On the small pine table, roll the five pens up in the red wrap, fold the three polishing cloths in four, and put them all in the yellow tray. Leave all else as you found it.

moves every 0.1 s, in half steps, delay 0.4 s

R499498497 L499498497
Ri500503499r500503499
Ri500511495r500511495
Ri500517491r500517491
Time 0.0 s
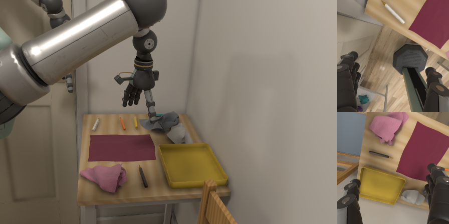C525 R488610496501600500444500583126t500425645i523574647m500574647r477574647e488516423 L406612551499600500556500417126t500576645i523426647m500426647r477426647e341501556

Ri500521487r500521487
Ri500517489r500517489
Ri500512492r500512492
Ri500507494r500507494
Ri500504496r500504496
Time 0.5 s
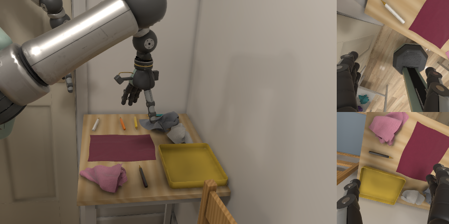C525 R488610496501600500444500583126t500425645i523586641m500574647r477586641e488516423 L406612551499600500556500417126t500576645i523426647m500426647r477426647e341501556

hold
R499502496500498500500t500504500m500496500
R500504494500496500500t500507500m500493500
R500508492500492500500t500510500m500490500
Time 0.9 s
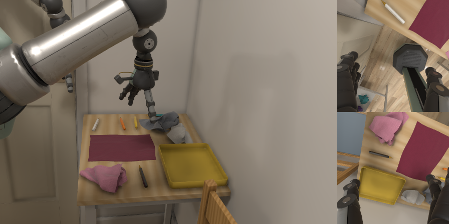C525 R488610496501600500444500583126t500424645i523600631m500574647r477600631e488516423 L406612551499600500556500417126t500576645i523426647m500426647r477426647e341501556

R502512492502488501500t500511500m500490500
R501516490502484501500t500510500m500490500
R502520488500480500500t500508500m500489500
R502522486500478500500t500506499m500489499
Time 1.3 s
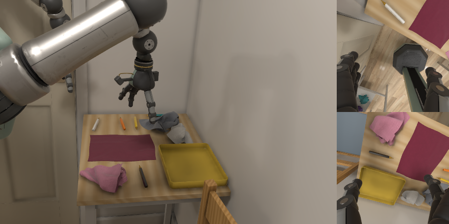C525 R488611496501600500442500582121t500429645i523602629m500568647r477602629e488516423 L406612551499600500556500417126t500576645i523426647m500426647r477426647e341501556

R502522488500478500500t500506499m500489499
R502522488500480500500t500506499m500490498
R502522486500480500500t500507500m500489495
R504522487500478500500t500508500m500489490
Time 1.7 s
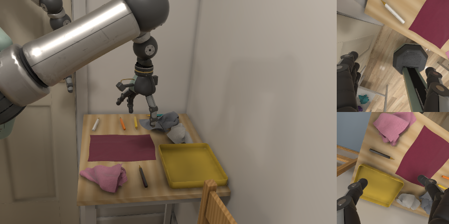C525 R488615494501600500432500573097t500440646i523602629m500555647r477602629e489517422 L406612551499600500556500417126t500576645i523426647m500426647r477426647e341501556

R504520489500478500500t500509500m500489487
R502522488500478500500t500509496m500490489
R502522488502480501500t500509493m500490493
R502522488502480501500t500509490m500490497e503504499
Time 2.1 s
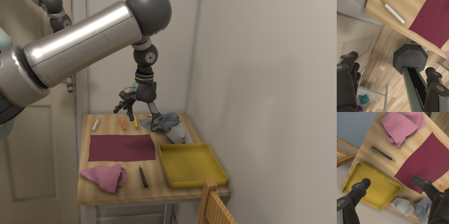C525 R489620492500600500421500561077t500447645i523602629m500541643r477602629e491519421 L406612551499600500556500417126t500576645i523426647m500426647r477426647e341501556

R502522486500478500500t500509488m500494499
R502520488500478500500t500510489m500495500
R502522488500480500500t500509493m500496500
R504522489500480500500t500508497
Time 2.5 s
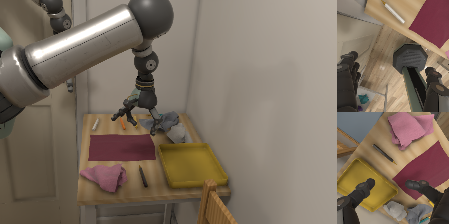C525 R490625490500600501412500548053t500457641i523602629m500528631r477602629e492521421 L406612551499600500556500417126t500576645i523426647m500426647r477426647e341501556

R504522489502478501500t500507500
R502522486502478501500t500506501
R502522486500478500500t500504500i500500501m500498499r500500501
R502520488501478498500t500506498i500498502m500493497r500498502
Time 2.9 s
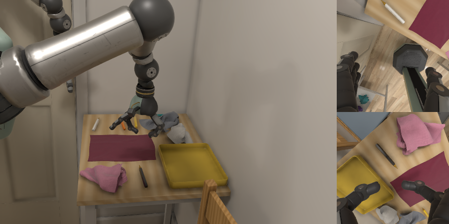C525 R491630488500600500406500533035t500469629i523602629m500522630r477602629e493522420 L406612551499600500556500417126t500576645i523426647m500426647r477426647e341501556

R501520490501480498500t500502500i500500501m500501500r500500501e511522497
R502522488500480500500t500502499i500499501m500497499r500499501e514528494
R504522487500478500500t500500501i500501499m500504502r500501499
R504522489500478500500
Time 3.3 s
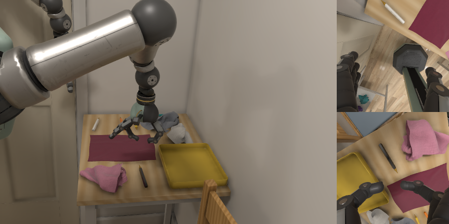C525 R491635485500600500401500516027t500475629i523603629m500520630r477603629e494524420 L406612551499600500556500417126t500576645i523426647m500426647r477426647e341501556

R501520490500480500500e513528493
R502522488500480500500e516532490 L499498497
R504522489502478501500
R504520489500480500500
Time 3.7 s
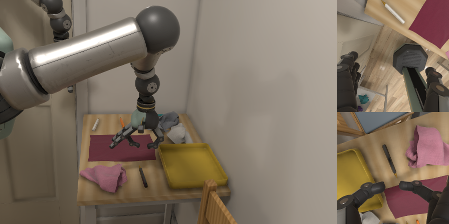C525 R492640483500600500400500502023t500478628i523602630m500518629r477602630e496528419 L406612551499600500556500417126t500576645i523426647m500426647r477426647e341501556

R501518490500484500500e507520498
R500512492500488500500e508522494
R500508494500490500500e506516495
R499504496e505514497
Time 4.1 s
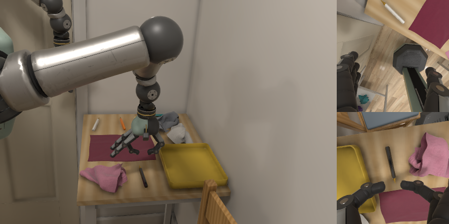C525 R493645481500600500401500484026t500477629i523603629m500521631r477603629e498533417 L406612551499600500556500417126t500576645i523426647m500426647r477426647e341501556

Re502506501
hold
hold
hold
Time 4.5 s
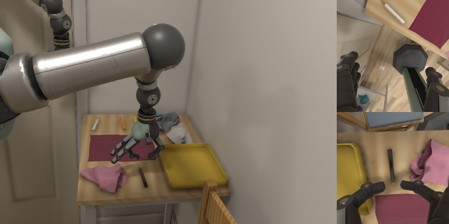C525 R493648480500600500403500475026t500477629i523603629m500521631r477603629e500536416 L406612551499600500556500417126t500576645i523426647m500426647r477426647e341501556

hold
hold
R499496497
hold
R499498497
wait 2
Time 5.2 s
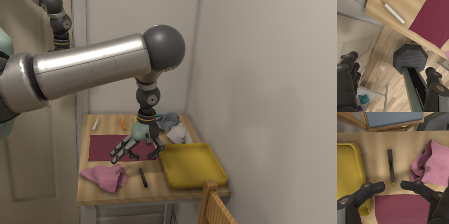C525 R493648480500600500403500475026t500477629i523603629m500521631r477603629e500537416 L406612551499600500556500417126t500576645i523426647m500426647r477426647e341501556

Ri500500501r500500501
Rt500493507i500495504m500507506r500495504
Rt500478516i500486511m500524516r500486511
Rt500458517i500478515m500537517r500478515
Rt500455510i500478512m500541510r500478512
Rt500468502i500486506r500486506
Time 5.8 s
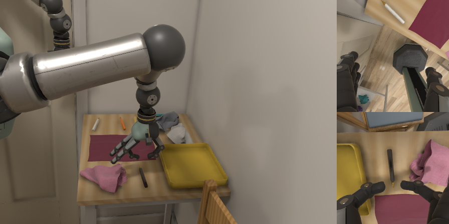C525 R493648480500600500403500475026t500477629i523603628m500521631r477603628e500536416 L406612551499600500556500417126t500576645i523426647m500426647r477426647e341501556

Rt500481497
Rm500509498
hold
Rt500503500i500499499m500500499r500499499
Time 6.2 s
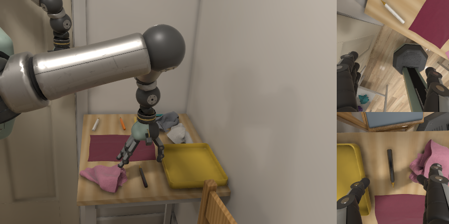C525 R493648480500600500403500475107t500437648i523576647m500562649r477576647e500536416 L406612551499600500556500417126t500576645i523426647m500426647r477426647e341501556

R499500497500498500500t500507500i500495500m500494500r500495500
Rt500510500i500492500m500490500r500492500
Rt500511500i500490500m500490500r500490500
R501500498t500509500i500489500m500490500r500489500
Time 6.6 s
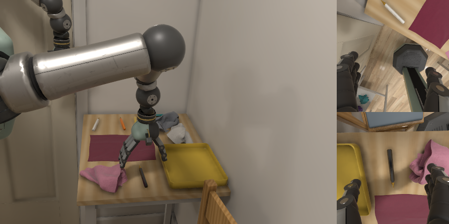C525 R493648480500600500403500475126t500426645i523573647m500573647r477573647e500536416 L406612551499600500556500417126t500576645i523426647m500426647r477426647e341501556

R501502498t500507500i500489500m500490500r500489500
R499504497t500505499i500489499m500489499r500489499
Rt500505499i500489499m500490499r500489499
R499502497t500506500i500489500m500490500r500489500
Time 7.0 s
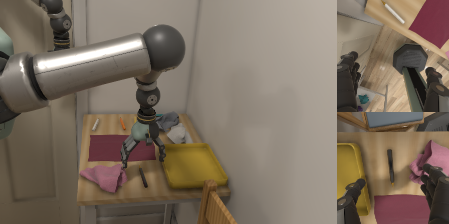C525 R493648480500600500403500475107t500437645i523563647m500562647r477563647e500536416 L406612551499600500556500417126t500576645i523426647m500426647r477426647e341501556

R501502498t500507500i500489500m500489500r500489500
R501504498t500509500i500489500m500488500r500489500
R498504499t500509500i500488500m500488500r500488500
R499504497t500510500i500488500m500488500r500488500
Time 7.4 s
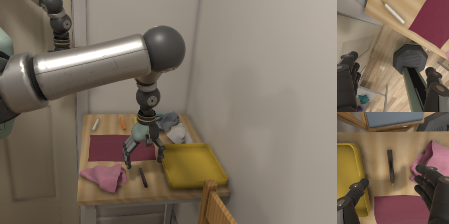C525 R493649480500600500403500475089t500443645i523550646m500549646r477550646e500537416 L406612551499600500556500417126t500576645i523426647m500426647r477426647e341501556

R499502497t500510500i500488500m500488500r500488500
R499504497t500510500i500488500m500488500r500488500
R501504498t500510500i500489500m500490500r500489500
R501504498t500510500i500495500m500495500r500495500
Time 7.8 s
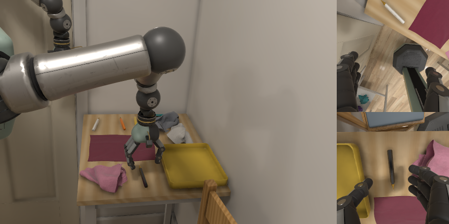C525 R493650480500600500403500475070t500450645i523539646m500538646r477539646e500538417 L406612551499600500556500417126t500576645i523426647m500426647r477426647e341501556

R499506497t500511500i500496500m500496500r500496500
R499506497t500512500m500498500
R499506497t500503500i500499500m500499500r500499500
R501504498t500509498i500494499m500495499r500494499
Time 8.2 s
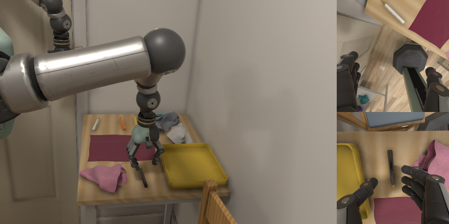C525 R493651480500600500403500475046t500461645i523525647m500525647r477525647e500538417 L406612551499600500556500417126t500576645i523426647m500426647r477426647e341501556

R501504498t500502499i500499500m500499500r500499500
R501506498t500506500m500501500
R501506498t500509498i500497499m500497499r500497499
R501506498t500517495i500492498m500492498r500492498
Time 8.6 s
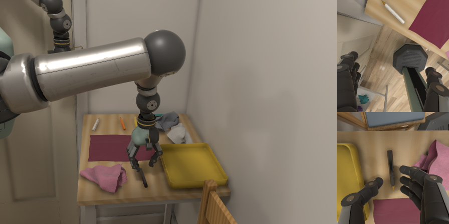C525 R493653480500600500403500475032t500471645i523522647m500521647r477522647e500539417 L406612551499600500556500417126t500576645i523426647m500426647r477426647e341501556

R499506497t500501500i500501500m500501500r500501500
R499506497i500504501r500504501
R499506497
R499506497m500503501
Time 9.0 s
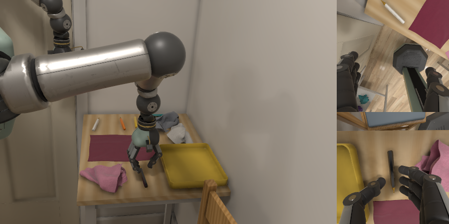C525 R494654480500600500403500475023t500479644i523519646m500519646r477519646e500540418 L406612551499600500556500417126t500576645i523426647m500426647r477426647e341501556

R500508500
R500508500
R499506497
R499506497
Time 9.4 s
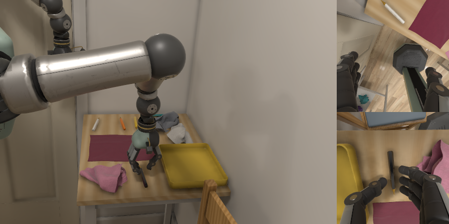C525 R494656480500600500403500475022t500480644i523520646m500520646r477520646e501541418 L406612551499600500556500417126t500576645i523426647m500426647r477426647e341501556

R501506498
R501508498
R501508498
R501508498
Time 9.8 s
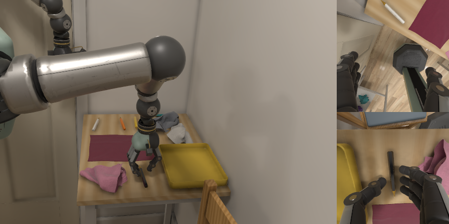C525 R494658480500600500403500475025t500478644i523521646m500521647r477521646e501543418 L406612551499600500556500417126t500576645i523426647m500426647r477426647e341501556

R501508498
R499506497
R499502497
hold
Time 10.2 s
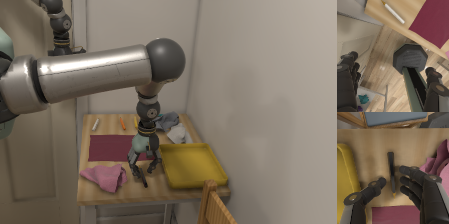C525 R494660480500600500403500475025t500478644i523521646m500521647r477521646e501544419 L406612551499600500556500417126t500576645i523426647m500426647r477426647e341501556

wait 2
R499502497
R498506499
R498506499
R499506497
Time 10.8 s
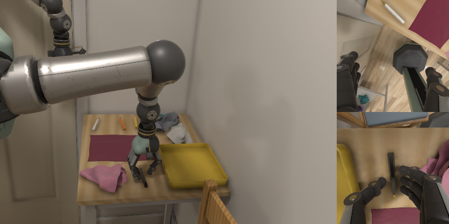C525 R494661480500600500403500475025t500478644i523521646m500521647r477521646e501545419 L406612551499600500556500417126t500576645i523426647m500426647r477426647e341501556

R499506497
R501506498
R501506498502498501500
R499506497
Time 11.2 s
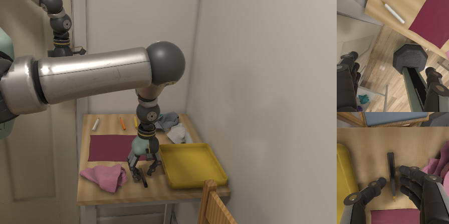C525 R494662480500600500403500475025t500478644i523521646m500521647r477521646e501546420 L406612551499600500556500417126t500576645i523426647m500426647r477426647e341501556

R499506497
R498506499
R500506500
R499498497t500499501
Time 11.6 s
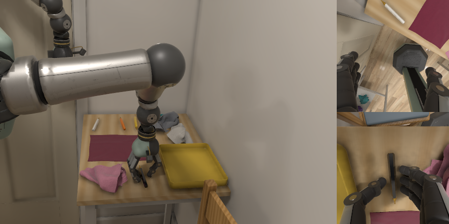C525 R494664480500600500404500474025t500478644i523521646m500521647r477521646e501547420 L406612551499600500556500417126t500576645i523426647m500426647r477426647e341501556

hold
hold
hold
hold
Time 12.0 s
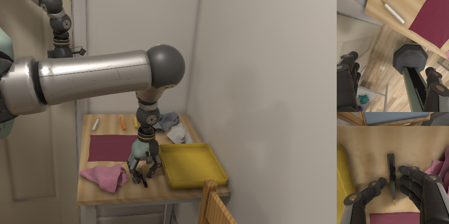C525 R494665480500600500404500474025t500478644i523521646m500521647r477521646e501548420 L406612551499600500556500417126t500576645i523426647m500426647r477426647e341501556

hold
R500500500t500502500i500498500m500497500r500498500
Rt500505500i500495500m500495500r500495500
Rt500505500m500495500
Rt500505500i500495500m500495500r500495500
Rt500505500i500495500m500495500r500495500
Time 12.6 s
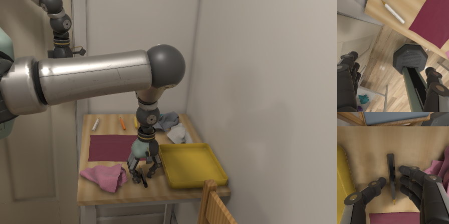C525 R494665480500600501403500474026t500478645i523521646m500521647r477521646e501548419 L406612551499600500556500417126t500576645i523426647m500426647r477426647e341501556

Rt500505500i500495500m500495500r500495500
Rt500505500i500495500m500495500r500495500
Rt500505500i500495500m500495500r500495500
Rt500501500i500495500m500494500r500495500
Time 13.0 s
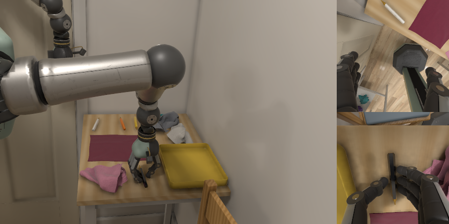C525 R494665480500600501403500474016t500482645i523516646m500516647r477516646e501548420 L406612551499600500556500417126t500576645i523426647m500426647r477426647e341501556

Rt500503498i500499499m500498499r500499499
Rt500507497i500498498m500498498r500498498
Ri500499499r500499499
Ri500498499r500498499
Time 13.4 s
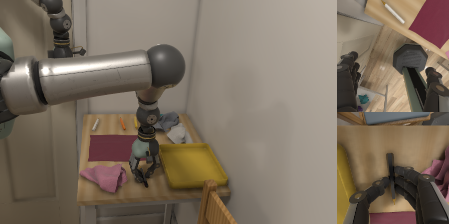C525 R494664480500600501404500474008t500485646i523511647m500511647r477511647e501548420 L406612551499600500556500417126t500576645i523426647m500426647r477426647e341501556

Rt500507498m500497499
hold
hold
hold
hold
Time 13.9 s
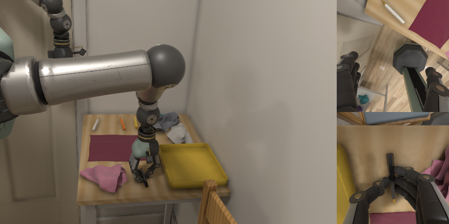C525 R494665480500600501404500474008t500486645i523511646m500511646r477511646e501548420 L406612551499600500556500417126t500576645i523426647m500426647r477426647e341501556

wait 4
R499492497
R499482497
R497468501501502498500
R493462508i500498500r500498500
R483462526500502500500t500503499i500498500m500498500r500498500
R474470542t500498502i500501501m500501501r500501501
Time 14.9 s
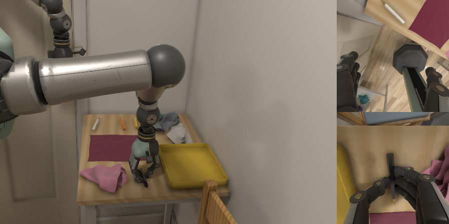C525 R494664480500600500404500474006t500487645i523511646m500511646r477511646e501547419 L406612551499600500556500417126t500576645i523426647m500426647r477426647e341501556

R482484530498502499500t500501502i500498501m500497501r500498501
R493494508t500502502i500497501m500496501r500497501
R498498499i500495500r500495500
R499498496502500501500t500503499i500498499m500498499r500498499
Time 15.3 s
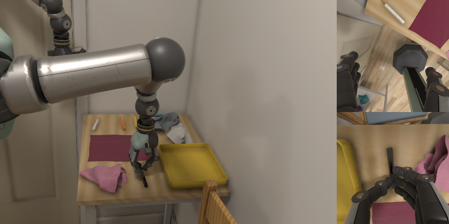C525 R492657483500600501403500475000t500492643i523508646m500508646r477508646e500543420 L406612550499600500556500417126t500576645i523426647m500426647r477426647e341501556

Rt500507497i500497499m500495498r500497499
Rt500505498m500496498
hold
Rt500498501i500508503m500501501r500508503
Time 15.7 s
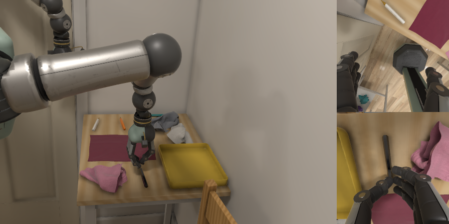C525 R490655487500600500403500476000t500492645i523507647m500507647r477507647e499543424 L406612551499600500556500417126t500576645i523426647m500426647r477426647e341501556

Rt500479506i500527507m500521505r500527507
Rt500459508i500563503m500543505r500563503
Rt500441501i500580489m500560499r500580489
Rt500448496i500573477r500573477
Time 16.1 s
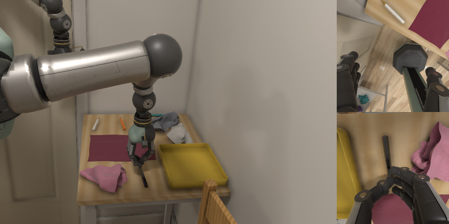C525 R490655487500600500403500476000t500494645i523504646m500507647r477504646e499543424 L406612551499600500556500417126t500576645i523426647m500426647r477426647e341501556

Rt500468494m500530493
Rt500480494
Rt500488496i500507494r500507494
Rt500491497
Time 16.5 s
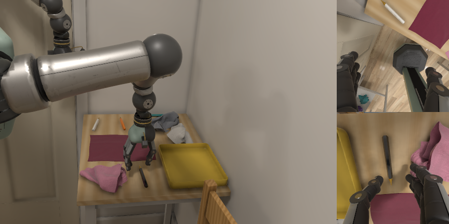C525 R490655487500600500403500476065t500462653i523557652m500544654r477557652e499543424 L406612551499600500556500417126t500576645i523426647m500426647r477426647e341501556

Rt500495498i500503497
Rt500499499r500502498
Rt500501500
Ri500503497r500502498
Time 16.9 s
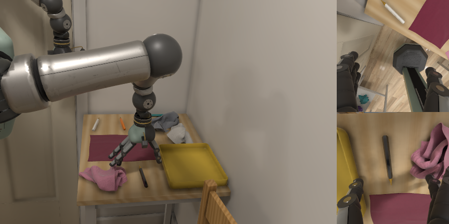C525 R490655487500600500403500476126t500428647i523600632m500573647r477600631e499543424 L406612551499600500556500417126t500576645i523426647m500426647r477426647e341501556

Rt500503500i500503498m500497500
R499498497500502500500t500506500m500494500
R501496496500506500500t500509500m500491500
R501496496500508500500t500510499m500490499
R501496496500510500500t500510499m500489499
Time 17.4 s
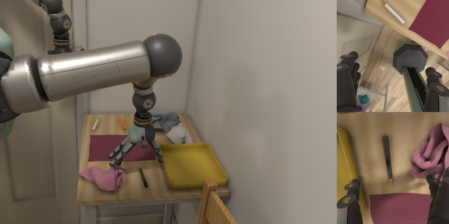C525 R490655487500600500403500476126t500425645i523600632m500574647r477600631e499543424 L406612551499600500556500417126t500576645i523426647m500426647r477426647e341501556

R501494496500512500500t500508499m500489499
R502494494500514500500t500507500m500489500
R502496494500514500500t500506500m500489501
R502496494500514500500t500506500m500489500
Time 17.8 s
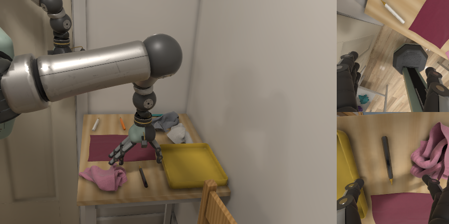C525 R490654487500600500402500479113t500433646i523602629m500564647r477600631e499543423 L406612551499600500556500417126t500576645i523426647m500426647r477426647e341501556

R502496494500514500500t500507500m500488495
R501496496500514500500t500508500m500488490
R501498496500516500500t500509500m500489486
R502498494500516500500t500509497m500490488
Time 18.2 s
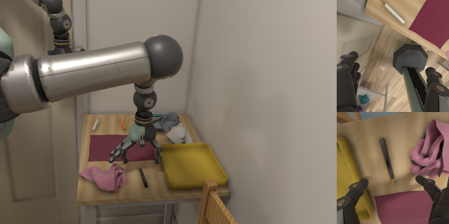C525 R491654486500600500401500489092t500442645i523602629m500551646r477600631e500543422 L406612551499600500556500417126t500576645i523426647m500426647r477426647e341501556

R502498494500514500500t500509494m500496493
R501496496500514500500t500509491m500497497
R501498496500514500500t500509488m500497499
R501498496500514500500t500510488m500497500
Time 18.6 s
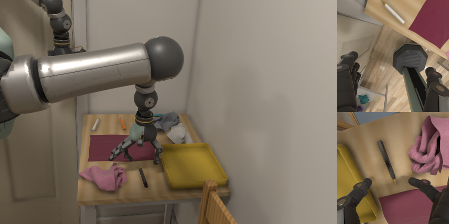C525 R491653486500600500400500499071t500448645i523602629m500537640r477600631e500544421 L406612551499600500556500417126t500576645i523426647m500426647r477426647e341501556

R502498494500514500500t500509492
R502500494500514500500t500501502i500499501m500497499r500501499
R500500494501514498500t500495504i500501500m500499500r500502498
R500500494501514498500t500498499
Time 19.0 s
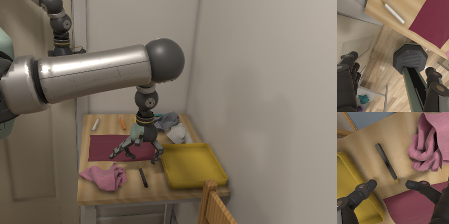C525 R492653485500600500401500512051t500461637i523602629m500530631r477600631e501544420 L406612551499600500556500417126t500576645i523426647m500426647r477426647e341501556

R502502494500514500500t500503497
R502502494500514500500
R500502494500514500500t500504498
R500504494500514500500t500503499
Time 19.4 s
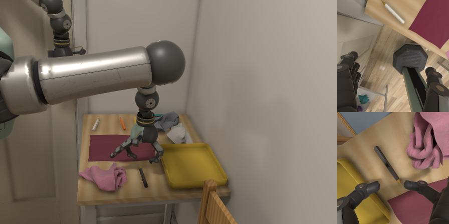C525 R492653484500600500402500522043t500466632i523603629m500527630r477600632e501545419 L406612551499600500556500417126t500576645i523426647m500426647r477426647e341501556

R502504494500516500500r500504496
R502504494500516500500e499502502
R501506496500514500500
R499506496500514500500
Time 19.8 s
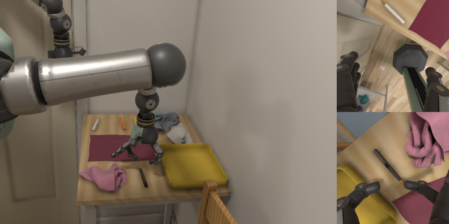C525 R493654484500600500405500533041t500469629i523602630m500527630r477600632e501547418 L406612551499600500556500417126t500576645i523426647m500426647r477426647e341501556

R499506496500514500500
R501510496500512500500
R501520498500508500500
R499526497
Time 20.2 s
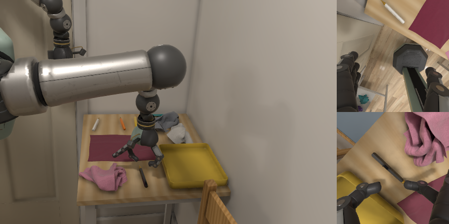C525 R493655483500600500410500543039t500470629i523602630m500527630r477600631e502547418 L406612551499600500556500417126t500576645i523426647m500426647r477426647e341501556

R499528497
R499524497
R499518497
R500510500
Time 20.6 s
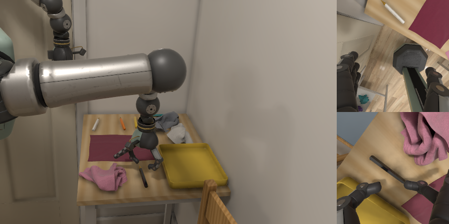C525 R493658483500600500414500551039t500470629i523602630m500527630r477600631e502550418 L406612551499600500556500417126t500576645i523426647m500426647r477426647e341501556

hold
R499500497
hold
hold
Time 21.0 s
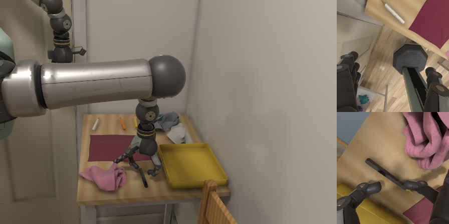C525 R493664482500600500414500551039t500470629i523602630m500527630r477600631e502553419 L406612551499600500556500417126t500576645i523426647m500426647r477426647e341501556

hold
R499502497500502500500
R499506497
R498508499
R498508499
R499508497
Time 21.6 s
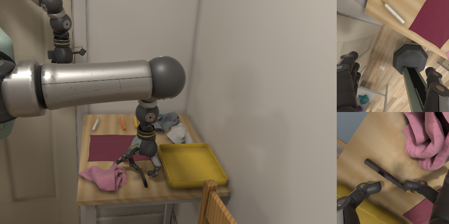C525 R493664482500600500414500551039t500470629i523602630m500527630r477600631e502554419 L406612551499600500556500417126t500576645i523426647m500426647r477426647e341501556

R501506498
R501506498503500499500
R499508497
R499508497
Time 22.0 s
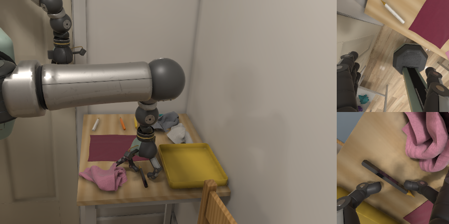C525 R493667483500600500415500552039t500470629i523602630m500527630r477600631e502555420 L406612551499600500556500417126t500576645i523426647m500426647r477426647e341501556

R499508497
R499508497
R499498497r500505496
Rm500501501
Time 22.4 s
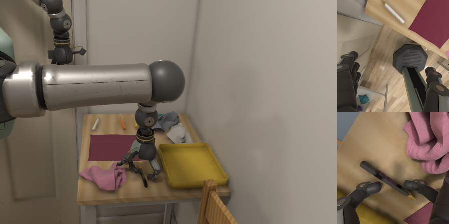C525 R493668482500600500415500552039t500470629i523602630m500527630r477600631e502556420 L406612551499600500556500417126t500576645i523426647m500426647r477426647e341501556

Rr500503497
Rr500499500
Rr500499501
hold
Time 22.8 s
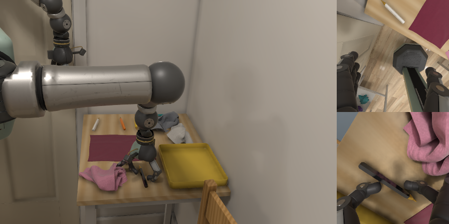C525 R493669482500600501415500552039t500471629i523602630m500527630r477601631e502557420 L406612551499600500556500417126t500576645i523426647m500426647r477426647e341501556

Ri500501499
Rt500504500m500496500
Rt500505500m500495500
Rt500505500m500495500
Rt500504500m500495500
Rm500495500
Rt500502500m500495500
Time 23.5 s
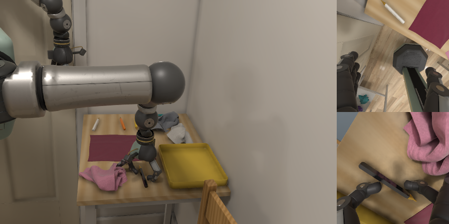C525 R493669482500600501415500552039t500471629i523602630m500527631r477603629e502557420 L406612551499600500556500417126t500576645i523426647m500426647r477426647e341501556

Rt500503500m500495500
Rt500504500m500495500
R500500500t500504500m500495500
Rt500504500m500495500
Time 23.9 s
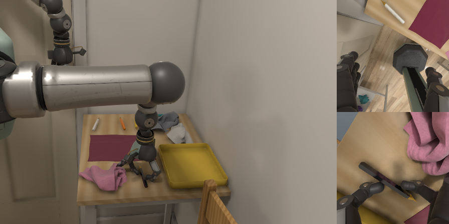C525 R493669482500600500415500552027t500476629i523601630m500521631r477603629e502557420 L406612551499600500556500417126t500576645i523426647m500426647r477426647e341501556

R499502497t500504500m500495500
Rt500501499i500501499m500497499r500499501
Rt500503498i500498502m500494497r500495504
Rt500503498i500495504r500494505
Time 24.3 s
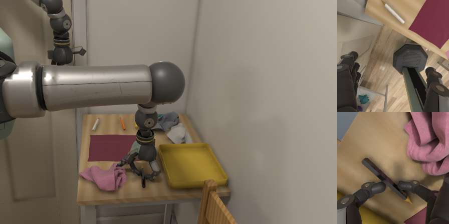C525 R493669483500600500415500552019t500479629i523601630m500515631r477603629e502557420 L406612551499600500556500417126t500576645i523426647m500426647r477426647e341501556

Ri500493505r500494505
Rt500503499i500493506m500496498r500494505
Rt500503499r500494505
Rt500503499i500494505m500496499r500494505
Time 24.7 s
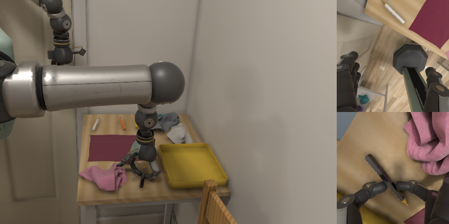C525 R493669483500600501415500552014t500481629i523601631m500512630r477602630e502557420 L406612551499600500556500417126t500576645i523426647m500426647r477426647e341501556

Rt500503499i500494505r500494505
hold
R501502496t500504499
Rm500496498
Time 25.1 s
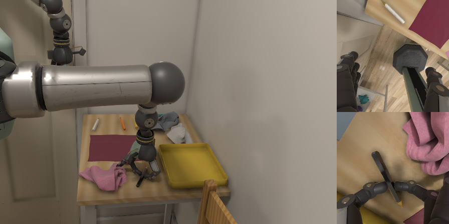C525 R493669483500600501414499552010t500482628i523598634m500510629r477598633e502557419 L406612551499600500556500417126t500576645i523426647m500426647r477426647e341501556

R501500496r500495504
hold
R501502496
hold
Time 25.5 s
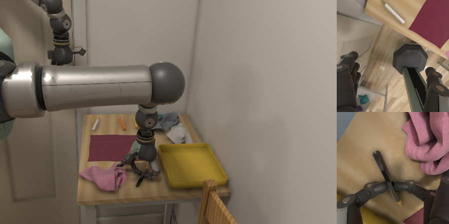C525 R493669483499600501414499552009t500483628i523596635m500510630r477596635e502557419 L406612551499600500556500417126t500576645i523426647m500426647r477426647e341501556

R501502496
hold
hold
R501498496
R501494496
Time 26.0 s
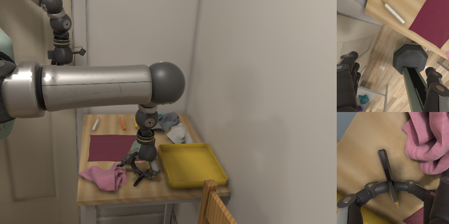C525 R493669483499600501414499552008t500484628i523595636m500509630r477595636e502557419 L406612551499600500556500417126t500576645i523426647m500426647r477426647e341501556

R501492496m500495498
R501490498
R499484497t500503499
R497480497
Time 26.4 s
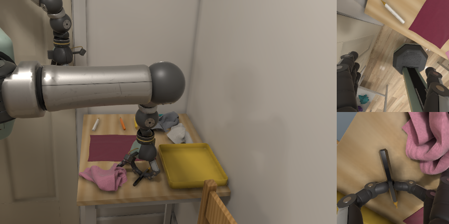C525 R493669483499600501414499552008t500484628i523595636m500509630r477595636e502557419 L406612551499600500556500417126t500576645i523426647m500426647r477426647e341501556

R499470497498498499500
R499460502498496499500
R493462515498488499500
R485472527498480499500
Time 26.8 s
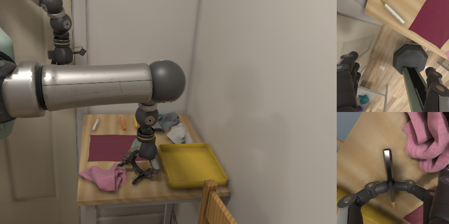C525 R493667483500600501415500552007t500484628i523592638m500509630r477591639e502556419 L406612551499600500556500417126t500576645i523426647m500426647r477426647e341501556

R479482541498480499500
R476488551498482499500
R474494555500482500500
R472496554502484501500e474494557
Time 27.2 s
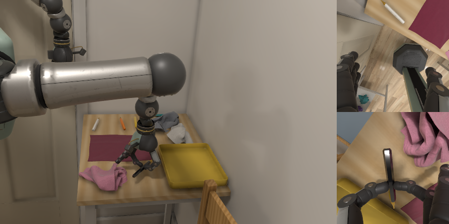C525 R493660483501600500413501550007t500484628i523592638m500509630r477591639e502551420 L406612551499600500556500417126t500576645i523426647m500426647r477426647e341501556

R473496552502484501500e472494556
R473496552500484500500e473504552
R471498552500482500500e471506552
R470502549500482500500
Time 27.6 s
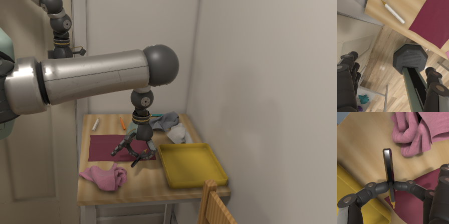C525 R488656495501600498406501535007t500484628i523592638m500509630r477591639e498550430 L406612551499600500556500417126t500576645i523426647m500426647r477426647e341501556

R469504551503484499500
R468506549503484499500
R466506548500484500500
R466506548500482500500
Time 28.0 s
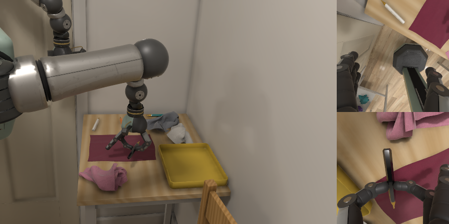C525 R481656507501600499403501522007t500484628i523592638m500509630r477591639e492550442 L406612551499600500556500417126t500576645i523426647m500426647r477426647e341501556

R467510546500480500500
R470514543502480501500
R478520529502482501500
R490524512500486500500
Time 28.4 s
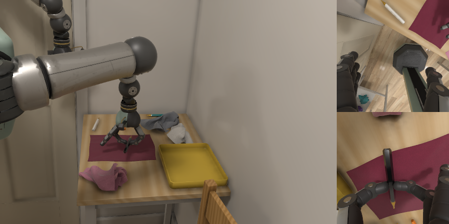C525 R474658518501600499401501510007t500484628i523592638m500509630r477591639e484552453 L406612551499600500556500417126t500576645i523426647m500426647r477426647e341501556

R498524499
R499518497
R499508497
hold
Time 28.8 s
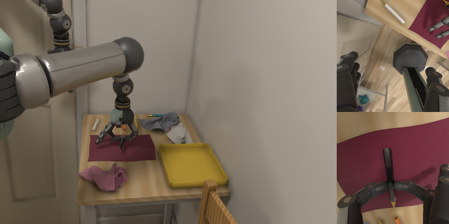C525 R468661528501600499400501495007t500484628i523592638m500509630r477591639e476555461 L406612551499600500556500417126t500576645i523426647m500426647r477426647e341501556

hold
R501498496500498500500
R499502496502494501500
R499504497502492501500
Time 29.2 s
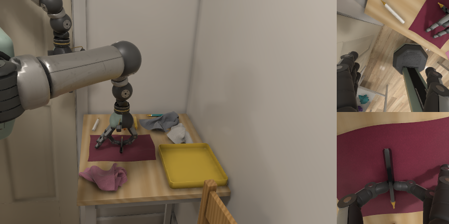C525 R468665528501600499400501492007t500484628i523592638m500509630r477591639e474558463 L406612551499600500556500417126t500576645i523426647m500426647r477426647e341501556

R497504497502490501500
R497504497502490501500
R497504497501490503500
R497504497501492503500
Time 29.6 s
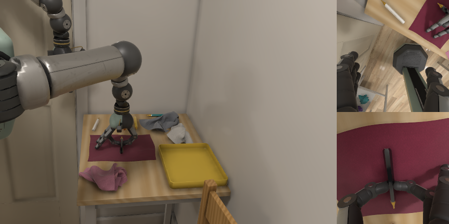C525 R468666528501600499401501489007t500484628i523592638m500509630r477591639e475558462 L406612551499600500556500417126t500576645i523426647m500426647r477426647e341501556

R497502497500496500500
hold
R501498498
hold
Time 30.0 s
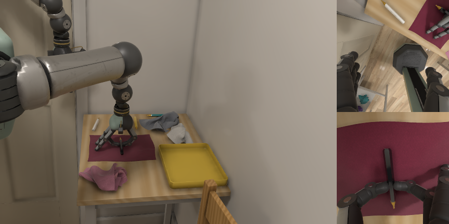C525 R467667528500600500402500482007t500484628i523592638m500509630r477591639e475558462 L406612551499600500556500417126t500576645i523426647m500426647r477426647e341501556

hold
hold
hold
hold
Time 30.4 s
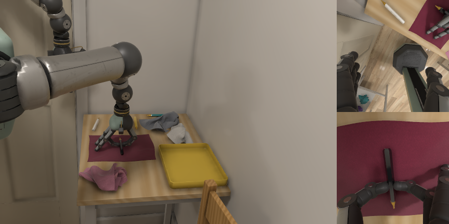C525 R467667528500600500402500481007t500484628i523592638m500509630r477591638e475558462 L406612551499600500556500417126t500576645i523426647m500426647r477426647e341501556

R499498497500502500500m500496498r500500499
Rt500499500i500504497m500502500r500504497
Rt500496501i500509493m500508501r500505496
R499498496501500498500t500494501i500509492m500511500r500512490
Ri500508493r500510492
R499498497i500504496m500506500
Rt500498500i500503498r500506494
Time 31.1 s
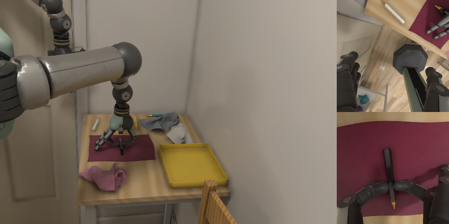C525 R467667528499600500402499482007t500484628i523592638m500509630r477591639e475558462 L406612551499600500556500417126t500576645i523426647m500426647r477426647e341501556

Rr500503497
Ri500504496
Ri500503498r500504497
hold
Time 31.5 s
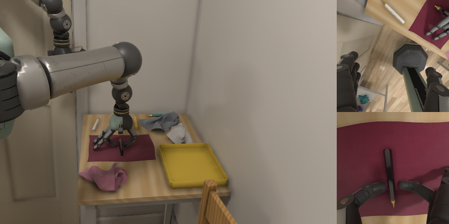C525 R467667528500600500402500482023t500479629i523599632m500519630r477601631e475558462 L406612551499600500556500417126t500576645i523426647m500426647r477426647e341501556

Rr500503498
hold
hold
hold
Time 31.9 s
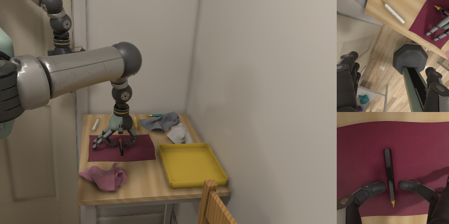C525 R467667528500600500402500482024t500478629i523603629m500520630r477601630e475558462 L406612551499600500556500417126t500576645i523426647m500426647r477426647e341501556

hold
R501494498
R501488498
R499478497
R499470497
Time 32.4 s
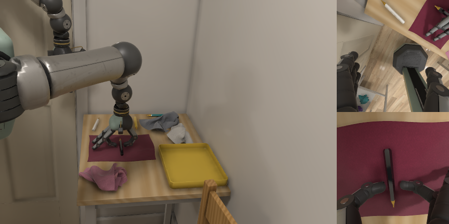C525 R467667528500600500402500482024t500478629i523602630m500520630r477602630e475558462 L406612551499600500556500417126t500576645i523426647m500426647r477426647e341501556

R499458496
R499450496
R501438498
R501432496
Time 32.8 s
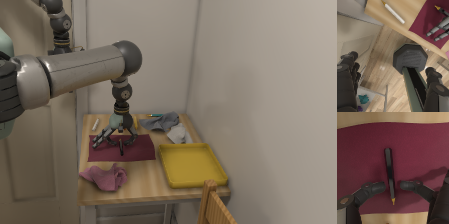C525 R467665528500600500402500482024t500478629i523602630m500520630r477602630e475557462 L406612551499600500556500417126t500576645i523426647m500426647r477426647e341501556

R504430482
R508436467
R514444454
R517452445499498502500
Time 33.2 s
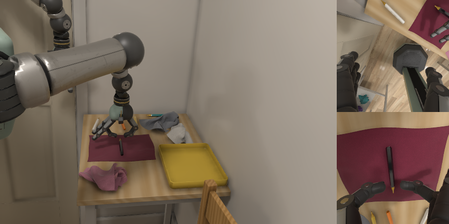C525 R467654528500600500402500482024t500478629i523602630m500520630r477602630e476550460 L406612551499600500556500417126t500576645i523426647m500426647r477426647e341501556

R517460438e531466449
R518466436500500500500e530468444
R519470435e530476444
R519472433e529480442
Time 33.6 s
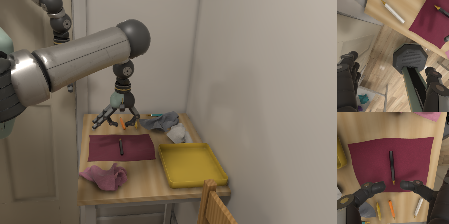C525 R469641522500600500402500482024t500478629i523602630m500520630r477602630e481541453 L406612551499600500556500417126t500576645i523426647m500426647r477426647e341501556

R520476431e527482439
R520478431e526486439
R520478431e522486438
R520482431e519488439
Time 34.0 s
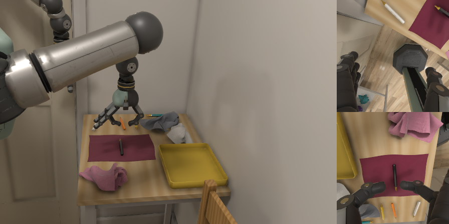C525 R473633509500600500402500481024t500478629i523602630m500520630r477602630e489534440 L406612551499600500556500417126t500576645i523426647m500426647r477426647e341501556

R517486438e516490444
R514488448
R510492461
R506492475
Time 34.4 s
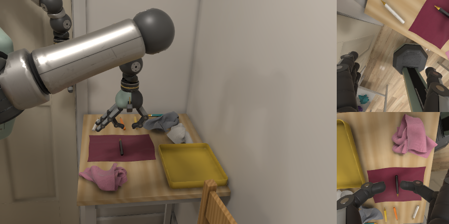C525 R478628494500600500402500481024t500478629i523602630m500520630r477602630e494530426 L406612551499600500556500417126t500576645i523426647m500426647r477426647e341501556

R502496486
hold
hold
hold
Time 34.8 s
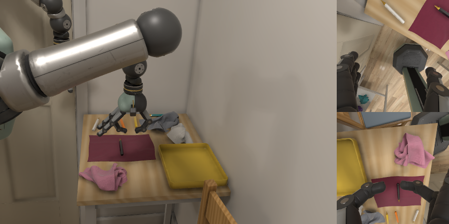C525 R481626483500600500402500482024t500478629i523602630m500520630r477602630e497528415 L406612551499600500556500417126t500576645i523426647m500426647r477426647e341501556

B497497500
B490488500
B480476500
B471466500
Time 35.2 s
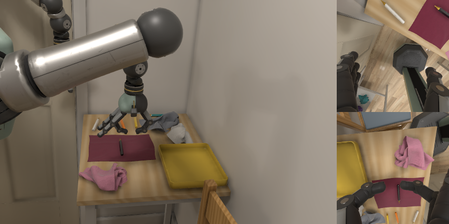C525 R482625482500600500402500481024t500478629i523602630m500520630r477602630e497528413 L406612551499600500556500417126t500576645i523426647m500426647r477426647e341501556

B466460500
B467461500
B472467500
B481478500
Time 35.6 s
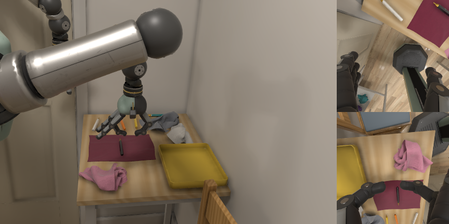C525 R481626477500600499402500481024t500478629i523602630m500520630r477602630e497528407 L405612546499600499556500417126t500576645i523426647m500426647r477426647e341501550

B492491500
hold
R498500508
hold
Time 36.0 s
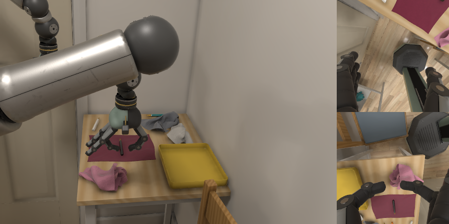C525 R479625452500600501402500482024t500478629i523602630m500520630r477602630e494528385 L403611521499600500556501417126t500576645i523426647m500426647r477426647e338501528

hold
hold
hold
hold
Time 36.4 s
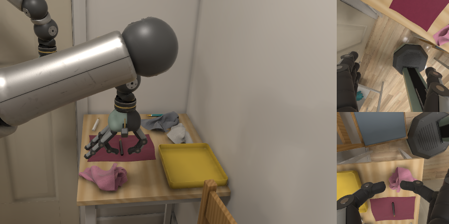C525 R479626451500600500402500482024t500478629i523602630m500520630r477602630e494528383 L403612520499600500556500417126t500576645i523426647m500426647r477426647e338501525

hold
hold
hold
hold
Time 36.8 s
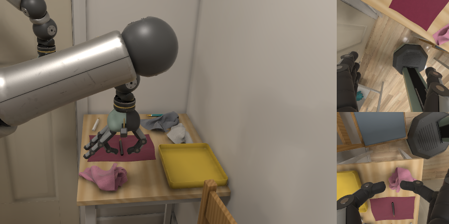C525 R478625450500600500402500482024t500478629i523602630m500520630r477602630e494528382 L402611519499600500556500417126t500576645i523426647m500426647r477426647e338501525

L497496501501498498500
L498496508501494498500
L496494513499492496500
L495492517499488496500
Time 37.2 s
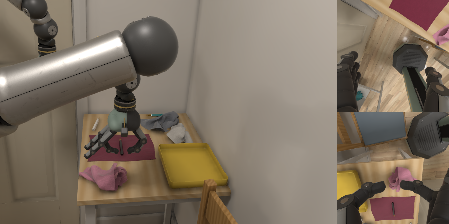C525 R478626451500600500402500482024t500478629i523602630m500520630r477602630e494528383 L402612520499600500556500417126t500576645i523426647m500426647r477426647e338501525

L491490520498486493500e475506499
L490490524498484493500
L490490526499480491500
L487492529497478491500
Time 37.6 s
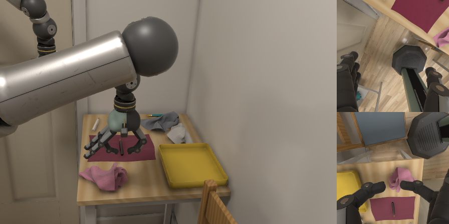C525 R478626451500600500402500482024t500478629i523602630m500520630r477602630e494528382 L402611521500600500558500419126t500576645i523426647m500426647r477426647e335502526

L486492531495478490500e455524503
L485494533493476487500e453526502
L484498531492474487500e451532503
L485500529490474486500e452540506
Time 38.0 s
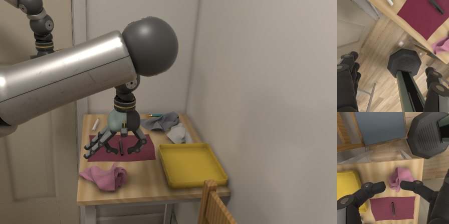C525 R478626451500600500402500482024t500478629i523602630m500520630r477602630e494528382 L401610526505600498567495426126t500576645i523426647m500426647r477426647e328504526

L485504527489474488500e453548508
L488510524487472488500
L492516518483474486500
L495520515483476486500e462568513
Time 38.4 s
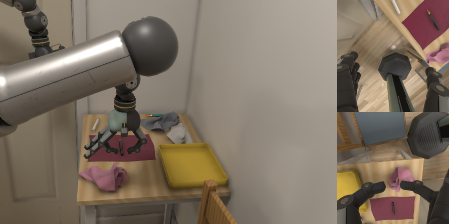C525 R478625451500600500402500482024t500478629i523602630m500520630r477602630e494528382 L398609534516598495579484441126t500576645i523426647m500426647r477426647e316511526

L501524509481478486500e468574515
L510528501479480487500e478576518
L516532495478482489500e490576520
L524536489478486489500e495582522
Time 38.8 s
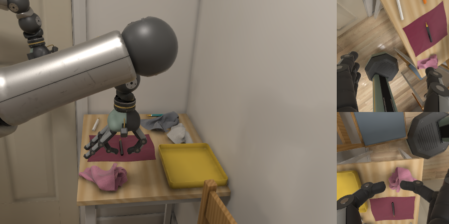C525 R478626451500600500402500482024t500478629i523602630m500520630r477602630e494528382 L396611539526596489586471458126t500576645i523426647m500426647r477426647e305522528

L533538481476488490500e507586525
L542536473477492493500e523584528
L550534468479496493500e531576529
L556532461478500495500
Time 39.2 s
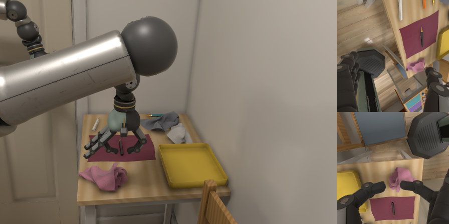C525 R478626451500600500402500482024t500478629i523602630m500520630r477602630e494528382 L399618540540589479588456480126t500576645i523426647m500426647r477426647e300538531

L558532455480502498500e551566531
Re499498504 L561528452484504499500e562554530
L564522451487508502500e572542531
L565518447488510505500e581536530
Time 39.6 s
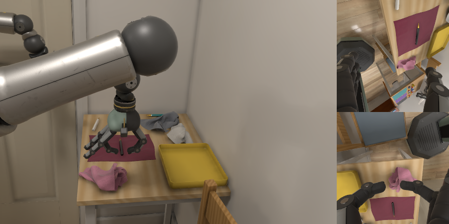C525 R478626451500600500402500482024t500478629i523602630m500520630r477602630e494528382 L408626535547582466585448494126t500576645i523426647m500426647r477426647e303556537

L560516448492512506500e582522526
L555514450496514507500e583508522
L552510455501514509500e586500519
L549508459505514512500e593488517
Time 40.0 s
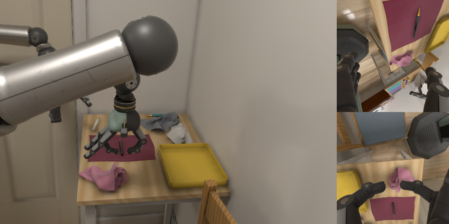C525 R478626451500600500402500482024t500478629i523602630m500520630r477602630e494528382 L422632526545576453585448498126t500576645i523426647m500426647r477426647e316568543

L542508467507512513500e588474513
L537504476511512512500e584470507
L530502484515512513500e581464502
L526500491517510514500e578456499
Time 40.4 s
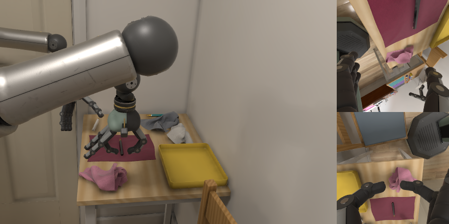C525 R478626451500600500402500482024t500478629i523602630m500520630r477602630e494528382 L434635515536577447588453491126t500576645i523426647m500426647r477426647e334570548

L522498503519508512500e568450496
L520494510522506511500e567444488
L515492519524506512500e561446488
L513488525524504512500e555444484
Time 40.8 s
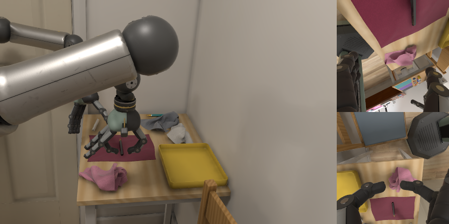C525 R478626451500600500402500482024t500478629i523602630m500520630r477602630e494528383 L442637510523583450590463479126t500576645i523426647m500426647r477426647e351563550

L511486531524502510500e550444480
L508482534524500510500e542446480
L506478535523500507500e538450478
L506478535521500507500e532454479
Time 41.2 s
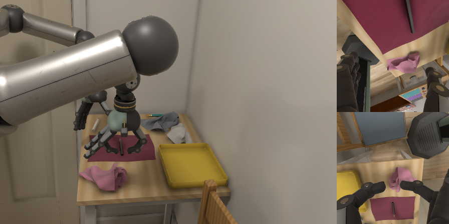C525 R478625451500600500402500482024t500478629i523602630m500520630r477602630e494527383 L446637514512592463592475469126t500576645i523426647m500426647r477426647e365552548

L504478535521498507500e530458478
L502478534519498506500e526462479
L501476530516498503500e521468481
L500478525514498502500e516472484
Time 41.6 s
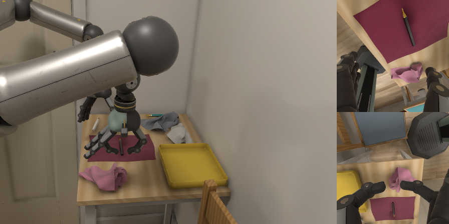C525 R478626451500600500402500482024t500478629i523602630m500520630r477602630e494528383 L448633522505598479593488466126t500576645i523426647m500426647r477426647e373540544

L500482521512498502500e517478485
L500486515508498502500e514484488
L500490508506498502500
L499494504
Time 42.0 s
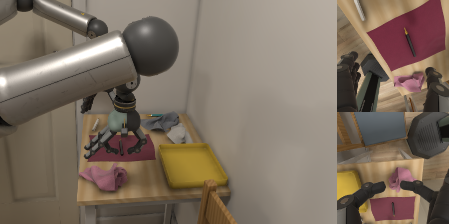C525 R478626451500600500402500482024t500478629i523602630m500520630r477602630e494528382 L449629530502600493594496466126t500576645i523426647m500426647r477426647e377531540

hold
hold
hold
hold
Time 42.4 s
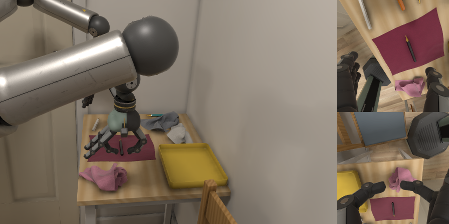C525 R478626451500600500402500482024t500478629i523602630m500520630r477602630e494528382 L449626534500600499595500467126t500576645i523426647m500426647r477426647e379527537

hold
L497496495
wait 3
Li500499500r500499500
Li500493497r500493497
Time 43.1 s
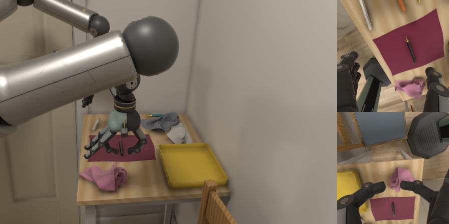C525 R478626451500600500402500482024t500478629i523602630m500520630r477602630e494528382 L449626534500600500595500467126t500576645i523426647m500426647r477426647e379527537

Li500486493r500486493
Li500482490r500482490
Li500479487r500479487
Li500485489r500485489
Li500490492r500490492
hold
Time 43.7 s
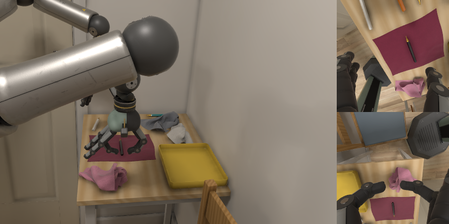C525 R478626451500600500402500482024t500478629i523602630m500520630r477602630e494528382 L449626534500600500595500467126t500576645i523417643m500426647r477417643e379527537

hold
L497500501t500497500m500503500
L496500507t500494500m500506500
L494502513500498500500t500491500m500509500
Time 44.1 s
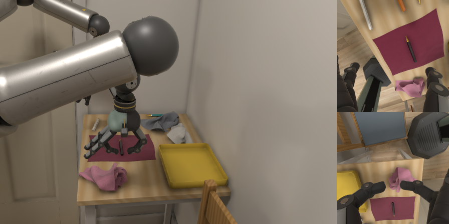C525 R478626451500600500402500482024t500478629i523602630m500520630r477602630e494528382 L449626534500600500595500467126t500576645i523399631m500426647r477399631e379527537

L491502516500496500500t500489500m500510500
L490504520500496500500t500490500m500511500
L488506524500496500500t500492500m500511500
L488508524500494500500t500494500m500511500
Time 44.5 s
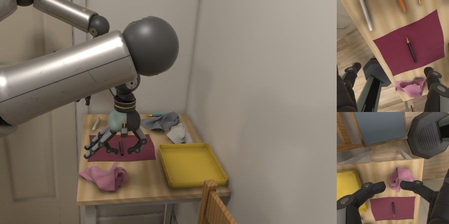C525 R478626451500600500402500482024t500478629i523602630m500520630r477602630e494528382 L448626535500600500595500468123t500572645i523398630m500431647r477398630e379527538

L488508524502494501500t500494500m500511500e494524511
L488508526502494501500t500494499m500511499
L488508526t500493499m500511495
L488508524500494500500t500492499m500511490
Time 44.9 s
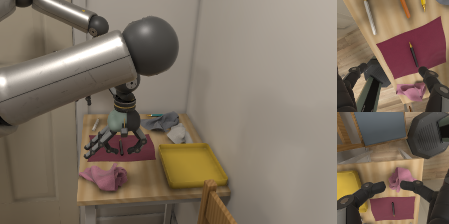C525 R478626451500600500402500482024t500478629i523602630m500520630r477602630e494528382 L447627540500600499595500470102t500561646i523398630m500442647r477398630e377528539

L488510524500494500500t500491500m500511487
L488510524501494498500t500491497m500510488
L488510524501494498500t500491495m500510493
L489510522502494501500t500491491m500510497
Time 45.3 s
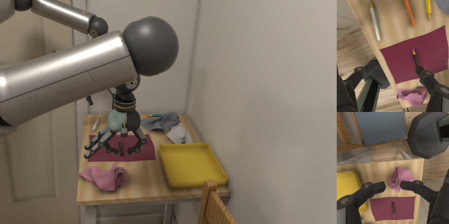C525 R478626451500600500402500482024t500478629i523602630m500520630r477602630e494528382 L445629545500600500597500474081t500555645i523398630m500456645r477398630e375532541

L491510522502494501500t500491488m500507499
L491512522500494500500t500490488m500506499
L489514522500494500500t500490492m500505500
L489514522500494500500t500492496
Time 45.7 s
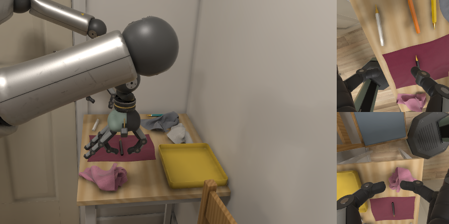C525 R478626451500600500402500482024t500478629i523602630m500520630r477602630e494528382 L442632551500600500598500479058t500545643i523398630m500470632r477398630e372534542

L489514522500492500500t500493499m500502500e498526508
L490516520502492501500t500494500e498528508
L488518519502492501500t500497501
L490516518500492500500t500496499i500501501m500506498r500501501
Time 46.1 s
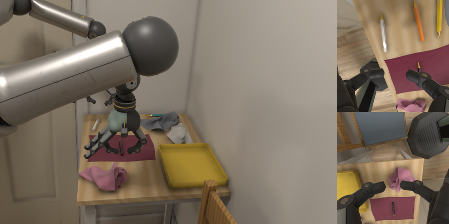C525 R478626451500600500402500482024t500478629i523602630m500520630r477602630e494528382 L440635557500600500599500484035t500531629i523398630m500478631r477398630e372536543

L491518516500492500500t500499500i500499500m500501500r500499500
L491520514501494498500t500497500m500499500
L491522514501494498500
L491522514
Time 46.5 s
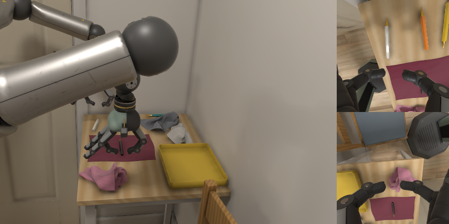C525 R478626451500600500402500482024t500478629i523602630m500520630r477602630e494528382 L438639562500600500599500490028t500526629i523398630m500479631r477398630e371541545

L492524512502496501500
L493524510i500498498r500498498e510530503
L495524509500498500500e505530504
L493526508500498500500
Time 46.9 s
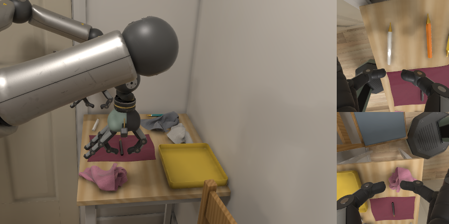C525 R478626451500600500402500482024t500478629i523602630m500520630r477602630e494528382 L436644566500600500600500495026t500523629i523399630m500480630r477399630e370544545

L494524506
L496524505500498500500
L497526503
L497524501500498500500
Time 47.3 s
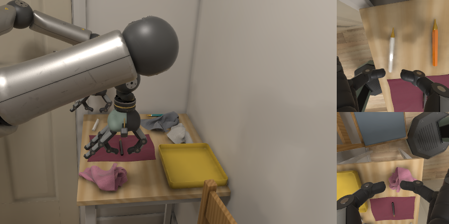C525 R478625451500600500402500482024t500478629i523602630m500520630r477602630e494528382 L435650569500600500600500496026t500523629i523399631m500479630r477399631e370549546

L496518499
L498512499503498499500
L498508499
hold
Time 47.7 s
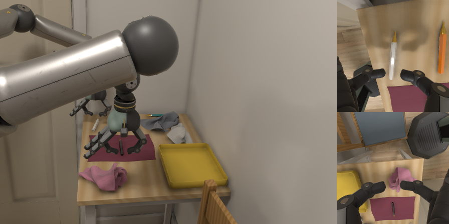C525 R478626451500600500402500482024t500478629i523602630m500520630r477602630e494528382 L435656570500600500600500497025t500522629i523399631m500479630r477399631e371552546

L499498497500500500500
hold
hold
L499500496
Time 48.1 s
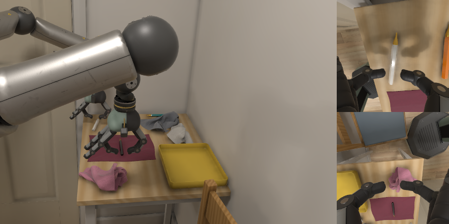C525 R478626451500600500402500482024t500478629i523602630m500520630r477602630e494528382 L434659571500600500600500499025t500522629i523399631m500479630r477399631e371554546

L500504492500502500500
L499506489
L499506491500502500500
L500506492
L500508494
L499508496
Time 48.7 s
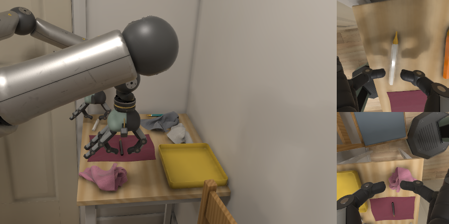C525 R478626451500600500402500482024t500478629i523602630m500520630r477602630e494528382 L434660570500600500600500498025t500522629i523399631m500479630r477399631e372554546

L499510497
L499510497
L499510497
L499508497
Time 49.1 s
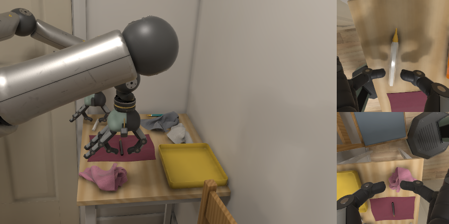C525 R478626451500600500402500482024t500478629i523602630m500520630r477602630e494528382 L434662569500600500600500497025t500522629i523399631m500479630r477399631e372555546

L499508497
L499508497
L499508497
L499506497
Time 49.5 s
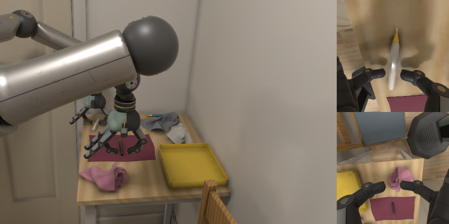C525 R478626451500600500402500482024t500478629i523602630m500520630r477602630e494528382 L434665569500600500600500497025t500522629i523399631m500479630r477399631e373557546

L499506497
L499506497
L499498497
hold
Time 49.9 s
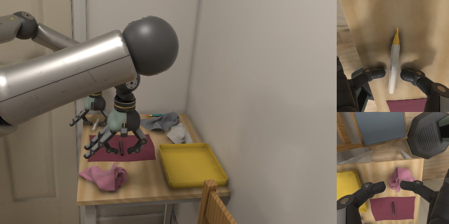C525 R478626451500600500402500482024t500478629i523602630m500520630r477602630e494528382 L434667569500600500600500497025t500522629i523399631m500479630r477399631e373558546

hold
hold
hold
Lm500500501
Lt500499500i500498498r500498498
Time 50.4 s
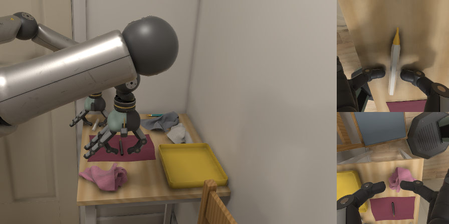C525 R478626451500600500402500482024t500478629i523602630m500520630r477602630e494528382 L434668569500600500600500497025t500522629i523399631m500479630r477399631e373559546

Lt500496500m500504500
Lt500495500m500505500
hold
L499500497t500497500m500505500
Lt500497500m500504500
L499500497m500504500
Lt500497500m500504500
Lt500497500m500504500
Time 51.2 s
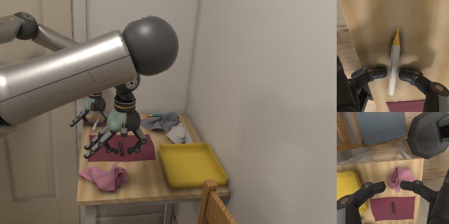C525 R478626451500600500402500482024t500478629i523602630m500520630r477602630e494528382 L434668569500600500600500497019t500519629i523400631m500483630r477400631e373559546

Lt500501500i500498498m500501500r500498498
Lt500499499i500501500m500504498r500501500
Li500504503r500504503
Lt500497499i500505504m500505498r500505504
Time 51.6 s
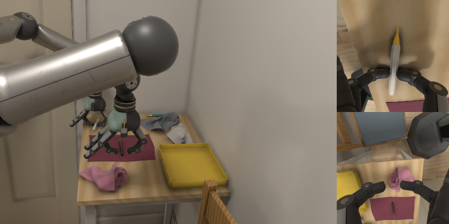C525 R478626451500600500402500482024t500478629i523602630m500520630r477602630e494528382 L434668569500600500600500497010t500516629i523400631m500488630r477400631e373559546

Li500504503r500504503
hold
hold
Lt500497499i500499499r500499499
hold
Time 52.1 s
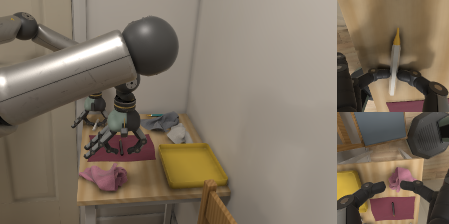C525 R478626451500600500402500482024t500478629i523602630m500520630r477602630e494528382 L434668569500600500600500497009t500516628i523407637m500489630r477407637e373559546

L499500497
hold
hold
hold
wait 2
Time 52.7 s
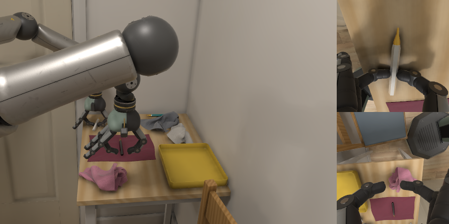C525 R478626451500600500402500482024t500478629i523602630m500520630r477602630e494528382 L434668569500600500600500497009t500516628i523412641m500489630r477412641e373559546

L499498497
L499494497
L499490497
L499486497
L499482497
L499478497
L501464498
L504450493
L517454472500494500500
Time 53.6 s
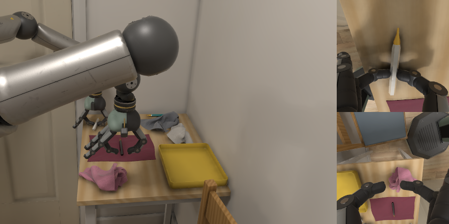C525 R478626451500600500402500482024t500478629i523602630m500520630r477602630e494528382 L434667569500600500600500497009t500515628i523412641m500489630r477412641e373558546

L535466450500490500500
L545478437500490500500
L546484435499490502500
L546490433499492502500
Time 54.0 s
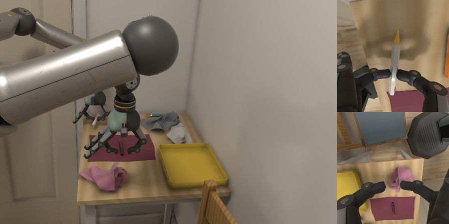C525 R478626451500600500402500482024t500478629i523602630m500520630r477602630e494528382 L435660568500600500600500497009t500515628i523412641m500489630r477412641e371554547

L544492432500492500500
L544494432500492500500
L542498434500492500500e546502481
L543502432498494499500e546502479
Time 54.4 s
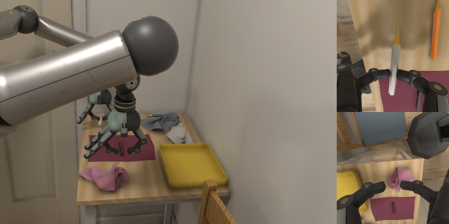C525 R478626451500600500402500482024t500478629i523602630m500520630r477602630e494528382 L443654557500600500600500505009t500515628i523412641m500489630r477412641e376552545

L543504432498494499500
L541508429500494500500
L538512432501494498500
L529520448501494498500
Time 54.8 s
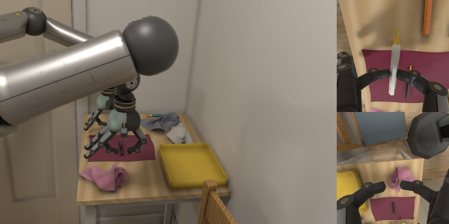C525 R478625451500600500402500482024t500478629i523602630m500520630r477602630e494527383 L453654542499600500599501511009t500515628i523412641m500489630r477412641e385553541

L520528464500494500500
L508528482
L502522494
L498512499
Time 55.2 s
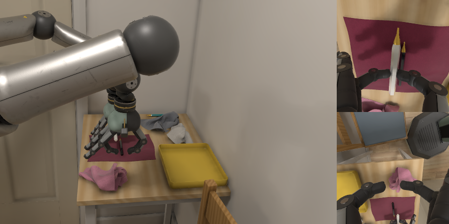C525 R478626451500600500402500482024t500478629i523602630m500520630r477602630e494527383 L462656528500600500599500516009t500515628i523412641m500489630r477412641e395555536

hold
hold
hold
hold
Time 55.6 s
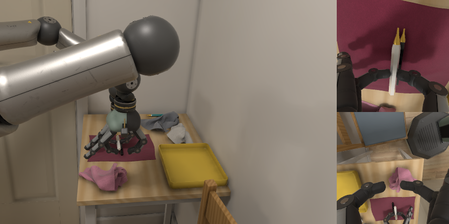C525 R478626451500600500402500482024t500478629i523602630m500520630r477602630e494527383 L465661523499600500598501518009t500515628i523412641m500489630r477412641e399559534

hold
L498498499
hold
L498498499
hold
L498498499
hold
L498500499500498500500
L498502499
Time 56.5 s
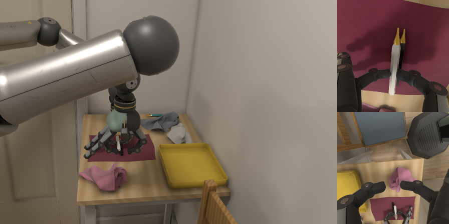C525 R478626451500600500402500482024t500478629i523602630m500520630r477602630e494527383 L465662524500600500598500518009t500515628i523412641m500489630r477412641e399559534

L496504499
L496506499
L496506499
L496506499501498498500
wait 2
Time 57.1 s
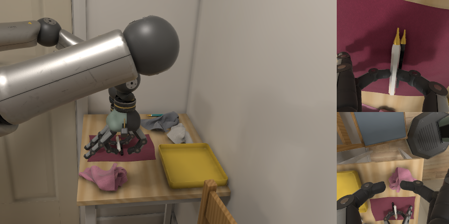C525 R478626451500600500402500482024t500478629i523602630m500520630r477602630e494527383 L465663524500600500598500519009t500515628i523412641m500489630r477412641e399560534

hold
Lt500498500i500498499m500503499r500498499
Lt500501500i500499500m500501500r500499500
Lm500499500
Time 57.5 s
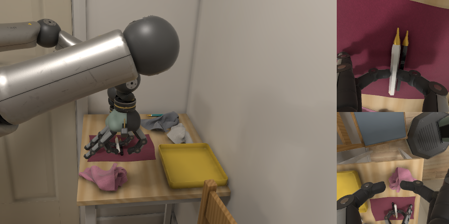C525 R478626451500600500402500482024t500478629i523602630m500520630r477602630e494527383 L464665524500600500598500520009t500515628i523412641m500489630r477412641e398561534

Lm500498500
Lt500505500i500493495m500493500r500493495
Lt500506500i500494496m500492500r500494496
Li500489492r500489492
Li500493494r500493494
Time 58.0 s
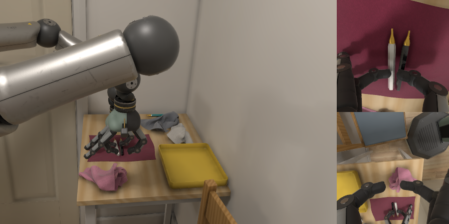C525 R478626451500600500402500482024t500478629i523602630m500520630r477602630e494527383 L464664524500600500598500520009t500516629i523412641m500489630r477412641e398560534

Li500495496r500495496
Li500494495r500494495
Li500494495r500494495
hold
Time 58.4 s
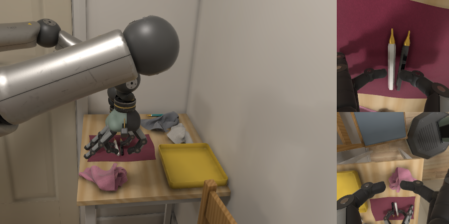C525 R478626451500600500402500482024t500478629i523602630m500520630r477602630e494527383 L464664524500600500598500520021t500520629i523407638m500482630r477407638e398560534

Li500498498r500498498
hold
Li500498498r500498498
hold
Li500497497r500497497
hold
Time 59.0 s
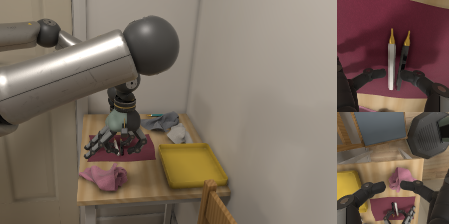C525 R478626451500600500402500482024t500478629i523602630m500520630r477602630e494527383 L464664524500600500598500520024t500522629i523399631m500481630r477399631e398560534

hold
L498494499
L498488499
L499480497
L499474497
L498466499500502500500
L497460503
L495470523500496500500
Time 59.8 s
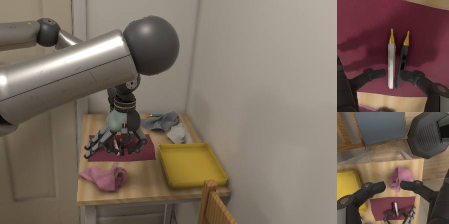C525 R478626451500600500402500482024t500478629i523602630m500520630r477602630e494527383 L464663524500600500598500520024t500522629i523400631m500481630r477400631e398560534

L489484547499490502500
L486492558499490502500
L487496561500494500500
L488498553500496500500
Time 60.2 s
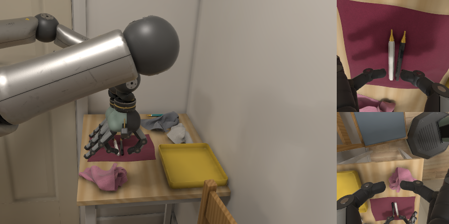C525 R478626451500600500402500482024t500478629i523602630m500520630r477602630e494527383 L464657524501600500598499519024t500522629i523400631m500481630r477400631e397556535

L489498543502496501500
L492496531
L494496519501498498500
L497498510
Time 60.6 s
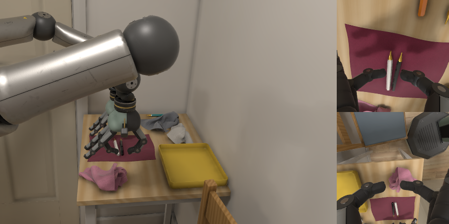C525 R478626451500600500402500482024t500478629i523602630m500520630r477602630e494527383 L462655537500600499597500525024t500522629i523400631m500481630r477400631e394555537

L497500501500500500500
hold
hold
hold
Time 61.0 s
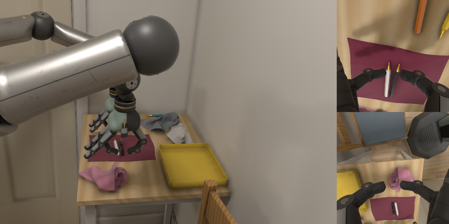C525 R478626451500600500402500482024t500478629i523602630m500520630r477602630e494527383 L461654544500600500596500527024t500522629i523400631m500481630r477400631e392555538

hold
B503503500
B510512500
B520525500
B528535500
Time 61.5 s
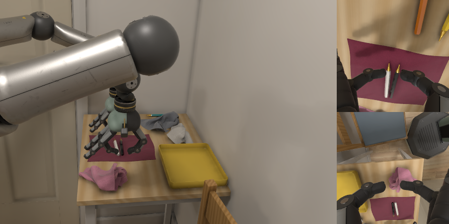C525 R478626451500600500402500482024t500478629i523602630m500520630r477602630e494527383 L461655544500600500596500527024t500522629i523400631m500481630r477400631e392556538

B533540500
B533540500
B528535500
B520526500
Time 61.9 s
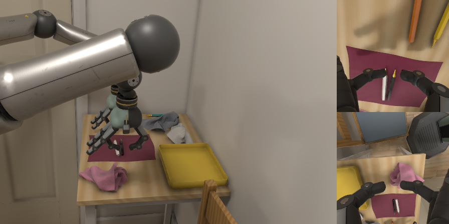C525 R479625458500600501402500482024t500478629i523602630m500520630r477602630e495527389 L462654551500600501596500527024t500522629i523400631m500481630r477400631e393556545

B510512500
hold
hold
hold
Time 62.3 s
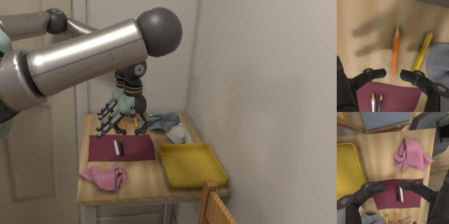C525 R481626482500600499402500482024t500478629i523602630m500520630r477602630e496527411 L463655575500600499596500527024t500522629i523400631m500481630r477400631e394556567

hold
hold
hold
L499496497
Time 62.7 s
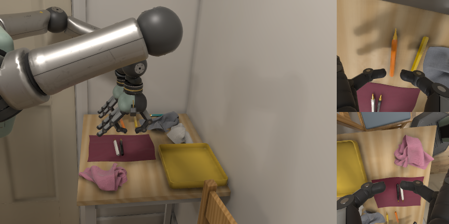C525 R481625482500600500402500482024t500478629i523602630m500520630r477602630e497527414 L463654575500600500596500527024t500522629i523400631m500481630r477400631e395555571

hold
hold
L499502497
L498508499
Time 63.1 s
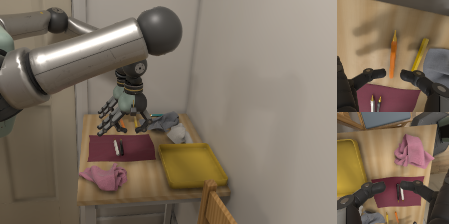C525 R481626483500600500402500481024t500478629i523602630m500520630r477602630e497527415 L463655576500600500596500527024t500522629i523400631m500481630r477400631e395556570

L496514501
L496518501
L496524499
L496528499
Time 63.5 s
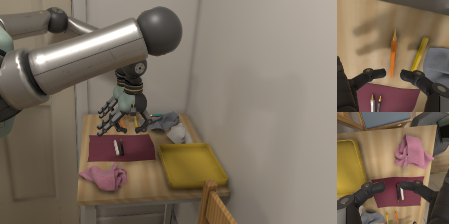C525 R481625483500600500402500482024t500478629i523602630m500520630r477602630e497527415 L464655576500600500596500527024t500522629i523400631m500481630r477400631e395556570

L498528499
L498522499
L497514497
L499508497
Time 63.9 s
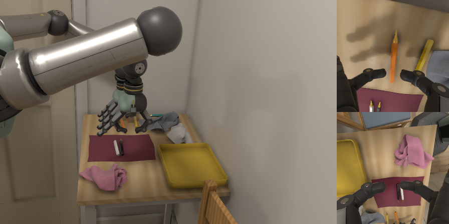C525 R481626483500600500402500482024t500478629i523602630m500520630r477602630e497527415 L463660576500600500596500527024t500522629i523400631m500481630r477400631e395558570

hold
L498500499
hold
hold
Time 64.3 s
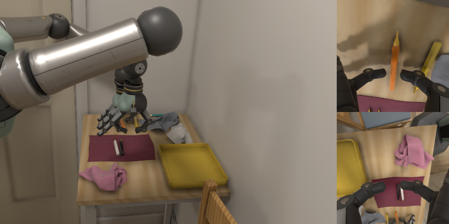C525 R481626483500600500402500482024t500478629i523602630m500520630r477602630e497527415 L463665576500600500596500527024t500522629i523400631m500481630r477400631e396561570

L499498497
L499502497
L499506497502502501500
L498506499
L498506499
L499508497
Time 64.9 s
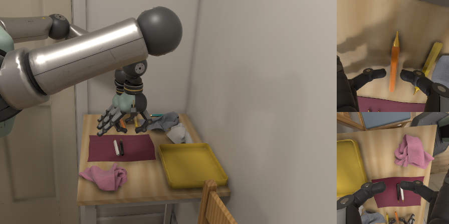C525 R481626483500600500402500482024t500478629i523602630m500520630r477602630e497527415 L463665576500600500596500527024t500522629i523400631m500481630r477400631e396562570

L497508497
L497506497
L499508497i500498498r500498498
L499498497m500499501
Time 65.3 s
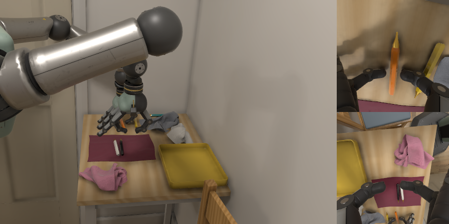C525 R481626483500600500402500482024t500478629i523602630m500520630r477602630e497527415 L463667577500600500596500526024t500522629i523400631m500481630r477400631e397562569

Lt500500501i500497497r500498498
L498498499
Li500501501
Li500496496r500497497
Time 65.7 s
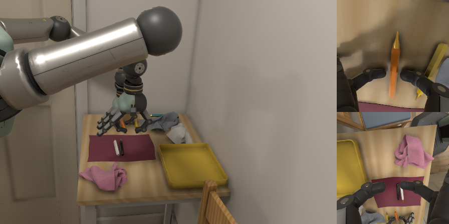C525 R481625483500600500402500482024t500478629i523602630m500520630r477602630e497527415 L463668576499600500596501526024t500522628i523399631m500481630r477399631e397563569

Li500498498
Lt500496500m500503500
Lt500495500m500505500r500498498
hold
L499500497t500496500m500505500
Lt500497500m500505500
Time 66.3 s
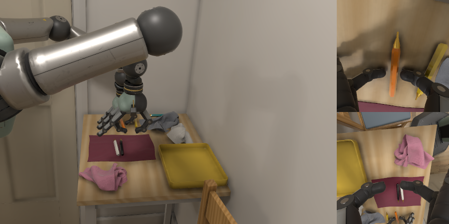C525 R481626483500600500402500482024t500478629i523602630m500520630r477602630e497527415 L463668576499600500596500526024t500522629i523399631m500480631r477399631e397563569

Lt500497500m500505500
L498502499t500497500m500505500
Lt500501499m500501499
L498500499t500499499i500499499m500504498r500500499
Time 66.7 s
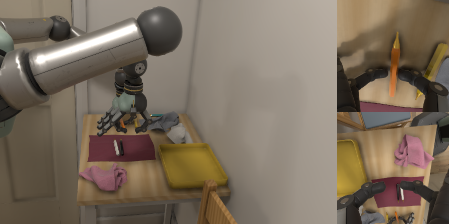C525 R481626483500600500402500482024t500478629i523602630m500520630r477602630e497527415 L463668576499600500596500526015t500518629i523400631m500485631r477400631e397563569

Lt500498498i500503503m500504497r500503503
Li500505504m500505498r500505504
L501500498t500497498i500506505r500506505
Lt500497499i500507505r500507505
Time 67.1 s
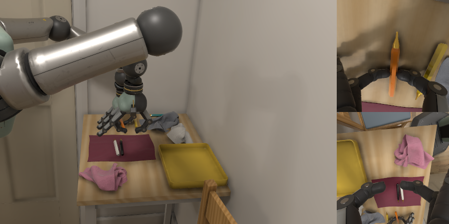C525 R481625483500600500402500482024t500478629i523602630m500520630r477602630e497527415 L463668576500600500596500526010t500516629i523400631m500488631r477400631e397563569

hold
Lt500497499i500506505r500507505
Li500506505m500505498
L500500500
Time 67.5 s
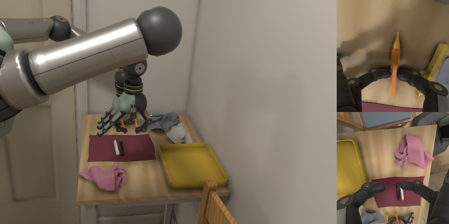C525 R481626483500600500402500482024t500478629i523602630m500520630r477602630e497527415 L463668577499600500596501526009t500516628i523401633m500489630r477401633e397563569

hold
Lt500496499r500507505
hold
hold
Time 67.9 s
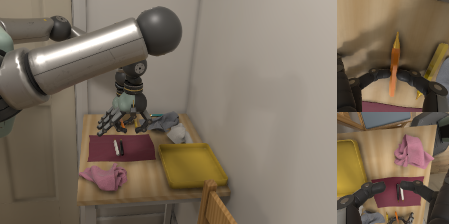C525 R481626483500600500402500482024t500478629i523602630m500520630r477602630e497527415 L463668576498600500597502526009t500515629i523403634m500489630r477403634e398563569

hold
L501498498r500507504
L501496498
L500494500m500505498r500507504
L500490500r500507504
L501484498
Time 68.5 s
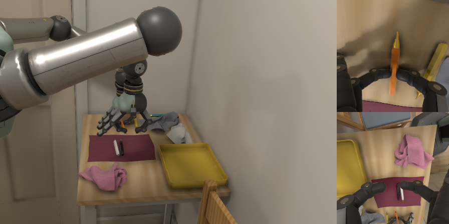C525 R481626483500600500402500482024t500478629i523602630m500520630r477602630e497527415 L463667576498600500596502526007t500515629i523405636m500490630r477405636e398563569

L499478497r500505503
L498464499r500504503
L497452495
L499456468501500498500
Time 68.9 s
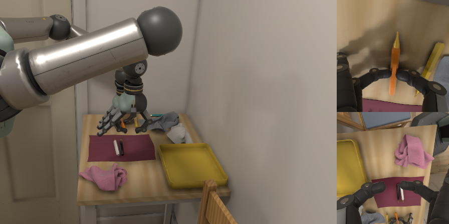C525 R481626483500600500402500482024t500478629i523602630m500520630r477602630e497527415 L463666577499600500596501526006t500514629i523409639m500490631r477411639e397562569

L502468440
L502480427499502497500
L505486424
L503492423
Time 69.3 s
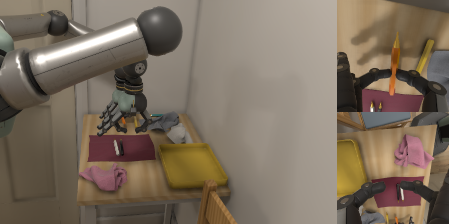C525 R481626483500600500402500482024t500478629i523602630m500520630r477602630e497527415 L463658576500600501596500526006t500514629i523410639m500490631r477416643e395558571

L504494422500502500500
L504496422
L504498420498502499500
L504500422498504499500e529494482
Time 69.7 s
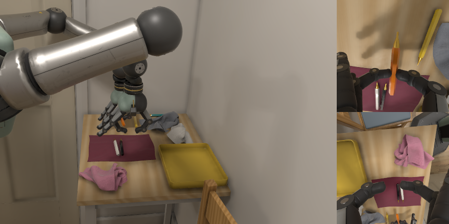C525 R481626483500600500402500482024t500478629i523602630m500520630r477602630e497527415 L464654562502600500597498525006t500514629i523410639m500490631r477417643e394556571

L503502423e538484472
L505506424500504500500e541488469
L504510426
L503520442500502500500
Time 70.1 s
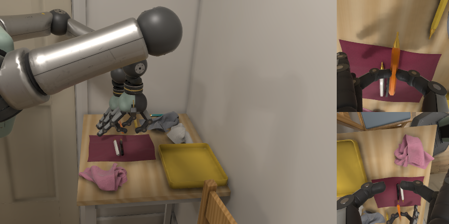C525 R481626483500600500402500482024t500478629i523602630m500520630r477602630e497527415 L465654543502600500597498524006t500514629i523410639m500490631r477417643e398557568

L502528461500504500500
L500526481
L497520495
L498510499
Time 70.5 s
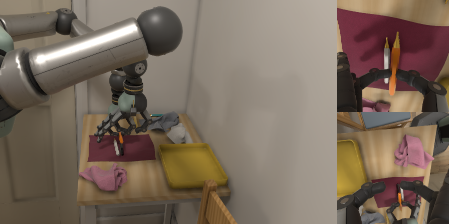C525 R481626483500600500402500482024t500478629i523602630m500520630r477602630e497527415 L466656528502600501598498522006t500514629i523410639m500490631r477417643e406555563

L498502499
L498500499
hold
hold
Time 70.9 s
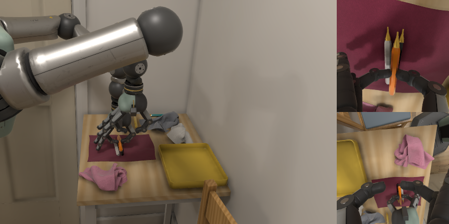C525 R481626483500600500402500482024t500478629i523602630m500520630r477602630e497527415 L466661524502600501598498520006t500514629i523410639m500490631r477417643e409558560

hold
L497500501
L497504501
L497506503499500502500
L497506503
L496506501499500502500
L496506501
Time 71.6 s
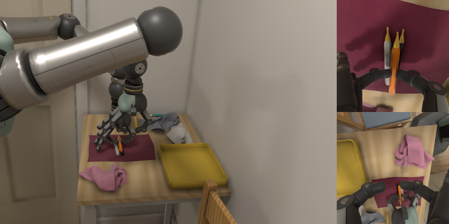C525 R481626483500600500402500482024t500478629i523602630m500520630r477602630e497527415 L466662524502600500598498520006t500514629i523410639m500490631r477417643e409559560

L497504501
L497502501
hold
L498498499
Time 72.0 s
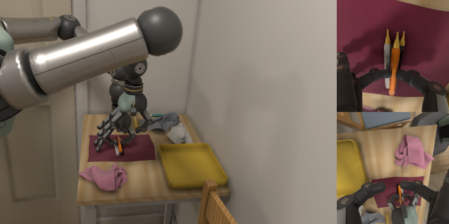C525 R481626483500600500402500482024t500478629i523602630m500520630r477602630e497527415 L466663525501600500598499520006t500514629i523410639m500490631r477417643e409560560

hold
Li500498498r500498499
Lt500501499i500496497m500499499r500491494
Lt500505500i500489491m500493500r500487492
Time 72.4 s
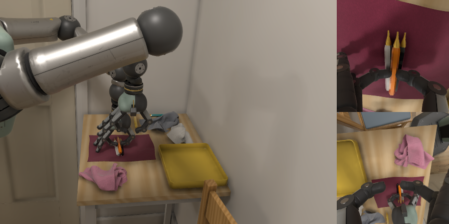C525 R481626483500600500402500482024t500478629i523602630m500520630r477602630e497527415 L466664525500600500598500520006t500514629i523410639m500490631r477417643e409560560

Lt500507501m500491500r500487491
Lt500506500m500492500r500488491
Li500493494r500494495
Li500494495m500498500r500496497
Li500494494r500496496
Li500496496
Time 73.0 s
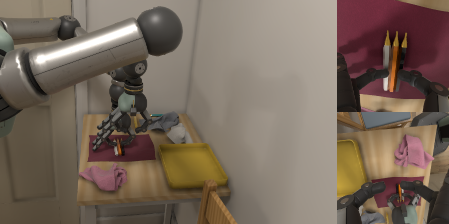C525 R481626483500600500402500482024t500478629i523602630m500520630r477602630e497527415 L466664525500600500598500520017t500518629i523404635m500484631r477404635e409560560

hold
Li500496497
hold
Li500497497
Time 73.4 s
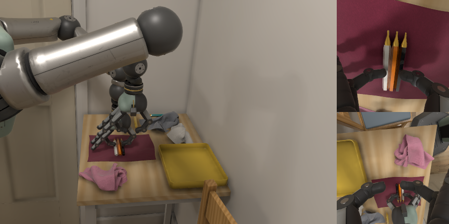C525 R481626483500600500402500482024t500478629i523602630m500520630r477602630e497527415 L466664525500600500598500520022t500521628i523399631m500481630r477399631e409560560

hold
hold
L498494499
L498488499
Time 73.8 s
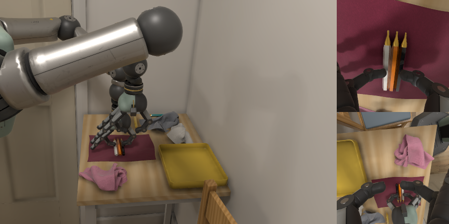C525 R481626483500600500402500482024t500478629i523602630m500520630r477602630e497527415 L466664525500600500598500520023t500521628i523397629m500481630r477398629e409560560

L498480499
L498474499
L500464500499502502500
L501456504
L506464529
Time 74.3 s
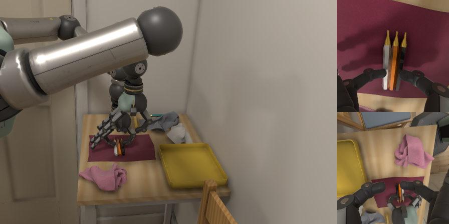C525 R481626483500600500402500482024t500478629i523602630m500520630r477602630e497527415 L466664525500600500598500520023t500521629i523397629m500481630r477398629e409560560

L510478554
L512486569
L513490571
L512494569
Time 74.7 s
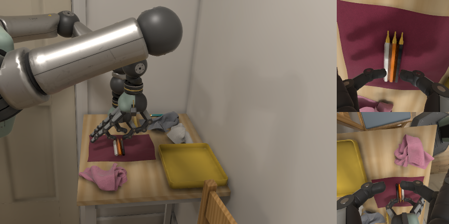C525 R481626483500600500402500482024t500478629i523602630m500520630r477602630e497527415 L466656526500600500598501519023t500521629i523397629m500481630r477398629e408556561

L512494569503502499500
L514494569
L514496569
L512498569
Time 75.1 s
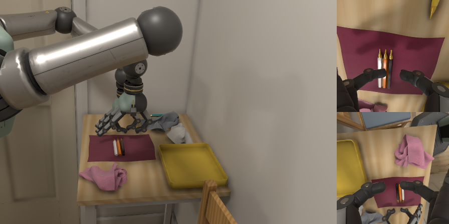C525 R481626483500600500402500482024t500478629i523602630m500520630r477602630e497527415 L469653539499600499598501519023t500521629i523397629m500481630r477398629e405553563

L512500567501502503500
L512502567
L512506567499502502500
L512508567499502502500
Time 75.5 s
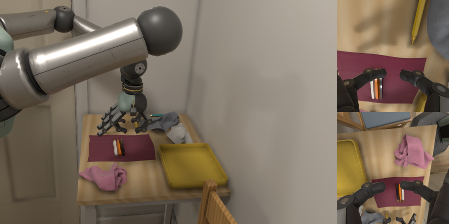C525 R481626483500600500402500482024t500478629i523602630m500520630r477602630e497527415 L472652553500600500598500518023t500521629i523397629m500481630r477398629e404553564

L512512562501502503500
L507522544501502503500
L503530524
L499528510502502501500
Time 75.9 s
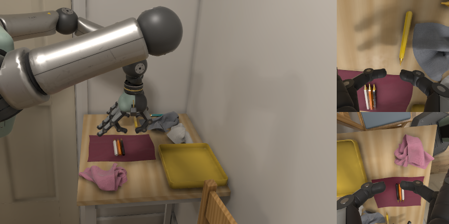C525 R481626483500600500402500482024t500478629i523602630m500520630r477602630e497527415 L475653570498600499598502517023t500521629i523397629m500481630r477398629e408554561

L497520503
L496510499
L497502497
hold
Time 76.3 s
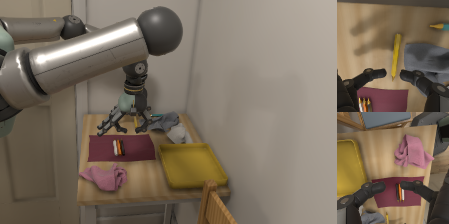C525 R481626483500600500402500482024t500478629i523602630m500520630r477602630e497527415 L478657579496600499599504516023t500521629i523397629m500481630r477398629e414560556

hold
hold
hold
L494498498
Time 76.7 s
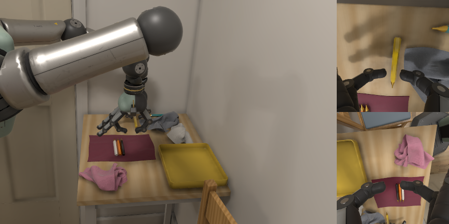C525 R481626483500600500402500482024t500478629i523602630m500520630r477602630e497527415 L478661581496600500599504515023t500521629i523397629m500481630r477398629e415562555

hold
hold
hold
hold
L498502499499500497500
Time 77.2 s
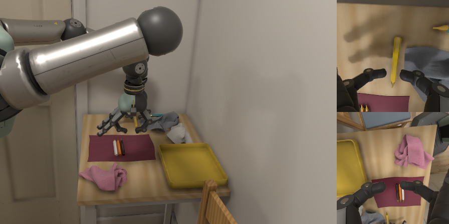C525 R481626483500600500402500482024t500478629i523602630m500520630r477602630e497527415 L478661581496600500599504515023t500521629i523397629m500481630r477398629e415562555

L500506500
L498508499
L497508497
L497508497
L497508497
L497508497
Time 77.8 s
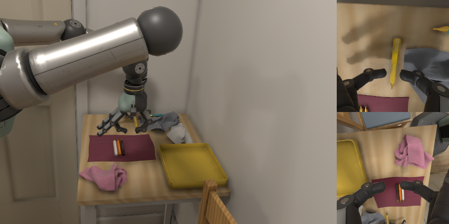C525 R481626483500600500402500482024t500478629i523602630m500520630r477602630e497527415 L478662581497600499599503515023t500521629i523397629m500481630r477398629e414563555

L496506499
L496506499
L497506497
L497508497
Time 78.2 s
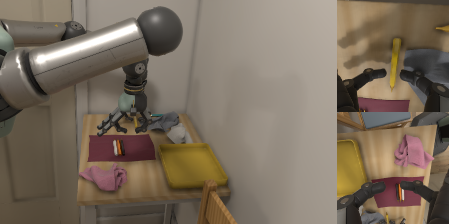C525 R481626483500600500402500482024t500478629i523602630m500520630r477602630e497527415 L478664581497600499599503515023t500521629i523397629m500481630r477398629e415564554

L497508497
L495508496
L497506497
L497506497
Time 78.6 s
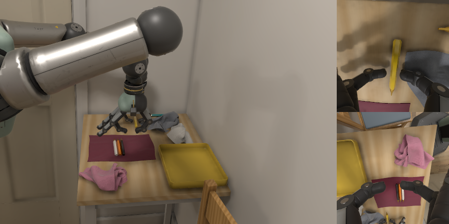C525 R481626483500600500402500482024t500478629i523602630m500520630r477602630e497527415 L478666581497600499599503515023t500521629i523397629m500481630r477398629e415565554

L497508497t500499501
L497496497
Lt500500502
L496498499
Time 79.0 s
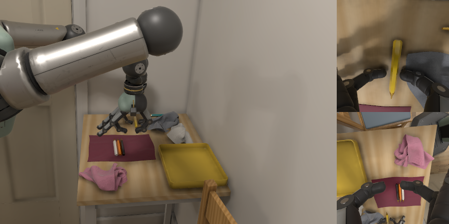C525 R481626483500600500402500482024t500478629i523602630m500520630r477602630e497527415 L478668581497600499599503515022t500521628i523397629m500481630r477398629e416567553

hold
hold
hold
Lt500498500m500502500
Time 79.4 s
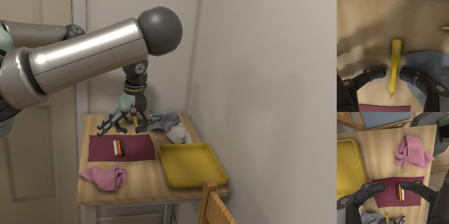C525 R481626483500600500402500482024t500478629i523602630m500520630r477602630e497527415 L478668581497600499599503515022t500520629i523397629m500481630r477398629e416567553

L494500498t500495500m500505500
hold
Lm500505500
Lt500497500m500505500
Lt500497500m500505500
Lt500502500m500501500
Lt500499499i500502502m500504498r500502502
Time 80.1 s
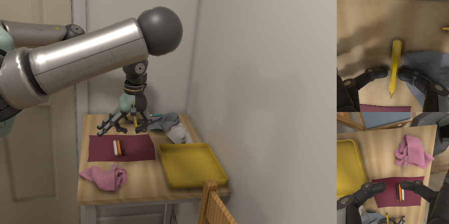C525 R481626483500600500402500482024t500478629i523602630m500520630r477602630e497527415 L478668581497600499599503515015t500517629i523397629m500484630r477398629e416567554

Lt500497498i500506505m500506497r500505504
Lr500506505
L497500497t500497499i500506505r500506505
Li500506505r500506505
Li500506505r500506505
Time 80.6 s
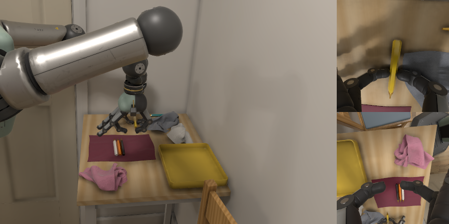C525 R481626483500600500402500482024t500478629i523602630m500520630r477602630e497527415 L478668581497600499599503515011t500516629i523397629m500488631r477398629e416567554

Li500506505r500507505
Li500507505
Li500504503m500505498r500507505
hold
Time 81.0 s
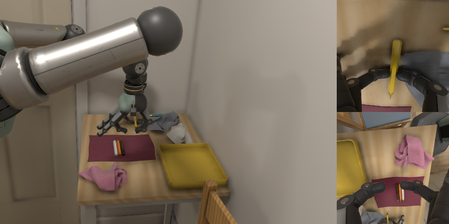C525 R481626483500600500402500482024t500478629i523602630m500520630r477602630e497527415 L478668581497600499599503515009t500515628i523403634m500489630r477403634e416567553

hold
L498500499
hold
hold
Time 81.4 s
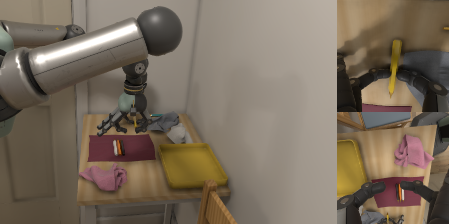C525 R481626483500600500402500482024t500478629i523602630m500520630r477602630e497527415 L478667581496600499599504515008t500515629i523406636m500489630r477406636e416567553

hold
L500498500
L500496500
L498492499
L496488499
L496484499
L497478497
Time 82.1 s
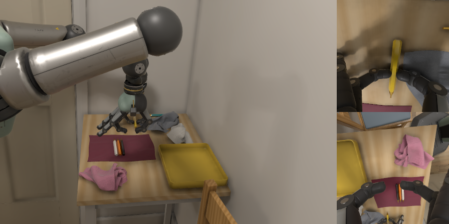C525 R481626483500600500402500482024t500478629i523602630m500520630r477602630e497527415 L478667581496600499599504515007t500515628i523406637m500490630r477408638e416567553

L497462497
L496450492501498498500
L493456468501496498500
L488464444501496498500
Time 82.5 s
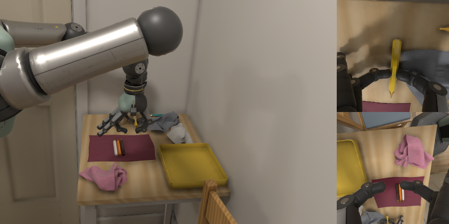C525 R481626483500600500402500482024t500478629i523602630m500520630r477602630e497527415 L478665581497600499599503515007t500515628i523408638m500490630r477411640e415565554

L487474429501498496500
L486482424501498496500
L487488421501496498500
L487492421499496497500
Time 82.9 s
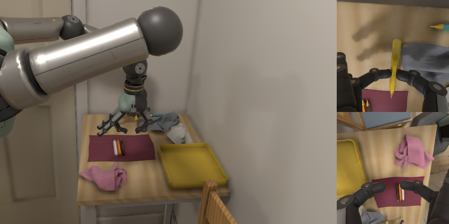C525 R481626483500600500402500482024t500478629i523602630m500520630r477602630e497527415 L477657578498600499599502517007t500515628i523408638m500490630r477411640e411558558

L485496422
L482500423
L482502423500500500500
L480504423500498500500
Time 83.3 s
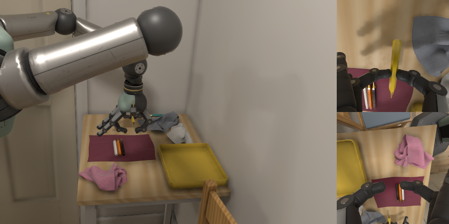C525 R481626483500600500402500482024t500478629i523602630m500520630r477602630e497527415 L475653565500600501598500518007t500515628i523408638m500490630r477411640e405554563

L480508423
L481512427
L485520443
L490526459
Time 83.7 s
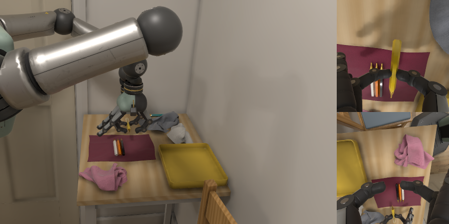C525 R481626483500600500402500482024t500478629i523602630m500520630r477602630e497527415 L471653546501600501598498520007t500515628i523408638m500490630r477411640e404555564

L494526479
L496522492e510508495
L497512501
hold
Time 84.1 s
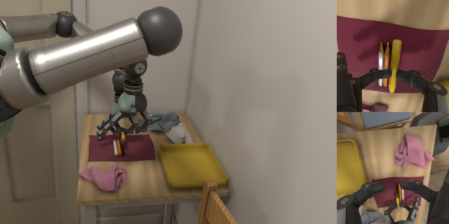C525 R481626483500600500402500482024t500478629i523602630m500520630r477602630e497527415 L468656531501600501598498520007t500515628i523408638m500490630r477411640e406558563

hold
hold
hold
hold
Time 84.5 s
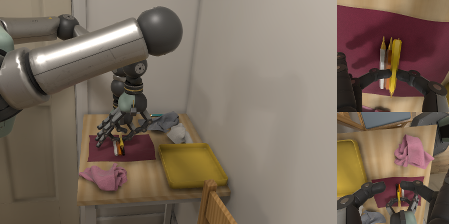C525 R481626483500600500402500482024t500478629i523602630m500520630r477602630e497527415 L467661528501600501598499520007t500515628i523408638m500490630r477411640e408560561

L500498500
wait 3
L498500499
L498504499
L496508499
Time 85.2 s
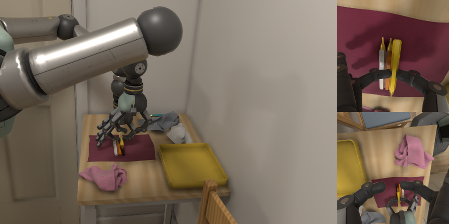C525 R481626483500600500402500482024t500478629i523602630m500520630r477602630e497527415 L467661529501600501598499520007t500515628i523408638m500490630r477411640e408560561

L496508499
L496506499499502502500
L496506499
L496506499
L496508499
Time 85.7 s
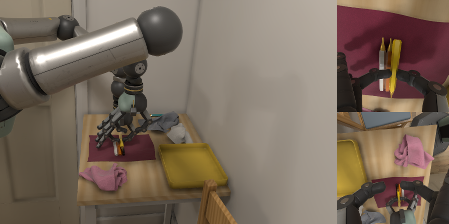C525 R481626483500600500402500482024t500478629i523602630m500520630r477602630e497527415 L467662529501600501598499520007t500515628i523408638m500490630r477411640e408560561

hold
L498498499
hold
hold
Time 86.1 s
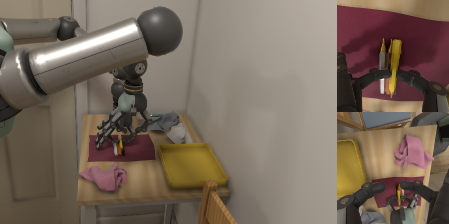C525 R481626483500600500402500482024t500478629i523602630m500520630r477602630e497527415 L467664529500600500598500519007t500515628i523408638m500490630r477411640e408561561

hold
hold
hold
Li500501501m500504498
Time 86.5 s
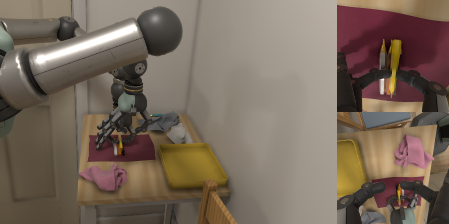C525 R481626483500600500402500482024t500478629i523602630m500520630r477602630e497527415 L466664529500600500598500519007t500514628i523408638m500490630r477411640e408562561

L499498497t500499500m500502499
Lt500501500i500499500m500499500
hold
Lt500501500i500499499m500499500
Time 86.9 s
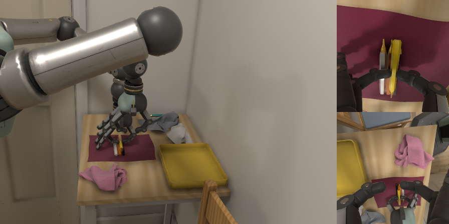C525 R481626483500600500402500482024t500478629i523602630m500520630r477602630e497527415 L467664529500600500598500519007t500514628i523408638m500490630r477411640e408562561

Lt500502500m500499500
Lt500503500m500497500
Lt500506500i500497498m500493500r500497498
Li500494495m500493500r500492494
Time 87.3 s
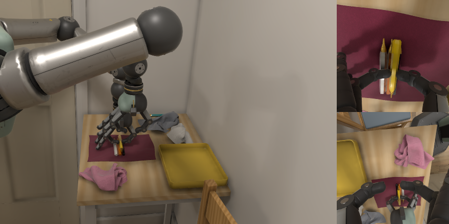C525 R481626483500600500402500482024t500478629i523602630m500520630r477602630e497527415 L467664529500600500598500519008t500515628i523409638m500489630r477411640e408562561

Lt500503500i500492494r500491493
Li500493494r500491493
Lr500492494
Lt500500501i500497497
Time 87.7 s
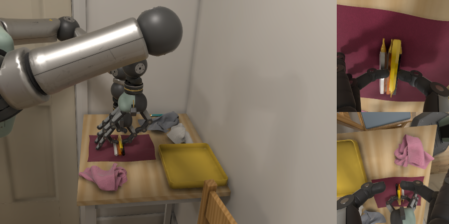C525 R481626483500600500402500482024t500478629i523602630m500520630r477602630e497527415 L467664529500600500598500519016t500519628i523406637m500485630r477410640e408562561

Lr500497497
hold
Lr500498498
Lr500496496
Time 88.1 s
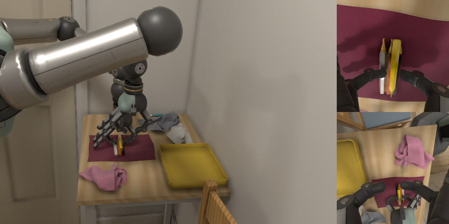C525 R481626483500600500402500482024t500478629i523602630m500520630r477602630e497527415 L467664529500600500598500519022t500521628i523399631m500481630r477399631e408562561

Lr500496496
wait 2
L498494499
L498488499
L498480499
L498474499
L498460499500494500500
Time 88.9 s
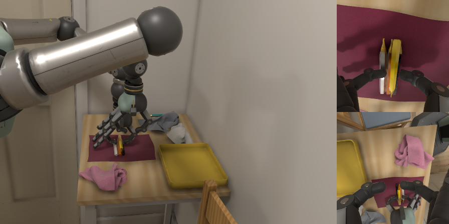C525 R481626483500600500402500482024t500478629i523602630m500520630r477602630e497527415 L467664529500600500598500519022t500521629i523398629m500481630r477401632e408562561

L500450500500486500500e501462498
L499456502499474502500e501460498
L499464504497466501500e498474499
L498474508497464501500e499474497
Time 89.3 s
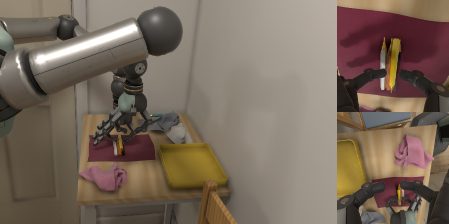C525 R481626483500600500402500482024t500478629i523602630m500520630r477602630e497527415 L467661529500600500598500519022t500521629i523398629m500481630r477401632e408560562

L499478516500464500500e499474497
L500482521500464500500
L500484525500462500500
L500486527500462500500e492494506
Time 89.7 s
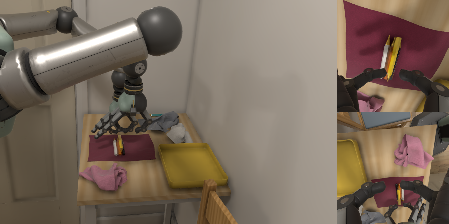C525 R481626483500600500402500482024t500478629i523602630m500520630r477602630e497527415 L467652529500600500594500533022t500521629i523398629m500481630r477401632e407553562

L499488531500464500500e493482502
L500488534500464500500e493484502
L501488532500464500500
L500490534500464500500
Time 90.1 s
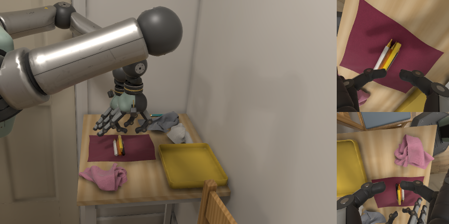C525 R481626483500600500402500482024t500478629i523602630m500520630r477602630e497527415 L467648534500600500579500561022t500521629i523398629m500481630r477401632e405549563

L500494534500464500500
L501496532500462500500
L500496527500464500500
L500496525500464500500
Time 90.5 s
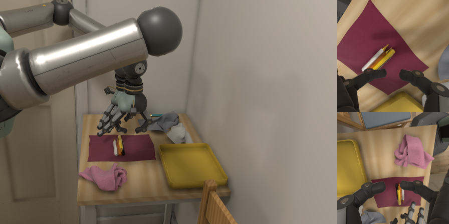C525 R481626483500600500402500482024t500478629i523602630m500520630r477602630e497527415 L467645541500600500559500581022t500521629i523398629m500481630r477401632e403546564

L501498523501464498500
L501500523499462497500e497494501
L501500523499462497500e498488499
L504496522499464496500e497498501
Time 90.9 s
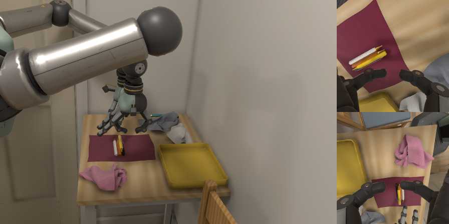C525 R481626483500600500402500482024t500478629i523602630m500520630r477602630e497527415 L468644548500600499534501594022t500521629i523398629m500481630r477401632e400548566

L504498522499464497500e497508503
L503498524499464497500
L501500523499464497500
L503498524499462497500
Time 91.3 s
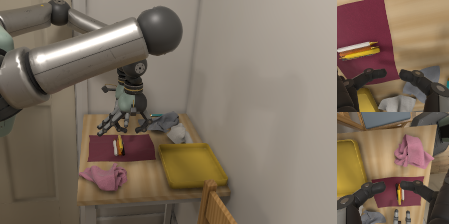C525 R481626483500600500402500482024t500478629i523602630m500520630r477602630e497527415 L468644553502600499507501600022t500521629i523398629m500481630r477401632e399547567

L504498522499462497500
L504498520499464496500
L504498522501464498500
L504498522499464497500
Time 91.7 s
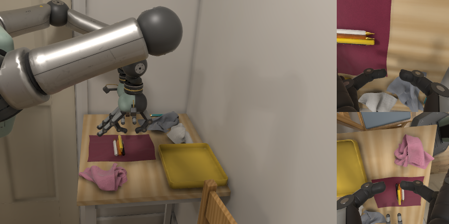C525 R481626483500600500402500482024t500478629i523602630m500520630r477602630e497527415 L469644559504600499479502598022t500521629i523398629m500481630r477401632e397549568

L505498523499464497500
L504498520501468498500
L503498516501474498500
L501498509499480497500
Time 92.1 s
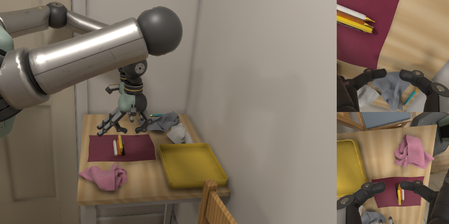C525 R481626483500600500402500482024t500478629i523602630m500520630r477602630e497527415 L471644563506600499456503590022t500521629i523398629m500481630r477401632e396551569

L500498506499486497500
hold
hold
hold
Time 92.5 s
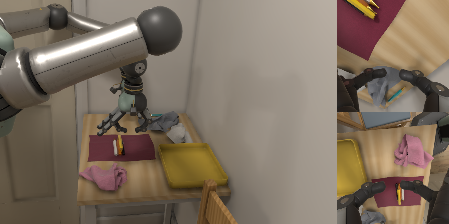C525 R481626483500600500402500482024t500478629i523602630m500520630r477602630e497527415 L472644568508600501433505574022t500521629i523398629m500481630r477401632e396552570

hold
Lt500498502i500504503m500502501r500498499
Lm500500501r500502502
Lm500497501r500504503
Lt500495498i500504503m500497501r500504503
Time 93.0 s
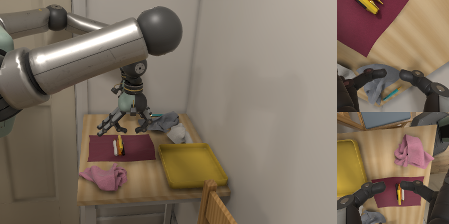C525 R481626483500600500402500482024t500478629i523602630m500520630r477602630e497527415 L472644569509600501428506570022t500521629i523398629m500481630r477401632e395553570

Lt500495498i500504503m500497501r500504503
Lm500497501r500504503
Lt500495498i500504503m500497501r500504503
Lt500495498i500504503m500497501r500504503
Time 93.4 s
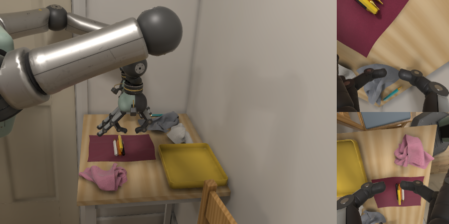C525 R481626483500600500402500482024t500478629i523602630m500520630r477602630e497527415 L472644569509600501428506570021t500519631i523401632m500481631r477403634e395553570

Lt500495498i500504503m500497501r500504503
Lt500495498i500504503r500504503
Lt500495498i500504503m500498501r500504503
Lt500495498i500504502r500504503
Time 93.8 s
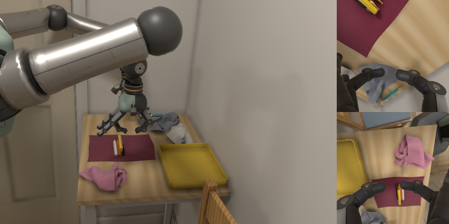C525 R481626483500600500402500482024t500478629i523602630m500520630r477602630e497527415 L472644569509600501428506570019t500514629i523406635m500477632r477407637e395553570

Lt500495498i500504502m500499501r500501501
L499498502502498501500t500496498i500504502m500499501r500499499
L501498504502496501500t500496498i500504502
L502498507501492498500t500496498i500504502m500499501
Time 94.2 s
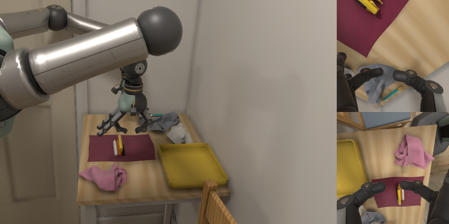C525 R481626483500600500402500482024t500478629i523602630m500520630r477602630e497527415 L472644569509600501428506570016t500509627i523410638m500475633r477411640e395553570

L503500511501490498500t500496498i500504502m500499501r500498499
L503500516503486499500t500496498i500504502r500498499
L505500516503484497500t500496497i500504502m500499501
L505500516503484497500t500496497i500504502m500499501
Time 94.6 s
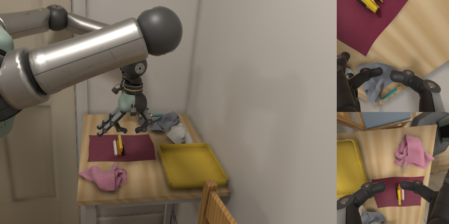C525 R481626483500600500402500482024t500478629i523602630m500520630r477602630e497527415 L473644570508600502427505568012t500504625i523415641m500474634r477415642e396553570

L503500518501484496500t500496497i500504502r500499499e505500497
L503500516501484496500t500496497i500504502m500499501r500499499
L503500516503484499500t500496497i500504502m500499501
L503502516503484499500t500496497i500504502m500499501r500498499
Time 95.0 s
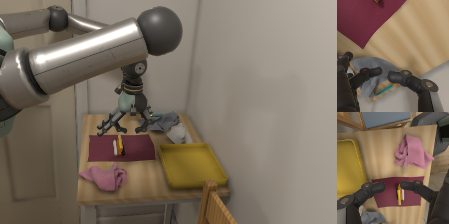C525 R481626483500600500402500482024t500478629i523602630m500520630r477602630e497527415 L474645574510599504420506560009t500500622i523419643m500473636r477413642e396554570

L505500516503484497500t500496497i500504502m500499501r500498499
L504502514503486497500t500496497i500504502m500499501
L504502514503486497500t500496497i500504502m500499501
L504502514503484497500t500496497i500504502m500499501r500499499
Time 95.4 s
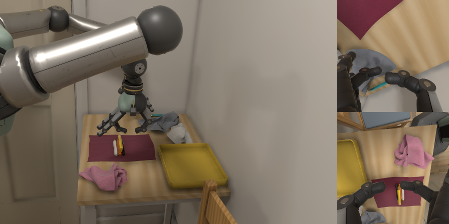C525 R481626483500600500402500482024t500478629i523602630m500520630r477602630e497527415 L475645578511599506414506550007t500496619i523424645m500471637r477416643e396554569

L504502514501484498500t500496497i500504502m500499501r500499499
L504502514501484498500t500496497i500504501m500499501
L503502511503484497500t500497497i500504501m500499501r500498499
L503502511503484497500t500497497i500504501m500499501r500498499
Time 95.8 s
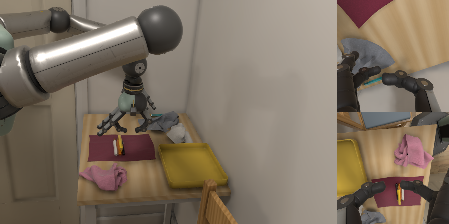C525 R481626483500600500402500482024t500478629i523602630m500520630r477602630e497527415 L477646581512599509409507541004t500492616i523428647m500470638r477414642e397555569

L503502511503484497500t500497497i500504501m500499501r500498499
L503502511503484499500t500497498i500504501m500499501r500498499
L503504511503484499500t500497498i500504501m500499501
L503504511503484499500t500497498i500504501m500498501
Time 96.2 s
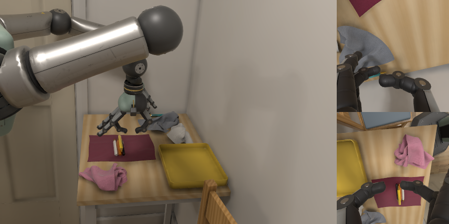C525 R481626483500600500402500482024t500478629i523602630m500520630r477602630e497527415 L478647585513598512404509528002t500488613i523433649m500469639r477417644e398557569

L502504513503484499500t500497498i500504501r500499499
L502504513503484499500t500497498i500504501r500499499
L501504511503484499500t500497498i500504501m500498501
L501506511503484499500t500497498i500504501r500498499
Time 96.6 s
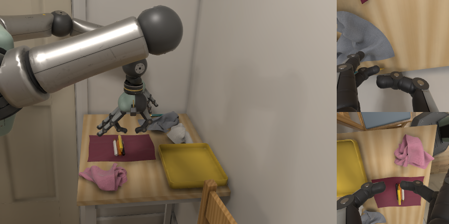C525 R481626483500600500402500482024t500478629i523602630m500520630r477602630e497527415 L479648588512598516402510516000t500485610i523437650m500467640r477415643e399558568

L503508511502484501500t500497497i500504501r500498499
L503508509502486501500t500497497i500504501m500499501r500498499
L501508509502484501500t500497497i500505501m500499501r500498499
L499508510503484499500t500497497
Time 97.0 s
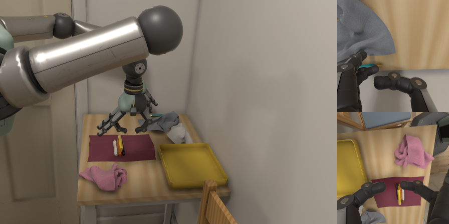C525 R481626483500600500402500482024t500478629i523602630m500520630r477602630e497527415 L480649591511598519401510504000t500482608i523441651m500465641r477418644e402559566

L500510508503484499500t500497498i500505501m500498501
L500508508502486501500t500497499i500505501r500498499
L500506506500488500500t500498501
L499504504500492500500t500498500i500505500m500498500
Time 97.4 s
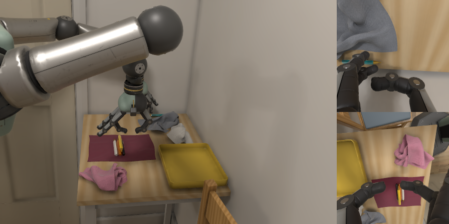C525 R481626483500600500402500482024t500478629i523602630m500520630r477602630e497527415 L481652594508597521401510492000t500478606i523446652m500464642r477416643e405562563

L500502500502496501500t500498499i500505500
L498500499503498499500t500498499m500498501
L496498499t500498499i500505500r500498499
hold
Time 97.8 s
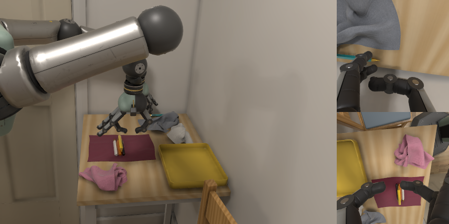C525 R481626483500600500402500482024t500478629i523602630m500520630r477602630e497527415 L481654596506597522402510483000t500475606i523451653m500462643r477415642e408564561

Lt500499500i500505500m500499501
Li500505500r500499499
Lm500498501r500499499
Lt500499501i500504500
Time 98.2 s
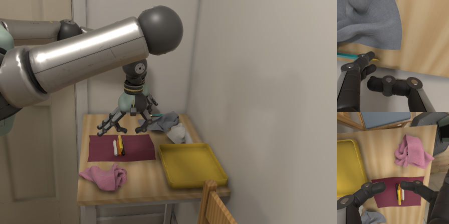C525 R481626483500600500402500482024t500478629i523602630m500520630r477602630e497527415 L481654596506597523402511481000t500473606i523456653m500460644r477414642e409564560

L497496495i500504500m500498501r500503501
Li500504500r500504502
L497498497t500500501i500504500m500498500r500504502
Lt500500502i500504500r500504502
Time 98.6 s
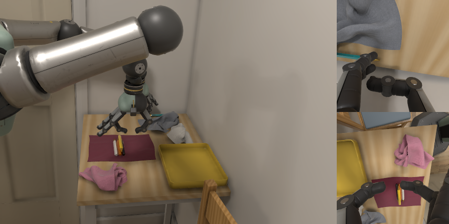C525 R481626483500600500402500482024t500478629i523602630m500520630r477602630e497527415 L481654596506597523402511481000t500473606i523461653m500459645r477413641e409564560

Li500504500m500498501r500504502
Lm500496500r500504502
Lt500500502i500504500m500499501r500504502
Li500504500m500499501
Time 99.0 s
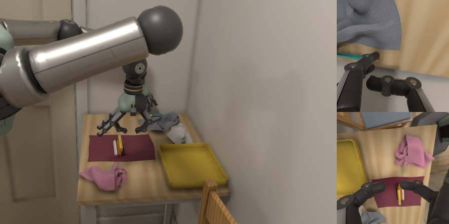C525 R481626483500600500402500482024t500478629i523602630m500520630r477602630e497527415 L481654596506597523402511481000t500472607i523465653m500457645r477416643e409564561

Lt500500502i500504500
Li500504499m500499500r500502501
Lt500501502i500504499m500498500
Li500504499
Lt500501502i500504499
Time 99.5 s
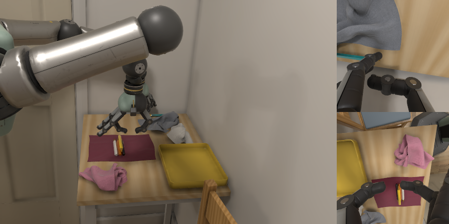C525 R481626483500600500402500482024t500478629i523602630m500520630r477602630e497527415 L481654596506597523402511481001t500472610i523471653m500454646r477422645e409564561

Li500504499
Li500504499m500499500
Lt500500501i500504499
Lt500500501i500504499
Li500504499
Li500504499
Li500504499
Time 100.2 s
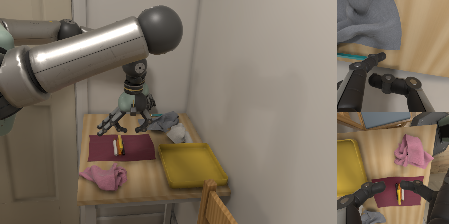C525 R481626483500600500402500482024t500478629i523602630m500520630r477602630e497527415 L481654596506597523402511481004t500473613i523479651m500452647r477423646e409564561

Li500504499
Li500504499
Li500504499
Li500504499
Li500504499
Li500504499
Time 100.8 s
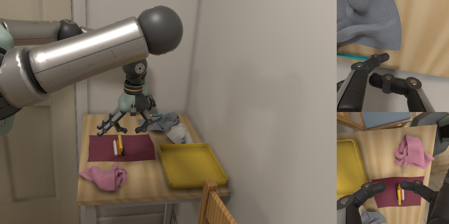C525 R481626483500600500402500482024t500478629i523602630m500520630r477602630e497527415 L481654596506597523402511481004t500473613i523484650m500451647r477423646e409564561

Li500504499
Li500504499
Li500504498
Li500504498
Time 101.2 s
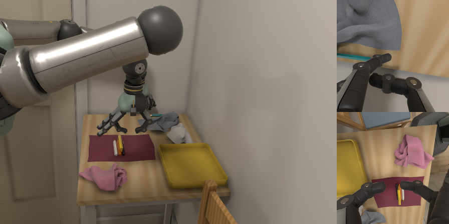C525 R481626483500600500402500482024t500478629i523602630m500520630r477602630e497527415 L481654596506597523402511481004t500473613i523489649m500451647r477423646e409564561

Li500504498
Li500504498
Li500504498
Li500504498
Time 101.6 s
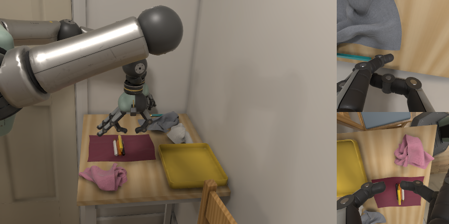C525 R481626483500600500402500482024t500478629i523602630m500520630r477602630e497527415 L481654596506597523402511481004t500473613i523494647m500451647r477423646e409564561

Li500504498
Li500504498
Li500504498
Li500504498
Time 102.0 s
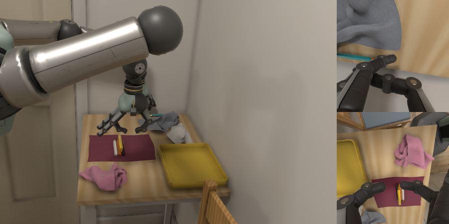C525 R481626483500600500402500482024t500478629i523602630m500520630r477602630e497527415 L481654596506597523402511481004t500473613i523498645m500451647r477423646e409564561

Li500504498
Li500504498
Li500504498
Li500504498
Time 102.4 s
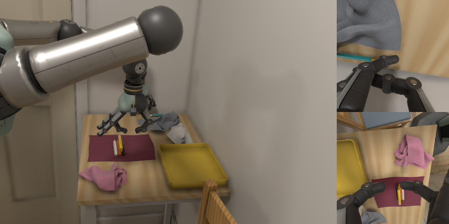C525 R481626483500600500402500482024t500478629i523602630m500520630r477602630e497527415 L481654596506597523402511481004t500473613i523502643m500451647r477423646e409564561

Li500504498
Li500503498
hold
hold
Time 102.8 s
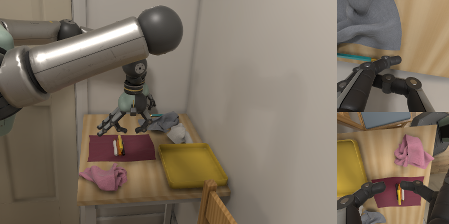C525 R481626483500600500402500482024t500478629i523602630m500520630r477602630e497527415 L481654596506597523402511481004t500473613i523507641m500451647r477423646e409564561

Li500501499
Li500501499
hold
Li500501499
Li500501499
Li500501499
Li500501499
Li500501499
hold
Li500501499
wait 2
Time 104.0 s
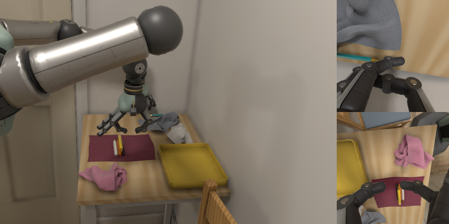C525 R481626483500600500402500482024t500478629i523602630m500520630r477602630e497527415 L481654596506597523402511481004t500473613i523512636m500451647r477423646e409564561

Lt500503505i500497502m500498501
Lt500522525i500477512m500492502r500501500
Lt500558538i500454517m500485502r500502501
Lt500589530i500434512m500484501r500502501
Lt500579515i500442503m500484499
Lt500560497i500461497m500489498
Lt500534491i500474493
Li500485495m500497499r500501500
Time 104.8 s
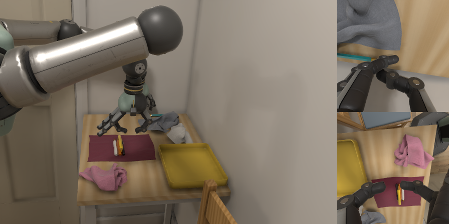C525 R481626483500600500402500482024t500478629i523602630m500520630r477602630e497527415 L481654596506597523402511481017t500481626i523502643m500446648r477424646e409564561

hold
Lt500502499
Lt500494502i500496498
Lt500494502i500496498
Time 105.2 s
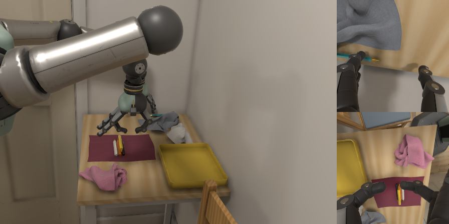C525 R481626483500600500402500482024t500478629i523602630m500520630r477602630e497527415 L481654596506597523402511481122t500567648i523435650m500428647r477425647e409564561

Lt500494502i500496498
Lt500493502i500496498
Lt500492502i500496498
Lt500492502i500496498
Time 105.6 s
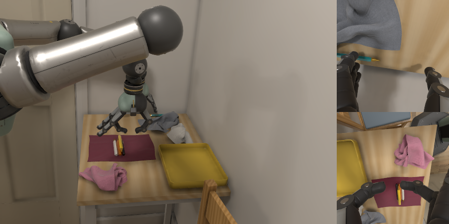C525 R481626483500600500402500482024t500478629i523602630m500520630r477602630e497527415 L481654596506597523402511481126t500573646i523426646m500426647r477426647e409564561

Lt500492502i500496498
Lt500492502i500496498
Lt500492502i500496498
Lt500492501i500496498
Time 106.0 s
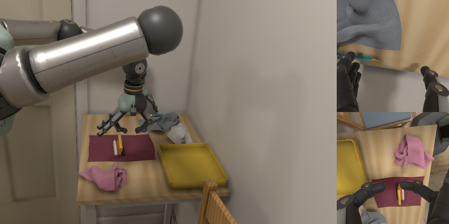C525 R481626483500600500402500482024t500478629i523602630m500520630r477602630e497527415 L481654596506597523402511481122t500565648i523422644m500426647r477426647e409564561

Lt500492501i500496498
Lt500492501i500496498
Lt500492501i500496498
L498500499t500492501i500496498
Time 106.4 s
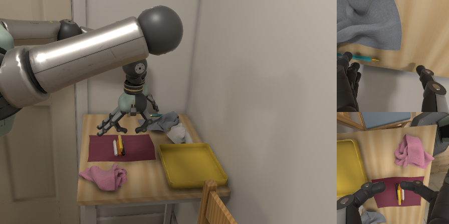C525 R481626483500600500402500482024t500478629i523602630m500520630r477602630e497527415 L481654596506597523402511481113t500557650i523417642m500426647r477426647e409564561

L498502499t500492500i500496498
L498504499t500492500i500496498
L498504499500498500500t500492500i500496498
L500506500t500492500i500496498
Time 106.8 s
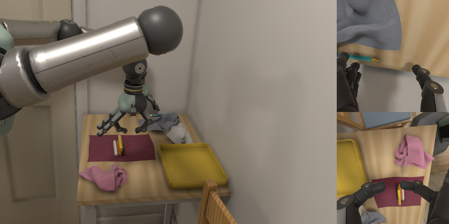C525 R481626483500600500402500482024t500478629i523602630m500520630r477602630e497527415 L481654596506597523402511481105t500549651i523413640m500426647r477426647e409564561

L499508502t500492500i500496498
L499508502t500492499i500498499
L500508500t500492499i500499499
L500508500500500500500t500492499i500499499
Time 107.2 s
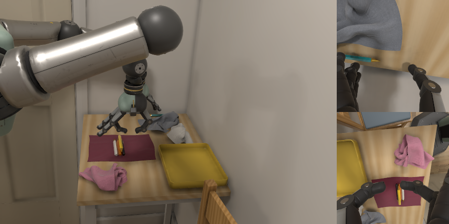C525 R481626483500600500402500482024t500478629i523602630m500520630r477602630e497527415 L482655597506597523402511481096t500540651i523407637m500426647r477426647e409565560

L499506502498498499500t500492499
L499506502t500492499
L500506500t500492499i500498499
L498506499t500492499
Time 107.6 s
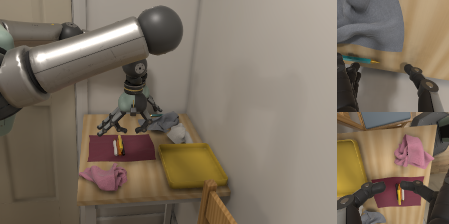C525 R481626483500600500402500482024t500478629i523602630m500520630r477602630e497527415 L482658597506597523402510481088t500532651i523404635m500426647r477426647e411567558

L496504499t500492498i500499499
L496502499t500493498i500499499
Lt500493498i500499499
Lt500493498
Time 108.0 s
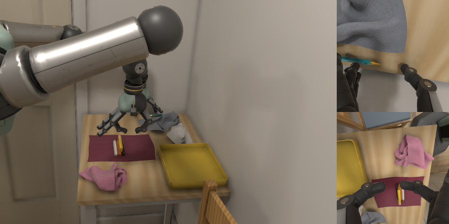C525 R481626483500600500402500482024t500478629i523602630m500520630r477602630e497527415 L483659598506597522403511480081t500525650i523403634m500426647r477426647e413568556

L497498497t500493498
Lt500493498i500498499
Lt500493497
Lt500493497
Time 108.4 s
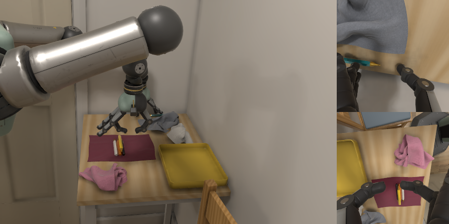C525 R481626483500600500402500482024t500478629i523602630m500520630r477602630e497527415 L483661598506597522403510480072t500516649i523404635m500426647r477426647e414569555

Lt500493497
Lt500493497i500499499
Lt500493497i500499499
Lt500493497i500498499
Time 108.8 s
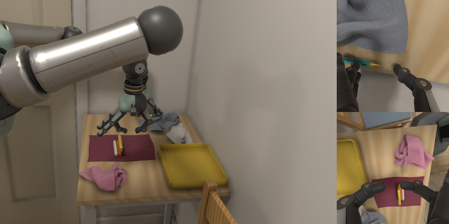C525 R481626483500600500402500482024t500478629i523602630m500520630r477602630e497527415 L483661598506597522403510480065t500509646i523404635m500426647r477426647e414569555

Lt500493496i500498498
Lt500494496
Lt500494496i500499499
L495500496t500494496i500498499
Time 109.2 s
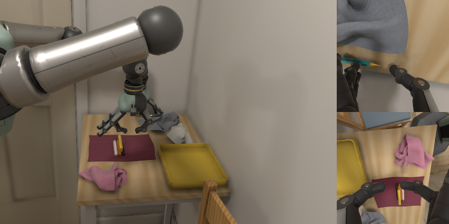C525 R481626483500600500402500482024t500478629i523602630m500520630r477602630e497527415 L483661598506597522403511480058t500501643i523403634m500426647r477426647e414569555

L495502496t500494496i500498499
L495504496t500494496
L495506496t500494496i500499499
L497506497t500494496
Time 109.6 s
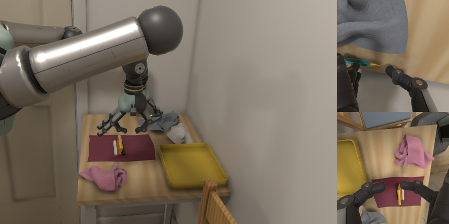C525 R481626483500600500402500482024t500478629i523602630m500520630r477602630e497527415 L483661598506597522403511480051t500495639i523404635m500426647r477426647e414569555

L497504497t500494495i500499499
L495504496502500501500t500494495
L495504496t500495495
L497504497t500495495i500498499
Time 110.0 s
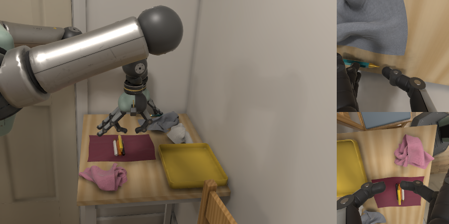C525 R481626483500600500402500482024t500478629i523602630m500520630r477602630e497527415 L483662598506597522403510480045t500489636i523403634m500426647r477426647e414570555

L497506497t500495495
L495506496t500496495
L495504496t500497496
L495504496t500498496i500499499
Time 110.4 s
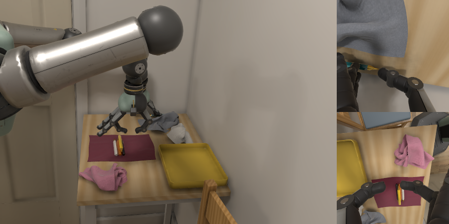C525 R481626483500600500402500482024t500478629i523602630m500520630r477602630e497527415 L483663598506597523403510480039t500483631i523405636m500426647r477426647e414571554

L495506496t500499497i500499499
L497498497500500500500t500499497
L495494496t500500499i500498498m500501501
L494496498t500500499i500497497
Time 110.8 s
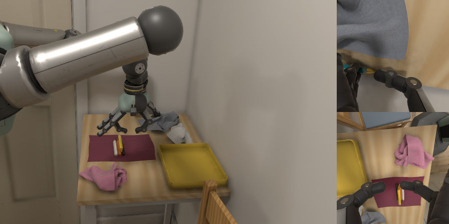C525 R481626483500600500402500482024t500478629i523602630m500520630r477602630e497527415 L483665598506597523403510480034t500477624i523403634m500426647r477426647e415572554

Li500497497
hold
hold
L495498496
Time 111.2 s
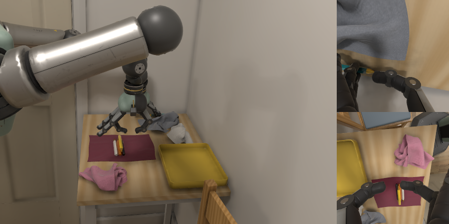C525 R481626483500600500402500482024t500478629i523602630m500520630r477602630e497527415 L483665598506597523403511480033t500476620i523403633m500425646r477426647e414572554

L491500495499498502500
L487500494
L485500493
L482500492499500502500
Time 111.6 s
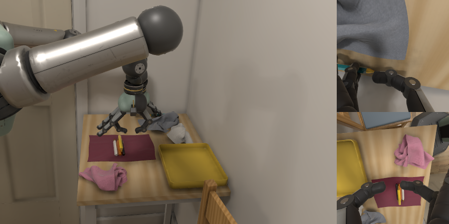C525 R481626483500600500402500482024t500478629i523602630m500520630r477602630e497527415 L483665598506597523403511480033t500476620i523400631m500426647r477426647e414572554

L477500493
L473500492499498502500
L469502492
L469502492
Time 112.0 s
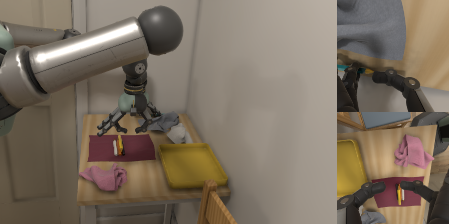C525 R481626483500600500402500482024t500478629i523602630m500520630r477602630e497527415 L482665598505597523403510479034t500476620i523400631m500425647r477425646e413572555

L469502492
L469502492499500504500
L469502492
L469502492t500502501i500499499
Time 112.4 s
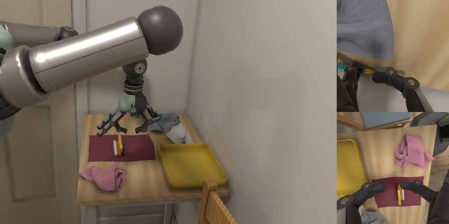C525 R481626483500600500402500482024t500478629i523602630m500520630r477602630e497527415 L477665596505597523403510478034t500476620i523400631m500425647r477425646e407571561

L469502490
L469502490499500504500
L469504492
L469504490497498503500t500501500
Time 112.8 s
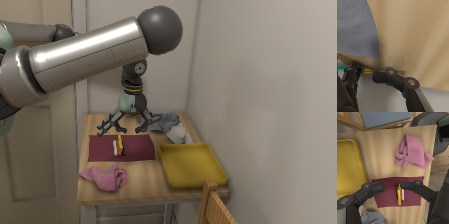C525 R481626483500600500402500482024t500478629i523602630m500520630r477602630e497527415 L471665595504597523403509478035t500476620i523400631m500424646r477424646e400570566

L468502488
L468504488499496504500
L471504487499496504500
L473504485499496504500
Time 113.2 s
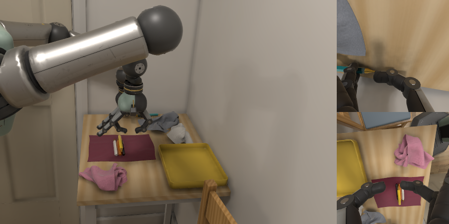C525 R481626483500600500402500482024t500478629i523602630m500520630r477602630e497527415 L466665594504597523403509478037t500478621i523399630m500424646r477424646e394570570

L474504483499494504500
L472504483498492506500
L472504481498492506500
L475506480499492504500
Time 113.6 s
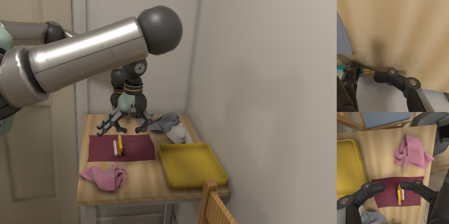C525 R481626483500600500402500482024t500478629i523602630m500520630r477602630e497527415 L460666592503597522403508476038t500479621i523399630m500423646r477423646e389570573

L476504478499492504500
L476504476496490505500
L479504474496488505500
L479506473498488506500
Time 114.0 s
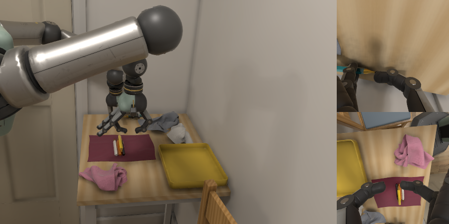C525 R481626483500600500402500482024t500478629i523602630m500520630r477602630e497527415 L455666588501597522405507471039t500479620i523399630m500422646r477423645e386570574

L480506471499486504500
L481506467497486503500i500500501
L485506468496484505500
L488506465496484505500i500499500r500503502
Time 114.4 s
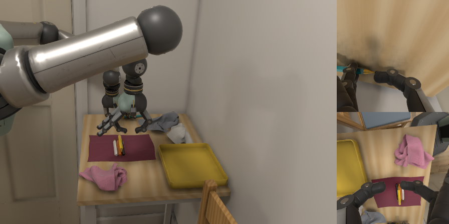C525 R481626483500600500402500482024t500478629i523602630m500520630r477602630e497527415 L451666584499598522407507465039t500479620i523399630m500422646r477422645e383571575

L491506463496482505500i500499499m500502501r500504502
L493506462496482505500t500500499r500505502
L496508459496480505500r500507503
L498508460496480505500
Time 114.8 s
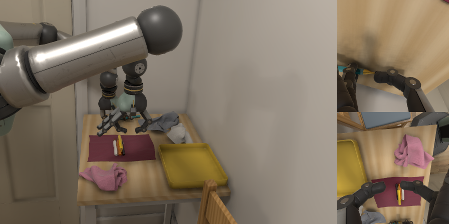C525 R481626483500600500402500482024t500478629i523602630m500520630r477602630e497527415 L447666578496598522411507454039t500479620i523398629m500422646r477421645e383572575

L499508462496480505500
L502508467494484505500
L501506475494488505500
L500506479494490505500
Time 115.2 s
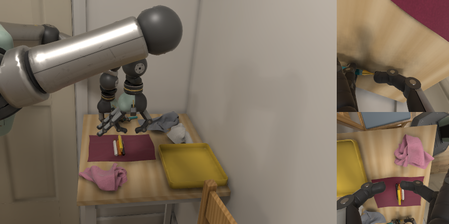C525 R481626483500600500402500482024t500478629i523602630m500520630r477602630e497527415 L446666571492598521419506442040t500478620i523398630m500421645r477419644e386573574

hold
hold
L497508495
hold
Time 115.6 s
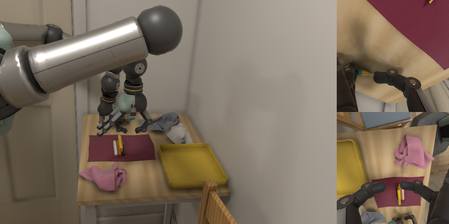C525 R481626483500600500402500482024t500478629i523602630m500520630r477602630e497527415 L447666565490598519427506432041t500478619i523399630m500420645r477419644e390572572

Le512490495
L497502495
L497494495
L497488497e509486497
L496480499e511476497
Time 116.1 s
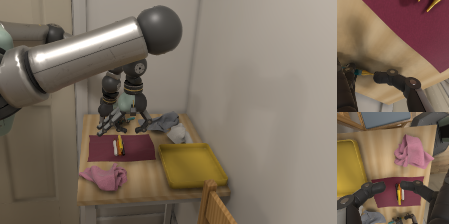C525 R481626483500600500402500482024t500478629i523602630m500520630r477602630e497527415 L447666564489598519428505430041t500478619i523399630m500420645r477419644e391572571

L500472500494504498500t500500499e499470504
L501468498491512495500i500499499e486464510
L500470500489520494500e482460511
L499476502489524496500t500500499e484466510
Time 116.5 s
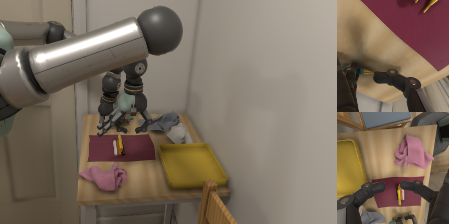C525 R481626483500600500402500482024t500478629i523602630m500520630r477602630e497527415 L447665563488598518428504431038t500478619i523399630m500423646r477422645e392568571

L501486503492516498500e492480504
L500496500
Lt500499499
Lt500500499
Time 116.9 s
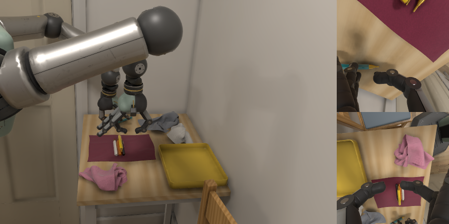C525 R481626483500600500402500482024t500478629i523602630m500520630r477602630e497527415 L447659563491599513423502437037t500478619i523399631m500424646r477426647e389560573

Lt500507509r500496498
Lt500532527m500501500r500487493
Lt500568533m500502500r500477487
Lt500580522i500498498r500482490
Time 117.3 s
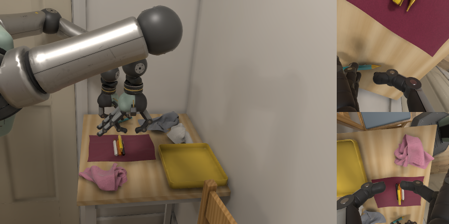C525 R481626483500600500402500482024t500478629i523602630m500520630r477602630e497527415 L448657564493599510418500442037t500478618i523399631m500424646r477426647e388558574

Lt500567507r500487491
Lt500548495r500490492
Lt500527493i500497497
Lt500515495
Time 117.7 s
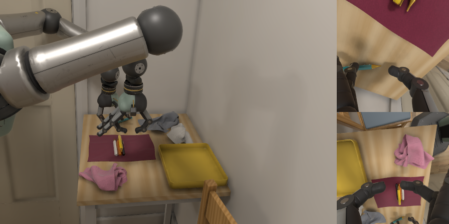C525 R481626483500600500402500482024t500478629i523602630m500520630r477602630e497527415 L447657564493599510418500442070t500513647i523399631m500426647r477411639e388558574

Lt500505497i500498498m500502500
L500498500500504500500t500498499m500505500
L503496503500506500500t500493499m500508500e507488498
L506494506498510499500t500490500m500510500e508482496
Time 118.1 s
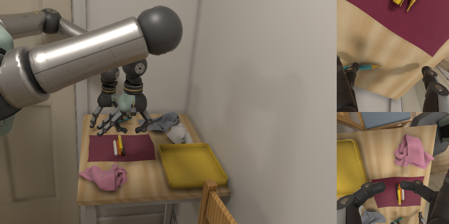C525 R481626483500600500402500482024t500478629i523602630m500520630r477602630e497527415 L447657564493599510418500442126t500571647i523400631m500426646r477398630e388558574

L510492507498516499500t500489500m500511500e508484496
L511492512498520499500t500491500m500511500e508488496
L513492512498522499500t500493500m500511500
L513494512498522499500t500494500m500511500
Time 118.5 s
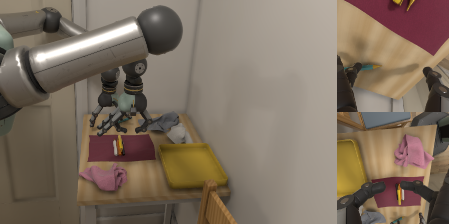C525 R481625483500600500402500482024t500478629i523602630m500520630r477602630e497527415 L448657564494599510417500445119t500569645i523400632m500433647r477397629e388557574

L513492512498524499500t500494500m500511500
L513492512498524499500t500493500m500512496
L513494512498524499500t500492499m500512491
L513494512498524499500t500492499m500511487
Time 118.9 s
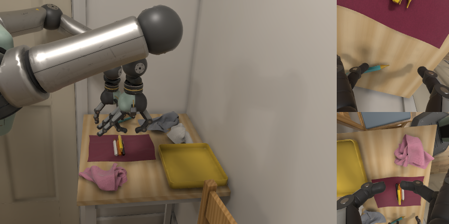C525 R481626483500600500402500482024t500478629i523602630m500520630r477602630e497527415 L451656567495599509409499458095t500559645i523400632m500446647r477397629e389553573

L513492512498522499500t500491498m500510488
L512494510498522499500t500491495m500510492
L509496511498524499500t500491492m500510496
L509496511498524499500t500491489m500510499
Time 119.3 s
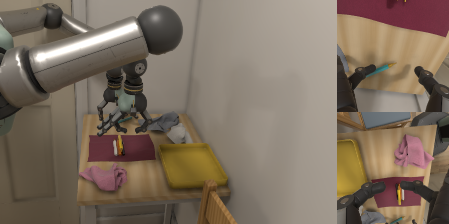C525 R481626483500600500402500482024t500478629i523602630m500520630r477602630e497527415 L454655570497600508404499473076t500553645i523400632m500459643r477397629e390552573

L509496511498522499500t500490488m500506500
L508496509498522499500t500490491m500505500
L508496509498524499500t500492495
L510496509498524499500t500493498
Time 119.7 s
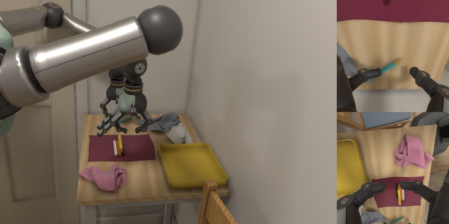C525 R481626483500600500402500482024t500478629i523602630m500520630r477602630e497527415 L457654573499600506400499493050t500541640i523400632m500473631r477397629e391552572

L508496509498524499500t500494500
L506496508498524499500t500493501
L506498508498522499500t500497500i500498498m500503499r500501501
L508498509498522499500t500500501i500497497m500500499r500500499
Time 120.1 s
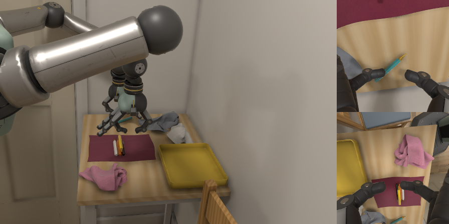C525 R481626483500600500402500482024t500478629i523602630m500520630r477602630e497527415 L459653575500600505401499511033t500530628i523400632m500479631r477397629e392551572

L506498508498524499500t500498500m500499500
L504496508498524499500
L504496508498522499500i500497498r500496497
L505498506498522499500r500496496
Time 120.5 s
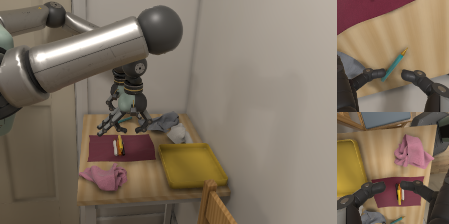C525 R481626483500600500402500482024t500478629i523602630m500520630r477602630e497527415 L461653578501600503404500528025t500524629i523401632m500481631r477398630e393551571

L505500506498524499500i500496497
L503500505498524499500i500498498r500499499
L502502507498524499500
L502510507500524500500
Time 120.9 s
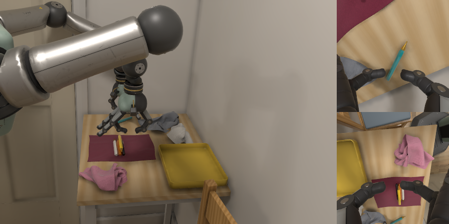C525 R481626483500600500402500482024t500478629i523602630m500520630r477602630e497527415 L462653580501600501411501545026t500523629i523400632m500479631r477399631e394550571

L502518507500522500500i500497498
L502522507501520498500
L501522504501518498500i500498498
L499518502500514500500
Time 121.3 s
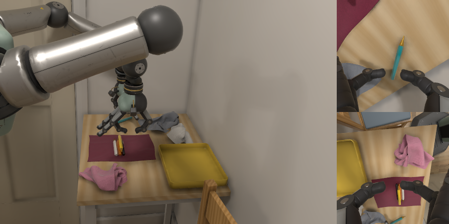C525 R481626483500600500402500482024t500478629i523602630m500520630r477602630e497527415 L464654581502600499420502561025t500522629i523399631m500479631r477397629e395550570

L498512499500508500500
L498504499
hold
L498498499500500500500
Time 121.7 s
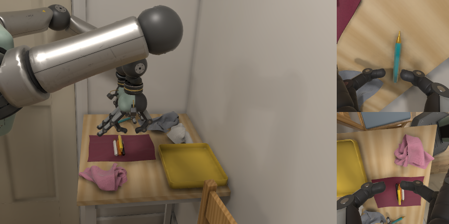C525 R481626483500600500402500482024t500478629i523602630m500520630r477602630e497527415 L464659583502600498430503572025t500522629i523397629m500479631r477397629e397552569

hold
hold
L496500501500498500500
L492502504500494500500
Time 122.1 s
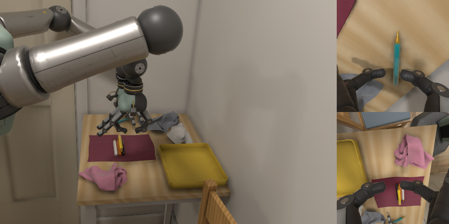C525 R481626483500600500402500482024t500478629i523602630m500520630r477602630e497527415 L464660583502600498432503573025t500522629i523397629m500479631r477397629e398554569

L490502505500492500500
L493504502500494500500
L496506499
L499506497
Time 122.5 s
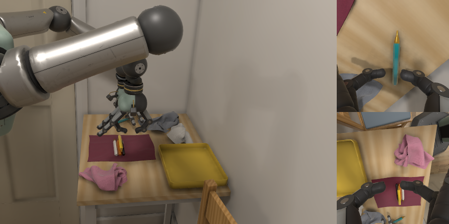C525 R481626483500600500402500482024t500478629i523602630m500520630r477602630e497527415 L464661584502600498431503572025t500522629i523397629m500479631r477397629e398554569

L499506497
L499508497
L499508497
L498506499
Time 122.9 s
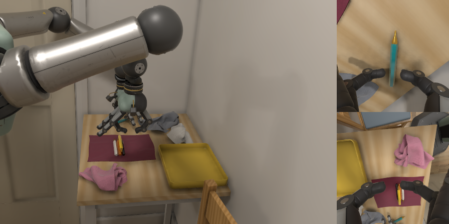C525 R481626483500600500402500482024t500478629i523602630m500520630r477602630e497527415 L463662585502600498429503570025t500522629i523397629m500479631r477397629e397555569

L498506499
L499508497
L499508497
L497506497
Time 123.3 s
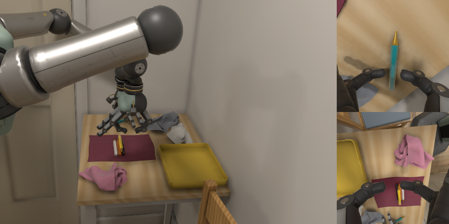C525 R481626483500600500402500482024t500478629i523602630m500520630r477602630e497527415 L463664584502600498429503570025t500522629i523397629m500479631r477397629e397556569

L497506497
L498508499
L498508499
L499506497
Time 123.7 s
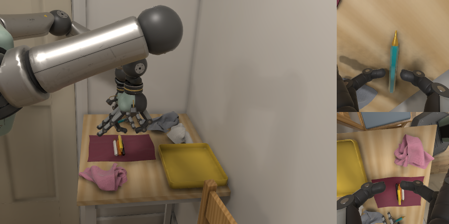C525 R481626483500600500402500482024t500478629i523602630m500520630r477602630e497527415 L463666584502600498429503570025t500522629i523397629m500479631r477397629e398557569

L499498497
hold
hold
hold
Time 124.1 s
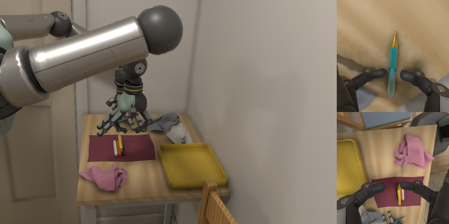C525 R481625483500600500402500482024t500478629i523602630m500520630r477602630e497527415 L463668585502600498429503570025t500522628i523397629m500479631r477397629e398559569

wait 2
Lt500499500m500502500
Lt500495500m500505500
hold
Lm500505500
Lt500497500m500505500
Lt500497500m500505500
Lt500497500m500505500
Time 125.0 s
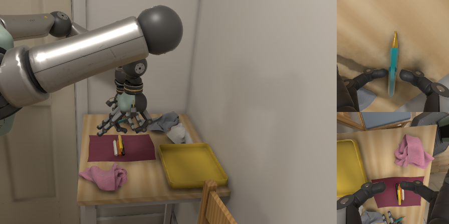C525 R481626483500600500402500482024t500478629i523602630m500520630r477602630e497527415 L463668584502600498429503570020t500520629i523397629m500482631r477397629e398559569

Lt500497500m500505500
Lt500500499m500502499
Lt500499498i500504504m500504497r500504504
L499500497i500506505m500505496r500506505
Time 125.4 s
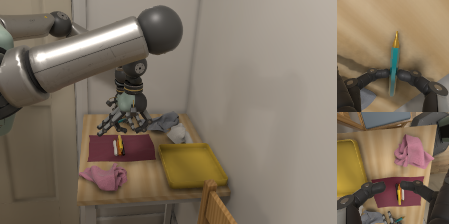C525 R481626483500600500402500482024t500478629i523602630m500520630r477602630e497527415 L463668584502600498429503570012t500517629i523397629m500487631r477397629e398559569

Lt500496498i500506505m500506497r500506505
L499500497i500506505m500505498r500506505
Li500506505r500506505
L498502499t500497499i500506505r500506505
L498502499
hold
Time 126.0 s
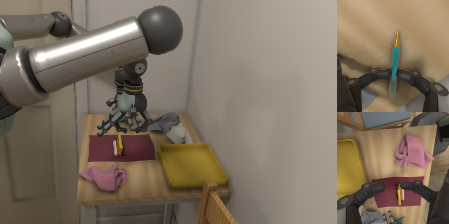C525 R481626483500600500402500482024t500478629i523602630m500520630r477602630e497527415 L463668584502600498429503570009t500516628i523402633m500489630r477402633e398559569

L496502499
hold
L496500499
hold
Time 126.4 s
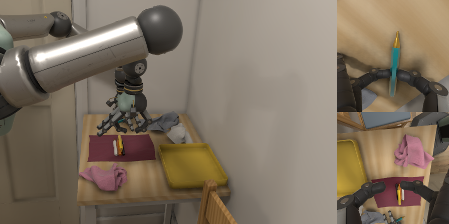C525 R481625483500600500402500482024t500478629i523602630m500520630r477602630e497527415 L463668584502600497429504570009t500516628i523405636m500489630r477405636e398559569

hold
hold
hold
hold
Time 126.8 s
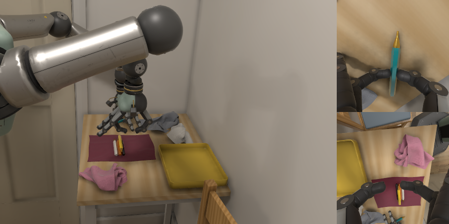C525 R481626483500600500402500482024t500478629i523602630m500520630r477602630e497527415 L463668584503600497429504570009t500516628i523405636m500489630r477406636e398559569

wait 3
L496498501
L496496501
L496492499
L499488497
L499484497
L499478496
L499466489504506501500
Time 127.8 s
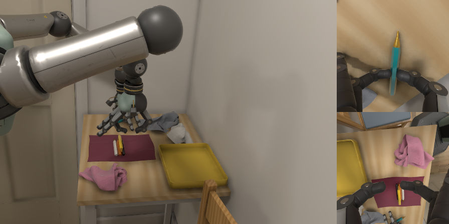C525 R481626483500600500402500482024t500478629i523602630m500520630r477602630e497527415 L463667584502600497429503570007t500515628i523407637m500491630r477407637e398559569

L499456483505516504500
L501460477505524504500
L500472473503530503500e506490495
L498482472499534502500
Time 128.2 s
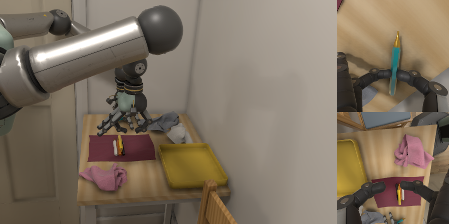C525 R481626483500600500402500482024t500478629i523602630m500520630r477602630e497527415 L463665584502600498429503570007t500515628i523409638m500491630r477409638e397557569

L500484473499536502500
L501484471500536500500
L498486468500534500500
L498488468500534500500
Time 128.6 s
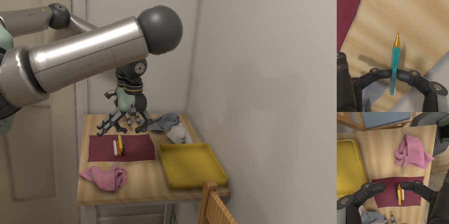C525 R481626483500600500402500482024t500478629i523602630m500520630r477602630e497527415 L463657581500600501439499579007t500515628i523409638m500491630r477409638e397551569

L500488466500534500500
L499490464500534500500
L499490464500534500500
L499492464500534500500
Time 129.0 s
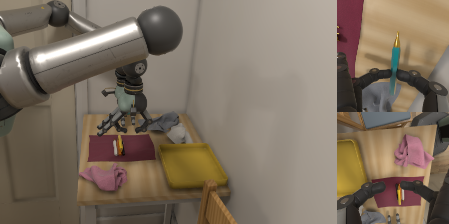C525 R481626483500600500402500482024t500478629i523602630m500520630r477602630e497527415 L463654574499600501465499594007t500515628i523409638m500491630r477409638e397548569

L499494462500534500500
L499496462499534502500
L499496464500534500500
L499496464500534500500
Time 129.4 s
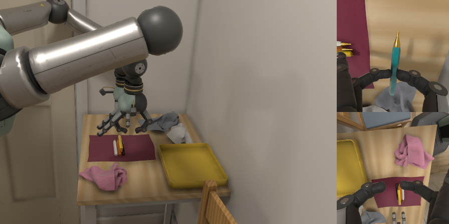C525 R481626483500600500402500482024t500478629i523602630m500520630r477602630e497527415 L463652567500600501490499600007t500515628i523409638m500491630r477409638e397545568

L498498466500534500500e509508497
L499498464500534500500
L499500462498534499500
L500500460500534500500
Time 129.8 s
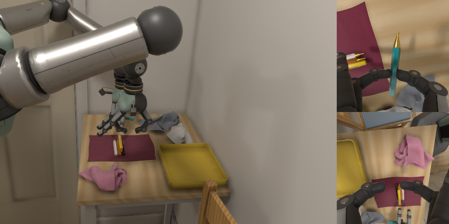C525 R481626483500600500402500482024t500478629i523602630m500520630r477602630e497527415 L463651559499600501517499599007t500515628i523409638m500491630r477409638e399543567

L498500460500534500500
L499500458500536500500
L500500460500534500500
L500500460500534500500
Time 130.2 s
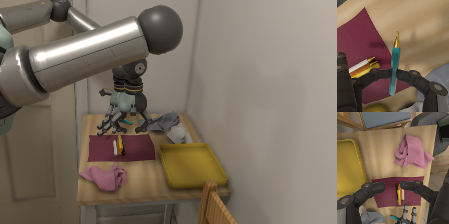C525 R481626483500600500402500482024t500478629i523602630m500520630r477602630e497527415 L463651552500600501542500591007t500515628i523409638m500491630r477409638e400543566

L498502460500534500500
L499502462500534500500
L499504464500534500500
L498504466500534500500
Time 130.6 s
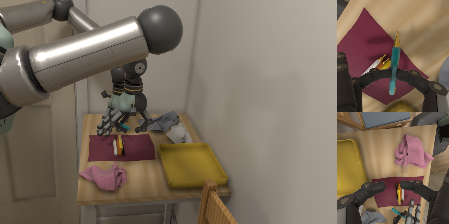C525 R481626483500600500402500482024t500478629i523602630m500520630r477602630e497527415 L463652543500600501564500577007t500515628i523409638m500491630r477409638e403542563

L500504466500534500500e518494483
L499506468500534500500e518496483
L499508470500534500500e518498483
L500516475500530500500
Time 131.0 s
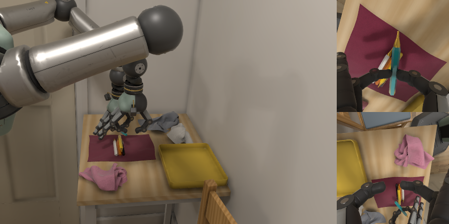C525 R481626483500600500402500482024t500478629i523602630m500520630r477602630e497527415 L463653535499600501582500558007t500515628i523409638m500491630r477409638e406541561

L498520479500526500500
L498518485498518499500
L497512491500512500500
L497506495500506500500
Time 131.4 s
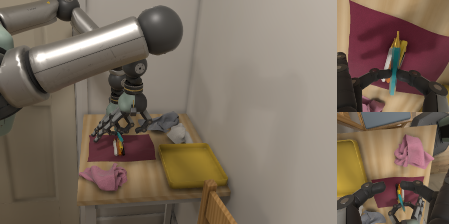C525 R481626483500600500402500482024t500478629i523602630m500520630r477602630e497527415 L464655529499600501594500534007t500515628i523409638m500491630r477409638e410540557

hold
hold
hold
hold
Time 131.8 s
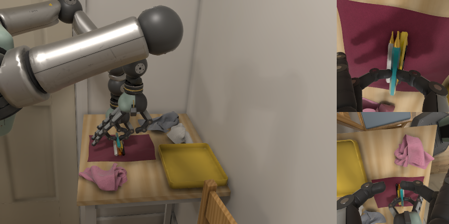C525 R481626483500600500402500482024t500478629i523602630m500520630r477602630e497527415 L464658526499600501598501521007t500515628i523409638m500491630r477409638e412542555

L500500500
L501500503
hold
L498498499
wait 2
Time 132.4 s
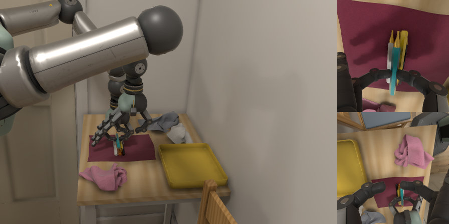C525 R481626483500600500402500482024t500478629i523602630m500520630r477602630e497527415 L464659525499600501598501519007t500515628i523409638m500491630r477409638e413542555

L498500499
L496504499
L496506499t500497499m500503499
L496506499501500498500
L496506499
L496506499
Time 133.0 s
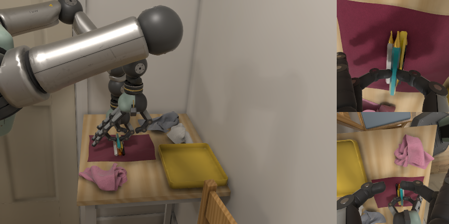C525 R481626483500600500402500482024t500478629i523602630m500520630r477602630e497527415 L464659525499600501598501519007t500515628i523409638m500491630r477409638e413542555

L497506497498502499500
Lt500497498m500505498
hold
hold
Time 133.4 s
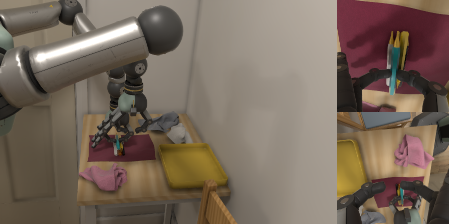C525 R481626483500600500402500482024t500478629i523602630m500520630r477602630e497527415 L464661525500600501598500519007t500515628i523409638m500490630r477409638e413543555

Lt500498499m500502499
Lt500500501m500500499
Lt500501500m500499500
Lm500499500
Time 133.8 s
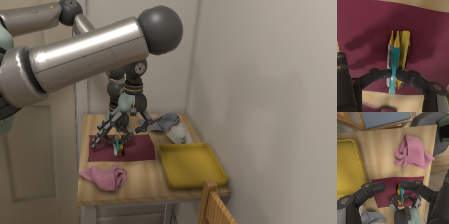C525 R481626483500600500402500482024t500478629i523602630m500520630r477602630e497527415 L463662525500600500598500518006t500514628i523409638m500490631r477409638e413544556

Lt500502500m500499500
Lt500502500m500498500
L498498499t500505500i500497498m500493500r500497498
Lt500506500i500493495m500492500r500493495
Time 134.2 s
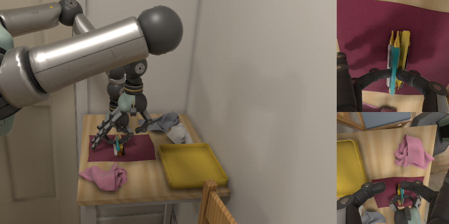C525 R481626483500600500402500482024t500478629i523602630m500520630r477602630e497527415 L463662525500600500598500518007t500515629i523409638m500490630r477409638e412544556

Lt500504500i500494495r500494495
Li500495496r500495496
Li500496497r500496497
hold
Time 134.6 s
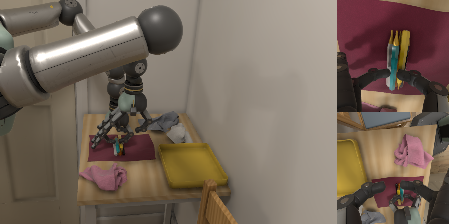C525 R481626483500600500402500482024t500478629i523602630m500520630r477602630e497527415 L463662525500600500598500518012t500517629i523408638m500487631r477408638e412544556

Li500496496r500496496
Li500496496r500496496
Li500496496r500496496
hold
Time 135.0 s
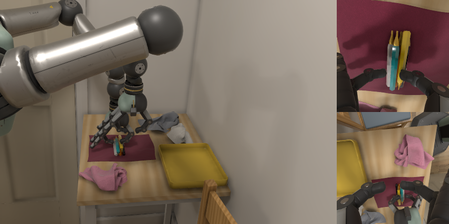C525 R481626483500600500402500482024t500478629i523602630m500520630r477602630e497527415 L463662525500600500598500518022t500521628i523404635m500481631r477404635e412544556

hold
hold
L498494499
L498488499
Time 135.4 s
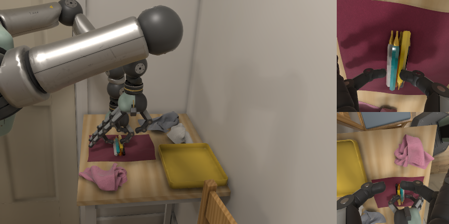C525 R481626483500600500402500482024t500478629i523602630m500520630r477602630e497527415 L463662525500600500598500518022t500521628i523399630m500481631r477399630e412544556

L498480499
L498472499
L497460501
L494452505
L477452520
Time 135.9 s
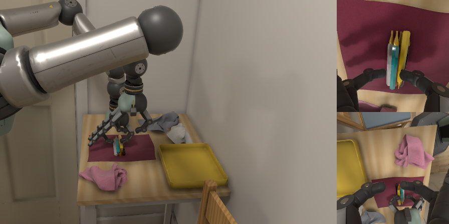C525 R481626483500600500402500482024t500478629i523602630m500520630r477602630e497527415 L463661525500600500598500518022t500521629i523398629m500481631r477398629e412543556

L459460537e456466526
L448470551
L446480552500498500500e441496542
L450488547e445512541
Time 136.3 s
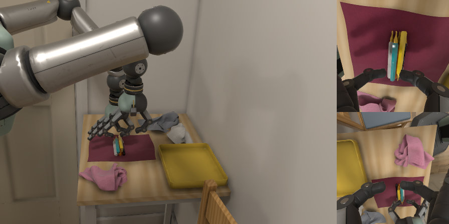C525 R481626483500600500402500482024t500478629i523602630m500520630r477602630e497527415 L463653526500600500598500519022t500521629i523398629m500481631r477398629e410538557

L458494541e455508530
L470496528e469504518
L479496519
L489498507
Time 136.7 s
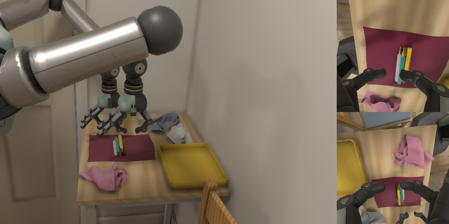C525 R481626483500600500402500482024t500478629i523602630m500520630r477602630e497527415 L454647534500600500598500519022t500521629i523398629m500481631r477398629e398533564

L496498501
hold
hold
hold
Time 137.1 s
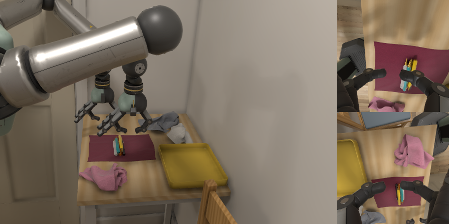C525 R481626483500600500402500482024t500478629i523602630m500520630r477602630e497527415 L446646542500600500598500519022t500521629i523398629m500481631r477398629e389534570

Lt500506507i500504503m500494506r500504503
Lt500521516i500513510m500477515r500513510
Lt500541518i500522515m500457517r500522515
Lt500544511i500524514m500453509r500524514
Lt500537502
Lm500484498
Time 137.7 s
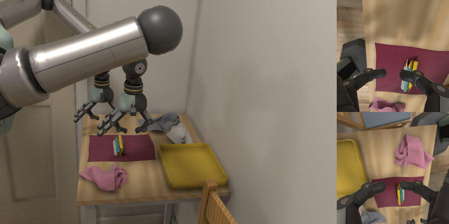C525 R481626483500600500402500482024t500478629i523602630m500520630r477602630e497527415 L446645542500600500598500519024t500522630i523398629m500480632r477398629e389534570

Li500504502m500494499r500504502
hold
hold
Rt500494506i500497502m500506506r500497502 Lt500501500
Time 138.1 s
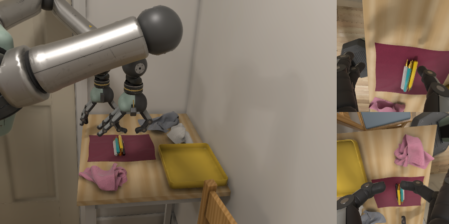C525 R481626483500600500402500482024t500478629i523602630m500520630r477602630e497527415 L446645542500600500598500519115t500565647i523422645m500432648r477422645e389534570

Rt500480515i500490508m500522515r500489508 Lt500501500
Rt500459517i500480513m500541517r500480513
Rt500457512i500483511m500546510r500483511
Rt500464503i500488506m500533502r500490505
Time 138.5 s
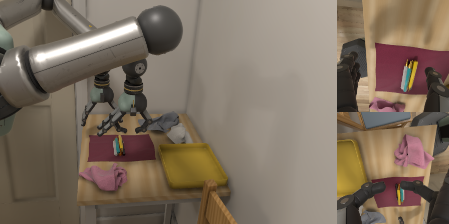C525 R481626483500600500402500482024t500478629i523602630m500520630r477602630e497527415 L446645542500600500598500519126t500575645i523426647m500426647r477426647e389534570

Rt500479498i500497501
Rm500506498
Rm500502499
Rt500500499i500498498m500499499r500498498 Lt500498500i500502500m500502500r500502500
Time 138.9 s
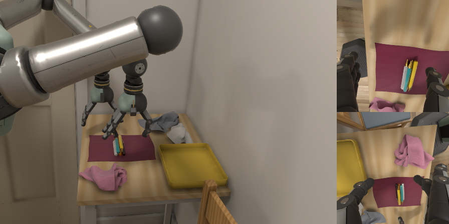C525 R481626483500600500402500482094t500446647i523582644m500557649r477581645e497527415 L446645542500600500598500519126t500576645i523426647m500426647r477426647e389534570

R494500500t500505499i500495498m500495500r500495498 L496500499t500494500i500505500m500505500r500505500
R491502503t500508499i500491498m500492500r500491498 Lt500491500i500508500m500508500r500508500
R483504507t500510500i500491498m500490500r500491498 L494502498t500490500i500510500m500510500r500510500
R477504512t500510500i500491499m500490500r500491499 L492502498t500490500i500511500m500510500r500511500
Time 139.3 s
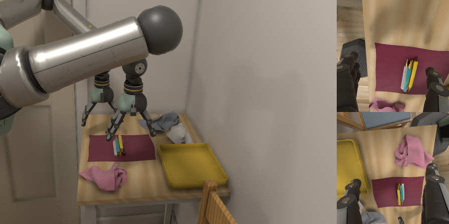C525 R481626483500600500402500482126t500425645i523574648m500573647r477574648e497527415 L446645542500600500598500519126t500576645i523426647m500426647r477426647e389534570

R472508514t500509500i500491500m500489500r500491500 L489502496t500492500i500511500m500511500r500511500
R470510516t500507500i500490500m500489500r500490500 L489504496t500493500i500511500m500511500r500511500
R467510517t500506500i500489500m500489500r500489500 L489506496t500494500i500511500m500511500r500511500
R469512518t500506500i500489500m500489500r500488500 L488504498t500494500i500511500m500511500r500511500e493516508
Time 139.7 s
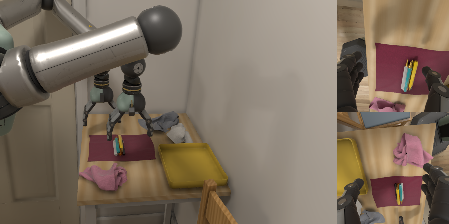C525 R480626484500600500402500482118t500431645i523566647m500567647r477566647e497527417 L445646542500600500598500519118t500569645i523433647m500433647r477433647e388534570

R469512518t500507500i500489500m500488500r500488500 L488504498502500501500t500493499i500511499m500511499r500511499e495524509
R467512517t500508499i500488500m500488500r500488500 L490506497t500492499i500511500m500511500r500511500e495522509
R467514517t500509500i500488500m500488500r500488500 L490506497t500491499i500511500m500511500r500511500e499512504
R470514516t500509500i500489500m500495500r500489500 L490504497t500491499i500510500m500511500r500510500
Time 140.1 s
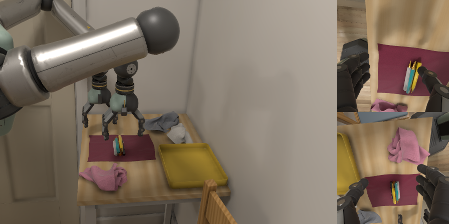C525 R473628488500600500402500481093t500442645i523553647m500552647r477553647e496529423 L443647542500600500598500519094t500559646i523448647m500448647r477448647e387535571

R470514516t500510500i500495500m500495500r500495500 L490506497t500490500i500505500m500505500r500505500
R470516516t500510500i500496500m500496500r500496500 L491506495t500490500i500504500m500504500r500504500
R470518516t500510500 L491506495t500490500m500502500
R472518514t500502500i500499500m500499500r500499500 L492508498t500499500i500501500m500501500r500501500
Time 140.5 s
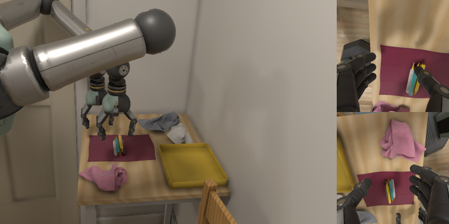C525 R466632492500600500402500482071t500449645i523540647m500539647r477539647e494531429 L441649542500600500598500519073t500551645i523460647m500460647r477460647e386539573

R474520515t500503499i500496499m500497499r500497499 L494508498500502500500t500497500i500504500m500504500r500504500
R472520514t500501500i500499500m500499500r500499500 L494508498t500498500i500501500m500501500r500501500
R473522512t500505500 L493508496t500495500
R475524513t500502500i500499500m500499500r500499500 L493508496t500495500
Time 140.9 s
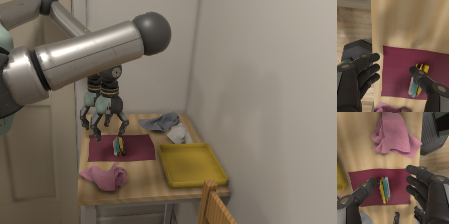C525 R460635496500600500402500481056t500460645i523533647m500533647r477533647e492533436 L439650542500600500598500519056t500541645i523467647m500467647r477467647e385540573

R477524512t500506499i500497500m500497500r500497500 L495508496t500498500i500501500m500501500r500501500
R478526510t500502500i500501500m500499500r500501500e485516527 L494510498t500495499i500503499m500503499r500503499
R478528510t500502500i500501500m500501500r500501500 L494510498t500498500i500499500m500499500r500499500
R480528510 L497510497i500499500m500499500r500499500e501520503
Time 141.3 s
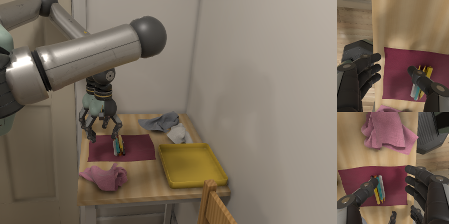C525 R454640500500600500402500482052t500462645i523532647m500532647r477532646e489537442 L438652541500600500598500518052t500538645i523468647m500469647r477468647e385541574

R482530509 L497508497e499522504
R486532506 L497508497e499522504
R486534506 L497510497e499518504
R486534504 L497510497
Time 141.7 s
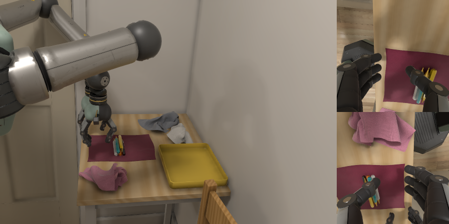C525 R449646503500600500402500482047t500466645i523531647m500531647r477531646e487541448 L437655541500600500598500518046t500534645i523470646m500470646r477470646e385542574

R491530503 L499508497
R493524502 L501506498
R496518501 L499504497
R498512499 L499502497
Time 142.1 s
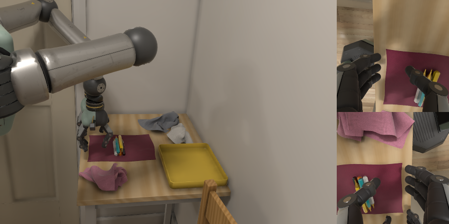C525 R446654505500600500402500482048t500466645i523532647m500532647r477532646e484546452 L437657541500600500598500518048t500534645i523468647m500469647r477468647e384547575

hold
hold
hold
hold
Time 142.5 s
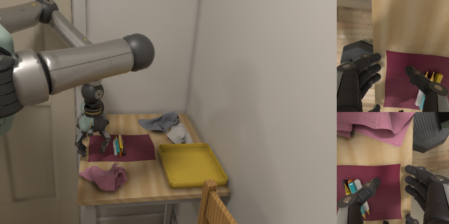C525 R444660506500600500402500482048t500466645i523532647m500532647r477532646e483550455 L436659541500600500598500518048t500534645i523468647m500469647r477468647e384548575

hold
L499498496
hold
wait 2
R499502497 L501502496
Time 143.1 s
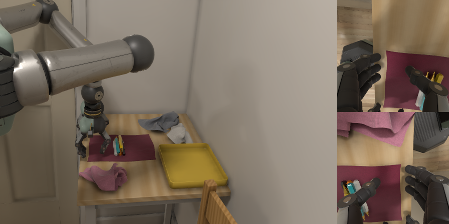C525 R444660506500600500402500482048t500466645i523532647m500532647r477532646e483551455 L436659541500600500598500518048t500534645i523468647m500469647r477468647e384548575

R499508497 L501508496
R498514499 L499512497500498500500
R500514500501498498500 L499514497
R499514502 L499514497
R497514501500500500500 L499512497
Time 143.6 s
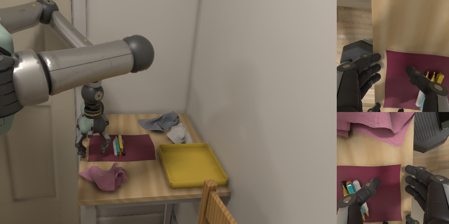C525 R444661506500600500402500482048t500466645i523532647m500532647r477532646e483551455 L437660541500600500598500518048t500534645i523468647m500469647r477468647e385548575

R498512499 L499510497
R499508497 L501506498
R499506497 L501506498
Lm500499500
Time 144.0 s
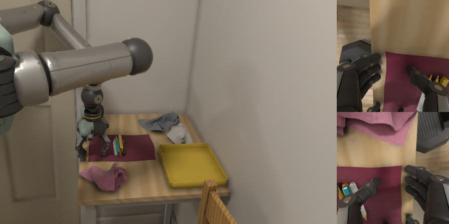C525 R444664507501600500402501481048t500466645i523532647m500532647r477532646e482553456 L437663541500600500598500519048t500534645i523468647m500469647r477468647e385550575

R501504498 L499504497
L499502497
R499502497
hold
Rr500501501
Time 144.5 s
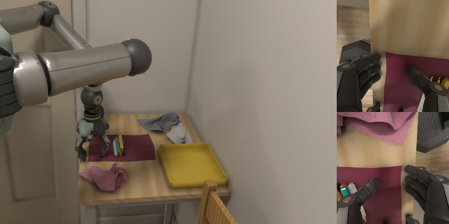C525 R444665507501600500402501481048t500466645i523532646m500532646r477532646e482554456 L437664541500600500598500519048t500534645i523468646m500468646r477468646e386551575

Lr500499500
Rt500501501 Li500499501m500499501
hold
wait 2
Rt500504500i500497500m500497500r500497500 Lt500497500i500503500m500503500r500503500
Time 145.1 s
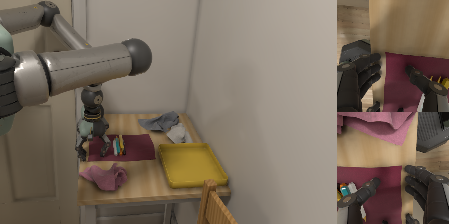C525 R444665507501600500402501481048t500466645i523532646m500532646r477532647e482554456 L437664541500600500598500519048t500534645i523468646m500468646r477468646e386551575

Rt500506500i500495500m500495500r500495500 Lt500495500i500505500m500505500r500505500
Li500505500m500505500
Rt500506500i500495500m500495500r500494500 Lt500495500i500505500m500505500r500505500
Rt500506499i500495500m500495500r500494499 Lt500495500i500505500m500505500r500505500
Rt500506499i500495500m500495500r500494499 L501502498t500495500i500505500m500505500r500505500
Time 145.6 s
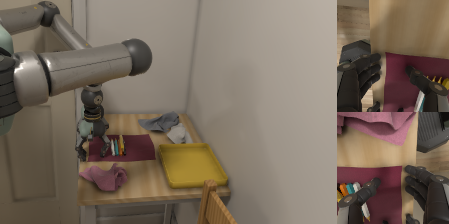C525 R444665507501600500402501481048t500467645i523531646m500532646r477532647e482554456 L437664541500600500598500519047t500533645i523468647m500468647r477468646e386551575

Rt500506500i500495500m500495500r500495500 Lt500495500i500505500m500505500r500504500
Rt500505500i500495500m500495500r500496500 Lt500495500i500505500m500505500r500504500
Rt500505500i500495500m500495500r500496500 Lt500495500i500505500m500505500r500504500
Rt500505500i500495500m500495500r500495500 Lt500495500i500505500m500505500r500504500
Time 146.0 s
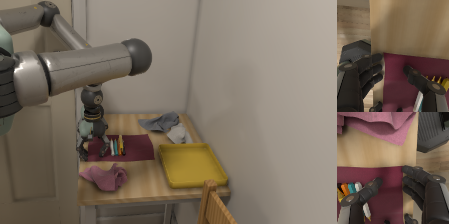C525 R444665507501600500402501481039t500470645i523526646m500527646r477527647e482554456 L436664541500600500598500519040t500529645i523471647m500472647r477473646e386551575

Rt500505500i500495500m500495500 Lt500495500i500505500m500505500r500504500
Rt500505500i500495500m500495500r500496500 Lt500495500i500505500m500505500r500504500
Rt500505500i500495500m500495500r500495500 Lt500495500i500505500m500505500r500504500
Rt500505500i500495500m500495500 Lt500495500i500505500m500505500r500504500
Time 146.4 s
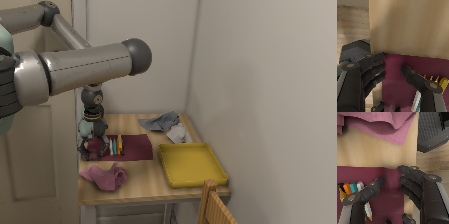C525 R444665507501600500402501481027t500475645i523520646m500520646r477521646e482554456 L437664541500600500598500519029t500524645i523476647m500477647r477479646e386551575

Rt500505500i500495500m500495500r500496500 L499504497t500495500i500505500m500505500r500504500
Rt500505500i500495500m500495500r500495500 Lt500495500i500505500m500505500r500504500
Rt500505500i500495500m500495500 Lt500495500i500505500m500505500r500504500
Rt500505500i500495500m500495500r500495500 Lt500495500i500505500m500505500r500505500
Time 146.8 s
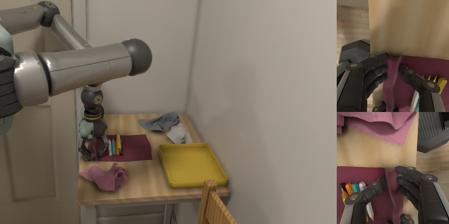C525 R444665507501600500402501481018t500479645i523514646m500515646r477516646e482554456 L437664541500600500598500519019t500519645i523481647m500483647r477483646e386551575

Rt500505500i500495500m500495500r500495500 L496502499t500495500i500505500m500505500
Rt500504500i500495500m500495500r500495500 Lt500496500i500505500m500505500r500505500
Rt500504500i500495500m500495500r500495500 Lt500496500i500505500m500505500r500505500
Rt500499500i500495500m500494499r500495500 L499504497t500496500i500505500m500506500r500505500
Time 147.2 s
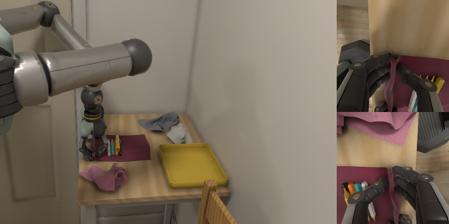C525 R444665507501600500402501481008t500484645i523509647m500509647r477511647e482554456 L437664541500600500598500519009t500514645i523487647m500488647r477487646e386551575

Rm500494499r500495500 L499504497t500495500i500505500r500505500
Rt500507497i500497498m500495497r500497498 Lt500500499i500505500m500507499r500505500
Rt500516493i500494496m500491495r500494496 L499504497t500498499i500501500m500503499r500501500
Rt500523489i500491495m500488494r500492495 Lt500490496i500504498m500508497r500503498
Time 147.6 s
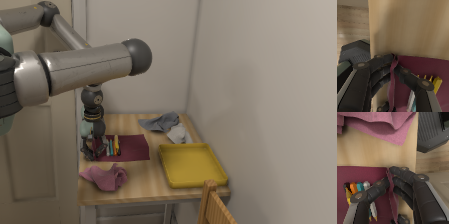C525 R444665507501600500402501481001t500487645i523504647m500506647r477506647e482554456 L437664541500600500598500519001t500511645i523491647m500492647r477492647e386551575

L501502498t500482492i500507496m500511495r500507496
Lt500476488i500510495m500514494r500510495
L498502499m500515493
hold
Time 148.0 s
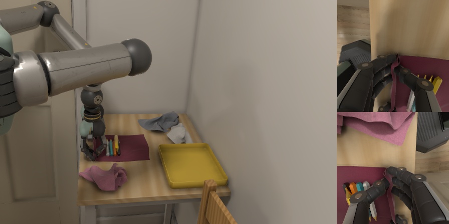C525 R444665507501600500402501481000t500487645i523499646m500505647r477501646e482554456 L437663541500600500598500519000t500511646i523497647m500493648r477497647e386551575

Li500502499r500506497
L496504499
hold
R499504496
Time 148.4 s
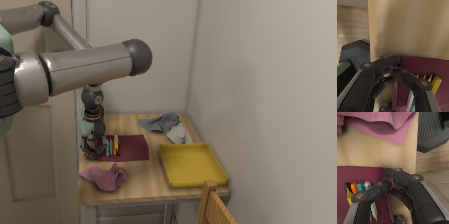C525 R444665507500600500402500481000t500490644i523492642m500507647r477498644e482554456 L437663540500600500598500519000t500508645i523505643m500492648r477501645e386551575

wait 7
R499502496 L496502501
hold
hold
R497504495 L496504499
hold
hold
hold
hold
hold
R499500496 L496498501
R499494496 L496494501
R499486496 L499486502
R502478494m500484493 L502478501
R508472494499500502500 L506472502
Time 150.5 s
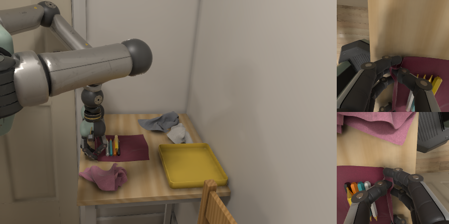C525 R444665507500600500402500481000t500490644i523491642m500507647r477498644e482554456 L437664540500600500598500519000t500508645i523507642m500491647r477501644e386551575

R514470496t500517491 L512468502499500502500
R520472498499500504500 L520470504501500504500
R523476499498500506500 L523474505500500506500
R527480500498502506500 L525480506500500506500
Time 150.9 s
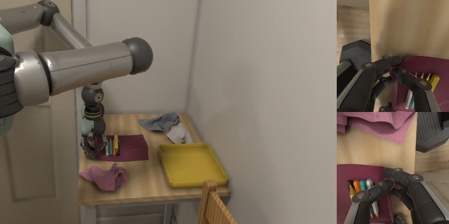C525 R444662507500600500402500481000t500492643i523491642m500508648r477499644e482552456 L437661541500600500598500519000t500507645i523507642m500491648r477501645e385550575

R529484501498502506500r500494497 L527484507500498506500
R531488501498500506500 L530488505498498506500
R534492500498500508500 L532492506498500508500
R535496501497500510500 L533494508499500510500
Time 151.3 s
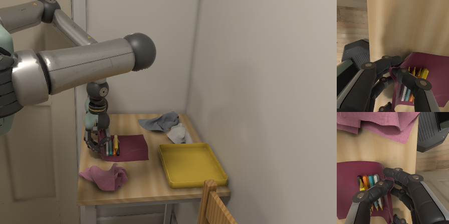C525 R448657508497600500402497481000t500492643i523491642m500508648r477499644e485549453 L441656541497600499598503519000t500507645i523507642m500490648r477501645e388547573

R535498501497500510500 L533496508500500508500
R534498500500500508500 L532498506500500508500
R534498500499502510500 L531500508499500510500
R534502500498502512500 L532502506500500513500
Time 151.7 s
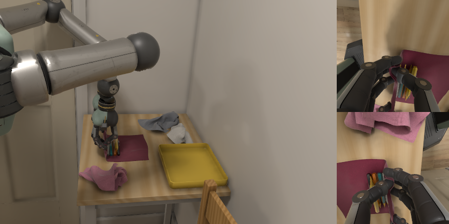C525 R454654509492600498402492481000t500492643i523491642m500508648r477499644e487548450 L447653542492600498598508519000t500506645i523507642m500490648r477501645e394546570

R533506502496500511500 L529506507500500513500
R529508501497500510500 L525508506499500510500
R523508499500500508500 L521506507500500508500
R516506497 L513504504
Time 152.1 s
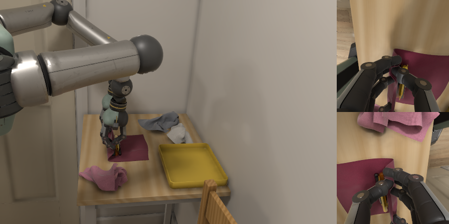C525 R461654511485599497403485481000t500492643i523491642m500508648r477499644e489549447 L454653544485599496597515519000t500506645i523507642m500490648r477501645e403547565

R509504497499502504500 L508502502501500503500
R506500495 L503500503
hold
L497498501500498500500
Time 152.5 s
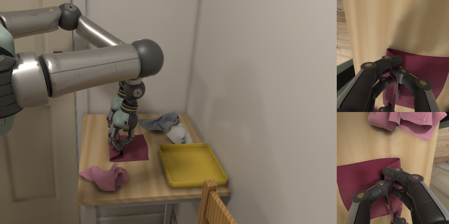C525 R467656512478597495404478481000t500492643i523491642m500509648r477499644e489552447 L460655545478597495596522518000t500506644i523507642m500490648r477501645e412549557

hold
hold
R501500496 L501498503501500503500
R505500497499500502500 L504500501501500504500
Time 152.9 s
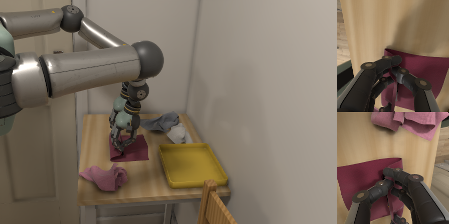C525 R469656512476597495405475482000t500492643i523491642m500509648r477499644e489552447 L462656545476597495595524518000t500506644i523507642m500490648r477501645e414550555

R509502497498500506500 L508502502500500506500
R513504498498500508500 L510502503500500508500
R513504498497500510500 L511504504499500510500
R513502498497500510500 L510504501499500510500
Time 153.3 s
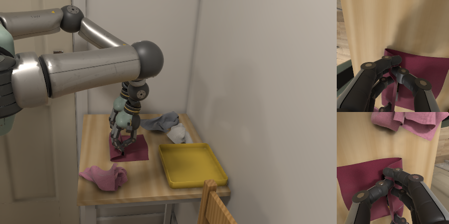C525 R469657512476597495405475482000t500492643i523491642m500509648r477499644e489552447 L462656545475597495595525518000t500506644i523507642m500490648r477501645e414550555

R509502499 L508500500
R505500497499502504500 L504498501499500504500
R503498497 L500498500
hold
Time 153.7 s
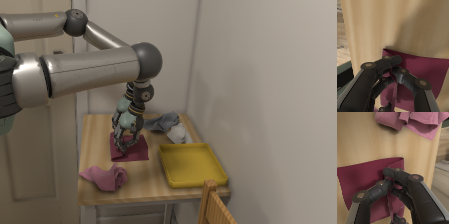C525 R471657513470595494406470482000t500492643i523491642m500509648r477499644e488554449 L464657546470595494593531518000t500506644i523507642m500490648r477501645e420553549

R499498496500500500500
hold
hold
R503500499501500498500r500495497 L500498500503498497500t500482489
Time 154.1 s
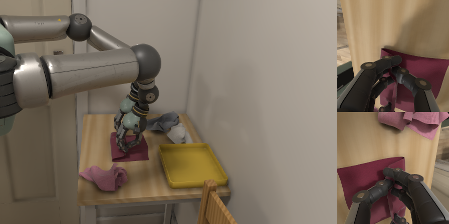C525 R473658513467594493407466483000t500493643i523491642m500509648r477499644e488555450 L466657546466594493592534517000t500506644i523507642m500490648r477501644e424555544

R506500500501500496500t500506496i500510503m500493496r500504500 L504498501504498495500t500493494i500490503m500508496r500496500
R506498500502500494500t500486501i500530506m500512499r500522503 L504498501504500495500t500514500i500473505m500489499r500478503
R507498498502500494500t500472502i500541505m500518499r500528503 L506498500502500492500t500528501i500461505m500476499r500472503
R509498499502500492500t500468502m500527498r500531501 L507498498500500492500t500532502m500476499r500469502
R506498500502500492500t500478501i500521500m500520499 L506498500500500494500t500524501i500479500m500481499r500480500
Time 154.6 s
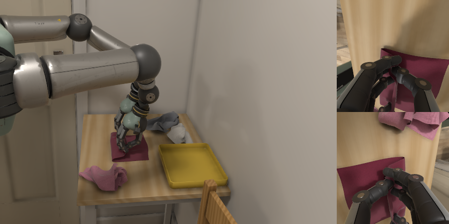C525 R473658513467594493407467482000t500493643i523491642m500509648r477499644e487555450 L466657546467594494592533518000t500506644i523507642m500490648r477501644e423555544

R506498500502500494500t500489500i500510499 L506498500502500494500t500512499m500491499r500487499
R506500500500500494500r500505500 L506498500502500494500t500505500
R507500498500500494500 L506500500502500492500m500499500r500497500
R506500500502500494500 L506500500502500492500r500499500
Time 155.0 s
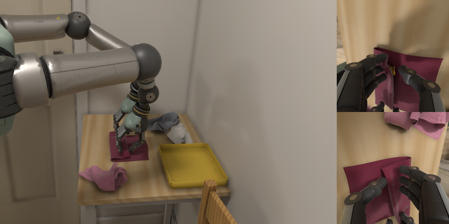C525 R475658513472596495406471482032t500474645i523526647m500524647r477524647e488554449 L468657546472596495594529519035t500525645i523474647m500473647r477477647e422554546

R506500500502500494500 L504498499500500494500
R506498500502500492500 L506498500500500494500
R506498500500500492500 L506498500502500494500
R506498500500500494500 L507498498502500494500
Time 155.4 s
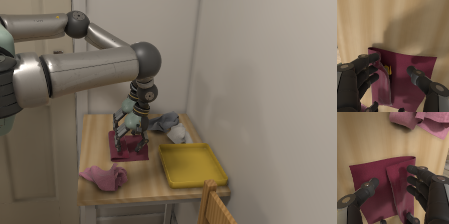C525 R477658514476597495405476481055t500463645i523535647m500536646r477535646e488554449 L470657547476597496595524519055t500537645i523465647m500464646r477465647e420553548

R507500498502500494500 L506498500502500492500
R507500498502500494500 L506500500502500492500
R506498500502500494500e494492506 L506498500500500494500
R508498500502500492500 L506498500500500494500
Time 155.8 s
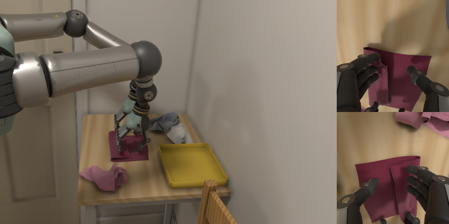C525 R479658514481598496404481481055t500463645i523536647m500536646r477535647e488553449 L472657547481598497596520519056t500538645i523465646m500464646r477464647e419553550

R506500500502500492500 L506498500502500492500
R504500499500500494500 L506498500502500494500
R504498499 L503498499501500496500
hold
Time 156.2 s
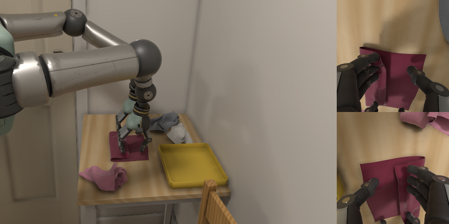C525 R481659515485599497403485481055t500463645i523536647m500536646r477535647e487552449 L474658547485599498597515519056t500538645i523465646m500464646r477464647e417553552

hold
hold
R497496497 L498498499497500501500
R497492497 L500498500493500502500
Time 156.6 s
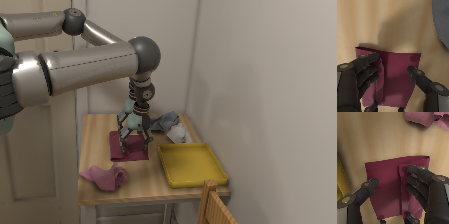C525 R483659515490599498402489481055t500463645i523536647m500536646r477535647e487551450 L475658548490599499598510519056t500538645i523465646m500464646r477464647e416552553

R499486497 L501498498489500503500
R501482498 L501496498484500503500
R499476497 L503494499480500502500
R497474497 L503496499478500504500
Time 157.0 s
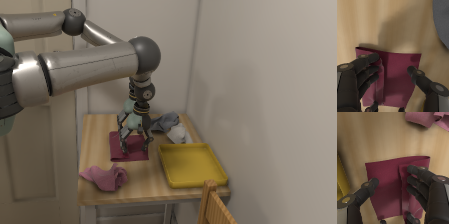C525 R482658515490599497402489481055t500463645i523536647m500536646r477535647e487550450 L475658548489599497598511519056t500538645i523465646m500464646r477464647e416552553

R495474494 L503496499475500505500
R497476491 L503496499475500505500
R496476486 L503496499475500505500
R492478485 L501496496477500505500
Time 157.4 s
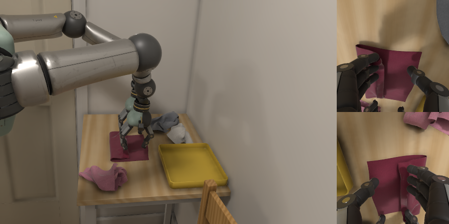C525 R483654515490599498402489481055t500463645i523536647m500536646r477535647e487548449 L476657548487598484597516517056t500538645i523465646m500464646r477464647e417554553

R494480486 L501496496480500504500
R493484487 L501496498482500503500
R495488490 L499494497487502500500
R496492492 L497494497491502501500
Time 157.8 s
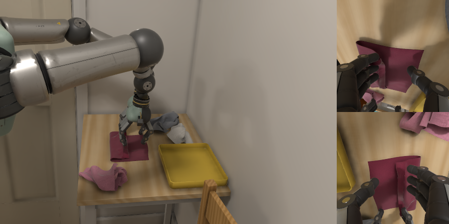C525 R482649513490599498402489481055t500463645i523536647m500536646r477535647e488545447 L478656547483593466596523514056t500538645i523465646m500464646r477464647e421559547

hold
hold
hold
hold
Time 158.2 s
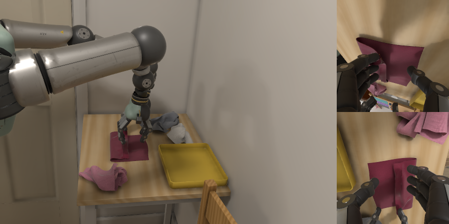C525 R481647511490599498402489481055t500463645i523536647m500536646r477535647e490542444 L479656547482588456596526511056t500538645i523465646m500464646r477464647e426564540

hold
L495498496
L493498496
hold
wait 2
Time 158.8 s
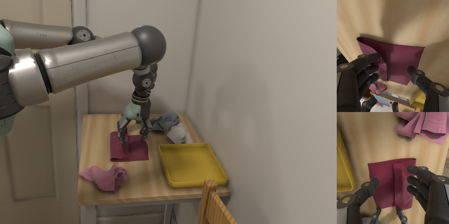C525 R481646511489599498402489481055t500463645i523536647m500536646r477535647e490542444 L479656547481587455596526510056t500538645i523465646m500464646r477464647e426565539

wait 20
Lm500508500r500509500
Lm500505502r500505502
Lm500505502r500505502
Lm500506501r500506501
Lm500508500r500508500
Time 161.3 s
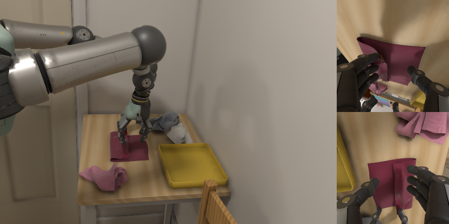C525 R481646511489599497402489481055t500463645i523536647m500536646r477535647e490542444 L478656547481587455596526510056t500538645i523465646m500464646r477464647e426565540

Lm500508500r500509500
Lm500508499r500509499
Lm500508499r500509499
Lm500508499r500509498
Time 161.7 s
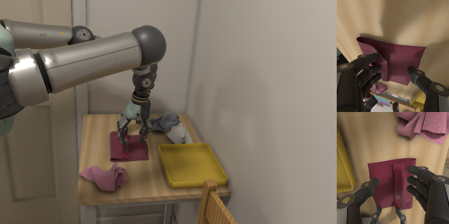C525 R481646511489599497402489481055t500463645i523536647m500536646r477535647e490542444 L478656547481587455596526510050t500538645i523465646m500470648r477471648e426565540

Lm500508499r500508499
Lm500507499
hold
Lm500502500
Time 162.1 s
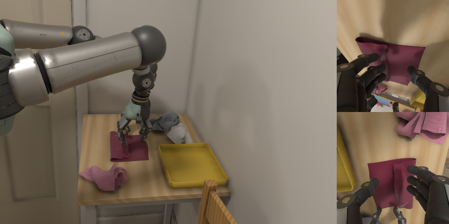C525 R481646511489599497402489481055t500463645i523536647m500536646r477535647e490542444 L478656547481587455596526510041t500538645i523465646m500479648r477480648e426565540

hold
hold
R497498501501500498500t500497500i500503500m500503500r500503500 L494496498503498499500t500495500i500505500m500481500r500481500
R497498503t500493500i500507500m500506500r500507500 L494492498505498497500t500498500i500501500m500477500
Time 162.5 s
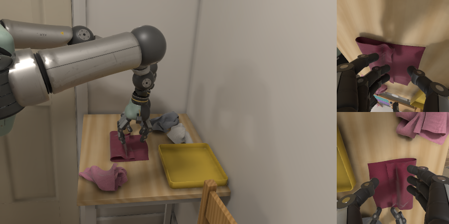C525 R481646511489599497402489481055t500463645i523536647m500536646r477535647e490542444 L478656547481587455596526510032t500538645i523465646m500488646r477488647e426565540

R498498508501500498500t500490500i500510500m500510500r500510500 L494488498506498495500t500502500i500497500m500477500r500480500
R498500514501500496500t500488500i500511500m500511500r500511500 L494486500508498496500t500507500i500492500m500483500r500482500
R496500518502500494500t500490500i500509500m500510500r500510500 L491484503510498495500t500510500i500489500m500486500r500483500
R496500518502500494500t500493500i500506500 L490482505513498493500t500512500i500488500m500487500r500484500
R496500520502500494500 L489480507513498493500t500513499i500488500m500487499r500486499
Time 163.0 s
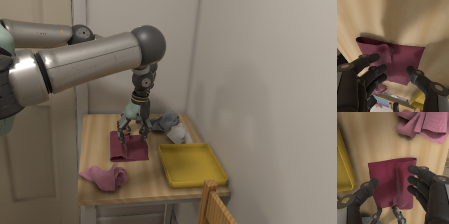C525 R481646511490599498402490481059t500461645i523538647m500538646r477538647e489542444 L478655547482588456596525511042t500536645i523467647m500476647r477477647e425564541

R496500520 L491482508513498493500t500513499i500488500m500488499r500488499
R498500520501500496500 L491486510513498493500t500513500i500488500m500488500r500488500e474476530
R496502518 L490490512513498493500t500514500i500488500m500488500r500488500e475480526
R496502518 L485490514513498493500t500513500i500488500m500488500r500488500
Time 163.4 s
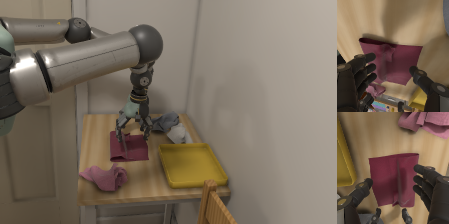C525 R481647515493600499402493481082t500450645i523549647m500549646r477549647e487542447 L477652548486592462597521514069t500544646i523457647m500457647r477457647e420559549

R496502520503500499500 L480492517513498493500t500513500i500488500m500488500r500488500
R498502520501500496500 L474492521513500493500t500510500i500491500m500491500r500490500
R498502518 L472494523510500495500
R496504518501500498500 L470496522510500495500m500498500r500498500
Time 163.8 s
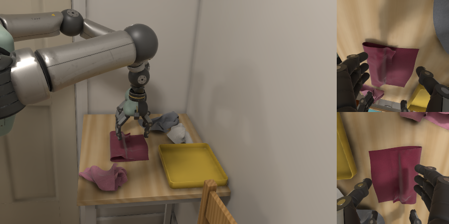C525 R480647520496600499402496481084t500448645i523550647m500550646r477550647e484543452 L476650551491595471598514517098t500558645i523442647m500442647r477443647e412553557

R496506518 L468496521509500497500
R497508516501500496500 L468496521508500496500
R498510514 L468496521508498496500
R498514508501500496500 L468496521508498496500e466504521
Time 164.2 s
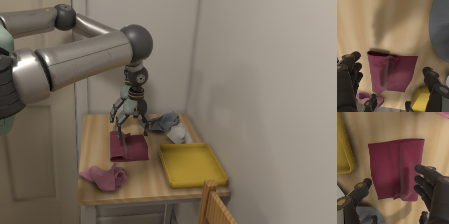C525 R480648524497600499402497481084t500448645i523550647m500550646r477550647e481545456 L472649556495598479598508518122t500570645i523430647m500431647r477430647e404550564

R499518502 L469496519508500496500
R501518496 L472498516
R499514496 L477498514504500499500
R499510496 L484498510504500499500
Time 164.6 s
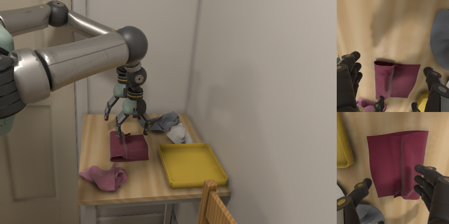C525 R479650529499600500402499481084t500448645i523550647m500550646r477550647e478547460 L464648562499599486598503519125t500572645i523430647m500429647r477429647e395549570

R499506497 L489498507
L493498502503500499500
hold
L499498496500500500500
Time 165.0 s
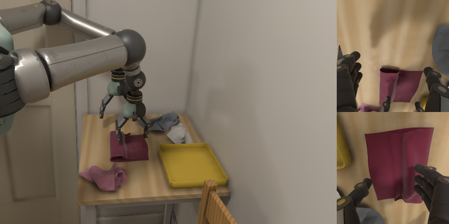C525 R479654529500600500402500481084t500448645i523550647m500550646r477550647e477549461 L458648566501599490598501519125t500572645i523430647m500429647r477429647e388549573

hold
hold
hold
L501498498
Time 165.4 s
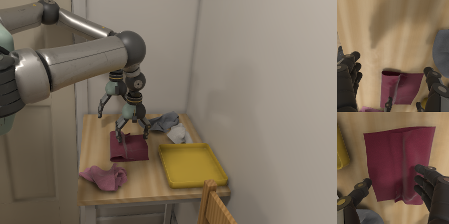C525 R479655530500600500402500481084t500448645i523550647m500550646r477550647e477550461 L457648568502600492598500519125t500572645i523430647m500429647r477429647e386549574

hold
L501498496
hold
hold
hold
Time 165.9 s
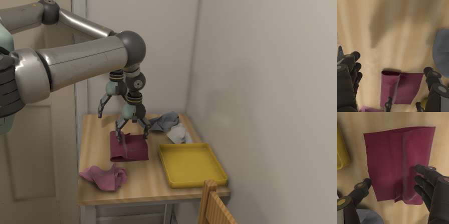C525 R479655530500600500402500481084t500448645i523550647m500550646r477550647e477550461 L457648568502600491598500519125t500572645i523430647m500429647r477429647e387549574

R499500496
R499502496
R501504496
R501504498
R499504497
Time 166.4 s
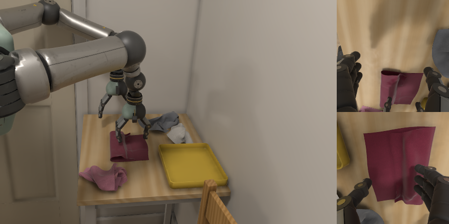C525 R479655530500600500402500481084t500448645i523550647m500550646r477550647e477550461 L457648568502600491598500519125t500572645i523430647m500429647r477429647e387549574

R499504496
R499504496
R499504496
R499504497
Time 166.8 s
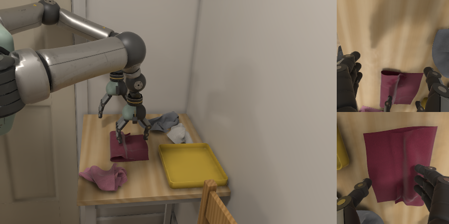C525 R479656530500600500402500481084t500448645i523550647m500550646r477550647e477551461 L457648568502600491598500519125t500572645i523430647m500429647r477429647e387549574

R499504497
R499504496
R499504496
R499504496
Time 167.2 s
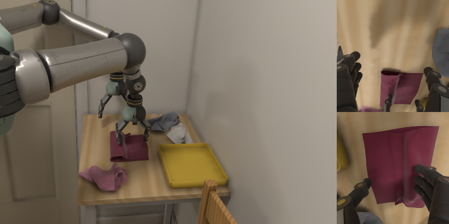C525 R479657529500600500402500481084t500448645i523550647m500550646r477550647e477551461 L457648568502600491598500519125t500572645i523430647m500429647r477429647e387549574

R501504498
R501504498
R499504497
hold
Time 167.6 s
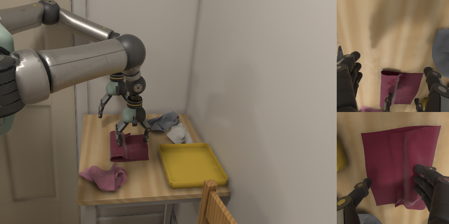C525 R479659529500600500402500481084t500448645i523550647m500550646r477550647e477552461 L457648568502600491598500519125t500572645i523430647m500429647r477429647e387549574

R499500496
hold
hold
hold
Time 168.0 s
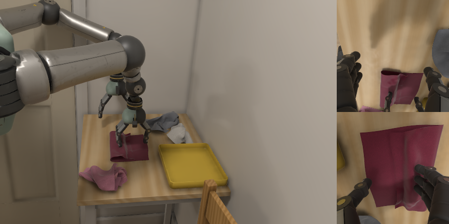C525 R480660529500600500402500481084t500448645i523550647m500550646r477550647e477553461 L457648568502600491598500519125t500572645i523430647m500429647r477429647e387549574

hold
hold
hold
R499500497
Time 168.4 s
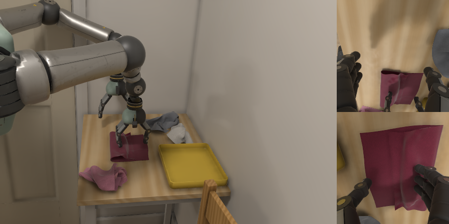C525 R480660529500600500402500481084t500448645i523550647m500550646r477550647e477553461 L457648568502600491598500519125t500572645i523430647m500429647r477429647e387549574

R499502497501502503500
R499504497
R501504498500500500500
R499504497
hold
R499502497
R499504497
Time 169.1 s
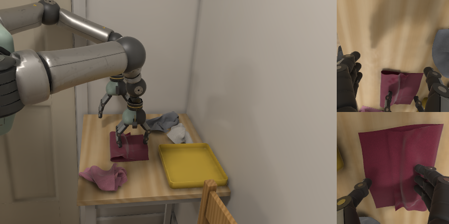C525 R479661529499600501402500482084t500448645i523550647m500550646r477550647e477554461 L457648568502600491598500519125t500572645i523430647m500429647r477429647e387549574

R499498497
hold
hold
hold
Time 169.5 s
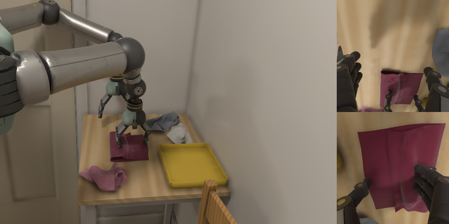C525 R479661529500600500402500481084t500448645i523550647m500550646r477550647e477555462 L457648568502600491598500519125t500572645i523430647m500429647r477429647e387549574

R499498496
hold
hold
hold
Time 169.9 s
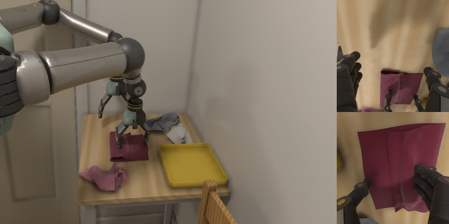C525 R479662530499600500402499481084t500448645i523550647m500550646r477551647e476555462 L457648568502600491598500519125t500572645i523430647m500429647r477429647e387549574

R495498496
R491498495r500499500
R489498494
R489498494
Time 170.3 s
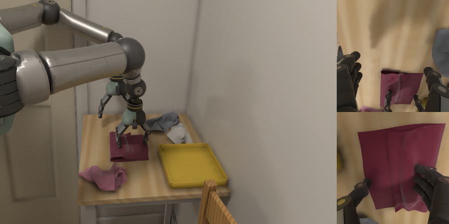C525 R479661529500600500402500481084t500448645i523550647m500550646r477551647e477555462 L457648567502600491598500519125t500572645i523430647m500429647r477429647e387549574

R489498494
R489500496
R489500496
R487498494
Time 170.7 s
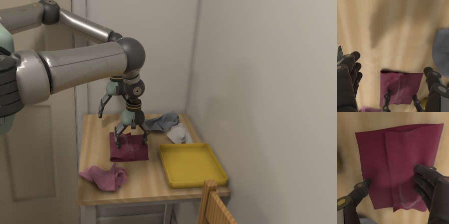C525 R478661529500600500402500481084t500449645i523550647m500550646r477551647e477554461 L457648568502600491598500519125t500572645i523430647m500429647r477429647e387549574

R489498494
R489498494r500501500
R489500494
R489500494
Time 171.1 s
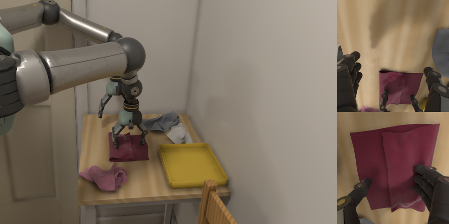C525 R476662529500600500402500481084t500448645i523550647m500550646r477550647e477554461 L457648568502600491598500519125t500572645i523430647m500429647r477429647e387549574

R489500494
R489500494
Ri500501500
hold
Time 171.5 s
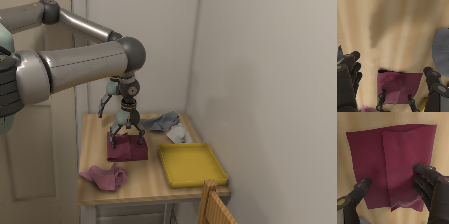C525 R474661528500600500402500481084t500448645i523550647m500550646r477550647e477554461 L457648568502600491598500519125t500572645i523430647m500429647r477429647e387549574

hold
hold
R499496497t500496500i500504500m500504500r500504500
R499490497t500493500i500508500m500508500r500508500
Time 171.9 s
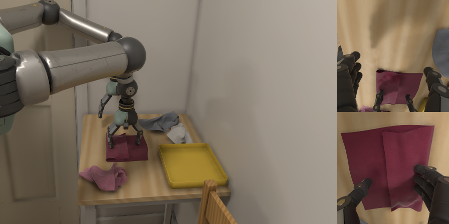C525 R472662528499600500402500481084t500448645i523550647m500550646r477551647e477554461 L457648568502600491598500519125t500572645i523430647m500429647r477429647e387549574

R495486496t500491500i500509500m500509500r500509500
R491482495499500497500i500505500m500506500r500506500
R483486495m500502500r500502500
R475492494
R473498492
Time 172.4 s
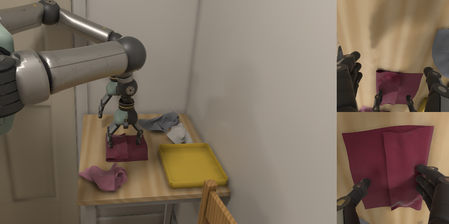C525 R471661528500600500402500481093t500445645i523556647m500555647r477556647e477554461 L457648568502600491598500519125t500572645i523430647m500429647r477429647e387549574

R475500492
R481506494
R487512494
R493514496
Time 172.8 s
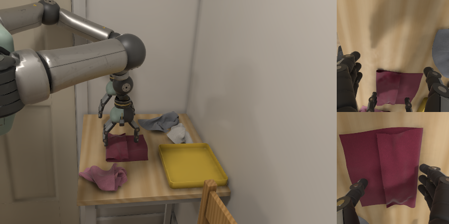C525 R467659527501600500402500481102t500440645i523559647m500559647r477559647e477552461 L457648568502600491598500519125t500572645i523430647m500429647r477429647e387549574

R499510497
hold
hold
hold
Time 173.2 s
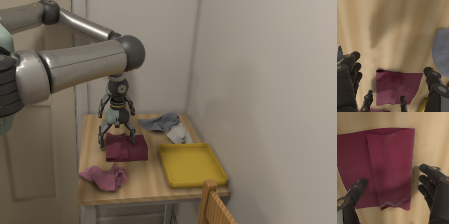C525 R464661526501600500402500481102t500439645i523559647m500559647r477559647e477553461 L457648568502600491598500519125t500572645i523430647m500429647r477429647e387549574

R499500497
R499502497
R499504497
R499504497
R499504497502498501500
R499504496
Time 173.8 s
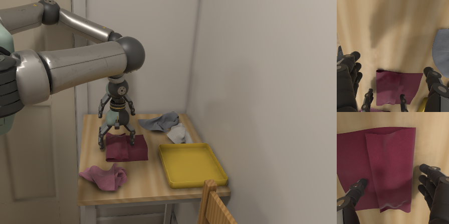C525 R464662526501600500402500481102t500439645i523559647m500559647r477559647e477554462 L457648567502600491598500519125t500572645i523430647m500429647r477429647e387549574

R499506496
R499506497
R499504497
R499504497
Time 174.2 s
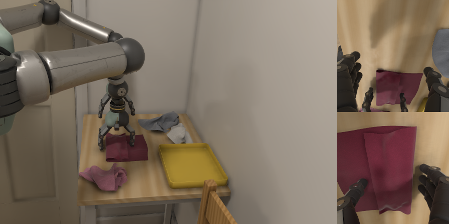C525 R464663526500600500402500481102t500439645i523559647m500559647r477559647e477555462 L457648568502600491598500519125t500572645i523430647m500429647r477429647e387549574

R499504496
R499498497
hold
hold
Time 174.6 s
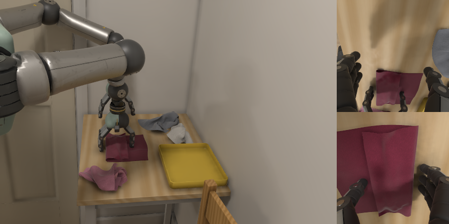C525 R464665526500600500402500480102t500439645i523559647m500559647r477559647e477556462 L457648568502600491598500519125t500572645i523430647m500429647r477429647e387549574

R499498496
hold
hold
R499496497
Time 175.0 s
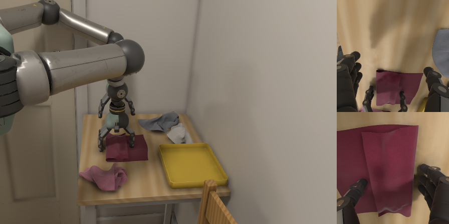C525 R464665526500600500402501480102t500439645i523559647m500559647r477559647e477556462 L457648568502600491598500519125t500572645i523430647m500429647r477429647e387549574

R499492497
R499484497499502502500
R499480496
R495478496
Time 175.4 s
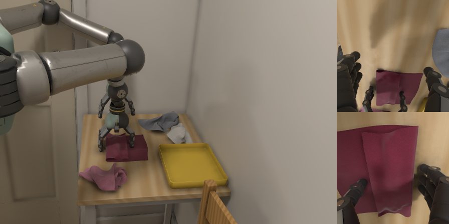C525 R464665526500600500402500480102t500439645i523559647m500559647r477559647e477556462 L457648567502600491598500519125t500572645i523430647m500429647r477429647e387549574

R489478496
R483482495
R480488491
R479496493
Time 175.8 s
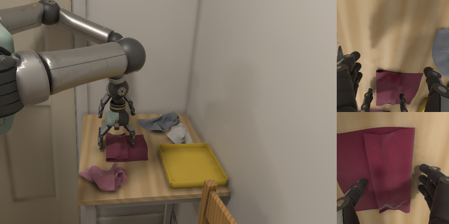C525 R463662526499600500402499481102t500439645i523559647m500559647r477559647e477555461 L457648568502600491598500519125t500572645i523430647m500429647r477429647e387549574

R481502494
R485504495
R492504498
R497502497
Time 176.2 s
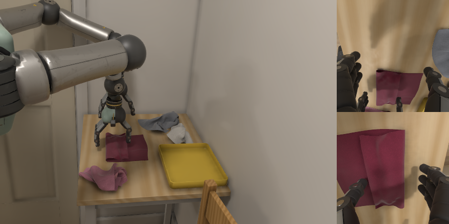C525 R460659525499600500402499481102t500439645i523559647m500559647r477559647e477552461 L457648568502600491598500519125t500572645i523430647m500429647r477429647e387549574

hold
hold
hold
R499500497
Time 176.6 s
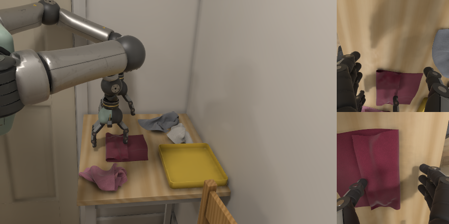C525 R457660525499600500402499481102t500439645i523559647m500559647r477559647e477553461 L457648568502600491598500519125t500572645i523430647m500429647r477429647e387549574

R499502497
R499504497
R499506497
R499506497
R499504497501500498500
R499504496
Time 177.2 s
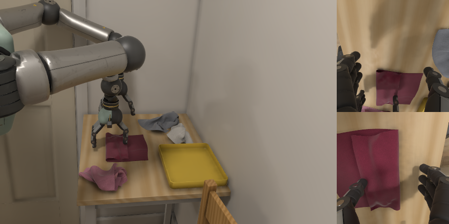C525 R457660525499600500402499481102t500439645i523559647m500559647r477559647e477554461 L457648568502600491598500519125t500572645i523430647m500429647r477429647e387549574

R499498496
R501496498499500502500t500501500
R501498498
hold
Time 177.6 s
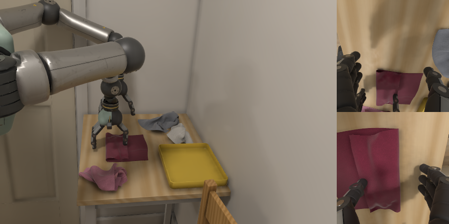C525 R457661525500600500402500481102t500439645i523559647m500559647r477559647e477554462 L457648567502600491598500519125t500572645i523430647m500429647r477429647e387549574

hold
hold
hold
R501500496
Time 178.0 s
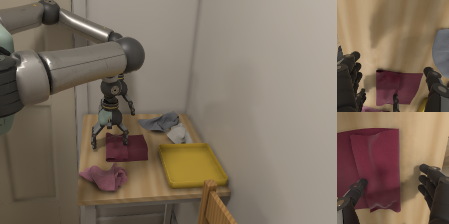C525 R457661525500600500402500481102t500440645i523559647m500559647r477559647e476554462 L457648568502600491598500519125t500572645i523430647m500429647r477429647e387549574

R505500497
R507500498
R509500499t500499500
R509500499
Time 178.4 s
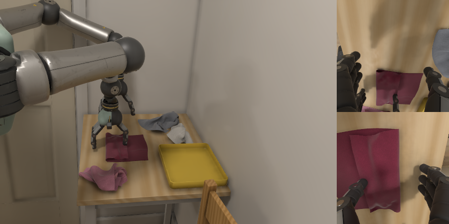C525 R457661525500600500402500481102t500440645i523559647m500559647r477559647e477554462 L457648567502600491598500519125t500572645i523430647m500429647r477429647e387549574

R509502499
R509504499
R509504499
R507506498t500501500
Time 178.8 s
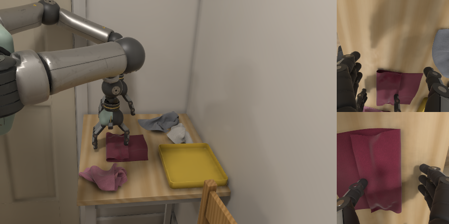C525 R458661525500600500402500481102t500440645i523559647m500559647r477559647e477554461 L457648568502600491598500519125t500572645i523430647m500429647r477429647e387549574

R507508498
R504506499
R503504499
R501504498
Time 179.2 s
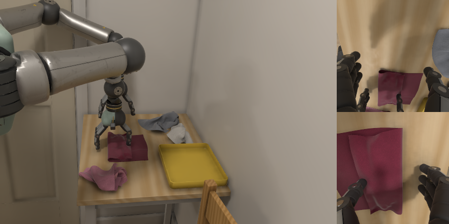C525 R460662526500600500402500481103t500438645i523559647m500559647r477559647e477555461 L457648567502600491598500519125t500572645i523430647m500429647r477429647e387549574

R501504498
hold
hold
hold
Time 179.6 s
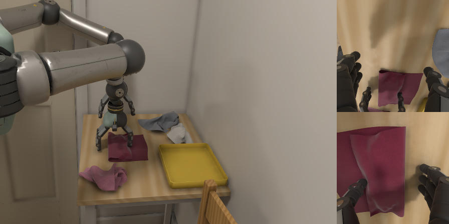C525 R462664526500600500402500481103t500439645i523559647m500559647r477559647e477556462 L457648568502600491598500519125t500572645i523430647m500429647r477429647e387549574

R497498497503498499500t500504500i500497500m500496500r500497500
R497496497t500507500i500493500m500493500r500493500
R497496497t500510500i500490500m500490500r500490500
Rt500510500i500489500m500489500r500489500
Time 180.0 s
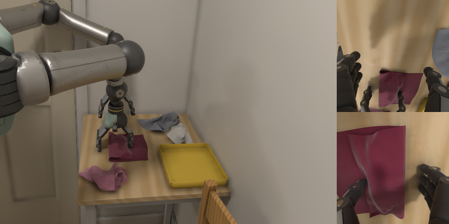C525 R462664526500600500402500481102t500439645i523559647m500559647r477559647e477557462 L457648568502600491598500519125t500572645i523430647m500429647r477429647e387549574

R497498497t500508500i500489500m500488500r500489500
R495498496t500506500i500489500m500488500r500488500
Rt500506500i500488500m500488500r500488500
R497498495t500507500i500488500m500488500r500488500
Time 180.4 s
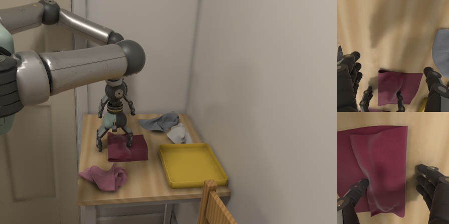C525 R461664526500600501402501481091t500444645i523553647m500553647r477553647e477556461 L457648568502600491598500519125t500572645i523430647m500429647r477429647e387549574

R497498495t500509500i500488500m500488500r500488500
R497498497t500510500i500489500m500490500r500489500
R497498497t500510500i500495500m500495500r500495500
R497498497t500511500i500496500m500496500r500496500
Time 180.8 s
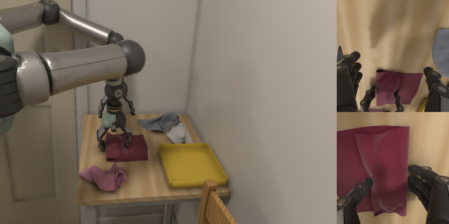C525 R461664526500600501402500481071t500451645i523540647m500539647r477540647e477556461 L457648568502600491598500519125t500572645i523430647m500429647r477429647e387549574

R497498497t500512500
R497498497t500502500m500498500
R495500496t500506499i500495499m500495499r500495499
R495500496t500510497i500492498m500492498r500492498
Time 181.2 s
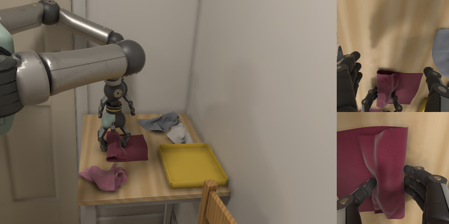C525 R460664526500600501402500481051t500460645i523528647m500528647r477528647e477556461 L457648568502600491598500519125t500572645i523430647m500429647r477429647e387549574

Rt500512497i500492498r500492498
R497498497t500512498
R497498497t500509498i500494499m500495499r500494499
R497498497t500507500i500495500m500495500r500495500
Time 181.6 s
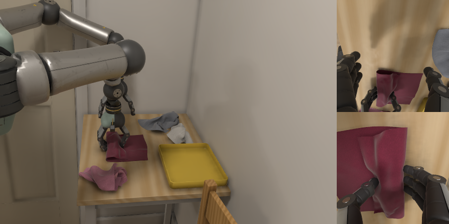C525 R460664525500600501402501481048t500462645i523528647m500528647r477528647e477556461 L457648568502600491598500519125t500572645i523430647m500429647r477429647e387549574

R497498497t500505500
R497498497t500501501
R497498497i500498500m500498500r500497500
R497498497t500499500
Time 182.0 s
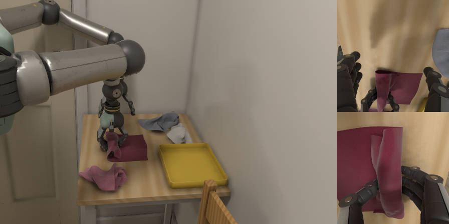C525 R459664525500600501402500481031t500472643i523521645m500521645r477521645e477556461 L457648568502600491598500519125t500572645i523430647m500429647r477429647e387549574

R497498497t500499501i500499501m500499501r500499501
R497498497
Rt500499501
Rr500499500
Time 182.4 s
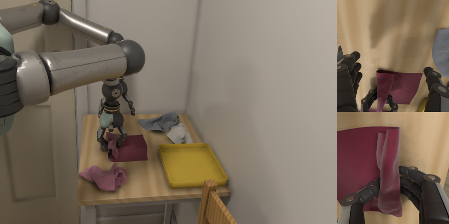C525 R458664525500600501402500481025t500475644i523517646m500518645r477518646e477556461 L457648567502600491598500519125t500572645i523430647m500429647r477429647e387549574

Ri500499500m500499500
hold
hold
L499498497500504500500
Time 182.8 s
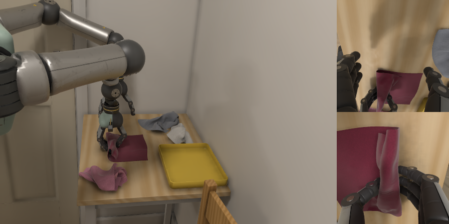C525 R458664525500600501402500481026t500473645i523517646m500517646r477517647e477556461 L457648568502600491598500519125t500572645i523430647m500429647r477429647e387549574

L501498498502510501500
L501498496502516501500
L501498496503522499500
L503500497504528499500
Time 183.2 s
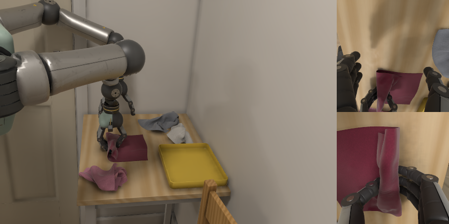C525 R458664525500600501402500481026t500473645i523516646m500516646r477516647e477556461 L457648568502600491598500519125t500572645i523430647m500429647r477429647e387549574

L505502497504532499500
L505502497504534499500
L505502497504534501500
L506502495504534501500
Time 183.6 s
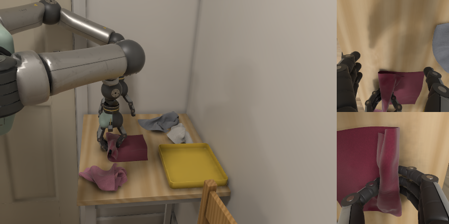C525 R458664525500600501402500481026t500473645i523516646m500516646r477516647e477556461 L458648567501600492599500510125t500572645i523430647m500429647r477429647e388548573

L506504495506534500500
L506504495506534500500
L506504495504534499500
L508504496504534499500
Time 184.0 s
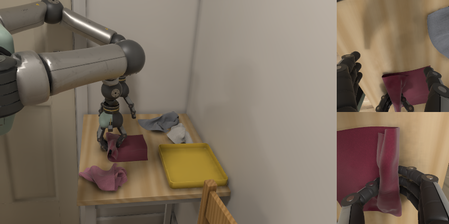C525 R458664525500600501402500481026t500473645i523516646m500516646r477516647e477556461 L459649568500600495599499486125t500572645i523430647m500429647r477429647e391547572

L508506496504534499500
L508506494502534501500
L511506493502534501500
L516506490500534500500
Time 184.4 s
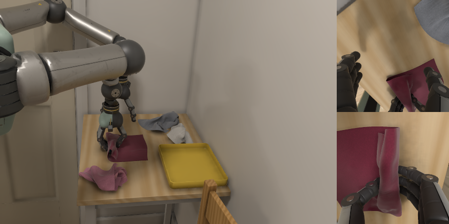C525 R458664525500600501402500481026t500473645i523516646m500516646r477516647e477556461 L460651567498600499591501458125t500572645i523430647m500429647r477429647e394546570

L517508486500534500500e520516490
L516510484500534500500
L516512484501534498500
L516512482501534498500
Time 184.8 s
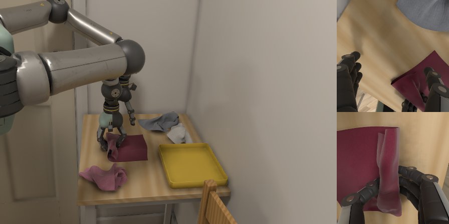C525 R458664525500600501402500481026t500473645i523516646m500516646r477516647e477556461 L462652567498600501579502438125t500572645i523430647m500429647r477429647e398545568

L514514483502532501500
L509514486502528501500
L506514489500524500500
L500516492500514500500
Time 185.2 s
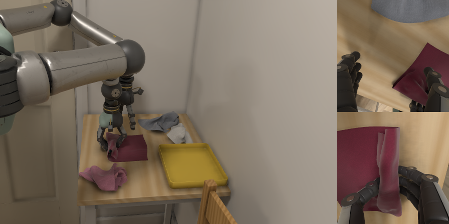C525 R458664525500600501402500481026t500473645i523516646m500516646r477516647e477556462 L466655564499600501557501418125t500572645i523430647m500429647r477429647e401547566

L496518492501506498500
L495512494
L497504495500500500500
hold
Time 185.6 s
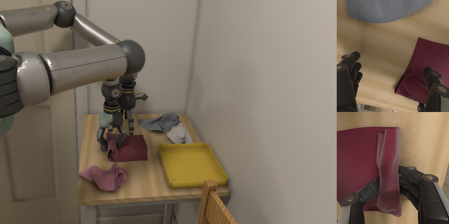C525 R458664525500600501402500481026t500473645i523516646m500516646r477516647e477556462 L469658562499600501538502407125t500572645i523430647m500429647r477429647e405548563

hold
hold
L498500499
L498504499e502516501
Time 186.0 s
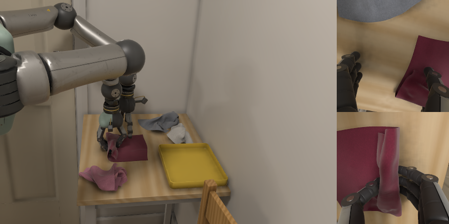C525 R458664525500600501402500481026t500473645i523516646m500516646r477516647e477556462 L468661561499600502535502406125t500572645i523430647m500429647r477429647e405550563

L499506497e499522504
L499506497e503522499
L499506497
L501502498
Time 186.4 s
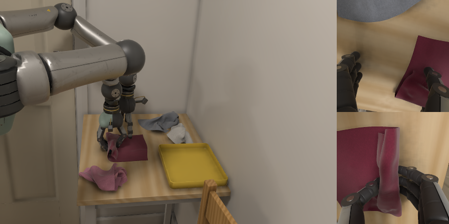C525 R458664525500600501402500481026t500473645i523516646m500516646r477516647e477556462 L468662561499600502535502407125t500572645i523430647m500429647r477429647e405550563

L499504497
L499498497
hold
hold
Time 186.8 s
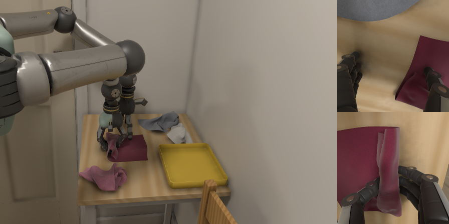C525 R458664525500600501402500481026t500473645i523516646m500516646r477516647e477556461 L468663561499600501535502407125t500572645i523430647m500429647r477429647e405553564

hold
hold
hold
hold
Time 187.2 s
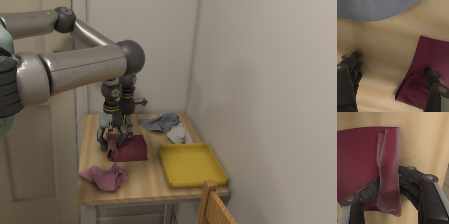C525 R458664525500600501402500481026t500473645i523516646m500516646r477516647e477556461 L468663561499600501535501407125t500572645i523430647m500429647r477429647e405553564

L496496499
L494496498t500500499
L493496496
L491496495502498501500
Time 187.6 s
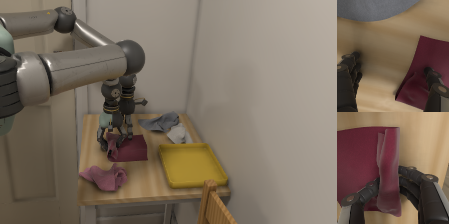C525 R458664525500600501402500481026t500473645i523516646m500516646r477516647e477556461 L468663561499600501535501407125t500572645i523430647m500429647r477429647e405553564

L487496496
L485498493
L483498493t500500501
L485498495
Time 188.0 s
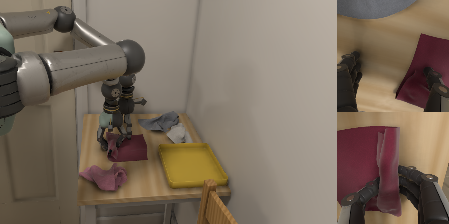C525 R458664525500600501402500481026t500473645i523516646m500516646r477516647e477556461 L468663561499600501535502407125t500572645i523430647m500429647r477429647e404553564

L485498495
L485498493
L484498491
L483498493
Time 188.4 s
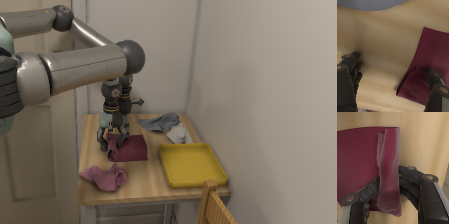C525 R458664525500600501402500481026t500473645i523516646m500516646r477516647e477556461 L465663560499600502536502407125t500572644i523430647m500429647r477429647e402552566

L485498493
L485498493
L485498493
L485498493
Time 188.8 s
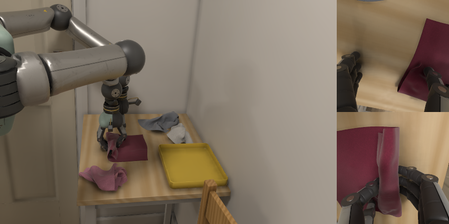C525 R458664525500600501402500481026t500473645i523516646m500516646r477516647e477556461 L461663559499600502536502407125t500572645i523430647m500429647r477429647e400552567

L487498494
L489498494
L491498495
L493498496t500500499
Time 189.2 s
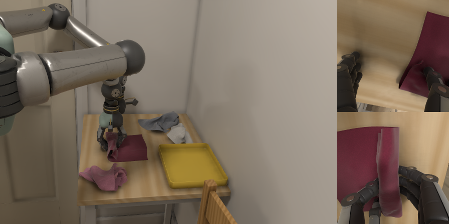C525 R458664525500600501402500481026t500473645i523516646m500516646r477516647e477556461 L458663558499600502536502407125t500572645i523430647m500429647r477429647e397551569

hold
hold
hold
hold
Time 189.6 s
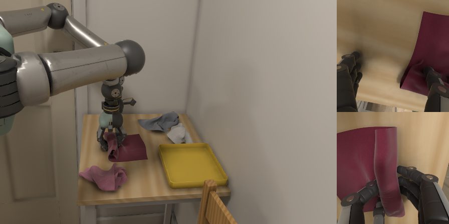C525 R458664525500600501402500481026t500473645i523516646m500516646r477517647e477556461 L456663558499600502536502407125t500572645i523430647m500429647r477429647e396551570

R497498497
R495498496t500496500i500507501m500507501r500505501
R493498496t500489500i500518501m500518501r500517501
R493498496t500484500i500525500m500523500r500522500 Lt500500501
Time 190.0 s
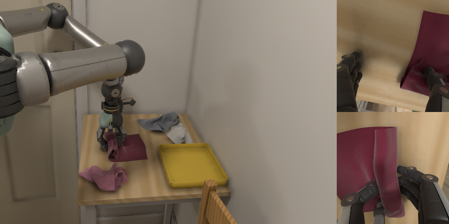C525 R458664525500600501402500481026t500472645i523516646m500516646r477517647e477556461 L456663558499600502536502407125t500572644i523430647m500429647r477429647e395551570

R493498496t500486500i500521499m500521499r500521499
R492498498i500513499m500513499
R492498498
R493498496
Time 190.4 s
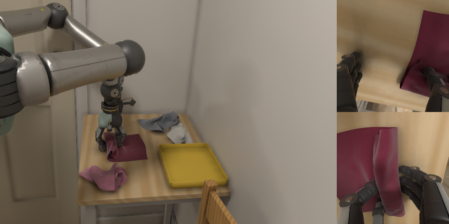C525 R457664525500600501402500481034t500470645i523522647m500522647r477522647e477556461 L456663558499600502536502407125t500572644i523430647m500429647r477429647e395551570

R493498496
R495498496
R493500496
R493500496
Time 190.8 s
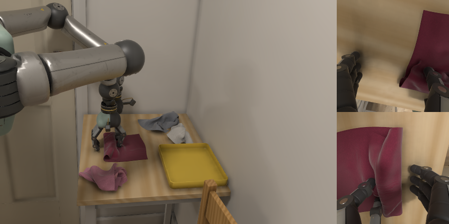C525 R456664525500600501402500481068t500457645i523542647m500542646r477542647e476556462 L456663558499600502536502407125t500572645i523430647m500429647r477429647e395551570

R493498496
R495498496 Lt500500499
R497498497
hold
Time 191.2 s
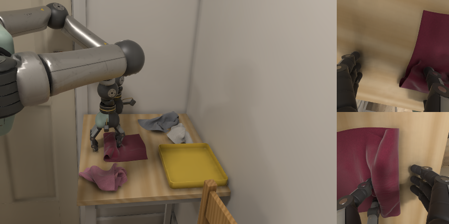C525 R454664524500600501402500481069t500456645i523542647m500542646r477543647e476556462 L456663558499600502536502407125t500572645i523430647m500429647r477429647e395551570

R499498497
hold
Lt500500501
hold
Rt500502500i500498500m500498500r500498500 L501498498t500497501i500501500m500502500r500501500
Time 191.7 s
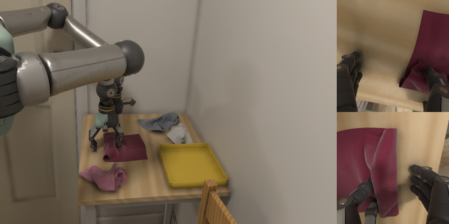C525 R453664524500600501402500481069t500456645i523542647m500542646r477543647e476556462 L456663558499600502536502407125t500572644i523430647m500429647r477429647e395551570

R503496499t500505500i500495500m500495500r500495500 L506494500t500494500i500504500m500505500r500505500
R504494499t500509500i500491500m500491500r500491500 L513488500t500490500i500508500m500508500r500508500
R509492499t500511500i500489500m500489500r500489500 L516478501499496497500t500490500i500510500m500510500r500510500
R511488499t500512500i500488500m500488500r500488500 L518468504499490497500t500491500i500511500m500511500r500510500
R509480497t500502500i500499500m500499500r500499500 L517458507498484499500t500493500i500510500m500511500r500511500
R506474495t500506499i500497500m500497500r500497500 L517456507496480499500t500494500i500510500m500511500r500511500
R504474495t500502500i500498500m500498500r500498500 L513470504498478499500t500495500i500511500m500511500r500511500
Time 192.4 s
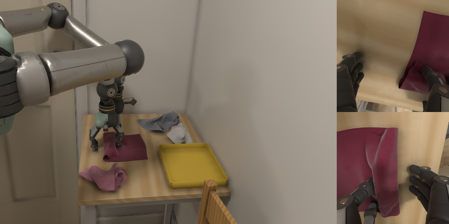C525 R454663525500600501402500481061t500459645i523538647m500538646r477539647e476556462 L457662558499600502536502407115t500567645i523434647m500434647r477434647e396551569

R504474493i500499500m500499500r500499500 L512486502500476500500t500494500i500511500m500511500r500511500
R504474493t500504500i500498500m500498500r500498500 L509496497500478500500t500493500i500511500m500512500r500511500
R505474491t500501500 L509496497500478500500t500491500i500511500m500512500r500511500
R508478488t500501500i500499500m500499500r500499500 L509496497500478500500t500491500i500511500m500512500r500511500
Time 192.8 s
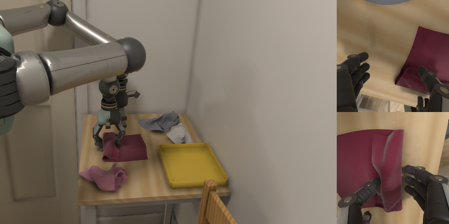C525 R456660524500600501402500481046t500467645i523531647m500531646r477531647e477554461 L461654560500600500546500411093t500558646i523446647m500447647r477447647e396548569

R512484487t500505499i500497500m500497500r500497500 L508496494500476500500t500490499i500511500m500512500r500512500
R516490488500498500500t500501500i500499500m500499500r500499500 L509496492500476500500t500490499i500512499m500505499r500511499
R521494488t500502500i500499500m500499500r500499500 L508496494500478500500t500491500i500506500m500505500r500506500
R524496489500498500500i500499500m500499500r500499500 L509498492500478500500t500490500i500505500m500504500r500505500
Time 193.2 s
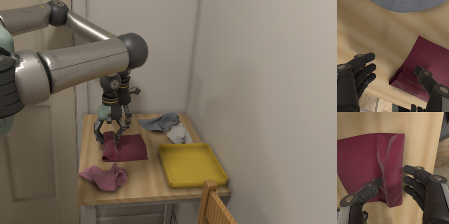C525 R457654523500600501402500481040t500470645i523529647m500529646r477529647e479550459 L464653560500600500561500421073t500551646i523459647m500461647r477460647e397548569

R524498491 L509498490500478500500t500489500
R524498491 L509496492500478500500t500495500i500501500m500501500r500501500
R524498491 L509496492500476500500t500494499i500504499m500504499r500504499
R524498491500498500500 L509496490500476500500t500498500i500501500m500501500r500500499
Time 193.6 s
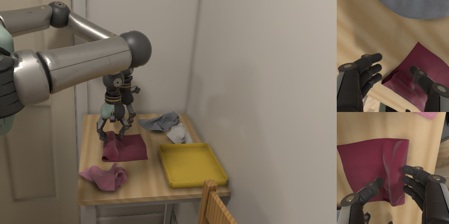C525 R461652521500600501402500480037t500472645i523527647m500527646r477527647e481549456 L466652559500600500574500433053t500541645i523472647m500470646r477472647e399550568

R524498491 L509498490500478500500t500495500
R524498491 L507498490500478500500t500494499i500502500m500502500r500502500
R524498491 L507498490500476500500t500487496i500506498m500506498r500506499
R523498493500498500500 L509496490500478500500t500498500i500499500m500499500r500499501
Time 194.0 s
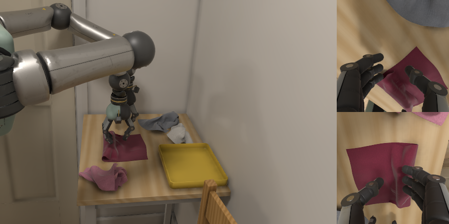C525 R466652520500600501402500479036t500473645i523526647m500526646r477526647e483548454 L468652558500600500583500445042t500533645i523473647m500473647r477474647e400551567

R523498493 L509498490500478500500
R524498491 L508498488500476500500r500496501
R526498491 L507498490500476500500
R525498493 L509498490500478500500
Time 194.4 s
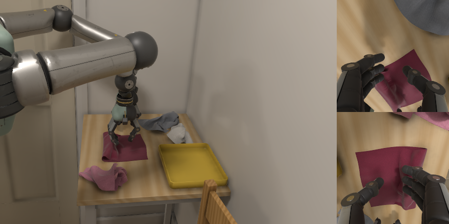C525 R471652519500600500402500478036t500473645i523526647m500526646r477526647e485548452 L470652556500600499592499460035t500528645i523475647m500475646r477475646e402552566

R523498493500498500500 L510500488500478500500t500501500
R523498495 L511502487500478500500
R525500495500498500500e497496503 L512504487502478501500
R523504495 L512506487502478501500
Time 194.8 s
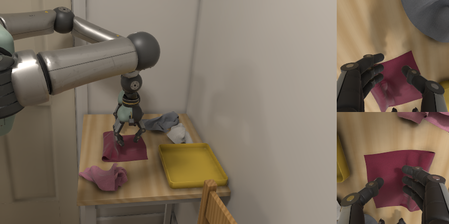C525 R477652517500600500403500477036t500473645i523526647m500526646r477526647e487548450 L472652554500600499598499479035t500527645i523474647m500474646r477474647e404554565

R520508496 L511508485500476500500
R518514497 L511510485500476500500
R513518498 L512512483500478500500
R509518497 L509510484500480500500e519506485
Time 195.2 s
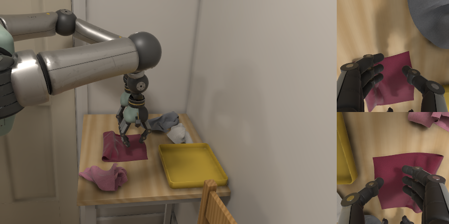C525 R483652516500600500403500476035t500473645i523526647m500526646r477526647e487547449 L475652552500600500600500496036t500527645i523474647m500474646r477474647e406556563

R507514498 L506508487501484498500e515498486
R504510499e498512506 L506504489501488498500e511496491
R503506499 L505504491500492500500e514498488
Le511502491
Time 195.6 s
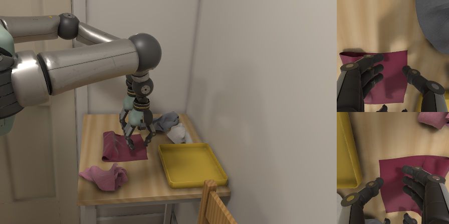C525 R487655516500600500403500476035t500473645i523526647m500526646r477526647e487549449 L478655549500600500599500514036t500527645i523474647m500474646r477474647e409559560

R503496499t500499500
hold
hold
R496504499 L498506499
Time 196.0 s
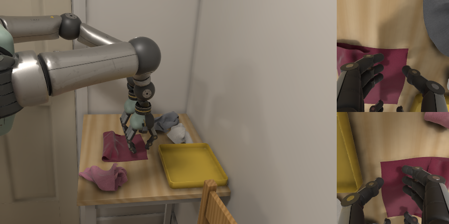C525 R488658516500600500403500476035t500473645i523526647m500526646r477526647e487551449 L479657547500600500597500523036t500527645i523474647m500474646r477474647e412558558

R497512497 L499514497
R497516497 L497518497
R497516497 L497518497
R497516497 L497516497
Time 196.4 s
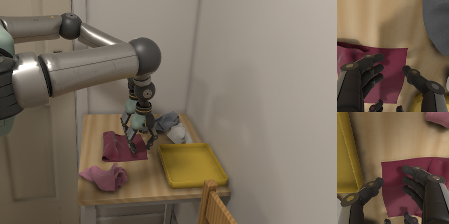C525 R489658516500600500403500476036t500472645i523526647m500526646r477526647e487551449 L480657547500600500597500524036t500527645i523474647m500474646r477474647e412557558

R497514497 L499514497501498498500
R497508497 L499508497
L499502497500500500500
hold
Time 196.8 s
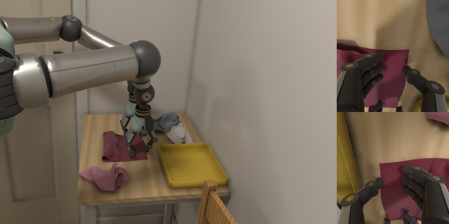C525 R488662516500600500403500476036t500472645i523526647m500526646r477526647e487553450 L479661547500600500597500524036t500527645i523474647m500474646r477474647e412560558

hold
hold
R498500499 L498500499
R498502499 L498502499
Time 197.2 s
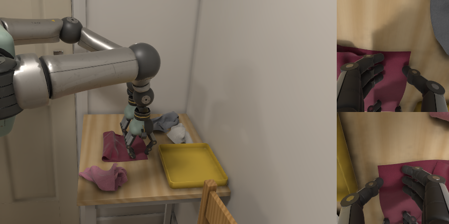C525 R488664516500600500403500476036t500472645i523526647m500526646r477526647e487555450 L480663547501600500597499524036t500527645i523474647m500474646r477474647e412561557

R499504497 L497504497
R501504498 L497504497
R501504498
R499506497 L498504499
hold
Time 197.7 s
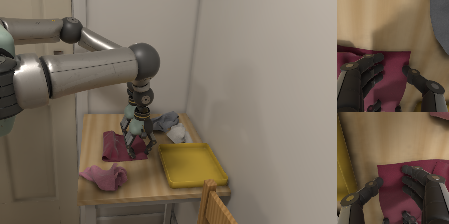C525 R488664516500600500403500476036t500472645i523526647m500526646r477526647e487555450 L480663547500600500597500524036t500527645i523474647m500474646r477474647e412561557

R499504497
R499504497499500502500
Rt500500501
Lr500499500
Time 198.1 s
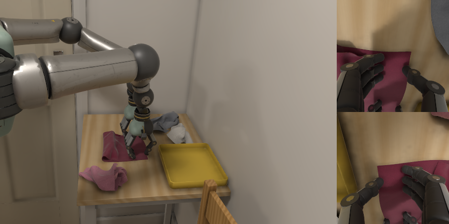C525 R488665516500600500403500476036t500473645i523526647m500526646r477526647e487555450 L479663547500600500597500524036t500528645i523475646m500474646r477474647e412561557

Li500499501
Rt500501500i500498500m500499500r500498500 Lt500498500i500501500m500501500r500501500
Rt500504500i500495500m500495500r500495500 Lt500495500i500504500m500504500r500505500
Rt500505500
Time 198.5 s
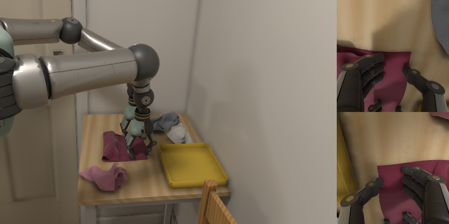C525 R488665516500600500403500476035t500473645i523526647m500526646r477526647e487555450 L479663547500600500597500524036t500528645i523474646m500474646r477474646e413562557

Ri500495500m500495500r500495500 Lt500495500i500504500m500504500r500505500
Rt500505500i500495500m500495500r500495500 Lt500495500i500504500m500504500r500505500
Rt500504500i500495500m500495500r500495500 Lt500495500i500504500m500504500r500505500
R497502497t500504500i500495500m500495500r500495500 Lt500495500m500504500
Rt500504500i500495500m500495500r500495500 Lt500495500i500504500m500504500r500505500
R499504497t500504500i500495500m500495500r500495500 Lt500496500m500504500r500505500
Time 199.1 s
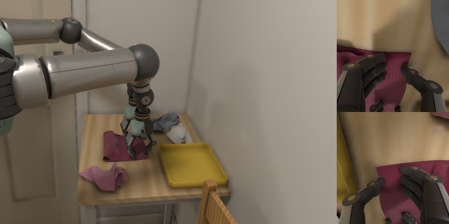C525 R488665516500600500403500476028t500476645i523522647m500522646r477522647e487555450 L479663547500600500597500524028t500524645i523478646m500478646r477478646e413562557

Rt500504500i500495500m500495500r500495500 Lt500496500i500503500m500504500
Rt500504500i500495500m500495500r500495500 Lt500496500i500503500m500504500r500505500
Rt500504501i500495500m500495500r500495500 Lt500496500i500503500m500504500r500505500
Ri500495500m500495500r500495500 Lt500496500i500503501m500504500r500505500
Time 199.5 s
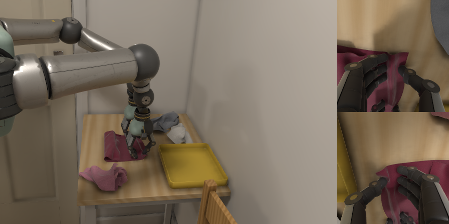C525 R488664516500600500403500476020t500479645i523517647m500517646r477517647e487555450 L480663547501600500597500524020t500519645i523481646m500481646r477482646e412562557

Rt500504501i500495500m500495500r500495500 L499506497t500496500i500503501m500504500r500505500
Rt500505500i500495500m500495500r500495500 Lt500496500i500504500m500504500r500505500
Rt500505500i500495500m500495500r500494500 L496504499t500496500i500504500m500504500r500505500
Rt500505500i500495500m500495500r500494500 Lt500496500i500504500m500504500r500505500
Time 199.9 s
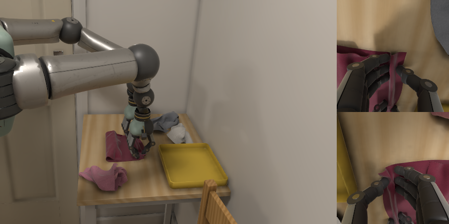C525 R488665516500600500403500476009t500484644i523511647m500511647r477511647e487555450 L480663547501600500597499524010t500514645i523485646m500486646r477488646e412562557

Rt500501500i500495500m500494500r500494500 Lt500496500i500504500m500505500r500505500
Rt500505498i500498499m500496498r500497499 Lt500501500i500504501m500505500r500505500
R497504495t500514494i500494497m500491496r500494497 Li500504501m500503500r500505500
Rt500522489i500491495m500488494r500490494 L498504499i500505500m500501499
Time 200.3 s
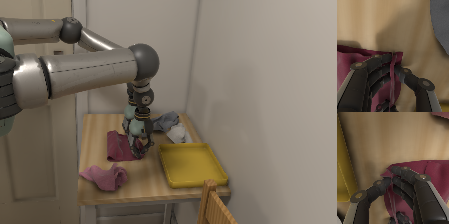C525 R488664516500600500403500476001t500488645i523506647m500506647r477506647e487555450 L480663547501600500597499524004t500511645i523489646m500490646r477493647e412562557

Rt500523488i500491495m500486493r500490494 Li500506499
R499504497 Lt500495498i500502499m500503499r500503498
Ri500497499r500494497 Lt500488495i500504498m500507498r500506497
Rt500521489 Lt500481491i500507496m500510496r500510495
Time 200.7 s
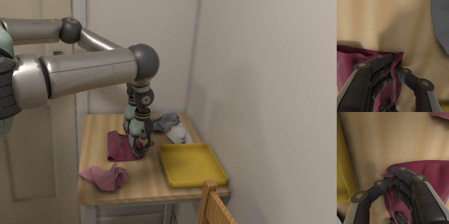C525 R488664516500600500403500476000t500488645i523501646m500506648r477501647e487555450 L479663547501600500597499524002t500512645i523494647m500492647r477497647e412561557

Rm500484494 Lt500480490i500508496m500511495r500510495
Lm500512495
L496504501
Lr500508496
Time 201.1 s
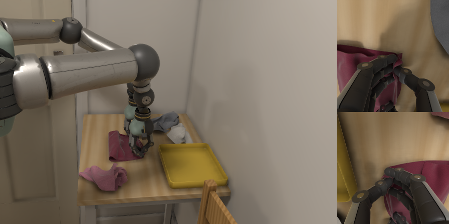C525 R488664516500600500403500476000t500490645i523494642m500507647r477496643e487555450 L480663547501600500597499524000t500511644i523498646m500493646r477500646e412562557

R497506495
hold
R497504495
L497506501
hold
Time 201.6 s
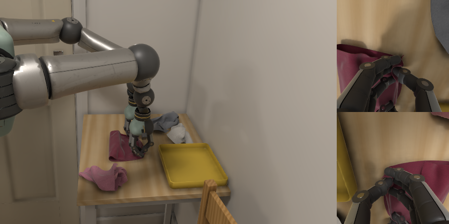C525 R488664516500600500403500476000t500490645i523494642m500508647r477496644e487555450 L480663547501600500597499524000t500509644i523505642m500492646r477503645e412562557

L496504501
hold
R499506496
hold
R499504496
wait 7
R497500495 L496502501
R497494495499502497500 L496496501
R495486494499502496500 L493490502
R494478494502500494500 L493482502501500498500
R490474493500502494500 L490474499
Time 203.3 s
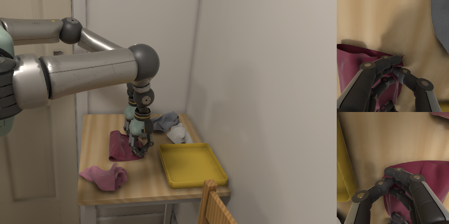C525 R488664516499600500403499476000t500491645i523494642m500508648r477496644e487555450 L480663547501600500597499524000t500509644i523505642m500492646r477504645e412562557

R484470491500502492500m500482492r500494497 L485472500503500497500
R480470491500502492500 L484472499503500497500
R478472491500504492500 L482474498501502496500
R476476490500504492500 L478478497501502496500
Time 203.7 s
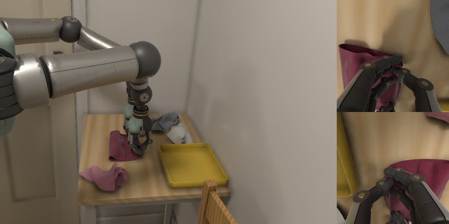C525 R487661516502600501403502476000t500492644i523493642m500509649r477497644e487553450 L479661547501600500597499523000t500508644i523506642m500492647r477504645e411560558

R473478492502504492500 L475480499501502496500t500482490
R469482490502504492500 L475482499501502496500
R470484488501504490500 L474484496501504496500
R468486488501504490500 L471488497502504494500
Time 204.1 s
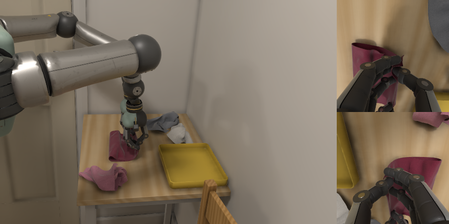C525 R482655515508600501403508478000t500492644i523493642m500509648r477497644e487549449 L476656546504600501597496522000t500508644i523506642m500492647r477504645e407557562

R466488489501504490500 L470490497502502494500
R466492489501504490500 L470492497502502494500
R466496489501504490500 L470494497502502494500
R468502488503504490500 L472498495502504494500
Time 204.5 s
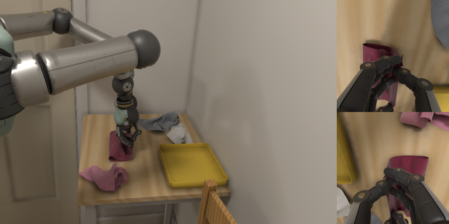C525 R476652514514599503403515481000t500492644i523493642m500509648r477497644e486546449 L470653545507600501598493519000t500508644i523506642m500492647r477504645e401555566

R468508488502504492500e483500520 L472502495
R468512488500504492500e483504522 L472508495503502497500
R469514490500504492500e483510522 L471510497504502495500
R472518489502504492500 L473512498501502496500
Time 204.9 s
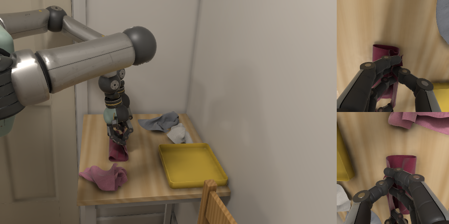C525 R470651513520598504404521483000t500492644i523493642m500509648r477497644e484545452 L465652544511599502598489517000t500508644i523506642m500492647r477504645e394554571

R474520490502504492500 L474514496501502496500
R478518491 L478514495
R482516490501502496500 L482512496501502498500
R488512492 L488508498
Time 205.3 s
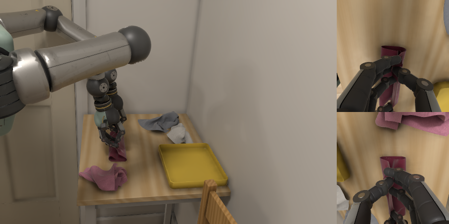C525 R462654512527596505405527487000t500492644i523493642m500509648r477497644e480546457 L459654543515599503598485514000t500508644i523506642m500492647r477504645e389555573

R492510493501502498500 L492504500
L496500501
hold
hold
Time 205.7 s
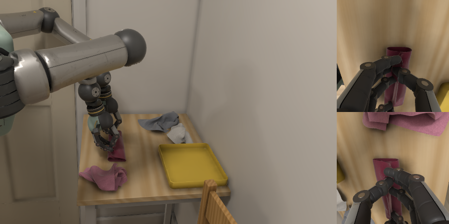C525 R458658511530595506405530489000t500492644i523493642m500509648r477497644e477549460 L455657542517599503598483512000t500508644i523506642m500492647r477504645e386557575

R498498493t500518490r500495497 L496498501502500501500
R494500494499500502500t500511494i500507502m500490495r500502500 L492498500501500503500t500490494i500493502m500507497r500498499
R492500493t500495499i500518504m500503498r500516502 L492498500t500505499i500481504m500495499r500484502
R492498493499500502500t500485500i500522503m500513498r500518501 L492498500501500504500t500515501i500476504m500486500r500478502
R492498493499500504500t500482501i500524503m500514498r500523501 L492498500t500518501m500485500r500480501
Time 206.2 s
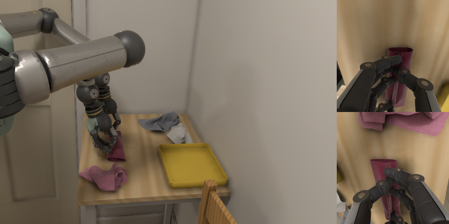C525 R457659511530595506405531489000t500492644i523493642m500509648r477497644e477550461 L454658542517599503598483512000t500508644i523506642m500492647r477504645e385557575

R493498496r500516501 L493498496499500504500i500485502r500483501
R493500496499500502500t500492501m500506500 L493498496t500507501i500492501m500495501r500490501
R490500497499500502500 L493498496501500503500m500499500
R490498497501500503500t500499500i500502500 L490500497501500504500r500498500
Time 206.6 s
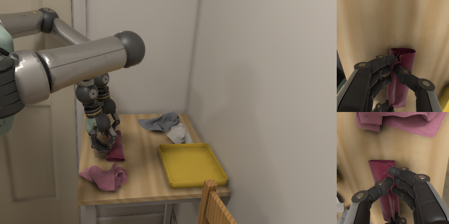C525 R456659510529595505405530489001t500491643i523502644m500510647r477504645e477550461 L453658542515599503598485512001t500509643i523496644m500490646r477497645e385557575

R493498496501500504500 L490500497
R491500495498500506500 L489498494498500506500
R485500495498500506500 L485498493500500508500
R483500495500500508500 L485500495500500508500
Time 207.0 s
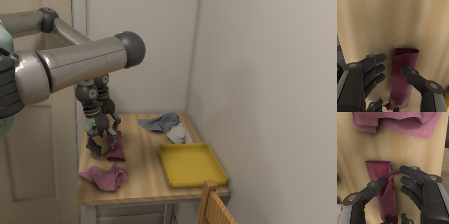C525 R454659510527596505404527489030t500476645i523522647m500523646r477523646e477551461 L451658542512599503599487512030t500525645i523478647m500477647r477477647e385557575

R483500495500500508500 L483500495497500510500
R483500495500500508500 L483500495497500510500e510492495
R483500495498500508500 L483500495499500510500e512492495
R485500495498500508500 L483500493500500508500
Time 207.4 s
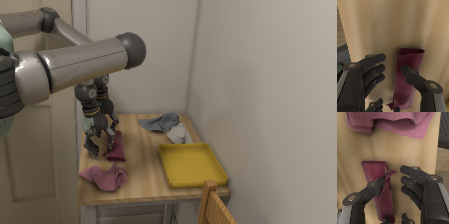C525 R452659509524597504404524489030t500475645i523523647m500523646r477523646e477551460 L448658541508600502599492512030t500525645i523477647m500477646r477477647e386557575

R485500495500500508500 L485500493500500508500
R491498495 L491498495
L497498497499500502500
R499500497
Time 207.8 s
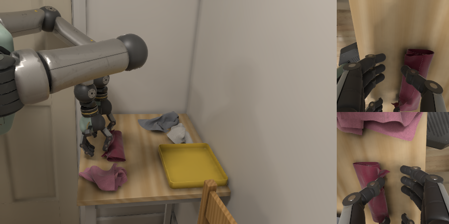C525 R448659509517598503402518488030t500475645i523523647m500523646r477523646e478552460 L445658541501600501599499512030t500525645i523477647m500477646r477477647e387556574

hold
Rt500498500i500502500m500502500r500502500
R501496498t500494500i500506500m500505500r500506500 L501492498
R501492498t500491500i500509500m500509500r500509500 L501482498501500498500
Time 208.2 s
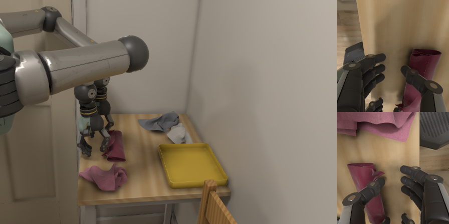C525 R446660508514599503402514488030t500475645i523523647m500523646r477523646e479553459 L442658540497600500599503512030t500525645i523477647m500477646r477477647e388556574

R499486497499500502500t500489500i500511500m500511500r500511500 L503470499501498496500
R499484497499502504500t500488500i500512500m500512500r500511500 L506462500
R500480500501502504500t500488500i500512500m500512500r500512500 L515456507499496497500e499466497
R504478501500502506500t500487500i500512500m500512500r500512500 L520454515499496497500e499454496
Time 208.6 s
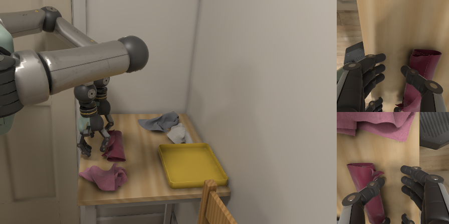C525 R446660508514599503402514488032t500475645i523524647m500524646r477524646e479553459 L442658540497600500599503512030t500525645i523477647m500477646r477477647e388556574

R507480504500502506500t500487500i500512500m500512500r500512500 L526456525501496498500e504462493
R510484507500504506500t500489500i500509500m500509500r500509500 L530462530500496500500
R513490511498504508500t500493500m500506500r500506500 L532470533500496500500
R515492511498504508500 L532472537502496501500
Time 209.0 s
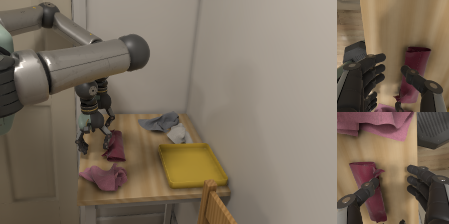C525 R446657509512599502401512489058t500462645i523538647m500538646r477537647e480551458 L444651541499600500599501514030t500525645i523477647m500477646r477477647e386551574

R515494511500504506500 L534476538e518486489
R515498511501502504500 L537480537500498500500e524474483
R515502513499502504500 L537482537e527476481
R511506512499502504500 L538482539
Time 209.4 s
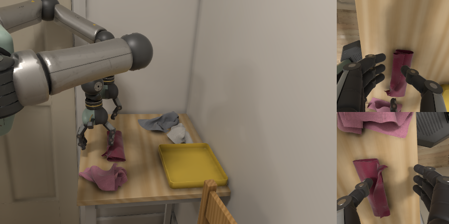C525 R448653510507600501401507491080t500450645i523549647m500549647r477548647e482550456 L450643547500600499599500517030t500525645i523477647m500477646r477477647e387544573

R507512511501502504500 L538486539
R506516508 L536490539
R503516503 L533492534
R500514500500500500500 L527494527
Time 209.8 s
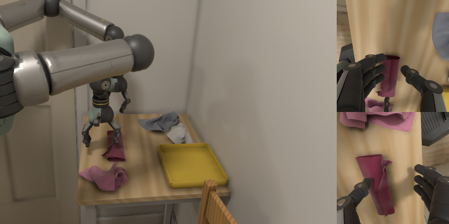C525 R451653513503600500400503493084t500448645i523550647m500550647r477550647e483550455 L457639556499600500598501519030t500525645i523477647m500477646r477477647e391540570

R496510499 L519496519
R498506499 L513498511
R499502497 L505498506
hold
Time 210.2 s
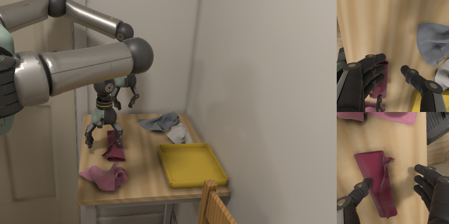C525 R453656516501600500400501495084t500448645i523550647m500550647r477550647e482553456 L467636565500600499598501519030t500525645i523477647m500477646r477477647e397540567

hold
hold
R496498499
R492498500
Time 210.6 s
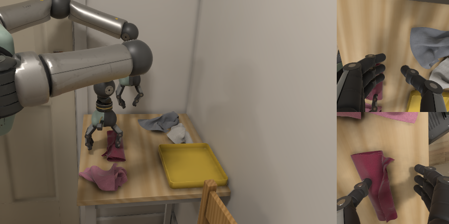C525 R453658516500600500400500494084t500448645i523550647m500550647r477550647e482554456 L470636569500600499598500519030t500525645i523477647m500477646r477477647e400540565

R487498500
R482498503
R477500507499502502500
R474500511
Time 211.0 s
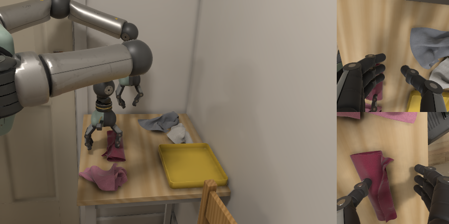C525 R453658516500600500400500495084t500448645i523550647m500550647r477550647e482554456 L470636569500600500598500519030t500525645i523477647m500477646r477477647e400540565

R475498513
R479498514
R482498517
R481500519
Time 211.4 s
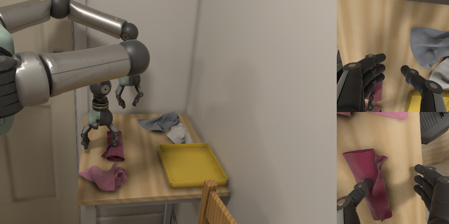C525 R448658518500600500400500496085t500448645i523550647m500550647r477550647e480555458 L470636569500600500598500519030t500525645i523477647m500477646r477477647e400540565

R483500522e476496522
R485498522e479496521
R485498522
R485500522
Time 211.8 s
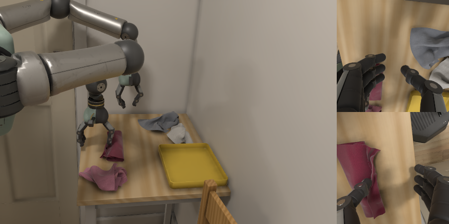C525 R444658521499600499400499495085t500448645i523550647m500550647r477550647e476556462 L470636569500600500598500519030t500525645i523477647m500477646r477477647e400540565

R485500520
R483500520
R484502516
R488500513
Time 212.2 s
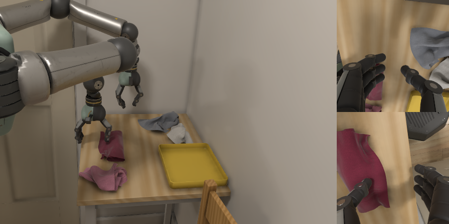C525 R440659527499600499400499495085t500448645i523550647m500550647r477550647e471556466 L470636569500600500598500519030t500525645i523477647m500477646r477477647e400540565

R491500510
R494500506
R497498501
hold
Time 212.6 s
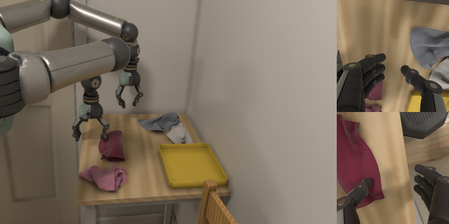C525 R437659532499600499400499495085t500448645i523550647m500550647r477550647e466557470 L470636569500600500598500519030t500525645i523477647m500477646r477477647e400540565

hold
hold
hold
R501490496503498499500
R506482494
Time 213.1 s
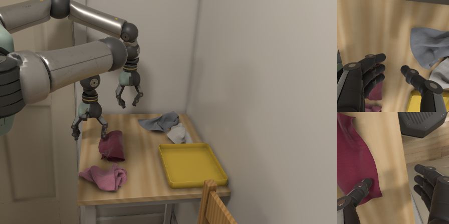C525 R436659534500600499400499495085t500448645i523550647m500550647r477550647e464557472 L470636569500600500598500519030t500525645i523477647m500477646r477477647e400540565

R514472490500496500500
R521468488500492500500
R536470484502490501500
R551476478500490500500
R558484476500492500500 L501498496
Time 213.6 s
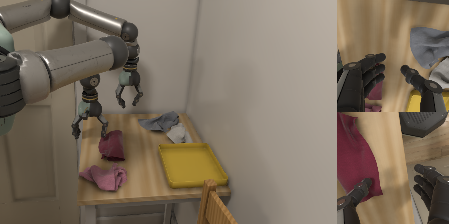C525 R436658533500600500400500495085t500448645i523550647m500550647r477550647e465556471 L470636569500600499598500519030t500525645i523477647m500477646r477477647e400540565

R559492479500492500500
R558500483500492500500
R557508485500492500500
R550524488500494500500
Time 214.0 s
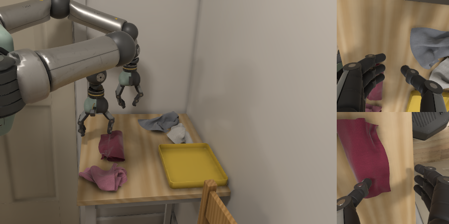C525 R443652531500600501401500489085t500448645i523550647m500550647r477550647e471551466 L470636569500600499598500519030t500525645i523477647m500477646r477477647e400540565

R537538491500494500500
R518542495
R505540497
R499532497
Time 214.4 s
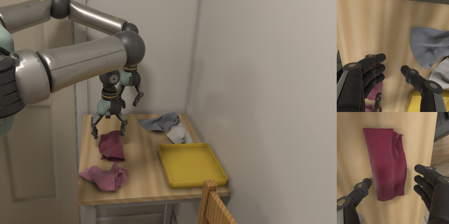C525 R457652527500600501402500482085t500448645i523550647m500550647r477550647e477550461 L470636569500600500598500519030t500525645i523477647m500477646r477477647e400540565

R501520498e494512506
R499510497e494500506
Re499500504
hold
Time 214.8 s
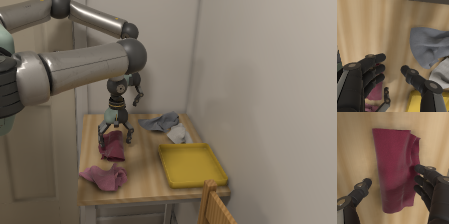C525 R462661526500600500402500479085t500448645i523550647m500550647r477550647e478555461 L470636569500600500598500519030t500525645i523477647m500477646r477477647e400540565

hold
Rt500504500i500499500m500498500r500499500
Rt500507500i500495500m500495500r500495500
R501498496t500510500i500492500m500491500r500492500
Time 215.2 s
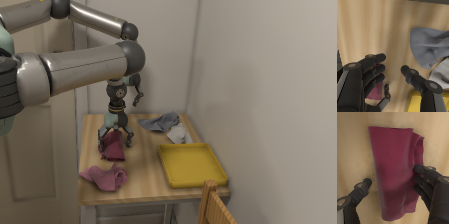C525 R462664526500600500402500479085t500448645i523550647m500550647r477550647e477556461 L470636569500600500598500519030t500525645i523477647m500477646r477477647e400540565

Rt500510500i500489500m500489500r500489500
Rt500508500i500488500m500488500r500488500
Ri500488500m500488500r500488500
Rt500505500i500488500m500488500r500488500
Rt500508500i500488500m500488500r500488500
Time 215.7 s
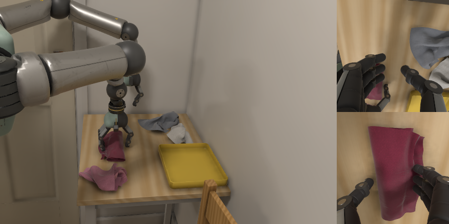C525 R462664526500600500402500479078t500452645i523548647m500548647r477548647e477556461 L470636569500600500598500519030t500525645i523477647m500477646r477477647e400540565

Rt500510500i500488500m500488500r500488500
Rt500512500i500488500m500488500r500488500
Rt500512500i500493500m500490500r500489500
Rt500513500i500494500m500494500r500494500
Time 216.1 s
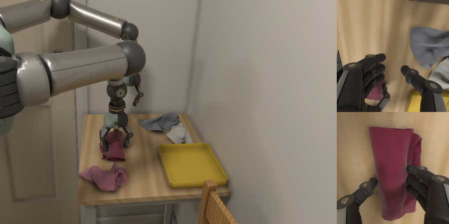C525 R463664526500600500402500479054t500461645i523533647m500533647r477533647e477556461 L470636569500600500598500519030t500525645i523477647m500477646r477477647e400540565

Rt500503499i500497499m500498499r500497499
Rt500508497i500494498m500494498r500494498
Rt500513496i500491498m500491498r500491498
R499502497t500516496i500491498m500491498r500491498
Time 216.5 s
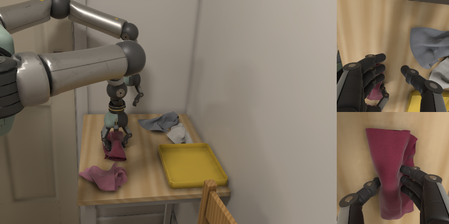C525 R463664526500600500402500479036t500468646i523522647m500522647r477522647e477556461 L470636569500600500598500519030t500525645i523477647m500477646r477477647e400540565

hold
hold
R501506496t500510497i500495498m500494498r500495498
Rt500509498i500495499r500495499
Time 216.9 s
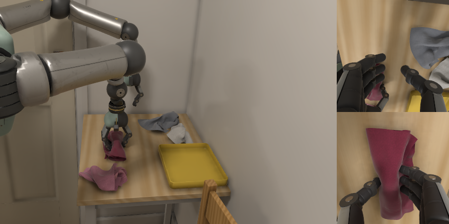C525 R463663526500600500402500479035t500468646i523521647m500521647r477521647e477556461 L470636569500600500598500519030t500525645i523477647m500477646r477477647e400540565

hold
hold
hold
hold
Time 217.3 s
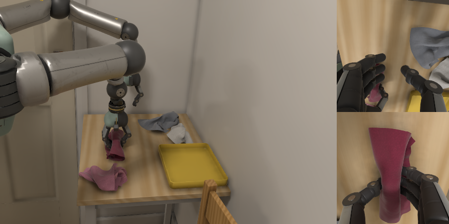C525 R463663526500600501402500479021t500477644i523515646m500516646r477515646e477556461 L470636569500600500598500519030t500525645i523477647m500477646r477477647e400540565

hold
hold
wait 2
Rt500505499m500496500r500496499
Rt500502500i500497500m500497500r500497500
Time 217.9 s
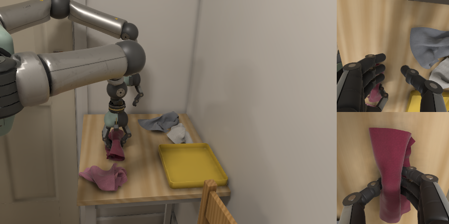C525 R463663526500600501402500479021t500477644i523515646m500516646r477515646e477556461 L470636569500600500598500519030t500525645i523477647m500477646r477477647e400540565

hold
Rt500504499i500496499r500497499
Rt500506498m500496499r500496498
Rt500507498i500495499m500495499
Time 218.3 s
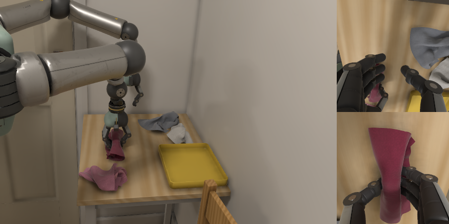C525 R463663526500600501402500479019t500478644i523515646m500515646r477515646e477556461 L470636569500600500598500519030t500525645i523477647m500477646r477477647e400540565

Rt500508498r500495499
Rt500506499i500496499m500496499r500496499
Rt500504499i500497499m500497499r500497499
hold
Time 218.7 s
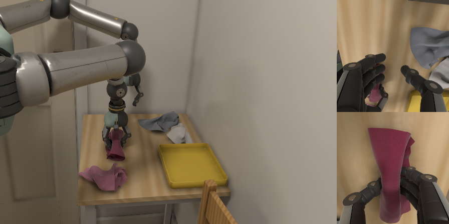C525 R463663526500600501402500479020t500477644i523514647m500515646r477514646e477556461 L470636569500600500598500519030t500525645i523477647m500477646r477477647e400540565

Rt500505499
hold
Rt500507499i500497499
R499504496t500507498m500496499r500497499
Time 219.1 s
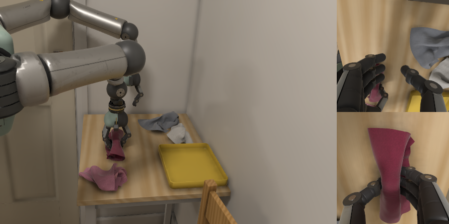C525 R463663526500600501402500479020t500477644i523514647m500514646r477514646e477556461 L470636569500600500598500519030t500525645i523477647m500477646r477477647e400540565

R499502496t500508498i500496499r500496499
R499498496t500509497i500495498
R499494496m500495499r500495499
R499490497t500509497
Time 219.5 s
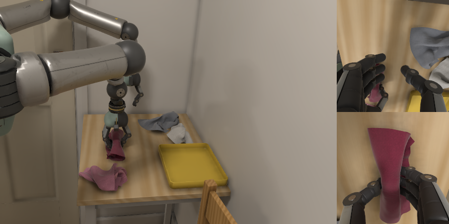C525 R463663526500600501402500479020t500477644i523514646m500514646r477514646e477556461 L470636569500600500598500519030t500525645i523477647m500477646r477477647e400540565

R499486497i500495499m500496499
R501480496t500508498r500496499
R510470495501500498500i500496499m500496499
R519460493501500496500r500496499
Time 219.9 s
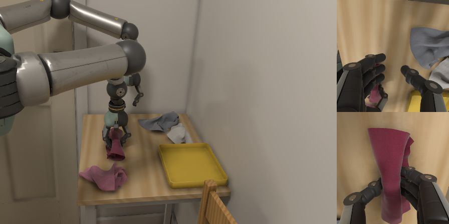C525 R463663526500600501402500479016t500479644i523513646m500513646r477513646e477556461 L470636569500600499598500519030t500525645i523477647m500477646r477477647e400540565

R528452492501500496500t500507498i500495499r500495499
R535450490501500496500t500508498m500495499
R524468491
Rt500507498 L499498497
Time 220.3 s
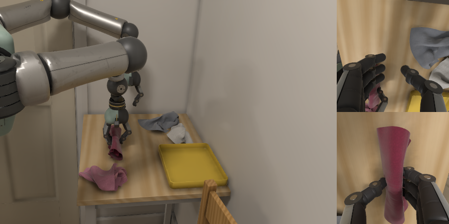C525 R464659526501600500402501479013t500481643i523512646m500512646r477512646e478553460 L470636569500600499598500519030t500525645i523477647m500477646r477477647e400540565

Rm500496499
Rt500505499i500497499m500497499r500497499
R499496497t500503499m500498499
Rt500502499i500498499r500498499
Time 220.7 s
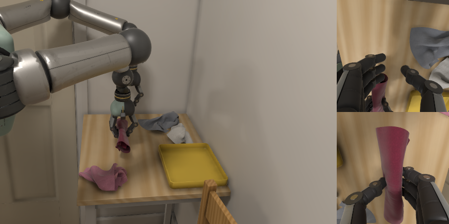C525 R470650524503600501402503479013t500481644i523511646m500511646r477511646e481547457 L470636569500600500598500519030t500525645i523477647m500477646r477477647e400540565

Rt500502500m500499500r500498500
Rt500501500i500499500r500499500
hold
hold
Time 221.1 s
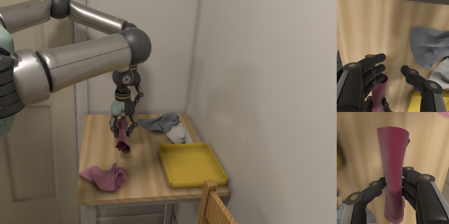C525 R470650525503600501402503479013t500480644i523511646m500511647r477511646e481547457 L470636569500600499598500519030t500525645i523477647m500477646r477477647e400540565

hold
hold
Rt500501500
hold
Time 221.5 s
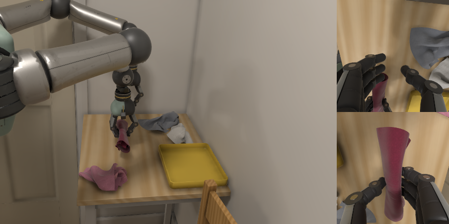C525 R470650525503600501402503479014t500479645i523511647m500511647r477511647e481547457 L470636569500600500598500519030t500525645i523477647m500477646r477477647e400540565

hold
hold
R501498496501500498500
R506494494
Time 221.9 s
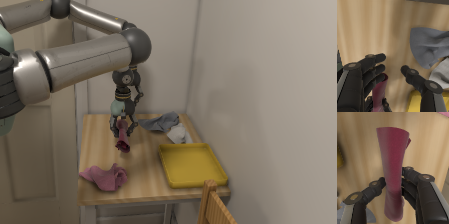C525 R470650525503600501402503479014t500479645i523511647m500511647r477511647e481547457 L470636569500600500598500519030t500525645i523477647m500477646r477477647e400540565

R515490492501500498500
R526486489501500496500
R536482484499500496500
R548480482500500494500
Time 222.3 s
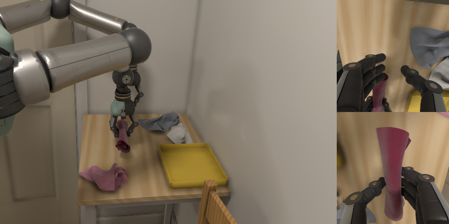C525 R470650524504600501402504479015t500479645i523511647m500511647r477511647e481547457 L470636569500600500598500519030t500525645i523477647m500477646r477477647e400540565

R557480478502502492500
R560482477502502492500
R562484476500500492500
R562488476500500492500
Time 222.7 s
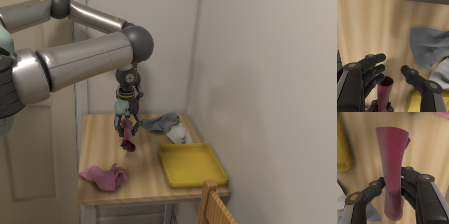C525 R474648523506600502402506479015t500479645i523511647m500511647r477511647e482545454 L470636569500600500598500519030t500525645i523477647m500477646r477477647e400540565

R560490475502500492500e513488479
R560492475502500492500
R560492475502500492500
R563494474500500492500
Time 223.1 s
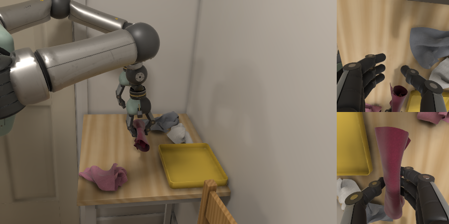C525 R489644518512599502403512480015t500479645i523511647m500511647r477511647e486542449 L470636569500600500598500519030t500525645i523477647m500477646r477477647e400540565

R562492476500500492500
R562494477502500492500
R561496479502500492500
R563498480502500494500
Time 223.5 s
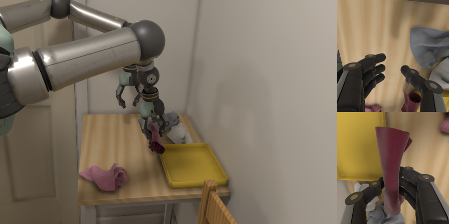C525 R503642514517598503404518480014t500479645i523511647m500511647r477511647e489539443 L470636569500600500598500519030t500525645i523477647m500477646r477477647e400540565

R563500480502500494500
R565502481502500494500
R564502482502500492500
R564504484502500492500
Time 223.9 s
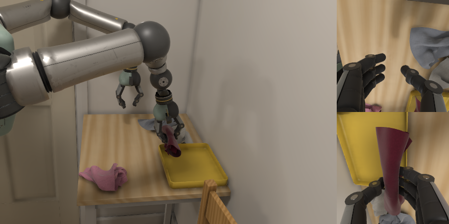C525 R517641509523597504405523480014t500479645i523511647m500511647r477511647e492539439 L470636569500600500598500519030t500525645i523477647m500477646r477477647e400540565

R561506486502502492500
R562510488500502492500
R559516491500500492500e500536513
R547524496502500494500e501542511
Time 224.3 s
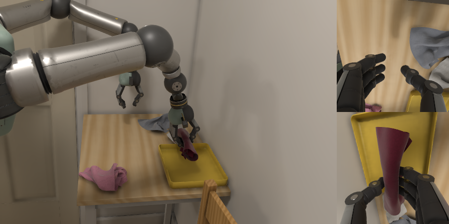C525 R532642505527596505406528481014t500479645i523511647m500511647r477511647e494541436 L470636569500600500598500519030t500525645i523477647m500477646r477477647e400540565

R530532497501500496500
R517526499501500496500
R507518498
R501508498
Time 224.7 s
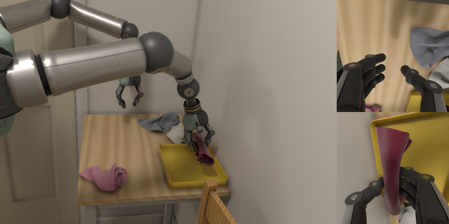C525 R546645503532594505407533481014t500479645i523511647m500511647r477511647e495545436 L470636569500600500598500519030t500525645i523477647m500477646r477477647e400540565

hold
hold
hold
hold
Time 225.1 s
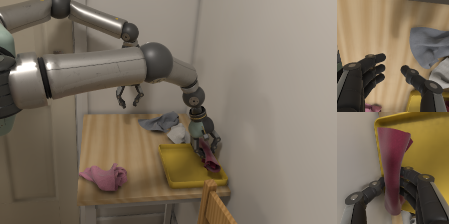C525 R551650503534594506408535482014t500479645i523511647m500511647r477511647e495551438 L470636569500600500598500519030t500525645i523477647m500477646r477477647e400540565

R499500497
R499504497
R498510499
R498516499
R497520497501500503500
R497522497
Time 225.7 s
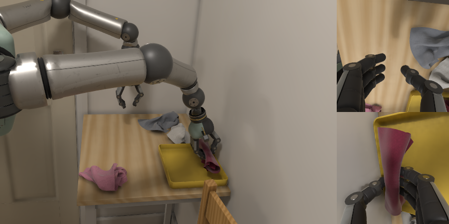C525 R551651503534594506408535482014t500479645i523511647m500511647r477511647e495552438 L470636569500600500598500519030t500525645i523477647m500477646r477477647e400540565

R497524497
R492524498
R490518497
R487512496
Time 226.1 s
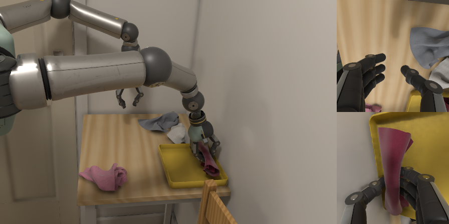C525 R551655504534594506408534482014t500479645i523511647m500511647r477511647e494554439 L470636569500600500598500519030t500525645i523477647m500477646r477477647e400540565

R487508496
R489506494
R491506495
hold
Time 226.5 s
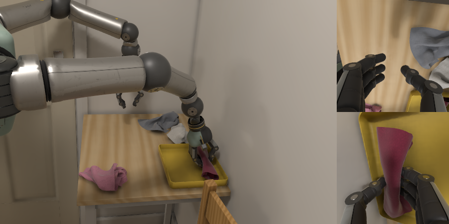C525 R550660503533594506408534482014t500479645i523511647m500511647r477511647e494558439 L470636569500600500598500519030t500525645i523477647m500477646r477477647e400540565

hold
hold
hold
hold
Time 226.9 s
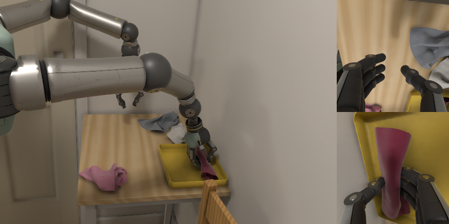C525 R549661503534594507408535482017t500476646i523511647m500511647r477511647e495557438 L470636569500600500598500519030t500525645i523477647m500477646r477477647e400540565

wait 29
Rt500504499m500500499
R493502496t500498500i500508501m500508501r500508501
R491500495t500489500i500520501m500520501r500520501
R491498495t500485499i500520500m500520500r500520500
R492496498t500486499i500522499m500523499r500520499
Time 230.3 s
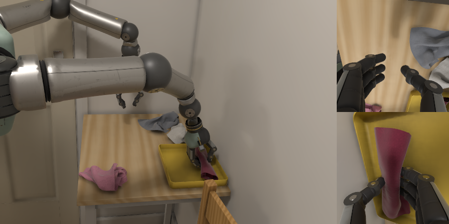C525 R548661503534594507408535482017t500476646i523511647m500511647r477511647e495557438 L470636569500600500598500519030t500525645i523477647m500477646r477477647e400540565

R494494498t500491499m500514499
R494494498t500496500i500508500m500508500
R495494496i500503500r500504500
R495494496m500501500
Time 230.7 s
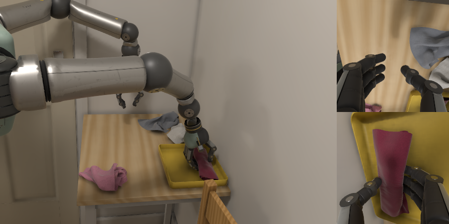C525 R547661503533594507408534482044t500466646i523528647m500528647r477528647e495557438 L470636569500600500598500519030t500525645i523477647m500477646r477477647e400540565

R495494496r500501500
R494494498
R494494498
R495494496
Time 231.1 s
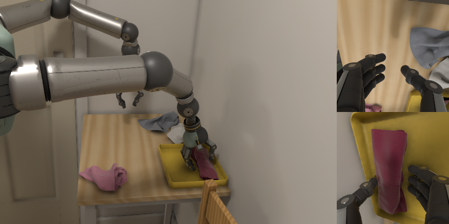C525 R546660503533594507408534482060t500460645i523538647m500538647r477537647e495556437 L470636569500600500598500519030t500525645i523477647m500477646r477477647e400540565

R497494497
R497496497
hold
hold
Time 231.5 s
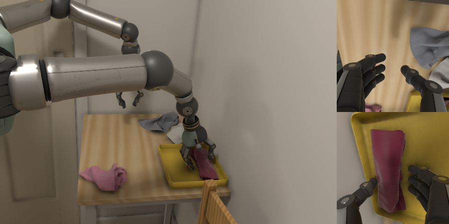C525 R545659503533594507408534482060t500460645i523538647m500538647r477538647e495555437 L470636569500600500598500519030t500525645i523477647m500477646r477477647e400540565

hold
R498492499 L498498487
R498484499 L498496474
R496476499499500502500 L497494457
R493468496 L497494442
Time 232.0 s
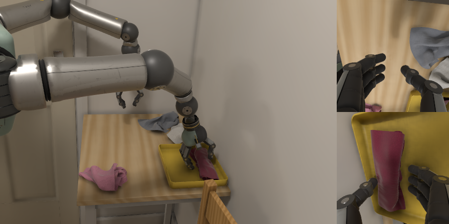C525 R545659502533594507408534482060t500460645i523538647m500538647r477538647e496555436 L470636569500600500598500519030t500525645i523477647m500477646r477477647e400540565

R491460495499500502500 L496494427
R489456494499500504500 L497494417
R483454493500500508500 L496496413
R480456490499500510500 L494496412e522496482
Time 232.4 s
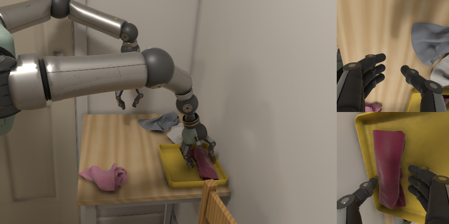C525 R545656503533594506407533482060t500460645i523538647m500538647r477538647e496553436 L470635564500600500598500519030t500525645i523477647m500477646r477477647e400540565

R476460484497500510500 L494496412e523494480
R471464480497500510500 L494496412e526496479
R470468476499500510500 L492498412e527486473
R469474473499500510500 L492500413e529482469
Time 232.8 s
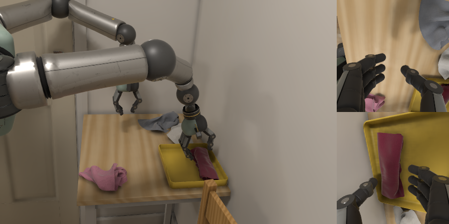C525 R543647502530595506406530482060t500460645i523538647m500538647r477538647e496547434 L470635547500600500598500519030t500525645i523477647m500477646r477477647e402539564

R467476473496500511500 L490502413
R465480472496500511500 L489502415
R465484472498500512500 L489506417
R463486472498500512500 L487508416
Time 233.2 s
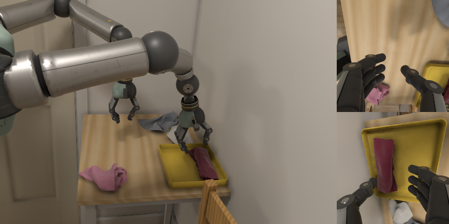C525 R537640498523597504405523481060t500460645i523538647m500538647r477538647e497542429 L468634529500600500598500519030t500525645i523477647m500477646r477477647e406537559

R461488471496500511500 L487510414498500499500
R463488472497500510500 L487512416
R463490472499500510500 L486518418
R462492473499500510500 L489524421
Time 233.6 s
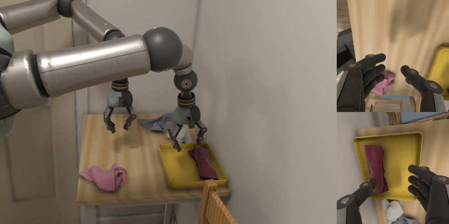C525 R531636493516599503403516481060t500460645i523538647m500538647r477538647e499539423 L467635512500600501598500519030t500525645i523477647m500477646r477477647e413536552

R466494475497500510500 L491530434
R471496478498500508500 L495532450
R480498485 L496530467e519516474
R484498491499500504500 L497520482
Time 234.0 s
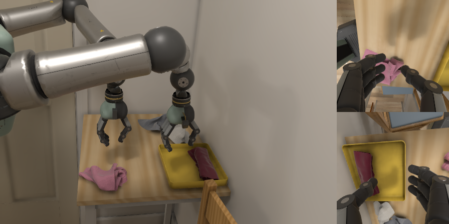C525 R523634487508600501402508481060t500460645i523538647m500538647r477538647e500537416 L464638494500600501598500519030t500525645i523477647m500477646r477477647e421540544

L496510492
hold
hold
hold
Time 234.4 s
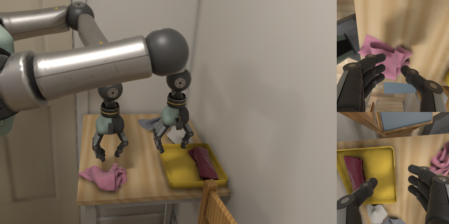C525 R516633481501600500402501480060t500460645i523538647m500538647r477538647e501537412 L463646480500600501598500519030t500525645i523477647m500477646r477477647e427544536

hold
hold
R496498501 L497498503
hold
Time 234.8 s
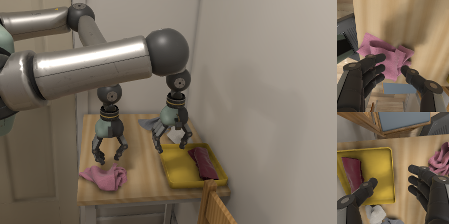C525 R515633481500600500402500481060t500460645i523538647m500538647r477538647e501537411 L463647479500600501598500519030t500525645i523477647m500477646r477477647e428545535

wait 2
L497502503
L497508503
L494514505
L494520505
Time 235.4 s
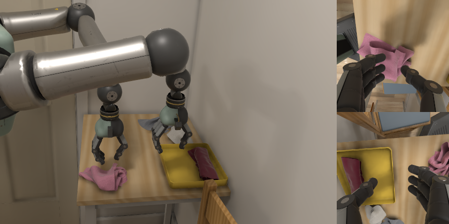C525 R515633481500600500402500481060t500460645i523538647m500538647r477538647e501537412 L463647480500600500598500519030t500525645i523477647m500477646r477477647e427545536

L496526505
L496530505
L497528503
L497524501500498500500
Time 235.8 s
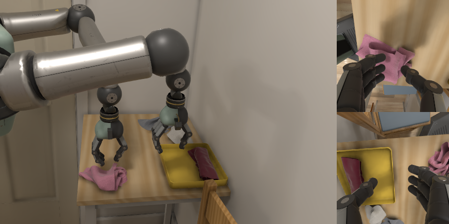C525 R515633481500600500402500481060t500460645i523538647m500538647r477538647e501537412 L463650480500600500598500519030t500525645i523477647m500477646r477477647e427546536

L497518501
L496510501
hold
L498500499
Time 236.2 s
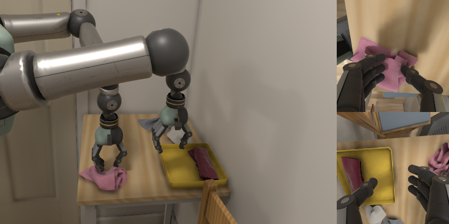C525 R515633481500600500402500481060t500460645i523538647m500538647r477538647e501537412 L463655481500600500598500519030t500525645i523477647m500477646r477477647e428550536

hold
hold
L498502499t500497500i500502500m500501500r500502500
L500506500498502499500t500494500i500506500m500505500r500505500
L502508501
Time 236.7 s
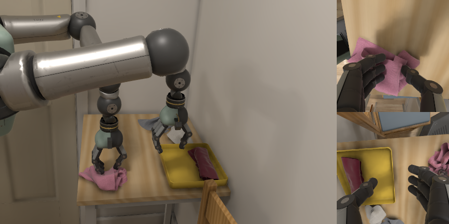C525 R515633481500600500402500481060t500460645i523538647m500538647r477538647e501537412 L463658481500600500598500519030t500525645i523477647m500477646r477477647e428552536

L502506501t500494500i500506500r500505500
L500502500t500494500i500506500m500505500r500505500
Lt500494500i500506500r500505500
Lt500494500i500506500m500505500r500505500
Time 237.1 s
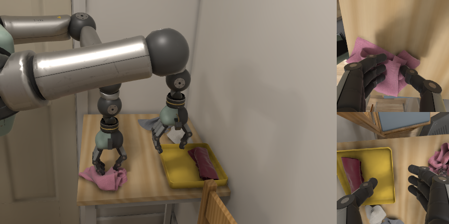C525 R515633481500600500402500481060t500460645i523538647m500538647r477538647e501537412 L463659481500600500598500519025t500522645i523480647m500480646r477479647e428553536

Lt500494500i500506500m500505500r500505500
Lt500494500i500506500m500505500r500505500
Lt500494500i500506500m500505500r500505500
Lt500494500i500506500m500505500r500505500
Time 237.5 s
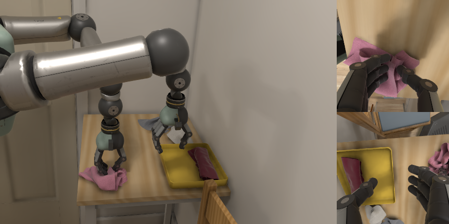C525 R515633481500600500402500481060t500460645i523538647m500538647r477538647e501537412 L464660481500600500598500519013t500516645i523487647m500485646r477485647e428553536

Lt500494500i500506500m500505500r500506500
Lt500494500i500506500m500505500r500506500
Lt500493499i500504499m500507499r500506499
Lt500497499m500505499r500506500
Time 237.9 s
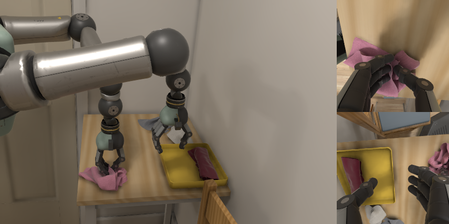C525 R515633481500600500402500481060t500460645i523538647m500538647r477538647e501537412 L464660481500600500598500519003t500510645i523493647m500489647r477489647e428553536

Lt500488495i500505498m500508497r500505498
Lt500480489i500508496m500513494r500508496
Lt500475485i500511494m500516492r500510494
Lm500517493
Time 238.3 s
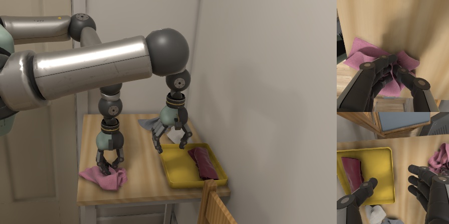C525 R515633481500600500402500481060t500460645i523538647m500538647r477538647e501537412 L464660481500600500598500519000t500508647i523499647m500490648r477496647e428553536

Li500504498
Lt500480488r500502499
hold
Lm500522491
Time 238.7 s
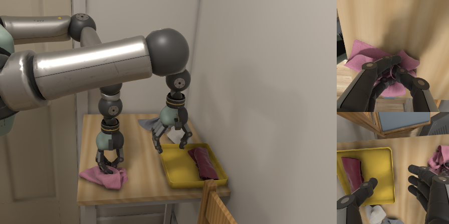C525 R515633481500600500402500481060t500460645i523538647m500538647r477538647e501537412 L464660481500600500598500519000t500504645i523508642m500487649r477504643e428553536

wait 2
L498494499
L498486499
L497482501
L498472506
L500460513496500499500
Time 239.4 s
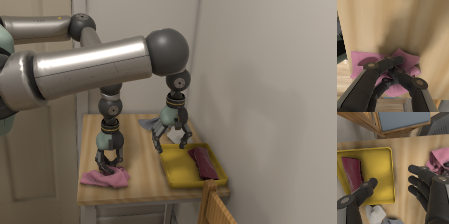C525 R515633481500600500402500481060t500460645i523538647m500538647r477538647e501537412 L464660481500600500598500519000t500499643i523510642m500484650r477507642e428553536

L500448519494500498500
L499440525494500498500
L502432528494500498500
L503432530492500498500
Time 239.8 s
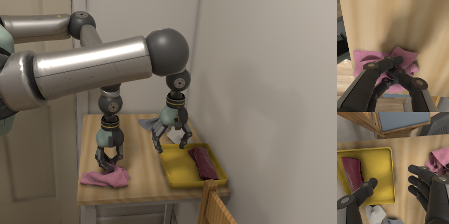C525 R515633481500600500402500481060t500460645i523538647m500538647r477538647e501537412 L464656481500600499598500518000t500499643i523510642m500484650r477507642e428551537

L502434532490500499500
L502436534490500499500e461466536
L501436536492500500500
L501436536492500498500
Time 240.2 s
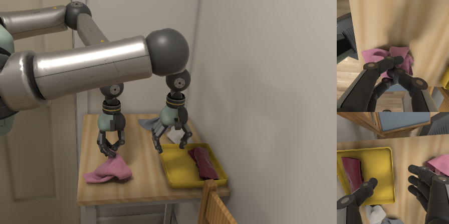C525 R515633481500600500402500481060t500460645i523538647m500538647r477538647e501537412 L464644486501600495598500519000t500499643i523510642m500484650r477507642e422544544

L504436535490500497500
L502438534490500499500
L502436534492500500500
L502436534492500498500
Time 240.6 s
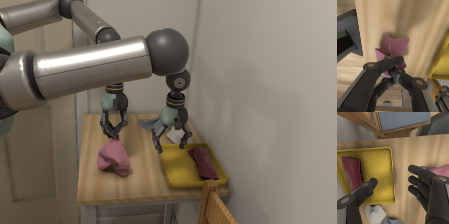C525 R515633481500600500402500481060t500460645i523538647m500538647r477538647e501537411 L465631492502599489598500519000t500499643i523510642m500484650r477507642e414536552

L503434530490500497500
L503434530490500499500
L503434530490500499500
L504434528490500497500e473474506
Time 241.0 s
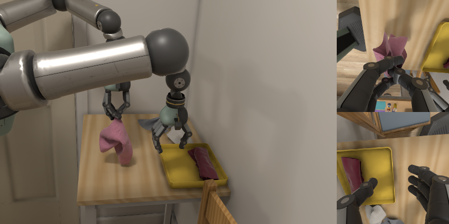C525 R515633481500600500402500481060t500460645i523538647m500538647r477538647e501537411 L466616501504598481598500519000t500499643i523510642m500484650r477507642e405531558

L502438526490500497500e475468500
L500448521492500500500e478466495
L500460515494500500500e485474493
L501470511496500499500e494484494
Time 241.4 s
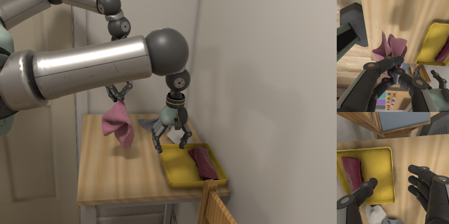C525 R515633481500600500402500481060t500460645i523538647m500538647r477538647e501537411 L467603506505597475598500519000t500499643i523510642m500484650r477507642e398526562

L498482506
hold
hold
L499500497
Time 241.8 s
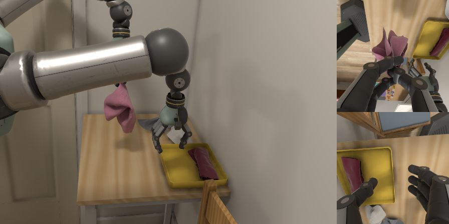C525 R515633481500600500402500481060t500460645i523538647m500538647r477538647e501537411 L468590512506594468598500519000t500499643i523510642m500484650r477507642e392519562

hold
hold
L499500497
hold
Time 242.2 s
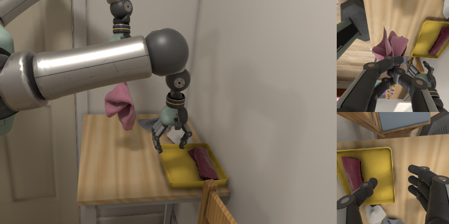C525 R515633481500600500402500481060t500460645i523538647m500538647r477538647e501537411 L468588513507594467598500519000t500499643i523510642m500484650r477507642e391518561

L499500497
hold
hold
hold
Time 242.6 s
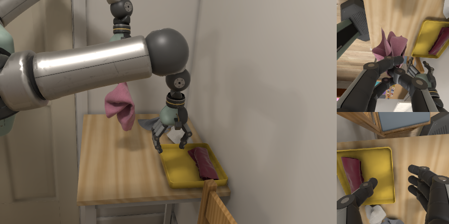C525 R515633481500600500402500481060t500460645i523538647m500538647r477538647e501537412 L468588512507594467598500519000t500499643i523510642m500484650r477507642e391518561

hold
hold
hold
hold
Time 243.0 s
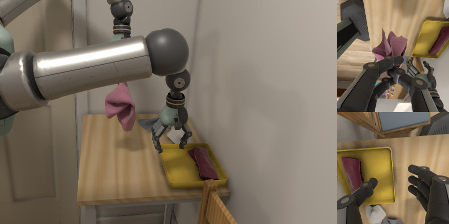C525 R515633481500600500402500481060t500460645i523538647m500538647r477538647e501537411 L468588512507594467598500519000t500499643i523510642m500484650r477507642e391518561

R490498497504500499500t500504500i500496500m500497500r500496500
R483498495510500501500t500507500i500495500m500493500r500493500
R475496492516500503500t500505500i500495500m500494500r500495500
R468496490520500504500t500505500i500495500m500495500r500495500
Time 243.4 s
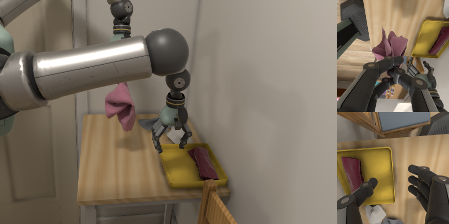C525 R515633481500600500402500481060t500460645i523538647m500538647r477538647e501537411 L468588512507594467598500519000t500499643i523510642m500484650r477507642e391518561

R459496489525500506500t500506500i500495500m500495500r500495500
R456496486532502506500t500502500i500499500m500499500r500499500
R456494488534502506500t500505499i500497500m500497500r500497500e498524407
R456496488534500506500t500502500
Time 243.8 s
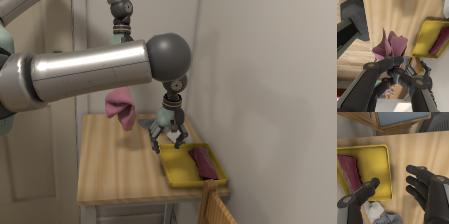C525 R511633480499600508402500480050t500465645i523534647m500533647r477533647e502538405 L468588512507594467598500519000t500499643i523510642m500484650r477507642e391518561

R459498489532500506500t500504499
R461500492532500506500t500507498i500496499m500496499r500496499
R463500497534500506500t500501500i500499500m500499500r500499500
R465500499534500506500t500499500
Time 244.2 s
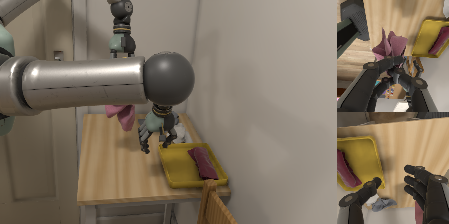C525 R502632478495595531402501481043t500469645i523530647m500530647r477530647e503542386 L468588512507594467598500519000t500499643i523510642m500484650r477507642e391518561

R466500502534498506500t500497501
R467500506532498506500
R472500508527500507500
R477500507523500505500
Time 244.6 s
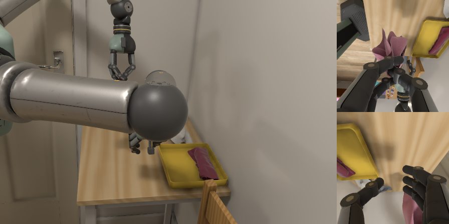C525 R495632477491586550402501482036t500473644i523527646m500527646r477527646e499550368 L468588512507594467598500519000t500499643i523510642m500484650r477507642e391518561

R483500507520500504500
R488500505512500502500
R493500502506500500500
hold
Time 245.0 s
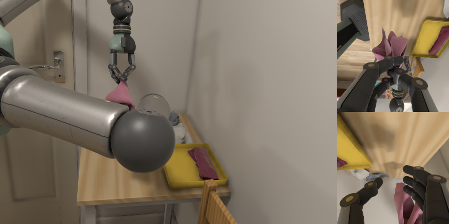C525 R488632479487570570402500482040t500471645i523528647m500528647r477528647e495558356 L468588512507594467598500519000t500499643i523510642m500484650r477507642e391518561

hold
R496498501500498500500t500502500i500498500m500498500r500498500 L497498501501504498500
R497498501501496503500t500503500 L497498501501510498500
R497498503503494503500t500501500m500499500 L498498499501516496500
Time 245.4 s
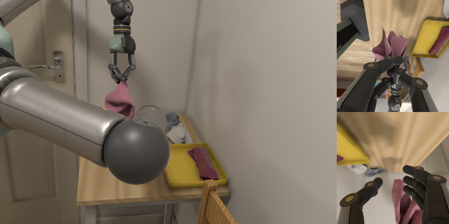C525 R486632480486564575402501482040t500470645i523528647m500528647r477528647e493561353 L468588512507594467598500519000t500499643i523510642m500484650r477507642e392518561

R499498504504494501500t500501500m500499500 L500498500502520494500
R499498504506492502500 L501498503503526490500
R496498505508490502500 L501498503505530491500
R498498506506490502500 L501498503505532491500
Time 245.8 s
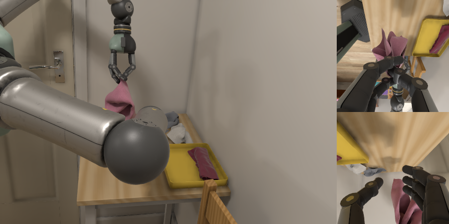C525 R486632480484563576402500480037t500472645i523527647m500526647r477526647e493561353 L468588512506594467599499514000t500499643i523510642m500484650r477507642e392518561

R499498504506490502500 L502498501505532491500
R498498506507488504500 L501498503505532491500
R498500506507488504500 L501498503505532491500
R498498506506490502500 L501498503503534490500
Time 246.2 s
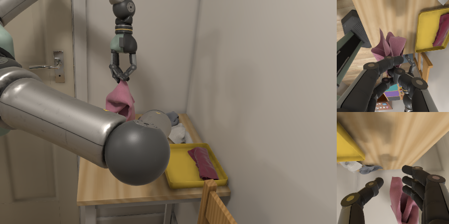C525 R486632481479560577403499474036t500472645i523526647m500526647r477526647e493562353 L469588513505595468600494497000t500499643i523510642m500484650r477507642e393516559

R496498505506490502500 L499500502503532490500
R498498508506490502500 L499498502505532491500
R498498508507490504500 L501498503505532491500
R498498506507488504500 L501498503505532491500
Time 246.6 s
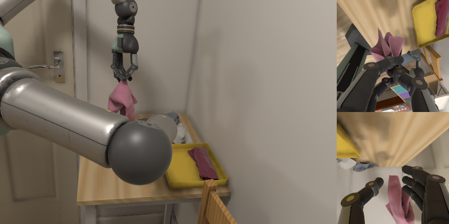C525 R486632482471556578406498466036t500472645i523526647m500526647r477526647e494563355 L470588513503595470595488472000t500499643i523510642m500484650r477507642e394514557

R498498506506488502500e510498520 L502498501505532491500
R498498506506490502500 L501498503503532490500
R498498506506490502500 L501498503503532490500
R496498505507490504500 L499498502506532489500t500485491
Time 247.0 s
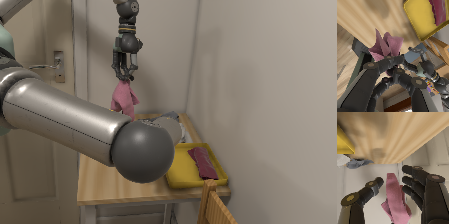C525 R486632483463551578409498458036t500472645i523526647m500526647r477526647e495563357 L471588514502596472583483447000t500498643i523510642m500484650r477507642e395511554

R498498506507490504500 L499498502506532489500
R498500506506490502500 L501498503505532491500
R498498508506490502500 L501498503505532491500
R498498508506490502500 L501498503503532490500
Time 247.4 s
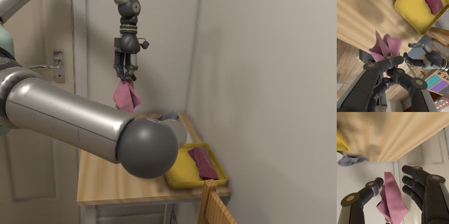C525 R485632485455547576413498450036t500472645i523526647m500526647r477526647e496564360 L472588514502597475566479428000t500498642i523510642m500484650r477507642e396509552

R498498506508488502500 L499498502503532490500e500488485
R496498505505490504500 L499498502504528493500
R497498503503492503500 L500498500504522493500
R497498503504494501500 L500498500502516494500
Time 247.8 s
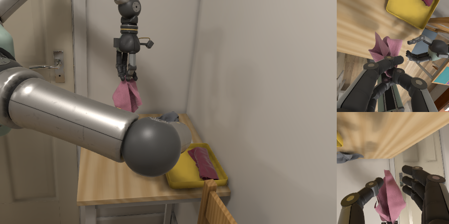C525 R485632486448542575417499444036t500472645i523526647m500526647r477526647e498565364 L473588515503597478545479413000t500497642i523510642m500483650r477507642e396507550

L497500501501512496500
hold
R497498501
hold
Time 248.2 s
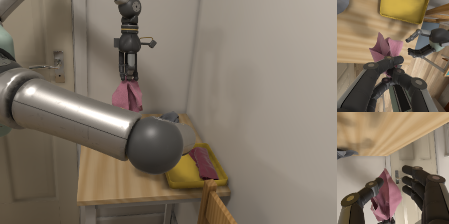C525 R485632487442538572422499438036t500472645i523526647m500526647r477526647e499566367 L474588515504598479526479406000t500497642i523510642m500483650r477507642e395504547

hold
hold
hold
L495496503
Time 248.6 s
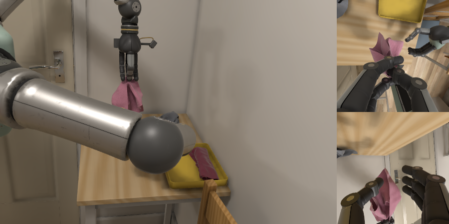C525 R485632487442537572422500437036t500472645i523526647m500526647r477526647e499566368 L474588515504598479522479405000t500497642i523510642m500483650r477507642e395504547

hold
L495498503
hold
hold
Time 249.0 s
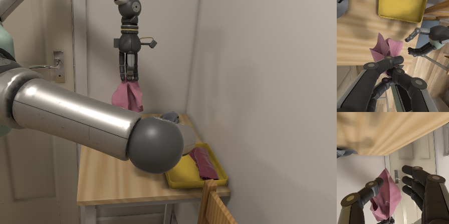C525 R485632487442537572422500437036t500472645i523526647m500526647r477526647e499566368 L474588515504598479522479405000t500497642i523510642m500483650r477507642e395504547

hold
hold
hold
hold
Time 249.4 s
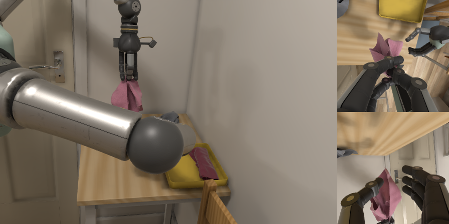C525 R485632487442537572422500437036t500472645i523526647m500526647r477526647e499566368 L474588515504598479522479405000t500497642i523510642m500483650r477507642e395504547

hold
hold
hold
R496498507
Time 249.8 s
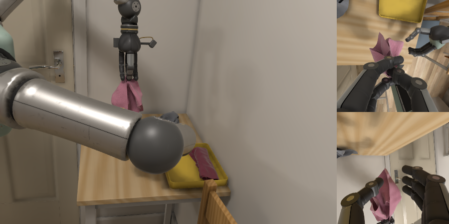C525 R485632487442537572422500437036t500472645i523526647m500526647r477526647e499566368 L474588515504598479522479405000t500497642i523510642m500483650r477507642e395504547

R495500515
R492502525
R489504534
R486506544
R484506550
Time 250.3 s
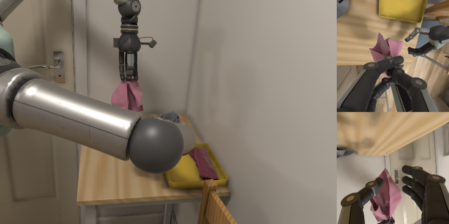C525 R485632488442537572422500437036t500472645i523526647m500526647r477526647e499567368 L474588515504598479522479405000t500497642i523510642m500483650r477507642e395504547

R482508551e511508552
R479508548
R475506538501500498500
R472506529
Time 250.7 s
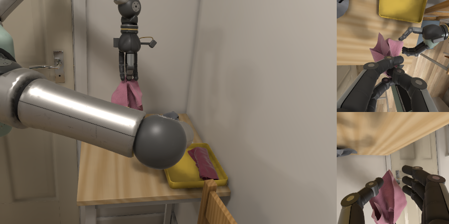C525 R483633496442537572422500437036t500472645i523526647m500526647r477526647e501568374 L474588515504598479522479405000t500497642i523510642m500483650r477507642e395504547

R478502518
R484502512
hold
hold
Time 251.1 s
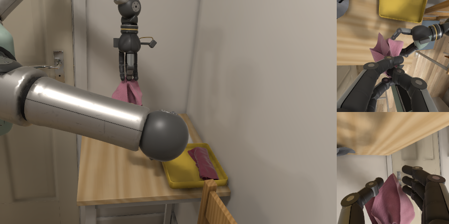C525 R479635506442537572422500437036t500472645i523526647m500526647r477526647e503570383 L474588515504598479522479405000t500497642i523510642m500483650r477507642e395503547

R498498499
hold
Rt500502500i500498500m500498500r500498500
R496496501t500505500i500495500m500495500r500495500
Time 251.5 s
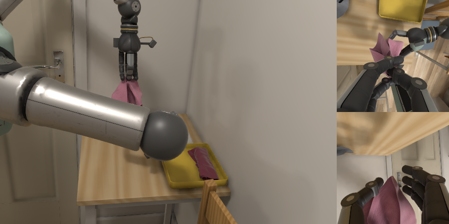C525 R476636508442538572422500437036t500472645i523526647m500526647r477526647e503572386 L474588515504598479522479405000t500497642i523510642m500483650r477507642e395503547

R495496503i500495500r500495500
R494496505t500505500i500495500m500495500r500495500
R494496505t500505500i500495500m500495500r500495500
Rt500505500i500495500m500495500r500495500
Rt500505500i500495500m500495500r500495500
Rt500505500i500495500m500495500r500495500
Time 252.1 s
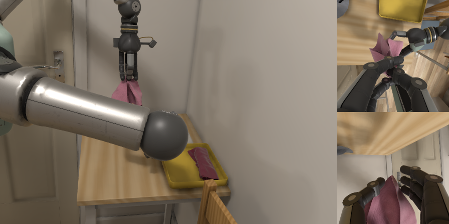C525 R476635508442537572422500437028t500476645i523522647m500522647r477522647e503572386 L474588515504598479522479405000t500497642i523510642m500483650r477507642e395503547

Rt500505500i500495500m500495500r500495500
Rt500505500i500494500m500495500r500495500
Rt500505500i500494500m500495500r500495500
Rt500505500i500494500m500495500r500495500
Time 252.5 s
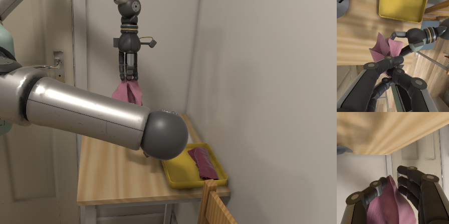C525 R475635509442537572422500437019t500481645i523517647m500517647r477517647e503572386 L474588515504598479522479405000t500497642i523510642m500483650r477507642e395503547

Rt500505500i500494500m500495500r500495500
Rt500505500i500494500m500495500r500494500
Rt500505500i500494500m500495500r500494500
Rt500505500i500494500m500494500r500494500
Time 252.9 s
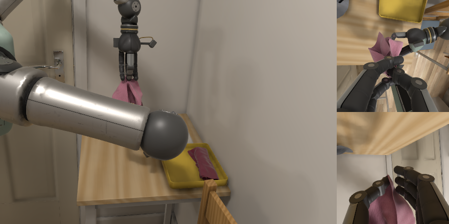C525 R475635509442537572422500437008t500486645i523511647m500512647r477511647e503572386 L474588515504598479522479405000t500497642i523510642m500483650r477507642e395503547

Rt500506499m500493499r500495499
Rt500507499
Rt500507497i500497498m500494497r500497499
Rt500515492i500493496m500489495r500493497
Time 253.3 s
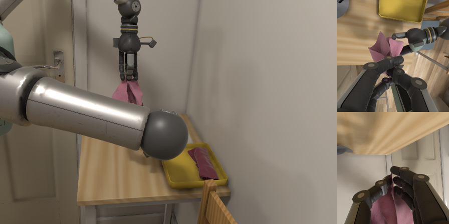C525 R475635509442537572422500437000t500490646i523504647m500507648r477505647e503572386 L474588515504598479522479405000t500497642i523510642m500483650r477507642e395503547

Rt500522487i500489494m500484492r500490495
Rt500523487r500490495
Rr500494497
Rt500519489i500498499
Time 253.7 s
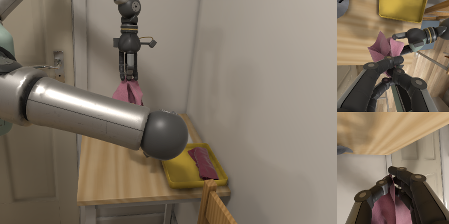C525 R475635509442537572422500437000t500491646i523500646m500507648r477500646e503572386 L474588515504598479522479405000t500497642i523510642m500483650r477507642e395503547

Rm500480492
R497496497 L497498501499498502500
R498496493498502499500 L496498505499494502500
R500494487494504498500 L496498507497488503500
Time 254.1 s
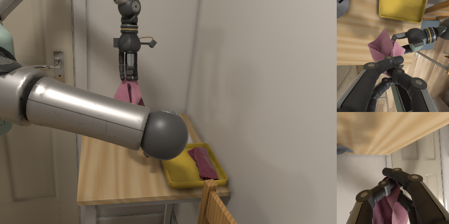C525 R475635509442537572422500437000t500498643i523490641m500511649r477491642e503572386 L474588515504598479522479405000t500497642i523510642m500483650r477507642e395503547

R500490481493506496500t500514491 L494498511496482505500
R499486477491508495500 L493498515496476507500
R500484473487510494500 L492500518495470509500
R503482471487510494500 L492500518493468510500
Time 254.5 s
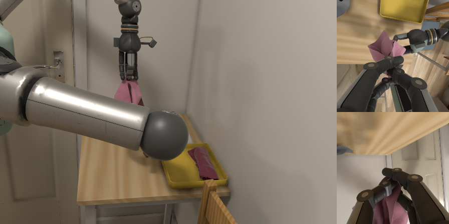C525 R475635508442538572422500438000t500500642i523490641m500512650r477491642e503571385 L474588516504598479524479405000t500497642i523510642m500483650r477507642e395504547

R501480471487510494500 L495502517493468510500
R501478471487510494500 L494504519494468511500
R500478473487510494500 L493506517494468511500
R500476473487510494500 L493506517495468509500
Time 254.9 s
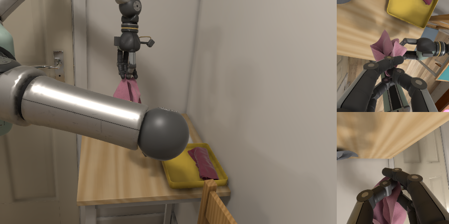C525 R476632502449546573418498443000t500500642i523490641m500512650r477490641e503567379 L473588519502597476545477413000t500497642i523510642m500483650r477507642e395506550

R500474475487508494500 L493508515495470509500
R501474477487510494500 L493508515493468510500
R500474479487510494500 L494510513493468510500
R500472479487510494500e495468490 L494512513495468509500
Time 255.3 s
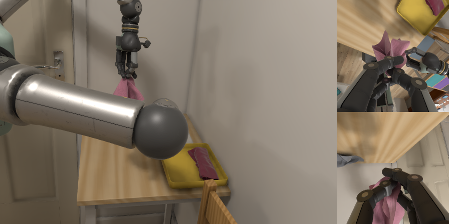C525 R477628496457555572413497451000t500500642i523490641m500512650r477490641e501562372 L472589523501596472566478428000t500497642i523510642m500483650r477507642e394509553

R500470479487510494500 L494512511495468509500
R498470479485510493500 L493512508494468511500
R498468480485510493500 L495512509493468510500
R499468483487510496500 L496514507493470508500
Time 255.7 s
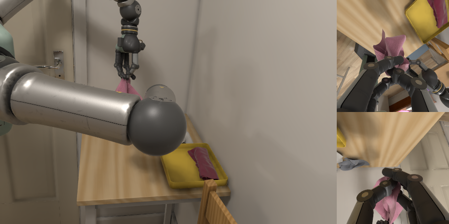C525 R478623491464562569410496457000t500500642i523490641m500512650r477490641e499557367 L471591525501595468581480444000t500497642i523510642m500483650r477507642e393513557

R498468485487510496500 L494516505495470509500
R500468487487510494500 L495516503494468511500
R497468489487510494500 L496516501493468510500
R497466489487510494500 L496516501493468508500
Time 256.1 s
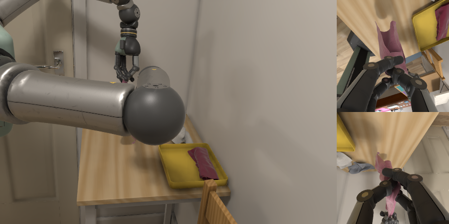C525 R479616486474572565406497465000t500500642i523490641m500512650r477490641e498550365 L471594528503593464594485470000t500497642i523510642m500483650r477507642e392518560

R497466491487510494500 L496516501495468509500
R498470493487508494500 L496514499495472509500
R497474495489508494500 L497512497495476509500
R499478496493506496500 L497510497496482505500
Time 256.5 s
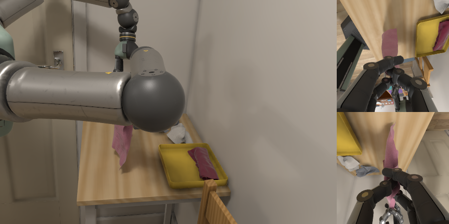C525 R479610483481578560404498473000t500500642i523490641m500512650r477490641e497545365 L471598528505592461599492493000t500497642i523510642m500483650r477507642e391523564

R497486497494504498500 L497506497497486503500
R496492499 L499502497
L498500499
R499498497 L498500499500500500500
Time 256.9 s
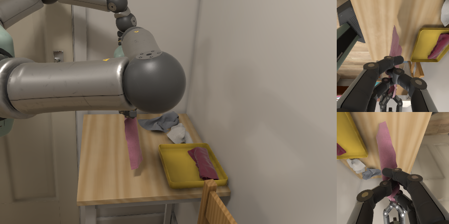C525 R479604482489583554402500480000t500501642i523490641m500512650r477491642e497538368 L470601528507591459599499514000t500497642i523510642m500483650r477507642e390528567

hold
hold
hold
hold
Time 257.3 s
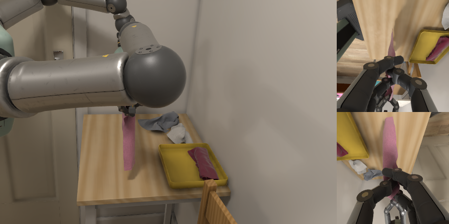C525 R479602482490585552402500481000t500501642i523490641m500512650r477491642e497536370 L470602528508591458598500518000t500497642i523510642m500483650r477507642e389530568

hold
hold
hold
hold
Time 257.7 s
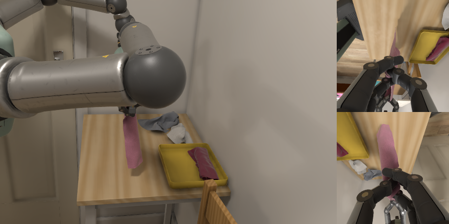C525 R479602481489585552402500481000t500501642i523490641m500512650r477491642e497536369 L470602528508591458598500518000t500497642i523510642m500483650r477507642e389530568

hold
hold
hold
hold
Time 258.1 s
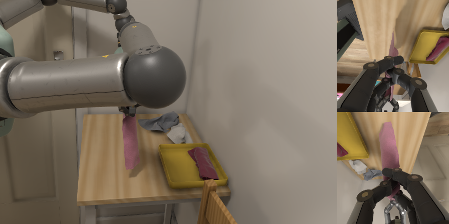C525 R479602481489584552402500481000t500501642i523490641m500512650r477490642e497536369 L470602528508591458598500518000t500497642i523510642m500483650r477507642e389530568

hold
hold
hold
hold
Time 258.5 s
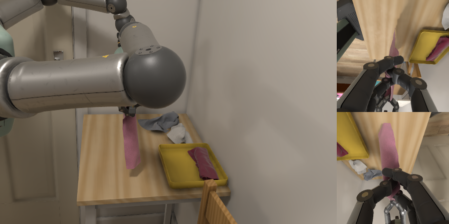C525 R479602481489584552402500481000t500501642i523490641m500512650r477490642e497536369 L470602528508591458598500518000t500497642i523510642m500483650r477507642e389530568

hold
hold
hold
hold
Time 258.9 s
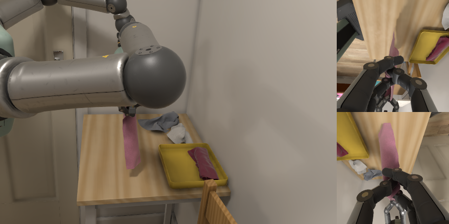C525 R479602481489584552402500481000t500501642i523490641m500512650r477490642e497536369 L470602528508591458598500518000t500497642i523510642m500483650r477507642e389530568

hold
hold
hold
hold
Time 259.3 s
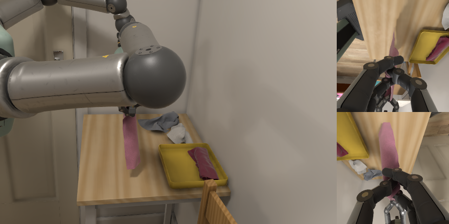C525 R479602481489584552402500481000t500501642i523490641m500512650r477490642e497536369 L470602528508591458598500518000t500497642i523510642m500483650r477507642e389530568

R494498500496500499500 L494498500
R490498499494500498500 L489498501502500501500
R484498499492500498500 L483498501506500502500
R480498498489500496500 L477500499506500500500
R475498499485500495500e503466545 L475500500508498500500
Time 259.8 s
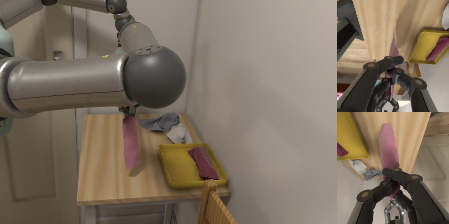C525 R479602481490585552402500481000t500501642i523490641m500512650r477490642e497536369 L470602528508591458598500518000t500497642i523510642m500483650r477507642e389530568

R471500499482500496500e501462551 L470500501508498502500
R471500497480500496500 L468500502510500503500
R471500497480500496500 L468500501510500501500
R471498497482500496500 L470500501510500501500e487488500
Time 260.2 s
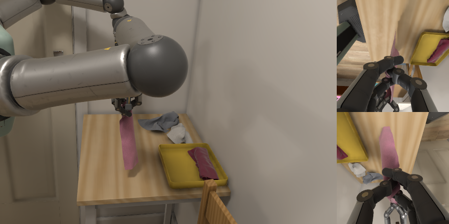C525 R476602481491588546402500481000t500501642i523490641m500512650r477490642e498533374 L467602528508592462598500519000t500497642i523510642m500483650r477507642e387529569

R470500497482500496500 L470500501508500502500e488486498
R474500496484502497500 L473498500508500502500e490490499
R478500497487502496500t500513492 L477500501508500502500
R484500497490500497500 L484500499
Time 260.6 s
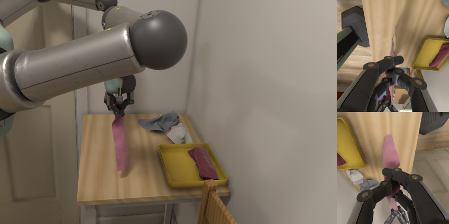C525 R470603481494594533402500481000t500501642i523490641m500512650r477491642e497525385 L461603529507595468598500519000t500497642i523510642m500483650r477507642e383527570

R489500496494500500500 L490500499502500501500
L494498498502500501500
R499498497498500499500 L496498499
hold
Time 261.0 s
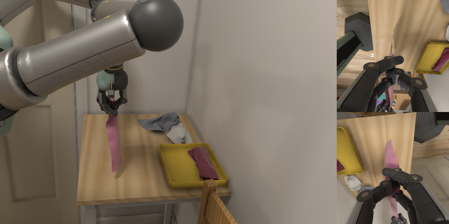C525 R465603480497597522402501482000t500501642i523490641m500512650r477491642e496520395 L455603529505596474598500519000t500497642i523510642m500483650r477507642e380525570

hold
hold
hold
L499498497
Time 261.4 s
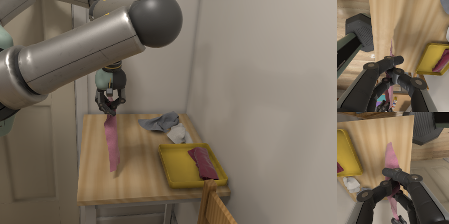C525 R464603480497598520402500481000t500501642i523490641m500512650r477491642e495519398 L455603529505597475598500519000t500497642i523510642m500483650r477507642e380525570

L499498496
hold
hold
R499498497
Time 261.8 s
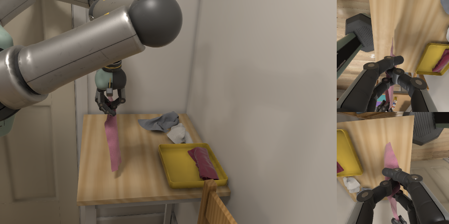C525 R464603480497598520402500481000t500501642i523490641m500512650r477492642e495519398 L455603529505597475598500519000t500497642i523510642m500483650r477507642e380525570

hold
hold
hold
hold
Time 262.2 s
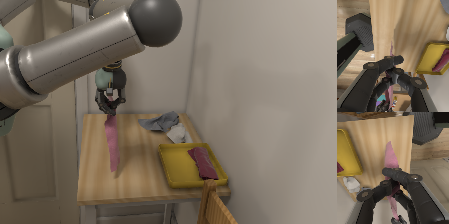C525 R464603480497598520402500481000t500501642i523490641m500512650r477492642e495519398 L455603529505597475598500519000t500497642i523510642m500483650r477507642e380525570

hold
hold
R490500497 L490500497
R483502495 L482500496
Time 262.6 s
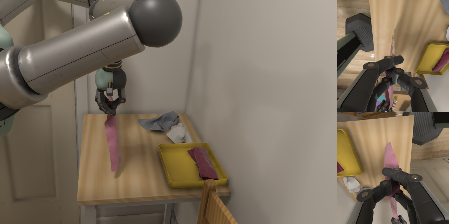C525 R464603480497598520402500481000t500501642i523490641m500512650r477492642e495519398 L455603529505597475598500519000t500497642i523510642m500483650r477507642e380525570

R473506492502500501500 L472502495
R463512490 L462506494
R461524492 L458520493
R464534493 L463532492501502498500
R492540498 L490540497
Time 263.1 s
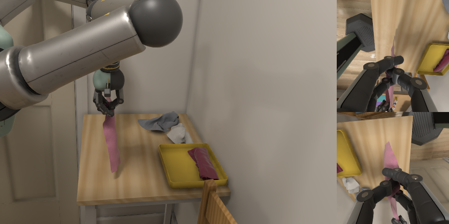C525 R462604479497598520402500482000t500501642i523490641m500512650r477492642e495519398 L452603529505597475598500519000t500497642i523510642m500483650r477507642e379525571

R520542502 L518542504500500500500
R541538504e513526493 L538538506
R547532504e512522487 L546532506
R546530506e512524489 L546530506
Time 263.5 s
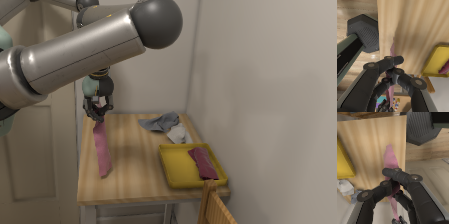C525 R455610478496598521402500481000t500501642i523490641m500512650r477492642e496521402 L445609527506597475598499519000t500497642i523510642m500483650r477507642e373528574

R544532508500498500500e510524495 L544532508
R544532508 L543534509
R544532508 L544534508
R544534508 L546532508
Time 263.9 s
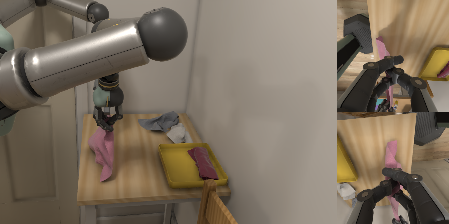C525 R464618479496598521402500481000t500501642i523490641m500512650r477492642e499526401 L454617529505597475598500519000t500497642i523510642m500483650r477507642e380532573

R544532508 L544532508
R544532506 L544534508
R542532507 L544534508
R542534507 L544534508
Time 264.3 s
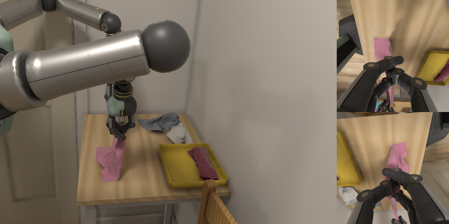C525 R474626482496598520402500480000t500501642i523490641m500512650r477492642e501531400 L464625531505597474598500519000t500497642i523510642m500483650r477507642e389535570

R544536508502500501500 L541534509
R541534509 L541536509
R542534507 L543536509
R542534507e502514513 L542534507
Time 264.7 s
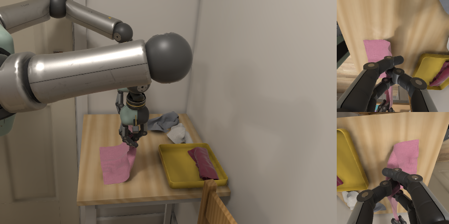C525 R484634483496598520402500481000t500501642i523490641m500512650r477492642e502537400 L474632533505597474598500519000t500497642i523510642m500483650r477507642e398540566

R544532508 L542532507
R545530510 L543532509
R544530508 L543530509
R540526506 L539526508
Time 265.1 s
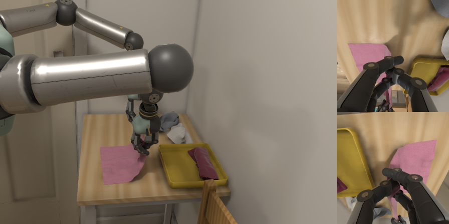C525 R494642485495598521402499480000t500501642i523490641m500512650r477492642e503542401 L484641535505596474598500519000t500497642i523510642m500483650r477507642e408545560

R534520506 L534520506
R523512505 L523512505
R516506503 L513508504502500501500
R506502500 L504502501
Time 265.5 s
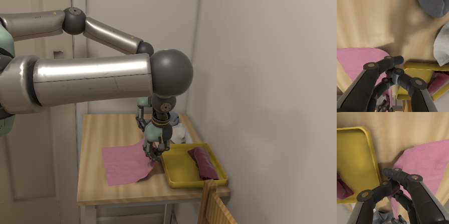C525 R504649487495598521402499480000t500501642i523490641m500512650r477492642e504546404 L494648537505596474598500519000t500497642i523510642m500483650r477507642e417551552

hold
R498498499
hold
hold
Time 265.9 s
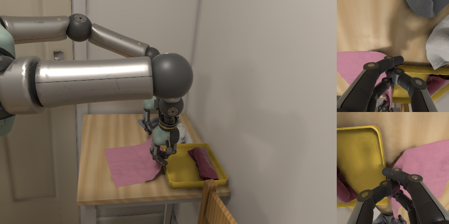C525 R509652488496598521402500480000t500501642i523490641m500512650r477492642e504548406 L500651538505597475598500518000t500497642i523510642m500483650r477507642e423555544

hold
hold
L494498500
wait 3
R495494496 L492496498501498498500
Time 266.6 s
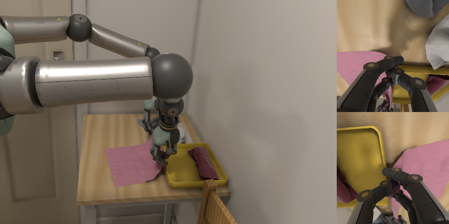C525 R509652488496598521402500480000t500501642i523490641m500512650r477492642e504548406 L500651538505597475598500519000t500497642i523510642m500483650r477507642e424555544

R492490493501500498500 L487492494
R485486489501498496500 L478486489501498496500
R480482485500496494500 L473484485500496494500
R472482481500494492500 L466484481500494494500
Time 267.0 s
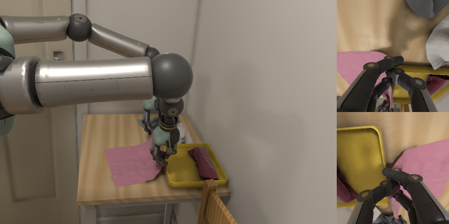C525 R509652488496598521402500480000t500501642i523490641m500512650r477492642e504548406 L499651538505597475598500519000t500497642i523510642m500483650r477507642e423555544

R467484477500492492500 L460484479500492494500e460484540
R464488476502492492500 L457486478500492494500e458488539
R462492480503494490500 L455490477502494492500
R462494482503494490500 L454496479502494492500
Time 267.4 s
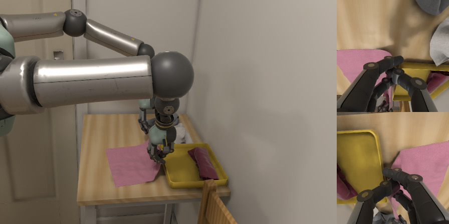C525 R507649486498598521402502479000t500501642i523490641m500512650r477492642e504546403 L496649536508597476598497521000t500497642i523510642m500483650r477507642e418553551

R459498483500494492500 L455496482500494492500
R459504483502496492500e499496497 L454498481500496492500
R461508485502498492500 L454502481502498492500
R461512485502500492500 L455508484502498492500
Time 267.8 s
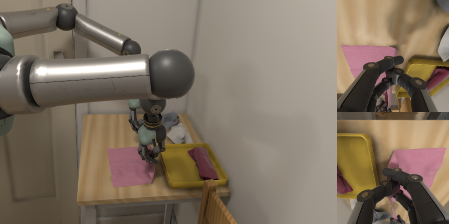C525 R499647481504597523404510473000t500501642i523490641m500512650r477492642e504544398 L486646530515596478596491526000t500497642i523510642m500483650r477507642e407550561

R462516488502498494500 L457514484502498492500
R462520488502498494500 L458520487502498494500
R464520489502498492500 L458522487500498494500
R464522489502500492500 L460522487500498492500e472514514
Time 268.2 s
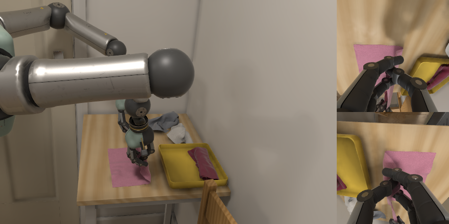C525 R491648478509597524406516471000t500501642i523490641m500512650r477492642e504544397 L478646527521596480595485529000t500497642i523510642m500483650r477507642e398551568

R464524489502500494500 L460524487502500492500
R466524487502500494500 L462526486502500494500
R470526488502500494500 L464528487502500494500
R476526490 L469526490
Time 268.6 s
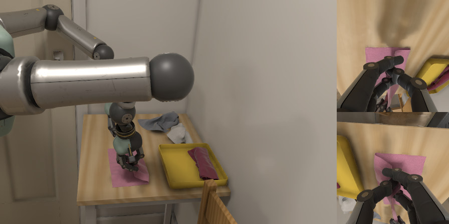C525 R483653476514595527407522470000t500501641i523490641m500512650r477492642e504546399 L468651524528594481593479530000t500497642i523510642m500483650r477507642e390554573

R481522494 L477524493
R485516495 L485520495
R491510495 L489514496
R495504496
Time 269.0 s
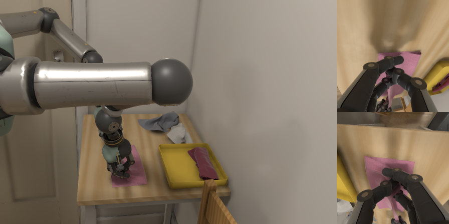C525 R476658473518594528408526471000t500501641i523490641m500512650r477492642e504551404 L460657521532593483592474530000t500497642i523510642m500483650r477507642e385557575

hold
hold
hold
hold
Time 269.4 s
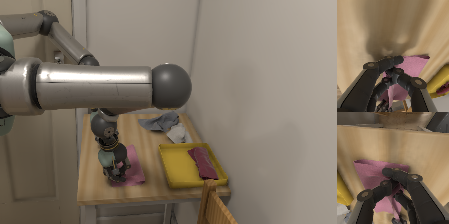C525 R473662473518594528408526471000t500501641i523490641m500512650r477492642e504554406 L457661520532593483592474530000t500497642i523510642m500483650r477507642e383560576

L501498498
L503498499
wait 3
Rt500509494i500503501m500482491r500502500 L496498499t500491493i500497501m500520492r500497501
R496498499499500502500t500494500i500517504m500495495r500516503 L494498498501500503500t500507500i500483504m500508495r500484504
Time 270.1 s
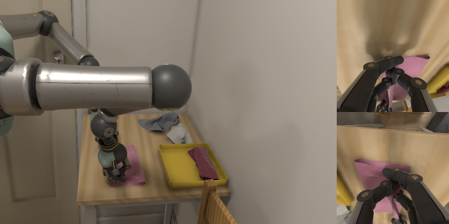C525 R473662473518594528408526471000t500501641i523490641m500512650r477492642e504554406 L458661520532593483592474530000t500497642i523510642m500483650r477507642e384560576

R494498498499500504500t500476504i500532506m500511497r500531505 L494498498501500504500t500525503i500469505m500494496r500471505
R495498496498500506500t500472504i500534504m500514497r500533504 L494498498499500504500t500528503i500466504m500488497r500475503
R493498496498500506500t500470503m500517498 L490498497498500506500t500532503m500486499r500481502
R490498497498500508500t500483501i500513500m500510499 L489496496498500508500t500519501m500491500r500487500
R490498497498500508500t500492500m500504500e500494500 L491496495498500508500t500509500i500494500
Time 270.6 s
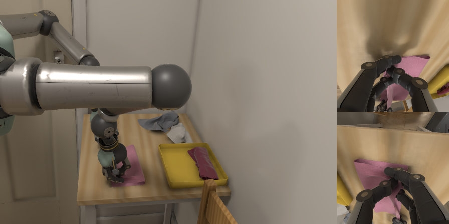C525 R473662473517595527408525471000t500500641i523498643m500513649r477499643e504554406 L457661520531594483592475530000t500499641i523502644m500484649r477500644e384560576

R491496495498500508500 L490498497498502508500r500495500
R491496495498500506500 L490498497498502508500
R493498496498500506500 L491498495498500506500
L493498496499500504500
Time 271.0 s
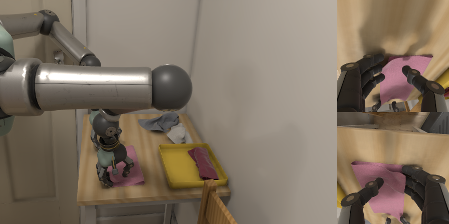C525 R472662472512596526407520470039t500471645i523527646m500528646r477527647e505554404 L456661520527595482593480530039t500529645i523474647m500472647r477476646e385560576

R496498499499500504500 L494496498499500504500
R494492498 L496488501500500506500
R495484496499502502500 L497478501501500509500
R495472496497504501500 L498466506502502513500e526468485
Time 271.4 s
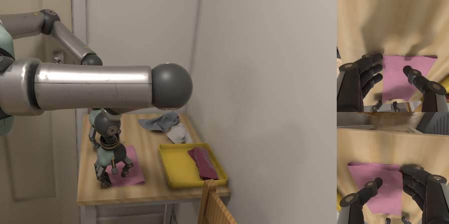C525 R470661471508597524406515470040t500470645i523528647m500528646r477528647e505553403 L454661519522595480594484530040t500529645i523472647m500472647r477473646e386559575

R495462494499504504500 L500454513505504518500
R502456494504502508500 L508444534509504518500
R509452490509500511500 L515440551513506512500
R516452488513498512500 L524446562514508509500
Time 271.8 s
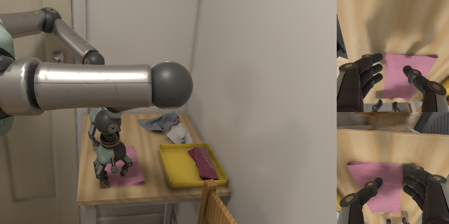C525 R470660471506597524405513470040t500470645i523528647m500528646r477528647e504552403 L453658520518596480595489530040t500529645i523472647m500472647r477473646e387557574

R524454491515498513500 L528456570515508507500
R526462496517498512500e487498416 L533466573513506506500
R527472500518500508500 L535474574513506504500
R524480503517500505500 L533482567512506502500
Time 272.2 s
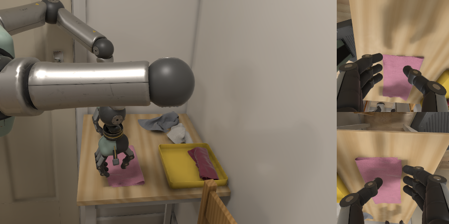C525 R471650470500596527404508472040t500470645i523528647m500528646r477528647e504547395 L455646529505599487597499526040t500529645i523472647m500472647r477473646e392547571

R522486503516500503500 L531488556510506501500
R516490503512500502500 L521494540
R510494501508500502500 L515496526504502499500
hold
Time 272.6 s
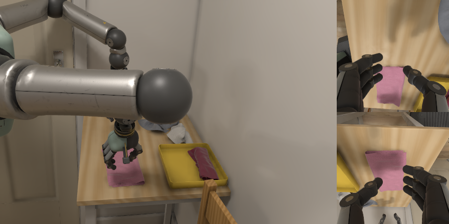C525 R477642469493592539404504472040t500470645i523528647m500528646r477528647e501547376 L463639545501600496598500521040t500529645i523472647m500472647r477473646e396540568

L499498504
hold
hold
L498500499
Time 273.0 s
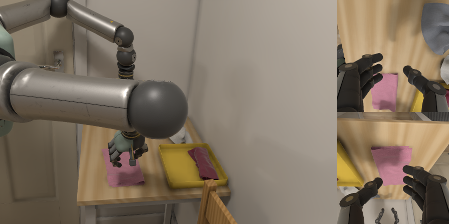C525 R480641470491588546404505472040t500470645i523528647m500528646r477528647e499549368 L468638553500600500598500519040t500529645i523472647m500472647r477473646e399539565

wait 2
R497500501 L496500499
hold
R497498501 L498500499
hold
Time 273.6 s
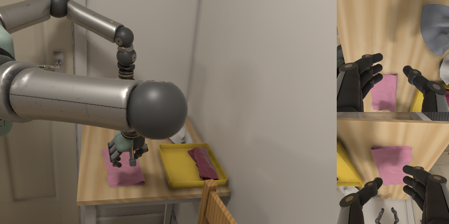C525 R480641470491588546404505472040t500470645i523528647m500528646r477528647e499550367 L468638553500600501598500519040t500529645i523472647m500472647r477473646e400539565

hold
R497498501500504500500t500498500i500502500m500502500r500502500
R498498506497508501500
R496500511494514505500r500502500
R495500515492520506500
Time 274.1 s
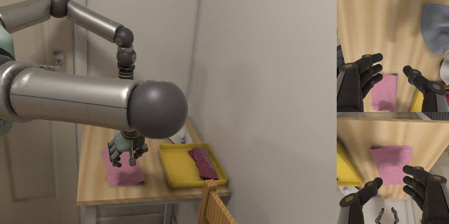C525 R480641470491588546404505472040t500470645i523528647m500528646r477528647e499550368 L468638553500600501598500519040t500529645i523472647m500472647r477473646e400539565

R495500517489526507500
R495500522489530507500
R495502522489532509500
R493502521489532509500e509486559
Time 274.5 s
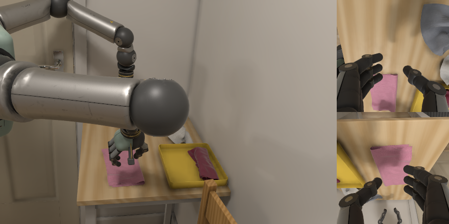C525 R480641471492589545402502478043t500469645i523529647m500529646r477529647e500549371 L468638553500600501598500519040t500529645i523472647m500472647r477473646e400539565

R493504521487532508500
R495504522487532508500
R493504521489532509500
R494504519489530509500
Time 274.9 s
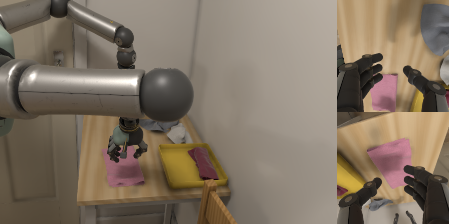C525 R479642476495592539400495500043t500469645i523530647m500530646r477530647e503547381 L468638553500600501598500519040t500529645i523472647m500472647r477473646e400539565

R496506520489530509500
R496506520489532509500
R494506519489532509500
R494506519487532508500
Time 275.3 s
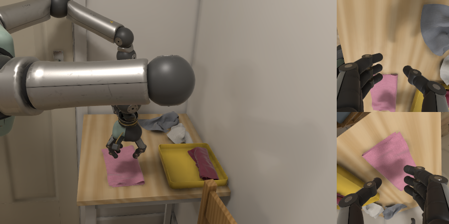C525 R479643480497595532403490522043t500469645i523530647m500530646r477530647e504545393 L468638553500600501598500519040t500529645i523472647m500472647r477473646e400539565

R493506521488532505500
R495506523489532503500e493500555
R493508523489532501500e491500556
R492508525489534501500e488504557
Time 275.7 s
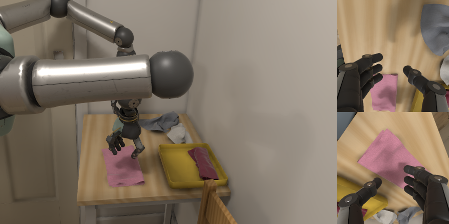C525 R478644484497597524412486545043t500469645i523530647m500530646r477530647e504546403 L468638553500600501598500519040t500529645i523472647m500472647r477473646e400539565

R492510525489534501500e486506557
R495512523489532501500e484508556
R496514520489532501500e487514548
R495514517489532501500
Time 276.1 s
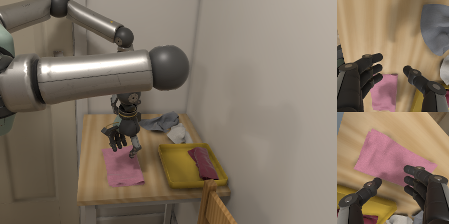C525 R477646490499599515428488568043t500469645i523530647m500530646r477530647e502546415 L468638553500600501598500519040t500529645i523472647m500472647r477473646e400539565

R495518515489532501500
R496524511489532501500
R498540508494526500500
R499554504500518500500
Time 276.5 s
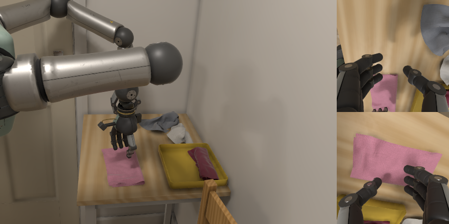C525 R476649495500600507447494585043t500469645i523530647m500530646r477530647e499548426 L468638553500600500598500519040t500529645i523472647m500472647r477473646e400539565

R497548501502510501500
R498530499500506500500
R499514497
R499504497
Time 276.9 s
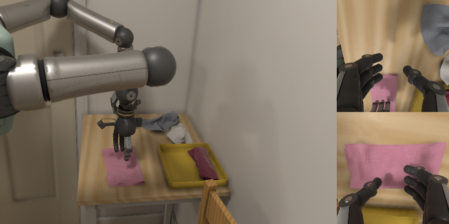C525 R475656498500600500468500595043t500469645i523530647m500530646r477530647e497553434 L468638553500600500598500519040t500529645i523472647m500472647r477473646e400539565

hold
hold
hold
hold
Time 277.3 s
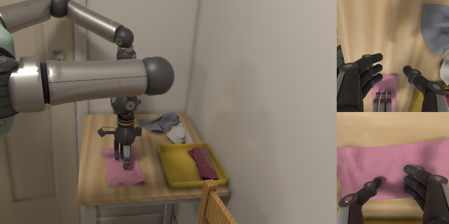C525 R475663498500600500474500596043t500469645i523530647m500530646r477530647e496558435 L468638553500600500598500519040t500529645i523472647m500472647r477473646e400539565

hold
R501498498
hold
hold
R499498497
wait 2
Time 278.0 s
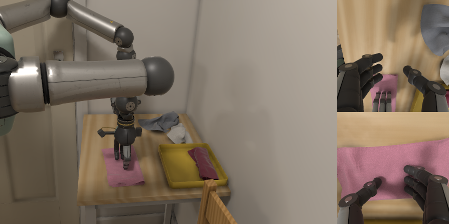C525 R475663498500600500473500596043t500469645i523530647m500530646r477530647e496559435 L468638553500600500598500519040t500529645i523472647m500472647r477473646e400539565

R499500497
R499502497
R499504497
R498504499
R498502499
R501502498
R501502498
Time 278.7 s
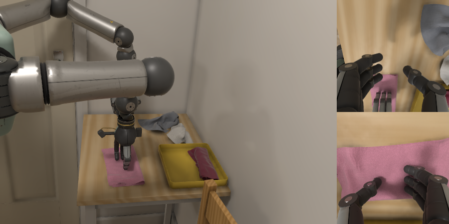C525 R475664498500600500473500596043t500469645i523530647m500530646r477530647e496559435 L468638553500600500598500519040t500529645i523472647m500472647r477473646e400539565

R499502497
Rr500501500
hold
Ri500501500
hold
R499502497502500501500m500501500
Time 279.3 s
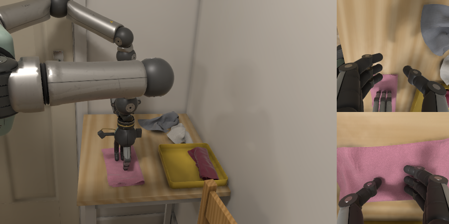C525 R475665498500600500473500596043t500469645i523530646m500529646r477529646e496559435 L468638553500600500598500519040t500529645i523472647m500472647r477473646e400539565

R499504497504500501500
R501504498504500501500m500502501r500502501
hold
Rm500501500
hold
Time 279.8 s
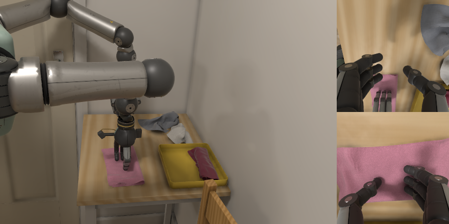C525 R475665498500600502473498596043t500469645i523530646m500529646r477529646e497560435 L468638553500600500598500519040t500529645i523472647m500472647r477473646e400539565

hold
R499504497
Rt500499500m500500501
Rt500499501m500499500
hold
Rt500498501
Rt500502500i500497500m500497500r500497500
R501504498502500501500t500505500i500495500m500495500r500495500
Rr500495500
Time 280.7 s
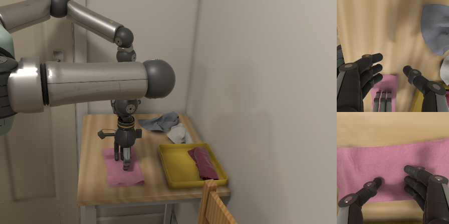C525 R475665498500600503473497596043t500469644i523530646m500530647r477530647e497560433 L468638553500600500598500519040t500529645i523472647m500472647r477473646e400539565

Ri500496500m500495500r500495500
Rt500505500i500496500m500495500r500495500
Rt500505500i500496500m500495500r500495500
R497504501i500496500m500495500r500495500
Rt500505500i500496500m500495500r500495500
R497502501t500505500i500496500m500495500r500495500
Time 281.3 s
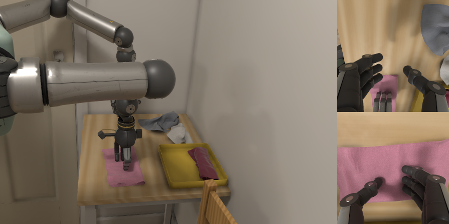C525 R475665498500600503473497596036t500471645i523525646m500525646r477525647e497560433 L468638553500600500598500519040t500529645i523472647m500472647r477473646e400539565

Rt500505500i500496500m500495500r500495500
R498504499t500505500i500496500m500495500r500495500
Rt500506500i500496500m500495500r500495500
Ri500496500m500495500r500495500
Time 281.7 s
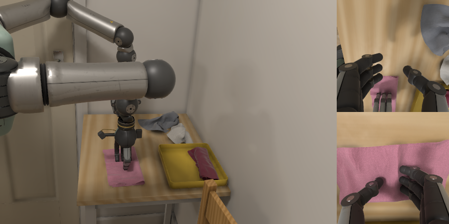C525 R475665498500600503473497596029t500472645i523521646m500519647r477520647e497560433 L468638553500600500598500519040t500529645i523472647m500472647r477473646e400539565

Rt500506500i500496500m500495500r500495500
Rt500506499i500496500m500495500r500495500
R497502501t500506499i500496500m500495500r500495500
Rt500506500i500496501m500495500r500494500
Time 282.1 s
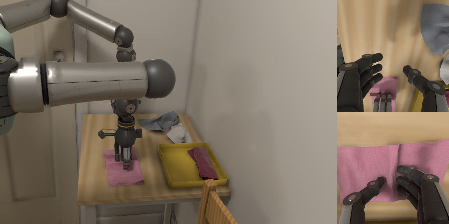C525 R475664498500600503473497596021t500475645i523517646m500514647r477515647e497560433 L468638553500600500598500519040t500529645i523472647m500472647r477473646e400539565

R498504499t500505500i500496500m500495500r500494500
Rt500505500i500495500m500495500r500495500
Rt500506500i500494500m500494500r500494500
Ri500495500
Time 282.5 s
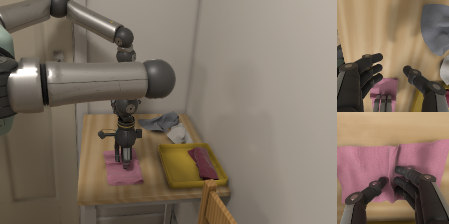C525 R475665498500600503473497596011t500480645i523512646m500508647r477509647e497560433 L468638553500600500598500519040t500529645i523472647m500472647r477473646e400539565

Rt500506500i500495500
Rt500503499i500499499m500497499
Rt500507497i500497498m500494497r500497498
R501504498t500512496i500495498m500492497r500495498
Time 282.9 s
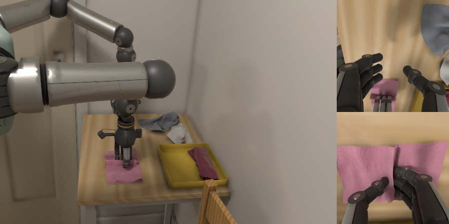C525 R475664498500600503473497596003t500484645i523507647m500504647r477503647e497560433 L468638553500600500598500519040t500529645i523472647m500472647r477473646e400539565

Rt500514494i500494498m500491496r500494497
R499504497
hold
hold
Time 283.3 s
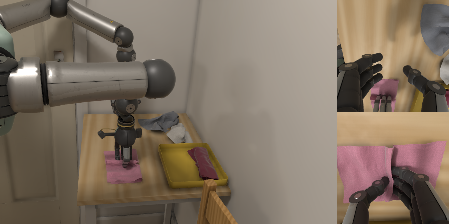C525 R475664498499600503473497596001t500485646i523503646m500503647r477500646e497560433 L468638553500600500598500519040t500529645i523472647m500472647r477473646e400539565

hold
hold
hold
hold
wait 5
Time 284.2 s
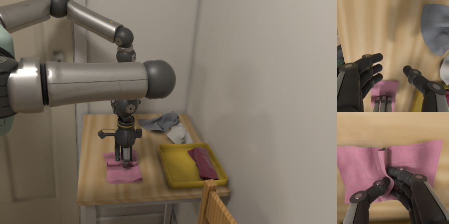C525 R475664498499600503473497596000t500486645i523499645m500504647r477496645e497560433 L468638553500600500598500519040t500529645i523472647m500472647r477473646e400539565

R499506497
hold
R499504497
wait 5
R499502497
R499498497
R501494498
R501490498
R499484497
R499480497t500510496
R499474497
R498468499
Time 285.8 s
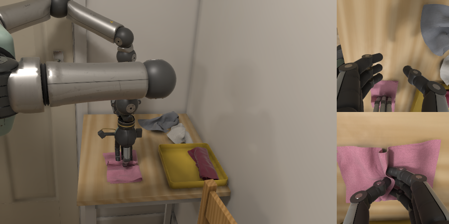C525 R475664498499600503473497596000t500488645i523498645m500505648r477495644e497560433 L468638553500600500598500519040t500529645i523472647m500472647r477473646e400539565

R498460499
R499454497
R499454497
R498452499e496458501
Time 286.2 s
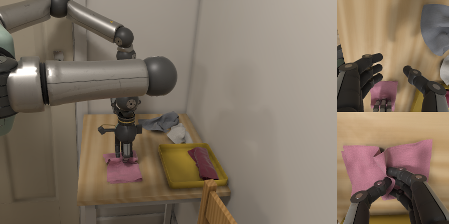C525 R475659498499600503473497596000t500489644i523498644m500506648r477495644e498557432 L468638553500600500598500519040t500529645i523472647m500472647r477473646e400539565

R499454497498502499500e489444509
R503452499496504499500e489452507
R503452499e491458503
R505454497496504499500e489452503
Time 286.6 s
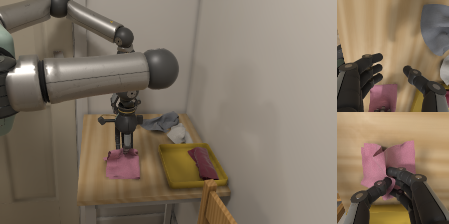C525 R475650498499600503474496596000t500489644i523498644m500506649r477495644e498552430 L468638553500600500598500519040t500529645i523472647m500472647r477473646e400539565

R508460496e489460503
R505468497497502501500
R505476497497502501500
R503482497
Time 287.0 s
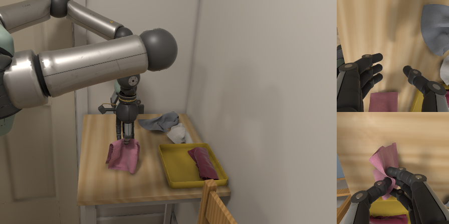C525 R476639498500600502476498597000t500489644i523498644m500506649r477495644e496541431 L468638553500600500598500519040t500529645i523472647m500472647r477473646e400539565

R501490498
hold
hold
hold
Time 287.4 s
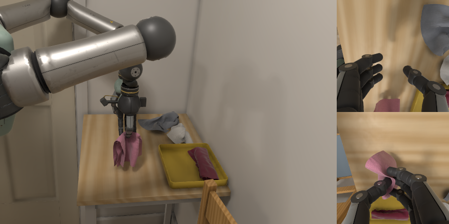C525 R477633498500600500477500597000t500489644i523498644m500506649r477495644e495535431 L468638553500600500598500519040t500529645i523472647m500472647r477473646e400539565

hold
hold
hold
hold
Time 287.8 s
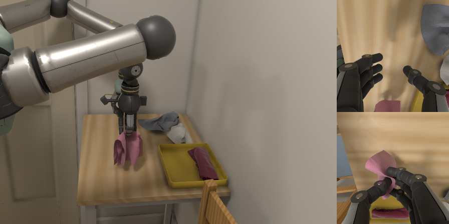C525 R477632498500600500477500597000t500489644i523498644m500506649r477495644e495534430 L468638553500600500598500519040t500529645i523472647m500472647r477473646e400539565

hold
hold
R499498497
hold
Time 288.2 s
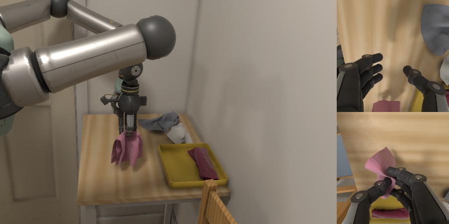C525 R477633498500600500477500597000t500489644i523498644m500506649r477495644e495534430 L468638553500600500598500519040t500529645i523472647m500472647r477473646e400539565

hold
hold
hold
hold
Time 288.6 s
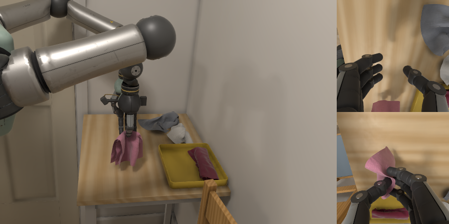C525 R477633498500600500477500597000t500489644i523498644m500506649r477495644e495534430 L468638553500600500598500519040t500529645i523472647m500472647r477473646e400539565

hold
hold
hold
hold
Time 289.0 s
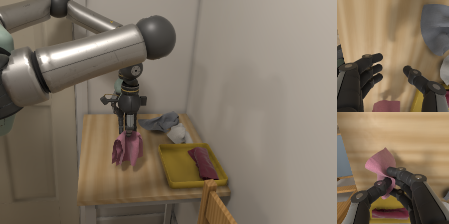C525 R477632498500600500477500597000t500489644i523498644m500506649r477495644e495534430 L468638553500600500598500519040t500529645i523472647m500472647r477473646e400539565

hold
hold
hold
R506496495
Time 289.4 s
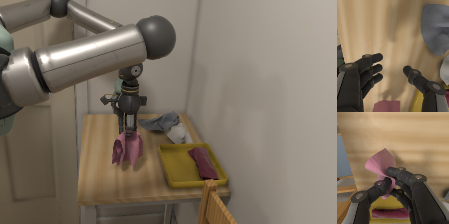C525 R477632498500600500477500597000t500489644i523498644m500506649r477495644e495534430 L468638553500600500598500519040t500529645i523472647m500472647r477473646e400539565

R513494492501502498500
R523492486
R531490482
R540486479
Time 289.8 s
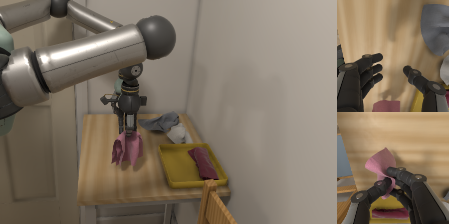C525 R477632498500600500477500597000t500489644i523498644m500506649r477495644e495534430 L468638553500600500598500519040t500529645i523472647m500472647r477473646e400539565

R547484477501502498500
R550488476
R550490476501502498500
R550492476e505494477
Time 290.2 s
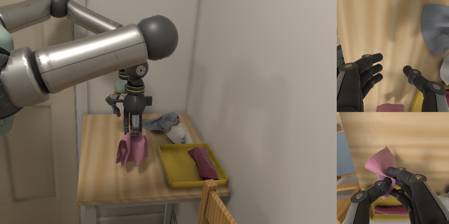C525 R483631495501600500478500598000t500489644i523498644m500506649r477495644e496533427 L468638553500600500598500519040t500529645i523472647m500472647r477473646e400539565

R549494478501502498500e505496478
R551496478e504498480
R551496478501500498500e504500482
R551496478e504500482
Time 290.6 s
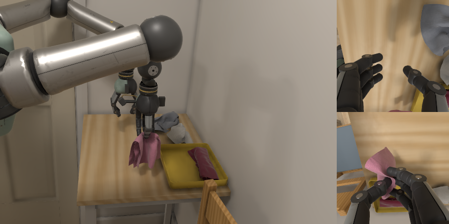C525 R495628490502600500479500598000t500489644i523498644m500506649r477495644e498532420 L468638553500600500598500519040t500529645i523472647m500472647r477473646e400539565

R549498478501502498500
R551498478501502496500
R551498476
R550496480501502496500
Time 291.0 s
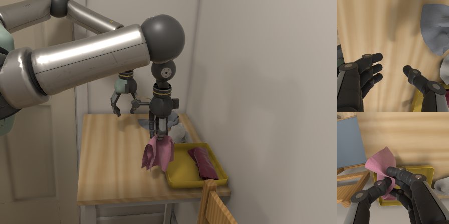C525 R505628486503600500480500598000t500489644i523498644m500506649r477495644e499531415 L468638553500600500598500519040t500529645i523472647m500472647r477473646e400539565

R552498483
R551506485501500496500
R548518488499500496500
R538530491500500494500
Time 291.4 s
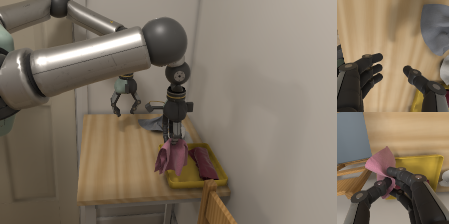C525 R518628481504600501481500598000t500489644i523498644m500506649r477495644e500532411 L468638553500600500598500519040t500529645i523472647m500472647r477473646e400539565

R528540496
R512544508499500496500e502524526
R500548521498500493500e498524539
R493544529498500493500e496526547
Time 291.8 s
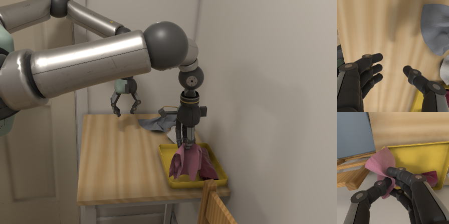C525 R528629478507600501482500598000t500489644i523498644m500506649r477495644e500533410 L468638553500600501598500519040t500529645i523472647m500472647r477473646e400539565

R489542534497500495500
R490538539495502496500
R489538541495502496500
R489536543495500494500
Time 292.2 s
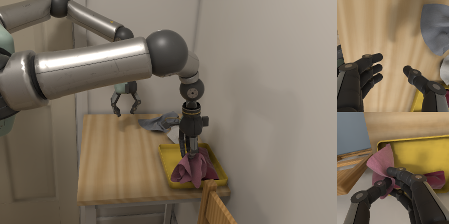C525 R532639480510599500482501598000t500489644i523498644m500506649r477495644e501538414 L468638553500600501598500519040t500529645i523472647m500472647r477473646e400539565

R489534543496500492500
R489532543494500492500
R491532543494500494500
R492528539494500494500
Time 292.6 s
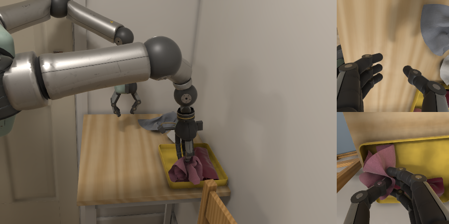C525 R531649488513599497482505598000t500489644i523498644m500506649r477495644e499544426 L468638553500600500598500519040t500529645i523472647m500472647r477473646e399539565

R492522531
R493516523497500497500
R495510515
hold
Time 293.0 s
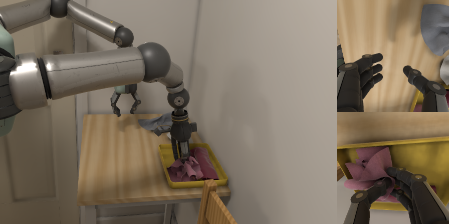C525 R529656498518598493483510598000t500489644i523498644m500506649r477495644e493551440 L468638553500600501598500519040t500529645i523472647m500472647r477473646e399539565

R498498499500500500500
hold
hold
hold
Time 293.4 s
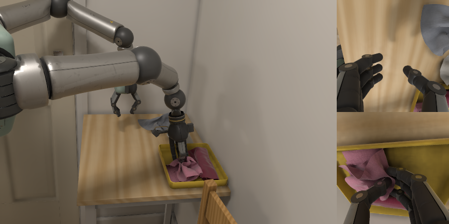C525 R527661504520597490483514598000t500489644i523498644m500506649r477495644e488557449 L468638553500600500598500519040t500529645i523472647m500472647r477473646e399539565

hold
Ri500503500r500503500
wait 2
Ri500504500r500503500
Ri500504501r500503500
Ri500504501r500503500
Ri500505501r500504500
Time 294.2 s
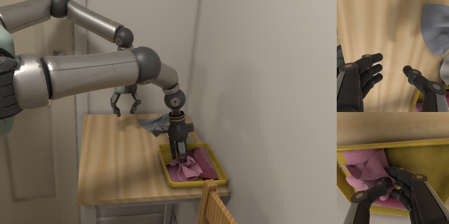C525 R527660504520597490483514598000t500489644i523499644m500506649r477496644e488557449 L468638553500600500598500519040t500529645i523472647m500472647r477473646e399539565

Ri500505501r500504501
Ri500505501r500505501
Ri500505501r500505501
Rr500505501
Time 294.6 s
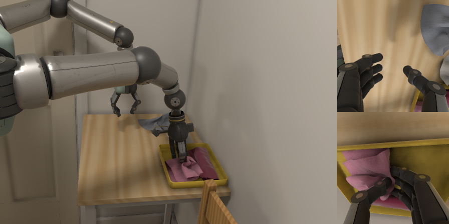C525 R527660504520597490483514598000t500489644i523503645m500506649r477500644e488557449 L468638553500600500598500519040t500529645i523472647m500472647r477473646e399539565

Rr500505501
Rr500505501
Rr500504501
R499498496
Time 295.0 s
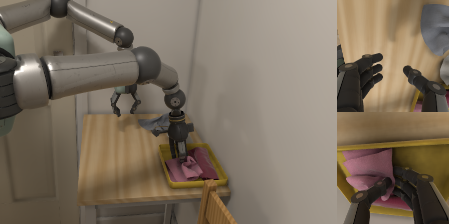C525 R527660504520597490483514598000t500489644i523509646m500506649r477504645e488557449 L468638553500600500598500519040t500529645i523472647m500472647r477473646e399539565

R499500496
hold
hold
hold
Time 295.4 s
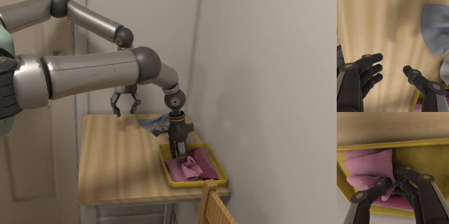C525 R527660504520597490483514598000t500489644i523511646m500506649r477510646e488557449 L468638553500600500598500519040t500529645i523472647m500472647r477473646e399539565

R499494491
R498490487502500501500
R502484480503500503500
R504478474505500504500
R503474470505500506500
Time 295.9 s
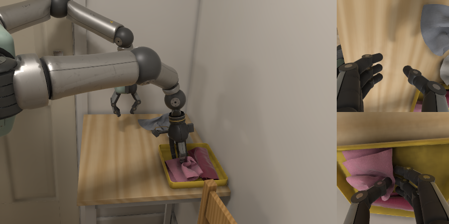C525 R528661504520597490483514598000t500489644i523511646m500506649r477511646e488557449 L468638553500600500598500519040t500529645i523472647m500472647r477473646e399539565

R502470467505498506500e521474460
R503466465505498506500e520472458
R503466465504500508500e516476461
R502466467504500508500e514480462
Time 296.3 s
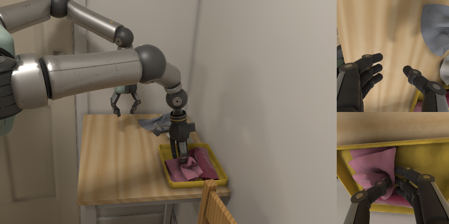C525 R528658501518598492483511598000t500489644i523511646m500506649r477511646e492553443 L468638553500600500598500519040t500529645i523472647m500472647r477473646e399539565

R503464470505500506500e511478464
R501464469504500508500
R501460471503500509500
R500460473503500511500
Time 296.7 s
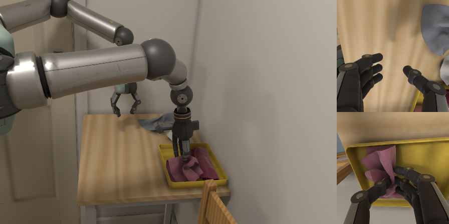C525 R529652495515599495481508598000t500489644i523511646m500506649r477511646e496547433 L468638553500600500598500519040t500529645i523472647m500472647r477473646e400539565

R501462475501500511500
R502466480501502509500
R501470484502500507500
R498478487501500504500
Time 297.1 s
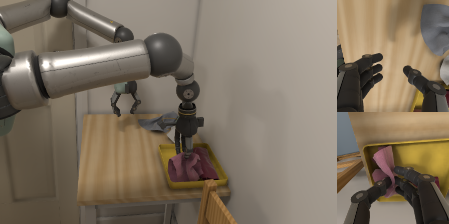C525 R530645488509600498481504598000t500489644i523511646m500506649r477511646e499542424 L468638553500600500598500519040t500529645i523472647m500472647r477473646e399539565

R499484491501500504500
R497490495
hold
R498498499
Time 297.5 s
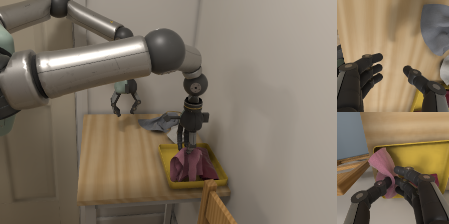C525 R530636483502600500481500598000t500490644i523511646m500506649r477511646e500538418 L468638553500600500598500519040t500529645i523472647m500472647r477473646e399539565

hold
hold
hold
hold
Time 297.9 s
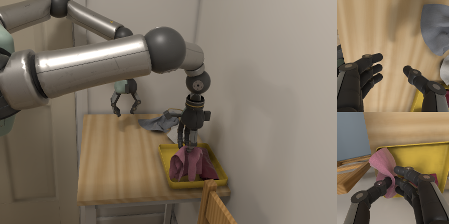C525 R530634482499600500481500598000t500490644i523511646m500506649r477511646e500537417 L468638553500600500598500519040t500529645i523472647m500472647r477473646e400539565

hold
hold
R501504498
R503510497499498502500
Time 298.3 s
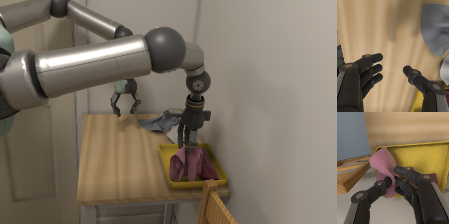C525 R530634482500600500481500598000t500490644i523511646m500506649r477511646e500538417 L468638553500600500598500519040t500529645i523472647m500472647r477473646e400539565

R506520495498496506500
R507528498499494510500
R503534509498486508500
R497536522499478504500
R490534531499478497500
R490530532498482493500
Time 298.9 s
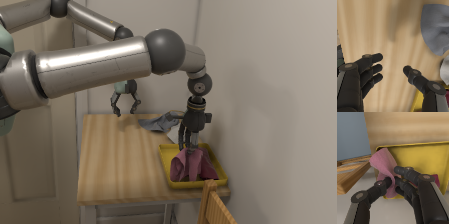C525 R531637482497600499480500598000t500490644i523511646m500506649r477511646e500539419 L468638553500600500598500519040t500529645i523472647m500472647r477473646e400539565

R488532532498488493500
R488532532497492491500
R487532534497498489500
R487530536498504485500
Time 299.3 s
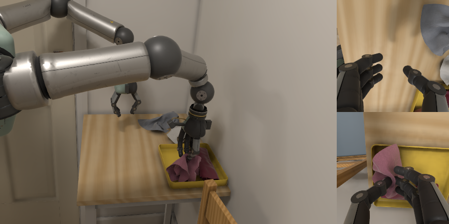C525 R532644485494600498469500595000t500490644i523511646m500506649r477511646e498545427 L468638553500600500598500519040t500529645i523472647m500472647r477473646e400539565

R487530536497508482500
R487528534495512482500
R488526530497516484500
R492522525500518487500
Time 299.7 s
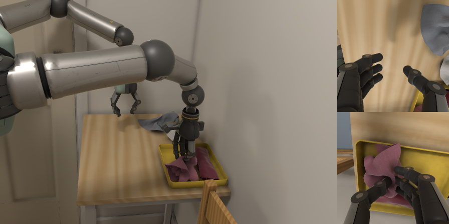C525 R529652494501600495461505592000t500490644i523511646m500506649r477511646e495549436 L468638553500600500598500519040t500529645i523472647m500472647r477473646e399539565

R495514517500514492500
R497508510502510494500
R497504503
hold
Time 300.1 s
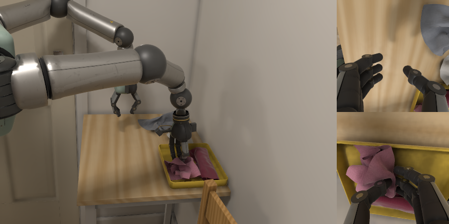C525 R527659501513599491470512595000t500490644i523511646m500506649r477511646e490555445 L468638553500600500598500519040t500529645i523472647m500472647r477473646e400539565

R499498497500500500500
hold
hold
R497498497
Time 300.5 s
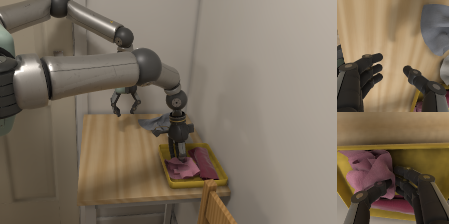C525 R527661504516598491479512597000t500490644i523511646m500506649r477511646e488558449 L468638553500600500598500519040t500529645i523472647m500472647r477473646e399539565

hold
R500494494
R500488487502500501500
R500478479503502503500
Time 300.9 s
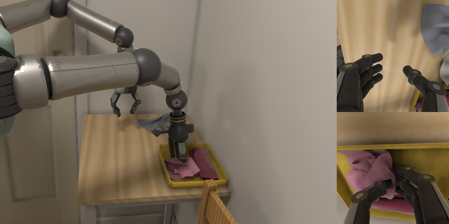C525 R527661505516598491479513597000t500490644i523511646m500506649r477511646e488558449 L468638553500600500598500519040t500529645i523472647m500472647r477473646e399539565

R503468471503502503500
R504454468505502504500
R501444465506502506500
R499434464506502506500
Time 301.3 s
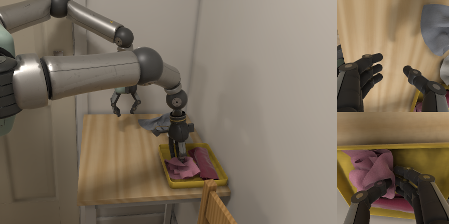C525 R527660504516598491479512597000t500490644i523511646m500506649r477511646e489557447 L468638553500600500598500519040t500529645i523472647m500472647r477473646e399539565

R494434467506502508500
R489432474506502508500
R483434480504502508500
R475434486504502508500
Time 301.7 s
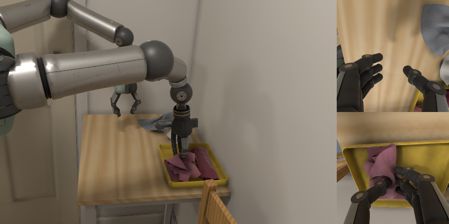C525 R528650497512599495480507598000t500490644i523511646m500506649r477511646e495549436 L468638553500600500598500519040t500529645i523472647m500472647r477473646e399539565

R466436496502500507500e493456487
R456442499500500506500e487452500
R449446503500500506500e482448503
R445454502500500508500e484456499
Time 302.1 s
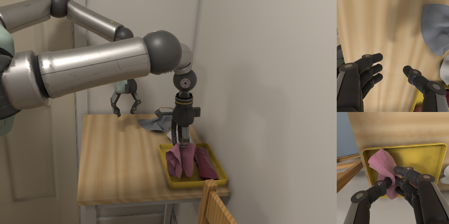C525 R525635492507600499481502598000t500490644i523511646m500506649r477511646e498541425 L468638553500600500598500519040t500529645i523472647m500472647r477473646e399539565

R442456505503500509500
R439462506507500511500
R441468509513500512500
R442474511515500513500
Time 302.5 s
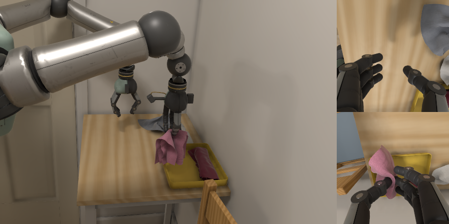C525 R515623492502600500481500598000t500490644i523511646m500506649r477511646e497530422 L468638553500600500598500519040t500529645i523472647m500472647r477473646e400539565

R448480511515500511500
R459486510512500508500
R470492507508500507500
R482494505
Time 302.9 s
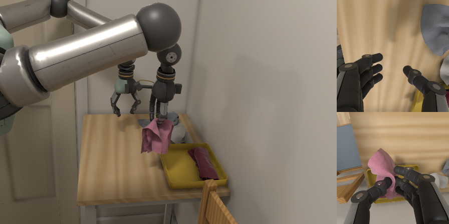C525 R503616494494600507481492598000t500490644i523511646m500506649r477511646e496526417 L468638553500600500598500519040t500529645i523472647m500472647r477473646e400539565

R491498501
hold
hold
hold
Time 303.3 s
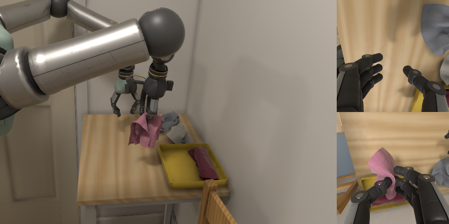C525 R495613496489598515482483597000t500490644i523511646m500506649r477511646e498527412 L468638553500600500598500519040t500529645i523472647m500472647r477473646e400539565

hold
hold
hold
hold
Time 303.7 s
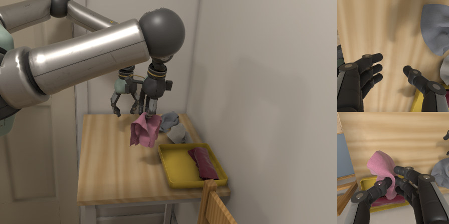C525 R494613497488598515482483597000t500490644i523511646m500506649r477511646e498527412 L468638553500600500598500519040t500529645i523472647m500472647r477473646e400539565

hold
hold
hold
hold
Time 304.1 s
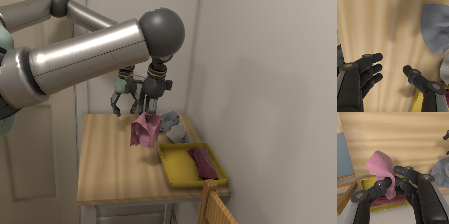C525 R494613497488598515482483597000t500490644i523511646m500506649r477511646e498527412 L468638553500600500598500519040t500529645i523472647m500472647r477473646e400539565

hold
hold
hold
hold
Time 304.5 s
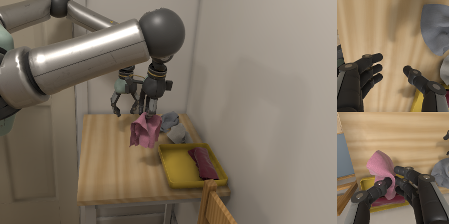C525 R494613497488598515482483597000t500490644i523511646m500506649r477511646e498527412 L468638553500600500598500519040t500529645i523472647m500472647r477473646e400539565

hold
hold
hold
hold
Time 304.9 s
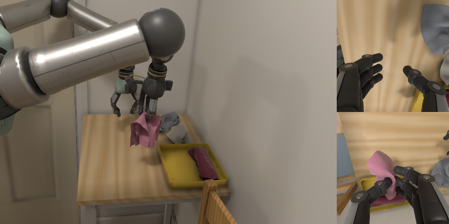C525 R494613497488598515482483597000t500490644i523511646m500506649r477511646e498527412 L468638553500600500598500519040t500529645i523472647m500472647r477473646e400539565

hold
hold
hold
R499498497500502500500 L499498491498496499500t500498500i500503500m500503500r500502500
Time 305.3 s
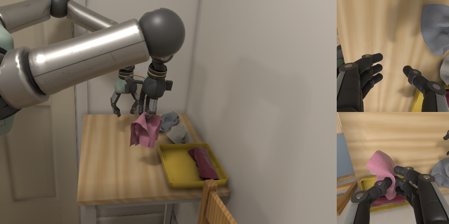C525 R494613497488598515482483597000t500490644i523511646m500506649r477511646e498527412 L468638553500600500598500519040t500529645i523472647m500472647r477473646e400539565

R501498498500504500500 L499496483496492499500t500496500i500505500m500505500r500504500
R501498496500508500500 L498494474495486496500i500505500r500504500
R503498497500510500500 L499492464494480494500t500496500i500505500m500505500r500504500
R504498495500512500500 L499492456491474495500t500498500i500501500m500501500r500500501
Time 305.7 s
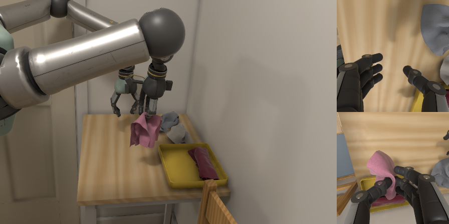C525 R494613497488598515482483597000t500490644i523511646m500506649r477511646e498527412 L468638553500600500598500519040t500529645i523472647m500472647r477473646e400539565

R504498495500514500500 L501490450489472494500t500495499i500503499m500503499r500502500e494504505
R506500495500514500500 L499492449490470493500t500499500i500501500m500501500r500501500
R506500494500514500500 L499492449490470493500t500499500
R506498494500514500500 L501492450487470494500t500492498i500505499m500504499r500505499
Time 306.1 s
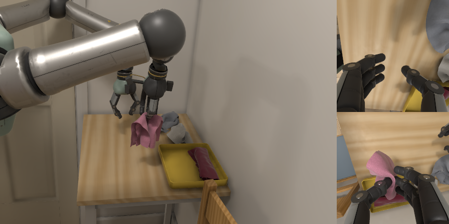C525 R495613496489598516488483598000t500490644i523511646m500506649r477511646e498528411 L468637546504600496595498531031t500526645i523477647m500477647r477477646e398540566

R504498495500514500500 L502492453487470494500t500500501i500501500m500501500r500501500
R504498495500516500500 L502494453488468492500t500498500i500502500m500502500r500502500
R506500495501516498500e500500500 L502494454490468493500t500502502i500498501m500499501r500499501
R506498495501514498500 L501494456490470493500t500501500
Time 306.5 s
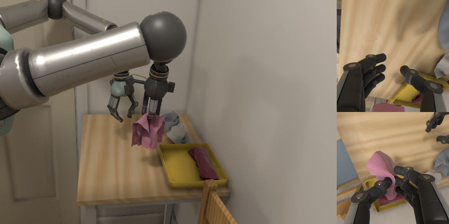C525 R497613495491598517499483599000t500490644i523511646m500506649r477511646e499529409 L469636535510599490585497552028t500524644i523479646m500478646r477478647e396542568

R504498493500514500500 L501494456488470492500t500501500
R504498495500514500500 L502496459488470492500t500501500
R506500495500514500500 L504496459491472489500
R506498495500514500500 L504498461494474486500
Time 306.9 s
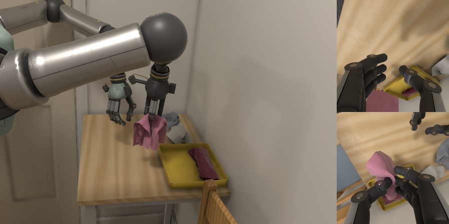C525 R498613495493598518510483598000t500490644i523511646m500506649r477511646e499529408 L470635525518597485570497571024t500522645i523480647m500480646r477479647e394545570

R506498495500514500500 L504498461495474482500
R504498495500516500500 L501498463494474479500
R504498495500516500500 L501496463494474479500e502516501
R506498495500514500500 L503496465496474480500e512512495
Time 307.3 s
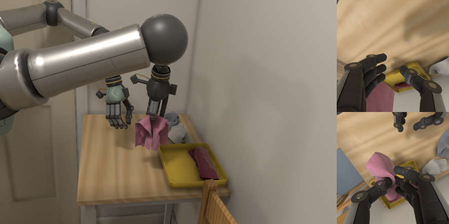C525 R500613494495598519521483596000t500490644i523511646m500506649r477511646e499529407 L471634516529594484553498585026t500522645i523479647m500479647r477479647e392549571

R506498495500514500500 L503498465496474480500e517514493
R506500495500514500500 L503500465496474480500
R506498495500514500500 L503498465496474480500
R506498495500516500500 L502498467496474480500
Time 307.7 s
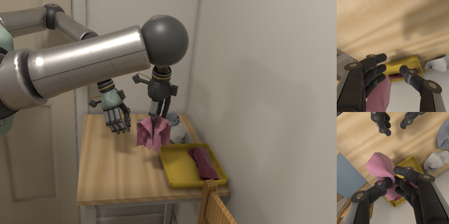C525 R501613493497598519531483594000t500490644i523511646m500506649r477511646e500530406 L472634510544589487537495593026t500522645i523479647m500479647r477479647e392553572

R506498495501516498500 L504500468496474480500
R504498495501514498500 L504500468496474480500
R504498495500514500500 L503500470495474482500
R504498495500512500500 L504500474495478482500
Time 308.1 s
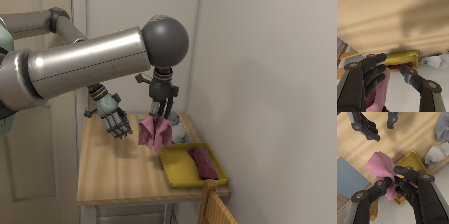C525 R503613492499598519542483589000t500490644i523511646m500506649r477511646e500531405 L474634502560580496514494599026t500522645i523479647m500479647r477479647e397556569

R503498497500510500500 L503500478497480484500e550508455
R501498498500508500500 L501500484497486489500e542496459
R501500498500506500500e496496505 L500498487498490493500e531490468
Re498496506 Le516494482
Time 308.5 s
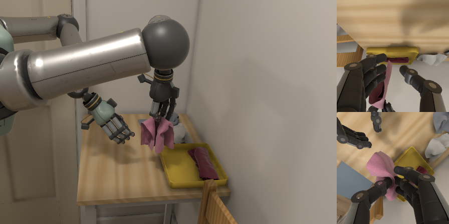C525 R504613491501598519552483584000t500490644i523511646m500506649r477511646e500531404 L475634495571570506495497600026t500522645i523479647m500479647r477479647e407560562

hold
hold
L498498499
hold
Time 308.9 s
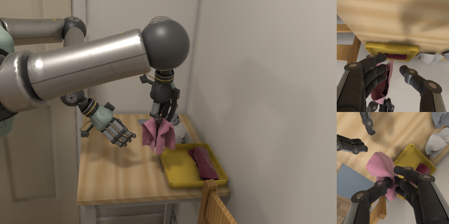C525 R505613491502598519556483581000t500490644i523511646m500506649r477511646e500531404 L477634492576564511485500599026t500522645i523479647m500479647r477479647e416560554

hold
hold
hold
hold
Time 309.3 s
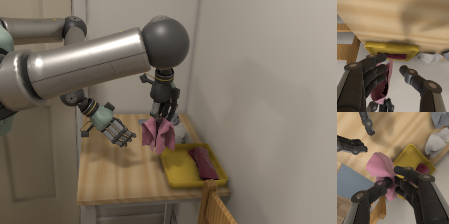C525 R505613491502598519556483581000t500490644i523511646m500506649r477511646e500531404 L477634493575565512485500599026t500522645i523479647m500479647r477479647e417559553

hold
hold
hold
hold
hold
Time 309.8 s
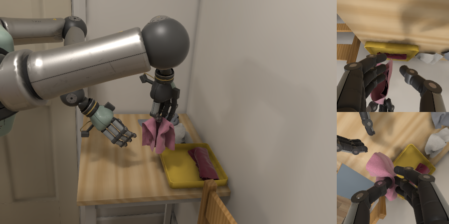C525 R505613491502598519556483581000t500490644i523511646m500506649r477511646e500531404 L477634493575565512485500599026t500522645i523479647m500479647r477479647e417559553

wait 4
L501500498
L505502497
L511506497501500498500
L516510497
L521512498
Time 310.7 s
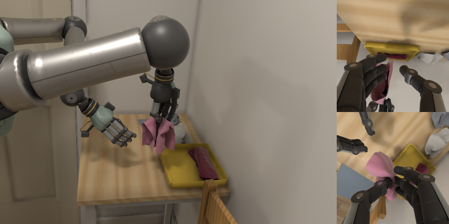C525 R505613491502598519556483581000t500490644i523511646m500506649r477511646e500531404 L477634493575565512485500599026t500522645i523479647m500479647r477479647e417559553

L526512498
L529510501
L530506503
L527504507
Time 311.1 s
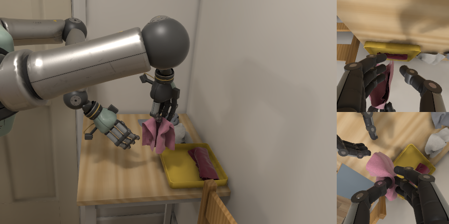C525 R505613491502598519556483581000t500490644i523511646m500506649r477511646e500531404 L480636492576564512485500599026t500522645i523479647m500479647r477479647e417561553

L522500505
L514498502
L508498500
L504498501
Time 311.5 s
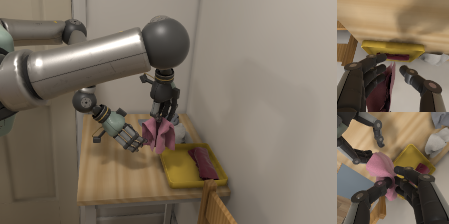C525 R505613491502598519556483581000t500490644i523511646m500506649r477511646e500531404 L487639493576564512485500599026t500522645i523479647m500479647r477479647e416562553

L500498500
hold
hold
hold
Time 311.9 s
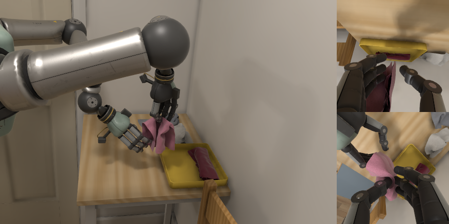C525 R505613491502598519556483581000t500490644i523511646m500506649r477511646e500531404 L490639493576564512485500599026t500522645i523479647m500479647r477479647e416562553

hold
L496496499
hold
L496496499
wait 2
Lt500499500i500502500m500502500r500503500
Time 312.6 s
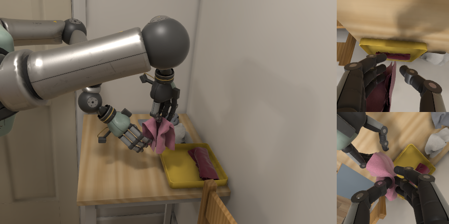C525 R505613491502598519556483581000t500490644i523511646m500506649r477511646e500531404 L491639493576564511485500599026t500522645i523479647m500479647r477479647e416562553

Lt500495500i500506500m500505500r500506500
Lm500505500r500506499
Lt500495500i500506500m500505500r500506499
Lt500495500i500506500m500506500r500506500
Lt500495500i500506500m500506500r500505500
Lt500495500i500506500m500506500r500505500
Lt500495500i500506500m500506500r500506500
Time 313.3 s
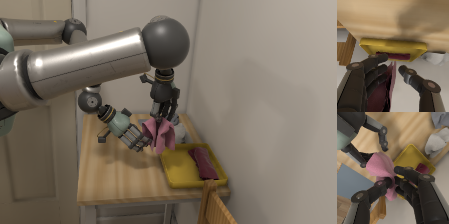C525 R505613491502598519556483581000t500490644i523511646m500506649r477511646e500531404 L491639493576564511485500599021t500521645i523482647m500482647r477482647e416562553

Lt500495500i500506500m500506500r500505500
Lt500495500i500506500m500506500r500505500
Lt500495500i500506499m500506499r500506499
Lt500495500i500505499m500506499r500506500
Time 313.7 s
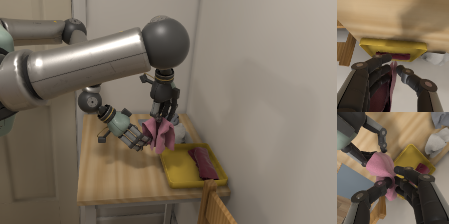C525 R505613491502598519556483581000t500490644i523511646m500506649r477511646e500531404 L491639493576564511485500599008t500514645i523490647m500489647r477489647e416562553

Lt500494500m500506499r500505500
Lt500496499i500502500m500504499
Lt500494498i500502500m500506498r500502499
Lt500490495i500504498m500509496r500503498
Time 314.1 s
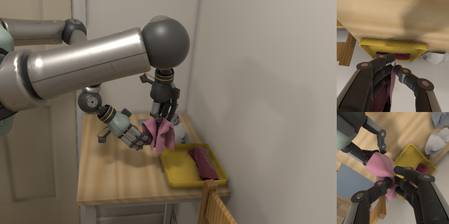C525 R505613491502598519556483581000t500490644i523511646m500506649r477511646e500531404 L491639493576564511485500599000t500510645i523496647m500494648r477495647e416562553

Lt500488495i500505498m500510496r500504498
Lt500488495
hold
hold
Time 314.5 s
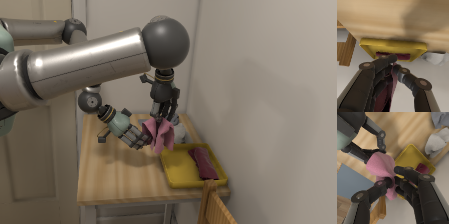C525 R505613491502598519556483581000t500490644i523511646m500506649r477511646e500531404 L491639493576564511485500599000t500509646i523499647m500493649r477499647e416562553

hold
hold
hold
hold
hold
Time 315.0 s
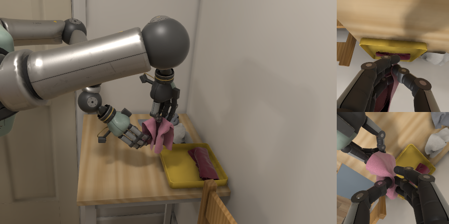C525 R505613491502598519556483581000t500490644i523511646m500506649r477511646e500531404 L491639493576564511485500599000t500508646i523504645m500493649r477501646e416562553

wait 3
Rt500495501i500502500m500508497r500502500
Rt500490501i500505500m500513496r500505500
Rt500484501i500509500m500518496r500509500
Rt500485500i500511500m500515499r500511500
Rt500488500i500512500m500512501r500512500
Rm500506502
hold
hold
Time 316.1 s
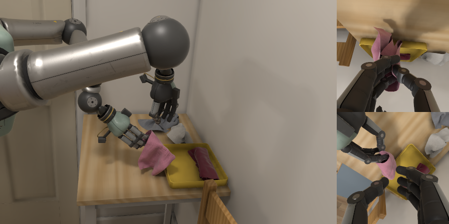C525 R505613491502598519556483581021t500480645i523517646m500519645r477517646e500531404 L491639493576564511485500599000t500508646i523504645m500493649r477502645e416562553

hold
hold
hold
hold
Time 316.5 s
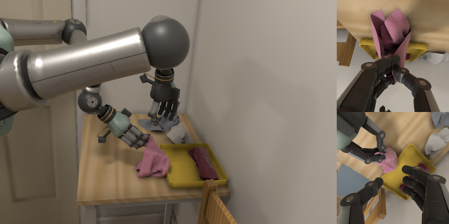C525 R505613491502598519556483581038t500472645i523527646m500527647r477526646e500531404 L491639493576564511485500599000t500507646i523504645m500492649r477503645e416562553

R499496497500498500500
R504494495500494500500
R509494490500486500500
R515492486501480503500
R519490481501474503500 L496496501
R522490478501468503500 L491494503499504502500
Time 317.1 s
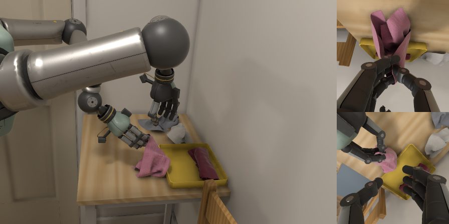C525 R505613491502598519556483581038t500471645i523527646m500527647r477527646e500531403 L491639493576564511485500599000t500507646i523504645m500492649r477503645e416562553

R522490478501464504500 L484488510501508504500
R515492478501464504500 L478484516500512508500
R510494480504464499500 L473478519499516510500
R504496482508466494500 L470472522498520512500e451460543
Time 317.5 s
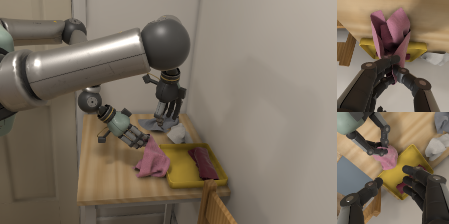C525 R509612488498598520543483588038t500471645i523527646m500527647r477527646e500530400 L490639493576564511485500599000t500507646i523504645m500492649r477503645e416562554

R500500481511468491500e498496468 L470470522500522513500
R498502480514468490500e499504462 L473470519500522513500
R498502480514468490500e501510458 L478470518500522513500
R498504480514468490500e498510460 L484470518503524511500
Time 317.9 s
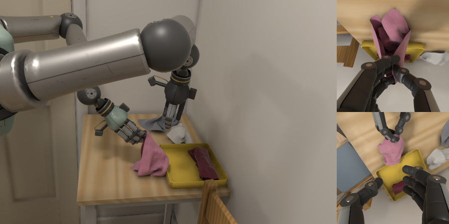C525 R513610483491598520518482597038t500471645i523527646m500527647r477527646e500530397 L486636496573568505494500600000t500507646i523504645m500492649r477503645e410557560

R497504482516468490500 L484470516505524512500
R497504482516470490500 L484470516505522512500
R495504482514470488500 L486466517503522509500
R495506484514468488500 L486466517503524509500
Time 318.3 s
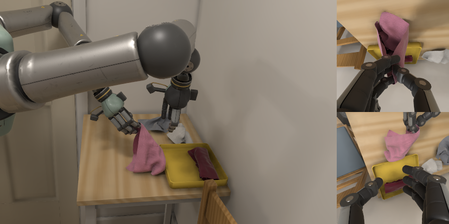C525 R513611479492596527493473596038t500471645i523527646m500527647r477527646e500531388 L481630500566575494510500599000t500507646i523504645m500492649r477503645e399549567

R494506486516468490500 L486466517505524510500
R493508487514468490500 L487466515505524510500
R493508489514468490500 L489468513505524512500
R492508491516468490500 L491468514505522512500
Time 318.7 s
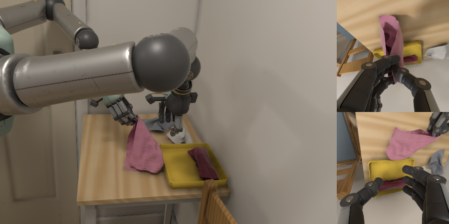C525 R513612475492593535468464588038t500471645i523527646m500527647r477527646e499534378 L478623504557581485527498596000t500507646i523504645m500492649r477503645e392543571

R492508491516470488500e493512475 L492466512503522509500
R491508495515472486500 L493468510503524509500
R489506496518474483500 L495468509505524510500
R486508498519476481500 L495470509505524510500
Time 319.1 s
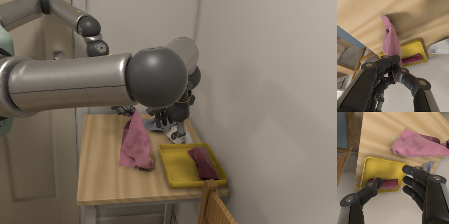C525 R512614473490590543445459573038t500471645i523527646m500527647r477527646e498537370 L475616507547586479545498589000t500507646i523504645m500492649r477503645e387538572

R485510495519478479500 L498470506506524506500
R482512496519478479500 L498472506507524504500e512470483
R480512496521476479500 L498472506507524504500
R480512496521476479500 L498474508509524505500
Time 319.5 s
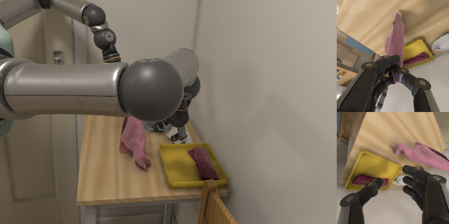C525 R511616472489585551427458554038t500471645i523527646m500527647r477527646e496541363 L473610510536590474560499580000t500507646i523504645m500492649r477503645e387532570

R478516495519478479500 L498476508509524505500
R478516497519478479500 L498472506508524502500
R476516497521478479500 L498474506507524504500
R474516496521478479500 L500474506507526504500
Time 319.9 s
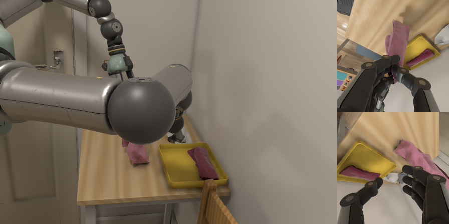C525 R508619471492578562413465534038t500471645i523527646m500527647r477527646e493546355 L473604511527592472573499568000t500507646i523504645m500492649r477503645e388526567

R471516497519476479500 L501476504507524504500
R471516499519476479500 L501474504508524502500
R469518499521478479500 L501474504507524504500
R469520499521478479500 L503476503507524504500
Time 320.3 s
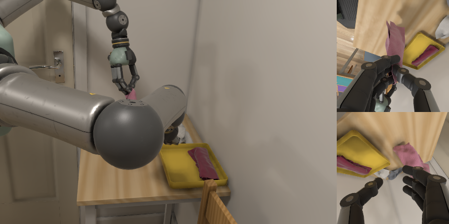C525 R504622471492570571404476513038t500471645i523527646m500527647r477527646e489552348 L473598512519595474584498554000t500507646i523504645m500492649r477503645e391521563

R471518499519478481500 L503478503507524504500m500512495
R475516500516482484500 L503480503506520502500
R479512500512486487500 L501484503506514502500
R483508501509490490500 L499488502504512501500
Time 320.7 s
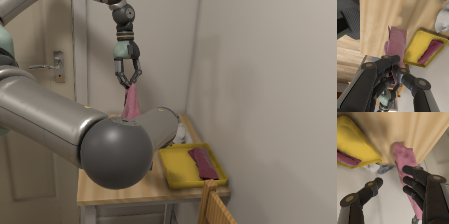C525 R498626470489560579401491494038t500471645i523527646m500527647r477527646e486557343 L474593513511596476593499537000t500507646i523504645m500492649r477503645e394515557

R489504501506494494500
hold
hold
hold
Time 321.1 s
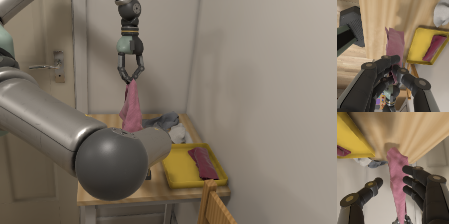C525 R493630470485552584402505480038t500471645i523527646m500527647r477527646e485560342 L475589514505598479597500523000t500507646i523504645m500492649r477503645e398511551

hold
hold
R497498501
hold
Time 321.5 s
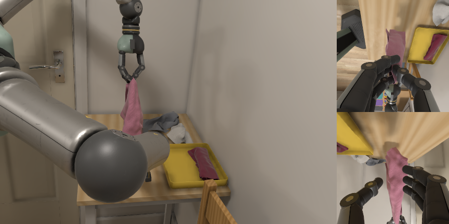C525 R491631470484550585403508477038t500471645i523527646m500527647r477527646e485560342 L475588514504598479598500520000t500507646i523504645m500492649r477503645e398510550

L497498501
hold
hold
hold
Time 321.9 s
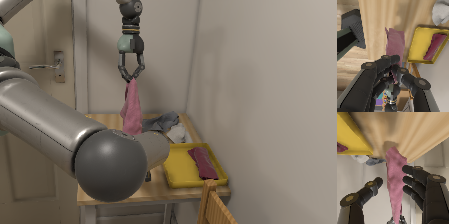C525 R491631470484550585403508477038t500471645i523527646m500527647r477527646e485560342 L475588514504598479598500520000t500507646i523504645m500492649r477503645e398510550

hold
hold
hold
hold
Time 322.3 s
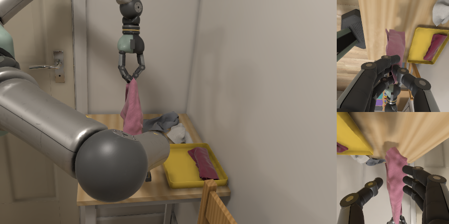C525 R491631470484550585403508477038t500471645i523527646m500527647r477527646e485560342 L475588514504598479598500520000t500507646i523504645m500492649r477503645e398510550

hold
hold
hold
R497498501t500501500m500499500 L497498501500496500500
R497496503 L497498501500490500500
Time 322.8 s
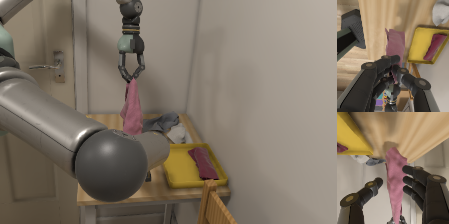C525 R491631470484550585403508477038t500471645i523527646m500527647r477527646e485560342 L475588514504598479598500520000t500507646i523504645m500492649r477503645e398510550

R496496507t500505499i500498500m500497500r500498500 L497498501500482500500
R493496508502502501500t500501500i500501500m500499500r500501500 L497500503500476500500
R495496509t500504499i500498500m500498499r500498500 L499500504500470500500
R495496509501502503500t500500501i500499500m500499500r500499500 L501498504500464500500
R495496509501504503500t500502500m500499500r500499500 L500498506500462500500e496504505
R494496511504504501500t500499500m500500501 L501498504500462500500
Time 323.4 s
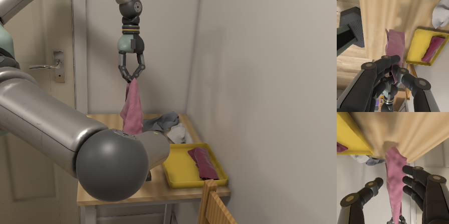C525 R491630471484550585403508477036t500472645i523527646m500526647r477527646e485560342 L476588514506598480596500527000t500507646i523504645m500492649r477503645e398510551

R494494511t500499500 L499498504500462500500
R494494511502502501500 L501498504500464500500
R494496511502504501500 L501498504498464499500
R494496511504504501500 L501498504498462499500
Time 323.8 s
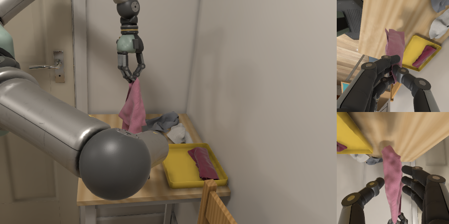C525 R491630473485548586402506479033t500474645i523526646m500525646r477525646e486560343 L476588515511598482586500551000t500507646i523504645m500492649r477503645e397512553

R493496508503502503500 L500498506500462500500
R493496508501502503500 L501498504500462500500
R494494511502502501500 L501498503500462500500
R494494511502502501500 L501498504500462500500e504496493
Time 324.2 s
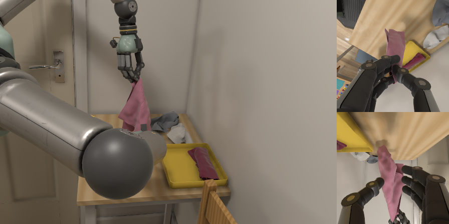C525 R490629475487546588402506482033t500474645i523525646m500525647r477526646e487561344 L477588516515598486569500573000t500507646i523504645m500492649r477503645e396513554

R494496511504502501500 L501500504500464500500e500482485
R493496510504504501500 L501498504500462500500
R493496508 L499498502500462500500e507492490
R495496509502502501500 L501498503500464500500
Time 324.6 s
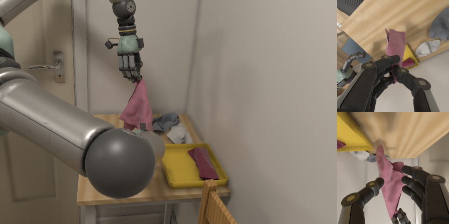C525 R490629477487545589401505484033t500474645i523525646m500525647r477526646e488561345 L478588517519598491545500589000t500507646i523504645m500492649r477503645e397514555

R496496511501502503500 L501498504500464500500e506484481
R494496511503504503500 L503500505500462500500
R494494511 L501498504500462500500e509492484
R494496511502502501500 L501498504500462500500
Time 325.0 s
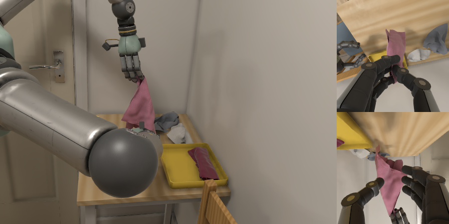C525 R489628480489543590401504486033t500474645i523525646m500525647r477526646e489562347 L479588518521598497518499598000t500507646i523504645m500492649r477503645e397511552

R494494511502502501500 L501498504500462500500e509484478
R494496511504504501500 L501500504500462500500
R495496509 L501498503500462500500e513492479
R495496509502502501500 L503498503500464500500e512490474
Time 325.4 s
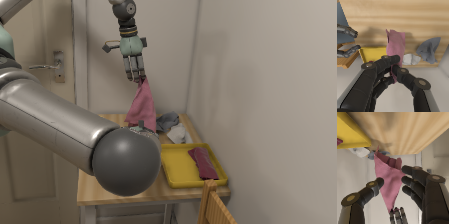C525 R488627482490541591401503488033t500474645i523525646m500525647r477526646e490562348 L480588519520598503489499599000t500506645i523504645m500492649r477503645e398509549

R494494511502502501500 L503498505500464500500e511484472
R493494510504504501500 L501498504500462500500
R494494511 L503498505501462498500e515496478
R494496511502502501500 L503500505500464500500e513490471
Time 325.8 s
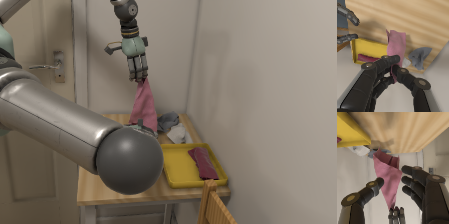C525 R488627484491539592401502490033t500474645i523525646m500525647r477526646e491563350 L481588520519598508465499593000t500506645i523504645m500492649r477503645e401506545

R494496511501502503500 L503498505500462500500
R493496510501502503500 L501498503500462500500
R495496509502502501500 L501500503500468500500e514498477
R496496507502502501500 L501500503500474500500e509490471
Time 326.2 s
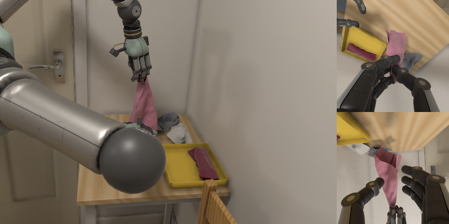C525 R487626486493537593400502492033t500474645i523525646m500525647r477526646e492564351 L482588521516598514440499580000t500506645i523504645m500492649r477503645e403504539

R494496505502502501500 L499498502501480498500
R495498503502502501500 L497498501500486500500
hold
hold
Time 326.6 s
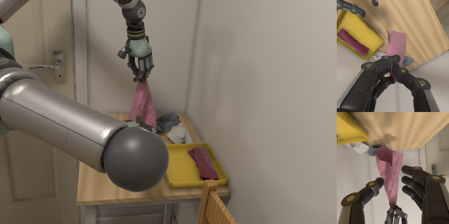C525 R486625489494536593400500493033t500474645i523525646m500525647r477526646e493564353 L483588522511598518418499558000t500506645i523504645m500492649r477503645e406503534

R497498501
hold
hold
hold
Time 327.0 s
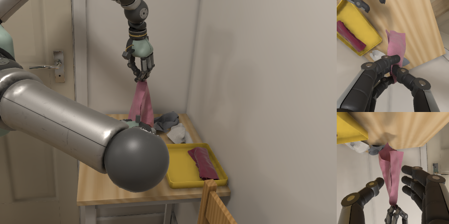C525 R486625489495534594400500495033t500474645i523525646m500525647r477526646e493565353 L484588522509598519412499548000t500506645i523504645m500492649r477503645e407502532

hold
hold
hold
hold
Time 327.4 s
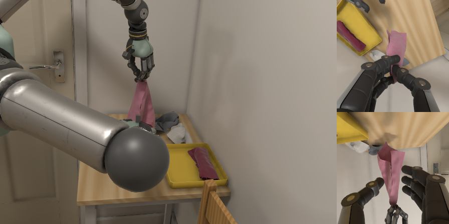C525 R486625489495535594400500495033t500474645i523525646m500525647r477526646e493565354 L484588522509598519412499548000t500506645i523504645m500492649r477503645e407502532

hold
hold
hold
R498500508
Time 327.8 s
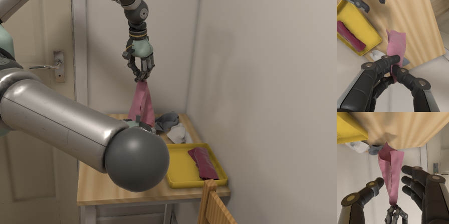C525 R486625489495534594400500495033t500474645i523525646m500525647r477526646e493565354 L484588522509598519412499548000t500506645i523504645m500492649r477503645e407502532

R500502515
R503506524
R506508533
R505510544
R504512547
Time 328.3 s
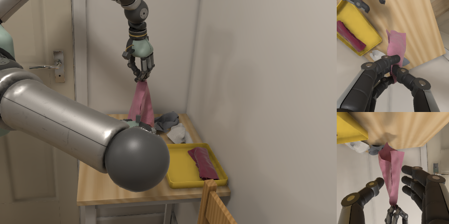C525 R486625490495534594400500495033t500474645i523525646m500525647r477526646e493565354 L484588522509598519412499548000t500506645i523504645m500492649r477503645e407502532

R501512551
R499510550
R498508546
R496506539e513504546
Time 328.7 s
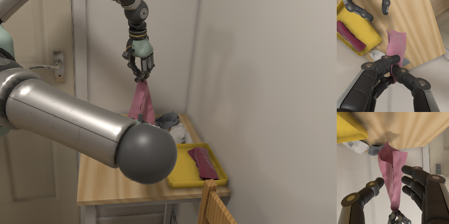C525 R488627497495534594400500495033t500474645i523525646m500525647r477526646e497566362 L484588522509598519412499548000t500506645i523504645m500492649r477503645e407502532

R493504527
R495502517
hold
R497498503
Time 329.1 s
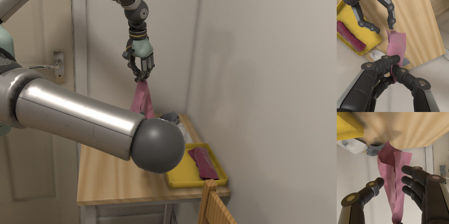C525 R488630508495534594400500495033t500474645i523525646m500525647r477526646e501569372 L484588522509598519412499548000t500506645i523504645m500492649r477503645e407502532

hold
hold
R496500501t500501500i500499500m500497499r500499500
R494500500t500504500i500496500m500494499r500496500
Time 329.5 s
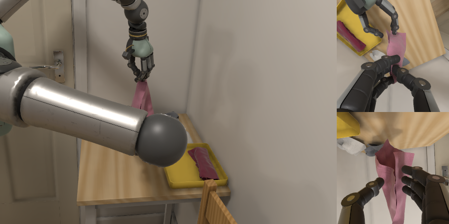C525 R488631512495534594400500495033t500474645i523525646m500525647r477526646e502569377 L484588522509598519412499548000t500506645i523504645m500492649r477503645e407502532

R491498501
R493498502t500504500i500496500m500495500r500496500
Rt500504500i500496500m500496500r500496500
Rt500504500i500496500m500496500r500496500
Rt500504500i500496500m500496500r500496500
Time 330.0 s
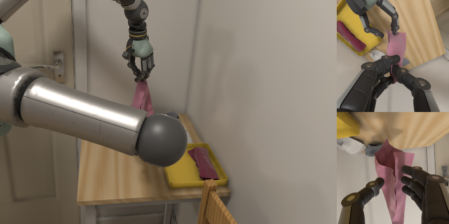C525 R487631512495534594400500495030t500474645i523524646m500523647r477525646e502570378 L484588522509598519413499548000t500506645i523504645m500492649r477503645e407502532

Rt500504500i500496500m500496500r500496500
Rt500504500i500496500m500496500r500496500
Rt500504500i500496500m500496500r500496500
Rt500504500i500496500m500496500r500496500
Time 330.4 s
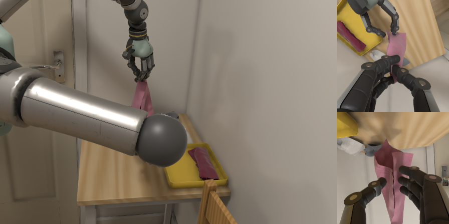C525 R487631512495534594400500495022t500478645i523520646m500518646r477520646e502570378 L484588522509598519412499548000t500506645i523504645m500492649r477503645e407502532

Rt500504500i500496500m500496500r500496500
Rt500504500i500496500m500495500r500496500
Rt500504500i500496500m500495500r500496500
Rt500504500i500496500m500495500r500496500
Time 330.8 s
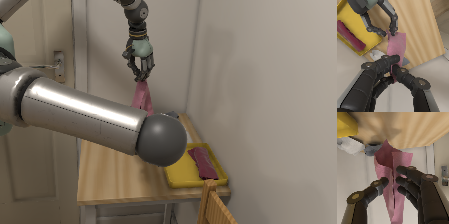C525 R487631512495534594400500495013t500483645i523516646m500513646r477516646e502570378 L484588522509598519412499548000t500506645i523504645m500492649r477503645e407502532

Rt500504500i500496500r500496500
Rt500504500i500496500m500495500r500496500
Rt500505500i500495500m500494500r500496500
Rt500505500i500495500r500496500
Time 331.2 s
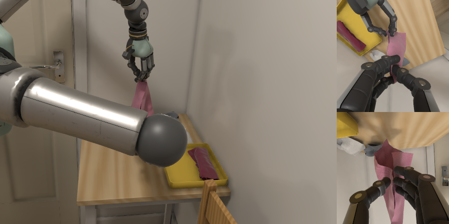C525 R487631512495534594400500495004t500487645i523511646m500509646r477511646e502570378 L484588522509598519412499548000t500506645i523504645m500492649r477503645e407502532

Rt500502499i500495500m500497498r500496500
Ri500495500r500495500
Rt500504498i500500499m500494498r500501500
Rt500507497i500500499m500492497r500500499
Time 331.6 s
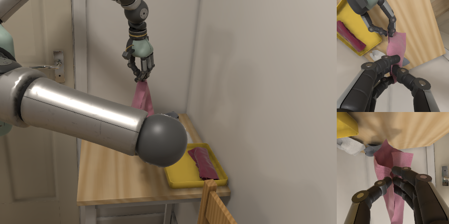C525 R487631512495534594400500495000t500489646i523506646m500506648r477507646e502570378 L484588522509598519412499548000t500506645i523504645m500492649r477503645e407502532

Rt500510497i500499499m500491497r500499499
Rt500512495i500497499m500490496r500497498
hold
Rr500498499
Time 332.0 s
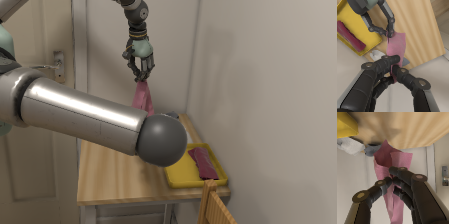C525 R487631512495534594400500495000t500490645i523502646m500506648r477503646e502570378 L484588522509598519412499548000t500506645i523504645m500492649r477503645e407502532

hold
hold
hold
hold
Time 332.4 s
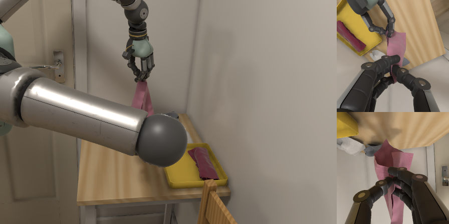C525 R487631512495534594400500495000t500491645i523500645m500507649r477501645e502570378 L484588522509598519413499548000t500506645i523504645m500492649r477503645e407502532

hold
hold
hold
hold
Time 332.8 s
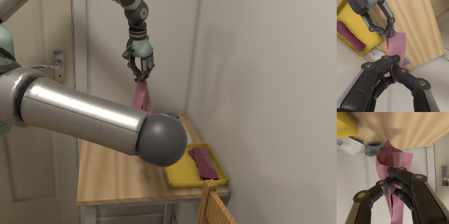C525 R487631512495534594400500495000t500492645i523499645m500507649r477501645e502570378 L484588522509598519413499548000t500506645i523504645m500492649r477503645e407502532

hold
hold
hold
hold
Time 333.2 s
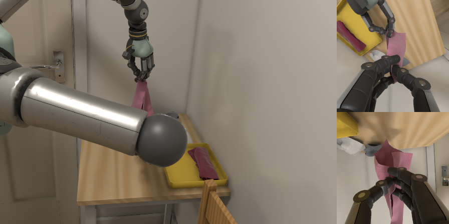C525 R487631512495534594400500495000t500492645i523499645m500507649r477501645e502570378 L484588522509598519413499548000t500506645i523504645m500492649r477503645e407502532

R494498498498500499500 L495498503500504500500
R494496494496500499500 L493498502500508500500
R495494490494498498500 L491498503500516500500
R492494487492498500500 L488498505500522500500
R490492486490498499500 L486498506499528502500
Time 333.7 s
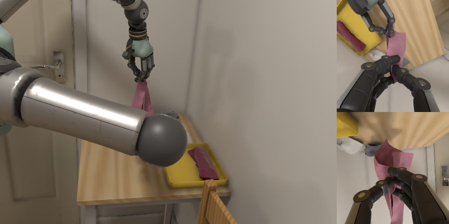C525 R487631512495534594400500495000t500492645i523499645m500507649r477501645e502570378 L484588522509598519413499548000t500506645i523504645m500492649r477503645e407502532

R490490484490498499500 L483498507501532503500e483492507
R489490482488498498500 L483498507501532503500e483490507
R490488480488498498500 L484498505501534503500e484494510
R489488482488498498500 L485498508499534502500r500501499e486496512
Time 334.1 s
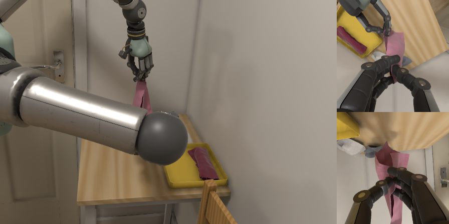C525 R486630511494537593400500494000t500492645i523499645m500507649r477501645e502568376 L483588523510598518417498556000t500506645i523504645m500492649r477503645e405501534

R491490482488498498500 L485502508499534502500
R491488482488498498500 L485502508501534503500
R491486482488498498500 L485500508501532503500
R489486482488498498500 L486500506501532503500
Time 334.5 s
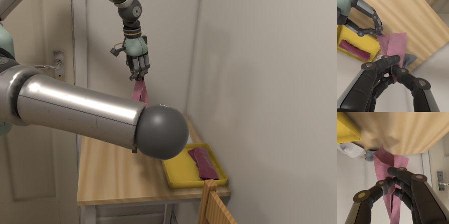C525 R484628506494546589400501492000t500492645i523499645m500507649r477501645e501563374 L480588524513598516435496576000t500506645i523504645m500492649r477502645e401499536

R489488482488498498500 L484502505501534503500
R488486484488498498500 L484504505501534503500
R488486484488498498500 L486504506501534504500
R488486484488498498500 L486502506499532504500r500501500
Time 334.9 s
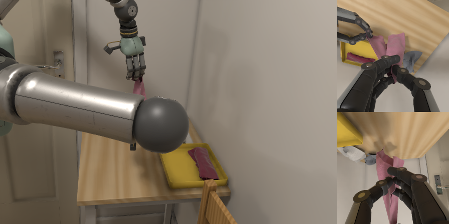C525 R483626502493554584400501491000t500492645i523499645m500507649r477501645e501558371 L477589526514598512457495590000t500506645i523504645m500492649r477502645e397498539

R490484484488498498500e499470504 L486504504499532502500e488496505
R490484484488498498500e499470504 L486506504501534503500
R488484484488498498500e499474504 L486504504501534503500
R488484484488498498500t500509496e499474504 L486504504501532503500
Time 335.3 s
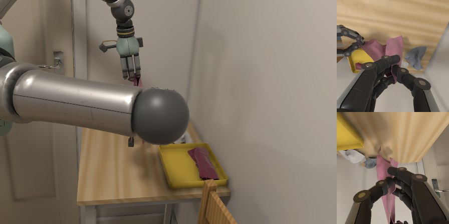C525 R481624498493561579401501490000t500492645i523499645m500507649r477501645e501553371 L474590527514599509482493598000t500506645i523504645m500492649r477502645e394498541

R490484486488498498500 L486506504499532502500
R490484486488498498500 L484506503499534502500
R490482486488498498500 L486506504501534503500e498506512
R488482486488498498500 L487506502501532503500e503514518
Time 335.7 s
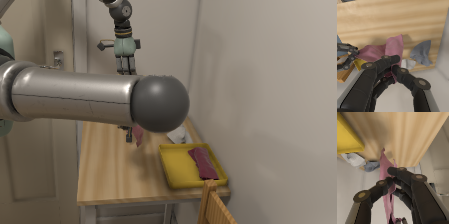C525 R479621494492568573401501488000t500492645i523499645m500507649r477501645e500547371 L472591528514599506507493600000t500506645i523504645m500492649r477503645e391497542

R490482486488498498500 L487508500501534503500
R489482488488498498500 L487508502501534503500
R489482488488498498500 L485506500501534503500
R487482488488498498500 L485508500501534503500e501510509
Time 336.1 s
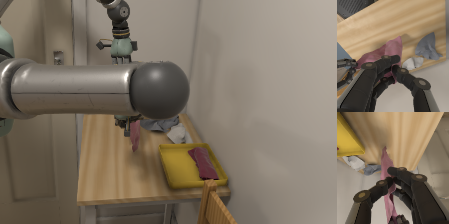C525 R477618491492574567401501487000t500492645i523499645m500508649r477500645e499542372 L469593528513599503532493594000t500506645i523504645m500492649r477503645e389497544

R489482488488500498500 L487510500501534503500e505516516
R488480490488498498500 L487510500499532504500e505512510
R488480490488498498500 L488508498501532504500
R489480488488498498500 L488508498501534503500
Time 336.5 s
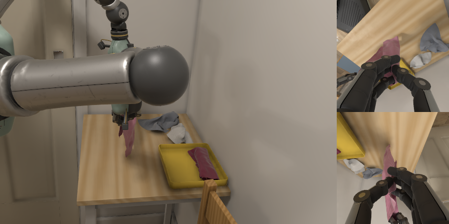C525 R475614488492579560401501485000t500492645i523499645m500508649r477500645e499536374 L467595529511599500555494583000t500506645i523504645m500492649r477503645e388498546

R489480488488498498500 L487508496501534503500e504510508
R488480490490498499500 L487510496501532503500e507516513
R488480492490498499500 L488512498501534503500e508512507
R488480492488498498500 L489510496499534502500e506504500
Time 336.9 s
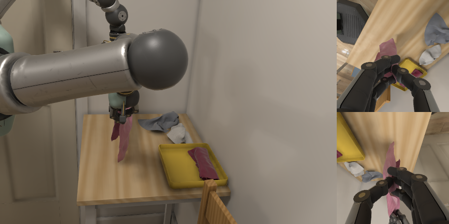C525 R473610485492585553401501484000t500492645i523499645m500508649r477500645e498531377 L465597529507600498574496567000t500506645i523504645m500492649r477503645e388500548

R488480492488500498500 L489510494499532502500
R490482493488500498500 L489508494501530503500
R491484495490498497500 L491506495501526503500
R490488497494498498500 L493504496499518502500
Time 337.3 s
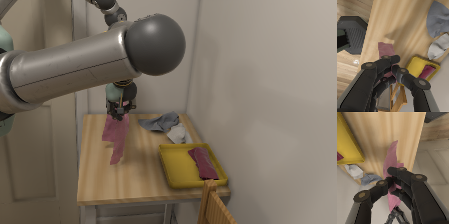C525 R471606483492589546402500482000t500492645i523499645m500508649r477500645e496525379 L463599528505600497589497545000t500506645i523504645m500491649r477503645e389502550

L494502498500512500500
R497496497497500501500
hold
hold
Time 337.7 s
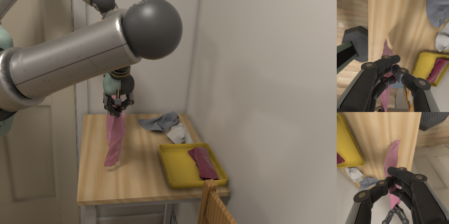C525 R469603481493592538402500481000t500492645i523499645m500508649r477500645e494520383 L461602527502600496597499524000t500506645i523504645m500491649r477503645e390502549

hold
hold
hold
hold
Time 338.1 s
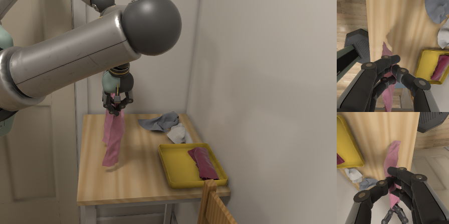C525 R469602481493593536402500481000t500492645i523499645m500508649r477500645e494519384 L460602527501600496598499519000t500506645i523504645m500491649r477503645e390501548

hold
hold
hold
hold
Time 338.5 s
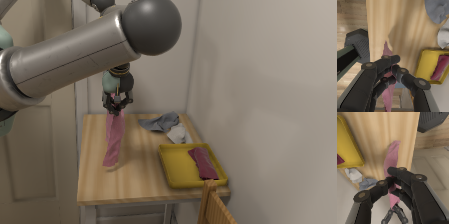C525 R469602481493593536402500481000t500492645i523499645m500508649r477500645e494519384 L460602527502600496598499519000t500506645i523504645m500491649r477503645e390501548

hold
hold
hold
R494500498 L494500498
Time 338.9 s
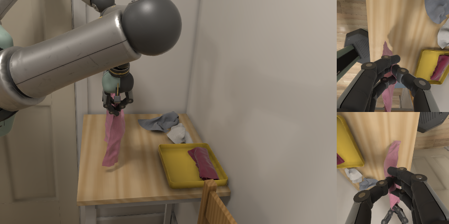C525 R469602481493593537402500481000t500492645i523499645m500508649r477500645e494519384 L460602527502600496598499519000t500506645i523504645m500491649r477503645e390501548

R490500497498500499500 L490500499
R485500495496500499500 L485500500502500501500
R481500494494500498500 L481500500
R478500491494500498500 L475500499502500501500
R476500490492500498500 L473500500502500501500
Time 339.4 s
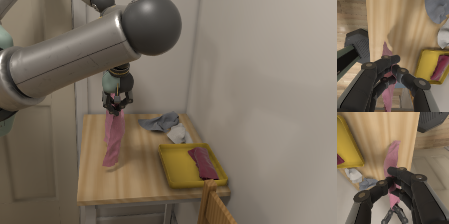C525 R469602481493593536402500481000t500492645i523499645m500508649r477500645e494519384 L460602527501600496598499519000t500506645i523504645m500491649r477503645e390501549

R474502490492500498500 L471502499504500501500
R474502490492498498500 L470502501e491504510
R478502491494500498500 L475500500501500503500e493510515
R482500492494500498500 L479500500e495512515
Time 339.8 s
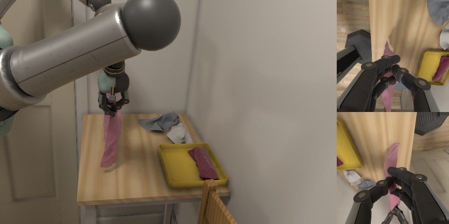C525 R465603480494594533402500481000t500492645i523499645m500508649r477500645e494517386 L457602527501600497598499519000t500506645i523504645m500491649r477503645e387501549

R487500494 L485502500502500501500
R490500497498500499500 L490500499
hold
R497498497 L496498499
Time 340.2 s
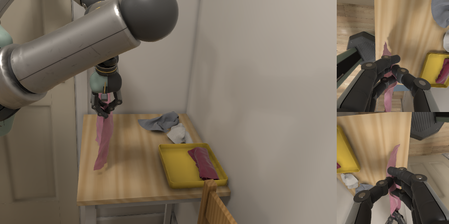C525 R461603478495596528402500481000t500493645i523499645m500508649r477500645e493514390 L452603527500600499598500519000t500506645i523504645m500491649r477503645e384501552

hold
hold
hold
hold
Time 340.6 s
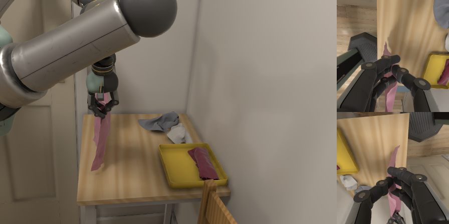C525 R459604477496596526402501481000t500493645i523499645m500508649r477500645e492513392 L449603527500600500598500519000t500506645i523504645m500491649r477503645e383502553

hold
hold
hold
hold
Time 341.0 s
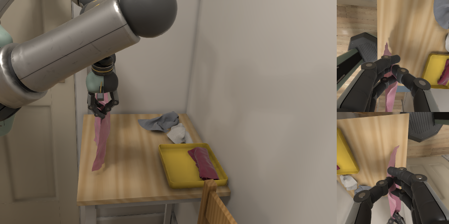C525 R459603476496596526402501481000t500493645i523499645m500508649r477500645e492513392 L449603527500600500598500519000t500506645i523504645m500491649r477503645e383502553

R496500499
R492504498 L492502500
R487510494498500499500e500496508 L485508500
R484520491e501500511 L480518502
R486530491497500501500 L480530502
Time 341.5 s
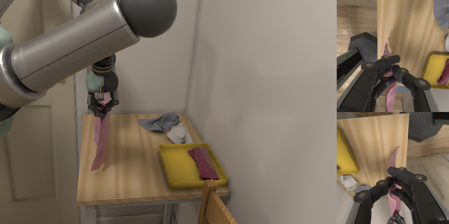C525 R459603476495596526402501481000t500493645i523499645m500508649r477500645e492513392 L449603527500600500598500519000t500506645i523504645m500491649r477503645e383502553

R500542494 L497540503
R517546499 L518544504
R533542502 L534542504
R543536503 L542536505
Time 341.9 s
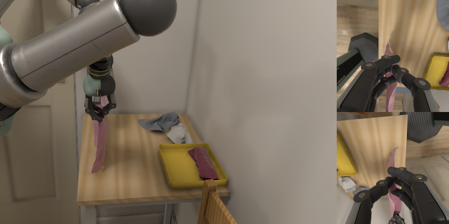C525 R456607475496597525402500481000t500493645i523499645m500508649r477500645e492513393 L446606527500600500598500519000t500506645i523504645m500491649r477503645e382503554

R545532504 L544532506e546538500
R544530506 L544530506e546542502
R544532506 L544532506
R544532508e511524497 L544534506
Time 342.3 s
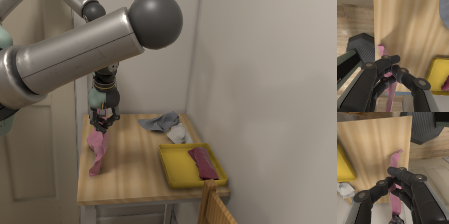C525 R460616475495597524402500481000t500493645i523499645m500508649r477500645e495519395 L450615528499600500598501519000t500506645i523504645m500491649r477503645e388508556

R544534506e509522499 L544534506
R544532506502500501500e506520500 L544532506
R544532506 L544532508
R544532508 L544534508e540540487
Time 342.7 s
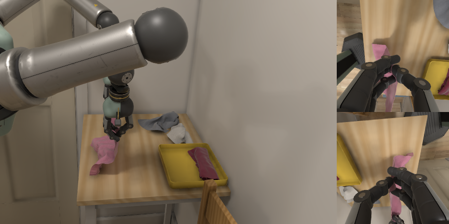C525 R472624477495597524402500481000t500493645i523499645m500508649r477500645e498525394 L461623530499600500598501519000t500506645i523504645m500491649r477503645e398515555

R544534508 L542534507e538552493
R544534508 L542534507
R542534505 L542536507
R542534505 L542536505
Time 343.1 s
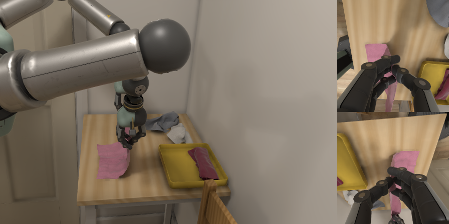C525 R481631478494597525402499481000t500493645i523499645m500508649r477500645e500530393 L470630531499600500598501519000t500506645i523504645m500491649r477503645e407522551

R542534505 L542534505
R542532505 L542532507e535552475
R544530506 L544532508e536556472
R544530508 L544532508e537548461
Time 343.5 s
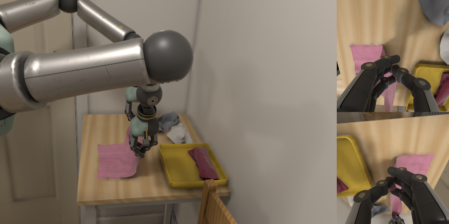C525 R492640480494597525402499481000t500493645i523499645m500508649r477500645e502535394 L482639533499600500598501519000t500506645i523504645m500491649r477503645e415531548

R539524508 L540524506e533546462
R532520504 L532518504e527548467
R524512503 L522514503
R516508503 L511508504
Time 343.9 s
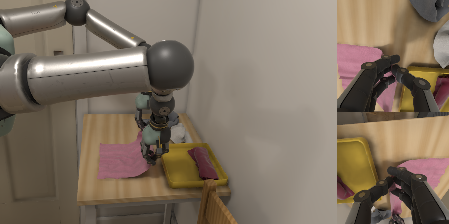C525 R503647481495597525402499481000t500493645i523499645m500508649r477500645e503540397 L492646534499600499598501519000t500506645i523504645m500491649r477503645e422541542

Re503514505 L504502501
L499500502503500499500
R498498499
L496498499
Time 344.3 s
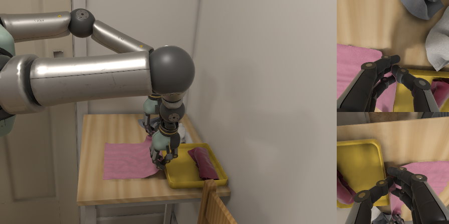C525 R510652482495597525402499481000t500493645i523499645m500508649r477500645e503543399 L499650535500600499598501519000t500506645i523504645m500491649r477503645e428549536

hold
hold
R491494501 L493494502496500499500
R484490499499502497500 L489492501492500498500
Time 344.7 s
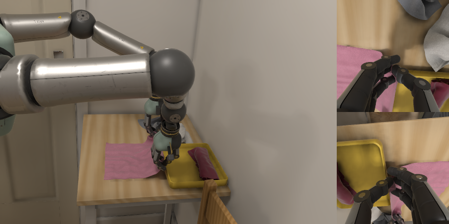C525 R510652482495597525402500481000t500493645i523499645m500508649r477500645e504544399 L500651535500600501598500519000t500506645i523504645m500491649r477503645e429550534

R475484499497502495500 L483490501489502496500
R467482498495502494500 L479488502485502495500
R459482498495502494500 L472484502482502492500
R453484498496504492500 L464484501480502491500
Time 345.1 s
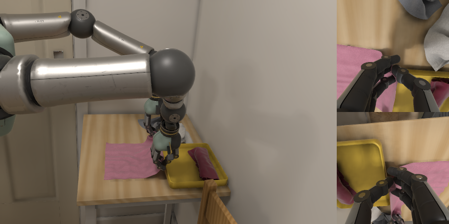C525 R510652482495597525402500481000t500493645i523499645m500508649r477500645e504544399 L500651535500600500598500519000t500506645i523504645m500491649r477503645e428550535

R447488496499504491500 L456486501484502491500
R445492493499502491500 L451488497490502491500
R445494493500502492500 L447490494495502490500
R447498494500502492500e498494520 L445494493499502491500
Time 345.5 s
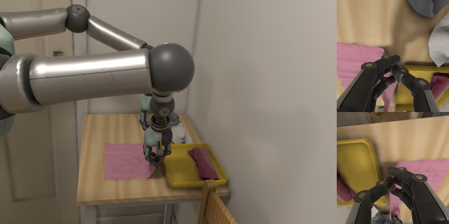C525 R502648481500598522402503483000t500493645i523499645m500508649r477500645e503541399 L495648535505599487598498517000t500506645i523504645m500491649r477503645e422548545

R448506492500502492500e496492526 L445500493500502492500
R450512493501502490500e497498530 L445506493501502490500
R450516493501502490500e500510534 L445514493501502490500
R452520493500502492500e501518536 L450518493501502490500
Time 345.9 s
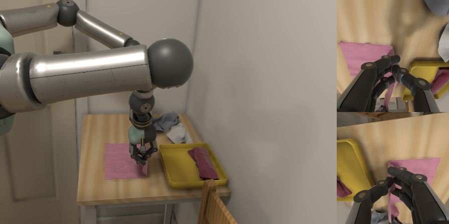C525 R491647480506597522402510485000t500493645i523499645m500508649r477501645e503540401 L485646534512597481598492516000t500506645i523504645m500491649r477503645e409546559

R454526494500500492500e499518542 L452526493500502492500
R456528492500500492500e496520547 L454528492500502492500
R458530493500502492500e492518552 L454530492500500492500
R461532492500502492500 L458532493502500492500
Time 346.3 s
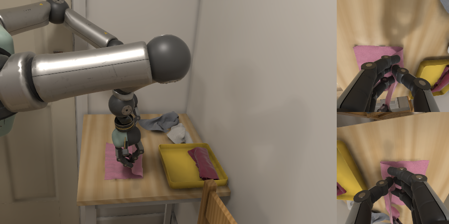C525 R480650479514596523402517487000t500493645i523499645m500508649r477501645e502539407 L473648533518596481598484514000t500506645i523504645m500491649r477503645e397546568

R466528494502500494500 L464532493502500494500
R474524496501500496500 L472528495501500496500
R480520496 L480520496501500496500
R487514496501500498500 L487512496
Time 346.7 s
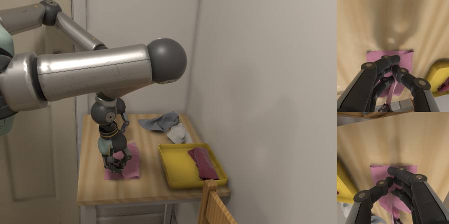C525 R471656478519595523403523488000t500493645i523499645m500508649r477501645e501543417 L464655531525595482597478513000t500506645i523504645m500491649r477503645e388549573

L492504498
L496500499
hold
hold
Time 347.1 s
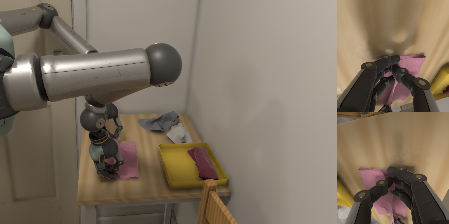C525 R466662477522595524404525488000t500493645i523499645m500508649r477501645e500548425 L459661531528595483596474513000t500506645i523504645m500491649r477503645e383554576

hold
hold
R501500496 L501498498
hold
L501498498
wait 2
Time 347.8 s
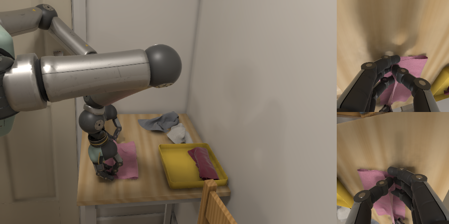C525 R466662477522594524404526488000t500493645i523499645m500508649r477501645e499549426 L458661531528595483596474513000t500506645i523504645m500491649r477503645e383554576

R494498498i500501500 L496500499m500512495
R492498498t500501498i500507501m500496497r500507501 L494498498t500499498i500492502m500505497r500493502
R492498498t500488500i500518502m500510498r500519502 L492498498t500513500i500483502m500491498r500479503
R492498498t500479501i500527502m500514498r500524502 L492498498t500522500i500471502m500486498r500474502
R492500498t500478501i500522501m500517498r500522501 L493498496t500524500m500484498r500480500
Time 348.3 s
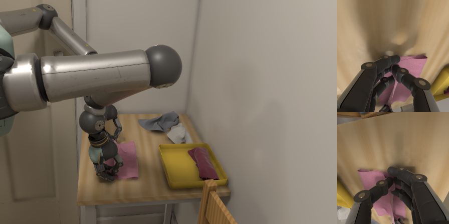C525 R466662477522594524404526488000t500493645i523499645m500508649r477501645e500549426 L458661531528595483596474513000t500506645i523504645m500491649r477503645e383554576

R493500496t500485500i500515500m500515499 L493498496t500516500i500482500m500486499r500484499
R493498496m500509500 L492498498i500491500
R490500497i500506501 L492500498
R490500497i500506500 L492498498t500501500
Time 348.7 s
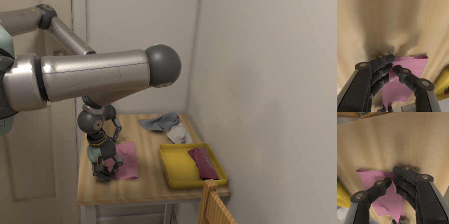C525 R465662477522594524404526488011t500485645i523513647m500513647r477515646e499549427 L457661531528595483596474513010t500514645i523490646m500486647r477488647e382554576

R492500498i500506501 L492498498
R492500498i500506501 L492498498
R492500498 L492500498i500499500
Ri500506501
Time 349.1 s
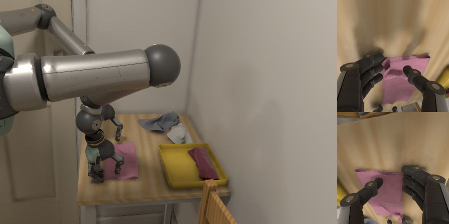C525 R464662476522594524404526488038t500471645i523525646m500527646r477528647e499550428 L456661530528595483596474513038t500529645i523474647m500473647r477473646e381554577

hold
L499498497i500498500
Ri500506502
R499498497t500498500i500508502m500503500r500502500 Lt500501500i500496500m500498500r500499500
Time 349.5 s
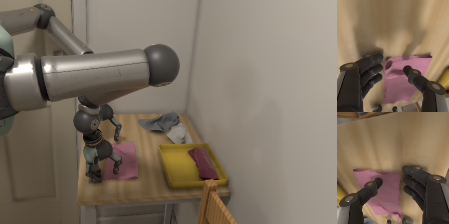C525 R462662476522594524404526488039t500470645i523527646m500527647r477528647e498550429 L454661530528595483596474513040t500530645i523473647m500472646r477472646e380554577

R499488497498498499500i500509502 L501492498502498501500t500502500i500496500r500498500
R499478497498494499500m500502500 L501484496503492503500i500496500
R498464499498488499500i500501500 L504474495505486504500i500498500
R500458500496480501500i500496499 L504468493506480506500i500500501
R503466503494474500500 L502468492506474506500i500501500
R505478506494470500500e502476480 L500472492503470503500i500501500
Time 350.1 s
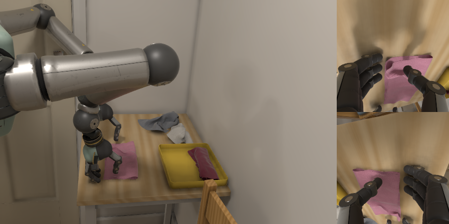C525 R462661476522595523404526487042t500469645i523532647m500529647r477529647e498549429 L454661530527595483596475513042t500530645i523471646m500471647r477471646e380554577

R507484511492468500500i500498500 L497476491500468500500
R510486516492466500500 L494478492500466500500
R512486521493466502500i500499500 L493482489498466499500e516486490
R514488521491468501500 L493482487498466499500e513488493
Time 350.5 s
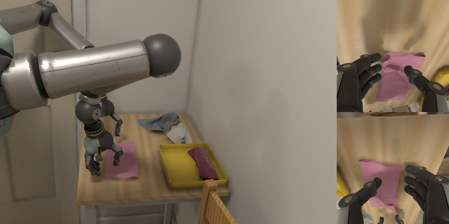C525 R462654476520595523406525476043t500469645i523533647m500530647r477530647e499543425 L455655530526596490594477524043t500531645i523469647m500470647r477470646e384550575

R516490524492468500500 L490486484498466499500e515494492
R516490528492466500500 L490490484498466499500
R516492528491466501500 L490494484497466497500
R516492528493468502500 L492494485495468494500
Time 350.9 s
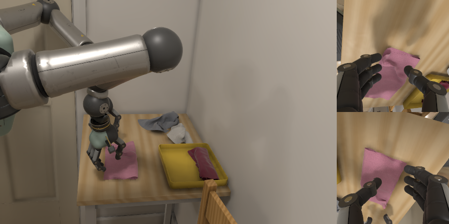C525 R464651480513597521417522449044t500469645i523530647m500530647r477530647e499539422 L454650528527596498584477549043t500532645i523470647m500470647r477470646e386547574

R516494528494468500500 L488498484492470491500
R514494528492468500500 L487498481489470488500
R512496527492468500500e487490527 L484500478489470488500
R513498525492466500500e487492529 L484500478490470486500
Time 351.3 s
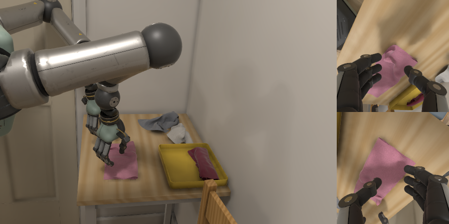C525 R468649485509598518430519431044t500469645i523530647m500530647r477530647e498537423 L453648526528596503571477567043t500532645i523470647m500470647r477470646e389546573

R515502526492466500500e485496533 L486500477490470486500
R516506528492468500500 L487500475489470488500
R517510533494468500500 L488500473489470488500
R517514533493468502500 L490500472490470486500
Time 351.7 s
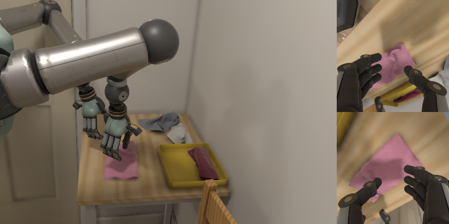C525 R471648492504599512452513413044t500469645i523530647m500530647r477530647e496535427 L450648522535594504549478585043t500532645i523470647m500470647r477470646e388549574

R516516530491466501500 L493500470490470486500
R512518527492466500500 L497500470489470488500e533512481
R510522522494468500500 L501504465487472488500e539510477
R510524516494470500500 L502508461486472485500
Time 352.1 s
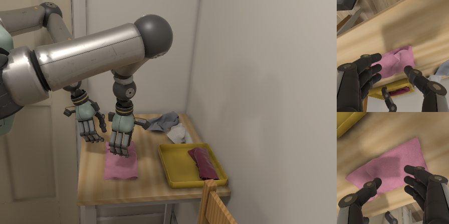C525 R475649498502600507472508404044t500469645i523530647m500530647r477530647e493535435 L448648517542591505529481594043t500532645i523470647m500470647r477470646e388552574

R505526510494474500500e487526529 L504510461488476486500
R501528503496482499500e496536518 L505512464490480491500
R500528500498490499500e501534511 L505510470492486493500
R501524498 L505506478495490494500
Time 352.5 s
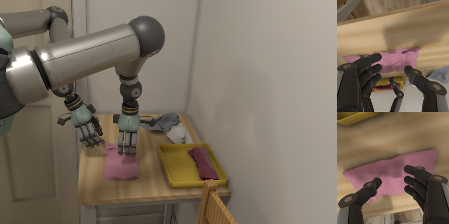C525 R478654505500600500501500400044t500469645i523530647m500530647r477530647e488537444 L447649510550586508503489599043t500532645i523470647m500470647r477470646e396555570

R499514497 L501502490
hold
hold
hold
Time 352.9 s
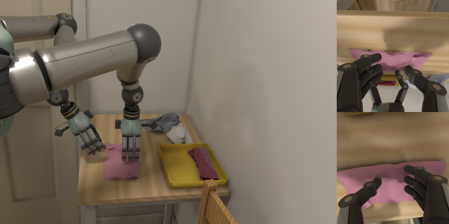C525 R479660507501600497515497401044t500469645i523530647m500530647r477530647e487543448 L449651503556582510487497599043t500532645i523470647m500470647r477470646e405560564

hold
R499502497
R499508497
R499510497
R499506497
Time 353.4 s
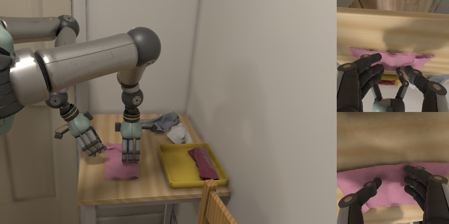C525 R479662506501600497515497401044t500469645i523530647m500530647r477530647e487545449 L449652502557582510485498599043t500532645i523470647m500470647r477470646e407560562

R499504497
R499504497
R499504497
R499504497
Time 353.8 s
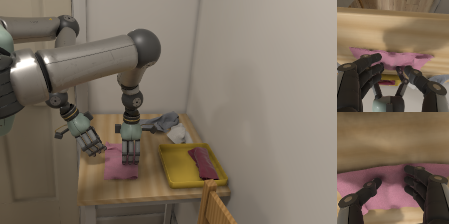C525 R479664506501600497515497401044t500469645i523530647m500530647r477530647e487546449 L449652502556582510485498599043t500532645i523470647m500470647r477470646e407560562

Rt500499501
hold
Rt500498501
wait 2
Rt500502501i500496500m500496500r500497500
R499504496502500501500t500504500i500494500m500495500r500495500
Rm500495500
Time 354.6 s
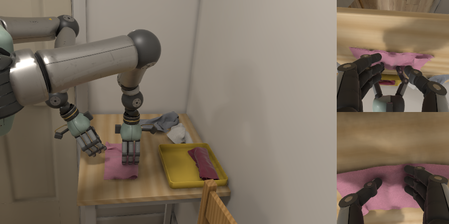C525 R479664507501600498515498401043t500469645i523530647m500530647r477530647e487546449 L449652502557582510485498599043t500532645i523470647m500470647r477470646e407560562

Rt500505500i500494500m500495500r500495500
Ri500494500m500495500r500495500
Rt500504500m500495500r500495500
R499506497t500504500i500495500m500495500r500495500
Rt500504500i500495500m500495500r500495500
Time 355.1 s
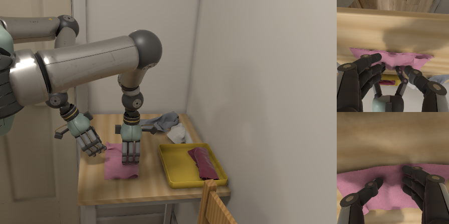C525 R479664507500600499515499401037t500471645i523526647m500526647r477526646e488546448 L449652502556582510485498599043t500532645i523470647m500470647r477470646e407560562

R499504496t500504500i500495500m500495500r500495500
Rt500504500i500495500m500495500r500495500
Rt500504500i500495500m500495500r500495500
Rt500504500i500495500m500495500r500495500
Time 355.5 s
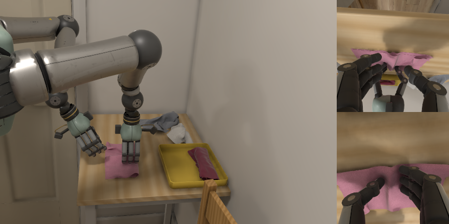C525 R479665507500600499515499401027t500475645i523520647m500520647r477520647e488546448 L449652502557582510485498599043t500532645i523470647m500470647r477470646e407560562

Rt500504501i500495500m500495500r500495500
Rt500504501i500495500m500495500r500495500
Rt500504500i500495500m500495500r500495500
Rt500505500i500495500m500495500r500495500
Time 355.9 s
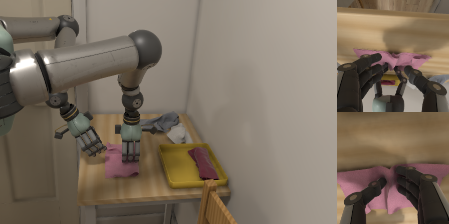C525 R479665507500600499515499401018t500479644i523514647m500514647r477515647e488546448 L449652502557582510485498599043t500532645i523470647m500470647r477470646e407560562

Rt500505500i500495500m500495500r500495500
Ri500495500m500494500r500495500
Rt500505500i500495500m500494500r500495500
Rt500505500i500495500m500494500r500494500
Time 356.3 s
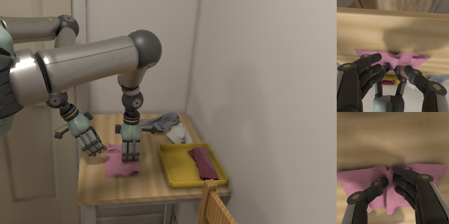C525 R479664507500600499515499401009t500483645i523509647m500509647r477510647e488546448 L449652502557582510485498599043t500532645i523470647m500470647r477470646e407560562

R499506496t500502499i500499499m500498499r500499499
Rt500506498i500497499m500495498r500497499
Rt500510496i500496498m500493497r500496498
R497504495t500511496i500495498m500492497r500495498
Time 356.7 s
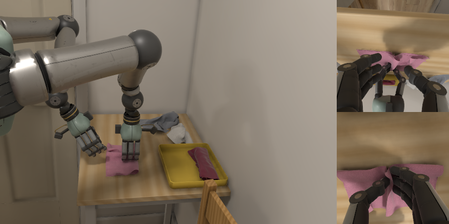C525 R479664507500600499515499401001t500486645i523504647m500505648r477504647e488546448 L449652502557582510485498599043t500532645i523470647m500470647r477470646e407560562

R497502495 L501500498
R499496496499500502500 L501502498
R499488496 L501504498500498500500
R501482496501500503500 L501504498
R499476497501500504500 L503504497
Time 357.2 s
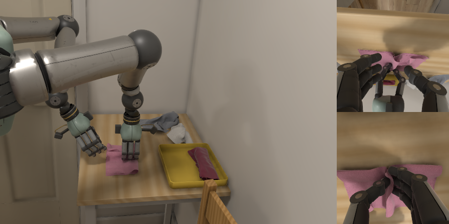C525 R479664507500600499515499401000t500487645i523500646m500505647r477500646e488546448 L449652502557582510485498599043t500532645i523470647m500470647r477470646e407560562

R499476497498500506500 L503506497
R499478497499500504500 L503506499
R500482500 L500504500
R500486500501500503500 L501502498
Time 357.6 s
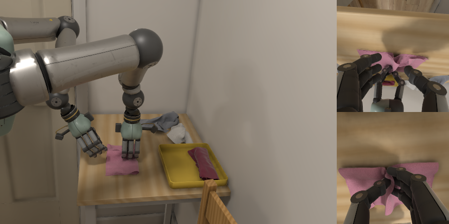C525 R479662506499600499516499401000t500488645i523498645m500506648r477499645e488545447 L450653503556582511484498599043t500532645i523470647m500470647r477470646e407561562

hold
R499496497
hold
hold
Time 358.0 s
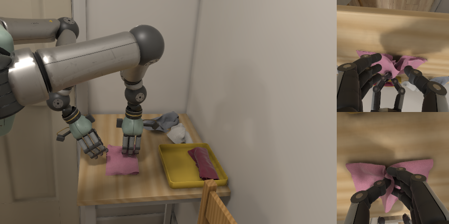C525 R479658506496600498515499401000t500488645i523498645m500506648r477499645e489542445 L451654503556582511484498599043t500532645i523470647m500470647r477470646e407563562

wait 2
R498496499 L500500500
R498494499499500502500 L503500503502502501500
R500490500 L506500506504504501500
R500488500499500502500 L512502508504504499500
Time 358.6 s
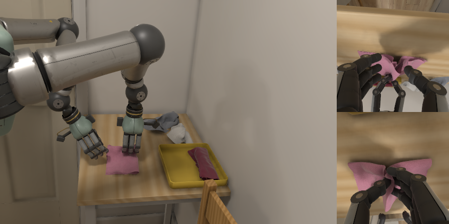C525 R479657506495600499515500401000t500488645i523498645m500506648r477499645e489542445 L451655503556582511484498599043t500532645i523470647m500470647r477470646e407563562

R499484502499500504500 L516504509504506499500
R499482502499500504500 L518504510504506501500
R499484502501500504500 L520504509504504501500
R500486500501500504500 L523506505
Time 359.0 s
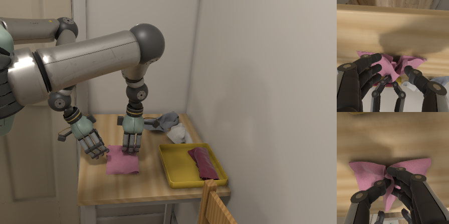C525 R479656506494600498516499401000t500488645i523498645m500506648r477498645e489541445 L452655503556582511485497599043t500532645i523470647m500470647r477470646e406563563

R500490500 L518506502
R500492500499500502500 L514504502
L510502501
L506502500
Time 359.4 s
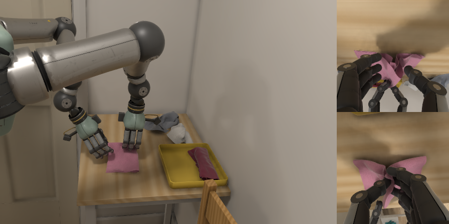C525 R479653507492600498516499401000t500488645i523498645m500506648r477498645e489540444 L455656506556582511489494599043t500532645i523470647m500470647r477470646e404563565

L503500499
hold
hold
L503496499t500496500i500503500m500503500r500503500
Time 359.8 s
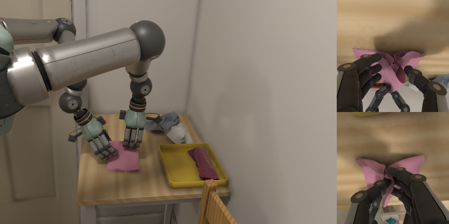C525 R479651508489599498516499401000t500488645i523498645m500506648r477498645e489539444 L460657507556582511489494599043t500532645i523470647m500470647r477470646e403564565

L506496500t500494500i500505500m500505500r500505500
L508494500
L507494498t500494500i500505500m500505500r500505500
Lt500494500i500505500m500505500r500504500
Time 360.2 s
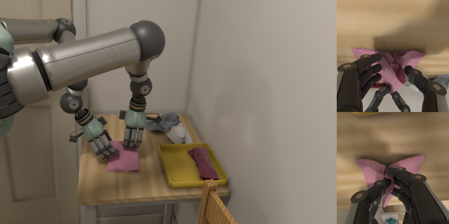C525 R479651508489599498516499401000t500488645i523498645m500506648r477498645e489539444 L460658507556582511489494599043t500532645i523470647m500470647r477470646e403564565

L501498498t500494500i500505500m500505500r500504500
Lt500494500i500505500m500505500r500504500
Lt500494500i500505500m500505500r500504500
Lt500494500i500505500m500505500r500504500
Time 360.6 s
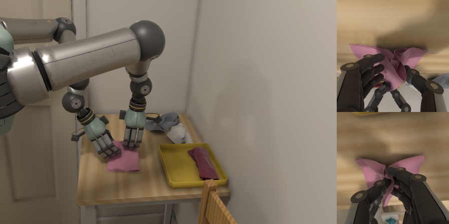C525 R479651508489599498516499401000t500488645i523498645m500506648r477498645e489539444 L462657507556582511489494599033t500526645i523474646m500475646r477475646e403564565

Lt500494500i500505500m500505500r500504500
Lt500494500i500505500m500505500r500504500
Lt500494500i500505500m500505500r500504500
Lt500494500i500505500m500505500r500504500
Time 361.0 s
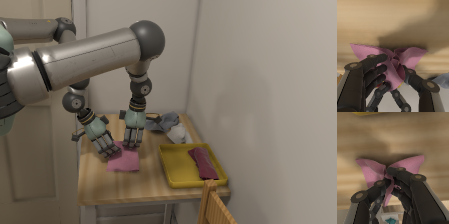C525 R479651508489599498516499401000t500488645i523498645m500506648r477498645e489539444 L462657507556582511489494599020t500519645i523481646m500482647r477480646e403563565

Lt500494500i500505500m500505500r500504500
Lt500494500i500505500m500505500r500504500
Lt500494500i500505500m500505500r500504500
Lt500494499i500505500m500506499r500504500
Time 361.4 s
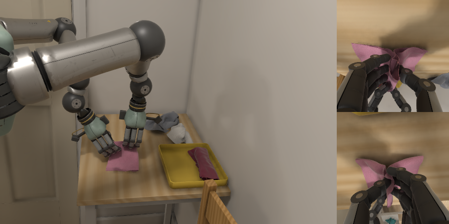C525 R479651508489599498516499401000t500488645i523498645m500506648r477498645e489539444 L462657507556582511489494599008t500512645i523486647m500487647r477484646e403564565

Lt500493499i500505500m500507499r500505500
Lt500498499i500506500m500503499r500505500
Li500506499r500505500
Li500506499r500505500
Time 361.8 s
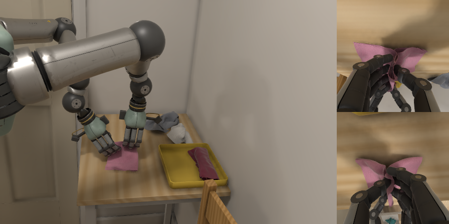C525 R479651508489599498516499401000t500488645i523498645m500506648r477498645e489539444 L462657507556582511489494599001t500508646i523492647m500489648r477489646e403564565

Lr500506499
Lr500506499
Lt500494498m500505498r500502499
Lt500491496i500503498m500507497r500503498
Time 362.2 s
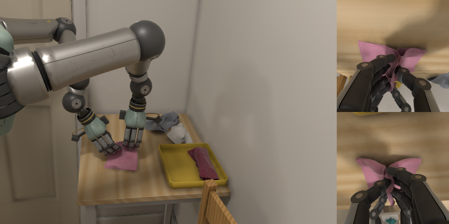C525 R479651508489599498516499401000t500488645i523498645m500506648r477498645e489540444 L462657507556582511489494599002t500509647i523495647m500489648r477492647e403564565

Lt500488495i500504498m500508497r500504498
hold
Lt500488495m500509497r500505498
Lt500489495
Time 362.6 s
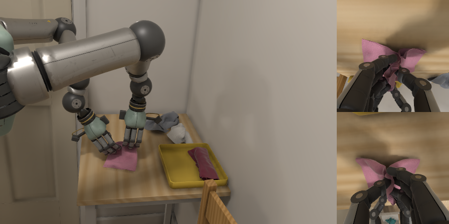C525 R479652508489599498516499401000t500488645i523498645m500506648r477498645e489540444 L462657507556582511489494599001t500509646i523499647m500490648r477496647e403564565

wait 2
R501488498 L499488497
R501478498501502498500 L499476497498498499500
R503466499 L500462494496496499500e503474499
R504458499501502498500 L502452492496496499500e508462496
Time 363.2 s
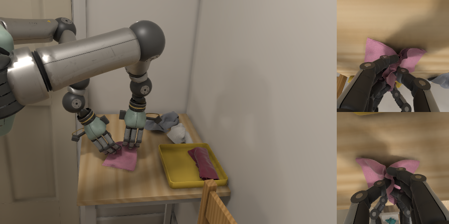C525 R479652508489599498516499401000t500488645i523498645m500506648r477498645e489540444 L462657507556582511489494599000t500507646i523502645m500488648r477495647e403563565

R511450499501502496500 L509444492498496499500
R517446499503500497500 L514438494500496500500
R527444500505500497500 L523438495
R537446501507500498500 L535440496504498499500
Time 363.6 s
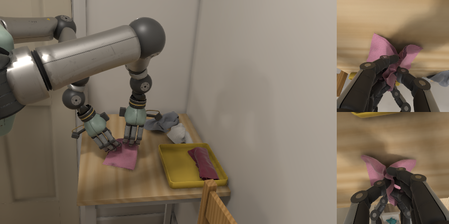C525 R480648508490599498515499401000t500488645i523498645m500506648r477498645e489537443 L463652507556582511488495599000t500507646i523502645m500488648r477495647e404560565

R546452502507498498500 L544448499507498498500
R552460502507498498500 L550456501506498500500
R554474502507498498500 L552470502506498500500e519478479
R553484504507500498500 L552480502507498498500e519488481
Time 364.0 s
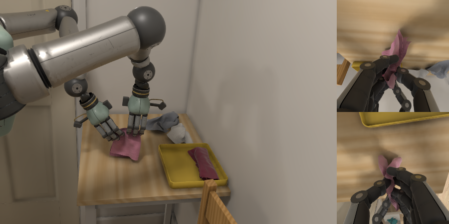C525 R484636508492600500514501401000t500488645i523498645m500506648r477498645e489530439 L466640506556582512486496599000t500507646i523502645m500488648r477496647e406551562

R556490503507500498500 L554490500505500497500e522496478
R558494502507498498500 L556494501505500497500
R560494502507498498500 L560494502505498497500
R560496502505500497500 L561494500505500497500
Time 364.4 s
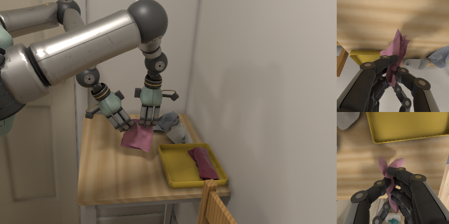C525 R495628509494600505515506401000t500488645i523498645m500506648r477498645e490526435 L477631507557581516484491598000t500506646i523502645m500488648r477497646e411544557

R560496502508500496500 L560496502505500497500
R560498502508500496500e510526501 L560500504508498496500
R559506500508500496500 L558506502508498496500
R555512498509498497500 L556510501508500496500
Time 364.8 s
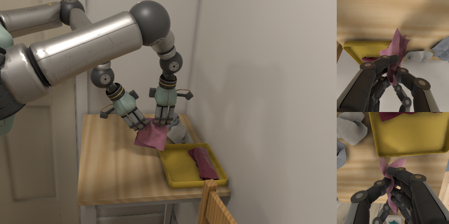C525 R508627510495599510517511402000t500488645i523498645m500506648r477498645e491527433 L490629507557579520483488598000t500506646i523502645m500488649r477498646e415543552

R548514500509498497500 L548514500508500496500
R540512500507500498500e508536507 L540514500506500495500
R529510501505500497500e506532506 L527512502505500497500
R519508500e502520507 L516508501
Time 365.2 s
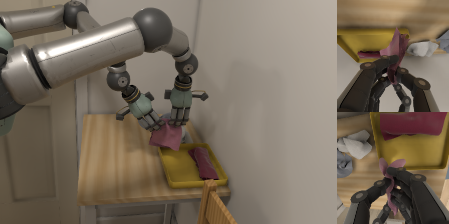C525 R522627511497599515517515403000t500488645i523498645m500506648r477498645e493531433 L503629508559577524482484597000t500506646i523502645m500488649r477498646e421545546

Re499512510 L506502500
hold
hold
hold
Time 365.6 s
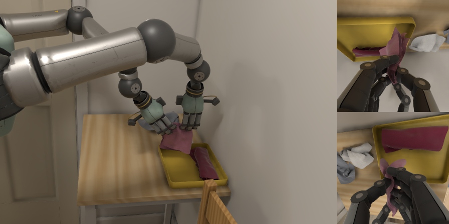C525 R531630511498598520518520404000t500488645i523498645m500506648r477498645e495537432 L513632508560575527482480596000t500506645i523502645m500488649r477499645e425548540

R498498499
hold
hold
R496498501 L496498501
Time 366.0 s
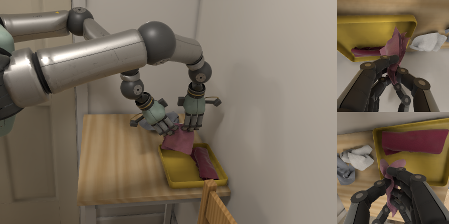C525 R532631511498598521518521404000t500488645i523498645m500506648r477498645e495537432 L514633508560575528482479596000t500506645i523502645m500488649r477499645e426549540

hold
hold
hold
hold
hold
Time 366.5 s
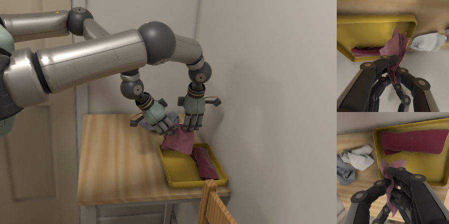C525 R532631511498598521518521404000t500488645i523498645m500506648r477498645e495537432 L514633509560575528482479596000t500506645i523502645m500488649r477499645e426549540

R500504500 L498504499
R502510501 L500510500
R504518499 L504518499
R507522498 L505524497
R508526496 L506526495
R507524492502500501500 L504522493
R505518483 L504518482e513508479
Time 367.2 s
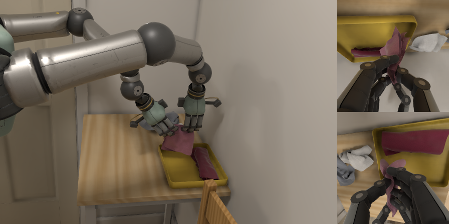C525 R533632511498598521518521404000t500488645i523498645m500506648r477498645e495538433 L515634509560575528482479596000t500506645i523502645m500488649r477499645e426550540

R504512474 L505510472e515506473
R504508466 L505506464499500502500
R506508462 L504506459
R505508464e512514474 L504508461
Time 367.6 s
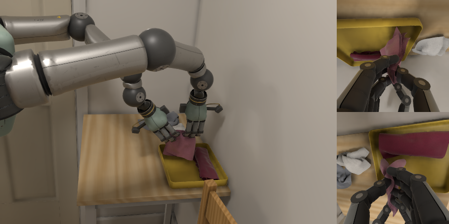C525 R535637511498598521518521404000t500488645i523498645m500506648r477498645e495542433 L517640508560575528482479596000t500506645i523502645m500488649r477499645e427554538

R504510466499500502500e510518480 L503510465499498502500
R504514468e508514482 L502510467
R503514470e507514485 L504512468
R503514470 L504512468499500502500
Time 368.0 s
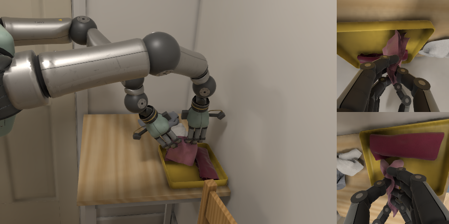C525 R536640504498598521518521404000t500488645i523498645m500506648r477499645e498542427 L518642501559576527482479596000t500506645i523502645m500488649r477499645e431555531

R501516469499498502500 L502512467
R501520471 L501516469499500502500
R502520473 L503516471
R504520474 L503516471499500502500
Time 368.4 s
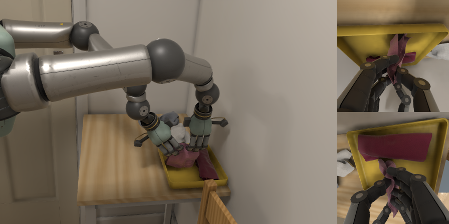C525 R538643497497598521518521404000t500488645i523498645m500506648r477499645e501545421 L520645494558576528481479596000t500506645i523502645m500488649r477499645e434558524

R503520476 L500516473
R500520479 L499516477
R499518483 L500514481
R499512489 L500508487
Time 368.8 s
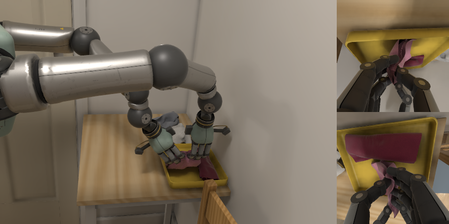C525 R539648490496598521519521404000t500488645i523498645m500506648r477499645e502547416 L521649487557577528481479596000t500506645i523502645m500488649r477500645e436562518

R500508494 L498504493
L495502496
hold
hold
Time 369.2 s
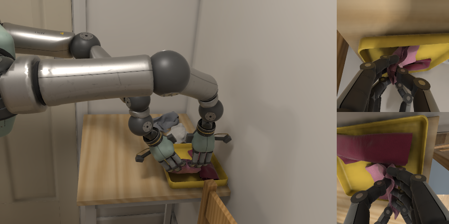C525 R540652485495598521519521404000t500488645i523498645m500506648r477499645e503549413 L522653481556578528481479596000t500506645i523502645m500488649r477500645e437565512

hold
R499496497 L497496497
R499496496t500504497i500506501m500497497r500505501 L497496495t500497497i500495501m500506497r500495501
R500496494t500493499i500518502m500510498r500517502 L498496493t500510499i500482502m500495498r500484502e499512496
R498496493t500485500i500523502m500518499r500524502 L498496493t500520500i500475502m500487498r500476502e499516497
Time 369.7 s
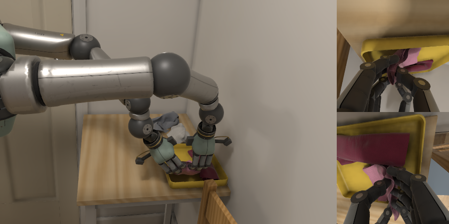C525 R540654484495598521519521404000t500488645i523498645m500506648r477499645e503550412 L522654480556578528481479596000t500506645i523502645m500488649r477500645e437566511

R497496495t500484501i500518501m500517499e501512496 L497496495t500522500i500480501m500485499r500479501e497518495
R497496495i500515500m500514500r500515500e501516496 L497496495t500516500i500485500m500489499r500486500e497518495
R499498491i500509500r500508500 L499496496m500495500
R499498491 L499496496500500500500i500495500
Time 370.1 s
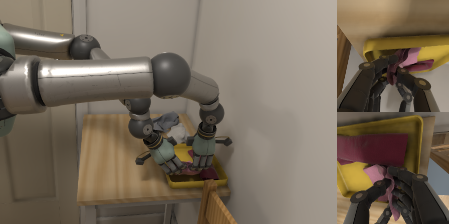C525 R540654483496598521519521404000t500488644i523500645m500506648r477501645e503549411 L522654480556578528482479596000t500506645i523501645m500488648r477498645e437566511

R496496492 L498494493
R497496495 L498496493
R498496493 L500496494
R498496493 L497496495
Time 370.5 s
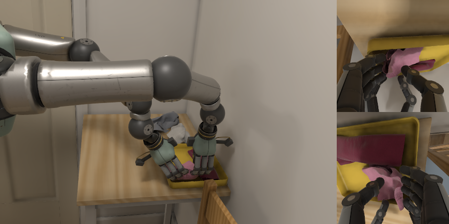C525 R541653482496598521519521404034t500473645i523523646m500525646r477524646e504551409 L523653478556578527482479596034t500526645i523476647m500474646r477475647e437569511

L497496497
hold
hold
R498492499 L497488495t500499500i500502500m500502500r500502500
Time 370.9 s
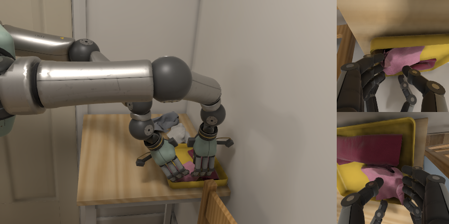C525 R541653480496598521519521404036t500472645i523526646m500526646r477526647e504550408 L523653476556578528482479596036t500528645i523474647m500474647r477474647e437569509

R499486497 L497474491t500496500i500505500m500506500r500505500
R497476495 L490456493498498499500i500505500r500505500
R498468493 L480442502496498501500t500496500i500504500r500505500
R495460494 L465438525493498502500t500499500i500501500m500501500r500501500
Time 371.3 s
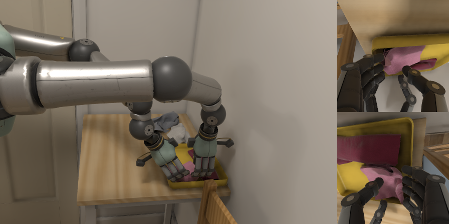C525 R541653480496598521519521404036t500472645i523526646m500526646r477526647e504550408 L523653476556578528482479596036t500528645i523474647m500474647r477474647e437569509

R493458496 L454442546491496501500t500496499i500502499m500503499r500502499
R490454497 L449456563489496503500t500498500i500501500m500501500r500501500e476470589
R486456498 L447472574488494505500i500501500m500502500e469456585
R485462495498502499500 L450484579487492507500t500496499i500503499m500503499r500503499e466466582
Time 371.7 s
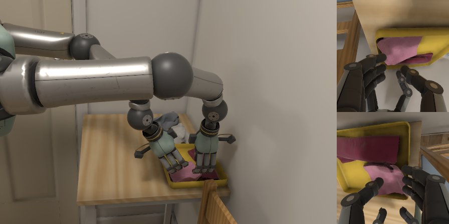C525 R541648479496598521519521404036t500472645i523526646m500526646r477526647e504548406 L521644475556578527481481596028t500524645i523479647m500479647r477479647e437565511

R483470495 L451494581488492511500t500501500i500500501m500499500r500500501e461474576
R487478496 L455498584489492513500t500500501i500499500m500499500r500499500e457472570
R490484499 L460498586490492512500t500501501e456480566
R494492500 L460500588490492512500e455494563
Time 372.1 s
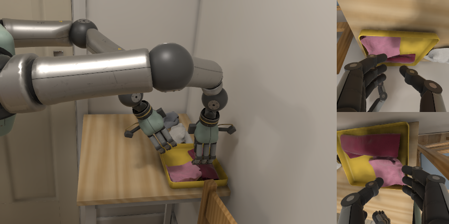C525 R539638478496598521519521404036t500472645i523526646m500526646r477526647e503542403 L510634489553582522477489597024t500522644i523480646m500481647r477480647e432557529

L462498589490492512500
L464498589491492510500
L464498589493492510500
L465498590493492510500
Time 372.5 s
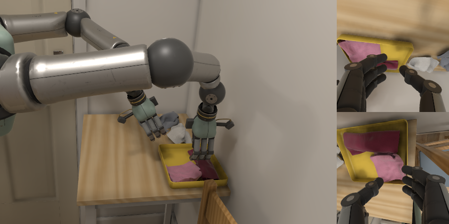C525 R537634477496598520518520404036t500472645i523526646m500526646r477526647e503539400 L500634508544588518472494596024t500522645i523480646m500481646r477480646e422551545

L467498590491492510500
L471498592490492512500
L473498592492492512500e467494523
L477500593492492512500e476492516
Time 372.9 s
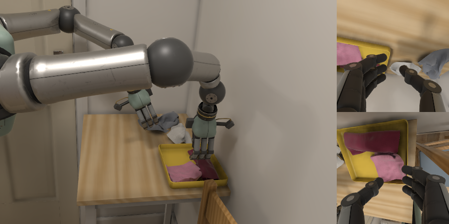C525 R537634477496598520518520404036t500472645i523526646m500526646r477526647e503539400 L493634527536592514467498594024t500522645i523480646m500481646r477480646e411551558

L481504593494492513500
L486510592496492511500
L488516593496492511500
L486526592496490511500
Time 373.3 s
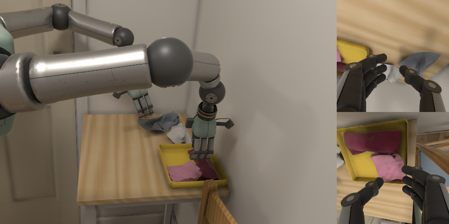C525 R537634477496598520518520404036t500472645i523526646m500526646r477526647e503539400 L487634547527596509461502592024t500522645i523480646m500481646r477480646e401551566

L489530589496490513500
L493538582497490516500
L496550574497492516500e571526449
L497554556496494511500e569532440
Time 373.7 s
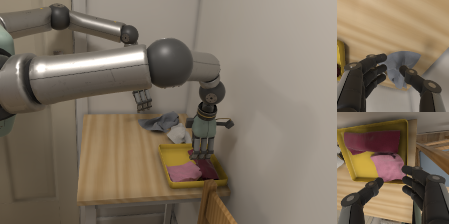C525 R537634477496598520518520404036t500472645i523526646m500526646r477526647e503539400 L484637567518598507455502589024t500522645i523480646m500481646r477480646e399552568

L498552539497498510500e573548429
L497542522498500508500e565552428
L501526511e549548438
Le527530462
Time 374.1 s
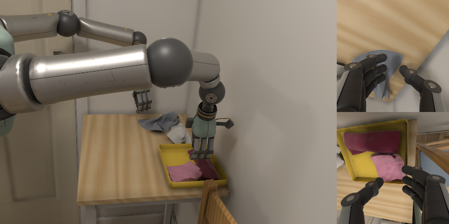C525 R537634477496598520518520404036t500472645i523526646m500526646r477526647e503539400 L483647585506600503449500586024t500522645i523480646m500481646r477480646e408556562

L495500496
hold
L492500498
hold
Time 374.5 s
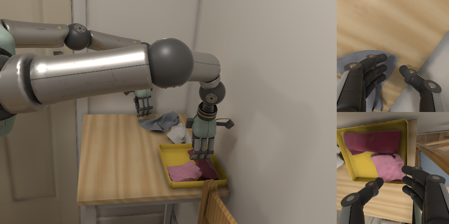C525 R537634477496598520518520404036t500472645i523526646m500526646r477526647e503539400 L484655589502600501449500586024t500522645i523480646m500481646r477480646e420565549

hold
L493500496
L493504496
L494508498
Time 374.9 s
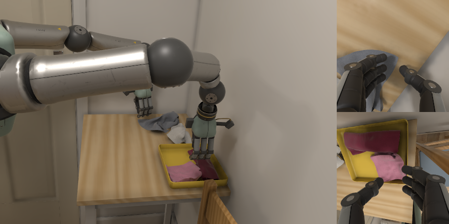C525 R537634477496598520518520404036t500472645i523526646m500526646r477526647e503539400 L484655589502600502449500586024t500522645i523480646m500481646r477480646e421566547

L494512498498500499500
L494516498
L494518498
L497514497
L496512499500500500500
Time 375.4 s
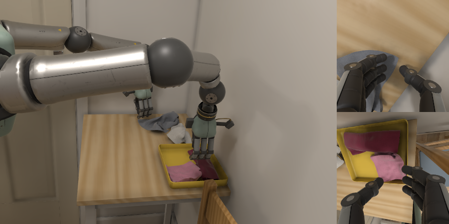C525 R537634477496598520518520404036t500472645i523526646m500526646r477526647e503539400 L484657589502600502449500586024t500522645i523480646m500481646r477480646e421568546

L494508498
L493506496
hold
hold
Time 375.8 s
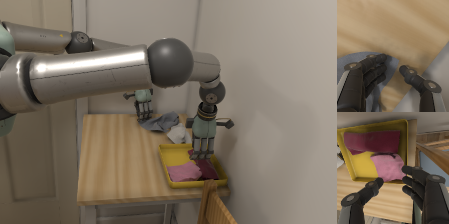C525 R537634477496598520518520404036t500472645i523526646m500526646r477526647e503539400 L484661590502600501448501586024t500522645i523480646m500481646r477480646e423571544

hold
hold
hold
L495500496
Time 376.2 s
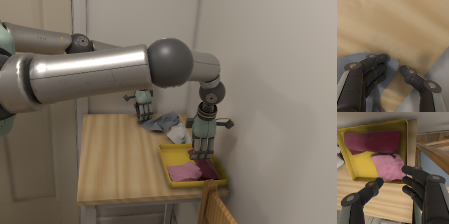C525 R537634477496598520518520404036t500472645i523526646m500526646r477526647e503539400 L485663590502600501449500586024t500522645i523480646m500481646r477480646e423573543

L495502496
L495504496
L494504498
Li500500501
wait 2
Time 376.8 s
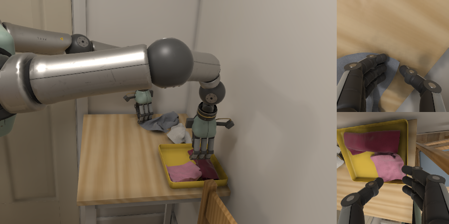C525 R537634477496598520518520404036t500472645i523526646m500526646r477526647e503539400 L485663590502600501449500586024t500522645i523480646m500481646r477480646e423573543

Lt500497500i500502500m500503500r500503500
L492502498500500500500t500495500i500504500m500504500r500505500
Lm500504500
Lt500495500i500504500m500505500r500505500
Lt500495500i500504501m500504500r500505500
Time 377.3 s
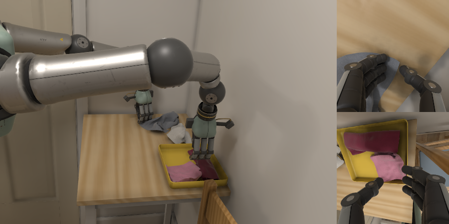C525 R537634477496598520518520404036t500472645i523526646m500526646r477526647e503539400 L485663590502600500448501586024t500522645i523480646m500481646r477480646e423573542

Lt500495500m500505500r500505500
L495504494t500495500i500504500m500505500r500505500
Lt500495500i500504500m500505500r500505500
Lt500495500i500504500m500505500r500505500
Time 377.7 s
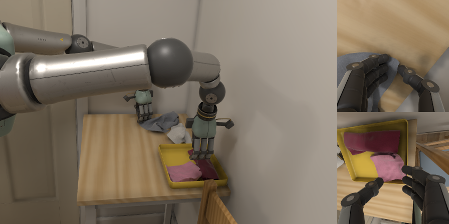C525 R537634477496598520518520404036t500472645i523526646m500526646r477526647e503539401 L485663590502600501448500586016t500518645i523484646m500485646r477484646e423573542

Lt500495500i500504501m500505500r500505500
L493502496t500495500i500504501m500505500r500505500
Lt500494500i500504500m500505500r500505500
L493504496t500494500i500505500m500506500r500505500
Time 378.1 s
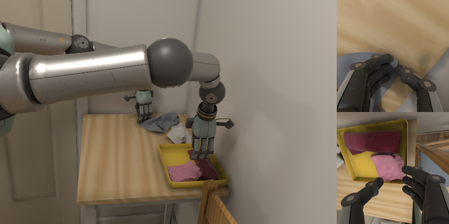C525 R537634477496598520518520404036t500472645i523526646m500526646r477526647e503539400 L485663590502600501448500586007t500514645i523488646m500489647r477489647e423573542

Lt500498499i500505500m500502499r500505500
Li500505500
Lt500494497i500500499m500505498r500501499
L495504496t500491497i500501499m500507498r500501499
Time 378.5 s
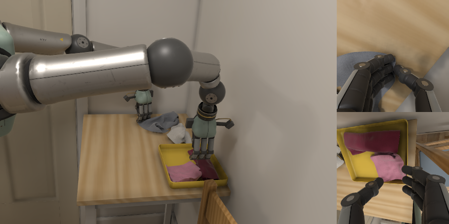C525 R537634477496598520518520404036t500472645i523526646m500526646r477526647e503539400 L485663590502600501448500586000t500511646i523493647m500493647r477495647e423573542

Lt500488495i500502498m500508497r500503498
L493502496t500487495m500509497
hold
L493504496
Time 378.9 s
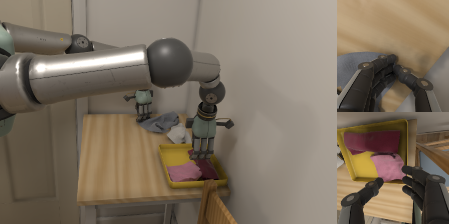C525 R537634477496598520518520404036t500472645i523526646m500526646r477526647e503539401 L485663590502600501448500586000t500510646i523498647m500493647r477500647e423573542

hold
hold
hold
hold
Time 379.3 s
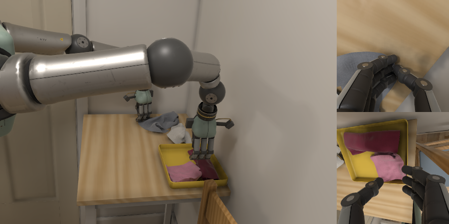C525 R537634477496598520518520404036t500472645i523526646m500526646r477526647e503539401 L485663590502600501448500586000t500509646i523499645m500493648r477502645e423573542

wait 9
L495500494t500489495m500509497r500499500
L496498492t500495497i500495501m500503498r500494501
L497498491t500504499i500489502m500496499r500486502
L497498489t500508500i500486502m500493499r500484502
L497496491t500509500m500493499
L496496492r500493500
Lt500503500m500498500
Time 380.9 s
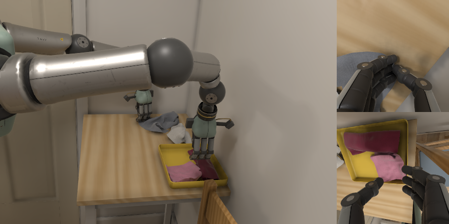C525 R537634477496598520518520404036t500472645i523526646m500526646r477526647e503539400 L485663590502600500448500586000t500508646i523499645m500492648r477501645e423573542

L493498496
hold
hold
hold
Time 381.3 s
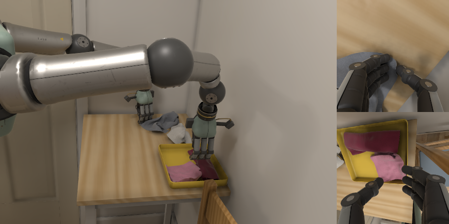C525 R537634477496598520518520404036t500472645i523526646m500526646r477526647e503539400 L486663588502600500449501586014t500516645i523486647m500485647r477486647e424573542

hold
L493500496
L495504496497500501500
L493506496
L494506494
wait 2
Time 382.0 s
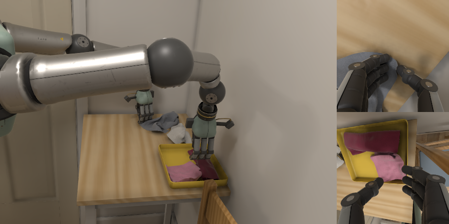C525 R537634477496598520518520404036t500472645i523526646m500526646r477526647e503539400 L486663588502600500449500586014t500517645i523485647m500485647r477485646e424573542

Lt500496500i500503500m500504500r500503500
L494506494t500495500i500505500m500505500r500504500
L494506492m500505500r500504500
L497504491t500495500i500505500m500505500r500505500
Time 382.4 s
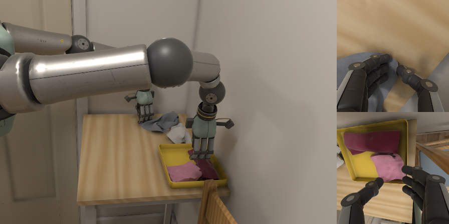C525 R537634477496598520518520404036t500472645i523526646m500526646r477526647e503539400 L486663588501600500448501586014t500517645i523486646m500485647r477485646e424574541

L497504489t500495500i500505500m500505500r500505500
L497504491t500495500m500505500r500505500
L497504491t500494500i500505500m500505500r500505500
Lt500494500i500505500m500505500r500505500
L496506492t500494500i500505500m500506500r500505500
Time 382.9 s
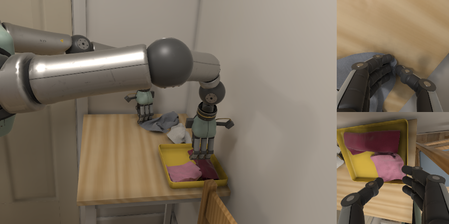C525 R537634477496598520518520404036t500472645i523526646m500526646r477526647e503539401 L486663588501600500448501586006t500514645i523490646m500490647r477489646e424574541

L494506492t500493499i500504500r500505500
L494506492t500496499i500501500m500503499r500501500
L494506494t500492497i500502499m500505498r500502499
Lt500489495i500504498m500507497r500503498
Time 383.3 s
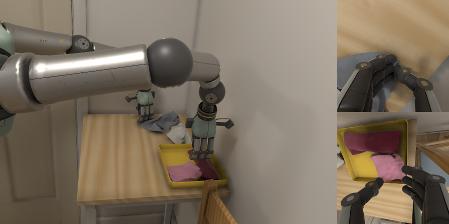C525 R537634477496598520518520404036t500472645i523526646m500526646r477526647e503539401 L486663587501600500448501586000t500510645i523495647m500495647r477494647e424574541

Lt500487494m500508496r500504498
hold
hold
Lm500509497
L493502496t500489495m500509497
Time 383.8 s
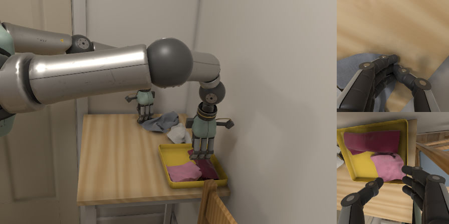C525 R537634477496598520518520404036t500472645i523526646m500526646r477526647e503539401 L487663587501600500448501586000t500508646i523501645m500496648r477500645e424573541

L493498496t500496497i500495501m500503498r500495501
L494490494t500508499i500484502m500492499r500484502
L495484494t500516499i500481501m500489499r500483501
L495478494t500516500i500483501m500486499r500482501
L494482494i500487500r500487500
L495484494500500500500
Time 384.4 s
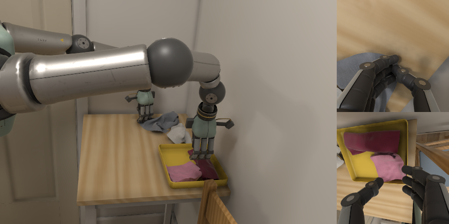C525 R537634477496598520518520404036t500472645i523526646m500526646r477526647e503539400 L486663587501600499448501586000t500507645i523501645m500493648r477500645e424573541

L495490494i500495500r500496500
hold
Lm500499500
hold
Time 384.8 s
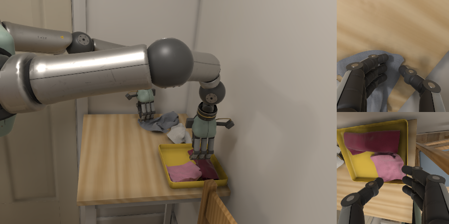C525 R537634477496598520518520404036t500472645i523526646m500526646r477526647e503539400 L487659586501600499448501586024t500522645i523481646m500480647r477481646e424571541

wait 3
L489498494
hold
L490496497
hold
L493498496
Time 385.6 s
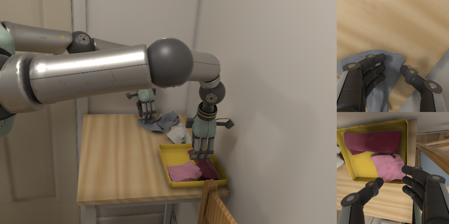C525 R537634477496598520518520404036t500472645i523526646m500526646r477526647e503539400 L487659586501600499448501586028t500523645i523478646m500478647r477478646e425570541

Lt500499500m500501500
hold
L493500496500496500500t500495499i500502500m500503499r500501500
L493504496500492500500t500499500i500501500m500501500
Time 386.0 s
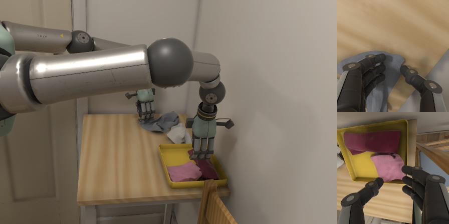C525 R537634477496598520518520404036t500472645i523526646m500526646r477526647e503539400 L487659585501600499449501586028t500523645i523478646m500478647r477478646e424570542

L494506494500490500500t500498499m500502500
L492508493501490498500t500501500i500501500m500500501
L492506493501490498500
L493506496500490500500
L494504494500492500500m500500499
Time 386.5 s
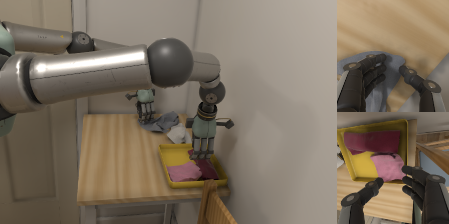C525 R537634477496598520518520404036t500472645i523526646m500526646r477526647e503539400 L486660585500600499445501584024t500521645i523479646m500480646r477479646e424570541

hold
hold
hold
hold
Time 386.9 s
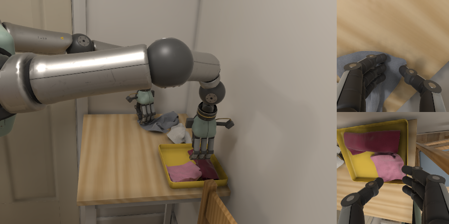C525 R537634477496598520518520404036t500472645i523526646m500526646r477526647e503539400 L486662585500600499439501579024t500521644i523480646m500480647r477479646e425572540

L493500496
L493506496
L492508498
L492504498
L493504496
hold
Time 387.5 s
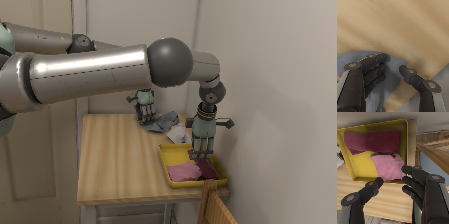C525 R537634477496598520518520404036t500472645i523526646m500526646r477526647e503539400 L487662584501600499439501579024t500521645i523480646m500480646r477479646e425573540

Lt500501501
hold
Lt500501501
hold
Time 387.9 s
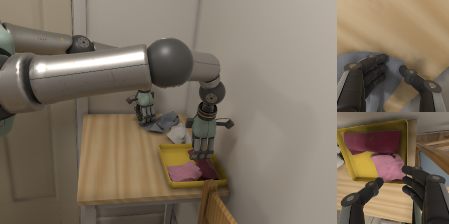C525 R537634477496598520518520404036t500472645i523526646m500526646r477526647e503539400 L486663584501600500439501579024t500521644i523480646m500480646r477479646e425573540

hold
L492504498500500500500t500497500i500503500m500503500r500503500
L492504498503500503500t500496500i500504500m500504500r500504500
L492506500
L491504501t500496501i500504501m500504501r500504501
L489504503t500496501i500503501m500504501r500504501
L489506503t500496500i500504500m500504500r500504500
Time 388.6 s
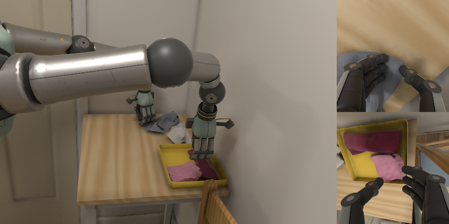C525 R537634477496598520518520404036t500472645i523526646m500526646r477526647e503539401 L486663584500600500439500579023t500521644i523480646m500480646r477480646e425574540

L487506502t500495500i500505500m500505500r500505500
L487506502t500495500m500505500r500505500
L489506503t500496500i500504500m500505500r500505500
L489506501t500496500i500504500m500505500r500505500
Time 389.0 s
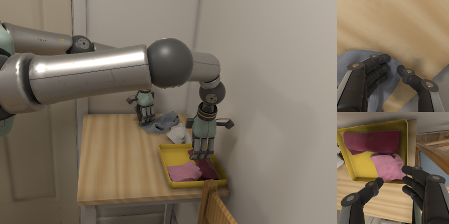C525 R537634477496598520518520404036t500472645i523526646m500526646r477526647e503539400 L486663585499600501439499579014t500516645i523485646m500485647r477484647e425574540

L489506501t500496500i500504500m500505500r500505500
L490504499t500496500i500504500m500505500r500505500
Lt500496500i500504500m500503500r500505500
L492506498t500495500i500504500m500500499r500505500
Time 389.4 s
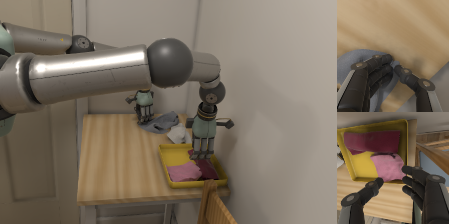C525 R537634477496598520518520404036t500472645i523526646m500526646r477526647e503539401 L485663586499600501438499579003t500511645i523489646m500490647r477490647e425573540

Lt500501500i500504500r500505500
Lt500501500i500505501
Lt500499500i500500499r500501500
Lt500495498i500500499m500503499r500501498
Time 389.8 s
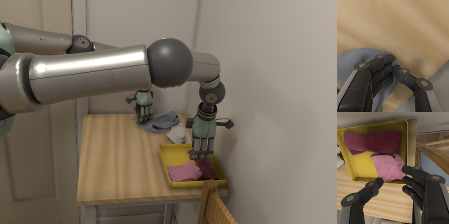C525 R537634477496598520518520404036t500472645i523526646m500526646r477526647e503539401 L485663586499600501438499579000t500509645i523493646m500493647r477494647e424573541

L493506496t500492497i500501499m500504499r500503498
Lt500491496i500502499m500505498
Lr500503499
hold
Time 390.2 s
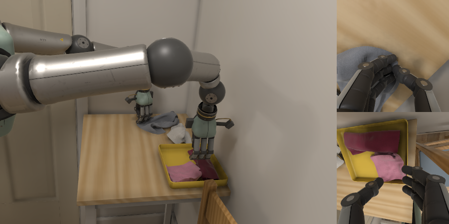C525 R537634477496598520518520404036t500472645i523526646m500526646r477526647e503539401 L485663587499600502438498579000t500508645i523498646m500492646r477499647e424573541

L493502496t500494498i500500499m500504499r500500499
L493494496t500504500i500491501m500496500r500490501
L494484494t500517501i500482502m500487501r500479502
L495476494497500497500t500521501i500476502m500486500r500475502
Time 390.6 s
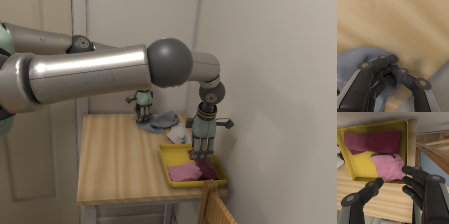C525 R537634477496598520518520404036t500472645i523526646m500526646r477526647e503539401 L485663587499600501438498579000t500505644i523498645m500492646r477501645e424573541

L497474491t500520501i500481501m500485500r500479501
L497480489499500497500t500513500
L500488487
L499494489
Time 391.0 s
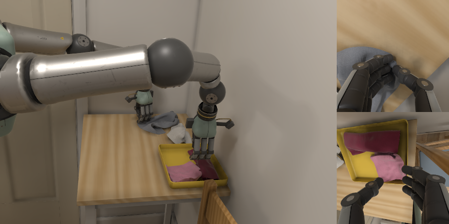C525 R537634477496598520518520404036t500472645i523526646m500526646r477526647e503539400 L485661586499600501439499579009t500512644i523488646m500485647r477490646e424572541

L499496491
hold
hold
hold
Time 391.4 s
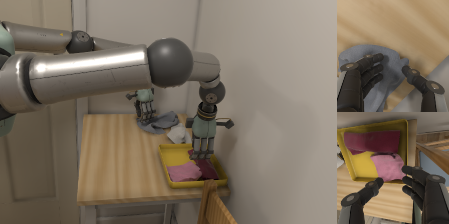C525 R537634477496598520518520404036t500472645i523526646m500526646r477526647e503539400 L486658585501600500439501579036t500527645i523473647m500473646r477473647e424570542

L494500494
L496502492
L499506491
L500508492498500499500
L501508490
L500508492
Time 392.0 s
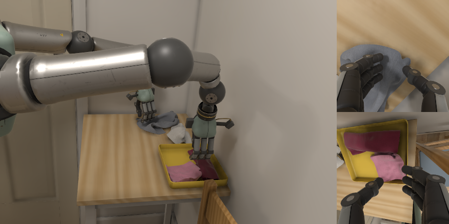C525 R537634477496598520518520404036t500472645i523526646m500526646r477526647e503539400 L487658584501600500439501579038t500528645i523473647m500473646r477473647e424570541

L499506491
L498504493
hold
hold
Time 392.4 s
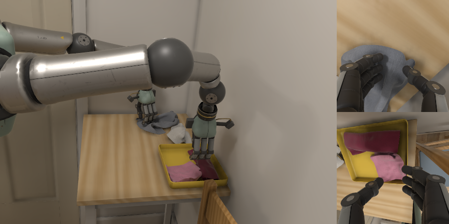C525 R537634477496598520518520404036t500472645i523526646m500526646r477526647e503539400 L488660583501600499439501579038t500528645i523473647m500473646r477473647e425571540

hold
L492500498
L492504498
L492506498
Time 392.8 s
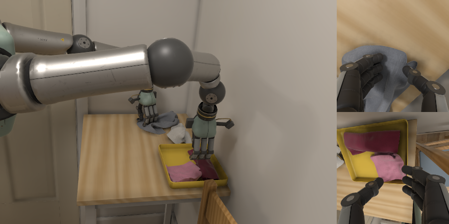C525 R537634477496598520518520404036t500472645i523526646m500526646r477526647e503539400 L489662582501600499439501579038t500528645i523473647m500473646r477473647e426572539

L493506496
L495504496
L495504496
hold
L492504498
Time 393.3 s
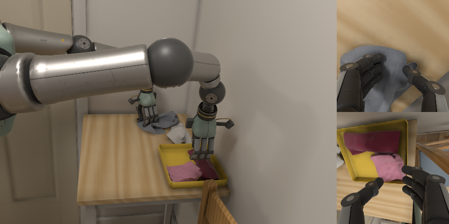C525 R537634477496598520518520404036t500472645i523526646m500526646r477526647e503539400 L489663582501600499439502579038t500528645i523473647m500473646r477473647e426573539

hold
Lt500501501
hold
Lt500498501i500504500m500503500r500504500
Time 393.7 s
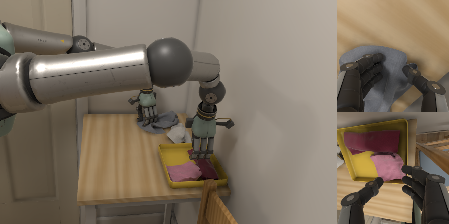C525 R537634477496598520518520404036t500472645i523526646m500526646r477526647e503539400 L489663582501600499439501579038t500528644i523473647m500473646r477473647e426574538

L493506496500500500500t500496500i500505500m500505500r500505500
L493506496502500501500t500496500i500505500r500505500
Lt500495500i500505500m500505500r500505500
L495504496i500505500m500505500r500505500
Lt500496500i500505500m500505500r500505500
L492506498t500496500i500504500m500505500r500505500
Lt500496500i500504500m500505500r500505500
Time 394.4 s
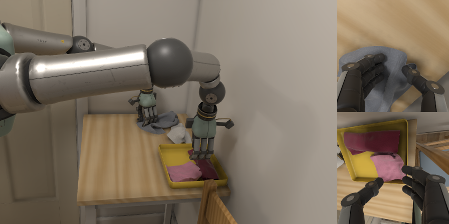C525 R537634477496598520518520404036t500472645i523526646m500526646r477526647e503539401 L489663582500600500438500579033t500527645i523476647m500476646r477476647e426574538

L492504498t500496500i500504500m500505500r500505500
Lt500496500i500504500m500505500r500505500
Lt500496500i500504500m500505500r500505500
L493506496t500496500i500504500m500505500r500505500
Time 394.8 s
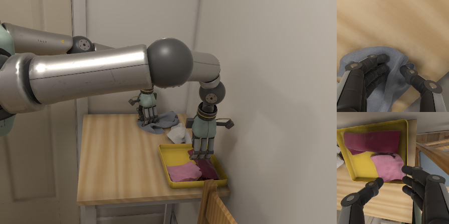C525 R537634477496598520518520404036t500472645i523526646m500526646r477526647e503539401 L489663582500600500438500579023t500522645i523482646m500482646r477482647e426574538

Lt500496500i500504500m500505500r500505500
Li500504500m500504500r500505500
Lt500496500i500504500m500504500r500505500
Lt500497501i500504501m500504500r500505500
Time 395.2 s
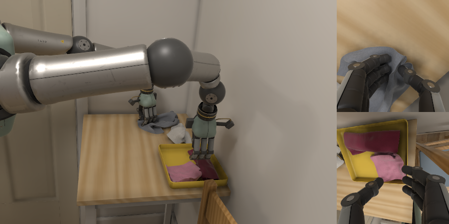C525 R537634477496598520518520404036t500472645i523526646m500526646r477526647e503539401 L489663582500600500438500579013t500518644i523486646m500488646r477488647e426574538

Lt500497501i500504501m500504500r500505500
Lt500497500i500504500m500504500r500505500
Lt500496500i500505500m500505500
L493506496t500500501i500505500
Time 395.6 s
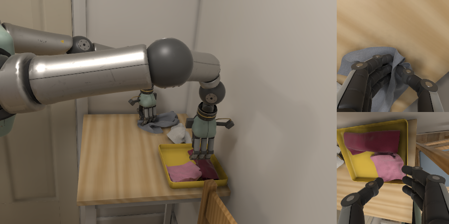C525 R537634477496598520518520404036t500472645i523526646m500526646r477526647e503539401 L489663582500600500438500579005t500515644i523490646m500492646r477493647e426574538

Lm500501500
Lt500497499i500501500m500503499r500502500
Lt500493497i500501499m500505498r500504499
Lt500490496i500503498m500506497r500505498
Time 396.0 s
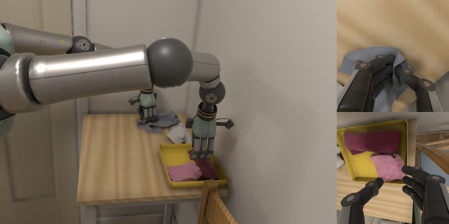C525 R537634477496598520518520404036t500472645i523526646m500526646r477526647e503539401 L489663582500600501438500579000t500513645i523495646m500495647r477498647e426574538

hold
hold
hold
hold
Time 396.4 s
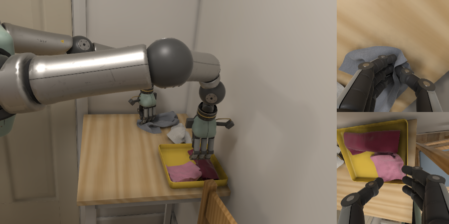C525 R537634477496598520518520404036t500472645i523526646m500526646r477526647e503539401 L489663582500600501438500579000t500513645i523498647m500496647r477500647e426574538

R492496500501502503500t500501500i500499500m500499500r500499500 L493496496
R487494502500506506500 L490484497
R479492502497510510500 L488464498
R470490501496514511500 L484448497
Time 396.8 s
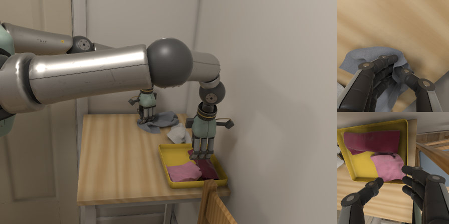C525 R537634477496598520518520404036t500472645i523526646m500526646r477526647e503539401 L489663582500600501438500579000t500512645i523501645m500495647r477503645e426574538

R463488503497518516500 L483436493501510498500e477440545
R460488502498522520500 L483430486501522496500e457424568
R459490504497522522500 L486424479501530496500e456424560
R460492502495522522500 L484428470501534496500
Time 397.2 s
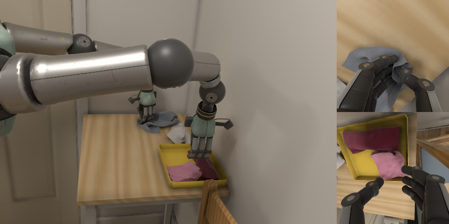C525 R535634477493598520513521403035t500473645i523525646m500526646r477525647e503539400 L489660582500600500439500579000t500511645i523501645m500494647r477504645e426571539

R460494500495522522500 L488428465501534496500
R460494500498522520500 L491428462499534496500
R462496501502522520500 L490434459499534496500
R465498499504520520500 L489438461501534498500m500508497
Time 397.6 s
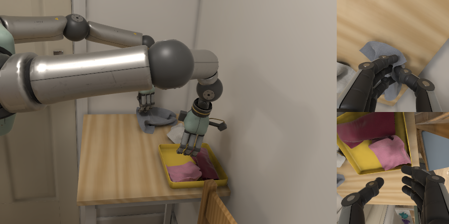C525 R528632478484597520498520402035t500473645i523525646m500525646r477525647e503540400 L487647581503600501448500585000t500511645i523501645m500494647r477504645e417555552

R469500499509520519500 L488444465501534498500
R469502499511522518500 L488446465501534498500
R469502499513522519500 L487448462500534500500e490452491
R469500499514520517500 L487450462500534500500e492448487
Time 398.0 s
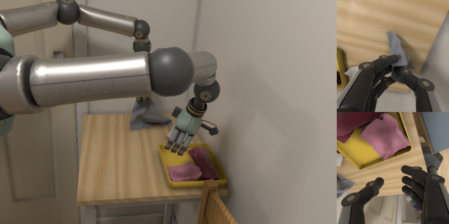C525 R518631479471593523476516404035t500473645i523525646m500525646r477525647e504543397 L485630573507600501474501597000t500511645i523501645m500494647r477504645e408542559

R470500497512520516500 L485450462500532500500e491458489
R469502499511522518500 L485452460498532499500
R471504499513522519500 L485454460499534497500
R471504499513522519500 L485458460501534498500
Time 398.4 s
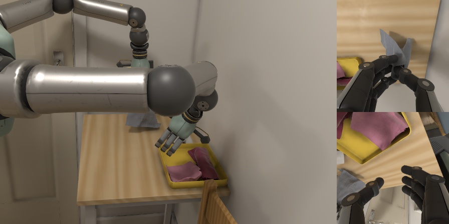C525 R512631479462586535458518411035t500473645i523525646m500525646r477525647e504550387 L483618565508600500500500600000t500511645i523501645m500494648r477504645e404533560

R469504499513520519500 L484460459501534498500
R469504499513520519500 L484462457500534500500
R469504499512522516500 L485468460500534500500
R469506499512522516500 L487474460500534500500
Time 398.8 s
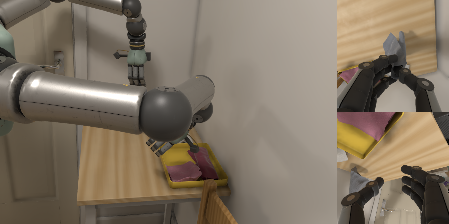C525 R505632479458577549442519421035t500473645i523525646m500525646r477525647e502557376 L480608556508600498525500597000t500510645i523501645m500494648r477504645e400524559

R469508499513522519500 L487476460498534499500
R469508499513522519500 L488476458498534499500
R469508499514522517500 L488480458499534497500
R468508501514520517500 L488482458499534497500
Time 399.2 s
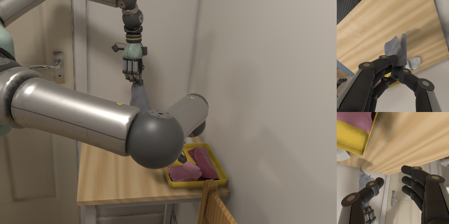C525 R499633479458566562428517433035t500473645i523525646m500525646r477525647e499564365 L477600547508600496549499587000t500510644i523501645m500494648r477504645e397518557

R468510501511520518500 L488482458498534499500e500482485
R471510499511522518500 L490484459498532499500
R473508498512520516500 L490490465498528499500
R477506499510516514500 L490494472498524499500
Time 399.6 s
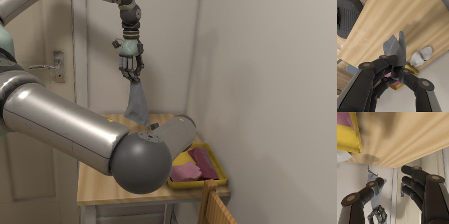C525 R493634479461554575416512447035t500473645i523525646m500525646r477525647e494569356 L475596538508600494570499571000t500510644i523501645m500494648r477504645e396515556

R483504501506512508500 L492496479498518499500
R487504500505508506500 L494498486499512497500
R491502501 L495498494501506498500
L496498499500502500500
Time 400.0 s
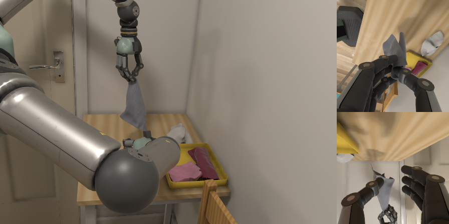C525 R487636479467542584408504462035t500473645i523525646m500525646r477525647e489574350 L473593530506599491585500553000t500510644i523501645m500494648r477504645e395511554

hold
hold
hold
hold
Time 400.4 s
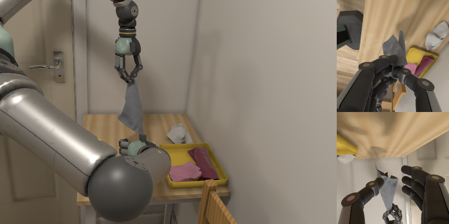C525 R485637479470537588405500468035t500473645i523525646m500525646r477525647e488575348 L472593526506599490590499544000t500510644i523501645m500493648r477504645e395511553

L499498502
L501498504
hold
L497500501
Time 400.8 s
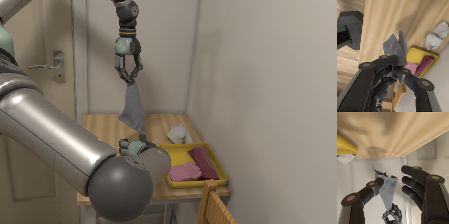C525 R485637479470537588405500468035t500473645i523525646m500525646r477525647e488575348 L472593526506599490590500544000t500510644i523501645m500493648r477504645e396511553

hold
hold
hold
hold
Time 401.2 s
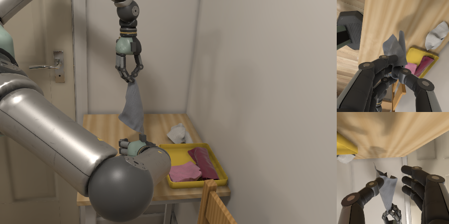C525 R485637479470537588405500468035t500473645i523525646m500525646r477525647e488575348 L473592527505599489590500544000t500510644i523501645m500493648r477504645e396511553

hold
hold
hold
hold
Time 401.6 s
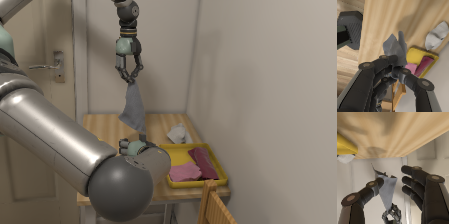C525 R485637479470537588405500468035t500473645i523525646m500525646r477525647e488575348 L473593527506599490590500544000t500510644i523501645m500493648r477504645e396511553

hold
hold
hold
hold
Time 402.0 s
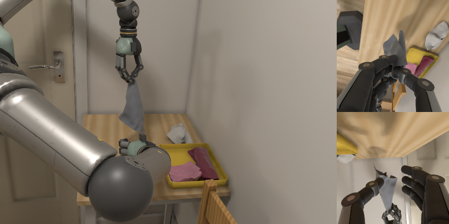C525 R485637479470537588405500468035t500473645i523525646m500525646r477525647e488575348 L473593527506599490590500544000t500510644i523501645m500493648r477504645e396511553

hold
hold
hold
hold
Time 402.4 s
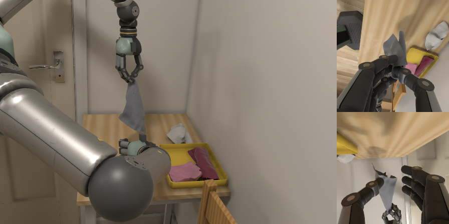C525 R485637479470537588405500468035t500473645i523525646m500525646r477525647e488575348 L473593527506599490590500544000t500510644i523501645m500493648r477504645e396511553

R498498506504500499500t500503500i500498500m500498500r500497500 L496494501
R501496511509502499500t500502500i500499500m500499500r500499500 L496488501
R504496520513504498500t500505499i500498500m500498500r500498500 L497482501
R508494528520504498500t500502500i500498500m500498500 L498478499
R510492535525504500500t500503499i500499500m500499500 L498472499
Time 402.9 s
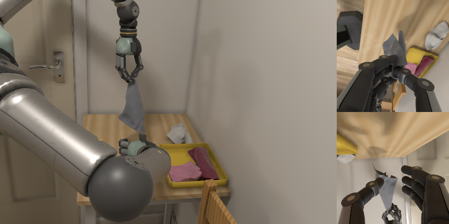C525 R485637479470537588405500468035t500473645i523525646m500525646r477525647e488575348 L473593527506599490590500544000t500510644i523501645m500493648r477504645e396511553

R510492541528506498500t500500501r500499500 L496468499
R510492543530508497500i500499500m500499500 L496466501e496474480
R510492541530508497500t500499500 L497466501e493468475
R510492541530506499500 L496466501e496474478
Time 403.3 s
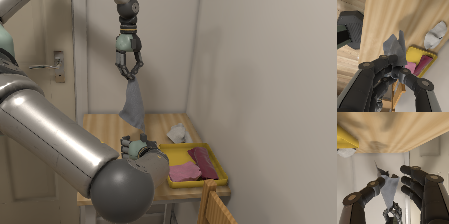C525 R486637483472528592405504470029t500476645i523523646m500524646r477523646e488578350 L473589527506599490590499544000t500510644i523501645m500493648r477504645e395509552

R511494543530506497500 L496466501
R511492543530508497500 L497468501
R511492543530508499500e496554553 L497468501
R509494537526506498500 L496470501
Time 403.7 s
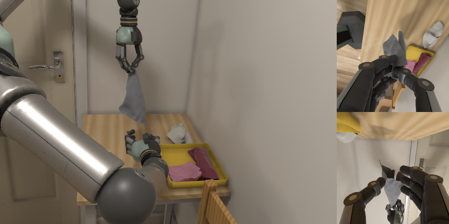C525 R489635493477508597404511476028t500476645i523522646m500523646r477522646e489587357 L473582527506599489590500544000t500510644i523501645m500493648r477504645e394504548

R507494532521506498500 L496476501
R504496522517504499500 L496482499
R502496515511502499500 L496486499
R500498506504502499500
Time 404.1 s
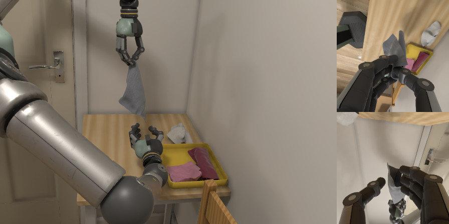C525 R492633502481486597403517484028t500476645i523522646m500522646r477522646e489599367 L473575527506599489590500544000t500510644i523501645m500493648r477504645e393500545

hold
hold
R497496501
hold
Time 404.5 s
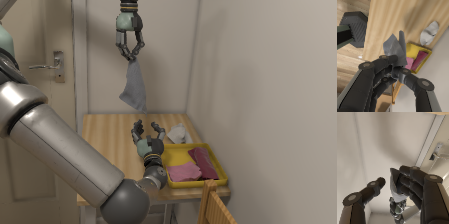C525 R494632507483475595403520488028t500476645i523522646m500522646r477522646e487606374 L473572527506599489590500544000t500510644i523501645m500493648r477504645e392499544

hold
R497498503
R496496507
R496494513
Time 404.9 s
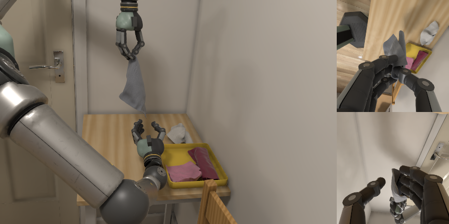C525 R494632507484474595403520489028t500476645i523522646m500522646r477522646e487607375 L473571527506599489590500544000t500510644i523501645m500493648r477504645e392499543

R495492517
R493490521
R492488525
R490486526
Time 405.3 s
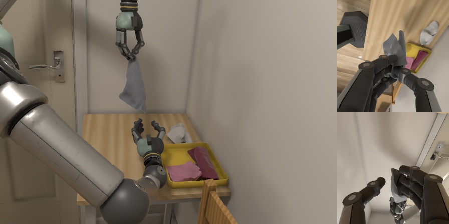C525 R494632508484474595403520489028t500476645i523522646m500522646r477522646e487607375 L473571527506599489590500544000t500510644i523501645m500493648r477504645e392499543

R490484524
R491484520
R493486517
R494488511
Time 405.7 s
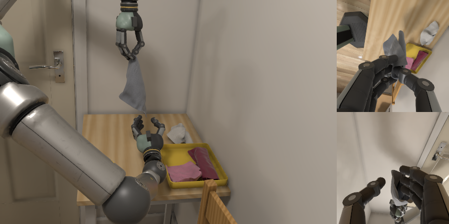C525 R493630513484473595403520489028t500476645i523522646m500522646r477522646e488607378 L473571527506599489590500544000t500510644i523501645m500493648r477504645e392499543

R496492507
hold
hold
hold
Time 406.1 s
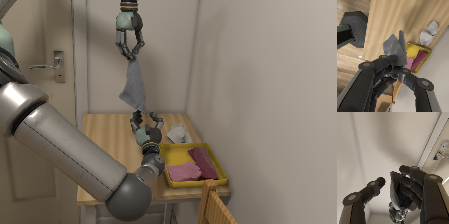C525 R492627517484473595403520489028t500476645i523522646m500522646r477522646e488607381 L473571527506599489590500544000t500510644i523501645m500493648r477504645e392499543

Rt500503500i500497500m500497500r500497500
R498498499t500504500i500496500m500496500r500495500
Ri500496500m500496500
Rt500504500i500496500m500496500r500495500
Rt500504500i500496500m500496500r500495500
Rt500504500i500496500m500496500r500495500
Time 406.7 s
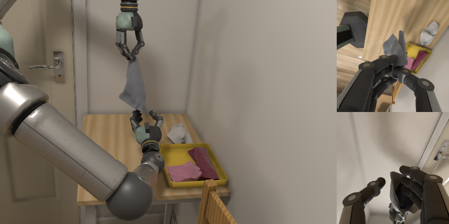C525 R491626518484474595403520489028t500476645i523521646m500522646r477522646e488607382 L473571527506599489590500544000t500510644i523501645m500493648r477504645e392499543

Rt500504500i500496500m500496500r500495500
Rt500504500i500496500m500496500r500495500
Rt500504500i500496500m500496500r500495500
Rt500504500i500496500m500496500r500495500
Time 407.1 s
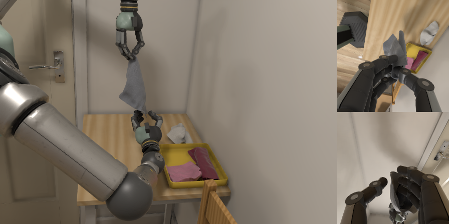C525 R491626518484474595403520489018t500481645i523516646m500517646r477516646e488607382 L473571527506599489590500544000t500510644i523501645m500493648r477504645e392499543

Rt500504500i500496500m500496500r500495500
Rt500504500i500496500m500495500r500495500
Rt500504500i500495500m500495500
Rt500504500i500495500m500495500r500495500
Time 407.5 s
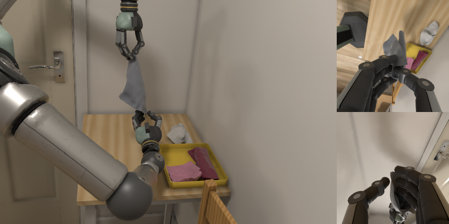C525 R491626518484474595403520489010t500485645i523512646m500512646r477510647e488607382 L473571527506599489590500544000t500510644i523501645m500493648r477504645e392499543

Rt500504500i500495500m500495500r500495500
Rt500505500i500495500m500494500
Rt500506500i500495500m500493499
Rt500503499i500499500m500496499
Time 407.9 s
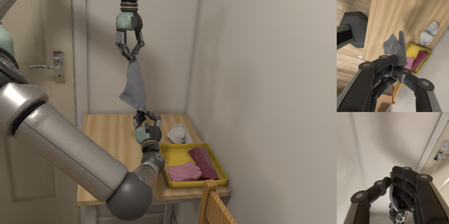C525 R491626518484474595403520489001t500489645i523507646m500508647r477505647e488607382 L473571527506599489590500544000t500510644i523501645m500493648r477504645e392499543

Rt500508497i500498499m500493497r500497499
Rt500511495i500496498m500491496r500496498
Rt500513494m500490496r500496498
hold
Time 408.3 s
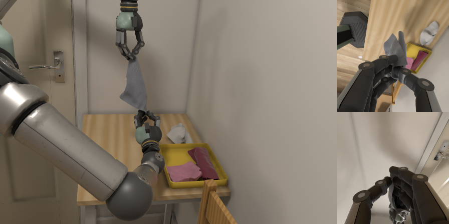C525 R491626518484474595403520489000t500490646i523502647m500507649r477501647e488607382 L473571527506599489590500544000t500510644i523501645m500493648r477504645e392499543

hold
Rt500511495
hold
hold
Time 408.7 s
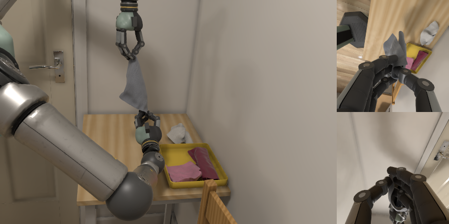C525 R491626518484474595403520489000t500491646i523498645m500508649r477497645e488607382 L473571527506599489590500544000t500510644i523501645m500493648r477504645e392499543

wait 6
R498496493496500499500 L497498501
R500492485492500500500 L495500503498502499500
R503488476485502500500 L492502506
R503486470479502500500 L491502510497502497500
R504480461473502498500 L493504510495504496500
R506476456470502497500 L490508512492504498500
R504474455467502498500 L490510512492502498500
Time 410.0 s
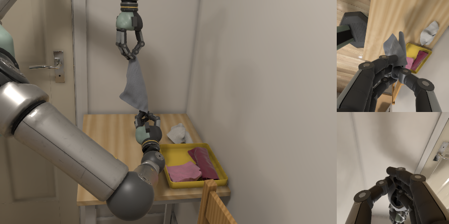C525 R492626517484476596403520489000t500492646i523497645m500508649r477496645e489605379 L473571527506599489590500544000t500510644i523501645m500493648r477504645e392499544

R503472457467500498500 L492510512492502498500
R502470459467500498500 L493512510492504498500
R502470459465502497500 L495514509493504496500
R501468458465502497500e499436470 L496516507493504496500
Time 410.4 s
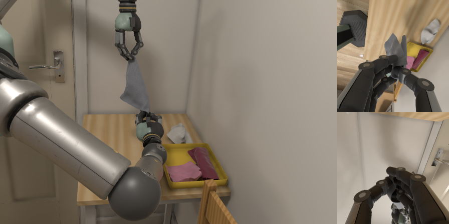C525 R493622509486495599403519487000t500492646i523497645m500508649r477496645e492593367 L471573529507599485591500541000t500510644i523501645m500493648r477504645e390500548

R499468462467502498500 L496516507492502498500
R499466464467502498500 L496518505492502498500
R498466466467500498500 L499520504493504496500
R498464466465500497500 L499522502493504496500
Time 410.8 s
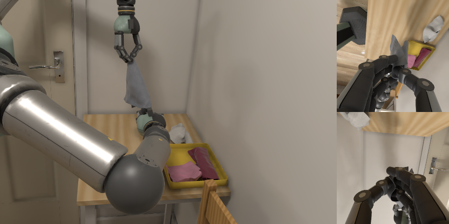C525 R495617499488520597403516484000t500492646i523497645m500508649r477496645e492578356 L471576531509597479592500539000t500510644i523501645m500493648r477504645e387504552

R498462468465502497500 L497522501492502498500
R497462470465502497500 L498522499494502498500
R494464473465502497500 L501524496495504496500
R493462475467502498500 L504524495493504496500
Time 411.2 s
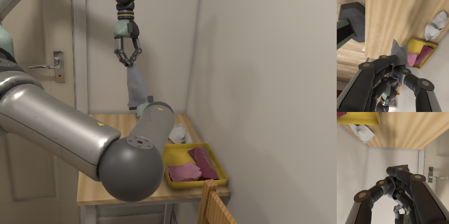C525 R495610491489543589403513482000t500492646i523497645m500508649r477496645e491567351 L471580532510596474593500537000t500510644i523501645m500493648r477504645e386508557

R493462477467502498500 L504524495492504498500
R491462481465502497500 L504524493492504498500
R491462482465502497500 L506524489492502498500
R490460484465500499500e519438565 L506524487493502496500
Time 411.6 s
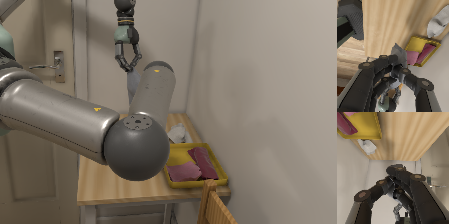C525 R495603484492565576403511480000t500492646i523497645m500508649r477496645e493559354 L471585532511594469594500535000t500510644i523501645m500493648r477504645e386512560

R488460486465500499500e512426567 L505524485493504496500
R487462488467502498500e504422566 L505524485493504496500
R487464489467502498500e497420568 L507524483492502498500
R488464492465502497500e490418570 L509524480492502498500
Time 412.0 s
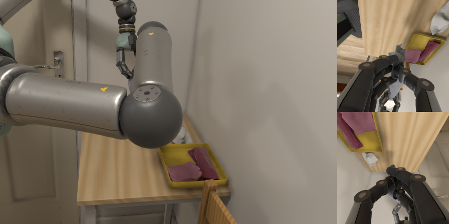C525 R494596479494579560402508480000t500492646i523497645m500509649r477496645e497549363 L473590530512592464595501532000t500510644i523501645m500493648r477504645e387517563

R487464494467502498500e480414569 L509522478492504498500
R487468494471502499500e471414560 L509518478493504496500
R489474494475502499500e469424553 L506516481495502496500
R490480497482502498500e474446542 L502512486
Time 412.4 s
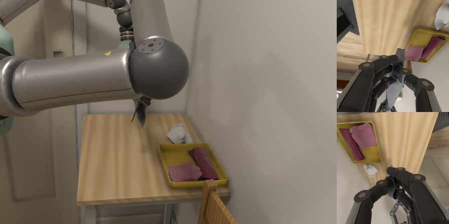C525 R492587475496593536402504480000t500492646i523497645m500509649r477496645e498532376 L475596526513590458595500530000t500510644i523501645m500493648r477504645e388521565

R494488498488500498500e480466529 L501506490498500499500
R497494497e490484518
Re498494508 L499500496
R498498499500500500500
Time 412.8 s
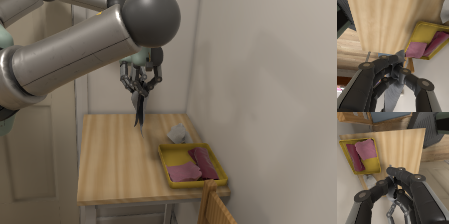C525 R490581473498599515402500481000t500492646i523497645m500509649r477496645e493515389 L477601522513587453596500527000t500510644i523501645m500493648r477504645e391526566

R498500499
L498498499
hold
hold
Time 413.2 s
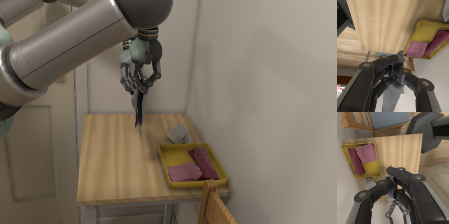C525 R490579473498600509402500481000t500492646i523497645m500509649r477496645e490510392 L478602521514587452596500527000t500510644i523501645m500493648r477504645e391527566

L499498497
hold
hold
L498498499
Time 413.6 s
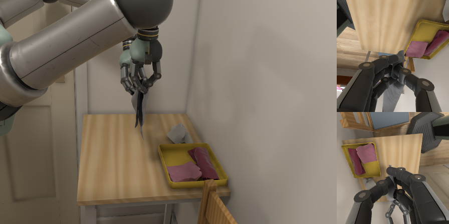C525 R490580473498600509402500481000t500492646i523497645m500509649r477496645e490510392 L478602521514587452596500527000t500510644i523501645m500493648r477504645e391527566

hold
hold
L497498503496502499500t500495497i500498500m500506497r500498500
L495500509490504497500t500503499i500489501m500497498r500488501
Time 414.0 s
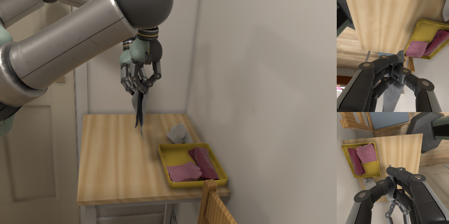C525 R490580473498600509402500481000t500492646i523497645m500509649r477496645e490510392 L478602520514587452596500527000t500510644i523501645m500493648r477504645e391527566

L495504515485504495500t500511500i500480502m500487499r500477502
L495506517478504495500t500514501i500479502m500484499r500481501
L496516511473506493500t500513501i500484501r500482501
L498528506469506492500m500492500
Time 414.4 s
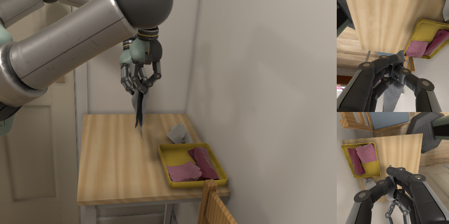C525 R490580473498600509402500481000t500492646i523497645m500509649r477496645e490510392 L478602520514587452596500527000t500510644i523501645m500493648r477504645e391527566

L499540502469504492500t500504500
L499548502471504493500i500499500
L498552499473504493500
L499552497475504494500
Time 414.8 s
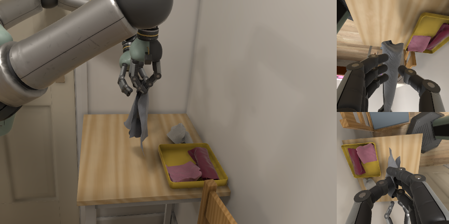C525 R490580473498600509402500481000t500492646i523497645m500509649r477496645e490510392 L478603523514579440597500524019t500519644i523483647m500482646r477485646e388534570

L500550492477504495500
L503548484480504496500
L504546480482502496500
L505544478484502497500
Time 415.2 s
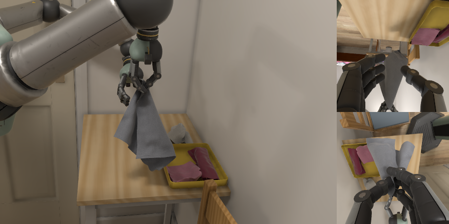C525 R490580473498600509402500481000t500492646i523497645m500509649r477496645e490510392 L478613523515560422598500519030t500525645i523477647m500477646r477477647e388548573

L502540482486502498500
L501532484490500497500
L502522486492500498500
L500514492
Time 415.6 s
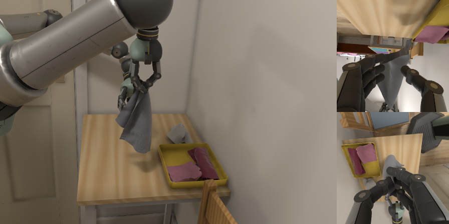C525 R490580473498600509402500481000t500492646i523497645m500509649r477496645e490510392 L479624521514546412599500516030t500525645i523477647m500477646r477477647e391560573

L499508496498500499500
hold
hold
hold
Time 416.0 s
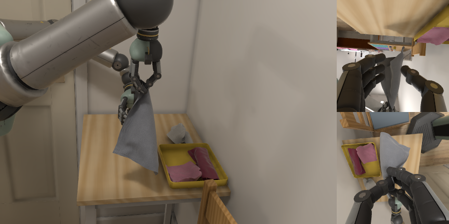C525 R490580473498600509402500481000t500492646i523497645m500509649r477496645e490510392 L480631517514538409599500515030t500525645i523477647m500477646r477477647e393568571

hold
hold
hold
hold
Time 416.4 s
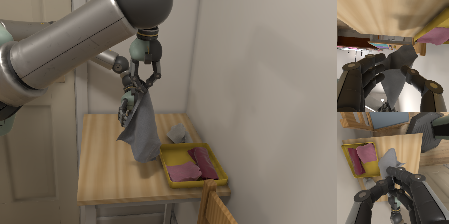C525 R490580473498600509402500481000t500492646i523497645m500509649r477496645e490510392 L480632517514537408599500515030t500525645i523477647m500477646r477477647e394569571

hold
hold
hold
hold
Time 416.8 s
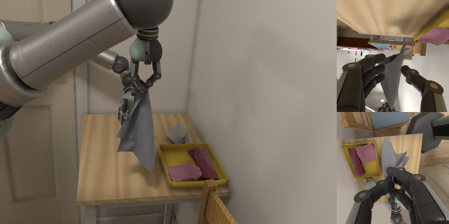C525 R490580473498600509402500481000t500492646i523497645m500509649r477496645e490510392 L480632517514537408599500515030t500525645i523477647m500477646r477477647e393569571

hold
hold
L497498497
hold
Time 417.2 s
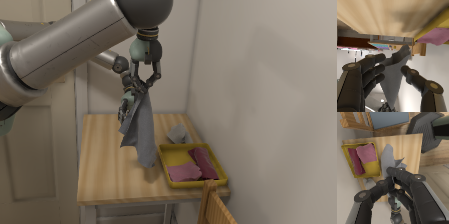C525 R490580473498600509402500481000t500492646i523497645m500509649r477496645e490510392 L480632517514537408599500515030t500525645i523477647m500477646r477477647e393569571

hold
hold
hold
hold
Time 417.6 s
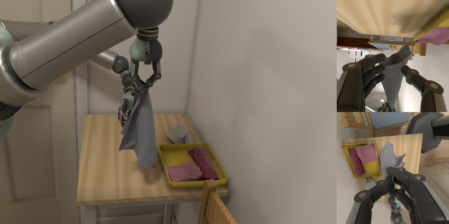C525 R490580473498600509402500481000t500492646i523497645m500509649r477496645e490510392 L480632517514537408599500515030t500525645i523477647m500477646r477477647e393569571

hold
hold
hold
hold
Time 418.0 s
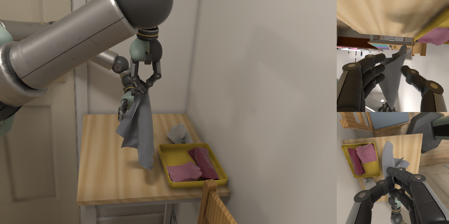C525 R490580473498600509402500481000t500492646i523497645m500509649r477496645e490510392 L480632517514537408599500515030t500525645i523477647m500477646r477477647e393569571

hold
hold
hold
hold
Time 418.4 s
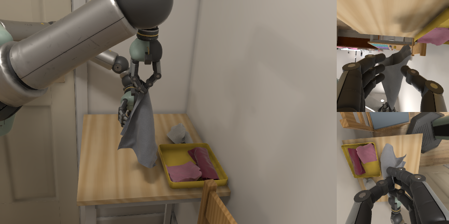C525 R490580473498600509402500481000t500492646i523497645m500509649r477496645e490510392 L480632517514537408599500515030t500525645i523477647m500477646r477477647e393569571

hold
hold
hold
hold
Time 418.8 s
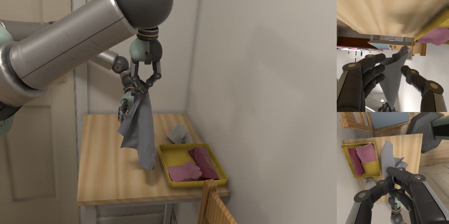C525 R490580473498600509402500481000t500492646i523497645m500509649r477496645e490510392 L480632517514537408599500515030t500525645i523477647m500477646r477477647e393569571

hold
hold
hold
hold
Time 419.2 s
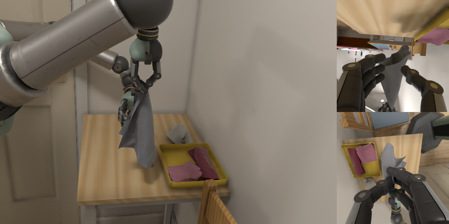C525 R490580473498600509402500481000t500492646i523497645m500509649r477496645e490510392 L480632517514537408599500515030t500525645i523477647m500477646r477477647e393569571

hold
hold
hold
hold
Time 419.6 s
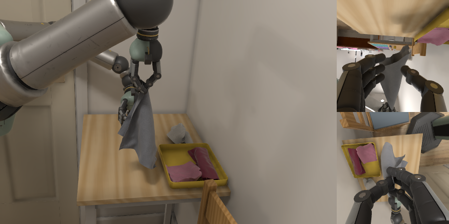C525 R490580473498600509402500481000t500492646i523497645m500509649r477496645e490510392 L480632517514537408599500515030t500525645i523477647m500477646r477477647e393569571

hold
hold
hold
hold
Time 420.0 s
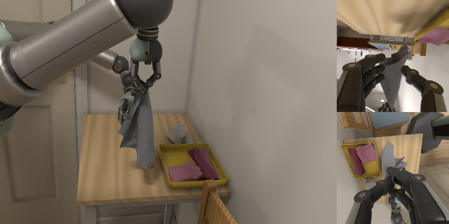C525 R490580473498600509402500481000t500492646i523497645m500509649r477496645e490510392 L480632517514537408599500515030t500525645i523477647m500477646r477477647e393569571

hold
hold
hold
R499498497500504500500 L499496497
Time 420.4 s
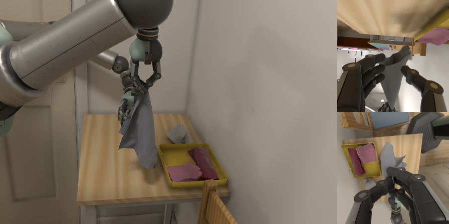C525 R490580473498600509402500481000t500492646i523497645m500509649r477496645e490510392 L480632517514537408599500515030t500525645i523477647m500477646r477477647e393569571

R499498497500508500500e493492502 L501494496
R496498499500514500500e487484500 L502492494500498500500
R496498499500520500500e485480500 L503490490
R496498499500524500500e485480500 L503488490500498500500
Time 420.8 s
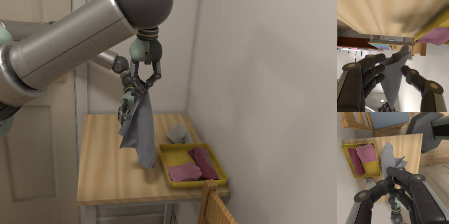C525 R490580473498600509402500481000t500492646i523497645m500509649r477496645e490510392 L480632517514537408599500515030t500525645i523477647m500477646r477477647e393569571

R498498499500528500500e485480502 L504488489500496500500
R498500499500530500500e485480502 L506488487
R496500499500530500500e485480502 L506488487500496500500
R497498497500530500500e484482503 L506486487500496500500
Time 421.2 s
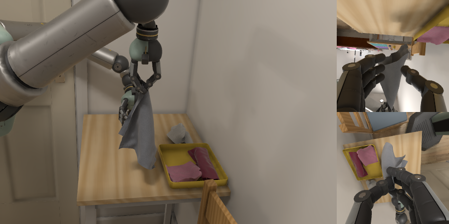C525 R490579473499600509400500491000t500492645i523497645m500509649r477496645e488507392 L481631516515538409599500516030t500525645i523477647m500477646r477477647e393569571

R499498497500530500500e484482503 L504486489500496500500
R498498499500530500500e484482505 L504486487500496500500
R498498499500528500500 L506488487
R496498499500530500500 L506488489500496500500
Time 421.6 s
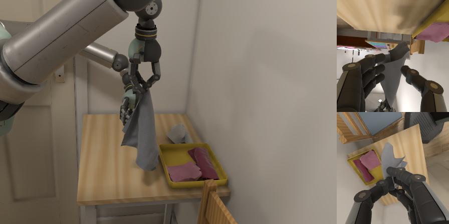C525 R490580473501600509401500513000t500492645i523497645m500509649r477496645e484502391 L482629513517538409598500519030t500525645i523477647m500477646r477477647e392569571

R498500499500530500500 L506486487500496500500
R499498497501528498500 L504486487500496500500
R498498499501530498500 L506486487501496498500
R496498499500530500500e499496510 L506488489501496498500
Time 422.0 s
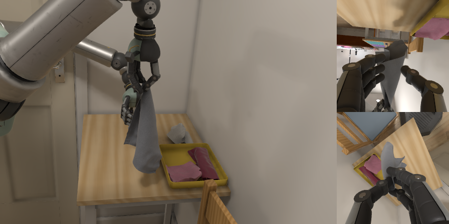C525 R490579473503600508406500535000t500492645i523497645m500509649r477496645e481499391 L484626511519538409598500521030t500525645i523477647m500477646r477477647e392569572

R496500499500530500500e490488512 L504488489500496500500
R497500497500530500500e484484510 L504486489
R497498497500528500500 L504486487500496500500
R498498499500528500500 L506486487
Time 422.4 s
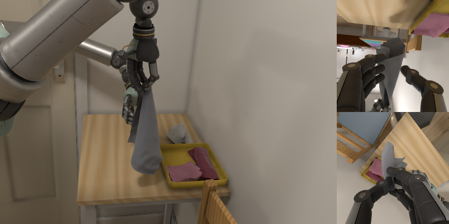C525 R490579473505600508417500556000t500492645i523497645m500509649r477496645e481499392 L486624508522538410597500524030t500525645i523477647m500477646r477477647e391569572

R498498499500530500500 L506488487500496500500
R498498499500530500500 L508486488500496500500
R498498499500528500500 L504488489
R498498499500526500500 L504488489500498500500
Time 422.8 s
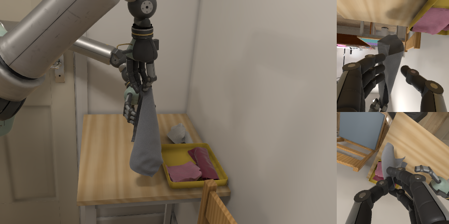C525 R489580473506600507429500571000t500492645i523497645m500509649r477496645e479497393 L487622507524538411597500526030t500525645i523477647m500477646r477477647e390569572

R499500497498522499500 L503490490500496500500
R499500497500516500500 L502492492
R496498499500510500500 L501494496
hold
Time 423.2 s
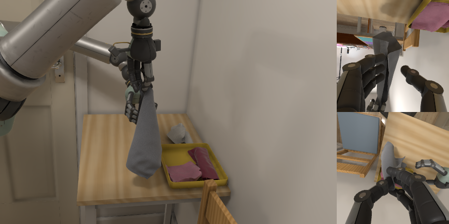C525 R489579473508600505449500586000t500492645i523497645m500509649r477496645e480497394 L489619504527538411596500529030t500525645i523477647m500477646r477477647e390569572

hold
hold
hold
hold
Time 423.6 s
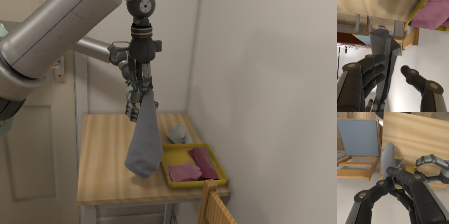C525 R489580473508600504461500592000t500492645i523497645m500509649r477496645e480497395 L490617502528538412595500531030t500525645i523477647m500477646r477477647e390570572

hold
hold
hold
hold
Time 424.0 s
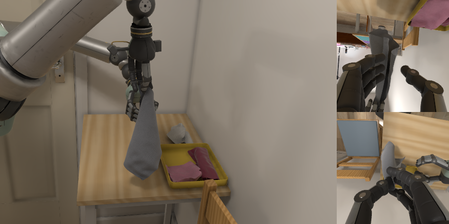C525 R489580473508600503461500592000t500492645i523497645m500509649r477496645e480497395 L490617502528538412595500531030t500525645i523477647m500477646r477477647e390570572

hold
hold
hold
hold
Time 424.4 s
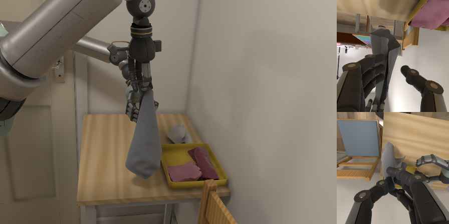C525 R489580473508600503461500592000t500492645i523497645m500509649r477496645e480497395 L490617502528538412595500531030t500525645i523477647m500477646r477477647e390570572

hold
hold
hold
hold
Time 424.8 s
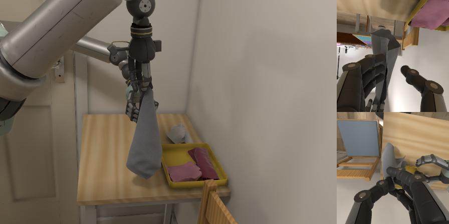C525 R489580473508600503461500592000t500492645i523497645m500509649r477496645e480497395 L490617502528538412595500531030t500525645i523477647m500477646r477477647e390570572

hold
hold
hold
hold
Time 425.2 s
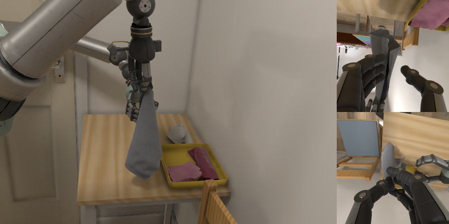C525 R489580473508600503461500592000t500492645i523497645m500509649r477496645e480497395 L490617502528538412595500531030t500525645i523477647m500477646r477477647e390570572

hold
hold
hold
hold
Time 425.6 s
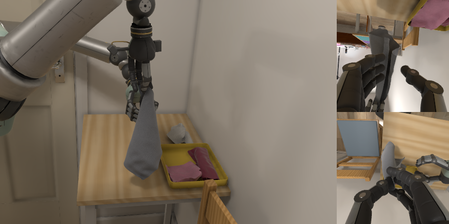C525 R489580473508600503461500592000t500492645i523497645m500509649r477496645e480497395 L490617502528538412595500531030t500525645i523477647m500477646r477477647e390570572

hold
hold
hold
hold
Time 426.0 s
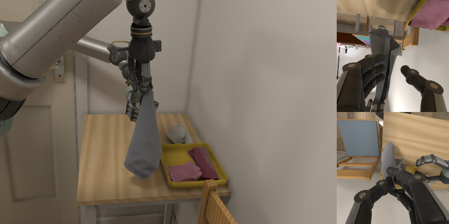C525 R489580473508600503461500592000t500492645i523497645m500509649r477496645e480497395 L490617502528538412595500531030t500525645i523477647m500477646r477477647e390570572

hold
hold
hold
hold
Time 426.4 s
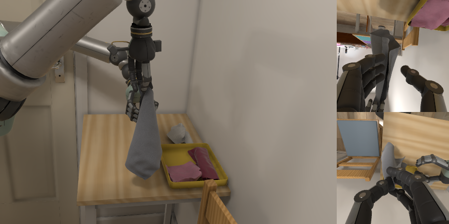C525 R489580473508600503461500592000t500492645i523497645m500509649r477496645e480497395 L490617502528538412595500531030t500525645i523477647m500477646r477477647e390570572

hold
L498500493t500498500i500502500m500502500r500503500
L499502489t500499500i500501500m500501500r500501500
L501504484t500496499i500502499m500502500r500503499
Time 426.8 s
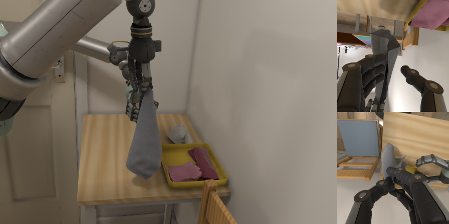C525 R489580473508600503461500592000t500492645i523497645m500509649r477496645e480497395 L490617502528538412595500531030t500525645i523477647m500477646r477477647e390570572

L502506480t500498500i500502500m500502500r500502500e511504493
L504508474i500501500m500501500e513504492
L505510472t500496499i500503500m500502500r500503500e518508491
L506510468t500501500i500499500m500499500r500499500e518510489
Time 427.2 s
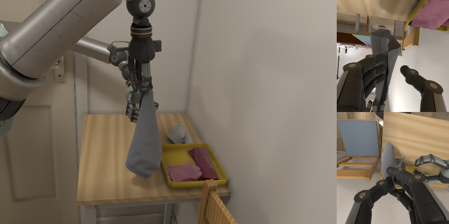C525 R489580473508600503461500592000t500492645i523497645m500509649r477496645e480497395 L490618501528538412595500531028t500524645i523478647m500478646r477478647e391570572

L506510468t500497500i500501500m500502500r500501500e518510489
L504510474t500501501m500501500r500499500
L505508478m500501500
R498498499 L503504484
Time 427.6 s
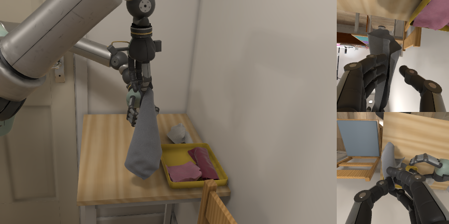C525 R489579473508600503461500592000t500492645i523497645m500509649r477496645e480497395 L491620496528538412595500530024t500521644i523480646m500480646r477481646e393571571

L501502490
hold
Li500499500
hold
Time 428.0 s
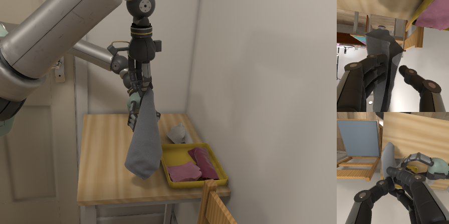C525 R489580473508600503461500592000t500492645i523497645m500509649r477496645e480497395 L492622491528538412595500530023t500521645i523480646m500480646r477480646e395573569

hold
hold
Lt500496500i500503500m500503500r500503500
Lt500495500i500504500m500504500r500505500
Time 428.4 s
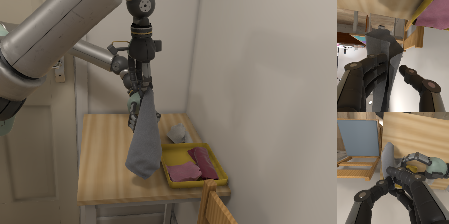C525 R489580473508600503461500592000t500492645i523497645m500509649r477496645e480497395 L493623490528538412595500530023t500521645i523480646m500480646r477480646e396573568

Lt500495500i500504500m500504500
Lt500495500i500504500m500504500r500505500
Lt500495500i500504500m500504500r500505500
Lt500495500i500504500m500504500r500505500
Lt500495500i500504500m500504500r500505500
Lt500495500i500505500m500504500r500505500
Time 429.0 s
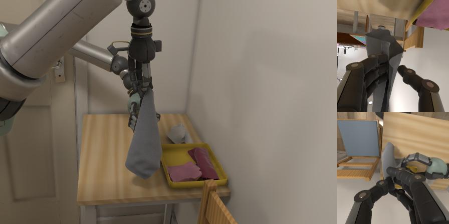C525 R489580473508600503461500592000t500492645i523497645m500509649r477496645e480497395 L493623490528538412595500530017t500518645i523483646m500483646r477484647e396573568

Lt500495500m500504500r500505500
Lt500495500i500505500m500504500r500505500
Lt500495500i500505500m500504500r500505500
Lt500495500i500505500m500505500r500505500
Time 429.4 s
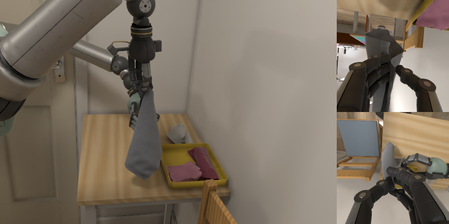C525 R489580473508600503461500592000t500492645i523497645m500509649r477496645e480497395 L493623490528538412595500531007t500513645i523487646m500488646r477489647e396573568

Lt500494500i500505500m500506500r500505500
Lt500493499i500505500m500507499r500504500
Lt500497499i500505500m500502499
Lt500492496i500502499m500507497r500503499
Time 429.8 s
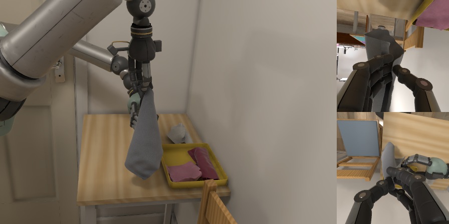C525 R489580473508600503461500592000t500492645i523497645m500509649r477496645e480497395 L493623490528538412595500531000t500508645i523492647m500491647r477495647e396573568

Lt500488494i500503498m500509496r500504498
Lt500486494i500503498m500511496r500505498
hold
hold
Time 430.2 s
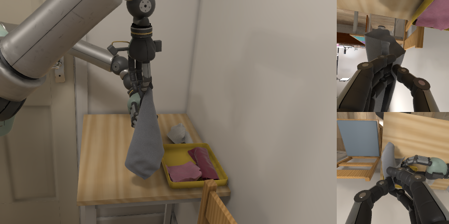C525 R489580473508600503461500592000t500492645i523497645m500509649r477496645e480497395 L493623490528538412595500531000t500508647i523498647m500490649r477499647e396573568

hold
hold
hold
hold
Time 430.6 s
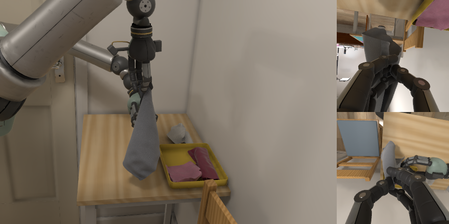C525 R489580473508600503461500592000t500492645i523497645m500509649r477496645e480497395 L493623490528538412595500530000t500506646i523501645m500489648r477503645e396573568

hold
hold
hold
hold
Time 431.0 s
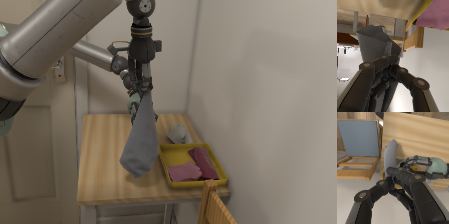C525 R489580473508600503461500592000t500492645i523497645m500509649r477496645e480497396 L493623490528538412595500530000t500506646i523501645m500489649r477503645e396573568

hold
hold
hold
hold
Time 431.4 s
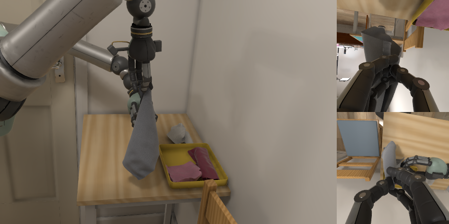C525 R489580473508600503461500592000t500492645i523497645m500509649r477496645e480497396 L493623490528538412595500530000t500506646i523501645m500489649r477503645e396573568

hold
hold
hold
R494498498500496500500 L493498502502500501500
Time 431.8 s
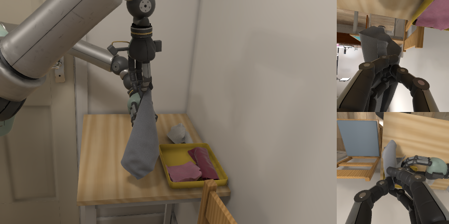C525 R489580473508600503461500592000t500492645i523497645m500509649r477496645e480497396 L493623490528538412595500530000t500506646i523501645m500489649r477503645e396573568

R490500497500492500500e496496501 L487496508506500502500
R485502495500486500500 L480494517511500504500
R479502493499480502500 L474490521516502503500
R477504493499474502500 L468488528520504504500
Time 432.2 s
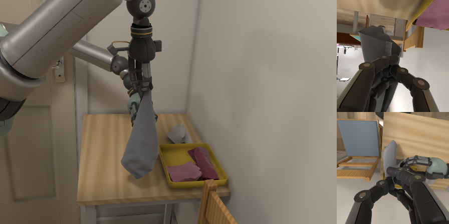C525 R489580473508600503461500592000t500492645i523497645m500509649r477496645e480497396 L493623490528538412595500530000t500506646i523501645m500489649r477503645e396573568

R475508494499468502500 L463486532523504507500
R473510493497466501500 L463484532525504508500
R473510493497468501500 L461484532525504508500
R472510495499468502500 L461484532523504507500
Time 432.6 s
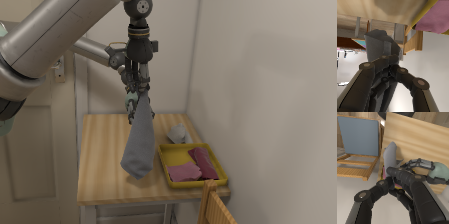C525 R487580472507600504452500588000t500492645i523497645m500509649r477496645e479497394 L489622493527545415595500530000t500506646i523501645m500489649r477503645e394569571

R472512495499468502500e500498500 L461482530523504507500
R472514495499468502500e499498504 L464480528525504508500
R472514495499468502500e500500506 L462480528525504508500
R473516498499468502500 L461480525525504508500
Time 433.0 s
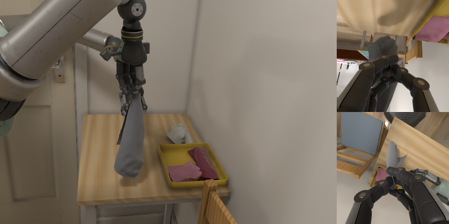C525 R481582471505600504432501573000t500492645i523497645m500509649r477496645e480497393 L481620501522561424596499528000t500506646i523501645m500489649r477503645e390558573

R473518500497468501500 L462478526525504508500
R473518500497468501500 L462478526525504508500
R473518500499468504500 L463476524523504507500
R472520502499468504500 L462474522523502507500e493450487
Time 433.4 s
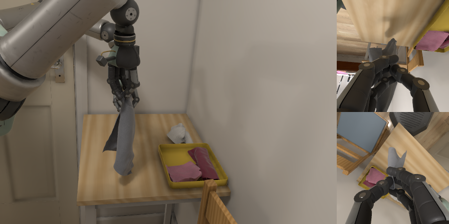C525 R476585471503600504418500557000t500492645i523497645m500509649r477496645e479497393 L474617507518573434597500526000t500506646i523501645m500489649r477504645e386547574

R474520504499468502500 L462474522525502508500
R474520504499468502500 L462476520525504508500
R471520506499468502500 L463474518525504508500
R472522508499468502500e499500529 L464474516525504508500
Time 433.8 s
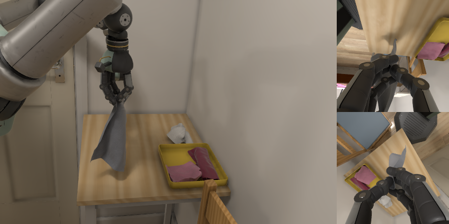C525 R470590471500600503405500533000t500493645i523497645m500509649r477496645e480498395 L465612514511586450597501523000t500506646i523501645m500489649r477504645e384537573

R472522508499468502500e497498529 L464474514523504507500
R475522507499470502500 L467476511521504507500
R479518506499476502500 L472480508517502505500
R486512506500484500500 L479486506513502504500
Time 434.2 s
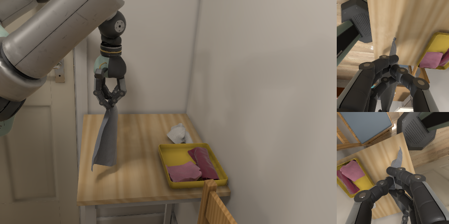C525 R464595472498600502400498508000t500493645i523497645m500509649r477496645e481499400 L457607520506594466598502521000t500506646i523501645m500489649r477504645e382527570

R490506505500490500500 L486490504510502503500
R493502502500494500500
R496500499
hold
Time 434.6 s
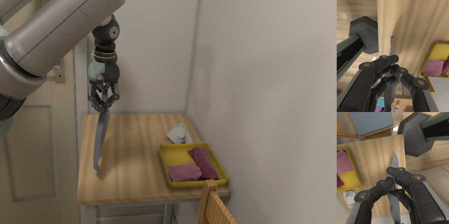C525 R459600474497600500401497487000t500493645i523497645m500509649r477496645e481499405 L450602523501598481598503520000t500506646i523501645m500489649r477504645e381519567

hold
hold
hold
L497498497
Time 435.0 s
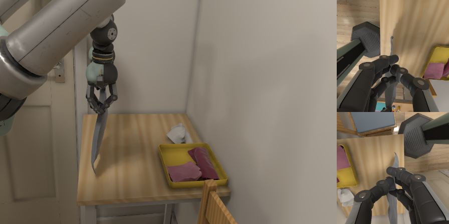C525 R458601475497600500402497481000t500493645i523497645m500509649r477496645e480499407 L448601524500599485598503519000t500506646i523501645m500489649r477504645e381517566

R499498497 L497498495
hold
hold
R499500497
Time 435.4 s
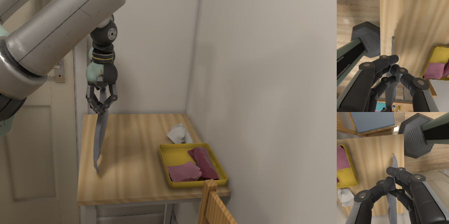C525 R458601475497600500402497482000t500493645i523497645m500509649r477496645e481499407 L448601524499599485598503519000t500506646i523501645m500489649r477504645e381517566

hold
hold
hold
hold
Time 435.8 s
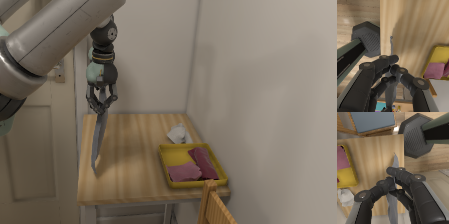C525 R458601475497600500402497482000t500493645i523497645m500509649r477496645e481499407 L448601523500599485598503519000t500506646i523501645m500489649r477504645e381517566

hold
hold
hold
hold
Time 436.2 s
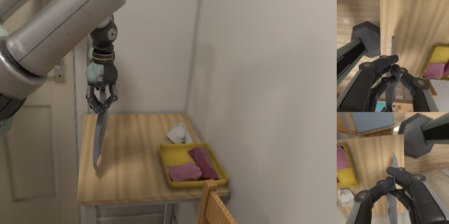C525 R458601475497600500402497482000t500493645i523497645m500509649r477496645e481499407 L448601523499599485598503519000t500506646i523501645m500489649r477504645e381517566

R497506497499500502500 L496506499502500501500
R495514496 L494516500501500503500
R495526496499500502500 L494526500503500505500
R499536496499498504500 L497534501505500506500
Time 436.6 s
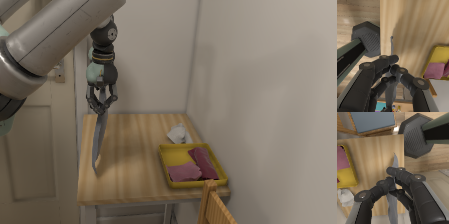C525 R458601475497600500402497482000t500493645i523497645m500509649r477496645e481499407 L448601523499599485598503519000t500506646i523501645m500489649r477504645e381517566

R511540497497498510500 L513536504503500509500
R527536500498500512500 L534532506501502511500
R541530502499500510500 L548526509499502510500
R551522505500500508500e515520500 L549522509500500508500
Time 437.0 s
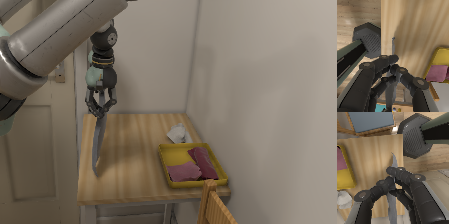C525 R457605475495600499402495481000t500493645i523497645m500509649r477496645e482501408 L447605524497599487598506519000t500506646i523501645m500489649r477504645e383519566

R550522507e511516506 L547524511
R548526507e512518510 L545528510
R546532506500500500500e513522512 L543532509
R544534508e512524514 L543534509
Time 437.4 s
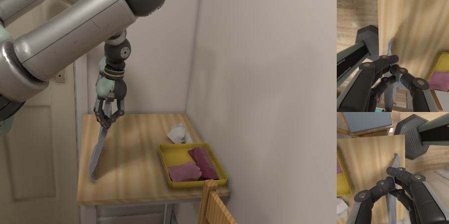C525 R464613475488599497403487481000t500493645i523497645m500509649r477496645e487507409 L455612526489599487597513518000t500506646i523501645m500489649r477504645e393521562

R544534508e515530513 L543534509
R544534508e522542511 L541534509
R542536507501500496500e522540511 L540536506501500496500
R540538506502500494500e514532515 L539538508502500494500
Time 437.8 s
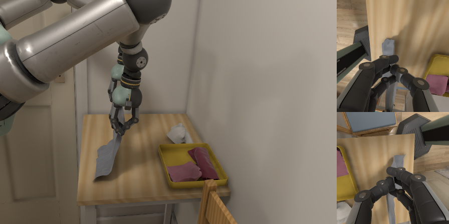C525 R474618477486599497403486481000t500493645i523497645m500509649r477496645e490511411 L464618528488598487597514518000t500506646i523501645m500489649r477504645e403525557

R540538506502500494500e517540512 L537538508502500492500
R540538506502500494500e517544512 L539538508502500492500
R540538506502500494500e512534514 L539538510502500494500
R540540506500500492500e512538514 L537540508502500494500
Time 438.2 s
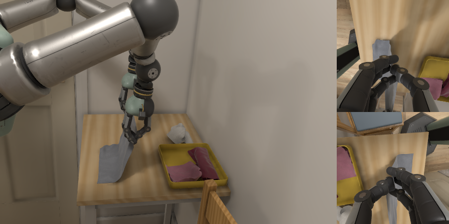C525 R485628479487599497403487481000t500493645i523497645m500509649r477496645e494519413 L475627530489599487597513518000t500506646i523501645m500489649r477504645e411531552

R538540506500500492500e515548511 L537538508502500492500
R538540506502500494500e511540512 L537538508502498492500
R540538506502502494500 L537538508502498492500
R538538506502500492500e506534514 L537538510500500492500
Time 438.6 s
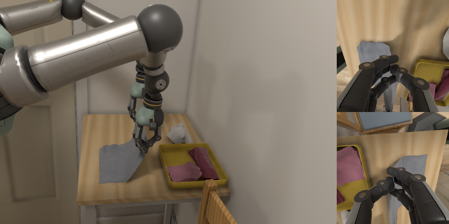C525 R495637480491600498402491481000t500493645i523497645m500509649r477496645e497526415 L484636532493599488598509518000t500506646i523501645m500489649r477504645e417537548

R534532506502500492500e508540509 L531532510
R528528505502500494500e506534508 L525526506502500494500
R520520502501500496500e503524509 L518520504
R512512502 L510512501
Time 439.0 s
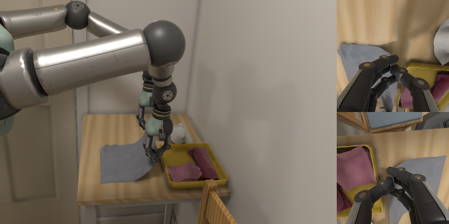C525 R504646482495600499402495481000t500493645i523497645m500509649r477496645e499534417 L493645534498599489598504519000t500506646i523501645m500489649r477504645e423544543

L504504501501500498500
R498500499501500498500
hold
R498498499
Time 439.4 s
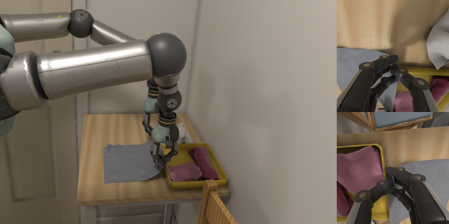C525 R509651483499600500402499481000t500493645i523497645m500509649r477497645e500541418 L499650535501599490598501518000t500506646i523501645m500489649r477504645e426550539

hold
hold
L496498501
L495498503
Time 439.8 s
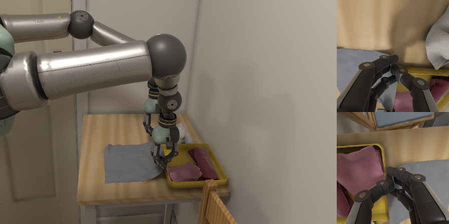C525 R510652483499600500402500481000t500493645i523497645m500509649r477497645e501541419 L500651535502599490598500518000t500506646i523501645m500489649r477504645e427551538

hold
hold
hold
R492494498 L490494499
R484490497501500498500 L482490496499498497500
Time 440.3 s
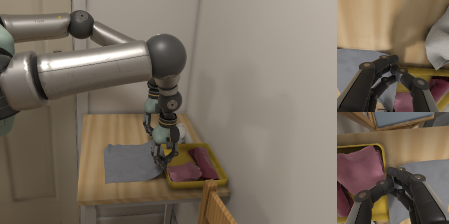C525 R510652483499600500402499481000t500493645i523497645m500509649r477497645e501541419 L500651535502599490598500518000t500506646i523501645m500489649r477504645e427551538

R474484496503502497500 L473484493497498495500
R464480493504502495500 L464480495497500495500
R454480492504500493500 L454480492496500492500
R447484489504500493500 L447484488497500491500
R443488488502500492500 L443488488499500491500
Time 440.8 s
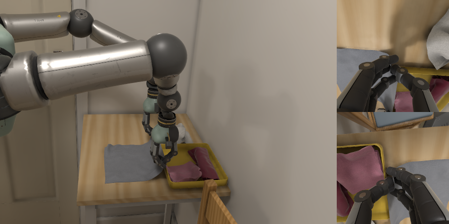C525 R509652483500600500402500481000t500493645i523497645m500509649r477497645e501541418 L499650535502599490598500518000t500506646i523501645m500489649r477504645e425550541

R443492488503500490500 L441492488500500492500e450484545
R443498488501500490500 L443496488501500490500
R443504488501500490500 L443502488501500490500
R445512489501500490500e493500529 L445512489501498490500
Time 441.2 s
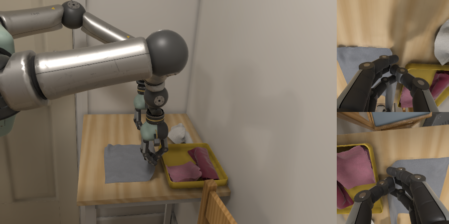C525 R500648481504600504402505481000t500493645i523497645m500509649r477497645e501538414 L489647533508599488598495519000t500506646i523501645m500489649r477504645e415545553

R447520489501500490500 L447520489501500490500
R449526490501500490500 L447526489503500490500
R449530488503500490500 L451528489502500492500
R454532487503500490500 L454532487500500492500
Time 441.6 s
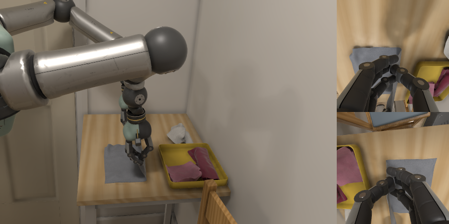C525 R488647479512599505403513482000t500493645i523497645m500509649r477497645e500537415 L477646531515598489597487519000t500506646i523501645m500489649r477504645e403543563

R457536489500500492500 L456534488500500492500
R464532493500500494500 L461532492502500494500
R468528494501500496500 L468528494501500496500
R479520493501500496500 L478520495501500496500
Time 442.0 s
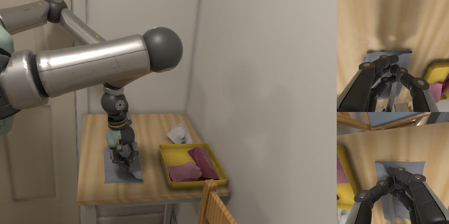C525 R477653477519598507404520482000t500493645i523497645m500509649r477497645e499539423 L466652529522597490596480519000t500506646i523501645m500489649r477504645e394546570

R487514494 L487514496
R493506496 L493506496
R497502497
hold
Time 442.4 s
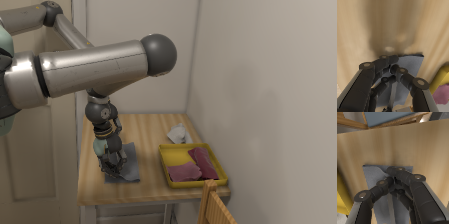C525 R469660476524597508405525482000t500493645i523497645m500509649r477497645e496545432 L458659527527596491595475519000t500506646i523501645m500489649r477504645e389551573

hold
hold
hold
L501498498
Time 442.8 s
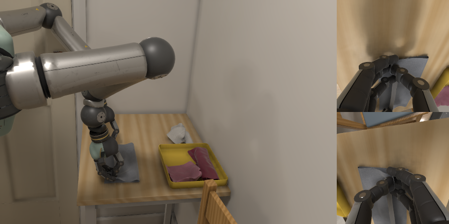C525 R467662475525597508405526482000t500493645i523497645m500509649r477497645e496547435 L456661527528596491595474518000t500506646i523501645m500489649r477504645e388552574

L503498499
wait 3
R496498499t500507496i500502500m500491495r500502500 L495498496t500492495i500497500m500510496r500498500e503494499
R492498498t500495499i500514502m500502497r500514502 L493498496t500505498i500487502m500499498r500486502
R492498498t500482500i500524502m500514498r500523502 L492496498t500519499i500480502m500488498r500473502
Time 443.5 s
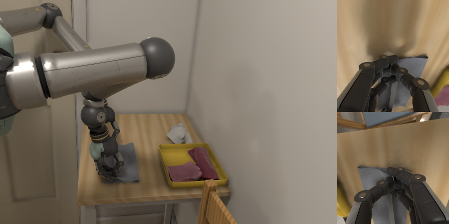C525 R467662475525597508405526482000t500493645i523497645m500509649r477497645e496547435 L457661527528596491595474518000t500506646i523501645m500489649r477504645e388552574

R492498498t500477500i500527501m500518498r500526501 L492498498t500523499i500478501m500484498r500478500
R492496498i500520500m500517499r500521500 L492498498t500521500i500481501m500484500r500483500
R493496496m500510500r500513500 L492498498t500512500i500487501m500491500r500488500
R493498496t500495500m500504500 L492496498
R492498498 L493496496i500497500
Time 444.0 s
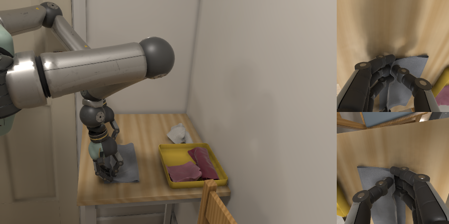C525 R466662475525597508405526482004t500489644i523508646m500511647r477507646e495547435 L456661526528596491595474518004t500509645i523492646m500487647r477493647e388551574

R492498498 L493498496
R492498498 L492498498
R493498496 L492498498
R493498496 L494496498
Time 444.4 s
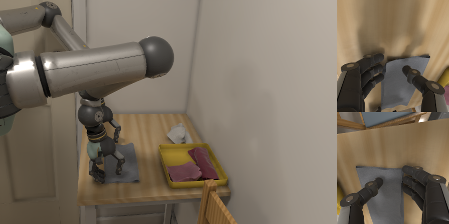C525 R465662475525597508405526482039t500471645i523527646m500528647r477527646e495547436 L454661526528596491595474518038t500529645i523473647m500473647r477475647e387551574

hold
L497498497
hold
hold
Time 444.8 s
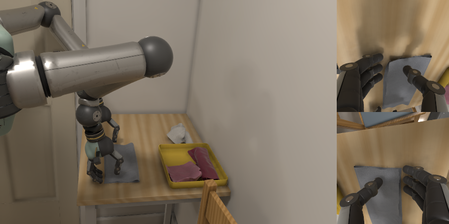C525 R464661475525597508405526482039t500471645i523528646m500528647r477528647e495547437 L453660526528596491595474518039t500529645i523473647m500472647r477473647e386551575

R498486499500496500500t500498500i500502500m500502500r500502500 L501486498502496501500t500501500i500499500m500499500r500499500
R498474499498492499500 L503474497503492503500t500502500i500497500m500498500r500497500
R499464497497488501500e500466487 L504468493503488505500
R501460498497482501500 L504466493502482507500i500498500r500498500
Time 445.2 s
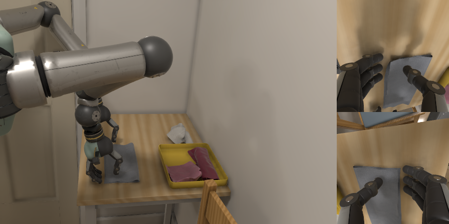C525 R463661474525597508405526482039t500471645i523528646m500528647r477528647e494547437 L453660526528596491595474518039t500529645i523473647m500472647r477473647e386551575

R502466501497474503500 L502468492501474504500
R503478505494470505500 L500476492498468499500
R505486512495468503500 L499480491497468497500
R509488518495466503500 L496484492496468499500e508490494
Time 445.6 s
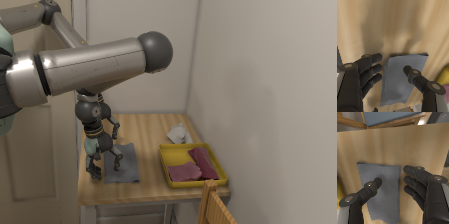C525 R463657474524597508406525477042t500469645i523529646m500529647r477529647e494543436 L453656526526596494594476523042t500530645i523471647m500471647r477471647e388548574

R510488520494466505500 L497486491496466499500
R512488521494468505500 L495488490496466499500
R514490523495466503500 L495490488497466497500
R514492528495466503500 L495494488497468497500
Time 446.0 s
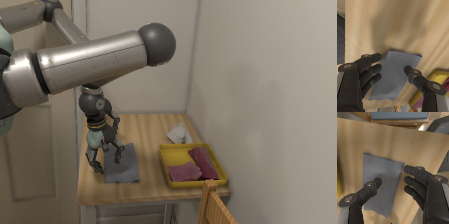C525 R464651476520597510413522456043t500469645i523529646m500530647r477530647e495538432 L453651524526597499587477543043t500531645i523470647m500470647r477470647e390546572

R514492528495466503500e494490505 L493498487494468494500
R514492528495466503500 L492498487492470491500
R512494527495468503500 L488498484491470489500
R514496528494468505500 L486498483489470488500
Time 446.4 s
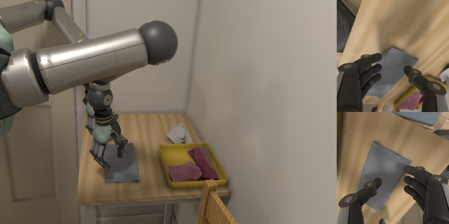C525 R466649481515598510427518435043t500469645i523529646m500530647r477530647e496536429 L453648523528596503573477565043t500531645i523470647m500470647r477470647e392544571

R513498525494466505500 L485500481489472488500
R513500525495466503500 L484500476490472486500e499512502
R515502526495468503500 L487500475490470486500e507510498
R514504528495468503500 L487500475490470486500e512512495
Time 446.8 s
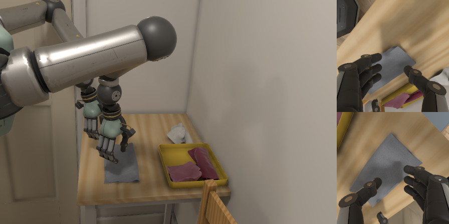C525 R470648487511599509445513417043t500469645i523529646m500530647r477530647e495534430 L451648520533594505554477581043t500531645i523470647m500470647r477470647e392546571

R516510530495466503500 L487500475489472488500
R518514531495466503500 L489500474489472488500
R516516530495468503500 L496500474490470486500
R512520527495468503500 L499504470489472488500
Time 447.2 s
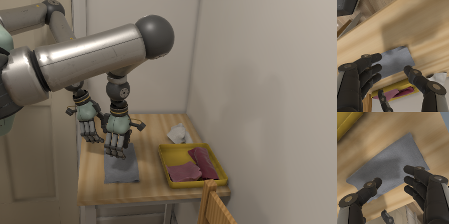C525 R473648493507600506467508406043t500469645i523529646m500530647r477530647e494534433 L449648516541591506532480592043t500531645i523470647m500470647r477470647e392549572

R512522521495466503500 L502508467487472488500
R510522516495468503500 L505512464487472488500
R503528509495474503500 L508518463487476488500e546524466
R501532504497482501500 L508518467488480490500e539522470
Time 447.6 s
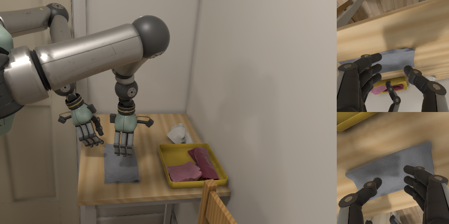C525 R477651500503600503492503400043t500469645i523529646m500530647r477530647e491536439 L447648511548587508510486598043t500531645i523470647m500470647r477470647e397552569

R501530498e504534508 L506514475492486493500e528520477
R499524497500498500500e508534500 L504508482495490494500e520516483
R499514497 L501502490e507510492
hold
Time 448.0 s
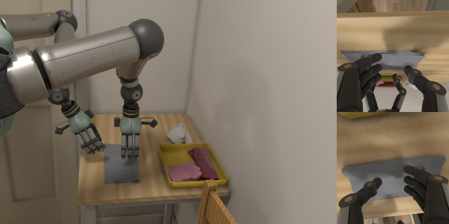C525 R479656504501600499513499401043t500469645i523529646m500530647r477530647e488539445 L448651505553584510491494599043t500531645i523470647m500470647r477470647e406557563

hold
hold
hold
hold
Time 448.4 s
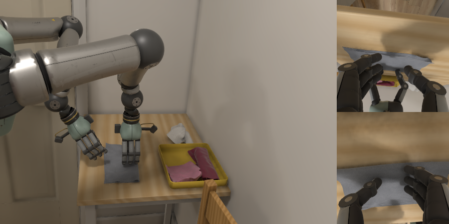C525 R479663504501600498519498402043t500469645i523529646m500530647r477530647e489545446 L450654500557582511481500598043t500531645i523470647m500470647r477470647e412560558

R499502497
R499508497
R499510497
R498506499
R498504499
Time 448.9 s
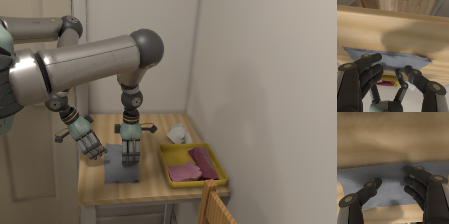C525 R479663504501600498519498402043t500469645i523529646m500530647r477530647e489545446 L450654500557582511481500598043t500531645i523470647m500470647r477470647e411560558

R499506497
R499506497 L499500497
Rt500498501
hold
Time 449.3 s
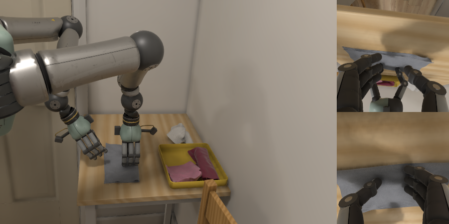C525 R479664504501600498519498402043t500469645i523529646m500530647r477530647e489546446 L450654500557582511481500598043t500531645i523470647m500470647r477470647e411560558

hold
R499504497500500500500t500502501i500497500m500496500r500497500
R499504497502500501500t500504500i500496500m500495500r500495500
R499506496502500501500i500496500m500495500
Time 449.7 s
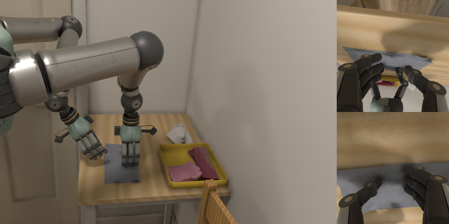C525 R479665504501600499519499402042t500470644i523529646m500530647r477530647e489546446 L450654500557582511481500598043t500531645i523470647m500470647r477470647e411560558

R499504496t500505500i500496500m500495500r500495500
Ri500496500m500495500r500495500
Rt500504500i500496500m500495500r500495500
Rt500504500i500496500m500495500r500495500
Rt500504500i500496500m500496500r500495500
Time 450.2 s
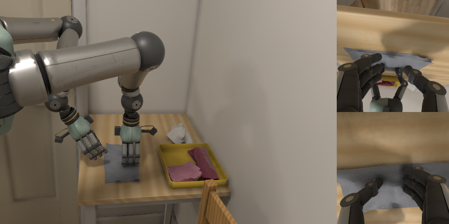C525 R479665505500600500519500402038t500472645i523527646m500527647r477527647e490546445 L450654500557582511481500598043t500531645i523470647m500470647r477470647e411560558

R499506496t500504500i500496500m500496500r500495500
Rt500504500i500496500m500496500r500495500
Rt500504500i500496500m500496500r500496500
R499504496m500496500r500496500
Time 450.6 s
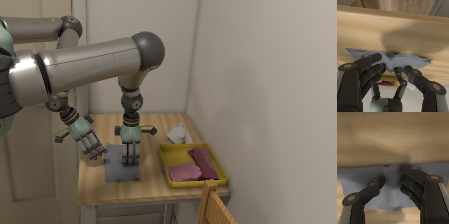C525 R479665505500600500519500402028t500476645i523522646m500521646r477521646e490546445 L450654500557582511481500598043t500531645i523470647m500470647r477470647e411560558

Rt500504500i500496500m500496500r500496500
Rm500496500r500496500
Rt500504501i500497501m500496501r500496501
R497506497i500497501m500496501r500496501
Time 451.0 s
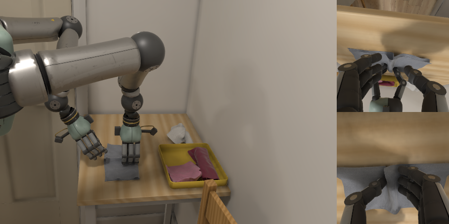C525 R479665505500600501519500402020t500480644i523518646m500517646r477516646e490546445 L450654500557582511481500598043t500531645i523470647m500470647r477470647e411560558

Rt500504500i500496500m500496500r500495500
R499506497t500505500i500495500m500495500r500494500
Rt500505500i500495500m500495500r500494500
R499504496i500495500m500495500r500495500
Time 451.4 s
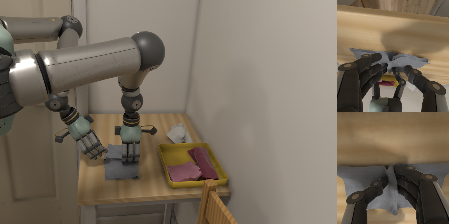C525 R479665505500600501519500402012t500483644i523514646m500513646r477512646e490546445 L450654500557582511481500598043t500531645i523470647m500470647r477470647e411560558

Rt500505500i500495500m500494500r500494500
Rt500499500i500495500m500494500
Rt500499500i500495500m500494500
Ri500495500m500498499
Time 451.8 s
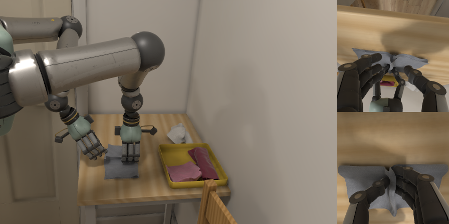C525 R479664505500600501519500402004t500486645i523510647m500508647r477506647e490546445 L450654500557582511481500598043t500531645i523470647m500470647r477470647e411560558

Rt500505498i500499499m500497498r500498499
Rt500509497i500499499m500496498r500497498
Rt500512496i500498498m500494498r500495498
Rr500496498
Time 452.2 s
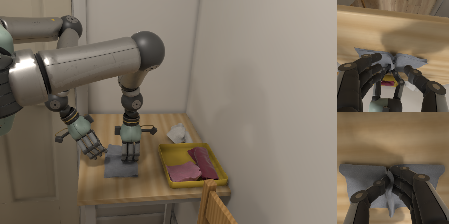C525 R479664505500600501519500402001t500487646i523505647m500505648r477502647e490546445 L450654500557582511481500598043t500531645i523470647m500470647r477470647e411560558

hold
hold
Rm500493497
hold
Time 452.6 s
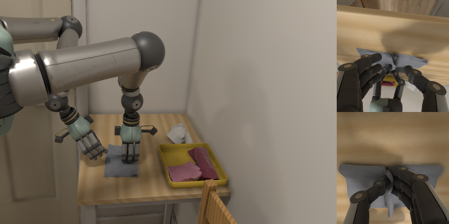C525 R479664505500600501519500402000t500487645i523502646m500505647r477499646e490546445 L450654500557582511481500598043t500531645i523470647m500470647r477470647e411560558

hold
R497502495 L500498500502502501500
R499498496499500502500 L501500503
R499492496 L505500504502502501500
R501486498499500504500 L507500504504504501500
R500480500499500504500 L507500504504506501500
R500476500499500504500 L509500505
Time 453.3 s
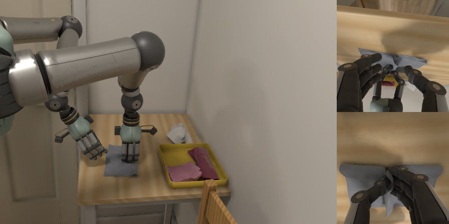C525 R479664505500600500519500402000t500488645i523502645m500506647r477498645e490546445 L450654500557582511482500598043t500531645i523470647m500470647r477470647e411560558

R498476499499500504500 L511502504502502501500
R498476499498500506500 L512502502
R500478500 L512502502
R501478498501500504500 L512500502
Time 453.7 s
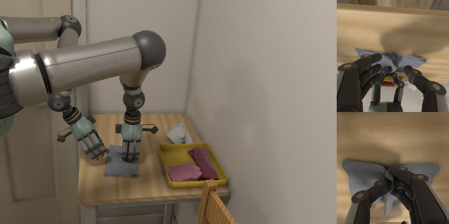C525 R479663504498600500519500402000t500489645i523501645m500506648r477497645e490545444 L452654502556582511484498599043t500531645i523470647m500470647r477470647e410560560

R501478498500500506500 L512500502
R500478500 L512500502
R500480500499500504500 L512502502
R498484499 L512502502
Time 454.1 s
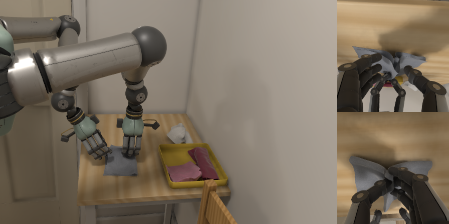C525 R479657505494600499519500402000t500489645i523501645m500507648r477497645e490542443 L455655503556582511485497599043t500531645i523470647m500470647r477470647e408560561

R500488500499500502500 L512500502
L510500501
R499496497 L508500500
L508500500
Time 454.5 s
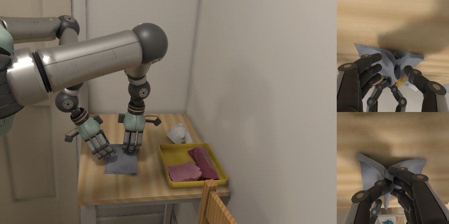C525 R479653505491600499519500402000t500489645i523501645m500507648r477497645e491540441 L457655504556582511485497599043t500531645i523470647m500470647r477470647e408561562

L506500500
hold
hold
hold
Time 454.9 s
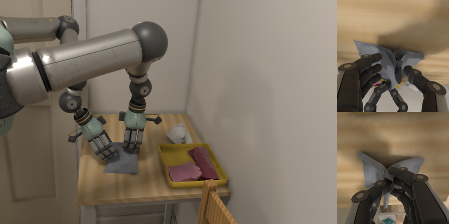C525 R479651505490599498519500402000t500489645i523501645m500507648r477497645e491540441 L460656504556582511485497599043t500531645i523470647m500470647r477470647e407561562

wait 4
L501500498t500496500i500503500m500503500r500503500
L504502501t500494500i500506500m500506500r500505500
L506502502r500505500
L506502502t500494500i500506500m500506500r500505500
Lt500494500i500506500m500506500r500505500
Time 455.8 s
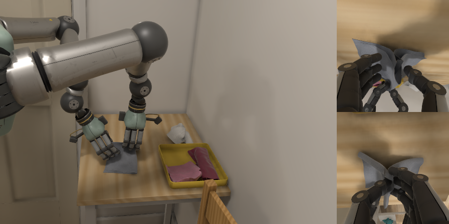C525 R479651505490599498519500402000t500489645i523501645m500507648r477497645e491539441 L461656505556582511485497599043t500531645i523470647m500470647r477470647e407561562

Lt500494500i500506500m500506500r500505500
L499498497t500494500i500506500m500506500r500505500
Lt500494500i500506500m500506500r500505500
Lt500494500i500506500m500506500r500505500
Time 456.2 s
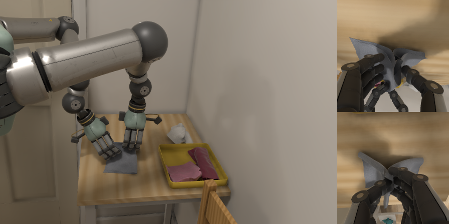C525 R479651505490599498519500402000t500489645i523501645m500507648r477497645e491539441 L463657505556582511485497599032t500526645i523476647m500476647r477475647e407562562

Lt500494500i500506500m500506500r500505500
Lt500494500i500506500m500506500r500505500
Lt500494500i500506500m500506500r500505500
Lt500494500i500506500m500506500r500505500
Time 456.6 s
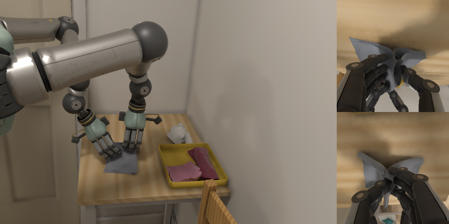C525 R479651505490599498519500402000t500489645i523501645m500507648r477497645e491539441 L463657505556582511485497599019t500519645i523482647m500483647r477481647e407562562

Lt500494500i500506500m500506500r500505500
Lt500494500i500506500m500506500r500505500
Lt500493499i500506499m500508499r500505500
Lt500497499i500506499m500509498r500506500
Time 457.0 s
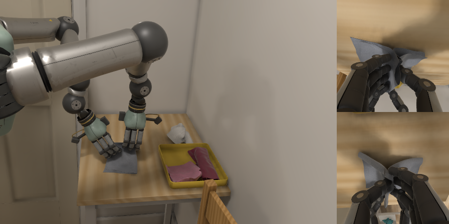C525 R479651505490599498519500402000t500489645i523501645m500507648r477497645e491539441 L463657505556582511485497599006t500513645i523489647m500490647r477486647e407562562

Lm500505498r500506500
Lr500506499
Lt500494498i500501500m500507497r500502499
Lt500491496i500501499m500509497r500503498
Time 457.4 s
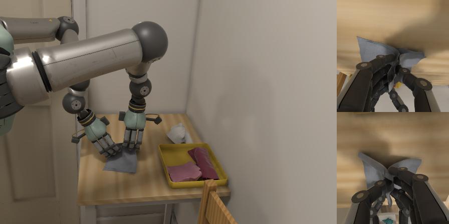C525 R479651505490599498519500402000t500489645i523501645m500507648r477497645e491539441 L463657505556582511485497599001t500510647i523496647m500491649r477491647e407562562

Lt500488495i500503499m500510496r500504498
Rr500499500 Lt500487494i500503498m500511495r500505497
hold
Li500502499
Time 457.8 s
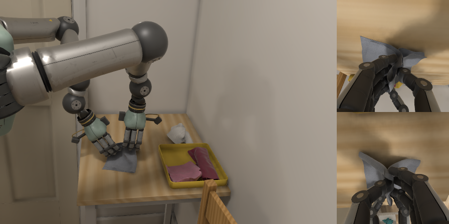C525 R479651505490599498519500402000t500489645i523501645m500507648r477497645e491540441 L463657505556582511485497599001t500511647i523499646m500492649r477495647e407562562

hold
L498498499m500512496
R500490500 L499490497
R500482500 L497478497
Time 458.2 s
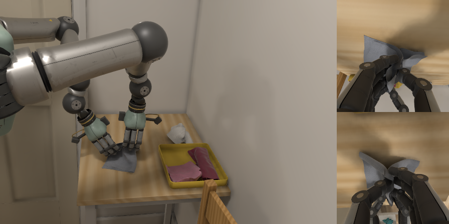C525 R479651505490599498519500402000t500489645i523501645m500507648r477496645e491540441 L463657505556582511486497599000t500509646i523502645m500491649r477495646e407562562

R504470499503502499500 L497464495503498499500
R506458500504504499500 L502452494e513462485
R512448502507504498500 L509442492504498499500e519452481
R518444504509504499500 L512438495506498500500e519450479
R527446507509502499500 L521438500508498500500e518448476
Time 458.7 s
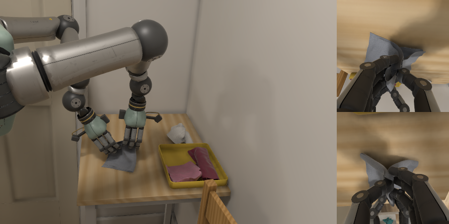C525 R479649505490599498519500402000t500489645i523501645m500507648r477496645e491538441 L463654505556582511485497599000t500508646i523502645m500491649r477495646e407560562

R539446510511500497500 L532442506511498499500e516452476
R548450515514498496500 L543448509511498499500e515444471
R552460516514498496500 L548456513511500499500r500504499e512440470
R553470517513500498500 L552468514511500497500
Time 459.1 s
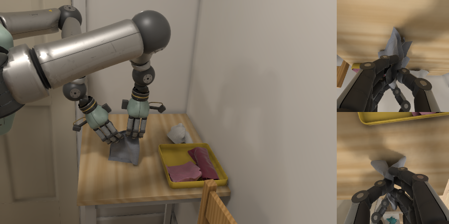C525 R482639506491600503516505401000t500489645i523501645m500507648r477496645e492532436 L465643505556581514484494599000t500508646i523502645m500491649r477495646e411551558

R553482517513500498500 L552480516511500497500
R555490519514500496500 L553486519513500498500
R558492522514500496500 L555490519514500496500
R558492522514500496500 L557492520512500495500
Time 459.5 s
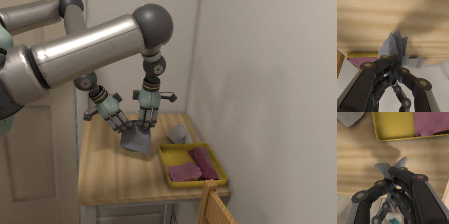C525 R492629509493599512517513402000t500489645i523501645m500507648r477497645e493528430 L474632507557580521483486598000t500508646i523502645m500491650r477497646e414538552

R558494522514502496500 L556494522512500495500e517504480
R558498522514502494500 L555496524514502496500e517504480
R558500522514502494500 L555498524514502496500e515516486
R557504524514502496500 L554504523513502493500e516528488
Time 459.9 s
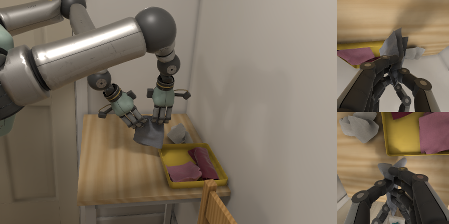C525 R506626514495597523518523404000t500489645i523501645m500507648r477497645e494529427 L488629512558576530482476595000t500508646i523502645m500491650r477498646e417537548

R555508524512502495500 L554510523513502493500e514528490
R548512521513504493500 L548512521512502495500e515524486
R540512519511504493500 L538512518510502495500e512520487
R529510513508502496500 L527510513508504496500
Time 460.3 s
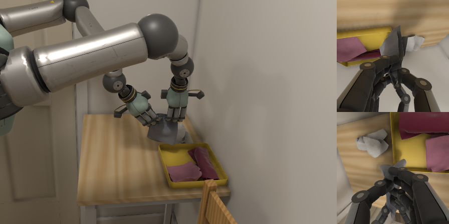C525 R519626520498595532518532407000t500489645i523501645m500507648r477497645e496533427 L501628517560571536482468593000t500508646i523502645m500491650r477499645e421538544

R520506510505502497500 L516508509505502497500
R509504505 L505504504
R501500503503500499500 L498502499503502499500
R497498501
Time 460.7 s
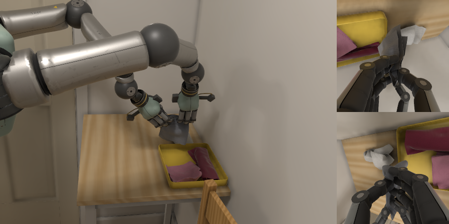C525 R529629524501592540517539410000t500489645i523501645m500507648r477497645e497538428 L511631522563566541482461590000t500508646i523502645m500491650r477499645e424543541

hold
hold
hold
hold
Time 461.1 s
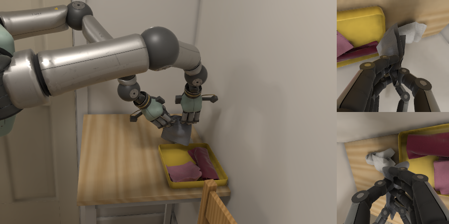C525 R531630525502591542518541410000t500489645i523501645m500507648r477497645e497540429 L513631523564564542483459590000t500508646i523502645m500491650r477499645e425544540

hold
hold
hold
hold
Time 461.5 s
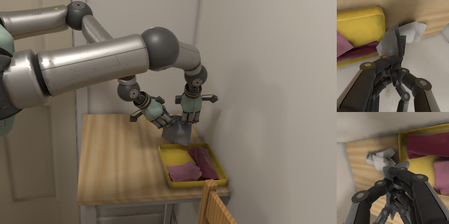C525 R531630525502591542518541410000t500489645i523501645m500507648r477497645e497540428 L513631523564564542483459590000t500508646i523502645m500491650r477499645e425544540

hold
L496500499
R497502501 L496504499
R499510502499502497500 L498510499
R499518504 L500518500498500499500
R499522504 L502524501
R501524504498502499500 L502526501
R499526502 L503526499498500499500
R499520497498502499500 L501522496
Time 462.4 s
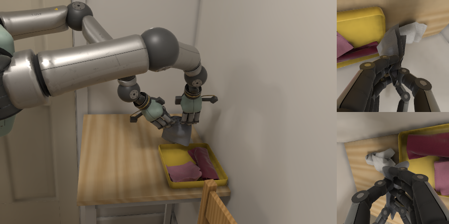C525 R532631525502591541518540410000t500489645i523501645m500507648r477497645e497540429 L514632523564564542483459590000t500508646i523502645m500491650r477499645e425545540

R500516492496502499500 L499518489496500501500
R502512480496500499500 L501512477496500501500
R503510471496500501500 L504508468496500501500
R504510468496500501500 L504510466496500501500e513512479
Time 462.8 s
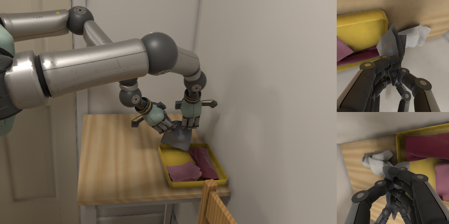C525 R532636526503591540517539410000t500489645i523501645m500507648r477497645e497544431 L515638524564565541482461590000t500508645i523502645m500491650r477499645e426548539

R503512470494498500500e504512495 L501512469494500500500e512510483
R502516473494498500500e502516501 L502514473494500500500
R501518477493500502500e501514504 L501516475494500500500
R501518477493500502500 L501516475494500500500
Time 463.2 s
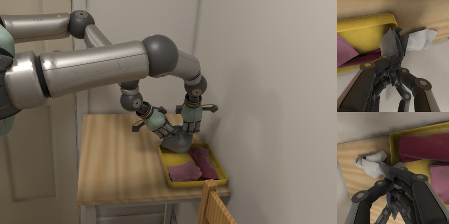C525 R533640522503592538517537409000t500490645i523501645m500507648r477497645e497545430 L516641520564567539482463591000t500508645i523502645m500491650r477499645e427551537

R501518477494500500500 L501516475494498500500
R501520475494500500500 L500516475493500502500
R501520477496500501500 L501516477495500503500
R502520480496500501500e501522504 L500518479496500501500
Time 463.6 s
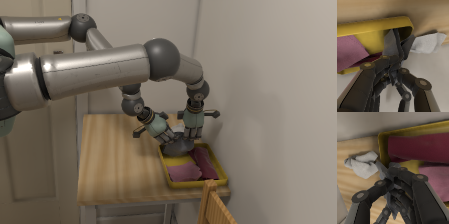C525 R535643516502594534517533407000t500490645i523501645m500507648r477497645e498546429 L518645513563569536482467593000t500508645i523502645m500491650r477499645e429554534

R502520482496500501500e501530504 L500518481496500501500
R500518485496500499500 L500514485496500501500
R498518487 L500512485
R499510491 L499508491497498501500
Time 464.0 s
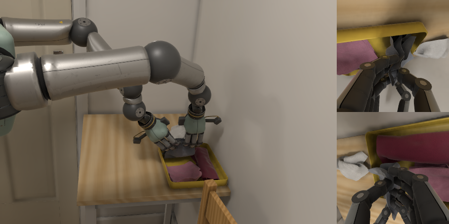C525 R535647512501595530517529406000t500490645i523501645m500507648r477497645e499548428 L518648509562571534482471594000t500508645i523502645m500491650r477499645e431557531

R498506493498500499500 L497504495
L497500497
hold
hold
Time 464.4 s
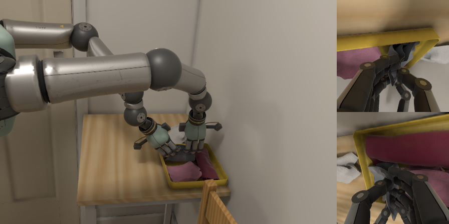C525 R536652508501596527517527405000t500490645i523501645m500507648r477497645e499551427 L519653505561572532482474595000t500508645i523502645m500491650r477499645e432560529

R499498497t500506497i500502500m500494497r500502500 L497496497t500492496i500498500m500510495r500498500
R500498494t500495499i500513502m500505499r500514502 L498496493t500505499i500486502m500498497r500487502
R498496493t500484500i500518501m500516499r500527502 L499496491t500518500i500476502m500486498r500476502
R498496493t500480500i500521501m500520499r500523501 L498496493t500523500i500473501m500482497r500479501
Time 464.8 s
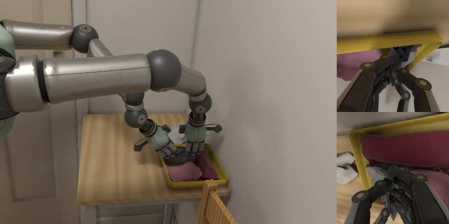C525 R536653507501596526518526405000t500490645i523501645m500507648r477497645e500552427 L519654504561573532481474595000t500508645i523502645m500491650r477499645e432561528

R498496493i500519501m500518500r500522501 L497496495t500520500i500479500m500482499r500482500
R498496493t500490500r500513500 L497496495i500488500m500490499
R498494493i500508500r500508500 L497496495
R498494493 L499496496t500502500r500497500
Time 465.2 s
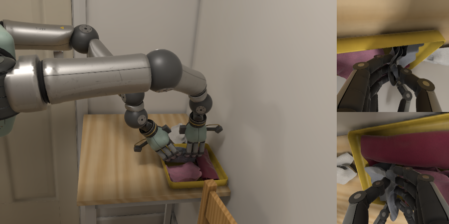C525 R537653506501596526518526405014t500483645i523513646m500514647r477512647e500552426 L520653502561573532482474595013t500515645i523487647m500485648r477485647e432561527

R498496493 L500496494
R498496493 L498496493
R498496493 L498496493
R498496493 L498496493
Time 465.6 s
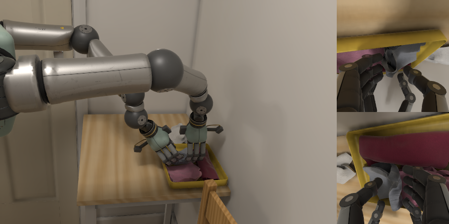C525 R537653504501596526518526405041t500470645i523528647m500528647r477528647e500551424 L520653501561573532482474595041t500530645i523472647m500472646r477472647e433561527

R498496493 L498496493
R498496493 L498496493
hold
hold
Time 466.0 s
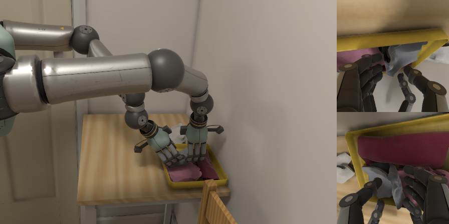C525 R537652502501596526518526405041t500470645i523529646m500529647r477529647e501550423 L520652500561573532481474595042t500531645i523471647m500471646r477471647e433561525

hold
hold
L497496501
R495498503 L497496503
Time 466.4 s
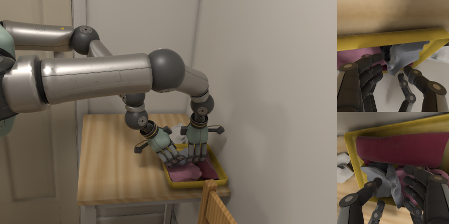C525 R537652501501596526518526405041t500470645i523529646m500529647r477529647e501550422 L520652499561573532481474595042t500531645i523471647m500471646r477471647e434562525

hold
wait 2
R496498499498500499500 L496498501498500499500
R496498499496500499500 L496498501494500498500
R496498501492500498500 L496498501490500497500
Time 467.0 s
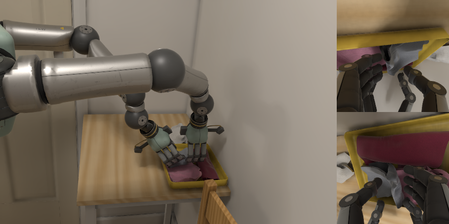C525 R537652502501596526518526405041t500470645i523529646m500529647r477529647e501550422 L520652499561573532481474595042t500531645i523471647m500471646r477471647e433561525

R496498501489500496500 L496496501489502496500
R496500499487500496500 L495498503487502496500
R494500498485500495500 L496498501485500495500e489498528
R495500496483500495500e484512543 L494500498483500495500
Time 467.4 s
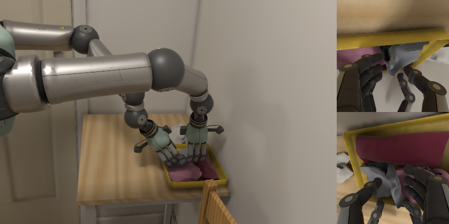C525 R537652502501597525518524405041t500470645i523529646m500529647r477529647e501550423 L520652499561573530481477595042t500531645i523471647m500471646r477471647e433561526

R495502496483500495500 L496498499483500495500
R495504494482500496500 L496500499482500496500
R495500494485498495500e478520543 L497498497483500495500
R496502486485500495500 L497502489481502494500
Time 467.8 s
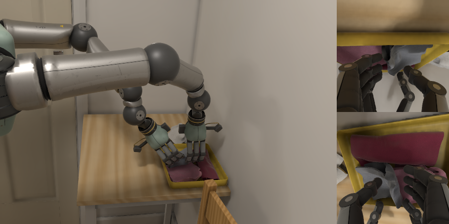C525 R537652501504599514518513403041t500470645i523529646m500529647r477529647e498549430 L520652499564574522481488597042t500531645i523471647m500471646r477471647e430561532

R496504478483500495500 L500502479482502496500
R500504473485500495500 L503500471484500497500
R501504469489500496500 L503502465484500497500e502510494
R503504465492500498500 L503502463
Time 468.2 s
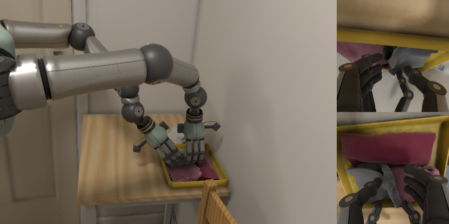C525 R536654500507600502519501402041t500469645i523529646m500529647r477529647e495552437 L519653498566574512481501598042t500531645i523471647m500471646r477471647e427562538

R502504467 L505502464
R502502473 L505500472
R501500484 L501498484
R498498493 L498498493
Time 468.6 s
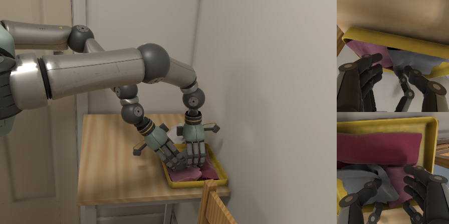C525 R537655494510599492519490402041t500469645i523529646m500529647r477529647e493552441 L520653491568574503482514597042t500531645i523471647m500471646r477471647e426564540

R496498499
hold
hold
hold
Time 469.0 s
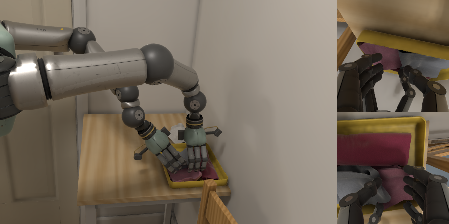C525 R538656489510599492519490402041t500469645i523529646m500529647r477529647e495551437 L521654486568574502482514597042t500531645i523471647m500471646r477471647e428566536

hold
hold
R497498497
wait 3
R498486499t500503500i500497500m500496500r500496500 L496490501i500501500
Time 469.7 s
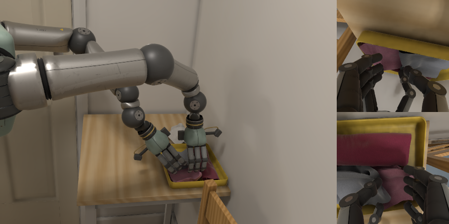C525 R538656489510599491519490402041t500469645i523529646m500529647r477529647e495551437 L521654486568574502482514597042t500531645i523471647m500471646r477471647e428566536

R498470499t500505500i500495500m500495500r500495500 L492482500t500496500i500502500m500502500r500502500
R496452499m500495500r500495500 L488470498t500498500m500501500r500501500
R495438496501502503500t500501500i500500501m500499500r500499500 L485462500
R489428488508508509500t500504499i500498499m500497499r500498499 L482456505502500501500t500495499i500503500m500503500r500503500
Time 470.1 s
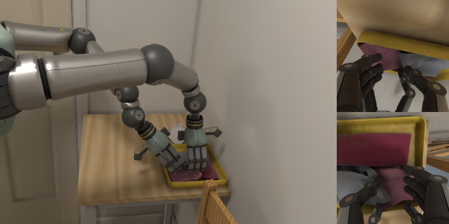C525 R538656489510599491519490402041t500470645i523529646m500529647r477529647e495551436 L521654486568574502482514597042t500531645i523471647m500471646r477471647e428566536

R480426477514516517500t500501500i500499500m500499500r500499500 L476454516504500501500t500499500i500501500m500500501r500501500e489466515
R472438468516522522500e522482429 L478462531503500503500t500496499i500502500m500502500r500502500
R468452469516522524500t500504499i500498500m500498500r500498500 L478474543505500504500t500501500i500499500
R468470475511522524500t500508498i500496499m500496499r500496499 L479484554505498504500m500501500
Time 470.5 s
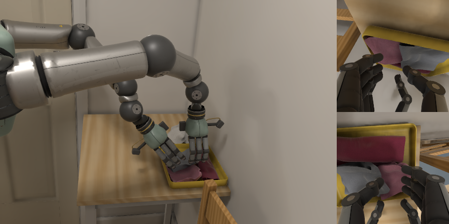C525 R538645488509599493518491402033t500473645i523526647m500524647r477525647e496545434 L519647486568574502482514597039t500529645i523473647m500472646r477472647e427563538

R469482484509524524500t500500501i500499500m500499500r500499500 L480486557503500503500i500499500
R468488488507524523500t500498501m500501500 L481490559503500503500
R468488488507524525500e507508473 L482492557506500502500e477484526
R467490485507524525500e505504470 L484494556505500504500
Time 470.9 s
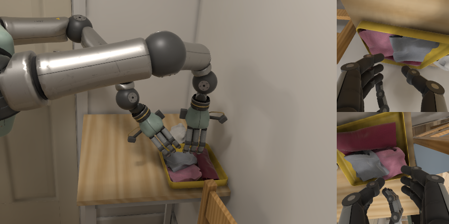C525 R532633482493600504502504400029t500476644i523524646m500522647r477523646e500540418 L514640493566575505482510598035t500526644i523474647m500474647r477474647e424556543

R465492485507524523500r500501500e506508460 L486496557503500503500
R464494489507524523500e508520456 L488498559503500503500
R463496490507524523500 L490500560503500505500
R466498489509524524500 L492500560
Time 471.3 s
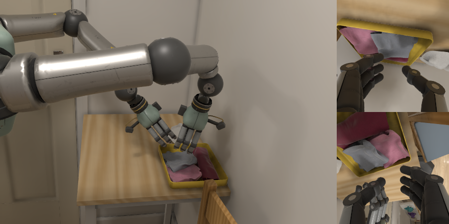C525 R525630480476596513483509402028t500476645i523523646m500522646r477522646e502541409 L511639506564576508481506598036t500527645i523474647m500474647r477474647e418553551

R468500490512524523500 L493502561501500503500
R467500492515524519500 L494504559503500503500
R467500492517524518500 L494504559503500505500
R469500492517524518500 L494504559503500505500
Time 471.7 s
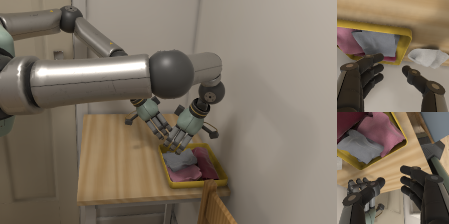C525 R518629477464590524463510407029t500476645i523523646m500523646r477523646e504544399 L509639519562578509481504598036t500527645i523474647m500474647r477474647e413551557

R470502495517524518500 L496506560e486500512
R470504497517524518500 L498508560501500503500e489498509
R468504496517524518500 L500510559501500503500
R467504498517524518500 L503518556
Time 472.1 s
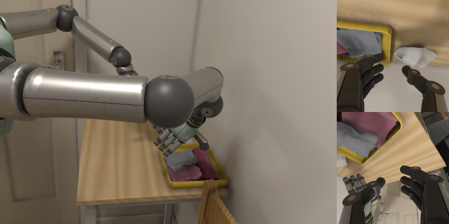C525 R511630476457580541445513417029t500476645i523523646m500523646r477523646e504552383 L508640532560580510481502598036t500527645i523474647m500474647r477474647e407551561

R467504498517524518500 L507524550
R467506498517524518500 L509526545
R466506500517524518500 L508522534
R466508502517524518500 L505518523
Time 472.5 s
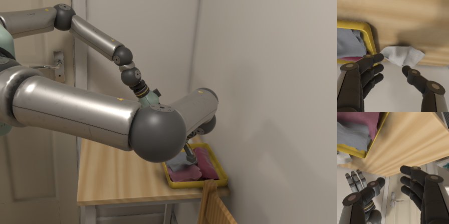C525 R505630475456568559429514431029t500476645i523523646m500523646r477523646e500561368 L508642545558581511481500598036t500527645i523474647m500474647r477474647e404551564

R464508501517524518500 L503510516
R464508501517524518500 L502504507
R465508504517524518500 L499500502
R470508503514522515500
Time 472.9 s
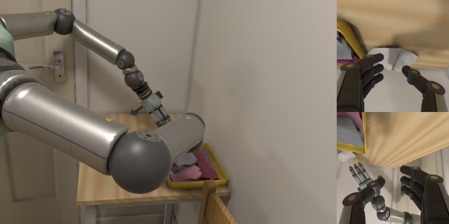C525 R498632476460554574416511446029t500476645i523523646m500523646r477523646e494568356 L511648553558581511481501598036t500527645i523474647m500474647r477474647e404555565

R474508502513518512500
R480506504510514509500
R486504504506510506500
R491502501
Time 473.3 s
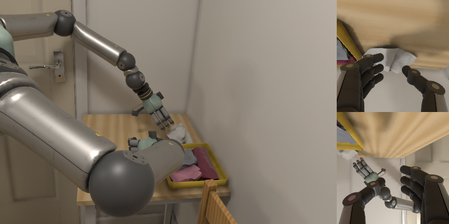C525 R491634476468538586407504463029t500476645i523523646m500523646r477523646e488572348 L512649555558581511481500598036t500527645i523474647m500474647r477474647e404556564

hold
hold
hold
hold
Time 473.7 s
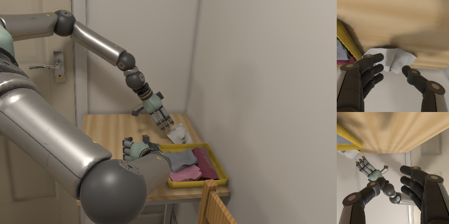C525 R488635477474531591404500473029t500476645i523523646m500523646r477523646e485575345 L512649555558581511481500598036t500527645i523474647m500474647r477474647e404557564

hold
R497498503
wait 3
L500502500
L502506501
L506512500
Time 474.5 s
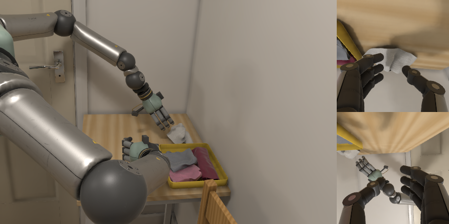C525 R488635477474531591404500473029t500476645i523523646m500523646r477523646e485575345 L512649555558581511481500598036t500527645i523474647m500474647r477474647e404557564

L510514501499500502500
L514520502
L516522501501500503500
L516526501
L516524501499500502500
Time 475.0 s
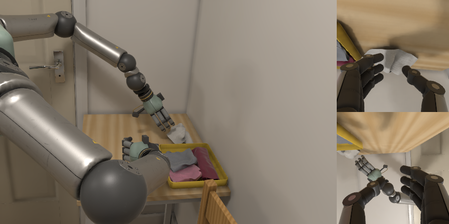C525 R488635477474531591404500473029t500476645i523523646m500523646r477523646e485575345 L513651555558581511481501598036t500527645i523474647m500474647r477474647e405558564

L512522502
L510516501
L506512502
L504508501499500502500
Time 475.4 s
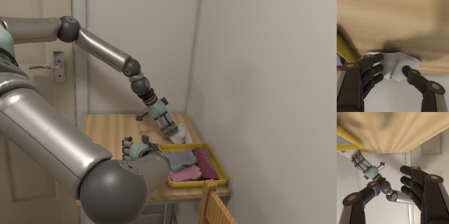C525 R488635477474531591404500473029t500476645i523523646m500523646r477523646e485575345 L517656555556582511481500598036t500527645i523474647m500474647r477474647e410562560

hold
hold
hold
hold
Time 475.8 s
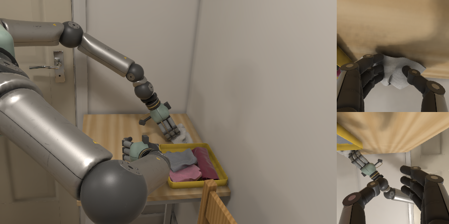C525 R488635477474531591404500473029t500476645i523523646m500523646r477523646e485575345 L520660555556582510481500598036t500527645i523474647m500474647r477474647e413565557

Lt500498500i500503500m500503500r500502500
Lt500496500i500505500m500506500r500505500
hold
Lt500496500i500505500m500506500r500505500
Lt500496501i500505500m500506500r500505500
Lt500496501i500505500m500506500r500505500
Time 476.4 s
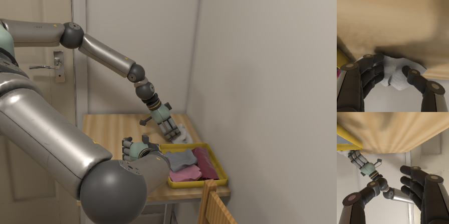C525 R488635477474531591404500473029t500476645i523523646m500523646r477523646e485575345 L520661555555583510481500598034t500527645i523475647m500475647r477475647e413566556

Lt500496500i500505500m500506500r500505500
Lt500495500i500505500m500506500r500505500
Lt500494500i500505500m500506500r500505500
Li500505500m500506500r500505500
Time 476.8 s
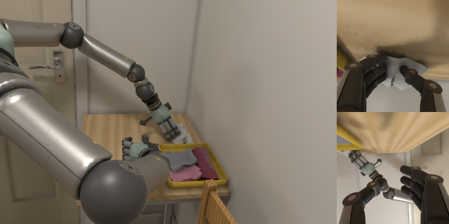C525 R488635477474531591404500473029t500476645i523523646m500523646r477523646e485575345 L520661555555583510481500598022t500522645i523480647m500482647r477481647e413566556

Lt500495500i500505500m500506500r500505500
Lt500494500i500505500m500506500r500505500
Lt500494500i500505500m500506500r500505500
Lt500494500i500506500m500506500r500505500
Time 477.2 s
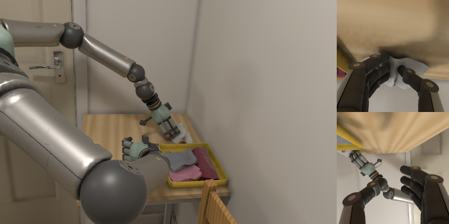C525 R488635477474531591404500473029t500476645i523523646m500523646r477523646e485575345 L520661555555583510481500598012t500518645i523485647m500488647r477486647e413566556

Lt500494500i500506500m500506499r500505500
Lt500493500i500506500r500505500
Lt500497499i500506500m500505498r500506500
Lt500495498i500502500r500501500
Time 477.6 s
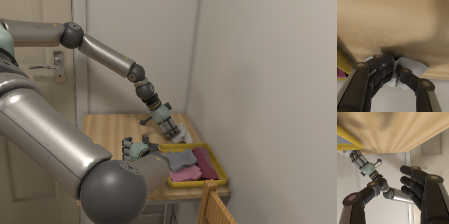C525 R488635477474531591404500473029t500476645i523523646m500523646r477523646e485575345 L520661555555583510481500598000t500512645i523491647m500494648r477492647e413566556

Lt500491496i500503498m500509496r500503498
Lt500488495i500504498m500510496r500503498
Li500503498
Lt500491497i500501500m500509497r500501500
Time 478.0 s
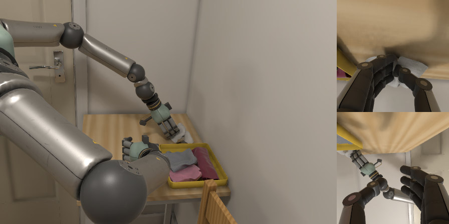C525 R488635477474531591404500473029t500476645i523523646m500523646r477523646e485575345 L520660555555583510481500598000t500511647i523496647m500494649r477497647e413566556

Li500499500
hold
hold
hold
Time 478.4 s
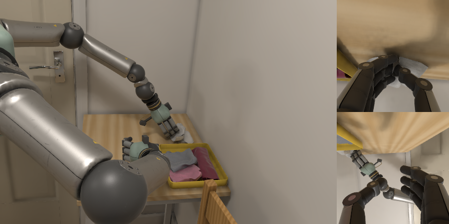C525 R488635477474531591404500473029t500476645i523523646m500523646r477523646e485575345 L520661555555583510481500598000t500510646i523500645m500493649r477500646e413566556

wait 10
L496488499
L494476500
L490462499e496474507
L484452497e493464510
L480436496499494502500
L477428495499490504500
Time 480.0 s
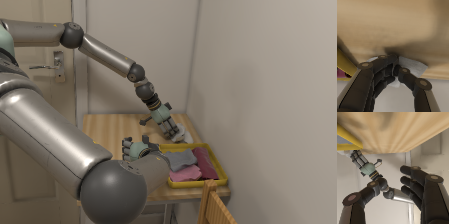C525 R488635477474531591404500473029t500476645i523523646m500523646r477523646e485575345 L520660555555583510481500598000t500510647i523498646m500493649r477499646e413565556

L477428493498486506500t500491496
L476426490498484506500t500492496
L474426488498482508500t500491496i500501500e498450493
L473426487498482508500
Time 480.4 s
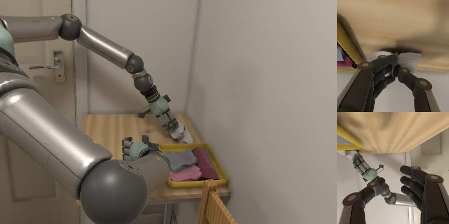C525 R488635477474531591404500473029t500476645i523523646m500523646r477523646e485575345 L518652555555583511480500598000t500510647i523499646m500493649r477499646e411557559

L471428485498482508500m500510496
L469432484498480508500t500490496m500511496
L466434481495476509500t500489495i500501499r500501499
L465438478493472510500t500488495m500512495r500502499
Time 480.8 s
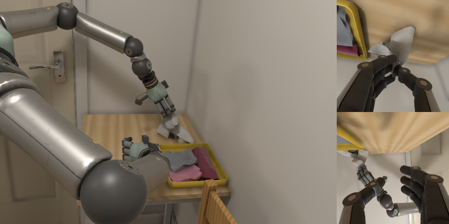C525 R488635477474531591404500473029t500476645i523523646m500523646r477523646e485575345 L512634553549586516468500595000t500510646i523499646m500493649r477499646e409547560

L465440472490470512500t500487494i500502499e513460473
L463442465489470513500e513452466
L461444463490470512500e513442460
L462448461490470512500e510438455
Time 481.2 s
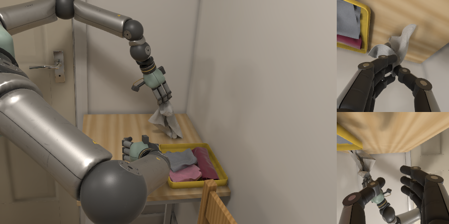C525 R488635477474531591404500473029t500476645i523523646m500523646r477523646e485575345 L506619549541589522453500588000t500510646i523499645m500493649r477500646e408538558

L462454461490470512500e509442452
L465462464488468511500e508450454
L467470466488468511500t500491496i500498501m500511495r500499500e506460460
L468478467489470509500t500493497i500497501m500510496r500498501e506472468
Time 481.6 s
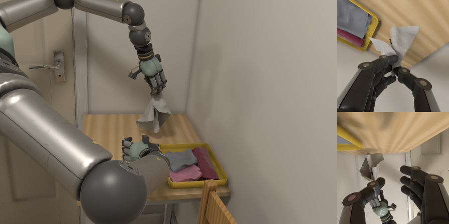C525 R488635477474531591404500473029t500476645i523523646m500523646r477523646e485575345 L498607542528593523434501575000t500509646i523501644m500492650r477501645e410527552

L468484469487468507500e501478477
L470484470486468506500e497480482
L470486470486468506500e497480484
L472490470488470505500e496482486
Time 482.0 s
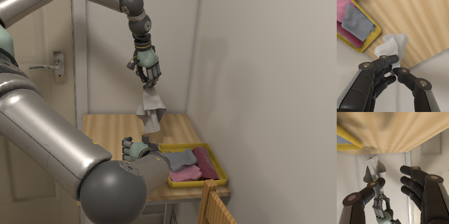C525 R488635477474531591404500473029t500476645i523523646m500523646r477523646e485575345 L490598534515597521418501557000t500509646i523501645m500492650r477501645e410515543

L477492474491472503500e497486489
L479494479491476503500e497488489
L485496487492484504500e499490491
L490498491495490503500e500494494
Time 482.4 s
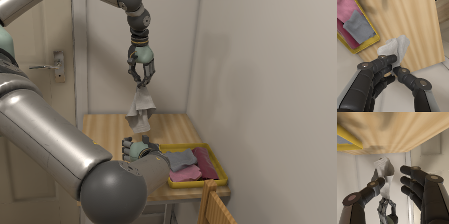C525 R488635477474531591404500473029t500476645i523523646m500523646r477523646e485575345 L484596527506599514406501535000t500509646i523499645m500492649r477500646e409510539

L493498496e501498496
L494500498498498499500e501502498
hold
L497498501
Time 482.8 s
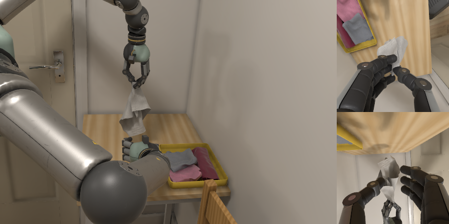C525 R488635477474531591404500473029t500476645i523523646m500523646r477523646e485575345 L480595522502600509402500518000t500509646i523498645m500492649r477500646e408507537

hold
hold
hold
hold
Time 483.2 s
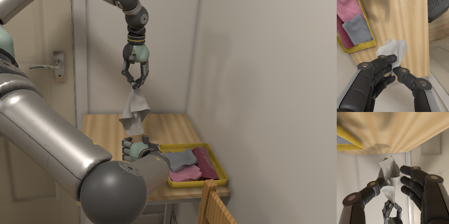C525 R488635477474531591404500473029t500476645i523523646m500523646r477523646e485575345 L479595522501600507401500515000t500509646i523498645m500492649r477500646e407506537

hold
hold
hold
hold
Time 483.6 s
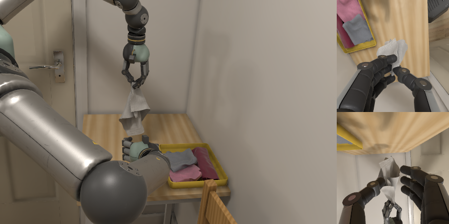C525 R488635477474531591404500473029t500476645i523523646m500523646r477523646e485575345 L479595522501600507401500516000t500509646i523498645m500492649r477500646e407506537

hold
hold
hold
hold
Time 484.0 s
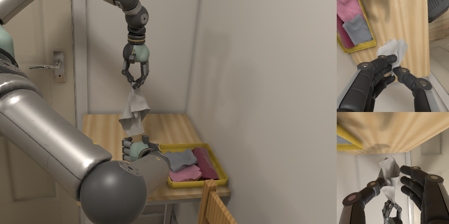C525 R488635477474531591404500473029t500476645i523523646m500523646r477523646e485575345 L479595522501600507401500516000t500509646i523498645m500492649r477500646e407506537

hold
hold
hold
hold
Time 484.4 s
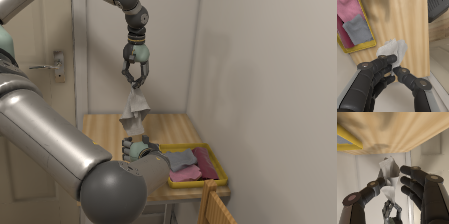C525 R488635477474531591404500473029t500476645i523523646m500523646r477523646e485575345 L479595522501600507401500516000t500509646i523498645m500492649r477500646e407506537

hold
hold
hold
R498496506501502498500t500501500 L497498501500498500500
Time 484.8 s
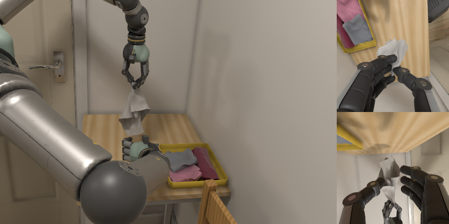C525 R488635477474531591404500473029t500476645i523523646m500523646r477523646e485575345 L479595522501600507401500516000t500509646i523498645m500492649r477500646e407506537

R496492511503506497500 L499498502500494500500
R494486519504510495500t500503499i500499500m500499500r500499500 L501500504500488500500
R494482525502514494500t500501500 L503500505500484500500
R494476532504518493500i500500501m500499500r500500501 L503498505500480500500
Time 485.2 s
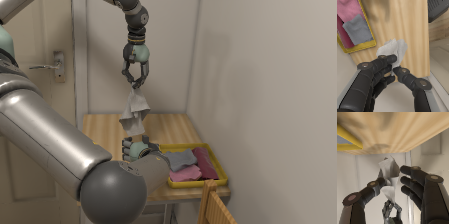C525 R488635477474531592404500473029t500476645i523523646m500523646r477523646e485575345 L479595522501600507401500516000t500509646i523498645m500492649r477500646e407506537

R493474536506522489500t500503500i500498500m500498500r500499500 L504498508500478500500
R492472539506522489500t500501500i500499500m500499500 L506498508500478500500
R492474539506522489500 L506500508500476500500e511500487
R494474540506522489500t500504499i500497499m500498499r500497499 L506500506500476500500e508494482
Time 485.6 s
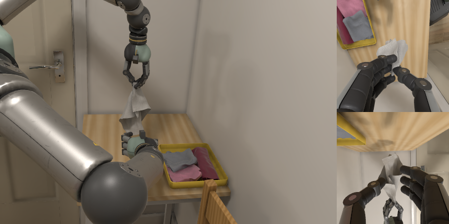C525 R488632482483530594402504481027t500477644i523522646m500522646r477522646e486576345 L480595522500600507400500506000t500509646i523498645m500492649r477500646e408507537

R494472538506522489500t500499500i500499500m500501500r500499500 L505498506500476500500e509500484
R492472537506522489500t500503500i500498500m500499500r500499500 L504498508500478500500
R492472539506522489500t500499501i500500501 L506498508500478500500
R493472542507522490500 L506498508501476498500
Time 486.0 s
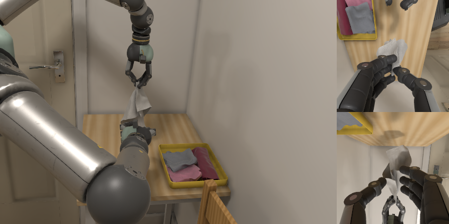C525 R487626491501526596401513498025t500478645i523521647m500521646r477522646e487579348 L482595524499600507401500488000t500509646i523498645m500492649r477500646e410508535

R494474538505522491500 L504500508501476498500
R494476534505520491500 L504498508500480500500
R493480529505516491500 L503498503500484500500
R495486522504512495500 L501498503500488500500
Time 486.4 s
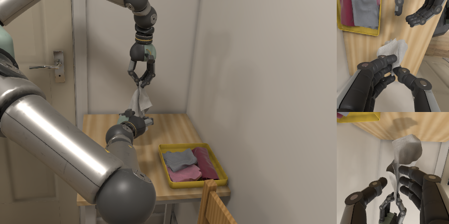C525 R486620499519522596403520515023t500480645i523520647m500520646r477521646e489586355 L484594525498600507404500471000t500509646i523498645m500492649r477500646e412509533

R496490513503510497500 L499498502500492500500
L497500501500496500500
R496496501
R496498501 L497498501
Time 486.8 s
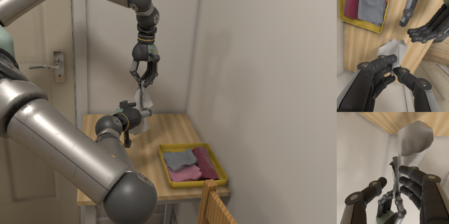C525 R486616506533517593407525528023t500479645i523520647m500520646r477521646e490595366 L486595526497600507410500457000t500509646i523498645m500492649r477500646e414510532

hold
hold
hold
hold
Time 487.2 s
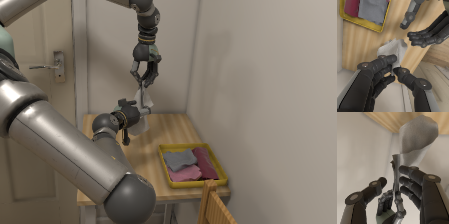C525 R486615507536516592409526532023t500479645i523520647m500520646r477521646e490599369 L486595527497600507411500455000t500509646i523498645m500492649r477500646e414511532

hold
hold
hold
R499498502503498499500
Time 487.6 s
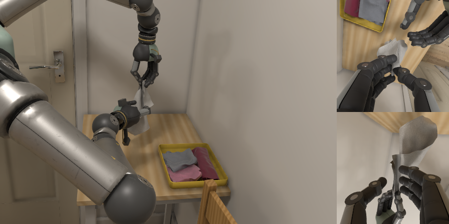C525 R486615507536516592409525532023t500479645i523520647m500520646r477521646e490599369 L486595527497600507411500455000t500509646i523498645m500492649r477500646e414511532

R501500503505498497500
R503504505509498497500
R504504508514496496500
R508504509517494493500
R510508509519494491500
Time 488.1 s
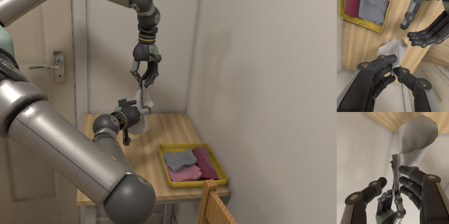C525 R486615507535514592408526531023t500479645i523520647m500520646r477521646e490599369 L486594527497600507411500455000t500509646i523498645m500492649r477500646e414511532

R510508509521496492500
R510506509521496494500
R510506509519494493500
R508506507514496494500
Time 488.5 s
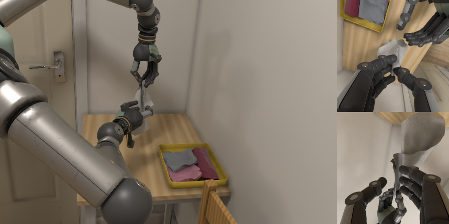C525 R488616509533503594408526531023t500479645i523520647m500520646r477521646e488601369 L486594527497600507411500455000t500509646i523498645m500492649r477500646e414511532

R503504505512496495500
R499502504
R499500502503500499500
hold
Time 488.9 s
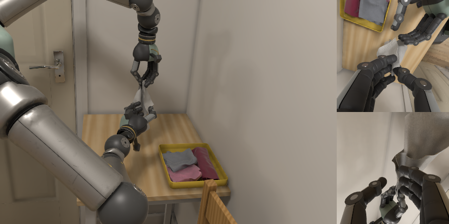C525 R491618511529487595409526531023t500479645i523520647m500520646r477521646e486606371 L486595527497600507411500455000t500509646i523498645m500492649r477500646e414511532

hold
R501498504
R505498510
R506496514
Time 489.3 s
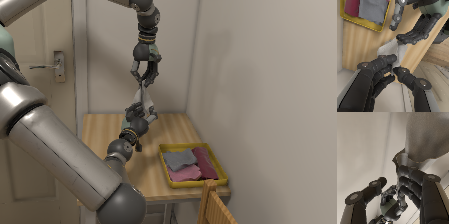C525 R491618511528483595409526531023t500479645i523520647m500520646r477521646e486608373 L486595527497600507411500455000t500509646i523498645m500492649r477500646e414511532

R503496516e507498519
R503496518
R503498518
R502498513
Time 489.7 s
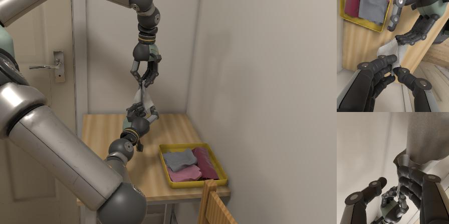C525 R492618513528483595409526531023t500479645i523520647m500520646r477521646e486608374 L486594527497600507411500455000t500509646i523498645m500492649r477500646e414511532

R501496511
hold
hold
hold
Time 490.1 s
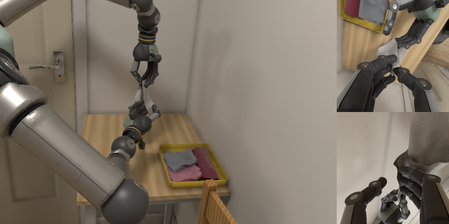C525 R494618517528483595409526531023t500479645i523520647m500520646r477521646e487608377 L486595527497600507411500455000t500509646i523498645m500492649r477500646e414511532

hold
hold
R497502503t500503500i500496500m500498501r500498501
R496504505t500505500i500494500m500496501r500496501
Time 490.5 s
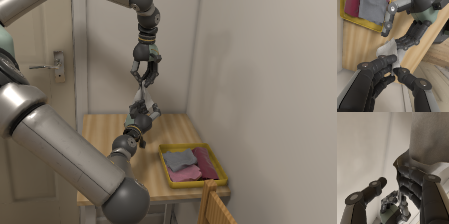C525 R494618518528483595409526531023t500479645i523520647m500520646r477521646e487608378 L486595527497600507411500455000t500509646i523498645m500492649r477500646e414511532

R492502504t500505500i500494499m500495500r500495500
R491500503t500505500i500493500m500494500r500494500
R491500503t500505500i500494500m500494500r500494500
R491500503t500505500i500495500m500495500r500494500
Rt500505500i500494500m500494500r500494500
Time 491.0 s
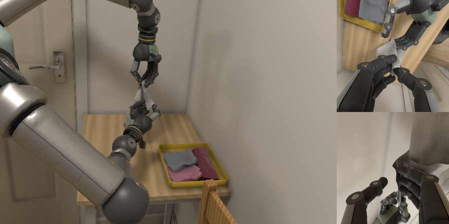C525 R494618518528483595409526531020t500481645i523518647m500519647r477519647e487608379 L486595527497600507411500455000t500509646i523498645m500492649r477500646e414511532

R494498500t500505500i500494500m500494500r500494500
R496498501t500505500i500494500m500494500r500494500
Rt500505500i500494500m500494500r500494500
Rt500506499i500494499m500493499r500494499
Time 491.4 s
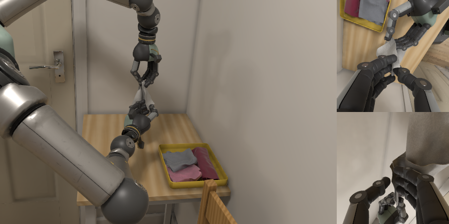C525 R492619519528483595409526531007t500487645i523510647m500511647r477512647e486609379 L486595527497600507411500455000t500509646i523498645m500492649r477500646e414511532

Rt500507499r500494499
Rt500504498i500498499m500495498r500498499
Rt500508497i500497499m500493497r500497499
Rt500512495i500496498m500490496r500496498
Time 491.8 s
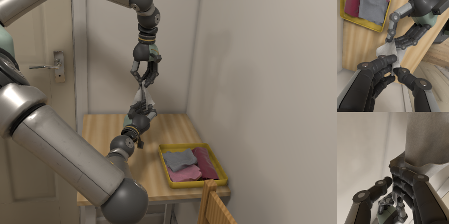C525 R492619519528483595409526531000t500490646i523504647m500508648r477505647e486609380 L486595527497600507411500455000t500509646i523498645m500492649r477500646e414511532

Rt500512494i500496498
hold
hold
Rt500511495
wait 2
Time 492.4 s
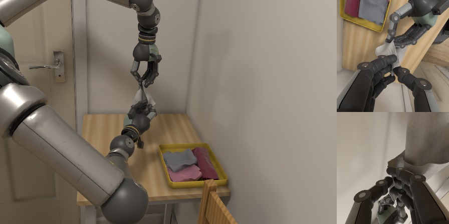C525 R492619519528483595409526531000t500491646i523498645m500508649r477499645e486609380 L486595527497600507411500455000t500509646i523498645m500492649r477500646e414511532

R497496495499498502500 L496496501498500499500
R497488489495498503500 L496494501494502498500
R495478482489496507500 L496490501490504497500
R494468473484494510500 L494486500487504496500
R492458464481492513500 L494484500483506495500
R492448458476492517500 L496482501479510493500
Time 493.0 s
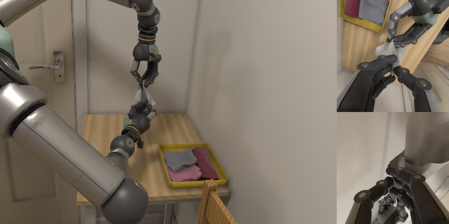C525 R492618518527484595408525531000t500492645i523497644m500509649r477498645e487609379 L486594527497600506411500455000t500509646i523498645m500492649r477500646e414511532

R492442458473490519500 L496484499477510493500
R490440459473490519500 L497486495477508493500
R491440462473490519500 L498488493477510493500
R490440465473490519500 L499488489475510492500
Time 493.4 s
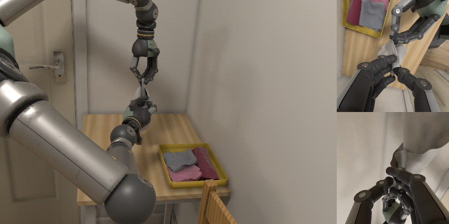C525 R492613513524495597406521525000t500492645i523497644m500509649r477498645e490599370 L486592527500600497409498458000t500509646i523498645m500492649r477500646e411511537

R491444470474490517500e506422481 L500490487478508491500
R493452477476492516500e507436490 L498490487481508494500
R493462483481494513500e507454498 L497494489487506496500
R495474488487496508500 L499496491490504497500
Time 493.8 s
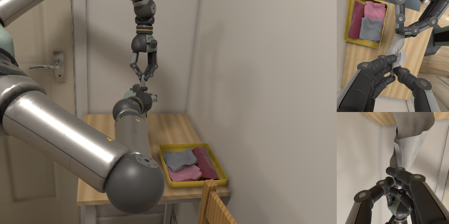C525 R490599503516520597402510514000t500492645i523497644m500509649r477498645e492580358 L486589525504597477406496467000t500509646i523498645m500492649r477499646e406513545

R496486492492498504500 L497496495494502498500
hold
hold
hold
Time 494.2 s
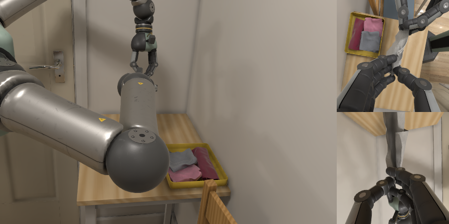C525 R489589498508535593400502508000t500493645i523497644m500509649r477498645e493566354 L486587522507593465404497472000t500509646i523498645m500492649r477499646e404516550

hold
R497498501
hold
R497498501497498501500 L497498501501504498500t500498498i500496501m500506497r500496501
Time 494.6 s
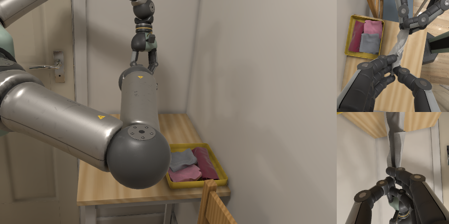C525 R489588497507537593400501508000t500493645i523497644m500509649r477498645e493564354 L487587521507593463404496473000t500509646i523498645m500492649r477499646e404517551

R496496499496498501500 L497494503501510496500t500506499i500488502m500496498r500487501
R496496499491498501500 L496492507500516492500t500513499i500482501m500488497r500484500
R497498497489498501500 L495490509501520490500t500514499i500484500m500486498r500483500e494486494
R499498497485498500500 L494490513504528489500m500489499
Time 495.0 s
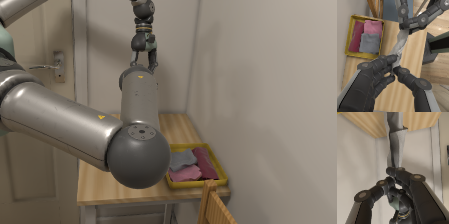C525 R489588497507537593400501507000t500493645i523497644m500509649r477498645e493564355 L487587521507593463404496473000t500509646i523498645m500492649r477499646e404517551

R499496496483498501500 L492492512504534487500t500505500i500495500m500495500
R500494494483498501500 L493498515504534487500
R498494493481498500500 L493502517504534487500
R498492493481496500500 L493502517504534487500
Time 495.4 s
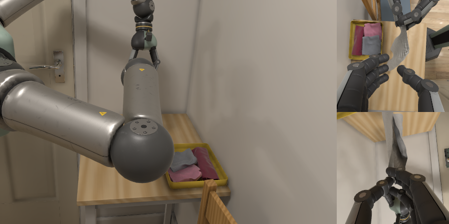C525 R489588497505542591400500506000t500493645i523497644m500509649r477498645e494563356 L487586522507593463401501484016t500517645i523484647m500484647r477486646e402515550

R498490493481496500500 L490504518506534487500
R499490491481498500500 L490506518506534487500
R497490491481498500500 L491506516504536487500
R499490489481498500500 L490506518504536489500
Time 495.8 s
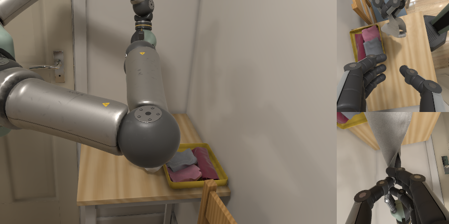C525 R489588495503555584400500503000t500493645i523497644m500509649r477498645e497558360 L486586526507593464402512513026t500523645i523479646m500479647r477479647e401512549

R499488489482498498500 L491508516506534489500
R497488489484498499500 L491510514506534487500
R498488487483498501500 L490510512504534487500
R498488487481496500500 L491510508504534487500
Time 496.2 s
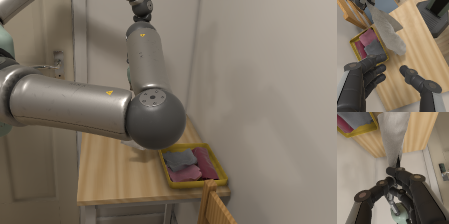C525 R489586493501565576400500501000t500493645i523497644m500509649r477498645e499553366 L484587529507594465409520536026t500523645i523479647m500479647r477479647e400510549

R497488489481498500500 L492510506504534487500
R497492489481498500500e502464528 L493510502504534487500
R497492489481498500500e500462525 L494510500502534486500
R498492487481500500500e498464527 L494510500500534485500e500516515
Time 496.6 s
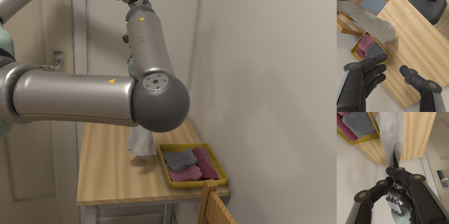C525 R489584490499575566400500499000t500493645i523497644m500509649r477498645e500548371 L483589533506594467426526561026t500523645i523479647m500479647r477479647e399509549

R498492487481500500500e498464527 L494512500498534485500e500522519
R497492489484500499500e496464526 L494514500500534485500e500514513
R495492488484500499500e496464526 L494514498500534485500e501512509
R497492484481500500500e493464527 L494514498500534485500e500516513
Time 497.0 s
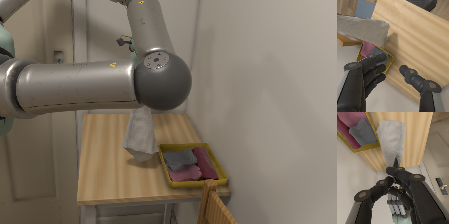C525 R489583488498583556400499498000t500493645i523497644m500509649r477498645e500540376 L482592533507594468444531577026t500523645i523479647m500479647r477479647e397508550

R498492485481500500500e493466527 L494514500500534485500
R498494487481500500500e492466527 L494516500500534485500
R497494484481500500500e490466526 L494516498500534485500e503520511
R497494484481500500500e490466526 L494516498500534485500
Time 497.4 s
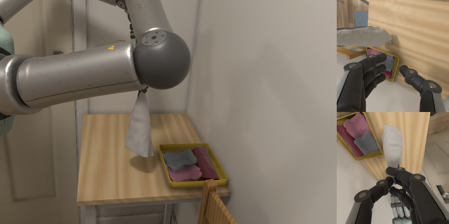C525 R489582485498589545400499498000t500493645i523497644m500509649r477498645e499533381 L482595533508593465470536588026t500523645i523479647m500479647r477479647e396511553

R498494485483500501500e488466526 L494518500500534485500
R497494484484498499500e484462524 L494518500500534485500e505518510
R497494482482498498500e480458523 L494518498500532485500e505520512
R497494484483500501500e480460523 L494518498500530487500
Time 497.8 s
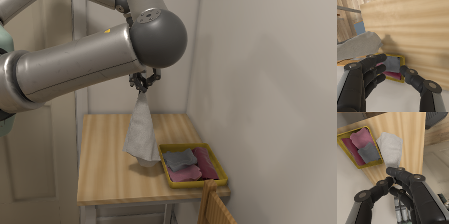C525 R489581481498595530400498498000t500493645i523497644m500509649r477498645e497525386 L481599533509592462501538593026t500523645i523479647m500479647r477479647e395514556

R498494487485500500500e483468520 L494514500499526489500
R497496489490500499500e487476515 L494510498500518492500
R498498493494500500500e488482511 L496508499499512496500e505512504
R497498495e493490508 L499502497499506497500e508514502
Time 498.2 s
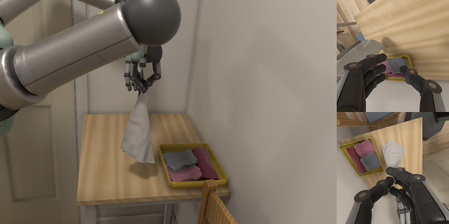C525 R490580477498599517400498497000t500493645i523497644m500509649r477498645e494516390 L480603533509591460529536589026t500523645i523479647m500479647r477479647e395517558

L498500499501502498500
hold
hold
hold
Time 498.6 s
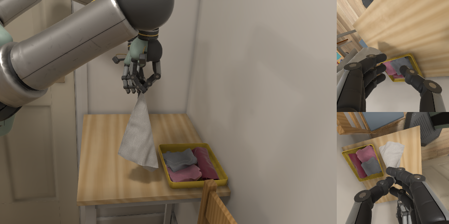C525 R489579475498599510400498498000t500493645i523497644m500509649r477498645e490510393 L480606533508590458542535584026t500523645i523479647m500479647r477479647e395518559

hold
L499498497
hold
R499500497 L499498497
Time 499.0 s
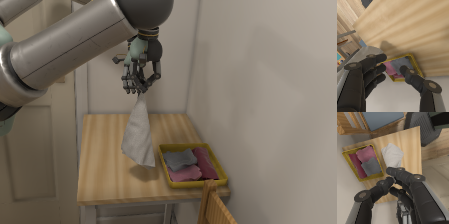C525 R490579475498599510400498498000t500493645i523497644m500509649r477498645e490510393 L479606533509591459542534584026t500523645i523479647m500479647r477479647e395519559

hold
hold
hold
hold
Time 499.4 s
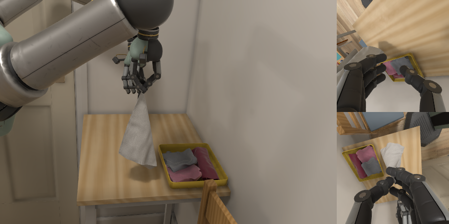C525 R490579475498599510400498498000t500493645i523497644m500509649r477498645e490510393 L480606533509591459542534584026t500523645i523479647m500479647r477479647e395519559

hold
hold
hold
hold
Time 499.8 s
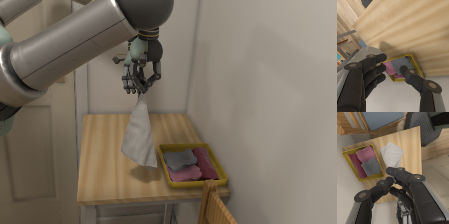C525 R490580475498599510400498498000t500493645i523497644m500509649r477498645e490510393 L480606533509591459542534584026t500523645i523479647m500479647r477479647e395519559

hold
hold
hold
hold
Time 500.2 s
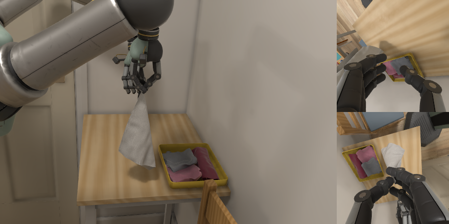C525 R490580475498599510400498498000t500493645i523497644m500509649r477498645e490510393 L480606533509591459542534584026t500523645i523479647m500479647r477479647e395519559

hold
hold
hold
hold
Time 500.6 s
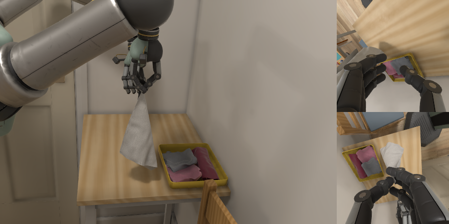C525 R490580475498599510400498498000t500493645i523497644m500509649r477498645e490510393 L480606533509591459542534584026t500523645i523479647m500479647r477479647e395519559

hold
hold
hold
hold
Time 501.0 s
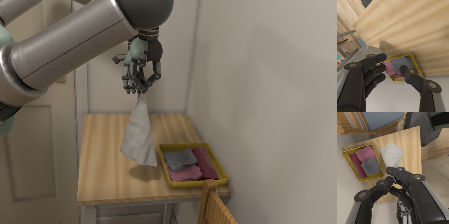C525 R490580475498599510400498498000t500493645i523497644m500509649r477498645e490510393 L480606533509591459542534584026t500523645i523479647m500479647r477479647e395519559

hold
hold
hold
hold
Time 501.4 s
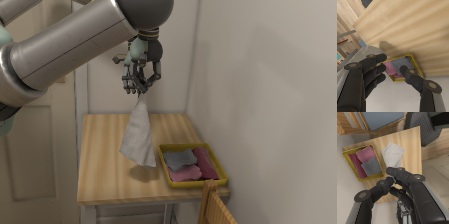C525 R490580475498599510400498498000t500493645i523497644m500509649r477498645e490510393 L480606533509591459542534584026t500523645i523479647m500479647r477479647e395519559

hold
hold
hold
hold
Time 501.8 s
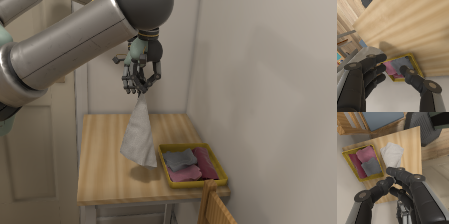C525 R490580475498599510400498498000t500493645i523497644m500509649r477498645e490510393 L480606533509591459542534584026t500523645i523479647m500479647r477479647e395519559

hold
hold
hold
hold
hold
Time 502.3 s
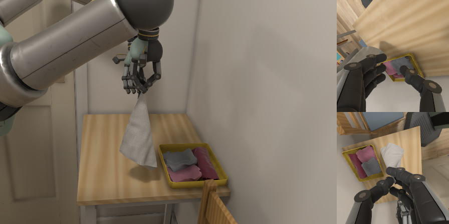C525 R490580475498599510400498498000t500493645i523497644m500509649r477498645e490510393 L480606533509591459542534584026t500523645i523479647m500479647r477479647e395519559

R498496499 L495500490
R502496501e492488504 L490502480499500496500
R504496499e491484503 L482504469498500493500
R506494500e490486505 L477504459497498489500
R510492501e491488508 L475506446498498487500
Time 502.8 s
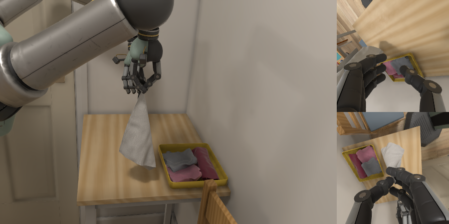C525 R490580475498599510400498498000t500493645i523497644m500509649r477498645e490510393 L480606533509591459542534584026t500523645i523479647m500479647r477479647e395519559

R513492504e491488508 L471508438497498484500
R514492502e491488508 L472510435497498482500
R512492502e491488508 L472510435497498482500
R514492502e491486510 L474512435495498482500
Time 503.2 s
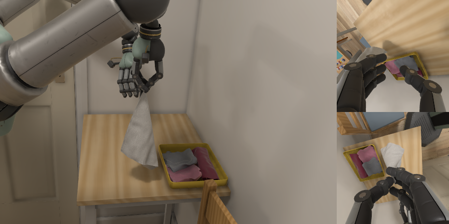C525 R491579475498599510400498498000t500493645i523497644m500509649r477498645e488507393 L476607525515589458544532584026t500523645i523479647m500479647r477479647e391520563

R515492500e491488510 L474512435496498480500
R514492502e491488510 L477514434496498478500
R514492502e491488510 L479514435495498477500
R513494500e491488510 L482514438495498475500
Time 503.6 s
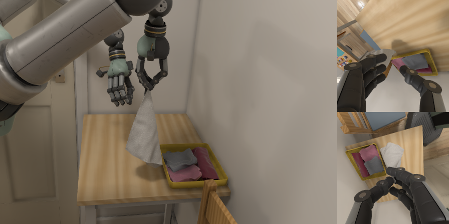C525 R494577476498599510400498498000t500493645i523497644m500509649r477498645e486505393 L471610513525587457547528584026t500523645i523479647m500479647r477479647e383523568

R512492502e490488512 L486516443495498475500
R512492502e490488512 L491518449495498475500
R510494501e491490510 L494518458496498474500
R506496502 L499518464496498474500
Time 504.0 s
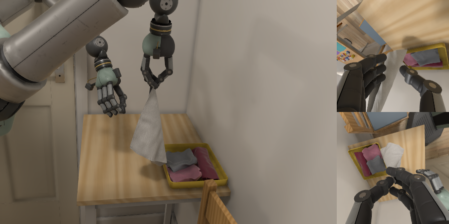C525 R499576476498599510400498498000t500493645i523497644m500509649r477498645e484502395 L467613497541579454550523584026t500523645i523479647m500479647r477479647e380528571

R504496501 L505518472496498474500
L510518474496498474500
R499498497 L514516477497498476500
L519518481497498476500
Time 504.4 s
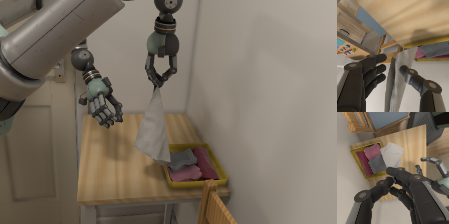C525 R501575477498599510400498498000t500493645i523497644m500509649r477498645e482499396 L466617486556568453553515584026t500523645i523479647m500479647r477479647e381536574

L523516486496498474500
L523516493497498476500
L523512499497498482500
L518508502498498487500
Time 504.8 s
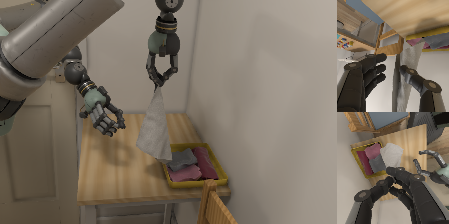C525 R502574477498599510400498498000t500493645i523497644m500509649r477498645e481499396 L469621481568555451554508584026t500523645i523479647m500479647r477479647e383548576

L512506502499498489500
hold
hold
hold
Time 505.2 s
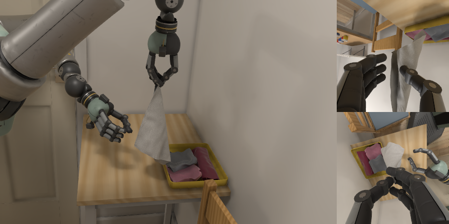C525 R502574477498599510400498498000t500493645i523497644m500509649r477498645e481499396 L475624479576542451554502584026t500523645i523479647m500479647r477479647e384562576

hold
hold
hold
hold
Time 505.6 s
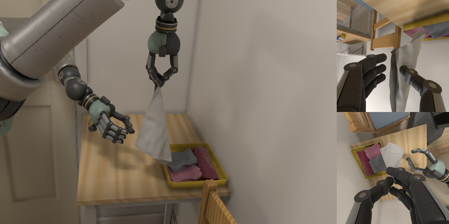C525 R502574477498599510400498498000t500493645i523497644m500509649r477498645e481499396 L476624480578540451553500585026t500523645i523479647m500479647r477479647e384565576

hold
hold
hold
hold
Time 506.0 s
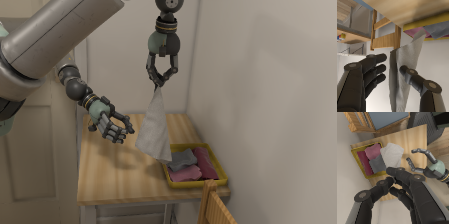C525 R502574477498599510400498498000t500493645i523497644m500509649r477498645e481499396 L476624480578540451553500585026t500523645i523479647m500479647r477479647e384565576

hold
hold
L499498497
L502500494
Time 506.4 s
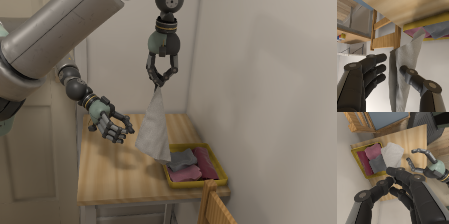C525 R502574477498599510400498498000t500493645i523497644m500509649r477498645e481499396 L476624480578540451553500585026t500523645i523479647m500479647r477479647e384565576

L506502489
L512506483498500499500
L515510478e532508485
L522512476
L527514475
L526512479
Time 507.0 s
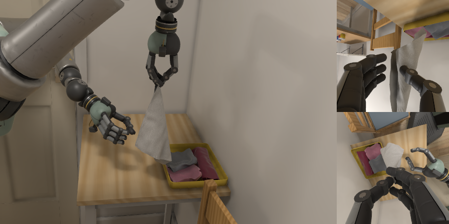C525 R502574477498599510400498498000t500493645i523497644m500509649r477498645e481499396 L477625478578539451553500585026t500523645i523479647m500479647r477479647e385566575

L522510482
L518508489
L511504493
L503500497
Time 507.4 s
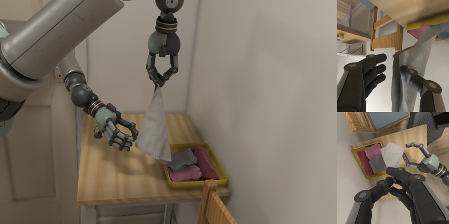C525 R502574477498599510400498498000t500493645i523497644m500509649r477498645e481499396 L483628473578539451553501585026t500523645i523479647m500479647r477479647e392568571

hold
hold
hold
hold
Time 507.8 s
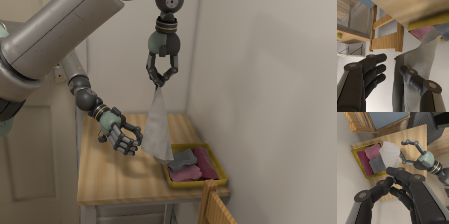C525 R502574477498599510400498498000t500493645i523497644m500509649r477498645e481499396 L487629471578539451553501585026t500523645i523479647m500479647r477479647e396570569

hold
hold
hold
hold
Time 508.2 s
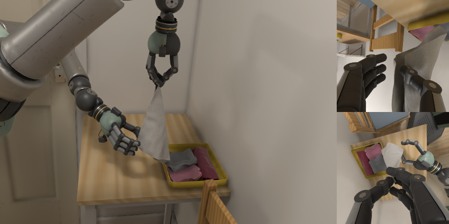C525 R502574477498599510400498498000t500493645i523497644m500509649r477498645e481499396 L486629471578539451553501585026t500523645i523479647m500479647r477479647e397570569

hold
hold
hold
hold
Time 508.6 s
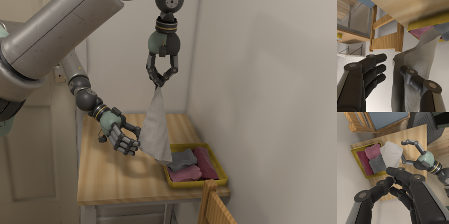C525 R502574477498599510400498498000t500493645i523497644m500509649r477498645e481499396 L486629471578539451553500585026t500523645i523479647m500479647r477479647e397570569

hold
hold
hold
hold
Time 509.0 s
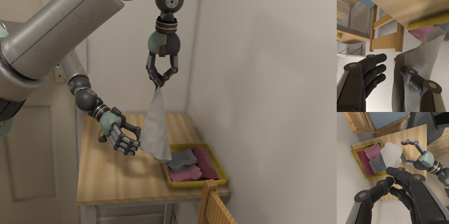C525 R502574477498599510400498498000t500493645i523497644m500509649r477498645e481499396 L486629471578539451553500585026t500523645i523479647m500479647r477479647e397570569

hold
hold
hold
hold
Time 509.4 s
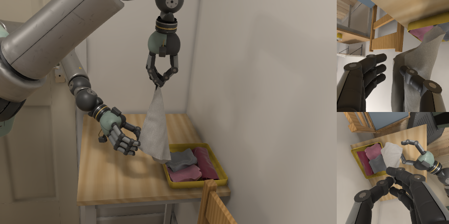C525 R502574477498599510400498498000t500493645i523497644m500509649r477498645e481499396 L486629471578539451553500585026t500523645i523479647m500479647r477479647e397570569

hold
L501500496t500499500i500501500m500501500r500501500
L502502494t500495500i500504500m500505500r500504500
L504504495i500505500r500505500
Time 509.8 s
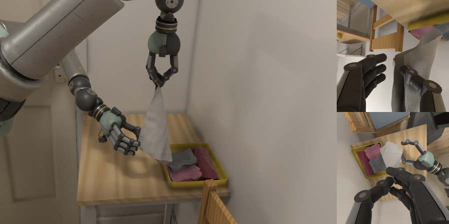C525 R502574477498599510400498498000t500493645i523497644m500509649r477498645e481499396 L486629471578539451553500585026t500523645i523479647m500479647r477479647e397570569

L503502497t500495500i500505500m500505500r500505500
L501500496t500495500i500505500m500505500r500505500
Lt500495500i500505500m500505500r500505500
Lt500495500i500505500m500505500r500505500
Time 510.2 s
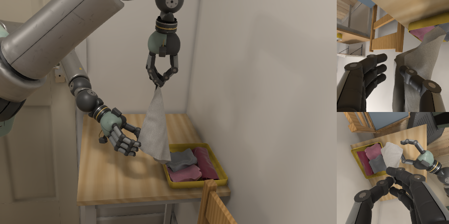C525 R502574477498599510400498498000t500493645i523497644m500509649r477498645e481499396 L487630470578539451553501585022t500521645i523481647m500481647r477481647e397571568

Lt500495500i500505500m500505500r500505500
Lt500495500i500505500m500505500r500505500
Lt500495500i500505500m500505500r500505500
Lt500495500i500505500m500505500r500505500
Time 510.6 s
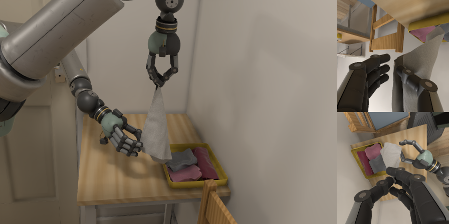C525 R502574477498599510400498498000t500493645i523497644m500509649r477498645e481499396 L488630470578539451553500585011t500515645i523487647m500487647r477486647e398571568

Lt500495500i500505500m500506500r500505500
Lt500494500i500505500m500506500r500505500
Lt500493499i500505500m500507499r500505500
Lt500495498i500502499m500505498r500502499
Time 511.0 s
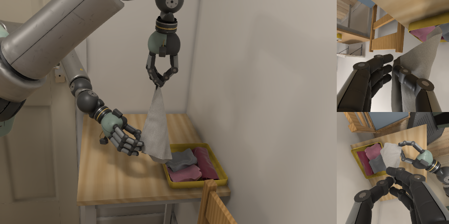C525 R502574477498599510400498498000t500493645i523497644m500509649r477498645e481499396 L488630470578539451553500585000t500510645i523492647m500492647r477492647e398571568

Lt500491496i500503499m500508497r500503499
Lt500487494i500504498m500510496r500504498
Li500504498m500511496r500504498
hold
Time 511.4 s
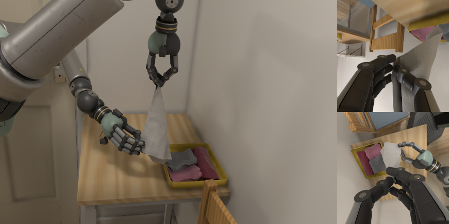C525 R502574477498599510400498498000t500493645i523497644m500509649r477498645e481499396 L488630470578539451553500585000t500509647i523498647m500493649r477497647e398571568

hold
Li500501500
Lr500501500
hold
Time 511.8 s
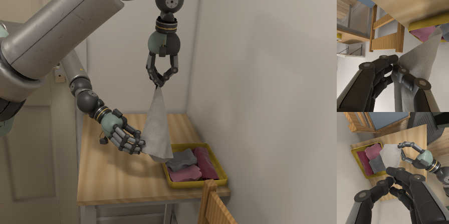C525 R502574477498599510400498498000t500493645i523497644m500509649r477498645e481499396 L488630470578539451553500585000t500508646i523501645m500492649r477501645e398571568

hold
hold
hold
hold
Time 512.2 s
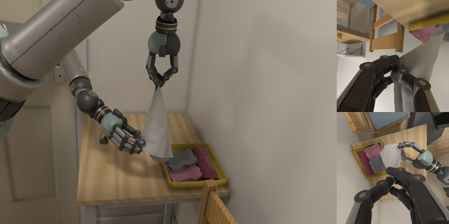C525 R502574477498599510400498498000t500493645i523497644m500510649r477498645e481499396 L488630470578539451553500585000t500507646i523502645m500491649r477501645e398571568

hold
hold
hold
hold
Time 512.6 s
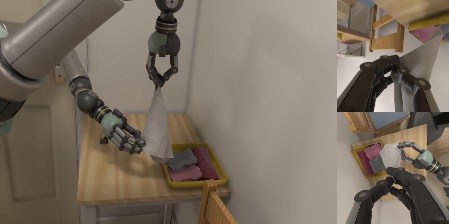C525 R502574477498599510400498498000t500493645i523497644m500510649r477498645e481499396 L488630470578539451553500585000t500507646i523503645m500491649r477501645e398571568

hold
R497500501499504502500 L493496502501498503500
R498502506499508502500 L487492507503496505500
R500504513497510503500 L482488509501494509500
R499506516496514505500 L477486512502494513500
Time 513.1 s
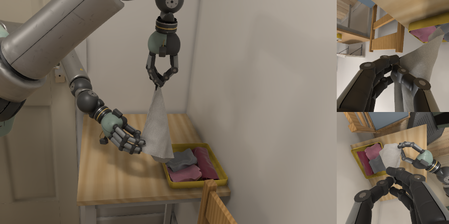C525 R502574477498599510400498498000t500493645i523497644m500510649r477498645e481499396 L488630470578539451553500585000t500507646i523503645m500491649r477501645e398571568

R499508523494520506500 L470482514503492516500e496454507
R500508525494522506500e496498547 L465480516503488518500e498446506
R500510525494522506500e490494545 L465480516503488518500
R499510523496524507500e494502544 L465480516504488520500
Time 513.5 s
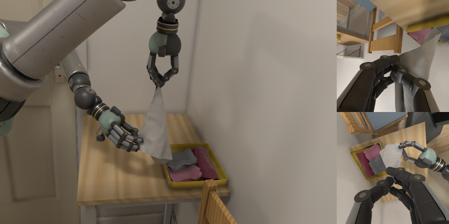C525 R502575479496600509400496504000t500493645i523497644m500510649r477498645e482499399 L485629471577544454550502586000t500507646i523503645m500491649r477502645e397568569

R499510523496524507500 L467480517504488520500
R500508525495522509500 L467480517504488520500
R500508525493522508500 L467482517504490520500
R499510525494524506500e496508547 L468482515504490520500
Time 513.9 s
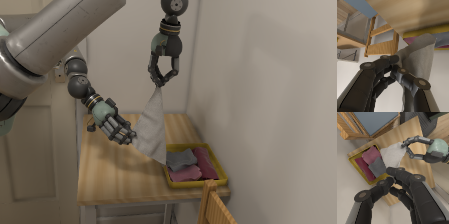C525 R503578484492600505403491521000t500493645i523497644m500510649r477498645e481499407 L478625476574555462542506590000t500507646i523503645m500491649r477502645e396558570

R499510525494524506500e491504543 L468480515504488520500
R497510522494524506500e492510544 L468478515504488520500
R497510522496522507500 L469478518504488520500
R497510522496522507500 L471480518504488520500e496442480
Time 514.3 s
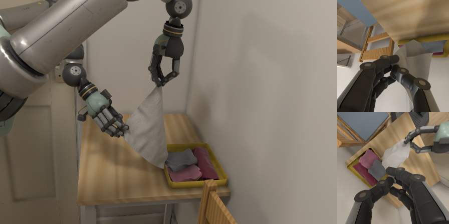C525 R503580489487599503407487536000t500493645i523497644m500510649r477498645e481501416 L472622480569565469534508594000t500507646i523503645m500491649r477502645e396545569

R497512522493524508500 L474480517504488520500
R497514522493524508500 L471478518504488520500
R495514522496522507500e495516536 L471478518505488518500
R493514521496522507500e494514534 L473478519505488518500
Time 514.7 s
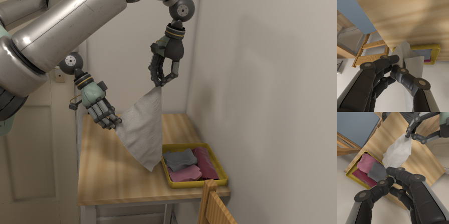C525 R503582495482598501416484552000t500493645i523497644m500510649r477498645e480503424 L465618484561576477524509597000t500506646i523503645m500491649r477502645e397532565

R491514520494524506500 L476476517504490520500
R493516521494524506500 L477476520504490520500
R493516523495524509500 L477478520504488520500
R491516520495524509500e499520529 L477476520504488520500
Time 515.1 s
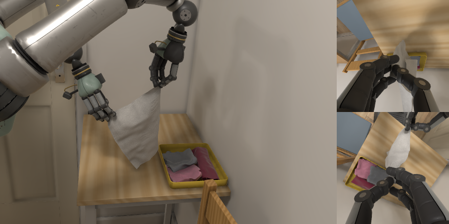C525 R502586501476597500429482568000t500493645i523497644m500510649r477498645e479507432 L458614490550585487512509599000t500506646i523503645m500491650r477502645e395521561

R490516518494522506500e497518524 L479476521504488520500
R488516517494522506500e498524527 L479476521504488520500
R488516519496524507500e502526528 L479476521506490521500
R490516520496524507500e503526524 L481476521507490519500
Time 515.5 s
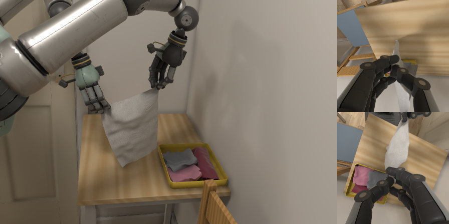C525 R501589506470595501444482581000t500493645i523497644m500510649r477498645e479512438 L453609495538592493502507600000t500506646i523503645m500491650r477502645e391514559

R490518520495522509500e500522521 L481478519505488518500
R488518519493522508500 L483476520505488518500
R487514515494520506500 L483480520505490518500
R488512513496518505500 L486484517503492516500
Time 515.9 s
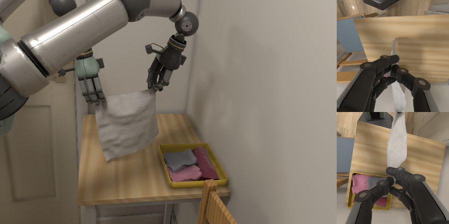C525 R499593511465594502460483590000t500493645i523497644m500510649r477498645e479516443 L448604500524597499492503600000t500506645i523503645m500491650r477502645e389509556

R491508508499514504500 L490486512503494509500
R495506503499508502500 L494490506502496507500
hold
hold
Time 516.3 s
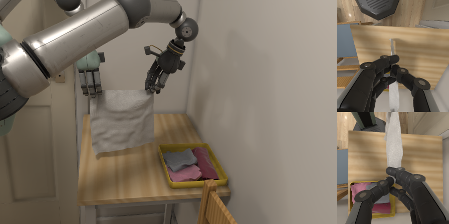C525 R496597515460592504476486596000t500493645i523497644m500510649r477498645e479521446 L444599505510599504484498599000t500506645i523503645m500490650r477502645e388506554

R497498497500500500500
hold
hold
R499500497
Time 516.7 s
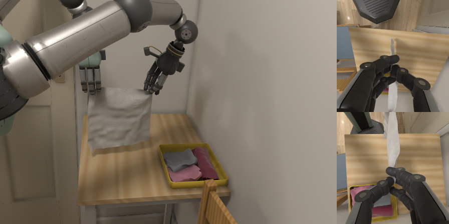C525 R496598516459591505481486597000t500493645i523497644m500510649r477498645e480523447 L443598506506600505481496598000t500506645i523503645m500490650r477502645e388504553

hold
hold
R497498497
L497498497
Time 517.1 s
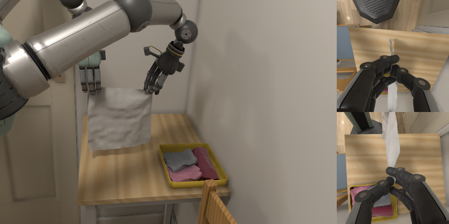C525 R496598516459591505481486597000t500493645i523497644m500510649r477498645e480523447 L443598507506600505481496598000t500506645i523503645m500490650r477502645e388504553

hold
hold
hold
hold
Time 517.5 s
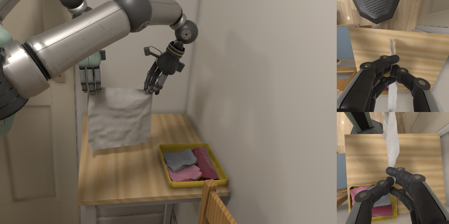C525 R496598516459591505481486597000t500493645i523497644m500510649r477498645e480523447 L443598507506600505481496598000t500506645i523503645m500490650r477502645e388504553

hold
hold
hold
hold
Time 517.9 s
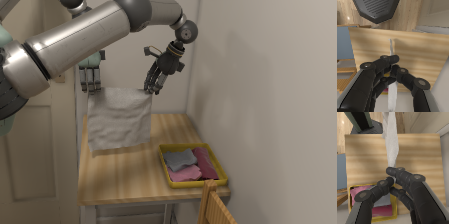C525 R496598516459591505481486597000t500493645i523497644m500510649r477498645e480523447 L443598506506600505481496598000t500506645i523503645m500490650r477502645e388504553

hold
hold
hold
hold
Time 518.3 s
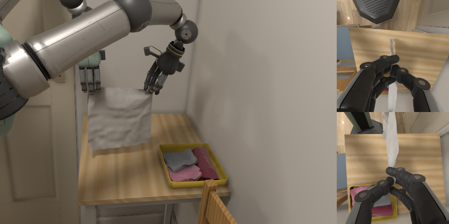C525 R496598516459591505481486597000t500493645i523497644m500510649r477498645e480523447 L443598506506600505481496598000t500506645i523503645m500490650r477502645e388504553

R497506497 L499506497
R497516497 L499516497e507502498
R499528497502500501500 L497528497502498501500e516506497
R499536496 L497534495504498499500
R503538478504500501500 L501534475506500500500
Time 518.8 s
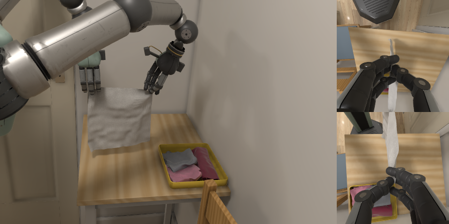C525 R496598516459591505481486597000t500493645i523497644m500510649r477498645e480523447 L443598506506600505481496598000t500506645i523503645m500490650r477502645e388504553

R506534460 L506532456508500502500
R509528446506502502500 L509528444510500503500
R507528444506500502500e539512437 L508526442510500501500
R509526446503500503500e528512452 L507526445508500500500
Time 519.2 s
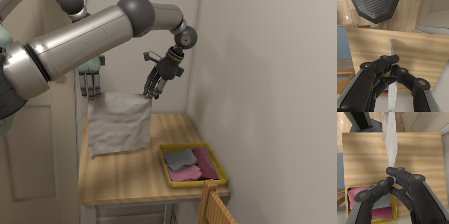C525 R496604516459591506481485597000t500493645i523497644m500510649r477498645e483526446 L443603506506600506481495598000t500506645i523503645m500490650r477502645e391506552

R507528450501500504500e520512462 L505530451
R506534454e519516466 L506534454
R506536456499498504500 L506536456
R506536456 L506536456
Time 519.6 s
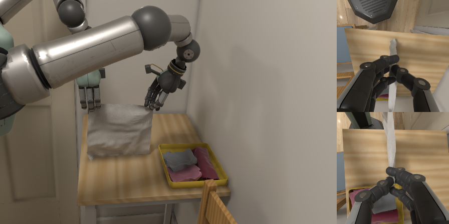C525 R498610508458590509482482597000t500493645i523497644m500510649r477498645e492530432 L445609498505599512481489598000t500505645i523503645m500490650r477502645e404507542

R506538454499500502500 L506538456
R506538454497500501500 L506538456496500499500
R505538458496500501500 L505538458494500498500
R504540459496500501500 L504540461494500498500e527528475
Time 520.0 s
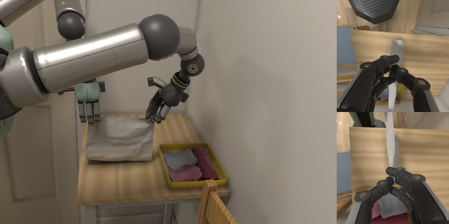C525 R500618496455589509482481596000t500493645i523497644m500510649r477498645e497533423 L447618486504599515481486597000t500505645i523503645m500490650r477502645e414511532

R504540461496500501500 L504540461494500498500
R504540459496498501500 L504540459494500498500
R507540458496498501500 L504540459494500498500
R504540459494500500500 L504540459494500498500
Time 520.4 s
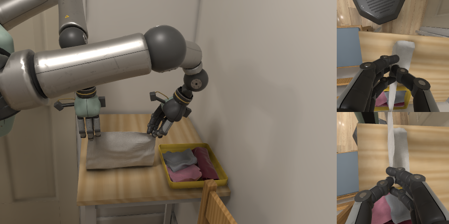C525 R502626488454588508482482597000t500493645i523497644m500510649r477498645e500537416 L449625477505599514481487597000t500505645i523503645m500490650r477502645e422517525

R504540459494500498500 L504538459492500498500
R504540459494500498500 L502538459492500498500
R504538459492500498500 L504538459494500498500
R505532464492500498500 L505534464494500498500
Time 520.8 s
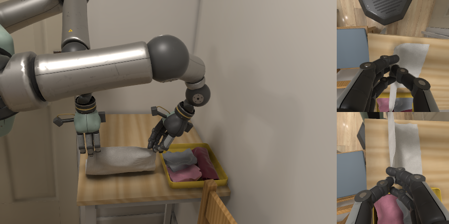C525 R504637477453588504481485597000t500493645i523497644m500510649r477498645e502541412 L450636467505599510481492598000t500505645i523503645m500490650r477502645e428524519

R503526470 L503526471494500498500
R501520477496500499500 L500520479
R498514485e502518501 L498512485496500499500
R498504493 L498506493
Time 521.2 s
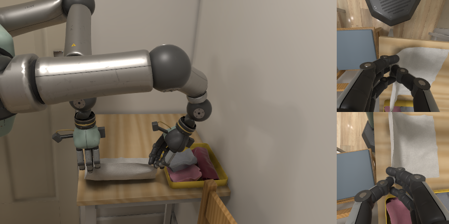C525 R506646468454589500481490598000t500493645i523497644m500510649r477498645e503545410 L452645458506600505481496598000t500505645i523503645m500490650r477502645e432532514

hold
hold
hold
hold
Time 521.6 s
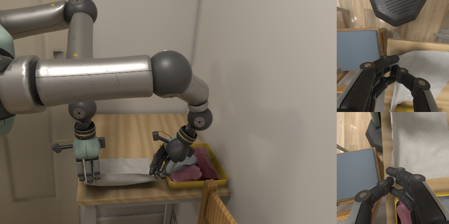C525 R507651463454589497481493598000t500493645i523497644m500510649r477498645e504548408 L453650453507600502481500598000t500505645i523503645m500490650r477502645e434536511

hold
R497498501 L497498501
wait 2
L497498501
hold
R497498501 L497498501
R496494507 L496494507e496492505
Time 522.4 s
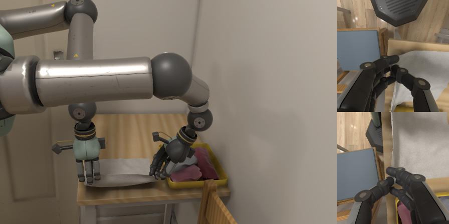C525 R507651463454589498481493598000t500493645i523497644m500510649r477498645e504548408 L453650453507600501481500598000t500505645i523503645m500490650r477502645e434537512

R493490515498500499500 L493490515e494488513
R490486524497500497500 L490486524498500499500e490488531
R489484534495500496500 L490484532494500500500e485488548
R489486543495500496500 L490486545494500500500
R486488550495500494500 L487488555492500498500
R485490554495500494500 L486490557492502498500
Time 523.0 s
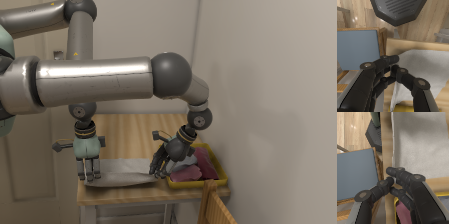C525 R506650464454589497481493598000t500493645i523497644m500510649r477498645e503548409 L453649454507600501481500598000t500505645i523503645m500490650r477502645e434535513

R485492554495500494500 L486494557492500500500
R485498554496500492500 L486500557490500499500
R484504552496502492500 L485506554490500497500
R484512552496502492500 L484514556490500497500e457512568
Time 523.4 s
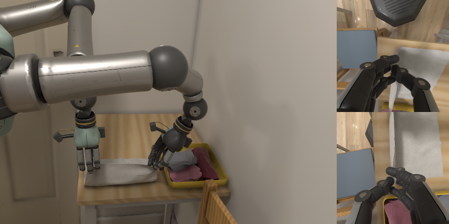C525 R505647473457590494481497598000t500493645i523497644m500510649r477498645e502547418 L451646463508600496481505598000t500505645i523503645m500490650r477502645e429533525

R484520550496500492500 L488520553490500497500e459518563
R486526546496500492500 L486526550490500499500e457524562
R486528544496500492500 L487530548490500499500
R489530543496500492500 L488534544492502498500
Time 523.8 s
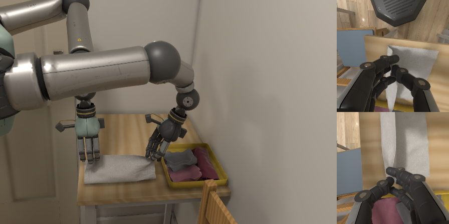C525 R502647485461592491482502598000t500493645i523497644m500510649r477498645e498548429 L448646475509599489481512598000t500505645i523503645m500490650r477502645e421533541

R490532539496500492500 L489534541494502498500
R490532532496502492500 L490534537494500498500
R490528526497502495500 L493528529e471536533
R495520517499500496500 L493520521498500499500e478532524
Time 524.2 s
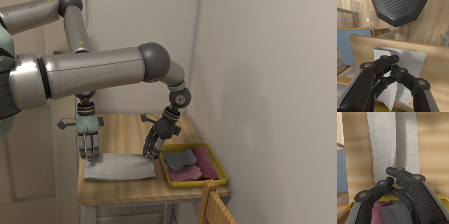C525 R499653496466593488482506598000t500493645i523497644m500510649r477498645e492552442 L445652486510598481482520596000t500505645i523503645m500490650r477502645e412538554

R495512509499500497500 L496512511e484528516
R497504503 L498506506
L498502499500500500500
hold
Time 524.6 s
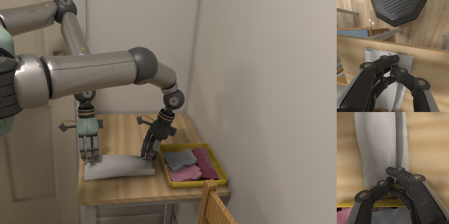C525 R497660504470594485483510598000t500493645i523497644m500510649r477498645e485559453 L444659494511597477483525595000t500505645i523503645m500490650r477502645e405545562

hold
hold
hold
R497498495 L501498498
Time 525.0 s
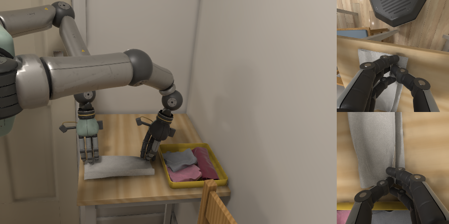C525 R497662506471594485483511598000t500494645i523497644m500510649r477498645e483561456 L443661496511597476483525595000t500505645i523503645m500490650r477502645e402549565

R498500493 L501498496
hold
R499498496
hold
hold
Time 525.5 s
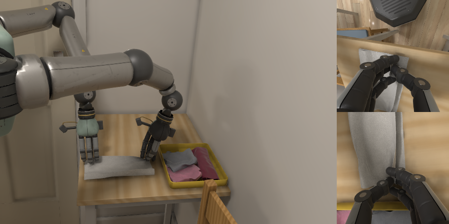C525 R497662505471595485483511598000t500494645i523497644m500510649r477498645e483560455 L443661496511596476483526595000t500505645i523503645m500490650r477502645e402549565

hold
R496498499t500506497i500502501m500490496r500503501 L497498501t500494496i500497500m500510495r500498500
R496498501t500494499i500514502m500502497r500514502 L499498504t500506499i500486502m500499497r500487502
R497498503t500482500i500524502m500514497r500520502 L498498506t500520500i500476502m500486497r500480502
R497498503t500477500i500528501m500518497r500522501 L498498506t500524500i500473501r500477501
R495496503i500521501r500519501 L496496505t500521501i500481501m500483499r500482501
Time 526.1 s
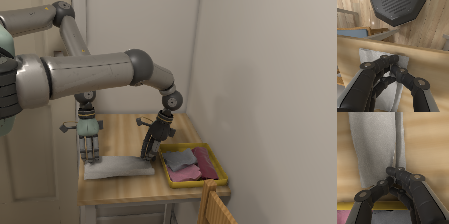C525 R497662505471595485483511598000t500494645i523497644m500510649r477498645e483560455 L444661496511596476483526595000t500505645i523503645m500490650r477502645e403549565

R497496503m500509500r500513500 L497496503t500512500i500489500r500486500
R497498503r500508500 L499498504m500494500r500492500
R495498503 L498498506m500498500
R497496503 L498498506
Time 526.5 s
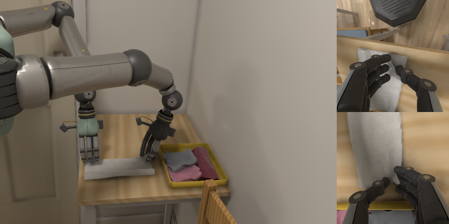C525 R497662506471595485483511598019t500482645i523516646m500519647r477515646e482561456 L443661497511596476483526595018t500518645i523483646m500482647r477486646e402549565

R497496501 L497498503i500499500
R496498501 L497498503
R496498501 L499498504
R497498501 L499498502
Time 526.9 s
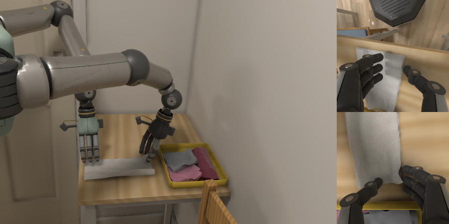C525 R496661508471595485483511598039t500471645i523527647m500527646r477527647e480561458 L443660499511596476483526595040t500529645i523473646m500472647r477473647e400548566

hold
L498498499
hold
R497496495t500498500i500502500m500502500r500502500 L499496497t500502500i500498500m500498500r500498500
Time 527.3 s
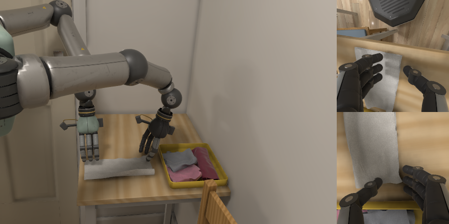C525 R496661509471594485483511598039t500470645i523527647m500527647r477528647e479562459 L443660500511596476483526595040t500530645i523472646m500472647r477472646e399548567

R495486494500496500500i500503500 L499488497501504498500
R495474494503490499500m500502500 L498478499499508496500
R493470496504484499500 L497472503498514493500
R494472494504478499500 L498470506499518491500
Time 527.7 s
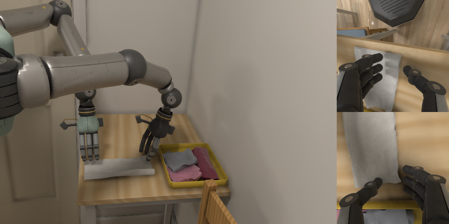C525 R496661509471595485483511598039t500470645i523527647m500527647r477528647e478562460 L443660500511596476483526595040t500530645i523472646m500472647r477472646e399548567

R490478491507474498500 L501478509499524489500
R488482486509470499500 L503486511500528487500
R487488481509466499500 L508490515500528487500
R486490479507466498500e512468481 L510490516498528487500e471514518
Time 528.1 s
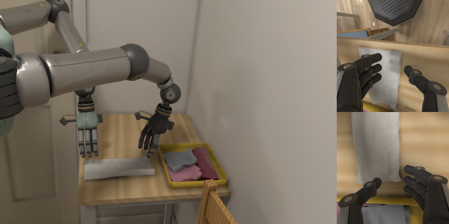C525 R496656509473595484474509596043t500469645i523530647m500529647r477530647e480558458 L443656501513596474491527596043t500531645i523470646m500470647r477470647e396546568

R483490476507468498500 L511492518498528487500e472520516
R481490473509466499500 L512494521498530487500e477508512
R482492471509466499500 L515494519498530487500
R482492471507468498500 L517494518500528487500
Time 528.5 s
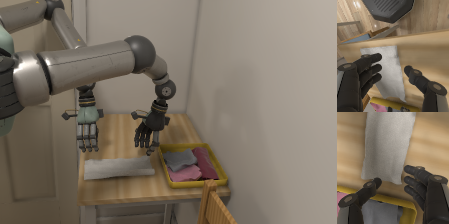C525 R494653506478596484452504588043t500469645i523530647m500530647r477530647e484551454 L444652504516594470514528595044t500531645i523470646m500470647r477470647e391544571

R480494471507468498500 L520494517500528487500
R479494473509466499500 L520496517498528487500
R481496473509468499500 L519498512498528485500
R481498475507468498500 L518498510498528485500
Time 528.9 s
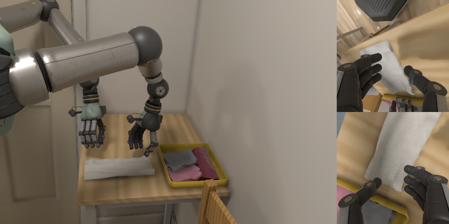C525 R490652501484597485432500573043t500469645i523530647m500530647r477530647e488544447 L447651508517592464537527589044t500531645i523470646m500470647r477470647e385546574

R478500476506466500500 L519498506498530487500
R476500476508466500500e513500479 L520500504500530487500e506520500
R477502474509468499500e514502475 L520502502500528487500
R473506473507468498500 L520502502498528487500
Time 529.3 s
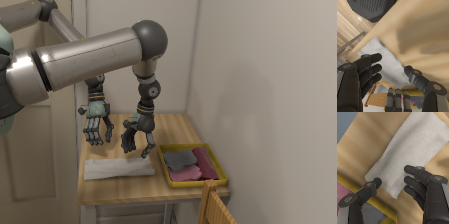C525 R486651496488598487417498556043t500469645i523530647m500530647r477530647e491539441 L451651511519590460555524580044t500531645i523470646m500470647r477470647e384546575

R470506474507466498500 L520500502498530487500
R472508475509466499500 L520502502498528487500
R474510477509468499500 L521504500498528487500
R476512478509468499500 L523504501500528487500
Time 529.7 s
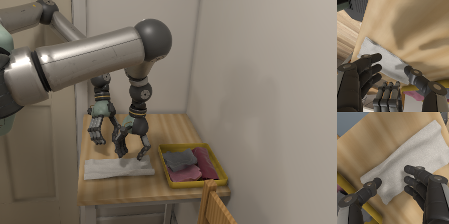C525 R481652491493599490405496531043t500469645i523530647m500530647r477530647e493537436 L456651512517587454576518563044t500531645i523470646m500470647r477470647e384549575

R481514481507466498500 L525504501500528487500
R485516487507468498500 L523506499498528487500
R490520493507474498500 L520506498498526487500
R495524494504482499500 L518504497499520489500
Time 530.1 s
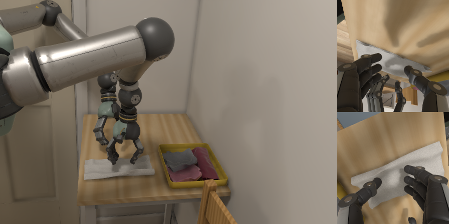C525 R475654486496600495400497506043t500469645i523530647m500530647r477530647e494536432 L461652513515584448589511544044t500531645i523470646m500470647r477470647e388550573

R497528497502490501500e509532499 L513502498500514494500
R499526497e512538495 L507502498499510496500
R499514497 L503500497
R500502500
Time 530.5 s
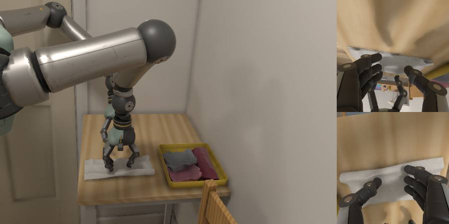C525 R473658484499600499401498484043t500469645i523530647m500530647r477530647e495536431 L466653513512582445597503525044t500531645i523470646m500470647r477470647e394551571

hold
L498498499
hold
hold
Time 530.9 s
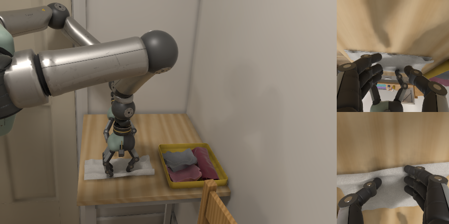C525 R473663484498600500402498481043t500469645i523530647m500530647r477530647e497542431 L468654513511582443598500519044t500531645i523470646m500470647r477470647e396551569

R500498500
hold
R500498500
hold
hold
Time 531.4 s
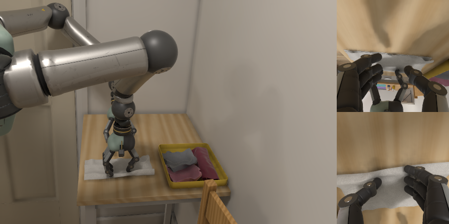C525 R473663484498600500402498481043t500469645i523530647m500530647r477530647e497542431 L468654513511582443598500519044t500531645i523470646m500470647r477470647e396551569

hold
R499502497
R499506497
R498508499
R498508499
R498506499
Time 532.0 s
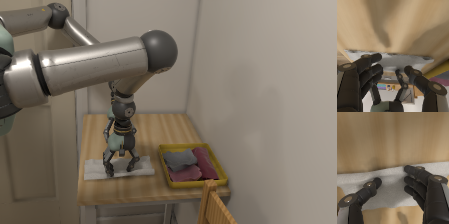C525 R473663484498600500402498481043t500469645i523530647m500530647r477530647e497542431 L468654513511582443598500519044t500531645i523470646m500470647r477470647e396551569

R499504497
R499504497
hold
Rt500499501
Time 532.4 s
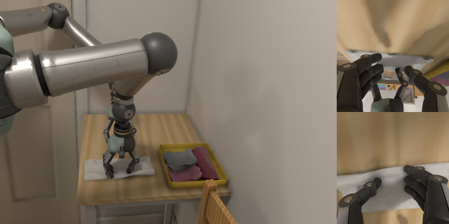C525 R473665484498600500402498481043t500469645i523530647m500530647r477530647e497544432 L468654513511582443598500519044t500531645i523470646m500470647r477470647e396551569

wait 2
R497504497500500500500t500502501i500496500m500497500r500496500
R497504497501500498500t500504500i500494500m500495500r500495500
R497504497501500498500t500505500r500495500
Rt500505500i500494500m500495500r500495500
Rt500505500i500495500m500495500r500495500
Rt500505500i500495500m500495500r500495500
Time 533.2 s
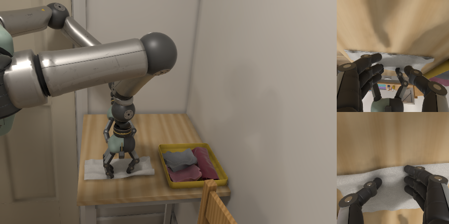C525 R473665484499600500402499481043t500469645i523530647m500529647r477530647e497544432 L468654513511582443598500519044t500531645i523470646m500470647r477470647e396551569

Rt500505500i500495500m500495500r500495500
Rt500505500i500495500m500495500r500495500
Rt500505500i500495500m500495500r500495500
Rt500505500i500495500m500495500r500495500
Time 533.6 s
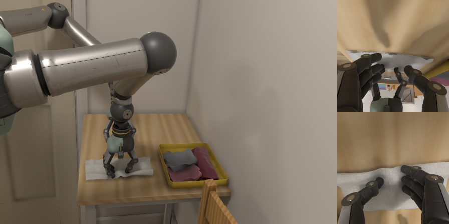C525 R473665484500600500402500481032t500473645i523523647m500524646r477524646e496544432 L468654513511582443598500519044t500531645i523470646m500470647r477470647e396551569

Rt500505500i500495500m500495500r500495500
Rt500505500i500495500m500496500r500496500
Rt500504500i500495500m500496500r500496500
R499506497t500504500i500495500m500496500r500496500
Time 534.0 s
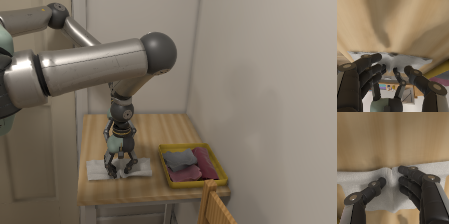C525 R473665484500600500402500481022t500478645i523518647m500518646r477519646e496544432 L468654513511582443598500519044t500531645i523470646m500470647r477470647e396551569

R499504497t500504500i500495500m500496500r500496500
Rt500504500i500495500m500496500r500496500
Rt500504500i500495500m500496500r500496500
Rt500504500i500495500m500496500r500496500
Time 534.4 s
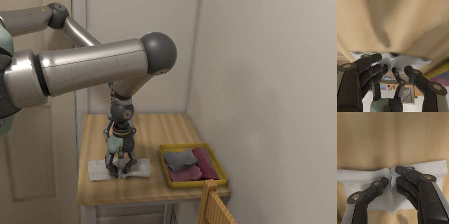C525 R473665484500600500402500481013t500483645i523513647m500513646r477514646e496544432 L468654513511582443598500519044t500531645i523470646m500470647r477470647e396551569

Rt500504500i500495500m500496500r500496500
Rt500504500i500495500m500496500r500496500
Rt500505500i500495500m500495500r500496500
R499506497t500500499m500495500r500495500
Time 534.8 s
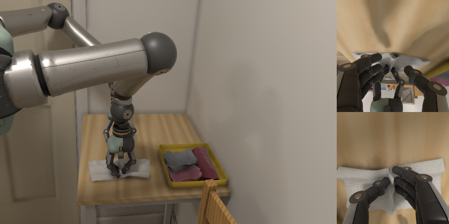C525 R473665484500600500402500481005t500487645i523507646m500509646r477510646e496544432 L468654513511582443598500519044t500531645i523470646m500470647r477470647e396551569

Rt500500499m500499499r500495500
Rt500500499r500495500
Rt500505498i500498499m500497499r500500499
Rt500508498i500497499m500495499r500500499
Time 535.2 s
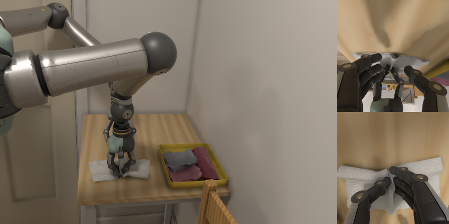C525 R473664484500600500402500481001t500488645i523502647m500507647r477506646e496544432 L468654513511582443598500519044t500531645i523470646m500470647r477470647e396551569

Rt500511496i500496498m500494498r500499498
hold
hold
hold
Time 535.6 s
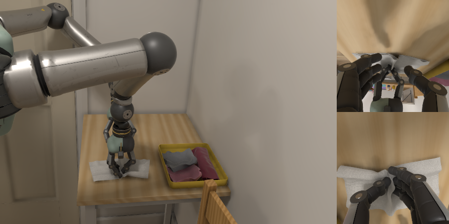C525 R473665484500600500402500481002t500488645i523500647m500507647r477502646e496544432 L468654513511582443598500519044t500531645i523470646m500470647r477470647e396551569

hold
R499502497 L501500498501502498500
R499498497 L503500497
R499494496503500499500 L504500495501504498500
R499488496504500499500 L505500491501504498500
R499480497504500501500 L506502489501504496500
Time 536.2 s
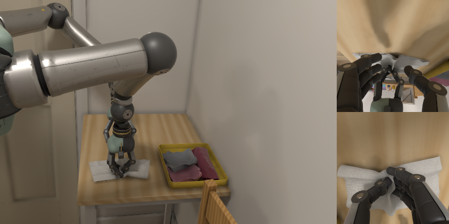C525 R473665484500600500402500481001t500489645i523497645m500508647r477501645e496544432 L468654513511582443598500519044t500531645i523470646m500470647r477470647e396551569

R499476497504500501500 L506502487501506496500
R499478497506500502500 L504502487
R499478497 L503502484
R501478498504500501500 L503502484
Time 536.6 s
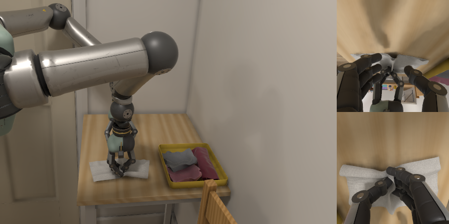C525 R473663484500600502402501481000t500490644i523497645m500508647r477501645e497543430 L469654512511582443599499517044t500531645i523470646m500470647r477470647e398551569

R501476498504500499500 L503502484
R499478497506500502500 L500502485
R499478497 L500502485
R501480498504500501500 L503502484
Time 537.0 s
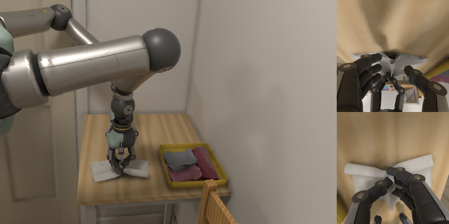C525 R473658484499600505402500481000t500490644i523497645m500508647r477501645e498540427 L470655509510582443599497514044t500531645i523470646m500470647r477470647e400552567

R501482498 L503502484
R499488497502500501500 L501500484
R498492499 L500500485
L502500488
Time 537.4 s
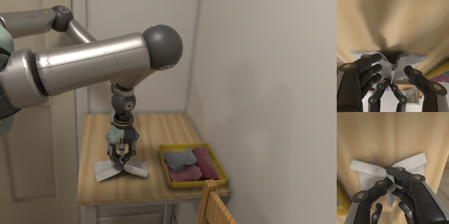C525 R473654484498600508402500481000t500491644i523497645m500508647r477501645e499537422 L471655507510582443599497514044t500531645i523470646m500470647r477470647e401553566

L502500488
R499498497
R499498497503500499500 L498500493
hold
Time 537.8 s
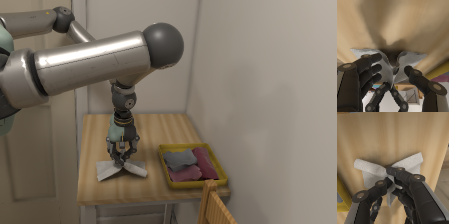C525 R474651484498600510402500481000t500491644i523497645m500508647r477501645e499536420 L472656503510582444599497514044t500531645i523470646m500470647r477470647e402554565

R498498499500500500500
hold
hold
hold
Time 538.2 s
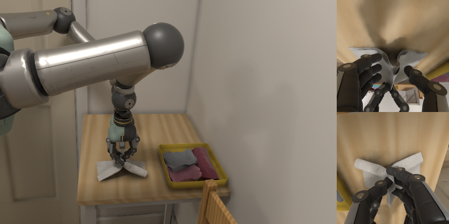C525 R474651484498599510402500481000t500491644i523497645m500508647r477501645e499536420 L472656502510582443599497514044t500531645i523470646m500470647r477470647e403554565

L499498496t500498500i500501500m500502500r500502500
L502500494t500495500i500505500m500505500r500505500
L502500492
L502500492t500495500i500505500m500505500r500505500
Lt500495500i500505500m500505500r500505500
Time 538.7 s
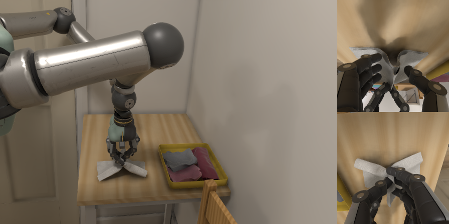C525 R474651484498599510402500481000t500491644i523497645m500508647r477501645e499536420 L472656502510582443599497514044t500531645i523470646m500470647r477470647e403554565

Lt500495500i500504500m500505500r500505500
Lt500495500i500504500m500505500r500505500
Lt500495500i500504500m500505500r500505500
Lt500495500i500504500m500505500r500505500
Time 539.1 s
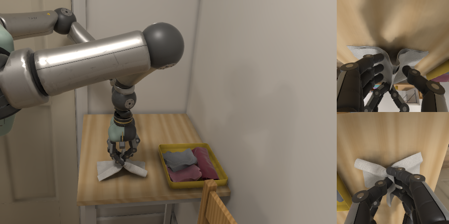C525 R474651484498599510402500481000t500491644i523497645m500508647r477501645e499536420 L473657500510582443599497514035t500527645i523475646m500475647r477475646e404555564

Lt500495500i500504500m500505500r500505500
Lt500495500i500504500m500505500r500505500
Lt500495500i500504500m500505500r500505500
Lt500495500i500504500m500505500r500505500
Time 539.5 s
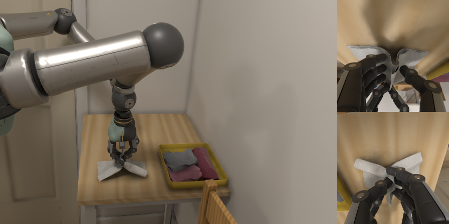C525 R474651484498599510402500481000t500491644i523497645m500508647r477501645e499536420 L473657500510582444599497514024t500522645i523479646m500481647r477480646e404555564

Lt500495500i500504500m500505500r500505500
Lt500495500i500504500m500505500r500505500
Lt500495500i500505500m500506500r500505500
Lt500495500i500505500m500506500r500505500
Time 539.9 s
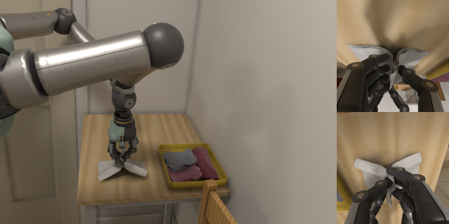C525 R474651484498599510402500481000t500491644i523497645m500508647r477501645e499536420 L473657500510582444599497514013t500517645i523484646m500486647r477486647e404555564

Lt500495500i500505500m500506500r500505500
Lt500494500i500505500m500507499r500505500
Lt500496499i500505500m500508498r500506499
Lt500498499i500505500m500504498r500505500
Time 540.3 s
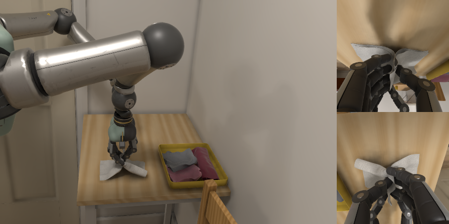C525 R474651484498599510402500481000t500491644i523497645m500508647r477501645e499536420 L473657500510582444599497514002t500511645i523488646m500492647r477492647e404555564

Li500506500
Lt500495498i500501499m500506497r500501499
Lt500491497i500501499m500507497r500502498
Lt500488495i500502498m500509496r500504497
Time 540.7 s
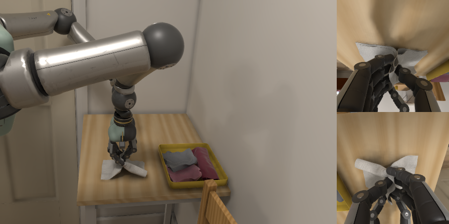C525 R474651484498599510402500481000t500491644i523497645m500508647r477501645e499536420 L473657500510582444599497514000t500511647i523494647m500492649r477496647e404555564

Lt500487494i500503498m500510496
hold
Lt500488495
hold
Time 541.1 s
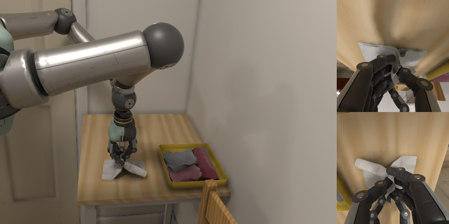C525 R474651484498599510402500481000t500491644i523497645m500508647r477501645e499536420 L473657500510582444599497514000t500511646i523496646m500492648r477498647e404555564

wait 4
R499490497 L498488499501498498500
R499480497501500498500 L498474499
R499466497503502497500e495474490 L497458501500498500500
R501454498503502497500 L499448502501496498500
R506446500504502495500 L503438503501496496500
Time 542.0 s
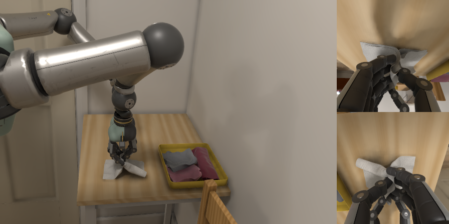C525 R474651484498599510402500481000t500490644i523497645m500508647r477501645e499536420 L473657500510582444599497514000t500510646i523498645m500492648r477499646e404555564

R512442502504500493500 L511434506502496494500
R523442505502500492500 L522436509502496494500
R534444511503498490500 L532438512502498492500
R543450516503498490500 L541444517503498490500
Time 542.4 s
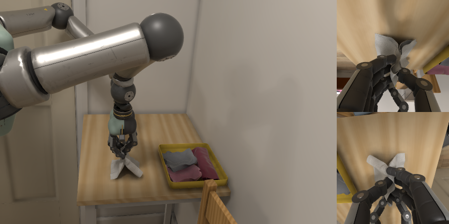C525 R474643484500599512402502482000t500490644i523497645m500508647r477501645e498531417 L473647501513582444599495517000t500510646i523498645m500492648r477499646e401550566

R547456517503498490500e489474494 L546452519503498490500
R551468518504498489500e490480499 L548464519503500490500
R551478518504500489500e495490503 L549474518503500490500
R553484517504500489500e496496505 L551480518504498489500
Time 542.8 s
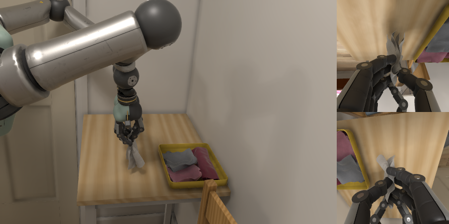C525 R481631486507599515402509482000t500490644i523497645m500508647r477501645e496523413 L479634503519582446598490518000t500510646i523498645m500492648r477498646e398543567

R557484520504500489500 L554482521504498489500
R559488521504500489500 L556486522504500489500
R560490521504500489500 L560486523504500489500
R562494522504500489500 L560490523504498487500
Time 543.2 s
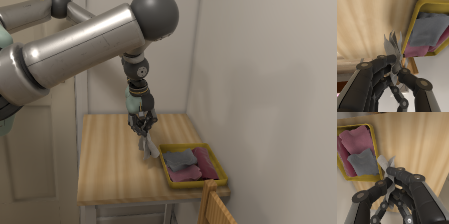C525 R492624490514597518403517481000t500490644i523497645m500508647r477501645e494519412 L490627507525582448597482519000t500510646i523498645m500492648r477499646e401540564

R560494521504500487500 L558494522504498487500
R560496521504500489500e498506518 L558496522504500489500
R559498521504500489500 L556498522503500490500
R559500519504500489500 L557500520503498490500
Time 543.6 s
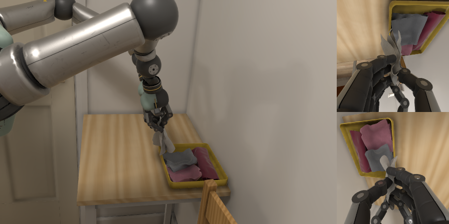C525 R506622495522596520405526482000t500490644i523497645m500508647r477501645e494519413 L503624512532581450595474518000t500510646i523498645m500492648r477499646e406540561

R559502519503500490500e513534511 L557502520503498490500
R559504519503500490500e515538513 L557502520503498490500
R557506518503500490500e507526517 L557502520503500490500
R550506516503498490500e504522520 L549504518505500491500
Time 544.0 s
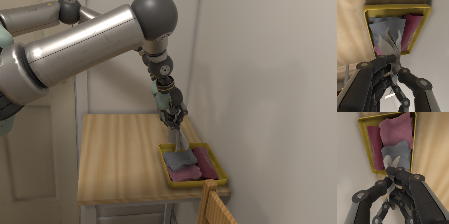C525 R520622500530593522408534482000t500490644i523497645m500508647r477501645e494520416 L517623517538579452592466518000t500510646i523498645m500492648r477499646e412543556

R541504515502498492500e507526513 L539504515505498491500
R531502510502500494500e508528509 L528504511502498494500
R519502506e506524506 L517502505
R508500502 L508500502501500498500
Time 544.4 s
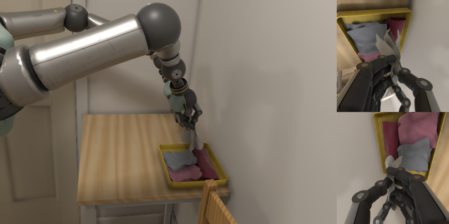C525 R533623504536590524410540483000t500490644i523497645m500508647r477501645e496526419 L530624522543577454590460517000t500510646i523498645m500492648r477499646e420548548

R500498500501500498500
hold
hold
hold
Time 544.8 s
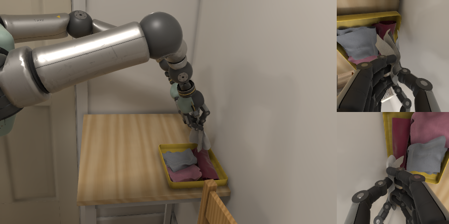C525 R539624506538589525411543483000t500490644i523497645m500508647r477501645e497531420 L536626524546577455589457517000t500510646i523498645m500492648r477499646e425552542

hold
L496498501
R496498501 L493498502
hold
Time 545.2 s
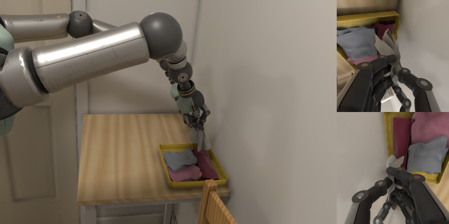C525 R540624506539589525412544483000t500490644i523497645m500508647r477501645e497531420 L537625524546577455588456517000t500510646i523498645m500492648r477499646e425552542

R496498499
hold
hold
hold
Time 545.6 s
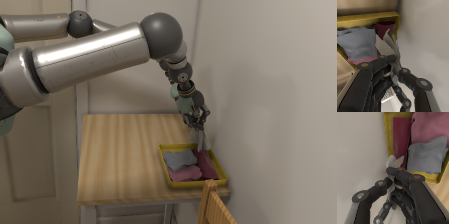C525 R540624507539589525412544483000t500490644i523497645m500508647r477501645e497531420 L536626524546577455588456517000t500510646i523498645m500492648r477499646e425552542

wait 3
R503500499501500498500 L500500500499500497500
R508502500501500496500 L506502502499500496500
R512508502502500492500 L512508502500500492500
R516512503503502490500e507526504 L514512502501500490500
R515520500503502490500e510536501 L512522502501500490500
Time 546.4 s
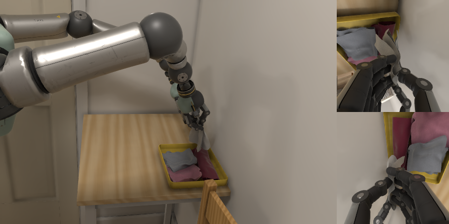C525 R540624507539589525412544483000t500490644i523497645m500508647r477501645e497531420 L536626524546577455588456517000t500510646i523498645m500492648r477499646e425552542

R511526499503500490500e509534505 L508526502503500490500
R503530499500500492500 L500530500502500492500
R492528498 L492526500
R478526497501500498500 L478524497499498497500
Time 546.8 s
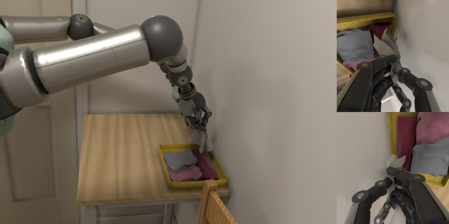C525 R543626507543586526414548484000t500490644i523497645m500508647r477501645e498533420 L539628524550574455586452517000t500510646i523498645m500492648r477499646e425555541

R470520495 L468520494
R468520494 L466518494500500500500
R470520495499500502500 L468518494
R471520493499500504500 L470518495499500504500
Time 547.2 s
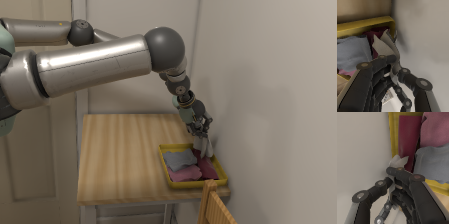C525 R544632507548584527416552484000t500490644i523497645m500508647r477501645e499538421 L541634525554572456584447516000t500510646i523498645m500492648r477499646e425560542

R471520493 L470518495
R470520495499500502500 L470518495499500504500
R470520495499500504500 L468518494
R470518495 L468518494499500502500
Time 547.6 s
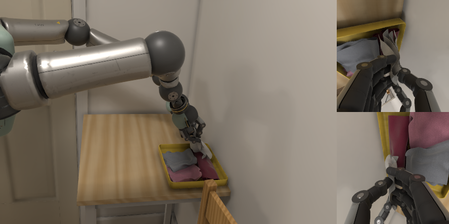C525 R538637506547584527416552484000t500490644i523497645m500508647r477501645e500541420 L534639524554572456583447516000t500510646i523498645m500492648r477499646e421560548

R471518493499500504500 L469518492499500504500
R471518493 L470518495e498500508
R471520493501500504500 L471518493499500504500e496500505
R473518493 L475514494
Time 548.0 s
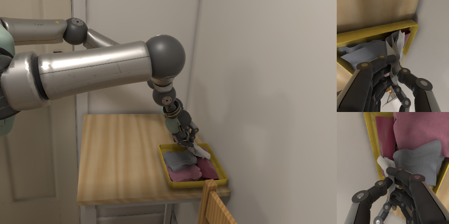C525 R532642505545585527415550484000t500490644i523497645m500508647r477501645e500543421 L529643522552573456585449517000t500510646i523498645m500492648r477499646e417560552

R478514495499500502500 L478512495501500503500
R484508497 L482508496
R489506496 L488504498
R492502498 L492502500
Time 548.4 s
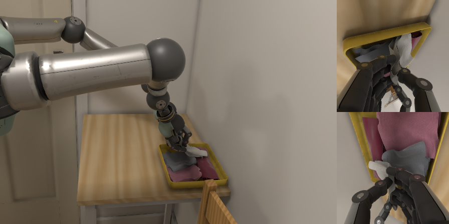C525 R526647504543586526414548484000t500491644i523497645m500508647r477501645e501545421 L522648521550574455586452517000t500510646i523498645m500492648r477499646e415560555

hold
L498498499
hold
hold
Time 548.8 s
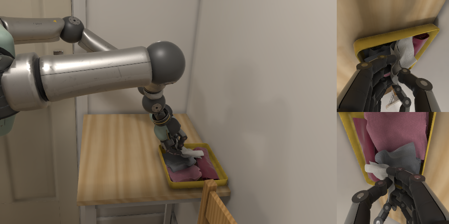C525 R522649503542587526413547484000t500490644i523497645m500508647r477501645e501546421 L519650521550575456586453517000t500510646i523498645m500492648r477499646e413560556

hold
L499496497
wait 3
R494496498t500505497i500502500m500495498r500502500 L494496498t500491496i500499500m500508497r500500499
R492496498t500495500i500514502m500505500r500512502 L490496497t500503498i500489501m500496498r500489501
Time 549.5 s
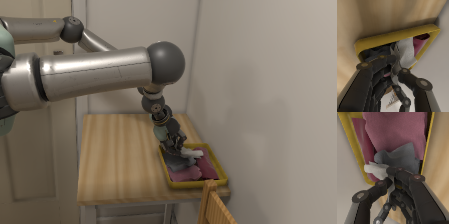C525 R522650503542587526413547484000t500490644i523497645m500508647r477501645e501546421 L519651521550575456586453517000t500510646i523498645m500492648r477499646e413560556

R490496497t500483501i500524502m500516500r500522502 L490494499t500516499i500482501m500485498r500476501
R490494497t500479501i500527501m500517499r500519501 L490496499t500521499i500477501m500481498r500480500
R490494499i500521500m500517499r500518500 L490496497t500519500i500481501m500482500r500481500
R490496499i500513500r500511500 L489496496r500488500
R490496499m500505500 L490496497m500495500
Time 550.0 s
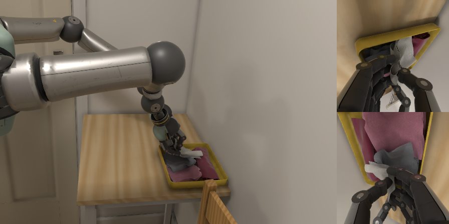C525 R521649503542587526413547484001t500490644i523500645m500509647r477504645e501546421 L518650520550575456586453517001t500510646i523496645m500491648r477497646e413560557

R490496497 L490496499t500502500
R490496497 L490496497r500499500
R490496497 L490496497
R490496497 L490496497
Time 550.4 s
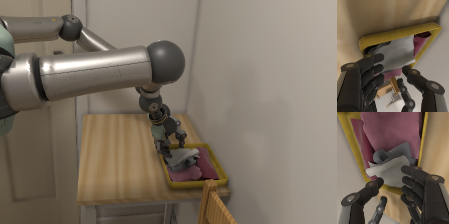C525 R520649503542587526413547484038t500472645i523526646m500527646r477526646e501546421 L516650520550575456586453517038t500529645i523473647m500473647r477474646e411559558

R490496497e497496510 L490494499
R490494499 L490494497
R490496499 L490496497
R492498498 L492498498
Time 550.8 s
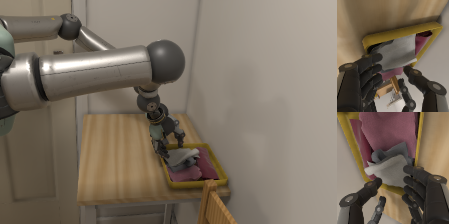C525 R518648502542587526413547484041t500470645i523528647m500529646r477528646e501545421 L515649520550575456586453517042t500531645i523471647m500471647r477471646e410558559

hold
L498498499
hold
Rt500498500i500502500m500502500r500502500 L498496499t500502500i500498500m500498500r500498500
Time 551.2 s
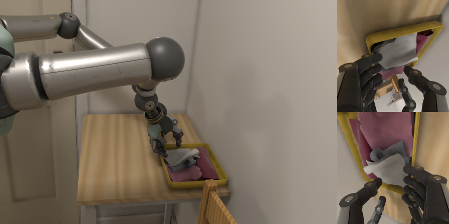C525 R516648502542587526413547484041t500470645i523528647m500529646r477528646e500544422 L513649519550575456586453517042t500531645i523471647m500471647r477471646e409558560

R497490497t500495500i500505500m500505500r500506500 L496490501t500505500i500494500m500495500r500495500
R495482494t500492500i500509500m500509500r500509500 L494482505t500509500i500491500m500492500r500491500
R492472491t500489500i500511500m500511500r500511500 L489472507t500511500i500489500m500489500r500489500
R490462486t500488500i500512500m500512500r500512500 L485462508t500512500i500488500m500488500r500488500
R484456476499502504500t500487500i500512500m500512500r500512500 L476456509501498504500t500513500i500488500m500488500r500488500
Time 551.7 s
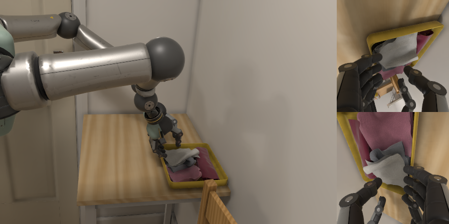C525 R516648502542587526413547484043t500469645i523529647m500529646r477529646e500544422 L513648519550575456586453517043t500531645i523471647m500470647r477470646e409557561

R479454468498504508500t500487500i500512500m500512500r500512500 L467454511503496509500t500513500i500488500m500488500r500488500
R477460461494504511500t500487500i500512500m500512500r500512500 L460456508507492513500t500513500i500488500m500488500r500488500
R476464457494504511500t500487500i500512500m500512500r500512500 L454462506510490516500t500513500i500488500m500488500r500488500
R477470453494504511500t500487500i500512500m500512500r500512500e499474464 L450466505510492516500t500513500i500488500m500488500r500488500
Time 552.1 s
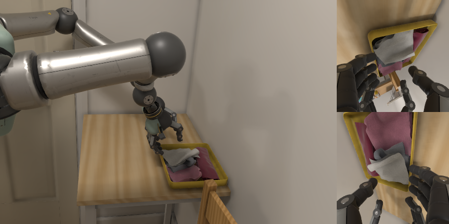C525 R514641500542587526413547484065t500458645i523541647m500541647r477541646e500540419 L510642521550575456587453517066t500542645i523458647m500458647r477458646e406554563

R475472452496504511500t500487500i500512500m500512500r500512500 L446468506508492515500t500513500i500488500m500488500r500488500
R476474450494504511500t500488500i500512500m500512500r500511500 L444472503508492515500t500513500i500489500m500488500r500488500
R476476449494504511500t500487500i500511500m500511500r500511500 L442472503508492513500t500510500i500490499m500489499r500491500e479456500
R476480449496504511500t500489500i500509500m500508500r500508500 L443474501508492513500t500508501i500491500m500491500r500492500
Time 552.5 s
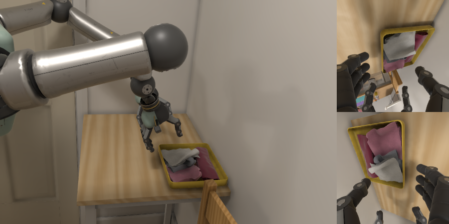C525 R509633491536591522409539485094t500444645i523555647m500556647r477556647e500535412 L501633523544582464590461520095t500556645i523444647m500444647r477444647e401544565

R477484447496504511500m500505500r500506500 L442476498508492515500t500506500i500494500m500495500r500495500
R478486445494504511500t500497499i500502500 L440478496508492515500t500505499
R478488445494504513500r500501500 L439480493508492515500
R479490445494504513500 L440482490508492513500
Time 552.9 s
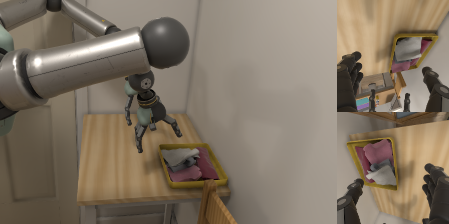C525 R504628480529594518406531487124t500429646i523570647m500571647r477570647e500530403 L489628525538588472592468524123t500570645i523430647m500430647r477430647e395534566

R482492444494506511500 L441484488508492513500
R483492442495506509500 L440486485508492513500
R485492443495506509500e492500453 L440486483508492513500e493472489
R485494443494504511500e490500453 L441486481507492513500e495472488
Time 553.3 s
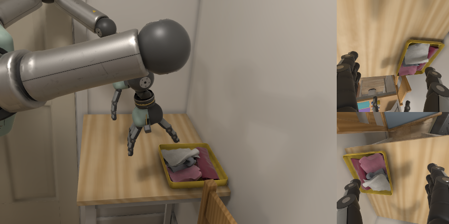C525 R500625468520597514403522489126t500425645i523574647m500574647r477574647e500530392 L476623524530593479593477528126t500575645i523425647m500426647r477426647e390527566

R485494443496504511500 L440488479507492513500e495474488
R485494443496506511500 L440490479509492511500
R487496441494506511500 L440490477509492511500
R489496442495504509500 L443490476507492513500
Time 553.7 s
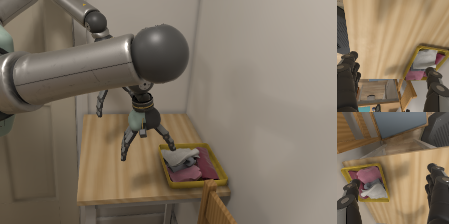C525 R496624455514599510401515492126t500425645i523574647m500574647r477574647e498530381 L463621522522597487593483533126t500576645i523426647m500426647r477426647e387521565

R488498444495504509500 L445492476507492513500
R489498448495504509500 L448496477507492511500
R490498457496504507500 L456498480506494508500
R493498470 L467498483505496506500
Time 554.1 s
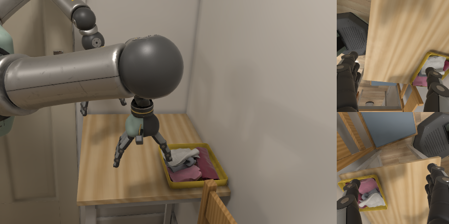C525 R494623444507600507400507495126t500424645i523574647m500574647r477574647e496532369 L451619518516599494592488538126t500576645i523426647m500426647r477426647e386516563

R496498480497502503500 L478498491e504488489
R497498491 L489498496501500503500e504492493
R496498499500500500500 L496500499499500502500e505500497
R497498501 L498500499
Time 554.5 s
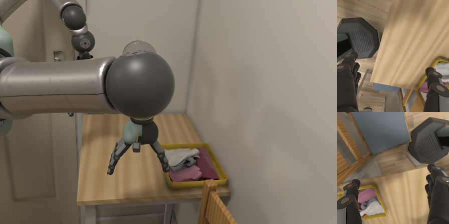C525 R492623432500600504400500498126t500424645i523574647m500574647r477574647e492536358 L440618513508600500590493543126t500576645i523426647m500426647r477426647e387512560

hold
hold
L497498501
hold
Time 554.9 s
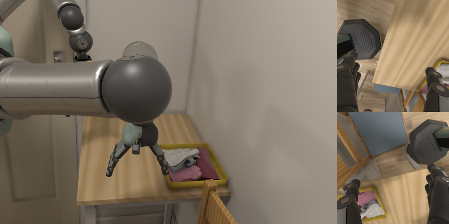C525 R491623430499600503400499499126t500424645i523574647m500574647r477574647e491537356 L438618512506600501590494543126t500576645i523426647m500426647r477426647e387511559

hold
hold
hold
hold
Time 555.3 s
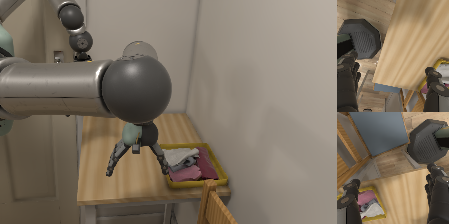C525 R492623430499600503400499499126t500424645i523574647m500574647r477574647e491537356 L438618512506600501590494543126t500576645i523426647m500426647r477426647e387511559

hold
hold
hold
hold
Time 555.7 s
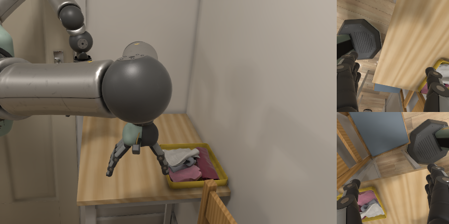C525 R492623430499600503400499499126t500424645i523574647m500574647r477574647e491537356 L438618512506600501590494543126t500576645i523426647m500426647r477426647e387511559

done
